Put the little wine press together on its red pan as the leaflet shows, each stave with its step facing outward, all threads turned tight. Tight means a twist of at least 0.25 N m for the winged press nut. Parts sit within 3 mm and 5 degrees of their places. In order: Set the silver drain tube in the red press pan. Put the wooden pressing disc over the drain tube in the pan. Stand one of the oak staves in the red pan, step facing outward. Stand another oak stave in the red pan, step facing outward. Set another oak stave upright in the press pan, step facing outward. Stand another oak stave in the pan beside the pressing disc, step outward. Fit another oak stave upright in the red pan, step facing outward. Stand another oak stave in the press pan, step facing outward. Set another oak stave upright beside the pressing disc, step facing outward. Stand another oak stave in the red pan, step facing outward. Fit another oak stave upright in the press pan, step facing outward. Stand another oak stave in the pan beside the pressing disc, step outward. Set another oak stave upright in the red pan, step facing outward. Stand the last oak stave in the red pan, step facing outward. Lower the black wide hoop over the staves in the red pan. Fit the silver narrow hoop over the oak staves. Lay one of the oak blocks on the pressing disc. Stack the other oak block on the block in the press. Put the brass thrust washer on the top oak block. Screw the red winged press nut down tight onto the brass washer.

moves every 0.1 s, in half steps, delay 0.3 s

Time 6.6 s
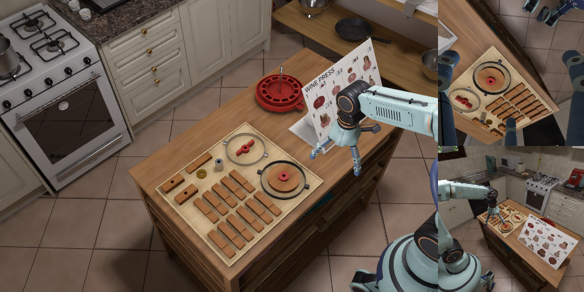C551 R577754438500600499452499412142t500418647i571541647m429541647e628664373

hold
R509492506502510500500
R524480517506528499500
R536470525510544500500
R541468528515556501500
R541466530517566503500
R541466530517574505500
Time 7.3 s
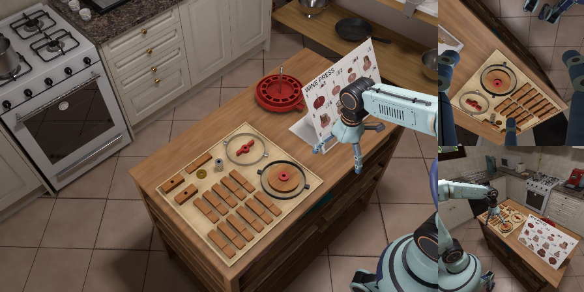C551 R580751440500600502441502420142t500418647i571541647m429541647e629664372

R541466528520578508500
R531474520516558507500
R516488509507526503500
R503498504502506500500
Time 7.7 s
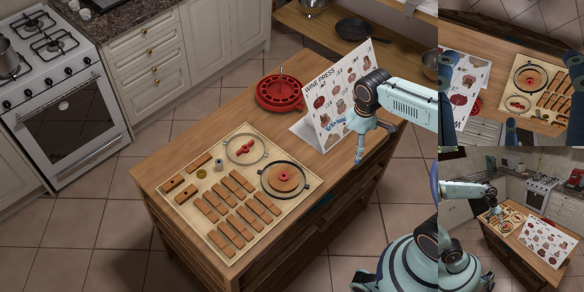C551 R589744447501599514409507460142t500418647i571541647m429541647e632664367

hold
hold
R498500502500500498500
R495492513503510493500
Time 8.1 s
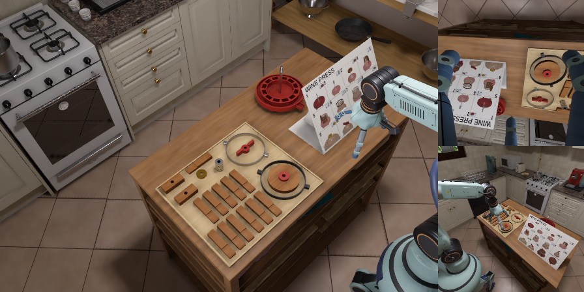C551 R592741450502598519402506479142t500418647i571541647m429541647e633664364

R487486527505520485500
R485482534508526478500
R483484536511530475500
R485484534513532477500
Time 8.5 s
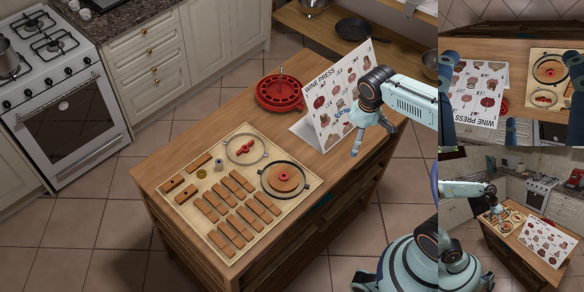C551 R591740451507598520402510484142t500418647i571541647m429541647e633664365

R486486530514528479500
R488486529512522481500
R489486527509516486500
R493492516507510492500
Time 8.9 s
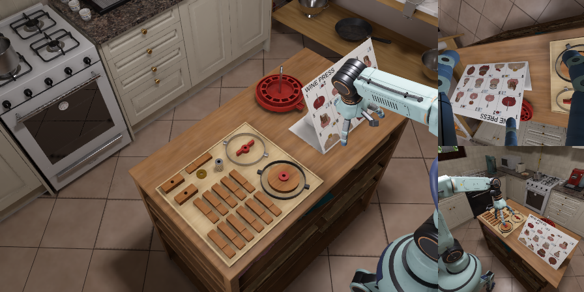C551 R589737458526594523403526504142t500418647i571541647m429541647e626665376

hold
hold
hold
hold
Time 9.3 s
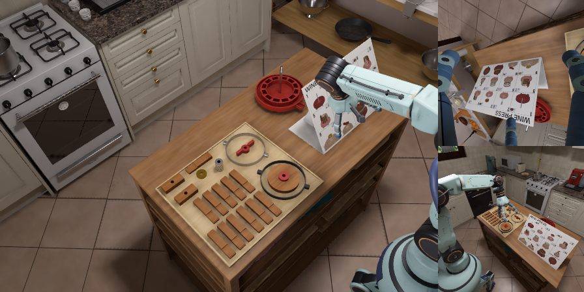C551 R587734464539588525408535519142t500418647i571541647m429541647e619666383

B500501499
B501504498
B501508497
B501511496
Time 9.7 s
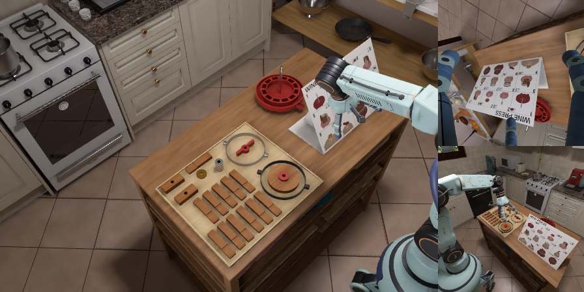C551 R587734464539588526408535519142t500418647i571541647m429541647e619666383

B501514494
B502516493
B503518492
B503521491
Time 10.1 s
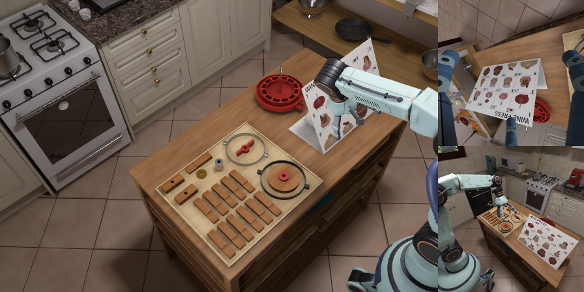C551 R586734461539588525408535520142t500418647i571541647m429541647e618666381

B503524489
B503527488
B503529487
B504531487
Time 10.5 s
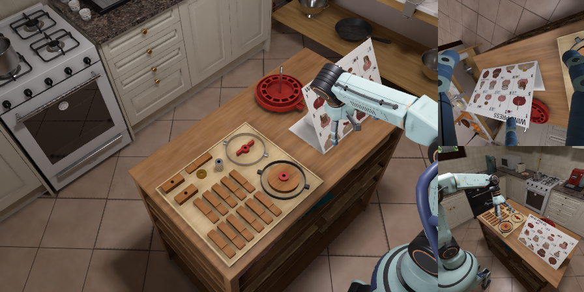C551 R583734455540588524409535522142t500418647i571541647m429541647e613666375

B505532486
B505534485
B504535484
B504537484
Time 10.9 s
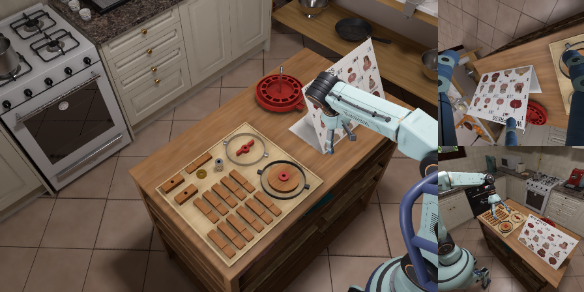C551 R579734446541588522410535526142t500418647i571541647m429541647e606666365

B505538483
B506539483
B505539483
B505539483
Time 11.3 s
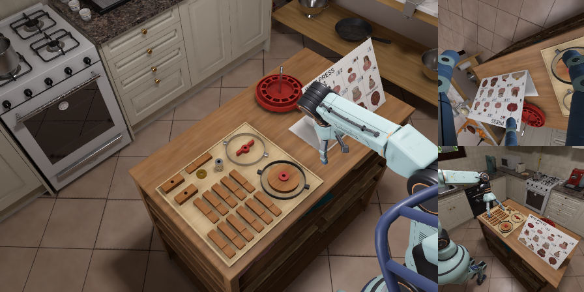C551 R574734436542588520411535530142t500418647i571541647m429541647e597666354

B505540482
B505539483
B505538484
B505539483
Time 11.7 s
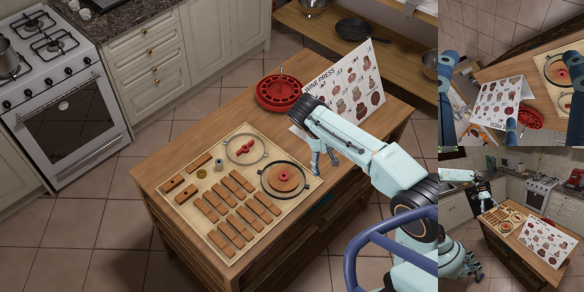C551 R567734425543588518413535535142t500418647i571541647m429541647e586666342

B505538483
B505536484
B505534485
B505534485
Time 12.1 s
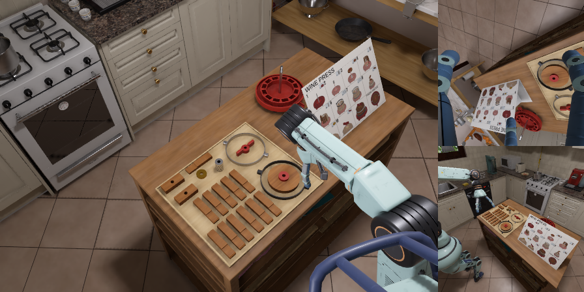C551 R559734415544588516415535539142t500418647i571541647m429541647e574666331

B504531486
B503529487
R502500502 B503527488
B503524490
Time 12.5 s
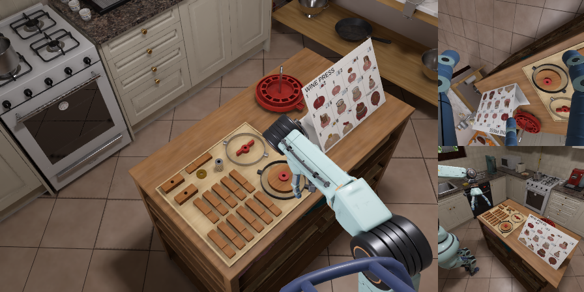C551 R552734406545588514417535543142t500418647i571541647m429541647e563666321

B503522491
B503521491
B502518492
B502514493
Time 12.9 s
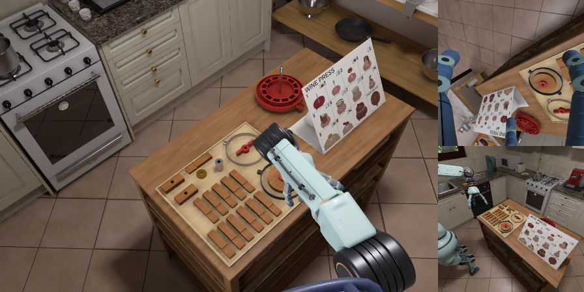C551 R547734399545588512418535546142t500418647i571541647m429541647e554666314

B501511495
B501509496
B501506498
hold
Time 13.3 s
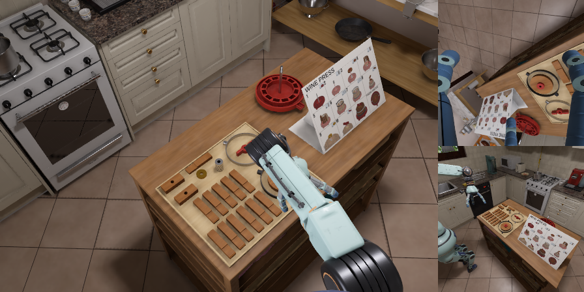C551 R543734395545588511419535548142t500418647i571541647m429541647e548666309

B500501498
B500502495
B500505492
B500508489
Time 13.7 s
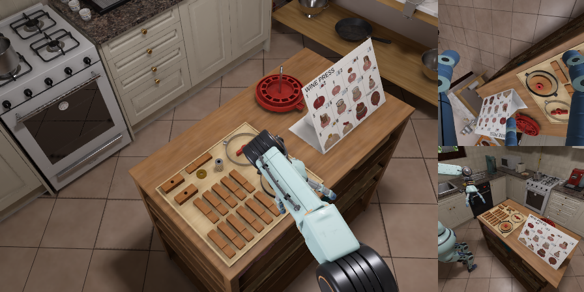C551 R541734394546588511420535548142t500418647i571541647m429541647e546666308

B500511485
B500513481
B500515478
B500517474
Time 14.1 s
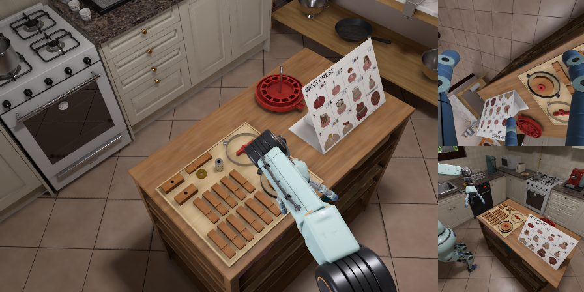C551 R543734393546588510421535550142t500418647i571541647m429541647e545666307

B501519471
B501520468
B501522465
B501525461
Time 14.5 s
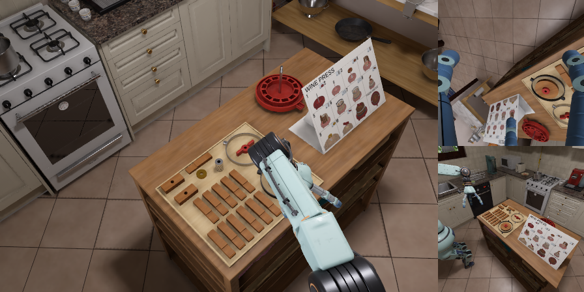C551 R545734389546588506425535556142t500418647i571541647m429541647e541666303

B501527459
B501528457
B501530453
B501531452
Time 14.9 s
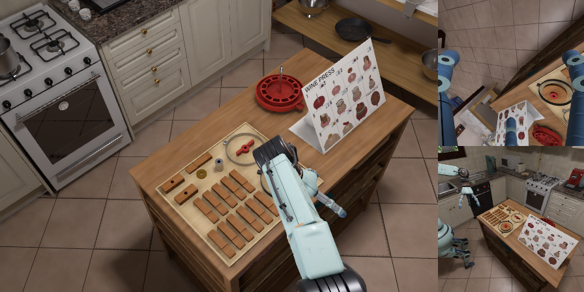C551 R548734383547588501431535564142t500418647i571541647m429541647e534666298

B501533449
B502535447
B502536446
B502537443
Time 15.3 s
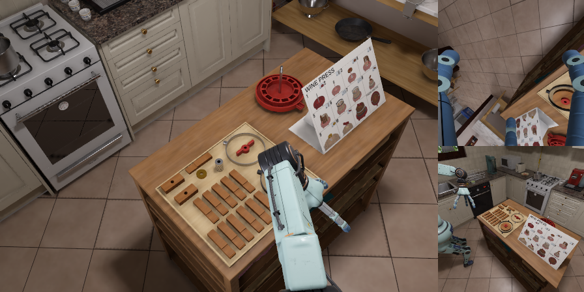C551 R550734375546588495441535573142t500418647i571541647m429541647e525666293

B502537442
B502538441
B502539440
B502539440
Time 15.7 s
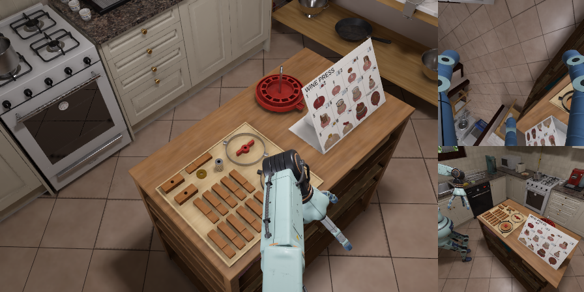C551 R551734365545588487454535582142t500418647i571541647m429541647e513666288

B502540438
B502539439
B503540439
B503541438
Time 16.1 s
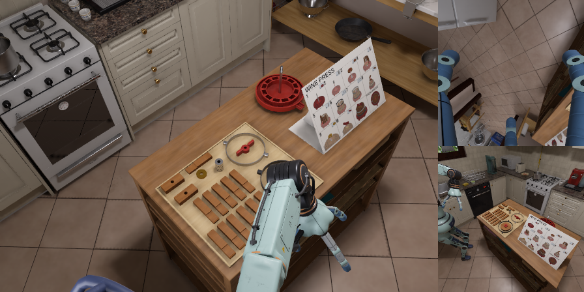C551 R551734353542588479470535589142t500418647i571541647m429541647e499666285

B502540438
B502539440
B502539441
B502538441
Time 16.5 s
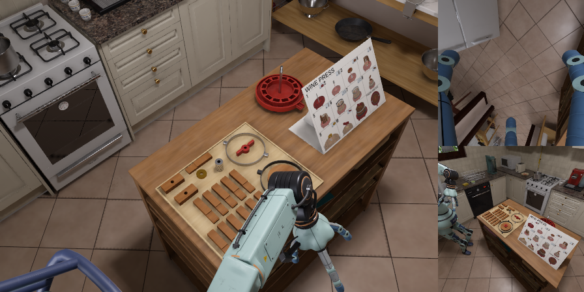C551 R548734343537588472487535593142t500418647i571541647m429541647e485666285

B502538441
B502537442
B502537444
B502535446
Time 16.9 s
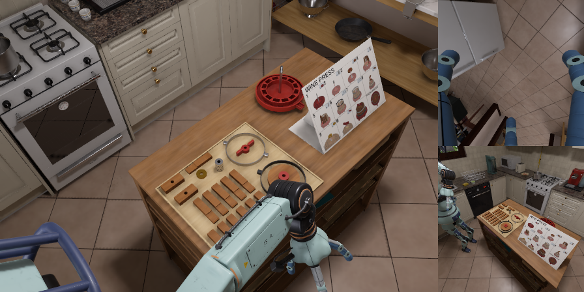C551 R544734333531588465504535594142t500418647i571541647m429541647e471666288

B502534448
B501533449
B501531452
B501529456
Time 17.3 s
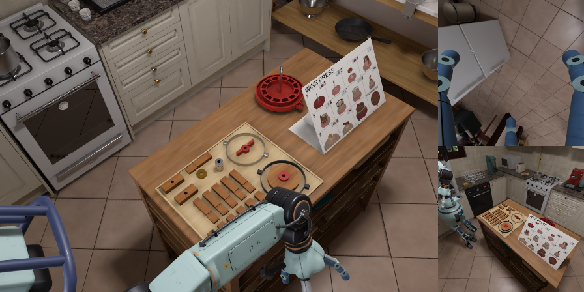C551 R538734324525588461520535591142t500418647i571541647m429541647e459666292

B501527458
B501526460
B501524462
B501522466
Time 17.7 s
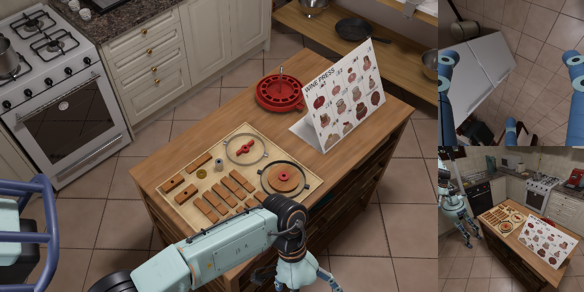C551 R532734319520588458531535588142t500418647i571541647m429541647e449666298

B501520469
B500518472
B500516476
B500514479
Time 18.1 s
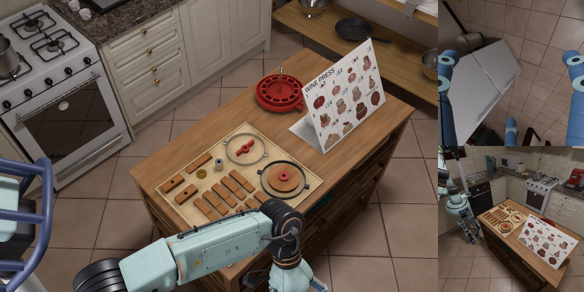C551 R527734314514588456542535584142t500418647i571541647m429541647e442666303

B500511483
B500509486
B500507490
B500504493
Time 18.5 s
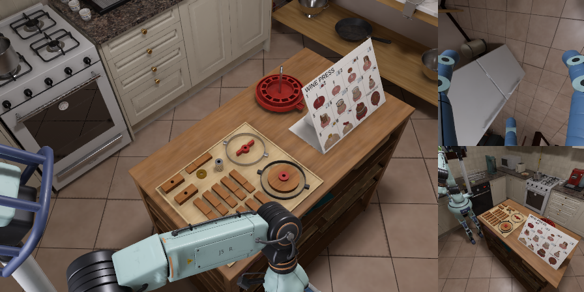C551 R523734312511588455548535580142t500418647i571541647m429541647e437666307

hold
B500501500
B500503500
B500505500
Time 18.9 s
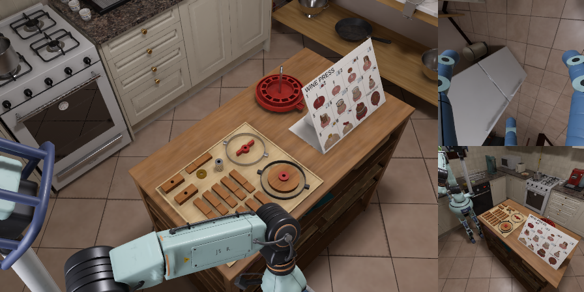C551 R522734311510588454550535579142t500418647i571541647m429541647e435666309

B500508500
B500510500
B500512500
B500514500
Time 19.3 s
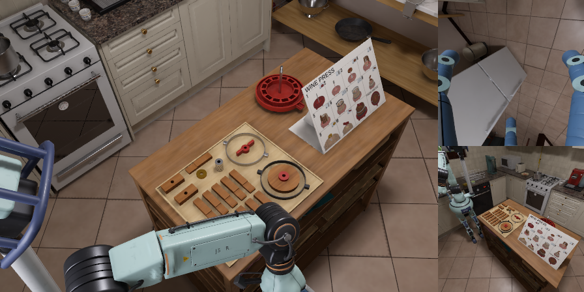C551 R521734311510588454550535579142t500418647i571541647m429541647e435666310

B500516500
B500518500
B500520500
B500523500
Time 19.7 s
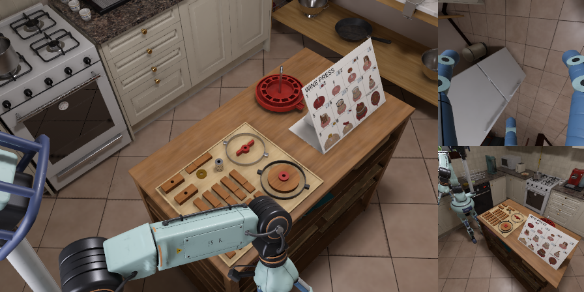C551 R518734316510588454550535579142t500418647i571541647m429541647e431666314

B500525500
B500526500
B500528500
B500530500
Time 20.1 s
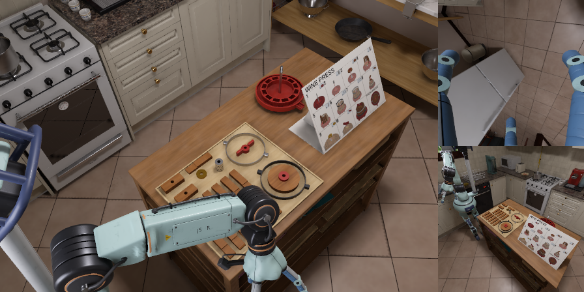C551 R513734321510588454550535579142t500418647i571541647m429541647e426666320

B500531500
B500532500
B500533500
B500535500
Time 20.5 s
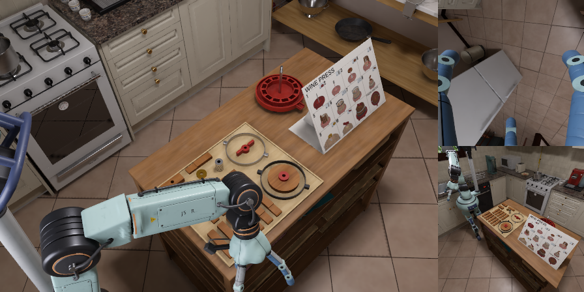C551 R503734332510588454550535579142t500418647i571541647m429541647e418666329

B500537500
B500538500
B500538500
B500538500
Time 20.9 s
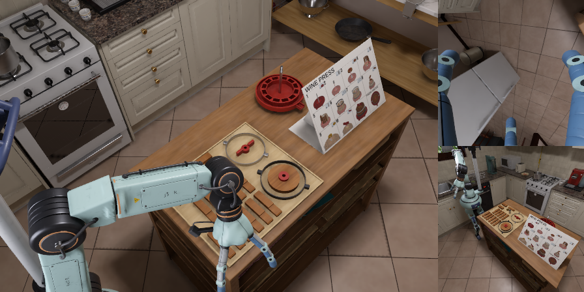C551 R494734343510588454550535579142t500418647i571541647m429541647e408666340

B500539500
B500540500
B500540500
B500540500
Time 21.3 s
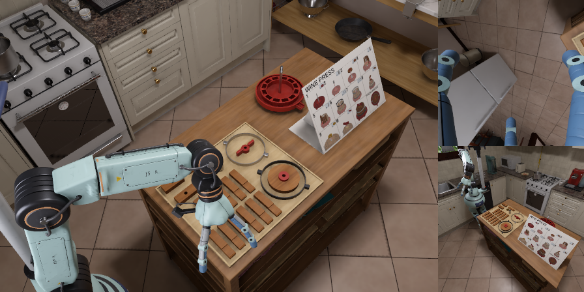C551 R483734356510588454550535579142t500418647i571541647m429541647e398666353

B500540500
B500540500
B500540500
B500541500
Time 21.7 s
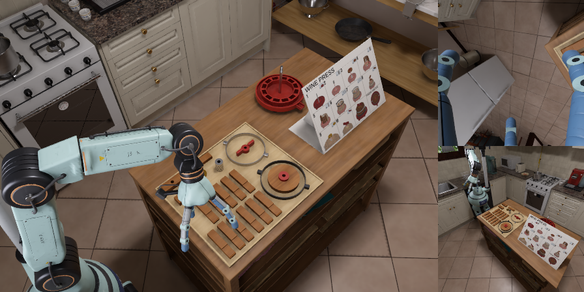C551 R471734369510588454550535579142t500418647i571541647m429541647e386666366

B500540500
B500539500
B500537500
B500537500
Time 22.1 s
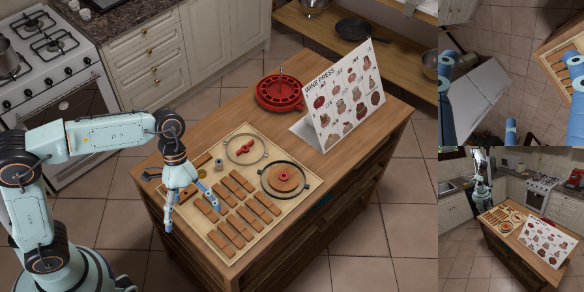C551 R460734383510588454550535579142t500418647i571541647m429541647e375666379

B500536500
B500536500
B500534500
B500533500
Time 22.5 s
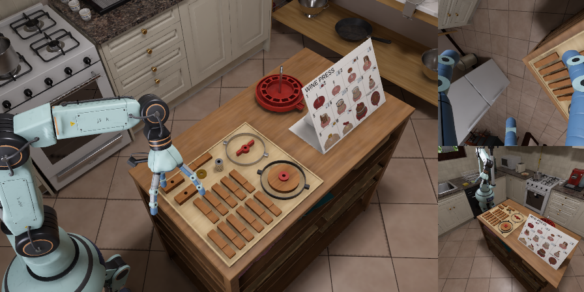C551 R449734395510588454550535579142t500418647i571541647m429541647e364666392

B500531500
B501530500
B501528500
B500527500
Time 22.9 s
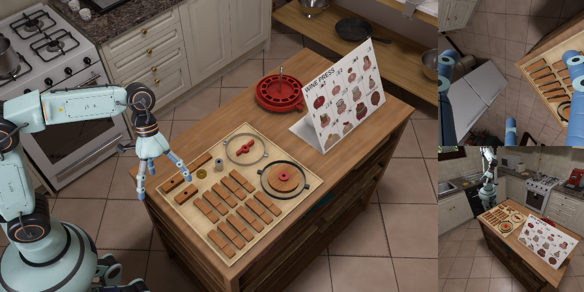C551 R439734406510588454550535579142t500418647i571541647m429541647e354666403

B499525500
B500523500
B500521500
B500519500
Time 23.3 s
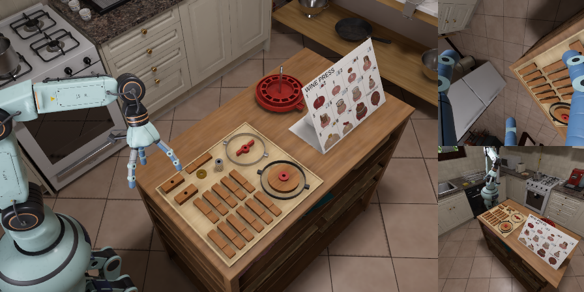C551 R432734415510588454550535579142t500418647i571541647m429541647e346666413

B500517500
B500515500
B500513500
B500511500
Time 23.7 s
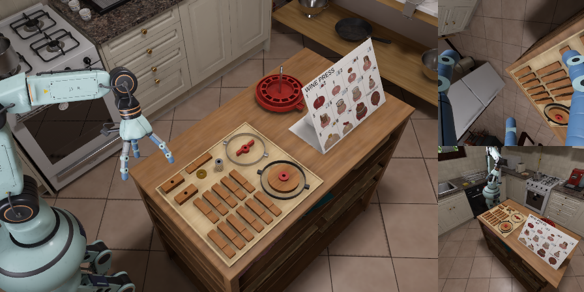C551 R425734423510588454550535579142t500418647i571541647m429541647e339666420

B500509500
B500506500
B500504500
hold
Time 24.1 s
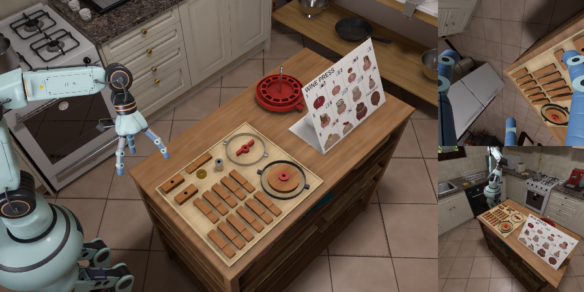C551 R422734427510588454550535579142t500418647i571541647m429541647e336666425

B500501498
B500503495
B500506491
B500508488
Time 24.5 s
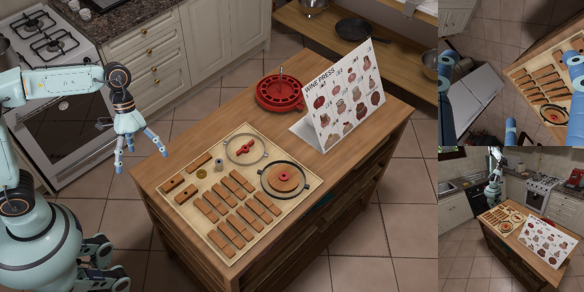C551 R421734428510588454550535579142t500418647i571541647m429541647e334666426

B500510485
B500512481
B501515478
B501517475
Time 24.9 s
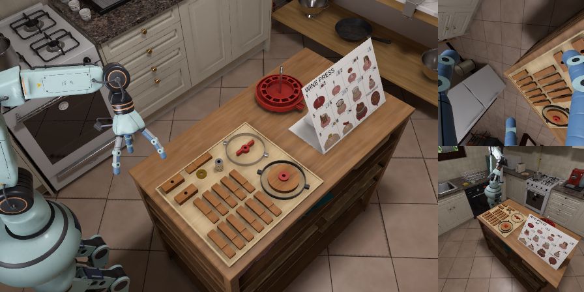C551 R419734427508588454553535577142t500418647i571541647m429541647e333666427

B500519471
B500521467
B501524464
B501525461
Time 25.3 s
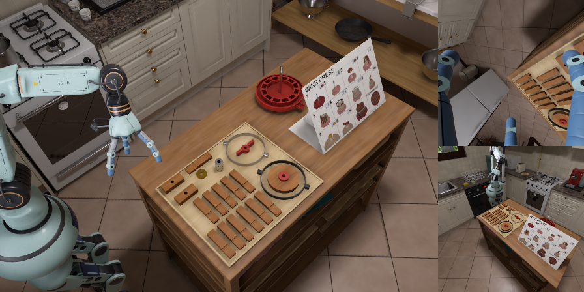C551 R416734425506588454557535574142t500418647i571541647m429541647e330666431

B501527459
B501529457
B501530455
B502531452
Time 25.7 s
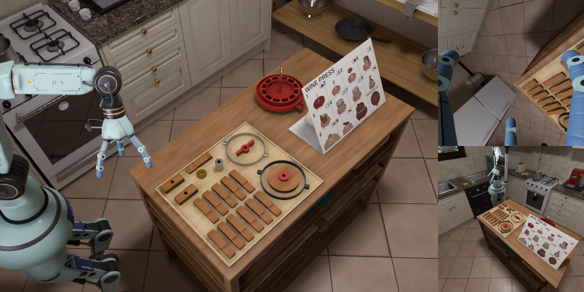C551 R409734422500588453566535567142t500418647i571541647m429541647e325666438

B502532450
B502534448
B502536445
B502537444
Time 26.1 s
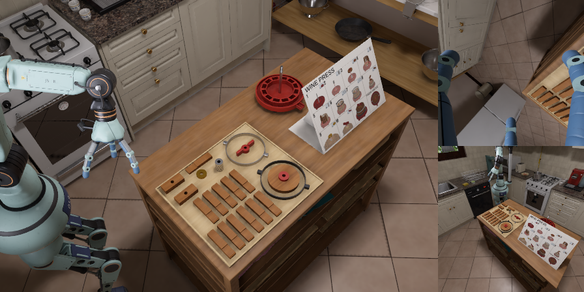C551 R402734420494588454573535558142t500418647i571541647m429541647e320666448

B501537443
B502538442
B502538441
B502539441
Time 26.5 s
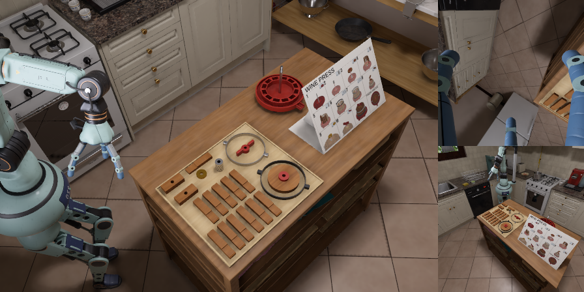C551 R391734420486588456583535543142t500418647i571541647m429541647e316666460

B502540439
B503540438
B502539439
B502540438
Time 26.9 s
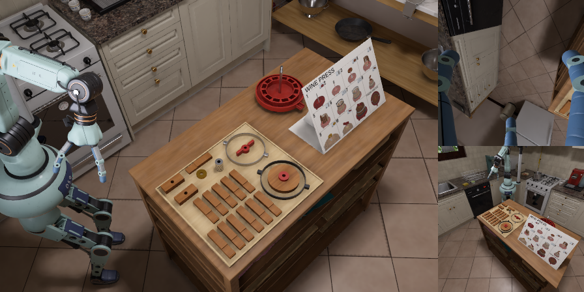C551 R381734420479588458589535530142t500418647i571541647m429541647e313666473

B502540439
B502540440
B502539440
B502538442
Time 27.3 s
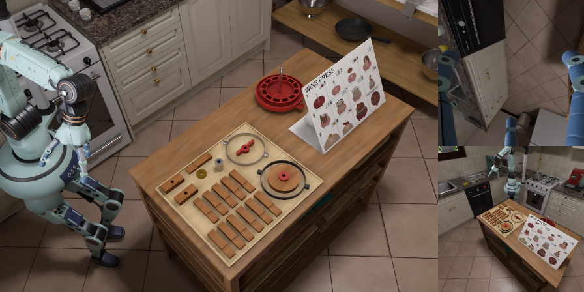C551 R369734423471588464593535510142t500418647i571541647m429541647e313666488

B502537443
B502537444
B502536446
B502535446
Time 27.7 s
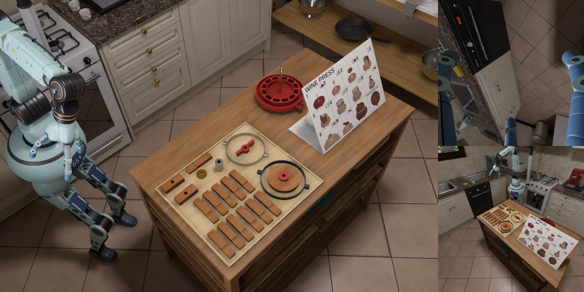C551 R359734428465588470593535493142t500418647i571541647m429541647e316666502

B502534448
B501533450
B501531452
B501529455
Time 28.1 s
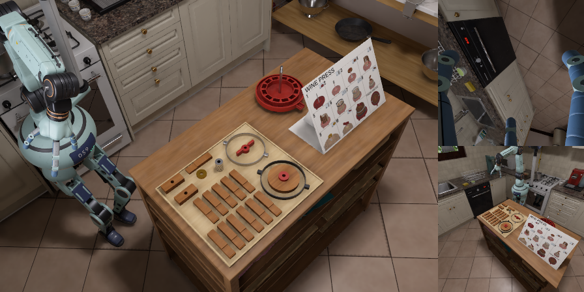C551 R351734434460588476591535478142t500418647i571541647m429541647e321666514

B501527458
B501526461
B501524464
B501521468
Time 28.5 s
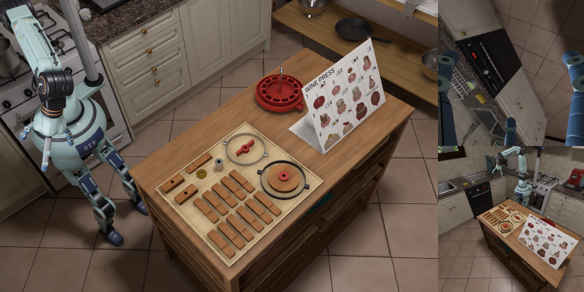C551 R345734440457588482587535465142t500418647i571541647m429541647e327666524

B501519470
B500517473
B500516476
B500513480
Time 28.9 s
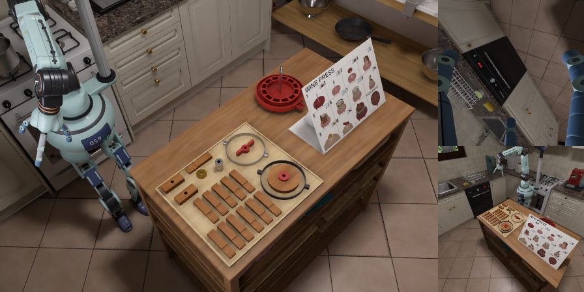C551 R342734445455588486583535456142t500418647i571541647m429541647e332666531

B500511484
B500509487
B500506490
B500504494
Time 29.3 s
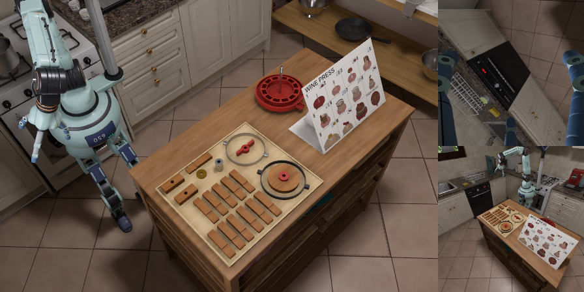C551 R339734449454588490580535451142t500418647i571541647m429541647e336666535

hold
B500502500
B501505500
B501510500
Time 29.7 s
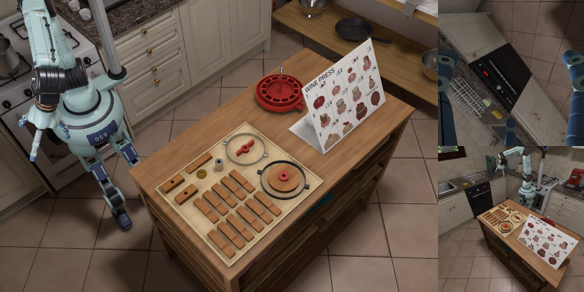C551 R338734450454588491578535449142t500418647i571541647m429541647e338666537

B501514500
B501518500
B502521500
B502525500
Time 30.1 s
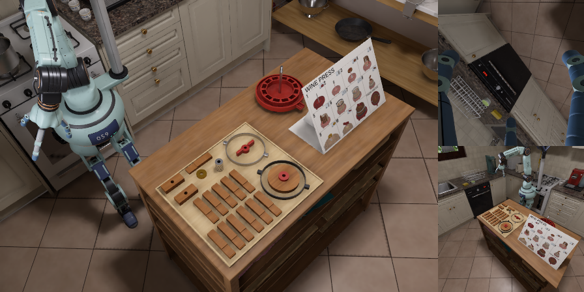C551 R341734451454588491578535449142t500418647i571541647m429541647e340666538

B502528500
B502530500
B503533500
B503535500
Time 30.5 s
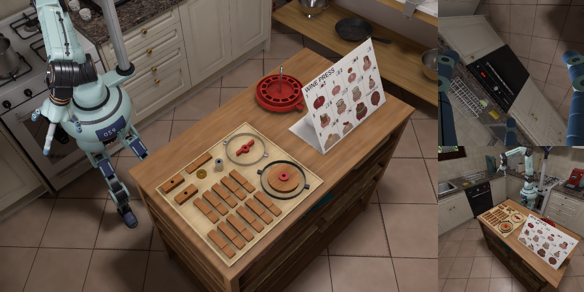C551 R349734457454588491578535449142t500418647i571541647m429541647e347666543

B503536500
B503537500
B503538500
B503538500
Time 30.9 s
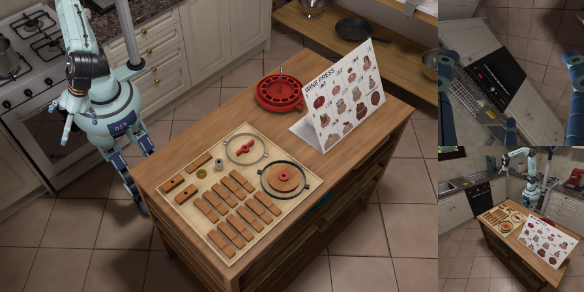C551 R361734466454588491578535449142t500418647i571541647m429541647e359666551

B503538500
B503537500
B503536500
B503534500
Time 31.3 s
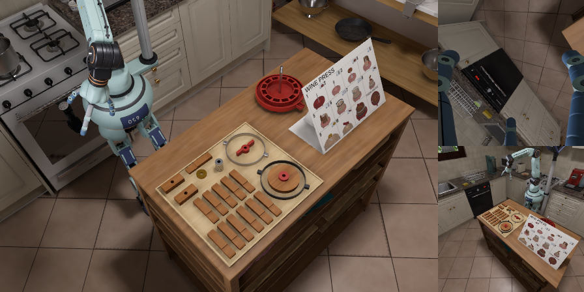C551 R375734476454588491578535449142t500418647i571541647m429541647e372666561

B503532500
B503531500
B502528500
B502525500
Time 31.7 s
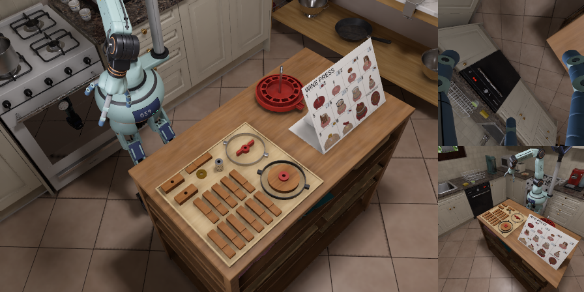C551 R387734485454588491578535449142t500418647i571541647m429541647e385666570

B502522500
B501518500
B501514500
B501510500
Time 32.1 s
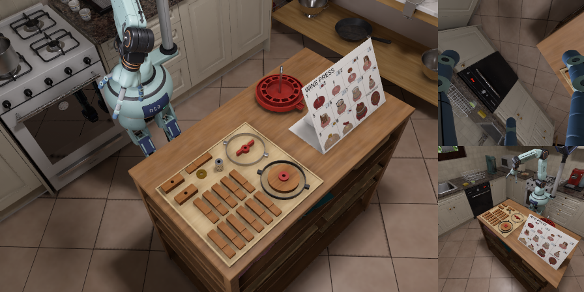C551 R396734491454588491578535449142t500418647i571541647m429541647e395666577

B501506500
hold
hold
hold
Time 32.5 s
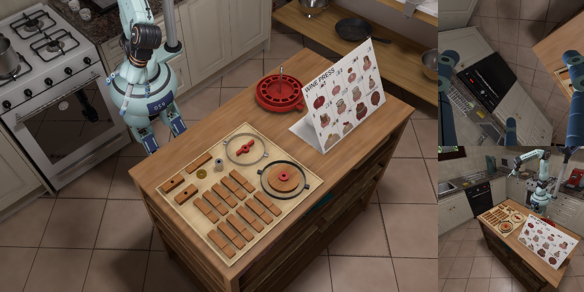C551 R402734495454588491578535449142t500418647i571541647m429541647e401666581

hold
hold
R519516504497502495500t500507500i494497500m506497500
R540532506494504489500t500512500i490494500m510494500
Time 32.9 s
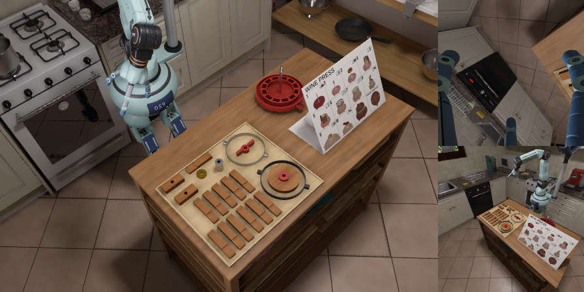C551 R401734495454588491578535449142t500418647i571541647m429541647e401666581

R555542509490508482500t500511500i490494500m510494500
R566552511486512474500t500509499i491495499m509495499
R573562515482514465500t500506500i491495500m509495500
R581568516478518456500t500505500i490495500m510495500
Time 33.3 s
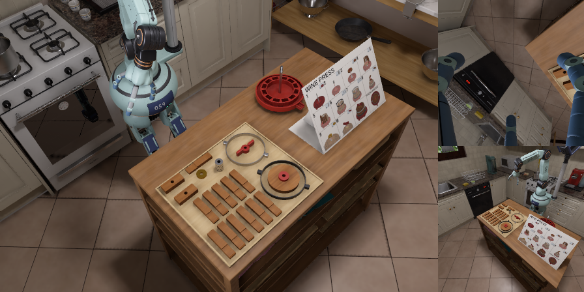C551 R407739496459590489579529446130t500427647i563536647m437537647e401666582

R585570517477520450500t500506500i490494500m510494500
R590572518479522447500t500507500i490494500m510494500
R585568515483520448500t500508500i490494500m510494500
R581566514488516453500t500508500i490494500m510494500
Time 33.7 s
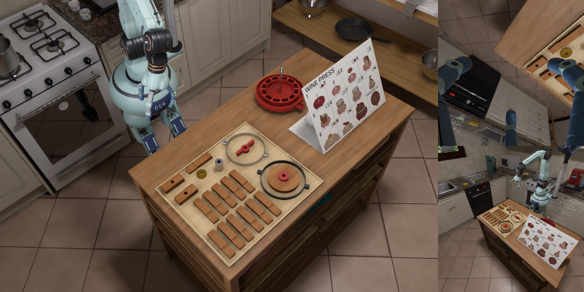C551 R425753498482596479575500434108t500435647i552531647m448531647e401666585

R570558514490514461500t500508500i490494500m510494500
R560548512494510471500t500508500i490494500m510494500
R549540510495506478500t500508500i491495500m509495500
R538532506497504484500t500511500i495497500m505497500
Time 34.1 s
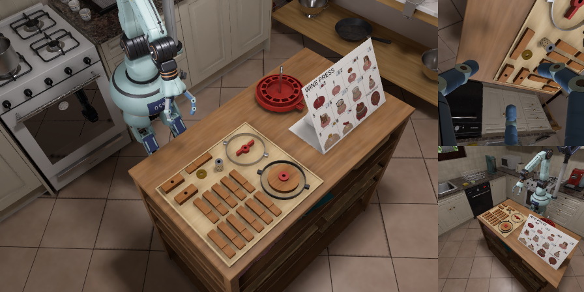C551 R443767501511594469559468425084t500445647i541524647m459524647e400665587

R521518504t500512500i496498500m503498500
R506504501499500496500t500508500i499499500
Rt500505499i491495498m509495498
R500500500t500504500i499500500m501500500
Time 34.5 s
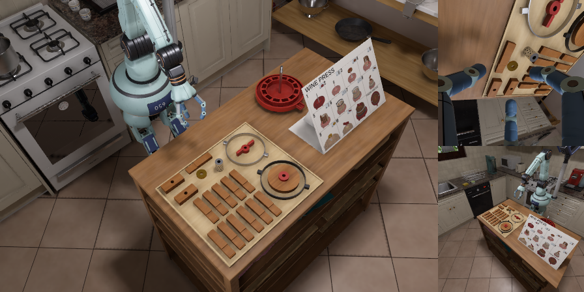C551 R453775503522591465550459424062t500456647i532518647m468518647e402666584

Rt500506499i493496498m507496498 B501499500
Rt500502500i503502500m497502500 B506495503
B515487507
Rm496502501 B523480510
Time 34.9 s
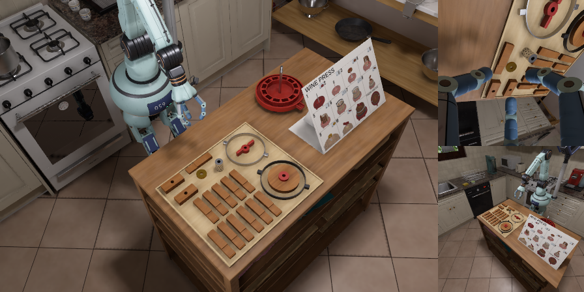C551 R453775503523591465549458424050t500464646i527516646m473516646e402666584

B526478510
Ri501501501 B521483508
B511491505
hold
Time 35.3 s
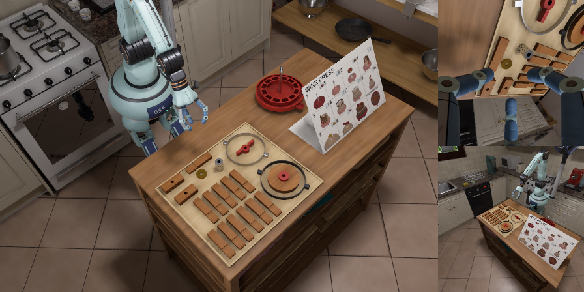C551 R455775495524591465551458425052t500465646i529517646m471517646e402666577

hold
hold
hold
hold
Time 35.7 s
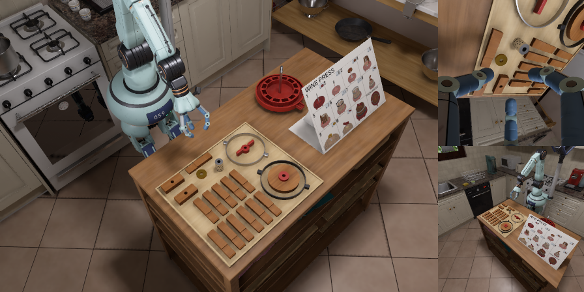C551 R457775490524591465552458426054t500465646i530518647m470517647e403666569

hold
hold
R514514489500492498500
R530530477497484496500
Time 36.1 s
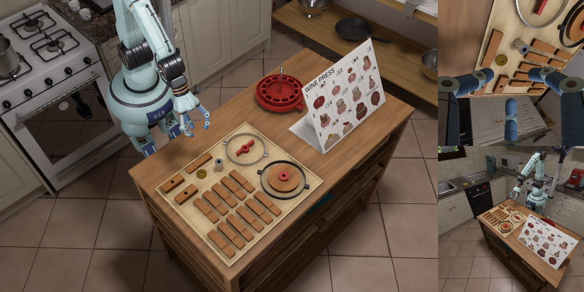C551 R457775490524591465552458426054t500465646i530518647m470517647e403666570

R542544469496472493500
R550548465494464491500
R549548463490462490500
R547544463489464488500
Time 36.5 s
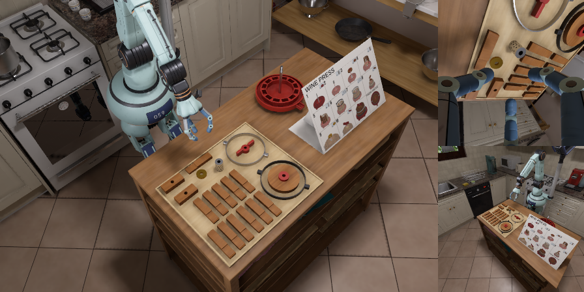C551 R461779487529590467557456431054t500465646i530518647m470517647e405667566

R540540467490472490500
R531530473492482493500
R519516486495490495500
hold
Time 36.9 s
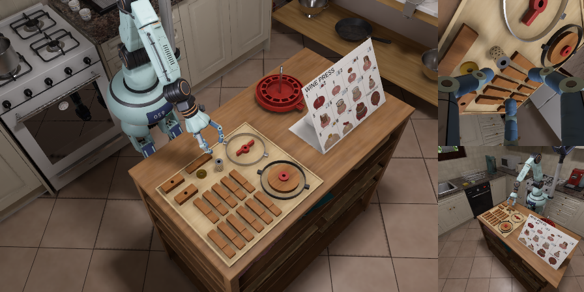C551 R471790480543586471570448450054t500465646i530518647m470517647e413673552

hold
hold
R498516498
R498534498500502500500
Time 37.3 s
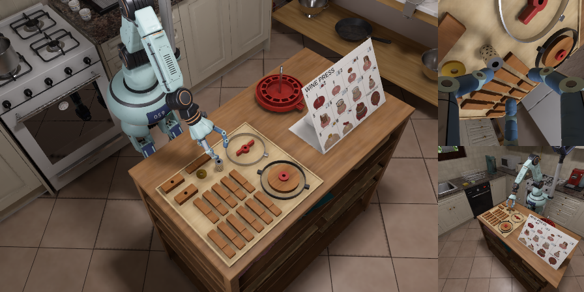C551 R475793477547584471571445456054t500465646i530518647m470517647e416677546

R497546496
R496550499
R498548498
R500544498
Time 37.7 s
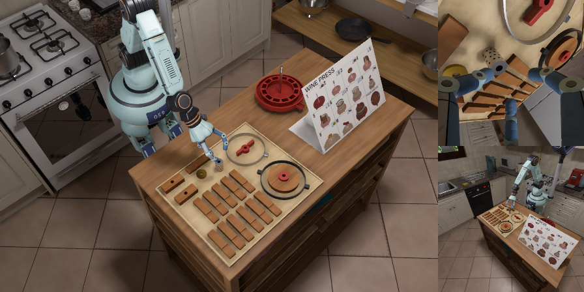C551 R474798477546584471571445456054t500465646i530518647m470517647e417678544

R500538500
R500528500
R500514500
hold
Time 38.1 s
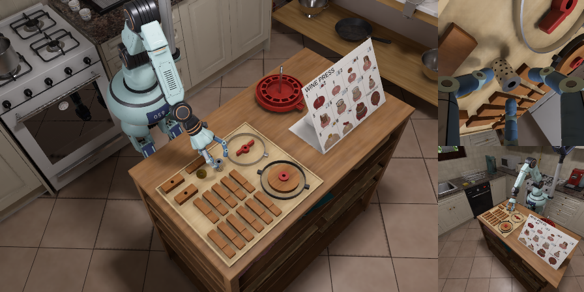C551 R474808477546584471571446455054t500465646i530518647m470517647e421683538

hold
hold
Rt500511501i493495501m507496501
hold
Rt500512501i492495501m507496501
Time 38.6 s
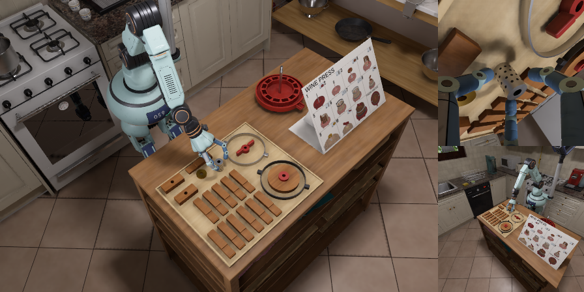C551 R474811477546584471571446456054t500465646i530518647m470517647e422685536

Rt500508499i491495499m509495499
hold
Ri495497499m507496499
Rt500504500i492496498m510495498
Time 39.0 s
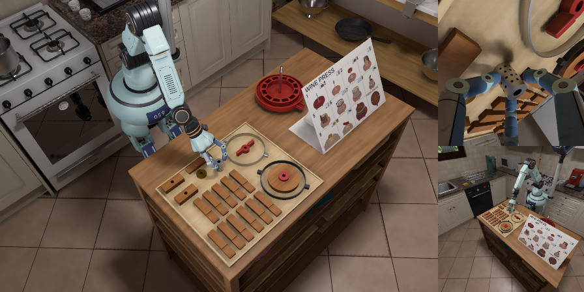C551 R474811477546584471571446456035t500477647i523513648m477513648e422685536

Rt500505499i488494496m511494497
Rt500507499i487494495m512494496
Rt500507498i485494494m514493494
Rt500508498m515494494
Rt500508497i485495494
R502498500
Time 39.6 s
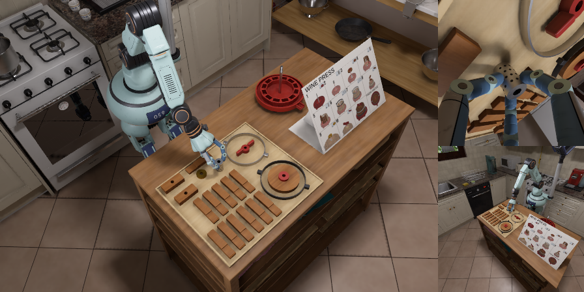C551 R474811477546584471571446456028t500481648i520511648m480511648e422685536

R502484500
R500466500
R500448502500498500500
R504438507
R515442521500496500500
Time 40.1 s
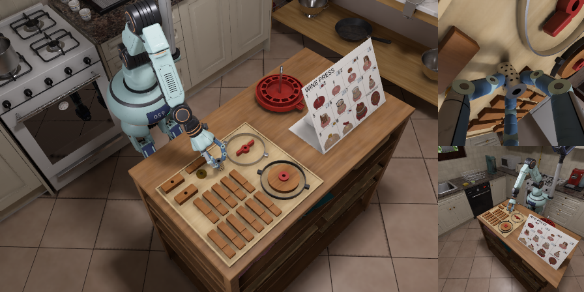C551 R474809477546584471571446455027t500482647i520511648m480511648e422684537

R527452541500494502500
R541460561502492502500
R553462575502490502500
R561460585500488500500
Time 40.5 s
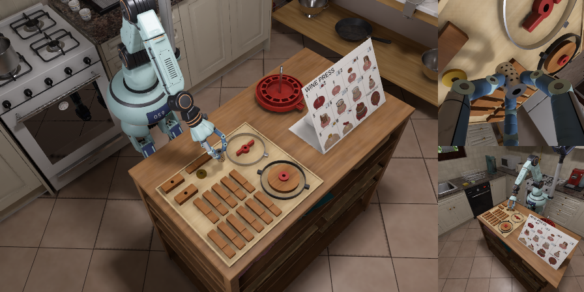C551 R476796480547584472572445457027t500482647i520511648m480511648e418678544

R566456592500486500500
R565456597502486502500
R565456595502484502500
R567454594502484500500
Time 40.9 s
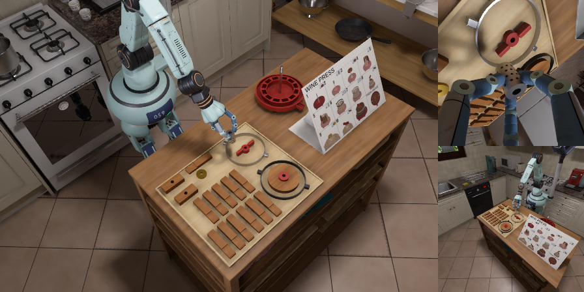C551 R486789494548584475575446462027t500482647i520511648m480511648e417673555

R567454596502484500500
R567454596500484500500
R569452596500484500500
R569454596502484500500
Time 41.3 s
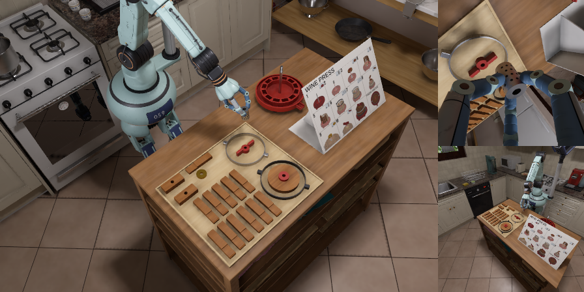C551 R503778518550585482580447472027t500482647i520511648m480511648e415670565

R567456594502484498500
R567458596502484498500
R567462594502486498500
R566474592500488498500
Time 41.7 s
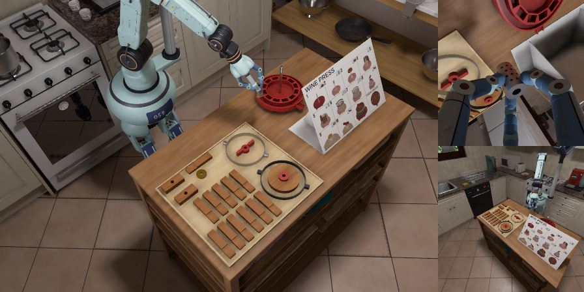C551 R517768539552585488583447482027t500482647i520511648m480511648e415669570

R561488585500490498500
R553498577502490498500
R544502564502492498500
R535504552
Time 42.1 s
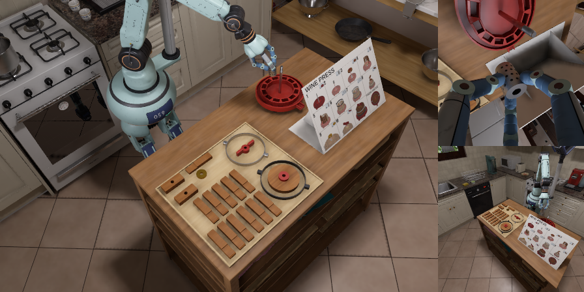C551 R532761559553584492584446490027t500482647i520511648m480511648e420670573

R526504537
R514502519
R503500505500498500500
hold
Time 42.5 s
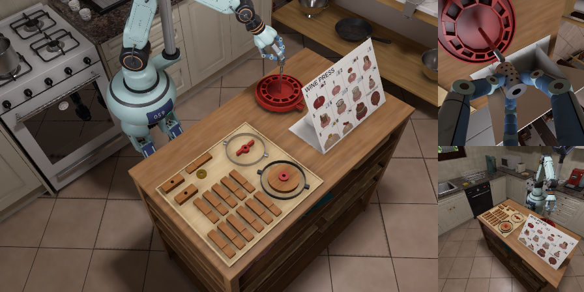C551 R541762573554584495584446494027t500482647i520511648m480511648e428672576

hold
R502506498501500506500
R501514496501500512500
R501518496501500512500
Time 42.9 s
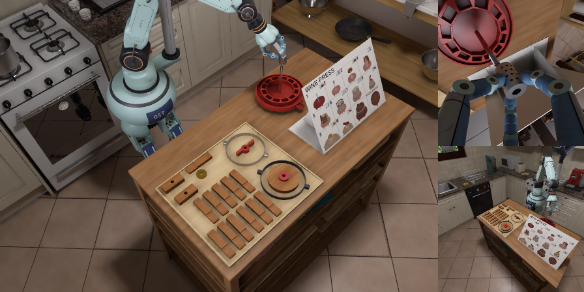C551 R542762574554584495584446494027t500482647i520511648m480511648e429673577

R499520496500500508500
R500518498
R500516500
R500510500
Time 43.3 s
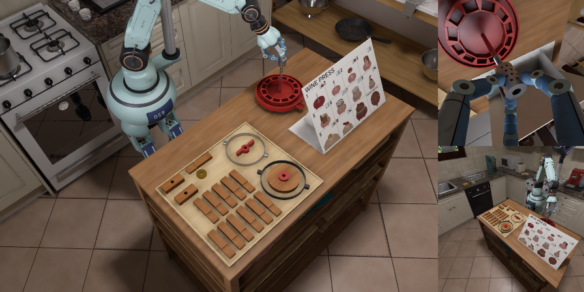C551 R542765573548588496588452494027t500482647i520511648m480511648e432674576

R500504500
hold
hold
R500516500
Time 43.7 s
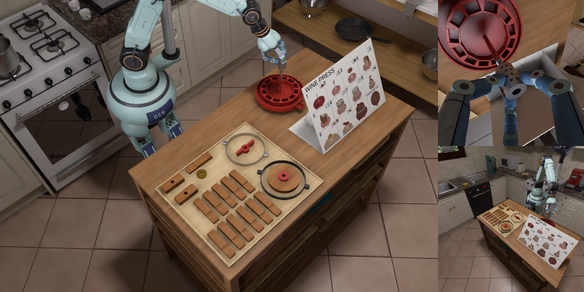C551 R542768573547588496588453494027t500482647i520511648m480511648e434675576

R500534500
R500550500
R500558500
R498570500498500502500
R504588501t500492502i494495497m507497497
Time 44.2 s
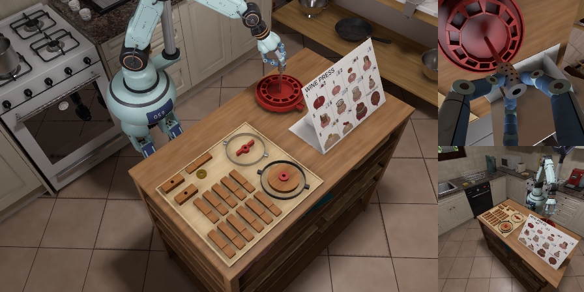C551 R542771573547588496588453494027t500482647i520511648m480511648e436676576

R506586501t500486503i491495496m509496495
R504582501i489495495m512496495
R500564502t500498501i485498495m515498494
R498554500t500505499i483502495m518501494
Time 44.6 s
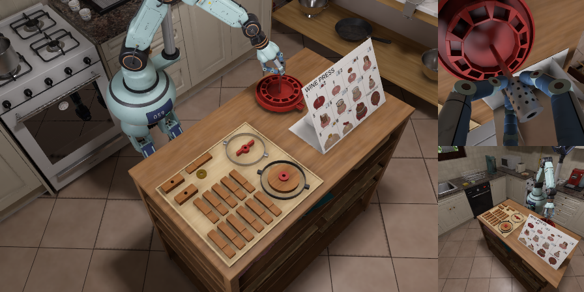C551 R542785573547588495588453495024t500486645i520510647m479510648e441680576

R500542500i483503496m519502494
R500532500
R500516502
hold
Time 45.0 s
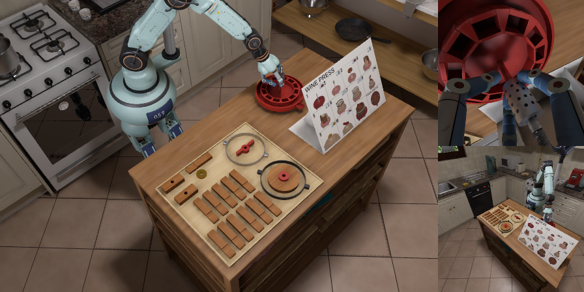C551 R542800573546588495588453494028t500477648i520508647m479508647e449686576

hold
hold
Ri498500499m502500499
Ri499500500m501500500
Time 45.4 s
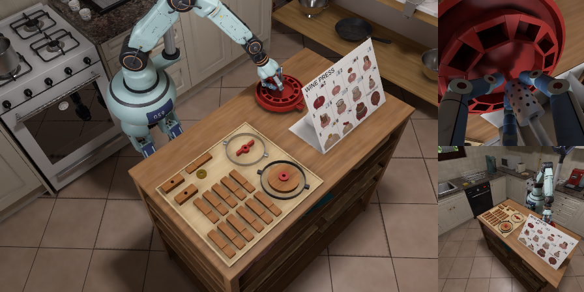C551 R542805574546588495588453494027t500480647i519510648m479509648e452687576

Rt500498500i502501500m498501500
Rt500495500i503503500m497503500
Rt500489500i509507499m493507499
Rt500484500i514510499m487511499
Ri511507499m491508499
hold
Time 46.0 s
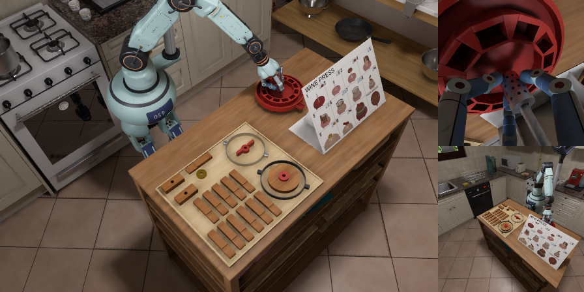C551 R542805574546588495588453494033t500477647i522511648m476510648e452687576

Ri501501500m499501500
hold
R500490500i499500500
R500474500m501500500
R500456500
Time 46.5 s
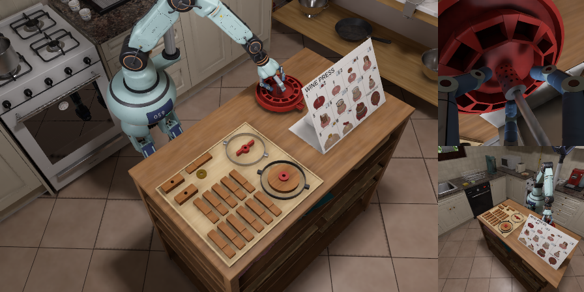C551 R542804574546588495588453494060t500462647i534519647m466519647e452687576

R500440500
R501424496500498502500
R504412491
R506418478500498502500
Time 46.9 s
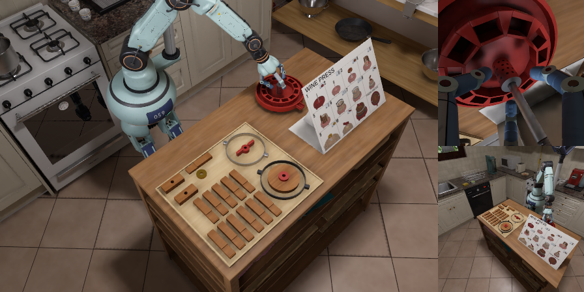C551 R542799574547588495588453494060t500462647i533519647m467519647e449685576

R506436460499496504500
R507460435499496504500
R506478411500496502500
R504488393500496502500
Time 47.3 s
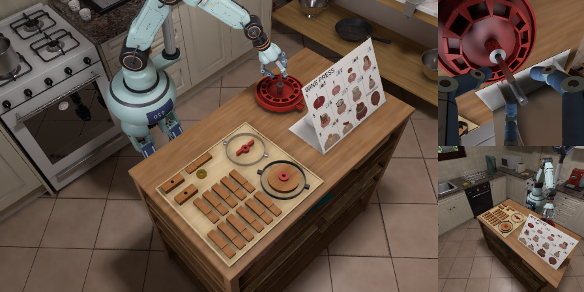C551 R543782571546589496589454496060t500462647i533519647m467519647e441679575

R503490381501494504500
R504492374499494504500
R504492372499494504500
R504492372499494504500
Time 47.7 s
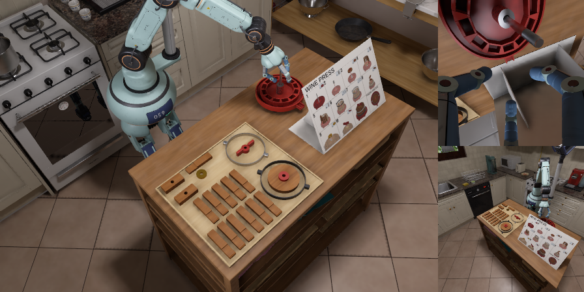C551 R544775553544590497590456499060t500462647i533519647m467519647e440680569

R503492371499494504500
R494502375499492504500
R482520377501492504500
R471536383500494502500
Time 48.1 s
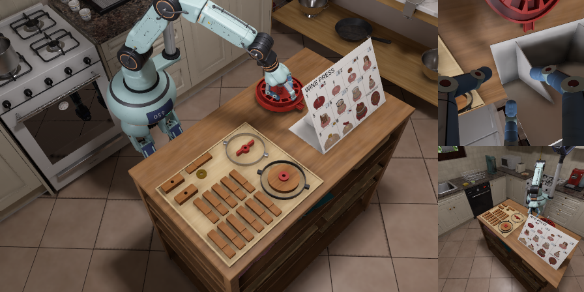C551 R545773526541591500591459503060t500462647i533519647m467519647e444686558

R463548385498494502500
R460550386499494504500
R460552388499494504500
R460552390498494502500
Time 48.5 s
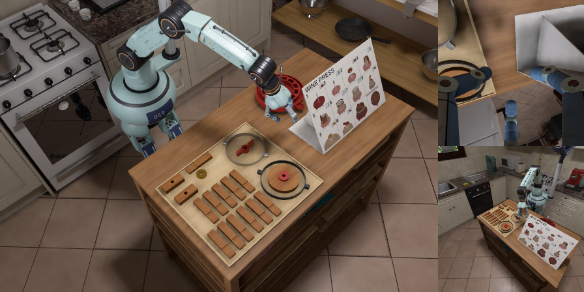C551 R542777499538592503592462508060t500462647i533519647m467519647e448696544

R464550397500496502500
R469552411500496502500
R475558432
R482562455498498502500
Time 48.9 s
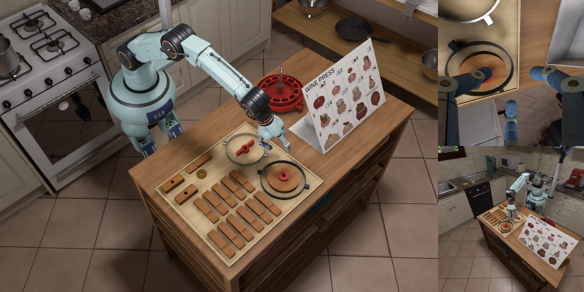C551 R534787478536593504593464512060t500462647i533519647m467519647e449710530

R494558479
R499540494
R500518498
hold
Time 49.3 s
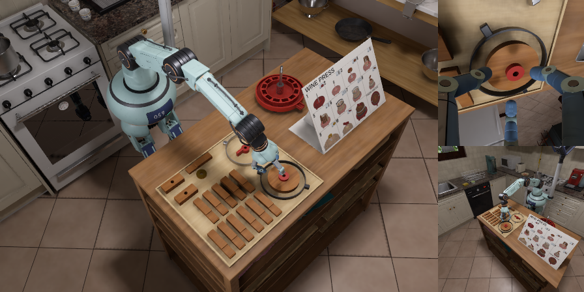C551 R527800459534594506593466515060t500462647i533519647m467519647e449726520

hold
R500500502
hold
hold
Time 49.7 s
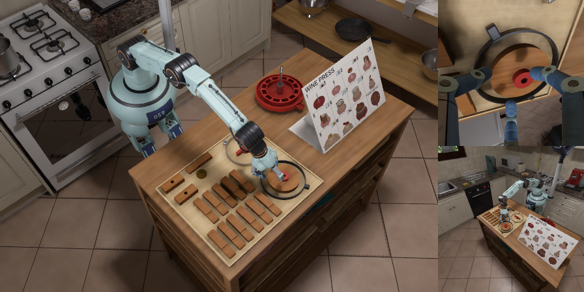C551 R527806458534594506593466515060t500462647i533519647m467519647e450729519

Rt500510502i515509501m485508501
Rt500513501
Rt500521494i515509500m485508500
Rt500525489i513507500m487507500
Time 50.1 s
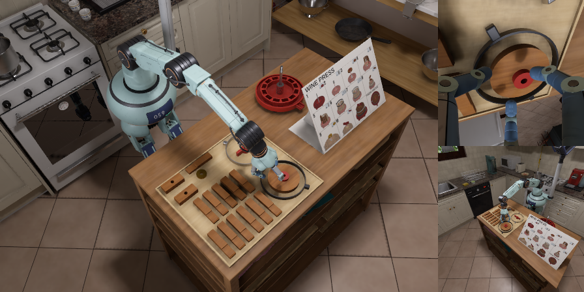C551 R527806459534594505593466515060t500462647i533519647m467519647e450728519

Rt500524487i510506500m490506500
Rt500521487i508505500m492505500
Rt500517488i507504500m493504500
Rt500515489i506503500m494504500
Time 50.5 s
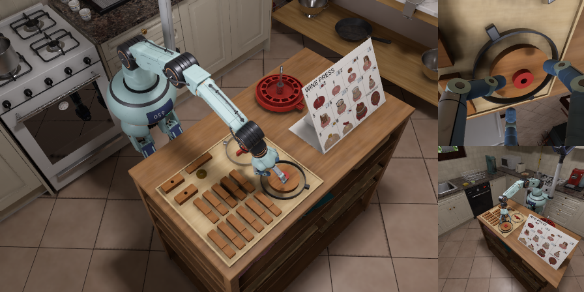C551 R527806459534594505593466515071t500488640i551529648m449529648e450728519

Rt500513490i506503500m495503500
Rt500512490i506503499m495503499
Rt500511490i505503499m495503499
Rt500511490i505503499m495503499
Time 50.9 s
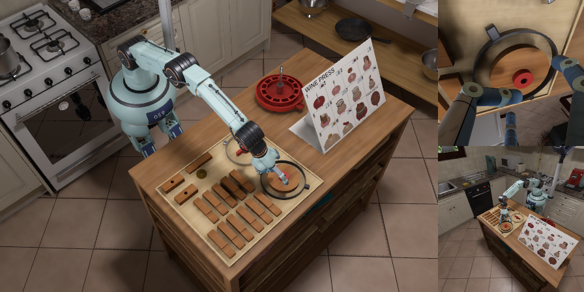C551 R527806459534594505593466515083t500510626i560534648m440535648e450728519

R502504500t500509487i504503500m496502500
R504520499t500505489i504503499m496502499
R504540499t500502494i504503499m496502499
R504550499t500500496i504502499m496503499
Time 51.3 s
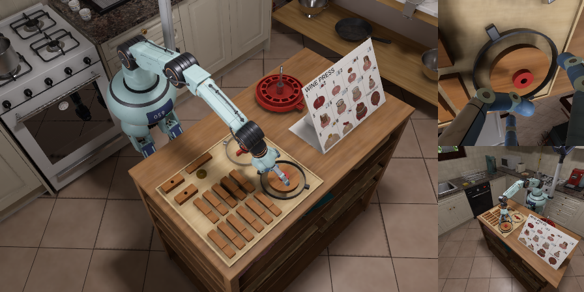C551 R527806459534594505593466515101t500524614i566538647m435538647e450728519

R502552500t500500496
R502544500t500500496m498502500
R500534500
R500518500500498500500t500500498
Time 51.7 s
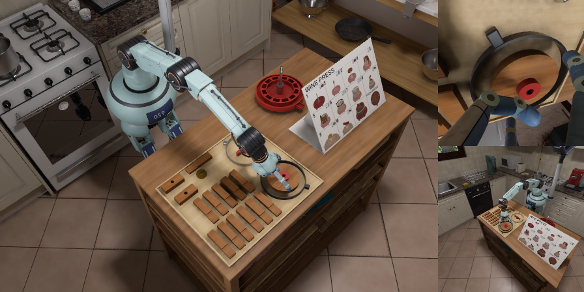C551 R528814458534594506593466515112t500528604i571541646m430541646e451733518

Rt500499497i497496502
Ri495492504
Rt500499498i493487505
Rt500499498i499492502m500499499
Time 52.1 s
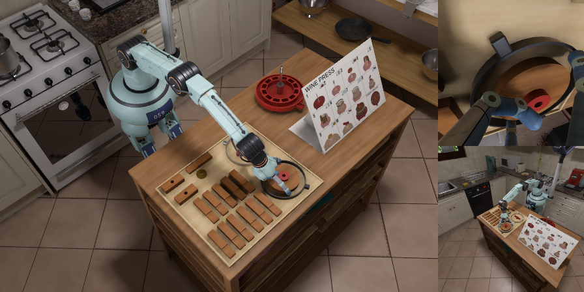C551 R528819458534594507592465515116t500528601i574546644m428542646e451737517

Ri496494502m502498500
Rt500500499i497495501m503498500
Ri497493502m505497501
Rt500501501i496492503m506497502
Ri496492503m507496502
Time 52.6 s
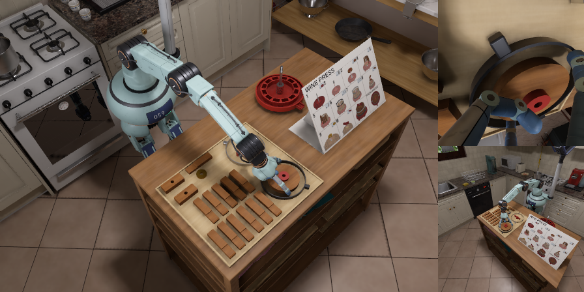C551 R528819458535594508592465515113t500526597i574545644m430540646e451738517

Rt500500502m509496502
Rt500500502m509496502
Rm509497502
Rm508497501
Rt500500498
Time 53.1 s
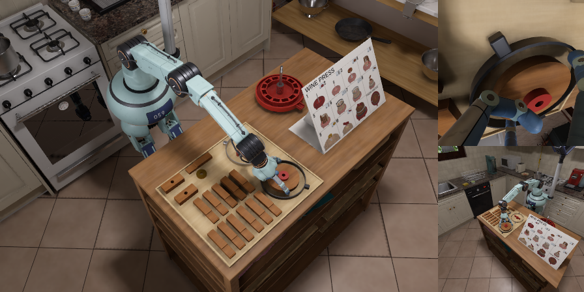C551 R528819458535594507592465515110t500527598i574545644m434538647e451738517

Rt500499497m503499500
hold
R500504502i496492503m501500500
R500492502i497492503
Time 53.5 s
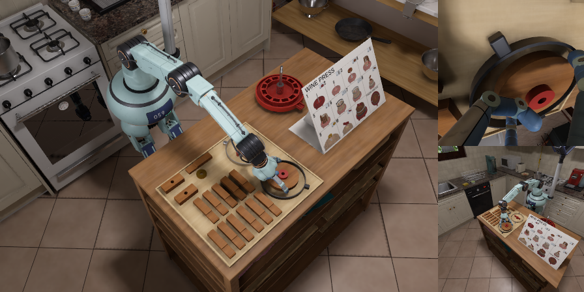C551 R528819458535594507592465515105t500527599i574545644m441535648e451738517

R500474502i498492502m502501500
R500454502496500501500i498495501m503501500
R502444508498502500500t500501501i497498501m504499500
R502450528
R502462551500502500500t500501502
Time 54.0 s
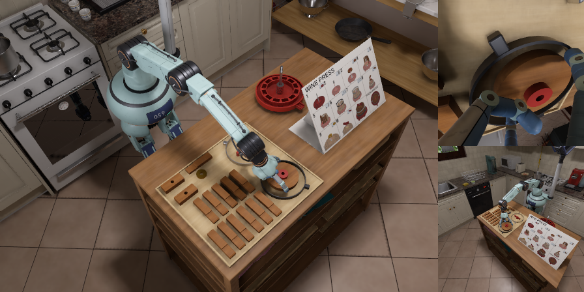C551 R528818459534594507593465515103t500526597i574540645m440535648e451736517

R505464573500504500500
R506462587500504500500t500501502
R505456601500506500500
R505452611502506502500t500499498
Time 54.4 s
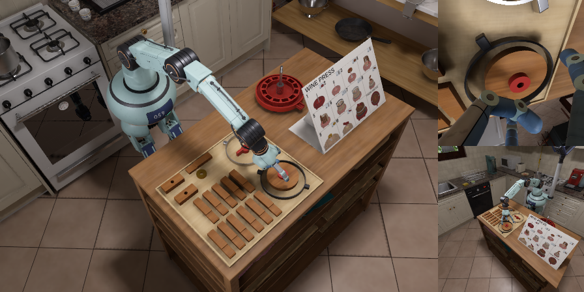C551 R528808463534594505593466514099t500527598i570537647m444534648e450723522

R506452615502506502500t500499498
R507454613502506500500t500499498
R508450615502508500500t500499499
R506452613502508502500
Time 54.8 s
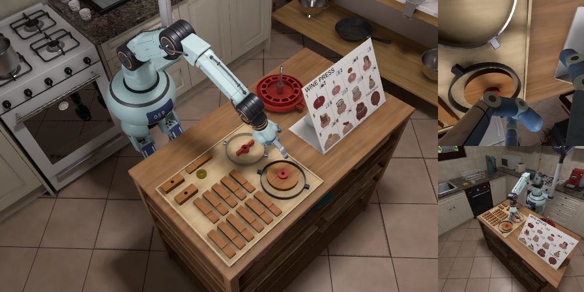C551 R529797486535594504593465510099t500528599i570537647m444534648e448703535

R506452615502508502500
R507452613502508500500
R508450615502508500500t500501501
R506452615502506502500
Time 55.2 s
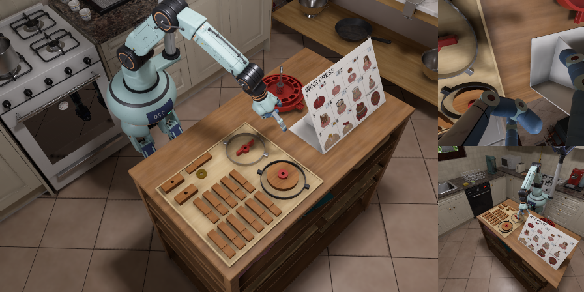C551 R531787511535594502594465504098t500526597i570537647m444534648e443688550

R506454617502506502500t500501502
R506460613502506500500
R507472611502506500500t500501502
R506486607500506500500
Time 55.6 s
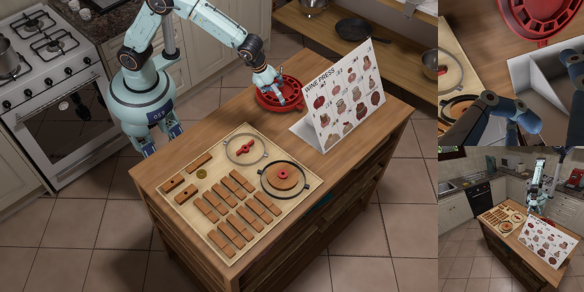C551 R532776536535594500594465498098t500527597i570537647m444534648e437679563

R505498591t500499498
R504504579502502500500t500499498
R505504560t500499498
R503504544t500499499
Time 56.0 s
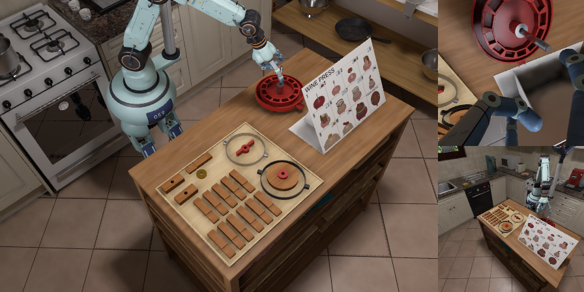C551 R533770560535594499593465494099t500528600i570537647m444534648e433675572

R501502524
hold
R500500500
Rt500501501
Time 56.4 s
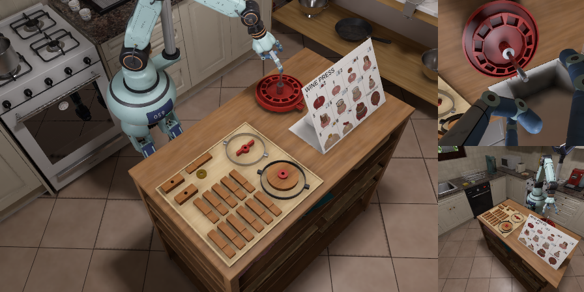C551 R534771574535593499593465493098t500527597i570537647m444534648e433675576

R500502500498502498500
R504506497485502487500t500501501
R507510494475500477500t500501502
R507512496469500472500
R507510496469500472500
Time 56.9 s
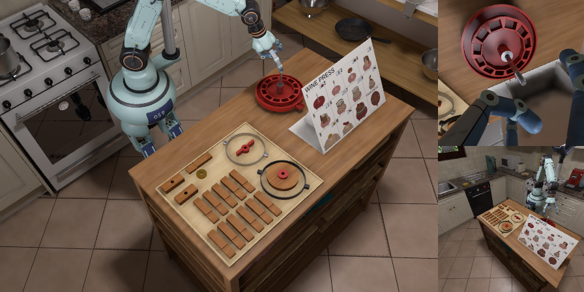C551 R534771575536593498593464492098t500527598i570537647m444534648e433675576

R508510498472498473500t500499498
R510510498474498473500
R510510500476500474500t500499498
R508512500482500481500t500499499
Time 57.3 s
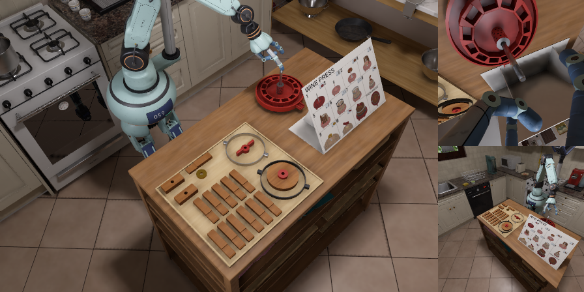C551 R536773573552583480585447502098t500528600i570537647m444534648e431673579

R506512501487500486500t500500499
R502514502
R500514500t500501500
R500508498t500500501
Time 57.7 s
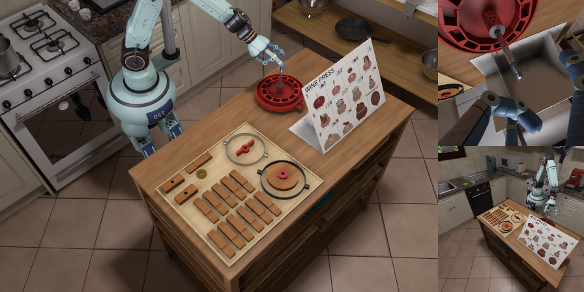C551 R537776572565569468575435512098t500526597i570537647m444534648e433675581

R500504500
Rt500500502
Rt500501502
R500494498t500501502
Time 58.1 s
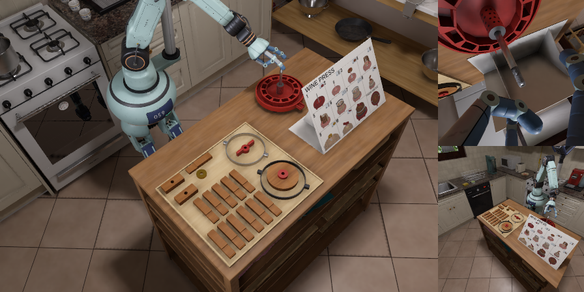C551 R538778572567566466573433514098t500527597i570537647m444534648e436676582

R499472496504504501500
R500454492511510502500t500499498
R501454473515516503500
R500472453515518503500
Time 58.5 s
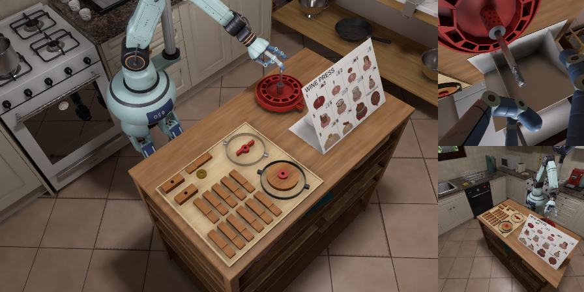C551 R538777572566566466574434514098t500527600i570537647m444534648e435676582

R500496433517522505500t500499499
R501516416519526504500t500500499
R501526398524532505500
R498532386528538504500
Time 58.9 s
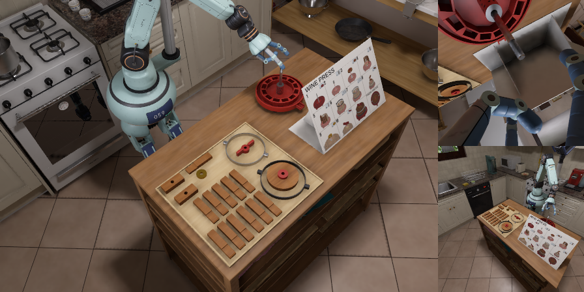C551 R538770567562570465575434500098t500527597i570537647m444534648e430673580

R500532382528544504500t500500501
R499534380526548507500
R499534380524552507500t500501502
R501534379524554507500
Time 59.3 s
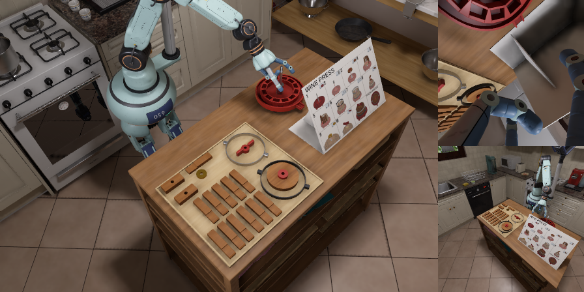C551 R538776542549580465573440466098t500527596i570537647m444534648e435676573

R501534379520554506500t500501502
R501534377517554505500
R499534378513554505500t500499498
R499534380509552506500
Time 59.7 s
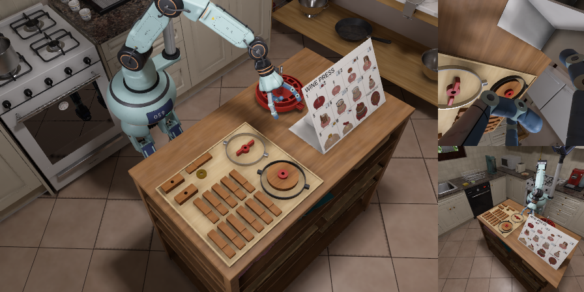C551 R538783516531588465555453431098t500527599i570537647m444534648e444684563

R500534382507548505500
R500534394503540504500
R501542416501534504500
R500550441501528504500
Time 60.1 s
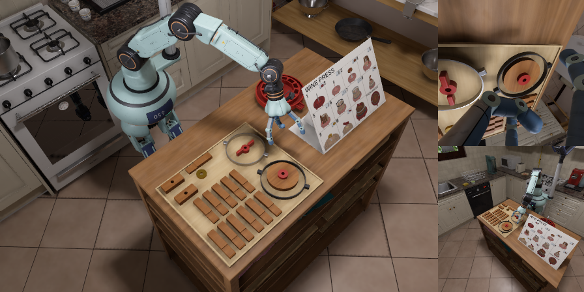C551 R537791490513593466525464410098t500527597i570537647m444534648e455700550

R501554467498520502500
R501548485498512500500t500500501
R502526498
Rt500501501
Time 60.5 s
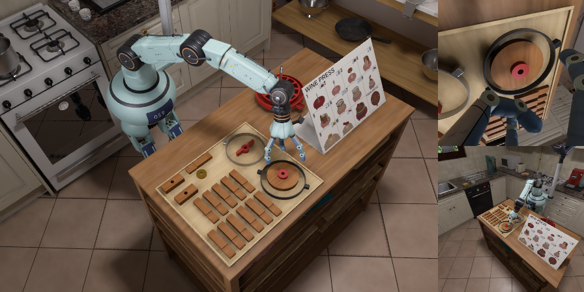C551 R537801473501594467504467406098t500527597i570537647m444534648e463721539

Rt500501502
hold
Ri500502500m495502500
Rt500499498i501504499
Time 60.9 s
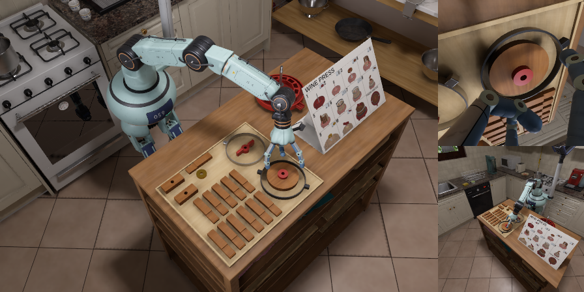C551 R537805472500594466500466406098t500527598i570537647m444534648e465726538

R500500500500502500500i502504499m494502500
Rt500499498m495502500
Rm495502500
Rt500500499i501501500m495502499
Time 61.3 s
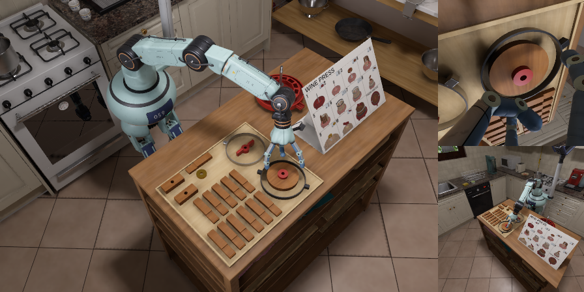C551 R537805472500594466500466406102t500527598i570539647m440536648e465726538

Rm495503499
Rt500500501m495503499
Rt500500501m495503499
Rm496502499
Rt500501501
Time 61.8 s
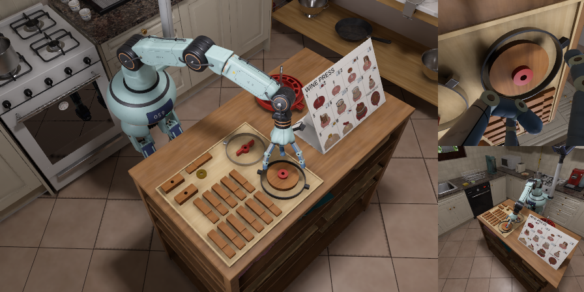C551 R537805472500594466500466406109t500527596i573541646m433539647e465726538

Rt500501502
hold
R500504500
R502524500t500499498
R504544499
R504554499t500499498
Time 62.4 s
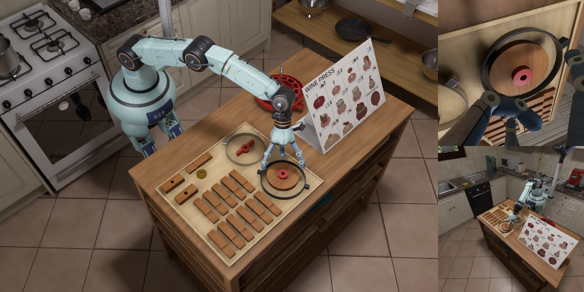C551 R537805472500594466500466406113t500527599i573541646m428542646e465726538

R504552499
R500546502500498500500
R500534500
R500518500
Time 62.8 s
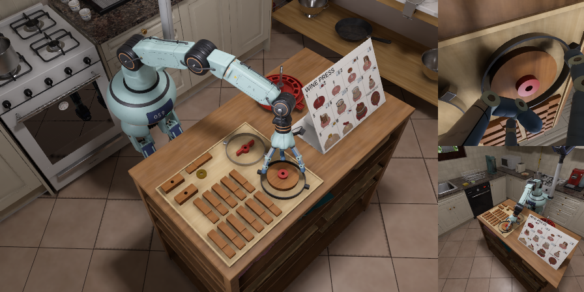C551 R538813472500594466500466406113t500527597i573541646m428542646e466731537

Rt500500501
hold
Rt500501501
Rt500501501i499499499m501499499
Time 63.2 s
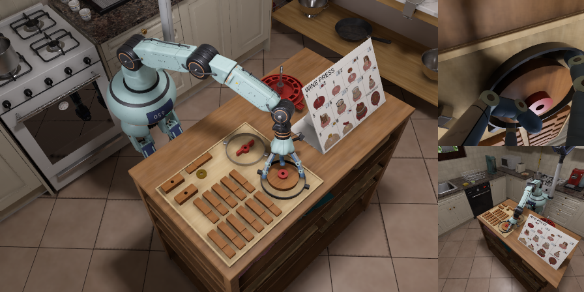C551 R538821472500594466500466406113t500527597i572542646m428542646e467735537

Rt500501502m504498501
Rt500500501i496498501m504498501
Rt500499498i493496501m506497501
Ri493496502m505497501
Ri494497501m505497501
Ri493496501m507496501
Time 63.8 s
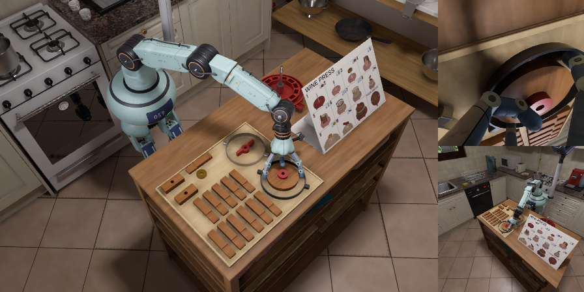C551 R538821472500594466500466406109t500527600i570540646m431540647e467735537

Ri492496501m508496501
hold
Ri493499501m507498501
Rt500500501m507499502
hold
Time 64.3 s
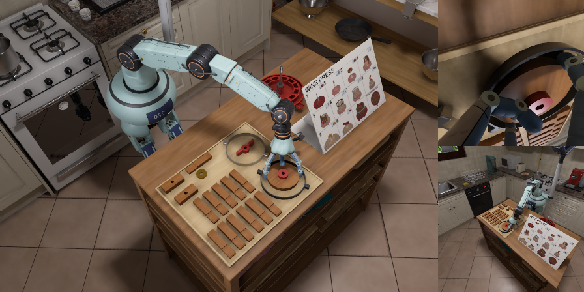C551 R538821472500594466500466406102t500527597i565536647m434537647e467735537

hold
R500484500
R500466500
R498448502500496500500
R498442509502490502500
R500446529502484502500
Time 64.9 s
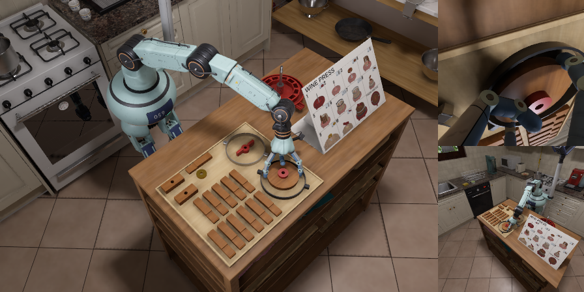C551 R538819472500594466501466406101t500527598i564536646m434536647e467734537

R499456551502480502500
R497458574505474503500
R496454589507468503500
R494448599507460503500
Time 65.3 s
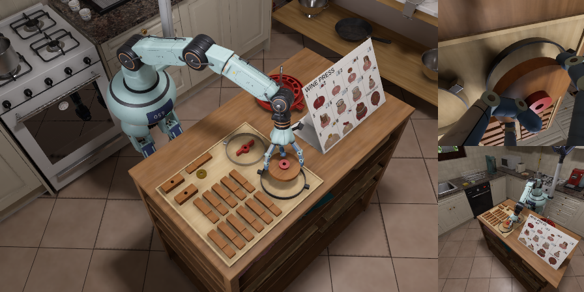C551 R538809475502595467507467406101t500527598i565536646m434536647e465725539

R494444608507454503500
R494444609507450503500
R497444613507446503500
R497444611504444501500
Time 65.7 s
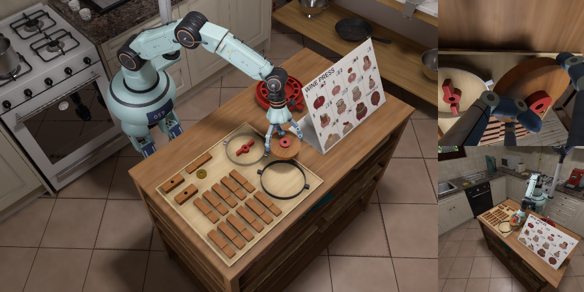C551 R537799494508596472530471409101t500527598i565535646m434536647e460707547

R494444609504444499500
R495444611502444498500
R494446609501446496500
R495446611501448496500
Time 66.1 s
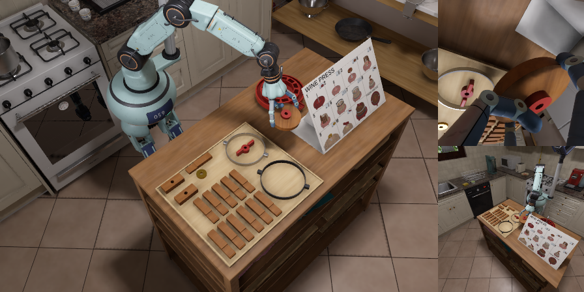C551 R536786521518597481568474431101t500527598i565535646m434536647e451692558

R497450611499450494500
R496468609499456494500
R497484603499464494500
R499496590499472496500
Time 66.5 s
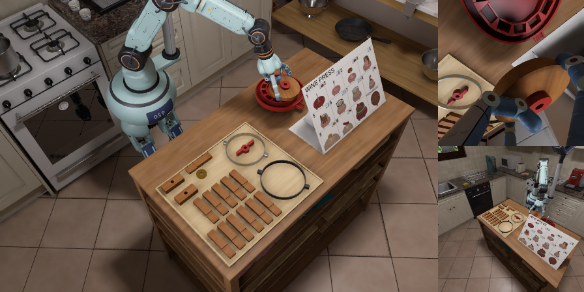C551 R535774545527596490588471463101t500527598i565535646m434536647e441681567

R498500578499478496500
R499502562499484496500
R498502547500490498500
R499500523
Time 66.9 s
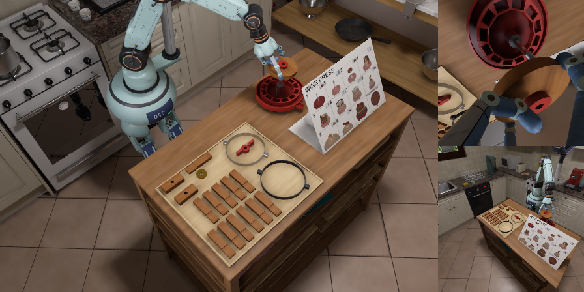C551 R534772567532595496594468487101t500527598i565535646m434536647e435676574

R499500506
R500498500502500498500
R500498500
hold
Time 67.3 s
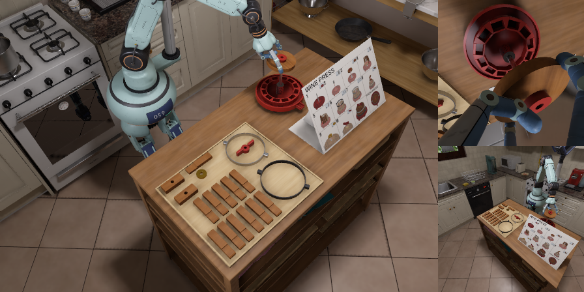C551 R534772575533594497594467493101t500527598i565535646m434536647e435676576

R500500500
R502506498499500494500
R501512496499498488500
R501514496499498486500
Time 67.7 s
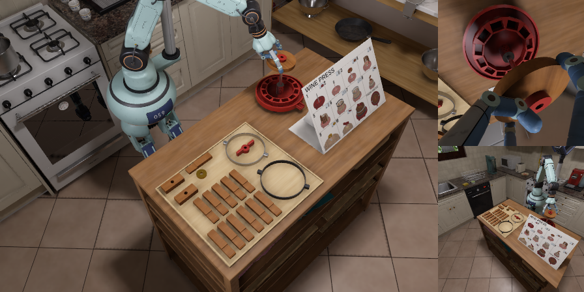C551 R534772575534594498594466493101t500526598i565535646m434536647e434675576

R502514498499500488500
R500516498500500492500
R500516498501500494500
R500514500
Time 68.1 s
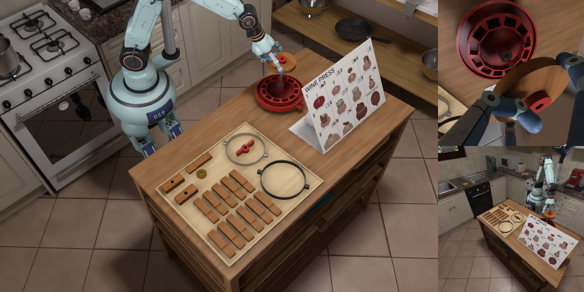C551 R534775574541591498591459494101t500527598i565535646m434536647e433675576

R500512500
R500508500
hold
hold
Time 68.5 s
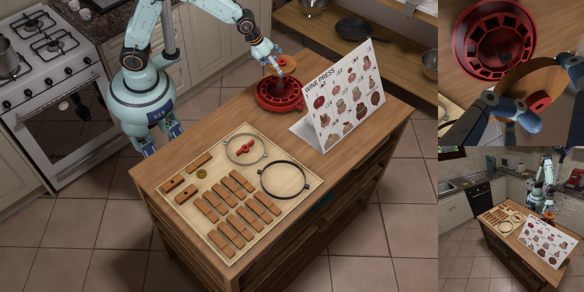C551 R535778574544590498590456493101t500527598i565535646m434536647e434675576

hold
R498514502
R500532502
R500544500
R500548500
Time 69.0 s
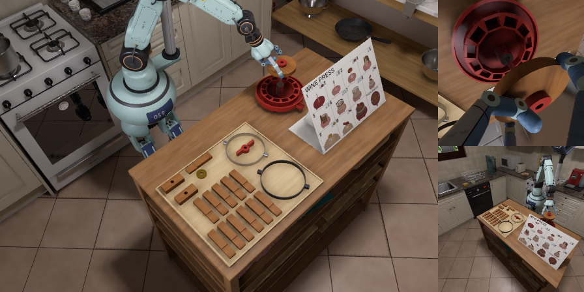C551 R535779574544590498590456493101t500526598i565535646m434536647e434675576

R500550502
R500550502
R498550500
R498548500
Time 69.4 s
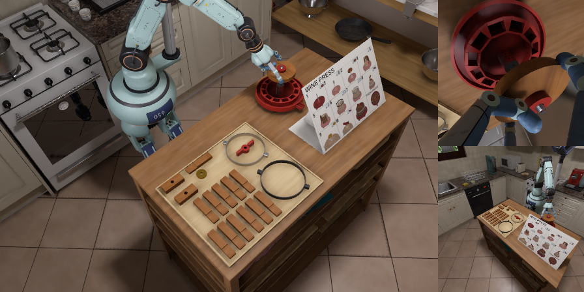C551 R535788574544590498590456493101t500527598i564535646m434536647e439678576

R500538502
R500530502
R498516502
R498504500
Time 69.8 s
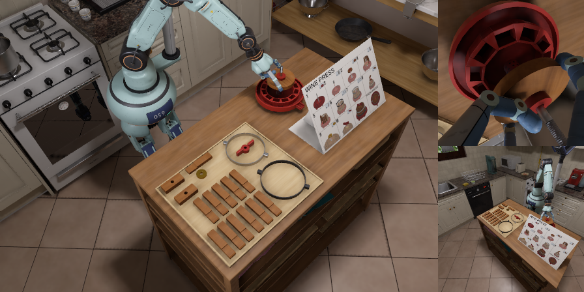C551 R535799574544590498590456493101t500527598i564535646m434536647e445682575

hold
hold
Rt500500498i501501501m496502500
Rm497502500
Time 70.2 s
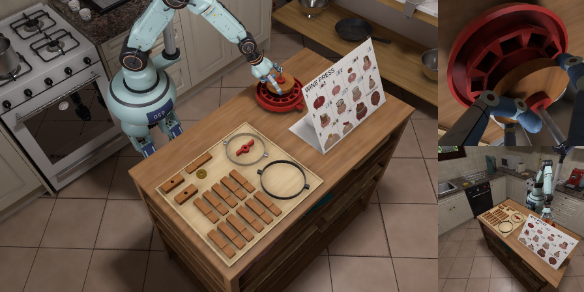C551 R535803574544590498589456493101t500526598i564535647m433536646e447684575

Ri500500502
Ri502501500m496502499
Rt500500501i505503499m496503499
Ri506504498m496504499
Ri506504498
Rt500500501i505504498
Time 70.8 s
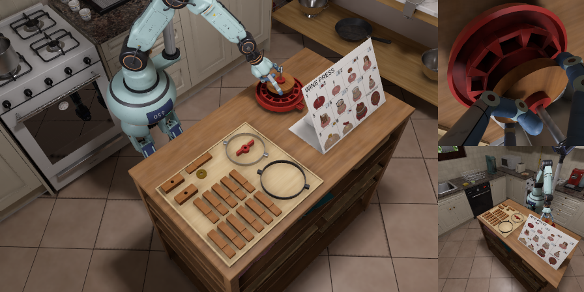C551 R534803574544590498589456493105t500527596i565536648m430538646e447684575

Rt500501502i504503499m500501500
hold
Rt500501502
hold
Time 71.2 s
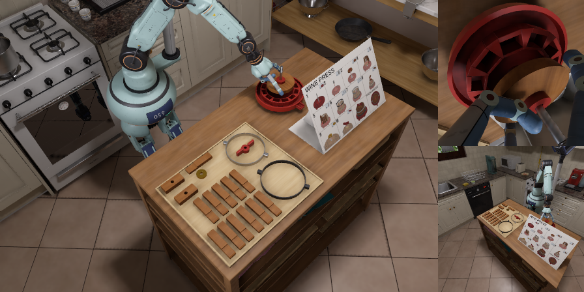C551 R534803574544590498589456493115t500527598i573542645m425542645e447684575

R500498500t500499498
R500480500
R494462501
R476454501t500499499
R460452502
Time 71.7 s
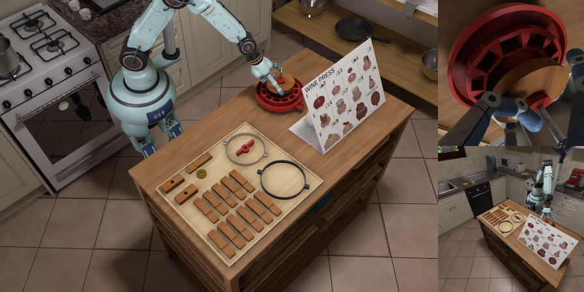C551 R534802574544590498589456493116t500527598i574542645m425543645e447684575

R452454504
R454460506
R472476504498502502500t500501501
R492494500
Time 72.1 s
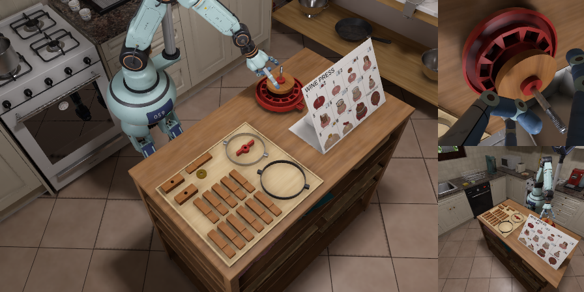C551 R529792575545589498589455493116t500526597i574543645m425543645e438678575

Rt500501502
hold
R497500496502500500500t500491519i492496501m509495501
R484502481506506499500t500456544i486492501m514492501
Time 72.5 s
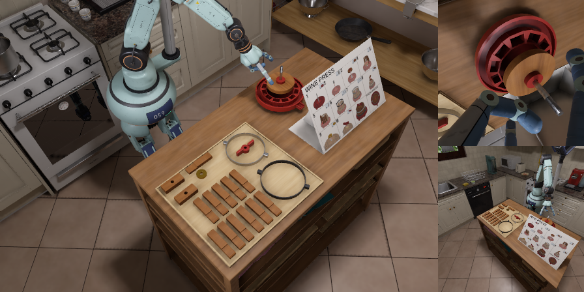C551 R523788575544590497590456493116t500527598i574543645m425543645e431674576

R469504461510514500500t500445544
R457506442515522501500i489494500m511494500
R448506429521530502500t500460511i489494500m511494500
R439508415527540502500t500456502i489494500m511494500
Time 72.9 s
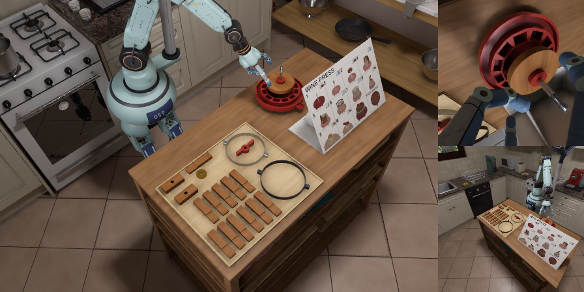C551 R521788572544590498589456489086t500506630i564537647m436536647e430673575

R433508406531550504500t500466499i489494500m511494500
R428510401538558504500t500491497i489494500m511494500
R428512399542562507500t500511498i489494500m511494500
R427512397543568509500t500515500i489494500m511494500
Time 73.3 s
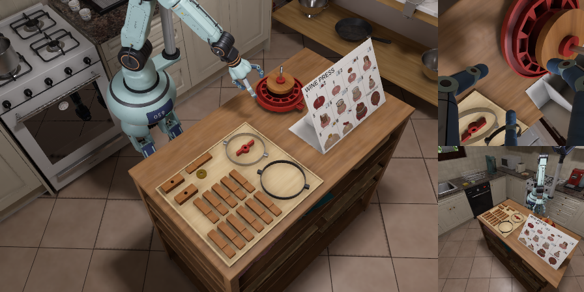C551 R509790556543590502583462459098t500448649i551530646m448530646e424672570

R428512399543570511500t500510500i490494500m510494500
R425512397544574515500t500511500i490494500m510494500
R423512398545574517500t500511500i490494500m510494500
R426512399543572518500t500512500i490494500m510494500
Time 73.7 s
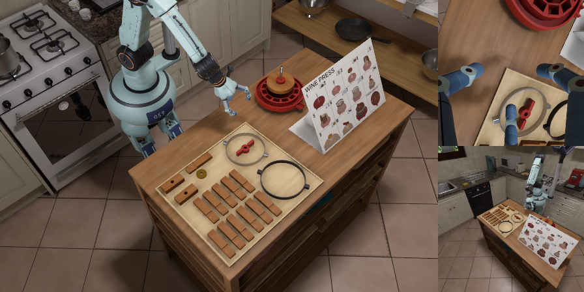C551 R496792537541591509559481421080t500451646i541524646m459524646e419671563

R425512397543570520500t500511500i496497500m504498500
R426512399541568520500t500505500i496497500m504498500
R428512401537564521500t500501500i499499500m501499500
R432512408531554520500t500504499i493496498m507496498
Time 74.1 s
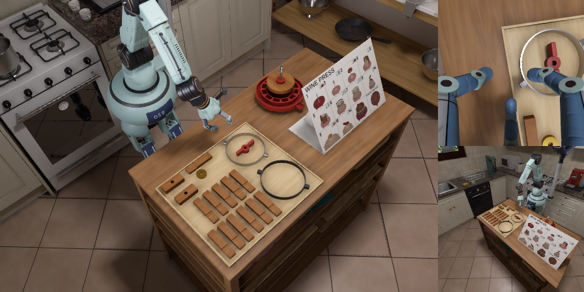C551 R477794512539590519501521402050t500465647i528516647m472516647e418675551

R438514417526548519500t500501500i499500500m501500500
R451526433522540516500t500505498i495497498m505497498
R465540452519532512500t500500501i502501501m498501501
R480548472514524509500
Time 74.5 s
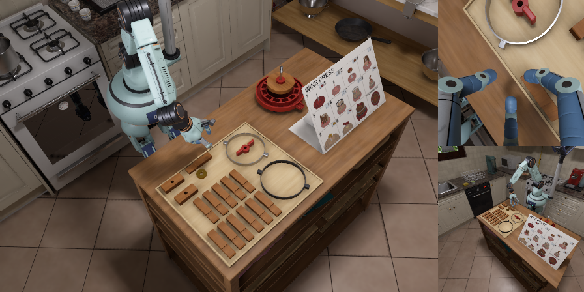C551 R464796494537589526459541418043t500469646i525514646m475515646e416682537

R493548487508518509500
R499530496
R500508500500502500500
hold
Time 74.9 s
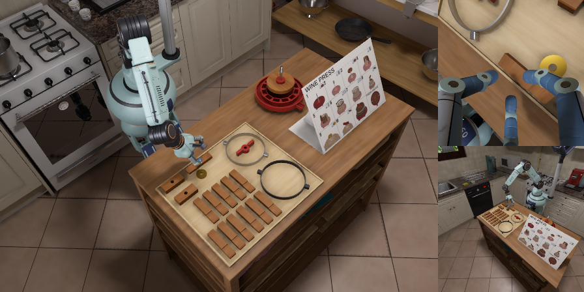C551 R455805483536588531436547440041t500471647i524514646m476514646e415690525

R500500502500500500500
hold
R500502500
R500518500500502500500
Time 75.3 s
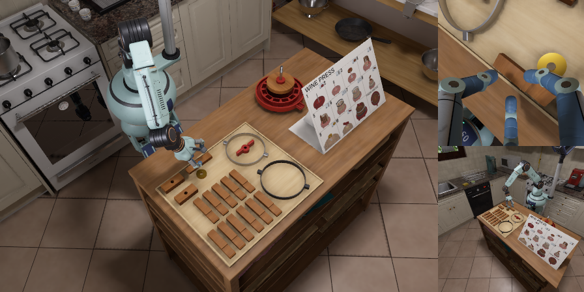C551 R455807483536588531434547442042t500471647i525514647m475514647e415692523

R500534500500504500500
R498536502500504500500
R497528505
R496516503500502500500
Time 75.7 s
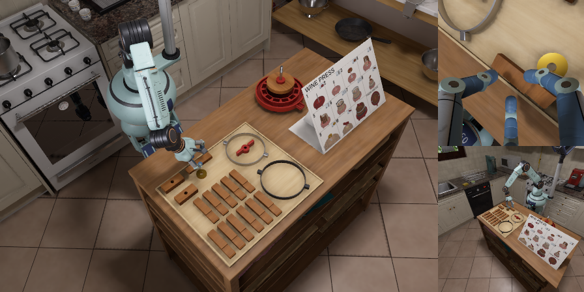C551 R455810483536588530433547443042t500471647i525514647m475514647e416693523

hold
hold
R502504502m498504502
hold
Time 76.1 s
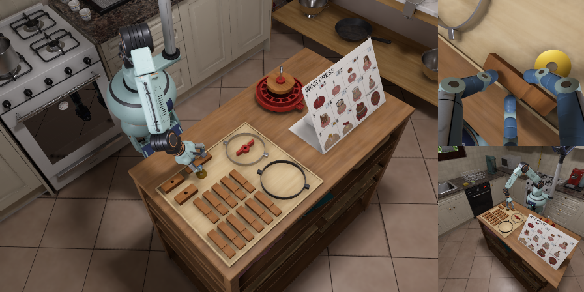C551 R454815483536588530432547444040t500471647i525514647m476512645e416695520

R502500502m497505502
R502496502
Rm496505502
Rm496505502
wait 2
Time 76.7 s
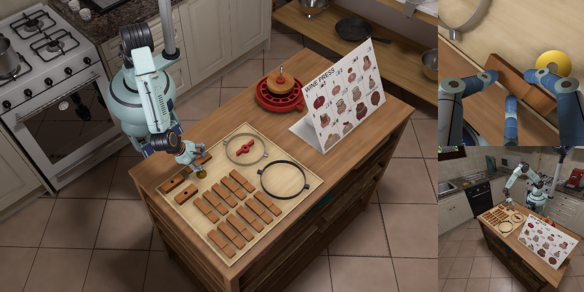C551 R455814483536588530432547444041t500471647i525514647m476514646e416695521

Ri492496500m507495500
Rm506496501
Ri492496500
Ri494497500m503498501
Ri492496498m504498500
R500500500i489496497m504498500
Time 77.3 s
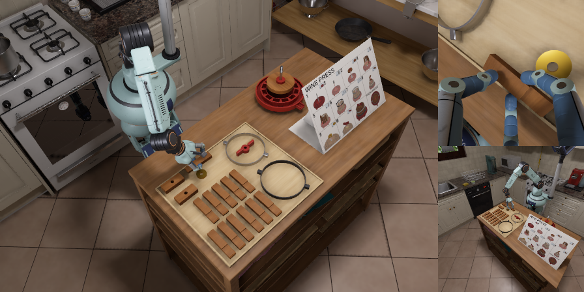C551 R455814483536588530432547444035t500471647i520511647m479512647e416695521

Ri487496496
Ri486497494
Ri486499494
Ri488501495
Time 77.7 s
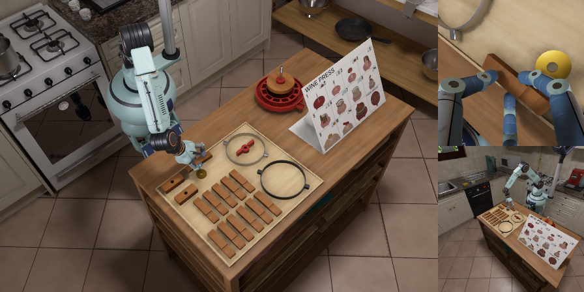C551 R455814483536588530432547444032t500471647i518509648m478510649e416695521

hold
hold
R502482500495500507500
R504464501489498515500
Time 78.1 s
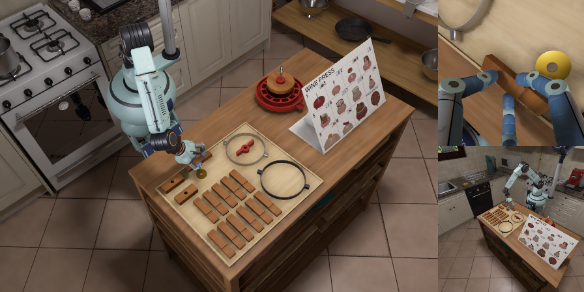C551 R455814483536588530432547444032t500471647i515507646m476509649e416695521

R509456502482494522500
R511458502478492529500
R515460501471490537500
R515464501464490542500
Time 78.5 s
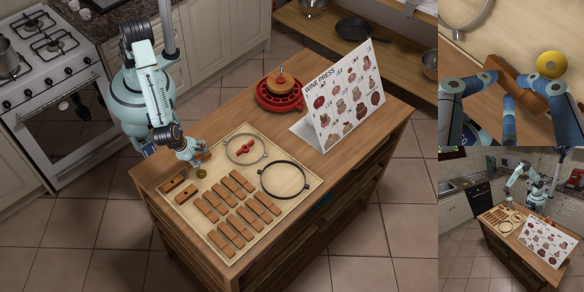C551 R455809483529592525429539441033t500471647i514509646m474511650e417691524

R516468499459488546500
R516476499457488546500
R516482501453488547500
R517488505451490547500
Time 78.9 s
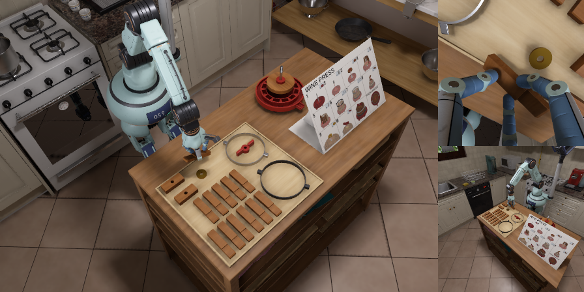C551 R457802483501600504428504430033t500471647i513509646m474510650e421684536

R518492508450490545500
R519498510448488544500
R517510513449490537500
R514522518454490532500
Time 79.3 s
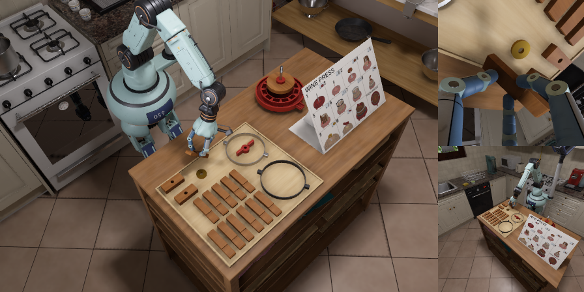C551 R459798482469590470441457431033t500471647i513509646m474510650e430683545

R512528518463492526500
R512530516468494521500
R509532512477496515500
R506530509484498510500
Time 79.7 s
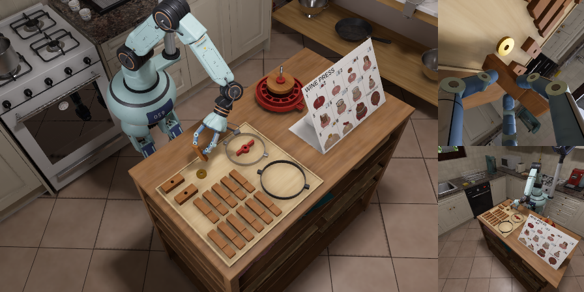C551 R462800485452564439462423449033t500471647i513509646m474510650e444690549

R501520506491498506500
hold
hold
hold
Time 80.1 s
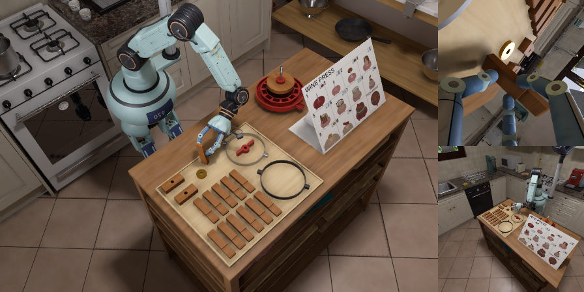C551 R463806487448548429472412461033t500471647i513509646m474510650e455700549

Rt500488500i507504500m495503500
Rt500485500i506503499m493504500
Rt500485500i506503499m491505500
Rt500489499i507504499m495503499
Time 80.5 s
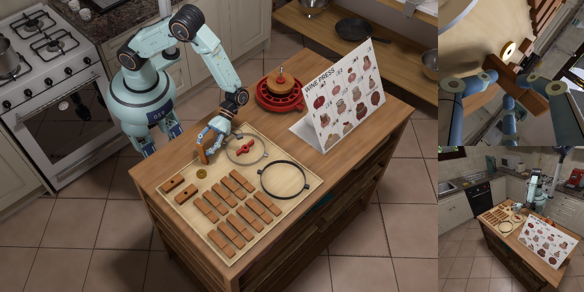C551 R463806487448547429472412462033t500471647i513509646m474510650e456701549

Ri510505501m501501499
Rm504501498
Rt500499500i506503502
Ri503501501m502501498
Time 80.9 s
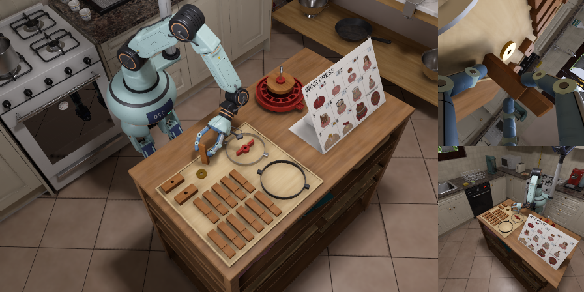C551 R463806487448548429472412461056t500453647i521513645m466515650e456701549

hold
Ri501500500m500501499
Rm500501499
hold
R500500500502500500500
R497494496511498494500
R494486493524496487500
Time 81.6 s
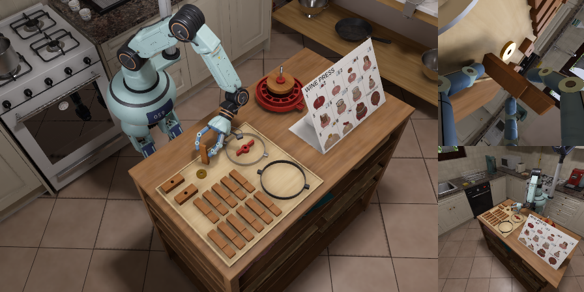C551 R463806487448548429472412461061t500451647i529517646m471516647e456701549

R492478489535494480500
R491478488544492474500
R491474486551490471500
R488472484555490468500
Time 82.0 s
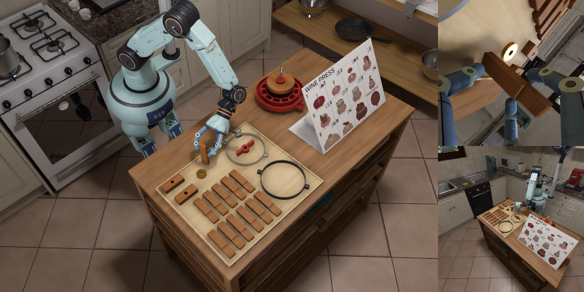C551 R463804486453559434468419451061t500451647i529517646m471516647e451696549

R488470484557490468500
R490472484555490468500
R492476483549490471500
R493480485544492474500
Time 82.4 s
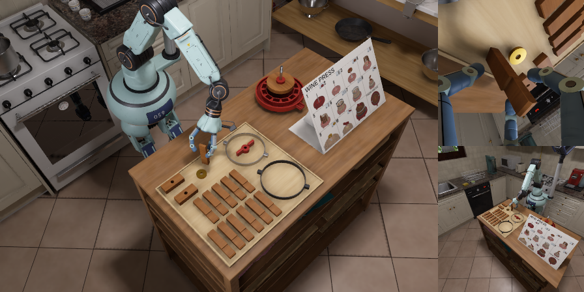C551 R461799484473588460458452423061t500451647i529517646m471517647e434683548

R496486491534494478500
R497490495525494484500
R499494496515496493500
R500500498
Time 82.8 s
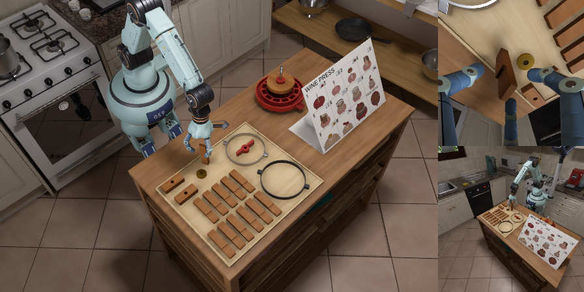C551 R460795481495599491457489410061t500451647i529517646m471517647e423680544

R500502502502500500500
hold
hold
Rt500511500i492495500m508495500
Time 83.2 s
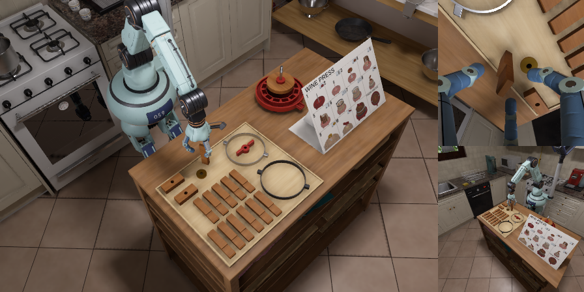C551 R460794481500600500459500409061t500451647i529517646m471517647e422681541

Rt500511503i494496502m506497502
Ri494496502m506497502
Rt500510502i494496501m506497501
Rt500514500i494496501m507496501
Rt500515499i493496500m508496500
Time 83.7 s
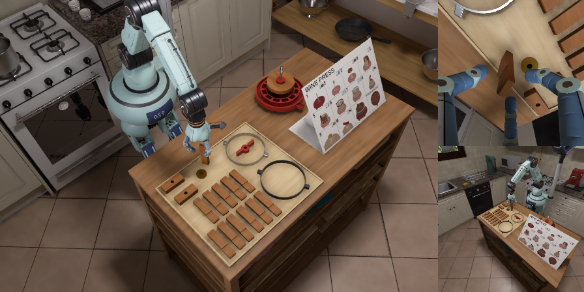C551 R460794481500600500459500409049t500459647i525514647m475514647e422681541

Rt500515498i492496499m508495499
Rt500513498i491495498m510494498
Rt500509498i490495497m510494497
Rt500506498i491495497m509495497
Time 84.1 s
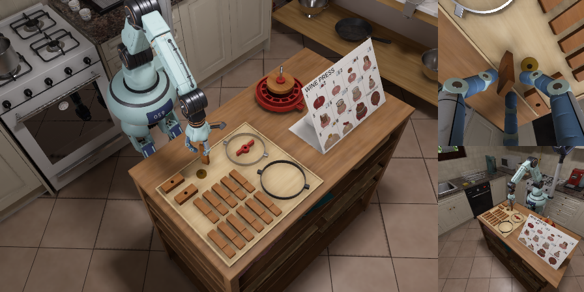C551 R460794481500600500459500409030t500473649i519510649m482511649e422681541

Rt500509497i491494497m511493495
Rt500512496i492492497
R500496500t500512495i497493498
R500478500500494500500t500514493i496491496
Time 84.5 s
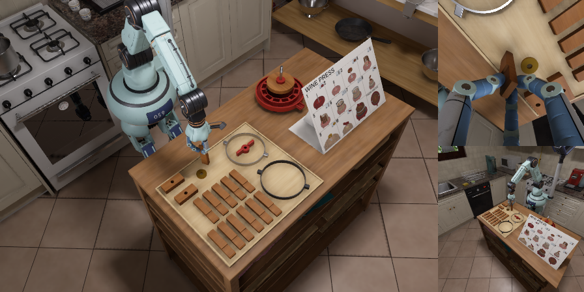C551 R460794481500600500459500409011t500482648i509507647m491507647e422681541

R501458504500486500500t500515493i495490496
R510446516500474500500
R523446532500464500500t500514492
R538464555500456500500i496492496
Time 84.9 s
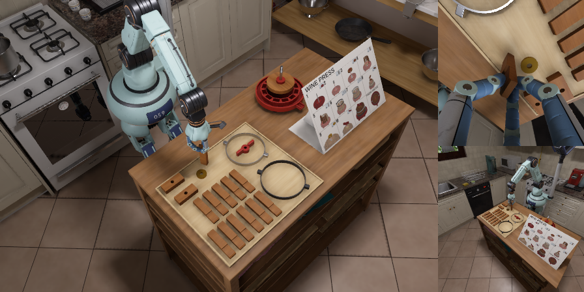C551 R460792481500600500460500408008t500484648i508506647m494507647e421681542

R551482575500450502500
R562492591500438502500
R568494598502428500500
R571494604502422500500
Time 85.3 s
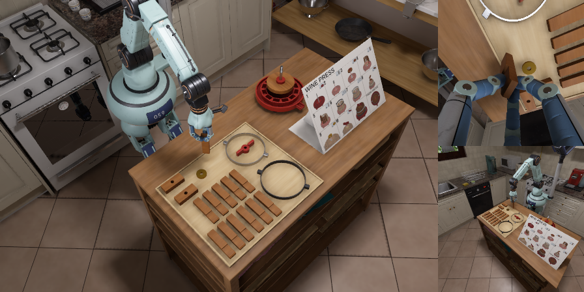C551 R465782488500600500485500401008t500484647i508506648m494508647e419676549

R571492604502420500500
R572492608502414502500
R571494606502414502500
R573494605502416500500
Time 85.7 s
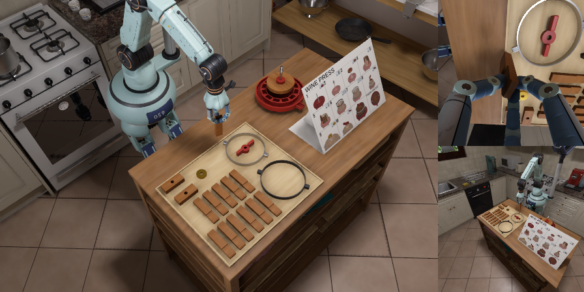C551 R479780509500600499536499407008t500484647i508507647m494508647e421674557

R572494608502418500500
R572494608502420500500
R571494606502426500500
R570494602502436502500
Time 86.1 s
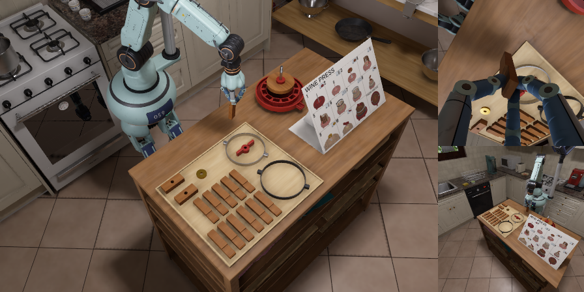C551 R495778532499600499584500446008t500484647i508507647m494508647e426674564

R568494598502446502500
R564500582502460500500
R560508563502472500500
R553514536502486500500
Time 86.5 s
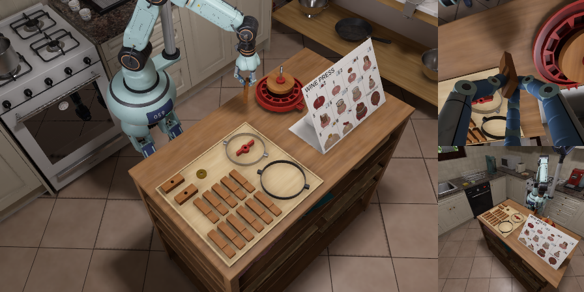C551 R510777555499600499600501499008t500484647i508507647m494508647e434676570

R546518517
R528512504
R508504500
hold
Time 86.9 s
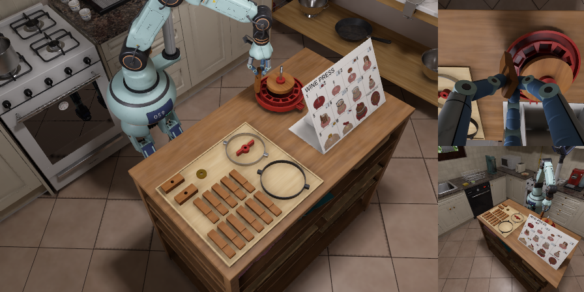C551 R523778569498600499598502522008t500485647i508507647m494508647e444682574

hold
R504502497506510491500
R507502496511520483500
R505502497507514486500
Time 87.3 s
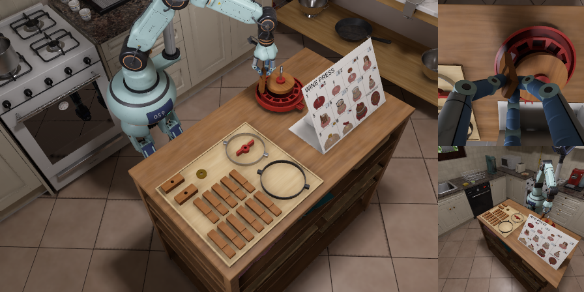C551 R526780570499600500598501522008t500485647i508507647m494508647e447684574

R502502500
R500506500
R500512500
R500520500
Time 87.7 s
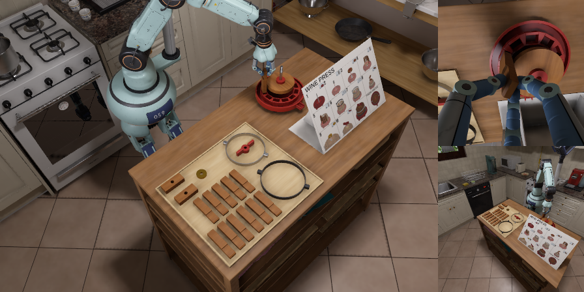C551 R527780569507600504599493513008t500485647i508507647m495508647e444682573

R500526500
R500526500
R500522500
R500512500
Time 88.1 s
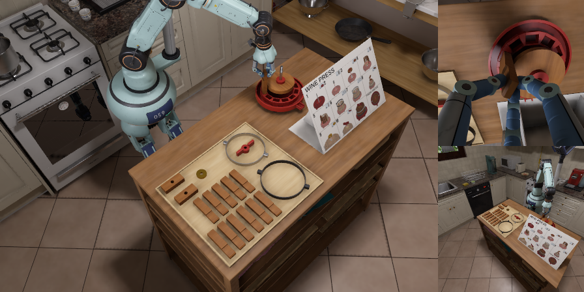C551 R527783569507600504599492513008t500485647i508507647m495508647e445683573

hold
hold
Rt500502500i496494497m504494497
R500498500t500501500i499498499m501498499
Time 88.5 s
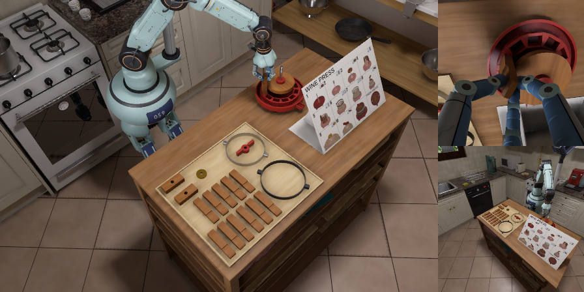C551 R528787569507600504599492513008t500485647i508507647m495508647e447684573

R500482502t500499500i501501500m499501500
R500464502t500498499i503502500m497502500
R500446500500502500500t500496499i505503500m495503500
R499436496500504502500t500484499i518509499m480509500
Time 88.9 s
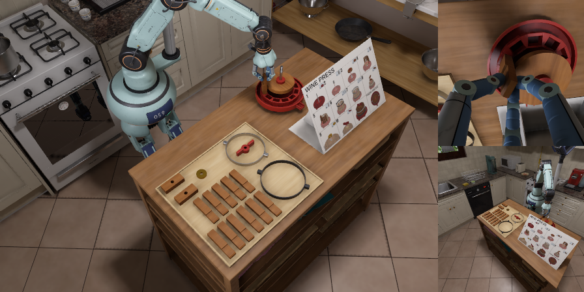C551 R527787569507600504599492513009t500482648i509506647m494508647e447684573

R497442486500508502500t500487499i515507499m482507500
R492458471500510500500t500494500m486504500
R487484448500512500500t500501500
R480506426500514502500i501500500
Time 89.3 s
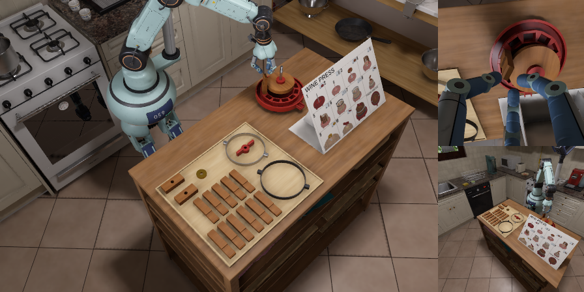C551 R527775569507600504599492510030t500473647i518512647m484513647e443681573

R478518405500518502500
R475522393498522500500
R471524381498526500500m500499500
R469524380498528500500
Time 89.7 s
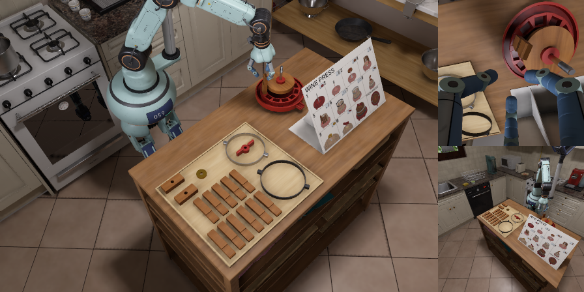C551 R524773556507600504600493500043t500471647i525515646m475515647e440680570

R468524378496530501500
R469526374496532501500
R469526374496532501500
R470524378496532501500
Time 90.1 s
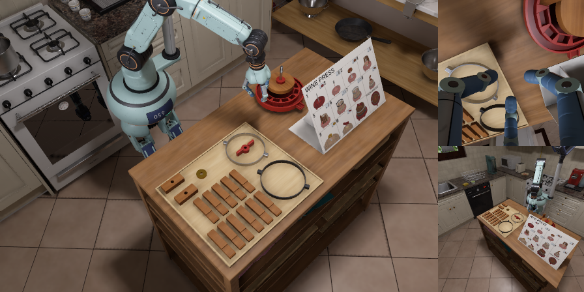C551 R518778530507600502598493481042t500471647i525515646m475514647e439682561

R470524376498534500500
R470524378498532500500
R470526376496530499500
R470526378496530499500
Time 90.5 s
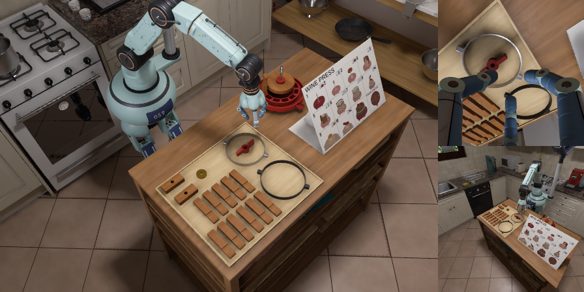C551 R511783503507600499590494458042t500471647i525515646m475514647e440687550

R471524383498526498500
R472526387498524498500
R476536407496520499500
R484546436496514501500
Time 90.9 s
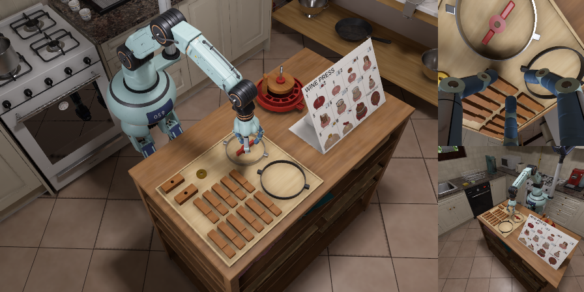C551 R505788476506600496578493438042t500471647i525515646m475514647e442696537

R493550465498510500500
R497548486498508498500
R499532496
hold
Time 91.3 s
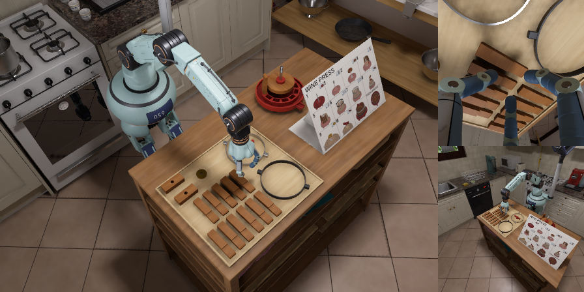C551 R500797458506600494569492428042t500471647i525515646m475514647e443708525

hold
hold
Rt500508502i494496501m506497501
Rt500517496
Rt500524488i494496501m507496501
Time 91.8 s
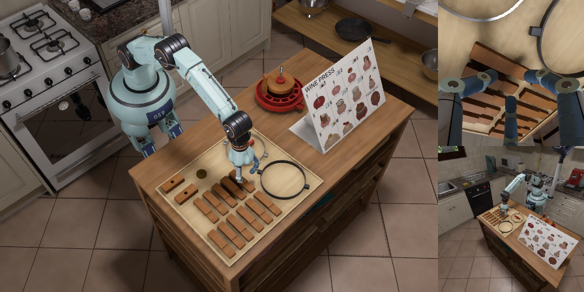C551 R500802457506600493567491427042t500471647i525515646m475514647e443711524

Rt500524487i492496500m508495500
Rt500522484i492495499m509495499
Rt500517487
Rt500516486
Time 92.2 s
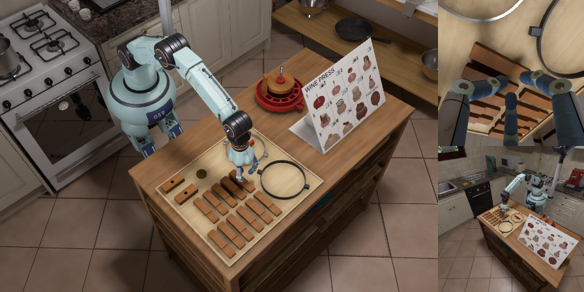C551 R500802457506600493567491427020t500491640i519511648m481511648e443711524

Rt500513488
Rt500512490i499500500
Rt500511485
Rt500509488
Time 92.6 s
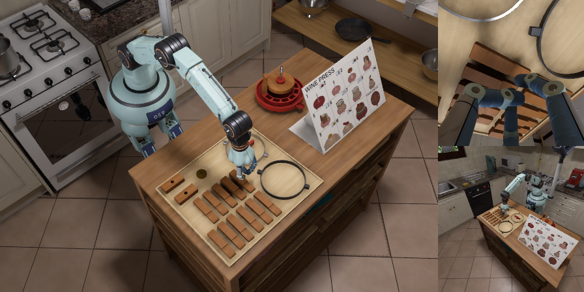C551 R500802457506600493567491427011t500513623i512507647m488507647e443711524

Rt500505492
R500502500t500501496
R501518496t500500497
R505534493t500500497
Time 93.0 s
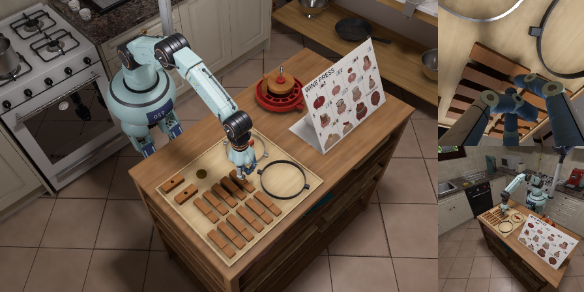C551 R500802457506600493567491427020t500527608i512507647m489507647e443711524

R507544492500502500500t500500496
R505546495t500500496
R502540498t500500496
R500528500t500500497
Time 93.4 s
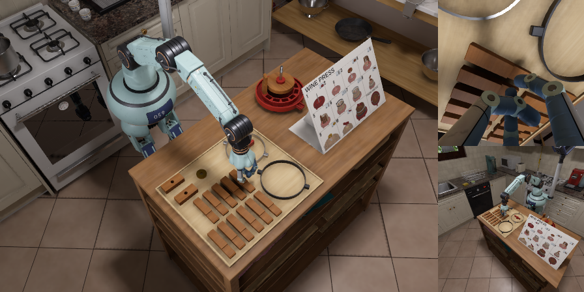C551 R501807456506600493567491426020t500527604i512507647m489507647e444714523

R493514508
R485504517t500501500
R474502530t500500501m499500500
R465502538t500500502m498500500
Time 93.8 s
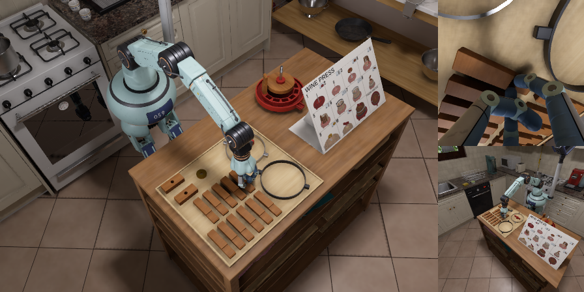C551 R501815456506600493567491426020t500528599i512507647m489507647e446718521

R459502546t500500502i501498500m497499499
R455502550m497498499
R455502550i503497501
R457500548t500500498m500499500
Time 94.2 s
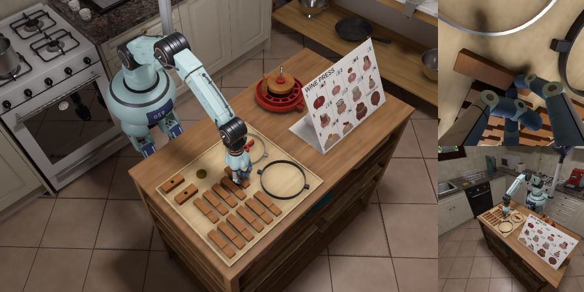C551 R495815462506600493567490426021t500528600i511508646m488508647e443710524

R464502540i504498502m501501501
R472502531m502501501
R485502517i503499501
Ri502499500
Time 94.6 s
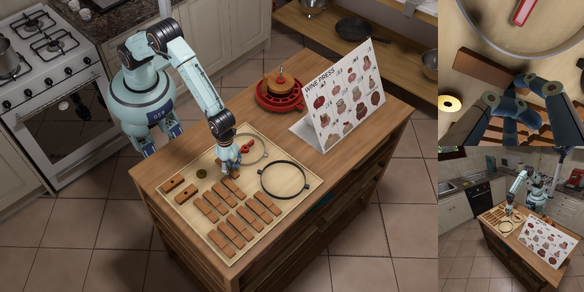C551 R485815473506600493566490426021t500528601i512506647m486506646e438700529

Rt500500501i501500500
Ri500500499
R502498498i500501500
R503478495i499500500
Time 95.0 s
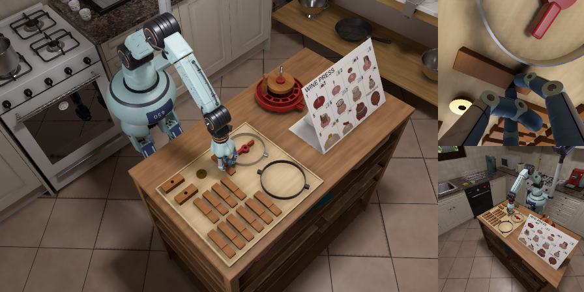C551 R483814476506600493566490426021t500528600i513506647m488507647e436696532

R505458495502500502500t500499499i501500500m499501500
R502464498510500510500t500478526i510506500m489506500
R496484501520500518500t500461537i514509500m485508500
R496496501530500526500t500462536i511507500m488507500
R496498501535500531500t500468521m494504500
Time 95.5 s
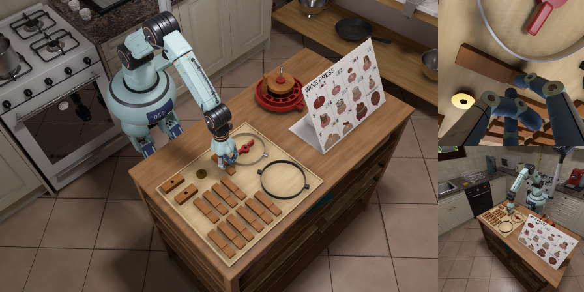C551 R483810476506600494567492426021t500528600i512506647m488507647e435695533

R496500503536500533500t500478511
R495502505533500530500t500485506
R495502505528500525500t500491503
R495502503521500520500t500495501
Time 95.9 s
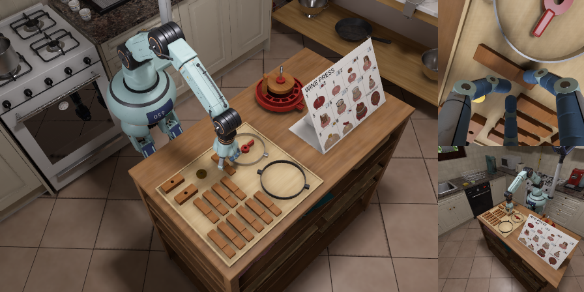C551 R482807477488598514566518427030t500488640i524514646m475514647e440704527

R496502501513500512500
hold
R498500500
hold
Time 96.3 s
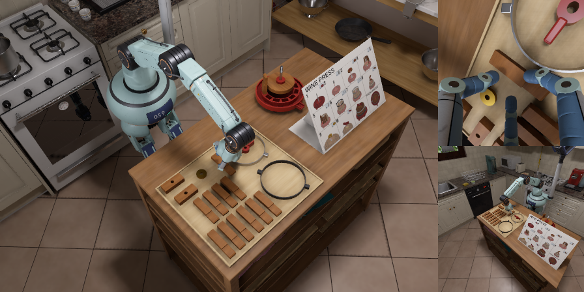C551 R480807478470590533560544434041t500473646i525514646m475515647e447721520

R500502500
R504514499
R504524501500502500500
R502530500500504500500
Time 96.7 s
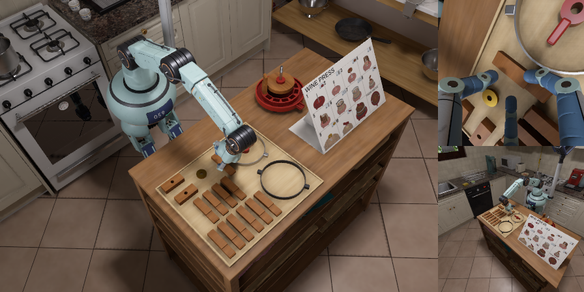C551 R480807478469588535559547435041t500471646i525514646m475515647e447723519

R497530496500506500500
R494524493500508500500
R494516493500508500500
R495508497
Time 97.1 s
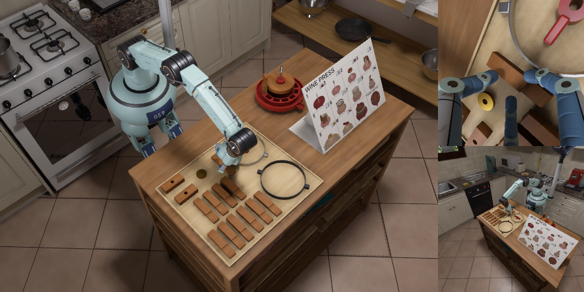C551 R481812478469588536558547434041t500471646i525514646m475515647e448726518

hold
hold
hold
R500502500
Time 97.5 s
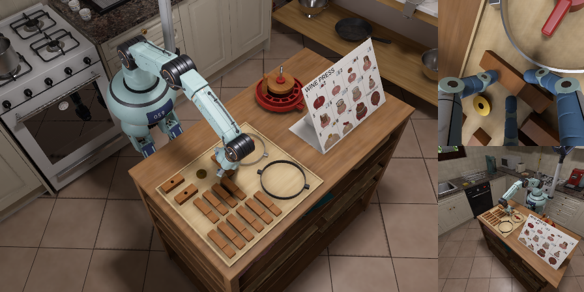C551 R479815477471588537555548431041t500471646i525514647m475515647e447728517

R500504500
hold
hold
R500498500
hold
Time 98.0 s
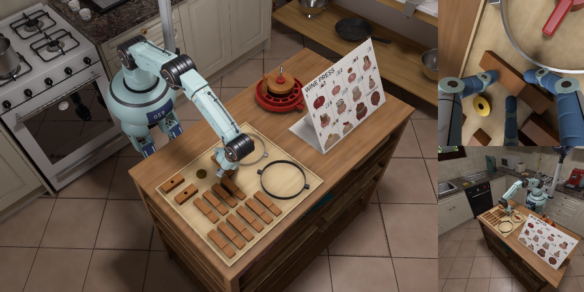C551 R479816477471588537555547431041t500471646i525514647m475515647e447728517

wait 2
Ri492496500m508496500
hold
Ri492496500m507495500
Ri494497500m506496500
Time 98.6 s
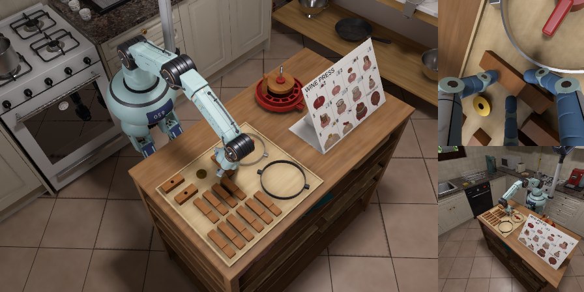C551 R479816477471588537555547431041t500471646i525514646m475514647e447728517

Ri490496498m509495498
Ri489496497m511496497
Ri486496495m514496495
Ri484497494m516498494
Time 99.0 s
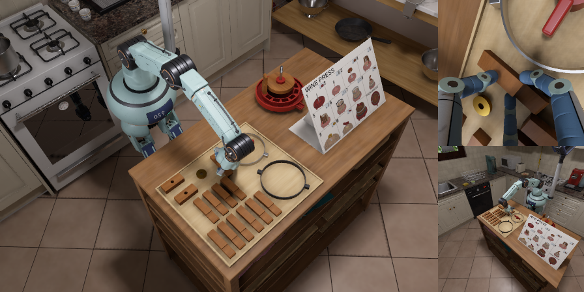C551 R479816477471588537555547431033t500471646i520510648m480510648e447728517

Ri483499494m517500494
hold
hold
R504482501498496498500
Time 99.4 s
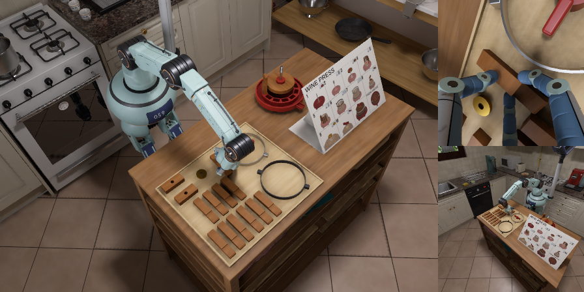C551 R479816477471588537555547431031t500471646i519509648m480508648e447728517

R509466504497488496500
R515464511494474493500
R521472520489462488500
R522476526484450481500
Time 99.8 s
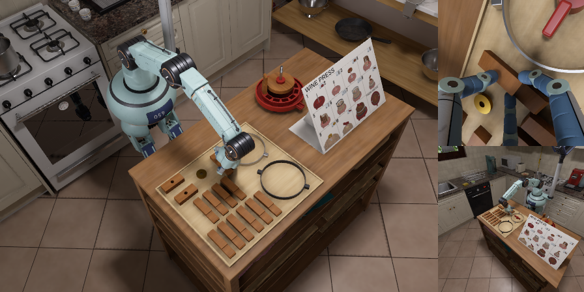C551 R480813477471589535557546432031t500471646i519509648m481510648e447727517

R521476532480442472500
R509474533479444459500
R494472530481450451500
R485472528482454444500
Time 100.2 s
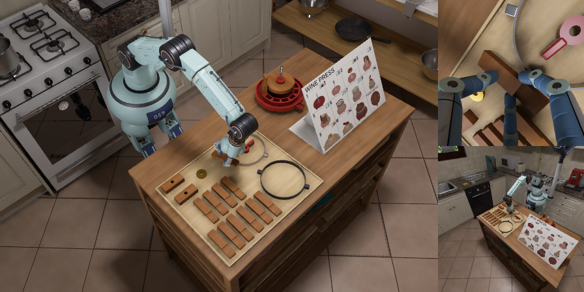C551 R484808481473595517581532451032t500471646i519509648m481510648e447714525

R483474528486456442500
R480480521490466445500
R473490510496476450500
R472494504498482451500
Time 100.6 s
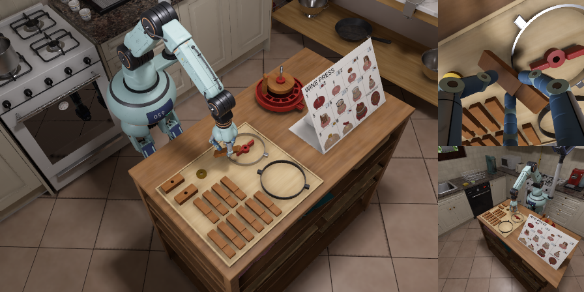C551 R484802488508600499598492484032t500471646i519509648m481510648e435690538

R470496502499482449500
R468498503499482449500
R469500498501486447500
R467506497501488445500
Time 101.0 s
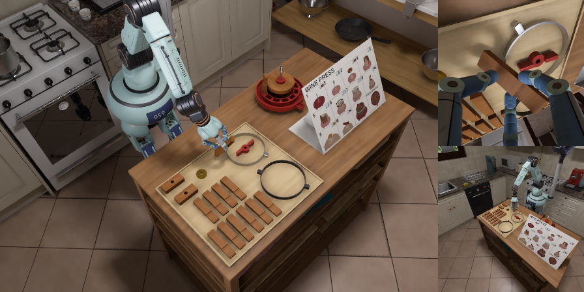C551 R479799490544590499590456501032t500471646i519509648m481510648e421680542

R468512494501490449500
R472514496503492456500
R479520496503496467500
R485528497501498477500
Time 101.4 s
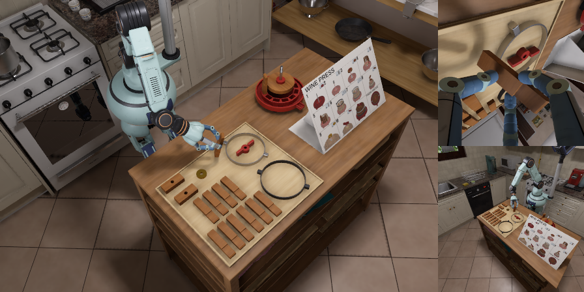C551 R474799491572570505569428508032t500471646i519509648m481510648e414683533

R492524500501500487500
hold
hold
R500502502500500500500
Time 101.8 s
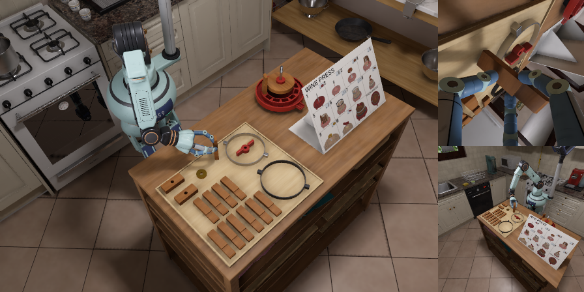C551 R469804490587548508548413509032t500471646i519509648m481510648e411693521

hold
Rt500493500i504503500m497502500
R500500500t500483501i507504500m492504500
Rt500483501i506503499m493503499
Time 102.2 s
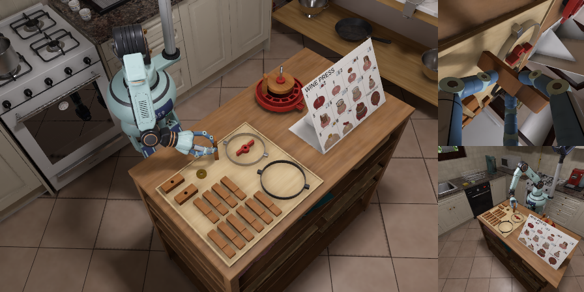C551 R469804490588547508547412508032t500471646i519510648m481511648e411695519

Rt500487500i507503498m493504499
Ri507504500m495503500
Ri505503500m497502500
Rt500499500i502502500
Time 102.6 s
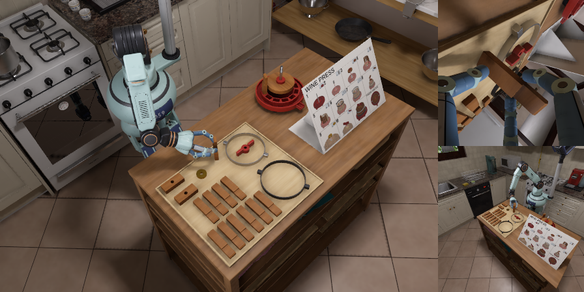C551 R469804490588547508547412508051t500456647i524513648m474514648e410695519

Rm500501499
Ri500501499m500501499
hold
Ri500501500
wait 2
R504494501499500513500
R508488500498500529500
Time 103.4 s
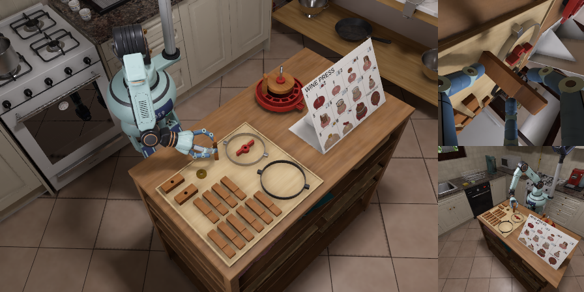C551 R469804490588547508547412508061t500452647i529517647m471517647e411695519

R511484504497498542500
R513480503496500550500
R515476503496500558500
R516474501493500565500
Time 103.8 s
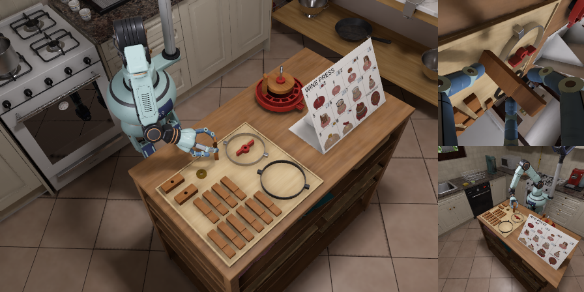C551 R470803490580559508559419509061t500452647i529517647m471517647e412690523

R518476500493500565500
R518476500493502563500
R516478499494502559500
R512484498494502550500
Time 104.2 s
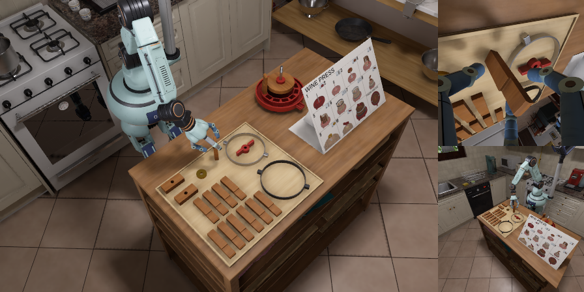C551 R472799491548588505587452512061t500452647i529517647m471517647e416680539

R508490498496502540500
R506492501496500529500
R502496502498500519500
hold
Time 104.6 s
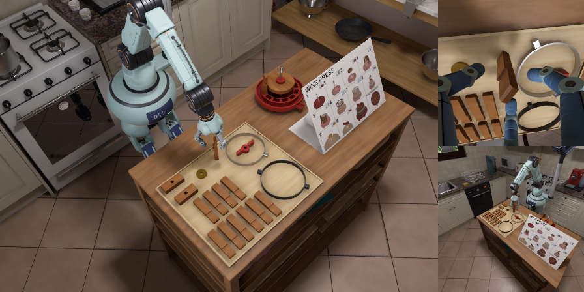C551 R474795490514599502598486513061t500452647i529517647m471517647e423680544

R500500500
hold
Rt500510500i492495500m508495500
R500500500t500511503i494496502m506496502
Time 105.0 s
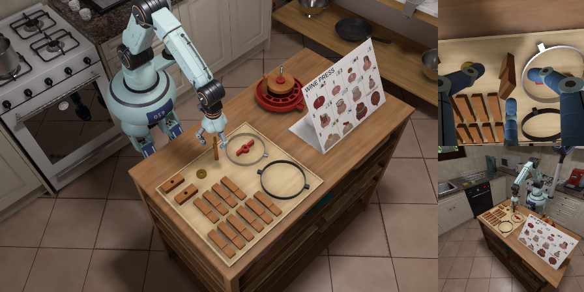C551 R475794490500600500599500513061t500452647i529517647m471517647e427682544

Rt500510503i494496502m506496502
Rt500511502i494496501m506496501
Rt500514500i493496501m507496501
Rt500516499i492496500m508496500
Rt500516498i491495499m509495499
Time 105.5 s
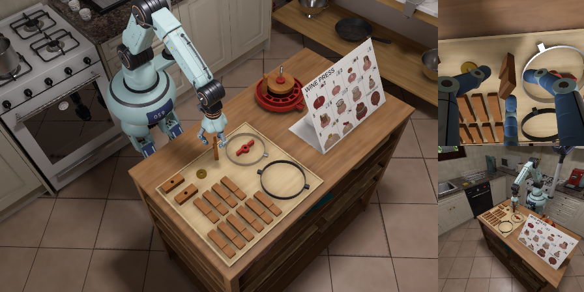C551 R475794490500600500599500513046t500461649i524514648m476514648e427682544

Rt500513497i490494497m510494497
Rt500508498i490494497m510494497
Rt500507498i489494496m510494496
Rt500510496i490493495m510493495
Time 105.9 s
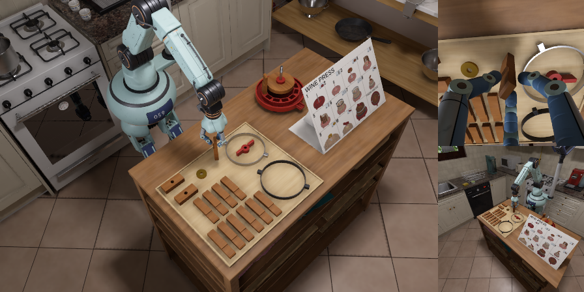C551 R475794490500600500599500513022t500479649i516509649m484509649e427682544

Rt500514495i490491494m510491494
Rt500517492i490488492m510489493
R500496500t500514493i495490495m505490495
R500478500500502500500t500515493
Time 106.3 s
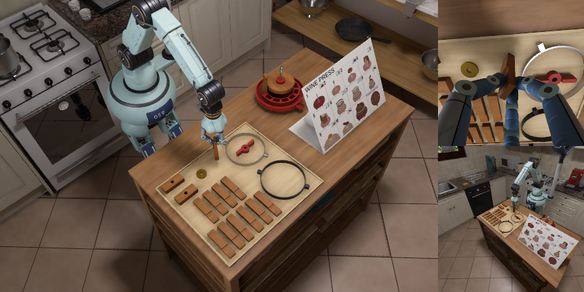C551 R475794490500600500599500513008t500483648i507506647m493506647e427682544

R501458504500504500500i497492497m503493497
R508446517500506500500
R518446535500506500500
R533460558500508500500i496492496m504492496
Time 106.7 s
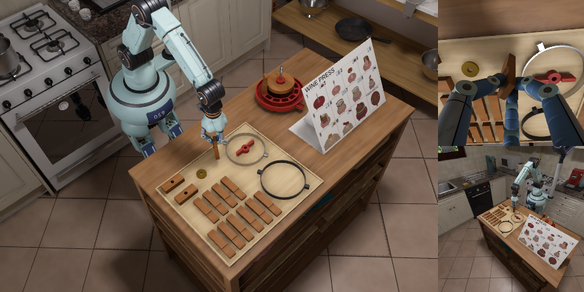C551 R475792490500600500599500512007t500483648i507506647m493506647e427681545

R543478579500510502500
R551486596500512502500
R557488606500514502500
R560488612502516500500
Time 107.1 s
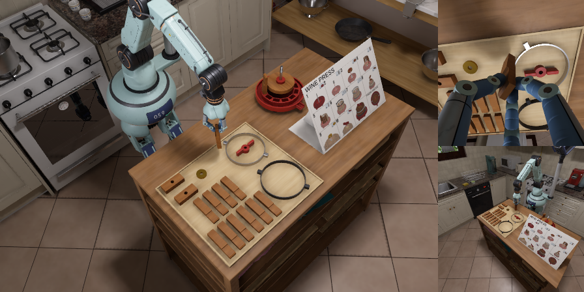C551 R479781498500600500600500507007t500483648i507506647m493506647e424677551

R560488610502518500500
R560488612502518502500
R560488612500516502500
R560490612500516500500
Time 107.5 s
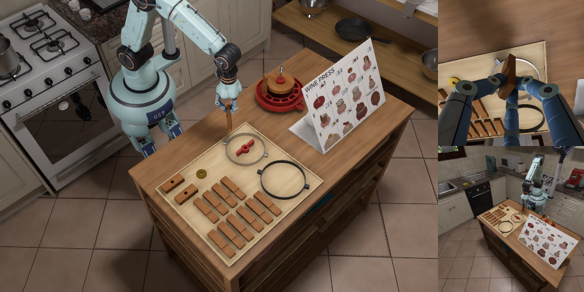C551 R490778520498600499600502497007t500483648i507506647m493506647e426675560

R561490614502516500500
R560488612502516500500
R558490608502514500500
R551496604502512500500
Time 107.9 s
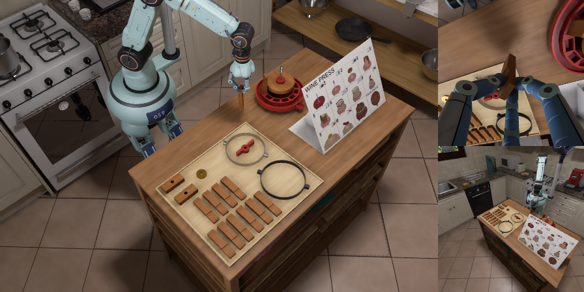C551 R502776541497600499599503486007t500483648i507506647m493506647e430675567

R541504596502510500500
R538514574502506500500
R539520551502504500500
R541522522
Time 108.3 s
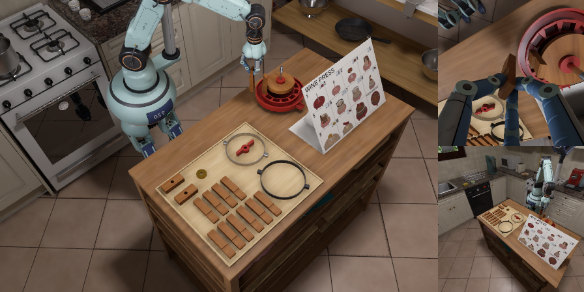C551 R515774568496600499596504474007t500483648i507506647m493506647e438678574

R541522502
R525514495500500500500
hold
hold
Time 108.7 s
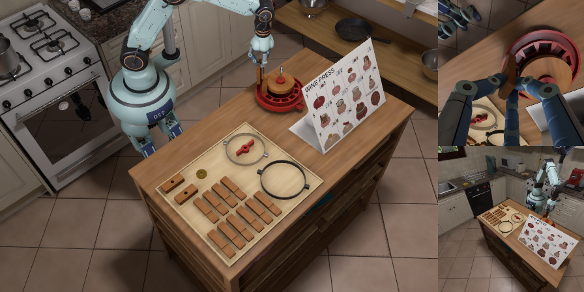C551 R524778580496600500595504470007t500483648i507506647m493506647e446682578

hold
R509504496502500502500
R515508493503502504500
R511508494
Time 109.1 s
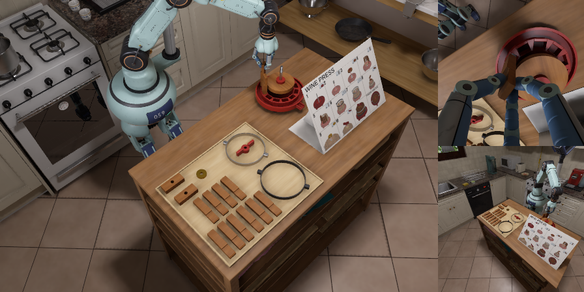C551 R527779580496600500595504470007t500483648i507506647m493506647e449685578

R504506499
R500506502
R498510500
R500520500
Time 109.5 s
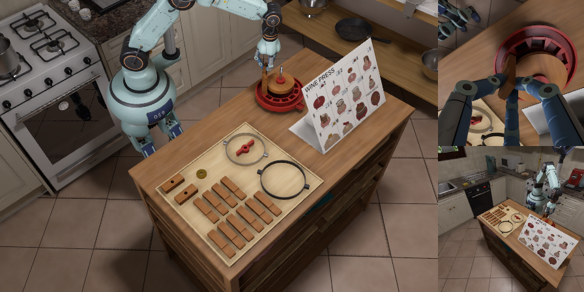C551 R529780579494600501595506469007t500483648i507506647m493506647e451687577

R500526500
R500526500
R500522500
R500514500
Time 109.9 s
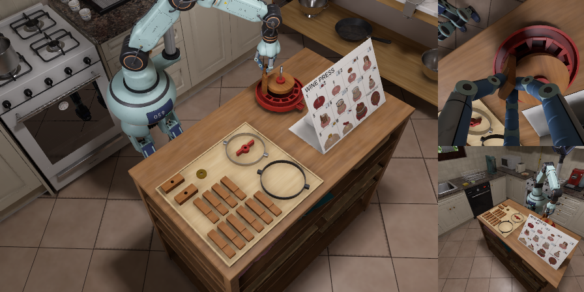C551 R529783579494600501595506469007t500483648i507506647m493506647e452688577

hold
hold
hold
Rt500508497i498496498m502496498
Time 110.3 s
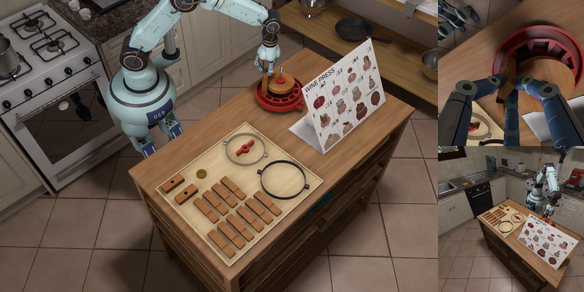C551 R529788579494600501595506469007t500483648i507506647m493506647e454689577

R500496500t500500499i499500500m501500500
R502482500t500498500i502501500m498501500
R502466500t500496500i504502500m496502500
R500450500t500491499i512505499m488505499
R498440498t500485498i518508500m482508500
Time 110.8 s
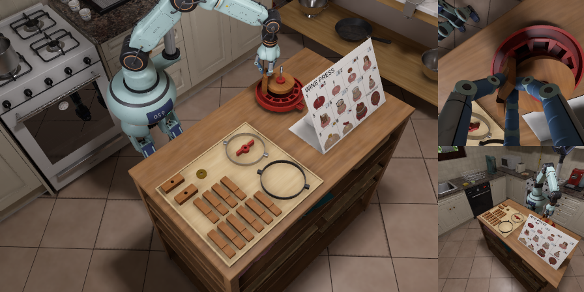C551 R529788579494600501595506469009t500483648i507507647m493507647e454689577

R496440491498502500500t500491498i515506500m486507500
R492454479498504500500t500497499m491504500
R487476458500506500500i503501500m497501500
R481500437500506498500
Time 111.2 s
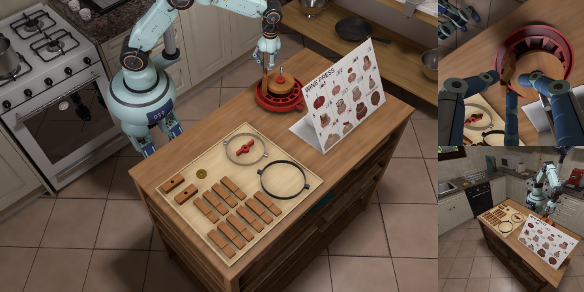C551 R529776578495600501595506469034t500471647i519512646m480512646e450686578

R476514415498508498500t500501500
R471516402498510498500
R469518390498512498500
R465520385498512498500
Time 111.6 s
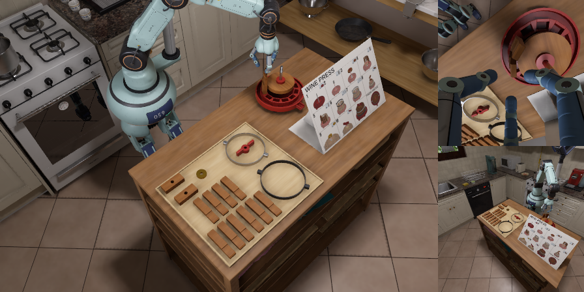C551 R526772568496600501594504465042t500470646i525514646m475515646e447683574

R465520381497512496500
R465520381495514497500
R463520381495516497500
R465522385497514496500
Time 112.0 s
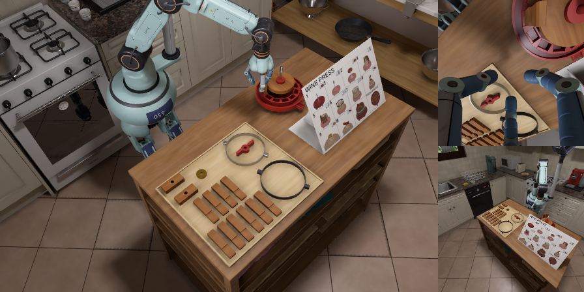C551 R519776544497600500590503457042t500471646i525514646m475515646e443683566

R465522381497514496500
R465520381495516497500
R465520383495516497500
R465520383497514496500
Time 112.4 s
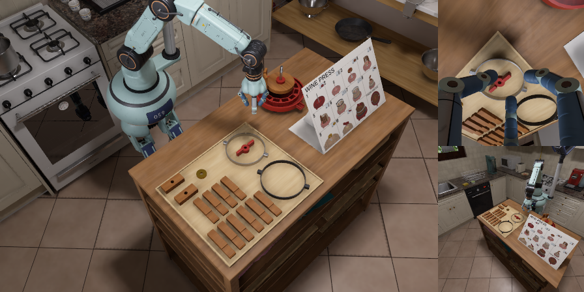C551 R511781518500600499585499447042t500471646i525514646m475515646e440684557

R465520381497514496500
R465520385495514497500
R465520385495514497500
R465522383497512496500
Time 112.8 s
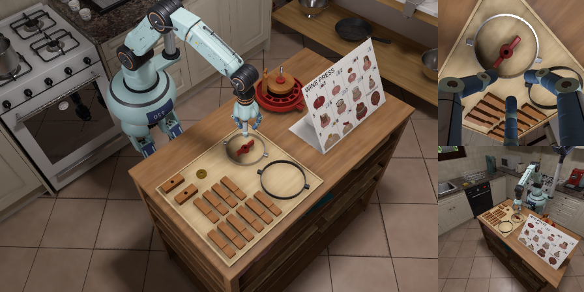C551 R504785492502600497578497438042t500471646i525514646m475515646e440689545

R466520389497512496500
R468522398497510496500
R477532421497508496500
R484544442497506496500
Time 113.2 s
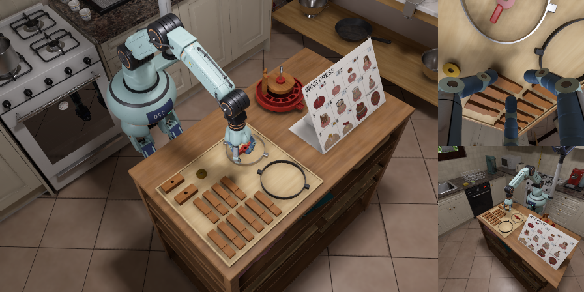C551 R496790466504600495572494431042t500471646i525514646m475515646e439698533

R491550467498504498500
R498546488498504500500
R500528498
hold
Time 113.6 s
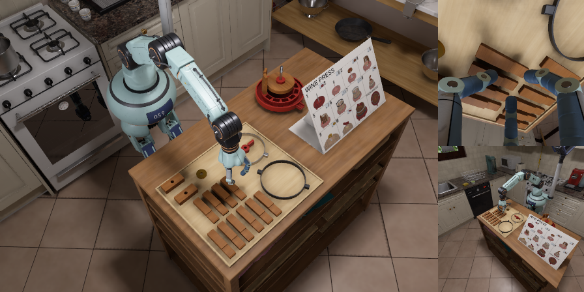C551 R491798450506600494567492427042t500471646i525514646m475515646e439709522

R500500500500500498500
hold
hold
Rt500509500i493496500m507496500
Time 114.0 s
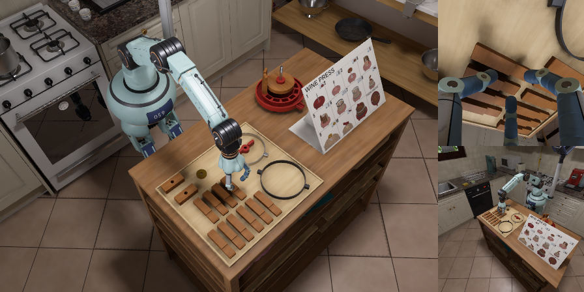C551 R491803450506600494566491426042t500471646i525514646m475515646e439712520

Rt500511500i494496501m506496501
Rt500519493i494496501m506496501
Rt500524487i493496501m507496501
Rt500523485i492496499m508496499
Rt500520485
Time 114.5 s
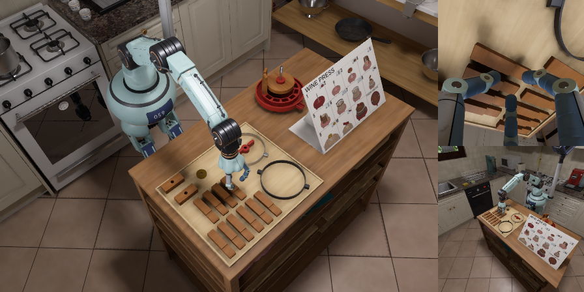C551 R491803449506600494566491426031t500477647i521512647m479512647e439712520

Rt500516487i496498499
Rt500514488m502499500
Rt500512489
Rt500511486
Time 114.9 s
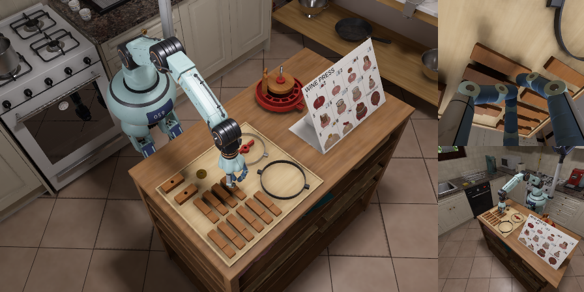C551 R491803449506600494566491426008t500504631i513508647m487508647e439712520

Rt500511482
Rt500508488
R500502500t500504492
R504516497
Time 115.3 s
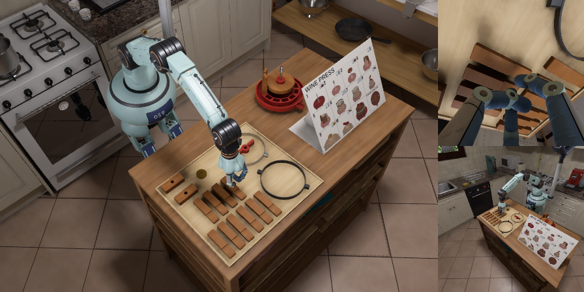C551 R491803449506600494566491426015t500519618i512507647m488507647e439712520

R507534492
R508544490
R507546492
R504536497t500500499
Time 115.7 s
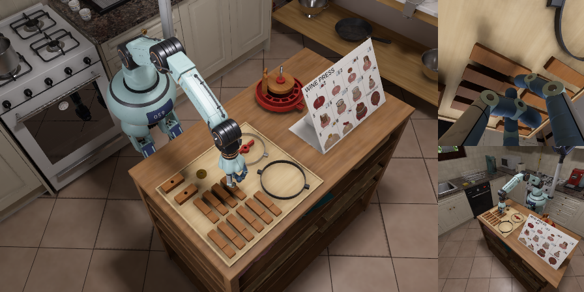C551 R492804449506600493566491426021t500528603i512507647m488507647e440713519

R498528502t500500498
R492514510
R486504521
R477502536t500500501i500499500m499499500
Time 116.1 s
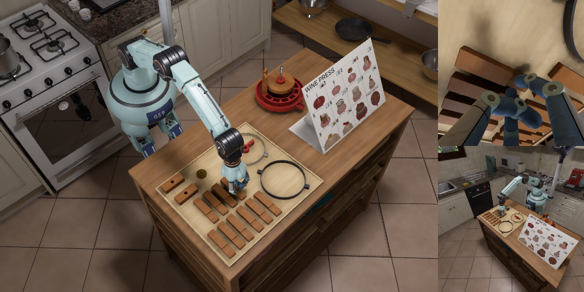C551 R493813448506600494566491426021t500528602i512507647m488507647e442719517

R471502547
R465502556t500500502i500498500m498498500
R462502561m498497500
R460502562t500499498i501498500
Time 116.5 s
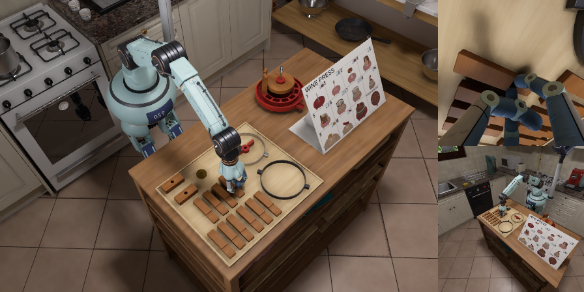C551 R491815451506600493566491426021t500528600i512507647m489508647e440713519

R461502559t500499497
R468502552i502499501
R476502540
R486502521
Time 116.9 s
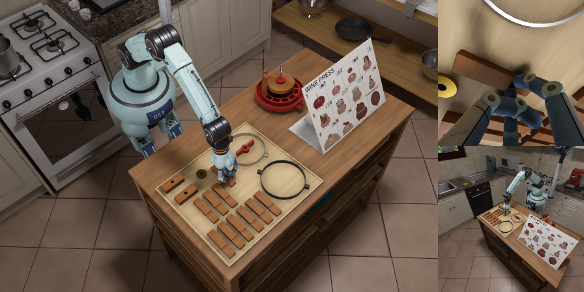C551 R482815465507600493566490426020t500528602i511506646m488506646e436701526

Rt500500501i501502501m501502501
R500502500i501503501m502503501
Rt500501502i502504501m502505501
R502498498m501503500
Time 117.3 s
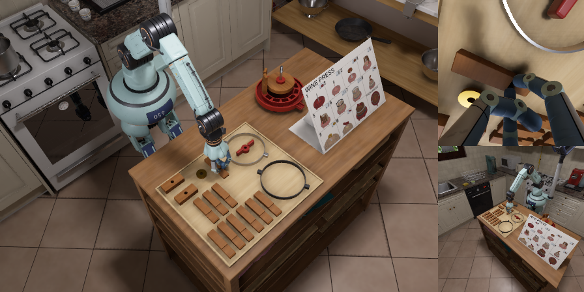C551 R476815474506600493566490426020t500527599i511505646m487505646e433695530

R503478495t500500499i501500500m499500500
R505460493502498502500t500494508i502499500m496499500
R502464498510498508500t500471530i512505499m486505500
R498480500520500518500t500463536i512507500m486507500
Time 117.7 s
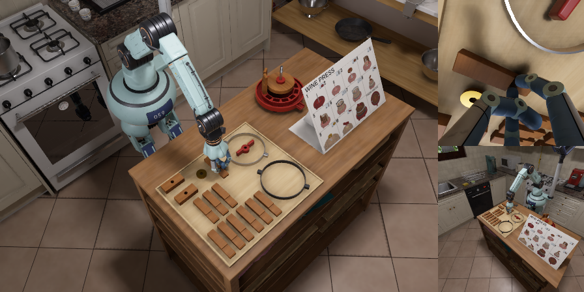C551 R476814474506600494566491426022t500528602i512509647m489509647e433695530

R498494500528502527500t500464530m489506500
R498500502533500532500t500471518i505503500
R497502505535500531500t500481509
R497502505533500530500t500486506m500501500
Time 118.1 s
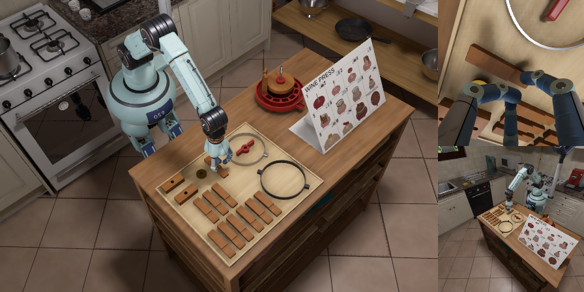C551 R476808474497600504567505426018t500500632i522513647m478512647e434696530

R495502505528500525500t500492502
R497502505523500520500t500495501
R499500504513500512500
R498502502
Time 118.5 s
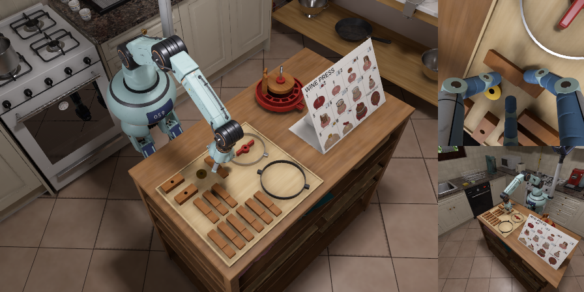C551 R475807475475593528562537431039t500475646i525514647m475514647e441711521

hold
hold
R502520498
R502536498
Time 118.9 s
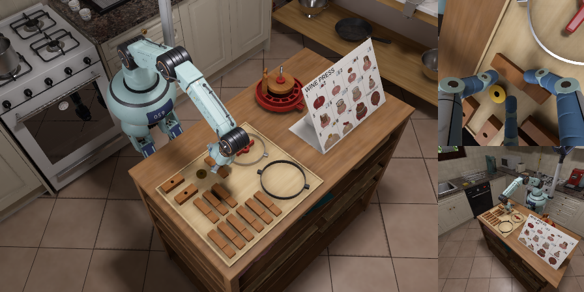C551 R474807476469588535559547435041t500472646i525514647m475515647e444720518

R500540498500502500500
R500530500
R500516500
R500506500
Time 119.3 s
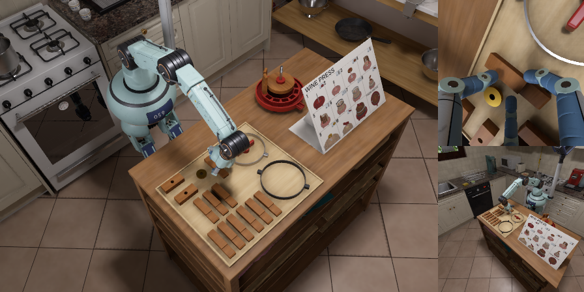C551 R474812476469588535559547434041t500471646i525514647m475515647e445723517

hold
hold
R500502500
hold
R500502500
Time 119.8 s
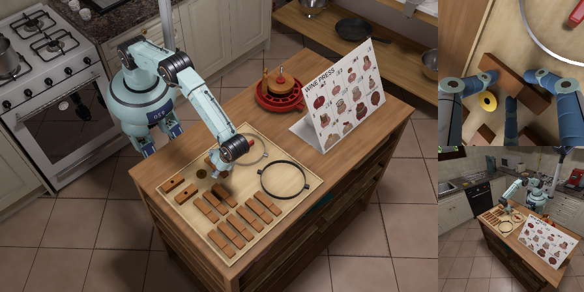C551 R474816476469588535559547434041t500471646i525514647m475515647e445725516

hold
hold
R500500502
R500496502
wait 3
Ri492496500m508495500
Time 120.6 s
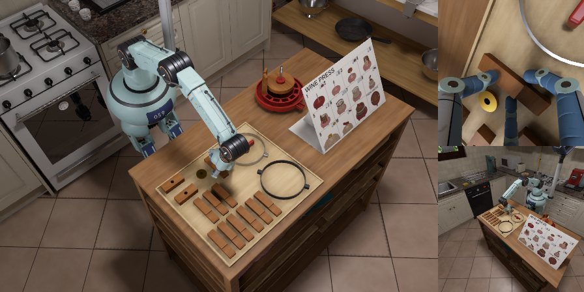C551 R474815476469588535559547434041t500471646i525514647m475515647e445725517

hold
Ri493496500
Ri494496499m506497499
Ri490496498m509496498
Ri489496497m512496496
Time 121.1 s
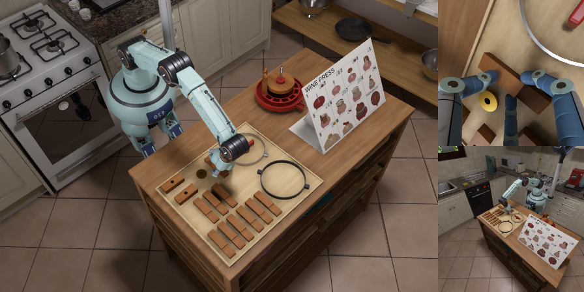C551 R474815476469588535559547434034t500471646i521511647m479511647e445725517

Ri487497496m514497495
Ri485498495m516498494
Ri483499493m517499493
hold
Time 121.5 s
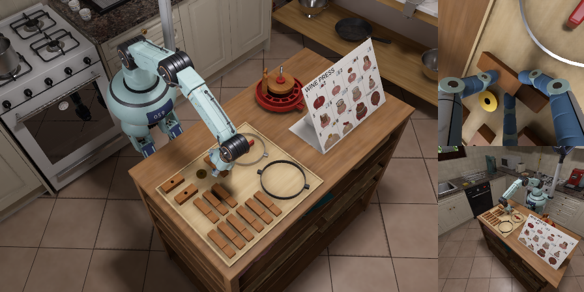C551 R474815476469588535559547434032t500472646i520509648m480509648e445725517

hold
R500482502495498497500
R501464504490494490500
R502450510484488481500
R503450516481480475500
R505450522475474468500
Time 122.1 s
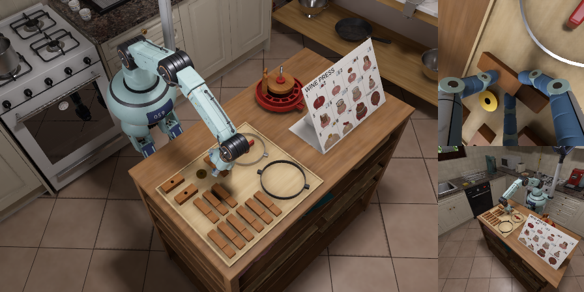C551 R474814476470589534559546434031t500472646i519509648m481509648e445723517

R506452527471468461500
R503460532472464455500
R501470533473460450500
R498478531477460448500
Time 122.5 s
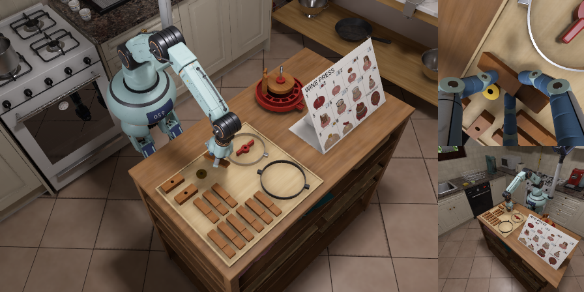C551 R475804479483597517575524438031t500471646i519509648m481509648e438702527

R496480529479460447500
R490486522483464450500
R486492513490468453500
R486496509494470452500
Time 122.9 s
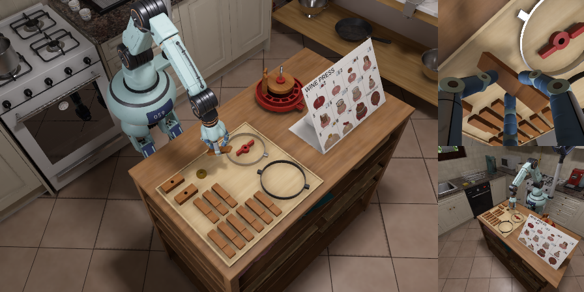C551 R477797485518598497590482461031t500471646i519509648m481509648e425682542

R486498509494466450500
R483506506495464446500
R479520498499464449500
R478530494503468456500
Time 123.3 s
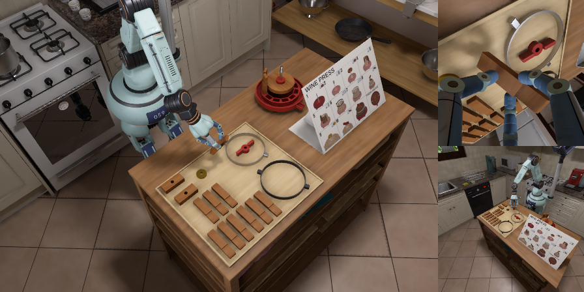C551 R475795489551586496585449486031t500471646i519509648m481509648e416677544

R480534494502474463500
R485532497502480471500
R487532499503488477500
R491528498503496485500
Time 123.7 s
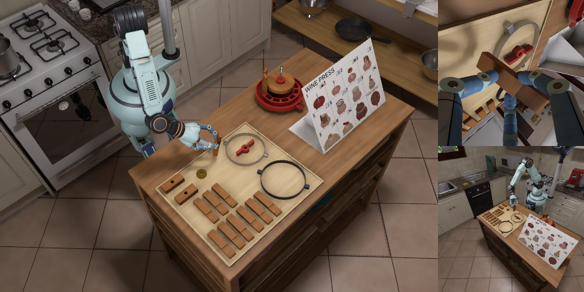C551 R471798490578562512562422505031t500471646i519509648m481509648e412686529

R496514499501500494500
hold
R500502502
hold
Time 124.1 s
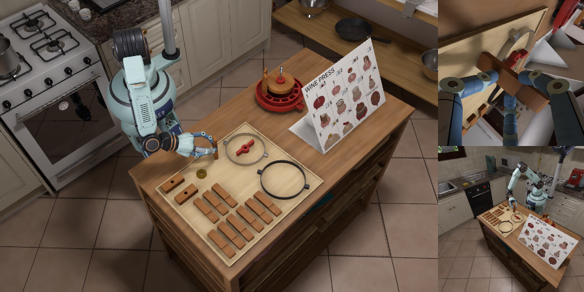C551 R469804489586547520547412509031t500471646i519509648m481509648e410697517

Rt500483501i508504500m492504500
Ri506503499m494503499
Rt500484500i506503498m494503498
Rt500492499i508504499m492504499
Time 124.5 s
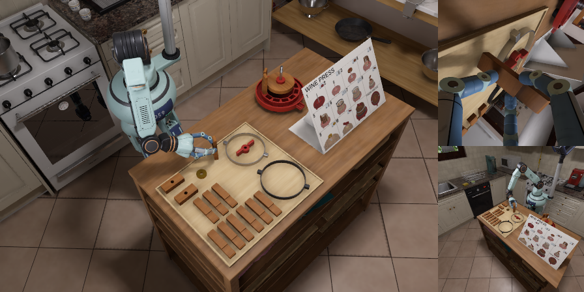C551 R468804489586547520546412509032t500471646i519510648m480511648e410698516

Ri506504500m494504500
Rm496503501
hold
hold
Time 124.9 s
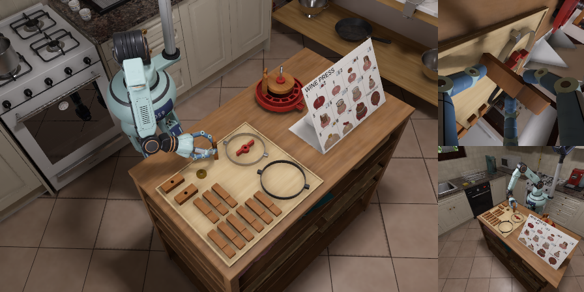C551 R469804489586547520546412509052t500454647i524513646m475513646e410698516

Rm501500500
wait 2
R504494501499498513500
R509488502494498528500
R511482504490500539500
R513478503488500550500
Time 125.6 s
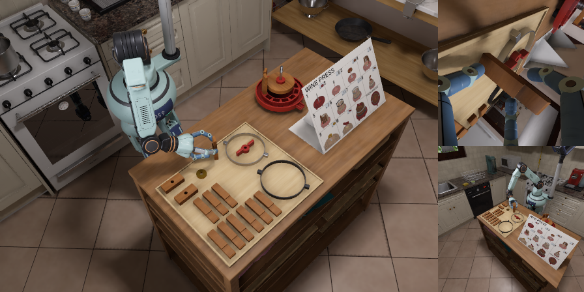C551 R469804489586547520546412509061t500452646i530517646m470517647e410698516

R513476505486498558500
R517474505485498563500
R519472502483498565500
R519474502483500563500
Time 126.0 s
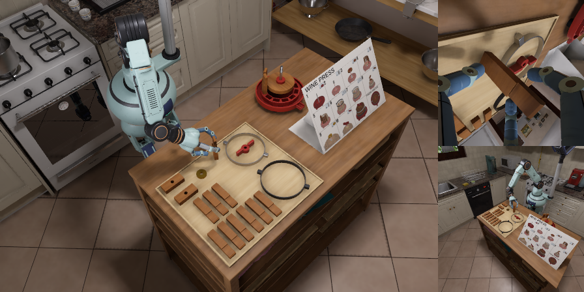C551 R470802490570570518568428515061t500452646i530517646m471517647e414687528

R515480501485500554500
R513482501488500548500
R511486502490500539500
R506492501492500530500
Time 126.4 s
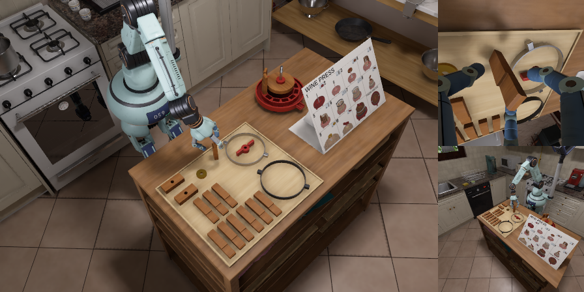C551 R473797491531595509592468522061t500452646i530517646m471517647e420680541

R502496502495500517500
hold
R500500500
hold
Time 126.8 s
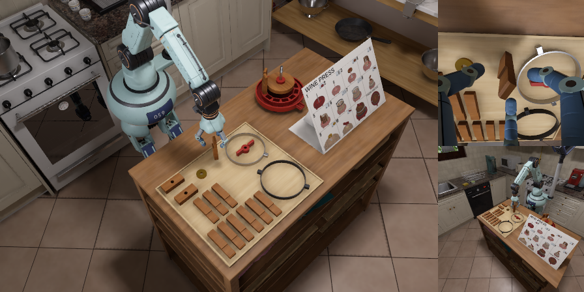C551 R474794491503600501597497524061t500452646i530517646m471517647e426681544

Rt500511500i492496500m509495500
Rt500510503i494497502m506497502
Rt500509503i494497502m506497502
Rt500510502i494496501m506496501
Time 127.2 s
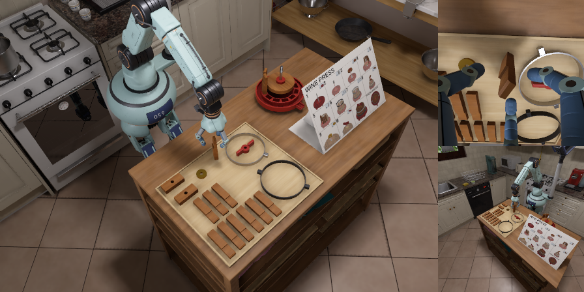C551 R474794491500600500597500524061t500452646i530517647m471517647e427682544

Rt500513500i494496501m507496500
Rt500515499i493496500m508495499
Rt500515499i492496500m509495499
Rt500514498i491495498m509495498
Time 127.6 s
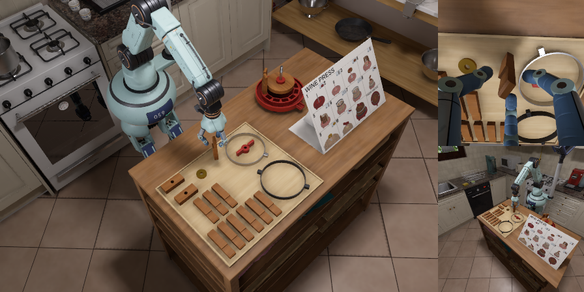C551 R474794491500600500597500524040t500465649i522513648m479512649e427682544

Ri490494497m509495497
Rt500506498i490494496m508495497
Rt500508497i490493496m509493496
Rt500512495i491492496
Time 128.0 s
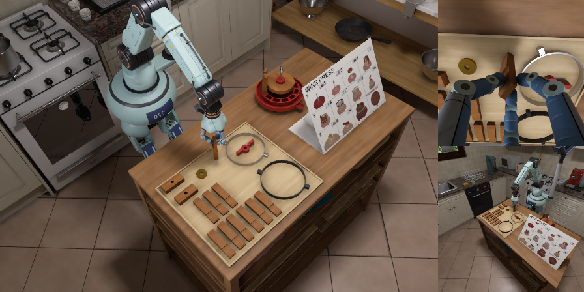C551 R474794491500600500597500524015t500482648i514508648m488507648e427682544

Rt500515493i492491495
R500496500i495491496
R500478500500502500500i495490496
R501458504500506500500t500515493
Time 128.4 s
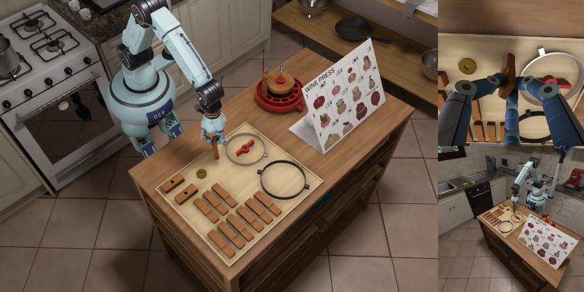C551 R474794491500600500597500524008t500483648i507506647m493506647e427682544

R508446517500512502500i496491496
R518444535500516502500
R531460559500520500500
R543478579500522500500
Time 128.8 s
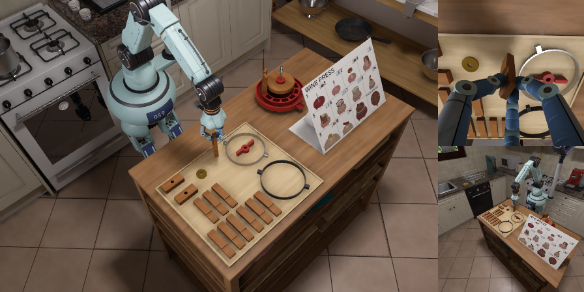C551 R474788491500600500598500521008t500484648i507506647m493507647e425680546

R553486597500526502500
R557488606502530502500
R560488610502534500500
R560488610502536500500
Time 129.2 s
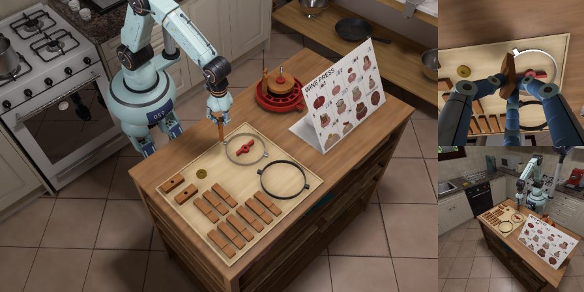C551 R482780506500600500600500505008t500484648i508506647m493507647e424676554

R560488610502538500500
R563488613502538500500
R562488612502538500500
R560488610500536500500
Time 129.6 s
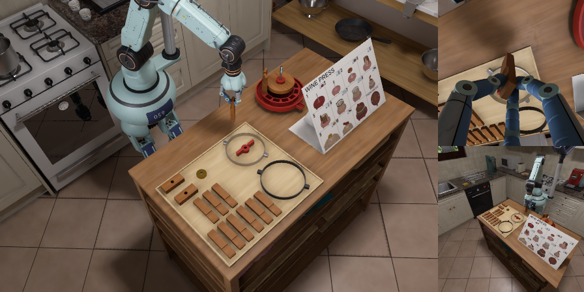C551 R495777530499600500598501479008t500484648i508506647m493507647e426674562

R560488612500536500500
R558490612502536500500
R547494615502532500500
R537496615502528500500
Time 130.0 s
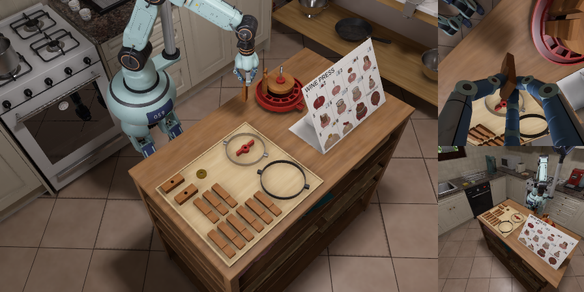C551 R508775554498600500588502453008t500484648i508506647m493507647e431675569

R537502607502524500500
R544508585502520500500
R551516557502516500500
R555522529502510500500
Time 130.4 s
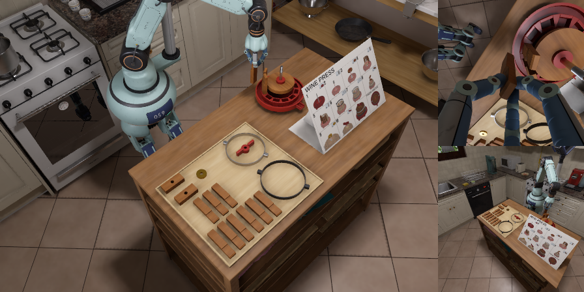C551 R517773576497600500576502435008t500484648i508506647m493507647e438678577

R546524496
R536522478
R519512482
hold
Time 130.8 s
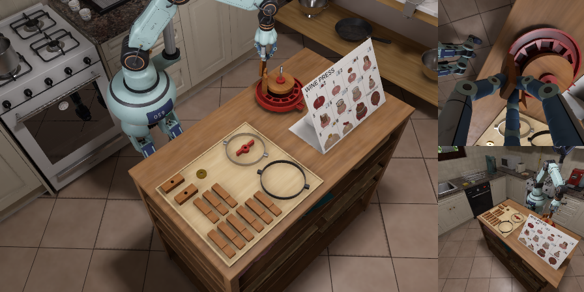C551 R529777589497600501568503427008t500484648i508506647m493507647e448684582

hold
hold
R505504495497506496500
R509506494497512495500
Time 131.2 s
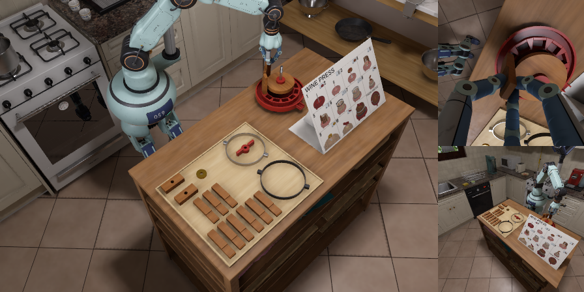C551 R532779587497600501568503427008t500484648i508506647m493507647e452687581

R507506496497508496500
R502504498
R500506500
R500512500
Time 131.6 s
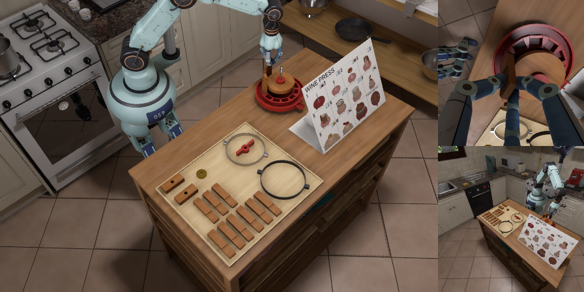C551 R533780586500600500564500423008t500484648i508506647m493507647e452687581

R500520500
R500526500
R500526500
R500522500
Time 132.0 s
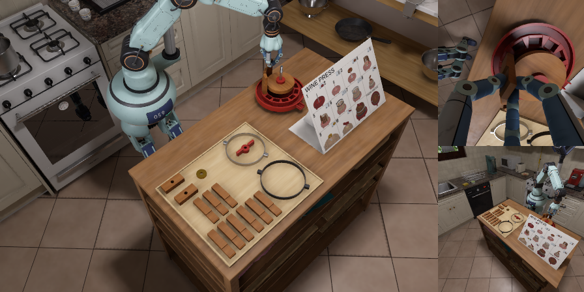C551 R533782586500600499564500423008t500484648i508506647m493507647e453688581

R500512500
R500504500
hold
hold
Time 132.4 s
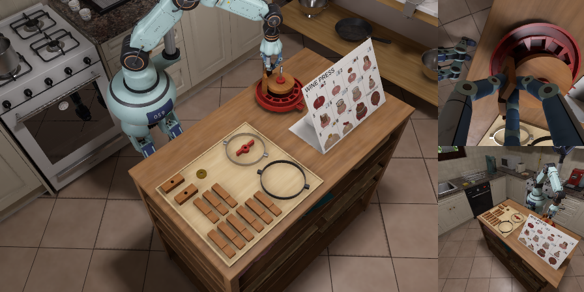C551 R533787586500600499564500423008t500484648i508506647m493507647e454689581

Rt500502499i496494497m504495498
R500496500t500501500i499498499m501498499
R500482500t500499500i501501500m499501500
R500464500t500498499i503502500m497502500
R500446500t500496499i505503500m495503500
R500438498500500498500t500485498i518509499m482508499
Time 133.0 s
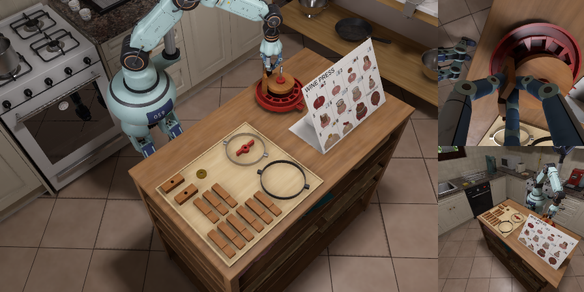C551 R533787586500600499564500423009t500482648i508506647m493507647e454689581

R498442488497500496500t500488499i516508500m483507500
R496454472495500497500t500494499i512505500m487505500
R496480450496500499500
R495502427495500497500t500502500m498500500
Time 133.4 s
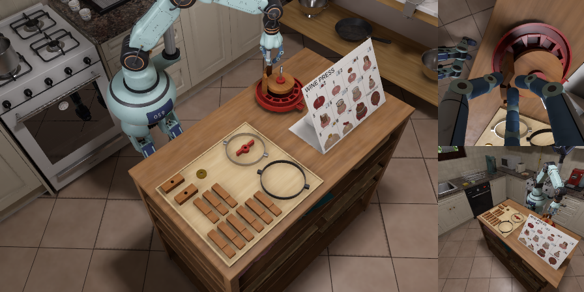C551 R533777585500600499564499423021t500477647i513510647m488510647e451686581

R495514407495500495500
R492516393492500493500
R490518384491500494500
R490518377490498492500
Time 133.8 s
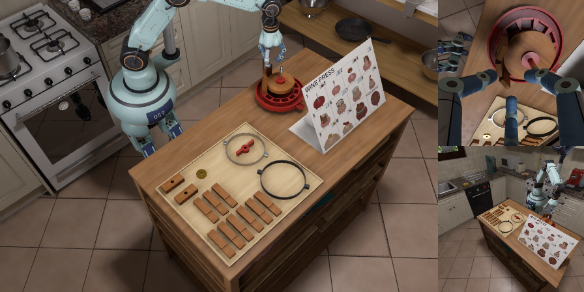C551 R533772575503600496564495423042t500470647i525515647m475515647e448684578

R490520373490498490500
R490520373488500490500
R490520375488500490500
R490520373488498490500
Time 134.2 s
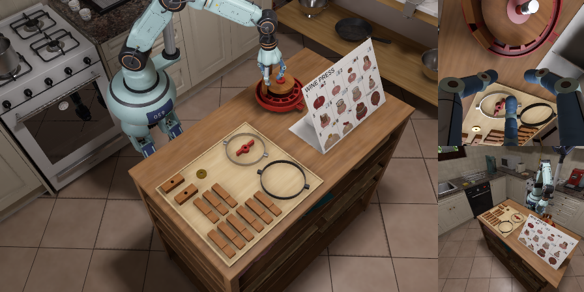C551 R531776550508599491564488424042t500471647i525515647m475515647e445684569

R490520377486498491500
R490520375485500489500
R490520375487500488500
R490520373487498488500
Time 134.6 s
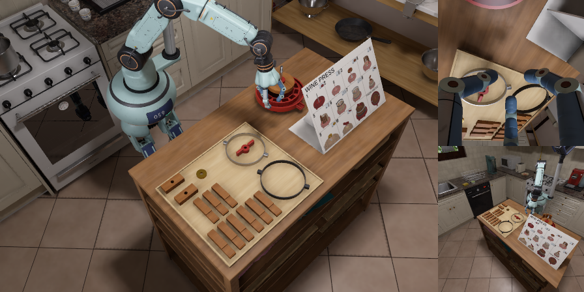C551 R529780522516597483563477426042t500471647i525515647m475515647e444685560

R490520375488498490500
R490520373488500490500
R492520377488500490500
R492520375488500490500
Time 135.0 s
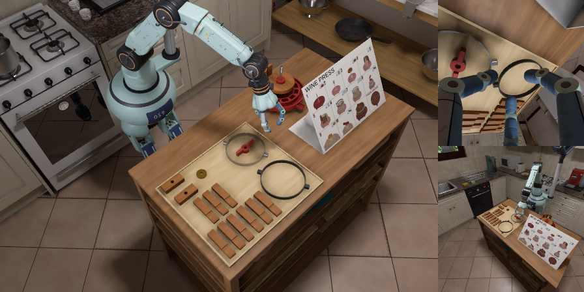C551 R527784495523594475562466429042t500471647i525515647m475515647e444689550

R490520373488500490500
R490520375488498490500
R493520379490498490500
R493522389490500492500
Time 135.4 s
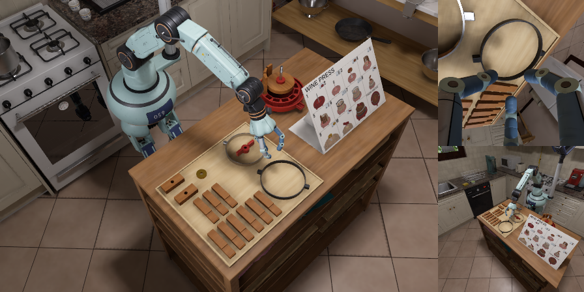C551 R525788467529590468559456433042t500471647i525515647m475515647e445698539

R494532411492500493500
R497544435493500495500
R500550463495500495500
R501548485
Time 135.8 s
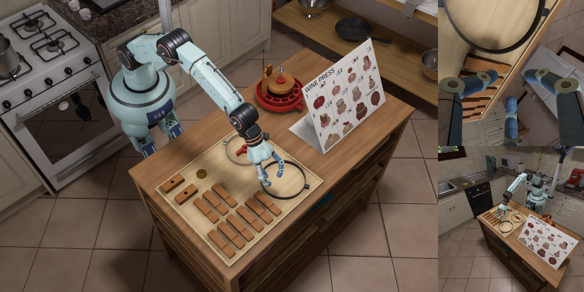C551 R523792444535586462557449436042t500471647i525515647m475515647e446711526

R502532498498500498500
hold
hold
hold
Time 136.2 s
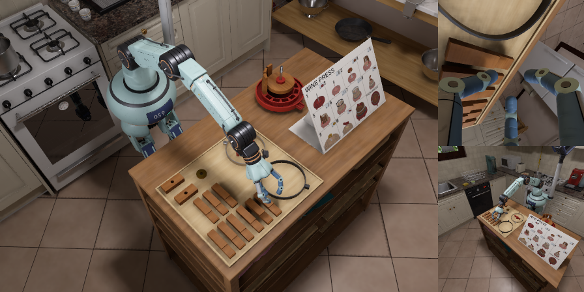C551 R523802432537583459556445438042t500471647i525515647m475515647e447721520

Rt500508502i494496501m506496501
Rt500517496
Rt500524488i493496501m506496501
Rt500524486i491495499m508496500
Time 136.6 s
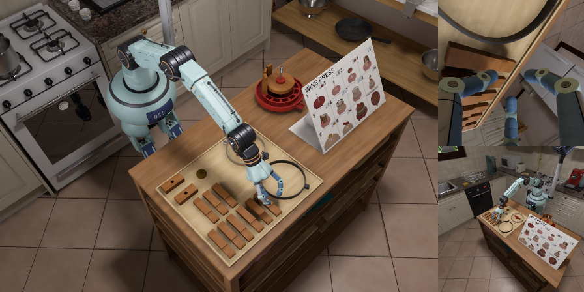C551 R523804432537583459556444438042t500471647i525515647m475515647e447721520

Rt500522484i492495499m508495499
Rt500517487m507496499
Rt500515487
Rt500513489
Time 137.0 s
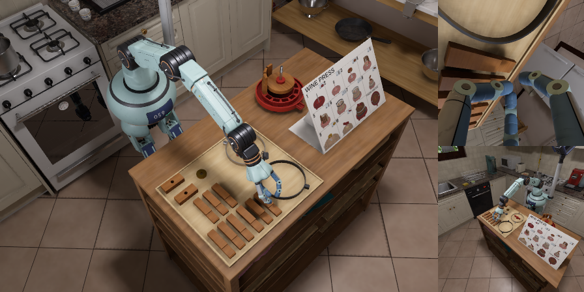C551 R523804432537583459556444438016t500494638i518510648m481510648e447721520

Rt500512490i499500499
Rt500511486
Rt500509488
Rt500505492
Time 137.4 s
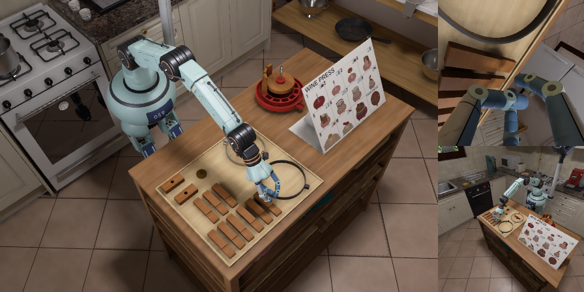C551 R523804432537583459556444438014t500518621i512507647m488507647e447721520

R500502498t500502495
R503516495505500505500t500500497
R505532493510500510500t500500497
R505544493510500510500t500500497
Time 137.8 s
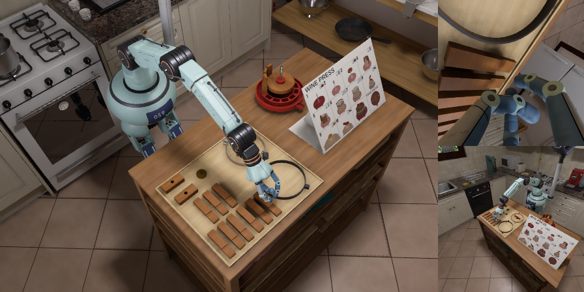C551 R523804432537583459556444438020t500527608i512507646m488507647e447721520

R503542495508500507500t500500496
R502534498t500500496
R500526500502500502500t500500497
R491514508503500504500
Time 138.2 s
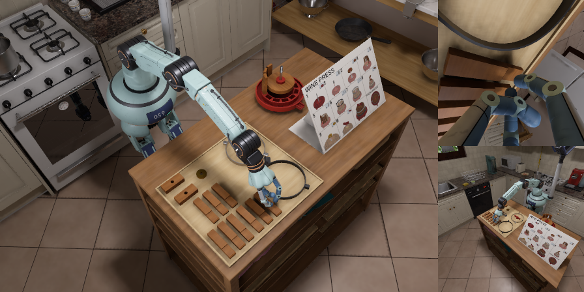C551 R524811430532588464559452435020t500527603i512507646m488507647e449731517

R483504516505500505500
R471500527510500508500
R462500535513500512500t500500501
R456500542515500513500t500501502i500498501m499497499
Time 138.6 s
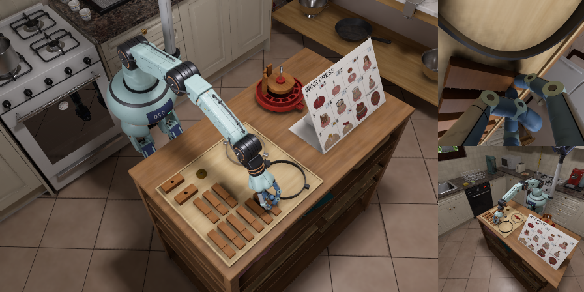C551 R523815431531589466560454434020t500527600i512507646m489507647e450736516

R450500545517500515500m498496499
R449500548520500516500m498495499
R449500548520500518500t500500499i500497500
R449500548518500517500t500499498i500497499
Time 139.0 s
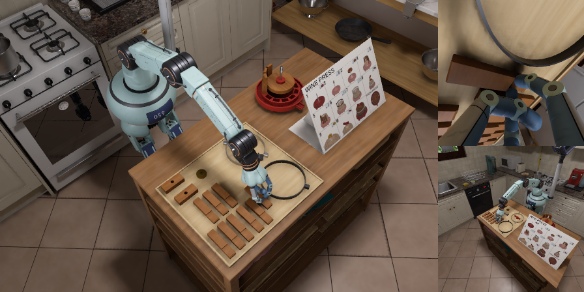C551 R514815440523594475563466430021t500528601i512507647m488507646e448727518

R451500547515500513500m501501501
R449500548510500510500i501498498m502504501
R449500548508500509500i502499498m503507502
R449502548508500507500t500500501i501500499m503507502
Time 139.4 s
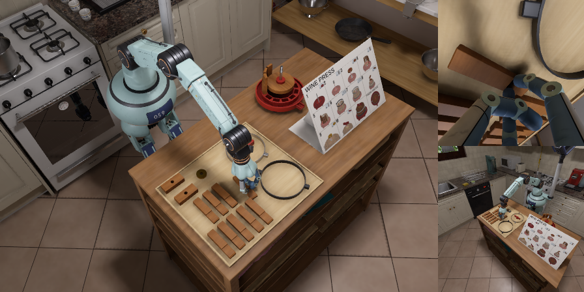C551 R504815449513598486566481427020t500528600i511506647m487504646e445719520

R449502548507500505500i501502500
R449502548t500501502i500502501m499501501
R451504547t500501502i498502502m495494500
R459504537i495499501m493490498
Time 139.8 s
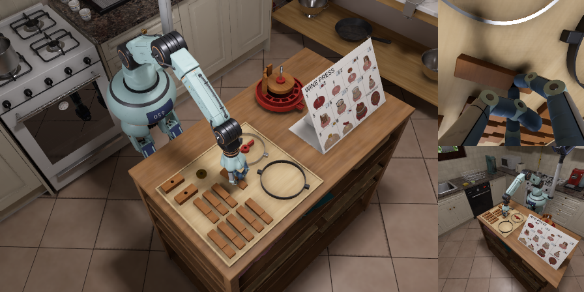C551 R491815461507599492567489426022t500528600i513507646m491511647e441709523

R469504529
R483502516t500499497i500498499m497494499
R495502505i505498500
Rt500499498i509499500m503499500
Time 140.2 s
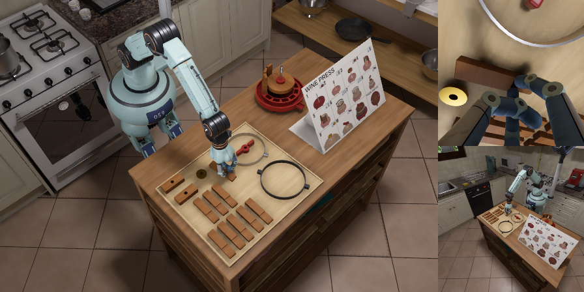C551 R481815470507600493567490426021t500528602i510507647m488507647e436699528

Ri506501501m505502501
R502498500t500490523i502503501m499505501
R504478497t500456544i510509500m486512500
R505458495500500502500t500446542m483512500
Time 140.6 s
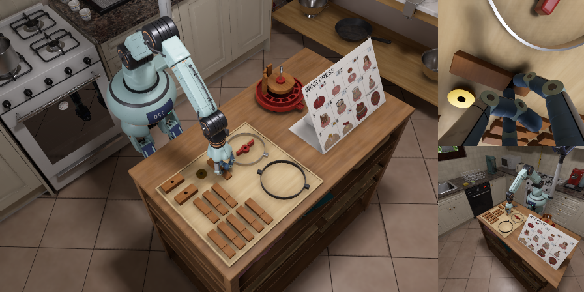C551 R480815471506600494567491426021t500528599i514505646m487504646e435697529

R502464498510500510500t500455525m488507500
R498482502520500518500t500479507m496502500
R498496502528500527500t500493501
R496498503535500531500
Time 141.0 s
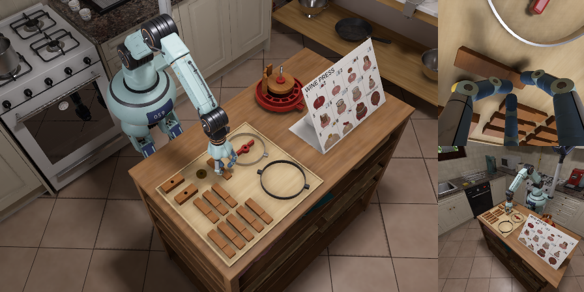C551 R480809471505600495567493426029t500485643i522512646m477514646e434696530

R495500503535500531500t500499500
R495502503533500530500t500499501
R495502505528500525500t500499501
R495502505521500520500
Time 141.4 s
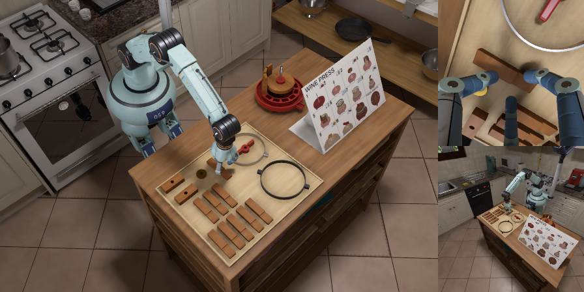C551 R479807472485597517566523428041t500472646i525514646m475515646e439706524

R496502503511500512500
hold
hold
hold
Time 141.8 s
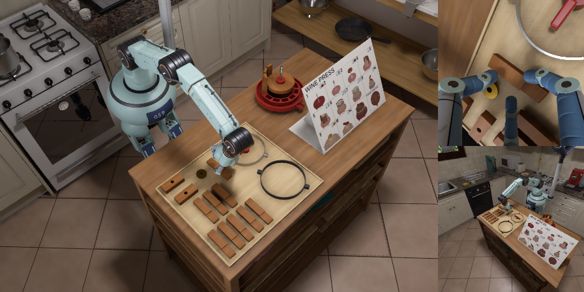C551 R478807474469589534560546434042t500471647i525514646m475515646e445723517

R498518498500498500500
R497536496500496500500
R497538496
R500530498500498500500
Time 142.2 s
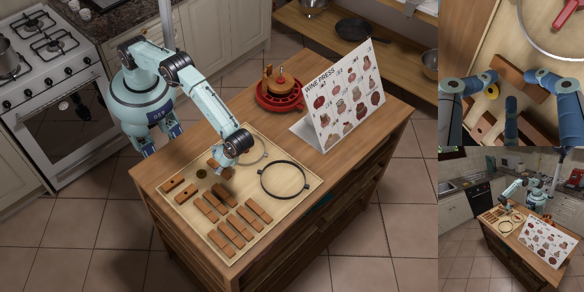C551 R478808474469589534560546435042t500471647i525514646m475515646e446725517

R500518500
hold
hold
Ri493496501m507495501
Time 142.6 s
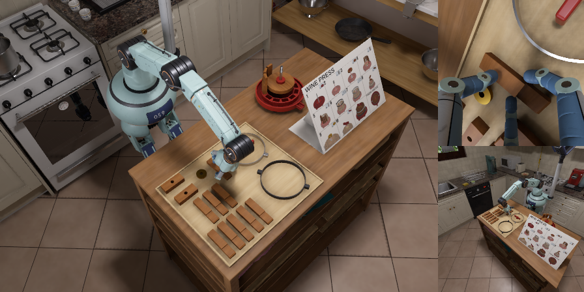C551 R477815473468588534561547436042t500471647i525514646m475515646e447729516

hold
Ri492496500m508495500
Rm506497499
Ri492496498m509496497
Ri488496497m512496496
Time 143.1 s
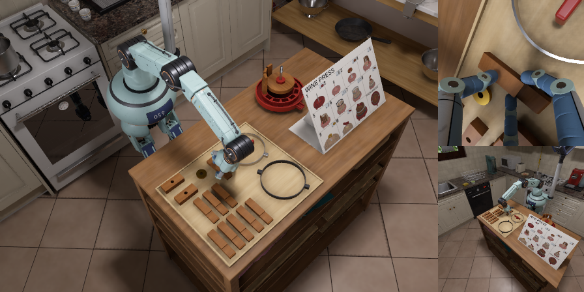C551 R477815473468588534561547436036t500471647i521512647m479512648e447729516

Ri486496496m515496495
Ri484497494m516497493
Ri483499494m517499493
Ri483501494m518500493
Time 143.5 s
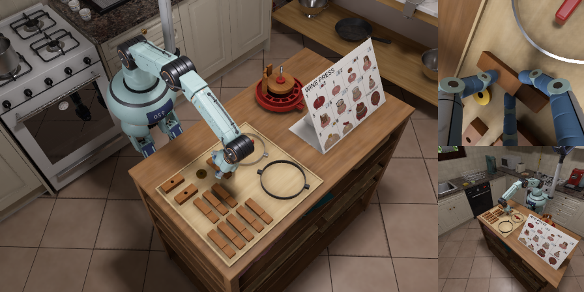C551 R477815473468588534561547436032t500471647i520509648m480509648e447729516

hold
hold
R500482502497498495500
R501464504492494489500
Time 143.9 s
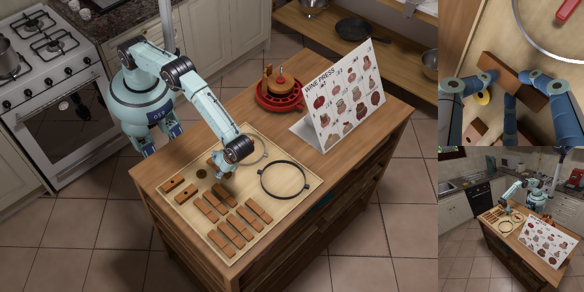C551 R477815473468588534561547436032t500471647i520510648m481509647e447729516

R502452510484488483500
R504450518479480476500
R503450524475474468500
R502452530471468461500
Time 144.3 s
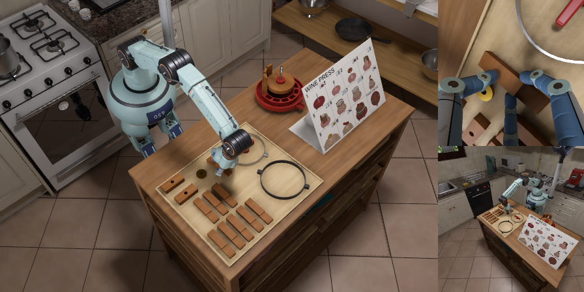C551 R477812473471591530564542436032t500471647i520511648m482510647e445723518

R499460535472464455500
R496470538477460448500
R493478534481460447500
R491480533481462449500
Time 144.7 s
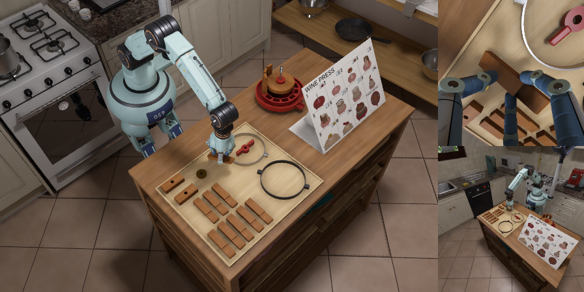C551 R479800479493600506585508447032t500471647i520511648m482510647e437697531

R487488525486466452500
R483494518491470455500
R482496512495472456500
R480498512496466450500
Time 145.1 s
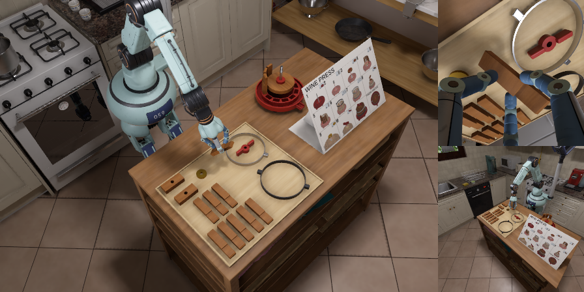C551 R478796485527596494592473471032t500471647i520511648m482510647e423680543

R478504511495464446500
R476516503499466449500
R477530497503468454500
R480534494504472460500
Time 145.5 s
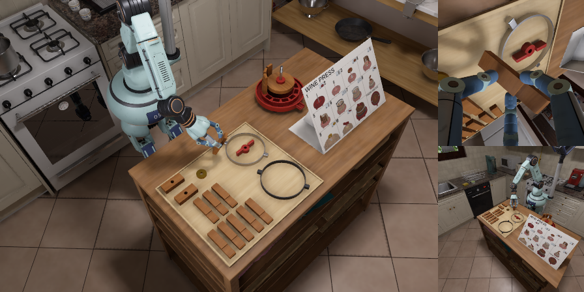C551 R474795490562578501578438497032t500471647i520511648m482510647e415678542

R483532495504478469500
R485532499503486477500
R490530500503494485500
R494518499502498491500
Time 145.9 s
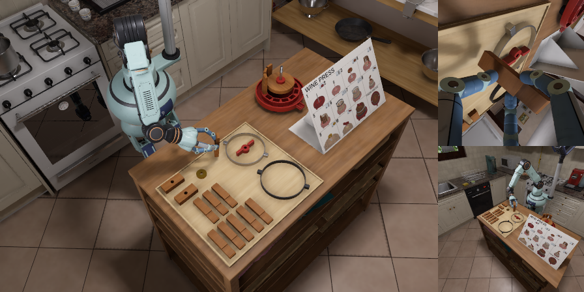C551 R471799489580557515557418509032t500471647i520511648m482510647e412689525

hold
hold
hold
hold
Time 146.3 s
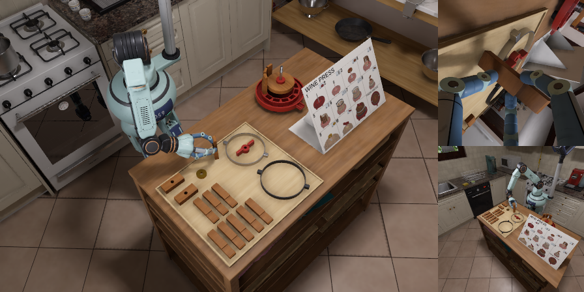C551 R469804489586546522545411511033t500471647i520511649m482510647e410698516

Rt500486500i509505500m492505500
Rt500484500i507504499m494504499
Rt500484500m494503499
Rt500490499i508504499m492504499
Rt500495500i504502500m493503500
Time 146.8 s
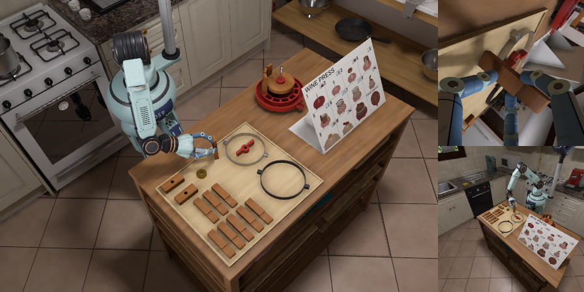C551 R469804489586546522545411511035t500469647i521512649m481511647e410698516

Ri502501500m495503501
Ri500500499
Rm500501500
hold
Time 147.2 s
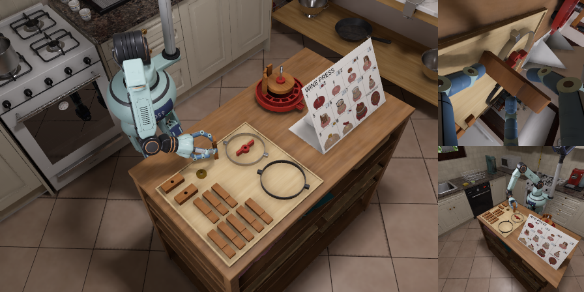C551 R469804489586546522545411511057t500453646i529516647m474515646e410698516

hold
hold
R504496501497500513500
R509488502494500528500
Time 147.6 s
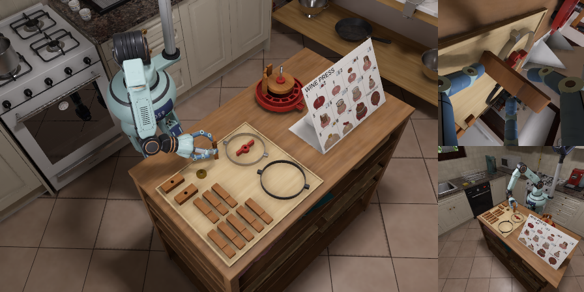C551 R469804489586546522545411511061t500451647i529517647m471517647e410698516

R511482506490500541500
R513480505488502550500
R515476505486502558500
R518474506485502564500
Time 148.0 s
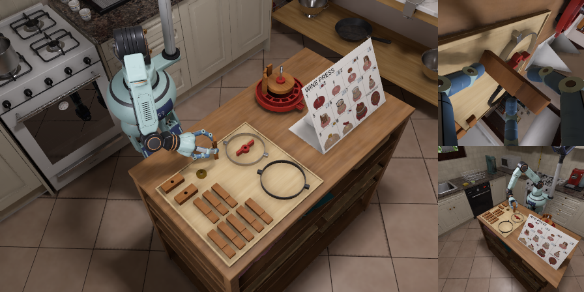C551 R469804489583552521551415512061t500451647i529517647m471517647e412694520

R519472504485502564500
R519474504485502563500
R515478503485502556500
R513482501486502550500
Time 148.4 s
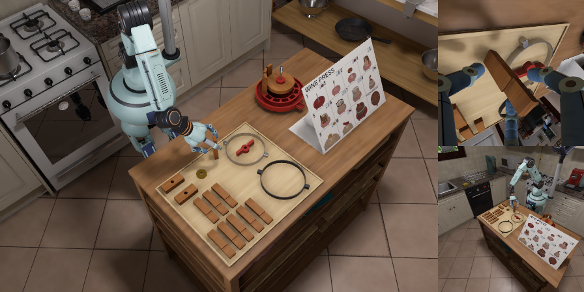C551 R471799491551585514583447519061t500452647i529517647m471517647e416682536

R510488500490502539500
R508490500492502530500
hold
hold
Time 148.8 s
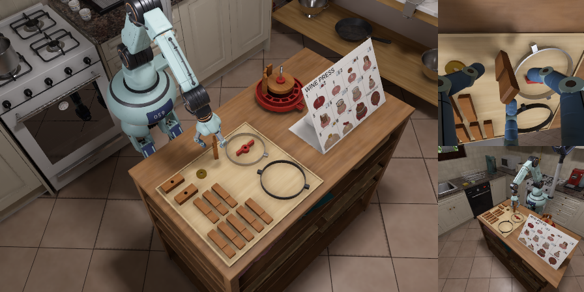C551 R474795491514599504597486521061t500452647i529517647m471517647e423680544

R500502500500500502500
R500500500
hold
Rt500511500i492496500m508495500
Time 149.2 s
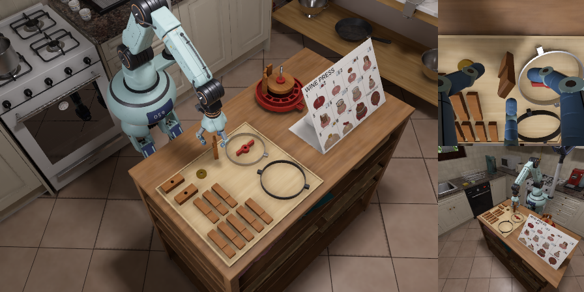C551 R475794491501600500598499521061t500452647i529517647m471517647e427681545

Rt500511503i494497502m506496502
Rt500510503i494497502m506496502
Rt500511502i494496501m506496501
Rt500515500i494496501m507496501
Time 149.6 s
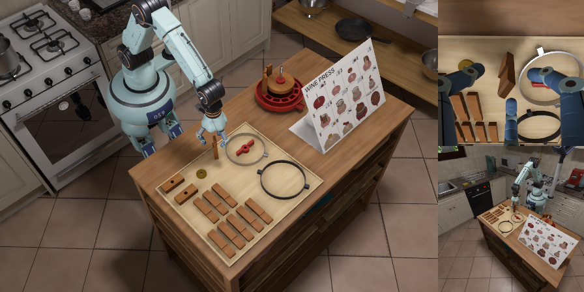C551 R475794491500600500598500521059t500453647i528516647m472517647e427682545

Rt500516498i493496500m507495500
Rt500516497i492495499m508495499
Rt500512497i491495498m510494497
Ri490495498m510494497
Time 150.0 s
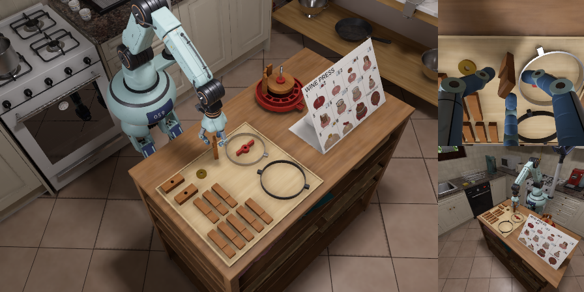C551 R475794491500600500598500521036t500469650i521512648m480512649e427682545

Rt500506499i491495498m510494497
Rt500509498i491494497m509494497
Rt500513497i491492496m509492496
Rt500515494m510489493
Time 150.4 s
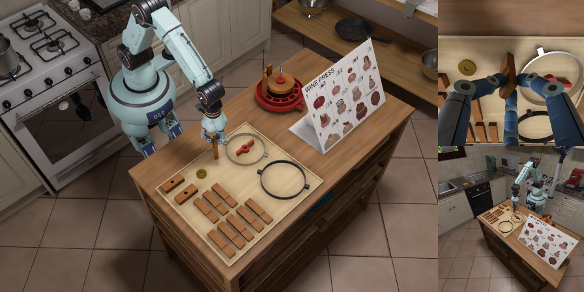C551 R475794491500600500598500521014t500483647i512508648m489507647e427682545

R500498502t500513494m505490496
R500480502500504500500t500512494
R501458504500508500500t500511494m504492497
R508446517500514500500m504492496
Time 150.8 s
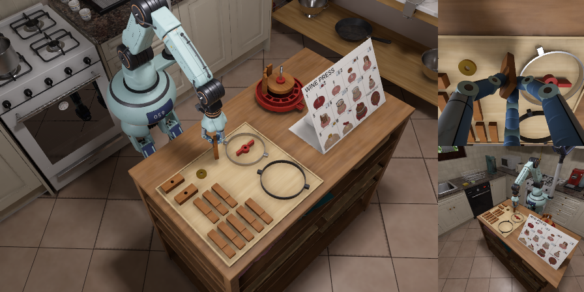C551 R474794491500600500598500521008t500484649i508507648m493507648e427682545

R517446533500520500500i495493496
R532460557500524500500t500513493
R543478579500528500500
R551486596500534500500
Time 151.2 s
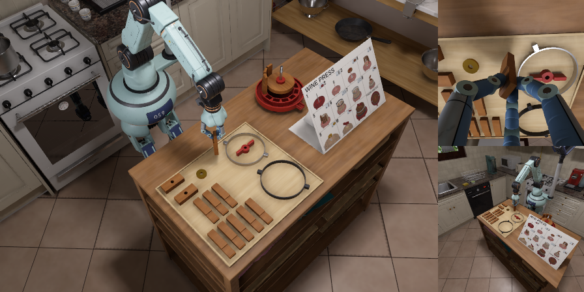C551 R475786493500600500599500515008t500484648i507507648m493507648e425679548

R557488606502540500500
R560488608502544500500
R560488612502548500500
R560488610502548498500
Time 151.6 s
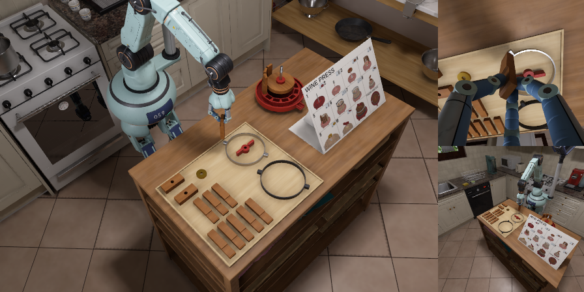C551 R482780506500600499600500497008t500484648i507507648m492507647e424675556

R561488614502550498500
R560488610502548500500
R560488612500550500500
R560488612500550500500
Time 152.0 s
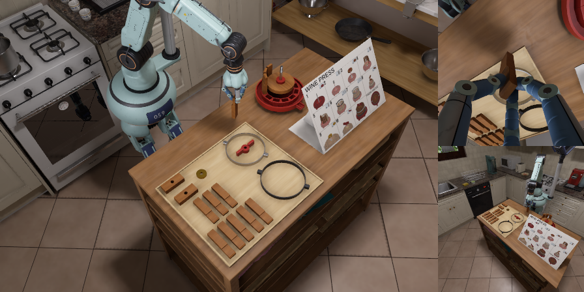C551 R497777533500600499591500460008t500484647i507507647m492507647e427674564

R559488614502550498500
R549492614502546498500
R539496616502544498500
R541498618502542500500
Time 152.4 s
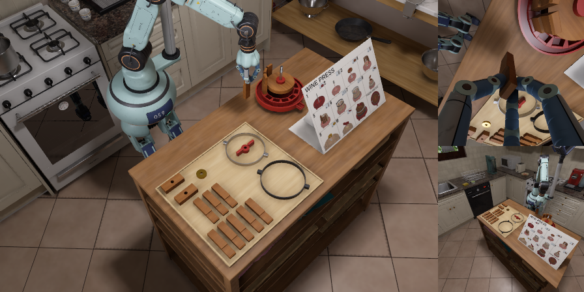C551 R510774557499600499571500429008t500484647i507507647m492507647e433675571

R550500610502538500500
R566506588502532500500
R576510558502526498500
R572516524502520498500
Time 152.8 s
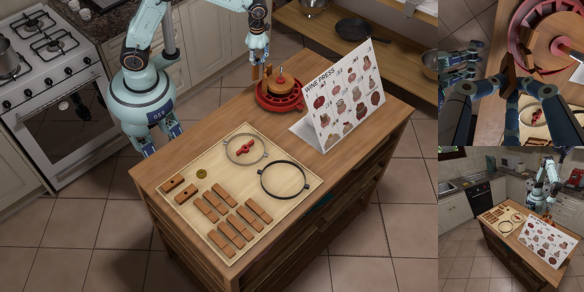C551 R519773582499600499543499410008t500484647i507507647m492507647e440678579

R563520497502514500500
R541522473
R523522462500502498500
R509512474
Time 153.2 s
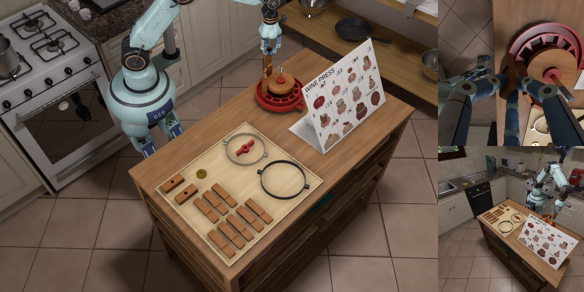C551 R534775597499600499524500403008t500484647i507507647m492507647e453688585

hold
R500500500
hold
hold
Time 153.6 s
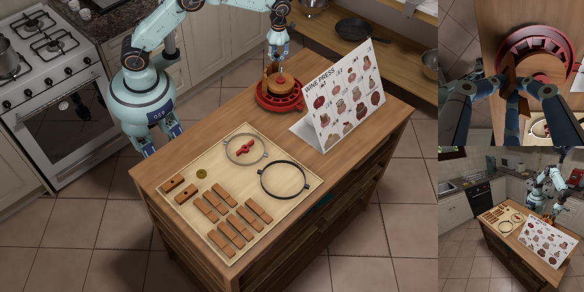C551 R540779591499600500521500402008t500484647i507507647m492507647e458693584

R503504495498496498500
R506508491494492499500
R503506493
R502504498
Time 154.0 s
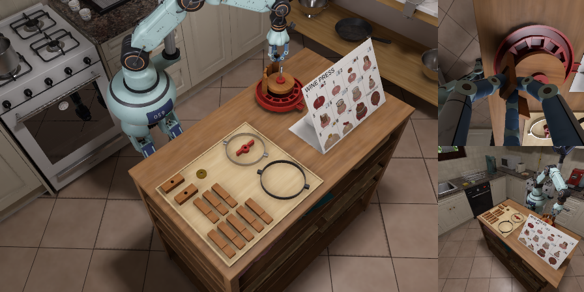C551 R540779591499600499521500402008t500484647i507507647m492507647e458693584

R500506498
R500512500
R500520500
R500526500
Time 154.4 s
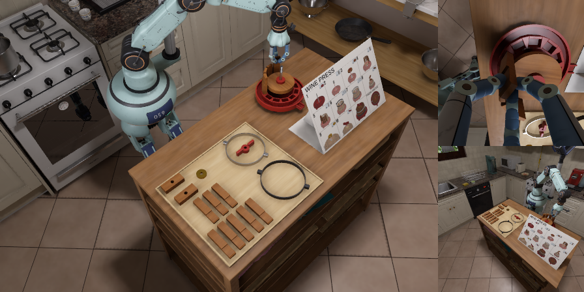C551 R541781589499600497525497403008t500484647i507507647m492507647e459693584

R500526500
R500522500
R500514500
hold
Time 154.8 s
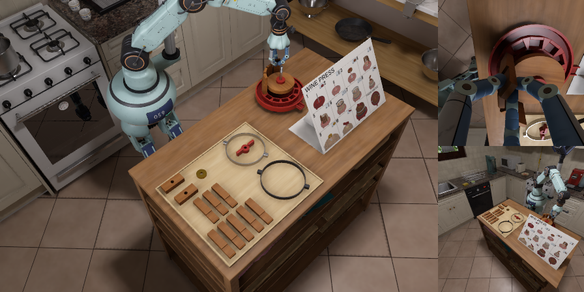C551 R541784589499600497524497403008t500484647i507507647m492507647e460694584

hold
Rt500502499i496495497m503494497
R500496500t500501500i499498499m501498499
R500482500t500499500i501501500m499501500
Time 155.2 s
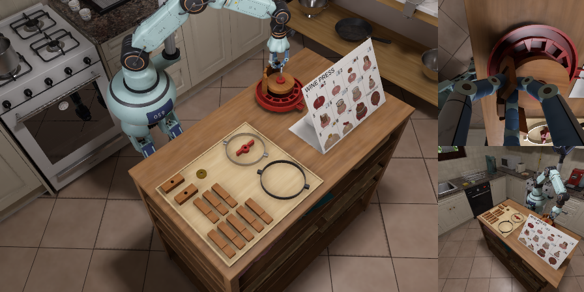C551 R541788589499600497524497403008t500484647i507507647m492507647e460695584

R500466500t500498499i503502500m497502500
R500448498t500496499i505503500m495503500
R499436496t500485498i519509499m482509499
R498440488498498498500t500487499i517507499m484508499
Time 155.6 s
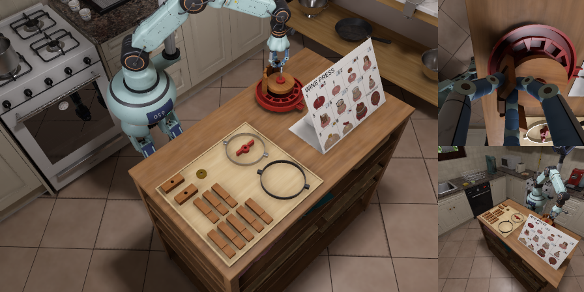C551 R541786589499600497524497403010t500482648i507507647m492507647e460695584

R495454477496496499500t500494500m488505500
R492480453496496499500t500501500i505501500
R489500431497496496500
R485512407495494495500
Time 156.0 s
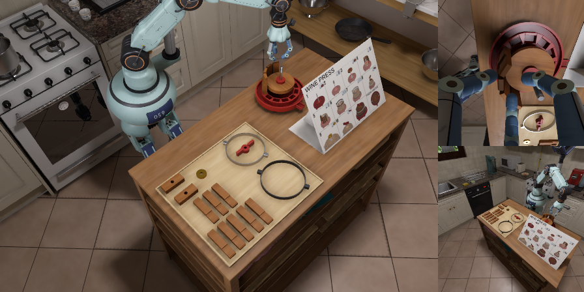C551 R541774588500600496525496403036t500470647i520513647m480513647e457691583

R482514394493492495500
R480518386493492495500
R479518380491492494500
R478518376490490492500
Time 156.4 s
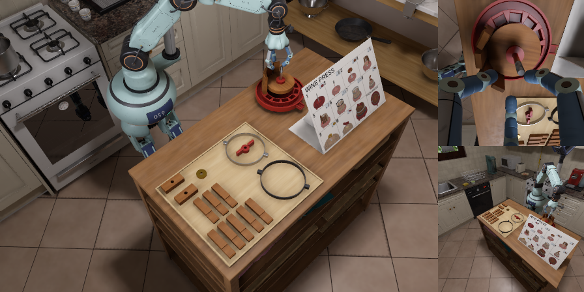C551 R538773571504600493529492405042t500471647i525515647m475515647e453688578

R477518374490490492500
R480516377488490492500
R480518377486488493500
R478518376486488493500
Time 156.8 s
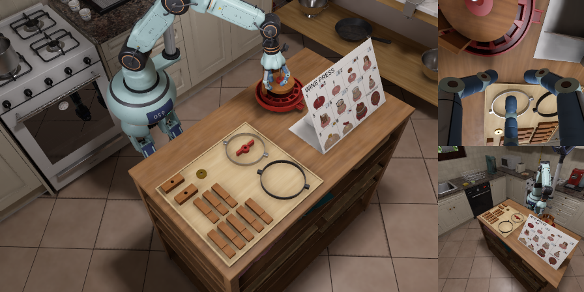C551 R534777544510599487535485408042t500471647i525515647m475515647e448686569

R478518376488488492500
R477518374486488493500
R480518375486490493500
R480518375486490493500
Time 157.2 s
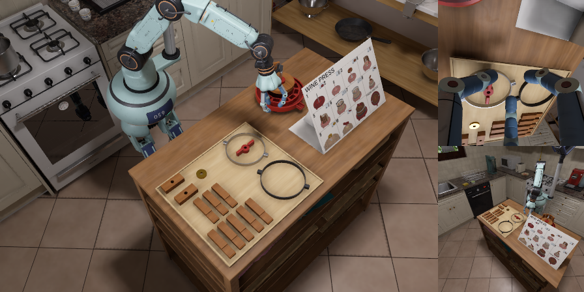C551 R530781517516597480542475413042t500471647i525515647m475515647e445686560

R478518378486490493500
R479518380487490495500
R478518376487490495500
R480518377486490493500
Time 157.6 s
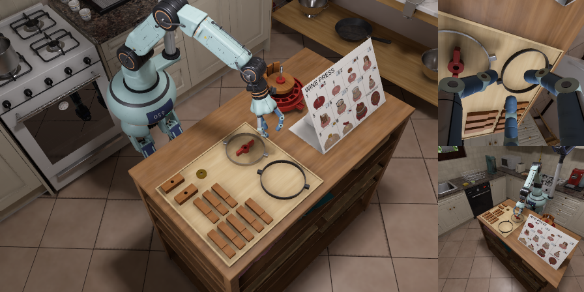C551 R525785490523593473547465419042t500471647i525515647m475515647e444689550

R480518375486490493500
R480518377487492495500
R480520375487492497500
R481518381489492496500
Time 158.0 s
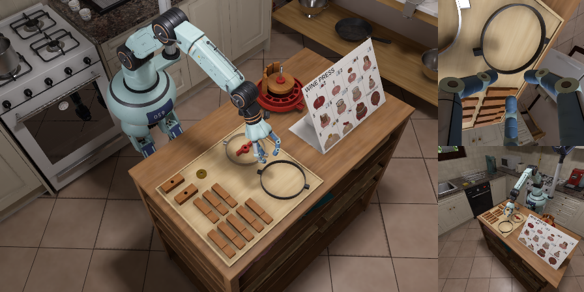C551 R521788463530589467551455427042t500471647i525515647m475515647e443696538

R482520394491494496500
R486530415491496496500
R490544435491496496500
R497550466493496497500
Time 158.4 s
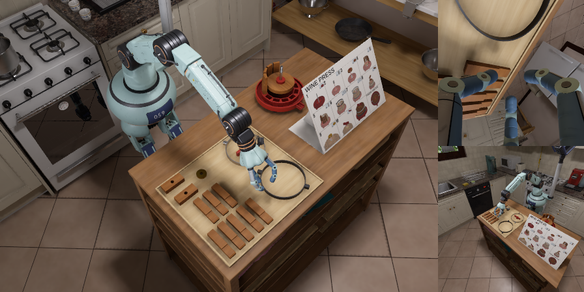C551 R517792439534586462554449433042t500471647i525515647m475515647e443708525

R499550486
R501528496
R500510500
hold
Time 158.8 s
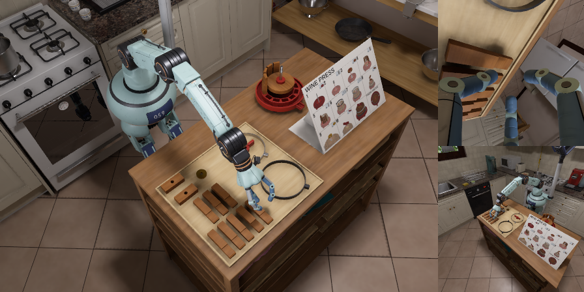C551 R515802424537583459555445438042t500471647i525515647m475515647e443721517

hold
Rt500511500i492495500m508495500
Rt500513499i494496501m506496501
Rt500520492i494496501m507496501
Rt500524486i493496500m508495499
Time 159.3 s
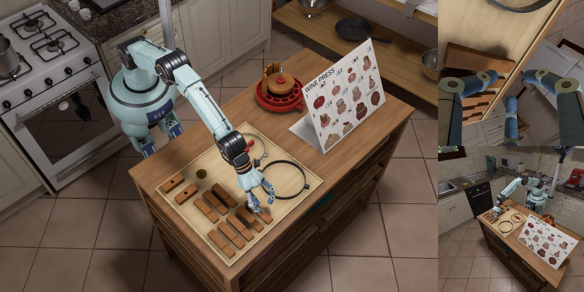C551 R515804424537583458555444438042t500471647i525515647m475515647e443722516

Rt500523485i492496499m508496499
Rt500519485
Rt500516486
Rt500514488i499499500
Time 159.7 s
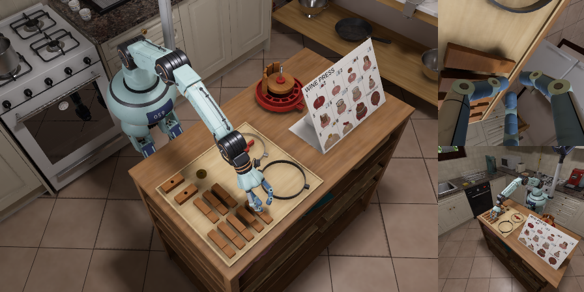C551 R515804424537583458555444438017t500492640i518510648m482510648e443722516

Rt500512489
Rt500511485
Rt500509488
Rt500505492
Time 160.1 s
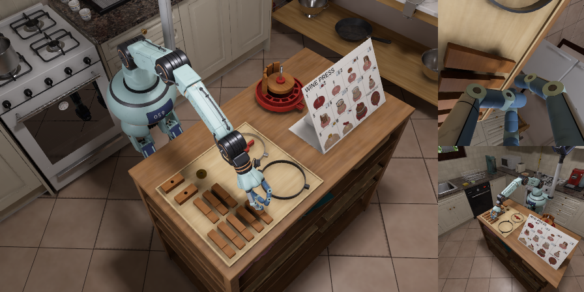C551 R515804424537583458555444438013t500515622i512507647m488507647e443722516

R500502500t500502495
R501516496
R503534493500498498500t500500496
R505544493t500500496
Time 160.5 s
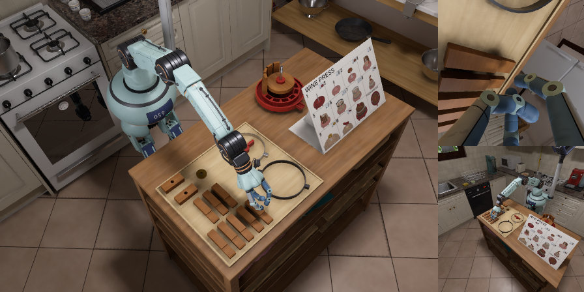C551 R515804424537583458555444438020t500526609i512507647m488507647e443722516

R503544495t500500496
R502536498t500500497
R498528500500500502500
R492512510503500504500
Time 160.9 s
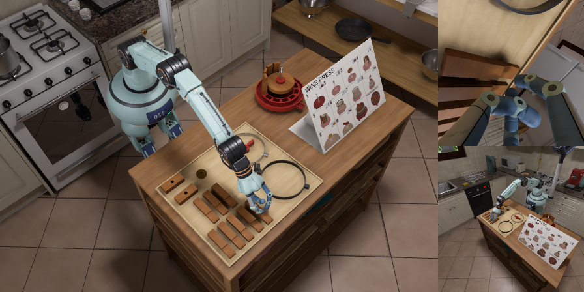C551 R515810423538583459555444438021t500527603i512507647m488507647e444727514

R486504521505500505500t500500501
R474500534510500510500m500498499
R465498546515500513500t500501502m499496499
R458498554517500515500m499495499
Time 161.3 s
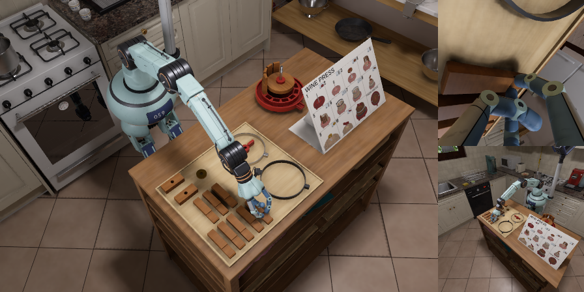C551 R515816423537583459556445438021t500528600i512507647m488508647e444730514

R455498557520500516500m499495499
R455500559520500518500t500500498m499495499
R455500559520500518500m499496500
R455500559520500518500m499497501
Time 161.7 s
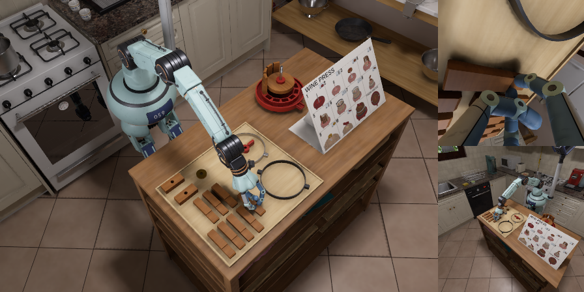C551 R508815433530590467560455434021t500528602i512507647m488507646e443721517

R455500557518500517500m500500502
R453502559517500515500t500500501m500502502
R455502559517500515500m500503502
R455502559515500513500t500500502m500501501
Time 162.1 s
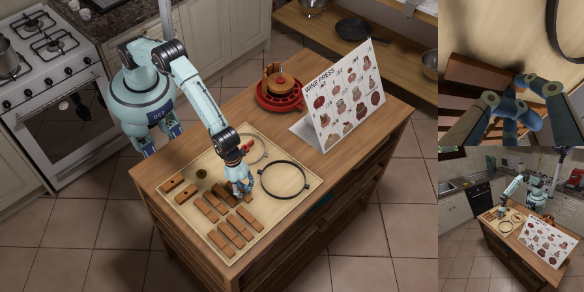C551 R497815446518596480565473429021t500528600i512507647m488505646e440713520

R454504561510500510500m499499500
R454504561i499499499m498496498
R457504556t500500498i499498499m495493498
R463504549t500499497m494492498
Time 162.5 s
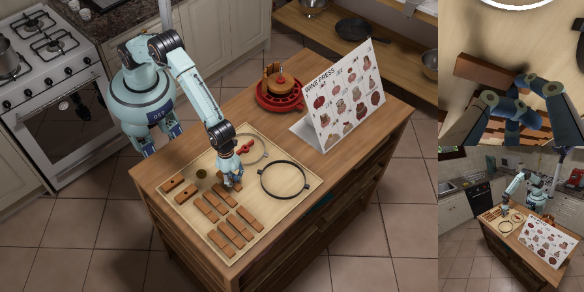C551 R487814459509599491567487427022t500528601i512507647m489510648e438705524

R471502537m495493498
R484502520i501500501m497496500
Ri502502502m501502502
Rt500500501m504506502
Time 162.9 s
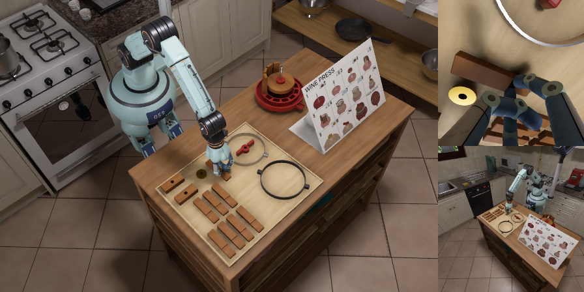C551 R477815472507600492567490426020t500528600i511506646m486504646e434696529

Rt500501502i500501500m508509502
R502498500t500489524i503502499m499505501
R504478497t500455543i513508499m486512500
R505460495502500502500t500452540m482510500
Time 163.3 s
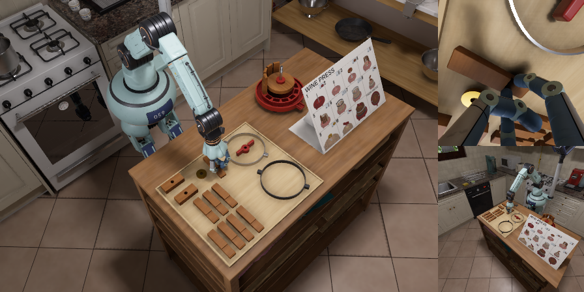C551 R475815474506600493567490426021t500527599i512507647m486502646e433694531

R502464498510500510500t500460523m488507500
R498482500520500518500t500477508m495502500
R496496503530500526500t500486504
R496498503535502531500t500494501m501499500
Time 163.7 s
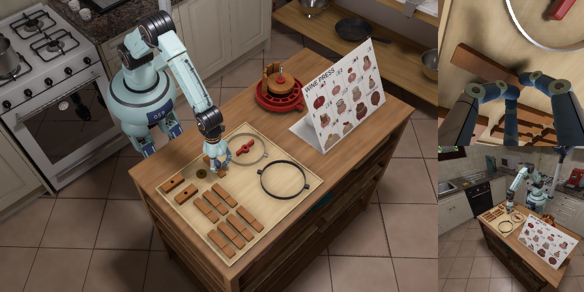C551 R476810474506600494567491426020t500494639i520512646m479512646e432693532

R497500505536502533500m501500500
R497502505533500530500
R497502505528500525500
R497502505520500518500
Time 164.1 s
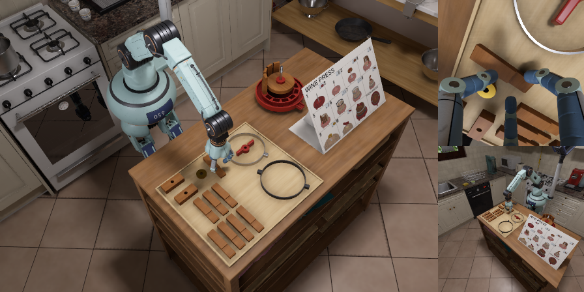C551 R475808475488598514566518427043t500470647i525515646m474515646e437702526

R497502505511500512500
hold
R500500500
hold
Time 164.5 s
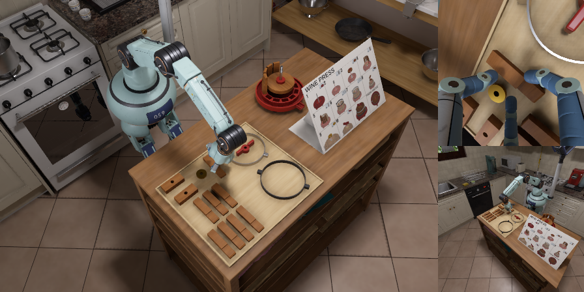C551 R474807476470590533560545434042t500471647i525515646m475515646e443718519

R500504500
R496518501502508500500
R492534500502516500500
R491538498500512500500
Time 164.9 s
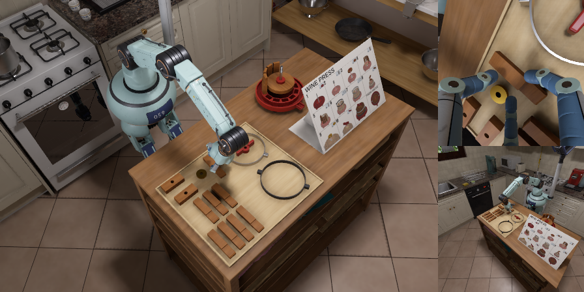C551 R473807477468588534559547434042t500471647i525515646m475515646e444719518

R498532498
R500516500
hold
R500500500
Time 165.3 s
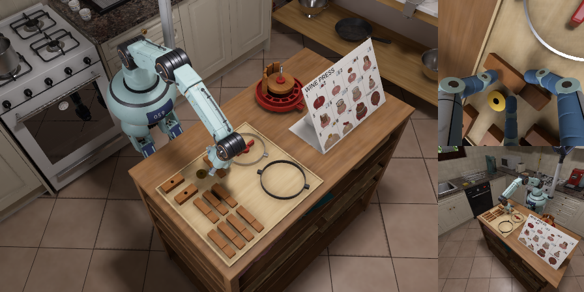C551 R472813477471588537554547430042t500471647i525515646m475515646e443722517

hold
Ri493496501m507496501
hold
Ri492495500m508495500
Ri494496499m506496499
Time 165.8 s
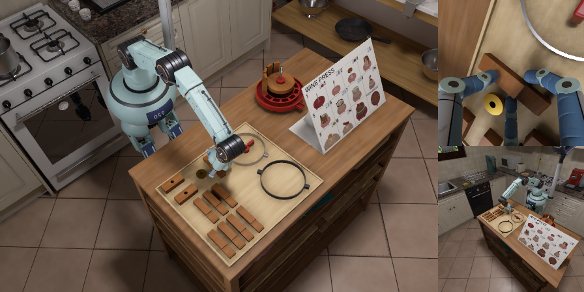C551 R472815477471588537554547430042t500471647i525515646m475515646e443723516

Ri491495498m509495498
Ri488495496m512495496
Ri486496495m514496495
Ri484497494m516498494
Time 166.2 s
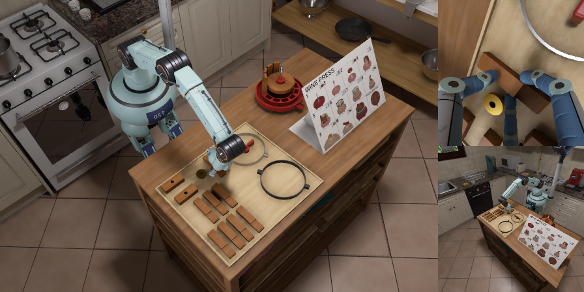C551 R472815477471588537554547430034t500471647i520511648m480511648e443723516

Ri483499494m517500494
Ri482501494m518502494
hold
hold
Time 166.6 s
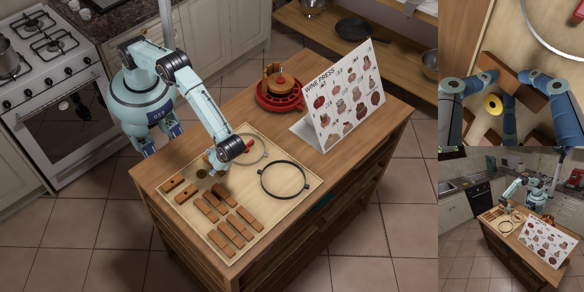C551 R472815477471588537554547430031t500471647i519508648m480508648e443723516

R500482502495498495500
R501462506490494490500
R504452511483488485500
R507450515477480478500
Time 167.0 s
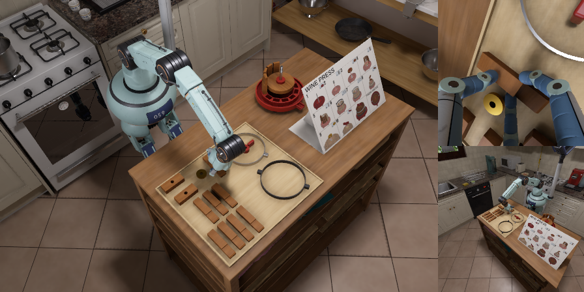C551 R472815477471588537554547430032t500471647i519510648m481511648e443723516

R506452521471474471500
R507454525468468464500
R506460529469464458500
R504470530472460453500
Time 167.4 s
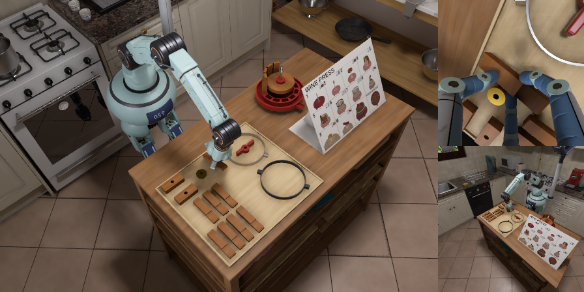C551 R473807478479595524565531431033t500471647i519511648m481511648e439706524

R504478530473460450500
R502480528477462450500
R496486521482466453500
R490492512487472458500
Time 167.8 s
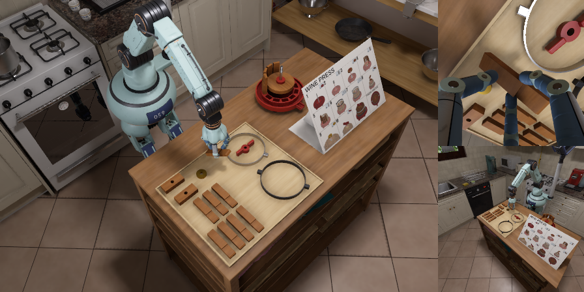C551 R475799483503600501583498445033t500471647i519511648m481511648e427685540

R489496508489474459500
R489498506491470457500
R487500507490468453500
R484510503492468453500
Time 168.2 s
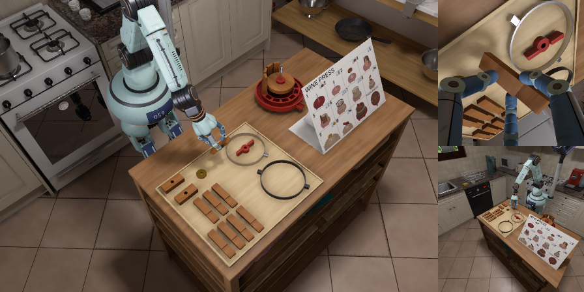C551 R475795489542590490586457473033t500471647i519511648m481511648e417677546

R481524498497468456500
R480532494500470461500
R480532494501474465500
R485530497501484473500
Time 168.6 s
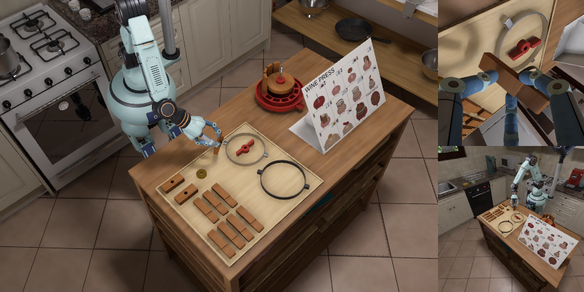C551 R473795491570571498571430495033t500471647i519511648m481511648e413679539

R488532501502492479500
R492524502
R496510501501500496500
R500502500
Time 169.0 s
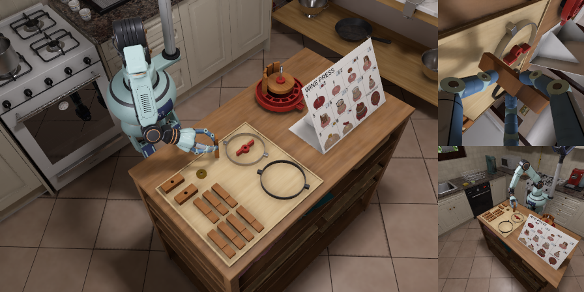C551 R470801490585551512551414506033t500471647i519511648m481511648e411692522

hold
Rt500495500i503502500m497502500
Rt500484500i508504500m492504500
Rt500484500i507503499m493503499
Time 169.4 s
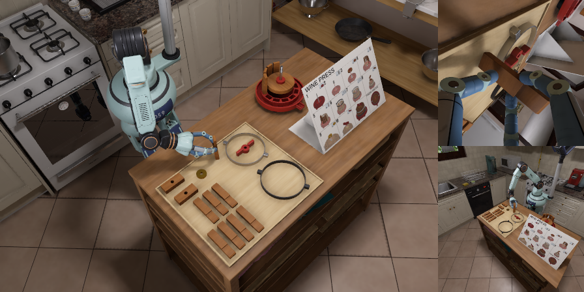C551 R469804490588547513546412506033t500471647i519511648m481512648e410696517

Rt500485500i507503499m493504499
Ri506503499m494503499
Rt500496500i504502500m497502500
Ri502501499m499501499
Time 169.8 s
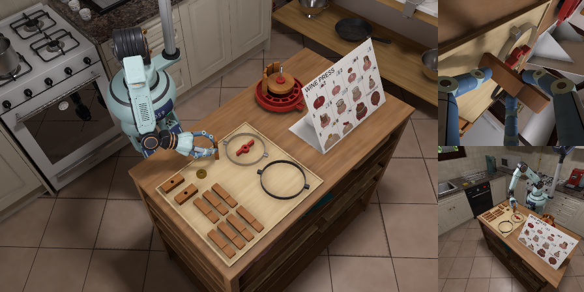C551 R469804490587547513546412506049t500459647i524514648m475515648e410696517

hold
Rm500500499
hold
hold
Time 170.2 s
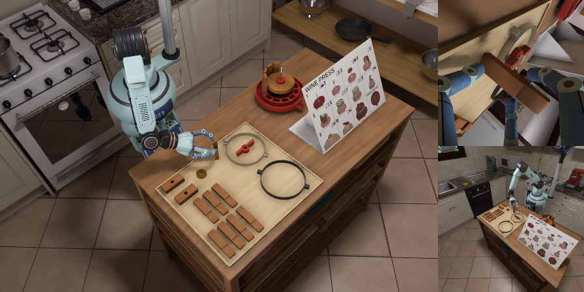C551 R469804490587547513546412506061t500451647i529516647m471517648e410696517

hold
R504494501499500515500
R509488502496500529500
R513482503494498540500
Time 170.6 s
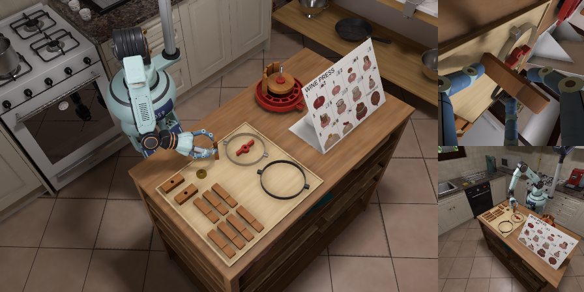C551 R469804490587547513546412506061t500451647i529516647m471517647e410696517

R515480505494500548500
R517476503492500559500
R519474502489500566500
R519474502489500566500
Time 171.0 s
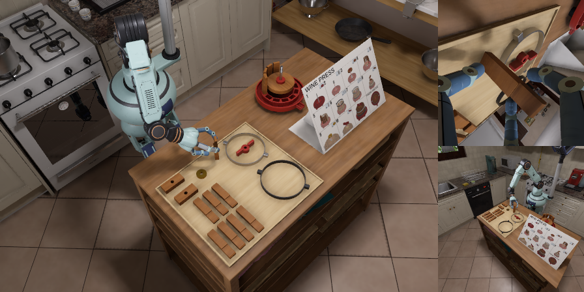C551 R470802490574566512565425508061t500451647i529516647m471517647e413689526

R519474502491502563500
R516478501490502557500
R514484499492502549500
R512488499494502540500
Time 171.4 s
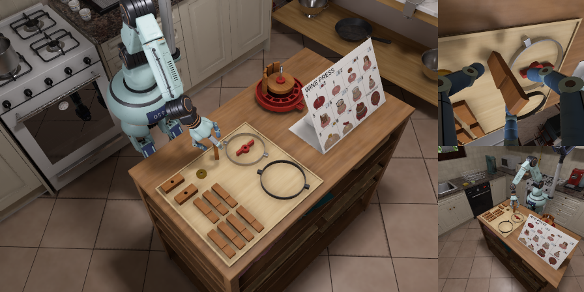C551 R473798491537593507592462512061t500451647i529516647m471517647e418680540

R508492500494500530500
R502496502497500517500
hold
R500500500
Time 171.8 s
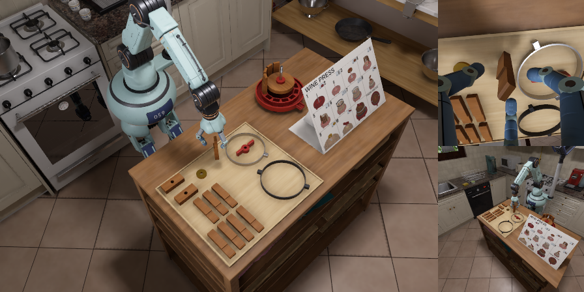C551 R475794491505600501599495513061t500451647i529516647m471517647e425681544

hold
Rt500511500i491496500m508495500
Rt500512503i494497502m506496502
Ri494497502m506496502
Rt500511502i494496502m506496502
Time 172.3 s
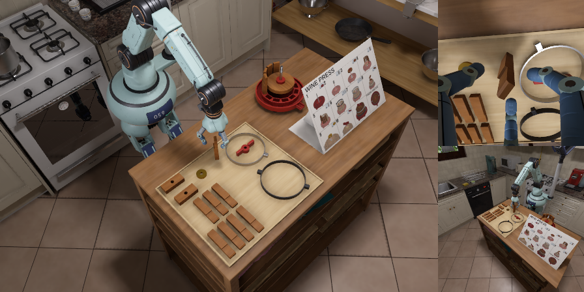C551 R475794491500600500599500513061t500451647i529516647m471517647e427682544

Rt500515500i493496501m507496501
Rt500516499i492495500m508496500
Rt500516497i490495498m510495498
Rt500512497i490494497m510494497
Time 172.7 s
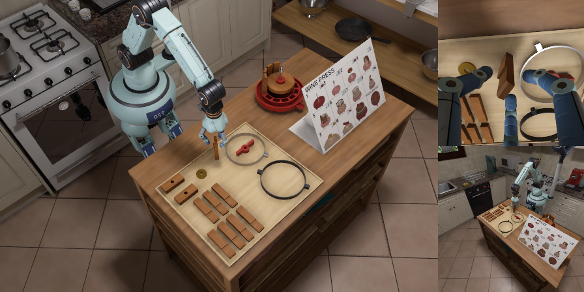C551 R475794491500600500599500513043t500464650i523513649m477513649e427682544

Ri490494497m510494497
Rt500507498i490493496m510494496
Rt500510497i490493496m510493496
Rt500514495m510491494
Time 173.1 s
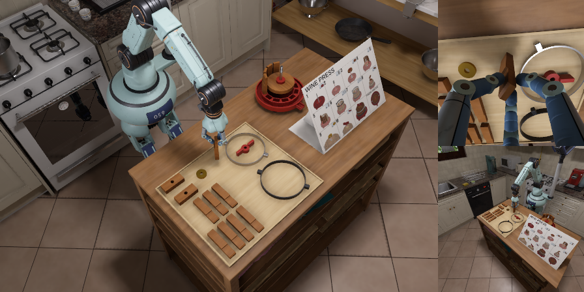C551 R475794491500600500599500513016t500482648i513508648m487508648e427682544

Rt500517493i494494496m509489493
R500496500t500514493m505490495
R500478500500506500500t500514493
R503454504500512500500m503492497
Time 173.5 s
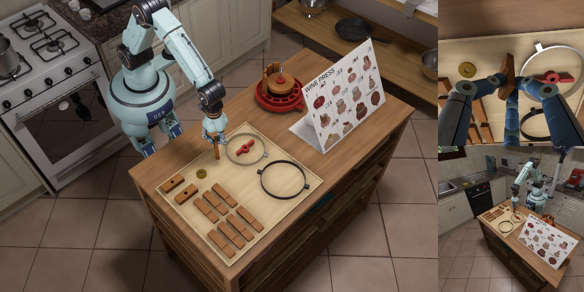C551 R475794491500600500599500513008t500483648i507507647m493506647e427682544

R512436516500520500500
R525430532500528500500
R548434555500536502500m504492496
R565442576500542502500
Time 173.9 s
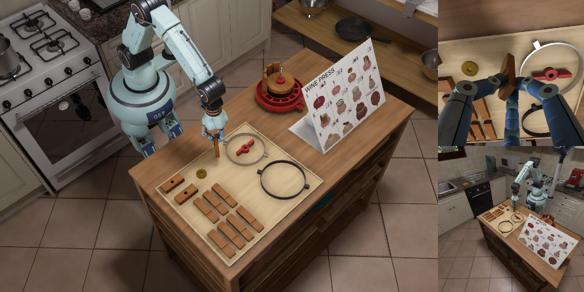C551 R476789491501600500600499508008t500484648i507507647m493507647e426680546

R573446587500548500500
R577444592502556500500
R577444592502560500500
R576444590500562500500
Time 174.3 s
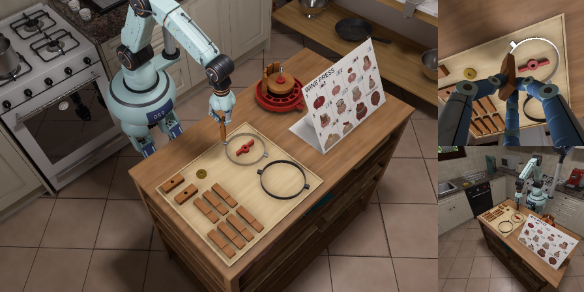C551 R485775502500600500598500482008t500484648i507507647m493507647e425677554

R579444592500564500500
R577446594502564500500
R575450593502564500500
R578452596502568500500
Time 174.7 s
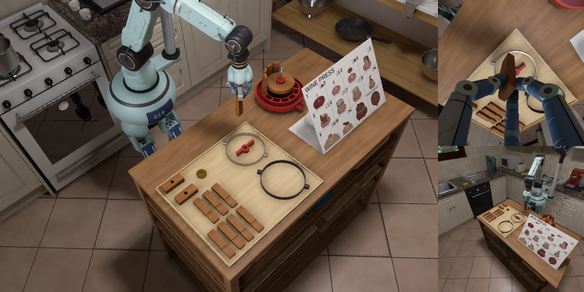C551 R502762522499600500581501442008t500484648i507507647m493507647e428676561

R576470598500564500500
R575486605500562500500
R572496608502558500500
R573498611502556498500
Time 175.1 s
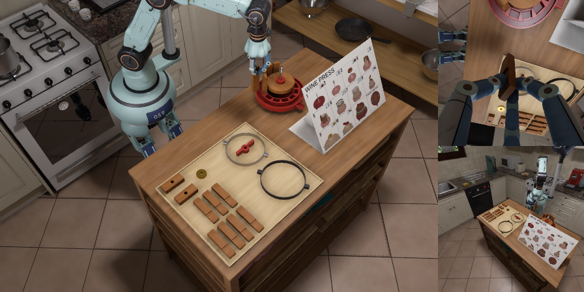C551 R516752541498600500550501413008t500484648i507507647m493507647e437678567

R572500609500550498500
R566502601500544500500
R560502590500536500500
R551506577502526500500
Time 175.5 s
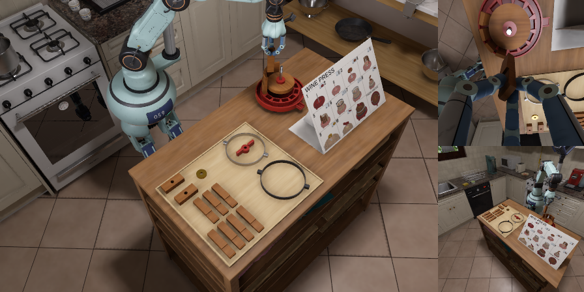C551 R535749567498600501501501400008t500484648i507508647m493507647e449686574

R536520556502518500500
R523540534500510500500
R511564514500504498500
R502582500
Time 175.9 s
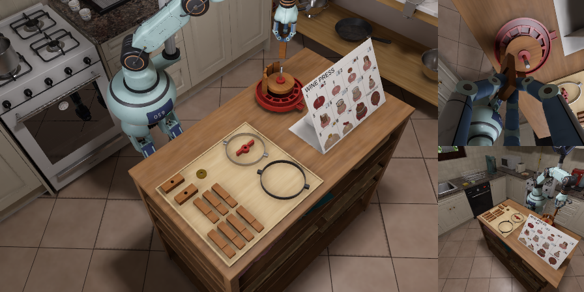C551 R548749587498600501474500403008t500484648i507508647m493507647e463699583

R499590494
R499586494
R499572496
R499556496
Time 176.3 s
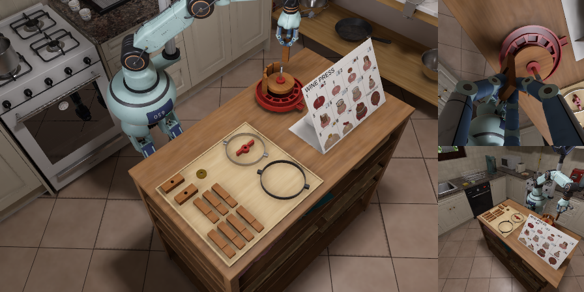C551 R551762591498600501470500405008t500484648i507508647m493507647e465702585

R499532496
R500510498
hold
hold
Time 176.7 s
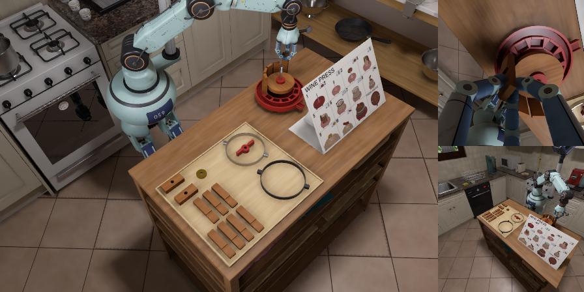C551 R550779590498600501470500405008t500484648i507508647m493507647e466702584

R499502494500496502500
R498506490500492502500
R500506492
R499504496500498500500
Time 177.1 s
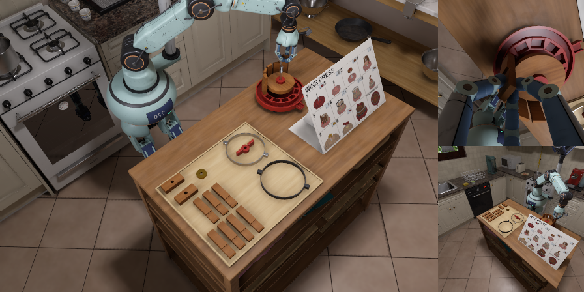C551 R550780590498600501470500405008t500484648i507508647m493507647e466702584

R500506500
R500510500
R500520500
R500526500
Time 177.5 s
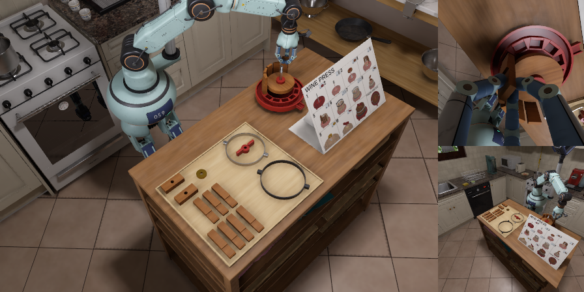C551 R550781588497600501473500404008t500484648i507508647m493507647e466703583

R500526502
R500522500
R500512500
R500504500
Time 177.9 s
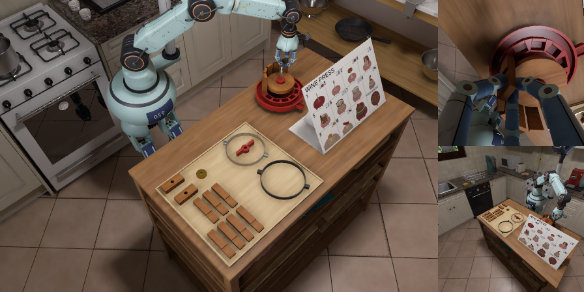C551 R550786588497600501473500404008t500484648i507508647m493507647e467704583

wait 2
Rt500507497i497496498m502496498
R500496500t500501500i499500500m501500500
R500482498t500498500i502501500m498501500
R500464498t500496500i504502500m496502500
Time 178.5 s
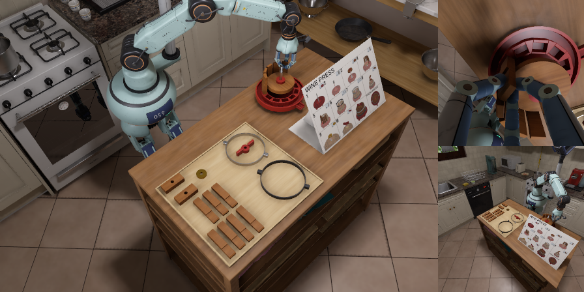C551 R550788588497600501473500404008t500484648i507508647m493507647e468705583

R500446500500498500500t500491498i512505499m488505499
R498436498500496500500t500484498i519507499m482508499
R493440487500494500500t500490499i515505500m486506500
R486454472500492500500t500496500
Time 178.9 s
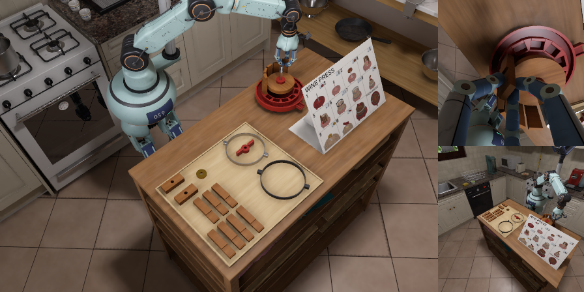C551 R550784588498600501473500404012t500481648i508509647m491508647e467703583

R475478450500492502500m497501500
R466496427500490502500i501500500m499500500
R458506407500488500500t500501500
R451506396500484500500
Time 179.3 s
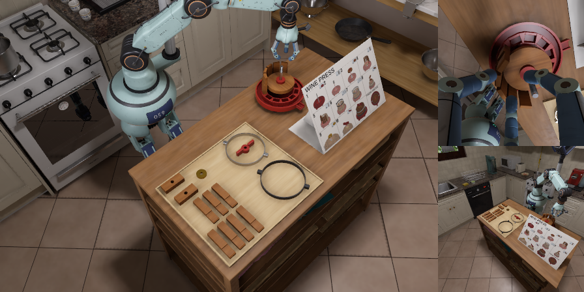C551 R548771584498600501478501402042t500470647i524515647m476515647e464700582

R446506389500480500500
R445508383500478500500
R444508381500478500500
R444508379498478500500
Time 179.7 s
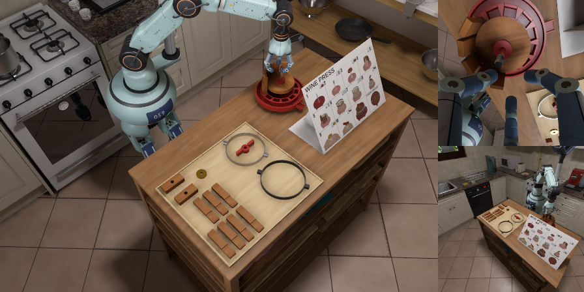C551 R538772564498600501489501401042t500471647i525515647m475515646e457692573

R442508379498476500500
R442508381500474500500
R445512383500474498500
R445516383498474498500
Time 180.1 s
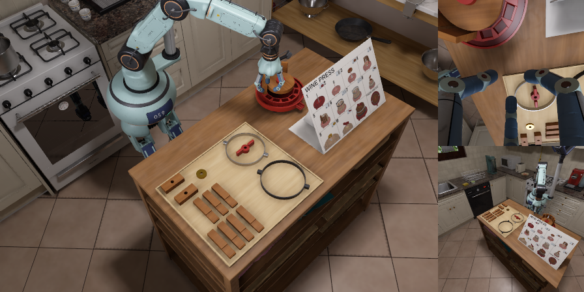C551 R526774537498600501506501400042t500471647i525515647m475515646e449688563

R445522385498476500500
R445530385498476500500
R445534383498474500500
R445534385498474500500
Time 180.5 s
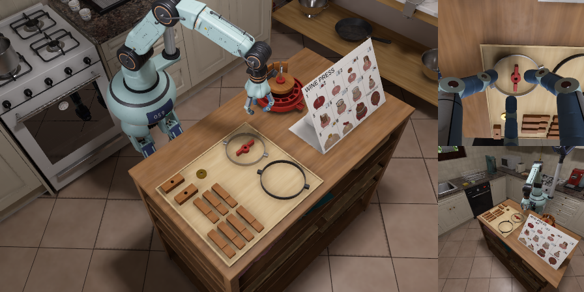C551 R515776515499600501523501403042t500471647i525515647m475515646e443687553

R447532386498476500500
R445532387498478500500
R445534385498478500500
R445534385498478500500
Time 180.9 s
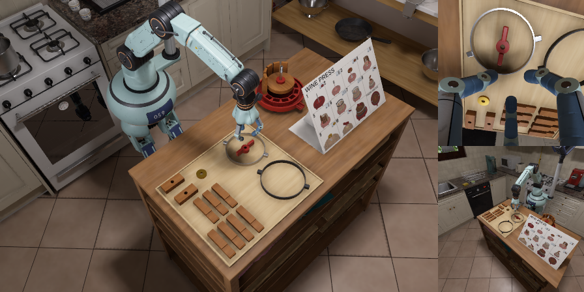C551 R502784487500600501543501410042t500471647i525515647m475515646e441692542

R446534389500480500500
R449534396500484498500
R459542415498486498500
R470550437498488500500
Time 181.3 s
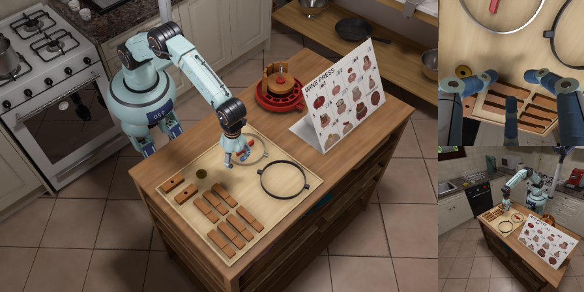C551 R490791461500600501557501418042t500471647i525515647m475515646e439702528

R484556464498492500500
R495552485498496500500
R500532498498496500500
hold
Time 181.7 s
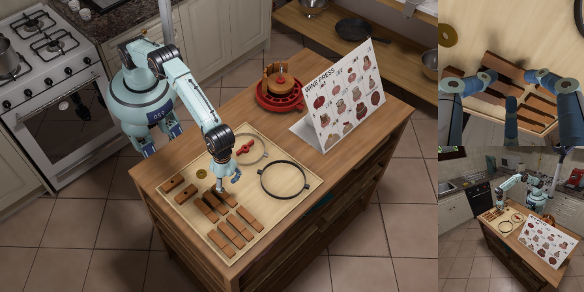C551 R483799446500600501565501424042t500471647i525515647m475515646e437715516

hold
R500500500
Rt500511500i501501500m499500500
Rt500513499
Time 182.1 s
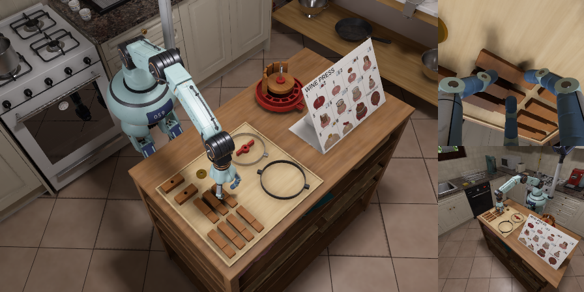C551 R482806444500600500567500426042t500471647i525515647m475515646e437719514

Rt500521492
Rt500524486
Rt500523485
Rt500519484
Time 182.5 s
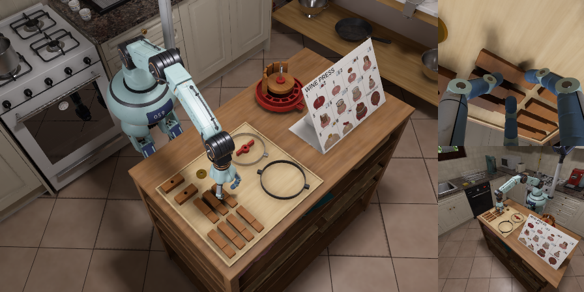C551 R482806444500600500567500426036t500481646i526515647m474515647e437719514

Rt500516486
Rt500514487
Rt500512485
Rt500512483
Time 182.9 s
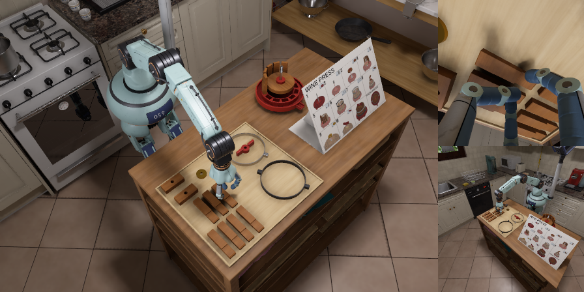C551 R482806444500600500567500426030t500508628i526515647m474515647e437719514

Rt500509488
Rt500505491
Rt500502494
R500502500
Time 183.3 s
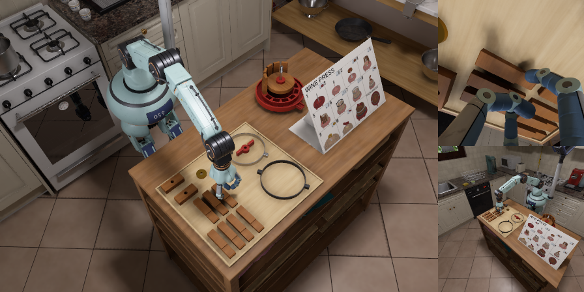C551 R482806444500600500567500426040t500525609i526515647m474515647e437719514

R500516500
R500530502
R500538502t500500501
R503540504500498500500
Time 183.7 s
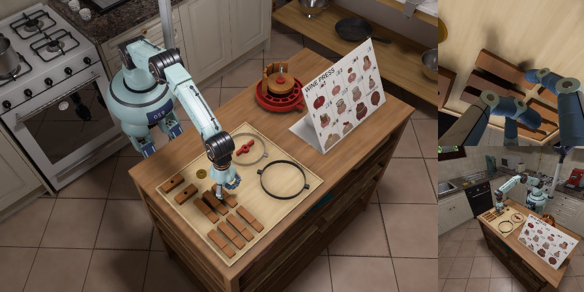C551 R482807444500600500567500426043t500528602i526515647m474515647e437719514

R505534503500496498500
R503524504500496500500
R500512502
R500504500
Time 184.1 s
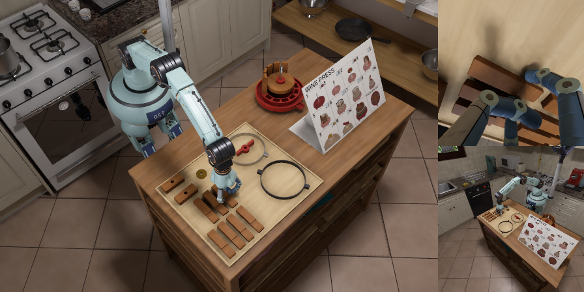C551 R482815444500600500568500426043t500528602i526515647m474515647e438722513

hold
Ri501499500
hold
hold
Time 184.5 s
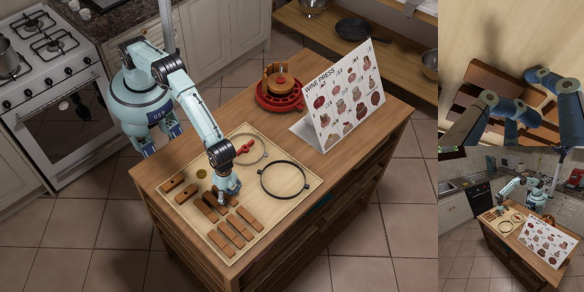C551 R482817445500600500569500427043t500528603i526515647m474515647e439723513

R500498500
R500496500
hold
Ri500501500
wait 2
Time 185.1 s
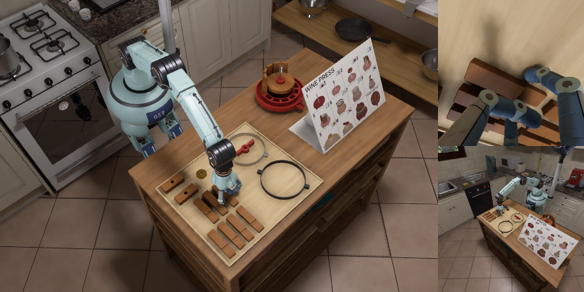C551 R482817444500600500569500427043t500528603i527514647m474515646e439723513

Ri492496501m507496501
hold
Ri492495500m508496500
Ri494497499m506497499
Ri493496498m508496498
Ri489495497m511495497
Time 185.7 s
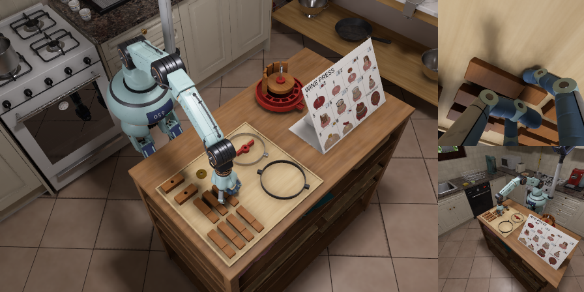C551 R482817444500600500569500427037t500528603i522513648m478513647e439723513

Ri486495495m512495496
Ri484496494m514496495
Ri483499494m517498494
Ri483501494m518501494
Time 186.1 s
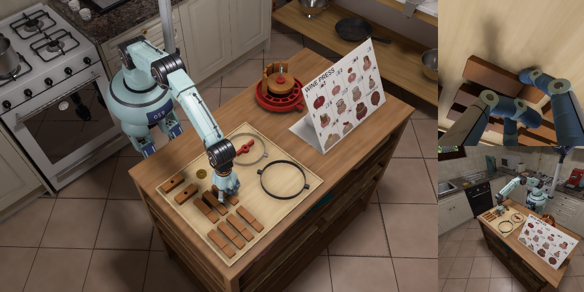C551 R482817444500600500569500427032t500528603i520509648m480509648e439723513

hold
hold
R500482500
R500466502
R499464513500504498500
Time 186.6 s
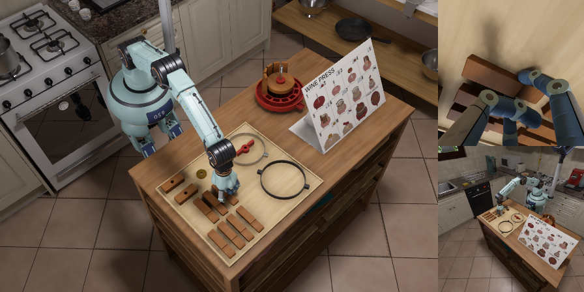C551 R482817444500600500569500427031t500528603i519509648m480509648e439723513

R496474529500510500500
R494482548500516500500
R492494567500522500500
R489500582500528500500
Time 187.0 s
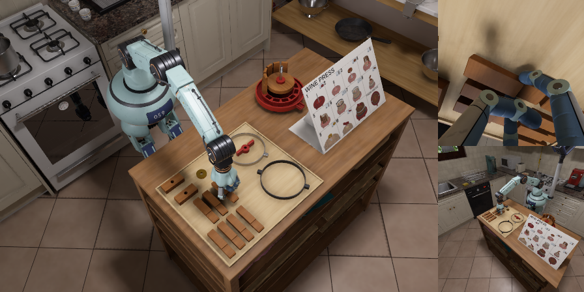C551 R482812446500600500568500426032t500528603i519510648m481510648e438719514

R487500593502532500500
R488500590502532500500
R489502584502530500500
R491506565502524502500
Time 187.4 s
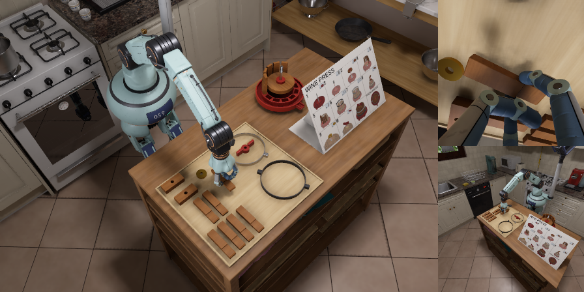C551 R480810460500600499555499416032t500528603i519510648m481510648e436705522

R494514548502516502500
R497530525502508502500
R500542508506504501500
R500530498517502505500
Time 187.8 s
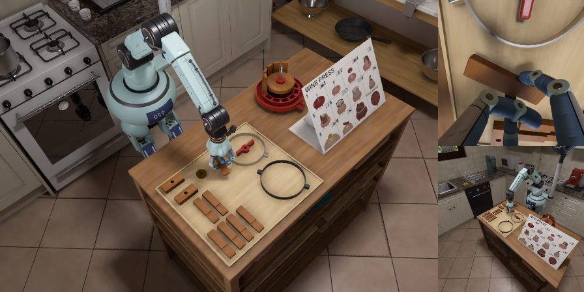C551 R478810477500600500535500406032t500528603i519510648m481510648e435695531

R501508494526500509500
R500500492537500513500
R500502492544500513500
R502502491542498514500
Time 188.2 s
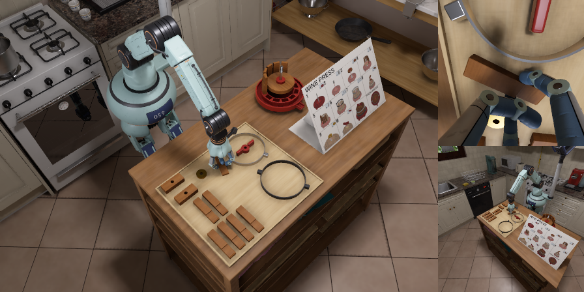C551 R477817481498600506531506405032t500528603i519510648m481510648e437699529

R501502494539498512500i495499498m504499498
R499502496533500509500i494499497m506499497
R499504496524500509500i493499496m507499496
R500502498513500505500i490499496m509499496
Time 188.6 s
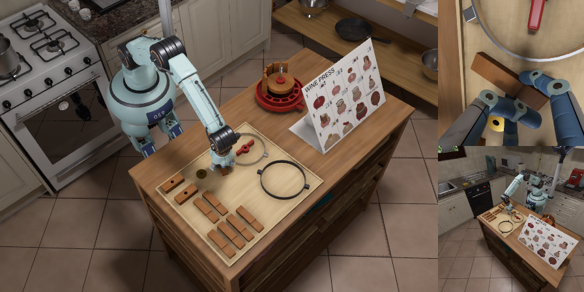C551 R478816480489594533530535411032t500528603i519510648m481510648e440713519

Ri487499495m512499495
Ri484499495m514499495
hold
hold
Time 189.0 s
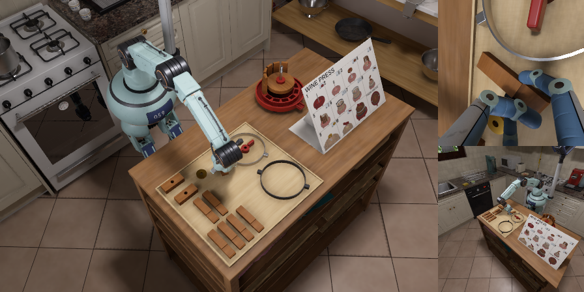C551 R478816479484585549527552419032t500528603i520509647m480510647e442727513

R498492500491502498500i495499499m505499500
R498482502482504494500i493499499m508499500
R497472505474506491500i491499498m511498499
R493468506467508491500i488498496m514498496
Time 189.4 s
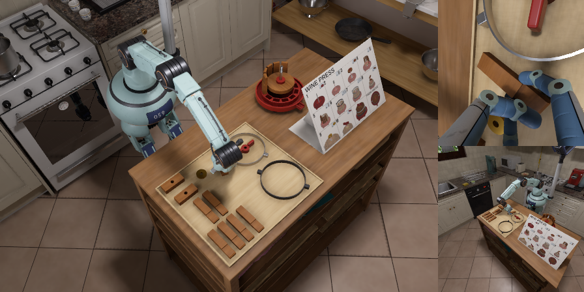C551 R478816479484585550527552419032t500528603i519510647m480510647e442727513

R489462506461514490500i485498494m516498494
R486460509455520489500i484498494m514500495
R486464513449524490500
R485470515443526494500
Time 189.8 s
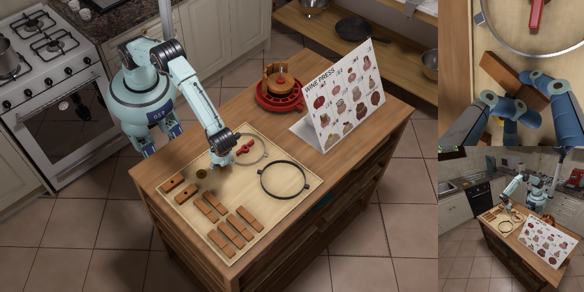C551 R477811480491594534525535410032t500528603i520510648m481510649e439710520

R487474517441526494500
R488476519442526496500
R494484520447524499500
R500490520451520502500
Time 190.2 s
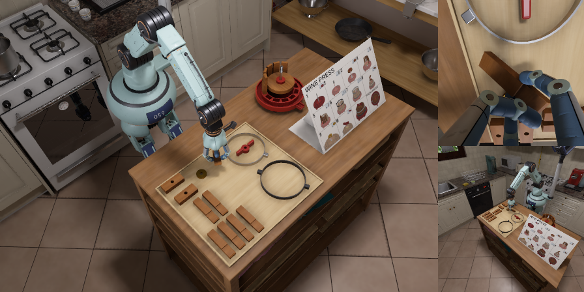C551 R474804481500600497510497401032t500528603i519510648m481511649e431689536

R503494522452520504500
R503494522448524507500
R507498523446524507500
R511504524448524507500
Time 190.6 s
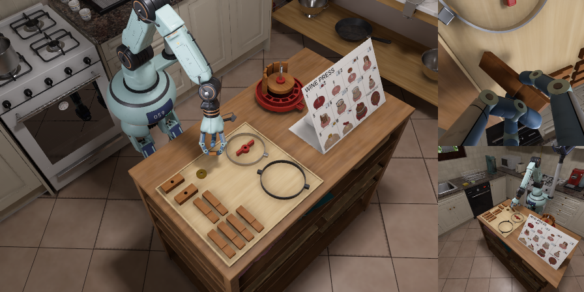C551 R472800485498591459493459409032t500528603i519510648m481511649e429680550

R513512522455522509500
R510516520463518510500
R508518517469514509500
R505522513477508507500
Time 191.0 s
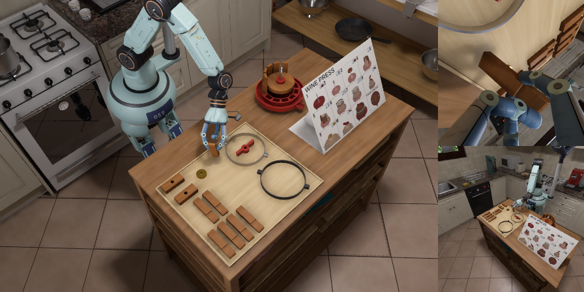C551 R472800489484570430482428432032t500528603i519510648m481511649e439684555

R504524509485504505500
R501516504
R500506500498500500500
Ri497498498m504496497
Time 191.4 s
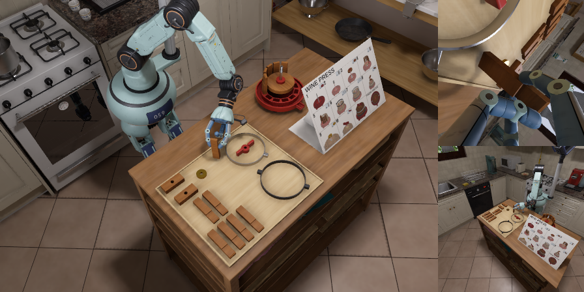C551 R473803493472551419482414453032t500528603i519510648m481511649e453694556

Ri495496497
Ri507504499m494502499
Rm492505500
Ri506506499m491508501
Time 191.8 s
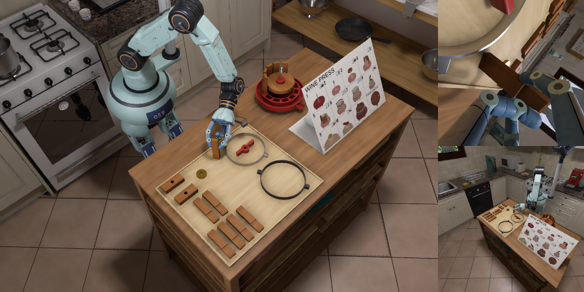C551 R473805493471548417482412456033t500528603i519512648m480513649e455697556

Ri507506500m493506501
Ri504503500m497502499
Ri503501500
Ri501499500m500499498
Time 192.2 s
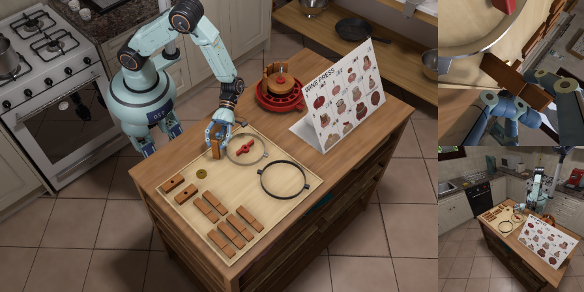C551 R473805493471548417482412456043t500528603i525515647m474516648e455697556

Rm500499499
hold
hold
hold
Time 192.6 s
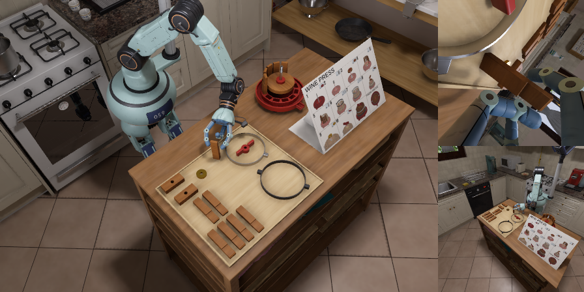C551 R473805493471548417482412455048t500528603i529518647m471518647e455697556

hold
hold
hold
hold
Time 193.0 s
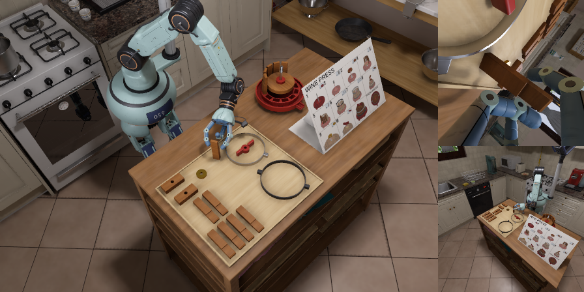C551 R473805493471548417482412455048t500528603i529517647m471517647e455697556

hold
hold
R498486498513500495500
R498472498527500492500
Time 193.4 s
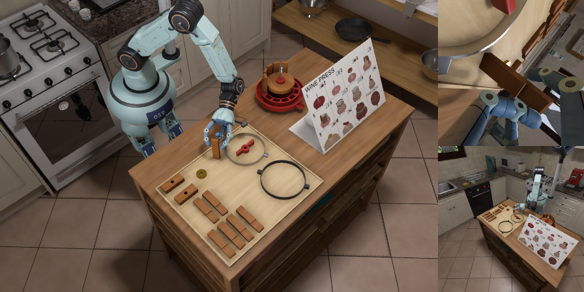C551 R473805493471548417482412455048t500528603i529517647m471517647e455697556

R495466495539500490500
R494468493546498486500
R496470489552498485500
R495470485554498485500
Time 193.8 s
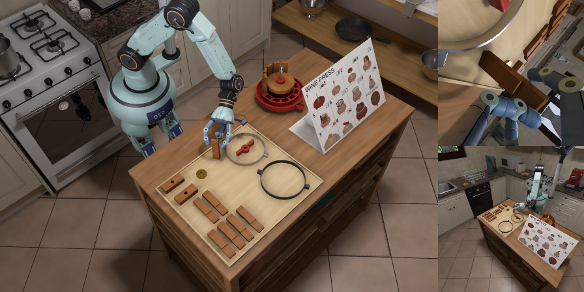C551 R473802493473556422480417447048t500528603i529517647m471517647e450691556

R494470481557498482500
R494472479557498482500
R494474479556498482500
R494476479550496483500
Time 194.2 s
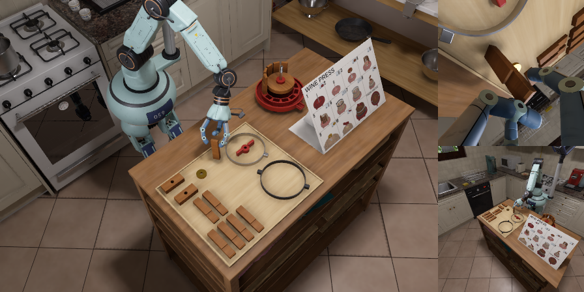C551 R473797492481583448473444421048t500528603i529517647m471517647e434681555

R496476480542496485500
R494478483534498489500
R498488490521498494500
R499496496
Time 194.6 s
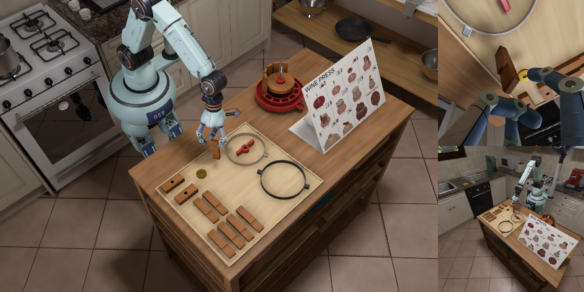C551 R472791488494598483470482406048t500528603i529517647m471517647e426679549

R500500500502500500500
hold
hold
Rt500496510
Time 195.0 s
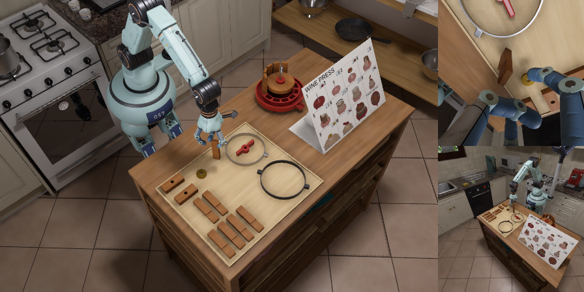C551 R472788486500600499470499404048t500528603i529517647m471517647e425681544

Rt500488523
Rt500487523
Rt500485519
Rt500485513
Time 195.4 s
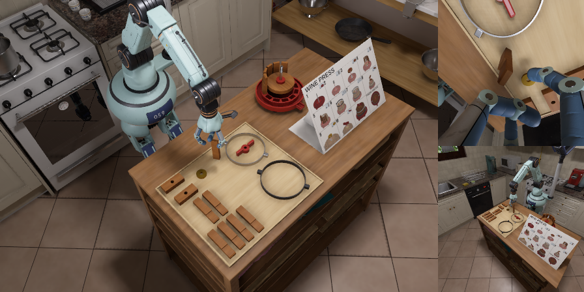C551 R472788486500600500470500405047t500527608i529517647m471517647e425681544

Rt500488508
Rt500490504
Rt500491503
Rt500491502
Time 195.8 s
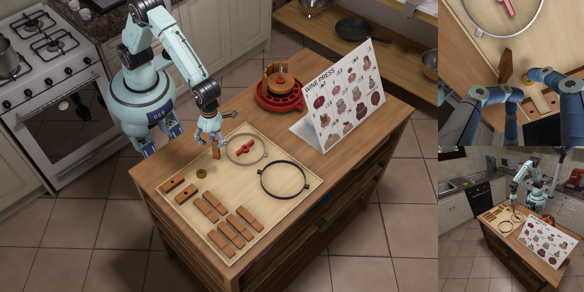C551 R472788486500600500470500405036t500511631i529517647m471517647e425681544

Rt500491502
Rt500491502
Rt500491502
R500502500t500491501
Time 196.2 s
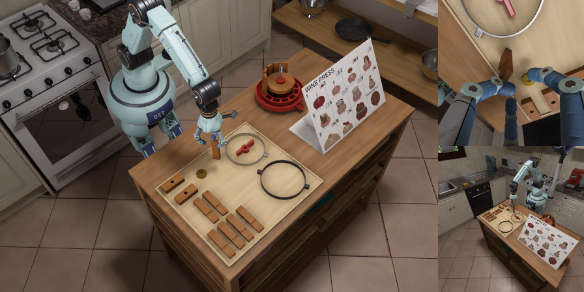C551 R472788486500600500470500405031t500497636i529517647m471517647e425681544

R502512502t500480508
R503524504t500475509
R505528503t500476507
R505524503t500481502
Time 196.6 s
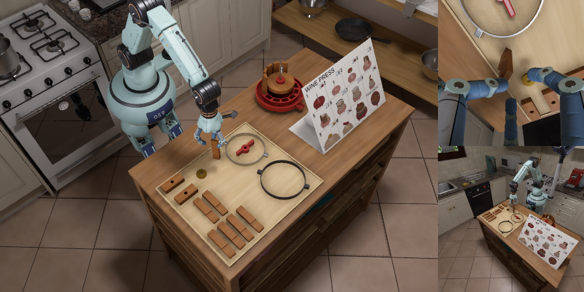C551 R472788486500600500470500405037t500487638i529517647m471517647e425681544

R502512502t500486500
R500504500
hold
hold
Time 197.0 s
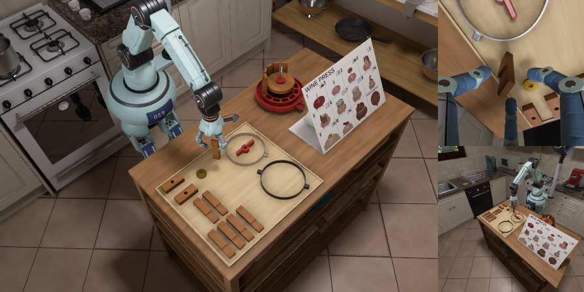C551 R473794487500600500470500405057t500458647i529517647m471517647e427682543

Rt500510500i492495500m509495500
Rt500511503i494497502m506496502
Rt500510503i494497502m506496502
Rt500511502i494497501m506496501
Rt500514500i493496501m507496501
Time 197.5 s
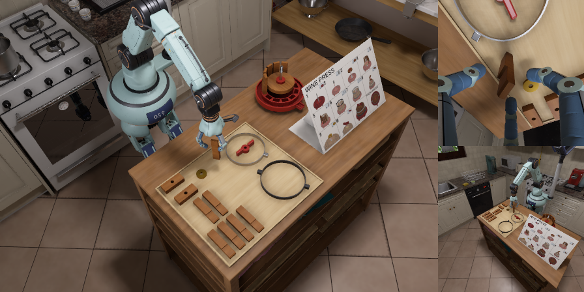C551 R473794487500600500470500405053t500456647i527515647m474515647e427683542

Rt500516499i492495500m508495500
Rt500516498i491495499m509495499
Rt500513497i490494497m511494497
Rt500508498i490494497m510495497
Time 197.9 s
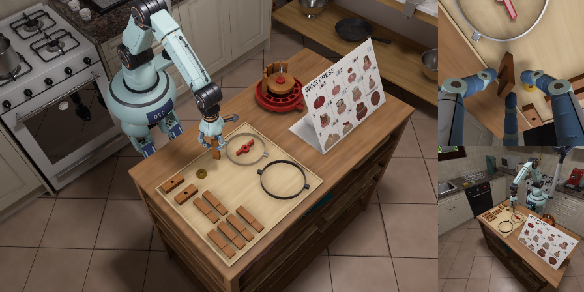C551 R473794487500600500470500405033t500471649i520512649m481511649e427683542

Rt500507497i490493496m510494495
Rt500510496i490492495m511492493
Rt500514495i490491495m510492494
R500496500t500513494i494492495
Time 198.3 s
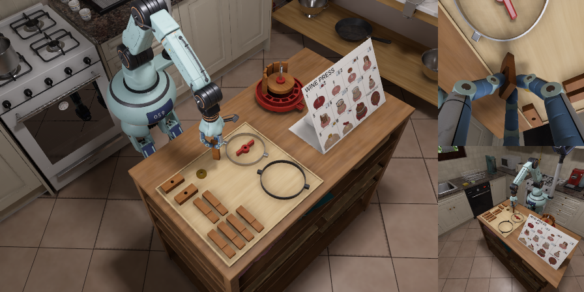C551 R473794487500600500470500405011t500482648i510507647m491507648e427683542

R500478502500500498500t500514493i495491495m508492495
R501456504499502496500t500515493
R509440514496504493500t500515493i495492496m507492495
R523434530496508491500m505493496
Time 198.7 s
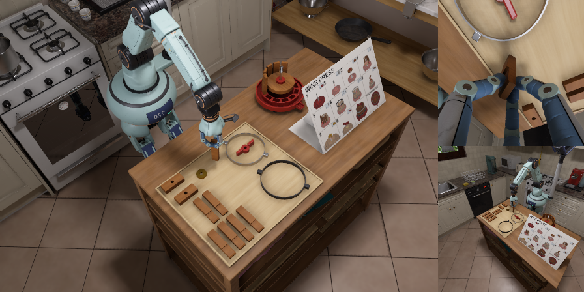C551 R473793487500600500470500405007t500483648i507506647m494506646e427683543

R540440555496510489500
R555450574495512485500
R568452588494512483500
R571452593496514480500
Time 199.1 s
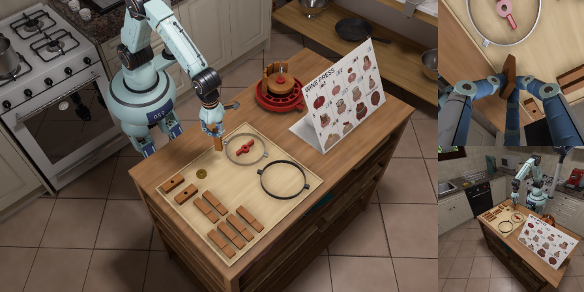C551 R476780491506600497466499406007t500484648i508506647m495507646e422677549

R571454593496514480500
R570454591496512480500
R572454591496510482500
R575458595499510484500
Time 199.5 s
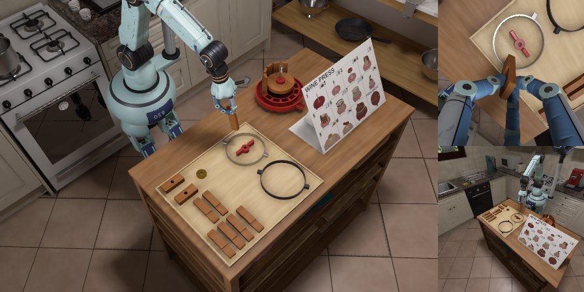C551 R489771508517598492458500409007t500484648i508506647m495507646e417671561

R583472591504508489500
R588486586507508494500
R593498585509508496500
R593502583511510496500
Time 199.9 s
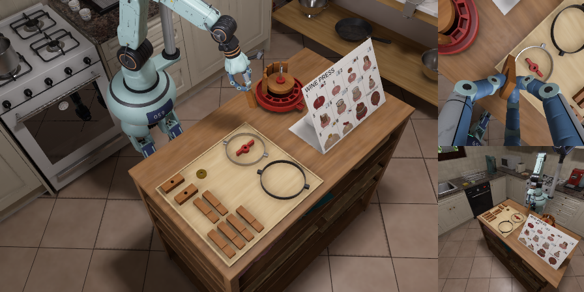C551 R507761531529595487450503414007t500484648i508506647m495507646e414669569

R595504584513510495500
R595504584513512495500
R593504583513512495500
R595504582513510495500
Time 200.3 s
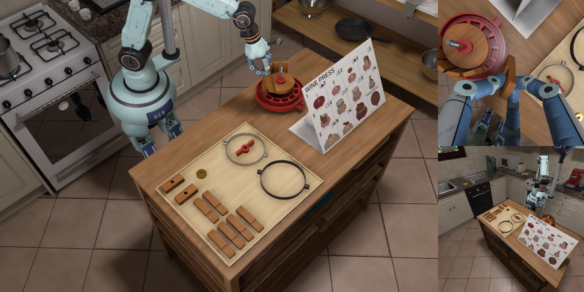C551 R527760549530595491444510418007t500484648i508506647m495507646e426672571

R588506578512508498500
R578510569510508498500
R558526559508508507500
R537544549506508517500
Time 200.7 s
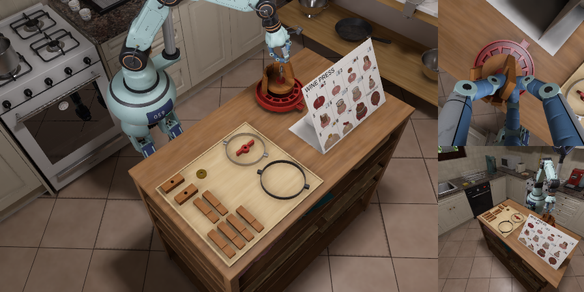C551 R548760568531595497437518424007t500484648i508506647m495507646e442680574

R520560539506508527500
R506568529505510536500
R498562521505508532500
R495552517503506522500
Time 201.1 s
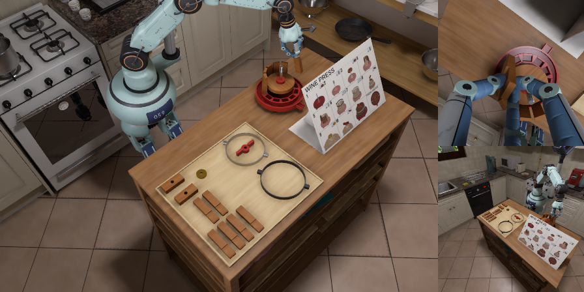C551 R558767580522598500431516430007t500484648i508506647m495507646e457692579

R496528509501504512500
hold
hold
hold
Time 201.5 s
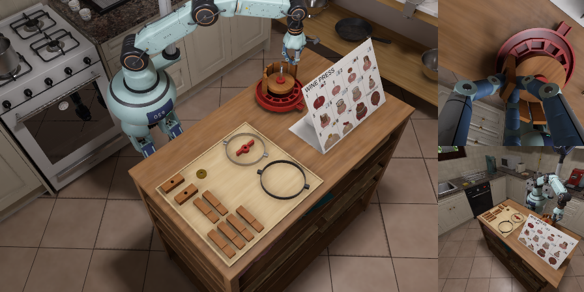C551 R558780585502600502425503434007t500484648i508506647m495507646e470708582

R495504495501506496500
R490508492501510494500
hold
R498502498500502500500
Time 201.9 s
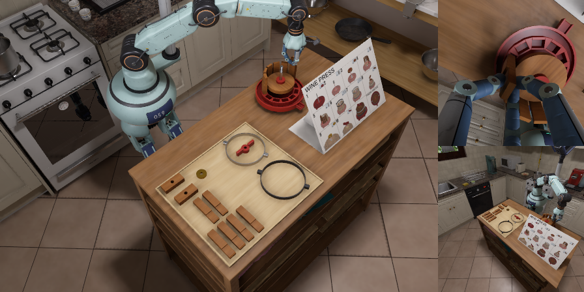C551 R558780585501600502425502434007t500484648i508506647m495507646e471709582

R500508500
R500514500
R500520500
R500526500
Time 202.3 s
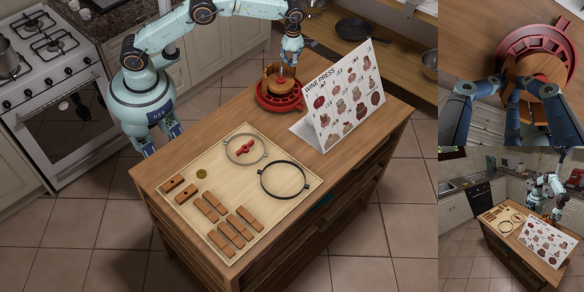C551 R556781584503600502422504438007t500484648i508506647m495507646e468706581

R500526500
R500522500
R500512500
hold
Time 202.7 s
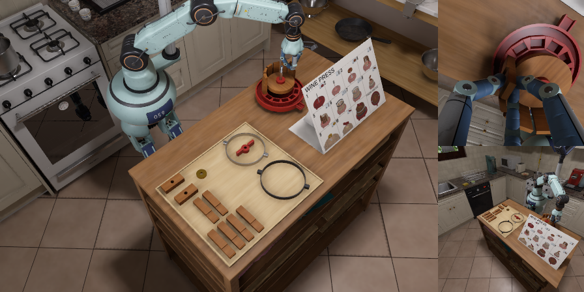C551 R556786584503600502422504438007t500484648i508506647m495507646e469707581

hold
Rt500501499i497496498m503496498
R500498500t500501500i499500500m501500500
R500482500t500498500i502501500m498501500
R500464498t500497500i504502500m496502500
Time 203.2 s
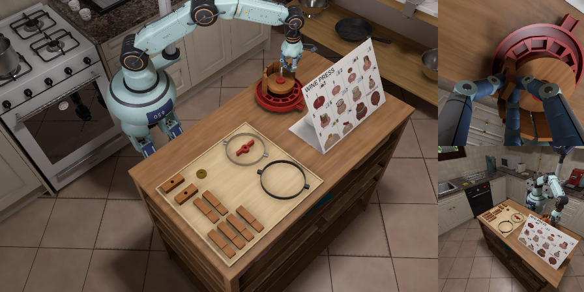C551 R556788584503600502422504438007t500484648i508506647m495507646e469707581

R498444500t500491498i512506499m487506499
R498434498500496498500t500485498i518509499m480508500
R495440487498492498500t500491499i514507500m484506501
R492454471496490499500t500497500i508504500
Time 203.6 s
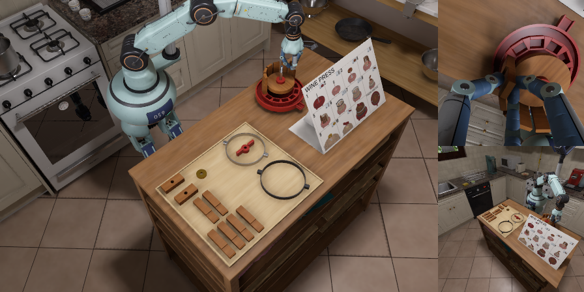C551 R556783583503600502422504438013t500480648i510508647m492508646e469706581

R485478448495488497500i502501500m497501500
R478496427495484497500
R470504404493480497500
R467506391491476496500
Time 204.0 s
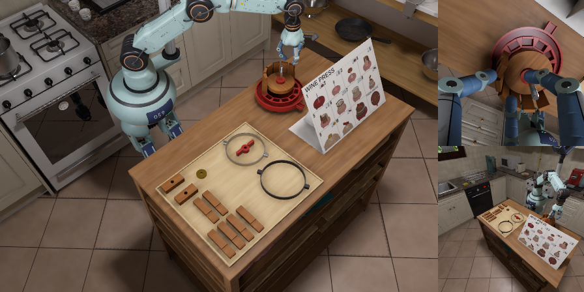C551 R555771579505600500426504433043t500470647i525515647m476515647e466702580

R463506383489474494500
R462506377487470495500
R461506375485468497500
R462506377485466497500
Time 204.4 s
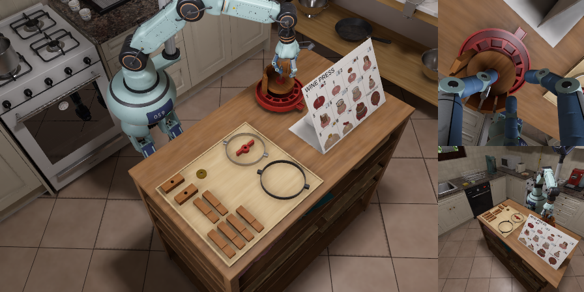C551 R549772561508600497436503423042t500471647i525515646m475515646e459696572

R461506375485464495500
R459508374483464495500
R460508378481464498500
R459508376480462500500
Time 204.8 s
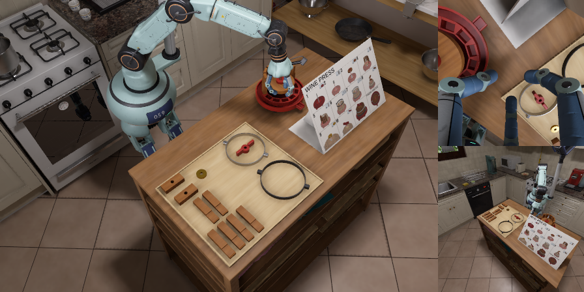C551 R540774530514598489459496409042t500471647i525515646m475515646e452691563

R461512375480462500500
R462520379480464500500
R462526379480464500500
R462528377478464501500
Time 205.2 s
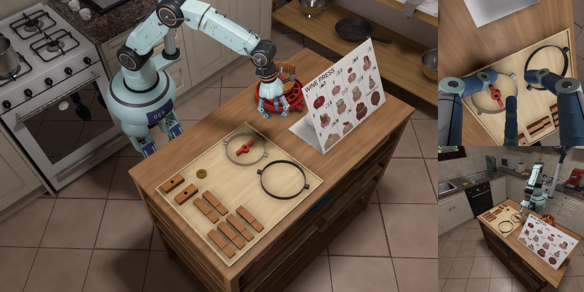C551 R532775503520596481486483402042t500471647i525515646m475515646e446689554

R462528377478464501500
R463526381478466503500
R461528382478468503500
R462528379478470503500
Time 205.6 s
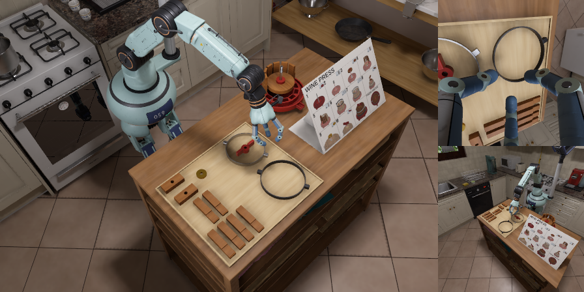C551 R524781476527592473512469406042t500471647i525515646m475515646e443692544

R462528379478472505500
R462528377480474504500
R463528383482476504500
R467528392482478504500
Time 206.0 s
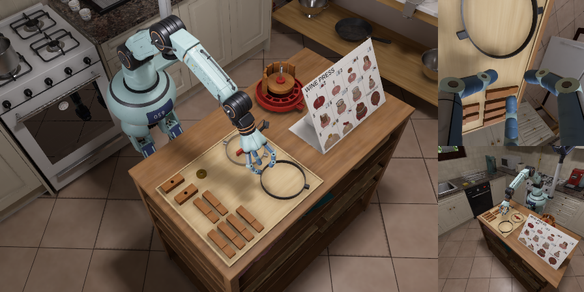C551 R516787449532588466535455417042t500471647i525515646m475515646e441699532

R474538414484482503500
R481548437488486502500
R490552463490490502500
R497550484492494500500
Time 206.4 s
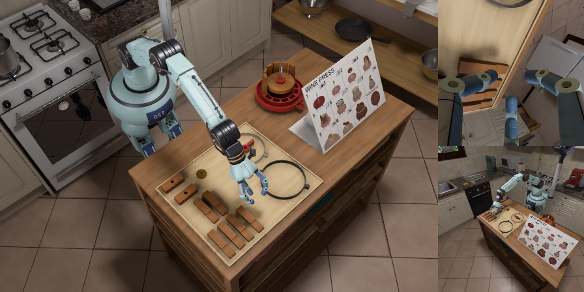C551 R508793424536585461550447431042t500471647i525515646m475515646e439713519

R500530498
hold
R500500500500500500500
hold
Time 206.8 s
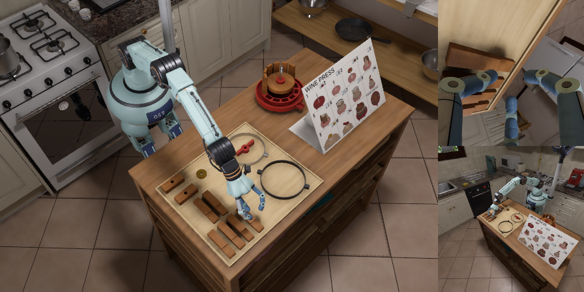C551 R506804417537583458555444438042t500471647i525515646m475515646e438723513

hold
Rt500511500i493495501m507495501
Rt500513499i494496501m506496501
Rt500521492
Rt500524486i492496500m508496500
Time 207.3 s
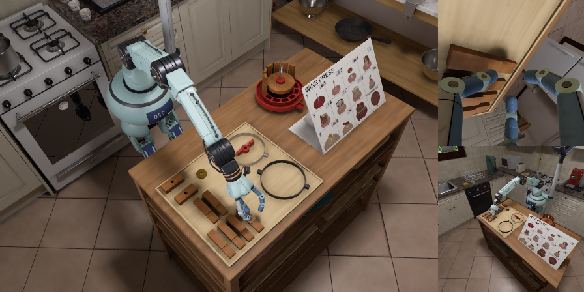C551 R506804417537583458555444438042t500471647i525515646m475515646e438723513

Rt500523485i492495499m508495499
Rt500519484i493496499
Rt500516486
Rt500514487
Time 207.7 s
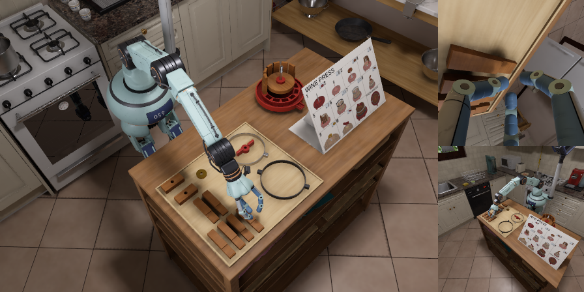C551 R506804417537583458555444438018t500492640i519511647m482511647e438723513

Rt500512489
Rt500511485
Rt500509487
Rt500505491
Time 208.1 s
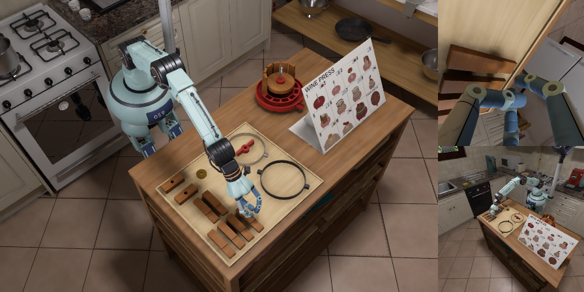C551 R506804417537583458555444438013t500516622i512507647m488507646e438723513

R502502500t500502495
R503516495t500500496
R504532491500498500500t500500496
R504542489t500500496
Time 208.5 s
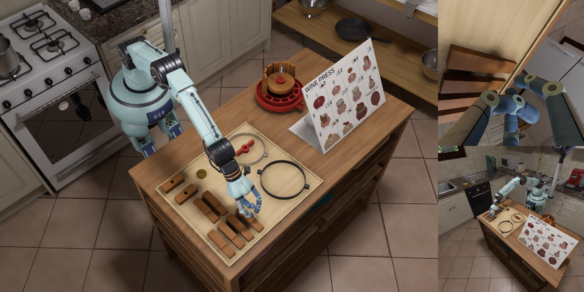C551 R506804417537583458555444438020t500527607i512507646m488507646e438723513

R504544491t500500496
R503538495
R500528500t500500499
R494512509502500502500
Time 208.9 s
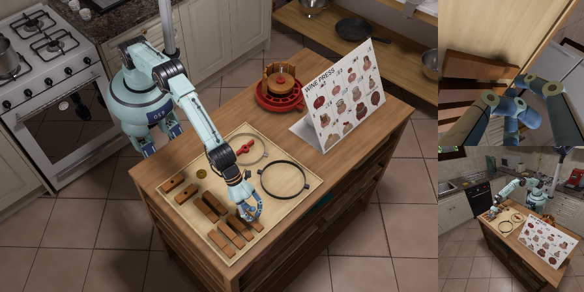C551 R507810416538583458555444438020t500527602i512507646m488507646e439729511

R488502521505500505500t500500501
R481502537510500510500t500501502
R475500548515500513500m499497500
R471500557517500515500t500501502m499495500
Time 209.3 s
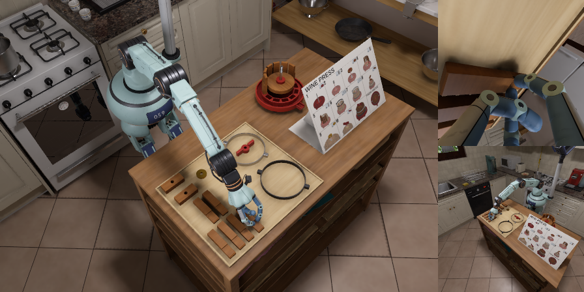C551 R507816415538583458555444438020t500528599i512507646m488507646e440732510

R468500562518500517500i500499500m499493500
R466500562520500516500t500499498m499492499
R466502562520500516500m500491499
R467502564520500518500m500491498
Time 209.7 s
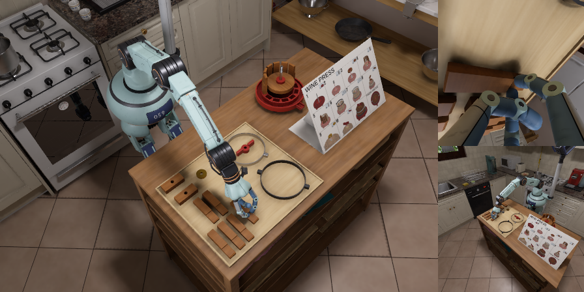C551 R501815426530589467560455434022t500528602i512507647m488509647e439723513

R467502566520500518500m501492498
R467504564520500516500m501495498
R467504564517502515500t500500501m501500500
R467502564515502513500m500506501
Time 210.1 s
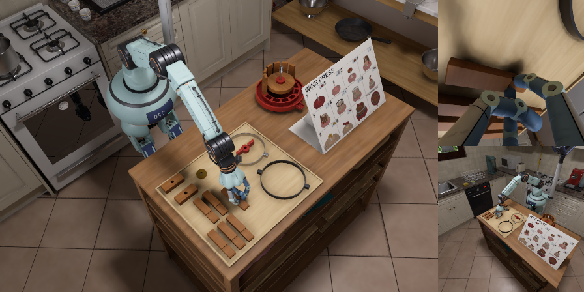C551 R494815439519596479564471429020t500528600i512506647m488505647e438715517

R467502564513500512500t500501502i501500500m499511502
R468502562t500501502m499513502
R468504562i502499500m498510502
R472504553502500502500t500499498i501496500m497505502
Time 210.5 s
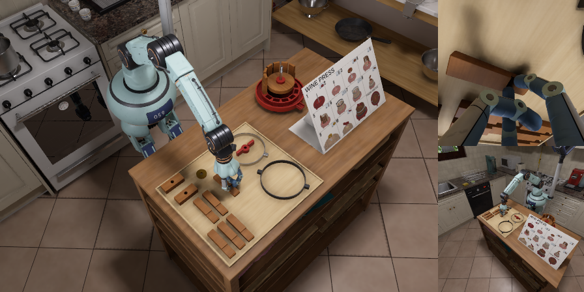C551 R486815454509599490566486426019t500528600i511507646m489503646e438708521

R480504539i501494500m496496502
R490504521i501493500m496489501
Rt500500499i498501500m501489499
Ri498503500m503488497
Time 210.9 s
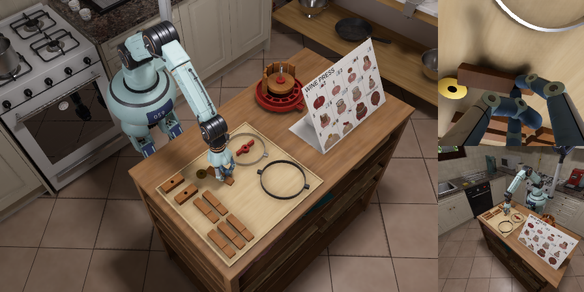C551 R479815467506600492567490426025t500528602i512508647m489515647e435699527

R500502498m505492496
R500498498t500500501i499502500m503495498
R501478496i500499500m500502501
R503458495502500502500t500499501i502498500m496506503
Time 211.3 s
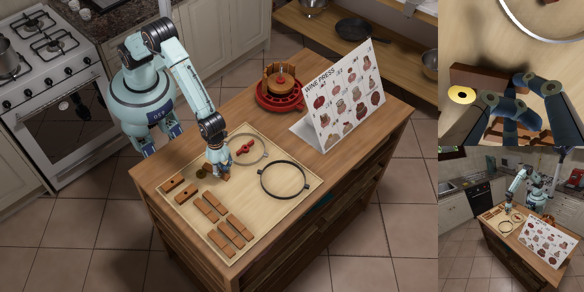C551 R478815470506600493567491426020t500528599i513505647m487505647e434698528

R502466498510500508500t500483522i509504500m489511502
R498482500520500518500t500464536i515510500m484512501
R498494502530500526500t500456538i511509500m488509500
R498500502535500531500t500465524
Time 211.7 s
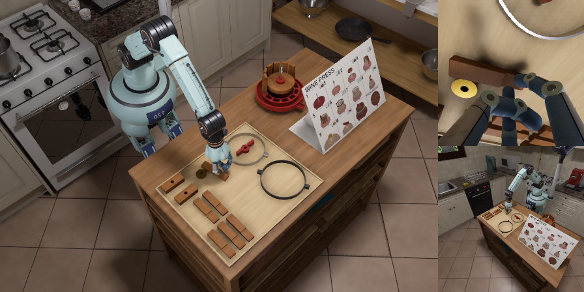C551 R478812469506600493567491426018t500528600i512506647m490502646e433696529

R497502505536500533500t500478512
R495502505531500530500t500488505
R495502505526500525500t500492503
R497502505523500520500t500494501
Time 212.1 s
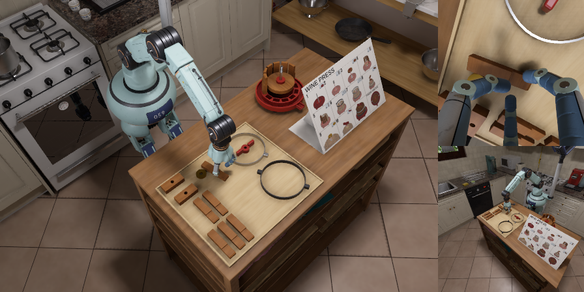C551 R477808470488598514566519427031t500486640i525514647m475514647e438707523

R499502504
R500502502505500503500
hold
hold
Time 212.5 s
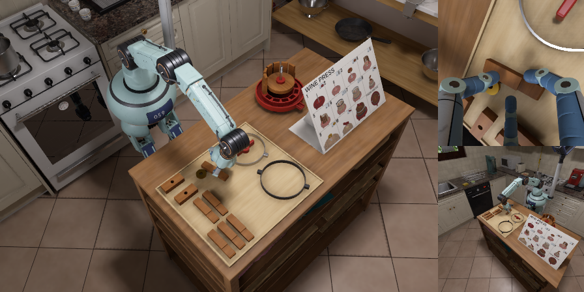C551 R476808471471591531561542433040t500474646i525514647m475514647e444724516

R500500500
hold
R496506499500492500500
R491516498500478500500
R489524496500474500500
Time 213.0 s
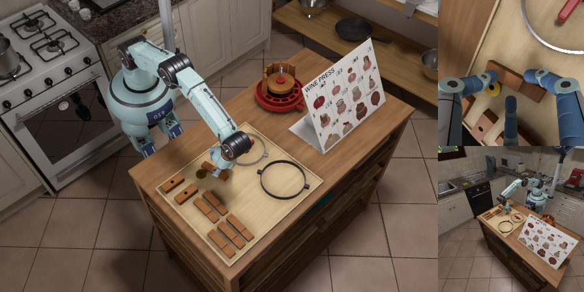C551 R476808472469588535560547435042t500471646i525514647m475514647e445726516

R491528498500478500500
R493528497498486500500
R498522498
R498514500
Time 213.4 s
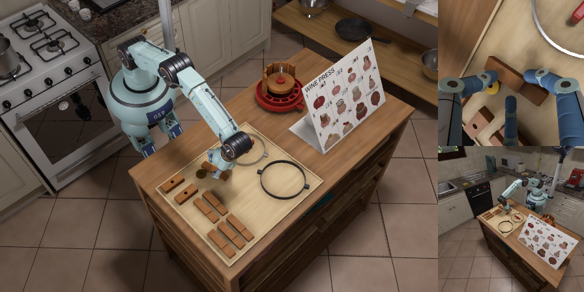C551 R474811471465588531567547443042t500471646i525514647m475514647e446726516

hold
hold
hold
Ri492495500m509495500
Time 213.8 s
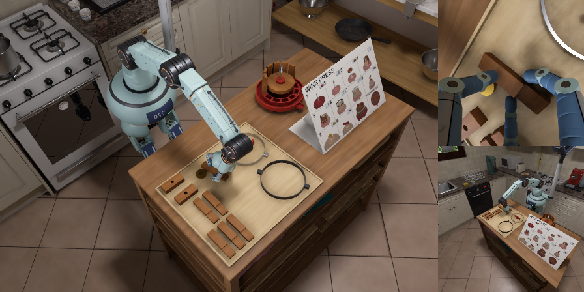C551 R473815471463589528571546447042t500471646i525514647m475514647e446727516

hold
hold
Ri494497499m506497499
Ri490497497m509497497
Ri487497496m512496495
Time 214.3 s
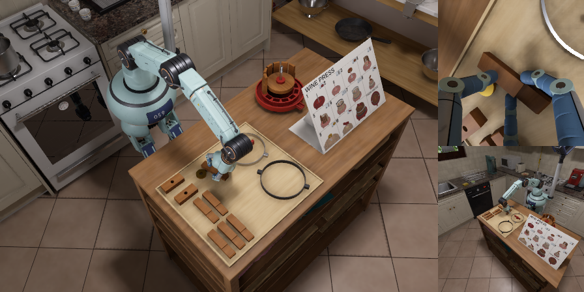C551 R473816471463589528571546446034t500471646i521511648m480511648e446727516

Ri485497494m514496494
Ri483498494m516497494
Ri483499493m517499493
hold
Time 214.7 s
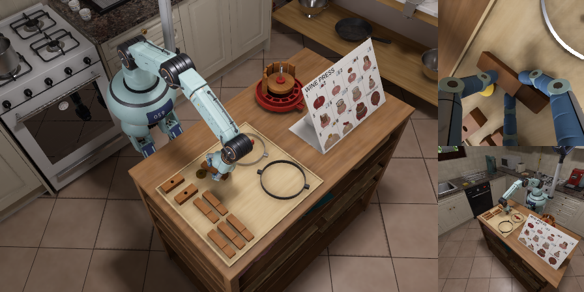C551 R473816471463589528571546446032t500471646i519509648m480509648e446727516

hold
R500482502497498495500
R501464506492494489500
R501452512486486481500
R502452518484480473500
R503450526480474463500
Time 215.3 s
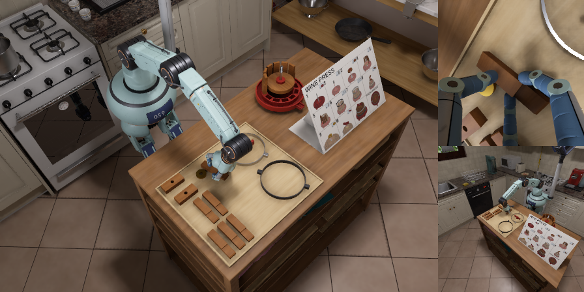C551 R473814471464589527572545446032t500471646i519510647m480510647e446725517

R505454532479468457500
R504462536479464451500
R502470540482460444500
R498476541486460444500
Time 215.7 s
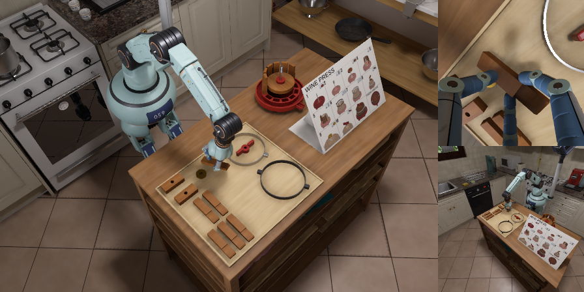C551 R474805474481597511586522453032t500471646i519510647m480510647e438702527

R498480537488462445500
R494486530493464446500
R488492523499466449500
R487496517501464447500
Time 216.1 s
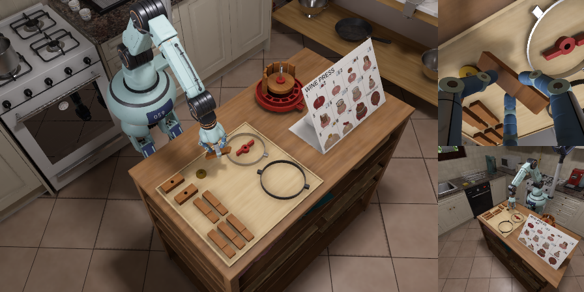C551 R475798483518598497596481479032t500471646i519510647m480510647e424683540

R488500513503462444500
R487510507505464448500
R484524499508466451500
R482532494512470459500
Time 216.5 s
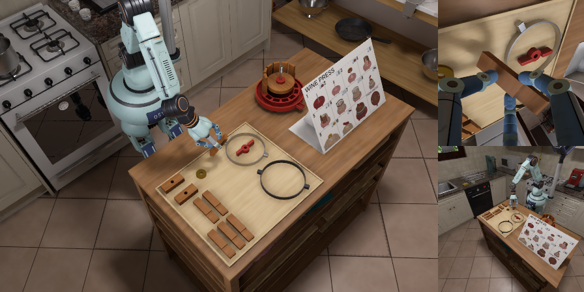C551 R474795489554584503584446505032t500471646i519510647m480509647e415679541

R482532494511476465500
R485532497508482472500
R489532496506490480500
R493524497504496489500
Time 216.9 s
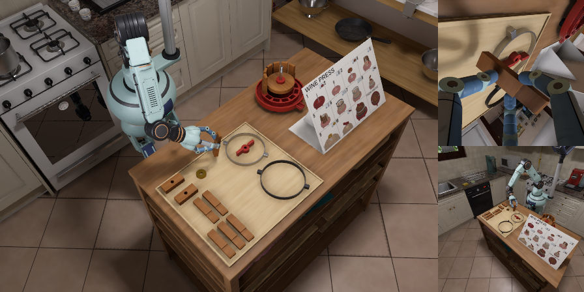C551 R472798490576560523558420518032t500471646i519510647m480509647e413690524

R498510500501500496500
hold
R500502502
R500502500t500496500i501501500m500501500
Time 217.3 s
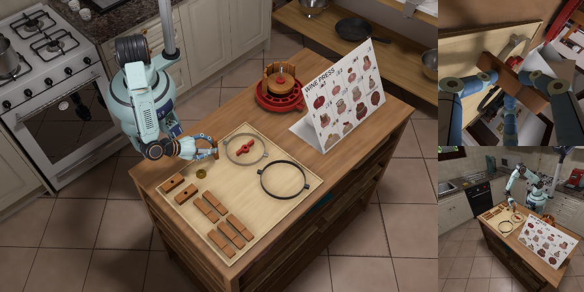C551 R469804489582547533543412519032t500471646i519511647m480510647e411701514

Rt500483501i507504500m492504500
Rt500483501i506503499m493503499
Rt500485500i506503498m494503498
Ri508504499m494504499
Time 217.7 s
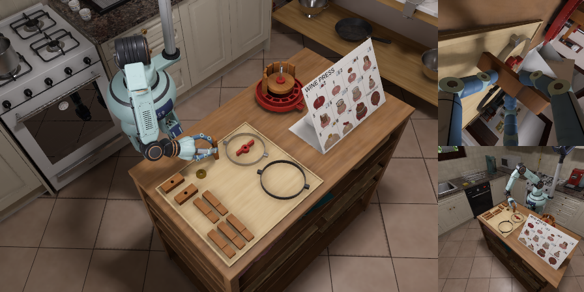C551 R469804489583546533542411519034t500470646i519511647m480511648e411701513

Ri505503500m497503500
hold
hold
hold
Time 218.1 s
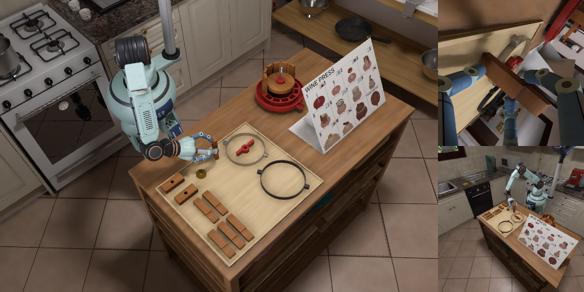C551 R469804489582546533542411519057t500452647i526515646m472515646e411701513

hold
R502496500496500511500
R506490501492500522500
R509486504488500531500
R509484506485500538500
R511480506483500545500
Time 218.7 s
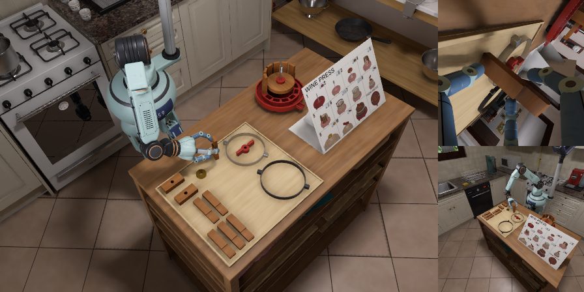C551 R469804489581549532545413520061t500451647i529517646m471517647e412700515

R513478505480498549500
R515476505479498554500
R515478505479500554500
R515478505478500552500
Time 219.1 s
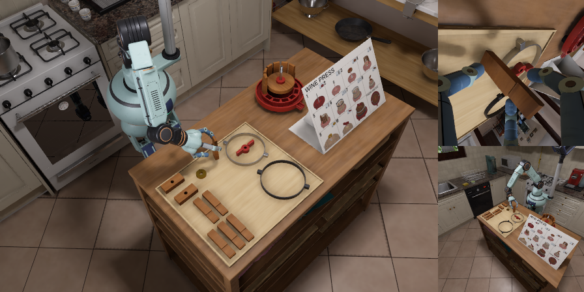C551 R471802490565572526566430528061t500451647i529517646m471517647e415689526

R513480505479500547500
R511484504482500541500
R509488502485500536500
R509490502488500529500
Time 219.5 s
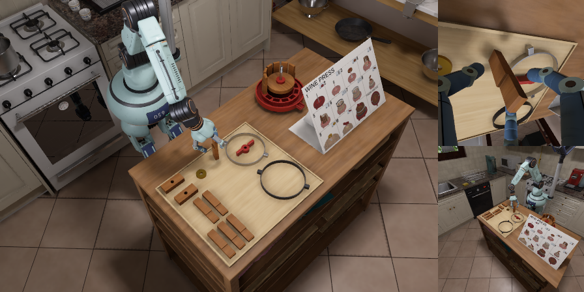C551 R473797491532594513586466537061t500451647i529517646m471517647e420682539

R506492501490500522500
hold
R500500502499500504500
hold
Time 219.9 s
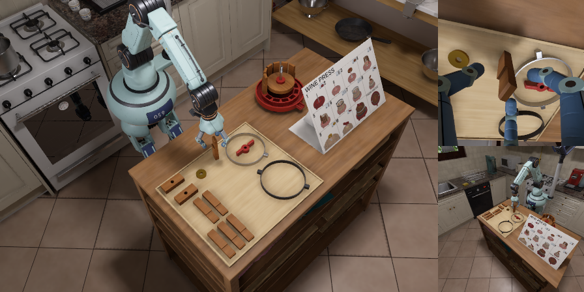C551 R474794491506600502592494540061t500451647i529517646m471517647e425681544

R500500500
Rt500511500i492495500m508495500
Rt500511503i494496502m506497502
Ri494496502m506497502
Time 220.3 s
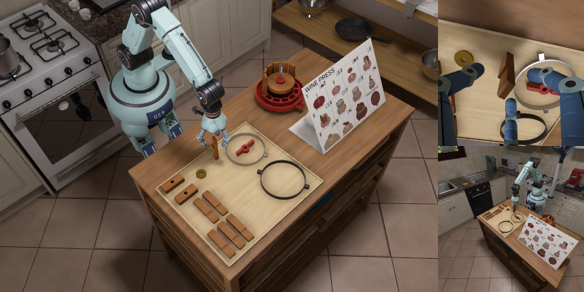C551 R474794491500600500592500540061t500451647i529517646m471517647e427682545

Rt500510502i494496501m506497501
Rt500514500i493496501m507496501
Rt500515499i492496500m508495500
Rt500515498i492495499m508495499
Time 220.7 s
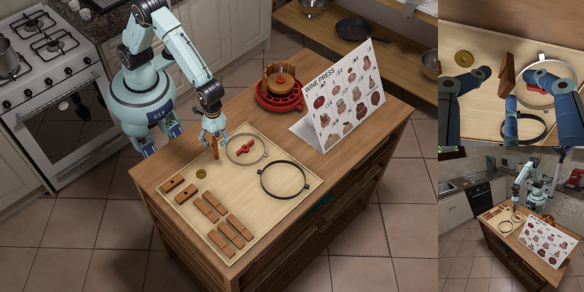C551 R474794491500600500592500540045t500462649i523513648m476514648e427682545

Rt500513498i490494498m510494498
Ri490494497m510494497
Rt500506499i491495497m509495497
Rt500509497i490493495m510493495
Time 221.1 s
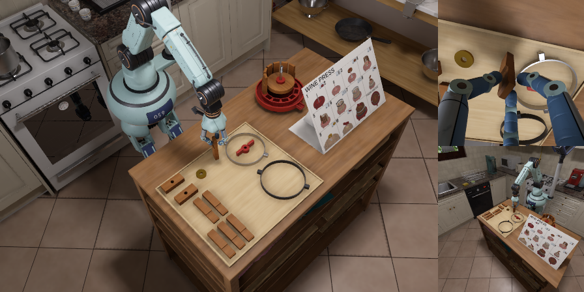C551 R474794491500600500592500540020t500479648i514508648m485509648e427682545

Rt500513495i493494497m506494497
Rt500517493i497494498m503494498
R500496500500502500500t500514493i498494498m502494498
R500478502500508500500t500514492i499493498m501493498
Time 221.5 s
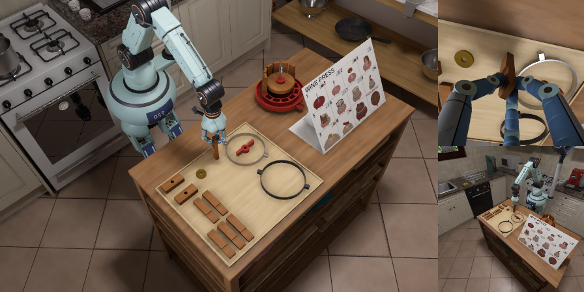C551 R474794491500600500592500540008t500482648i507506647m493506647e427682545

R503456504500516500500t500514493i500493499m500493499
R511438512502526500500t500514493i501493499m499493499
R523426522502536500500i502493499m498493499
R543426540500546502500i502493499m498493499
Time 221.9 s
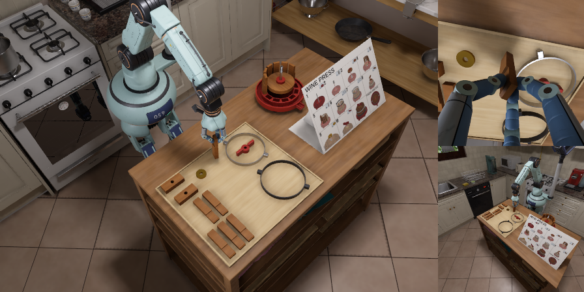C551 R475791491500600500593500536008t500484647i507507647m492507647e426681545

R561426559500556502500
R571428567502566500500
R576426570502574500500
R576428572502578500500
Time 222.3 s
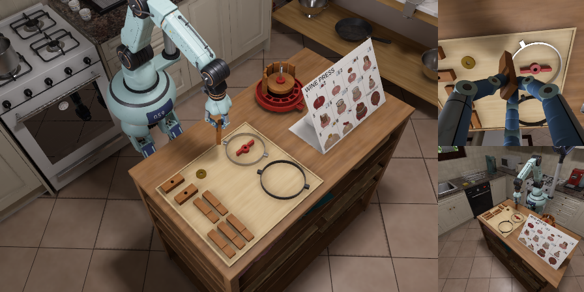C551 R482775498500600500600500507009t500484647i508508648m492507648e424677551

R577430574502584500500
R580446577502588500500
R587464582502592500500
R592486587500594500500
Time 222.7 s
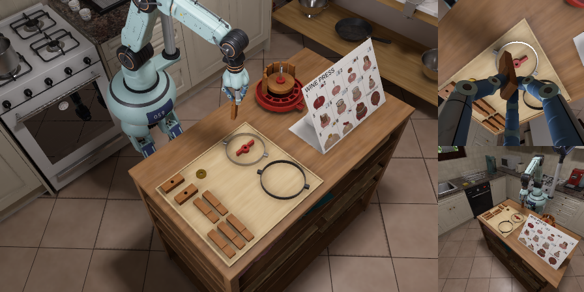C551 R498759514500600501588501452009t500484647i508508648m492507648e427676558

R593498591500594500500
R591504591502594500500
R591504591502594500500
R591506591502592500500
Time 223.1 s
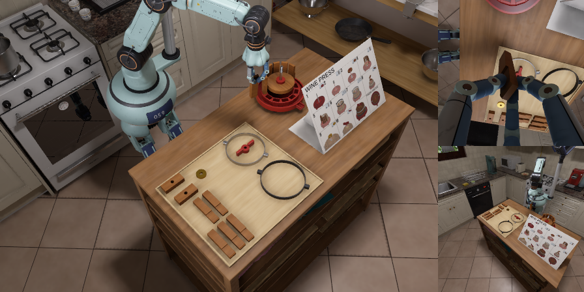C551 R517752532499600501537501407009t500484647i508508648m492507648e435679562

R591506591500590500500
R590504589500584500500
R585504584502576498500
R567510568502564500500
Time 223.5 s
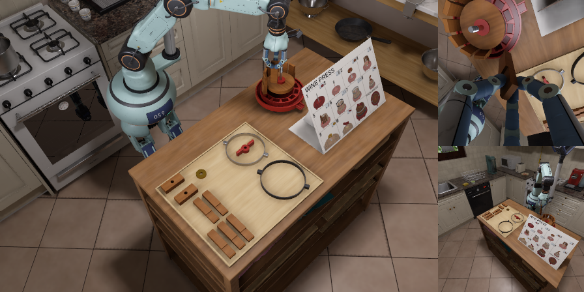C551 R537753552499600502469501405009t500484647i508508648m492507648e450688567

R552512550500550500500
R544520542500544500500
R536546533500544500500
R527572523500544500500
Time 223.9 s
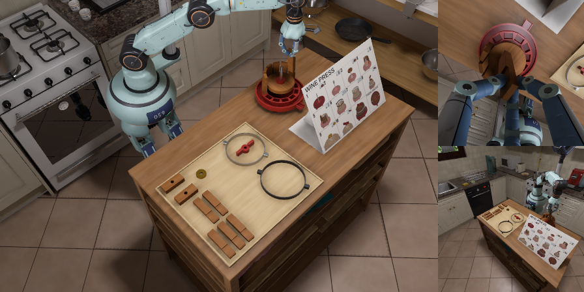C551 R553754569499600502425501434009t500484647i508508648m492507648e467705575

R519582512502542500500
R511580506502536500500
R509568502500526500500
R507554503500518500500
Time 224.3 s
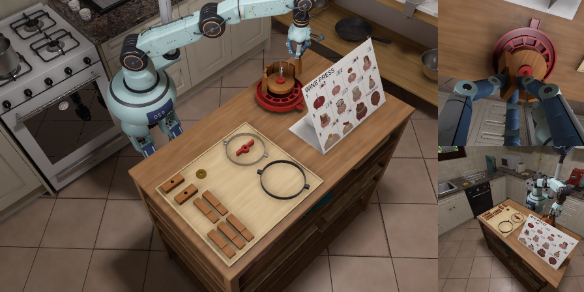C551 R560766575499600502408500462009t500484647i508508648m492507648e476720579

R504528501
R500508500
hold
hold
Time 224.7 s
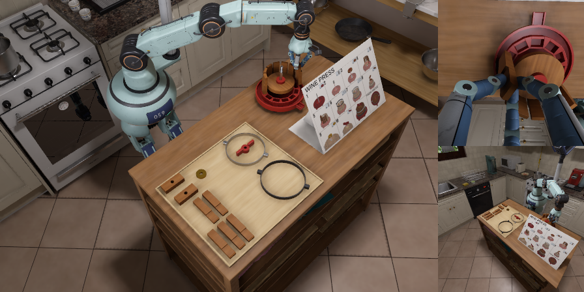C551 R562779576499600503402499479009t500484647i508508648m492507648e476720579

hold
R497500496 B500502500
R490500492 B500506500
R487500488 B500509500
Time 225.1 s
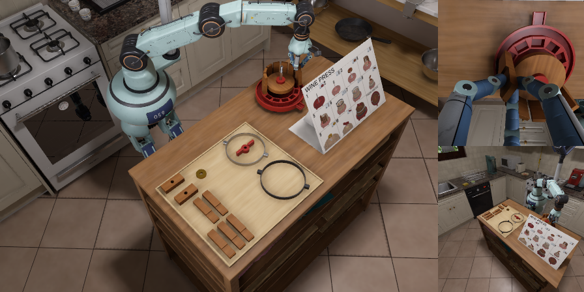C551 R562780576499600503402500479009t500484647i508508648m492507648e476719579

R487500486 B500511500
R482500483 B500513500
R482498483 B500513500
R485500487 B500511500
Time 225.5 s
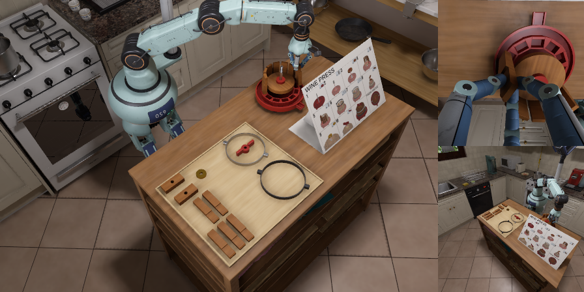C551 R562780576499600503402500479009t500484647i508508648m492507648e476716579

R488500490 B500508500
R492498491 B500505500
hold
hold
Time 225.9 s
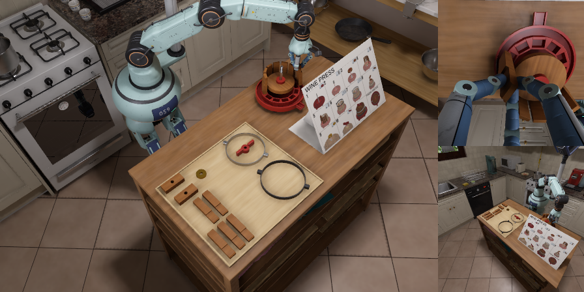C551 R562780576499600503402500479009t500484647i508508648m492507648e476710581

R496502499498498511500
R491504498496496519500
R496506499495496515500
R498506500
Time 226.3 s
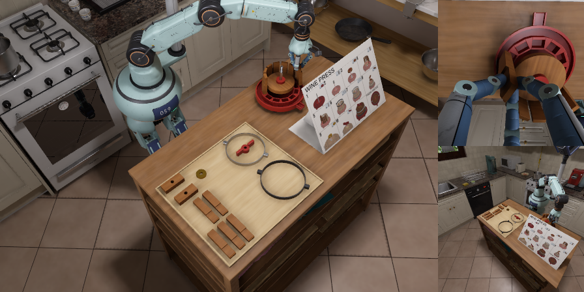C551 R562779576498600503402499479009t500484647i508508648m492507648e476709581

R498506500
R498510500
R500520500
R500526500
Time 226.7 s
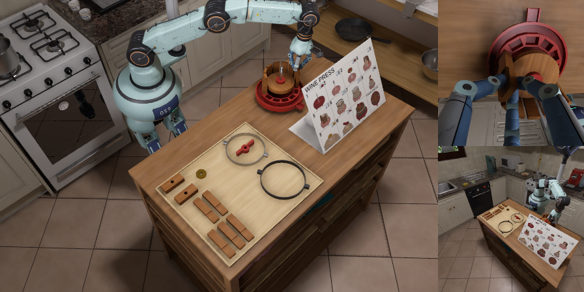C551 R561781576489599500403490476009t500484647i508508648m492507648e481717582

R500528500
R500522500
R500512500
hold
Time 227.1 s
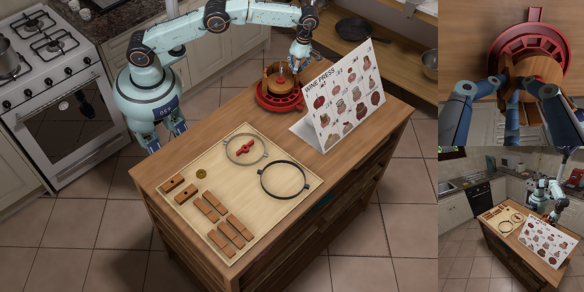C551 R561785576489599500403490476009t500484647i508508648m492507648e481717582

R500500500
hold
Rt500502499i500496499m500496499
Rt500501500i500498500m500498500
R500496500t500499500i501501500m499501500
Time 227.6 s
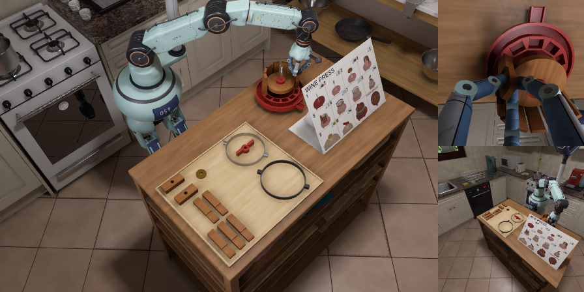C551 R561788576489599500403490476009t500484647i508508648m492507648e481717582

R500482500t500498499i503502500m497502500
R498466500t500496499i505503500m495503500
R498450500500498500500t500485499i519508499m482508499
R498440498502496500500t500487499i516507499m484507499
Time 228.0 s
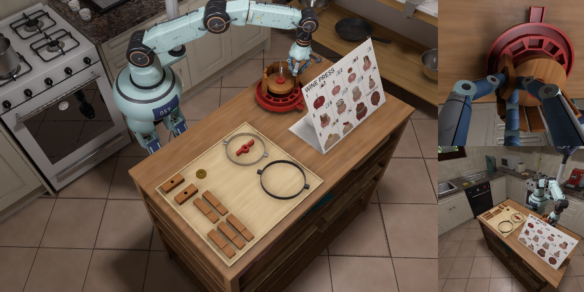C551 R561787576489599500403490476011t500482648i508508648m492508648e481717582

R494442489502490500500t500493499i512504499m488504499
R487452478502486500500
R475478460502484502500t500502500m499500500
R463500440502482500500
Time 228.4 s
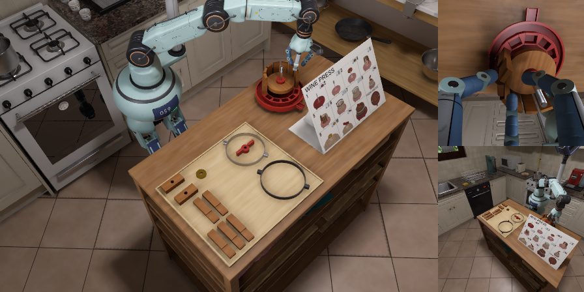C551 R560776576490600501404491474040t500469647i523515647m477514647e480715582

R453512422502476500500
R445516412502470500500
R438518401502466500500
R435518395502462498500
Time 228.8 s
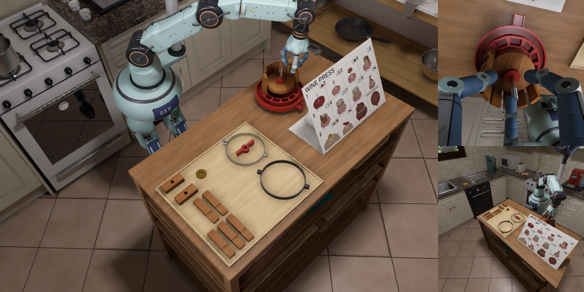C551 R554772565490600501408492461042t500471646i525515647m475515647e475708578

R433518394504458497500
R433518394504456499500
R432520392502452500500
R435520393502452498500
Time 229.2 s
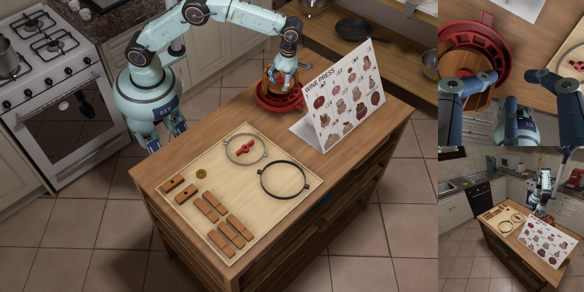C551 R541776544492600501422494438042t500471646i525515647m475515647e465698568

R433520394502452498500
R433518396502450498500
R433518394502448498500
R433520394502448500500
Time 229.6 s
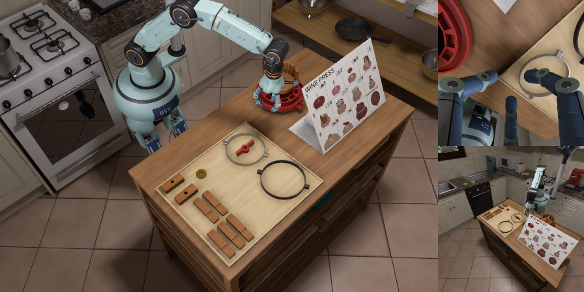C551 R526781520494600501448497415042t500471646i525515647m475515647e457693559

R433520396502450500500
R435520395502452498500
R435520395502452498500
R433520394500452498500
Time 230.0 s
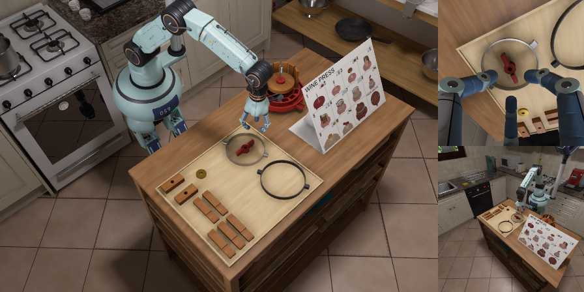C551 R513784500495600500479499402042t500471646i525515647m475515647e450693549

R435518395500454498500
R433520394500456498500
R432522392500456498500
R433520396500460500500
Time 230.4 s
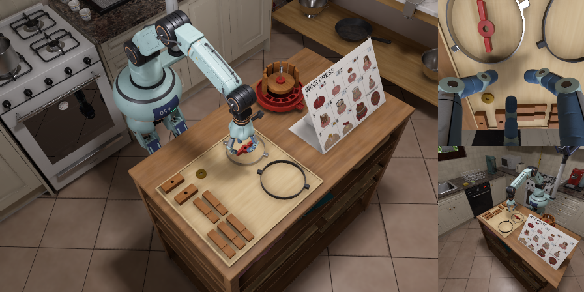C551 R497789474498600501519501402042t500471646i525515647m475515647e445698538

R437518403498466500500
R442520410498470498500
R454532426500474498500
R466546446500478500500
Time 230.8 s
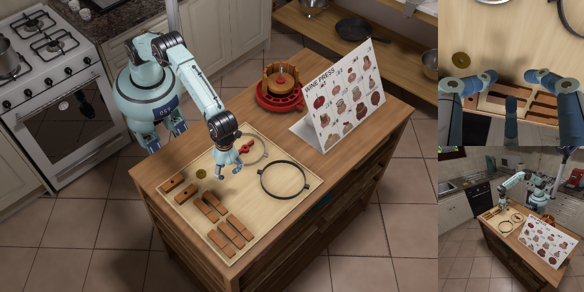C551 R483793451499600501549501413042t500471646i525515647m475515647e441708524

R481550469498484500500
R494546489498490498500
R498530498498494498500
hold
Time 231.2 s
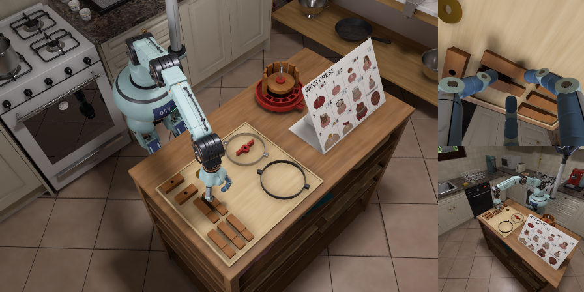C551 R474800437500600501563501422042t500471646i525515647m475515647e437723514

hold
R502500500
hold
R500500500
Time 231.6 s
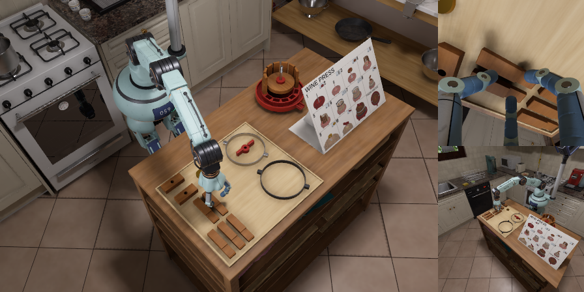C551 R473806436500600500567500426042t500471646i525515647m475515647e436725513

Rt500509500i501500500m499500500
Rt500511500
Rt500520493
Rt500524486
Rt500523485
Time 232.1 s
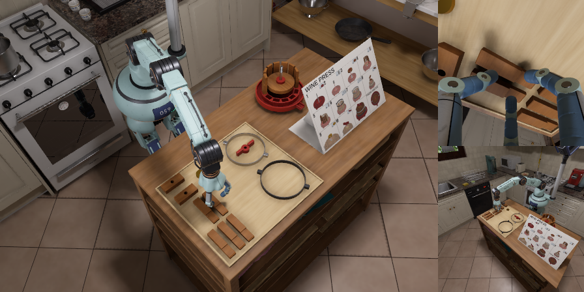C551 R473806435500600500567499426041t500472647i525515647m475515647e436725513

Rt500520485
Rt500516487
Rt500514488
Rt500512489
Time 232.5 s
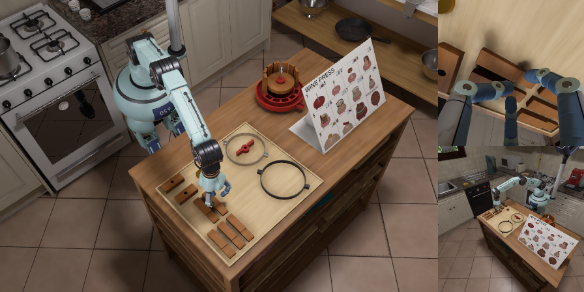C551 R473806435500600500567500426024t500499635i526515647m474515647e436725513

Rt500512484
Rt500510487
Rt500506491
Rt500502495
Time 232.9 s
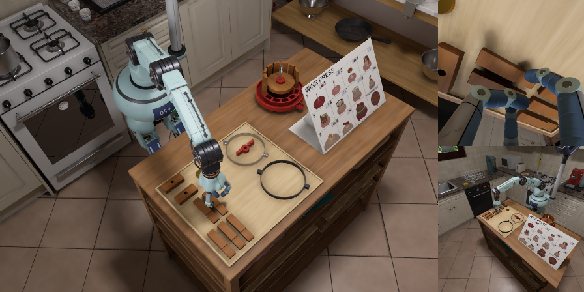C551 R473806435500600500567500426036t500518620i526515647m474515647e436725513

R500502500t500500497
R500516500t500500497
R500532502t500500497
R500540502t500500496
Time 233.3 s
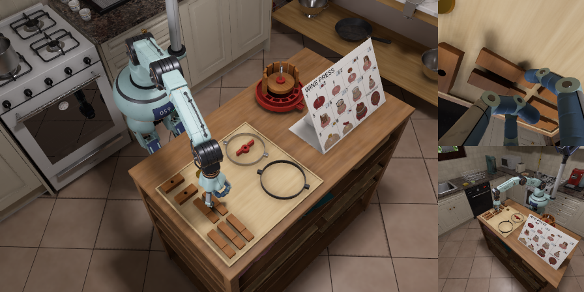C551 R473806435500600500567500426042t500527607i526515647m474515647e436725513

R503540504500496500500t500500496
R505534505500492500500t500500497
R508522507500492500500
R505510505500494500500
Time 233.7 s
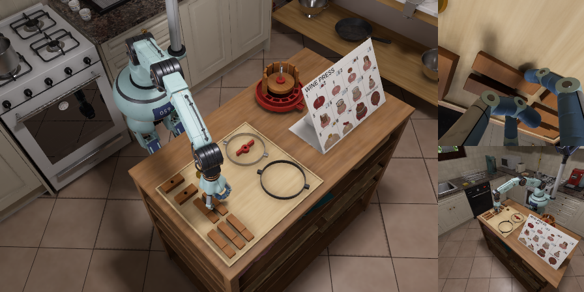C551 R473812436500600500567500426042t500527602i526515647m474515647e437727512

R502504502t500500501
hold
Rt500501502
Rt500501502
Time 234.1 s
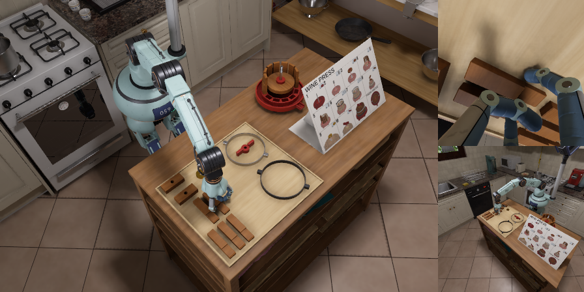C551 R474817437500600500570500429042t500527599i526515647m474515647e438729512

hold
R500502500t500500501
hold
R500502500
Ri500501500
hold
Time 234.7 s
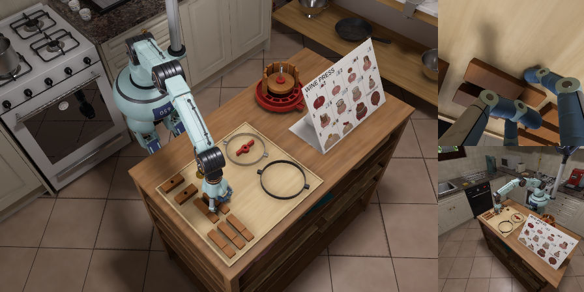C551 R474817437500600500571500429043t500528602i526515647m474515647e438729512

Ri501501500
R500498500
R500496500i501501500
hold
hold
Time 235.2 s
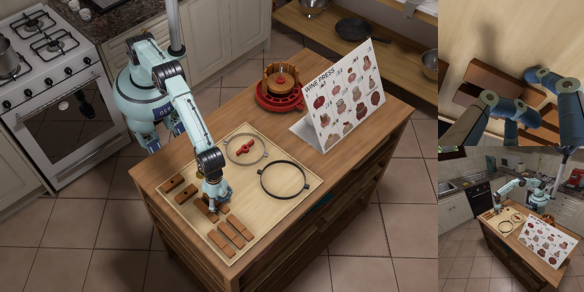C551 R474818437500600500571500429043t500528602i526515646m474515647e438729512

Ri499500500
hold
Ri492495500m508496500
Ri493495501
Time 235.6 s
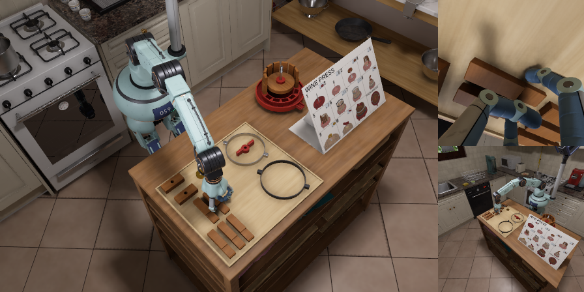C551 R474817437500600500571500429043t500528602i527516647m474515647e438729512

Ri493495500m508496500
Ri495497500m505497500
Ri492496498m508496499
Ri489496498m510495498
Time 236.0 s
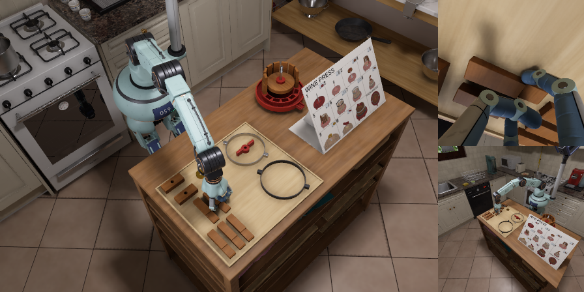C551 R474817437500600500571500429035t500528602i521512647m479512647e438729512

Ri488496497m512495497
Ri486497496m514496495
Ri484498494m515497494
Ri483500494m515500494
hold
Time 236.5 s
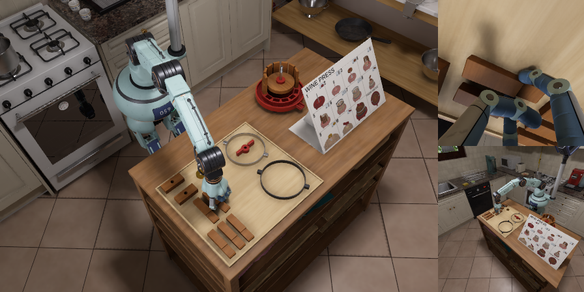C551 R474817437500600500571500429031t500528602i520509648m481509648e438729512

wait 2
R500482498
R500460498
R500440500
R499430504500502500500
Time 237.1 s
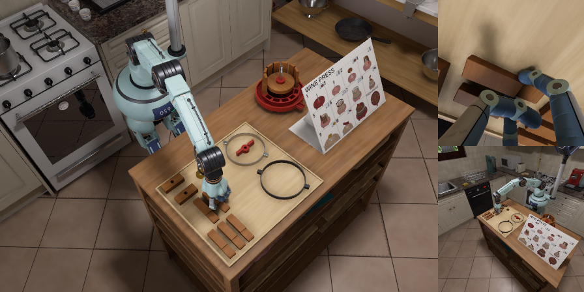C551 R474817437500600500571500429031t500528602i519510648m480509648e438729512

R500430510500506500500
R499444523500514502500
R499466545500528502500
R498486568500542500500
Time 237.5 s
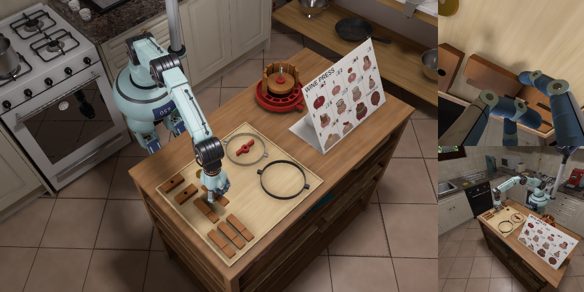C551 R474803437500600499570499429032t500528602i519510648m480510648e437723514

R498496588500554498500
R497498601502562500500
R497498603502562500500
R498500598500560500500
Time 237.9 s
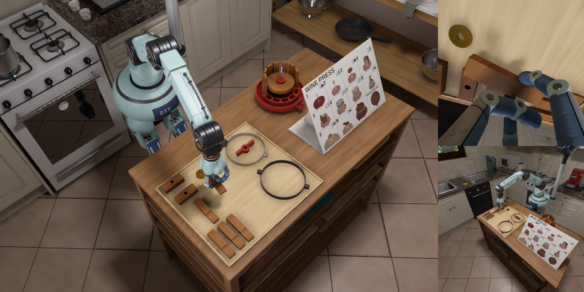C551 R474797449500600499550499413032t500528602i519510648m480510648e436709521

R498506580500550500500
R499516562502538500500
R500542537502524500500
R499564516502510500500
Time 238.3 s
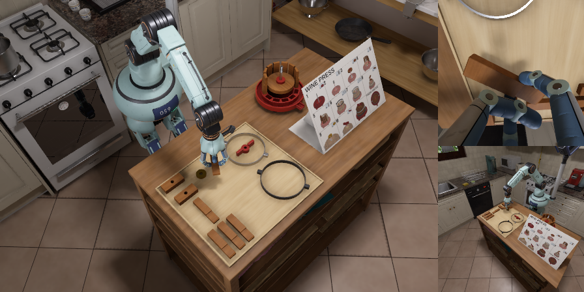C551 R473797470500600499507499400032t500528602i519510648m480510648e434693534

R499576504502504500500
R500572500504502499500
R500548498512500499500
R499522496524498497500
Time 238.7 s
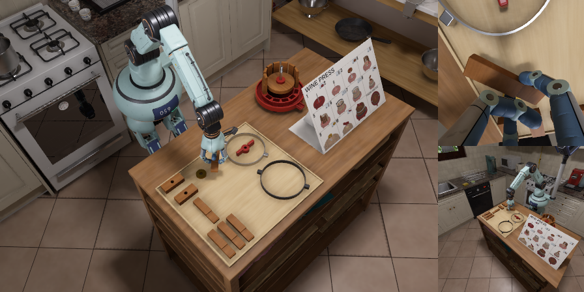C551 R473808478500600500492500400032t500528602i519510648m480510648e435692537

R496506493536498496500
R498500492544500495500
R498500492546500494500
R498500492544500495500
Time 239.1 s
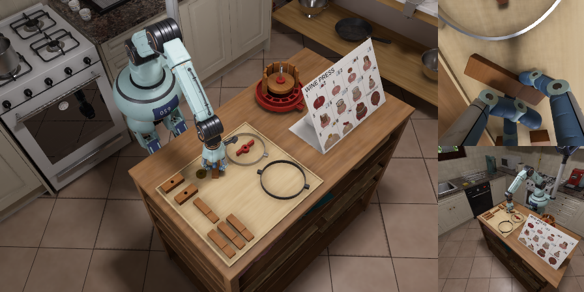C551 R473816477501599513492513401032t500528602i519511648m480510648e437699530

R499500494538500496500
R497500496526500497500
R498502500516500497500
R500500500506500499500
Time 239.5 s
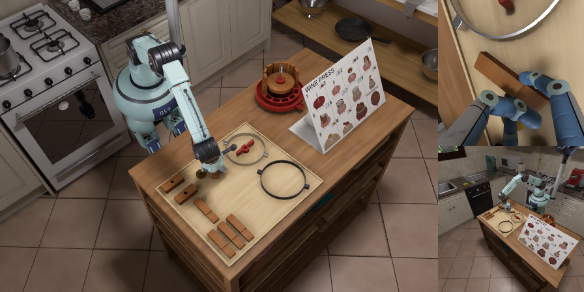C551 R473816476504590543493544410032t500528602i518511648m480510648e437714518

R500500500
hold
hold
hold
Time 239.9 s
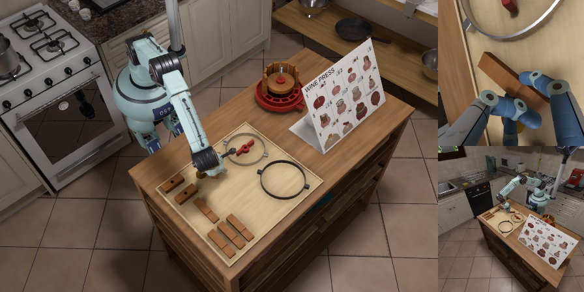C551 R473815476506585552494552415032t500528602i519511648m480510648e436722514

R498490502490500502500
R499476504480502502500
R497464507470504502500
R498460509462506504500
R497458513452508506500
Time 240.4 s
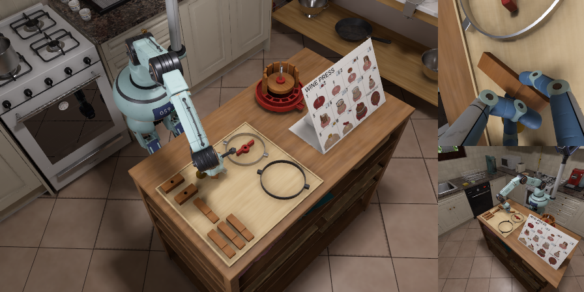C551 R472815476505587549493550413032t500528602i519511648m480510648e436720515

R495458517444512508500
R495464524439514511500
R495470526435514514500
R499476527437514513500
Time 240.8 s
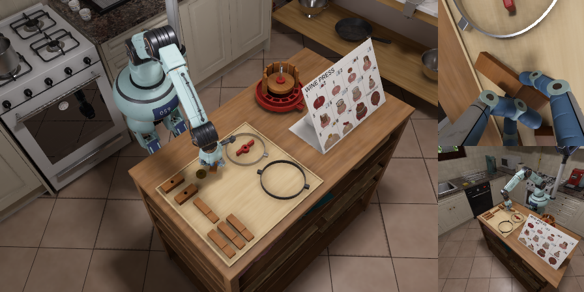C551 R472807478504597523488523404032t500528602i519511648m480510648e434700528

R501482526444514514500
R505488525446512514500
R508492527446512515500
R510496529446512515500
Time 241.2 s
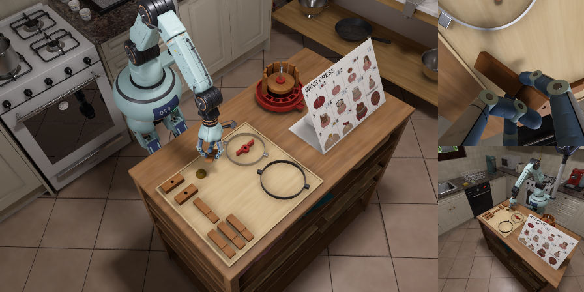C551 R470801481497598483479482404032t500528602i519511648m480510648e433683547

R512504526446512517500
R514512526448512517500
R515516523454512516500
R512520520464510514500
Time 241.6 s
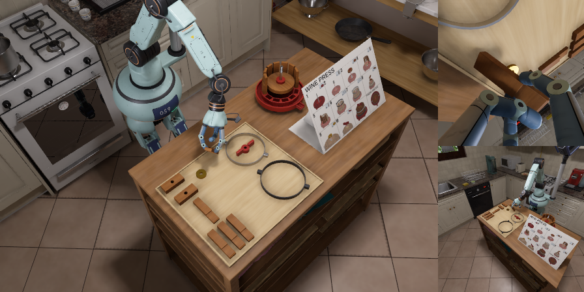C551 R470799487482580443475440424032t500528602i519511648m480510648e438681556

R507526515475506509500
R504526509483502506500
R501516506
R500506502
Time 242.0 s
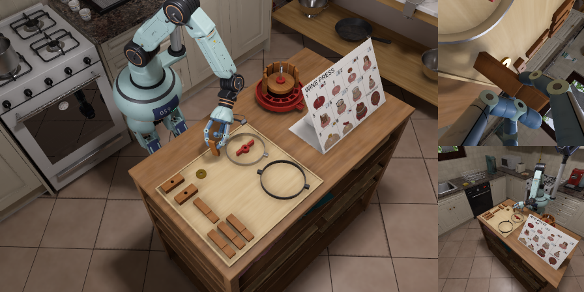C551 R472801492468555423478417449032t500528602i519511648m480510648e454691558

hold
hold
Ri508505500m492505500
Ri507504499m493504499
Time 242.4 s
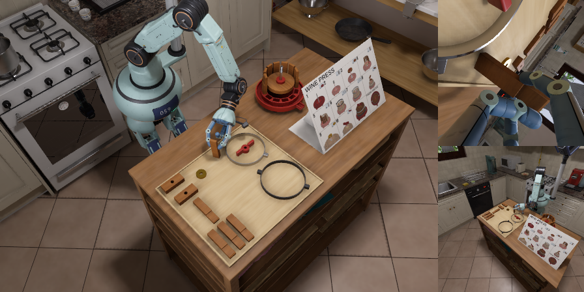C551 R473804493466548419480412456033t500528602i519512648m480511648e459696558

hold
Ri508504499m492504499
Ri505502500m495503500
Rm497502500
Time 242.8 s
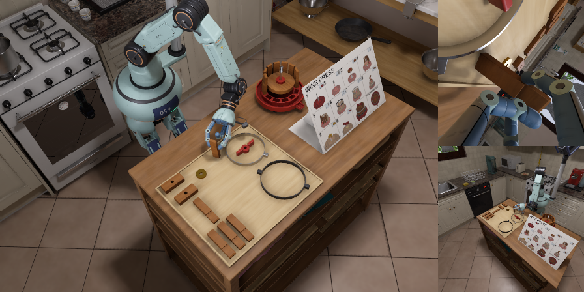C551 R473805493466548419480412456038t500528602i522514648m477514648e459696557

Ri501500500
hold
hold
hold
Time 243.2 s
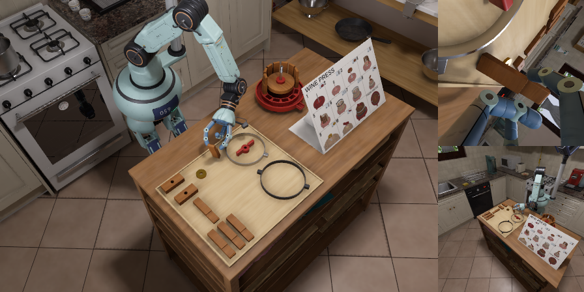C551 R473805493466548419480412456048t500528602i529517647m470517647e459696557

hold
hold
hold
hold
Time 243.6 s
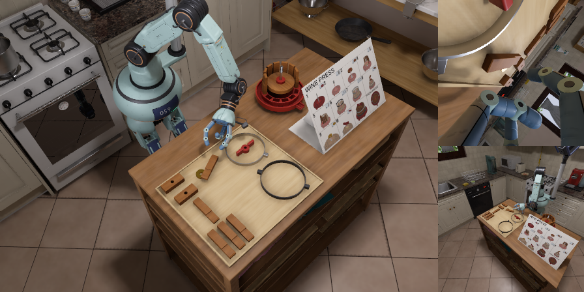C551 R473805493466548419480412456048t500528602i529517647m470517647e459696557

R500496500500502498500
R500478498503508487500
R499456494508514472500
R498446490512522459500
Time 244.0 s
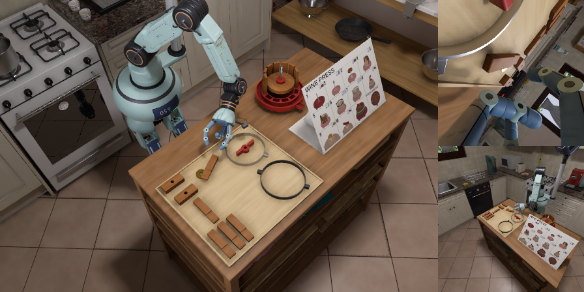C551 R473805493466548419480412456048t500528602i529517647m470517647e459696557

R497444484516528452500
R497442478519538447500
R499442474523544444500
R500444471525550444500
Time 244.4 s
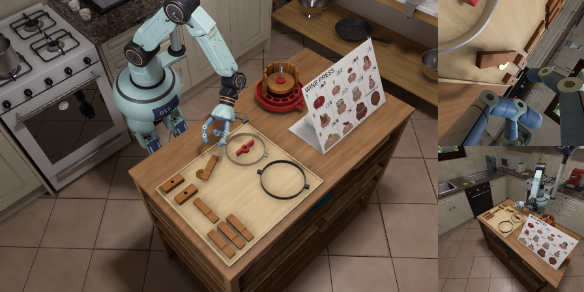C551 R473797492468558425459420455048t500528602i529517647m470517647e450688559

R498446472528552447500
R498446472529556451500
R498448472529560455500
R498450472533560460500
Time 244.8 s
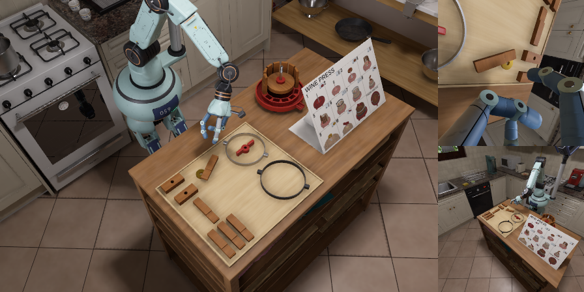C551 R473786487476580446419452465048t500528602i529517647m470517647e435678560

R501450473532558467500
R501452475530552475500
R499454476527544482500
R499458478524536487500
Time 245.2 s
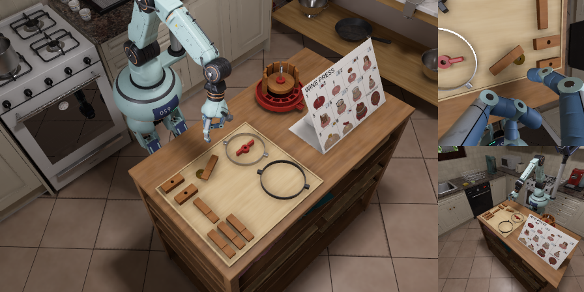C551 R473774482489596473401488500048t500528602i529517647m470517647e428676557

R500464482518528490500
R499478488509516496500
hold
R500500500500500500500
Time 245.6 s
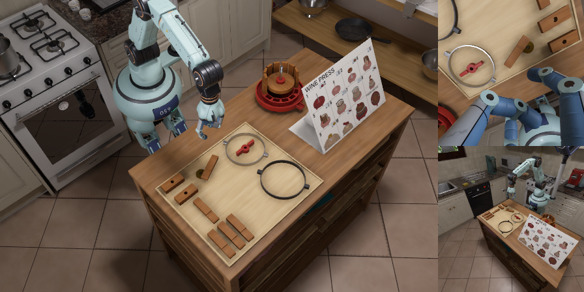C551 R474764477498600496406500533048t500528602i529517647m470517647e427680549

hold
R498504500502496500500t500489518i494496500m506496500
R496524499506484499500t500454541i496497499m505497499
R492546500509470496500t500448540
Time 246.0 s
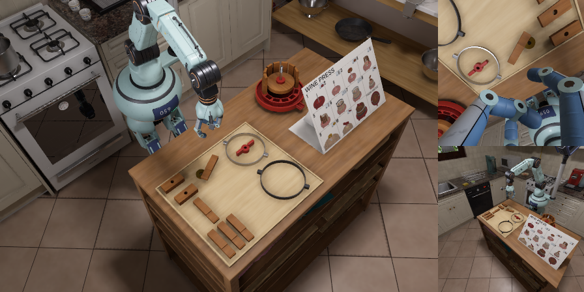C551 R474761476500600500408500540048t500528602i529517647m470517647e428681547

R492558500513454493500t500460524
R490560500517442492500t500479507
R488564501520432488500
R488566501521426481500
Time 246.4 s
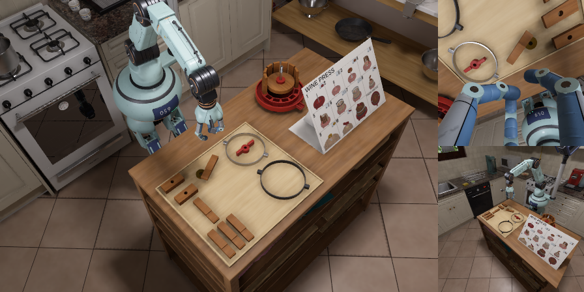C551 R473766476501600504404500529027t500494639i525514647m475514647e428682545

R487568499522422477500t500498500
R489566498521422475500t500498501
R490566500519424472500
R490566500518428468500
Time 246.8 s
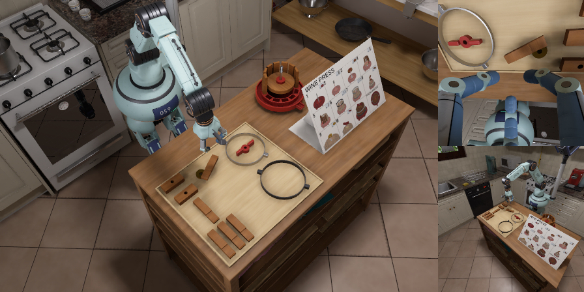C551 R470780476505598520402509480040t500473646i525514646m475514646e429689536

R492562500514440468500
R494562499512448471500
R496556499510458478500
R498548498506470482500
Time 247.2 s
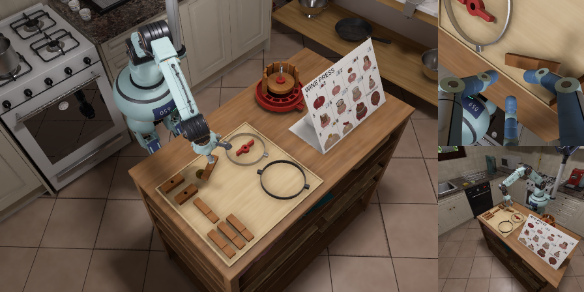C551 R468794477509592537432533435041t500471647i525514646m475514646e430700525

R500526500504484489500
hold
hold
hold
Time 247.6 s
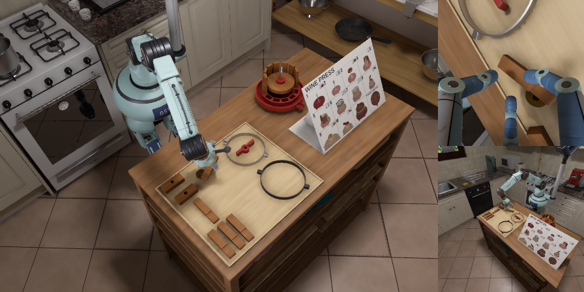C551 R468806477512587547463548421041t500471647i525514646m475514646e431710518

hold
R499518494500502500500
R498536488500504500500
R498538490500504502500
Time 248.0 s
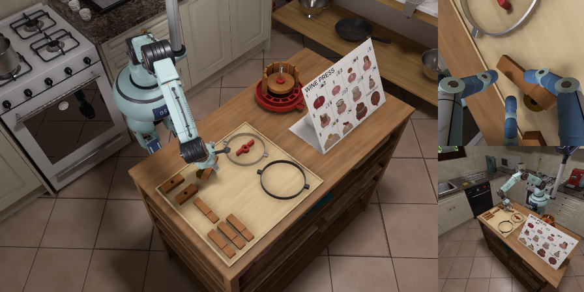C551 R468807477512587548466549420041t500471647i525514646m475514646e431711517

R498530498
R498518502
hold
hold
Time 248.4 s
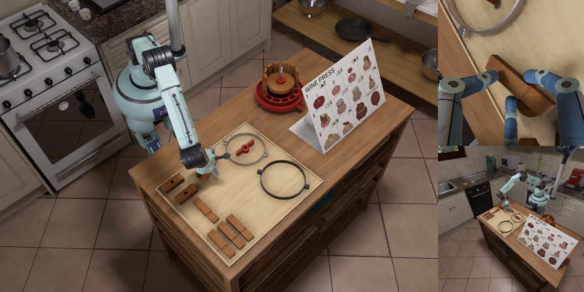C551 R467813475512587548463549421041t500471647i525514646m475514646e431715515

R500502500
hold
R500502500
hold
hold
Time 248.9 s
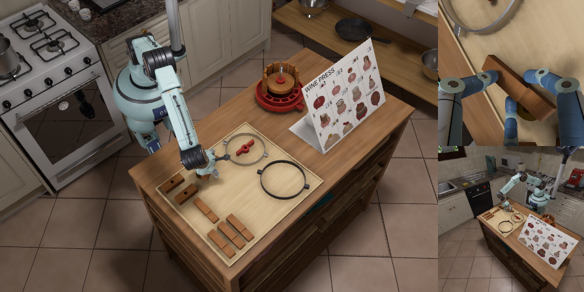C551 R467815476512587548463549421041t500471647i525514646m475514646e432716515

hold
R500502500
R500504500
hold
Ri501501501
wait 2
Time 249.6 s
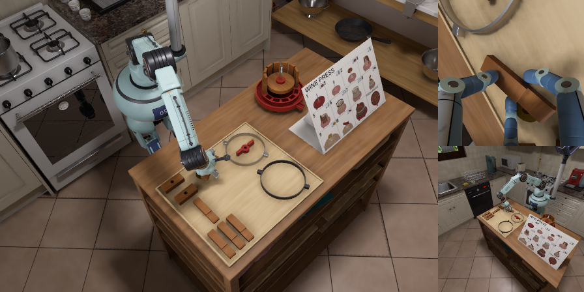C551 R467815475512587548463549421041t500471647i525513646m475514646e432716514

R500498500i501502501
R500496500
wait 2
Ri500499500
hold
Ri492495500m507496501
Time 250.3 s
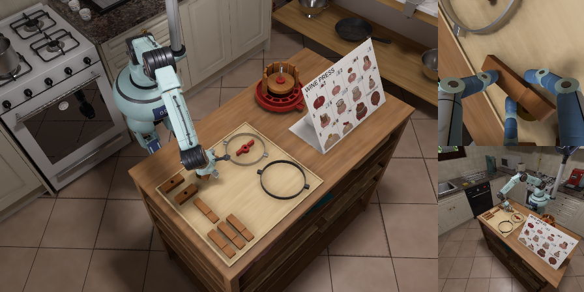C551 R467815475512587548463549421042t500471647i525515647m475514646e432716515

hold
Ri492496499m507496500
Ri494497499m506497499
Ri491496498m509496498
Ri488495497m512496497
Ri487496496m513496496
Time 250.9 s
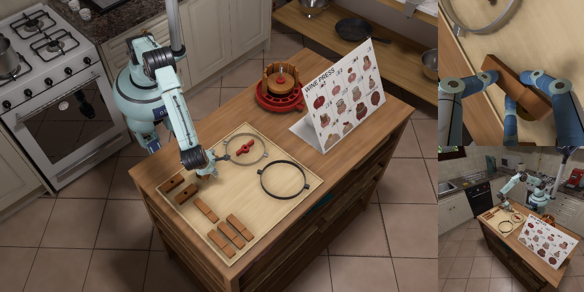C551 R467815475512587548463549421034t500471647i520511648m479511648e432716515

Ri484497494m516497494
Ri484500494m517499494
Ri483502494m518501494
hold
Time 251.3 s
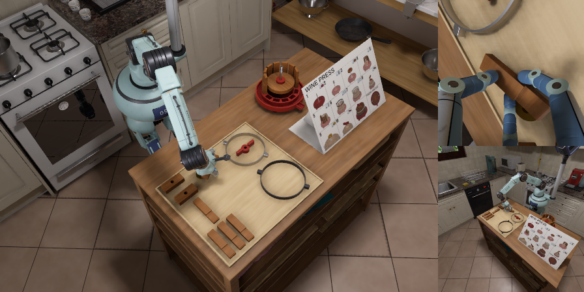C551 R467815475512587548463549421032t500471647i519508648m480509648e432716515

hold
R500482500494500501500
R500464502487500505500
R503450504477500507500
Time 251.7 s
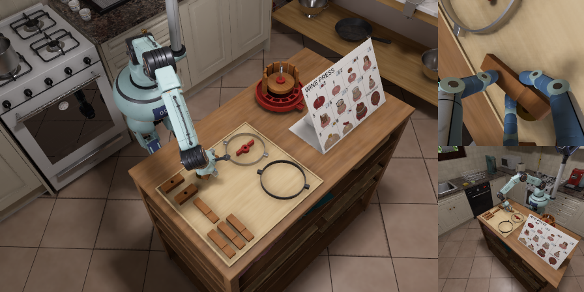C551 R467815475512587548463549421032t500471647i519511648m481511648e432716515

R506448507468500511500
R508448507456500515500
R510452508449498519500
R512462508445498520500
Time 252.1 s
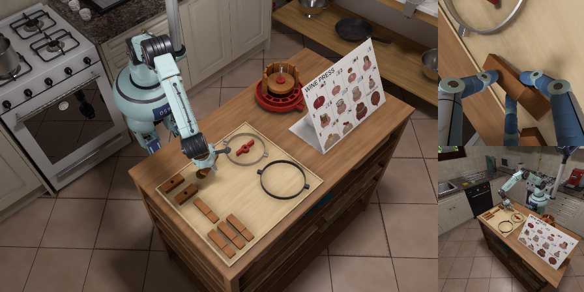C551 R467807476509593537462537415033t500471647i519511648m481511649e432708520

R514470507439498521500
R516478507437498521500
R518482508437498521500
R521486512437498521500
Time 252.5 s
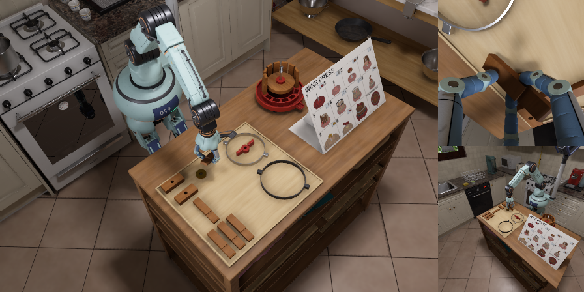C551 R468799476497600504460503408033t500471647i519512648m481511649e433690537

R521494514437498521500
R520510516443498520500
R518526517449498519500
R514534516456498515500
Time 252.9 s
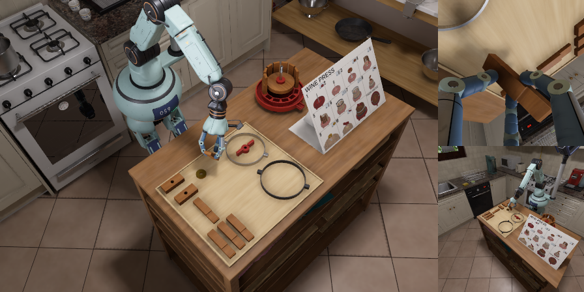C551 R472795477481587455466451420033t500471647i519512648m481511649e436683550

R512536516464498512500
R509534514473498508500
R506532511481498506500
R501518504
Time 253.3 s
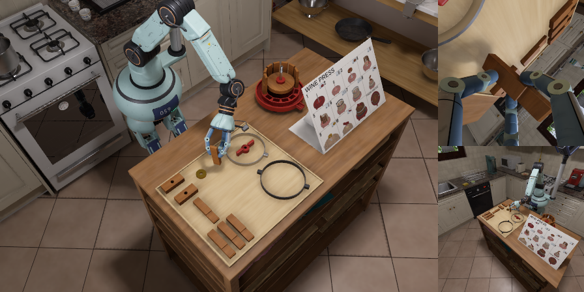C551 R474800480472563428475423442033t500471647i519512648m481511649e448689553

hold
hold
R500500500
Rt500488500i509505500m491505500
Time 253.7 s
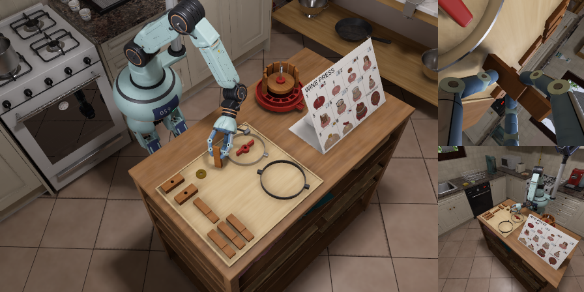C551 R475805482471554421479416451033t500471647i519512648m481511649e456696552

Rt500484500i507504499m493504499
Rt500484500
Rt500489500i508504500m492504500
Ri504502500m495502500
Rm497501500
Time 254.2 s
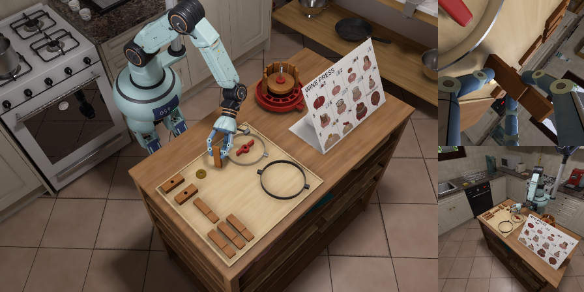C551 R475805482471554421479416451040t500466647i522513648m479513648e456696552

Rm499500499
Ri500500499
hold
hold
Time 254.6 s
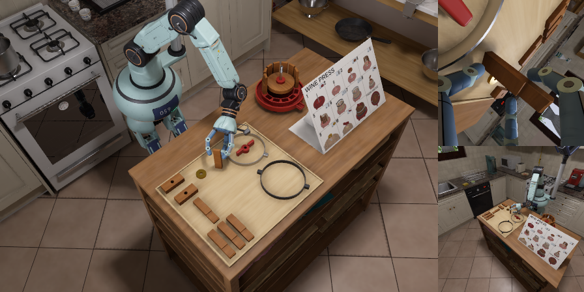C551 R475805482471554421479416451061t500451647i529517648m471517648e456696552

hold
R498484498513500495500
R497468496529502490500
R494462493540502485500
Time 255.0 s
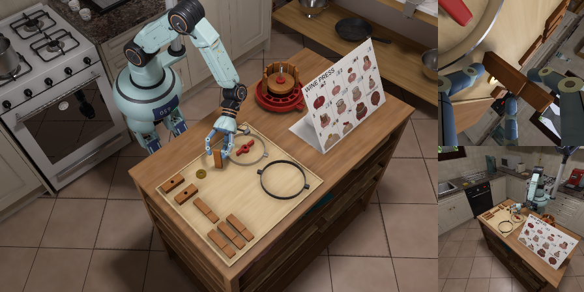C551 R475805482471554421479416451061t500451647i529517647m471517647e456696552

R494464489548500484500
R492462483555500480500
R492462479561500479500
R493462477561500477500
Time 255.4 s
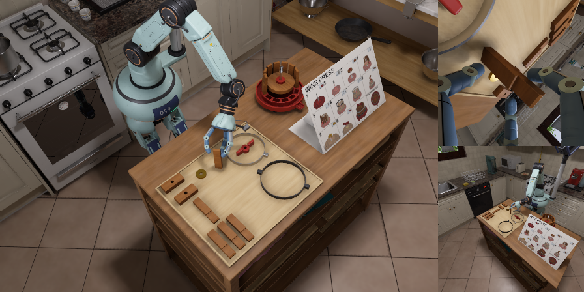C551 R475800482474569432473427437061t500451647i529517647m471517647e447688553

R495464477559500477500
R495466478553498479500
R496470482545496482500
R498480490531482491500
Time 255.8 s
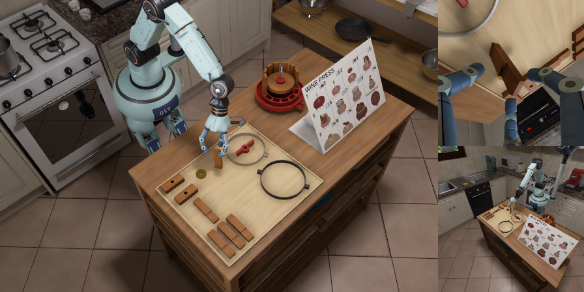C551 R474792478486593466464464414061t500451647i529517647m471517647e435682550

R499490496516466497500
R500496502508446498500
R498498502504428499500
R498500502500416502500
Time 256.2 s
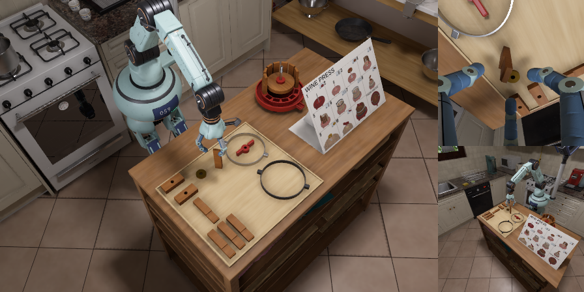C551 R474786475499600497468497405061t500451647i529517647m471517647e431685542

R500500502500410502500
R501500504500406500500
R501500504500404500500
R501500504500406502500
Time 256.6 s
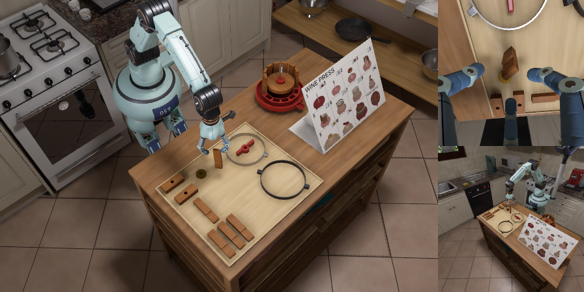C551 R474785476500600500518500402061t500451647i529517647m471517647e431686542

R500500502500404502500
R500500502500406500500
R501500504500406500500
R501500504500404500500
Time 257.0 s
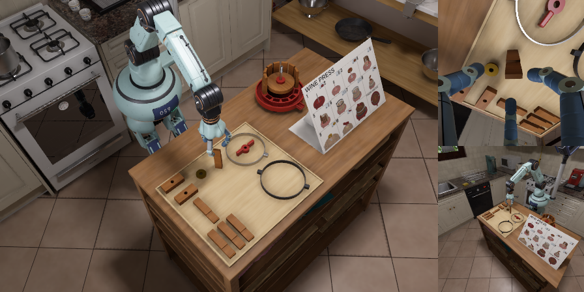C551 R474785476500600500578500437061t500451647i529517647m471517647e431685542

R502500502500404500500
R502500502500404502500
R501500504500406502500
R501500504500408500500
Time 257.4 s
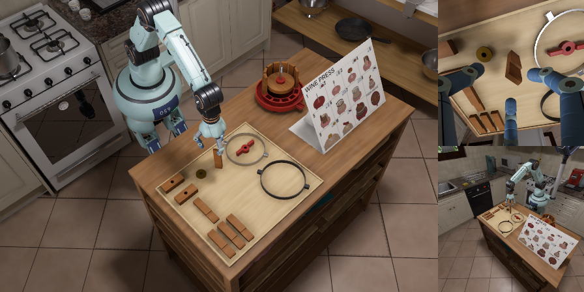C551 R474785477500600500600500504061t500451647i529517647m471517647e431685543

R501500504500408500500
R500502502500420500500
R500504502500430500500
R501512504500446500500
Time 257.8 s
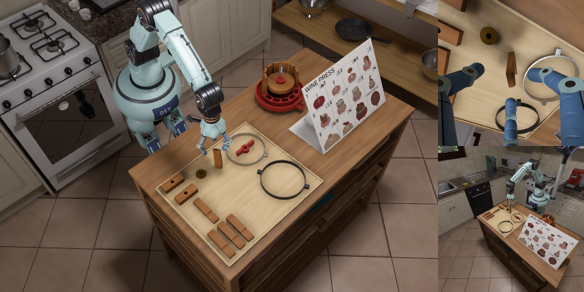C551 R475785478500600500573500569061t500451647i529517647m471517647e431685543

R501520504500464500500
R500534502500482500500
R502542500
R502530500
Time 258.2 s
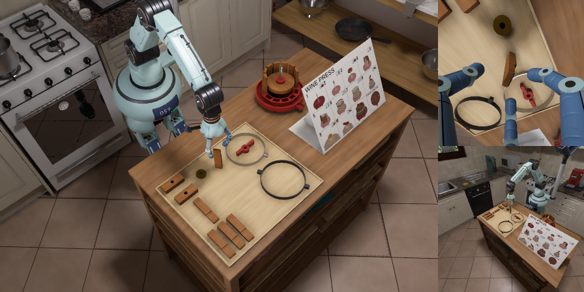C551 R475786478500600500528500596061t500451647i529517647m471517647e431685543

hold
hold
R498500500
R500502500
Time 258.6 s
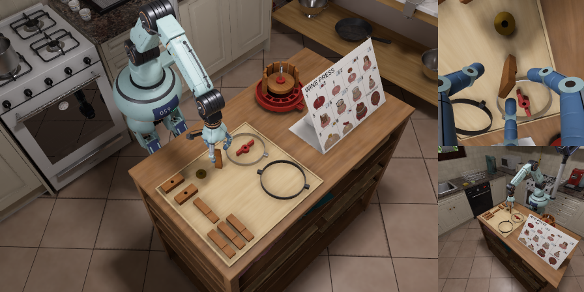C551 R475793478500600500521500598061t500451647i529517647m471517647e433687541

R503502504500502500500
R505500505
R505500503500502500500
hold
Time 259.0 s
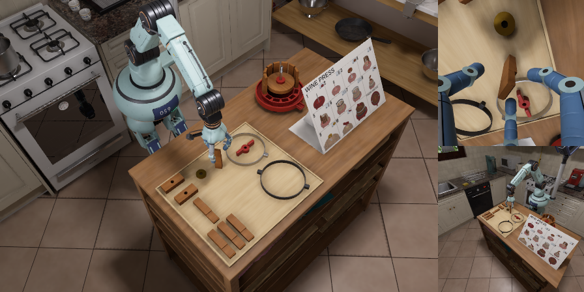C551 R475794479500600500521500598061t500451647i529517647m471517647e433687541

R500500500
hold
Rt500511500i492495500m508496500
Rt500512503i494496502m506497502
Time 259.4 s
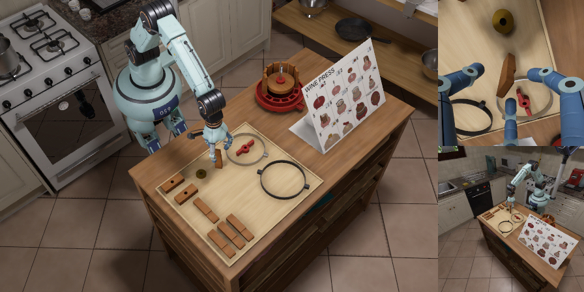C551 R476794479500600500522500598061t500451647i529517647m471517647e433687541

Ri494496502m506497502
Rt500511502i494496501m506496501
Rt500515499i493496500m507496500
Rt500516499i492495500m508495500
Rt500516498i492495499m509495499
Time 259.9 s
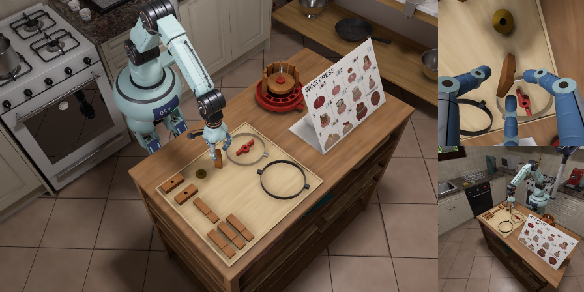C551 R476794479500600500522500598048t500461648i524514648m475514648e433687541

Rt500512498i491495498m509495498
Ri490494497m510494497
Rt500507497i490494496m510494496
Rt500509496i490493496m510493496
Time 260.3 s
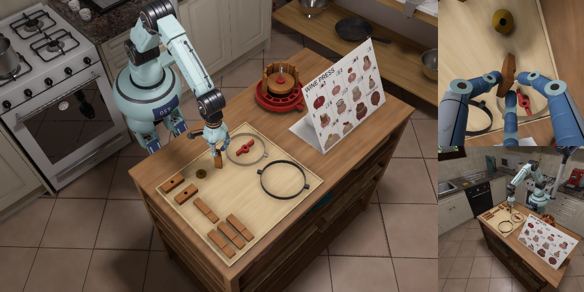C551 R476794479500600500522500598022t500479649i516509649m484509649e433687541

Rt500513494i490492495m510491494
Rt500516492i491490494m509489493
R500496500t500514493i495490496m505490496
R500476500500504500500t500515493
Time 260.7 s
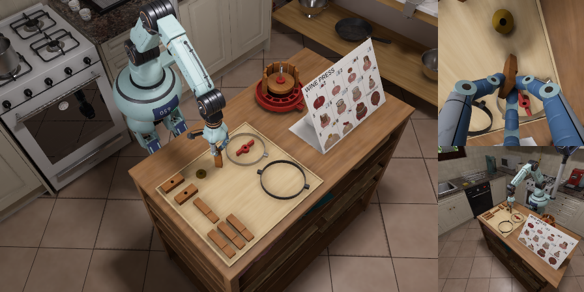C551 R476794479500600500522500598010t500483648i508507647m492507647e433687541

R503456504500510500500i496492497m503492497
R515444515500518500500i496492496m504492496
R533444530500524502500
R555462548500528502500
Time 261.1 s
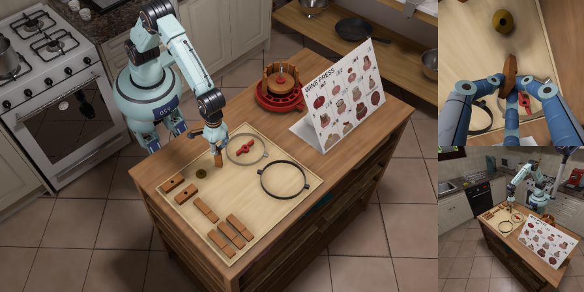C551 R476792479500600500523500597007t500483648i507506647m493506647e433686542

R573480566500532500500
R588488579500540500500
R595490584500546500500
R598490586500548500500
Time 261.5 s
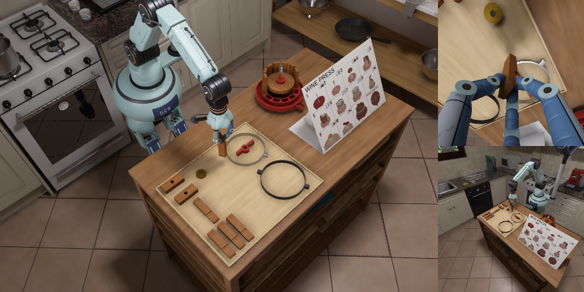C551 R482781485500600500539500592007t500483648i507506647m493506647e433683547

R601490589500552500500
R599490590500556500500
R599490590500556500500
R596490588500556500500
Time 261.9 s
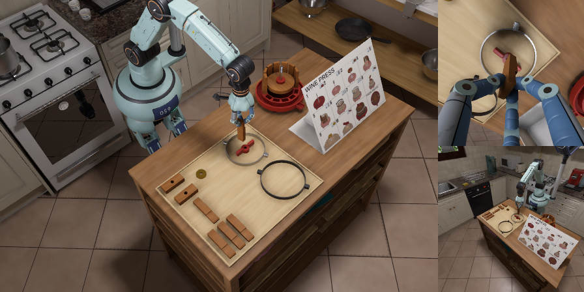C551 R502779503499600499567501575007t500483648i507506647m493506647e440683554

R596488586500554498500
R598488588500554498500
R598490588500554498500
R600492585500550500500
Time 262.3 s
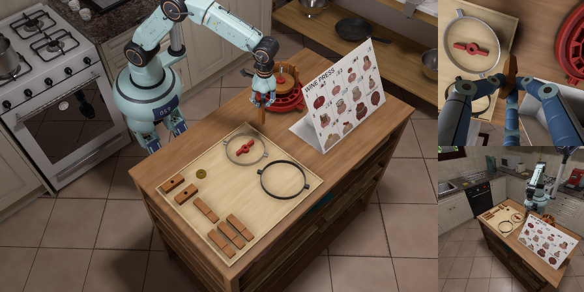C551 R524776523497600499591503541007t500483648i507506647m493506647e451688560

R601494583500546500500
R596500578500540498500
R587504576500536498500
R562510573500528498500
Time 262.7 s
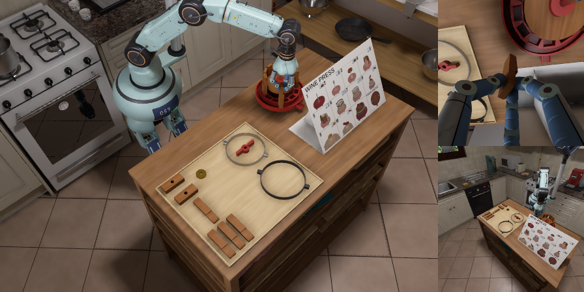C551 R545774542496600499600504503007t500483648i507506647m493506647e465698567

R537518570500520498500
R507522552500512500500
R487526535
R487516515
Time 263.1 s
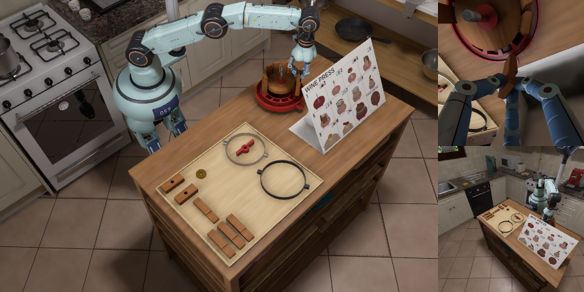C551 R563775559496600499597504477007t500483648i507506647m493506647e480718574

R495504505
hold
hold
R498506502502504498500
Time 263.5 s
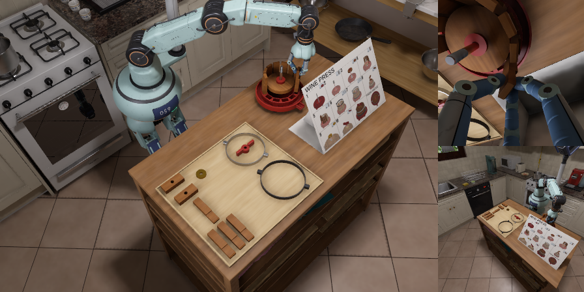C551 R563779567496600499596504471007t500483648i507506647m493506647e479715578

R497510505501506496500
R497508505
R498504502
R500508500
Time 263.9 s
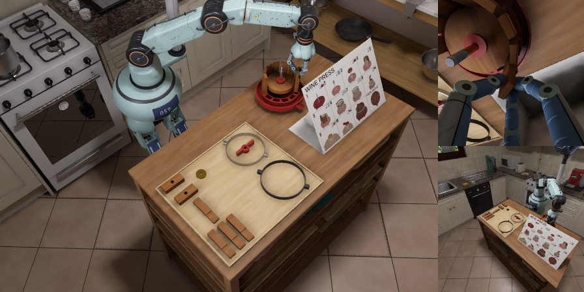C551 R563780567497600500595503470007t500483648i507506647m493506647e479714578

R500512500
R500520500
R500526500
R502526500
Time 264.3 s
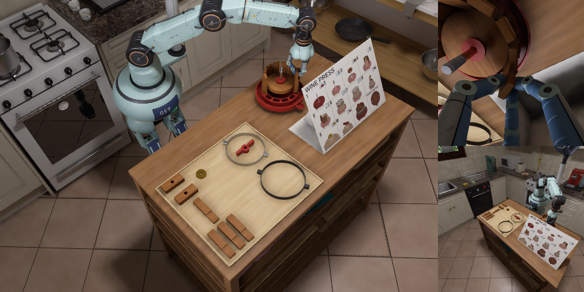C551 R562781568498600500595502469007t500483648i507506647m493506647e478712578

R500522500
R500512500
R500502500
hold
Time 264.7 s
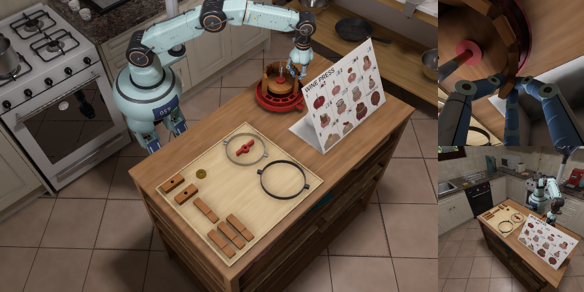C551 R562786568498600500595502469007t500483648i507506647m493506647e478713578

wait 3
Rt500508497i498496498m502496498
R500496500t500499500i499500500m501500500
R500482500t500498500i502501500m498501500
R498466500t500496500i504502500m496502500
R498448500500502500500t500491499i513506500m488506500
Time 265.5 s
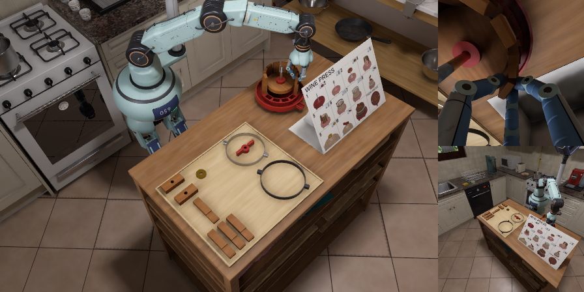C551 R562788568498600500595502469008t500483648i507506647m493506647e478713578

R498436498500506500500t500484498i518508499m482508499
R492442489500510500500t500491499i515506500m485506500
R483456477500514500500t500497499i509504500m491504500
R469480458500518500500t500503500i503501500m497501500
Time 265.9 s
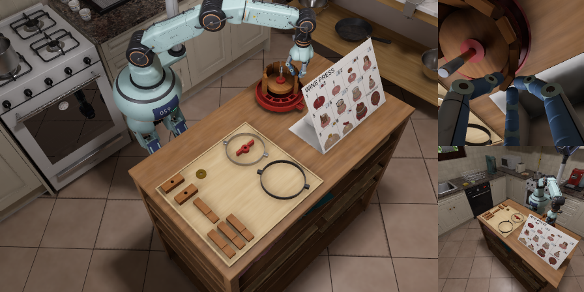C551 R562781568498600500595502468017t500478648i511509647m489509647e477712578

R455502440498520500500
R443512422498524500500
R434514412498530502500
R429516405498536502500
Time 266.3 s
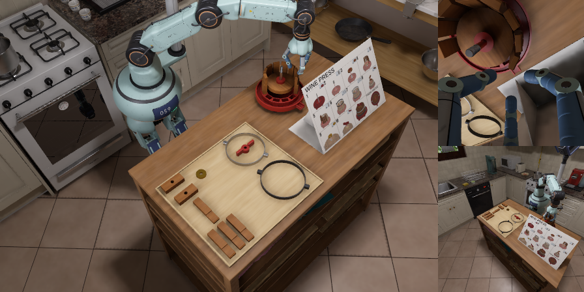C551 R559772563498600500591502459043t500470647i525515647m475515647e474706576

R426516401498538500500
R421518396498542500500
R421518398496544501500
R421518396496548501500
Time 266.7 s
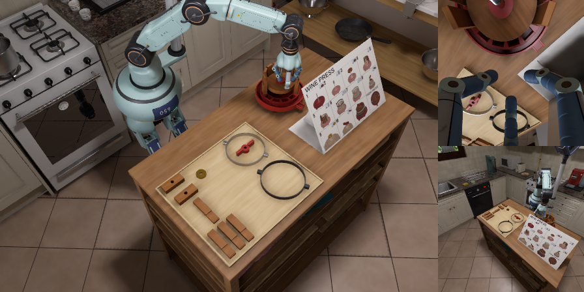C551 R545775545497600499580502440042t500471647i525514646m475514646e464697568

R421516398496548501500
R423516398496548501500
R423518396496550501500
R421518398496550501500
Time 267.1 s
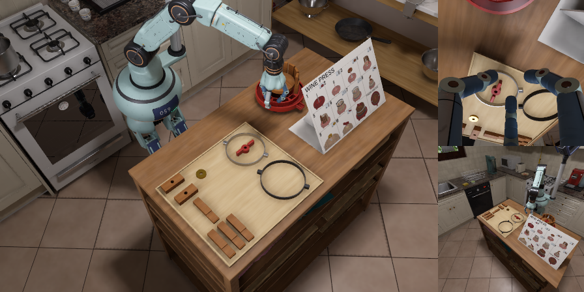C551 R528779522497600499555500417042t500471647i525514646m475514646e455691559

R421518398496552501500
R424518400496550501500
R424518400494550501500
R423518398494548499500
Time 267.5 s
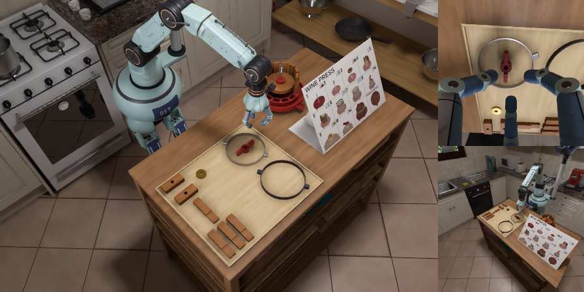C551 R510782499496600498520499402042t500471647i525514646m475514646e448690550

R421518398496546499500
R421518398496546501500
R421518398494546501500
R423518398494542499500
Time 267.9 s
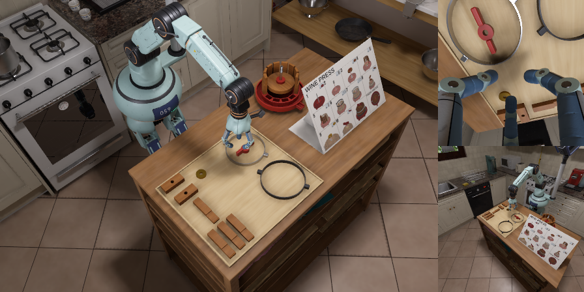C551 R494786477495600497483496402042t500471647i525514646m475514646e443694540

R423518398496538499500
R424518402496536499500
R432518412496530499500
R444530430496526501500
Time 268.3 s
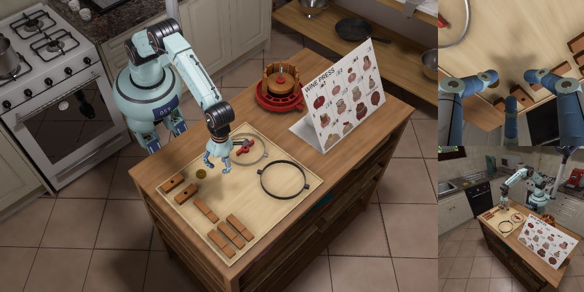C551 R477790455494600496451494413042t500471647i525514646m475514646e438701528

R460542447496522501500
R479548470496516501500
R491548488496510499500
R497530496
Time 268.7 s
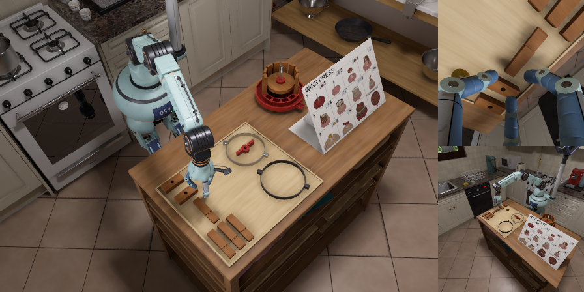C551 R462795436494600496432493427042t500471647i525514646m475514646e432714516

R500510500500502500500
R500502500
hold
Rt500510500i501501500m499501500
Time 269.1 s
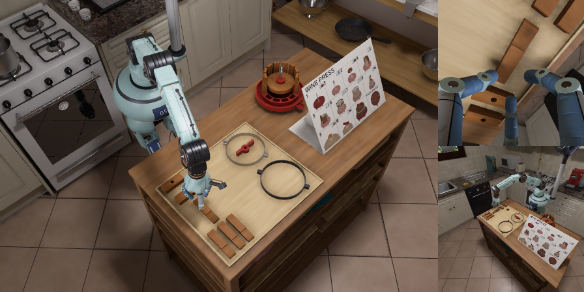C551 R459804432494600494426492434042t500471647i525514646m475514646e432719513

Rt500513499
Rt500521492
Rt500524486
Rt500523485
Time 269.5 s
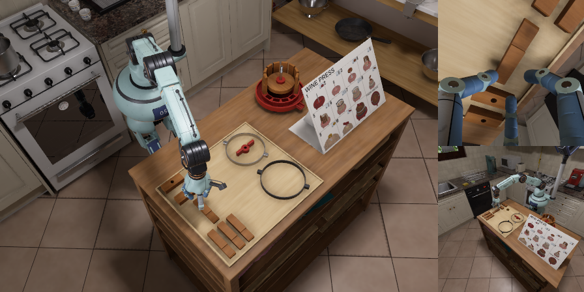C551 R459804432493600495425492434041t500473647i525515646m475515646e432720513

Rt500519484
Rt500516486
Rt500514487
Rt500512486
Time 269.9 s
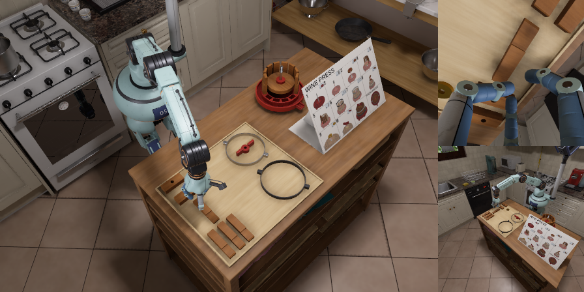C551 R459804432494600495425492434024t500500635i526515647m474515646e432720513

Rt500512483
hold
Rt500505490
Rt500502494
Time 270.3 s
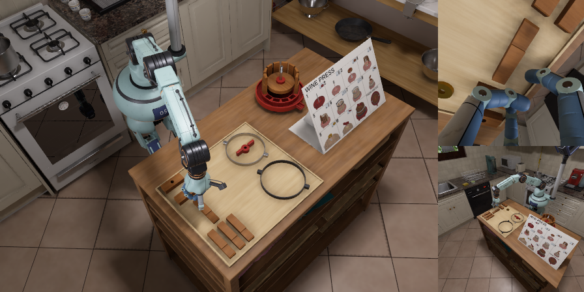C551 R459804432494600495425492434037t500519618i526515647m474515646e432720513

R500502500
R503516493t500501499
R505532487
R507542486500498500500
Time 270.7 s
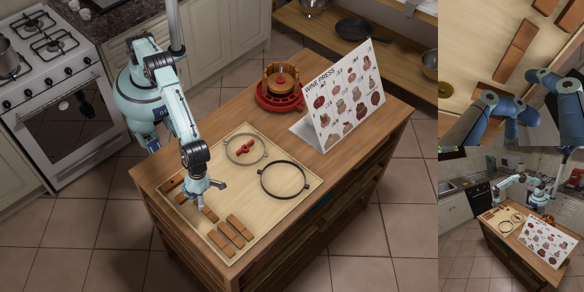C551 R459804432494600495425492434042t500528603i526515647m474515646e432720513

R506544489
R503538493
R502526500
R506514511
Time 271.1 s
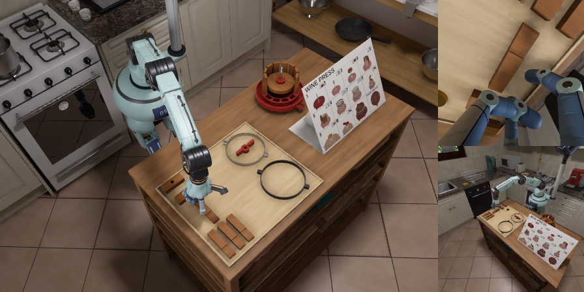C551 R460810430493600495426492433043t500529602i526515647m474515646e433725511

R511506524
R518500539
R523498552
R527498562
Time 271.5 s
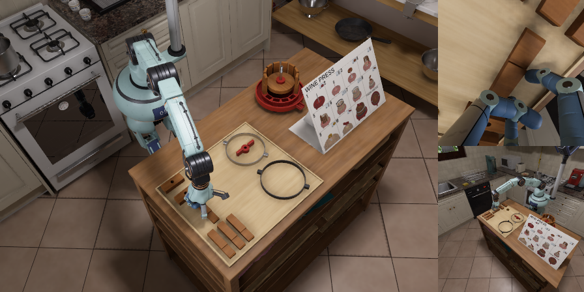C551 R461816430493600495426492433043t500529602i526515647m474515646e433728510

R528500566500500500500
R529500570
R529500570
R531500569
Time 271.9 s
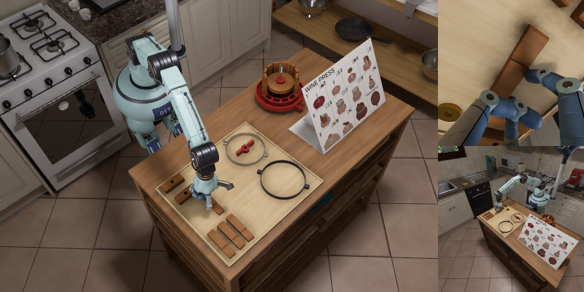C551 R466816440493600494426491433043t500529602i526515647m474515646e436718516

R531500569
R529500568
R528500564
R524500554
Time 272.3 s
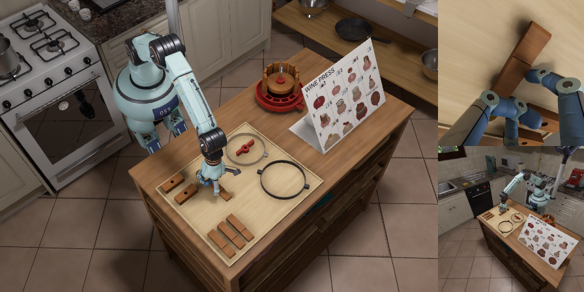C551 R471816454493600494426491433043t500529602i526515647m474515646e439708523

R519500541
R511498522
hold
R500500500
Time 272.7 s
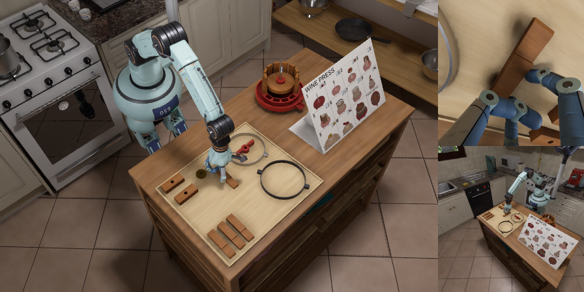C551 R478816469493600494426491433043t500529602i526515647m474515646e442702530

hold
R500498500t500488519i496497500m504497500
R498478498t500454541i499499500m501499500
R497460495500498500500t500447540
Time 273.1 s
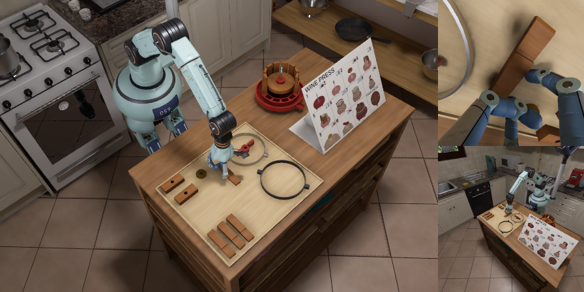C551 R479816472493600494426491433043t500529602i526515647m474515646e442701532

R501464494504486501500
R505480495509470504500t500479507
R507492496514456507500t500492502
R507496496518444508500
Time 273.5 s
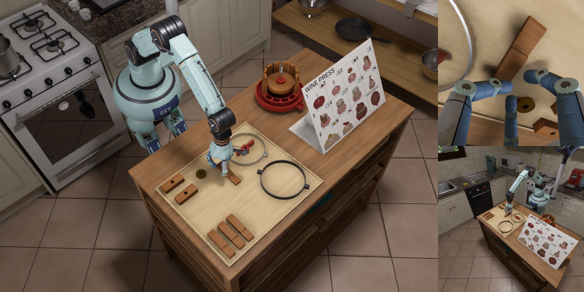C551 R479811471493600495427492432031t500485642i525514647m476514646e441699533

R505498497522434508500t500498501
R505498497526426507500
R507498496529424504500
R509498496531422502500
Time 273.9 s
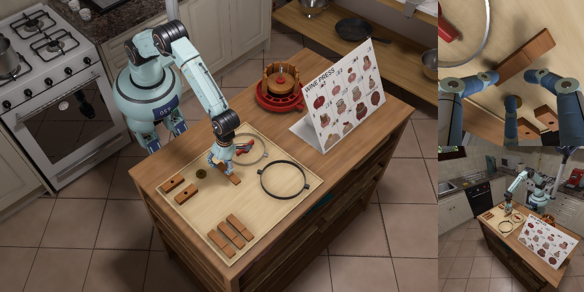C551 R480809471489599503457498410041t500472646i525514647m475514647e442702531

R507498496530426498500
R507498496530430496500
R505498497528440496500
R506500499525448495500
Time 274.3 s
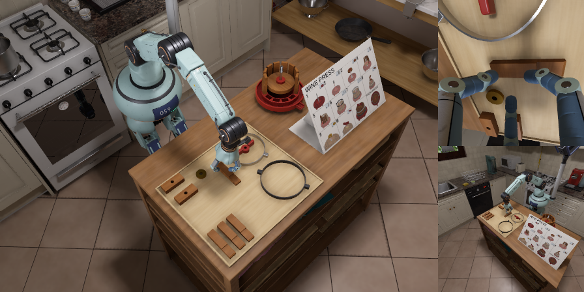C551 R482808470482597516513518403041t500471647i525514647m475514647e446712526

R506500499520458496500
R506498499516468497500
R504500499510482498500
hold
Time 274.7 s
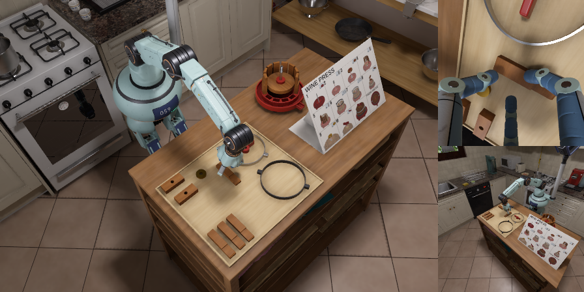C551 R483807470477594526553534423041t500471647i525514647m475514647e449722522

hold
hold
Rt500483501i501501500m498501500
Rt500482501
Rt500483500
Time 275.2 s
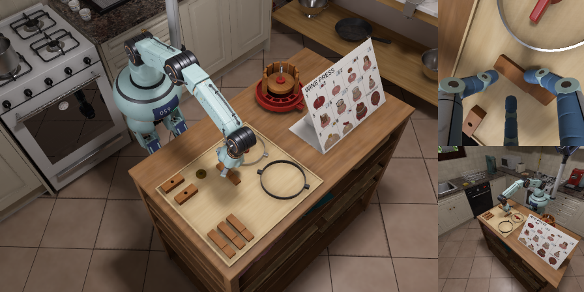C551 R483807470475593528562538431041t500471647i525514647m475514647e450727520

Rt500486499
Rt500491499
hold
hold
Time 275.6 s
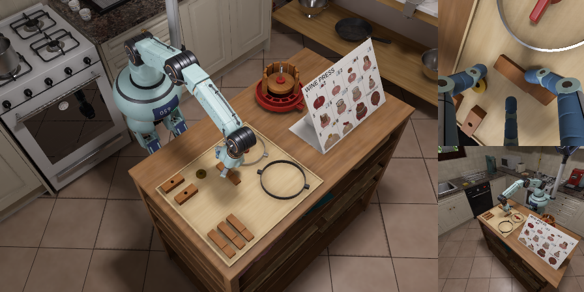C551 R483807470475593528562538431055t500453647i526515647m474515647e450727520

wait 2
R505508495495502495500
R512520489490502492500
R510526490490502492500
R509528492492502493500
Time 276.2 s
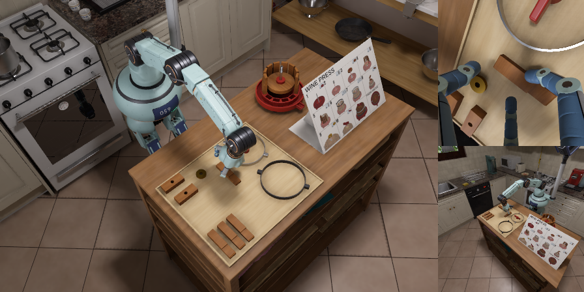C551 R483807470475593528562538431060t500446647i526515647m474515647e450727520

R503524495
R502520498
R500510500
hold
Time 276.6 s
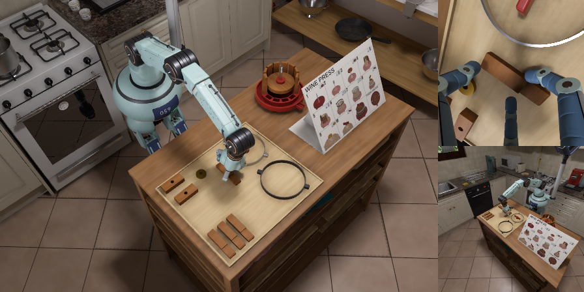C551 R486812468480595523562530428060t500446647i526515647m474515647e450726520

R500500500
hold
Ri493495500m508495500
Rm507496501
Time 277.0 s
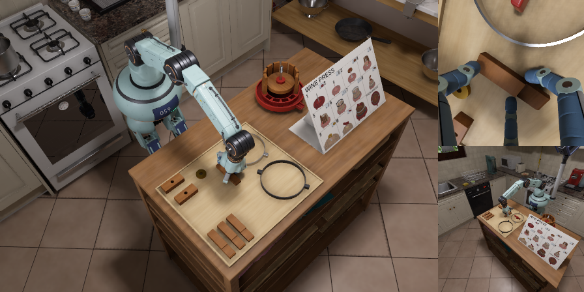C551 R486815468481596522562529428060t500446647i526515647m474515647e450727520

Ri492495500m508496500
Ri495497500m506497500
Ri492496499m508495498
Ri490496498m510495497
Ri488497497m512495496
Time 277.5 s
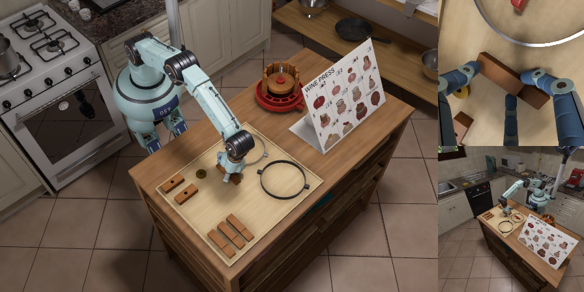C551 R486815468481596522562529428052t500446647i521511647m479512647e450727520

Ri485498495m514497495
Ri484499494m516498494
Ri483501494m518500493
hold
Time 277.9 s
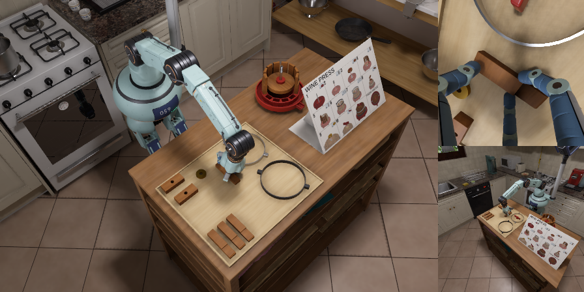C551 R486815468481596522562529428049t500446647i520509648m480509648e450727520

hold
R498482498495504497500i497500498m504500499
R493464497490508492500i495500497m506500498
R483454497481516488500i494501497m509500496
R473454498474524485500i490500496m511500496
R463454498469532480500i487499495m512500495
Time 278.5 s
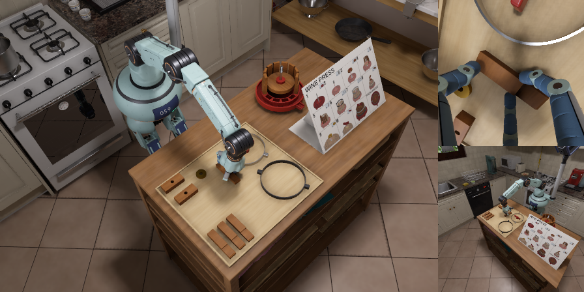C551 R486814467482596521562528426049t500446647i520510648m481510648e449725521

R454456497463540479500i484497494m514499494
R443462500455546483500
R433472502450550488500
R436480505453546491500
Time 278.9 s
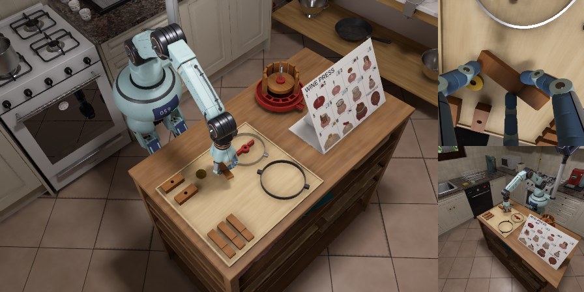C551 R479803466497600502547503412050t500446647i520511647m481511647e441704528

R442484504456542493500
R448486505460540496500
R459490509463536500500
R465494509464534504500
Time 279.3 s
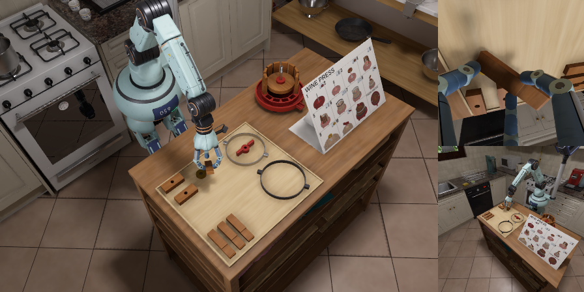C551 R465797466501595467512468406050t500446647i520511647m481511647e430685542

R467496509461534508500
R464494512455540511500
R466496513451544512500
R474504512454544514500
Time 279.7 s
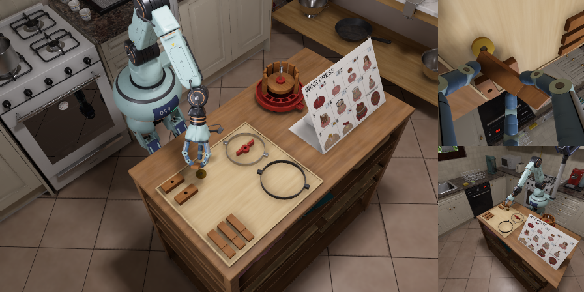C551 R457796467491584447491446416050t500446647i520511647m481511647e428680549

R486514511461542516500
R497524513465542520500
R503532514470540521500
R504532511474532520500
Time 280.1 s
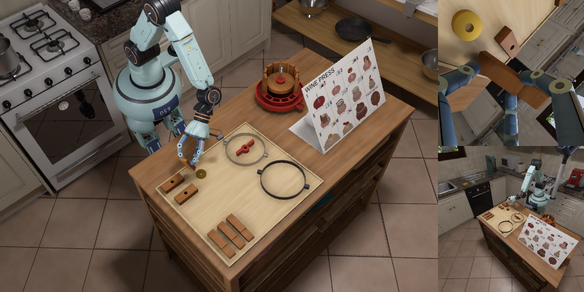C551 R448795470462559429474420446049t500446647i520511647m481511647e436684549

R504530509479524517500
R504530509484514512500
R504526507489506508500
R503514504
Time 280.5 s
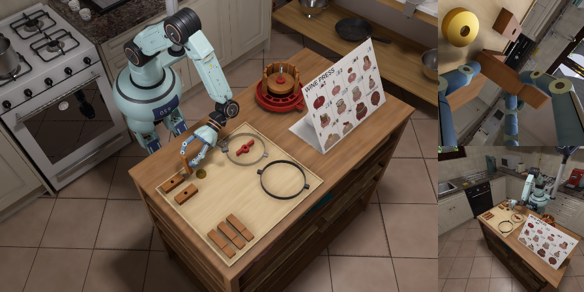C551 R448800472437537432476407472049t500446647i520511647m481511647e452700543

hold
hold
Rt500505500i506504500m492504500
Ri507504499m493504499
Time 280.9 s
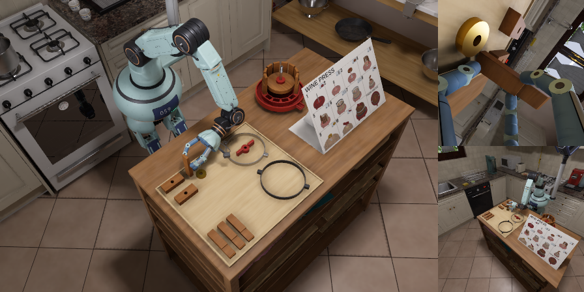C551 R448804473432530433479404479049t500446647i520511647m481511647e458709540

hold
Rt500502500i508505499m492505499
Ri505503500m494503500
Ri503502501m496502501
hold
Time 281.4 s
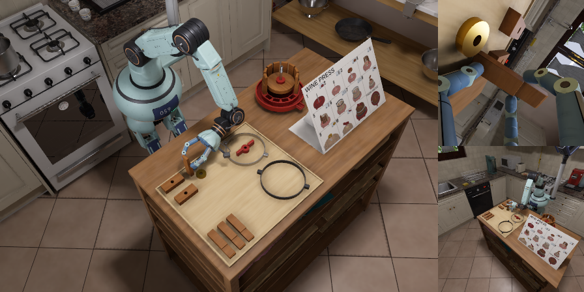C551 R448804473432530432479405479055t500450647i525514646m476514646e458709540

hold
Ri499500500
hold
hold
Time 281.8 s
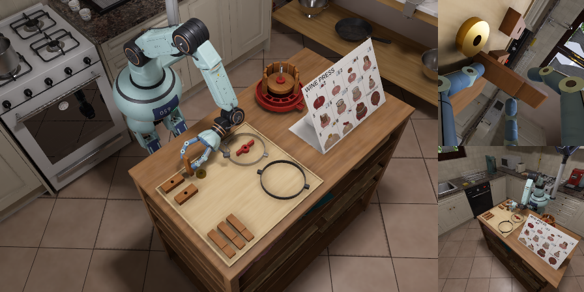C551 R448804473432530432479405479062t500451647i530517647m470517646e458709540

hold
hold
R498496498509500492500
R497490495519500482500
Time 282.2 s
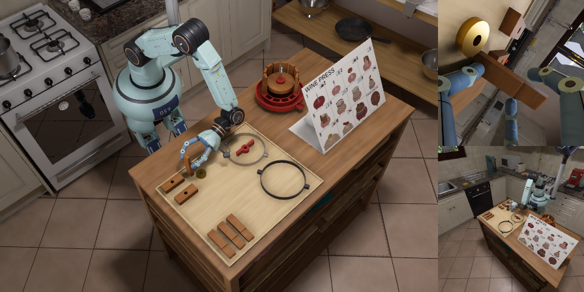C551 R448804473432530432479405478062t500451647i530517647m470517647e458709540

R494482493527502472500
R490480492534502466500
R490478490540502459500
R490478490544502456500
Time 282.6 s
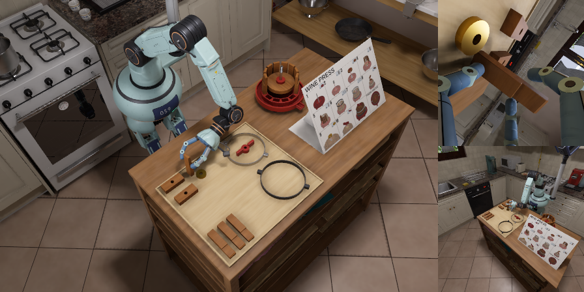C551 R448804473435538435473408472062t500451647i529517647m470517647e455704541

R490476490545502454500
R489476488547502451500
R489476488545502454500
R489478488542502456500
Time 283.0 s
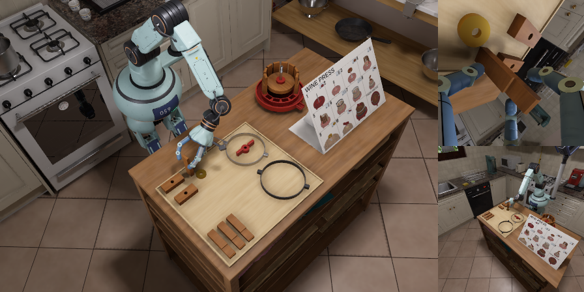C551 R447800472449571452449430450062t500451647i529517647m470517647e440690544

R490484492537502462500
R492488493532502467500
R495492495527502472500
R495494495520500479500
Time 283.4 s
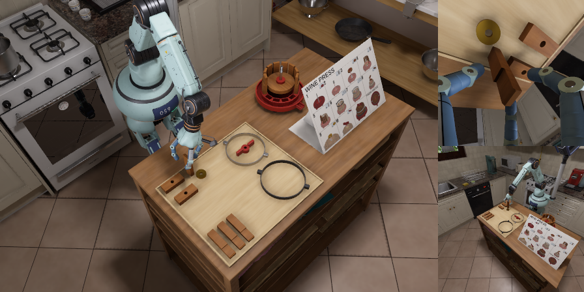C551 R446796470474594476432465435062t500451647i529517647m470517647e427683543

R498496498512500489500
hold
hold
R498502500500500500500
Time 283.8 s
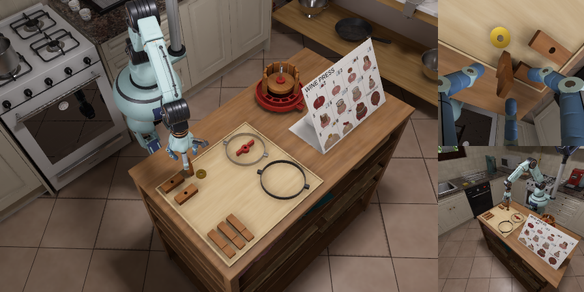C551 R445793469498600498427497432062t500451647i529517647m470517647e421684539

hold
R500500500t500511500i492495500m508495500
Rt500511503i494496502m506497502
Ri494496502m506497502
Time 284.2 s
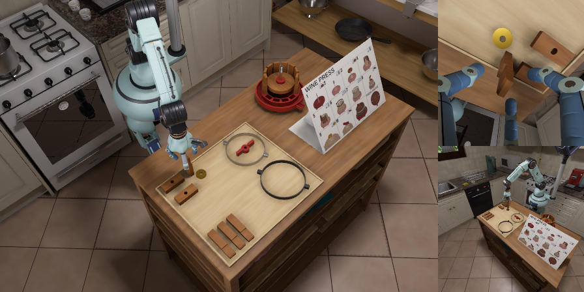C551 R445793469500600500427500432062t500451647i529517647m470517647e421684538

Rt500510502i494496501m506497501
Rt500514500i493496500m507496501
Rt500515499i492495499m507496500
Rt500515498i491495499m508495499
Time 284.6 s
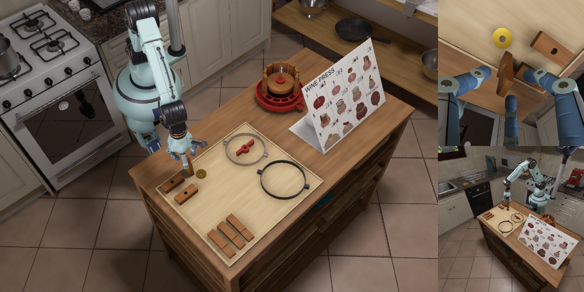C551 R445793469500600500427500432048t500460648i524514648m475514648e421684538

Rt500513498i491495498m510495498
Rt500509498i490495497m510495497
Rt500507498i491495497m510494497
Rt500509497i490493496m509493496
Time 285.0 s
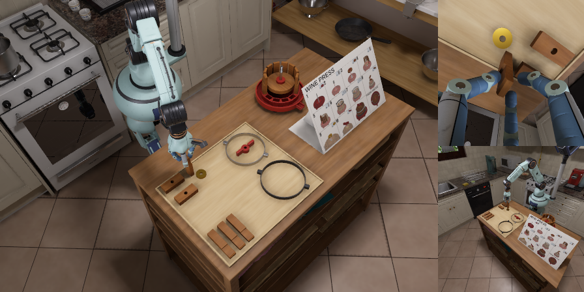C551 R445793469500600500427500432024t500477648i516509648m483510649e421684538

Rt500513495m508492496
Rt500516494m508490495
R500496500500498500500t500514494m504490496
R500478500500488500500t500515493
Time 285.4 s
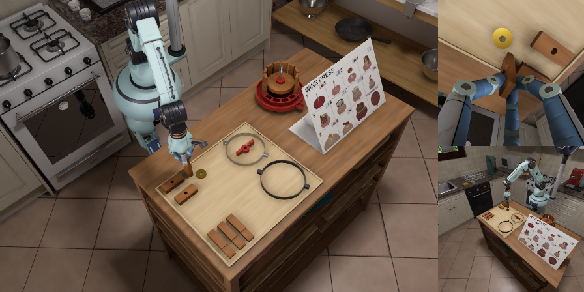C551 R445793469500600500427500432010t500482648i508507647m492507647e421684538

R503456504500476500500t500514493m504492496
R517444513500460500500
R534448524500446500500
R560464541500430500500t500514493i496493497
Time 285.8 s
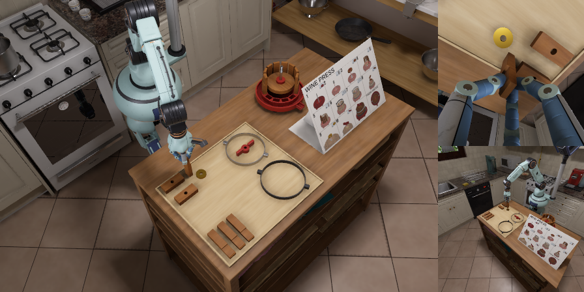C551 R445791469500600500429500429008t500484648i506507647m492506647e420684539

R579482557500420500500
R590490567502410500500
R590492567502406500500
R585492562500406500500
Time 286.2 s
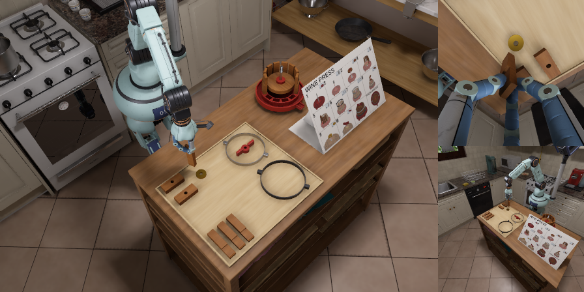C551 R452781474500600500462500408008t500484648i506508647m492507647e421680545

R582494560500402500500
R577494557502404500500
R577494555502404500500
R575494554502404500500
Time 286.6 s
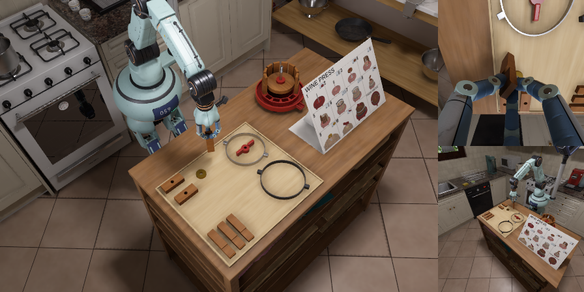C551 R471779488500600499531499405008t500484648i506508647m492507647e426678552

R572494552500404498500
R572494552500404498500
R573494554500404500500
R572494552500406500500
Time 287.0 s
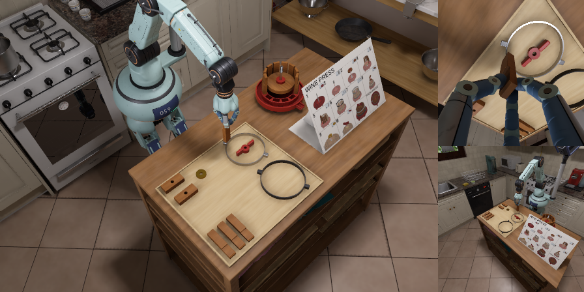C551 R488778501500600500587500450008t500484648i506508647m492507647e432678556

R570496553500404500500
R572496552500404500500
R573494554500406498500
R575494556500406498500
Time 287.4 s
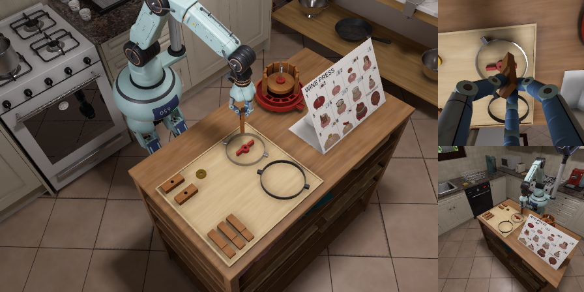C551 R504777512500600499598500520008t500484648i506508647m492507647e438680559

R577494557500404500500
R582494558500404500500
R587494561500402498500
R592494567500402498500
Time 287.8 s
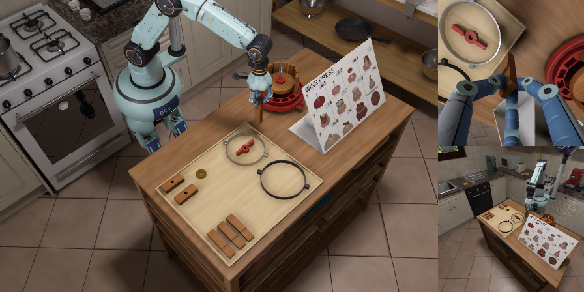C551 R520775524501600500559500580008t500484648i506508647m492507647e447684562

R593494570500406500500
R591498571500416500500
R583506566500430498500
R562514562500446498500
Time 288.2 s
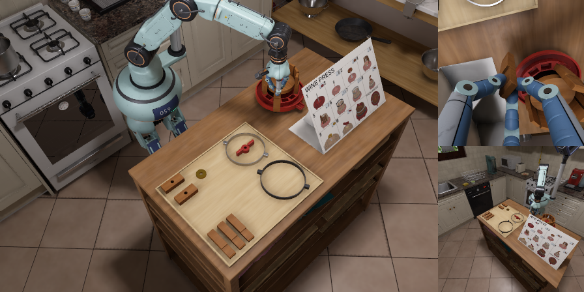C551 R536774536501600500500500600008t500484648i506508647m492507647e458692565

R536520556500462498500
R508524545500480498500
R485524538
R484514522
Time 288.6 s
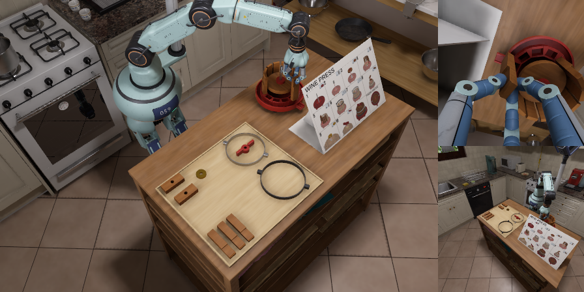C551 R556775553501600500440500580008t500484648i506508647m492507647e471704571

hold
hold
hold
hold
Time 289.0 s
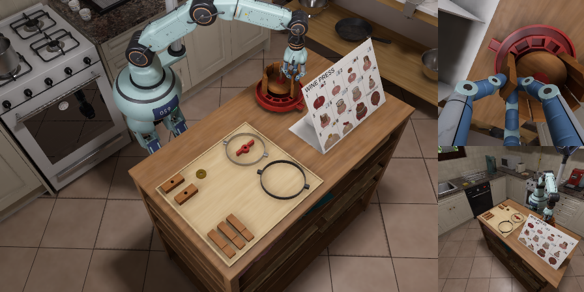C551 R556779561502600500433501574008t500484648i506508647m492507647e470702574

hold
R496502499502494502500
R492502500505488503500
R494502499505490503500
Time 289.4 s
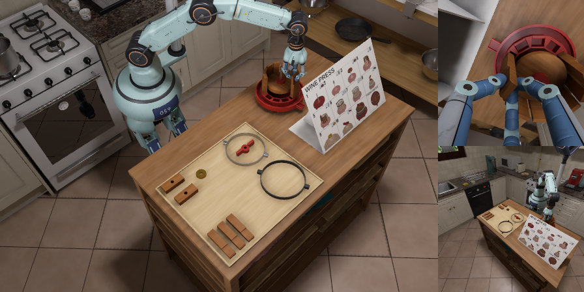C551 R556780561502600500433501574008t500484648i506508647m492507647e470702574

R498504500
R500508502
R500512502
R500518500
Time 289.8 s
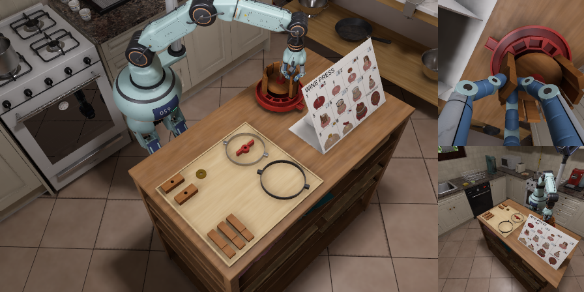C551 R555780560500600503429498570008t500484648i506508647m492507647e470702574

R500526500
R500526500
R500520500
R500512500
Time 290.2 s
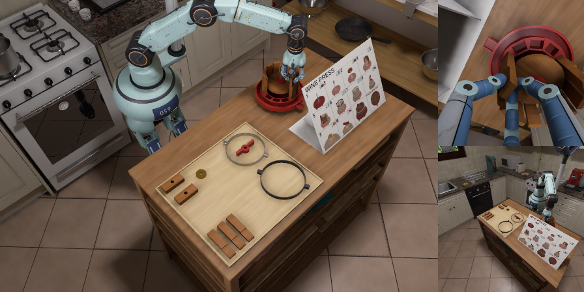C551 R555784561500600503429498570008t500484648i506508647m492507647e471703573

R500504500
hold
hold
Rt500501499i498496498m502496498
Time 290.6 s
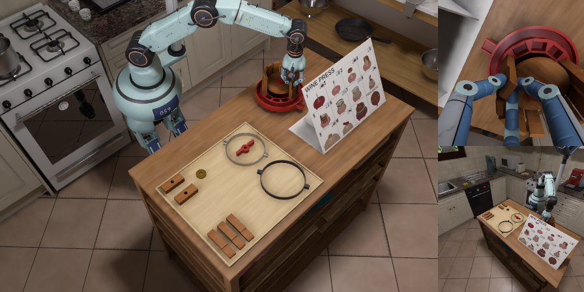C551 R555787561500600503429498570008t500484648i506508647m492507647e472704573

R500496500t500500499i499500500m501500500
R500486500t500498500i502501500m498501500
R498474500t500497499i504503500m496503500
R498460502t500492499i513506499m489505499
R498450502t500484498i519508499m483508499
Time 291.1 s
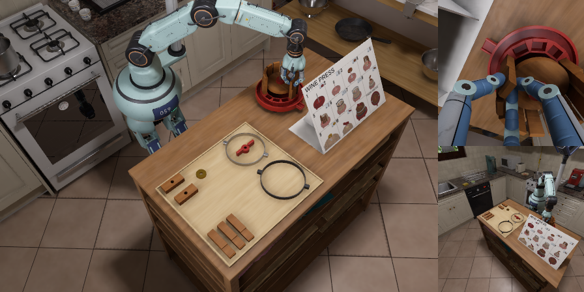C551 R554787561500600503429498570009t500482648i506508647m492507647e471704573

R500450500t500491500i515505500m486506500
R502452498t500496500
R502468498t500502500m497501500
hold
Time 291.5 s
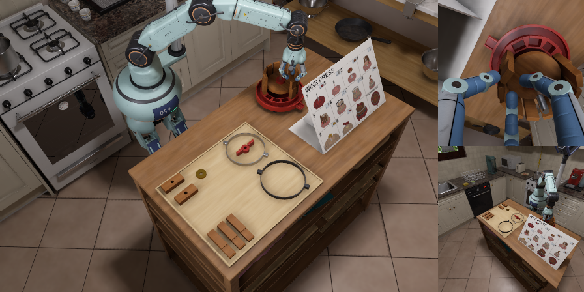C551 R554778561500600503429498570035t500471647i519514646m480513646e470702574

hold
hold
hold
B500496500
B500488500
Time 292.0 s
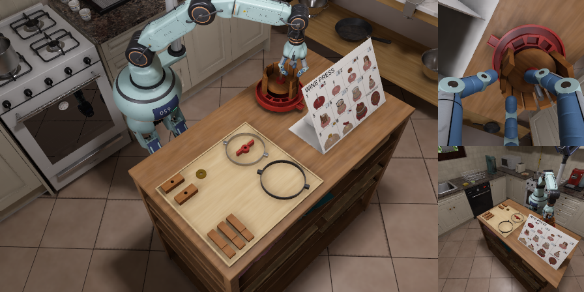C551 R555772561500600503429498570042t500471647i525515647m475515646e470701574

B500479500
B500473500
R495498497 B500472500
B500474500
B500480500
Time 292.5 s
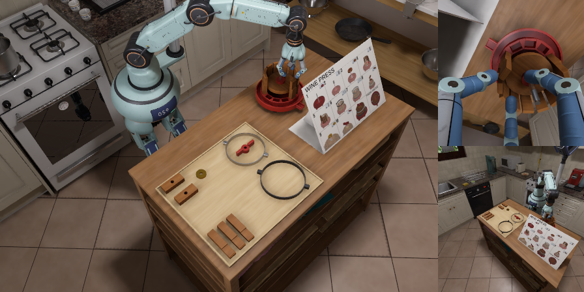C551 R552773558500600503429498570042t500471647i525515647m475515646e466701571

B500489500
hold
hold
hold
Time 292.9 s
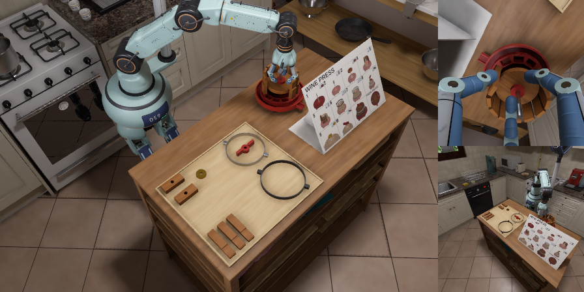C551 R542772550500600503429498570042t500471647i525515647m475515646e458701563

hold
hold
hold
hold
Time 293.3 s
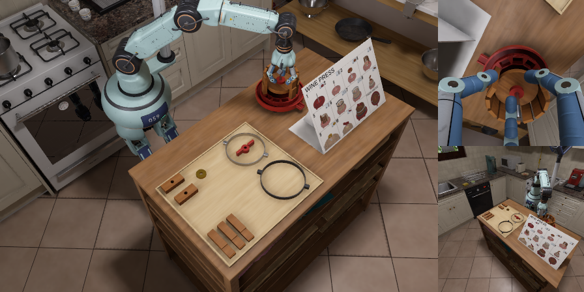C551 R542772550500600503429498570042t500471647i525515647m475515646e457701563

R493504475500508500500
R483508448498518498500
R475512428497528496500
R470516416495538497500
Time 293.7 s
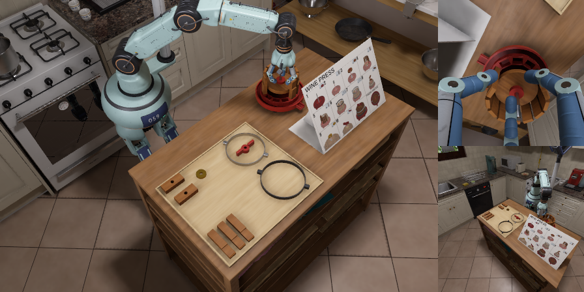C551 R542772550500600503429498570042t500471647i525515647m475515646e457701563

R467518401495550495500
R462520387494560493500
R461520384494568491500
R461520382494576491500
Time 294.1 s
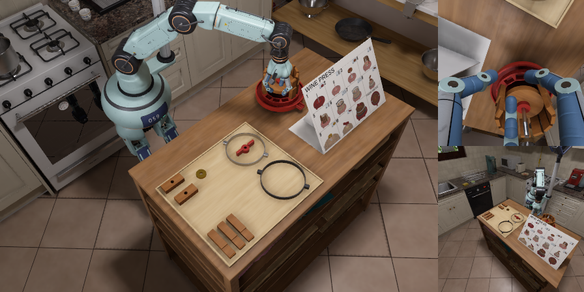C551 R537775535502600501444500583042t500471647i525515647m475515646e453698557

R459522382496582489500
R459522382497584484500
R459520382498586482500
R458522380498590480500
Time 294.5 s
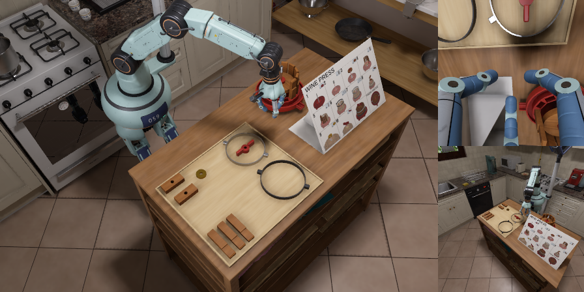C551 R529779510507600495493506600042t500471647i525515647m475515646e448697548

R460522380500592480500
R461522382501590477500
R459522384503588475500
R457522382504588472500
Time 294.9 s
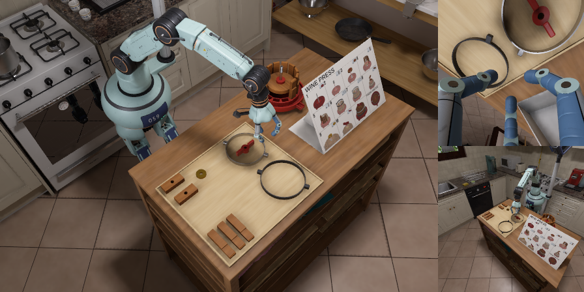C551 R520784483514598487556503583042t500471647i525515647m475515646e443698538

R459520382506586470500
R458522380508584470500
R461522384508576472500
R461522382508572472500
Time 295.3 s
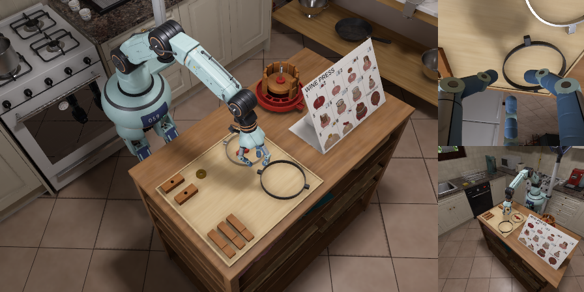C551 R512789457520596479595487530042t500471647i525515647m475515646e439703528

R462522387507564474500
R464522395507556476500
R472534416506546478500
R479546439504536481500
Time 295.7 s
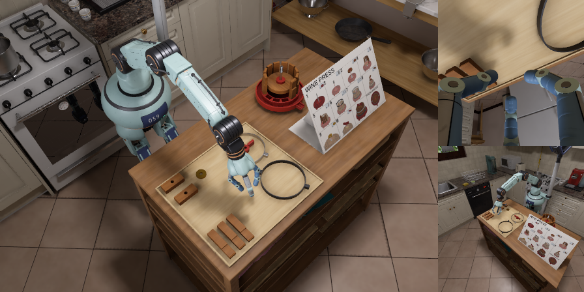C551 R503793431525593472590467471042t500471647i525515647m475515646e436714515

R489552466503528485500
R497548484502520489500
R500528498
R500508500
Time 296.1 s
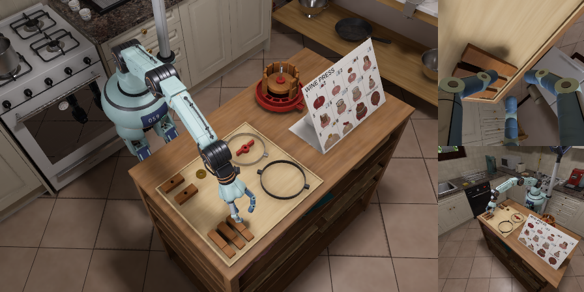C551 R497799414528590468569458442042t500471647i525515647m475515646e433729505

R500500500500500500500
hold
hold
Rt500510500i502500500m499500500
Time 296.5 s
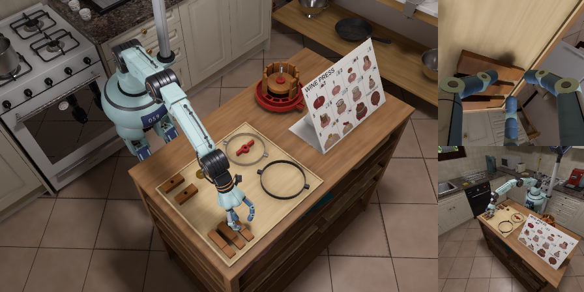C551 R496807410530589466559455433042t500471647i525515647m475515646e433732504

Rt500513499
Rt500520492i501500500
Rt500524486
Rt500523485
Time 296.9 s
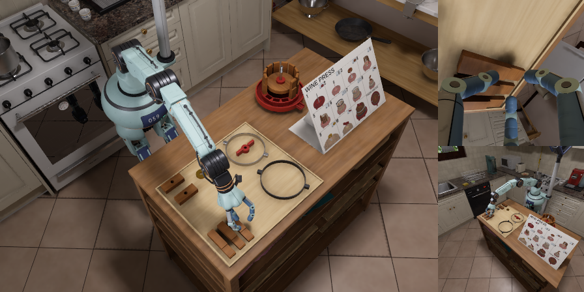C551 R496807410530589466559455433039t500476647i525515647m475515646e433733504

Rt500519485
Rt500516487
Rt500514488
Rt500512486
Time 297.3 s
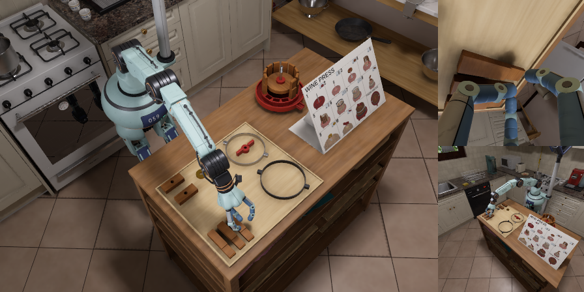C551 R496807410530589466559455433026t500503633i526515647m474515647e433733504

Rt500512481
Rt500509487
Rt500505491
R500502500t500501495
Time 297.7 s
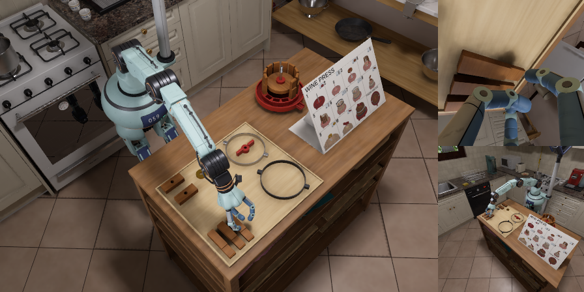C551 R496807410530589466559455433036t500519619i526515647m474515647e433733504

R498518500
R496534501t500500497
R496542501500498500500t500500496
R498542502500496500500t500500496
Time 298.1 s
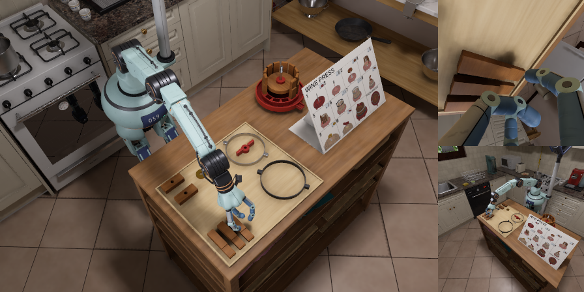C551 R496807410530589466559455433042t500527604i526515647m474515647e433733504

R503536505500492500500
R508528507500490500500
hold
R502504502t500500501
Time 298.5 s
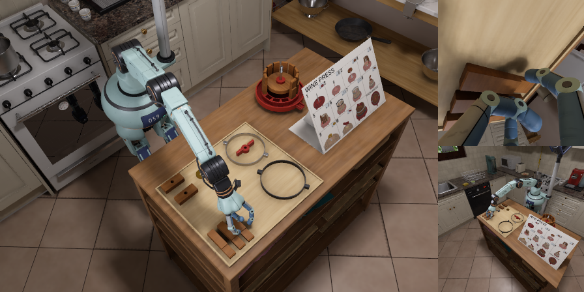C551 R496817411530589467560455434042t500527599i526515647m474515647e433736503

hold
Rt500501502
Rt500501502i501500500
R500498500t500501502
R500494500t500501502i502500500
Ri501500500
Rt500500501
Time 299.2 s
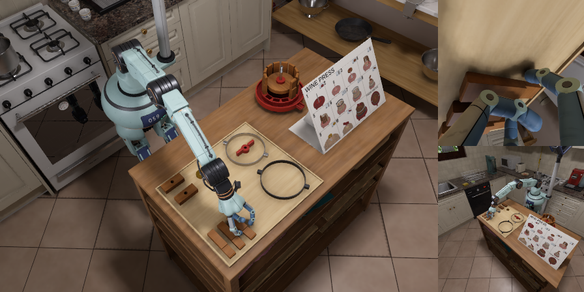C551 R497819412532589468563455437042t500528600i526515647m474515646e434738503

Ri499500500
hold
Ri492496500m507496500
hold
Ri492496500m508496500
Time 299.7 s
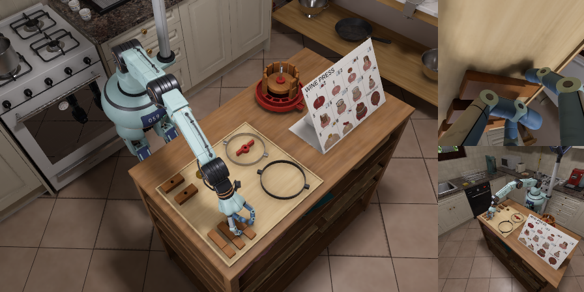C551 R497818412532589468563455436043t500528602i527515647m474515646e434737503

Ri494497500m506497500
Ri492496499m508496499
Ri491495498m509496498
Ri489495497m511496498
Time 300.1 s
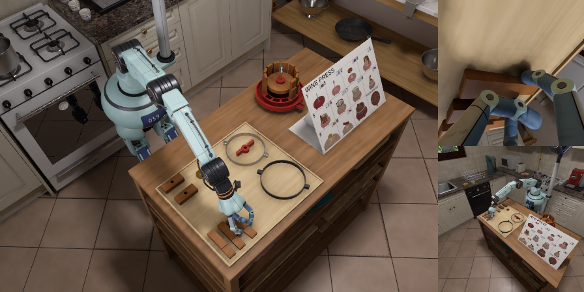C551 R497818412532589468563455436035t500528602i521512647m479512647e434737503

Ri487494495m512496496
Ri485495494m515496495
Ri485496494m515497494
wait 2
R500484500
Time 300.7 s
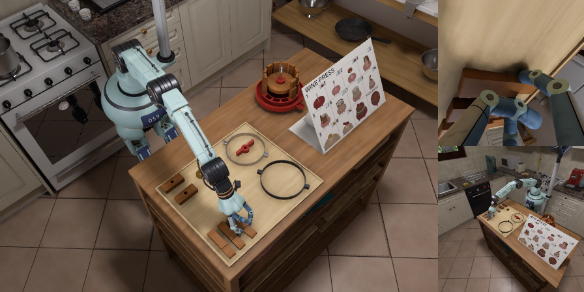C551 R497818411532589468563455437032t500528602i519509648m481510648e434737503

R498468502500498500500
R495462513500488500500
R490472531500476500500
R486484550500462500500
R481494567500448500500
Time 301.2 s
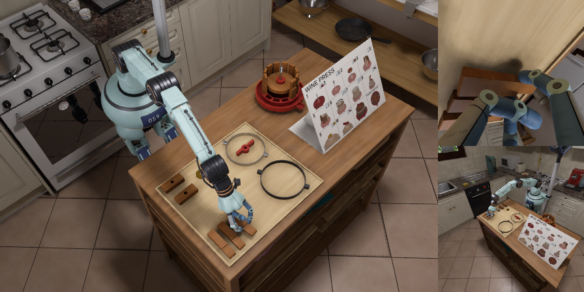C551 R496814412532589468564455438031t500528602i520509648m481509648e433735503

R479498582502436500500
R475500595502426502500
R474500600502422502500
R474500601502422502500
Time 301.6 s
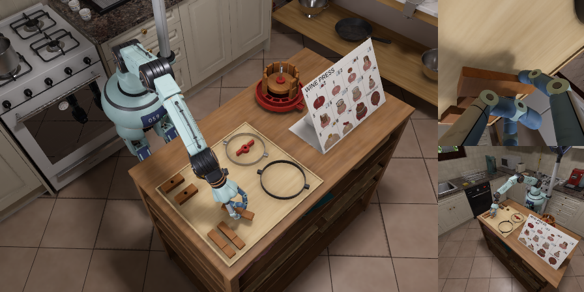C551 R493811424541589479580454461031t500528602i520509648m481509648e429721506

R476500597502424500500
R479500586502432500500
R484502571502444502500
R487510556502456502500
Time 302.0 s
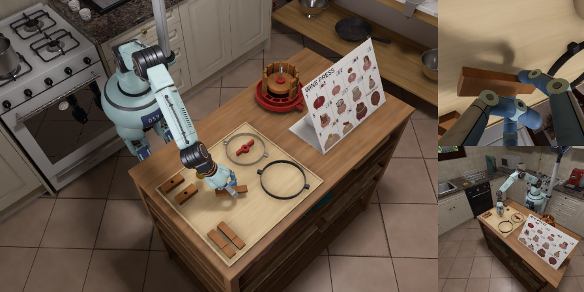C551 R488811444545589501589455505031t500528602i520509648m481509648e425711510

R492530532502474502500
R498544511501490504500
R501532504495498513500
R503510504485500526500
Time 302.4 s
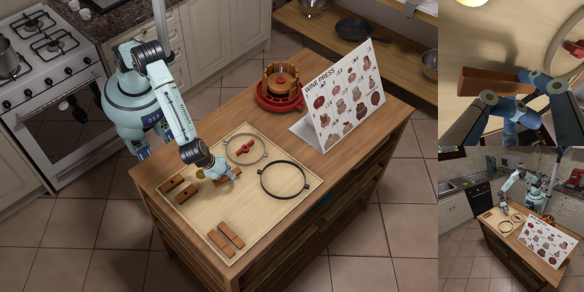C551 R484812461540589521578455543031t500528602i520509648m481509648e425708512

R505496503479500535500
R507496503475502544500
R509494504471502549500
R511494504470502551500
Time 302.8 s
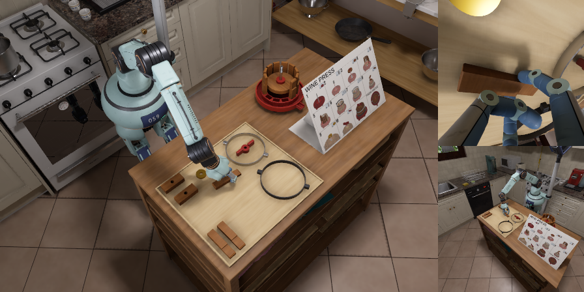C551 R484817462530594518581465546031t500528602i520509648m481509648e428709512

R511496504468502554500
R509496504468502552500
R509496504471500547500
R509498504476500540500
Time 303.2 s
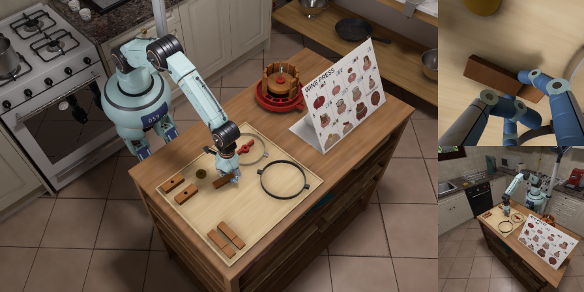C551 R484816463497600499587503549031t500528602i520508648m481509648e437709520

R507500503480502531500
R503500504487502523500
R502502502493500514500
R500502500
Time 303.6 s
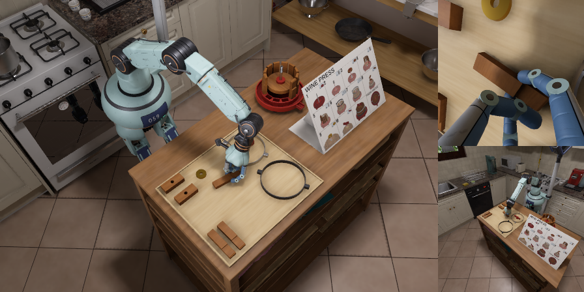C551 R485816463462590478578544544031t500528602i520508648m481509648e449717525

hold
hold
hold
hold
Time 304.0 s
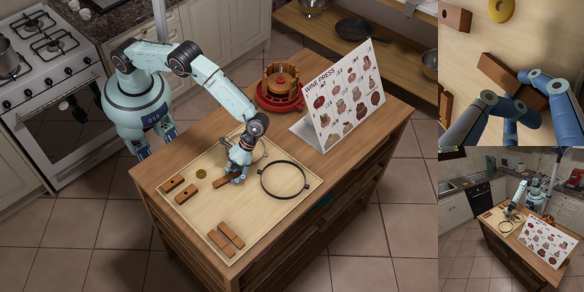C551 R485815463455585473574553541031t500528602i520508648m481509648e453722526

R498484500505500493500
R498468498509500484500
R494456499513500477500
R491454504519500472500
R490450510523500462500
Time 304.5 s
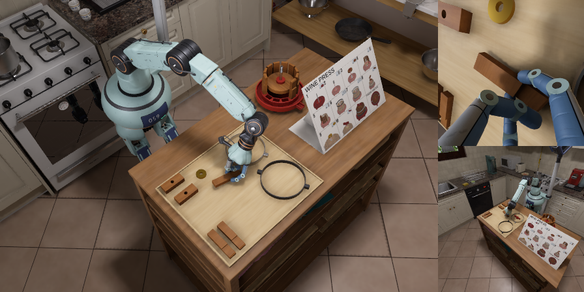C551 R486813463458587475576549543031t500528602i520508648m481509648e452720526

R487452517526500458500
R481460528529500453500
R476470542532498450500
R474476550534498448500
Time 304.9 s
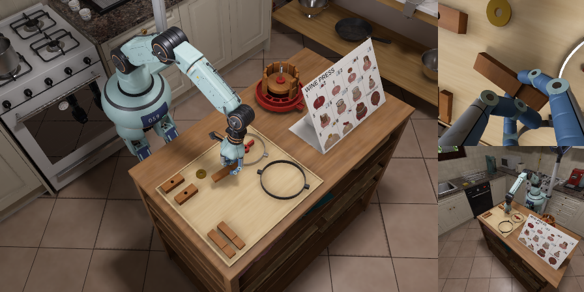C551 R484804465480597488585523547031t500528602i520508648m481509648e442707526

R475478554536500445500
R472484553536500445500
R469492547534500446500
R470496543532500448500
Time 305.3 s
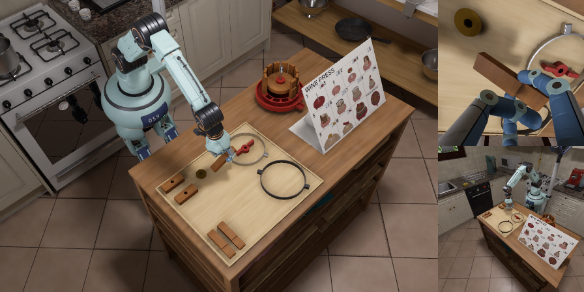C551 R480797475517598511585479548031t500528602i520508648m481509648e427693528

R471502537531500453500
R472516524529498455500
R474530512526498458500
R478534505523500464500
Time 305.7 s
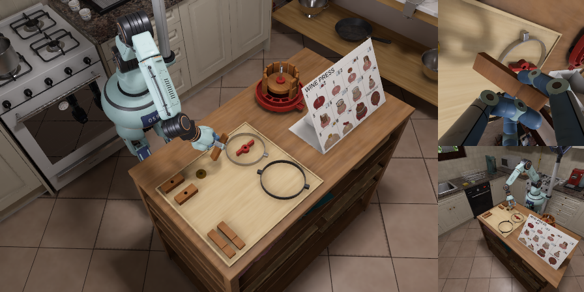C551 R475795486552580531570440538031t500528602i520508648m481509648e416688526

R482534502519500472500
R485532499513500477500
R489530498509500484500
R496518499507500492500
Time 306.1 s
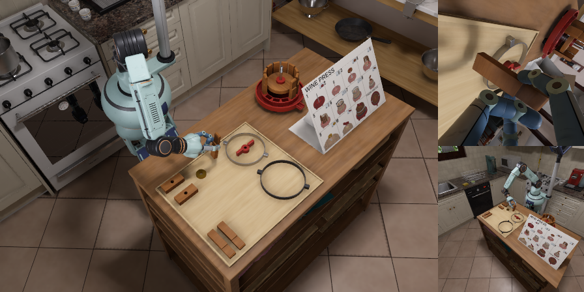C551 R471800488571555544549417525031t500528602i520508648m481509648e412696515

R498508500
R500504502500500500500
hold
hold
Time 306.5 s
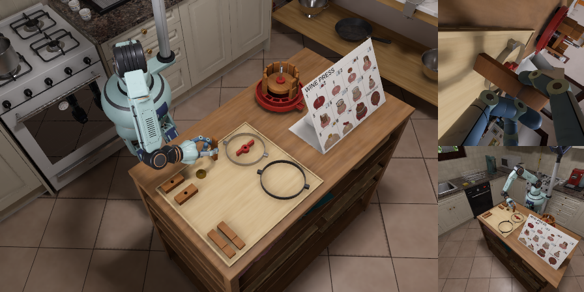C551 R469804488576545547540411520032t500528602i519509648m480511648e410705507

Ri508505500m491505500
Ri507504499m493504499
hold
R500500500i508504499m492505499
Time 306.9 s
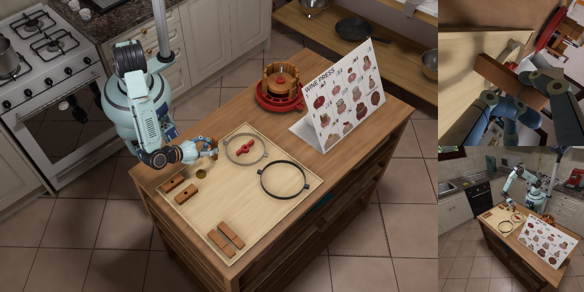C551 R469804488577544547540410520032t500528602i519510648m480511648e410705507

Ri506504500m496503500
Ri504503500
hold
Rm500500499
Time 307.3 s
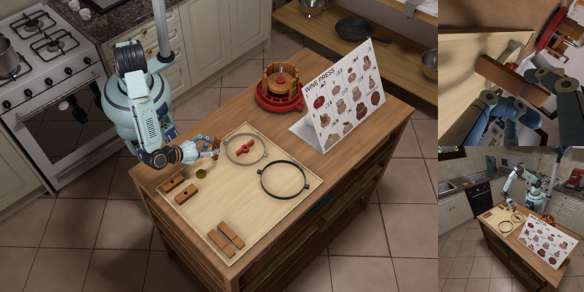C551 R469805488576545547540411520045t500528602i527515647m472516647e410705507

hold
hold
hold
R517484511494500509500t500473532i496498500m504497500
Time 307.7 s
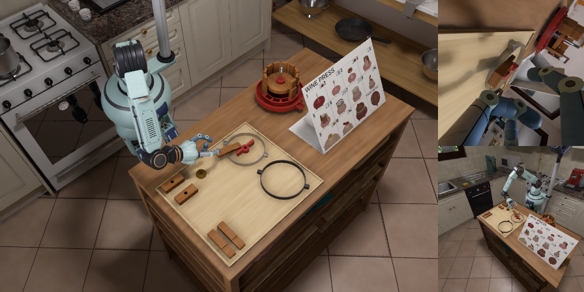C551 R469805488576545547540411520048t500528602i530517647m471517647e410705507

R534466517486498521500t500452541
R541448512478496533500t500454536i496498500
R540436498474496542500t500465517m502499500
R541428489470496549500t500482506
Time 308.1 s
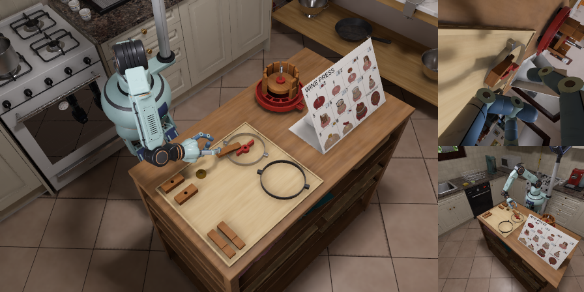C551 R471802489574550545544413523039t500518619i528516647m472516646e411703509

R543426489466494554500
R540442494465494558500t500497501
R535468499464494561500t500499501
R526506509465494558500t500499500
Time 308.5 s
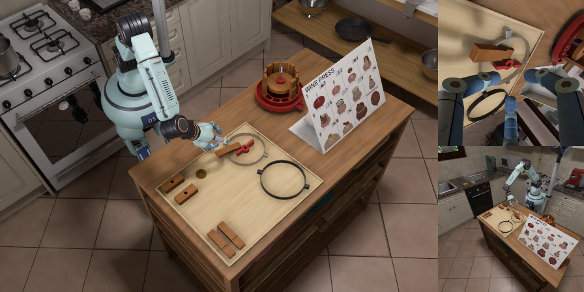C551 R479789489551579535568438540040t500473646i525514647m475514646e415688525

R518540517469492556500
R509562523472494551500
R505570525475494546500
R503566524481496537500
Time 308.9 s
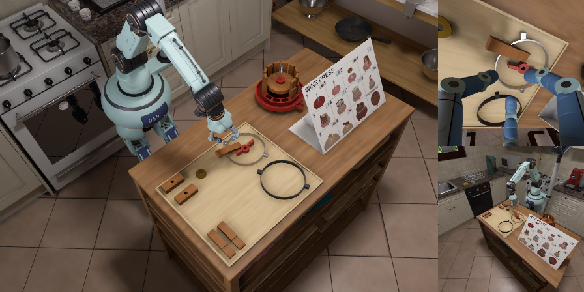C551 R485786489511598514582483554042t500471647i525514647m475514646e423684536

R502556518487496525500
R500532510493498514500
R499510504
hold
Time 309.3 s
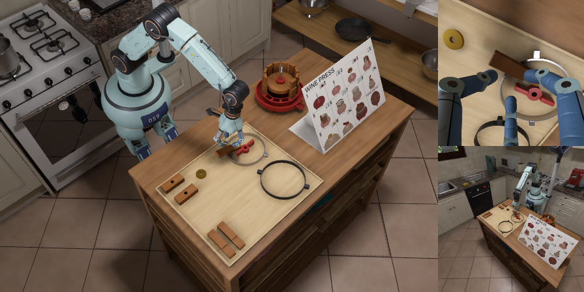C551 R485800493481598497580517557042t500471646i525514647m475514646e436692538

hold
Rt500509500i501501500m499501500
Rt500511501
Rt500519493
Rt500524487
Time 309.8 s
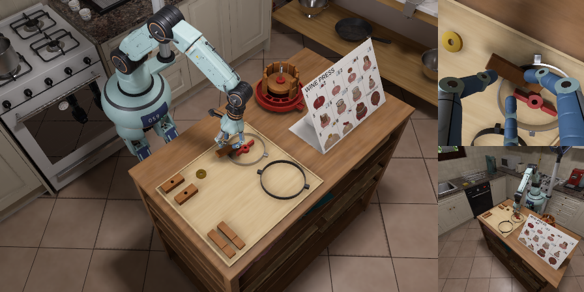C551 R485802494477597495579521557042t500471646i525514647m475514646e439694539

Rt500523485
Rt500520485
Rt500516486
Rt500514488
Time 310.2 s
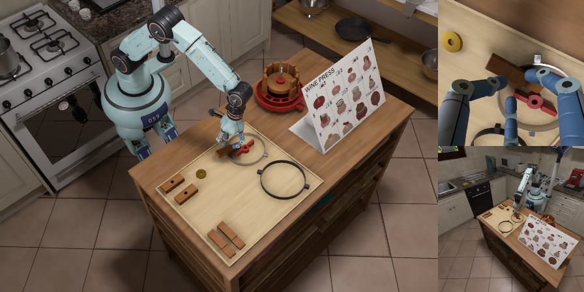C551 R485802494477597495579521557031t500490641i526515647m474515646e439694539

Rt500512489
Rt500511485
Rt500510487
Rt500506491
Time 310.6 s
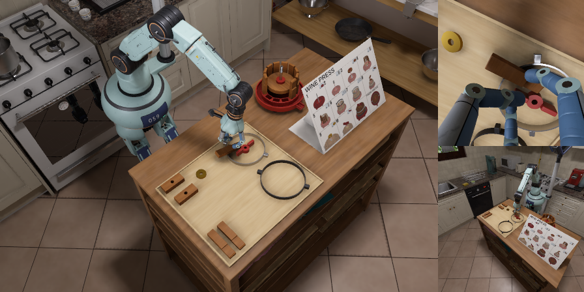C551 R485802494477597495579521557034t500514623i526515647m474515646e439694539

R500504500t500503494
R498516498t500501496
R493528497t500500496
R493534497t500500496
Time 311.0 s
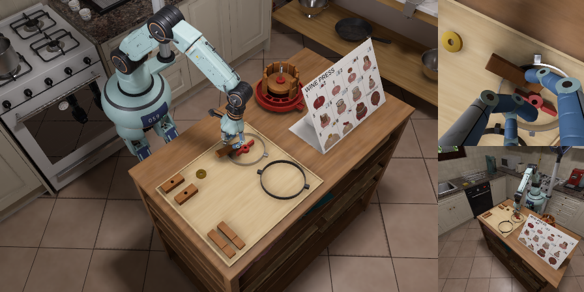C551 R485802494477597495579521557041t500526609i526515647m474515646e439694539

R493536497502502500500t500500496
R494530499t500500496
R494522499
R496512499
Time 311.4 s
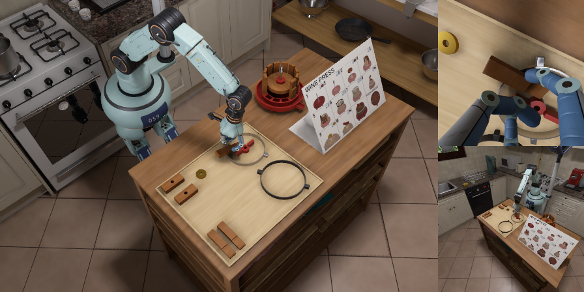C551 R484807494477597495579521557042t500527603i526515647m474515646e441696537

R500504500
Rt500501501m500501501
hold
Rt500501502m500503502
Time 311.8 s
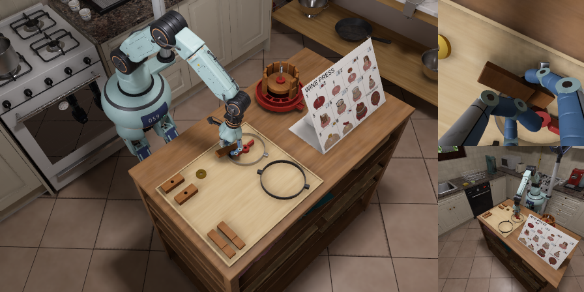C551 R483812494477597496580521557042t500527599i526515647m474515646e442698536

R500498500t500500502m500504501
R500496500t500500502m500505501
Rm500504500
Rm499503499
Rm499501498
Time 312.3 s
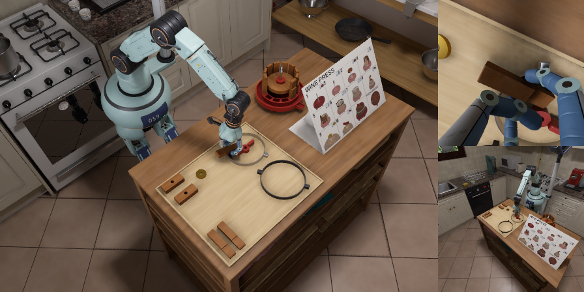C551 R483812494478597496580521557043t500528601i526515647m474516648e441698536

Rm498499498
Ri492495500m497499499
Rm506494501
Ri492495500m506496502
hold
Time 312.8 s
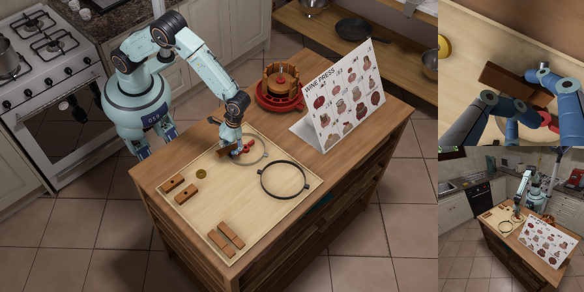C551 R483812494477597496580521557044t500528602i526515647m474517646e441698536

Ri497498500m507496500
Ri496498499m509495499
Ri494498498m510495498
Ri491498497m510496498
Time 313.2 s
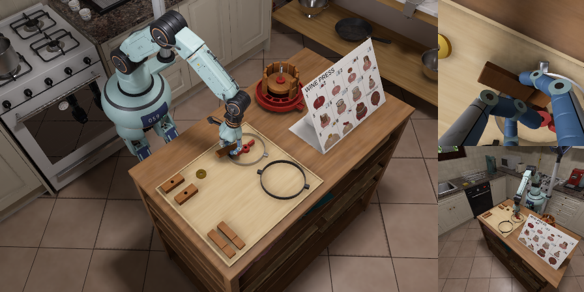C551 R483812494477597496580521557035t500528602i519511647m477513648e441698536

Ri488498496
Ri486499495
Ri484499494
hold
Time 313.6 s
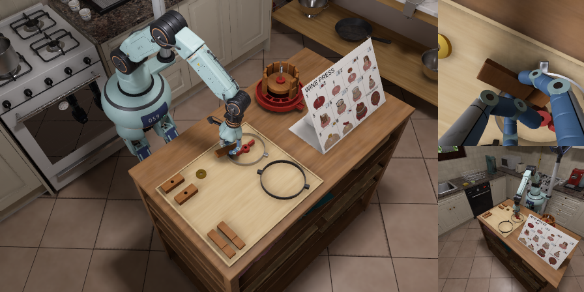C551 R483812494477597496580521557032t500528602i520509648m480510648e441697536

hold
R500482500
R500464498
R497452495500500498500
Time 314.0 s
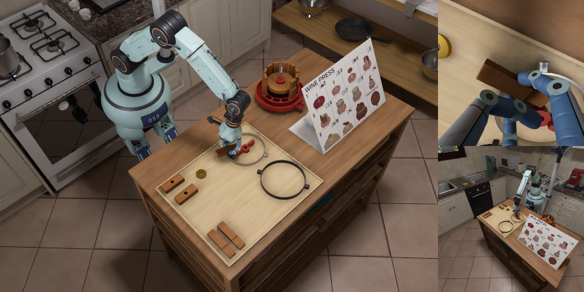C551 R483812494478597496580521557032t500528602i517509647m478509649e441697536

R495452487
R487470468501500494500
R481492449502500489500
R473506428503500485500
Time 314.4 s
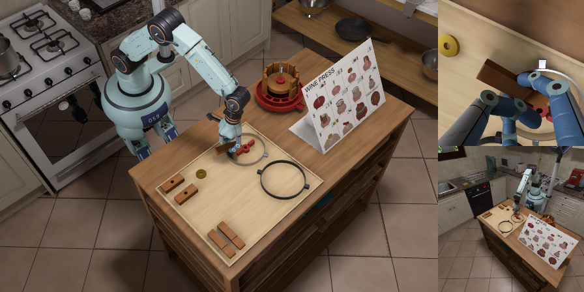C551 R483805493478598496580520557032t500528602i516510647m477509649e439694538

R470510416505500483500
R468512415502500481500
R471512422501500484500
R477520439501500487500
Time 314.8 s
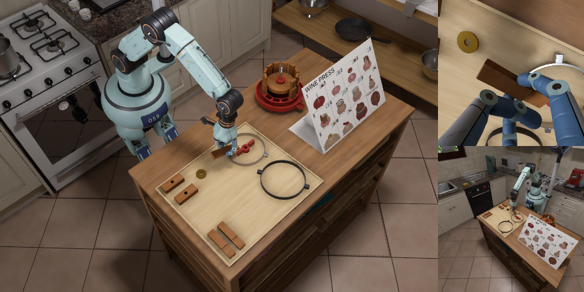C551 R479802483485599497581513557032t500528602i516510647m477509649e434693534

R483532459502500489500
R494548479
R499556494498500500500
R502540502490498510500
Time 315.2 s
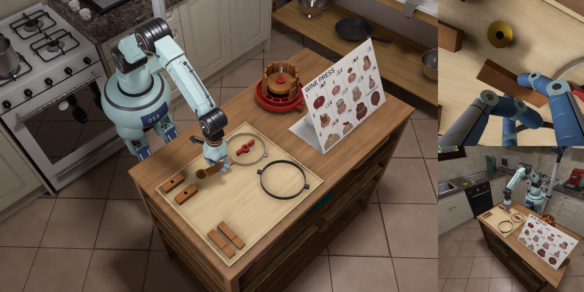C551 R473805466497600500582502557032t500528602i516510647m477509649e430697524

R503516504482498522500
R505502505476498532500
R508498507471498535500
R509498504471498535500
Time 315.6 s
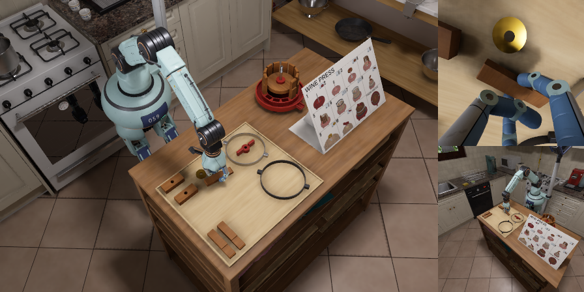C551 R472815463497600498582504557032t500528602i516510647m477509649e432702521

R509498504473498534500
R507498503477500527500
R505498503482500520500
R500500502490500512500
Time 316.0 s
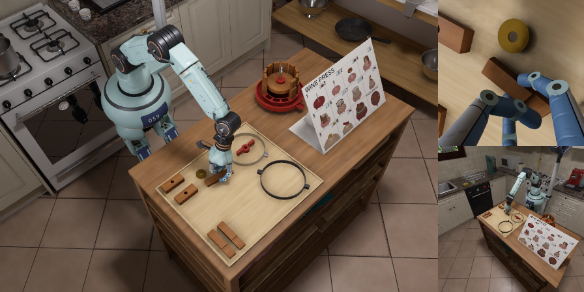C551 R473815464473594479576534555032t500528602i516510646m477509649e440705526

hold
R500500500
hold
R500498500
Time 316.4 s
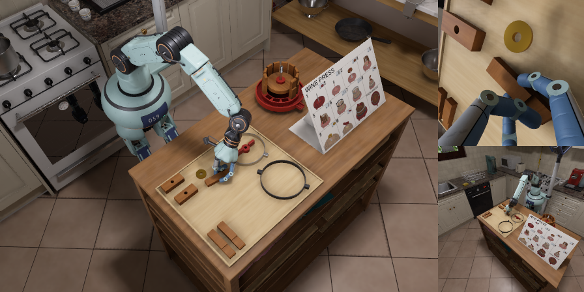C551 R473815464460585467569552550031t500528602i515510646m477509649e445708528

R500484500505500493500
R496468499511500483500
R492456500517500474500
R491454506521500465500
R491456514525500456500
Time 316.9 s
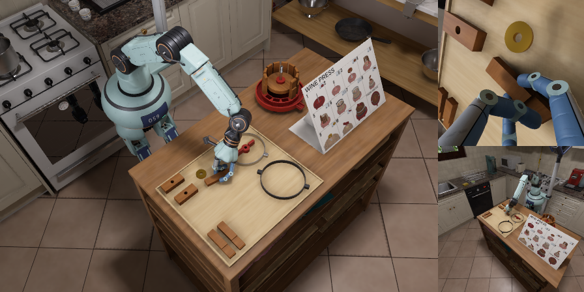C551 R474813464461587468570550551031t500528602i515510646m476509650e444707529

R491460524530500451500
R492468539534500446500
R492478551537500441500
R491488555538500439500
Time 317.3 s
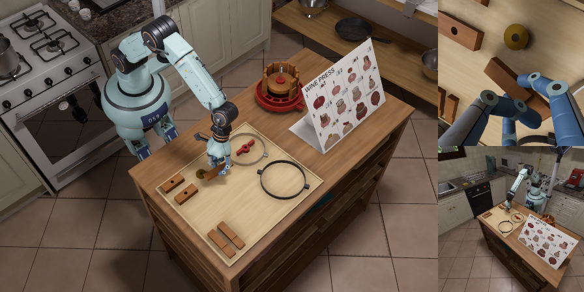C551 R473804466484597482579524556032t500528602i515510646m476509650e433695529

R491492555536500437500
R491496553536500439500
R490500547535500442500
R487514533532500446500
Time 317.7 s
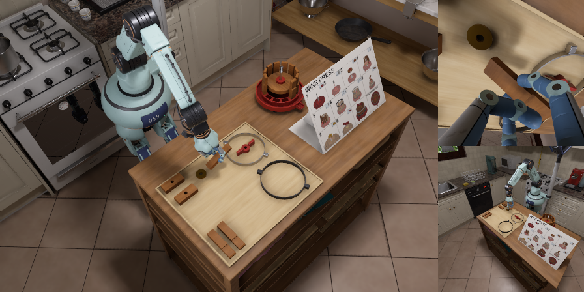C551 R472799477525597506580476555032t500528602i515510646m476509650e419686530

R484528522530500451500
R484536512525500456500
R487538505521500463500
R488538502517500472500
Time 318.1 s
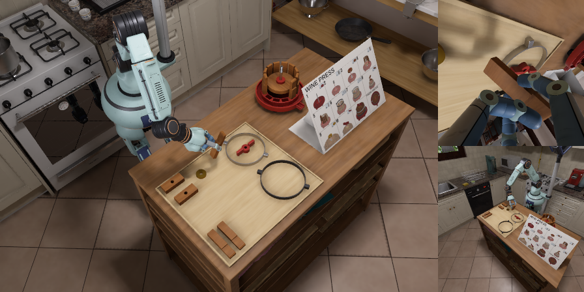C551 R471799487561574527561434544032t500528602i515510646m476509650e412688524

R492536500510500481500
R496522499506500491500
hold
hold
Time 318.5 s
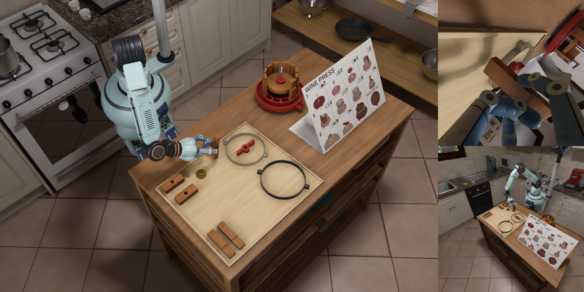C551 R468806489579550537540414531032t500528602i515510646m476509650e410701510

hold
Ri507504500m494504500
Ri506503499m491505500
Ri506503499
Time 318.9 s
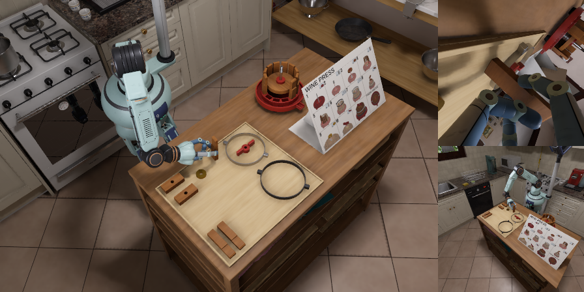C551 R468809488581545538536411529033t500528602i514511646m476510650e409705507

Ri507503499m494504499
Ri510504501m500502498
Rm503501498
Ri506501501m503501498
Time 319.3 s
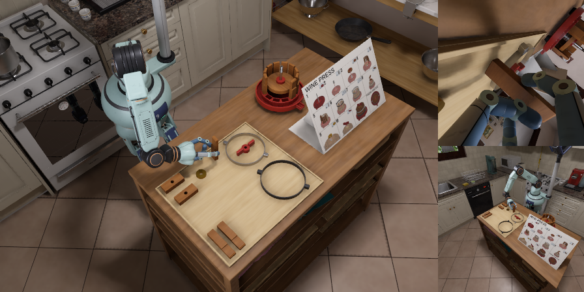C551 R468809489581545538536411529042t500528602i520514645m468515650e409705507

hold
hold
hold
hold
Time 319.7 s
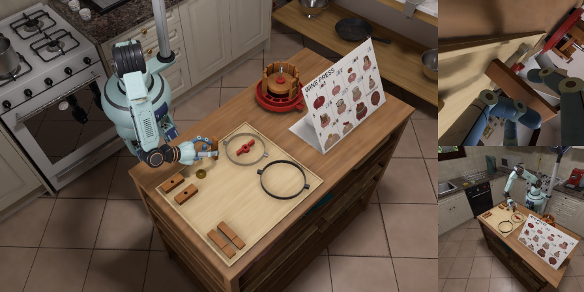C551 R468809489581546538536412529047t500528602i529517646m470516647e409705507

R502484500495500513500
R502468502487500527500
R505462505482500539500
R507464505479500545500
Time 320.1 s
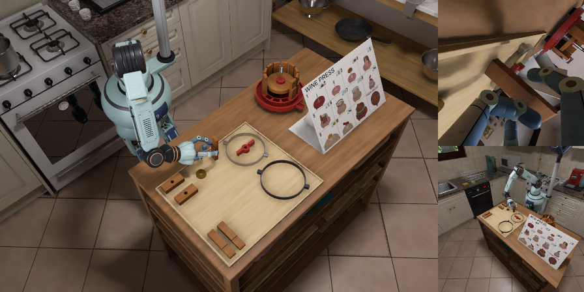C551 R468809489580547538538412529048t500528602i529517646m470517647e409705507

R509464504478500550500
R511462506477500554500
R516462507473502557500
R518464508473502555500
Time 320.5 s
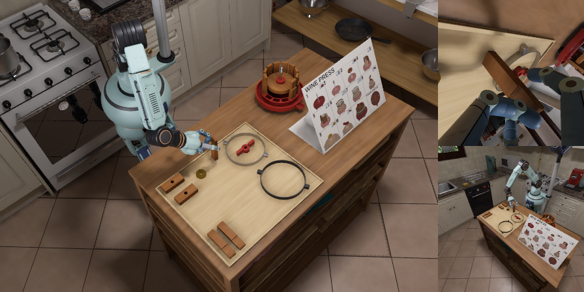C551 R468802489562572530561431540048t500528602i529517646m470517647e411691520

R518464508476502552500
R516466507479500547500
R515468505480500541500
R513470505483502534500
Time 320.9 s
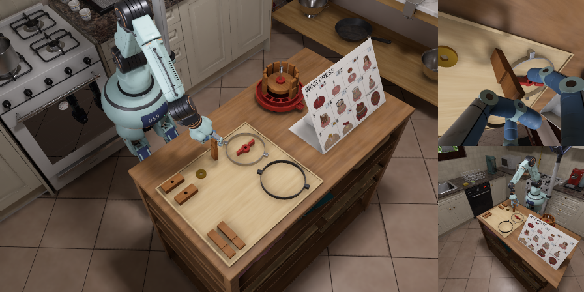C551 R470795490533593515580464549048t500528602i529517646m470517647e415680537

R509482504492502520500
hold
R500500500500500502500
R498500500
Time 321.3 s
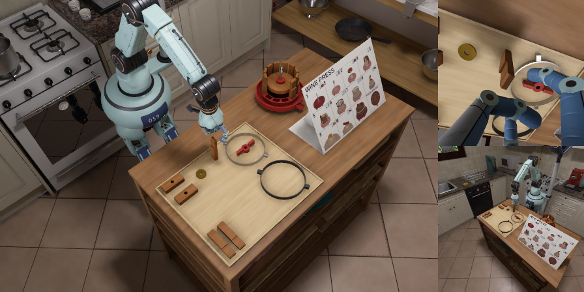C551 R473788491501600500586499551048t500528602i529517646m470517647e420679543

hold
hold
hold
hold
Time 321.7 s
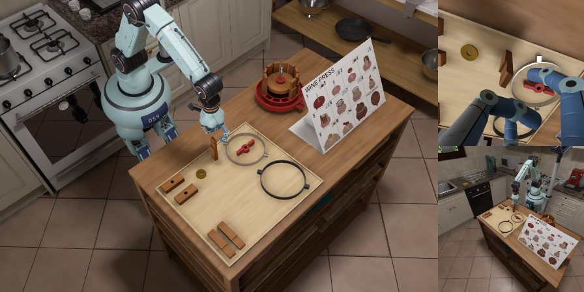C551 R473787491500600500586500551048t500528602i529517646m470517647e421679543

Rt500494513
Rt500488523
Rt500487522
Rt500486517
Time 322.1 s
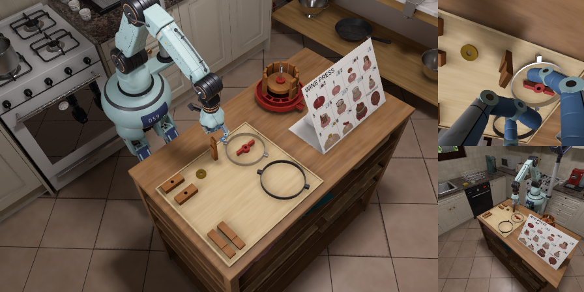C551 R473787491500600500586500551048t500528603i529517646m470517647e421679543

Rt500485514
Rt500485511
Rt500489505
Rt500491503
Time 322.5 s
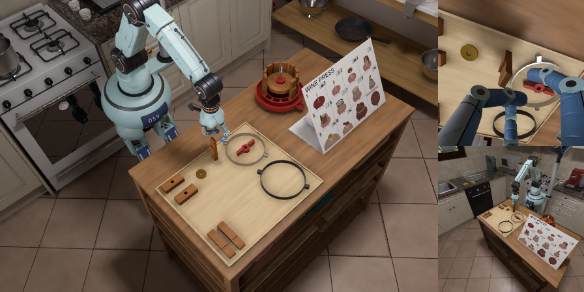C551 R473787491500600500586500551037t500513628i529517646m470517647e421679543

Rt500491502
Rt500491502
Rt500491502
Rt500491501
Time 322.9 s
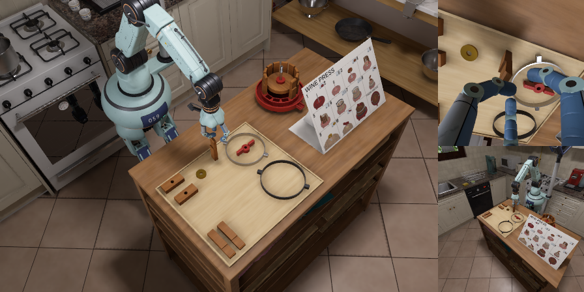C551 R473787491500600500586500551030t500498637i529517646m470517647e421679543

R500504500t500491501
R502516498500498500500t500480507
R502528498500496500500t500476508
R500532498t500477506
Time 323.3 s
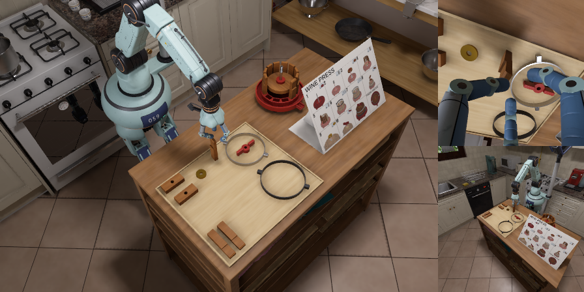C551 R473787491500600500586500551037t500487639i529517646m470517647e421679543

R500528498500498500500t500481502
R500516498t500487500
hold
hold
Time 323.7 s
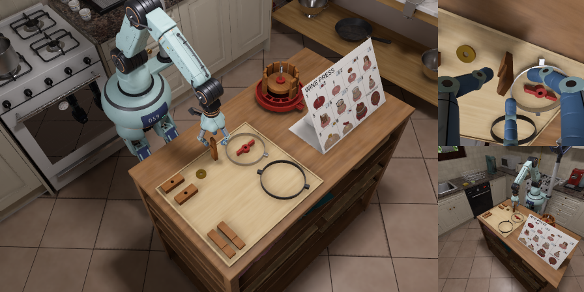C551 R473793491500600500585500552054t500462647i529517646m470517647e422681542

hold
Rt500510500i492496501m508496500
Rt500511503i494497502m506497502
Rt500510503i494497502m506497502
Rt500511502i494496501m506497501
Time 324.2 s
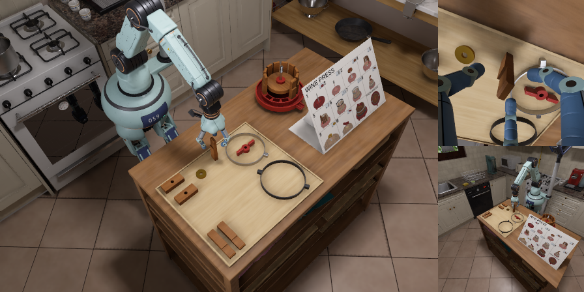C551 R473794491500600500585500553061t500452647i529517646m470517647e423682541

Rt500514500i494496501m507496500
Rt500516498i493496500m508495499
Rt500516498i492495499m508495499
Rt500513497i491495498m509495498
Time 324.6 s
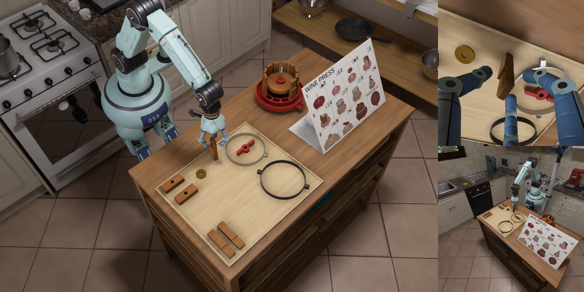C551 R473794491500600500585500553043t500464650i523513648m477513649e423682541

Ri491495498m509495498
Rt500506498i491495497m509495497
Rt500508498i491493497m509493497
Rt500512496i491492496m509492496
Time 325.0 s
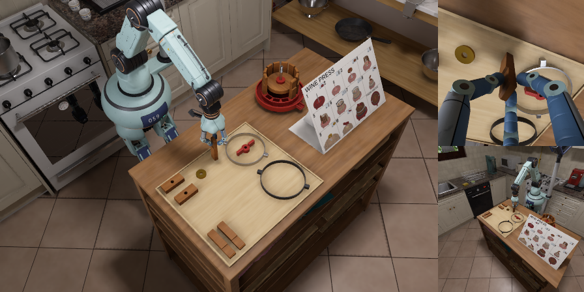C551 R473794491500600500585500553017t500482648i514508648m486508648e423682541

R500496500t500511496i496493497m504493497
R500478500500496500500t500513494i495490495m505490495
R505456503500490500500t500515493
R517446513500482500500
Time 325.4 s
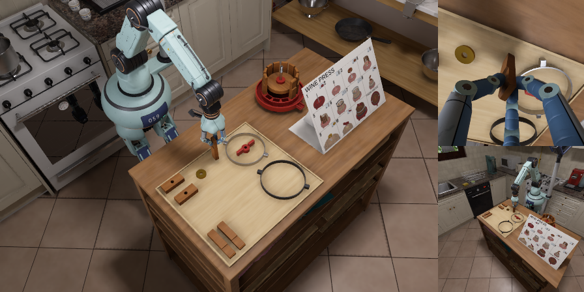C551 R473794491500600500585500553009t500483648i508507647m492507647e423682541

R532446526500476500500
R554464544500470500500
R576482558500466500500
R592490568502460500500
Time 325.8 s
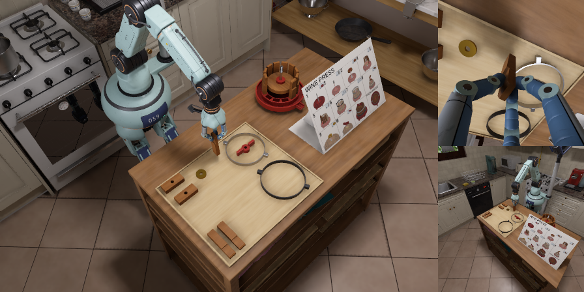C551 R475786492500600500581500559008t500483648i508506647m493506647e421679544

R598492575502454498500
R603492581502448498500
R603492581500446498500
R602492579500448498500
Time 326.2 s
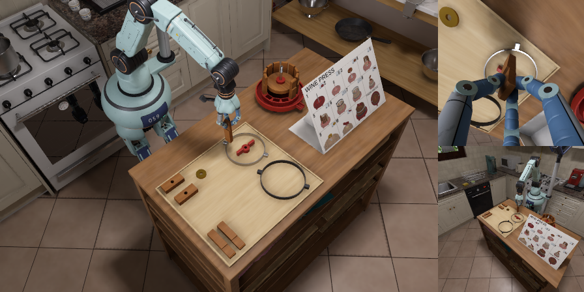C551 R490781503500600500563500578008t500483648i508506647m493506647e426680548

R603492581502448498500
R600494579502450498500
R602494579502454498500
R598492577502460498500
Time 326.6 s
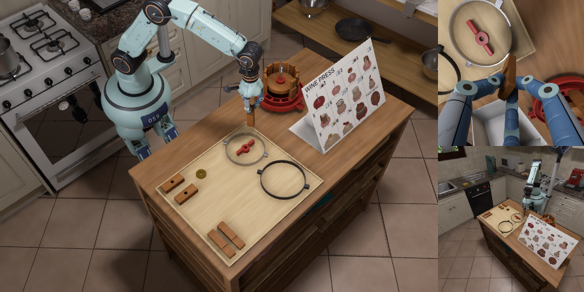C551 R512779521500600500528500596008t500483648i508506647m493506647e437685553

R591494575500466498500
R576498568500474498500
R558506563502480498500
R530514555
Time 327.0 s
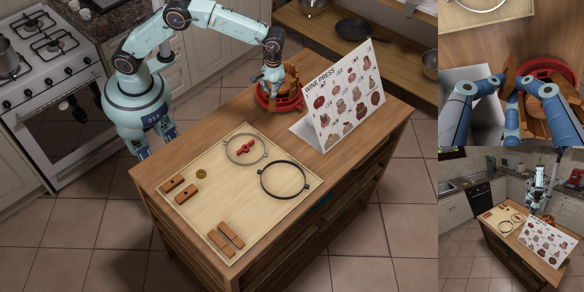C551 R534777538501600501493499600008t500483648i508506647m493506647e451696558

R508518545
R498512527500500500500
hold
hold
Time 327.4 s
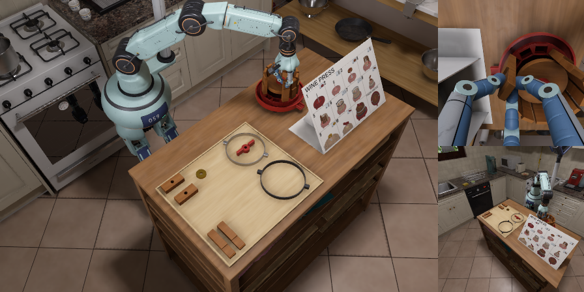C551 R547779552501600501478499598008t500483648i508506647m493506647e461705564

hold
R501502506493500497500
R501504512489500494500
R501504512
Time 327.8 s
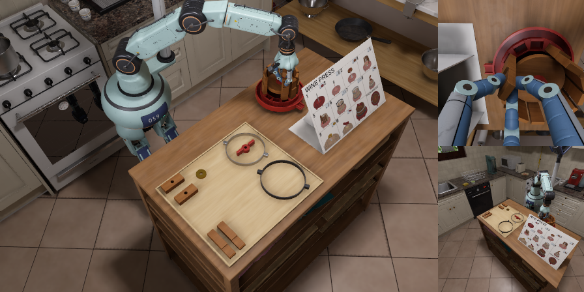C551 R546780556501600501478499598008t500483648i508506647m493506647e461705566

R501502504498500498500
R502506500
R500512500
R500520500
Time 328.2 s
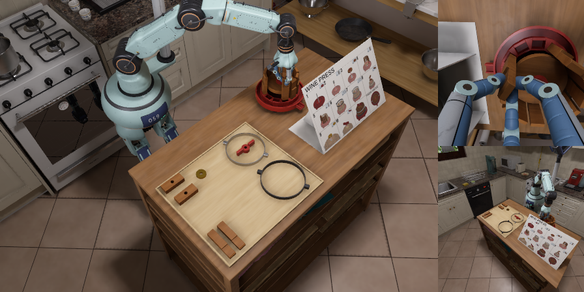C551 R547781557504600496478505598008t500483648i508506647m493506647e459703568

R500524500
R500526500
R500522500
R500514500
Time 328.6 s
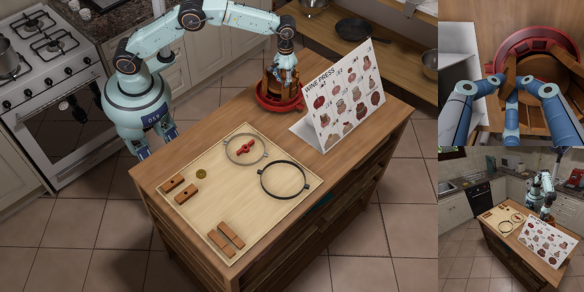C551 R547784557504600496478505598008t500483648i508506647m493506647e460703568

hold
hold
hold
Rt500508497i498495498m502495498
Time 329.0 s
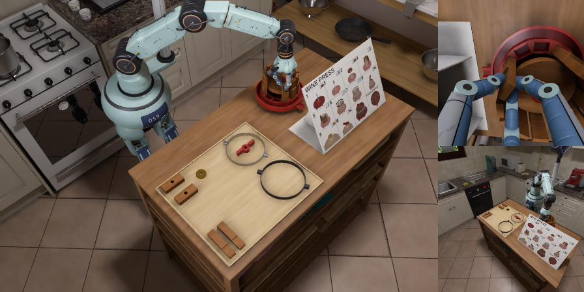C551 R547788557504600496478505598008t500483648i508506647m493506647e461704568

R500496500t500501500i499500500m501500500
R500482500t500498500i502501500m498501500
R500466502t500496500i504502500m496502500
R498448502498502500500t500491498i512505499m488505499
R498436498498506498500t500484497i518509499m482509499
R496440489500512498500t500491498i514507500m485507500
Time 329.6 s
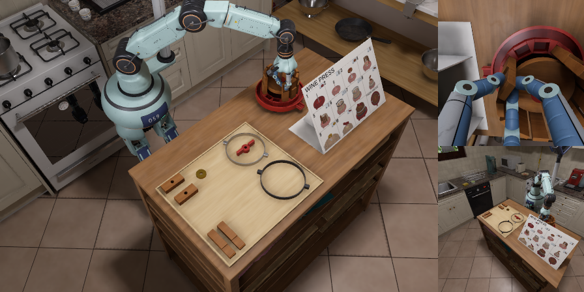C551 R547787557504600496478505598010t500482649i508507647m492507647e460704568

R491456475500518498500t500497499m491504500
R482478453497522496500i503501500
R474500434497524495500t500502500
R468514417499530494500
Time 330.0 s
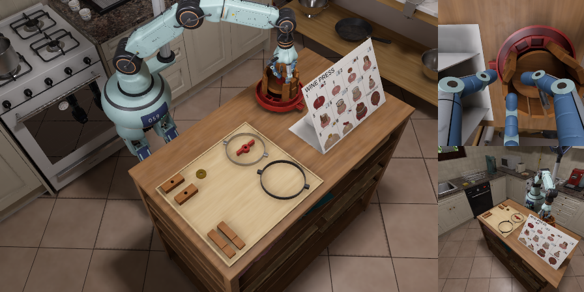C551 R546775557504600495483506598040t500468646i522514646m478514646e458701568

R463518402498536492500
R457518393496544491500
R453520385496550489500
R456520387497552486500
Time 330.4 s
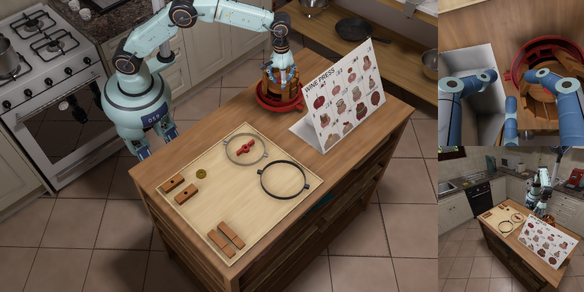C551 R541773543507599492503508600043t500470646i525515646m475515646e453696563

R455520383497556484500
R455520385499556484500
R453520383500558482500
R453520383500560480500
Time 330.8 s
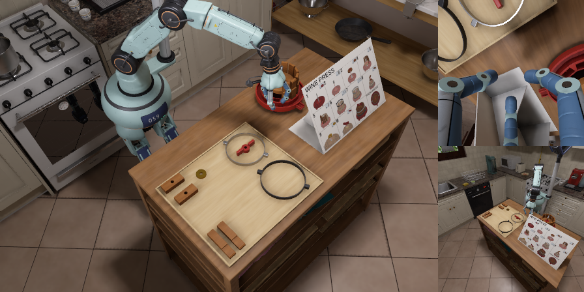C551 R532778518512598487539507592042t500471646i525515646m475515646e446692554

R453520385500562480500
R455522385502562479500
R455522385503560477500
R455520385503558475500
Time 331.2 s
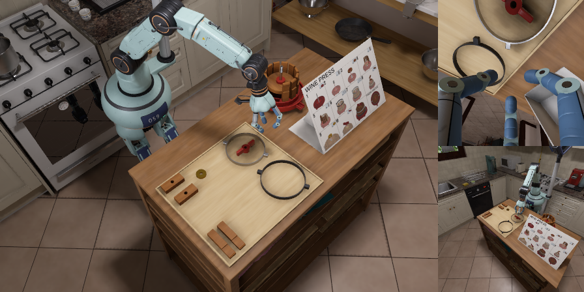C551 R522782493518597481575500567043t500471646i525515646m475515646e440691545

R454520387505558474500
R454520387505556474500
R453522385507556474500
R455522385507554474500
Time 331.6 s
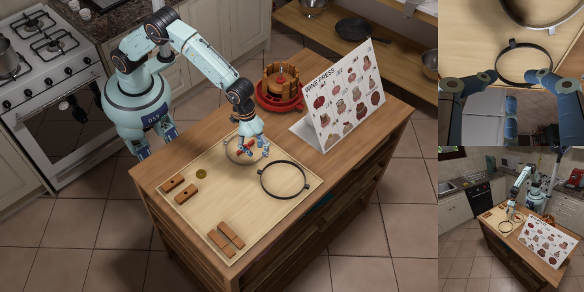C551 R514786470523594475594486531043t500471646i525515646m475515646e436694535

R455520385507550474500
R454520387507546474500
R453522385507544476500
R456522389506538478500
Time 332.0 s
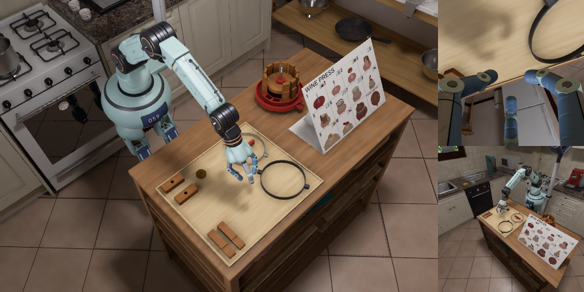C551 R503791442529590468592465483043t500471646i525515646m475515646e433701523

R461522400506532480500
R469530421505528483500
R478544443503524485500
R489552466501518487500
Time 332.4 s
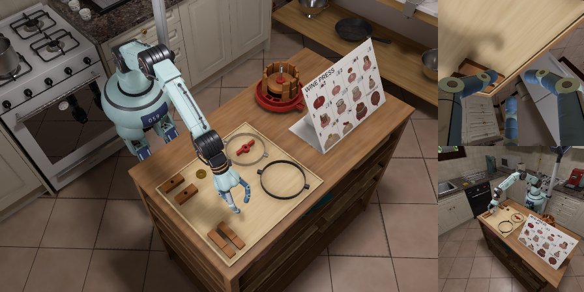C551 R493796417533587463574452453043t500471646i525515646m475515646e429714510

R497546486500512492500
R500528498
hold
R500500500
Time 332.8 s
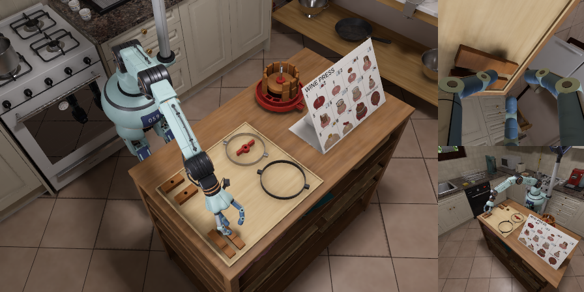C551 R488804403536585460558447439043t500471646i525515646m475515646e427727502

hold
Rt500509500i501500500m499500500
Rt500511500
Rt500519493
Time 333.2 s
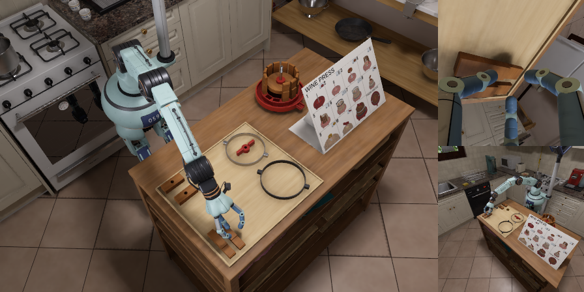C551 R488808403536584459556446437043t500471646i525515646m475515646e427728502

Rt500524486
Rt500523485
Rt500519485
Rt500515487
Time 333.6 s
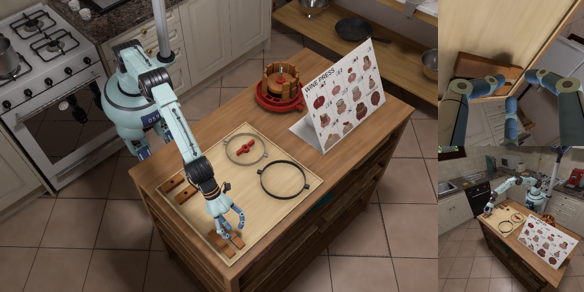C551 R488808403536584459556446437033t500486643i526515646m474515646e427728502

Rt500514489
Rt500512490
Rt500511486
Rt500511486
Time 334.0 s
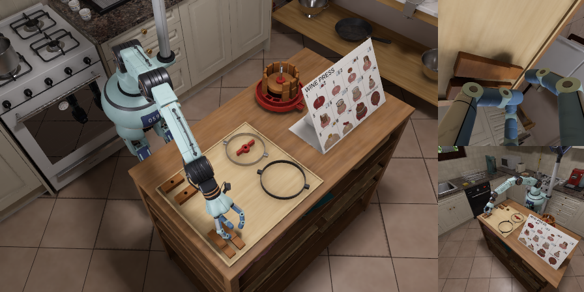C551 R488808403536584459556446437030t500508627i526515646m474515646e427728502

Rt500507490
Rt500503493
R500502500
R500516500t500500496
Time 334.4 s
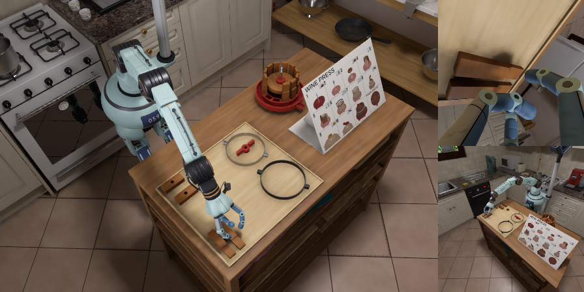C551 R488808403536584459556446437041t500525609i526515646m474515646e427728502

R500532498t500500496
R500542500t500500496
R500542502500498500500t500500496
R502534502500496500500
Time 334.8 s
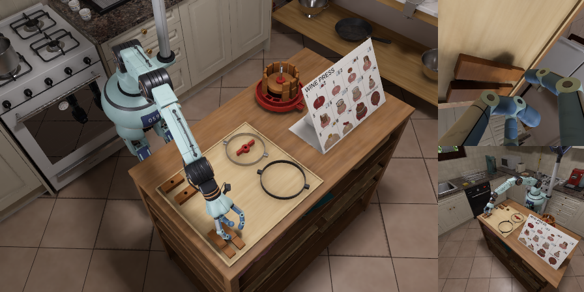C551 R488810403536584459556446437042t500527603i526515646m474515646e427729502

R502526502500496500500
R500516502
Rt500501501
hold
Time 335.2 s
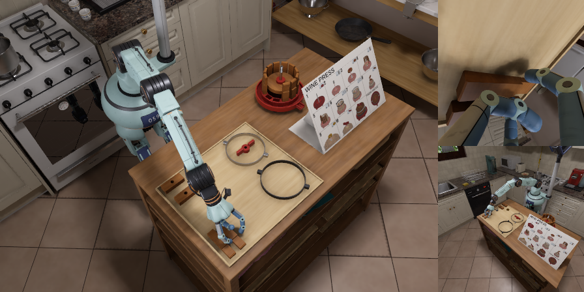C551 R488818403537584460557446438042t500527599i526515646m474515646e428734500

hold
R502498500t500500501
R502494500t500500502
Rt500500503
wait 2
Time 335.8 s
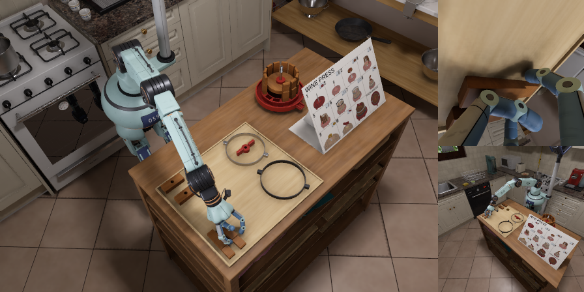C551 R488819403537584460558446439043t500528600i526515646m474515646e428735500

Ri493496501m507496501
hold
Ri492496500m508496500
Ri494497499m506497499
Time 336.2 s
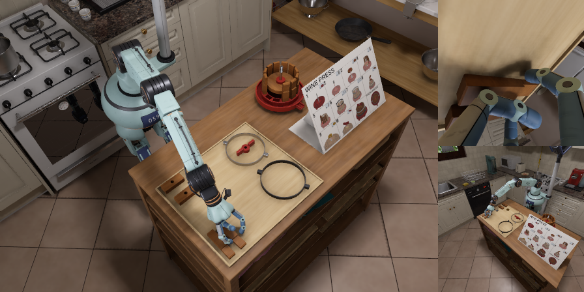C551 R488819403537584460558446439043t500528603i526515646m474515646e428734500

Ri493496498m508496498
Ri490495497m511495497
Ri489495497m512496497
Ri488496497m513496496
Ri486497496m515497495
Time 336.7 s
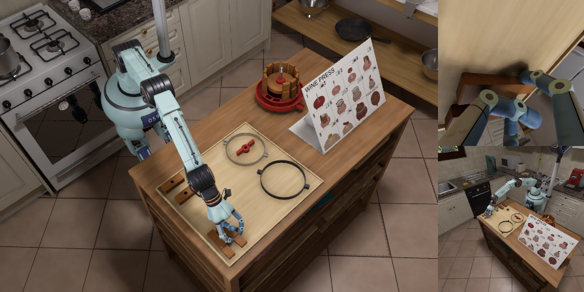C551 R488819403537584460557446439033t500528603i520510647m480510648e428734500

Ri484498494m516498494
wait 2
R498484500
R498468502500498500500
R499462513500490500500
R496470529502480500500
R492484551500464500500
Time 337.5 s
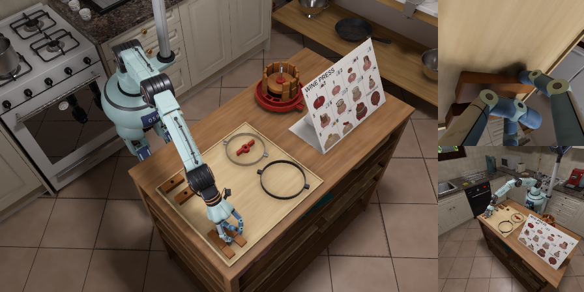C551 R488818403537584460558446439031t500528603i519509648m481510648e428733500

R490494570500450500500
R489498584502440500500
R486500597502432500500
R485502601502428500500
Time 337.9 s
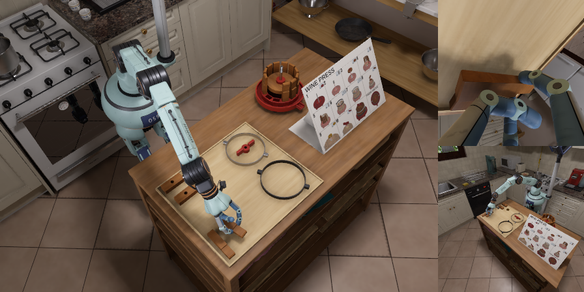C551 R487811410543584466566446448031t500528603i519509648m481510648e425724503

R486500607502424500500
R487500603502426500500
R488502597502430502500
R490502586502438502500
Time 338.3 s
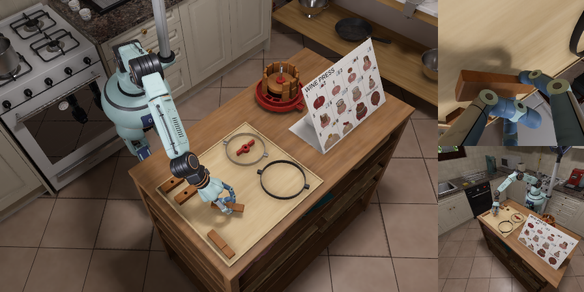C551 R484811431553584490583446485031t500528603i519509648m481510648e421714505

R490504570502450502500
R494518548502466502500
R497534525500480502500
R501536512497490507500
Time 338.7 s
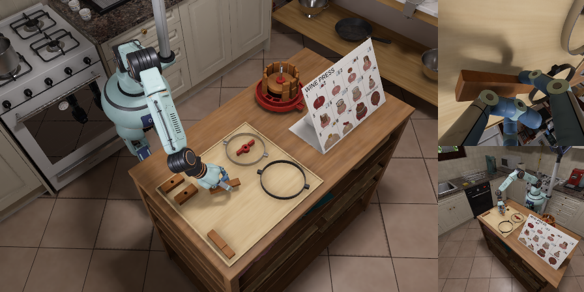C551 R482811452552584516580446526031t500528603i519509648m481510648e421710508

R503524504493498516500
R503510504485500526500
R505498503479500535500
R505496503477502544500
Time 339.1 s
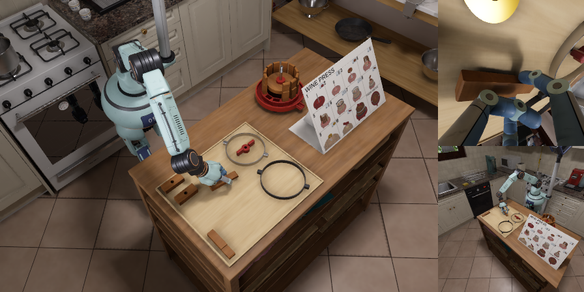C551 R481817459546585525575448540031t500528603i519509648m481510648e423712507

R507496503473502549500
R509496504470502553500
R511496504468502554500
R511498504468502554500
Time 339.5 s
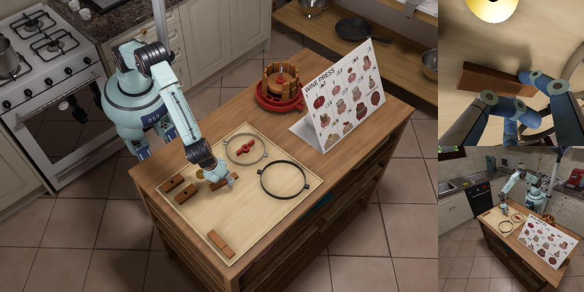C551 R481818460524596513585472546032t500528603i519510648m481510648e428709513

R509498504470502549500
R509498504473502545500
R507500503477502538500
R505500503482502530500
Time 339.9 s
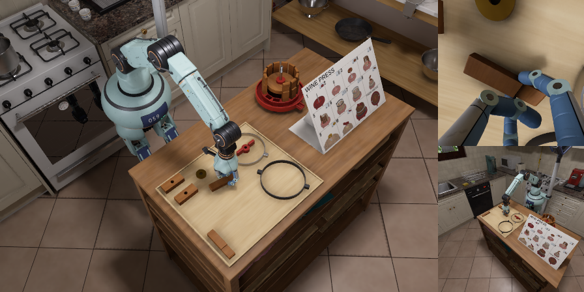C551 R482817460487599492587516546031t500528603i519509648m481510648e440711520

R503500504485502524500
R502500502491500514500
hold
hold
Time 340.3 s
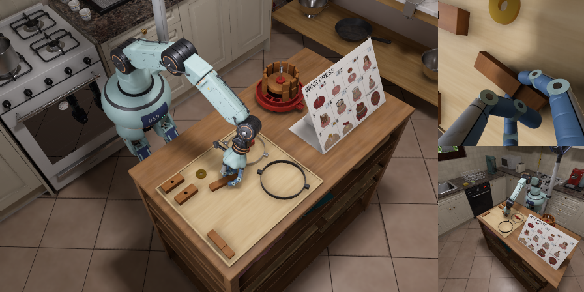C551 R482816460460589476579546541031t500528603i519509648m481510648e449719524

R498490498505500493500
R496478499509500484500
R494464499515500474500
R492456502518500470500
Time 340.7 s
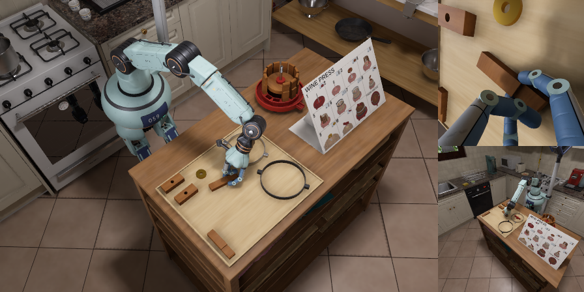C551 R483816460455585473576552539031t500528603i519509648m481510648e451721525

R491448508523500462500
R490450519526500458500
R484456532529500451500
R483466545530498449500
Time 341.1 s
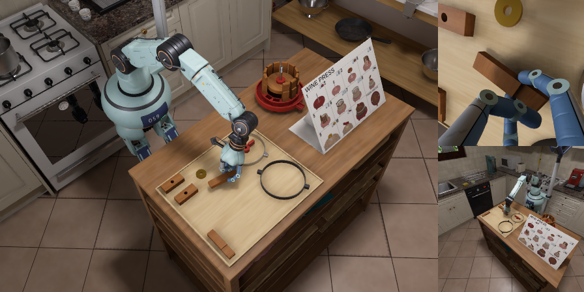C551 R482809461470594482583535543031t500528603i519509648m481510648e444711525

R481472553532498446500
R480476559533500444500
R478482560533500444500
R475490556533500444500
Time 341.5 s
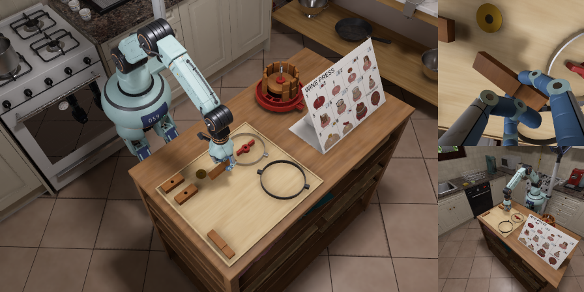C551 R480800468504600501589496546031t500528603i519509648m481510648e430696526

R474494550532498446500
R477498544529498451500
R478514529527500455500
R477528517526500458500
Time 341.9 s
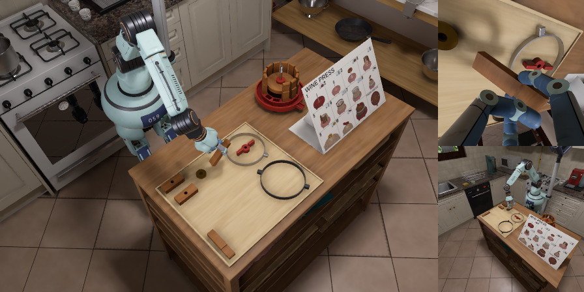C551 R476796481543587523578451540031t500528603i519509648m481510648e417688527

R477534507523498462500
R480534502520500467500
R486532501513500477500
R490530500509500484500
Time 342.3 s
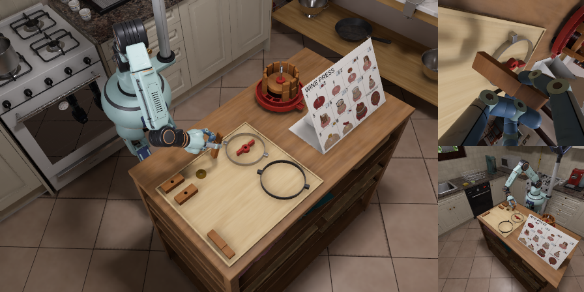C551 R472798488568563537557422527031t500528603i519509648m481510648e412692518

R494520499
R498510498502500498500
hold
R502504502
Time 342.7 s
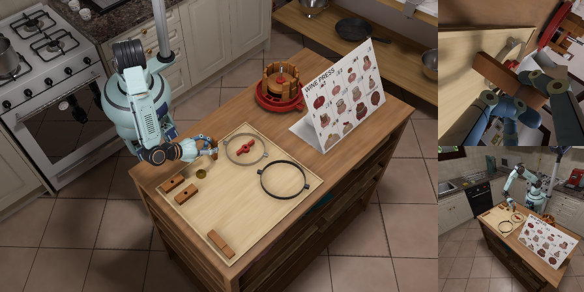C551 R469804489578544543541410519032t500528603i519510648m481511648e410703508

Ri509505500m491505500
Ri507504500m493504500
Ri507504499m493504499
Ri508504499m492504499
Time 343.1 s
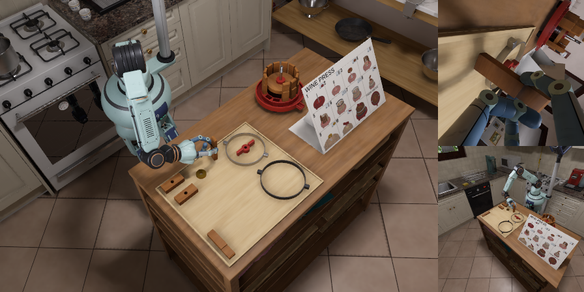C551 R469804488579543543539410518034t500528603i519512648m481513648e409705507

Ri505502499m496501499
Ri503500500
Rm500499500
Ri500499500
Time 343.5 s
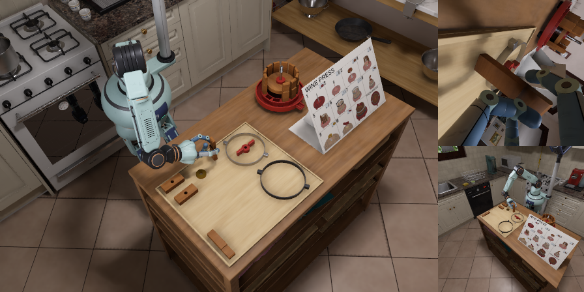C551 R469805488579543543539410518044t500528603i526516647m474517648e410705507

hold
hold
hold
hold
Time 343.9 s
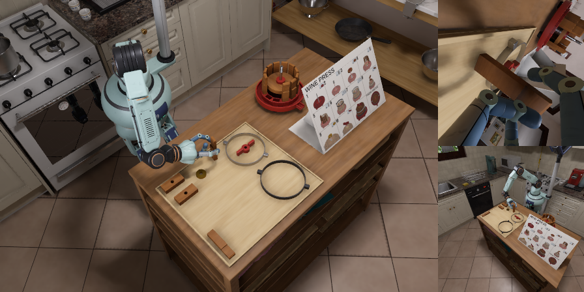C551 R469805488579543543540410518048t500528603i530517647m471518647e410705507

R500488502493500514500
R502474502485500528500
R505468503479498535500
R505470503474498542500
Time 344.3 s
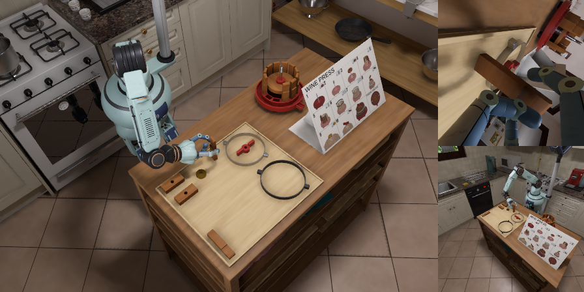C551 R469805488579543543540410518048t500528603i529517647m471518647e410705507

R507470505471498549500
R509470506470498553500
R511470506469498556500
R514472507468498554500
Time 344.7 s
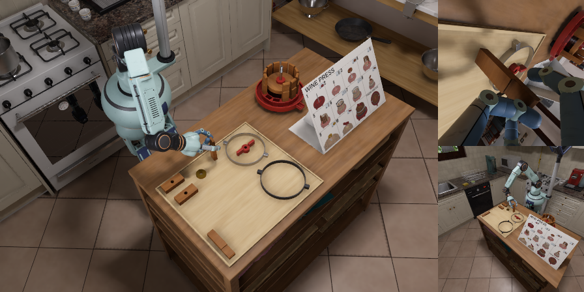C551 R469800489565567536560426531048t500528603i529517647m471518647e411691520

R514472507472498551500
R514472507473500547500
R514474507478500539500
R512478508482498532500
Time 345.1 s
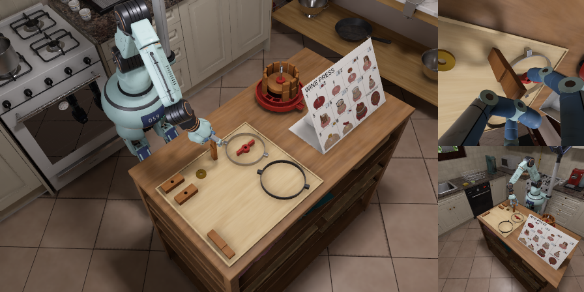C551 R470794490532593518582463545048t500528603i529517647m471517647e415681536

R507488505488500521500
hold
R500500500500500502500
hold
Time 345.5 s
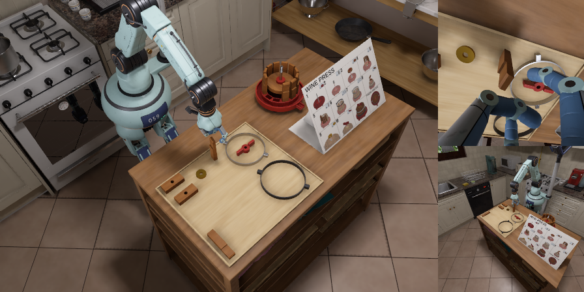C551 R472789491503600502587496549048t500528603i529517647m471517647e420679543

hold
hold
Rt500496512
Rt500488523
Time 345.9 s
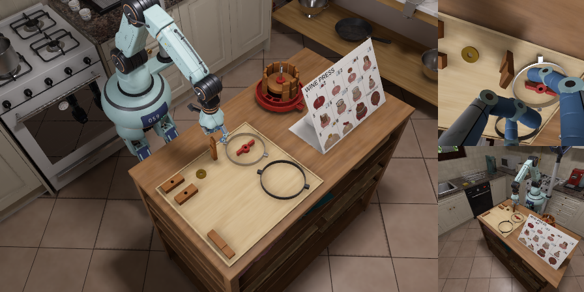C551 R472788491499600500587500549048t500528603i529517647m471517647e421680543

Rt500487522m500499499
Rt500488514
Rt500487511
Rt500486510
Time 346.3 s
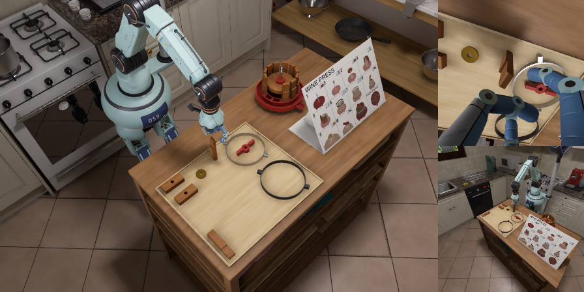C551 R472788491499600500587500549045t500524614i529517647m471517647e421680543

Rt500487508
Rt500491503
Rt500491502
Rt500491502
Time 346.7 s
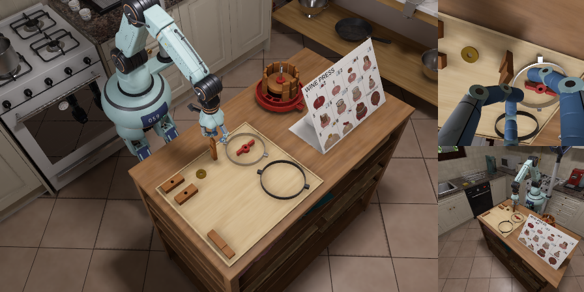C551 R472788491499600500587500549034t500507632i529517647m471517646e421680543

Rt500491502
Rt500491501
R500502500t500491501
R500514500t500480507
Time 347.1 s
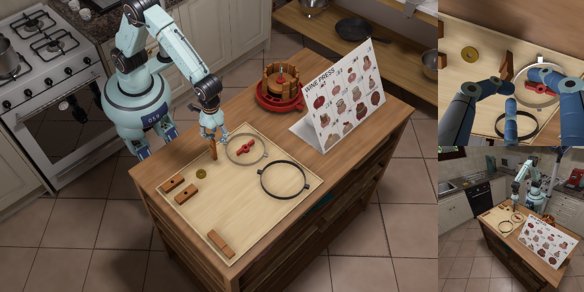C551 R472788491499600500587500549032t500495637i529517647m471517646e421680543

R500524498t500475509
R500528498t500476507
R502524498500502500500t500479503
R500514500t500486500
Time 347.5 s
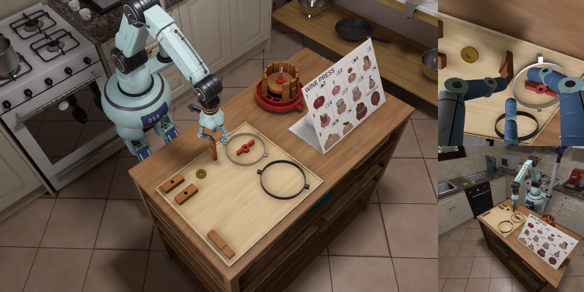C551 R472789491499600500587500549040t500483640i529517647m471517646e421680543

hold
hold
Rt500499500
Rt500511501i492495500m508496501
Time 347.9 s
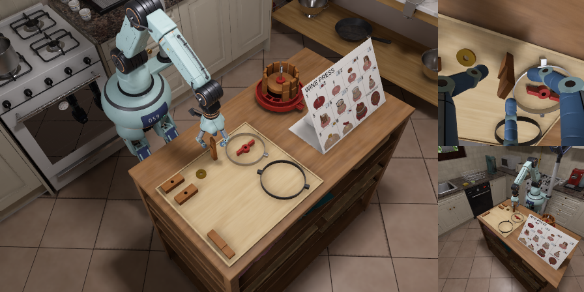C551 R473794491499600501588500548059t500455647i529517647m471517646e423682541

Rt500510503i494497502m506497502
Rt500510503i494497502m506497502
Rt500511501i494497501m506496501
Rt500514500i493496500m506496501
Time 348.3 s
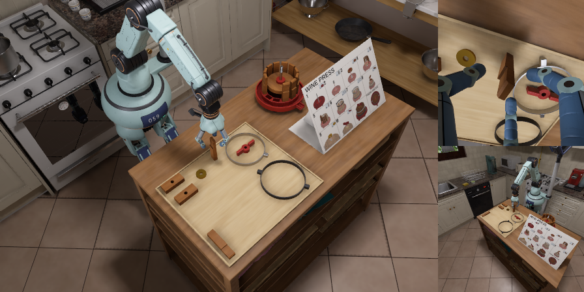C551 R472794491499600500588500548054t500456647i527515647m474515647e423682541

Rt500515499i492495500m507496500
Rt500515498i492495499m509495499
Rt500513498i491495498m510495498
Ri490494497m510494497
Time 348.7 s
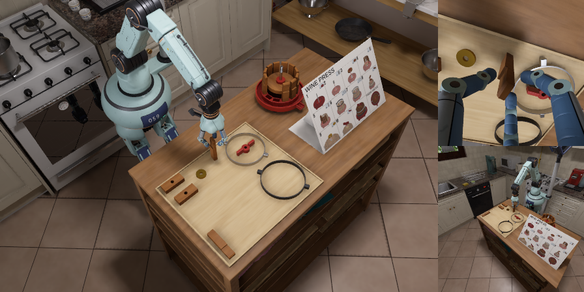C551 R472794491499600500588500548033t500471649i519511649m481511649e423682541

Rt500506499i490494497m509494497
Rt500509497i490493496m510492495
Rt500512495i490492495m508493496
Rt500516493i490490493
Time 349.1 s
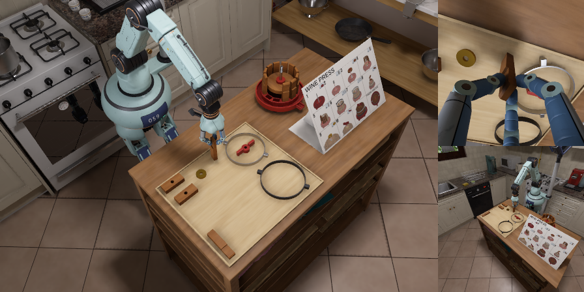C551 R472794491499600500588500548012t500483648i510507648m490507648e423682541

R500496500t500514493i495490495
R500480500500496500500t500515492
R503460504500494500500i496492496
R513446512500490500500
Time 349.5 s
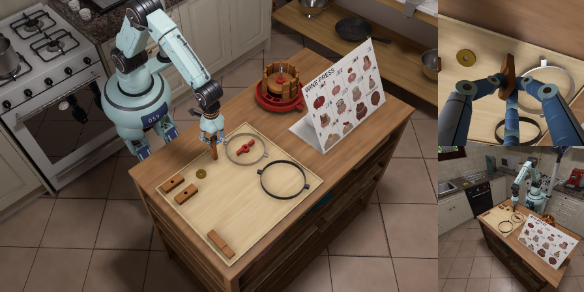C551 R472794491499600500588500548007t500483648i506506647m493506647e423682541

R527444523500486500500
R546460541500482500500
R561480557502478500500
R576490570502474500500
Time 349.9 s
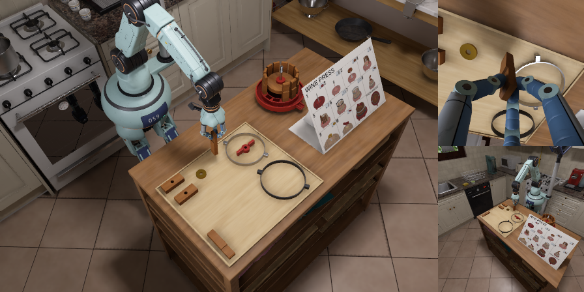C551 R474785493500600500585500553008t500484647i507507647m493507647e421679544

R586490578502470498500
R589490583500468498500
R592490585500466498500
R589492583502466500500
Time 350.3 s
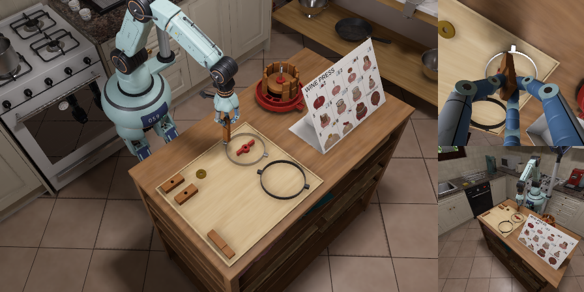C551 R489780506499600501574500567008t500484647i507507647m493507647e424679549

R591492583502466500500
R591492583502466498500
R589490583502470498500
R584490580502474498500
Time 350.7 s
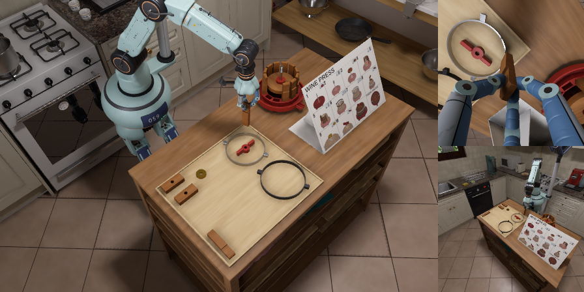C551 R505779521500600500557500582008t500484647i507507647m493507647e433682554

R579494573502478498500
R565502568502484498500
R550508561500492498500
R534516554500496500500
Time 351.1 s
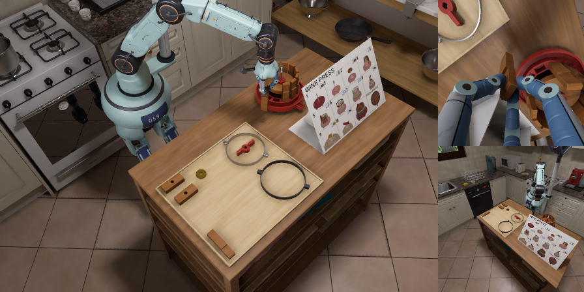C551 R527776542500600501535499594008t500484647i507507647m494507647e444689559

R521520543
R511514522
R503504505502500498500
hold
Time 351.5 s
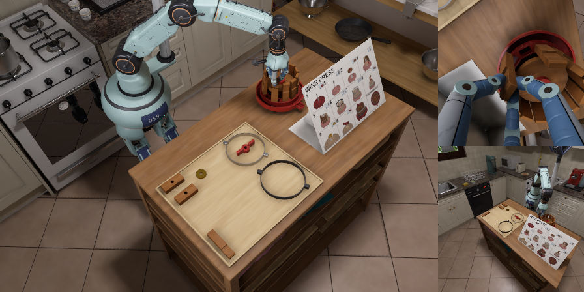C551 R537779554500600501529499596008t500484647i507507647m494507647e453695565

hold
R501502504504504497500
R502504508507508496500
R499502506507508496500
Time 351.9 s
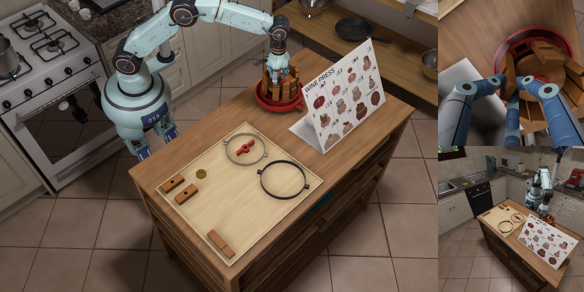C551 R538780556501600501529498596008t500484647i507507647m494507647e454696566

R500502500
R500506500500500500500
R500514500
R500520502
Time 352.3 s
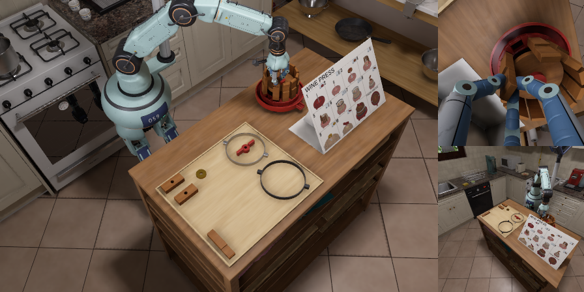C551 R538780557503600505533494594008t500484647i507507647m494507647e453696565

R500526500
R500526500
R500522500
R500512500
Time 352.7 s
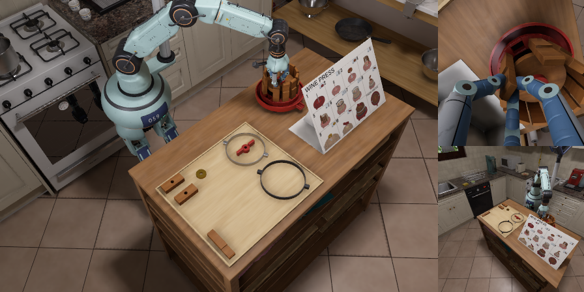C551 R538783557503600505533494594008t500484647i507507647m494507647e454696565

hold
hold
Rt500502499i497494497m504494497
R500498502t500501500i499498499m501498499
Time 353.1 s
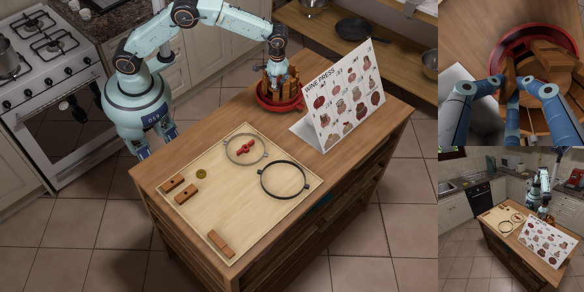C551 R538788557503600505533494594008t500484647i507507647m494507647e455697565

R500484502t500499500i501501500m499501500
R500464502t500499499i503502500m497503500
R498444500500502500500t500497499i505503500m495503500
R498434498500506500500t500485498i518509499m481509499
R495440485498510498500i516507500m483507500
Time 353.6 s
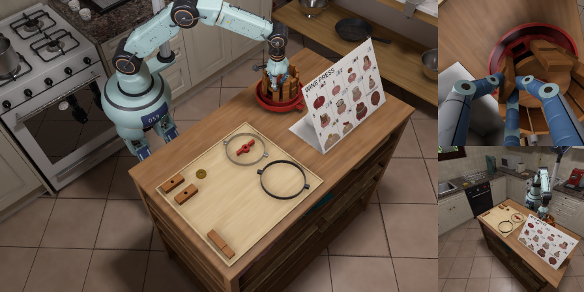C551 R538786558503600505533494594010t500482648i508507647m493507647e454697565

R489456470498514498500t500493500i512505500m487505500
R481482447498518498500m495501500
R473506428496520499500
R466516407495524497500
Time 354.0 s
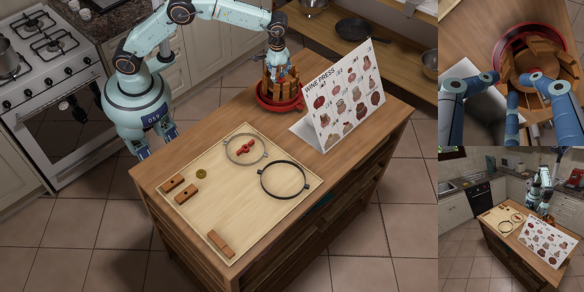C551 R538774557504600504537495593036t500470646i520513647m480514646e451693565

R462518396495530495500t500501500
R455520385494536493500
R452522381494540491500
R454520379494542491500
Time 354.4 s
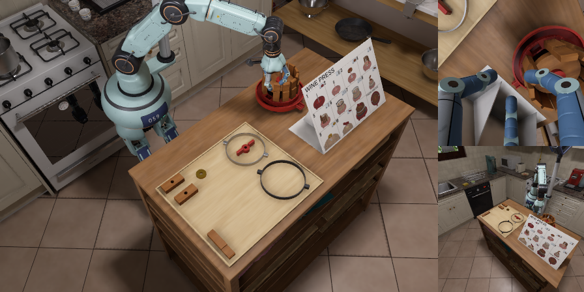C551 R532773541506600501550496586042t500470647i525515647m475515647e447690560

R454520381494544491500
R455522383494546489500
R454522379493548487500
R454520381495546487500
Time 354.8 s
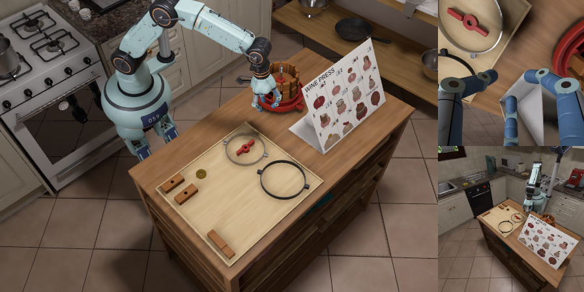C551 R523778515511599495573495568042t500471647i525515647m475515647e440688551

R454522381497548484500
R454522379496550482500
R455520383496548482500
R455520383498548482500
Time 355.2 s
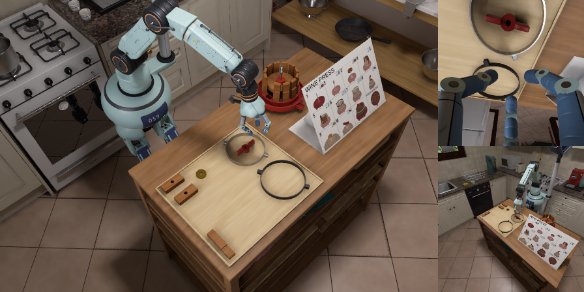C551 R513782489517598487591489539042t500471647i525515647m475515647e436689543

R454522379500546480500
R454522379500546480500
R456522380500544480500
R456522380500542480500
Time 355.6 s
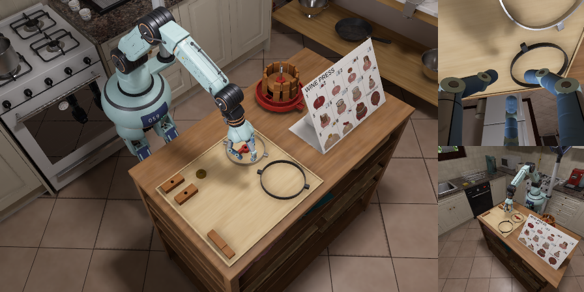C551 R503787463523595478597477503042t500471647i525515647m475515647e432693532

R454522381499540478500
R455522383501538477500
R454522381502536479500
R457522384502530481500
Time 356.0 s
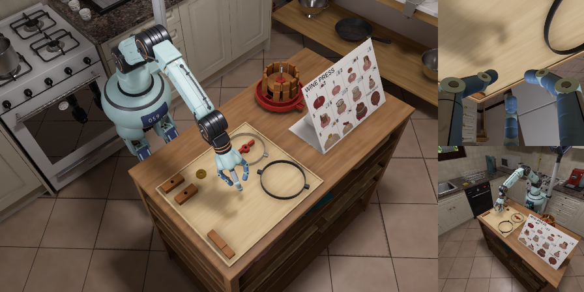C551 R493792436529591471588463471042t500471647i525515647m475515647e429701520

R461522394501526484500
R467532411501522485500
R476544434501518487500
R490552463500514490500
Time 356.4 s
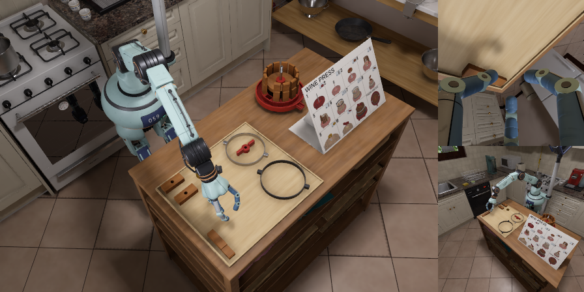C551 R484796410533587464571452449042t500471647i525515647m475515647e425716506

R497550486498510492500
R502530498
R500510500500502498500
R502500500
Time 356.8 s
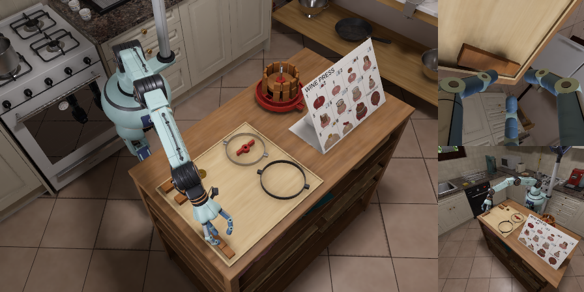C551 R478805395536585461558447438042t500471647i525515647m475515647e422733498

hold
hold
hold
hold
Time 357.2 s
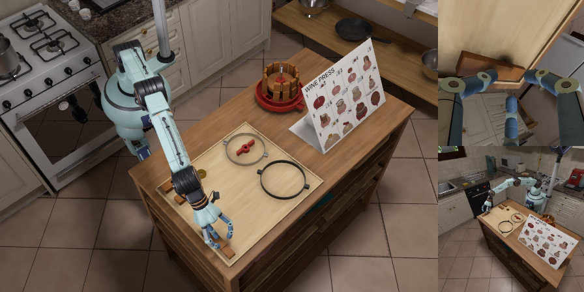C551 R478809395537584460555446437042t500471647i525515647m475515647e422734497

Rt500508502i501500500m498500500
Rt500518496
Rt500525488m499500500
Rt500524487
Rt500522484
Rt500518485
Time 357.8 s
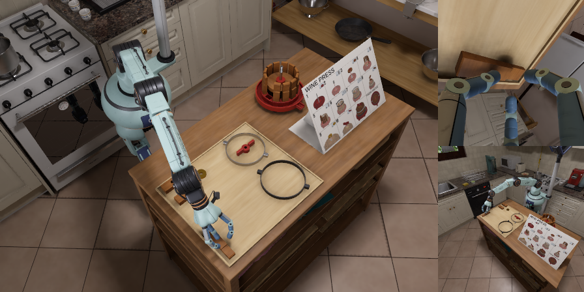C551 R478809395537584460556446437038t500478648i526515647m474515647e422734497

Rt500516486
Rt500513487
Rt500512485
Rt500511486
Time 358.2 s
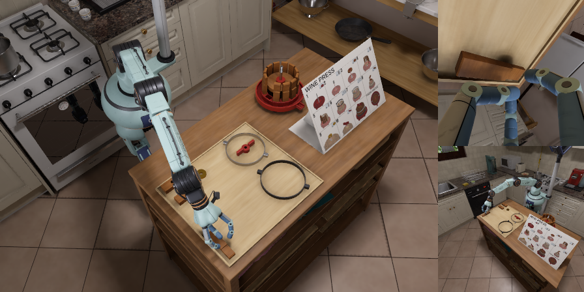C551 R478809395537584460556446437029t500508629i526515647m474515647e422734497

Rt500507490
Rt500503493
R500502500
R498516500t500500496
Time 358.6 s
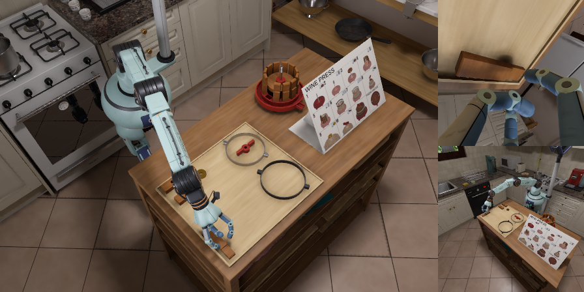C551 R478809395537584460556446437040t500524612i526515647m474515647e422734497

R498530500t500500496
R498538498500502500500t500500496
R500540500t500500496
R500534500
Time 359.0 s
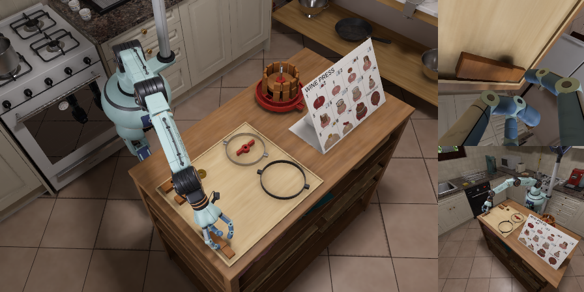C551 R478810395537584460556446437042t500527604i526515647m474515647e422735497

R500526500
R500516500t500501501
Rm497499501
Rt500501502m494497502
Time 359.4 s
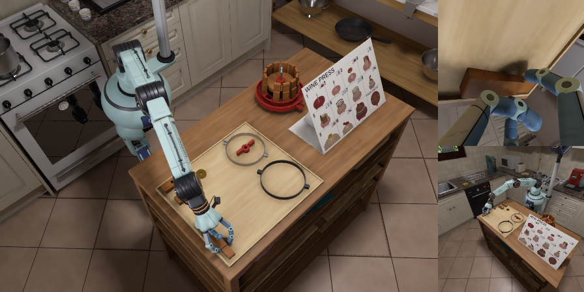C551 R478818395536584459555446437042t500527599i526515647m474515647e423739496

Rt500500501m491496502
Rt500499500m489494502
R498500498t500500502m487494502
R498496498m486494502
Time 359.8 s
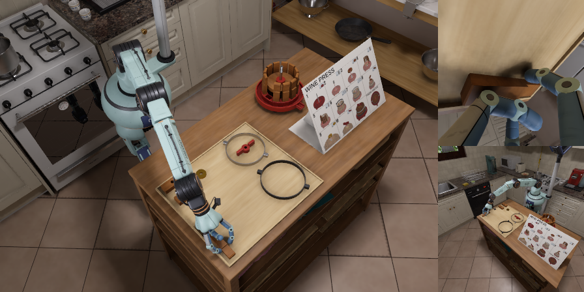C551 R478819395536584459555445437042t500528601i526515647m476516646e423740496

R495496497m486495502
Rm487497501
Rm488499501
R496502499m489501500
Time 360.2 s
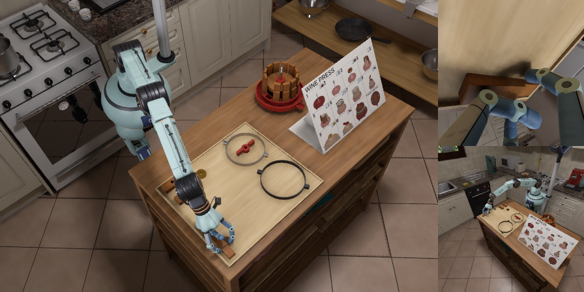C551 R479819395536584459555445437043t500528603i526515647m473513647e423739496

Rm490503500
R495502497m492505500
Rm494505501
Ri492495500m497504501
Rm507498502
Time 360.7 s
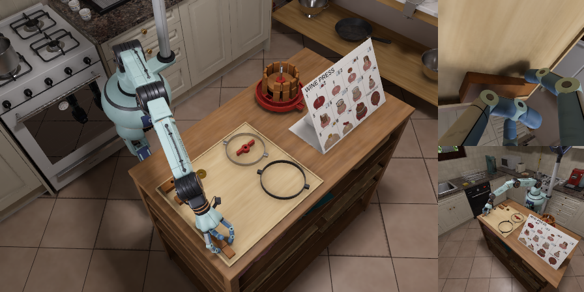C551 R478818395536584459555445437044t500528603i526515647m472514646e423739496

Ri492495500m507497502
Rm507496501
Rm509496500
Rm510495499
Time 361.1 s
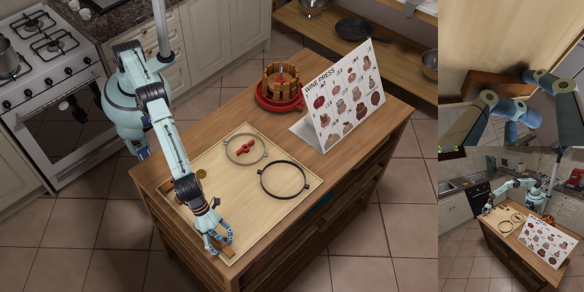C551 R478819395536584459555446437044t500528603i521512647m468518647e423740496

Rm510495499
hold
hold
hold
hold
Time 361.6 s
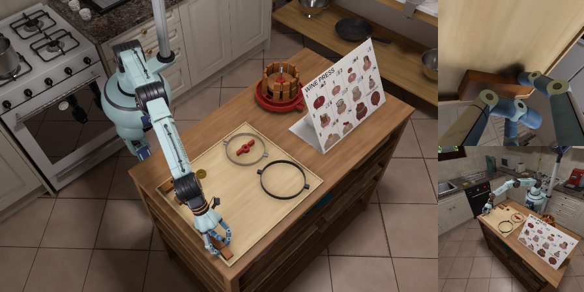C551 R477818394536584459555445437039t500528603i517510647m470517650e423739496

Ri507504499m509496497
Rm506498497
Ri507505500m504500498
Ri505503501m503501498
Ri503502500m504501497
Ri502501500m505501497
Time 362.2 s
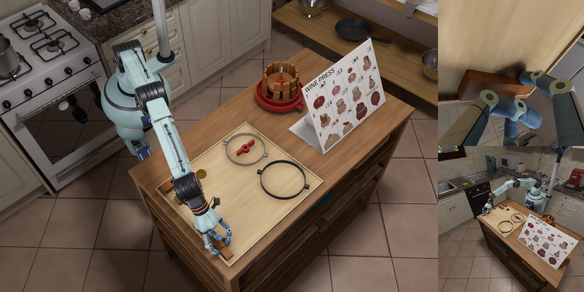C551 R477818394536584459555445437041t500528603i521512646m470516650e423739496

Rm507499497
Rm510496496
Rm509492497
Rm501496500
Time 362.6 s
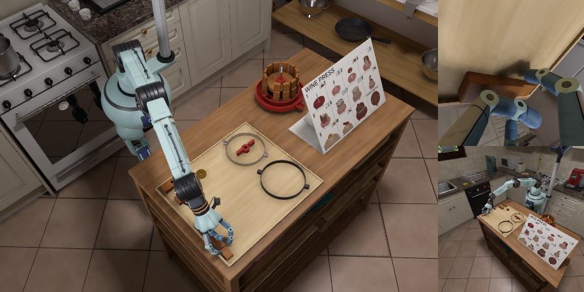C551 R478818395536584459555446437046t500528603i526515647m471519647e423739496

Rm496499502
Rm495502502
Rm496502501
R502502502
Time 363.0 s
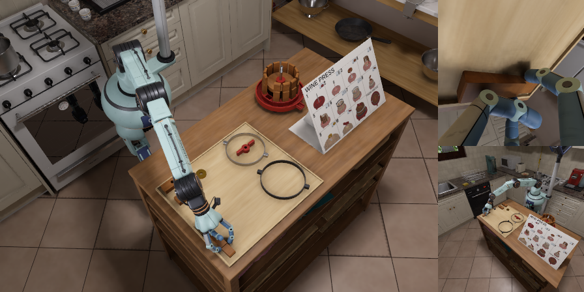C551 R478819395536584459555446437039t500528603i526515647m480513644e423739496

R503504504m498501501
R503502504m498501501
Rm497501502
Rm499501501
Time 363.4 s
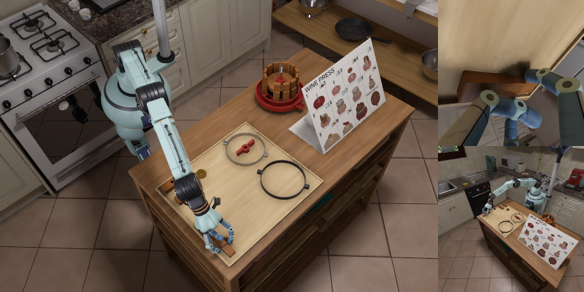C551 R478819395536584459555446437042t500528603i526515647m475514646e423739496

Rm500499500
Ri493496500m499500499
R500502500m508495500
Ri492496500m506496501
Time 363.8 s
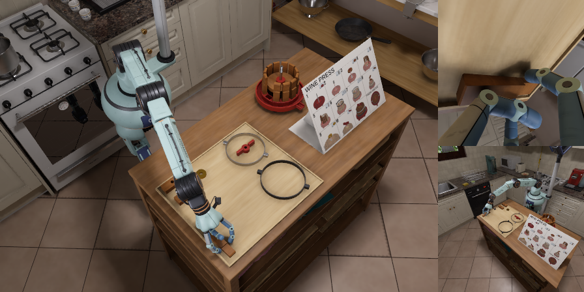C551 R478819395536584459555446437043t500528603i526515647m473516647e423739497

Ri495497500
Ri496498500m508495500
Ri494496499m510495498
Ri491495498
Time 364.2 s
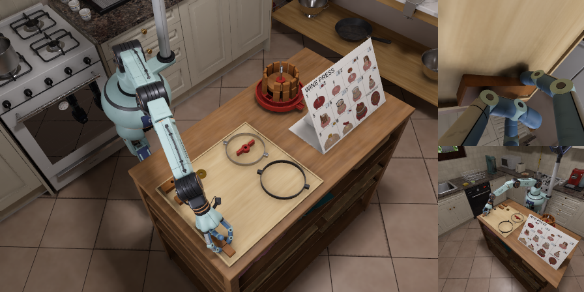C551 R478819395536584459555446437035t500528603i520511647m478513648e423739496

Ri489495497
Ri487495495
Ri486496494
Ri486497494
hold
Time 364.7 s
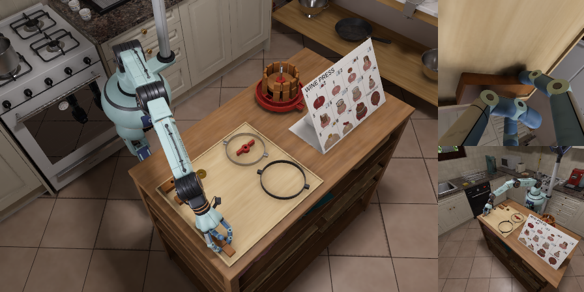C551 R479819395536584459555445437032t500528603i519509648m479511649e423739497

hold
R498496502
R497490505
R496490503
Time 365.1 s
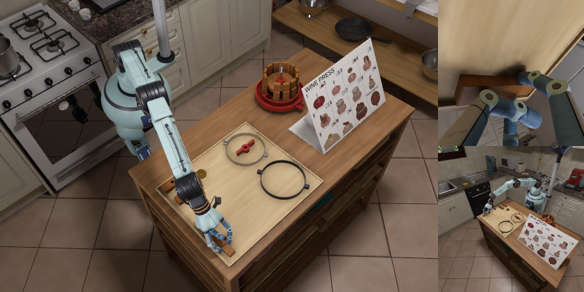C551 R479819395536584459555445437032t500528603i518509647m479511649e423739497

hold
hold
hold
R500480500
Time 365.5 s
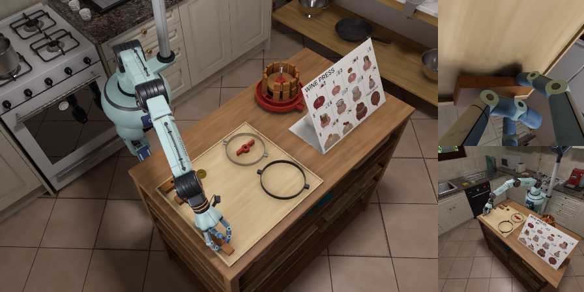C551 R478817396536584459555446437031t500528603i516508647m477509649e423737497

R501462504500498500500
R500462518500488500500
R497474535500474500500
R493488555500458502500
R493498575500444502500
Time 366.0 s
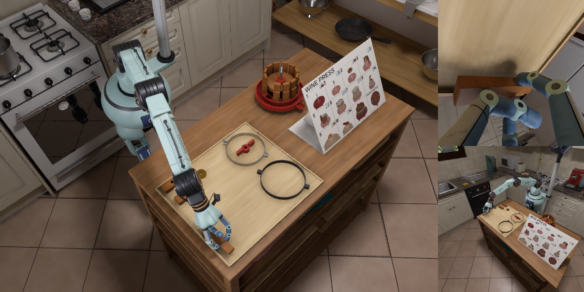C551 R478814396536584459555445437031t500528603i516508647m477509649e423734498

R493504591500432502500
R491504602498424502500
R492504608500420502500
R494504608500420502500
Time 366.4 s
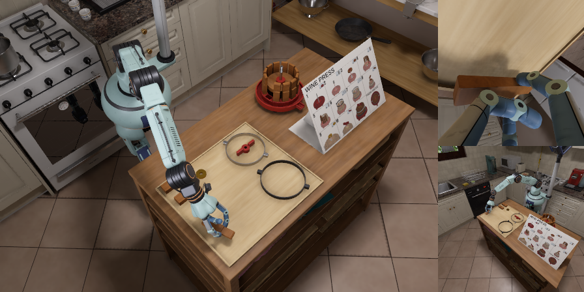C551 R477810408546584471572446456031t500528603i516508647m477509649e420723500

R494504597500426502500
R494504587500432502500
R495510573502446502500
R497518552502460502500
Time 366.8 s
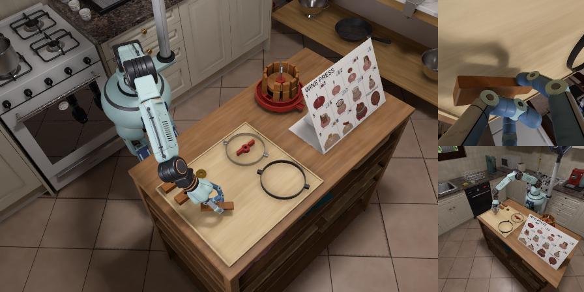C551 R476811431553585499585447503031t500528603i516508647m477509649e417715503

R500532529501478504500
R500542510498492509500
R502528502492498518500
R504506501484500530500
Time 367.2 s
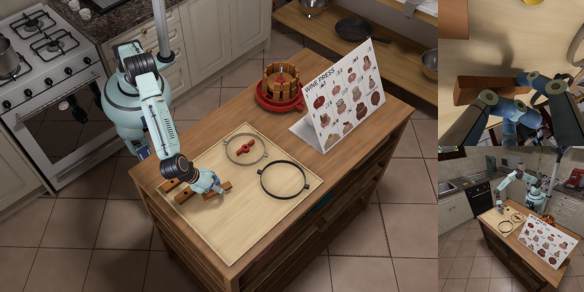C551 R475813448549585519577447536031t500528603i516508647m477509649e418713504

R505498505476500542500
R507498505471500549500
R509496504470500553500
R509498504469500558500
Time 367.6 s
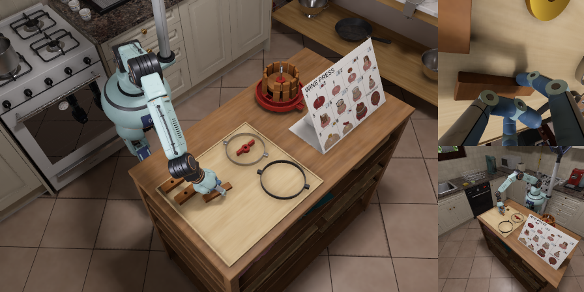C551 R475818449540590517580457541031t500528603i516508647m477510649e422714506

R511498504469500556500
R511500504469500556500i502503501
R509502502470500551500i503505501
R507502503474500542500i503507501
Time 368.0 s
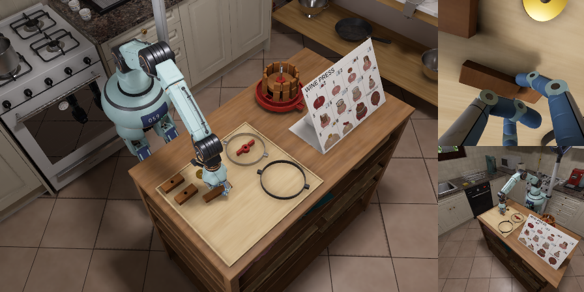C551 R475817450505600498588496547031t500528603i515507646m476511649e432711514

R505500503478502533500i500507500
R505502503485502526500i496506499
R502504502491500516500i492504499
Ri488502498
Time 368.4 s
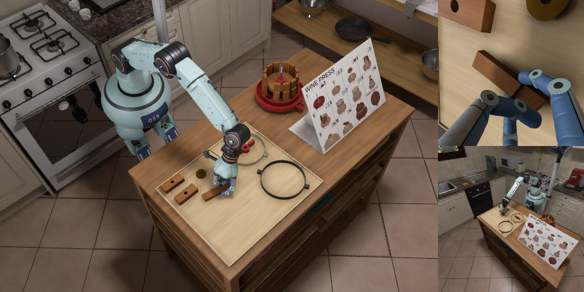C551 R476816450466591475580542543032t500528603i520510647m480509649e444717520

Ri487502499
Ri487502498
R500502498502500498500i486501497
R498492498504500491500i485500495
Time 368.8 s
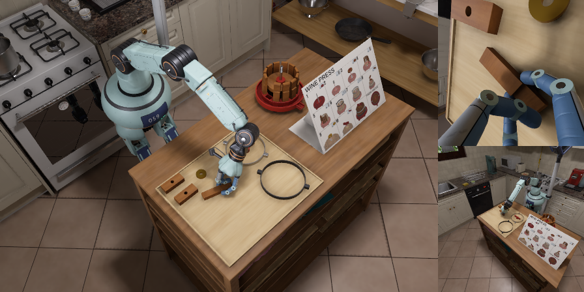C551 R476816450455584469574554540032t500528603i520511647m481509648e448722521

R496480499507500484500i484499494
R494466499511498475500i486496494
R492456502518498468500i489492494
R491450508522498461500
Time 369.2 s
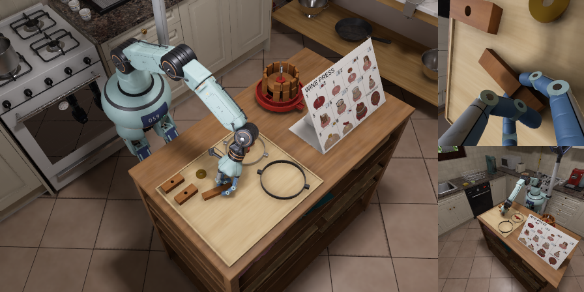C551 R476815450458586470576552540033t500528603i517513648m478509649e447720521

R493448516525498456500
R496454531527498451500
R499464545528498447500
R501470555529498445500
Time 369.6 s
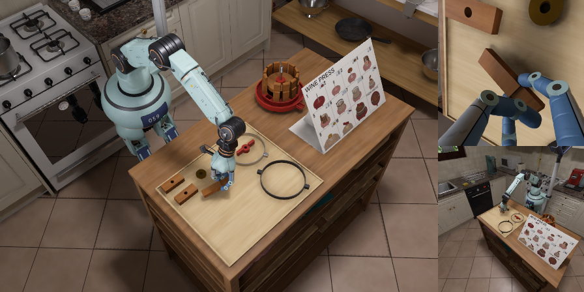C551 R476807451479596480584528546032t500528603i516510647m477508649e437707521

R500474559531498442500
R498482560533498442500
R496488558531498442500
R497492554529498445500
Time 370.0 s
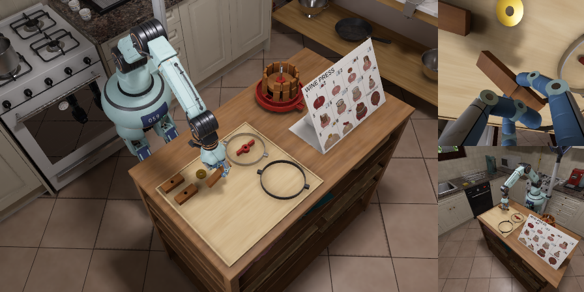C551 R476799460516599499586487549031t500528603i516508646m477508649e424694524

R495496546526496448500
R490512531523496452500
R485528517522498457500
R483534508520498461500
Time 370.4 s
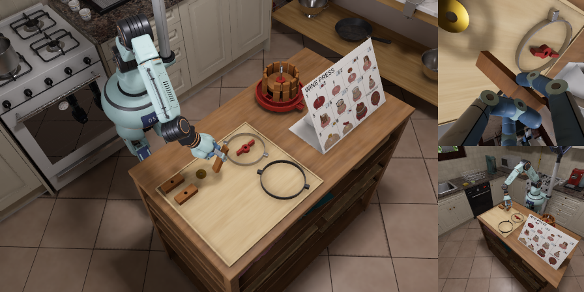C551 R477795473554582519571444541031t500528603i516508646m477508649e415689523

R484534503517498466500
R488532502511498475500
R490530500507498484500
R494518499504500491500
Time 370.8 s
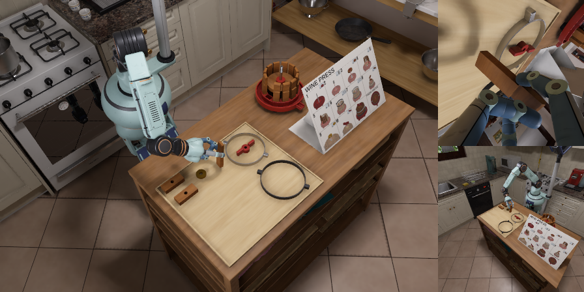C551 R475799478576557530549418532031t500528603i516507646m477508649e411697514

R498508500
hold
hold
Ri507504499m494504500
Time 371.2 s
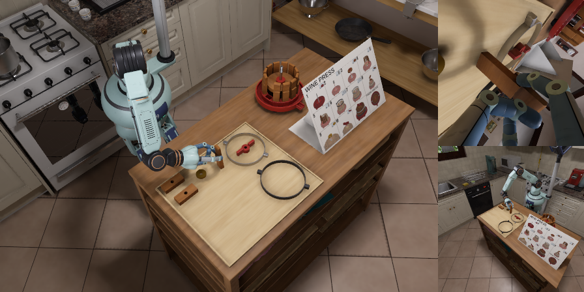C551 R473804478583544534536411527032t500528603i515509646m476511650e410706506

Ri506503499m491505500
Ri506503499
Ri508504499m494504499
Ri510505501m500501499
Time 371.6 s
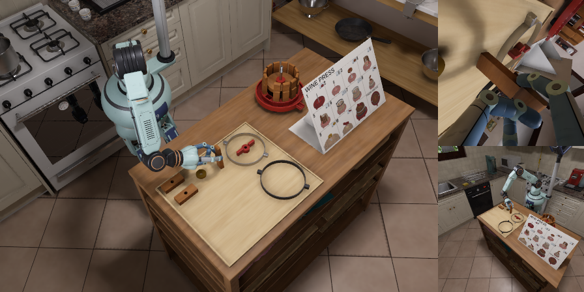C551 R473804478583544534536411527033t500528603i515509646m475512650e410706506

Rm502500498
Ri505503502
Rm502500498
hold
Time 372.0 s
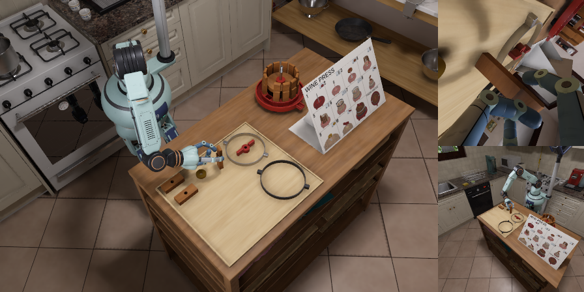C551 R473804479583544534536411527046t500528603i524514645m468517649e410706506

hold
Rm500501500
R500494500498500509500
R502482500492500522500
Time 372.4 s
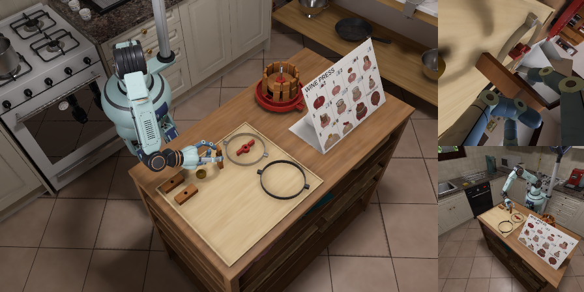C551 R473804479583544534536411527048t500528603i530517647m470516647e410706506

R502472502489500533500
R505468503484502542500
R507468505482502549500
R509470504481502555500
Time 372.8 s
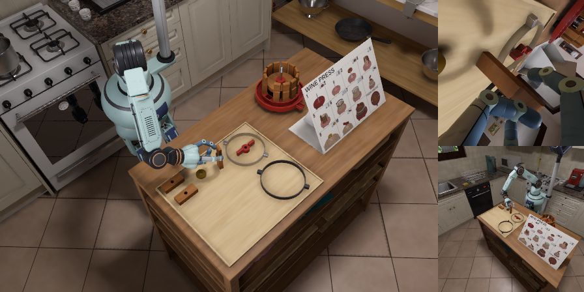C551 R473803478580551533543414529048t500528603i530517647m471517647e410702509

R513470503477502558500
R517470503477502558500
R517472505479504556500
R517474505479504554500
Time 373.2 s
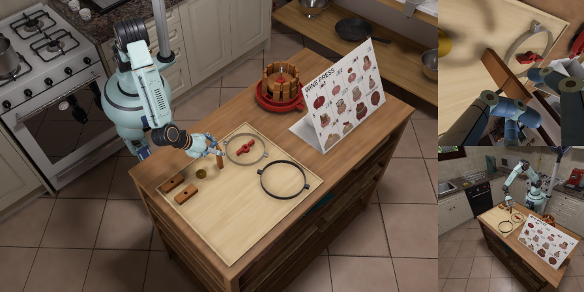C551 R473797479557579524570439537048t500528603i529517647m471517647e413689523

R517476505481502547500
R517474505484502540500
R513482503488502529500
R504492501
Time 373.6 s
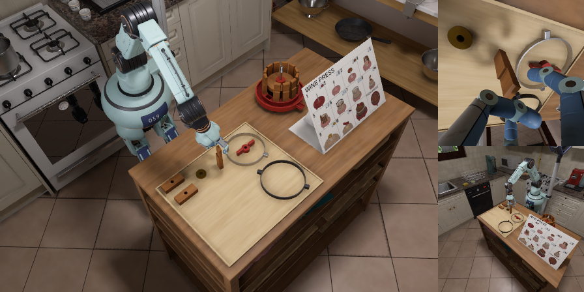C551 R476791479521597509588477543048t500528603i529517647m471517647e420684534

hold
hold
hold
Rt500490521
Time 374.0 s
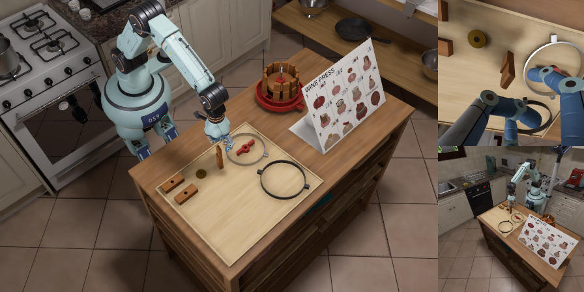C551 R478788480500600500590500543048t500528603i529517647m471517647e425685536

Rt500487523
Rt500486521
Rt500488511
Rt500487509
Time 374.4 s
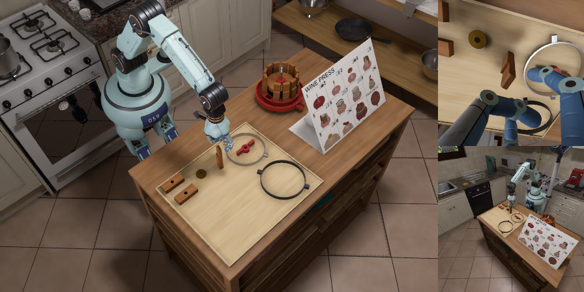C551 R478788480500600500590500543047t500527607i529517647m471517647e425685536

Rt500488508
Rt500490504
Rt500491502
Rt500491502
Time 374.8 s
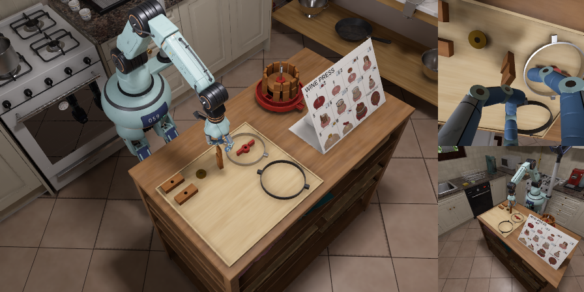C551 R478788480500600500590500543036t500510630i529517647m471517647e425685536

Rt500489503
Rt500489503
Rt500491501
R502502500t500490501
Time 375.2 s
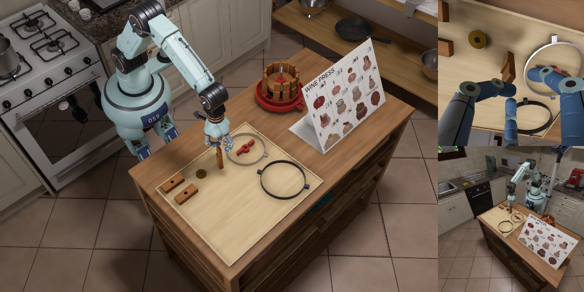C551 R478788480500600500590500543031t500498635i529517647m471517647e425685536

R504514499t500478509
R506528499500502500500t500475509
R506530499t500476507
R506528501500502500500t500481502
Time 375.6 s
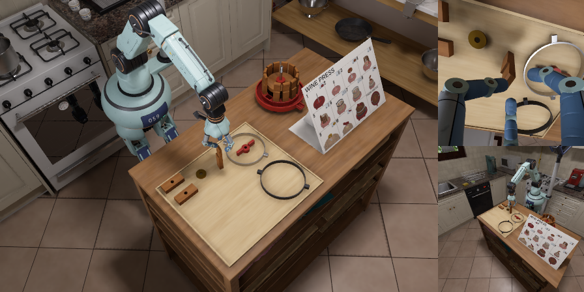C551 R478788480500600500590500543039t500486637i529517647m471517647e425686536

R502516502
hold
hold
hold
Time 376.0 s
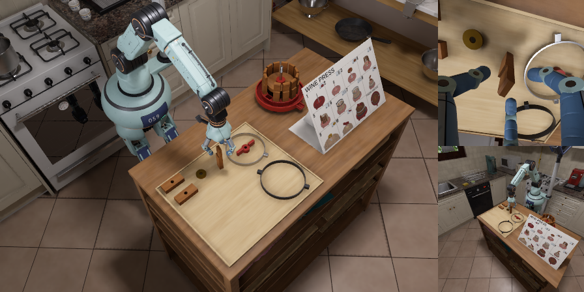C551 R479794480500600500591500542058t500457647i529517647m471517647e427688534

Rt500511500i492495500m508495500
Rt500511503i494496502m506497502
Rt500510503i494496502m506497502
Rt500511502i494497501m506497501
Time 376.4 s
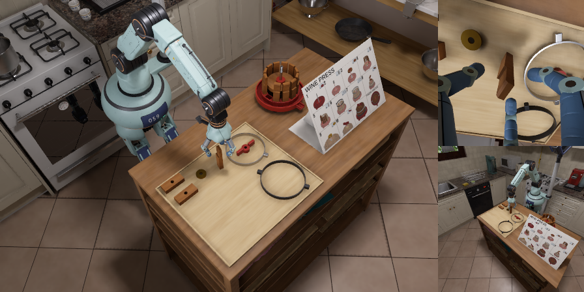C551 R479794480500600500591500542061t500452647i529517647m471517647e428688534

Rt500514500i493496501m507496501
Rt500516499i492496500m508495500
Rt500516498i491495499m509495499
Rt500513497i490494497m510494497
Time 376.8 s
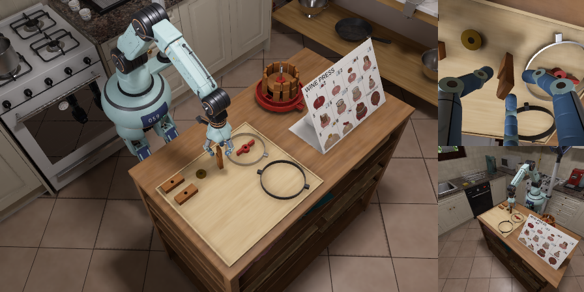C551 R479794480500600500591500542040t500466650i522512649m478513649e428688534

Rt500508498i490494497m511494497
Rt500506498i490494497m510494496
Rt500509496i490493496m510492495
Rt500513495i490492495m510490494
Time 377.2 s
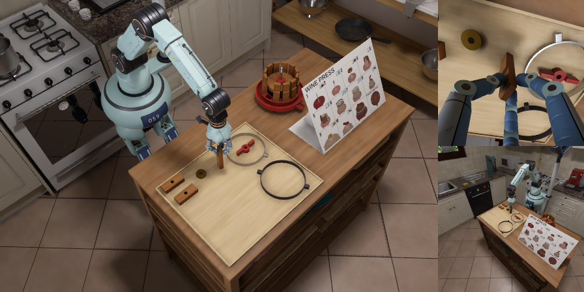C551 R479794480500600500591500542015t500483648i512508648m488508648e428688534

R500496500t500514493i494492495m505491495
R500478500t500514493i495491495m505490495
R502458502500498500500i495490495
R510446516500494500500t500515493m504492497
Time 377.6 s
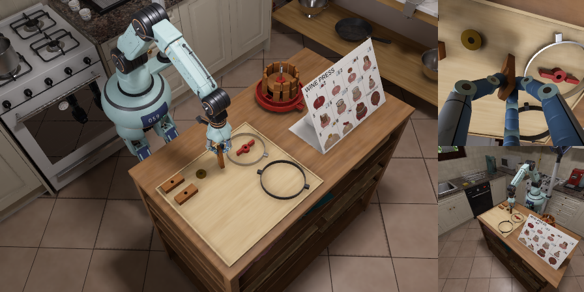C551 R479794480500600500591500542007t500483648i507506647m493506647e428688534

R519448533498494500500i496492496m504492496
R532462557498492500500
R545478578500490500500
R556488592500490500500
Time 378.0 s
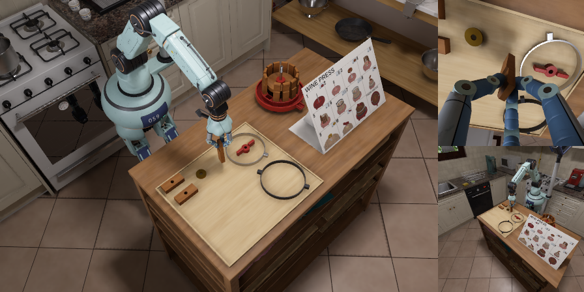C551 R481785482500600500590500544007t500483648i507506647m493506647e426685537

R563490603500488500500
R563492607500488500500
R563492607502486500500
R566490609502486500500
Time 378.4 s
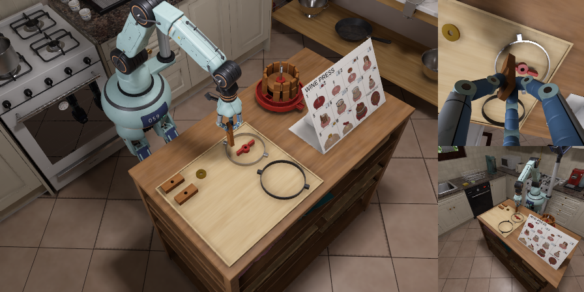C551 R491780500500600499586501550007t500483648i507506647m493506646e427682545

R563490605500488498500
R563492607500488498500
R563492607502488500500
R563492603502488500500
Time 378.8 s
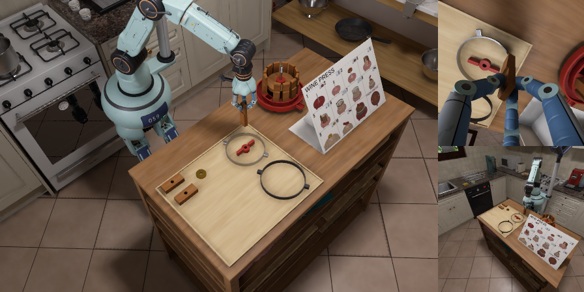C551 R505778523500600498581501559007t500483648i507506647m493506646e431681554

R560492600500490498500
R553500585500494498500
R547508570502496500500
R541514551
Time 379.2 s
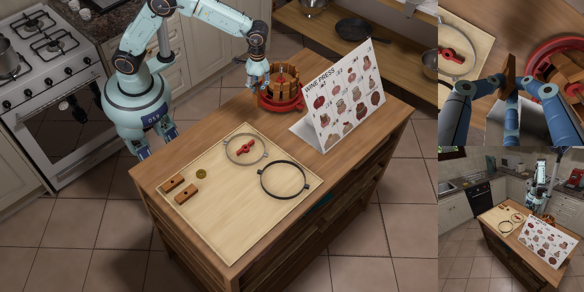C551 R519777546500600498575501566007t500483648i507506647m493506646e438683562

R534518536
R520514518
hold
hold
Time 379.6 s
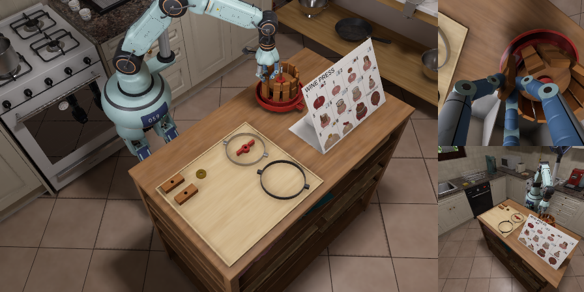C551 R528779560500600498574501568007t500483648i507506647m493506646e445687568

hold
R500500500
R500500502
R508504507498500502500
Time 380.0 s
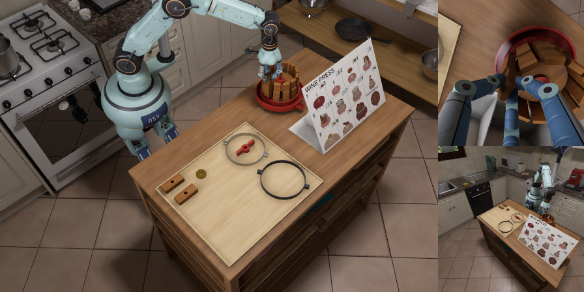C551 R530780562500600498574501568007t500483648i507506647m493506646e448689569

R512508510495500505500
R509508506497500505500
R503506504
R500506500
R500510500
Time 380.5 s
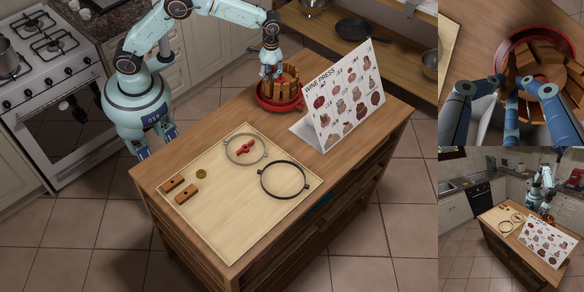C551 R531780562499600497574502567007t500483648i507506647m493506646e450691569

R500520500
R500526500
R500526500
R500522500
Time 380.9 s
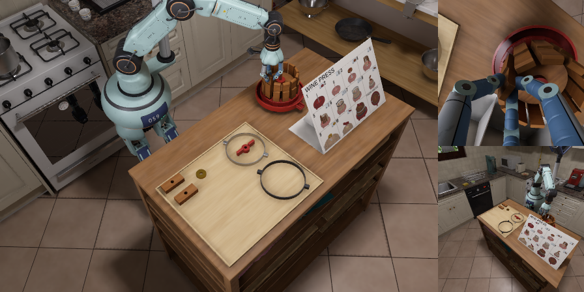C551 R532782563498600496574504567007t500483648i507506647m493506646e451692570

R500514500
hold
hold
hold
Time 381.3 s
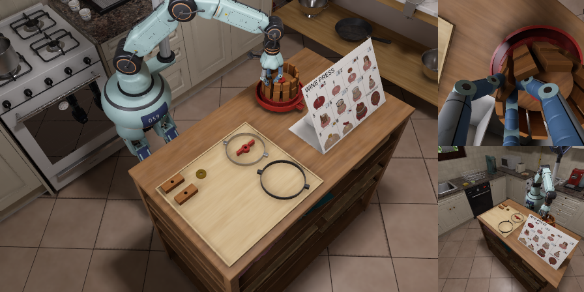C551 R532788563498600496574504567007t500483648i507506647m493506646e452694570

Rt500508497i498496498m502496498
R500496500t500500499i499500500m501500500
R500484500t500498500i502501500m498501500
R500468500t500496500i504502500m496502500
R500450500t500491499i513506499m488506499
R500438500498504498500t500485499i518509500m482509500
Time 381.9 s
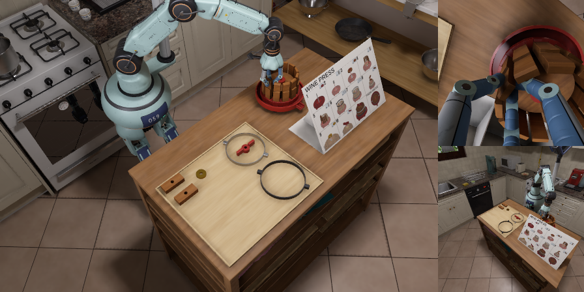C551 R532788563498600496574504567008t500483648i507506647m493506646e452694570

R498440492497510496500t500491499i514507500m485507500
R497452478497512496500t500498499
R499474455497516495500i503501500m497501500
R500496434497518495500
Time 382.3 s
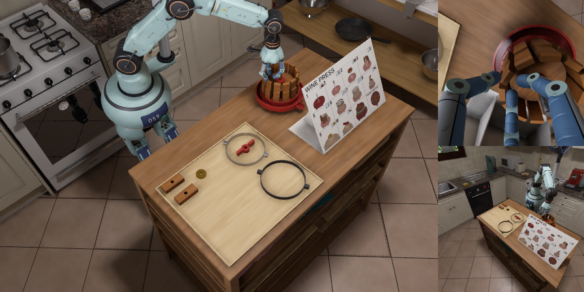C551 R532778563498600496575504566028t500473647i517511646m484511646e450691570

R501508416494522493500
R501512400494528489500
R499514390493534485500
R499514380492540483500
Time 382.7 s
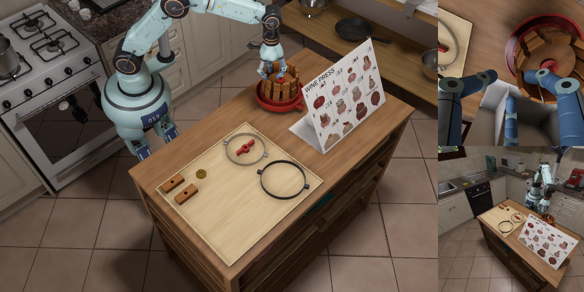C551 R532772554502600494582502557042t500471646i525515647m475515646e447689567

R499512378494542481500
R499514378494544479500
R499514378493546477500
R499514380495544477500
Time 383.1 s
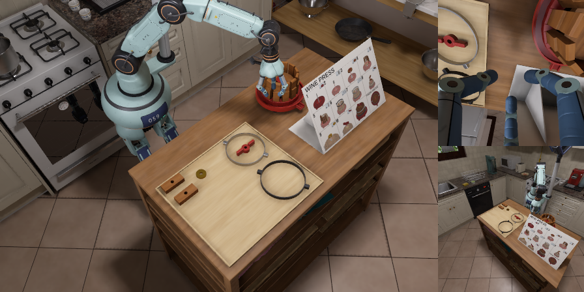C551 R532774531509599488593496535042t500471646i525515647m475515646e445690559

R499514380497542476500
R501514379499544474500
R501514377499544474500
R500514382501540473500
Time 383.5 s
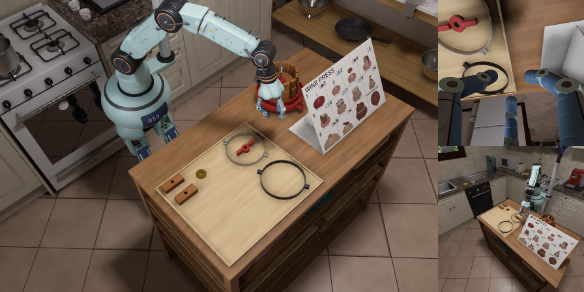C551 R532778504519596480598481503042t500471646i525515647m475515646e444692550

R501514377501538473500
R501514379501536475500
R501514387501530477500
R501516398502526479500
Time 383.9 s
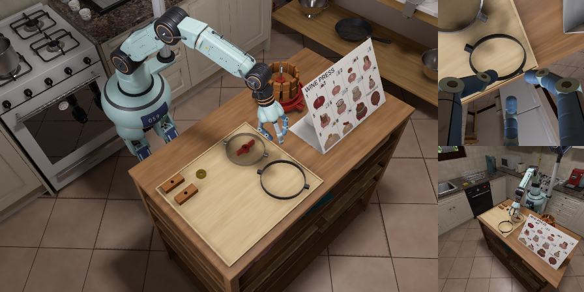C551 R533780480527592473591466476042t500471646i525515647m475515646e444698539

R501528416502522481500
R502542440503518485500
R502548469502514489500
R501548487500510492500
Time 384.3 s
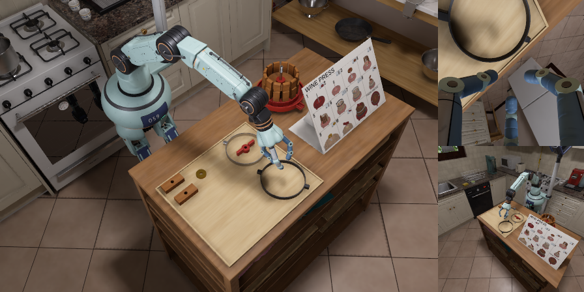C551 R533784452536587466573451452042t500471646i525515647m475515646e446709528

R500526498
R500510500
R500500500
hold
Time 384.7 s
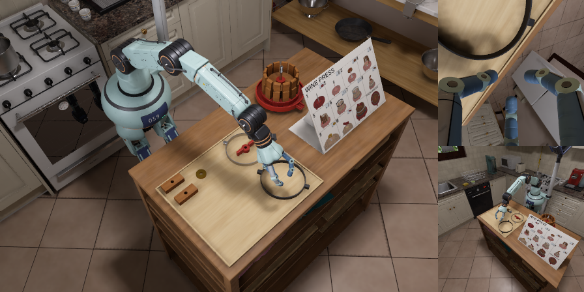C551 R533793443539584464563446443042t500471646i525515647m475515646e447717523

Ri501500500m499500500
Rt500488503i511506503m489506503
Rt500461502i535520502m465519502
Rt500438492i552530493m446531492
Rt500437481i559534480m446531484
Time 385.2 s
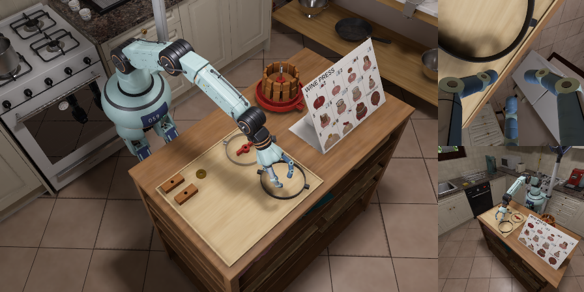C551 R533794443540584463562446443042t500471646i525515647m475515646e447717523

Rt500456479i542524479m459524480
Rt500478485i523513484m477514484
hold
Rm496502496
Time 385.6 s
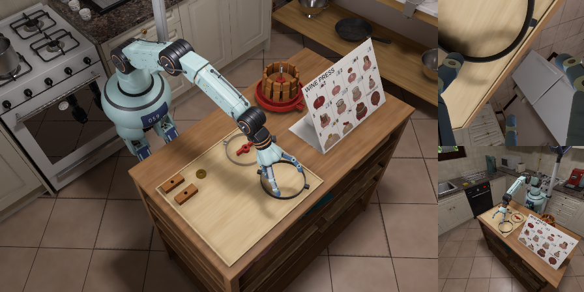C551 R533794443540584463562446443142t500413642i572542644m428542644e447717523

Rt500495495
Rt500498497
R502502498
R512514491
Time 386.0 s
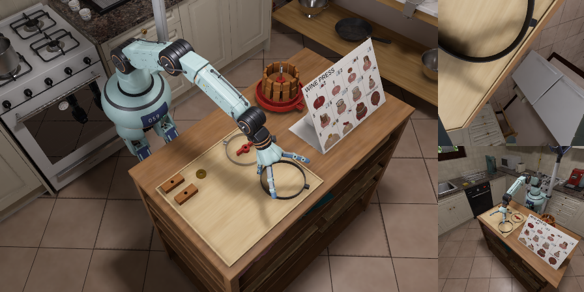C551 R533794443540584463562446443142t500393630i595555629m406555629e447717523

R521530485
R525540484
R523544485
R514538491
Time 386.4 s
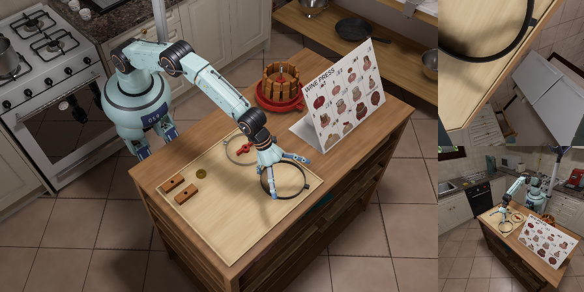C551 R534795443540584463562446443142t500392627i595555629m405555629e447719522

R503530495
R491518496502500500500
R480512494505500503500
R469510488508500509500
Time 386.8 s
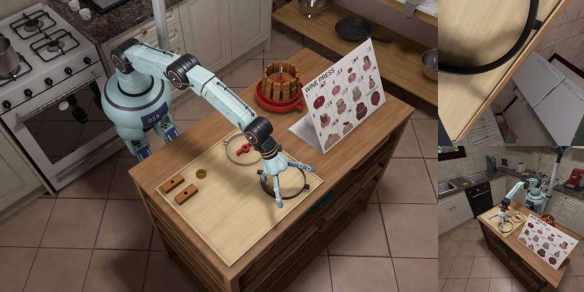C551 R539804440539584464563446443142t500392627i595555629m405555629e451732519

R456512485511500512500
R445514481511500514500
R441514480511500512500t500499499
R439512482508498511500
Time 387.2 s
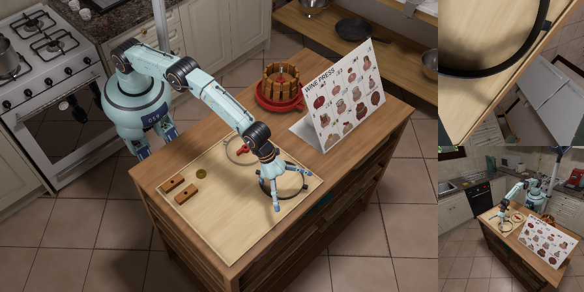C551 R535807438537587466564450441142t500392627i595555629m405554629e450733518

R435508483506498507500t500498499
R436504485503500505500
R436500485
R436500485
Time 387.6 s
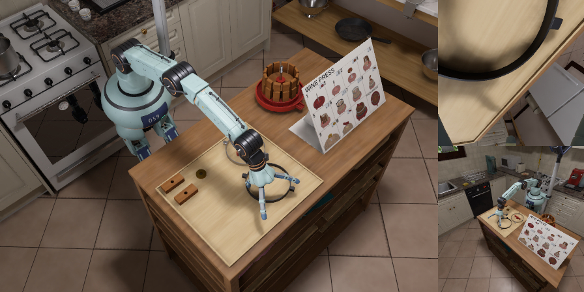C551 R524810435530591473567459438142t500392628i595555629m405554629e446734514

R440500486
R447500489
R462500494
R478500494
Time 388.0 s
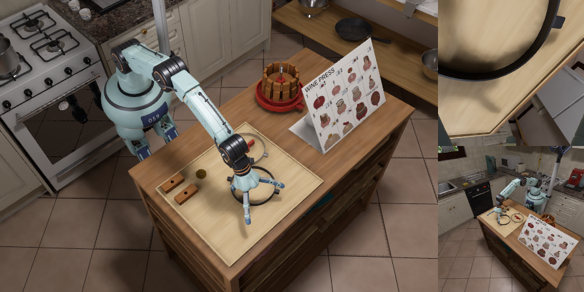C551 R510811431528593474569462438142t500391627i595555629m405554629e440725512

hold
R500500500
hold
R500496502t500500499
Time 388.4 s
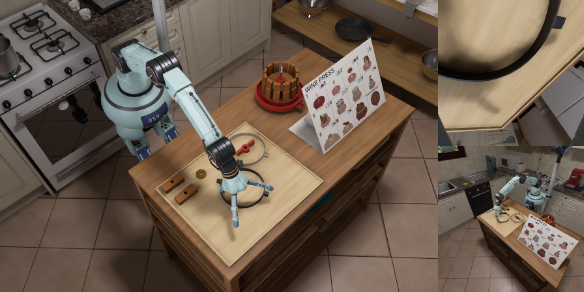C551 R499811429527593474569462438142t500391627i595555629m405554629e435720511

R502480502
R505464503502500500500
R504468518505498505500t500499499
R501482533508496511500
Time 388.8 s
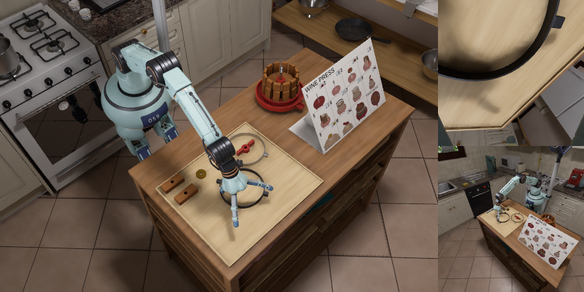C551 R499810429527593474569463438142t500391627i595555629m405554629e435720511

R498498547514496519500
R497506556522494526500
R497510556524494528500
R497510554522494526500
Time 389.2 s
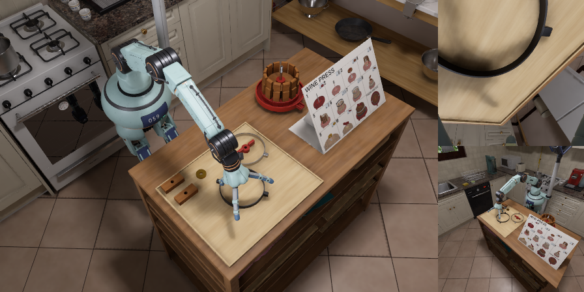C551 R500805434523595479572469437142t500391627i595555629m405554629e436717513

R496510548517494521500
R496508540513496514500
R497504523
R500502508503500504500
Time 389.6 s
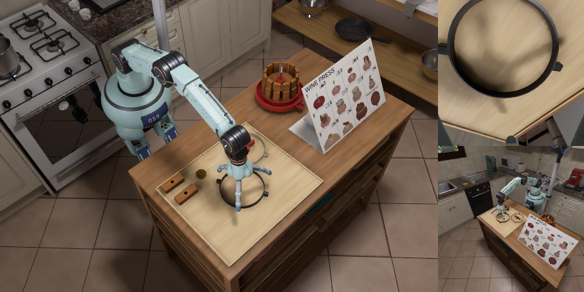C551 R498807447505600495578494438142t500391627i595555629m405554629e441722514

R500500500
hold
R500502500
R500516502500496500500
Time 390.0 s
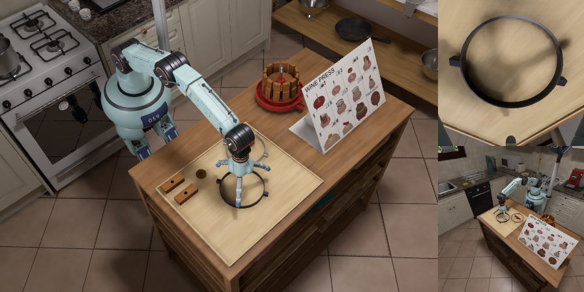C551 R498808451500600500579500439142t500391627i595555629m405554629e442724515

R501530504500492500500
R501540504500492500500
R501540504500494500500
R500534502
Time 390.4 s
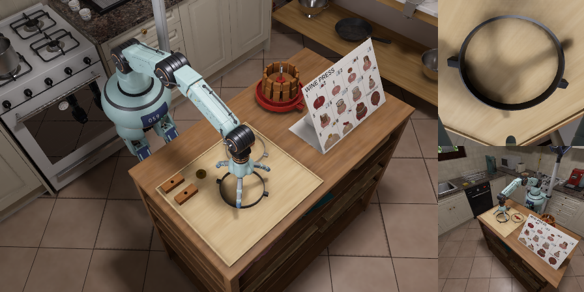C551 R498810451500600500580500440142t500391627i595555629m405554629e443724514

R500524500
R500516500
hold
R500500500
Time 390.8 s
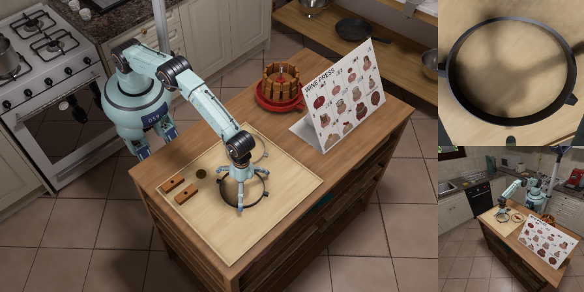C551 R498818452499600500582500443142t500391627i595555629m405554629e444727514

hold
Rt500507506i494497504m506497504
Rt500513511i488493509m512493509
hold
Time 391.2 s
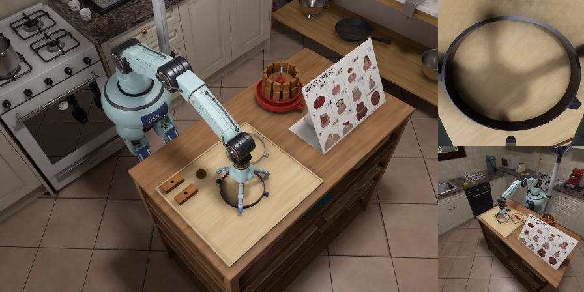C551 R498819452499600500582500443142t500391627i595555629m405554629e444728514

Rt500512509i490494508m510494508
Rt500510507
Rt500504503i495497504m501499501
Rt500499499i498499501m503498502
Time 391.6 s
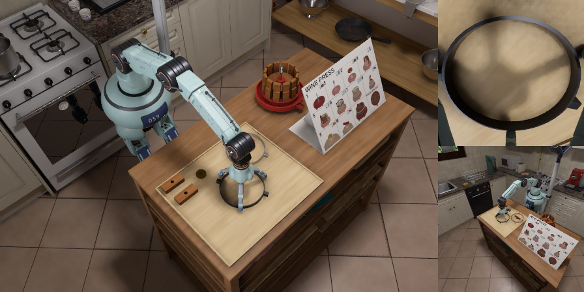C551 R498819452499600500582500443142t500403637i584549637m415549637e444728514

Rt500507502i487492506m515491507
Rt500517506i475485509m528484511
Rt500525508i465480510m537479512
hold
Rt500524508i467482510
hold
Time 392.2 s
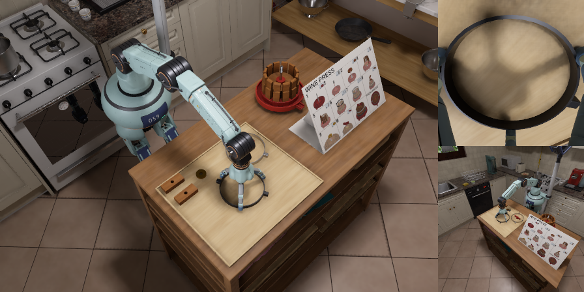C551 R498819452500600500582500443142t500409640i579545641m418547639e444728514

Rm536479512
hold
R500500500
R500486500
R500468500
R500450502500496498500
R502440508500492498500i467483510
R510444529500490500500
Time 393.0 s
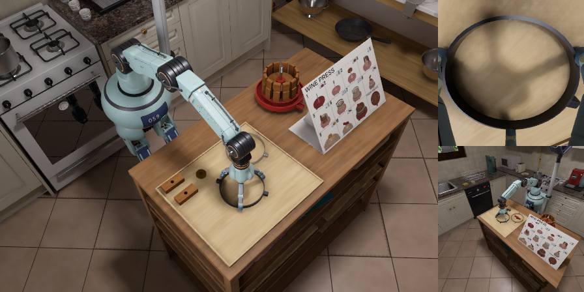C551 R498818452499600500582501443142t500409641i579545641m418547639e444728514

R521456551500490500500
R527466570500486502500
R532464585500482502500
R537460598502476500500
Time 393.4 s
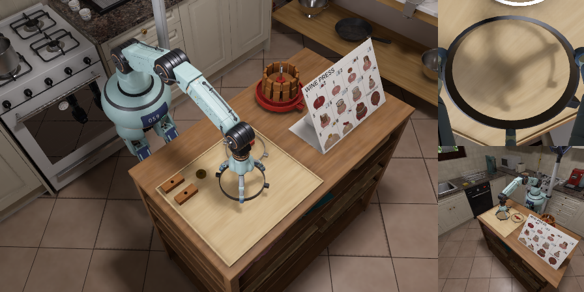C551 R499807455500600500585500447142t500409641i579545641m418547639e443720517

R539458606502474500500
R539458608500472500500
R542456612500470500500
R542456612502468502500
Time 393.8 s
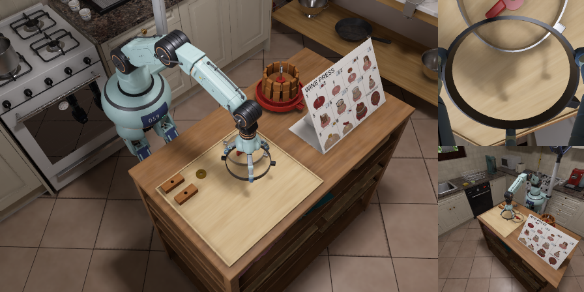C551 R506799473500600500591500459142t500409641i579545641m418547639e444708527

R542456610502468502500
R541458608500466500500t499524508i468484510m536478512
R542456610500466500500
R540458610502468500500
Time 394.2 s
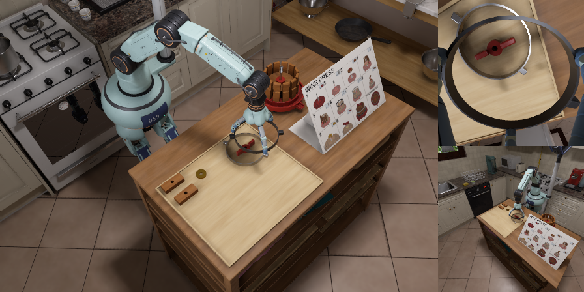C551 R515790497500600499598500481142t500409641i579545641m418547639e445698540

R542458612502468502500
R542456610500468502500
R542458610500470500500
R540462610502472500500
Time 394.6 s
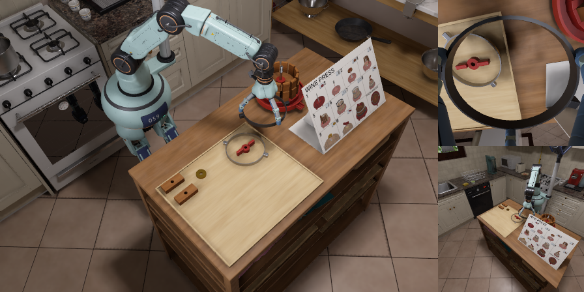C551 R523781521500600499600500506142t500409641i578545641m418546639e446693552

R540464610502474500500
R541476606502478500500
R538488600502480500500
R532498585500486500500
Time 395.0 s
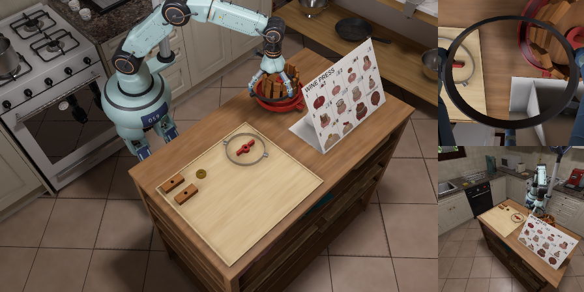C551 R531773542500600499596501526142t500409641i578545641m418546639e449692562

R527504572500490500500t499524508
R519522549502492500500t499524508m537478512
R510540527t499524508
R504546511t499524508
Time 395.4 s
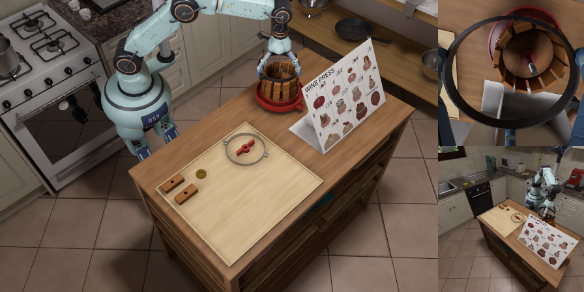C551 R540769565499600499591501542142t500409641i578545641m418546639e455696571

R500540502t499524508i469484510
R500522500t498524508
R500506498t498524508
Rt498524508
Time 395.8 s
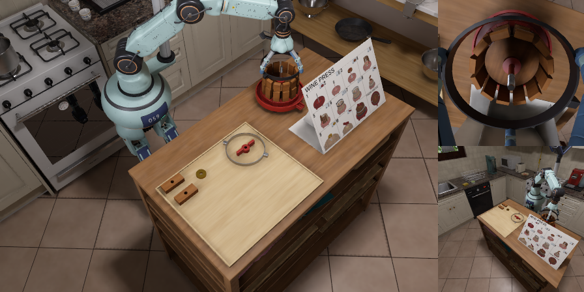C551 R543776574499600500589501546142t500409641i578545641m418546639e458700574

Rt498524508
R500500500t498524508
R500512500t498524508
R500526500t498524508
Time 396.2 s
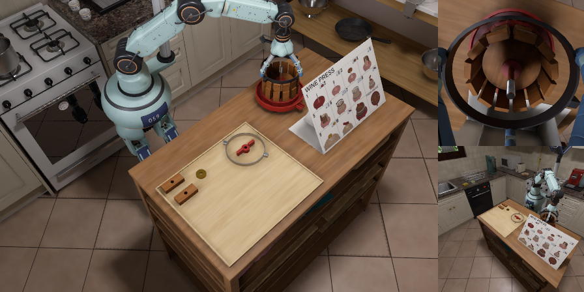C551 R543780574499600500589501546142t500409641i579545641m418546639e458700574

R502536500498500498500t498524508
R502540500t498524508
R502536500500502498500t498525508
R502530500t498525508
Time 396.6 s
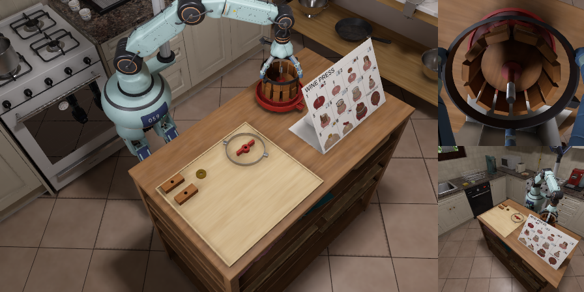C551 R543782574499600500589501546142t500409641i579545641m418546639e459701574

R502520500t498525508
R500512500t498524508
R500508500t498524508
R500508500t498525508
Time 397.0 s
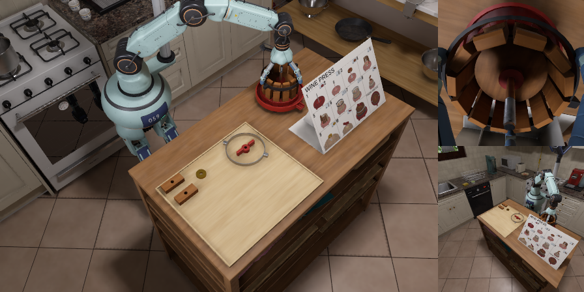C551 R544790574500600499589500545142t500409641i579545641m418546639e460703574

R500508500t498525508
R498506500t498525508
Rt498525508
R500500500t498525508
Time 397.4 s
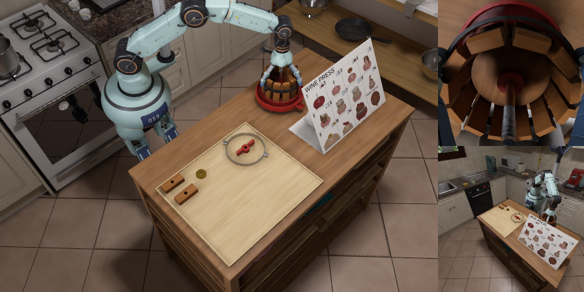C551 R544793574501600499589500545142t500409641i579545641m418546639e461704574

Rt498525508
Rt498525508i470485510
R500500500t498518507i477489509m528483511
Rt499506503i493496504m509495505
Rt500499499i501500499m499500499
Rt500497498i502502498m497502498
Rt500495496i504503496m496502496
Rt500489491i509506493m492505493
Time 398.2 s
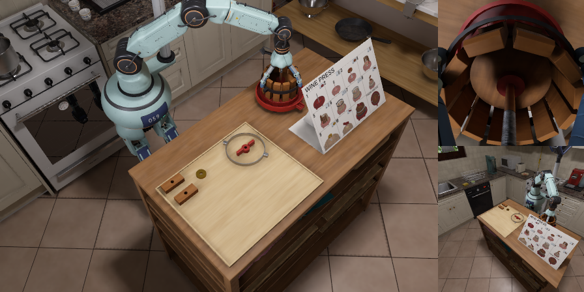C551 R544794574500600499589500545142t500409641i579545641m418547639e461704574

Rt500491493m495504495
hold
hold
Rm498501499
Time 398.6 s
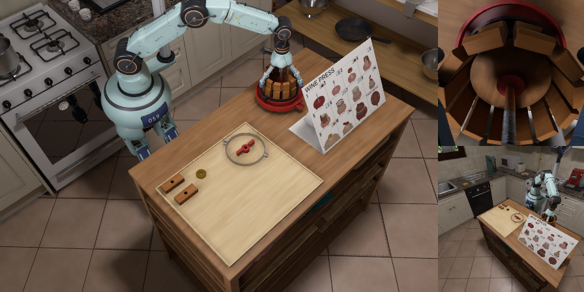C551 R544794574501600499589500545142t500403636i583548637m414549635e461704574

hold
hold
hold
R500474500t500494495i507504495m494504496
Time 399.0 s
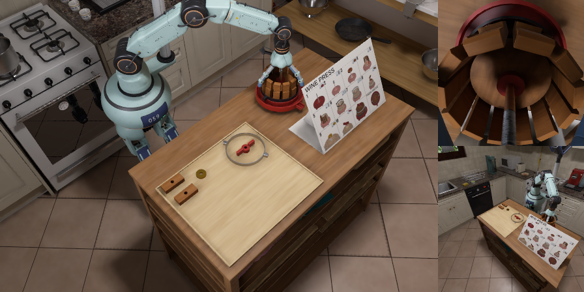C551 R544794574501600499589500545142t500397632i589551633m412551634e461704574

R500446500
R498424500
R498412500
R498416498500502500500
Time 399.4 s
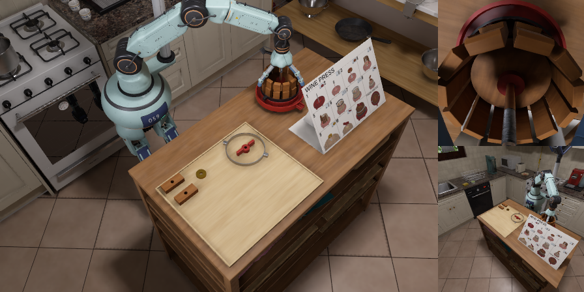C551 R544792574501600499589500545142t500396631i590552633m409553632e461703574

R497428495500504500500
R490456480500506502500
R480484461500508502500
R469510441500510500500
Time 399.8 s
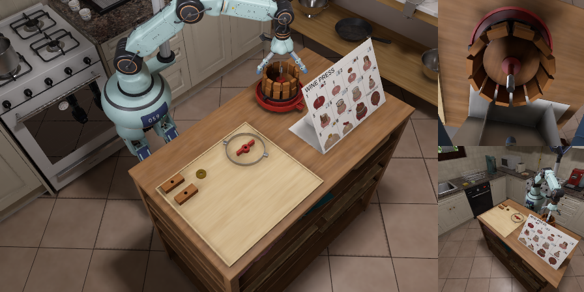C551 R543775574501600499589499545142t500391627i595555629m404556629e457699574

R460524427500514500500
R451534412500518500500
R445538403500520500500
R441542396500522502500
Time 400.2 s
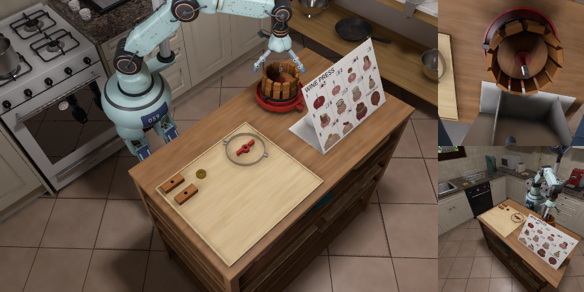C551 R539770566501600499592500539142t500391627i595555629m404556629e453695571

R441542396500524502500
R443542394500524500500
R440544392500524500500
R440542392500526500500
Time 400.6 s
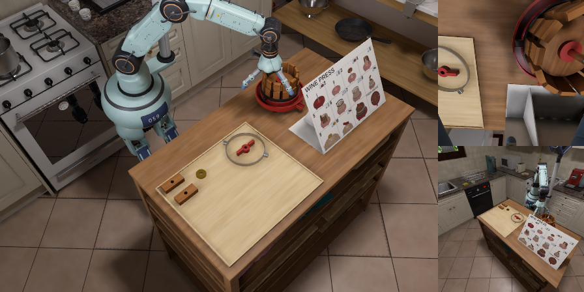C551 R528778545500600500597500525142t500391627i595555629m404556629e446690562

R441542396498524500500
R442540400498522500500
R447540405500520500500
R455550422500516502500
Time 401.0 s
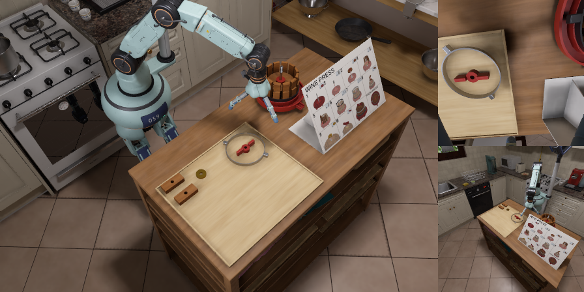C551 R515788522500600501600499506142t500391627i595555629m404556629e442689552

R470558443498512502500
R484556471498508500500
R494550489498506500500
R499530496
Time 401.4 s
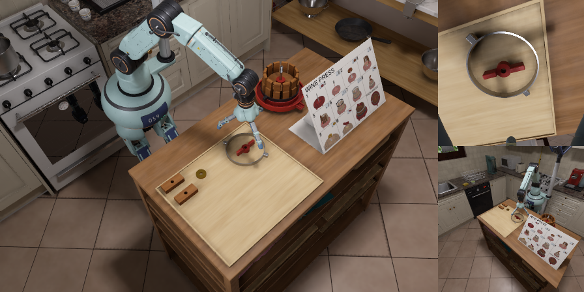C551 R503797502500600501600500491142t500391627i595555629m404556629e440692542

hold
R500500500
hold
R500502502
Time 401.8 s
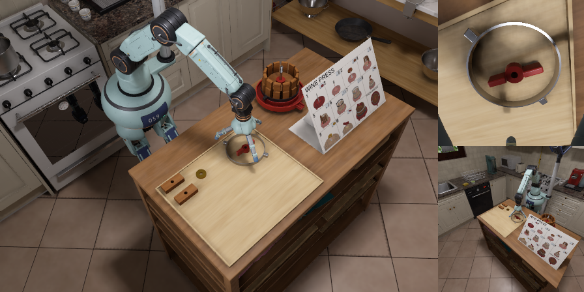C551 R501807498499600500599501487142t500391627i595555629m404556629e442696538

R502514502
R503530504
R503538504
R502540502
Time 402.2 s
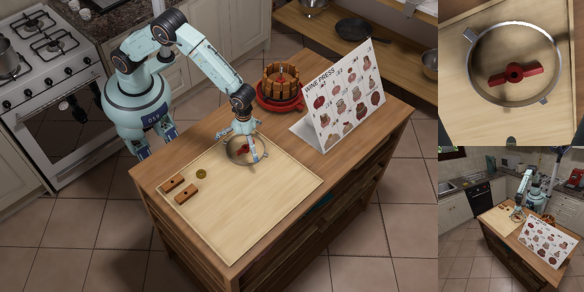C551 R501807498500600500599500487142t500391627i595555629m404556629e442696538

R502532502
R500526500
R500512500
hold
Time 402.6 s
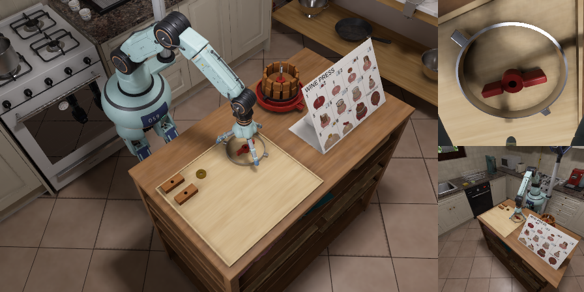C551 R502814498499600500599501487142t500391627i595555629m404556629e444700537

R500500500
hold
Rt500506505i494496504m506496504
Rt500512510i488493508m512493508
Rt500512510i489493508
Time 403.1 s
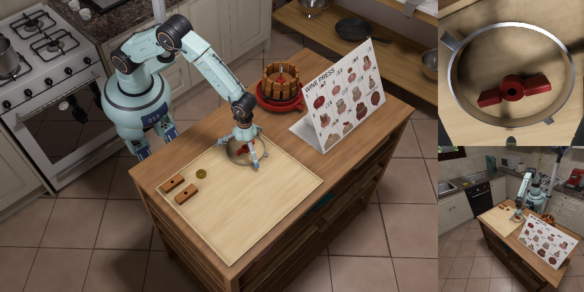C551 R502818498500600500599500487142t500391627i595555629m404556629e446702536

Rt500512510i489494509m509495507
Rt500511508i490494508m510494507
Rt500512508i490494508m511494508
Rt500503501i498499501m504498502
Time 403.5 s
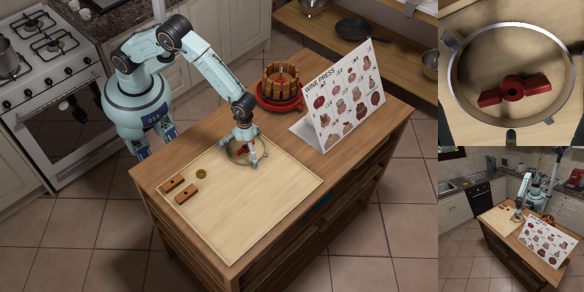C551 R502818498500600500599500487142t500402637i585549636m415549636e446702536

Rt500504501i492496503m508495504
Rt500513504i480489507m520488508
Rt500523507i467481509m533481510
Rt500523506i467482508m534481509
hold
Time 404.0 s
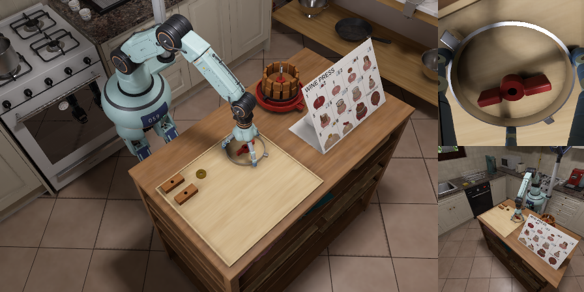C551 R502818498500600500599500487142t500412643i576544643m422545641e446702536

Rm533481509
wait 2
R500486500
R500468500
R500448502500496500500
R504436507500490500500
R514438526500484500500
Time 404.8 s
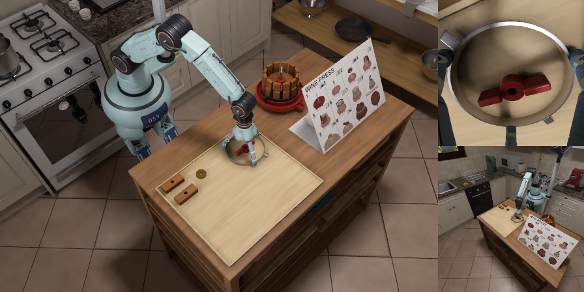C551 R502818498500600500599500487142t500414644i574543644m423545642e445701536

R526446548500480500500
R536448566500474500500
R543444579500468500500
R549440588500462500500
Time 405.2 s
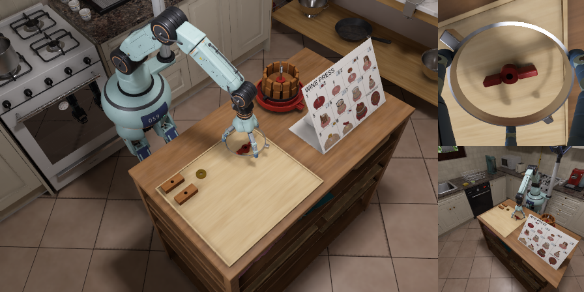C551 R503805501500600500600500494142t500414643i574542644m423544642e442695540

R552436593502456500500
R550436592502454500500
R550438592500454500500
R552438593500452500500
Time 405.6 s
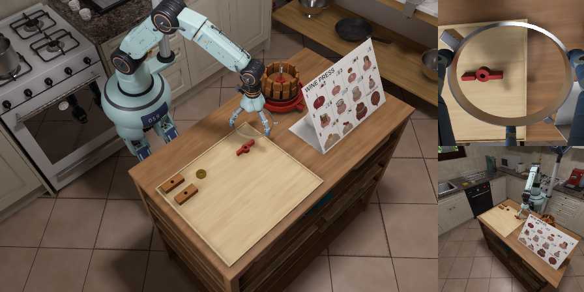C551 R512793517500600499598500518142t500414643i574542644m423544642e442690549

R553436595500452500500
R550442594500456500500
R553448595502458500500
R550468594502464502500
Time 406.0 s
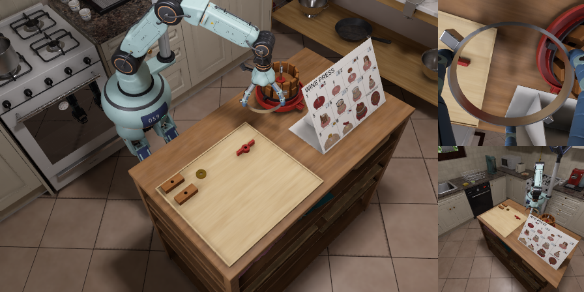C551 R522781535500600499588500547142t500414643i574542644m423544642e444689559

R548486590500470500500
R543496579500476500500
R536504566500482500500
R526524544502490500500
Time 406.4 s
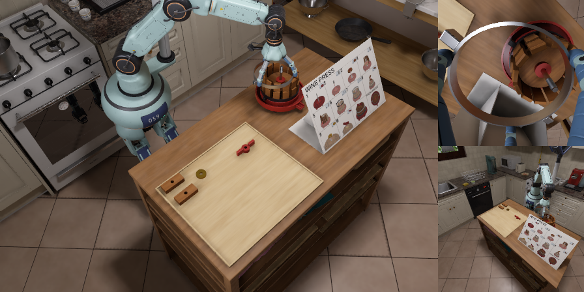C551 R535769558500600499566501575142t500414643i574542644m423544642e450692567

R513540524502496498500t499523506i470483507
R506544509
R500540502
R500524500500500500500t499519505i474486507m528483508
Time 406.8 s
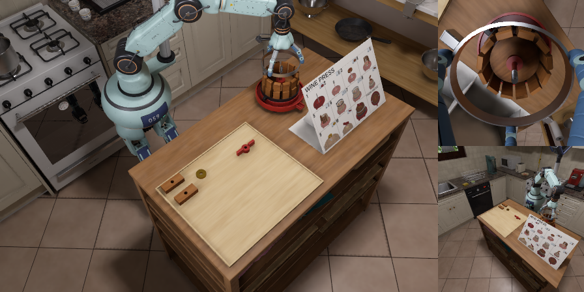C551 R543771573499600499554501584142t500414643i574542644m423544642e457698574

Rt499516505i478488507m524485508
Rt499514505i481490507m522487508
Rt499513505i483491506m521488508
R500500498t499518506i477488507m526485509
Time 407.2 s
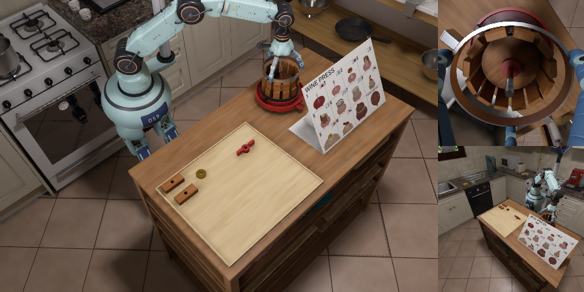C551 R543779574500600499554501584142t500414643i574542644m423544642e458700574

R500512498t499523506i470484507m532482508
R500524498502500500500t499524506m533481509
R500530498t499523506
R500532498502498498500t499522506i471485507m531482509
R500532500t499520505i474487507m528483508
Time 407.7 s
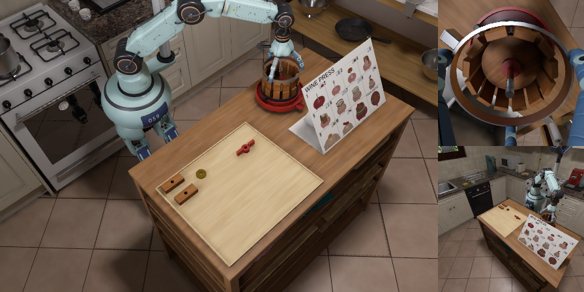C551 R543780574500600499554500584142t500414644i574542644m423544642e458700574

R498530500t499518505i477488507m526485508
R500528502t498516505i479489507m523486508
R500524502t498515505i481490506m522487508
Rt499521506i473486507m530482509
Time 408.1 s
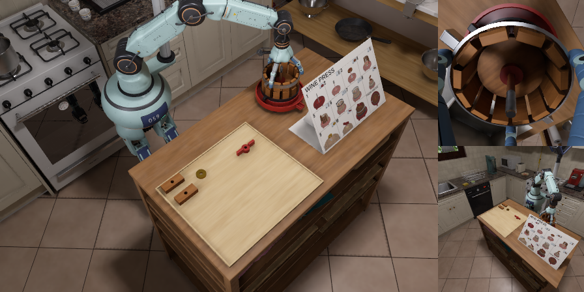C551 R543787573501600501553499585142t500414644i574542644m423544642e459701573

R500502500t498523506i471484507m532481508
Rt498524506
Rt498521506i474487507m529483509
R500500500t499515505i482491506m521488508
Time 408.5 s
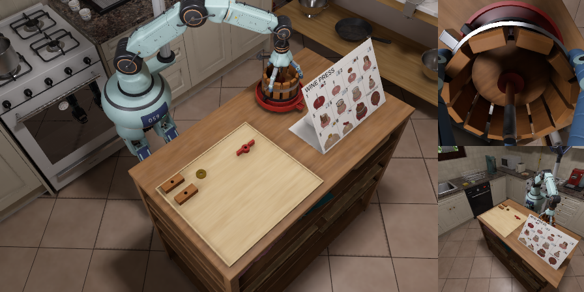C551 R543792573501600501553499585142t500414643i574542644m423544642e460703573

Rt500505502i494497503m507496504
Rt500499499i501500500m499500499
Rt500497498i503501500m498501498
Rt500495497i504502499m496502497
Rt500488492i513508489m488507491
Rt500490493i510506491
Rt500494496i506504494m495503496
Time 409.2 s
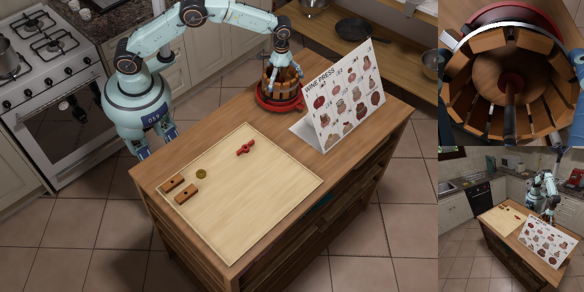C551 R543793573501600501553499585142t500412642i576543643m421545641e460703573

Ri501501499m503499502
Rt500501501i499500501
Rt500501501
hold
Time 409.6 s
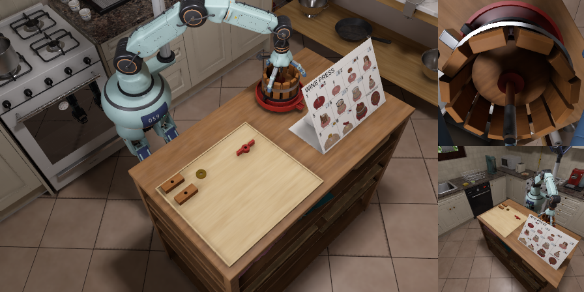C551 R543793573501600501553499585142t500401635i586549635m411551633e460703573

hold
R500474500
R500446500i499500500
R498422500
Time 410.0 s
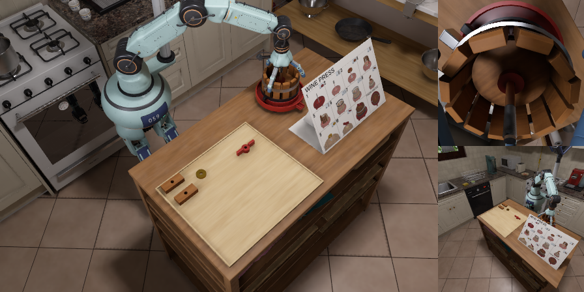C551 R543793573501600501553499585142t500402636i586549636m415549636e460703573

R498416500500502502500
R498414498500510502500
R495426495500520500500
R482452483500528500500
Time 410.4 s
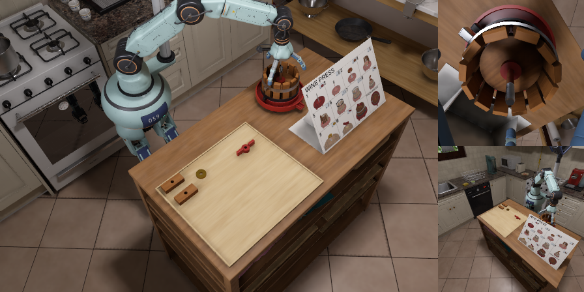C551 R543782573501600501553499585142t500402636i585549636m415549636e458700574

R466480466500536502500
R450502449502548502500
R436512438502558502500
R423518426500572502500
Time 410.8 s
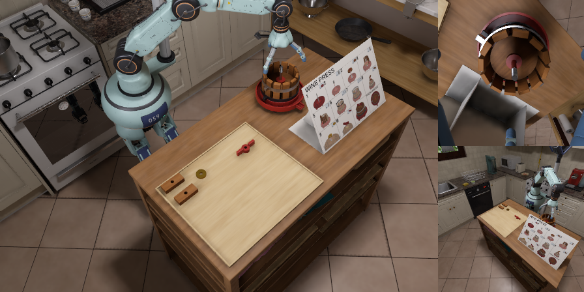C551 R541767571501600500567499574142t500402636i585549636m415549636e454695573

R416520420500584502500
R416522420500590502500
R418520421500592502500
R423518426501594504500
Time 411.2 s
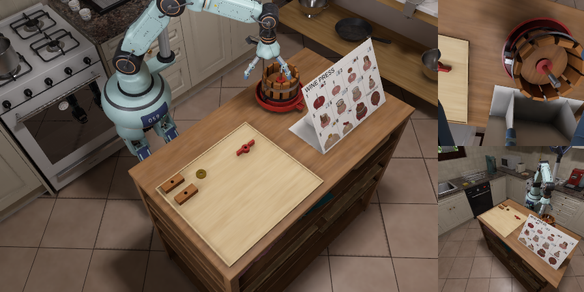C551 R526770557501600501594499534142t500402636i585549636m415549636e444686567

R425518428501594504500
R428518429501594504500
R428518431500596502500
R431518433498594502500
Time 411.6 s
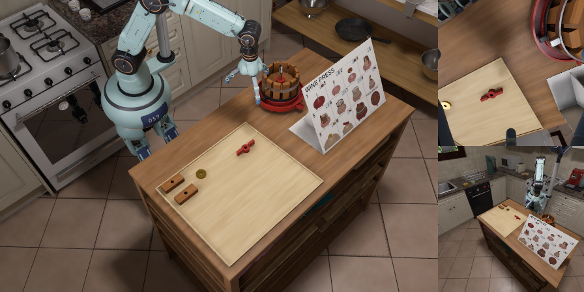C551 R508774540500600502594501465142t500402636i585549636m415549636e432679561

R431516435499592504500
R433516434499594504500
R431516435499596504500
R431518435499596504500
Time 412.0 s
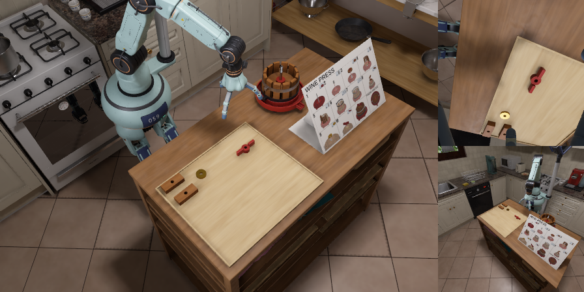C551 R493778525500600502547502412142t500402636i585549636m415549636e424676557

R431518435499594504500
R431516433499594504500
R431516433496594503500
R428518431497594505500
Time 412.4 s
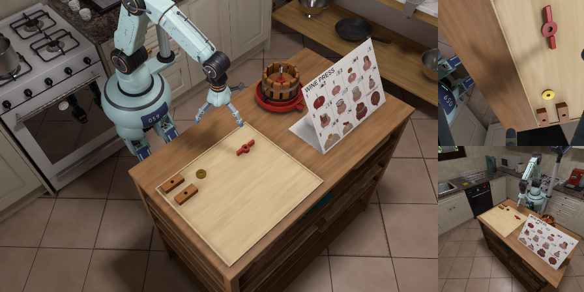C551 R479781512499600503485503401142t500402636i585549636m415549636e419675553

R426518432497592505500
R423520426497596505500
R423520426497594505500
R418520421497594505500
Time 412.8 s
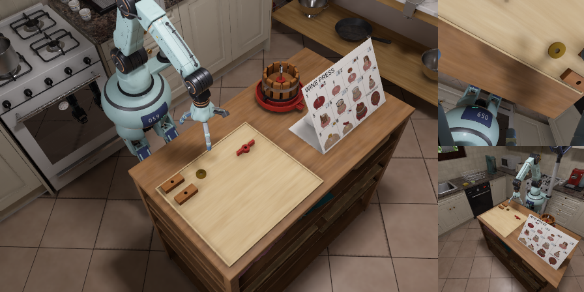C551 R462785496498600504418501443142t500402636i585549636m415549636e415675548

R416520420497592505500
R416520420497586505500
R420524423497578505500
R436534438497566505500
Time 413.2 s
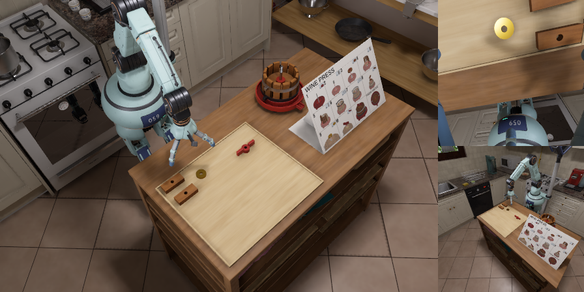C551 R445790479498600504401498511142t500402636i585549636m415549636e411677540

R451546453497556505500
R474552473496540503500
R489548488498528502500
R498530498498514502500
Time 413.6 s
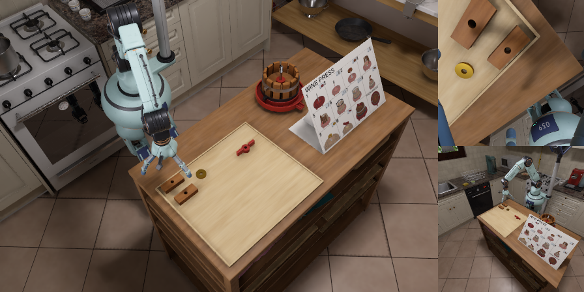C551 R429796464497600504422495562142t500402636i585549636m415549636e408682529

hold
hold
hold
hold
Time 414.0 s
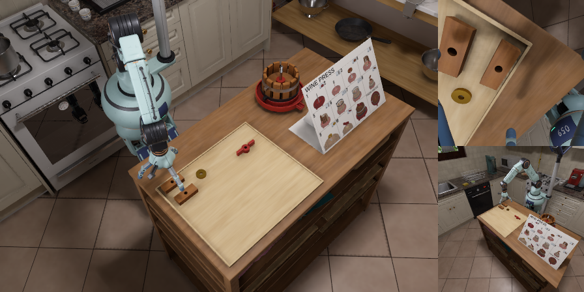C551 R426804462496600504434495575142t500402636i585549636m415549636e408687523

Rt500502503i496497505m505497505
Rt500518510i487492508m514492508
Rt500511507i486492508m514492508
Rt500512507i486492507m514492507
Rt500507503i485491505m515491505
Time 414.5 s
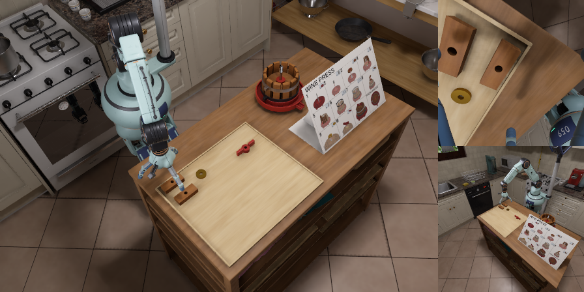C551 R426804462496600504434495575142t500403638i583548638m417548638e408687524

Rt500505503i485491505m515491505
Rt500503501i485491504m515491504
Rt500504501i485491503m515491503
Rt500504501i485491502m515491502
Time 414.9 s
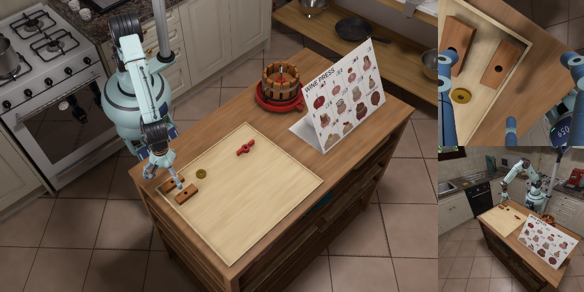C551 R426804462496600504434495575142t500417646i568539646m432539646e408687524

Rt500506501i485491501m515491501
Rt500507501i485491500m515492500
Rt500507501i485491499m515492499
R500502500t500507501i485492498m515492498
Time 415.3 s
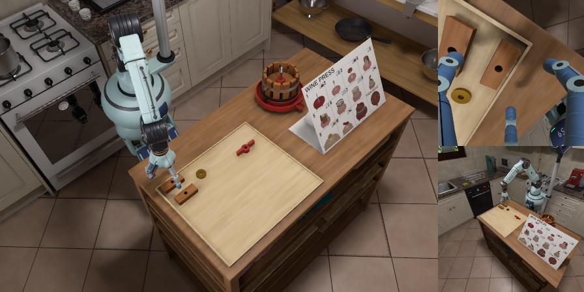C551 R426804462496600504434495575108t500423648i548527650m453527651e408687524

R502516500500502500500t500508500i485492497m514492497
R504532499t500508500i489494497m510494497
R504540499t500509499m506496497
R502542502t500509499
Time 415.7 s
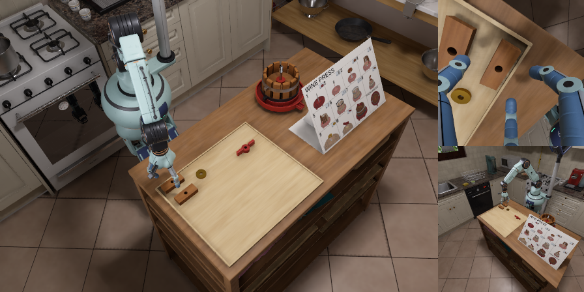C551 R426805462496600504434495575075t500432649i530517649m470517650e408687523

R502536500t500509498
R500526500t500507498
R500514500
hold
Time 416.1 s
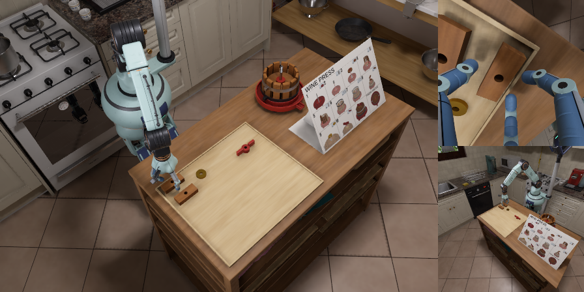C551 R427813462496600504435494576055t500443648i522513647m478512646e410690520

Rt500501500
hold
Rt500511500i493496500m506497501
Rt500513500i494496501
Ri494496501m506497501
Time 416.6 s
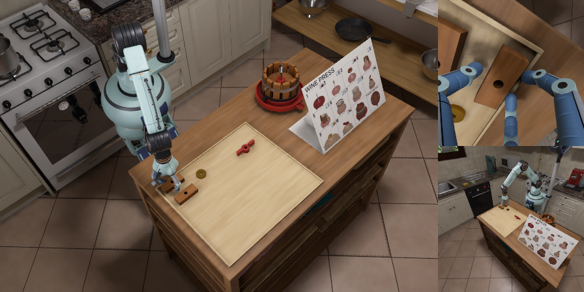C551 R427816462496600504435495576051t500449647i522513647m478512646e411692518

Rt500506500i493496500m506496501
Rt500505500i494496501m506496501
Rt500507499i494496500m506496500
Rt500509499i494495500m506495500
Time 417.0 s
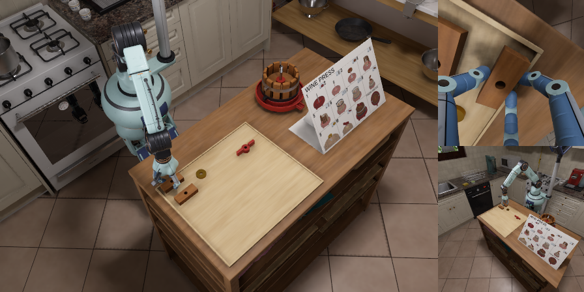C551 R427816462496600504435495576036t500460647i517510648m483510648e411692518

Rt500510498i492493498m508494499
Rt500511497m506494498
Rt500512496i494493497
hold
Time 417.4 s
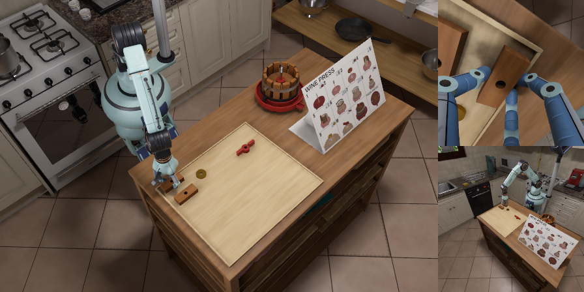C551 R427815462496600504435495576031t500461647i513509650m486509650e411692518

hold
Rt500502500
R500502498
R498490498t500504499
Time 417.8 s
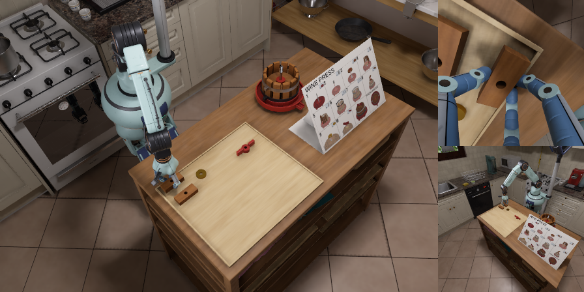C551 R427815462496600504435495576029t500462647i511509650m487509650e411692518

R500470500t500508498i497494498
R503452504500492498500t500512497m503496499
R508444507500484498500t500515496
R521456520500480500500
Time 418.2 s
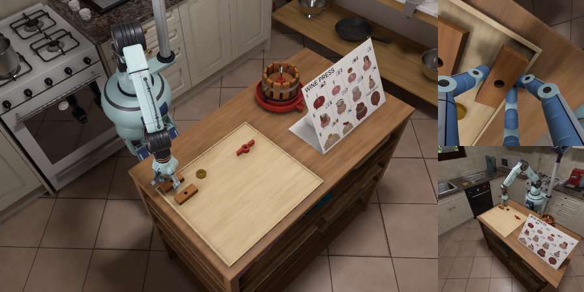C551 R427814462496600504435495576028t500459647i510507649m489507649e410692519

R540470536500476500500
R558474553502468498500
R568472561502460498500t500501501m504494498
R578470571502448498500t500502501m505494498
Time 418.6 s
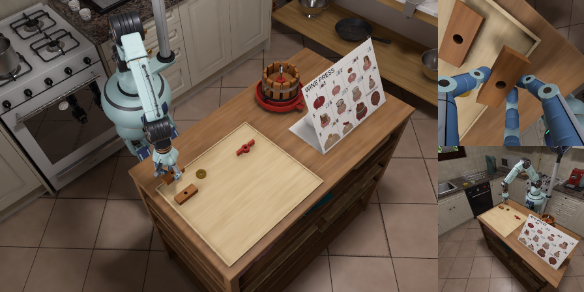C551 R430804465497600503426496567028t500462646i510509650m489509650e410686525

R586470576502442498500t500504501
R588468579501436496500t500509500i496495498
R589466581501430496500t500513497i495495498m503496499
R589466583501426496500t500516495m503495499
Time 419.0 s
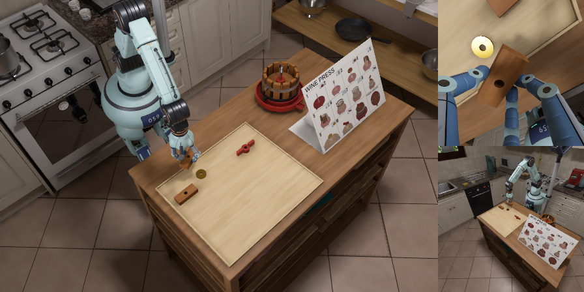C551 R446797479497600502408496538027t500458648i510507650m491507650e413681534

R591466581501424496500
R591466581499420496500
R591468581500420498500t500501499
R591466583500418498500t500501499
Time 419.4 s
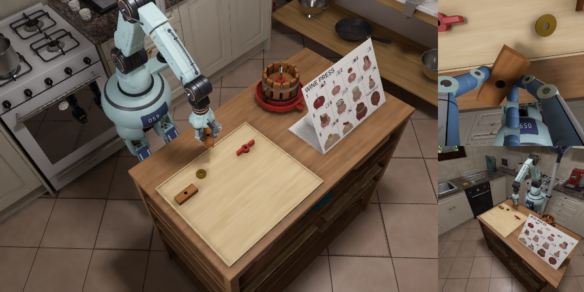C551 R465790497499600501401499486026t500461647i510509650m491509651e417677545

R588466579500418498500t500502499m504493498
R589466581500418498500t500507499m505495498
R591468583500418498500t500512498
R588468579500422498500t500516497i496495498m505495498
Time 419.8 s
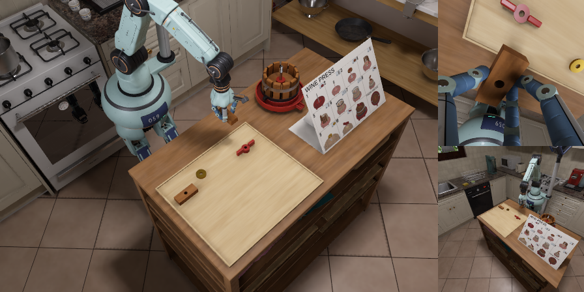C551 R485783514500600499427499432026t500458647i509507650m491506651e421676553

R591468581500424498500
R588468579498428498500
R588468579498430498500t500503499
R589468581498432500500t500504499m505493497
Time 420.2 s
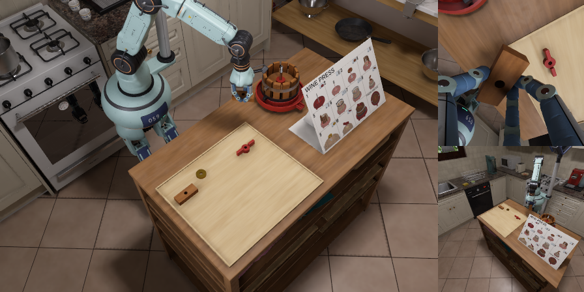C551 R505775532501600498480498402025t500460647i509508650m493508651e428677559

R589472581498436500500t500506499
R584484576498446500500t500510499m505494498
R578494571498454500500t500513498
R571500565500464498500t500516497m505494498
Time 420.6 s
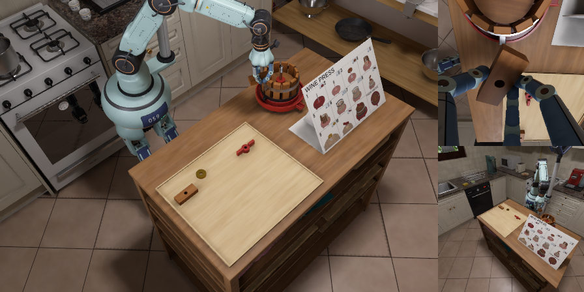C551 R521769548502600497527496404025t500459647i509507650m493507651e438682564

R558504553500474498500
R544504542500480500500
R533504530500486500500
R517502515
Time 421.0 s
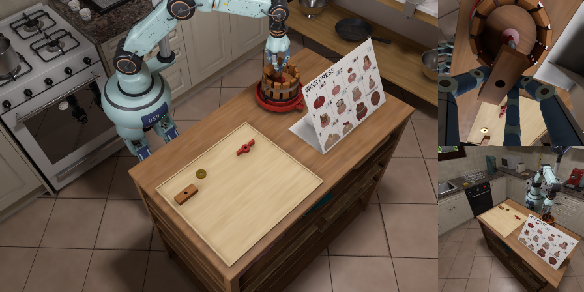C551 R540767565503600496561495421025t500461647i509508651m494508652e451692570

R505500505500498498500
hold
hold
R502506502488504501500
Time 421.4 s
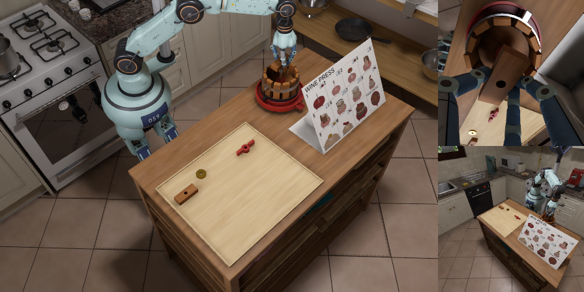C551 R546768570503600496567495426025t500462647i509508651m494509652e457699574

R505512505478508501500
R506514509482506502500
R503514504
R500514500
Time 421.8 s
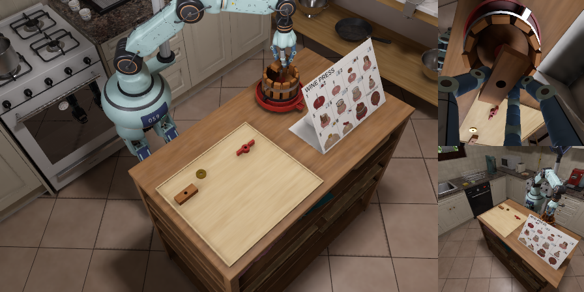C551 R546769570503599490566491426025t500462647i509509651m494509652e457699575

R500514498
R500508500
hold
hold
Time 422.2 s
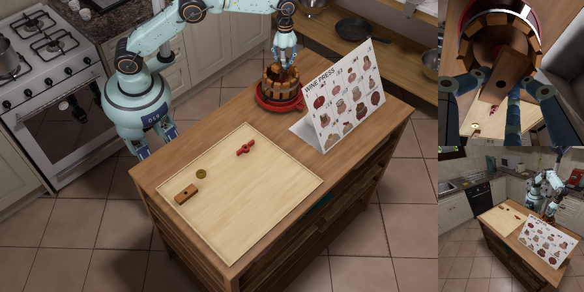C551 R547772571502599485565487425025t500462647i509509651m494509652e459701577

hold
R500514500
R500530502
R500540502500500498500
R500544500
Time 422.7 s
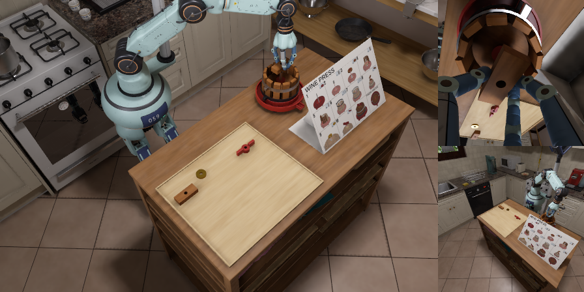C551 R547773571502599485565487425025t500462647i509509651m494509652e459701577

R500544500
R500544500
R500534502
R500526502
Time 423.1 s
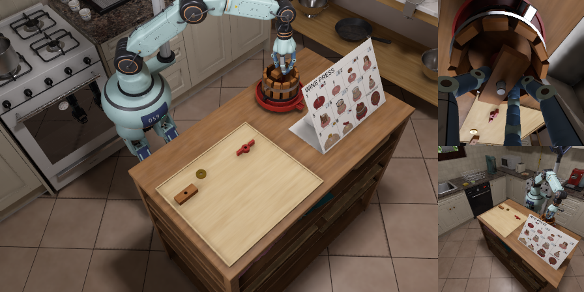C551 R547781571503599484565486425025t500462647i509509651m494509652e460702577

R500514500
R500504500
hold
hold
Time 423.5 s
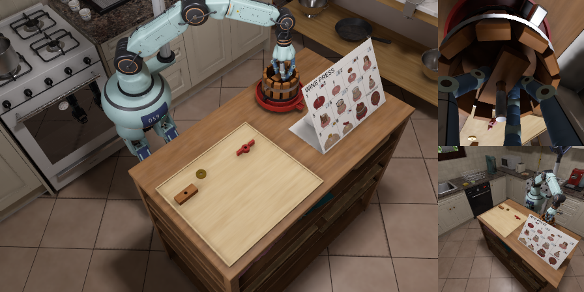C551 R547788571503599484565486425025t500462647i509509651m494509652e461704577

R500500500t500484499i503500499m493502501
Ri508501500m492500501
Rt500483499i508500500m491499501
Rt500493499i508500499m491498500
R498500500498498500500t500502500i500500499m491499500
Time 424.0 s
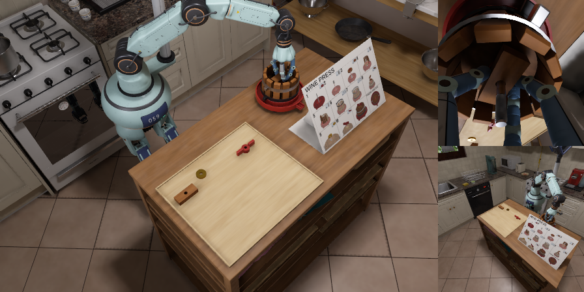C551 R547789571503599484565486425029t500457647i510509650m493509652e461704577

Rt500506501i495499498m492501500
R500500502500500500500t500506501i490498498m497503499
Ri489498498m505503498
Ri491498499m509500498
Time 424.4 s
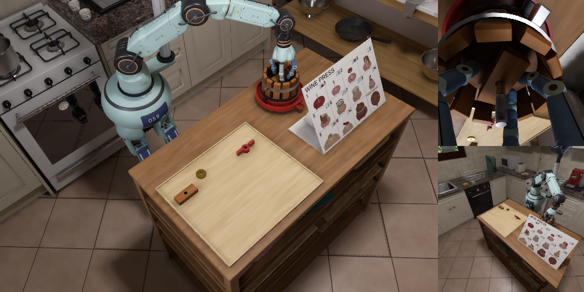C551 R547789571503599484565486426045t500447646i516510650m482509653e461704577

Ri493497499
Ri499496500m505497499
Ri505495501
R498496500i511495500
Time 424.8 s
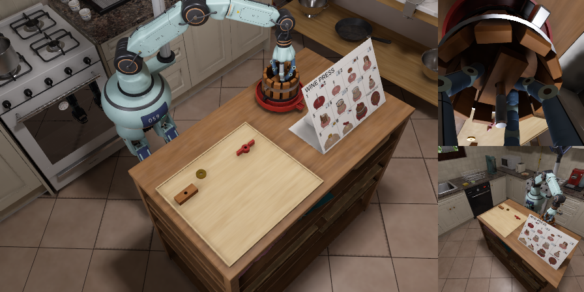C551 R547789571503599484565486425036t500451647i506509649m486511651e461704577

R498474500i512494500
R498446500i511496500m501497500
R498422502i507500499
R498414500t500501500i499505499m499499499
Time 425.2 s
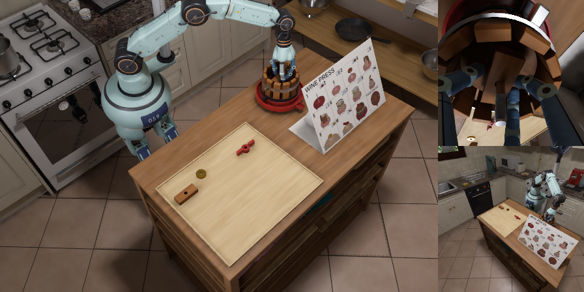C551 R547788571503599484565486425035t500451647i512506650m489510651e461704577

R500416498i496505498m494502499
R496428493m493503500
R483454477i498502499m494502500
R467486458m498500498
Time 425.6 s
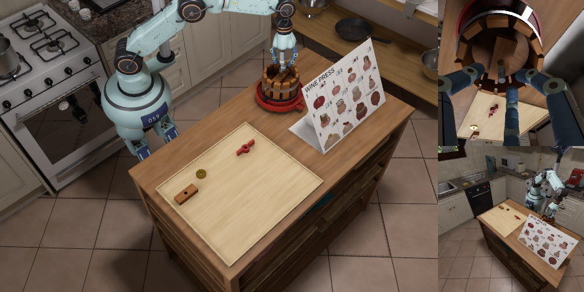C551 R547772571504599484565486426037t500452647i518506648m490508650e459700578

R452506439502500500500
R443516424t500501499m501499497
R434520412502500502500i500500499
R427522405502500502500
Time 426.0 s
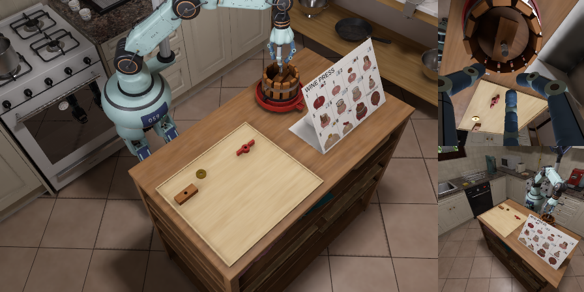C551 R542764565504599484565486426040t500452647i515509647m484509649e454695575

R424524400502500502500
R421524398502500502500
R423524398
R424524400502500500500
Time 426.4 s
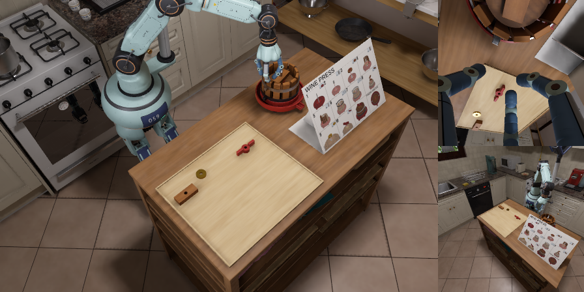C551 R527769545504599486565487425038t500453646i515509646m485509646e443686567

R421524398502498502500
R421524396502498502500
R421526398502500502500
R421526398502500502500
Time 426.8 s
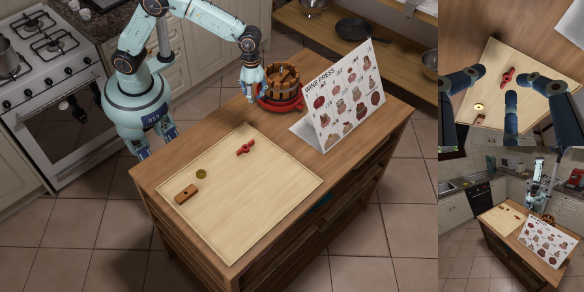C551 R510774523504599488565489425038t500453646i515509646m485509646e433680559

R421524396502500502500
R421524398502500500500
R421526398502500502500
R422526400502500502500
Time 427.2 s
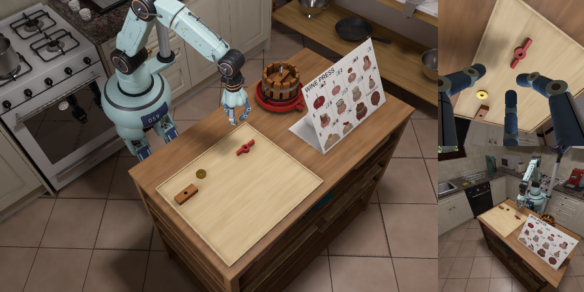C551 R493779501504600491566491425038t500453646i515509646m485509646e426679551

R424524400
R421524398500500500500
R421524398502500502500
R422526400
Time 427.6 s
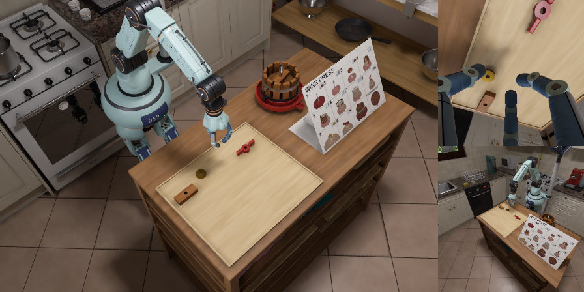C551 R476785479504600494566493425038t500453646i515509646m485509646e422681541

R426526403500500500500
R432526410500500500500
R442534426
R458546447500498500500
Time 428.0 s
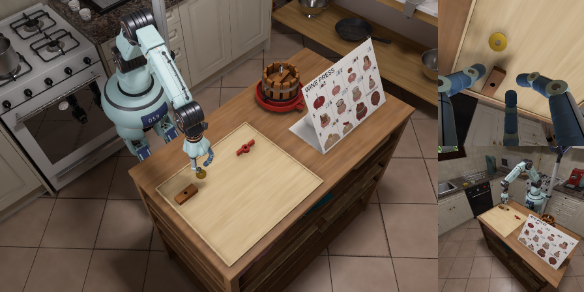C551 R459790457503600496566494425038t500453646i515509646m485509646e419687528

R477552470
R491550488
R497530496
R500508500
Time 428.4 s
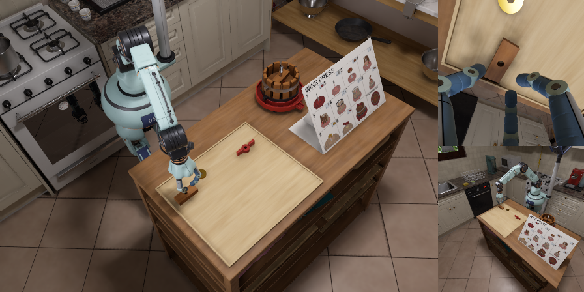C551 R448799442504600497567495426038t500453646i515509646m485509646e416696517

hold
hold
Rt500496500i507504500m494504500
hold
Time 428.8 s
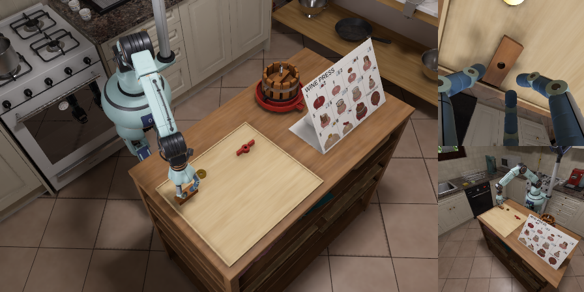C551 R447804441504600496567495426038t500453646i515509646m485509646e416699514

hold
hold
hold
hold
hold
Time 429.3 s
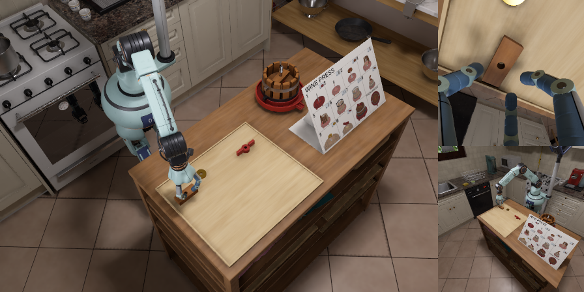C551 R447804442504600496567494426048t500450646i520512646m480512646e416699514

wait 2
R500518502
R501534504
R503542504
R502540502
R500536502
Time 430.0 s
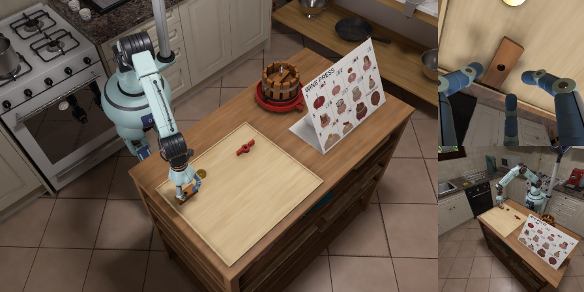C551 R447807442504600496567495426051t500449646i522513646m479513646e416699514

R500526500
R500514500
hold
hold
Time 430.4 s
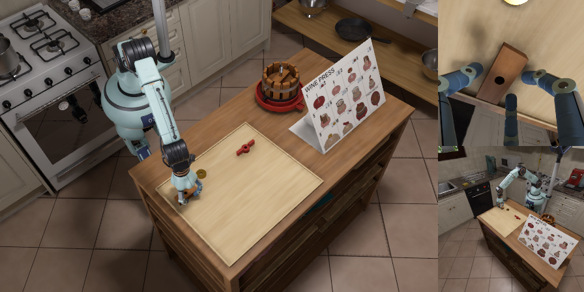C551 R448815442504600496567495426051t500449646i522513646m479513646e418703511

hold
Rt500513500i494496501m506496501
hold
Ri494496501m506496501
Rt500505500i493496500m507496500
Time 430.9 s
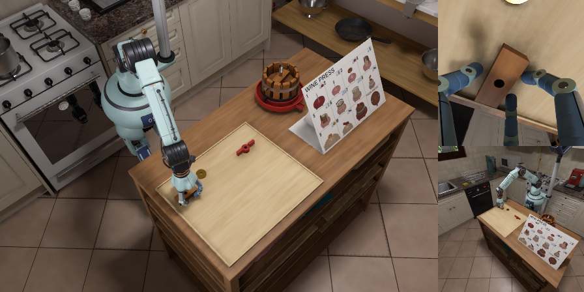C551 R448816442504600496567494426050t500450646i522513646m479513646e418704511

Rt500505500i494496500m507496500
Rt500507500i494496500m506496500
Rt500509499i494495500m506494499
Rt500510499i493493499m507492498
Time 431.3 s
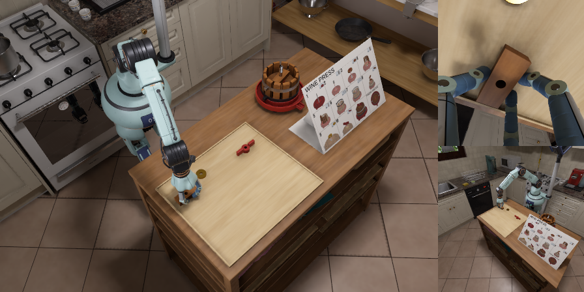C551 R448816442504600496567494426034t500460647i515509648m485509648e418704511

Rt500511498i495493499
Rt500512497i496494498m505493498
hold
hold
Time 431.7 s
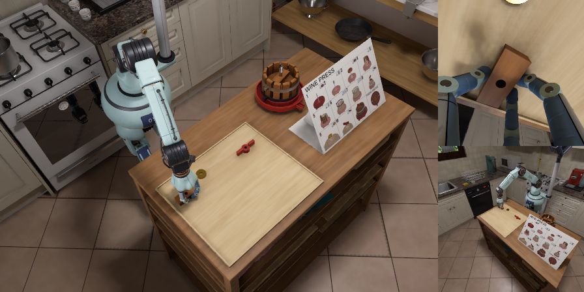C551 R448815442504600496567494426029t500461648i512509650m489508650e418704511

R500486500
R500466500
R502450502500496500500
R506444509500492502500
R520456526500488502500
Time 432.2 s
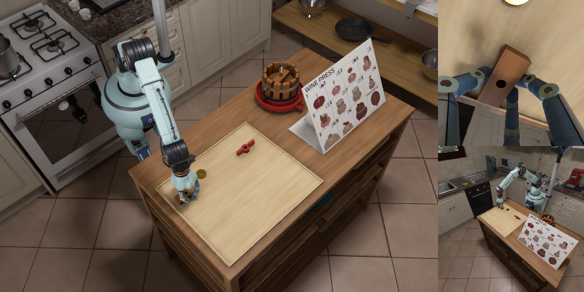C551 R448813442504600496567495426029t500462647i512509650m489509650e418703511

R537468547500486500500
R550474565500484500500
R559474577502480502500
R568470590502474502500
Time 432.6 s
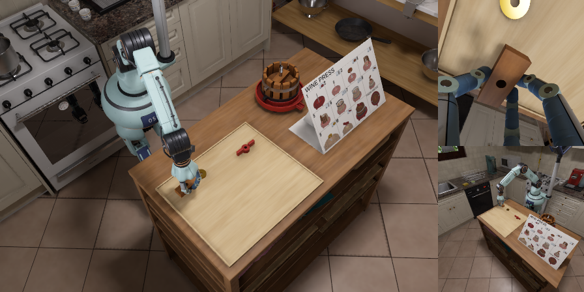C551 R451803447503600496572495431029t500462647i511509650m489509650e417697516

R571470595502470502500
R574468599502466500500
R576468600502464500500
R574466601502464502500
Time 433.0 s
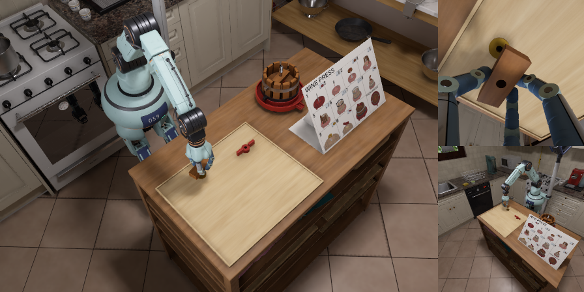C551 R464797464503600497582496444029t500462647i512509650m489509650e421690526

R576466600502462502500
R576468598502460500500
R574468599502460500500
R574468597502460500500
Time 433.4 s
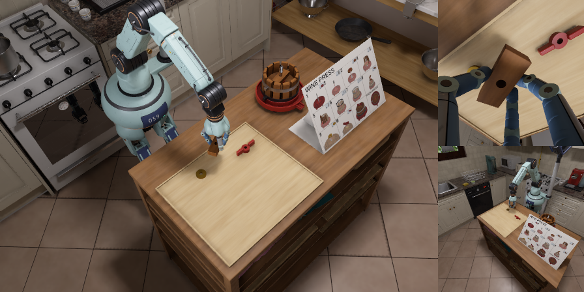C551 R480790486503600498595497468029t500462647i512509650m489509650e424684538

R574468599502458500500
R574468599502460500500
R576468600502460498500
R574470599502460500500
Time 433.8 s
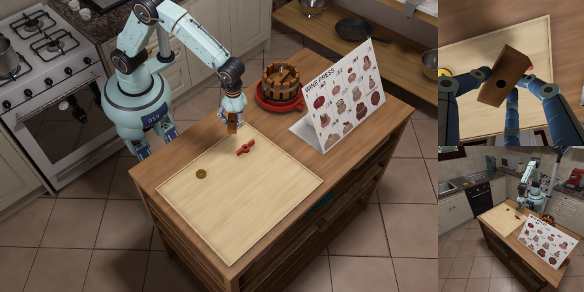C551 R496783508503600500600497498029t500462647i512509650m489509650e428681548

R572468597502462500500
R574468597502464498500
R576468600502464498500
R574470597502468500500
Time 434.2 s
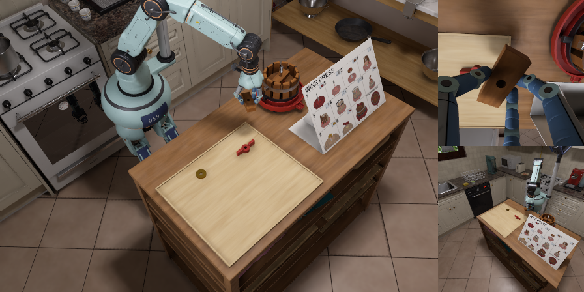C551 R513776530503600501596497528029t500462647i512509650m489509650e434682556

R574472599502468500500
R569482596502472498500
R566492592502476498500
R559500577502482498500
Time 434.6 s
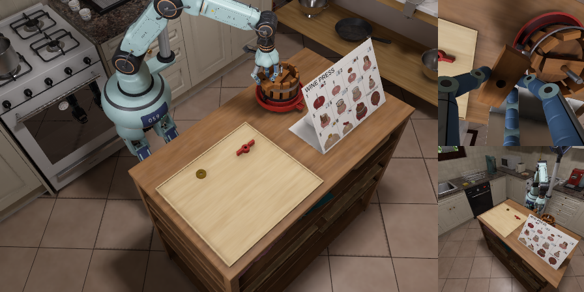C551 R529769551503600502585496552029t500462647i512509650m489509650e442686563

R550504565502486498500
R537504551502490498500
R526504537502494500500
R515502521500496500500
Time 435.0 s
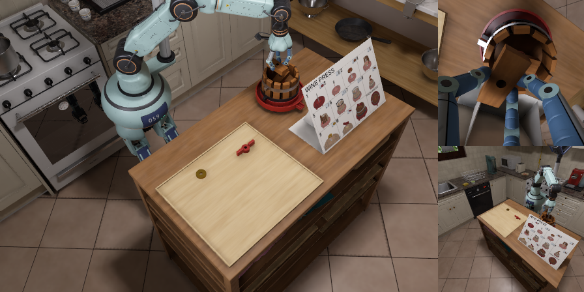C551 R543768570503600503575495566029t500462647i512509650m489509650e453694571

hold
hold
hold
R497504495504500497500
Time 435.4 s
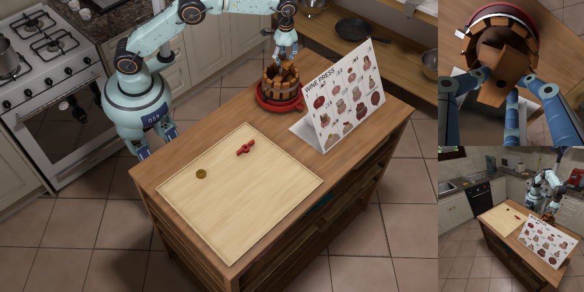C551 R548768577503600503572495569029t500462647i512509650m489509650e459701575

R494508493505500495500
R494510493
R497514496
R500516500
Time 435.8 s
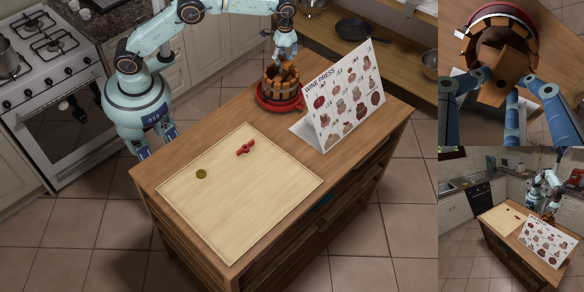C551 R547769576505600505572493569029t500462647i512509650m489509650e458700574

R500514500
R500508500
hold
R500500500
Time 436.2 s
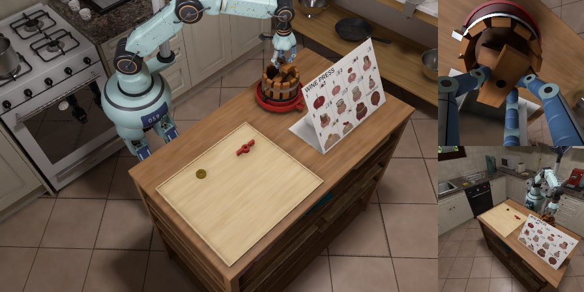C551 R547772576506600506572492569029t500462647i512509650m489509650e457698573

hold
R500502500
R500514500
R500528500
R500538500
R500540502
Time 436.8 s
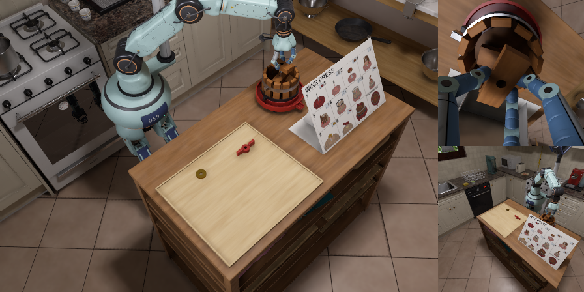C551 R547773576506600506572492569029t500462647i512509650m489509650e457699573

R500534502500500498500
R500526500
R500512500
hold
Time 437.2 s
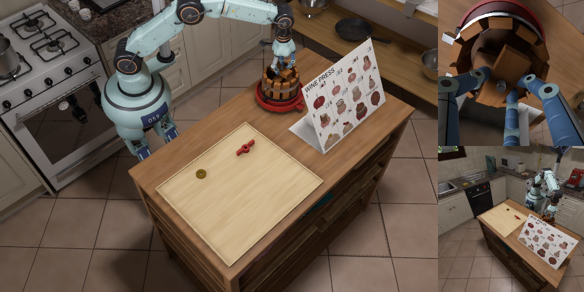C551 R547780576506600506572492569029t500462647i512509650m489509650e458700573

hold
hold
Rt500485499i508504500m493504500
Rt500482500i506504500m494504500
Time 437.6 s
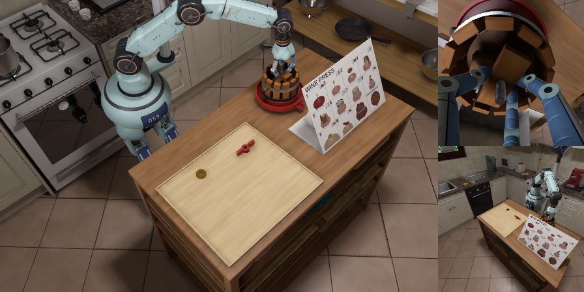C551 R547784576506600506572491569029t500462647i512509650m489509650e458700573

Rt500481499i506504499
Rt500493499i505503499m493503499
Rt500505500i504501499m494502499
Rt500509500i503500498m494501499
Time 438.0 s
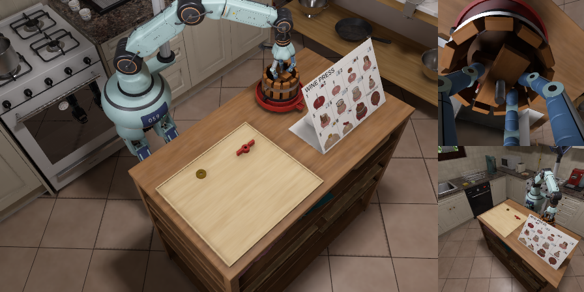C551 R547784576506600506572491569044t500448647i516512650m485511650e458700573

Rt500508500m498500498
hold
Ri501500499m500499498
hold
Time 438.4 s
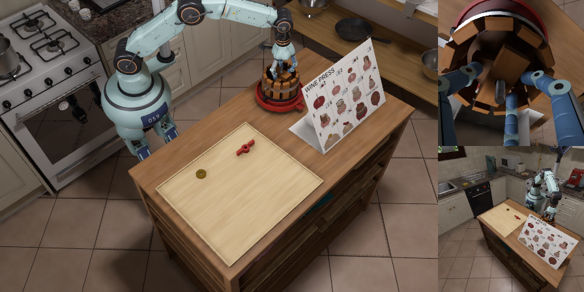C551 R547784576506600506572491569050t500450647i520513648m479513649e458700573

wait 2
R500488500
R500474500
R500460500
R498454500
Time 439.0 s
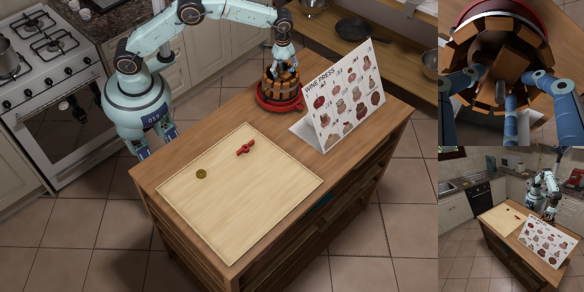C551 R547784576506600506572491569048t500453646i521513647m479512647e458700573

R500452500
R500456500
R500472500
hold
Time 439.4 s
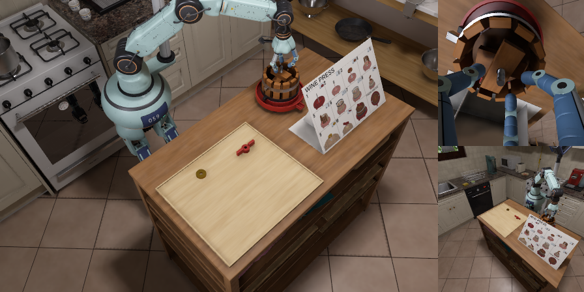C551 R546775576507600506572491569048t500453646i521513647m479512647e457698573

hold
hold
Rt500498501i503501501m498502501
Rt500490503i515508504m486508504
Rt500481503i532518505m468519505
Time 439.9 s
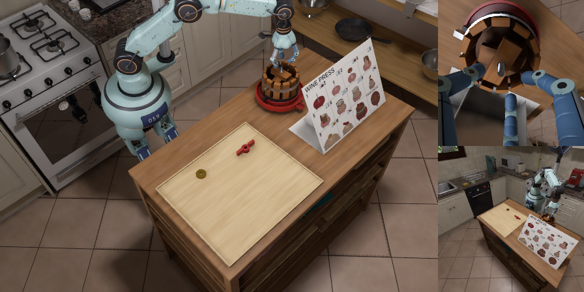C551 R547770576506600506572491569048t500453646i521513647m479512647e456698574

Rt500473500i543525500m457525500
Rt500475498i537521496m463521496
Rt500484497m477513494
Ri510506496
Rt500497499
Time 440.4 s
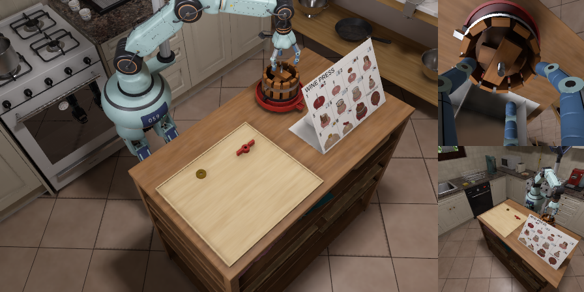C551 R547770576506600506572491569102t500435650i548528652m452528652e456698574

hold
Rt500499500
R492502489498502500500t500513500i490494500m510494500
R478508472498504500500
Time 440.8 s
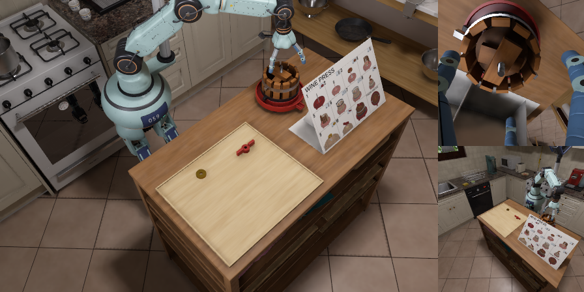C551 R547770576506600506572491569142t500419647i570540647m430541647e456698574

R462512455500508502500t500511500i490494500m510494500
R451514441500512502500t500507499i491495499m509495499
R442518428500514502500t500506500i490494500m510495500
R434522418500518502500t500505500i490494500m510494500
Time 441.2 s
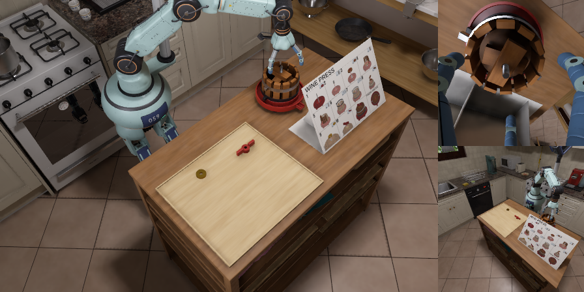C551 R544771573506600505573492568129t500427647i563536647m437536647e454696572

R426524411500522502500t500506500i489494500m510494500
R424522410501524504500t500507500i490494500m510494500
R421524406499526504500t500508500i490494500m510494500
R423524408499528504500t500508500i490494497m510494498
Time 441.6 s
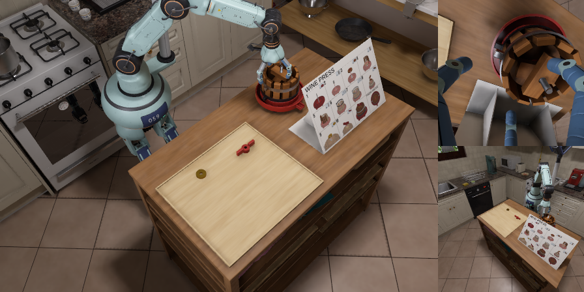C551 R532775558506600505580493559107t500435647i552530647m448530647e446688566

R425524407499530504500t500509500i490494493m510494494
R423524406499532504500t500509500i490494490m510494490
R421524406499532504500t500509500i495497494m505497494
R423524408498532502500t500512494i496498494m504498494
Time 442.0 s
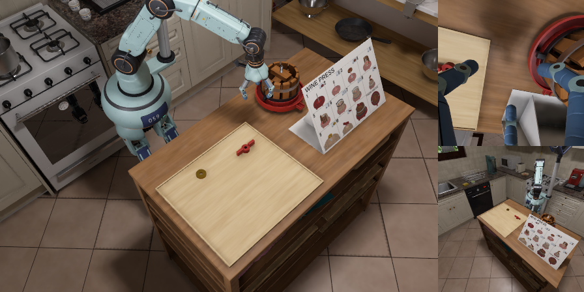C551 R515780538505600504590494542083t500444647i540523646m459523646e436682558

R423526406498532502500t500512490i498499496m503498495
R423524408499530504500t500511488
R421524406499530504500t500508497i494496497m506496497
R423524406497530505500t500499502i500500499m500500499
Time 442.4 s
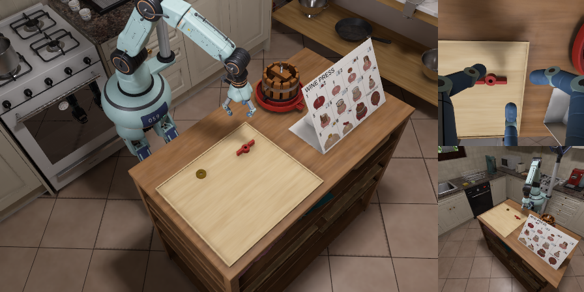C551 R498785518504600503598496519061t500456646i531518637m469518638e429680552

R421524406496530503500t500500499m499501500
R421526406498528502500
R423524408498526502500
R431522414496522503500
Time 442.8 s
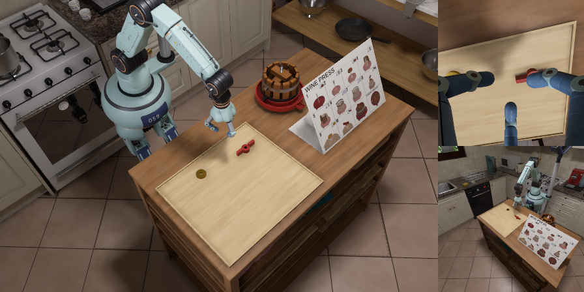C551 R483790500502600503600498499047t500467637i527515633m473515633e425681544

R440530427496518503500t500501498
R454542446498516502500t500501499
R472550465498512502500
R488550484498508500500
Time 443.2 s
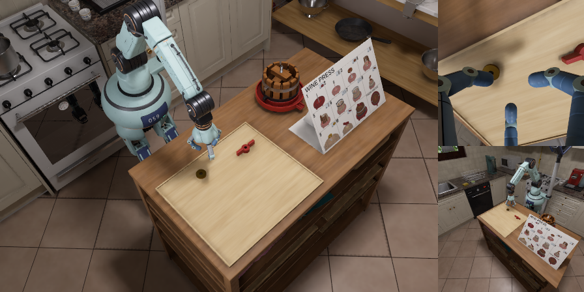C551 R465796477501600501597499477050t500466635i529517633m471517634e421684534

R497538496498506500500
R498516500
hold
R500500500
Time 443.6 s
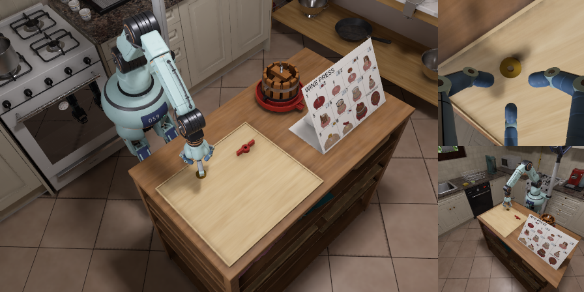C551 R458806469500600501595500468050t500467634i529517633m471517634e421690527

hold
hold
R500516502
R498534502
R498544502
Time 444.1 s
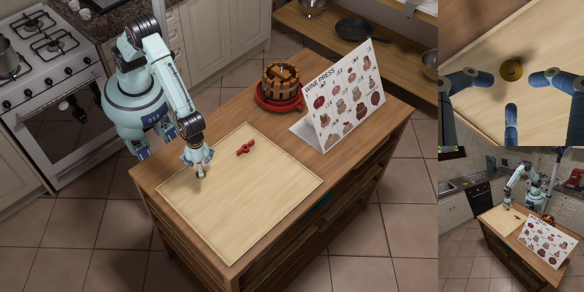C551 R458808469500600500594500467050t500467634i529517633m471517634e422691526

R498540500
R498536502
R500526502
R500514500
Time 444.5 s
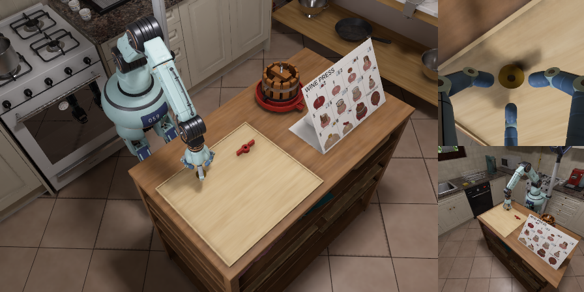C551 R458814469500600500594500467050t500467634i529517633m471517634e423693524

hold
hold
hold
R500502500
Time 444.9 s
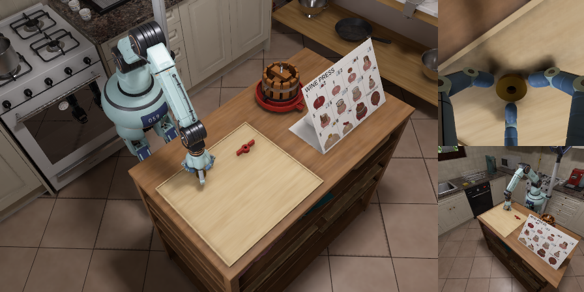C551 R457820470500600500594500467050t500467634i529517633m471517634e425696522

hold
R500502500
R500502500
hold
R500502500
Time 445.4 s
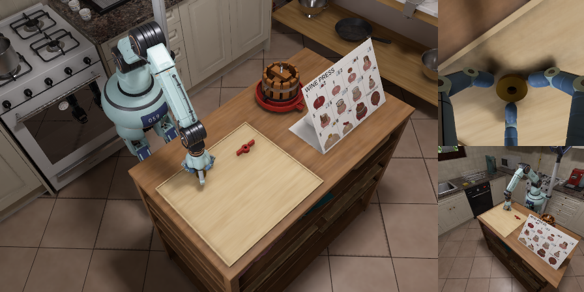C551 R457820470500600500594500467050t500467634i529517633m471517634e425696522

R500502500
R500502500
hold
hold
Rt500504499i495497499m505497499
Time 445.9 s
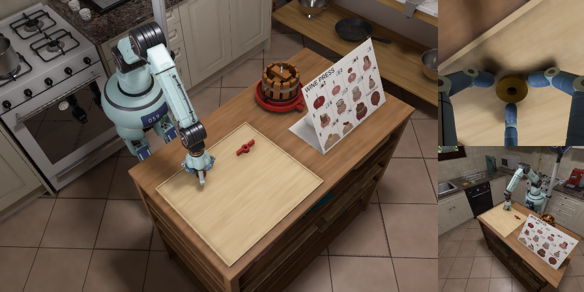C551 R457821470500600500594500467050t500467634i529517633m471517634e425697521

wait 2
Ri495497500m505497500
Rm505497500
Rt500496501i499500500m501500500
Rt500498500i498499498m502499498
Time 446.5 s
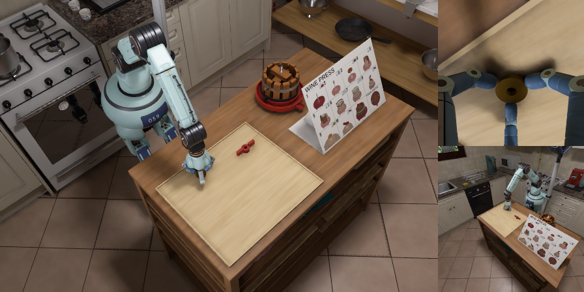C551 R457821470500600500594500467041t500471633i525514633m476514633e425697521

Rt500501499i496498497m504498497
R500502500
Rt500503498
hold
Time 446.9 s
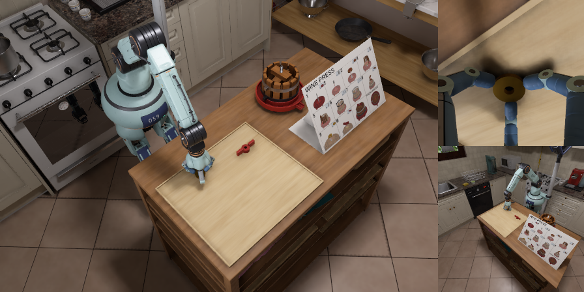C551 R457821470500600500594500467039t500469633i522513632m478513632e425697521

hold
R500502500i497498499
hold
R500504500
hold
R500502500
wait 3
R500484500
R500466502
R501452504500496500500
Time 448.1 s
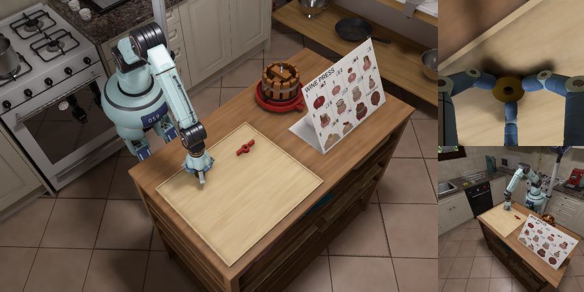C551 R457821470500600500594500467035t500470632i521512631m480512631e425697521

R506446507500492500500
R519452525500492500500
R535466542500490500500m502498499
R551470559500486500500
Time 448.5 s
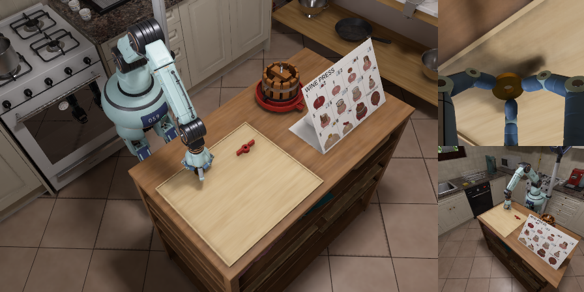C551 R457815470500600500595500468035t500470632i520512631m480512631e423693524

R562468571500482500500t500502500
R569464584502480500500
R574460589502476500500
R577458594502472500500
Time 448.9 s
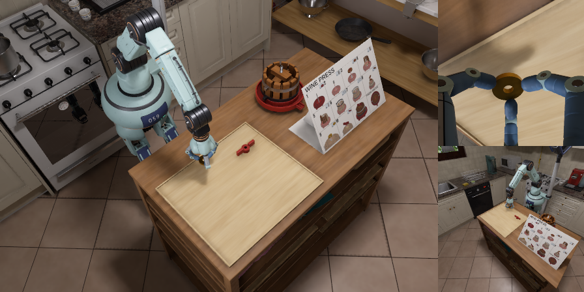C551 R464806478500600500597500476035t500470632i520512631m480512631e424688531

R577462592500472500500
R577460592500470500500
R577460594502468500500
R577460592502468500500
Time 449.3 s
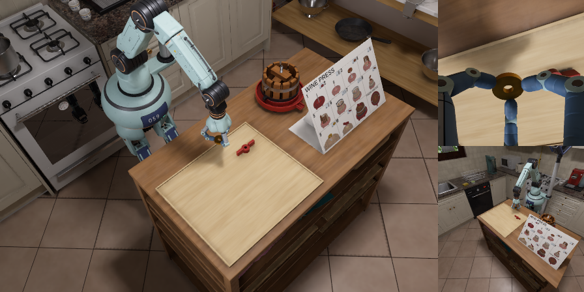C551 R480798497500600500600500494035t500470632i520512631m480511631e427683542

R576460590502468500500
R579460592502468500500
R577460594502470500500
R577460592502470500500
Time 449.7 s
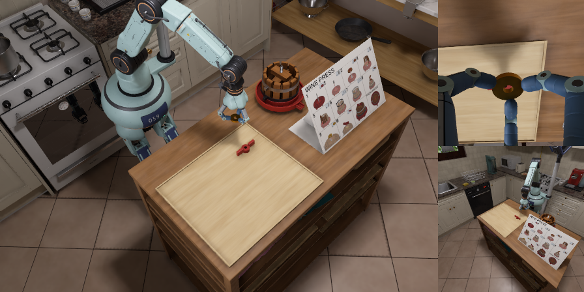C551 R497790517500600499599500517035t500470632i520512631m480511631e431682552

R576462590500470500500
R577462592500472500500
R577466594502474500500
R574476591502478498500
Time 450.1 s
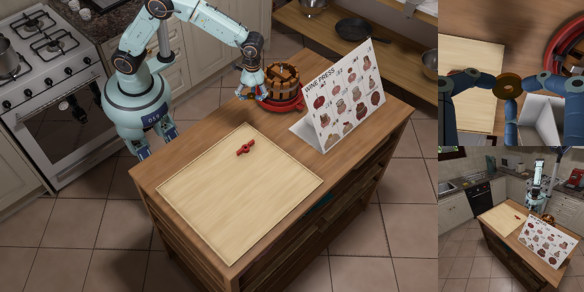C551 R514781538499600500592501540035t500470632i520512631m480511631e437683559

R569490584502482498500
R560500573502484500500
R552504563500488500500
R539504547500492498500
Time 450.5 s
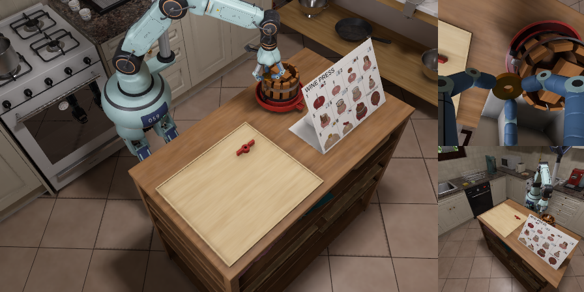C551 R530774558499600500582501557035t500470632i520512631m480511631e447689567

R528504535502494498500i498497498
R514502519
hold
hold
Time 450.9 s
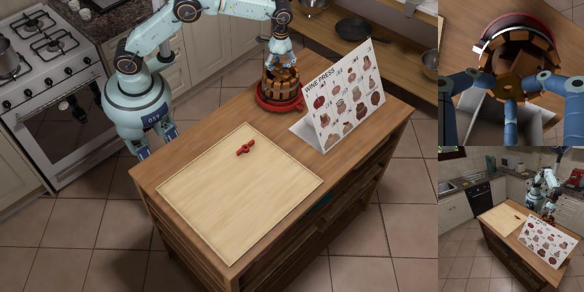C551 R542774572499600499577501564035t500470632i520512631m480511631e456697573

hold
R505502497507500486500
R509506496513500477500
R503508495510500481500
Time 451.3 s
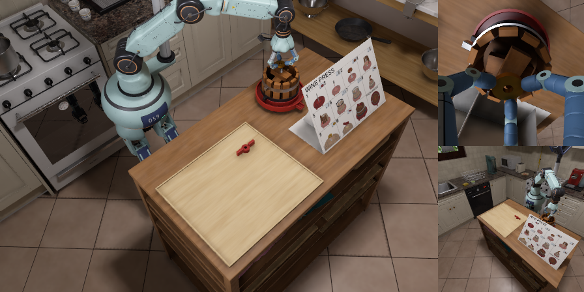C551 R543774574500600500576500565034t500470632i520512631m480511631e458699574

R500512498
R502514502
R502514500
R500508498
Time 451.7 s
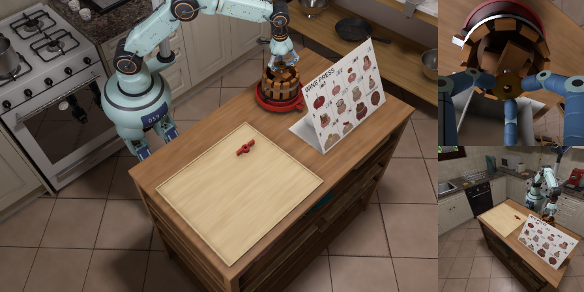C551 R545776574511599506575487565034t500470632i520511631m480511631e453694572

hold
hold
hold
R500512502
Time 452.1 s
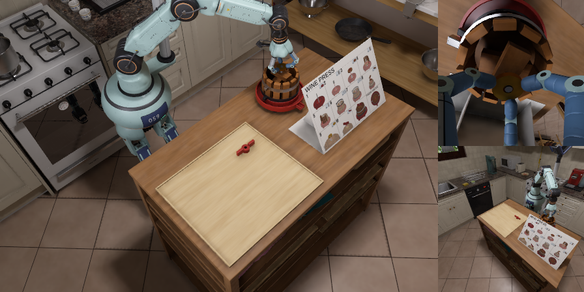C551 R545778574512599507575487565035t500470632i521511631m480511631e454695572

R500522502
R498524502
R498520502
hold
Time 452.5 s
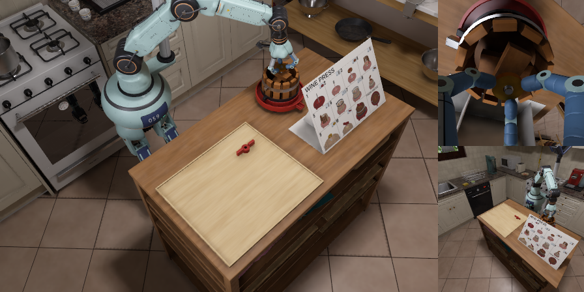C551 R545780574512599507575487565035t500470632i521511631m480511631e454695572

R500502500
R500500500
hold
Rt500501500i498498499
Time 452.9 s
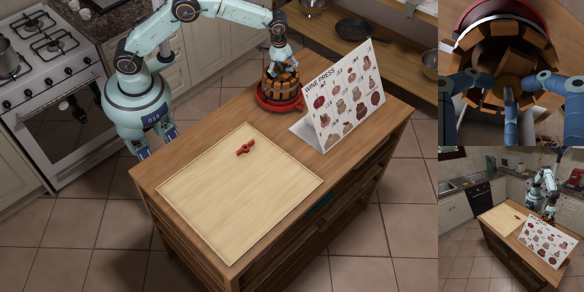C551 R545783574512599507575487565035t500470632i521511631m480511631e455696572

Ri499499500m501500500
Rt500499501i501501500m499501500
Rt500497504i503502500m497502500
Rt500495506i504502500m496502500
Rm496502500
Rt500500499i506503503m493504503
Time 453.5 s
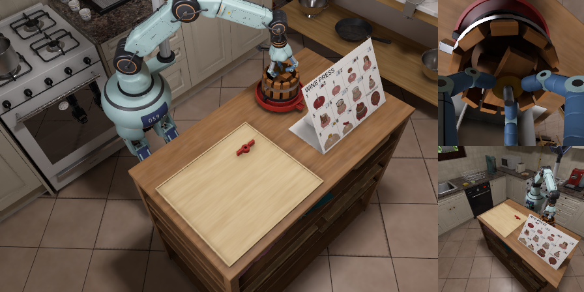C551 R545783574512599507575487565035t500470633i521512631m480512632e455696572

Rt500501497i505503503
hold
Ri502502501
hold
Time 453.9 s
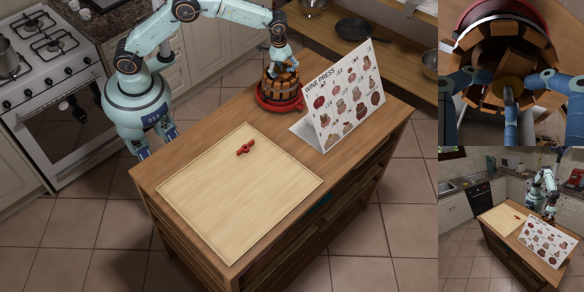C551 R545783574512599507575487565045t500466638i525514632m476514632e455696572

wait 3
R500496500t500499500
R500482500
R500464500502502500500
R500444500
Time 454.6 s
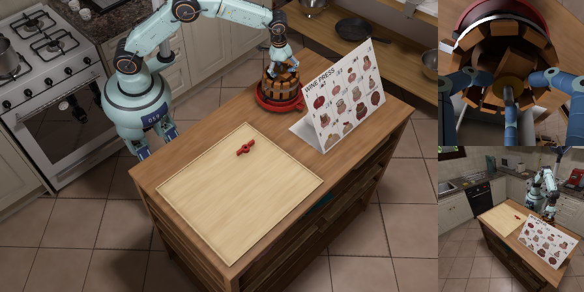C551 R545783574512599507575487565050t500467635i529517634m471517634e455696572

R498436498500506502500
R493444487500512502500
R486464472501520504500
R474492452501526504500
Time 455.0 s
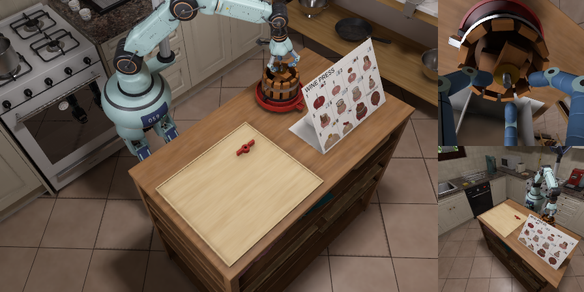C551 R545776574512599507576486564051t500466635i529517634m471517634e453694572

R464516434503530504500
R454530420503538505500
R447536405502548508500
R441540396502558508500
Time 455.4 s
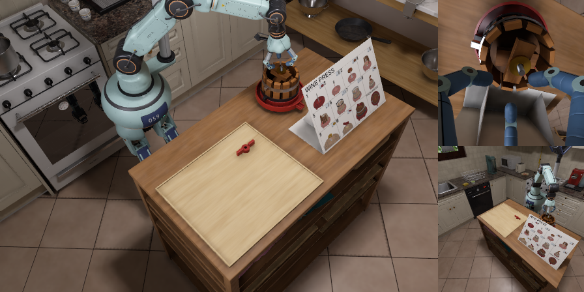C551 R541769566511599506586488550051t500466635i529517634m471517634e450691570

R440542392502564508500
R440540392502566508500
R438542390500568508500
R438542392500566508500
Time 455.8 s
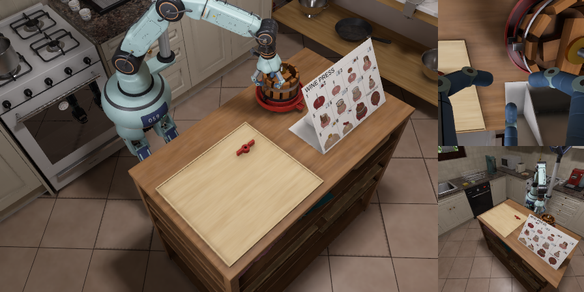C551 R530776548508600505598491519051t500466635i529517634m471517634e444688562

R440542390499564506500
R441542394497558507500
R444542397497554507500
R454548416497544505500
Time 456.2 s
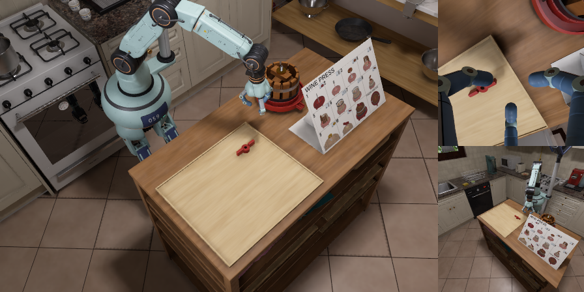C551 R515786522504600503593497464051t500466635i529517634m471517634e440688552

R467554442498534502500
R481556467498526502500
R493552487498516502500
R500532498498508500500
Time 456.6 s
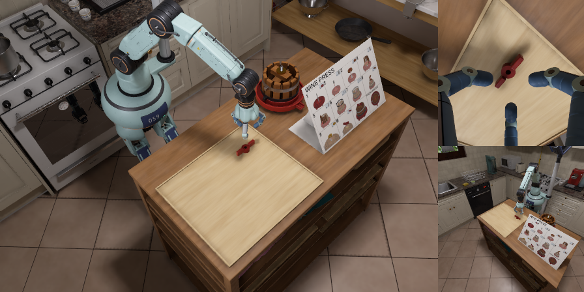C551 R505795503501600501576500435051t500466635i529517634m471517634e439691543

hold
hold
hold
hold
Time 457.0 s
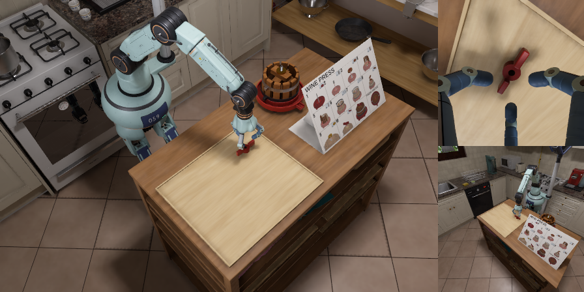C551 R503805498500600501566501425051t500466635i529517634m471517634e442696539

R500518500
R502534500500502500500
R502544498
R502546500500502500500
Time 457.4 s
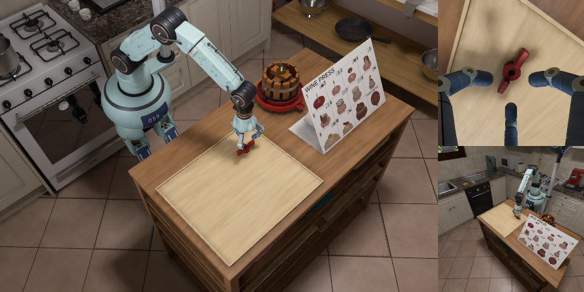C551 R503805499500600500566500425051t500466635i529517634m471517634e442696539

R500540500
R500530500
hold
R500504500
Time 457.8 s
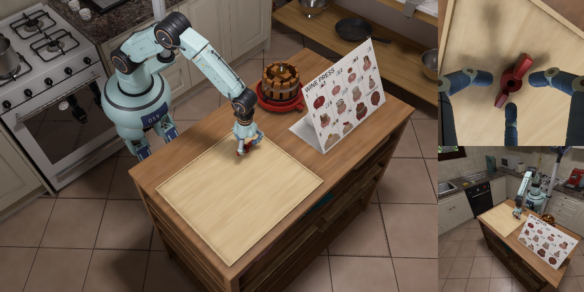C551 R503815498500600501565501424051t500466635i529517634m471517634e444700537

hold
hold
Rt500512502i494497503m506497503
Rt500510504
Rt500510503i494497503m506497503
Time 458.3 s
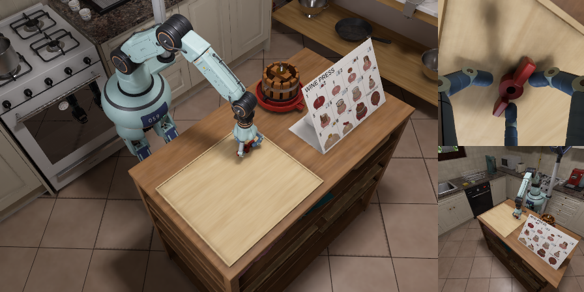C551 R503817498500600501565501424051t500466635i529517634m471517634e446702536

Rt500512500i494496502m506496502
Rt500514499i494496502m505496502
Rt500515497i494496502m505495502
Rt500516494i495495502m505494502
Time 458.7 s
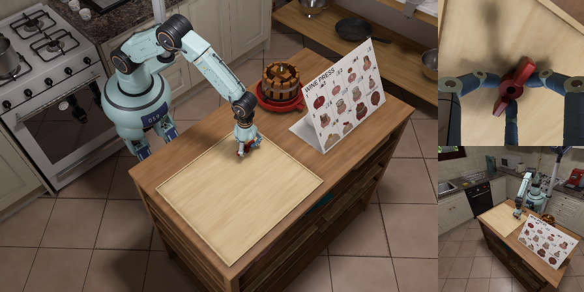C551 R503817498500600501565500424036t500476639i523514638m476514638e446702536

Ri496493502m504492502
Ri497491502m503490502
Ri498489501m501488501
Ri499487501m500487501
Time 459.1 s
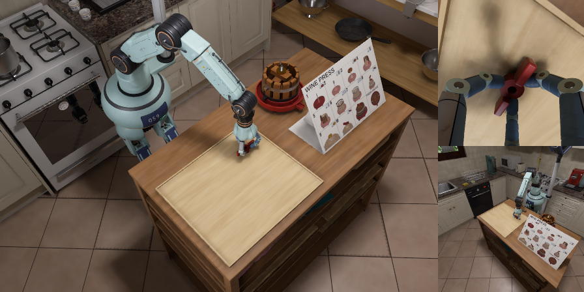C551 R503817499500600500565500424031t500482641i521515642m478516642e445701536

hold
R500508500
R498496500
R498480500
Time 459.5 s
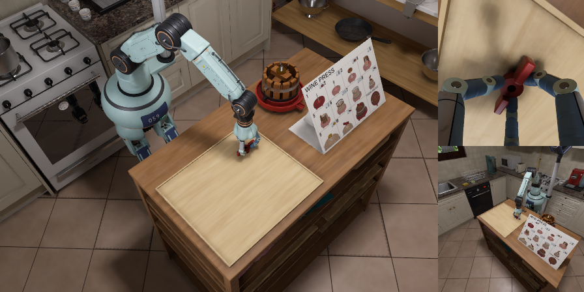C551 R503816498500600500565500424030t500482641i520513645m478514646e445701536

R500458502500494500500i494498500m508496500
R504440507500490500500i492498500m507498501
R513444524500486500500i492499501m507498501
R524450544500480500500i491495499m508493499
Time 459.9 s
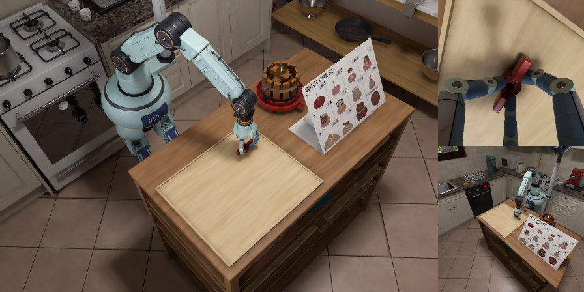C551 R503813498500600501565501424027t500483641i521510647m478512647e445700537

R534450562500474500500i489491496m508491498
R540448573500468500500t500508495i491487495m508490497
R546440584500460500500
R548438592500454500500
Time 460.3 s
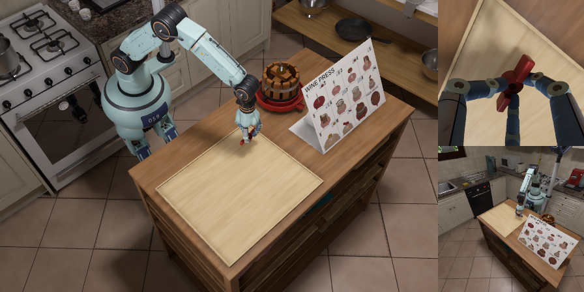C551 R505803504500600500573500431026t500487639i518515650m479517650e442694542

R548438592500452500500
R548438590500450502500
R550434594502448502500
R551436596502450500500
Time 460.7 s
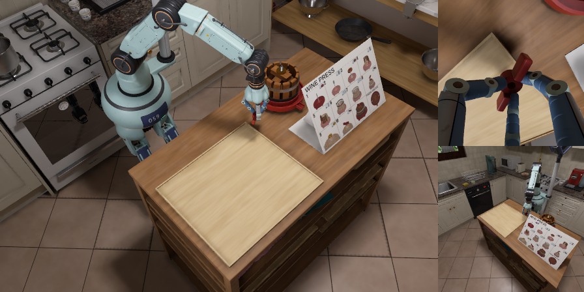C551 R516789524500600500591500459025t500485640i519512650m481515650e443690551

R550440594500452500500
R550446592500454500500
R548464592502458500500
R547484588502464500500
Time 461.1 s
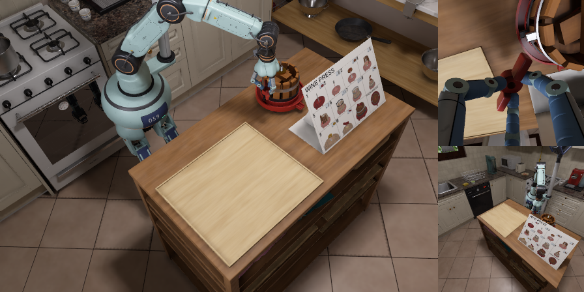C551 R526777542500600500600500492025t500485640i519511650m481515650e445689560

R544498581500472500500
R535502568500480500500
R528502553502486500500
R520502539502492500500
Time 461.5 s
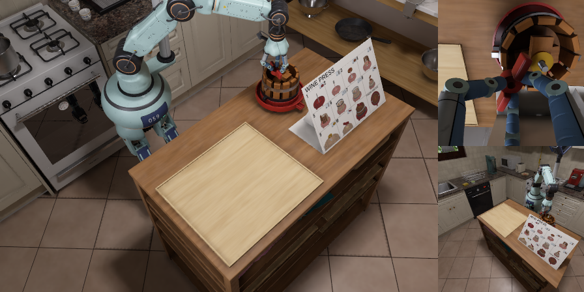C551 R538768564500600500596500526025t500485640i519511650m481515650e451693569

R510502520
hold
hold
hold
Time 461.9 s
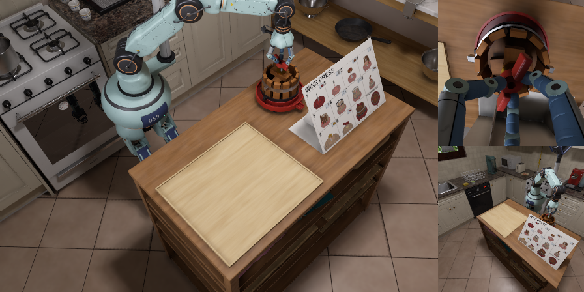C551 R543769574499600500594501535025t500485640i519511650m481515650e457698574

R500500492507498484500
R499502488513498473500
R496502489510500479500
R499508496
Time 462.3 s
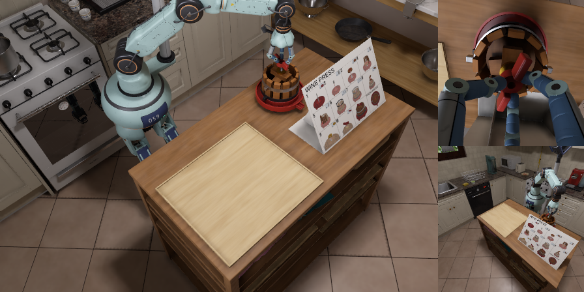C551 R543770575501600501594499535025t500485640i519511649m481515650e457699574

R502514502
R502514500i499499498
R500506498i501500498
Ri502501498
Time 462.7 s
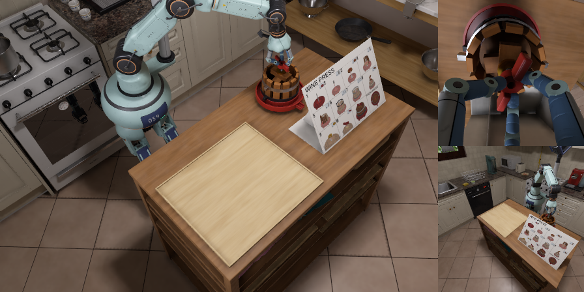C551 R543771573513599507593486535025t500484640i519511649m481515650e450692572

Ri500499498
Ri497496497
R500500500i494493496
R500506502
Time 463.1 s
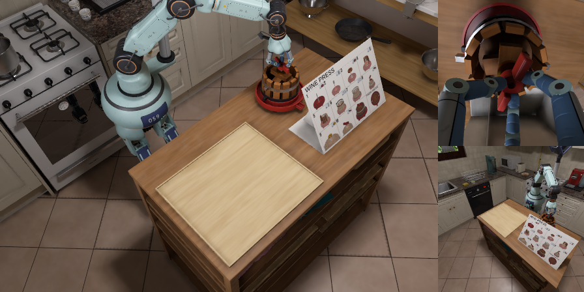C551 R544773573513599507593486535026t500485640i520513648m481516650e451692571

R502512502498502500500
R502510502i495496500
Ri494495500
Ri494495500
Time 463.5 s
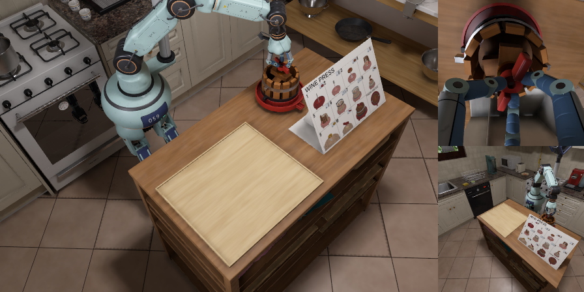C551 R543774573513599507593486535025t500485640i519512647m481516650e451692571

Ri492494499m505491497
Rt500494500i506502500m491505500
Rt500489500i507503499m492505500
Rt500490499
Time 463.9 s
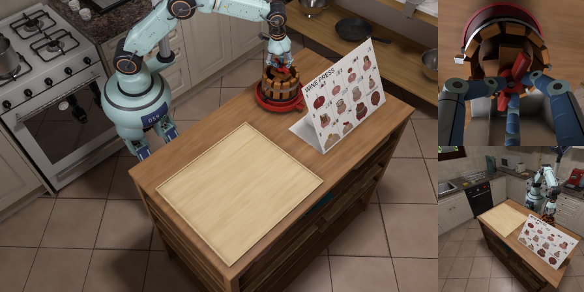C551 R543774573512599506593486534025t500484640i519511648m482516650e451692572

Rt500489499i507504499m491506500
Rt500489503i508505500m494502499
Rt500491506i508505500m495500498
Rm497498498
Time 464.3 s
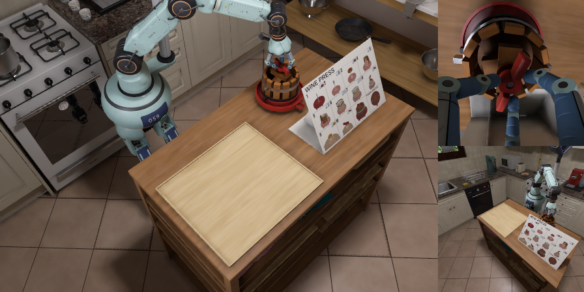C551 R544775573512599506593486534041t500475639i524514648m474520650e452693572

Rt500497504i503502499m498498498
Rt500498502
Rm499499499
Rt500499501
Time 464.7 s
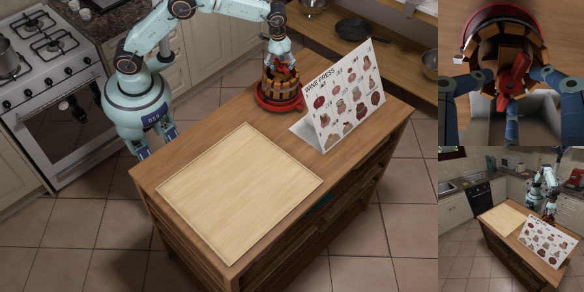C551 R544775573512599506593486534058t500464645i533519647m468520648e451693572

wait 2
R500484500
R500468500
R498462500
R500464500
R500476500
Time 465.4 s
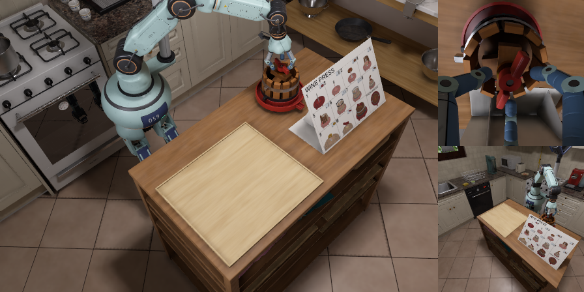C551 R544772573513599506593486534059t500463647i533519647m467519647e451692572

hold
hold
hold
Rt500504501i499500501m501499501
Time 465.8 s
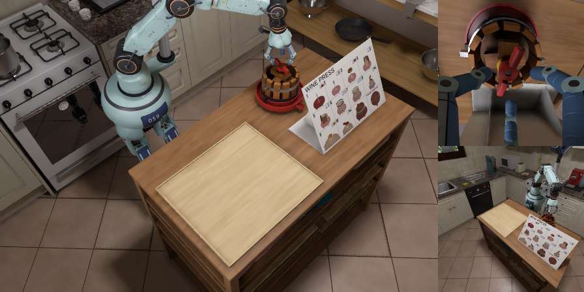C551 R544766573513599506593486534059t500463647i533519647m467519647e450691572

Rt500520503i494498504m500500504
Rt500542499i489497507m511493507
Rt500558488i484495507m516490507
Rt500549483i485495505m513492505
Rt500530485m511493501
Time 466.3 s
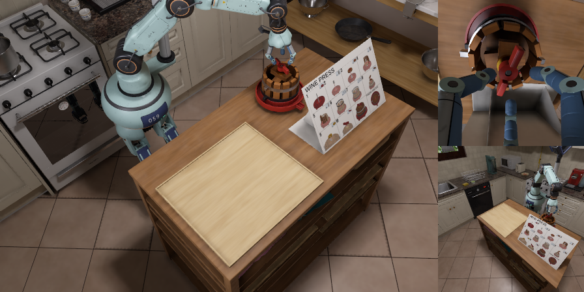C551 R544766573513599506593486534051t500473649i531519649m467519649e450691572

Ri494498500
Rt500502498i497498499m505497499
Rt500493505i493494491m511494491
Rt500484509i496494476m505498476
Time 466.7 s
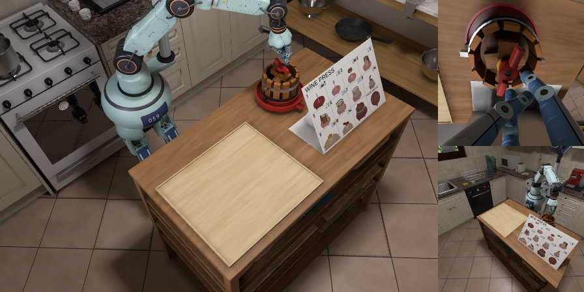C551 R544766573512599506593486534032t500528634i517514656m481510656e450691572

Rt500474513i501497460m502500460
Rt500480508i507501465m491506462
Rt500480509i506504474
Rt500486506i501502489m499503488
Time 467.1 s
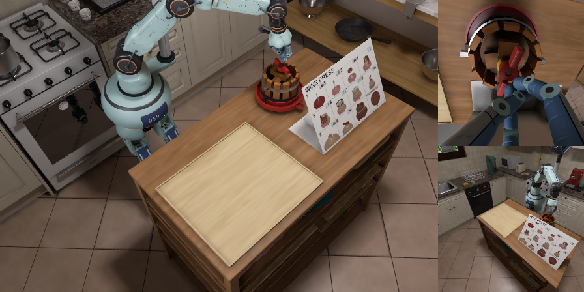C551 R544766573513599506593486534009t500521639i508506641m493503641e450691572

Rt500494502i503502497m498502497
Ri501501497m499501498
R510502498499500504500i501501497
R529506494494500511500
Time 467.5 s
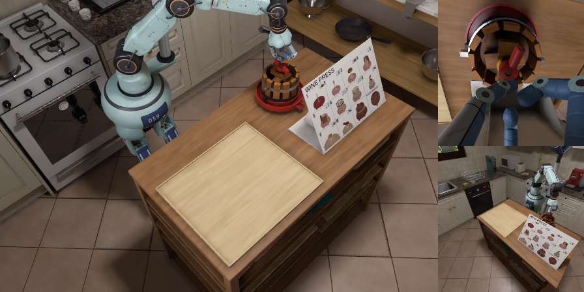C551 R544766573513599506593486534009t500502646i515509611m484509610e450691572

R541516489493500516500
R538524488493500516500
R524532487494500511500
R507540486
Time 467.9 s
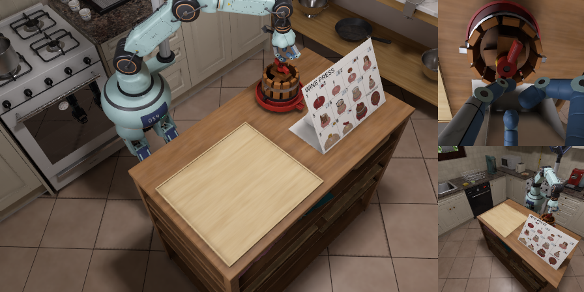C551 R548767572507600503594492534009t500500647i516509608m484510608e455696573

R489534476
R471516461
R454510459t500496502
R440508476t500495503
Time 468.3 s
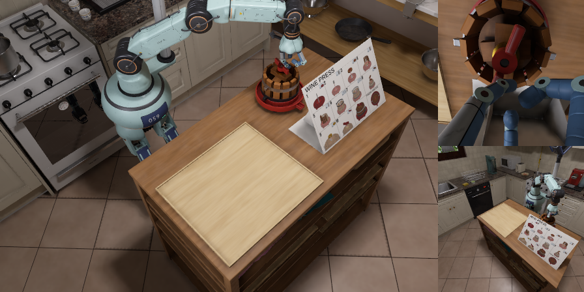C551 R551774569500600501594499535011t500503645i516510608m484510608e465709573

R435502503t500496502
R437498532
R456498552
R479498564
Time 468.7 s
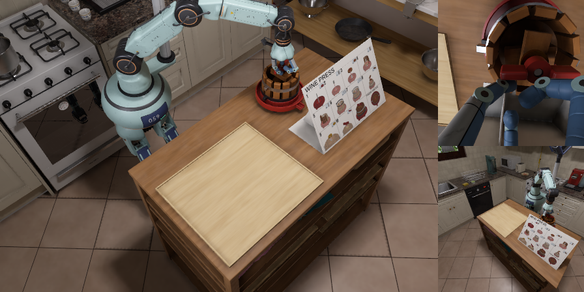C551 R541776563501600501594499535009t500500647i516510608m484510608e457699569

R506500566
R530500563
R548500545t500501500
R562500524t500502499
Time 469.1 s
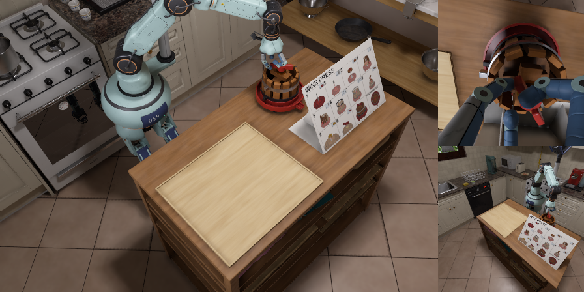C551 R533775575501600500594499535010t500498648i516510608m484510608e449690573

R567502498500500500500t500503499
R564502472
R549502451t500503498
R526502437t500503498
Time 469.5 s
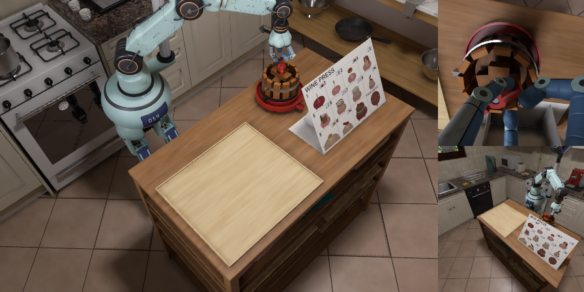C551 R544775583500600500594500535011t500497648i516510608m484510608e457698578

R502502430
R478504433
R455502450
R437500470t500498501
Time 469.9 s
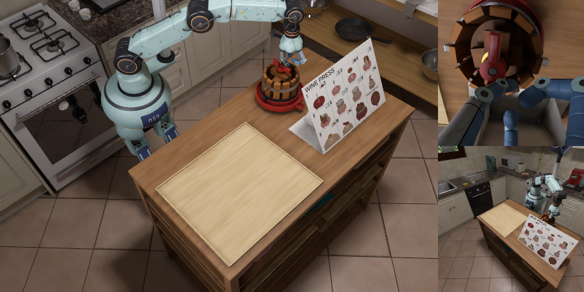C551 R552775574500600500594500535010t500501646i516510608m484510608e466711575

R432498496t500497502
R437498521
R452500545t500498501
R470500562t500498501
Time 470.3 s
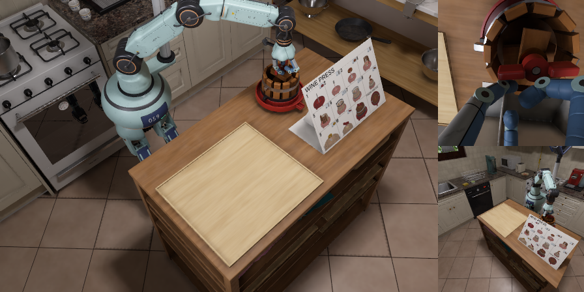C551 R542776563501600500594499535011t500502645i516510608m484510608e458700569

R494498567
R518498566
R542500553
R560502534
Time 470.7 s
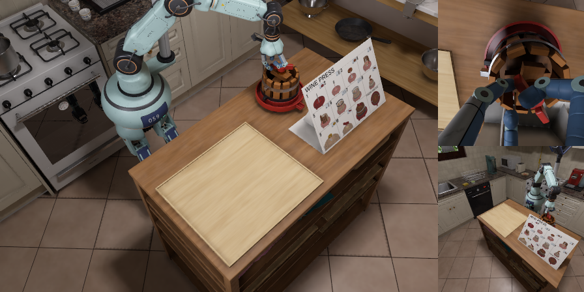C551 R533776573501600500594499534010t500500647i516510608m484510608e449690572

R567502508t500502499
R566502482
R553502458t500503498
R537502441
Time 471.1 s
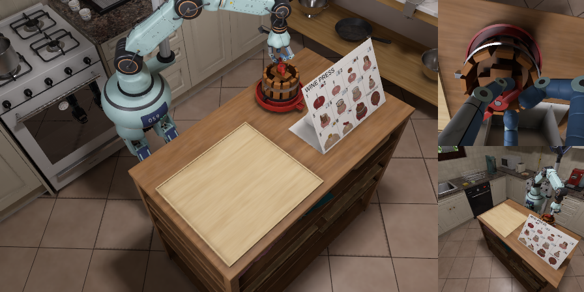C551 R543776583500600500594500535011t500498648i516510608m484510608e456697578

R512502432
R487502429t500502499
R463502440
R443500461t500499501
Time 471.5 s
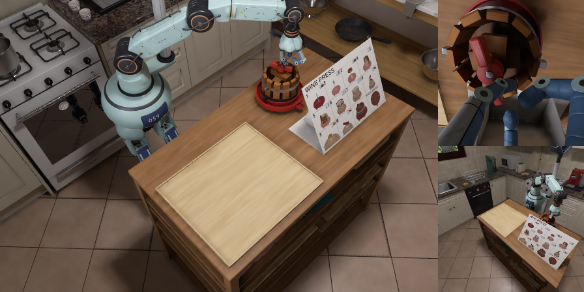C551 R552776576500600500594500535009t500500647i516510608m484510608e465710576

R434500487t500497502
R433500512
R444500534t500497501
R461498555t500498501
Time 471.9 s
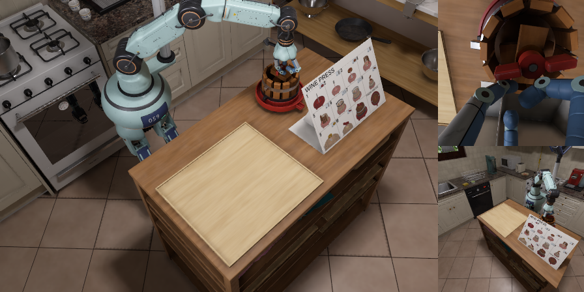C551 R544776563501600500594499535011t500502645i516510608m484510608e459702570

R483498567
R508500568
R533500558
R554500542
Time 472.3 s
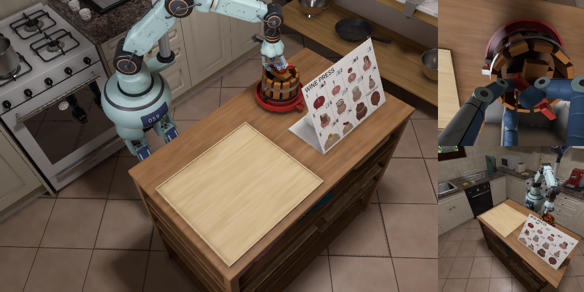C551 R533776571501600500594499534009t500500647i516510608m484510608e449690572

R566502521
R566502494t500502499
R559502469
R544502448t500503498
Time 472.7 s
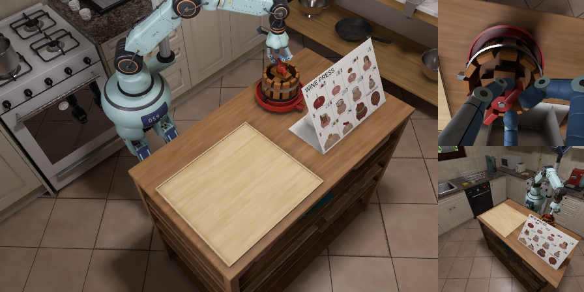C551 R541776583500600500594500535011t500498648i516510608m484510608e455695577

R523502434
R497502427t500503498
R472504434
R451502451t500499501
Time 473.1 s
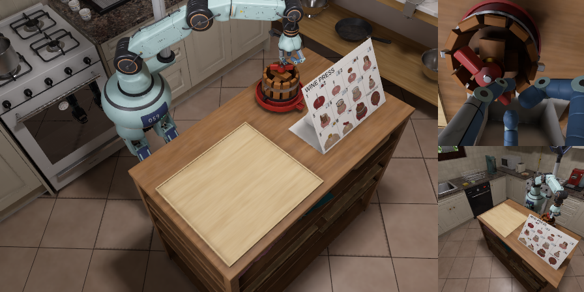C551 R552776576500600500594500535010t500499647i516510608m484510608e465710576

R438500476
R431498500t500497502
R438498525
R453498549t500498501
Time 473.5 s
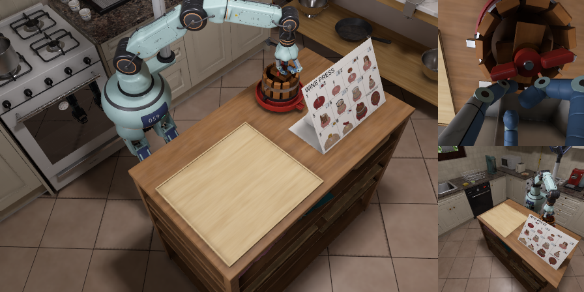C551 R545777563500600500594499535011t500503645i516510608m484510608e461704570

R474500563t500498501
R498500570
R523500563
R546500552
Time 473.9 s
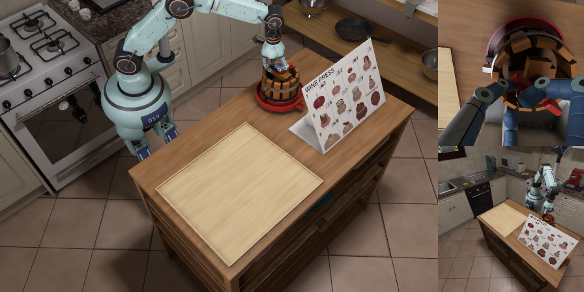C551 R533777570501600500594499534009t500500647i516510608m484510608e450691571

R559500528
R566502504t500502499
R561502477
R545502454t500503498
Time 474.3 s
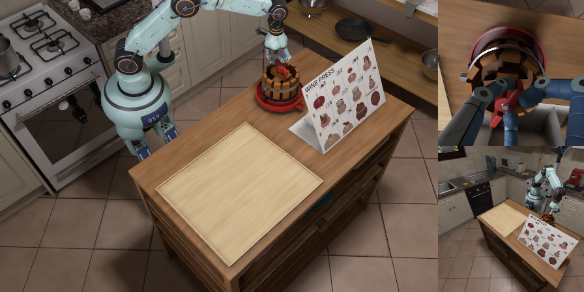C551 R540777582500600500594500534011t500498648i516510608m484510608e454694577

R529502453
hold
R503500493
hold
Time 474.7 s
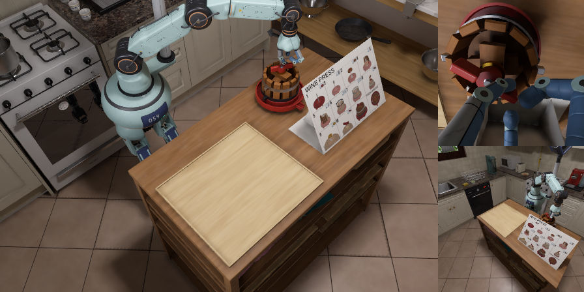C551 R551777577500600500594500535009t500500647i516510608m484510608e464708577

hold
R499502476
R497502456
R485502446t500500501
R474502454
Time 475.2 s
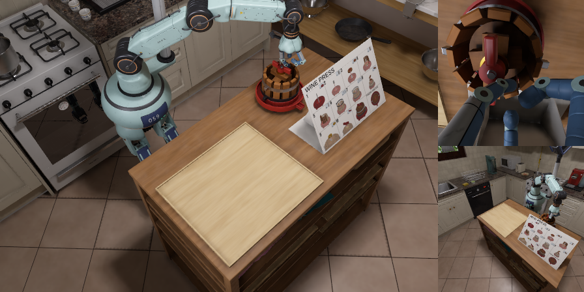C551 R552777575500600500594500535009t500500646i516510608m484510608e465710575

R476502474t500496502
Rt500495502
hold
Rt500494503
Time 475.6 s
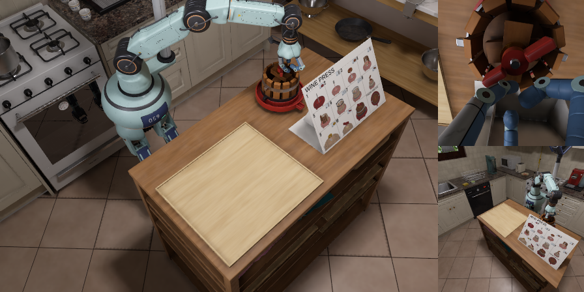C551 R549777566501600500594499534012t500504645i516510608m484510608e462706571

R498502498t500494503
R489502494t500494503
R478502492t500494503
R472500494
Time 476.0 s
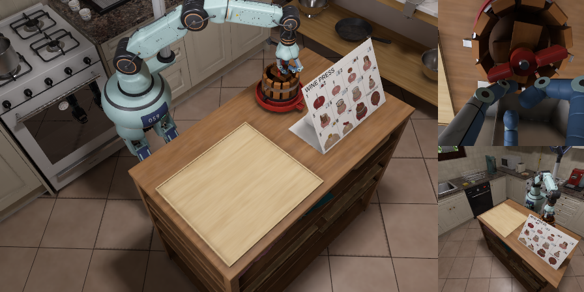C551 R548777565500600500594500535011t500503645i516510608m484510608e461705570

R469500496t500493503
R467502501
R470502504t500493503
R481500506
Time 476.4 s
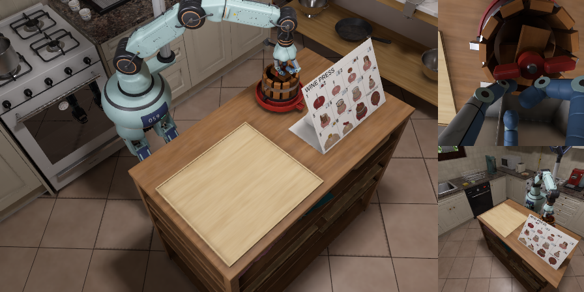C551 R545777563501600500594499535010t500502646i516510608m484510608e459701570

R491500506
hold
Rt500497502
R499500504
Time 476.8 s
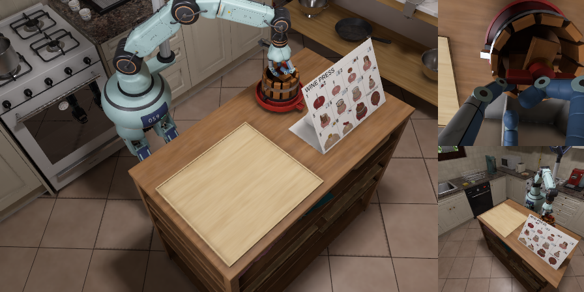C551 R540777563501600500594499535010t500498647i516510608m484510608e454696569

R515500503t500497501
R531496502t500498501
R538484504t500501499
R532470508t500503499
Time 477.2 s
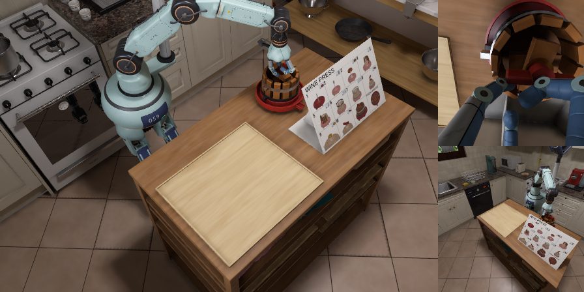C551 R540777563501600500594499535011t500498648i516510608m484510608e455696569

R522458506500502498500t500504498
R515452503501502496500
R527464502505504487500
R546482505508508478500
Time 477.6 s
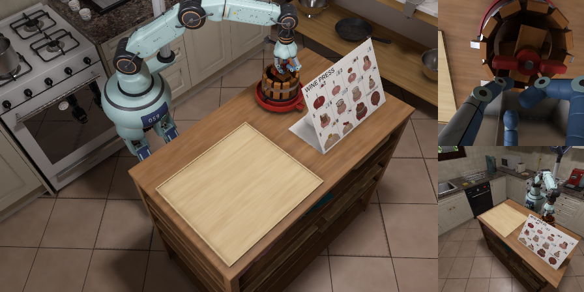C551 R547774564500600500594500535011t500497648i516510608m484510608e460703570

R550494506507510476500
R544496505506508480500
R527496502503504487500
hold
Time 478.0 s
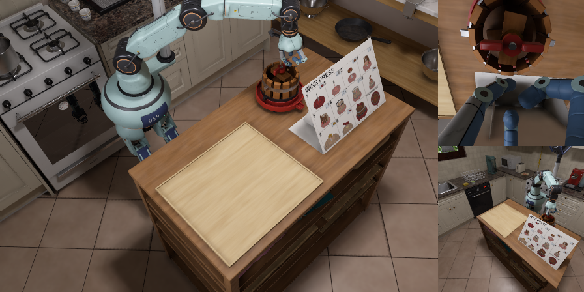C551 R553766565510599503595490531009t500500647i516510608m484510608e461704570

hold
hold
Rt500500499
Rt500490503
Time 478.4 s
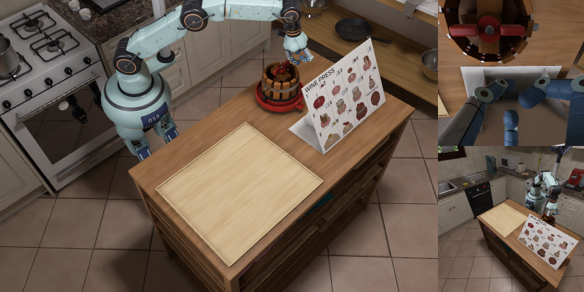C551 R560765566519598505594480527009t500500647i516510608m484510608e461705570

Rt500490503
Rt500490502
Rt500489502
Rt500489501
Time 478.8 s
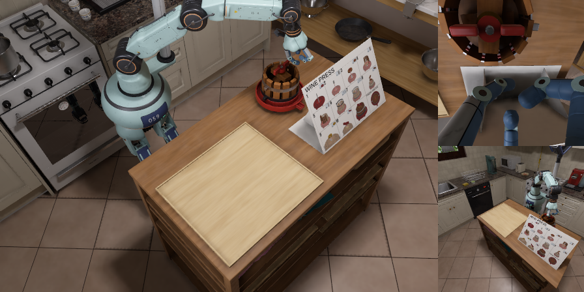C551 R560765566519598505594480527012t500495648i516510608m484510608e461704570

Rt500489502
Rt500489501
Rt500488501
Rt500488501
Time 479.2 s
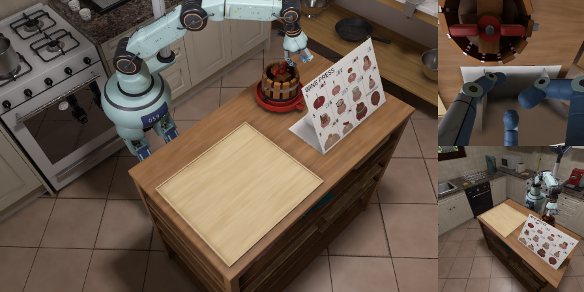C551 R560765566519598505594480527021t500482650i516510608m484510608e461704570

Rt500487500
Rt500487500
Rt500476501
Rt500472499
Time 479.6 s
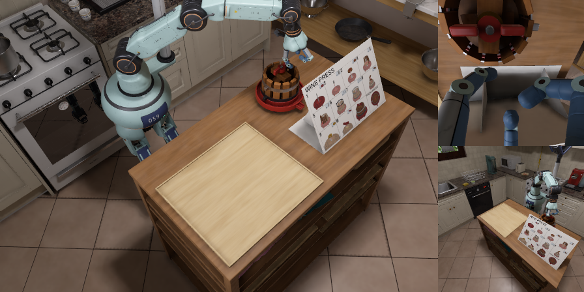C551 R560765566519598505594480527031t500468652i516510608m484510608e461704570

Rt500473497
Rt500475494
Rt500475492
Rt500476490
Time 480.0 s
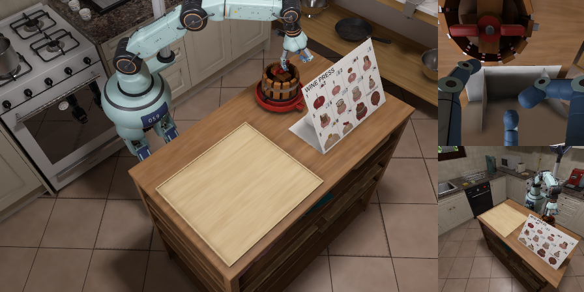C551 R560765566519598505594480527049t500440652i516510608m484510608e461704570

Rt500477488
Rt500480487
Rt500484489
hold
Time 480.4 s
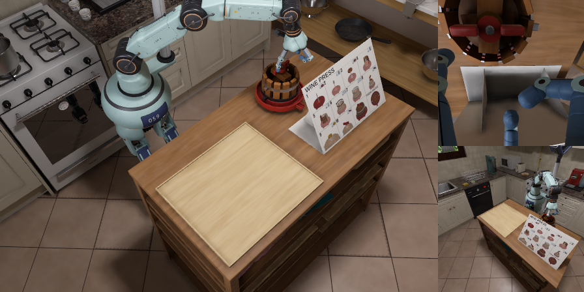C551 R560765566519598505594480527069t500410642i516510608m484510608e461704570

hold
R506498519503500493500
R513494540504500489500t500500499
R515490554503500487500
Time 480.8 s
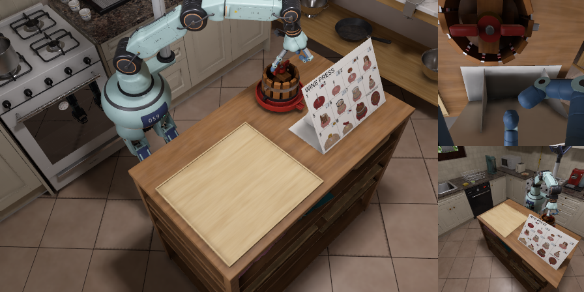C551 R560765566519598505594480527082t500391630i516510608m484510608e461704570

R517488562505500483500
R517488560505500483500
R517488560505500483500
R518490557505500485500
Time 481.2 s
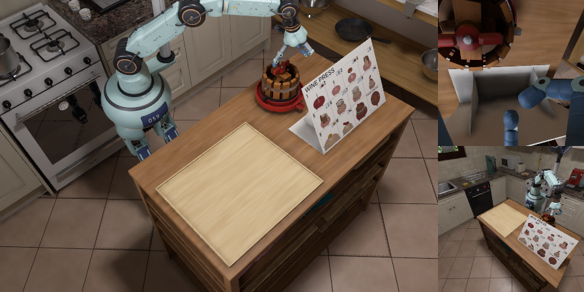C551 R562764573526596507593473526082t500391629i516510608m484510608e459702572

R517492554505500485500
R513506540504500489500
R507522523503500493500
R504544509
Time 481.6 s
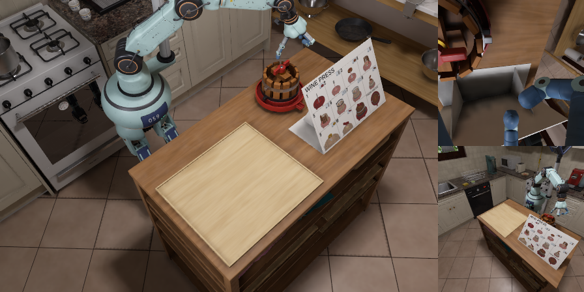C551 R567761588539592510588460525082t500391629i516510608m484510608e456697577

R501558504
R500562500
R500558500
R500548500
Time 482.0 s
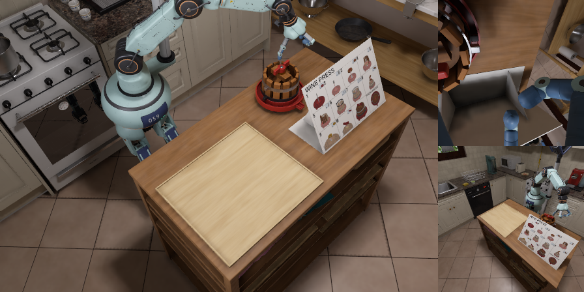C551 R568766592543590512586456524082t500391629i516510608m484510608e456697579

R500534500
R500518498
hold
hold
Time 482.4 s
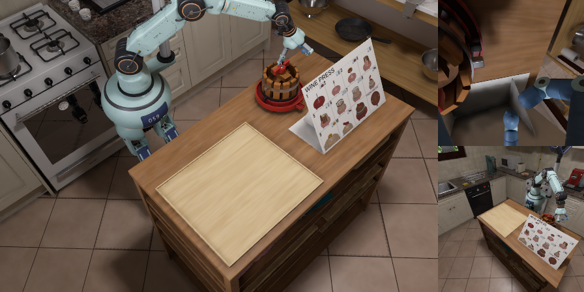C551 R568779592543590512586456524082t500391629i516510608m484510608e458699579

hold
R502500500
R504500499
R506500499
R505500497
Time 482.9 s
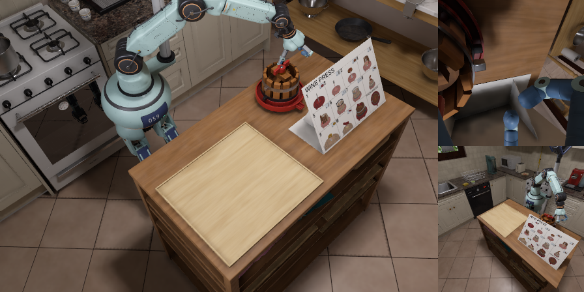C551 R568781592543590512586456524082t500391629i516510608m484510608e458700579

R505500497
R506502499
R506502499
hold
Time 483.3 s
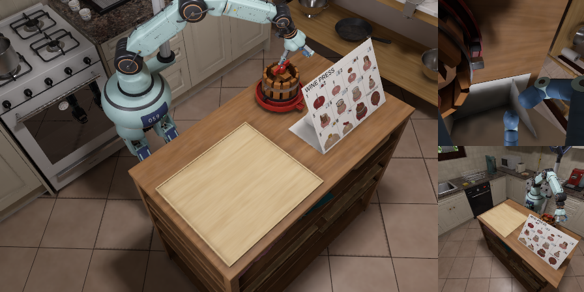C551 R569781592543590512586456524082t500391629i516510608m484510608e459701579

hold
R500498500500498498500t500500501
Rt500501501
R500500500500500500500
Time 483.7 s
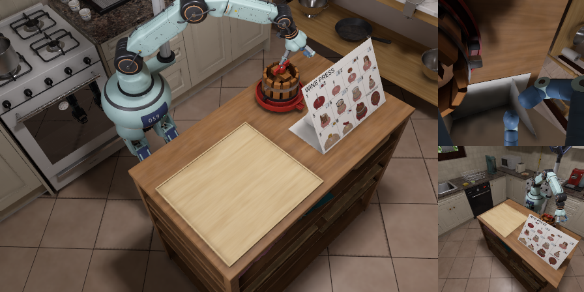C551 R570781592543590512586456524082t500391629i516510608m484510608e460702579

R502500498t500502501
Rt500502502
R503500495t500503502
R503500495t500504503
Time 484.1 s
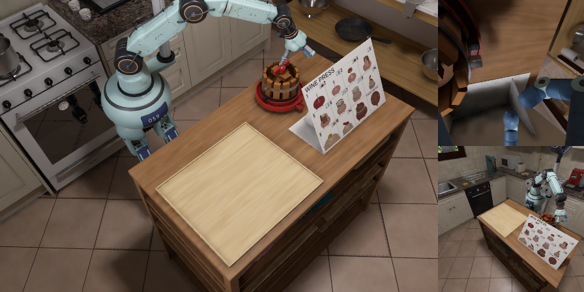C551 R570781592543590512586455524082t500391629i516510608m484510608e460702578

R503500495
Rt500504503
R504500497
Rt500504503
hold
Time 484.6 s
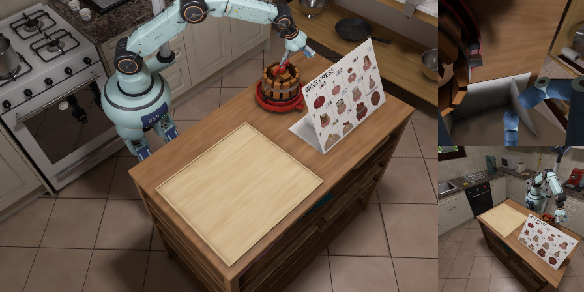C551 R570781591543590512586456523081t500392629i516510608m484510608e460702578

R504500497
R505500495t500503503
R507500494t500502503
R507500494t500501502
R507500494
Rt500502501
Rt500502501
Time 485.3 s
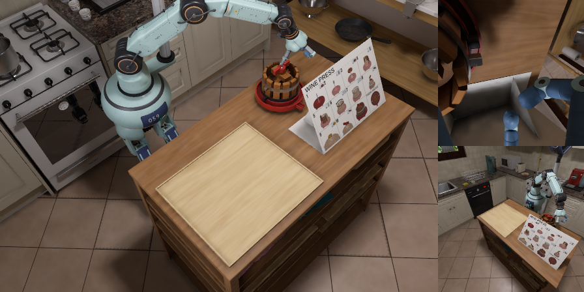C551 R571781591543590512587456523082t500391630i516510608m484510608e460703578

Rt500501500
Rt500502500
R498500500t500503501
R489500508t500505503
R488490513t500506505
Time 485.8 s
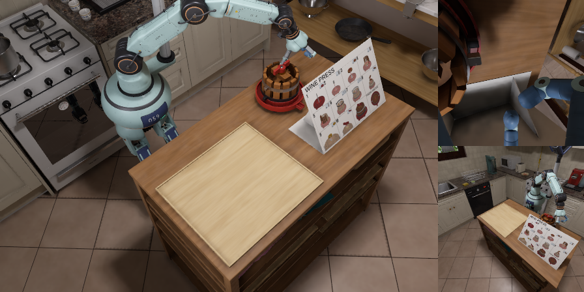C551 R571781591543590512587456522083t500390628i516510608m484510608e461703578

R492474510t500506505
R497458505
R498446502
R498442500
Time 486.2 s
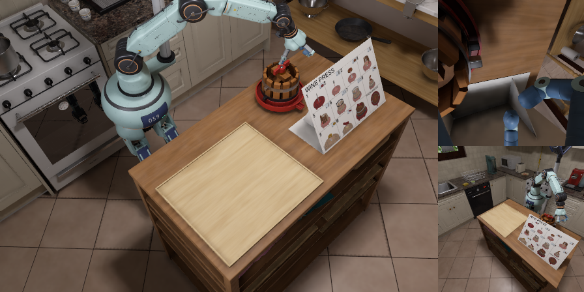C551 R570779592543589512586455524079t500395631i516510608m484510608e459701579

R500440500
R507450492
R516466480
R526484468
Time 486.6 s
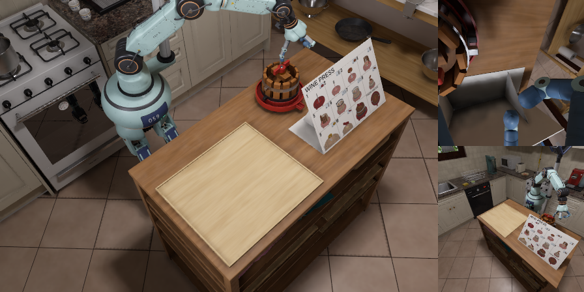C551 R569769593543589512586455524078t500397633i516510608m484510608e457698579

R534496460
R534504460
R528514468
R518522480
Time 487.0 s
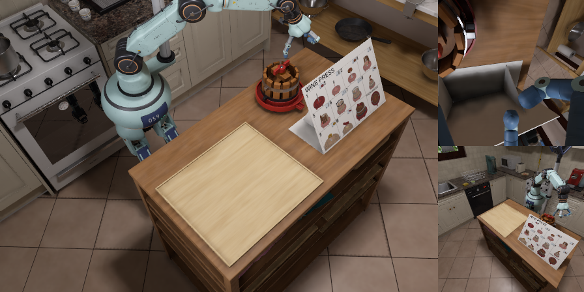C551 R573761588543590512586456525078t500397633i516510608m484510608e459701578

R507532494
R501528504
R498512511
R493502516
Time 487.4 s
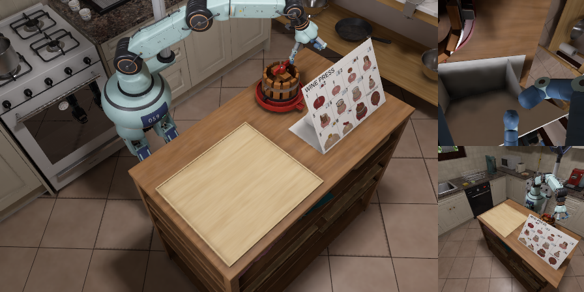C551 R579765582543590512586456525078t500397633i516510608m484510608e465709575

R490498521
R486500521
R482500522
R479500525
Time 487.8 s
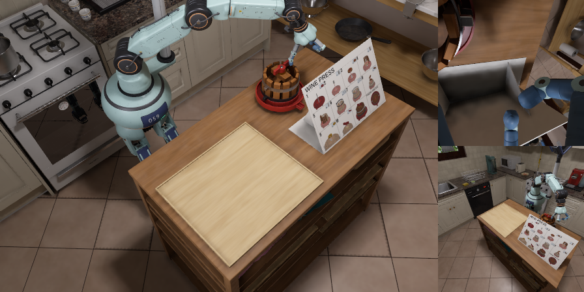C551 R578768585543589512586455525078t500397633i516510608m484510608e464708576

R474500524
R473500518
R474500514
R473500506
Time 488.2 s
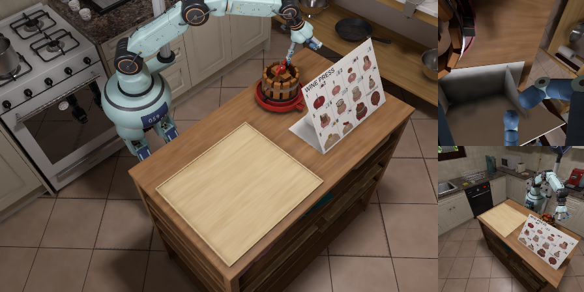C551 R574768588543589512585455527076t500400635i516510608m484510608e461704577

R467500501
R464500493
R462500485
R466500476
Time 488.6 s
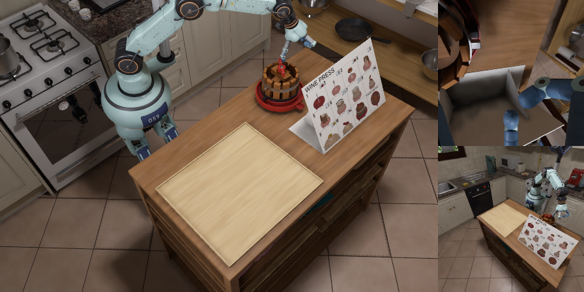C551 R569768590543589512586455525076t500400635i516510608m484510608e457698578

R473500469
R480500463
R487502458
R495500466
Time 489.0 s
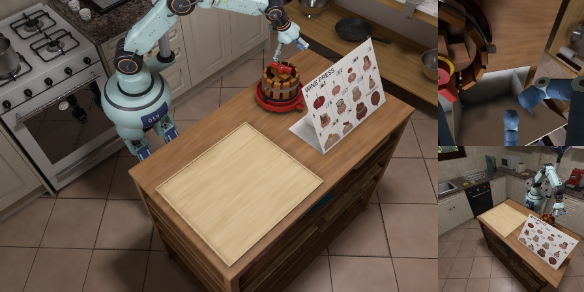C551 R562768587543589512586455525077t500399634i516510608m484510608e450691576

R499500484
R501500506
R501500526
R507500542
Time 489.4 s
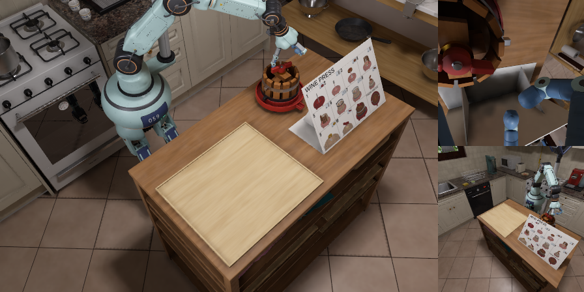C551 R559768579543589512586455524077t500399634i516510608m484510608e448689572

R519500549
R533498548
R549500541
R547500527
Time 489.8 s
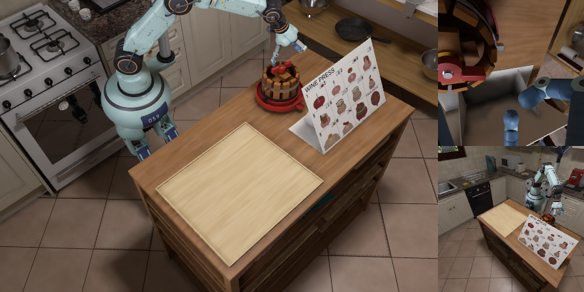C551 R560768585543590512586455524077t500398634i516510608m484510608e449689574

R523502512
hold
hold
hold
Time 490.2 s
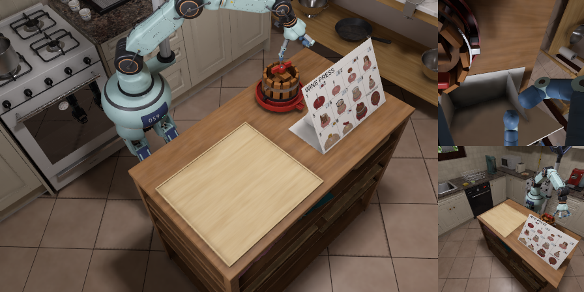C551 R569768593542590512586456525077t500398634i516510608m484510608e456697579

R498518498
R495538495
R495548495
R497548496
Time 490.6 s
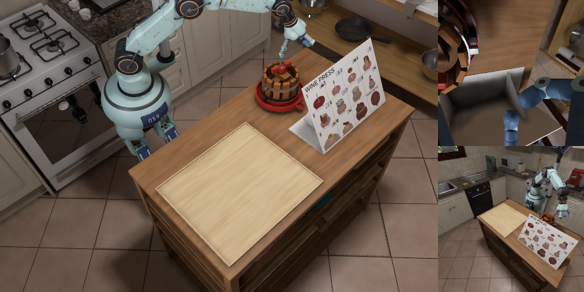C551 R569768593543589512586455525077t500398634i516510608m484510608e456697579

R498542500
R500532500
R502518498
R504506497
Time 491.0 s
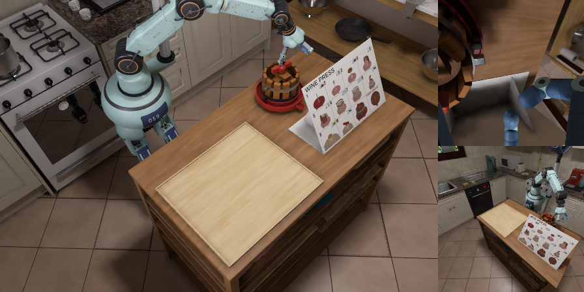C551 R568778592543590512586455524077t500398634i516510608m484510608e457698578

R504500497
R505500497
R505500497
R506500499
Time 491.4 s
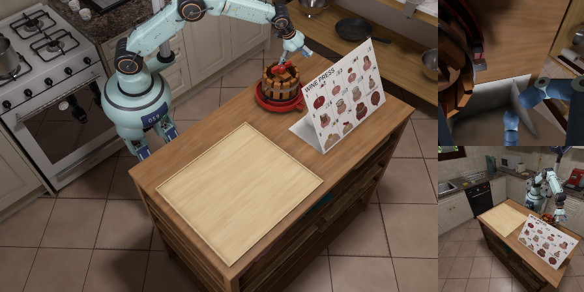C551 R568781592543590512586455524077t500398634i516510608m484510608e458700578

hold
hold
hold
R500500498
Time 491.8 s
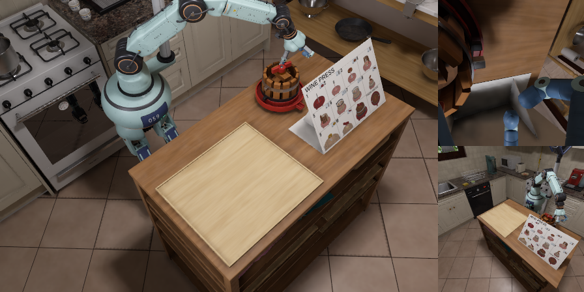C551 R569781591543590512586455524077t500398633i516510608m484510608e459701578

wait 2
R500498500
R498494502
R497490505
R496484503
R496480501
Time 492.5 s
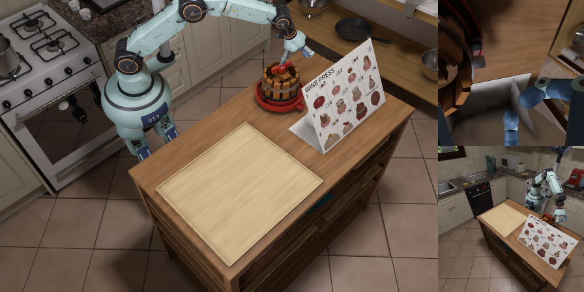C551 R569781591543590512586455524077t500398633i516510608m484510608e459701578

R494482501
R490488502
R490494502
R492496500
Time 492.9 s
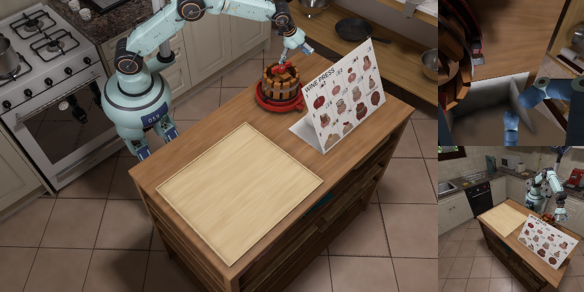C551 R568777592543589512586455524077t500398633i516510608m484510608e458699578

R493500497
R493500497
R493500497
R491500498
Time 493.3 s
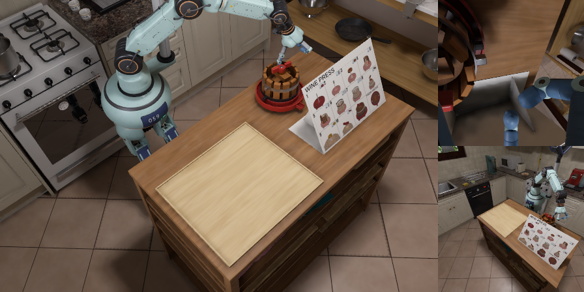C551 R567776592543589512586455524077t500398633i516510608m484510608e456697578

R491500498
R493500497
hold
hold
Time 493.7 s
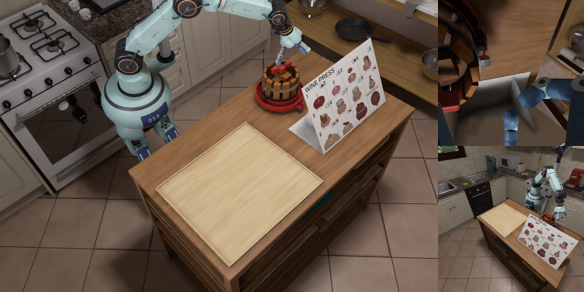C551 R565776591543590512586455524077t500398633i516510608m484510608e455696578

hold
R509500504
R516502509
R518510506
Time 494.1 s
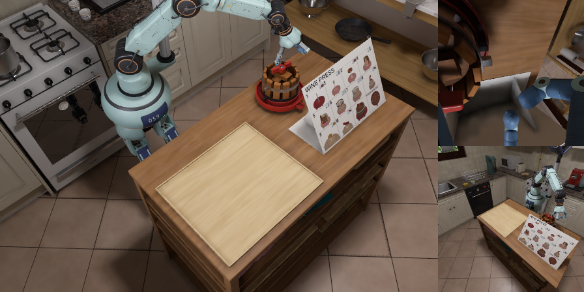C551 R564776591543589512586455524077t500398633i516510608m484510608e454695578

R515518501
R510520498
R504522499
R502514498
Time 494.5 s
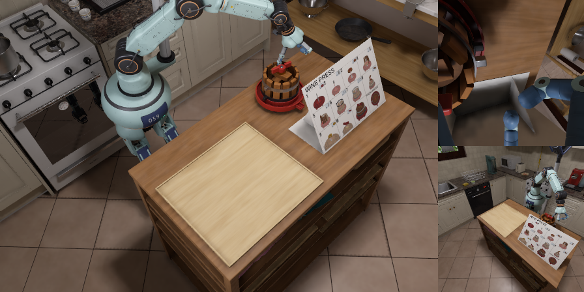C551 R567778592543590512586456524077t500398633i516510608m484510608e456698578

R504504497
R504500497
R504500497
R505500497
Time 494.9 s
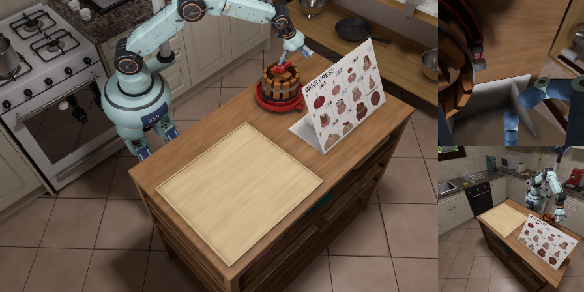C551 R568781592543590512586455524077t500398633i516510608m484510608e458700578

R505500497
hold
hold
R493496504
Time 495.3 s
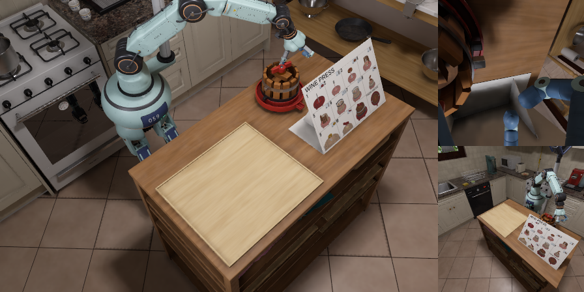C551 R569781591543590512586455524077t500398633i516510608m484510608e459701578

R488486509
R491466506
R498446502
R500434500
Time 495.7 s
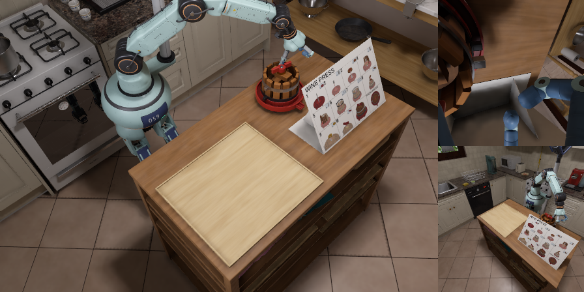C551 R569781591543590512586455524077t500398633i516510608m484510608e459700578

R500432498
R494442491
R486458482
R473478467
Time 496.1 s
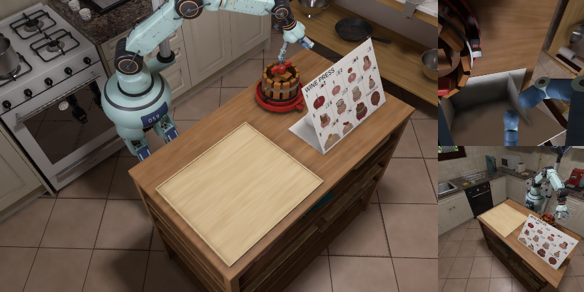C551 R568769592543589512586455524077t500398633i516510608m484510608e456697579

R463492453
R460498445
R466500446
R487502448
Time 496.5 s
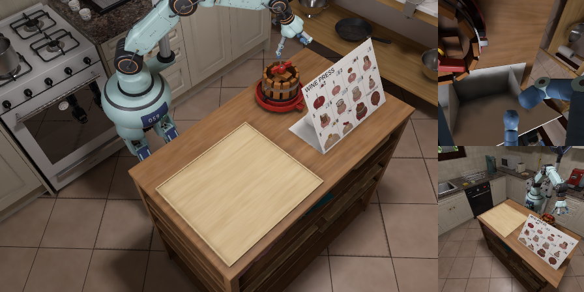C551 R564761587543589512586455524077t500398633i516510608m484510608e452693577

R512504450
R522512461
R521520473
R512528487
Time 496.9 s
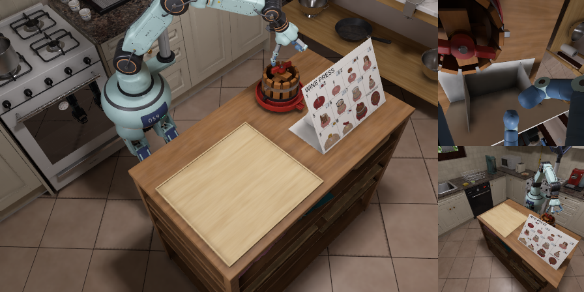C551 R559761575543589512586455524077t500398633i516510608m484510608e446688571

R504532497
R500520500
R500508500
hold
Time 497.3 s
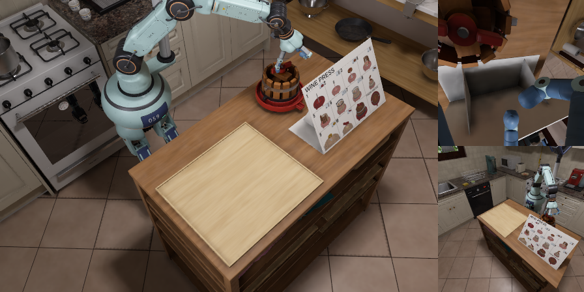C551 R562766570543590512586455524077t500398633i516510608m484510608e450692569

hold
R493500506
R486500509
R481498516
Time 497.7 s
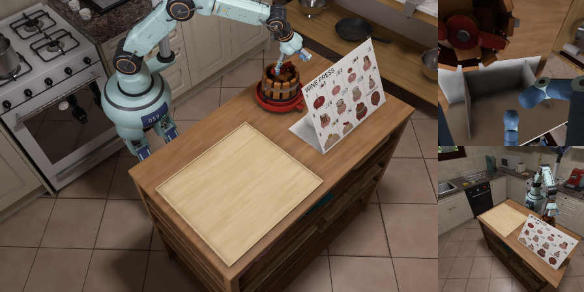C551 R562768570543589512586455524077t500398633i516510608m484510608e451692569

R480498521
R482498530
R484498538
R493500542
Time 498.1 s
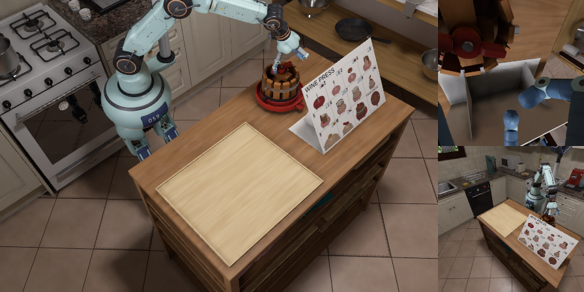C551 R559768573543589512586455524077t500398634i516510608m484510608e449690570

R500500541
R510498539
R518498535
R522500528
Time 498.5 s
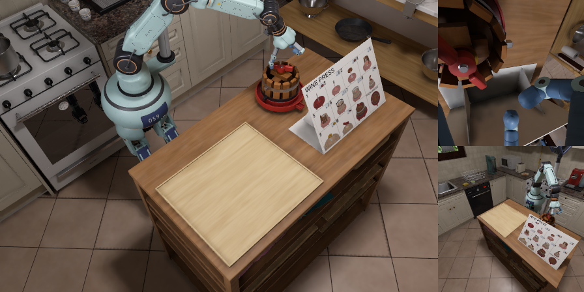C551 R557768581543589512586455525077t500398634i516510608m484510608e446687572

R525502521
R526500517
R527500513
R528500506
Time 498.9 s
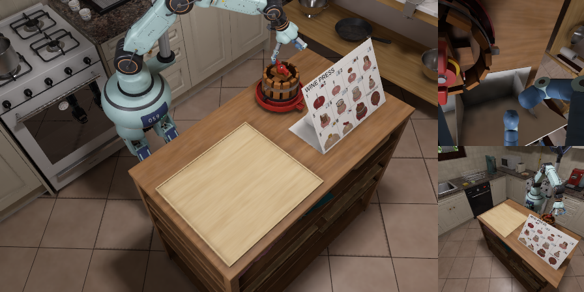C551 R561767588543590512586456525078t500397633i516510608m484510608e449690576

R523500501
R515500501
hold
hold
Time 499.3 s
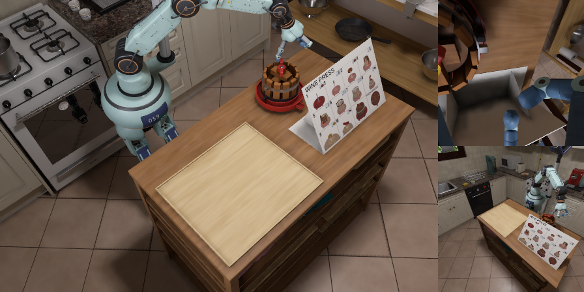C551 R565767590542590512586456525079t500395632i516510608m484510608e454695577

hold
R513500501
R521500502
R524502499
R526500497
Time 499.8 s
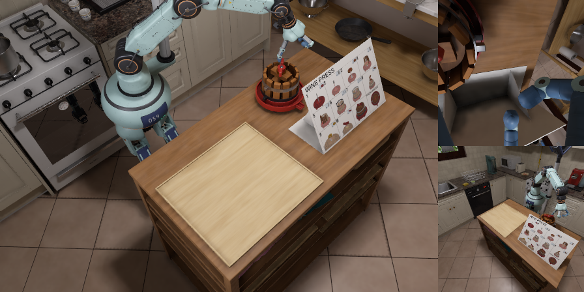C551 R567767590543590512586456525080t500394631i516510608m484510608e455696578

R523500493
R520500490
R518500490
R516500490
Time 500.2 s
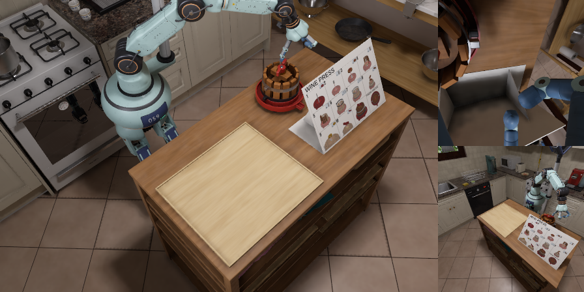C551 R571767590542590512587456524081t500392629i516510608m484510608e459700578

R512500491
hold
R509500494
hold
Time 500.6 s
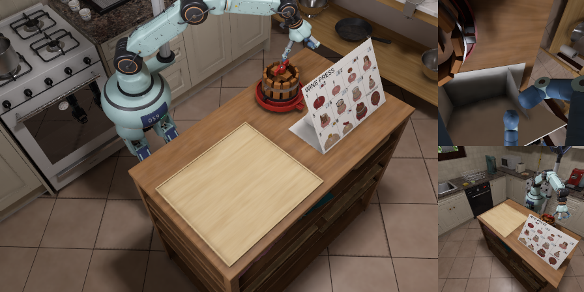C551 R573767589542590512587456523082t500391628i516510608m484510608e461703578

hold
R511500494
R512500491
R512500491
R512500491
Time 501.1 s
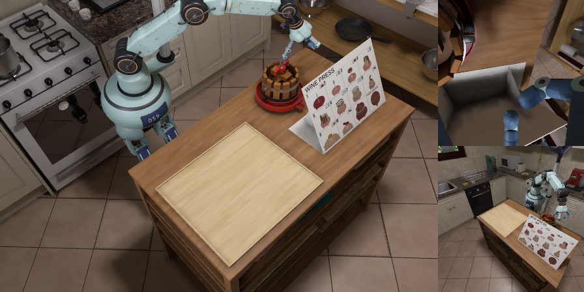C551 R574767589542590512587456522082t500390628i516510608m484510608e461704578

hold
hold
hold
R494498501
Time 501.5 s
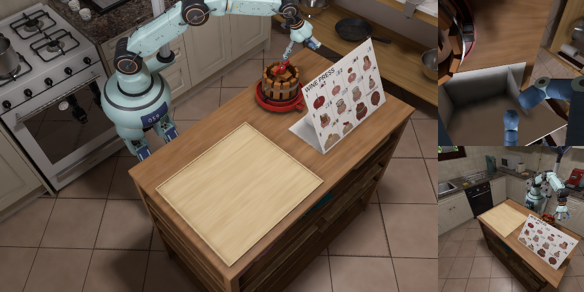C551 R574768588542590512587456522083t500390627i516510608m484510608e462705578

R478496511
R466490513
R462480512
R473460506
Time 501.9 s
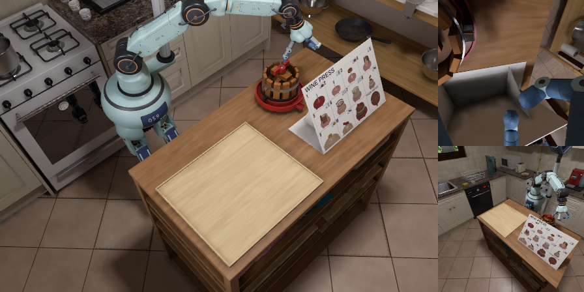C551 R574768588542590512587456522082t500390628i516510608m484510608e461704578

R484442501
R482432500
R467430501
R443436502
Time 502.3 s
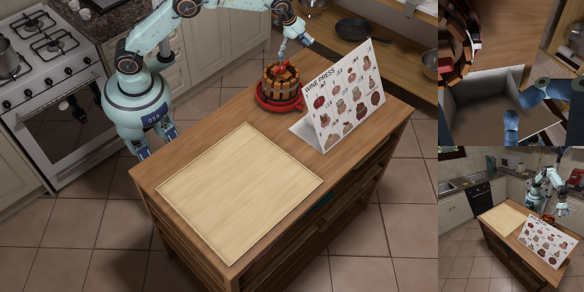C551 R567763591543589512586455524078t500397633i516510608m484510608e454695578

R425448504
R419456503
R419460503
R431466502
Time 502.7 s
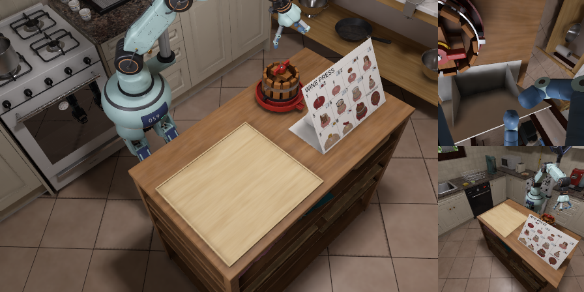C551 R560748591543589512586455525078t500397633i516510608m484510608e446687577

R445472501
R469486500
hold
hold
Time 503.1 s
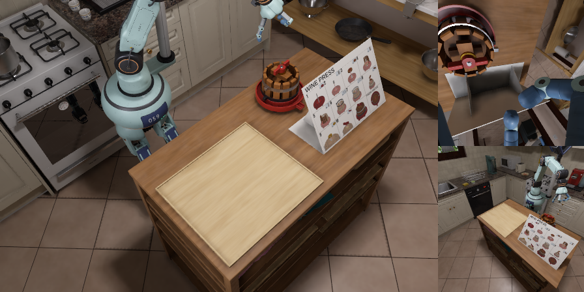C551 R544740591544589512586455524078t500397633i516510608m484510608e429675576

hold
Ri500500501m500500501
Rt500503502i503502511m497502511
Rt500509507i517510531m482510531
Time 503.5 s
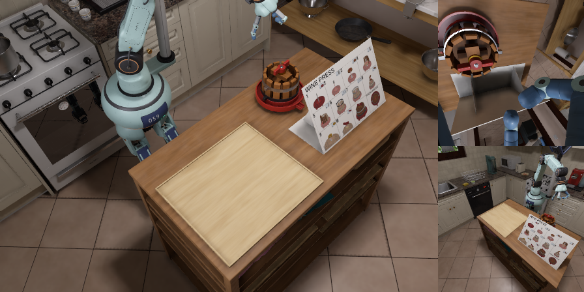C551 R539738591543589512586455525078t500397633i516510608m484510608e426674576

Rt500516511i540523538m460523538
Rt500517511i549528527m451528527
Ri536521510m464521510
Ri519511499m481511499
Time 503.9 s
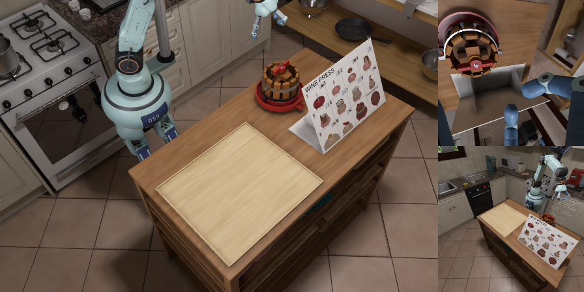C551 R539738591543590512586455525081t500400636i520512621m480512621e426674576

Ri508504498m492504498
Rt500501500
hold
Ri501501500
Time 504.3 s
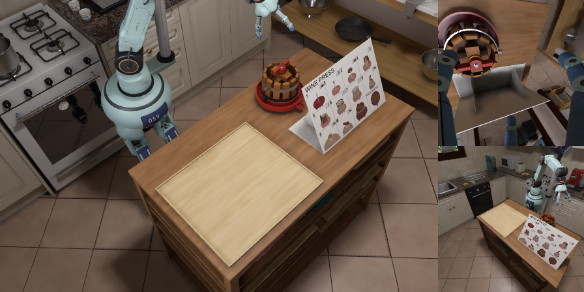C551 R539738591543590512586455525142t500417647i567539647m432539647e426674576

hold
hold
hold
hold
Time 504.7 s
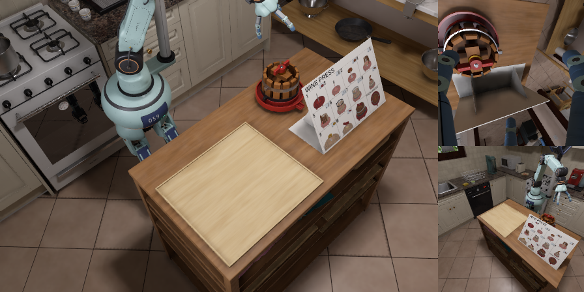C551 R539738591543590512586455525142t500418647i571541647m429541647e426674576

hold
hold
hold
hold
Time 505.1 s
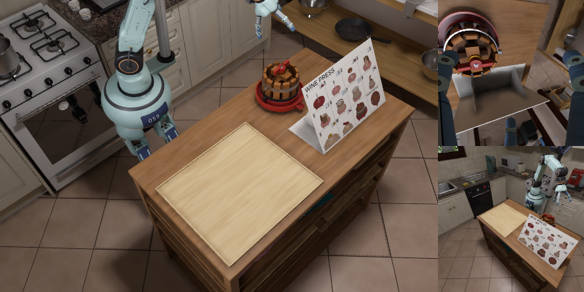C551 R539738591543590512586455525142t500418646i571541647m429541647e426674576

done
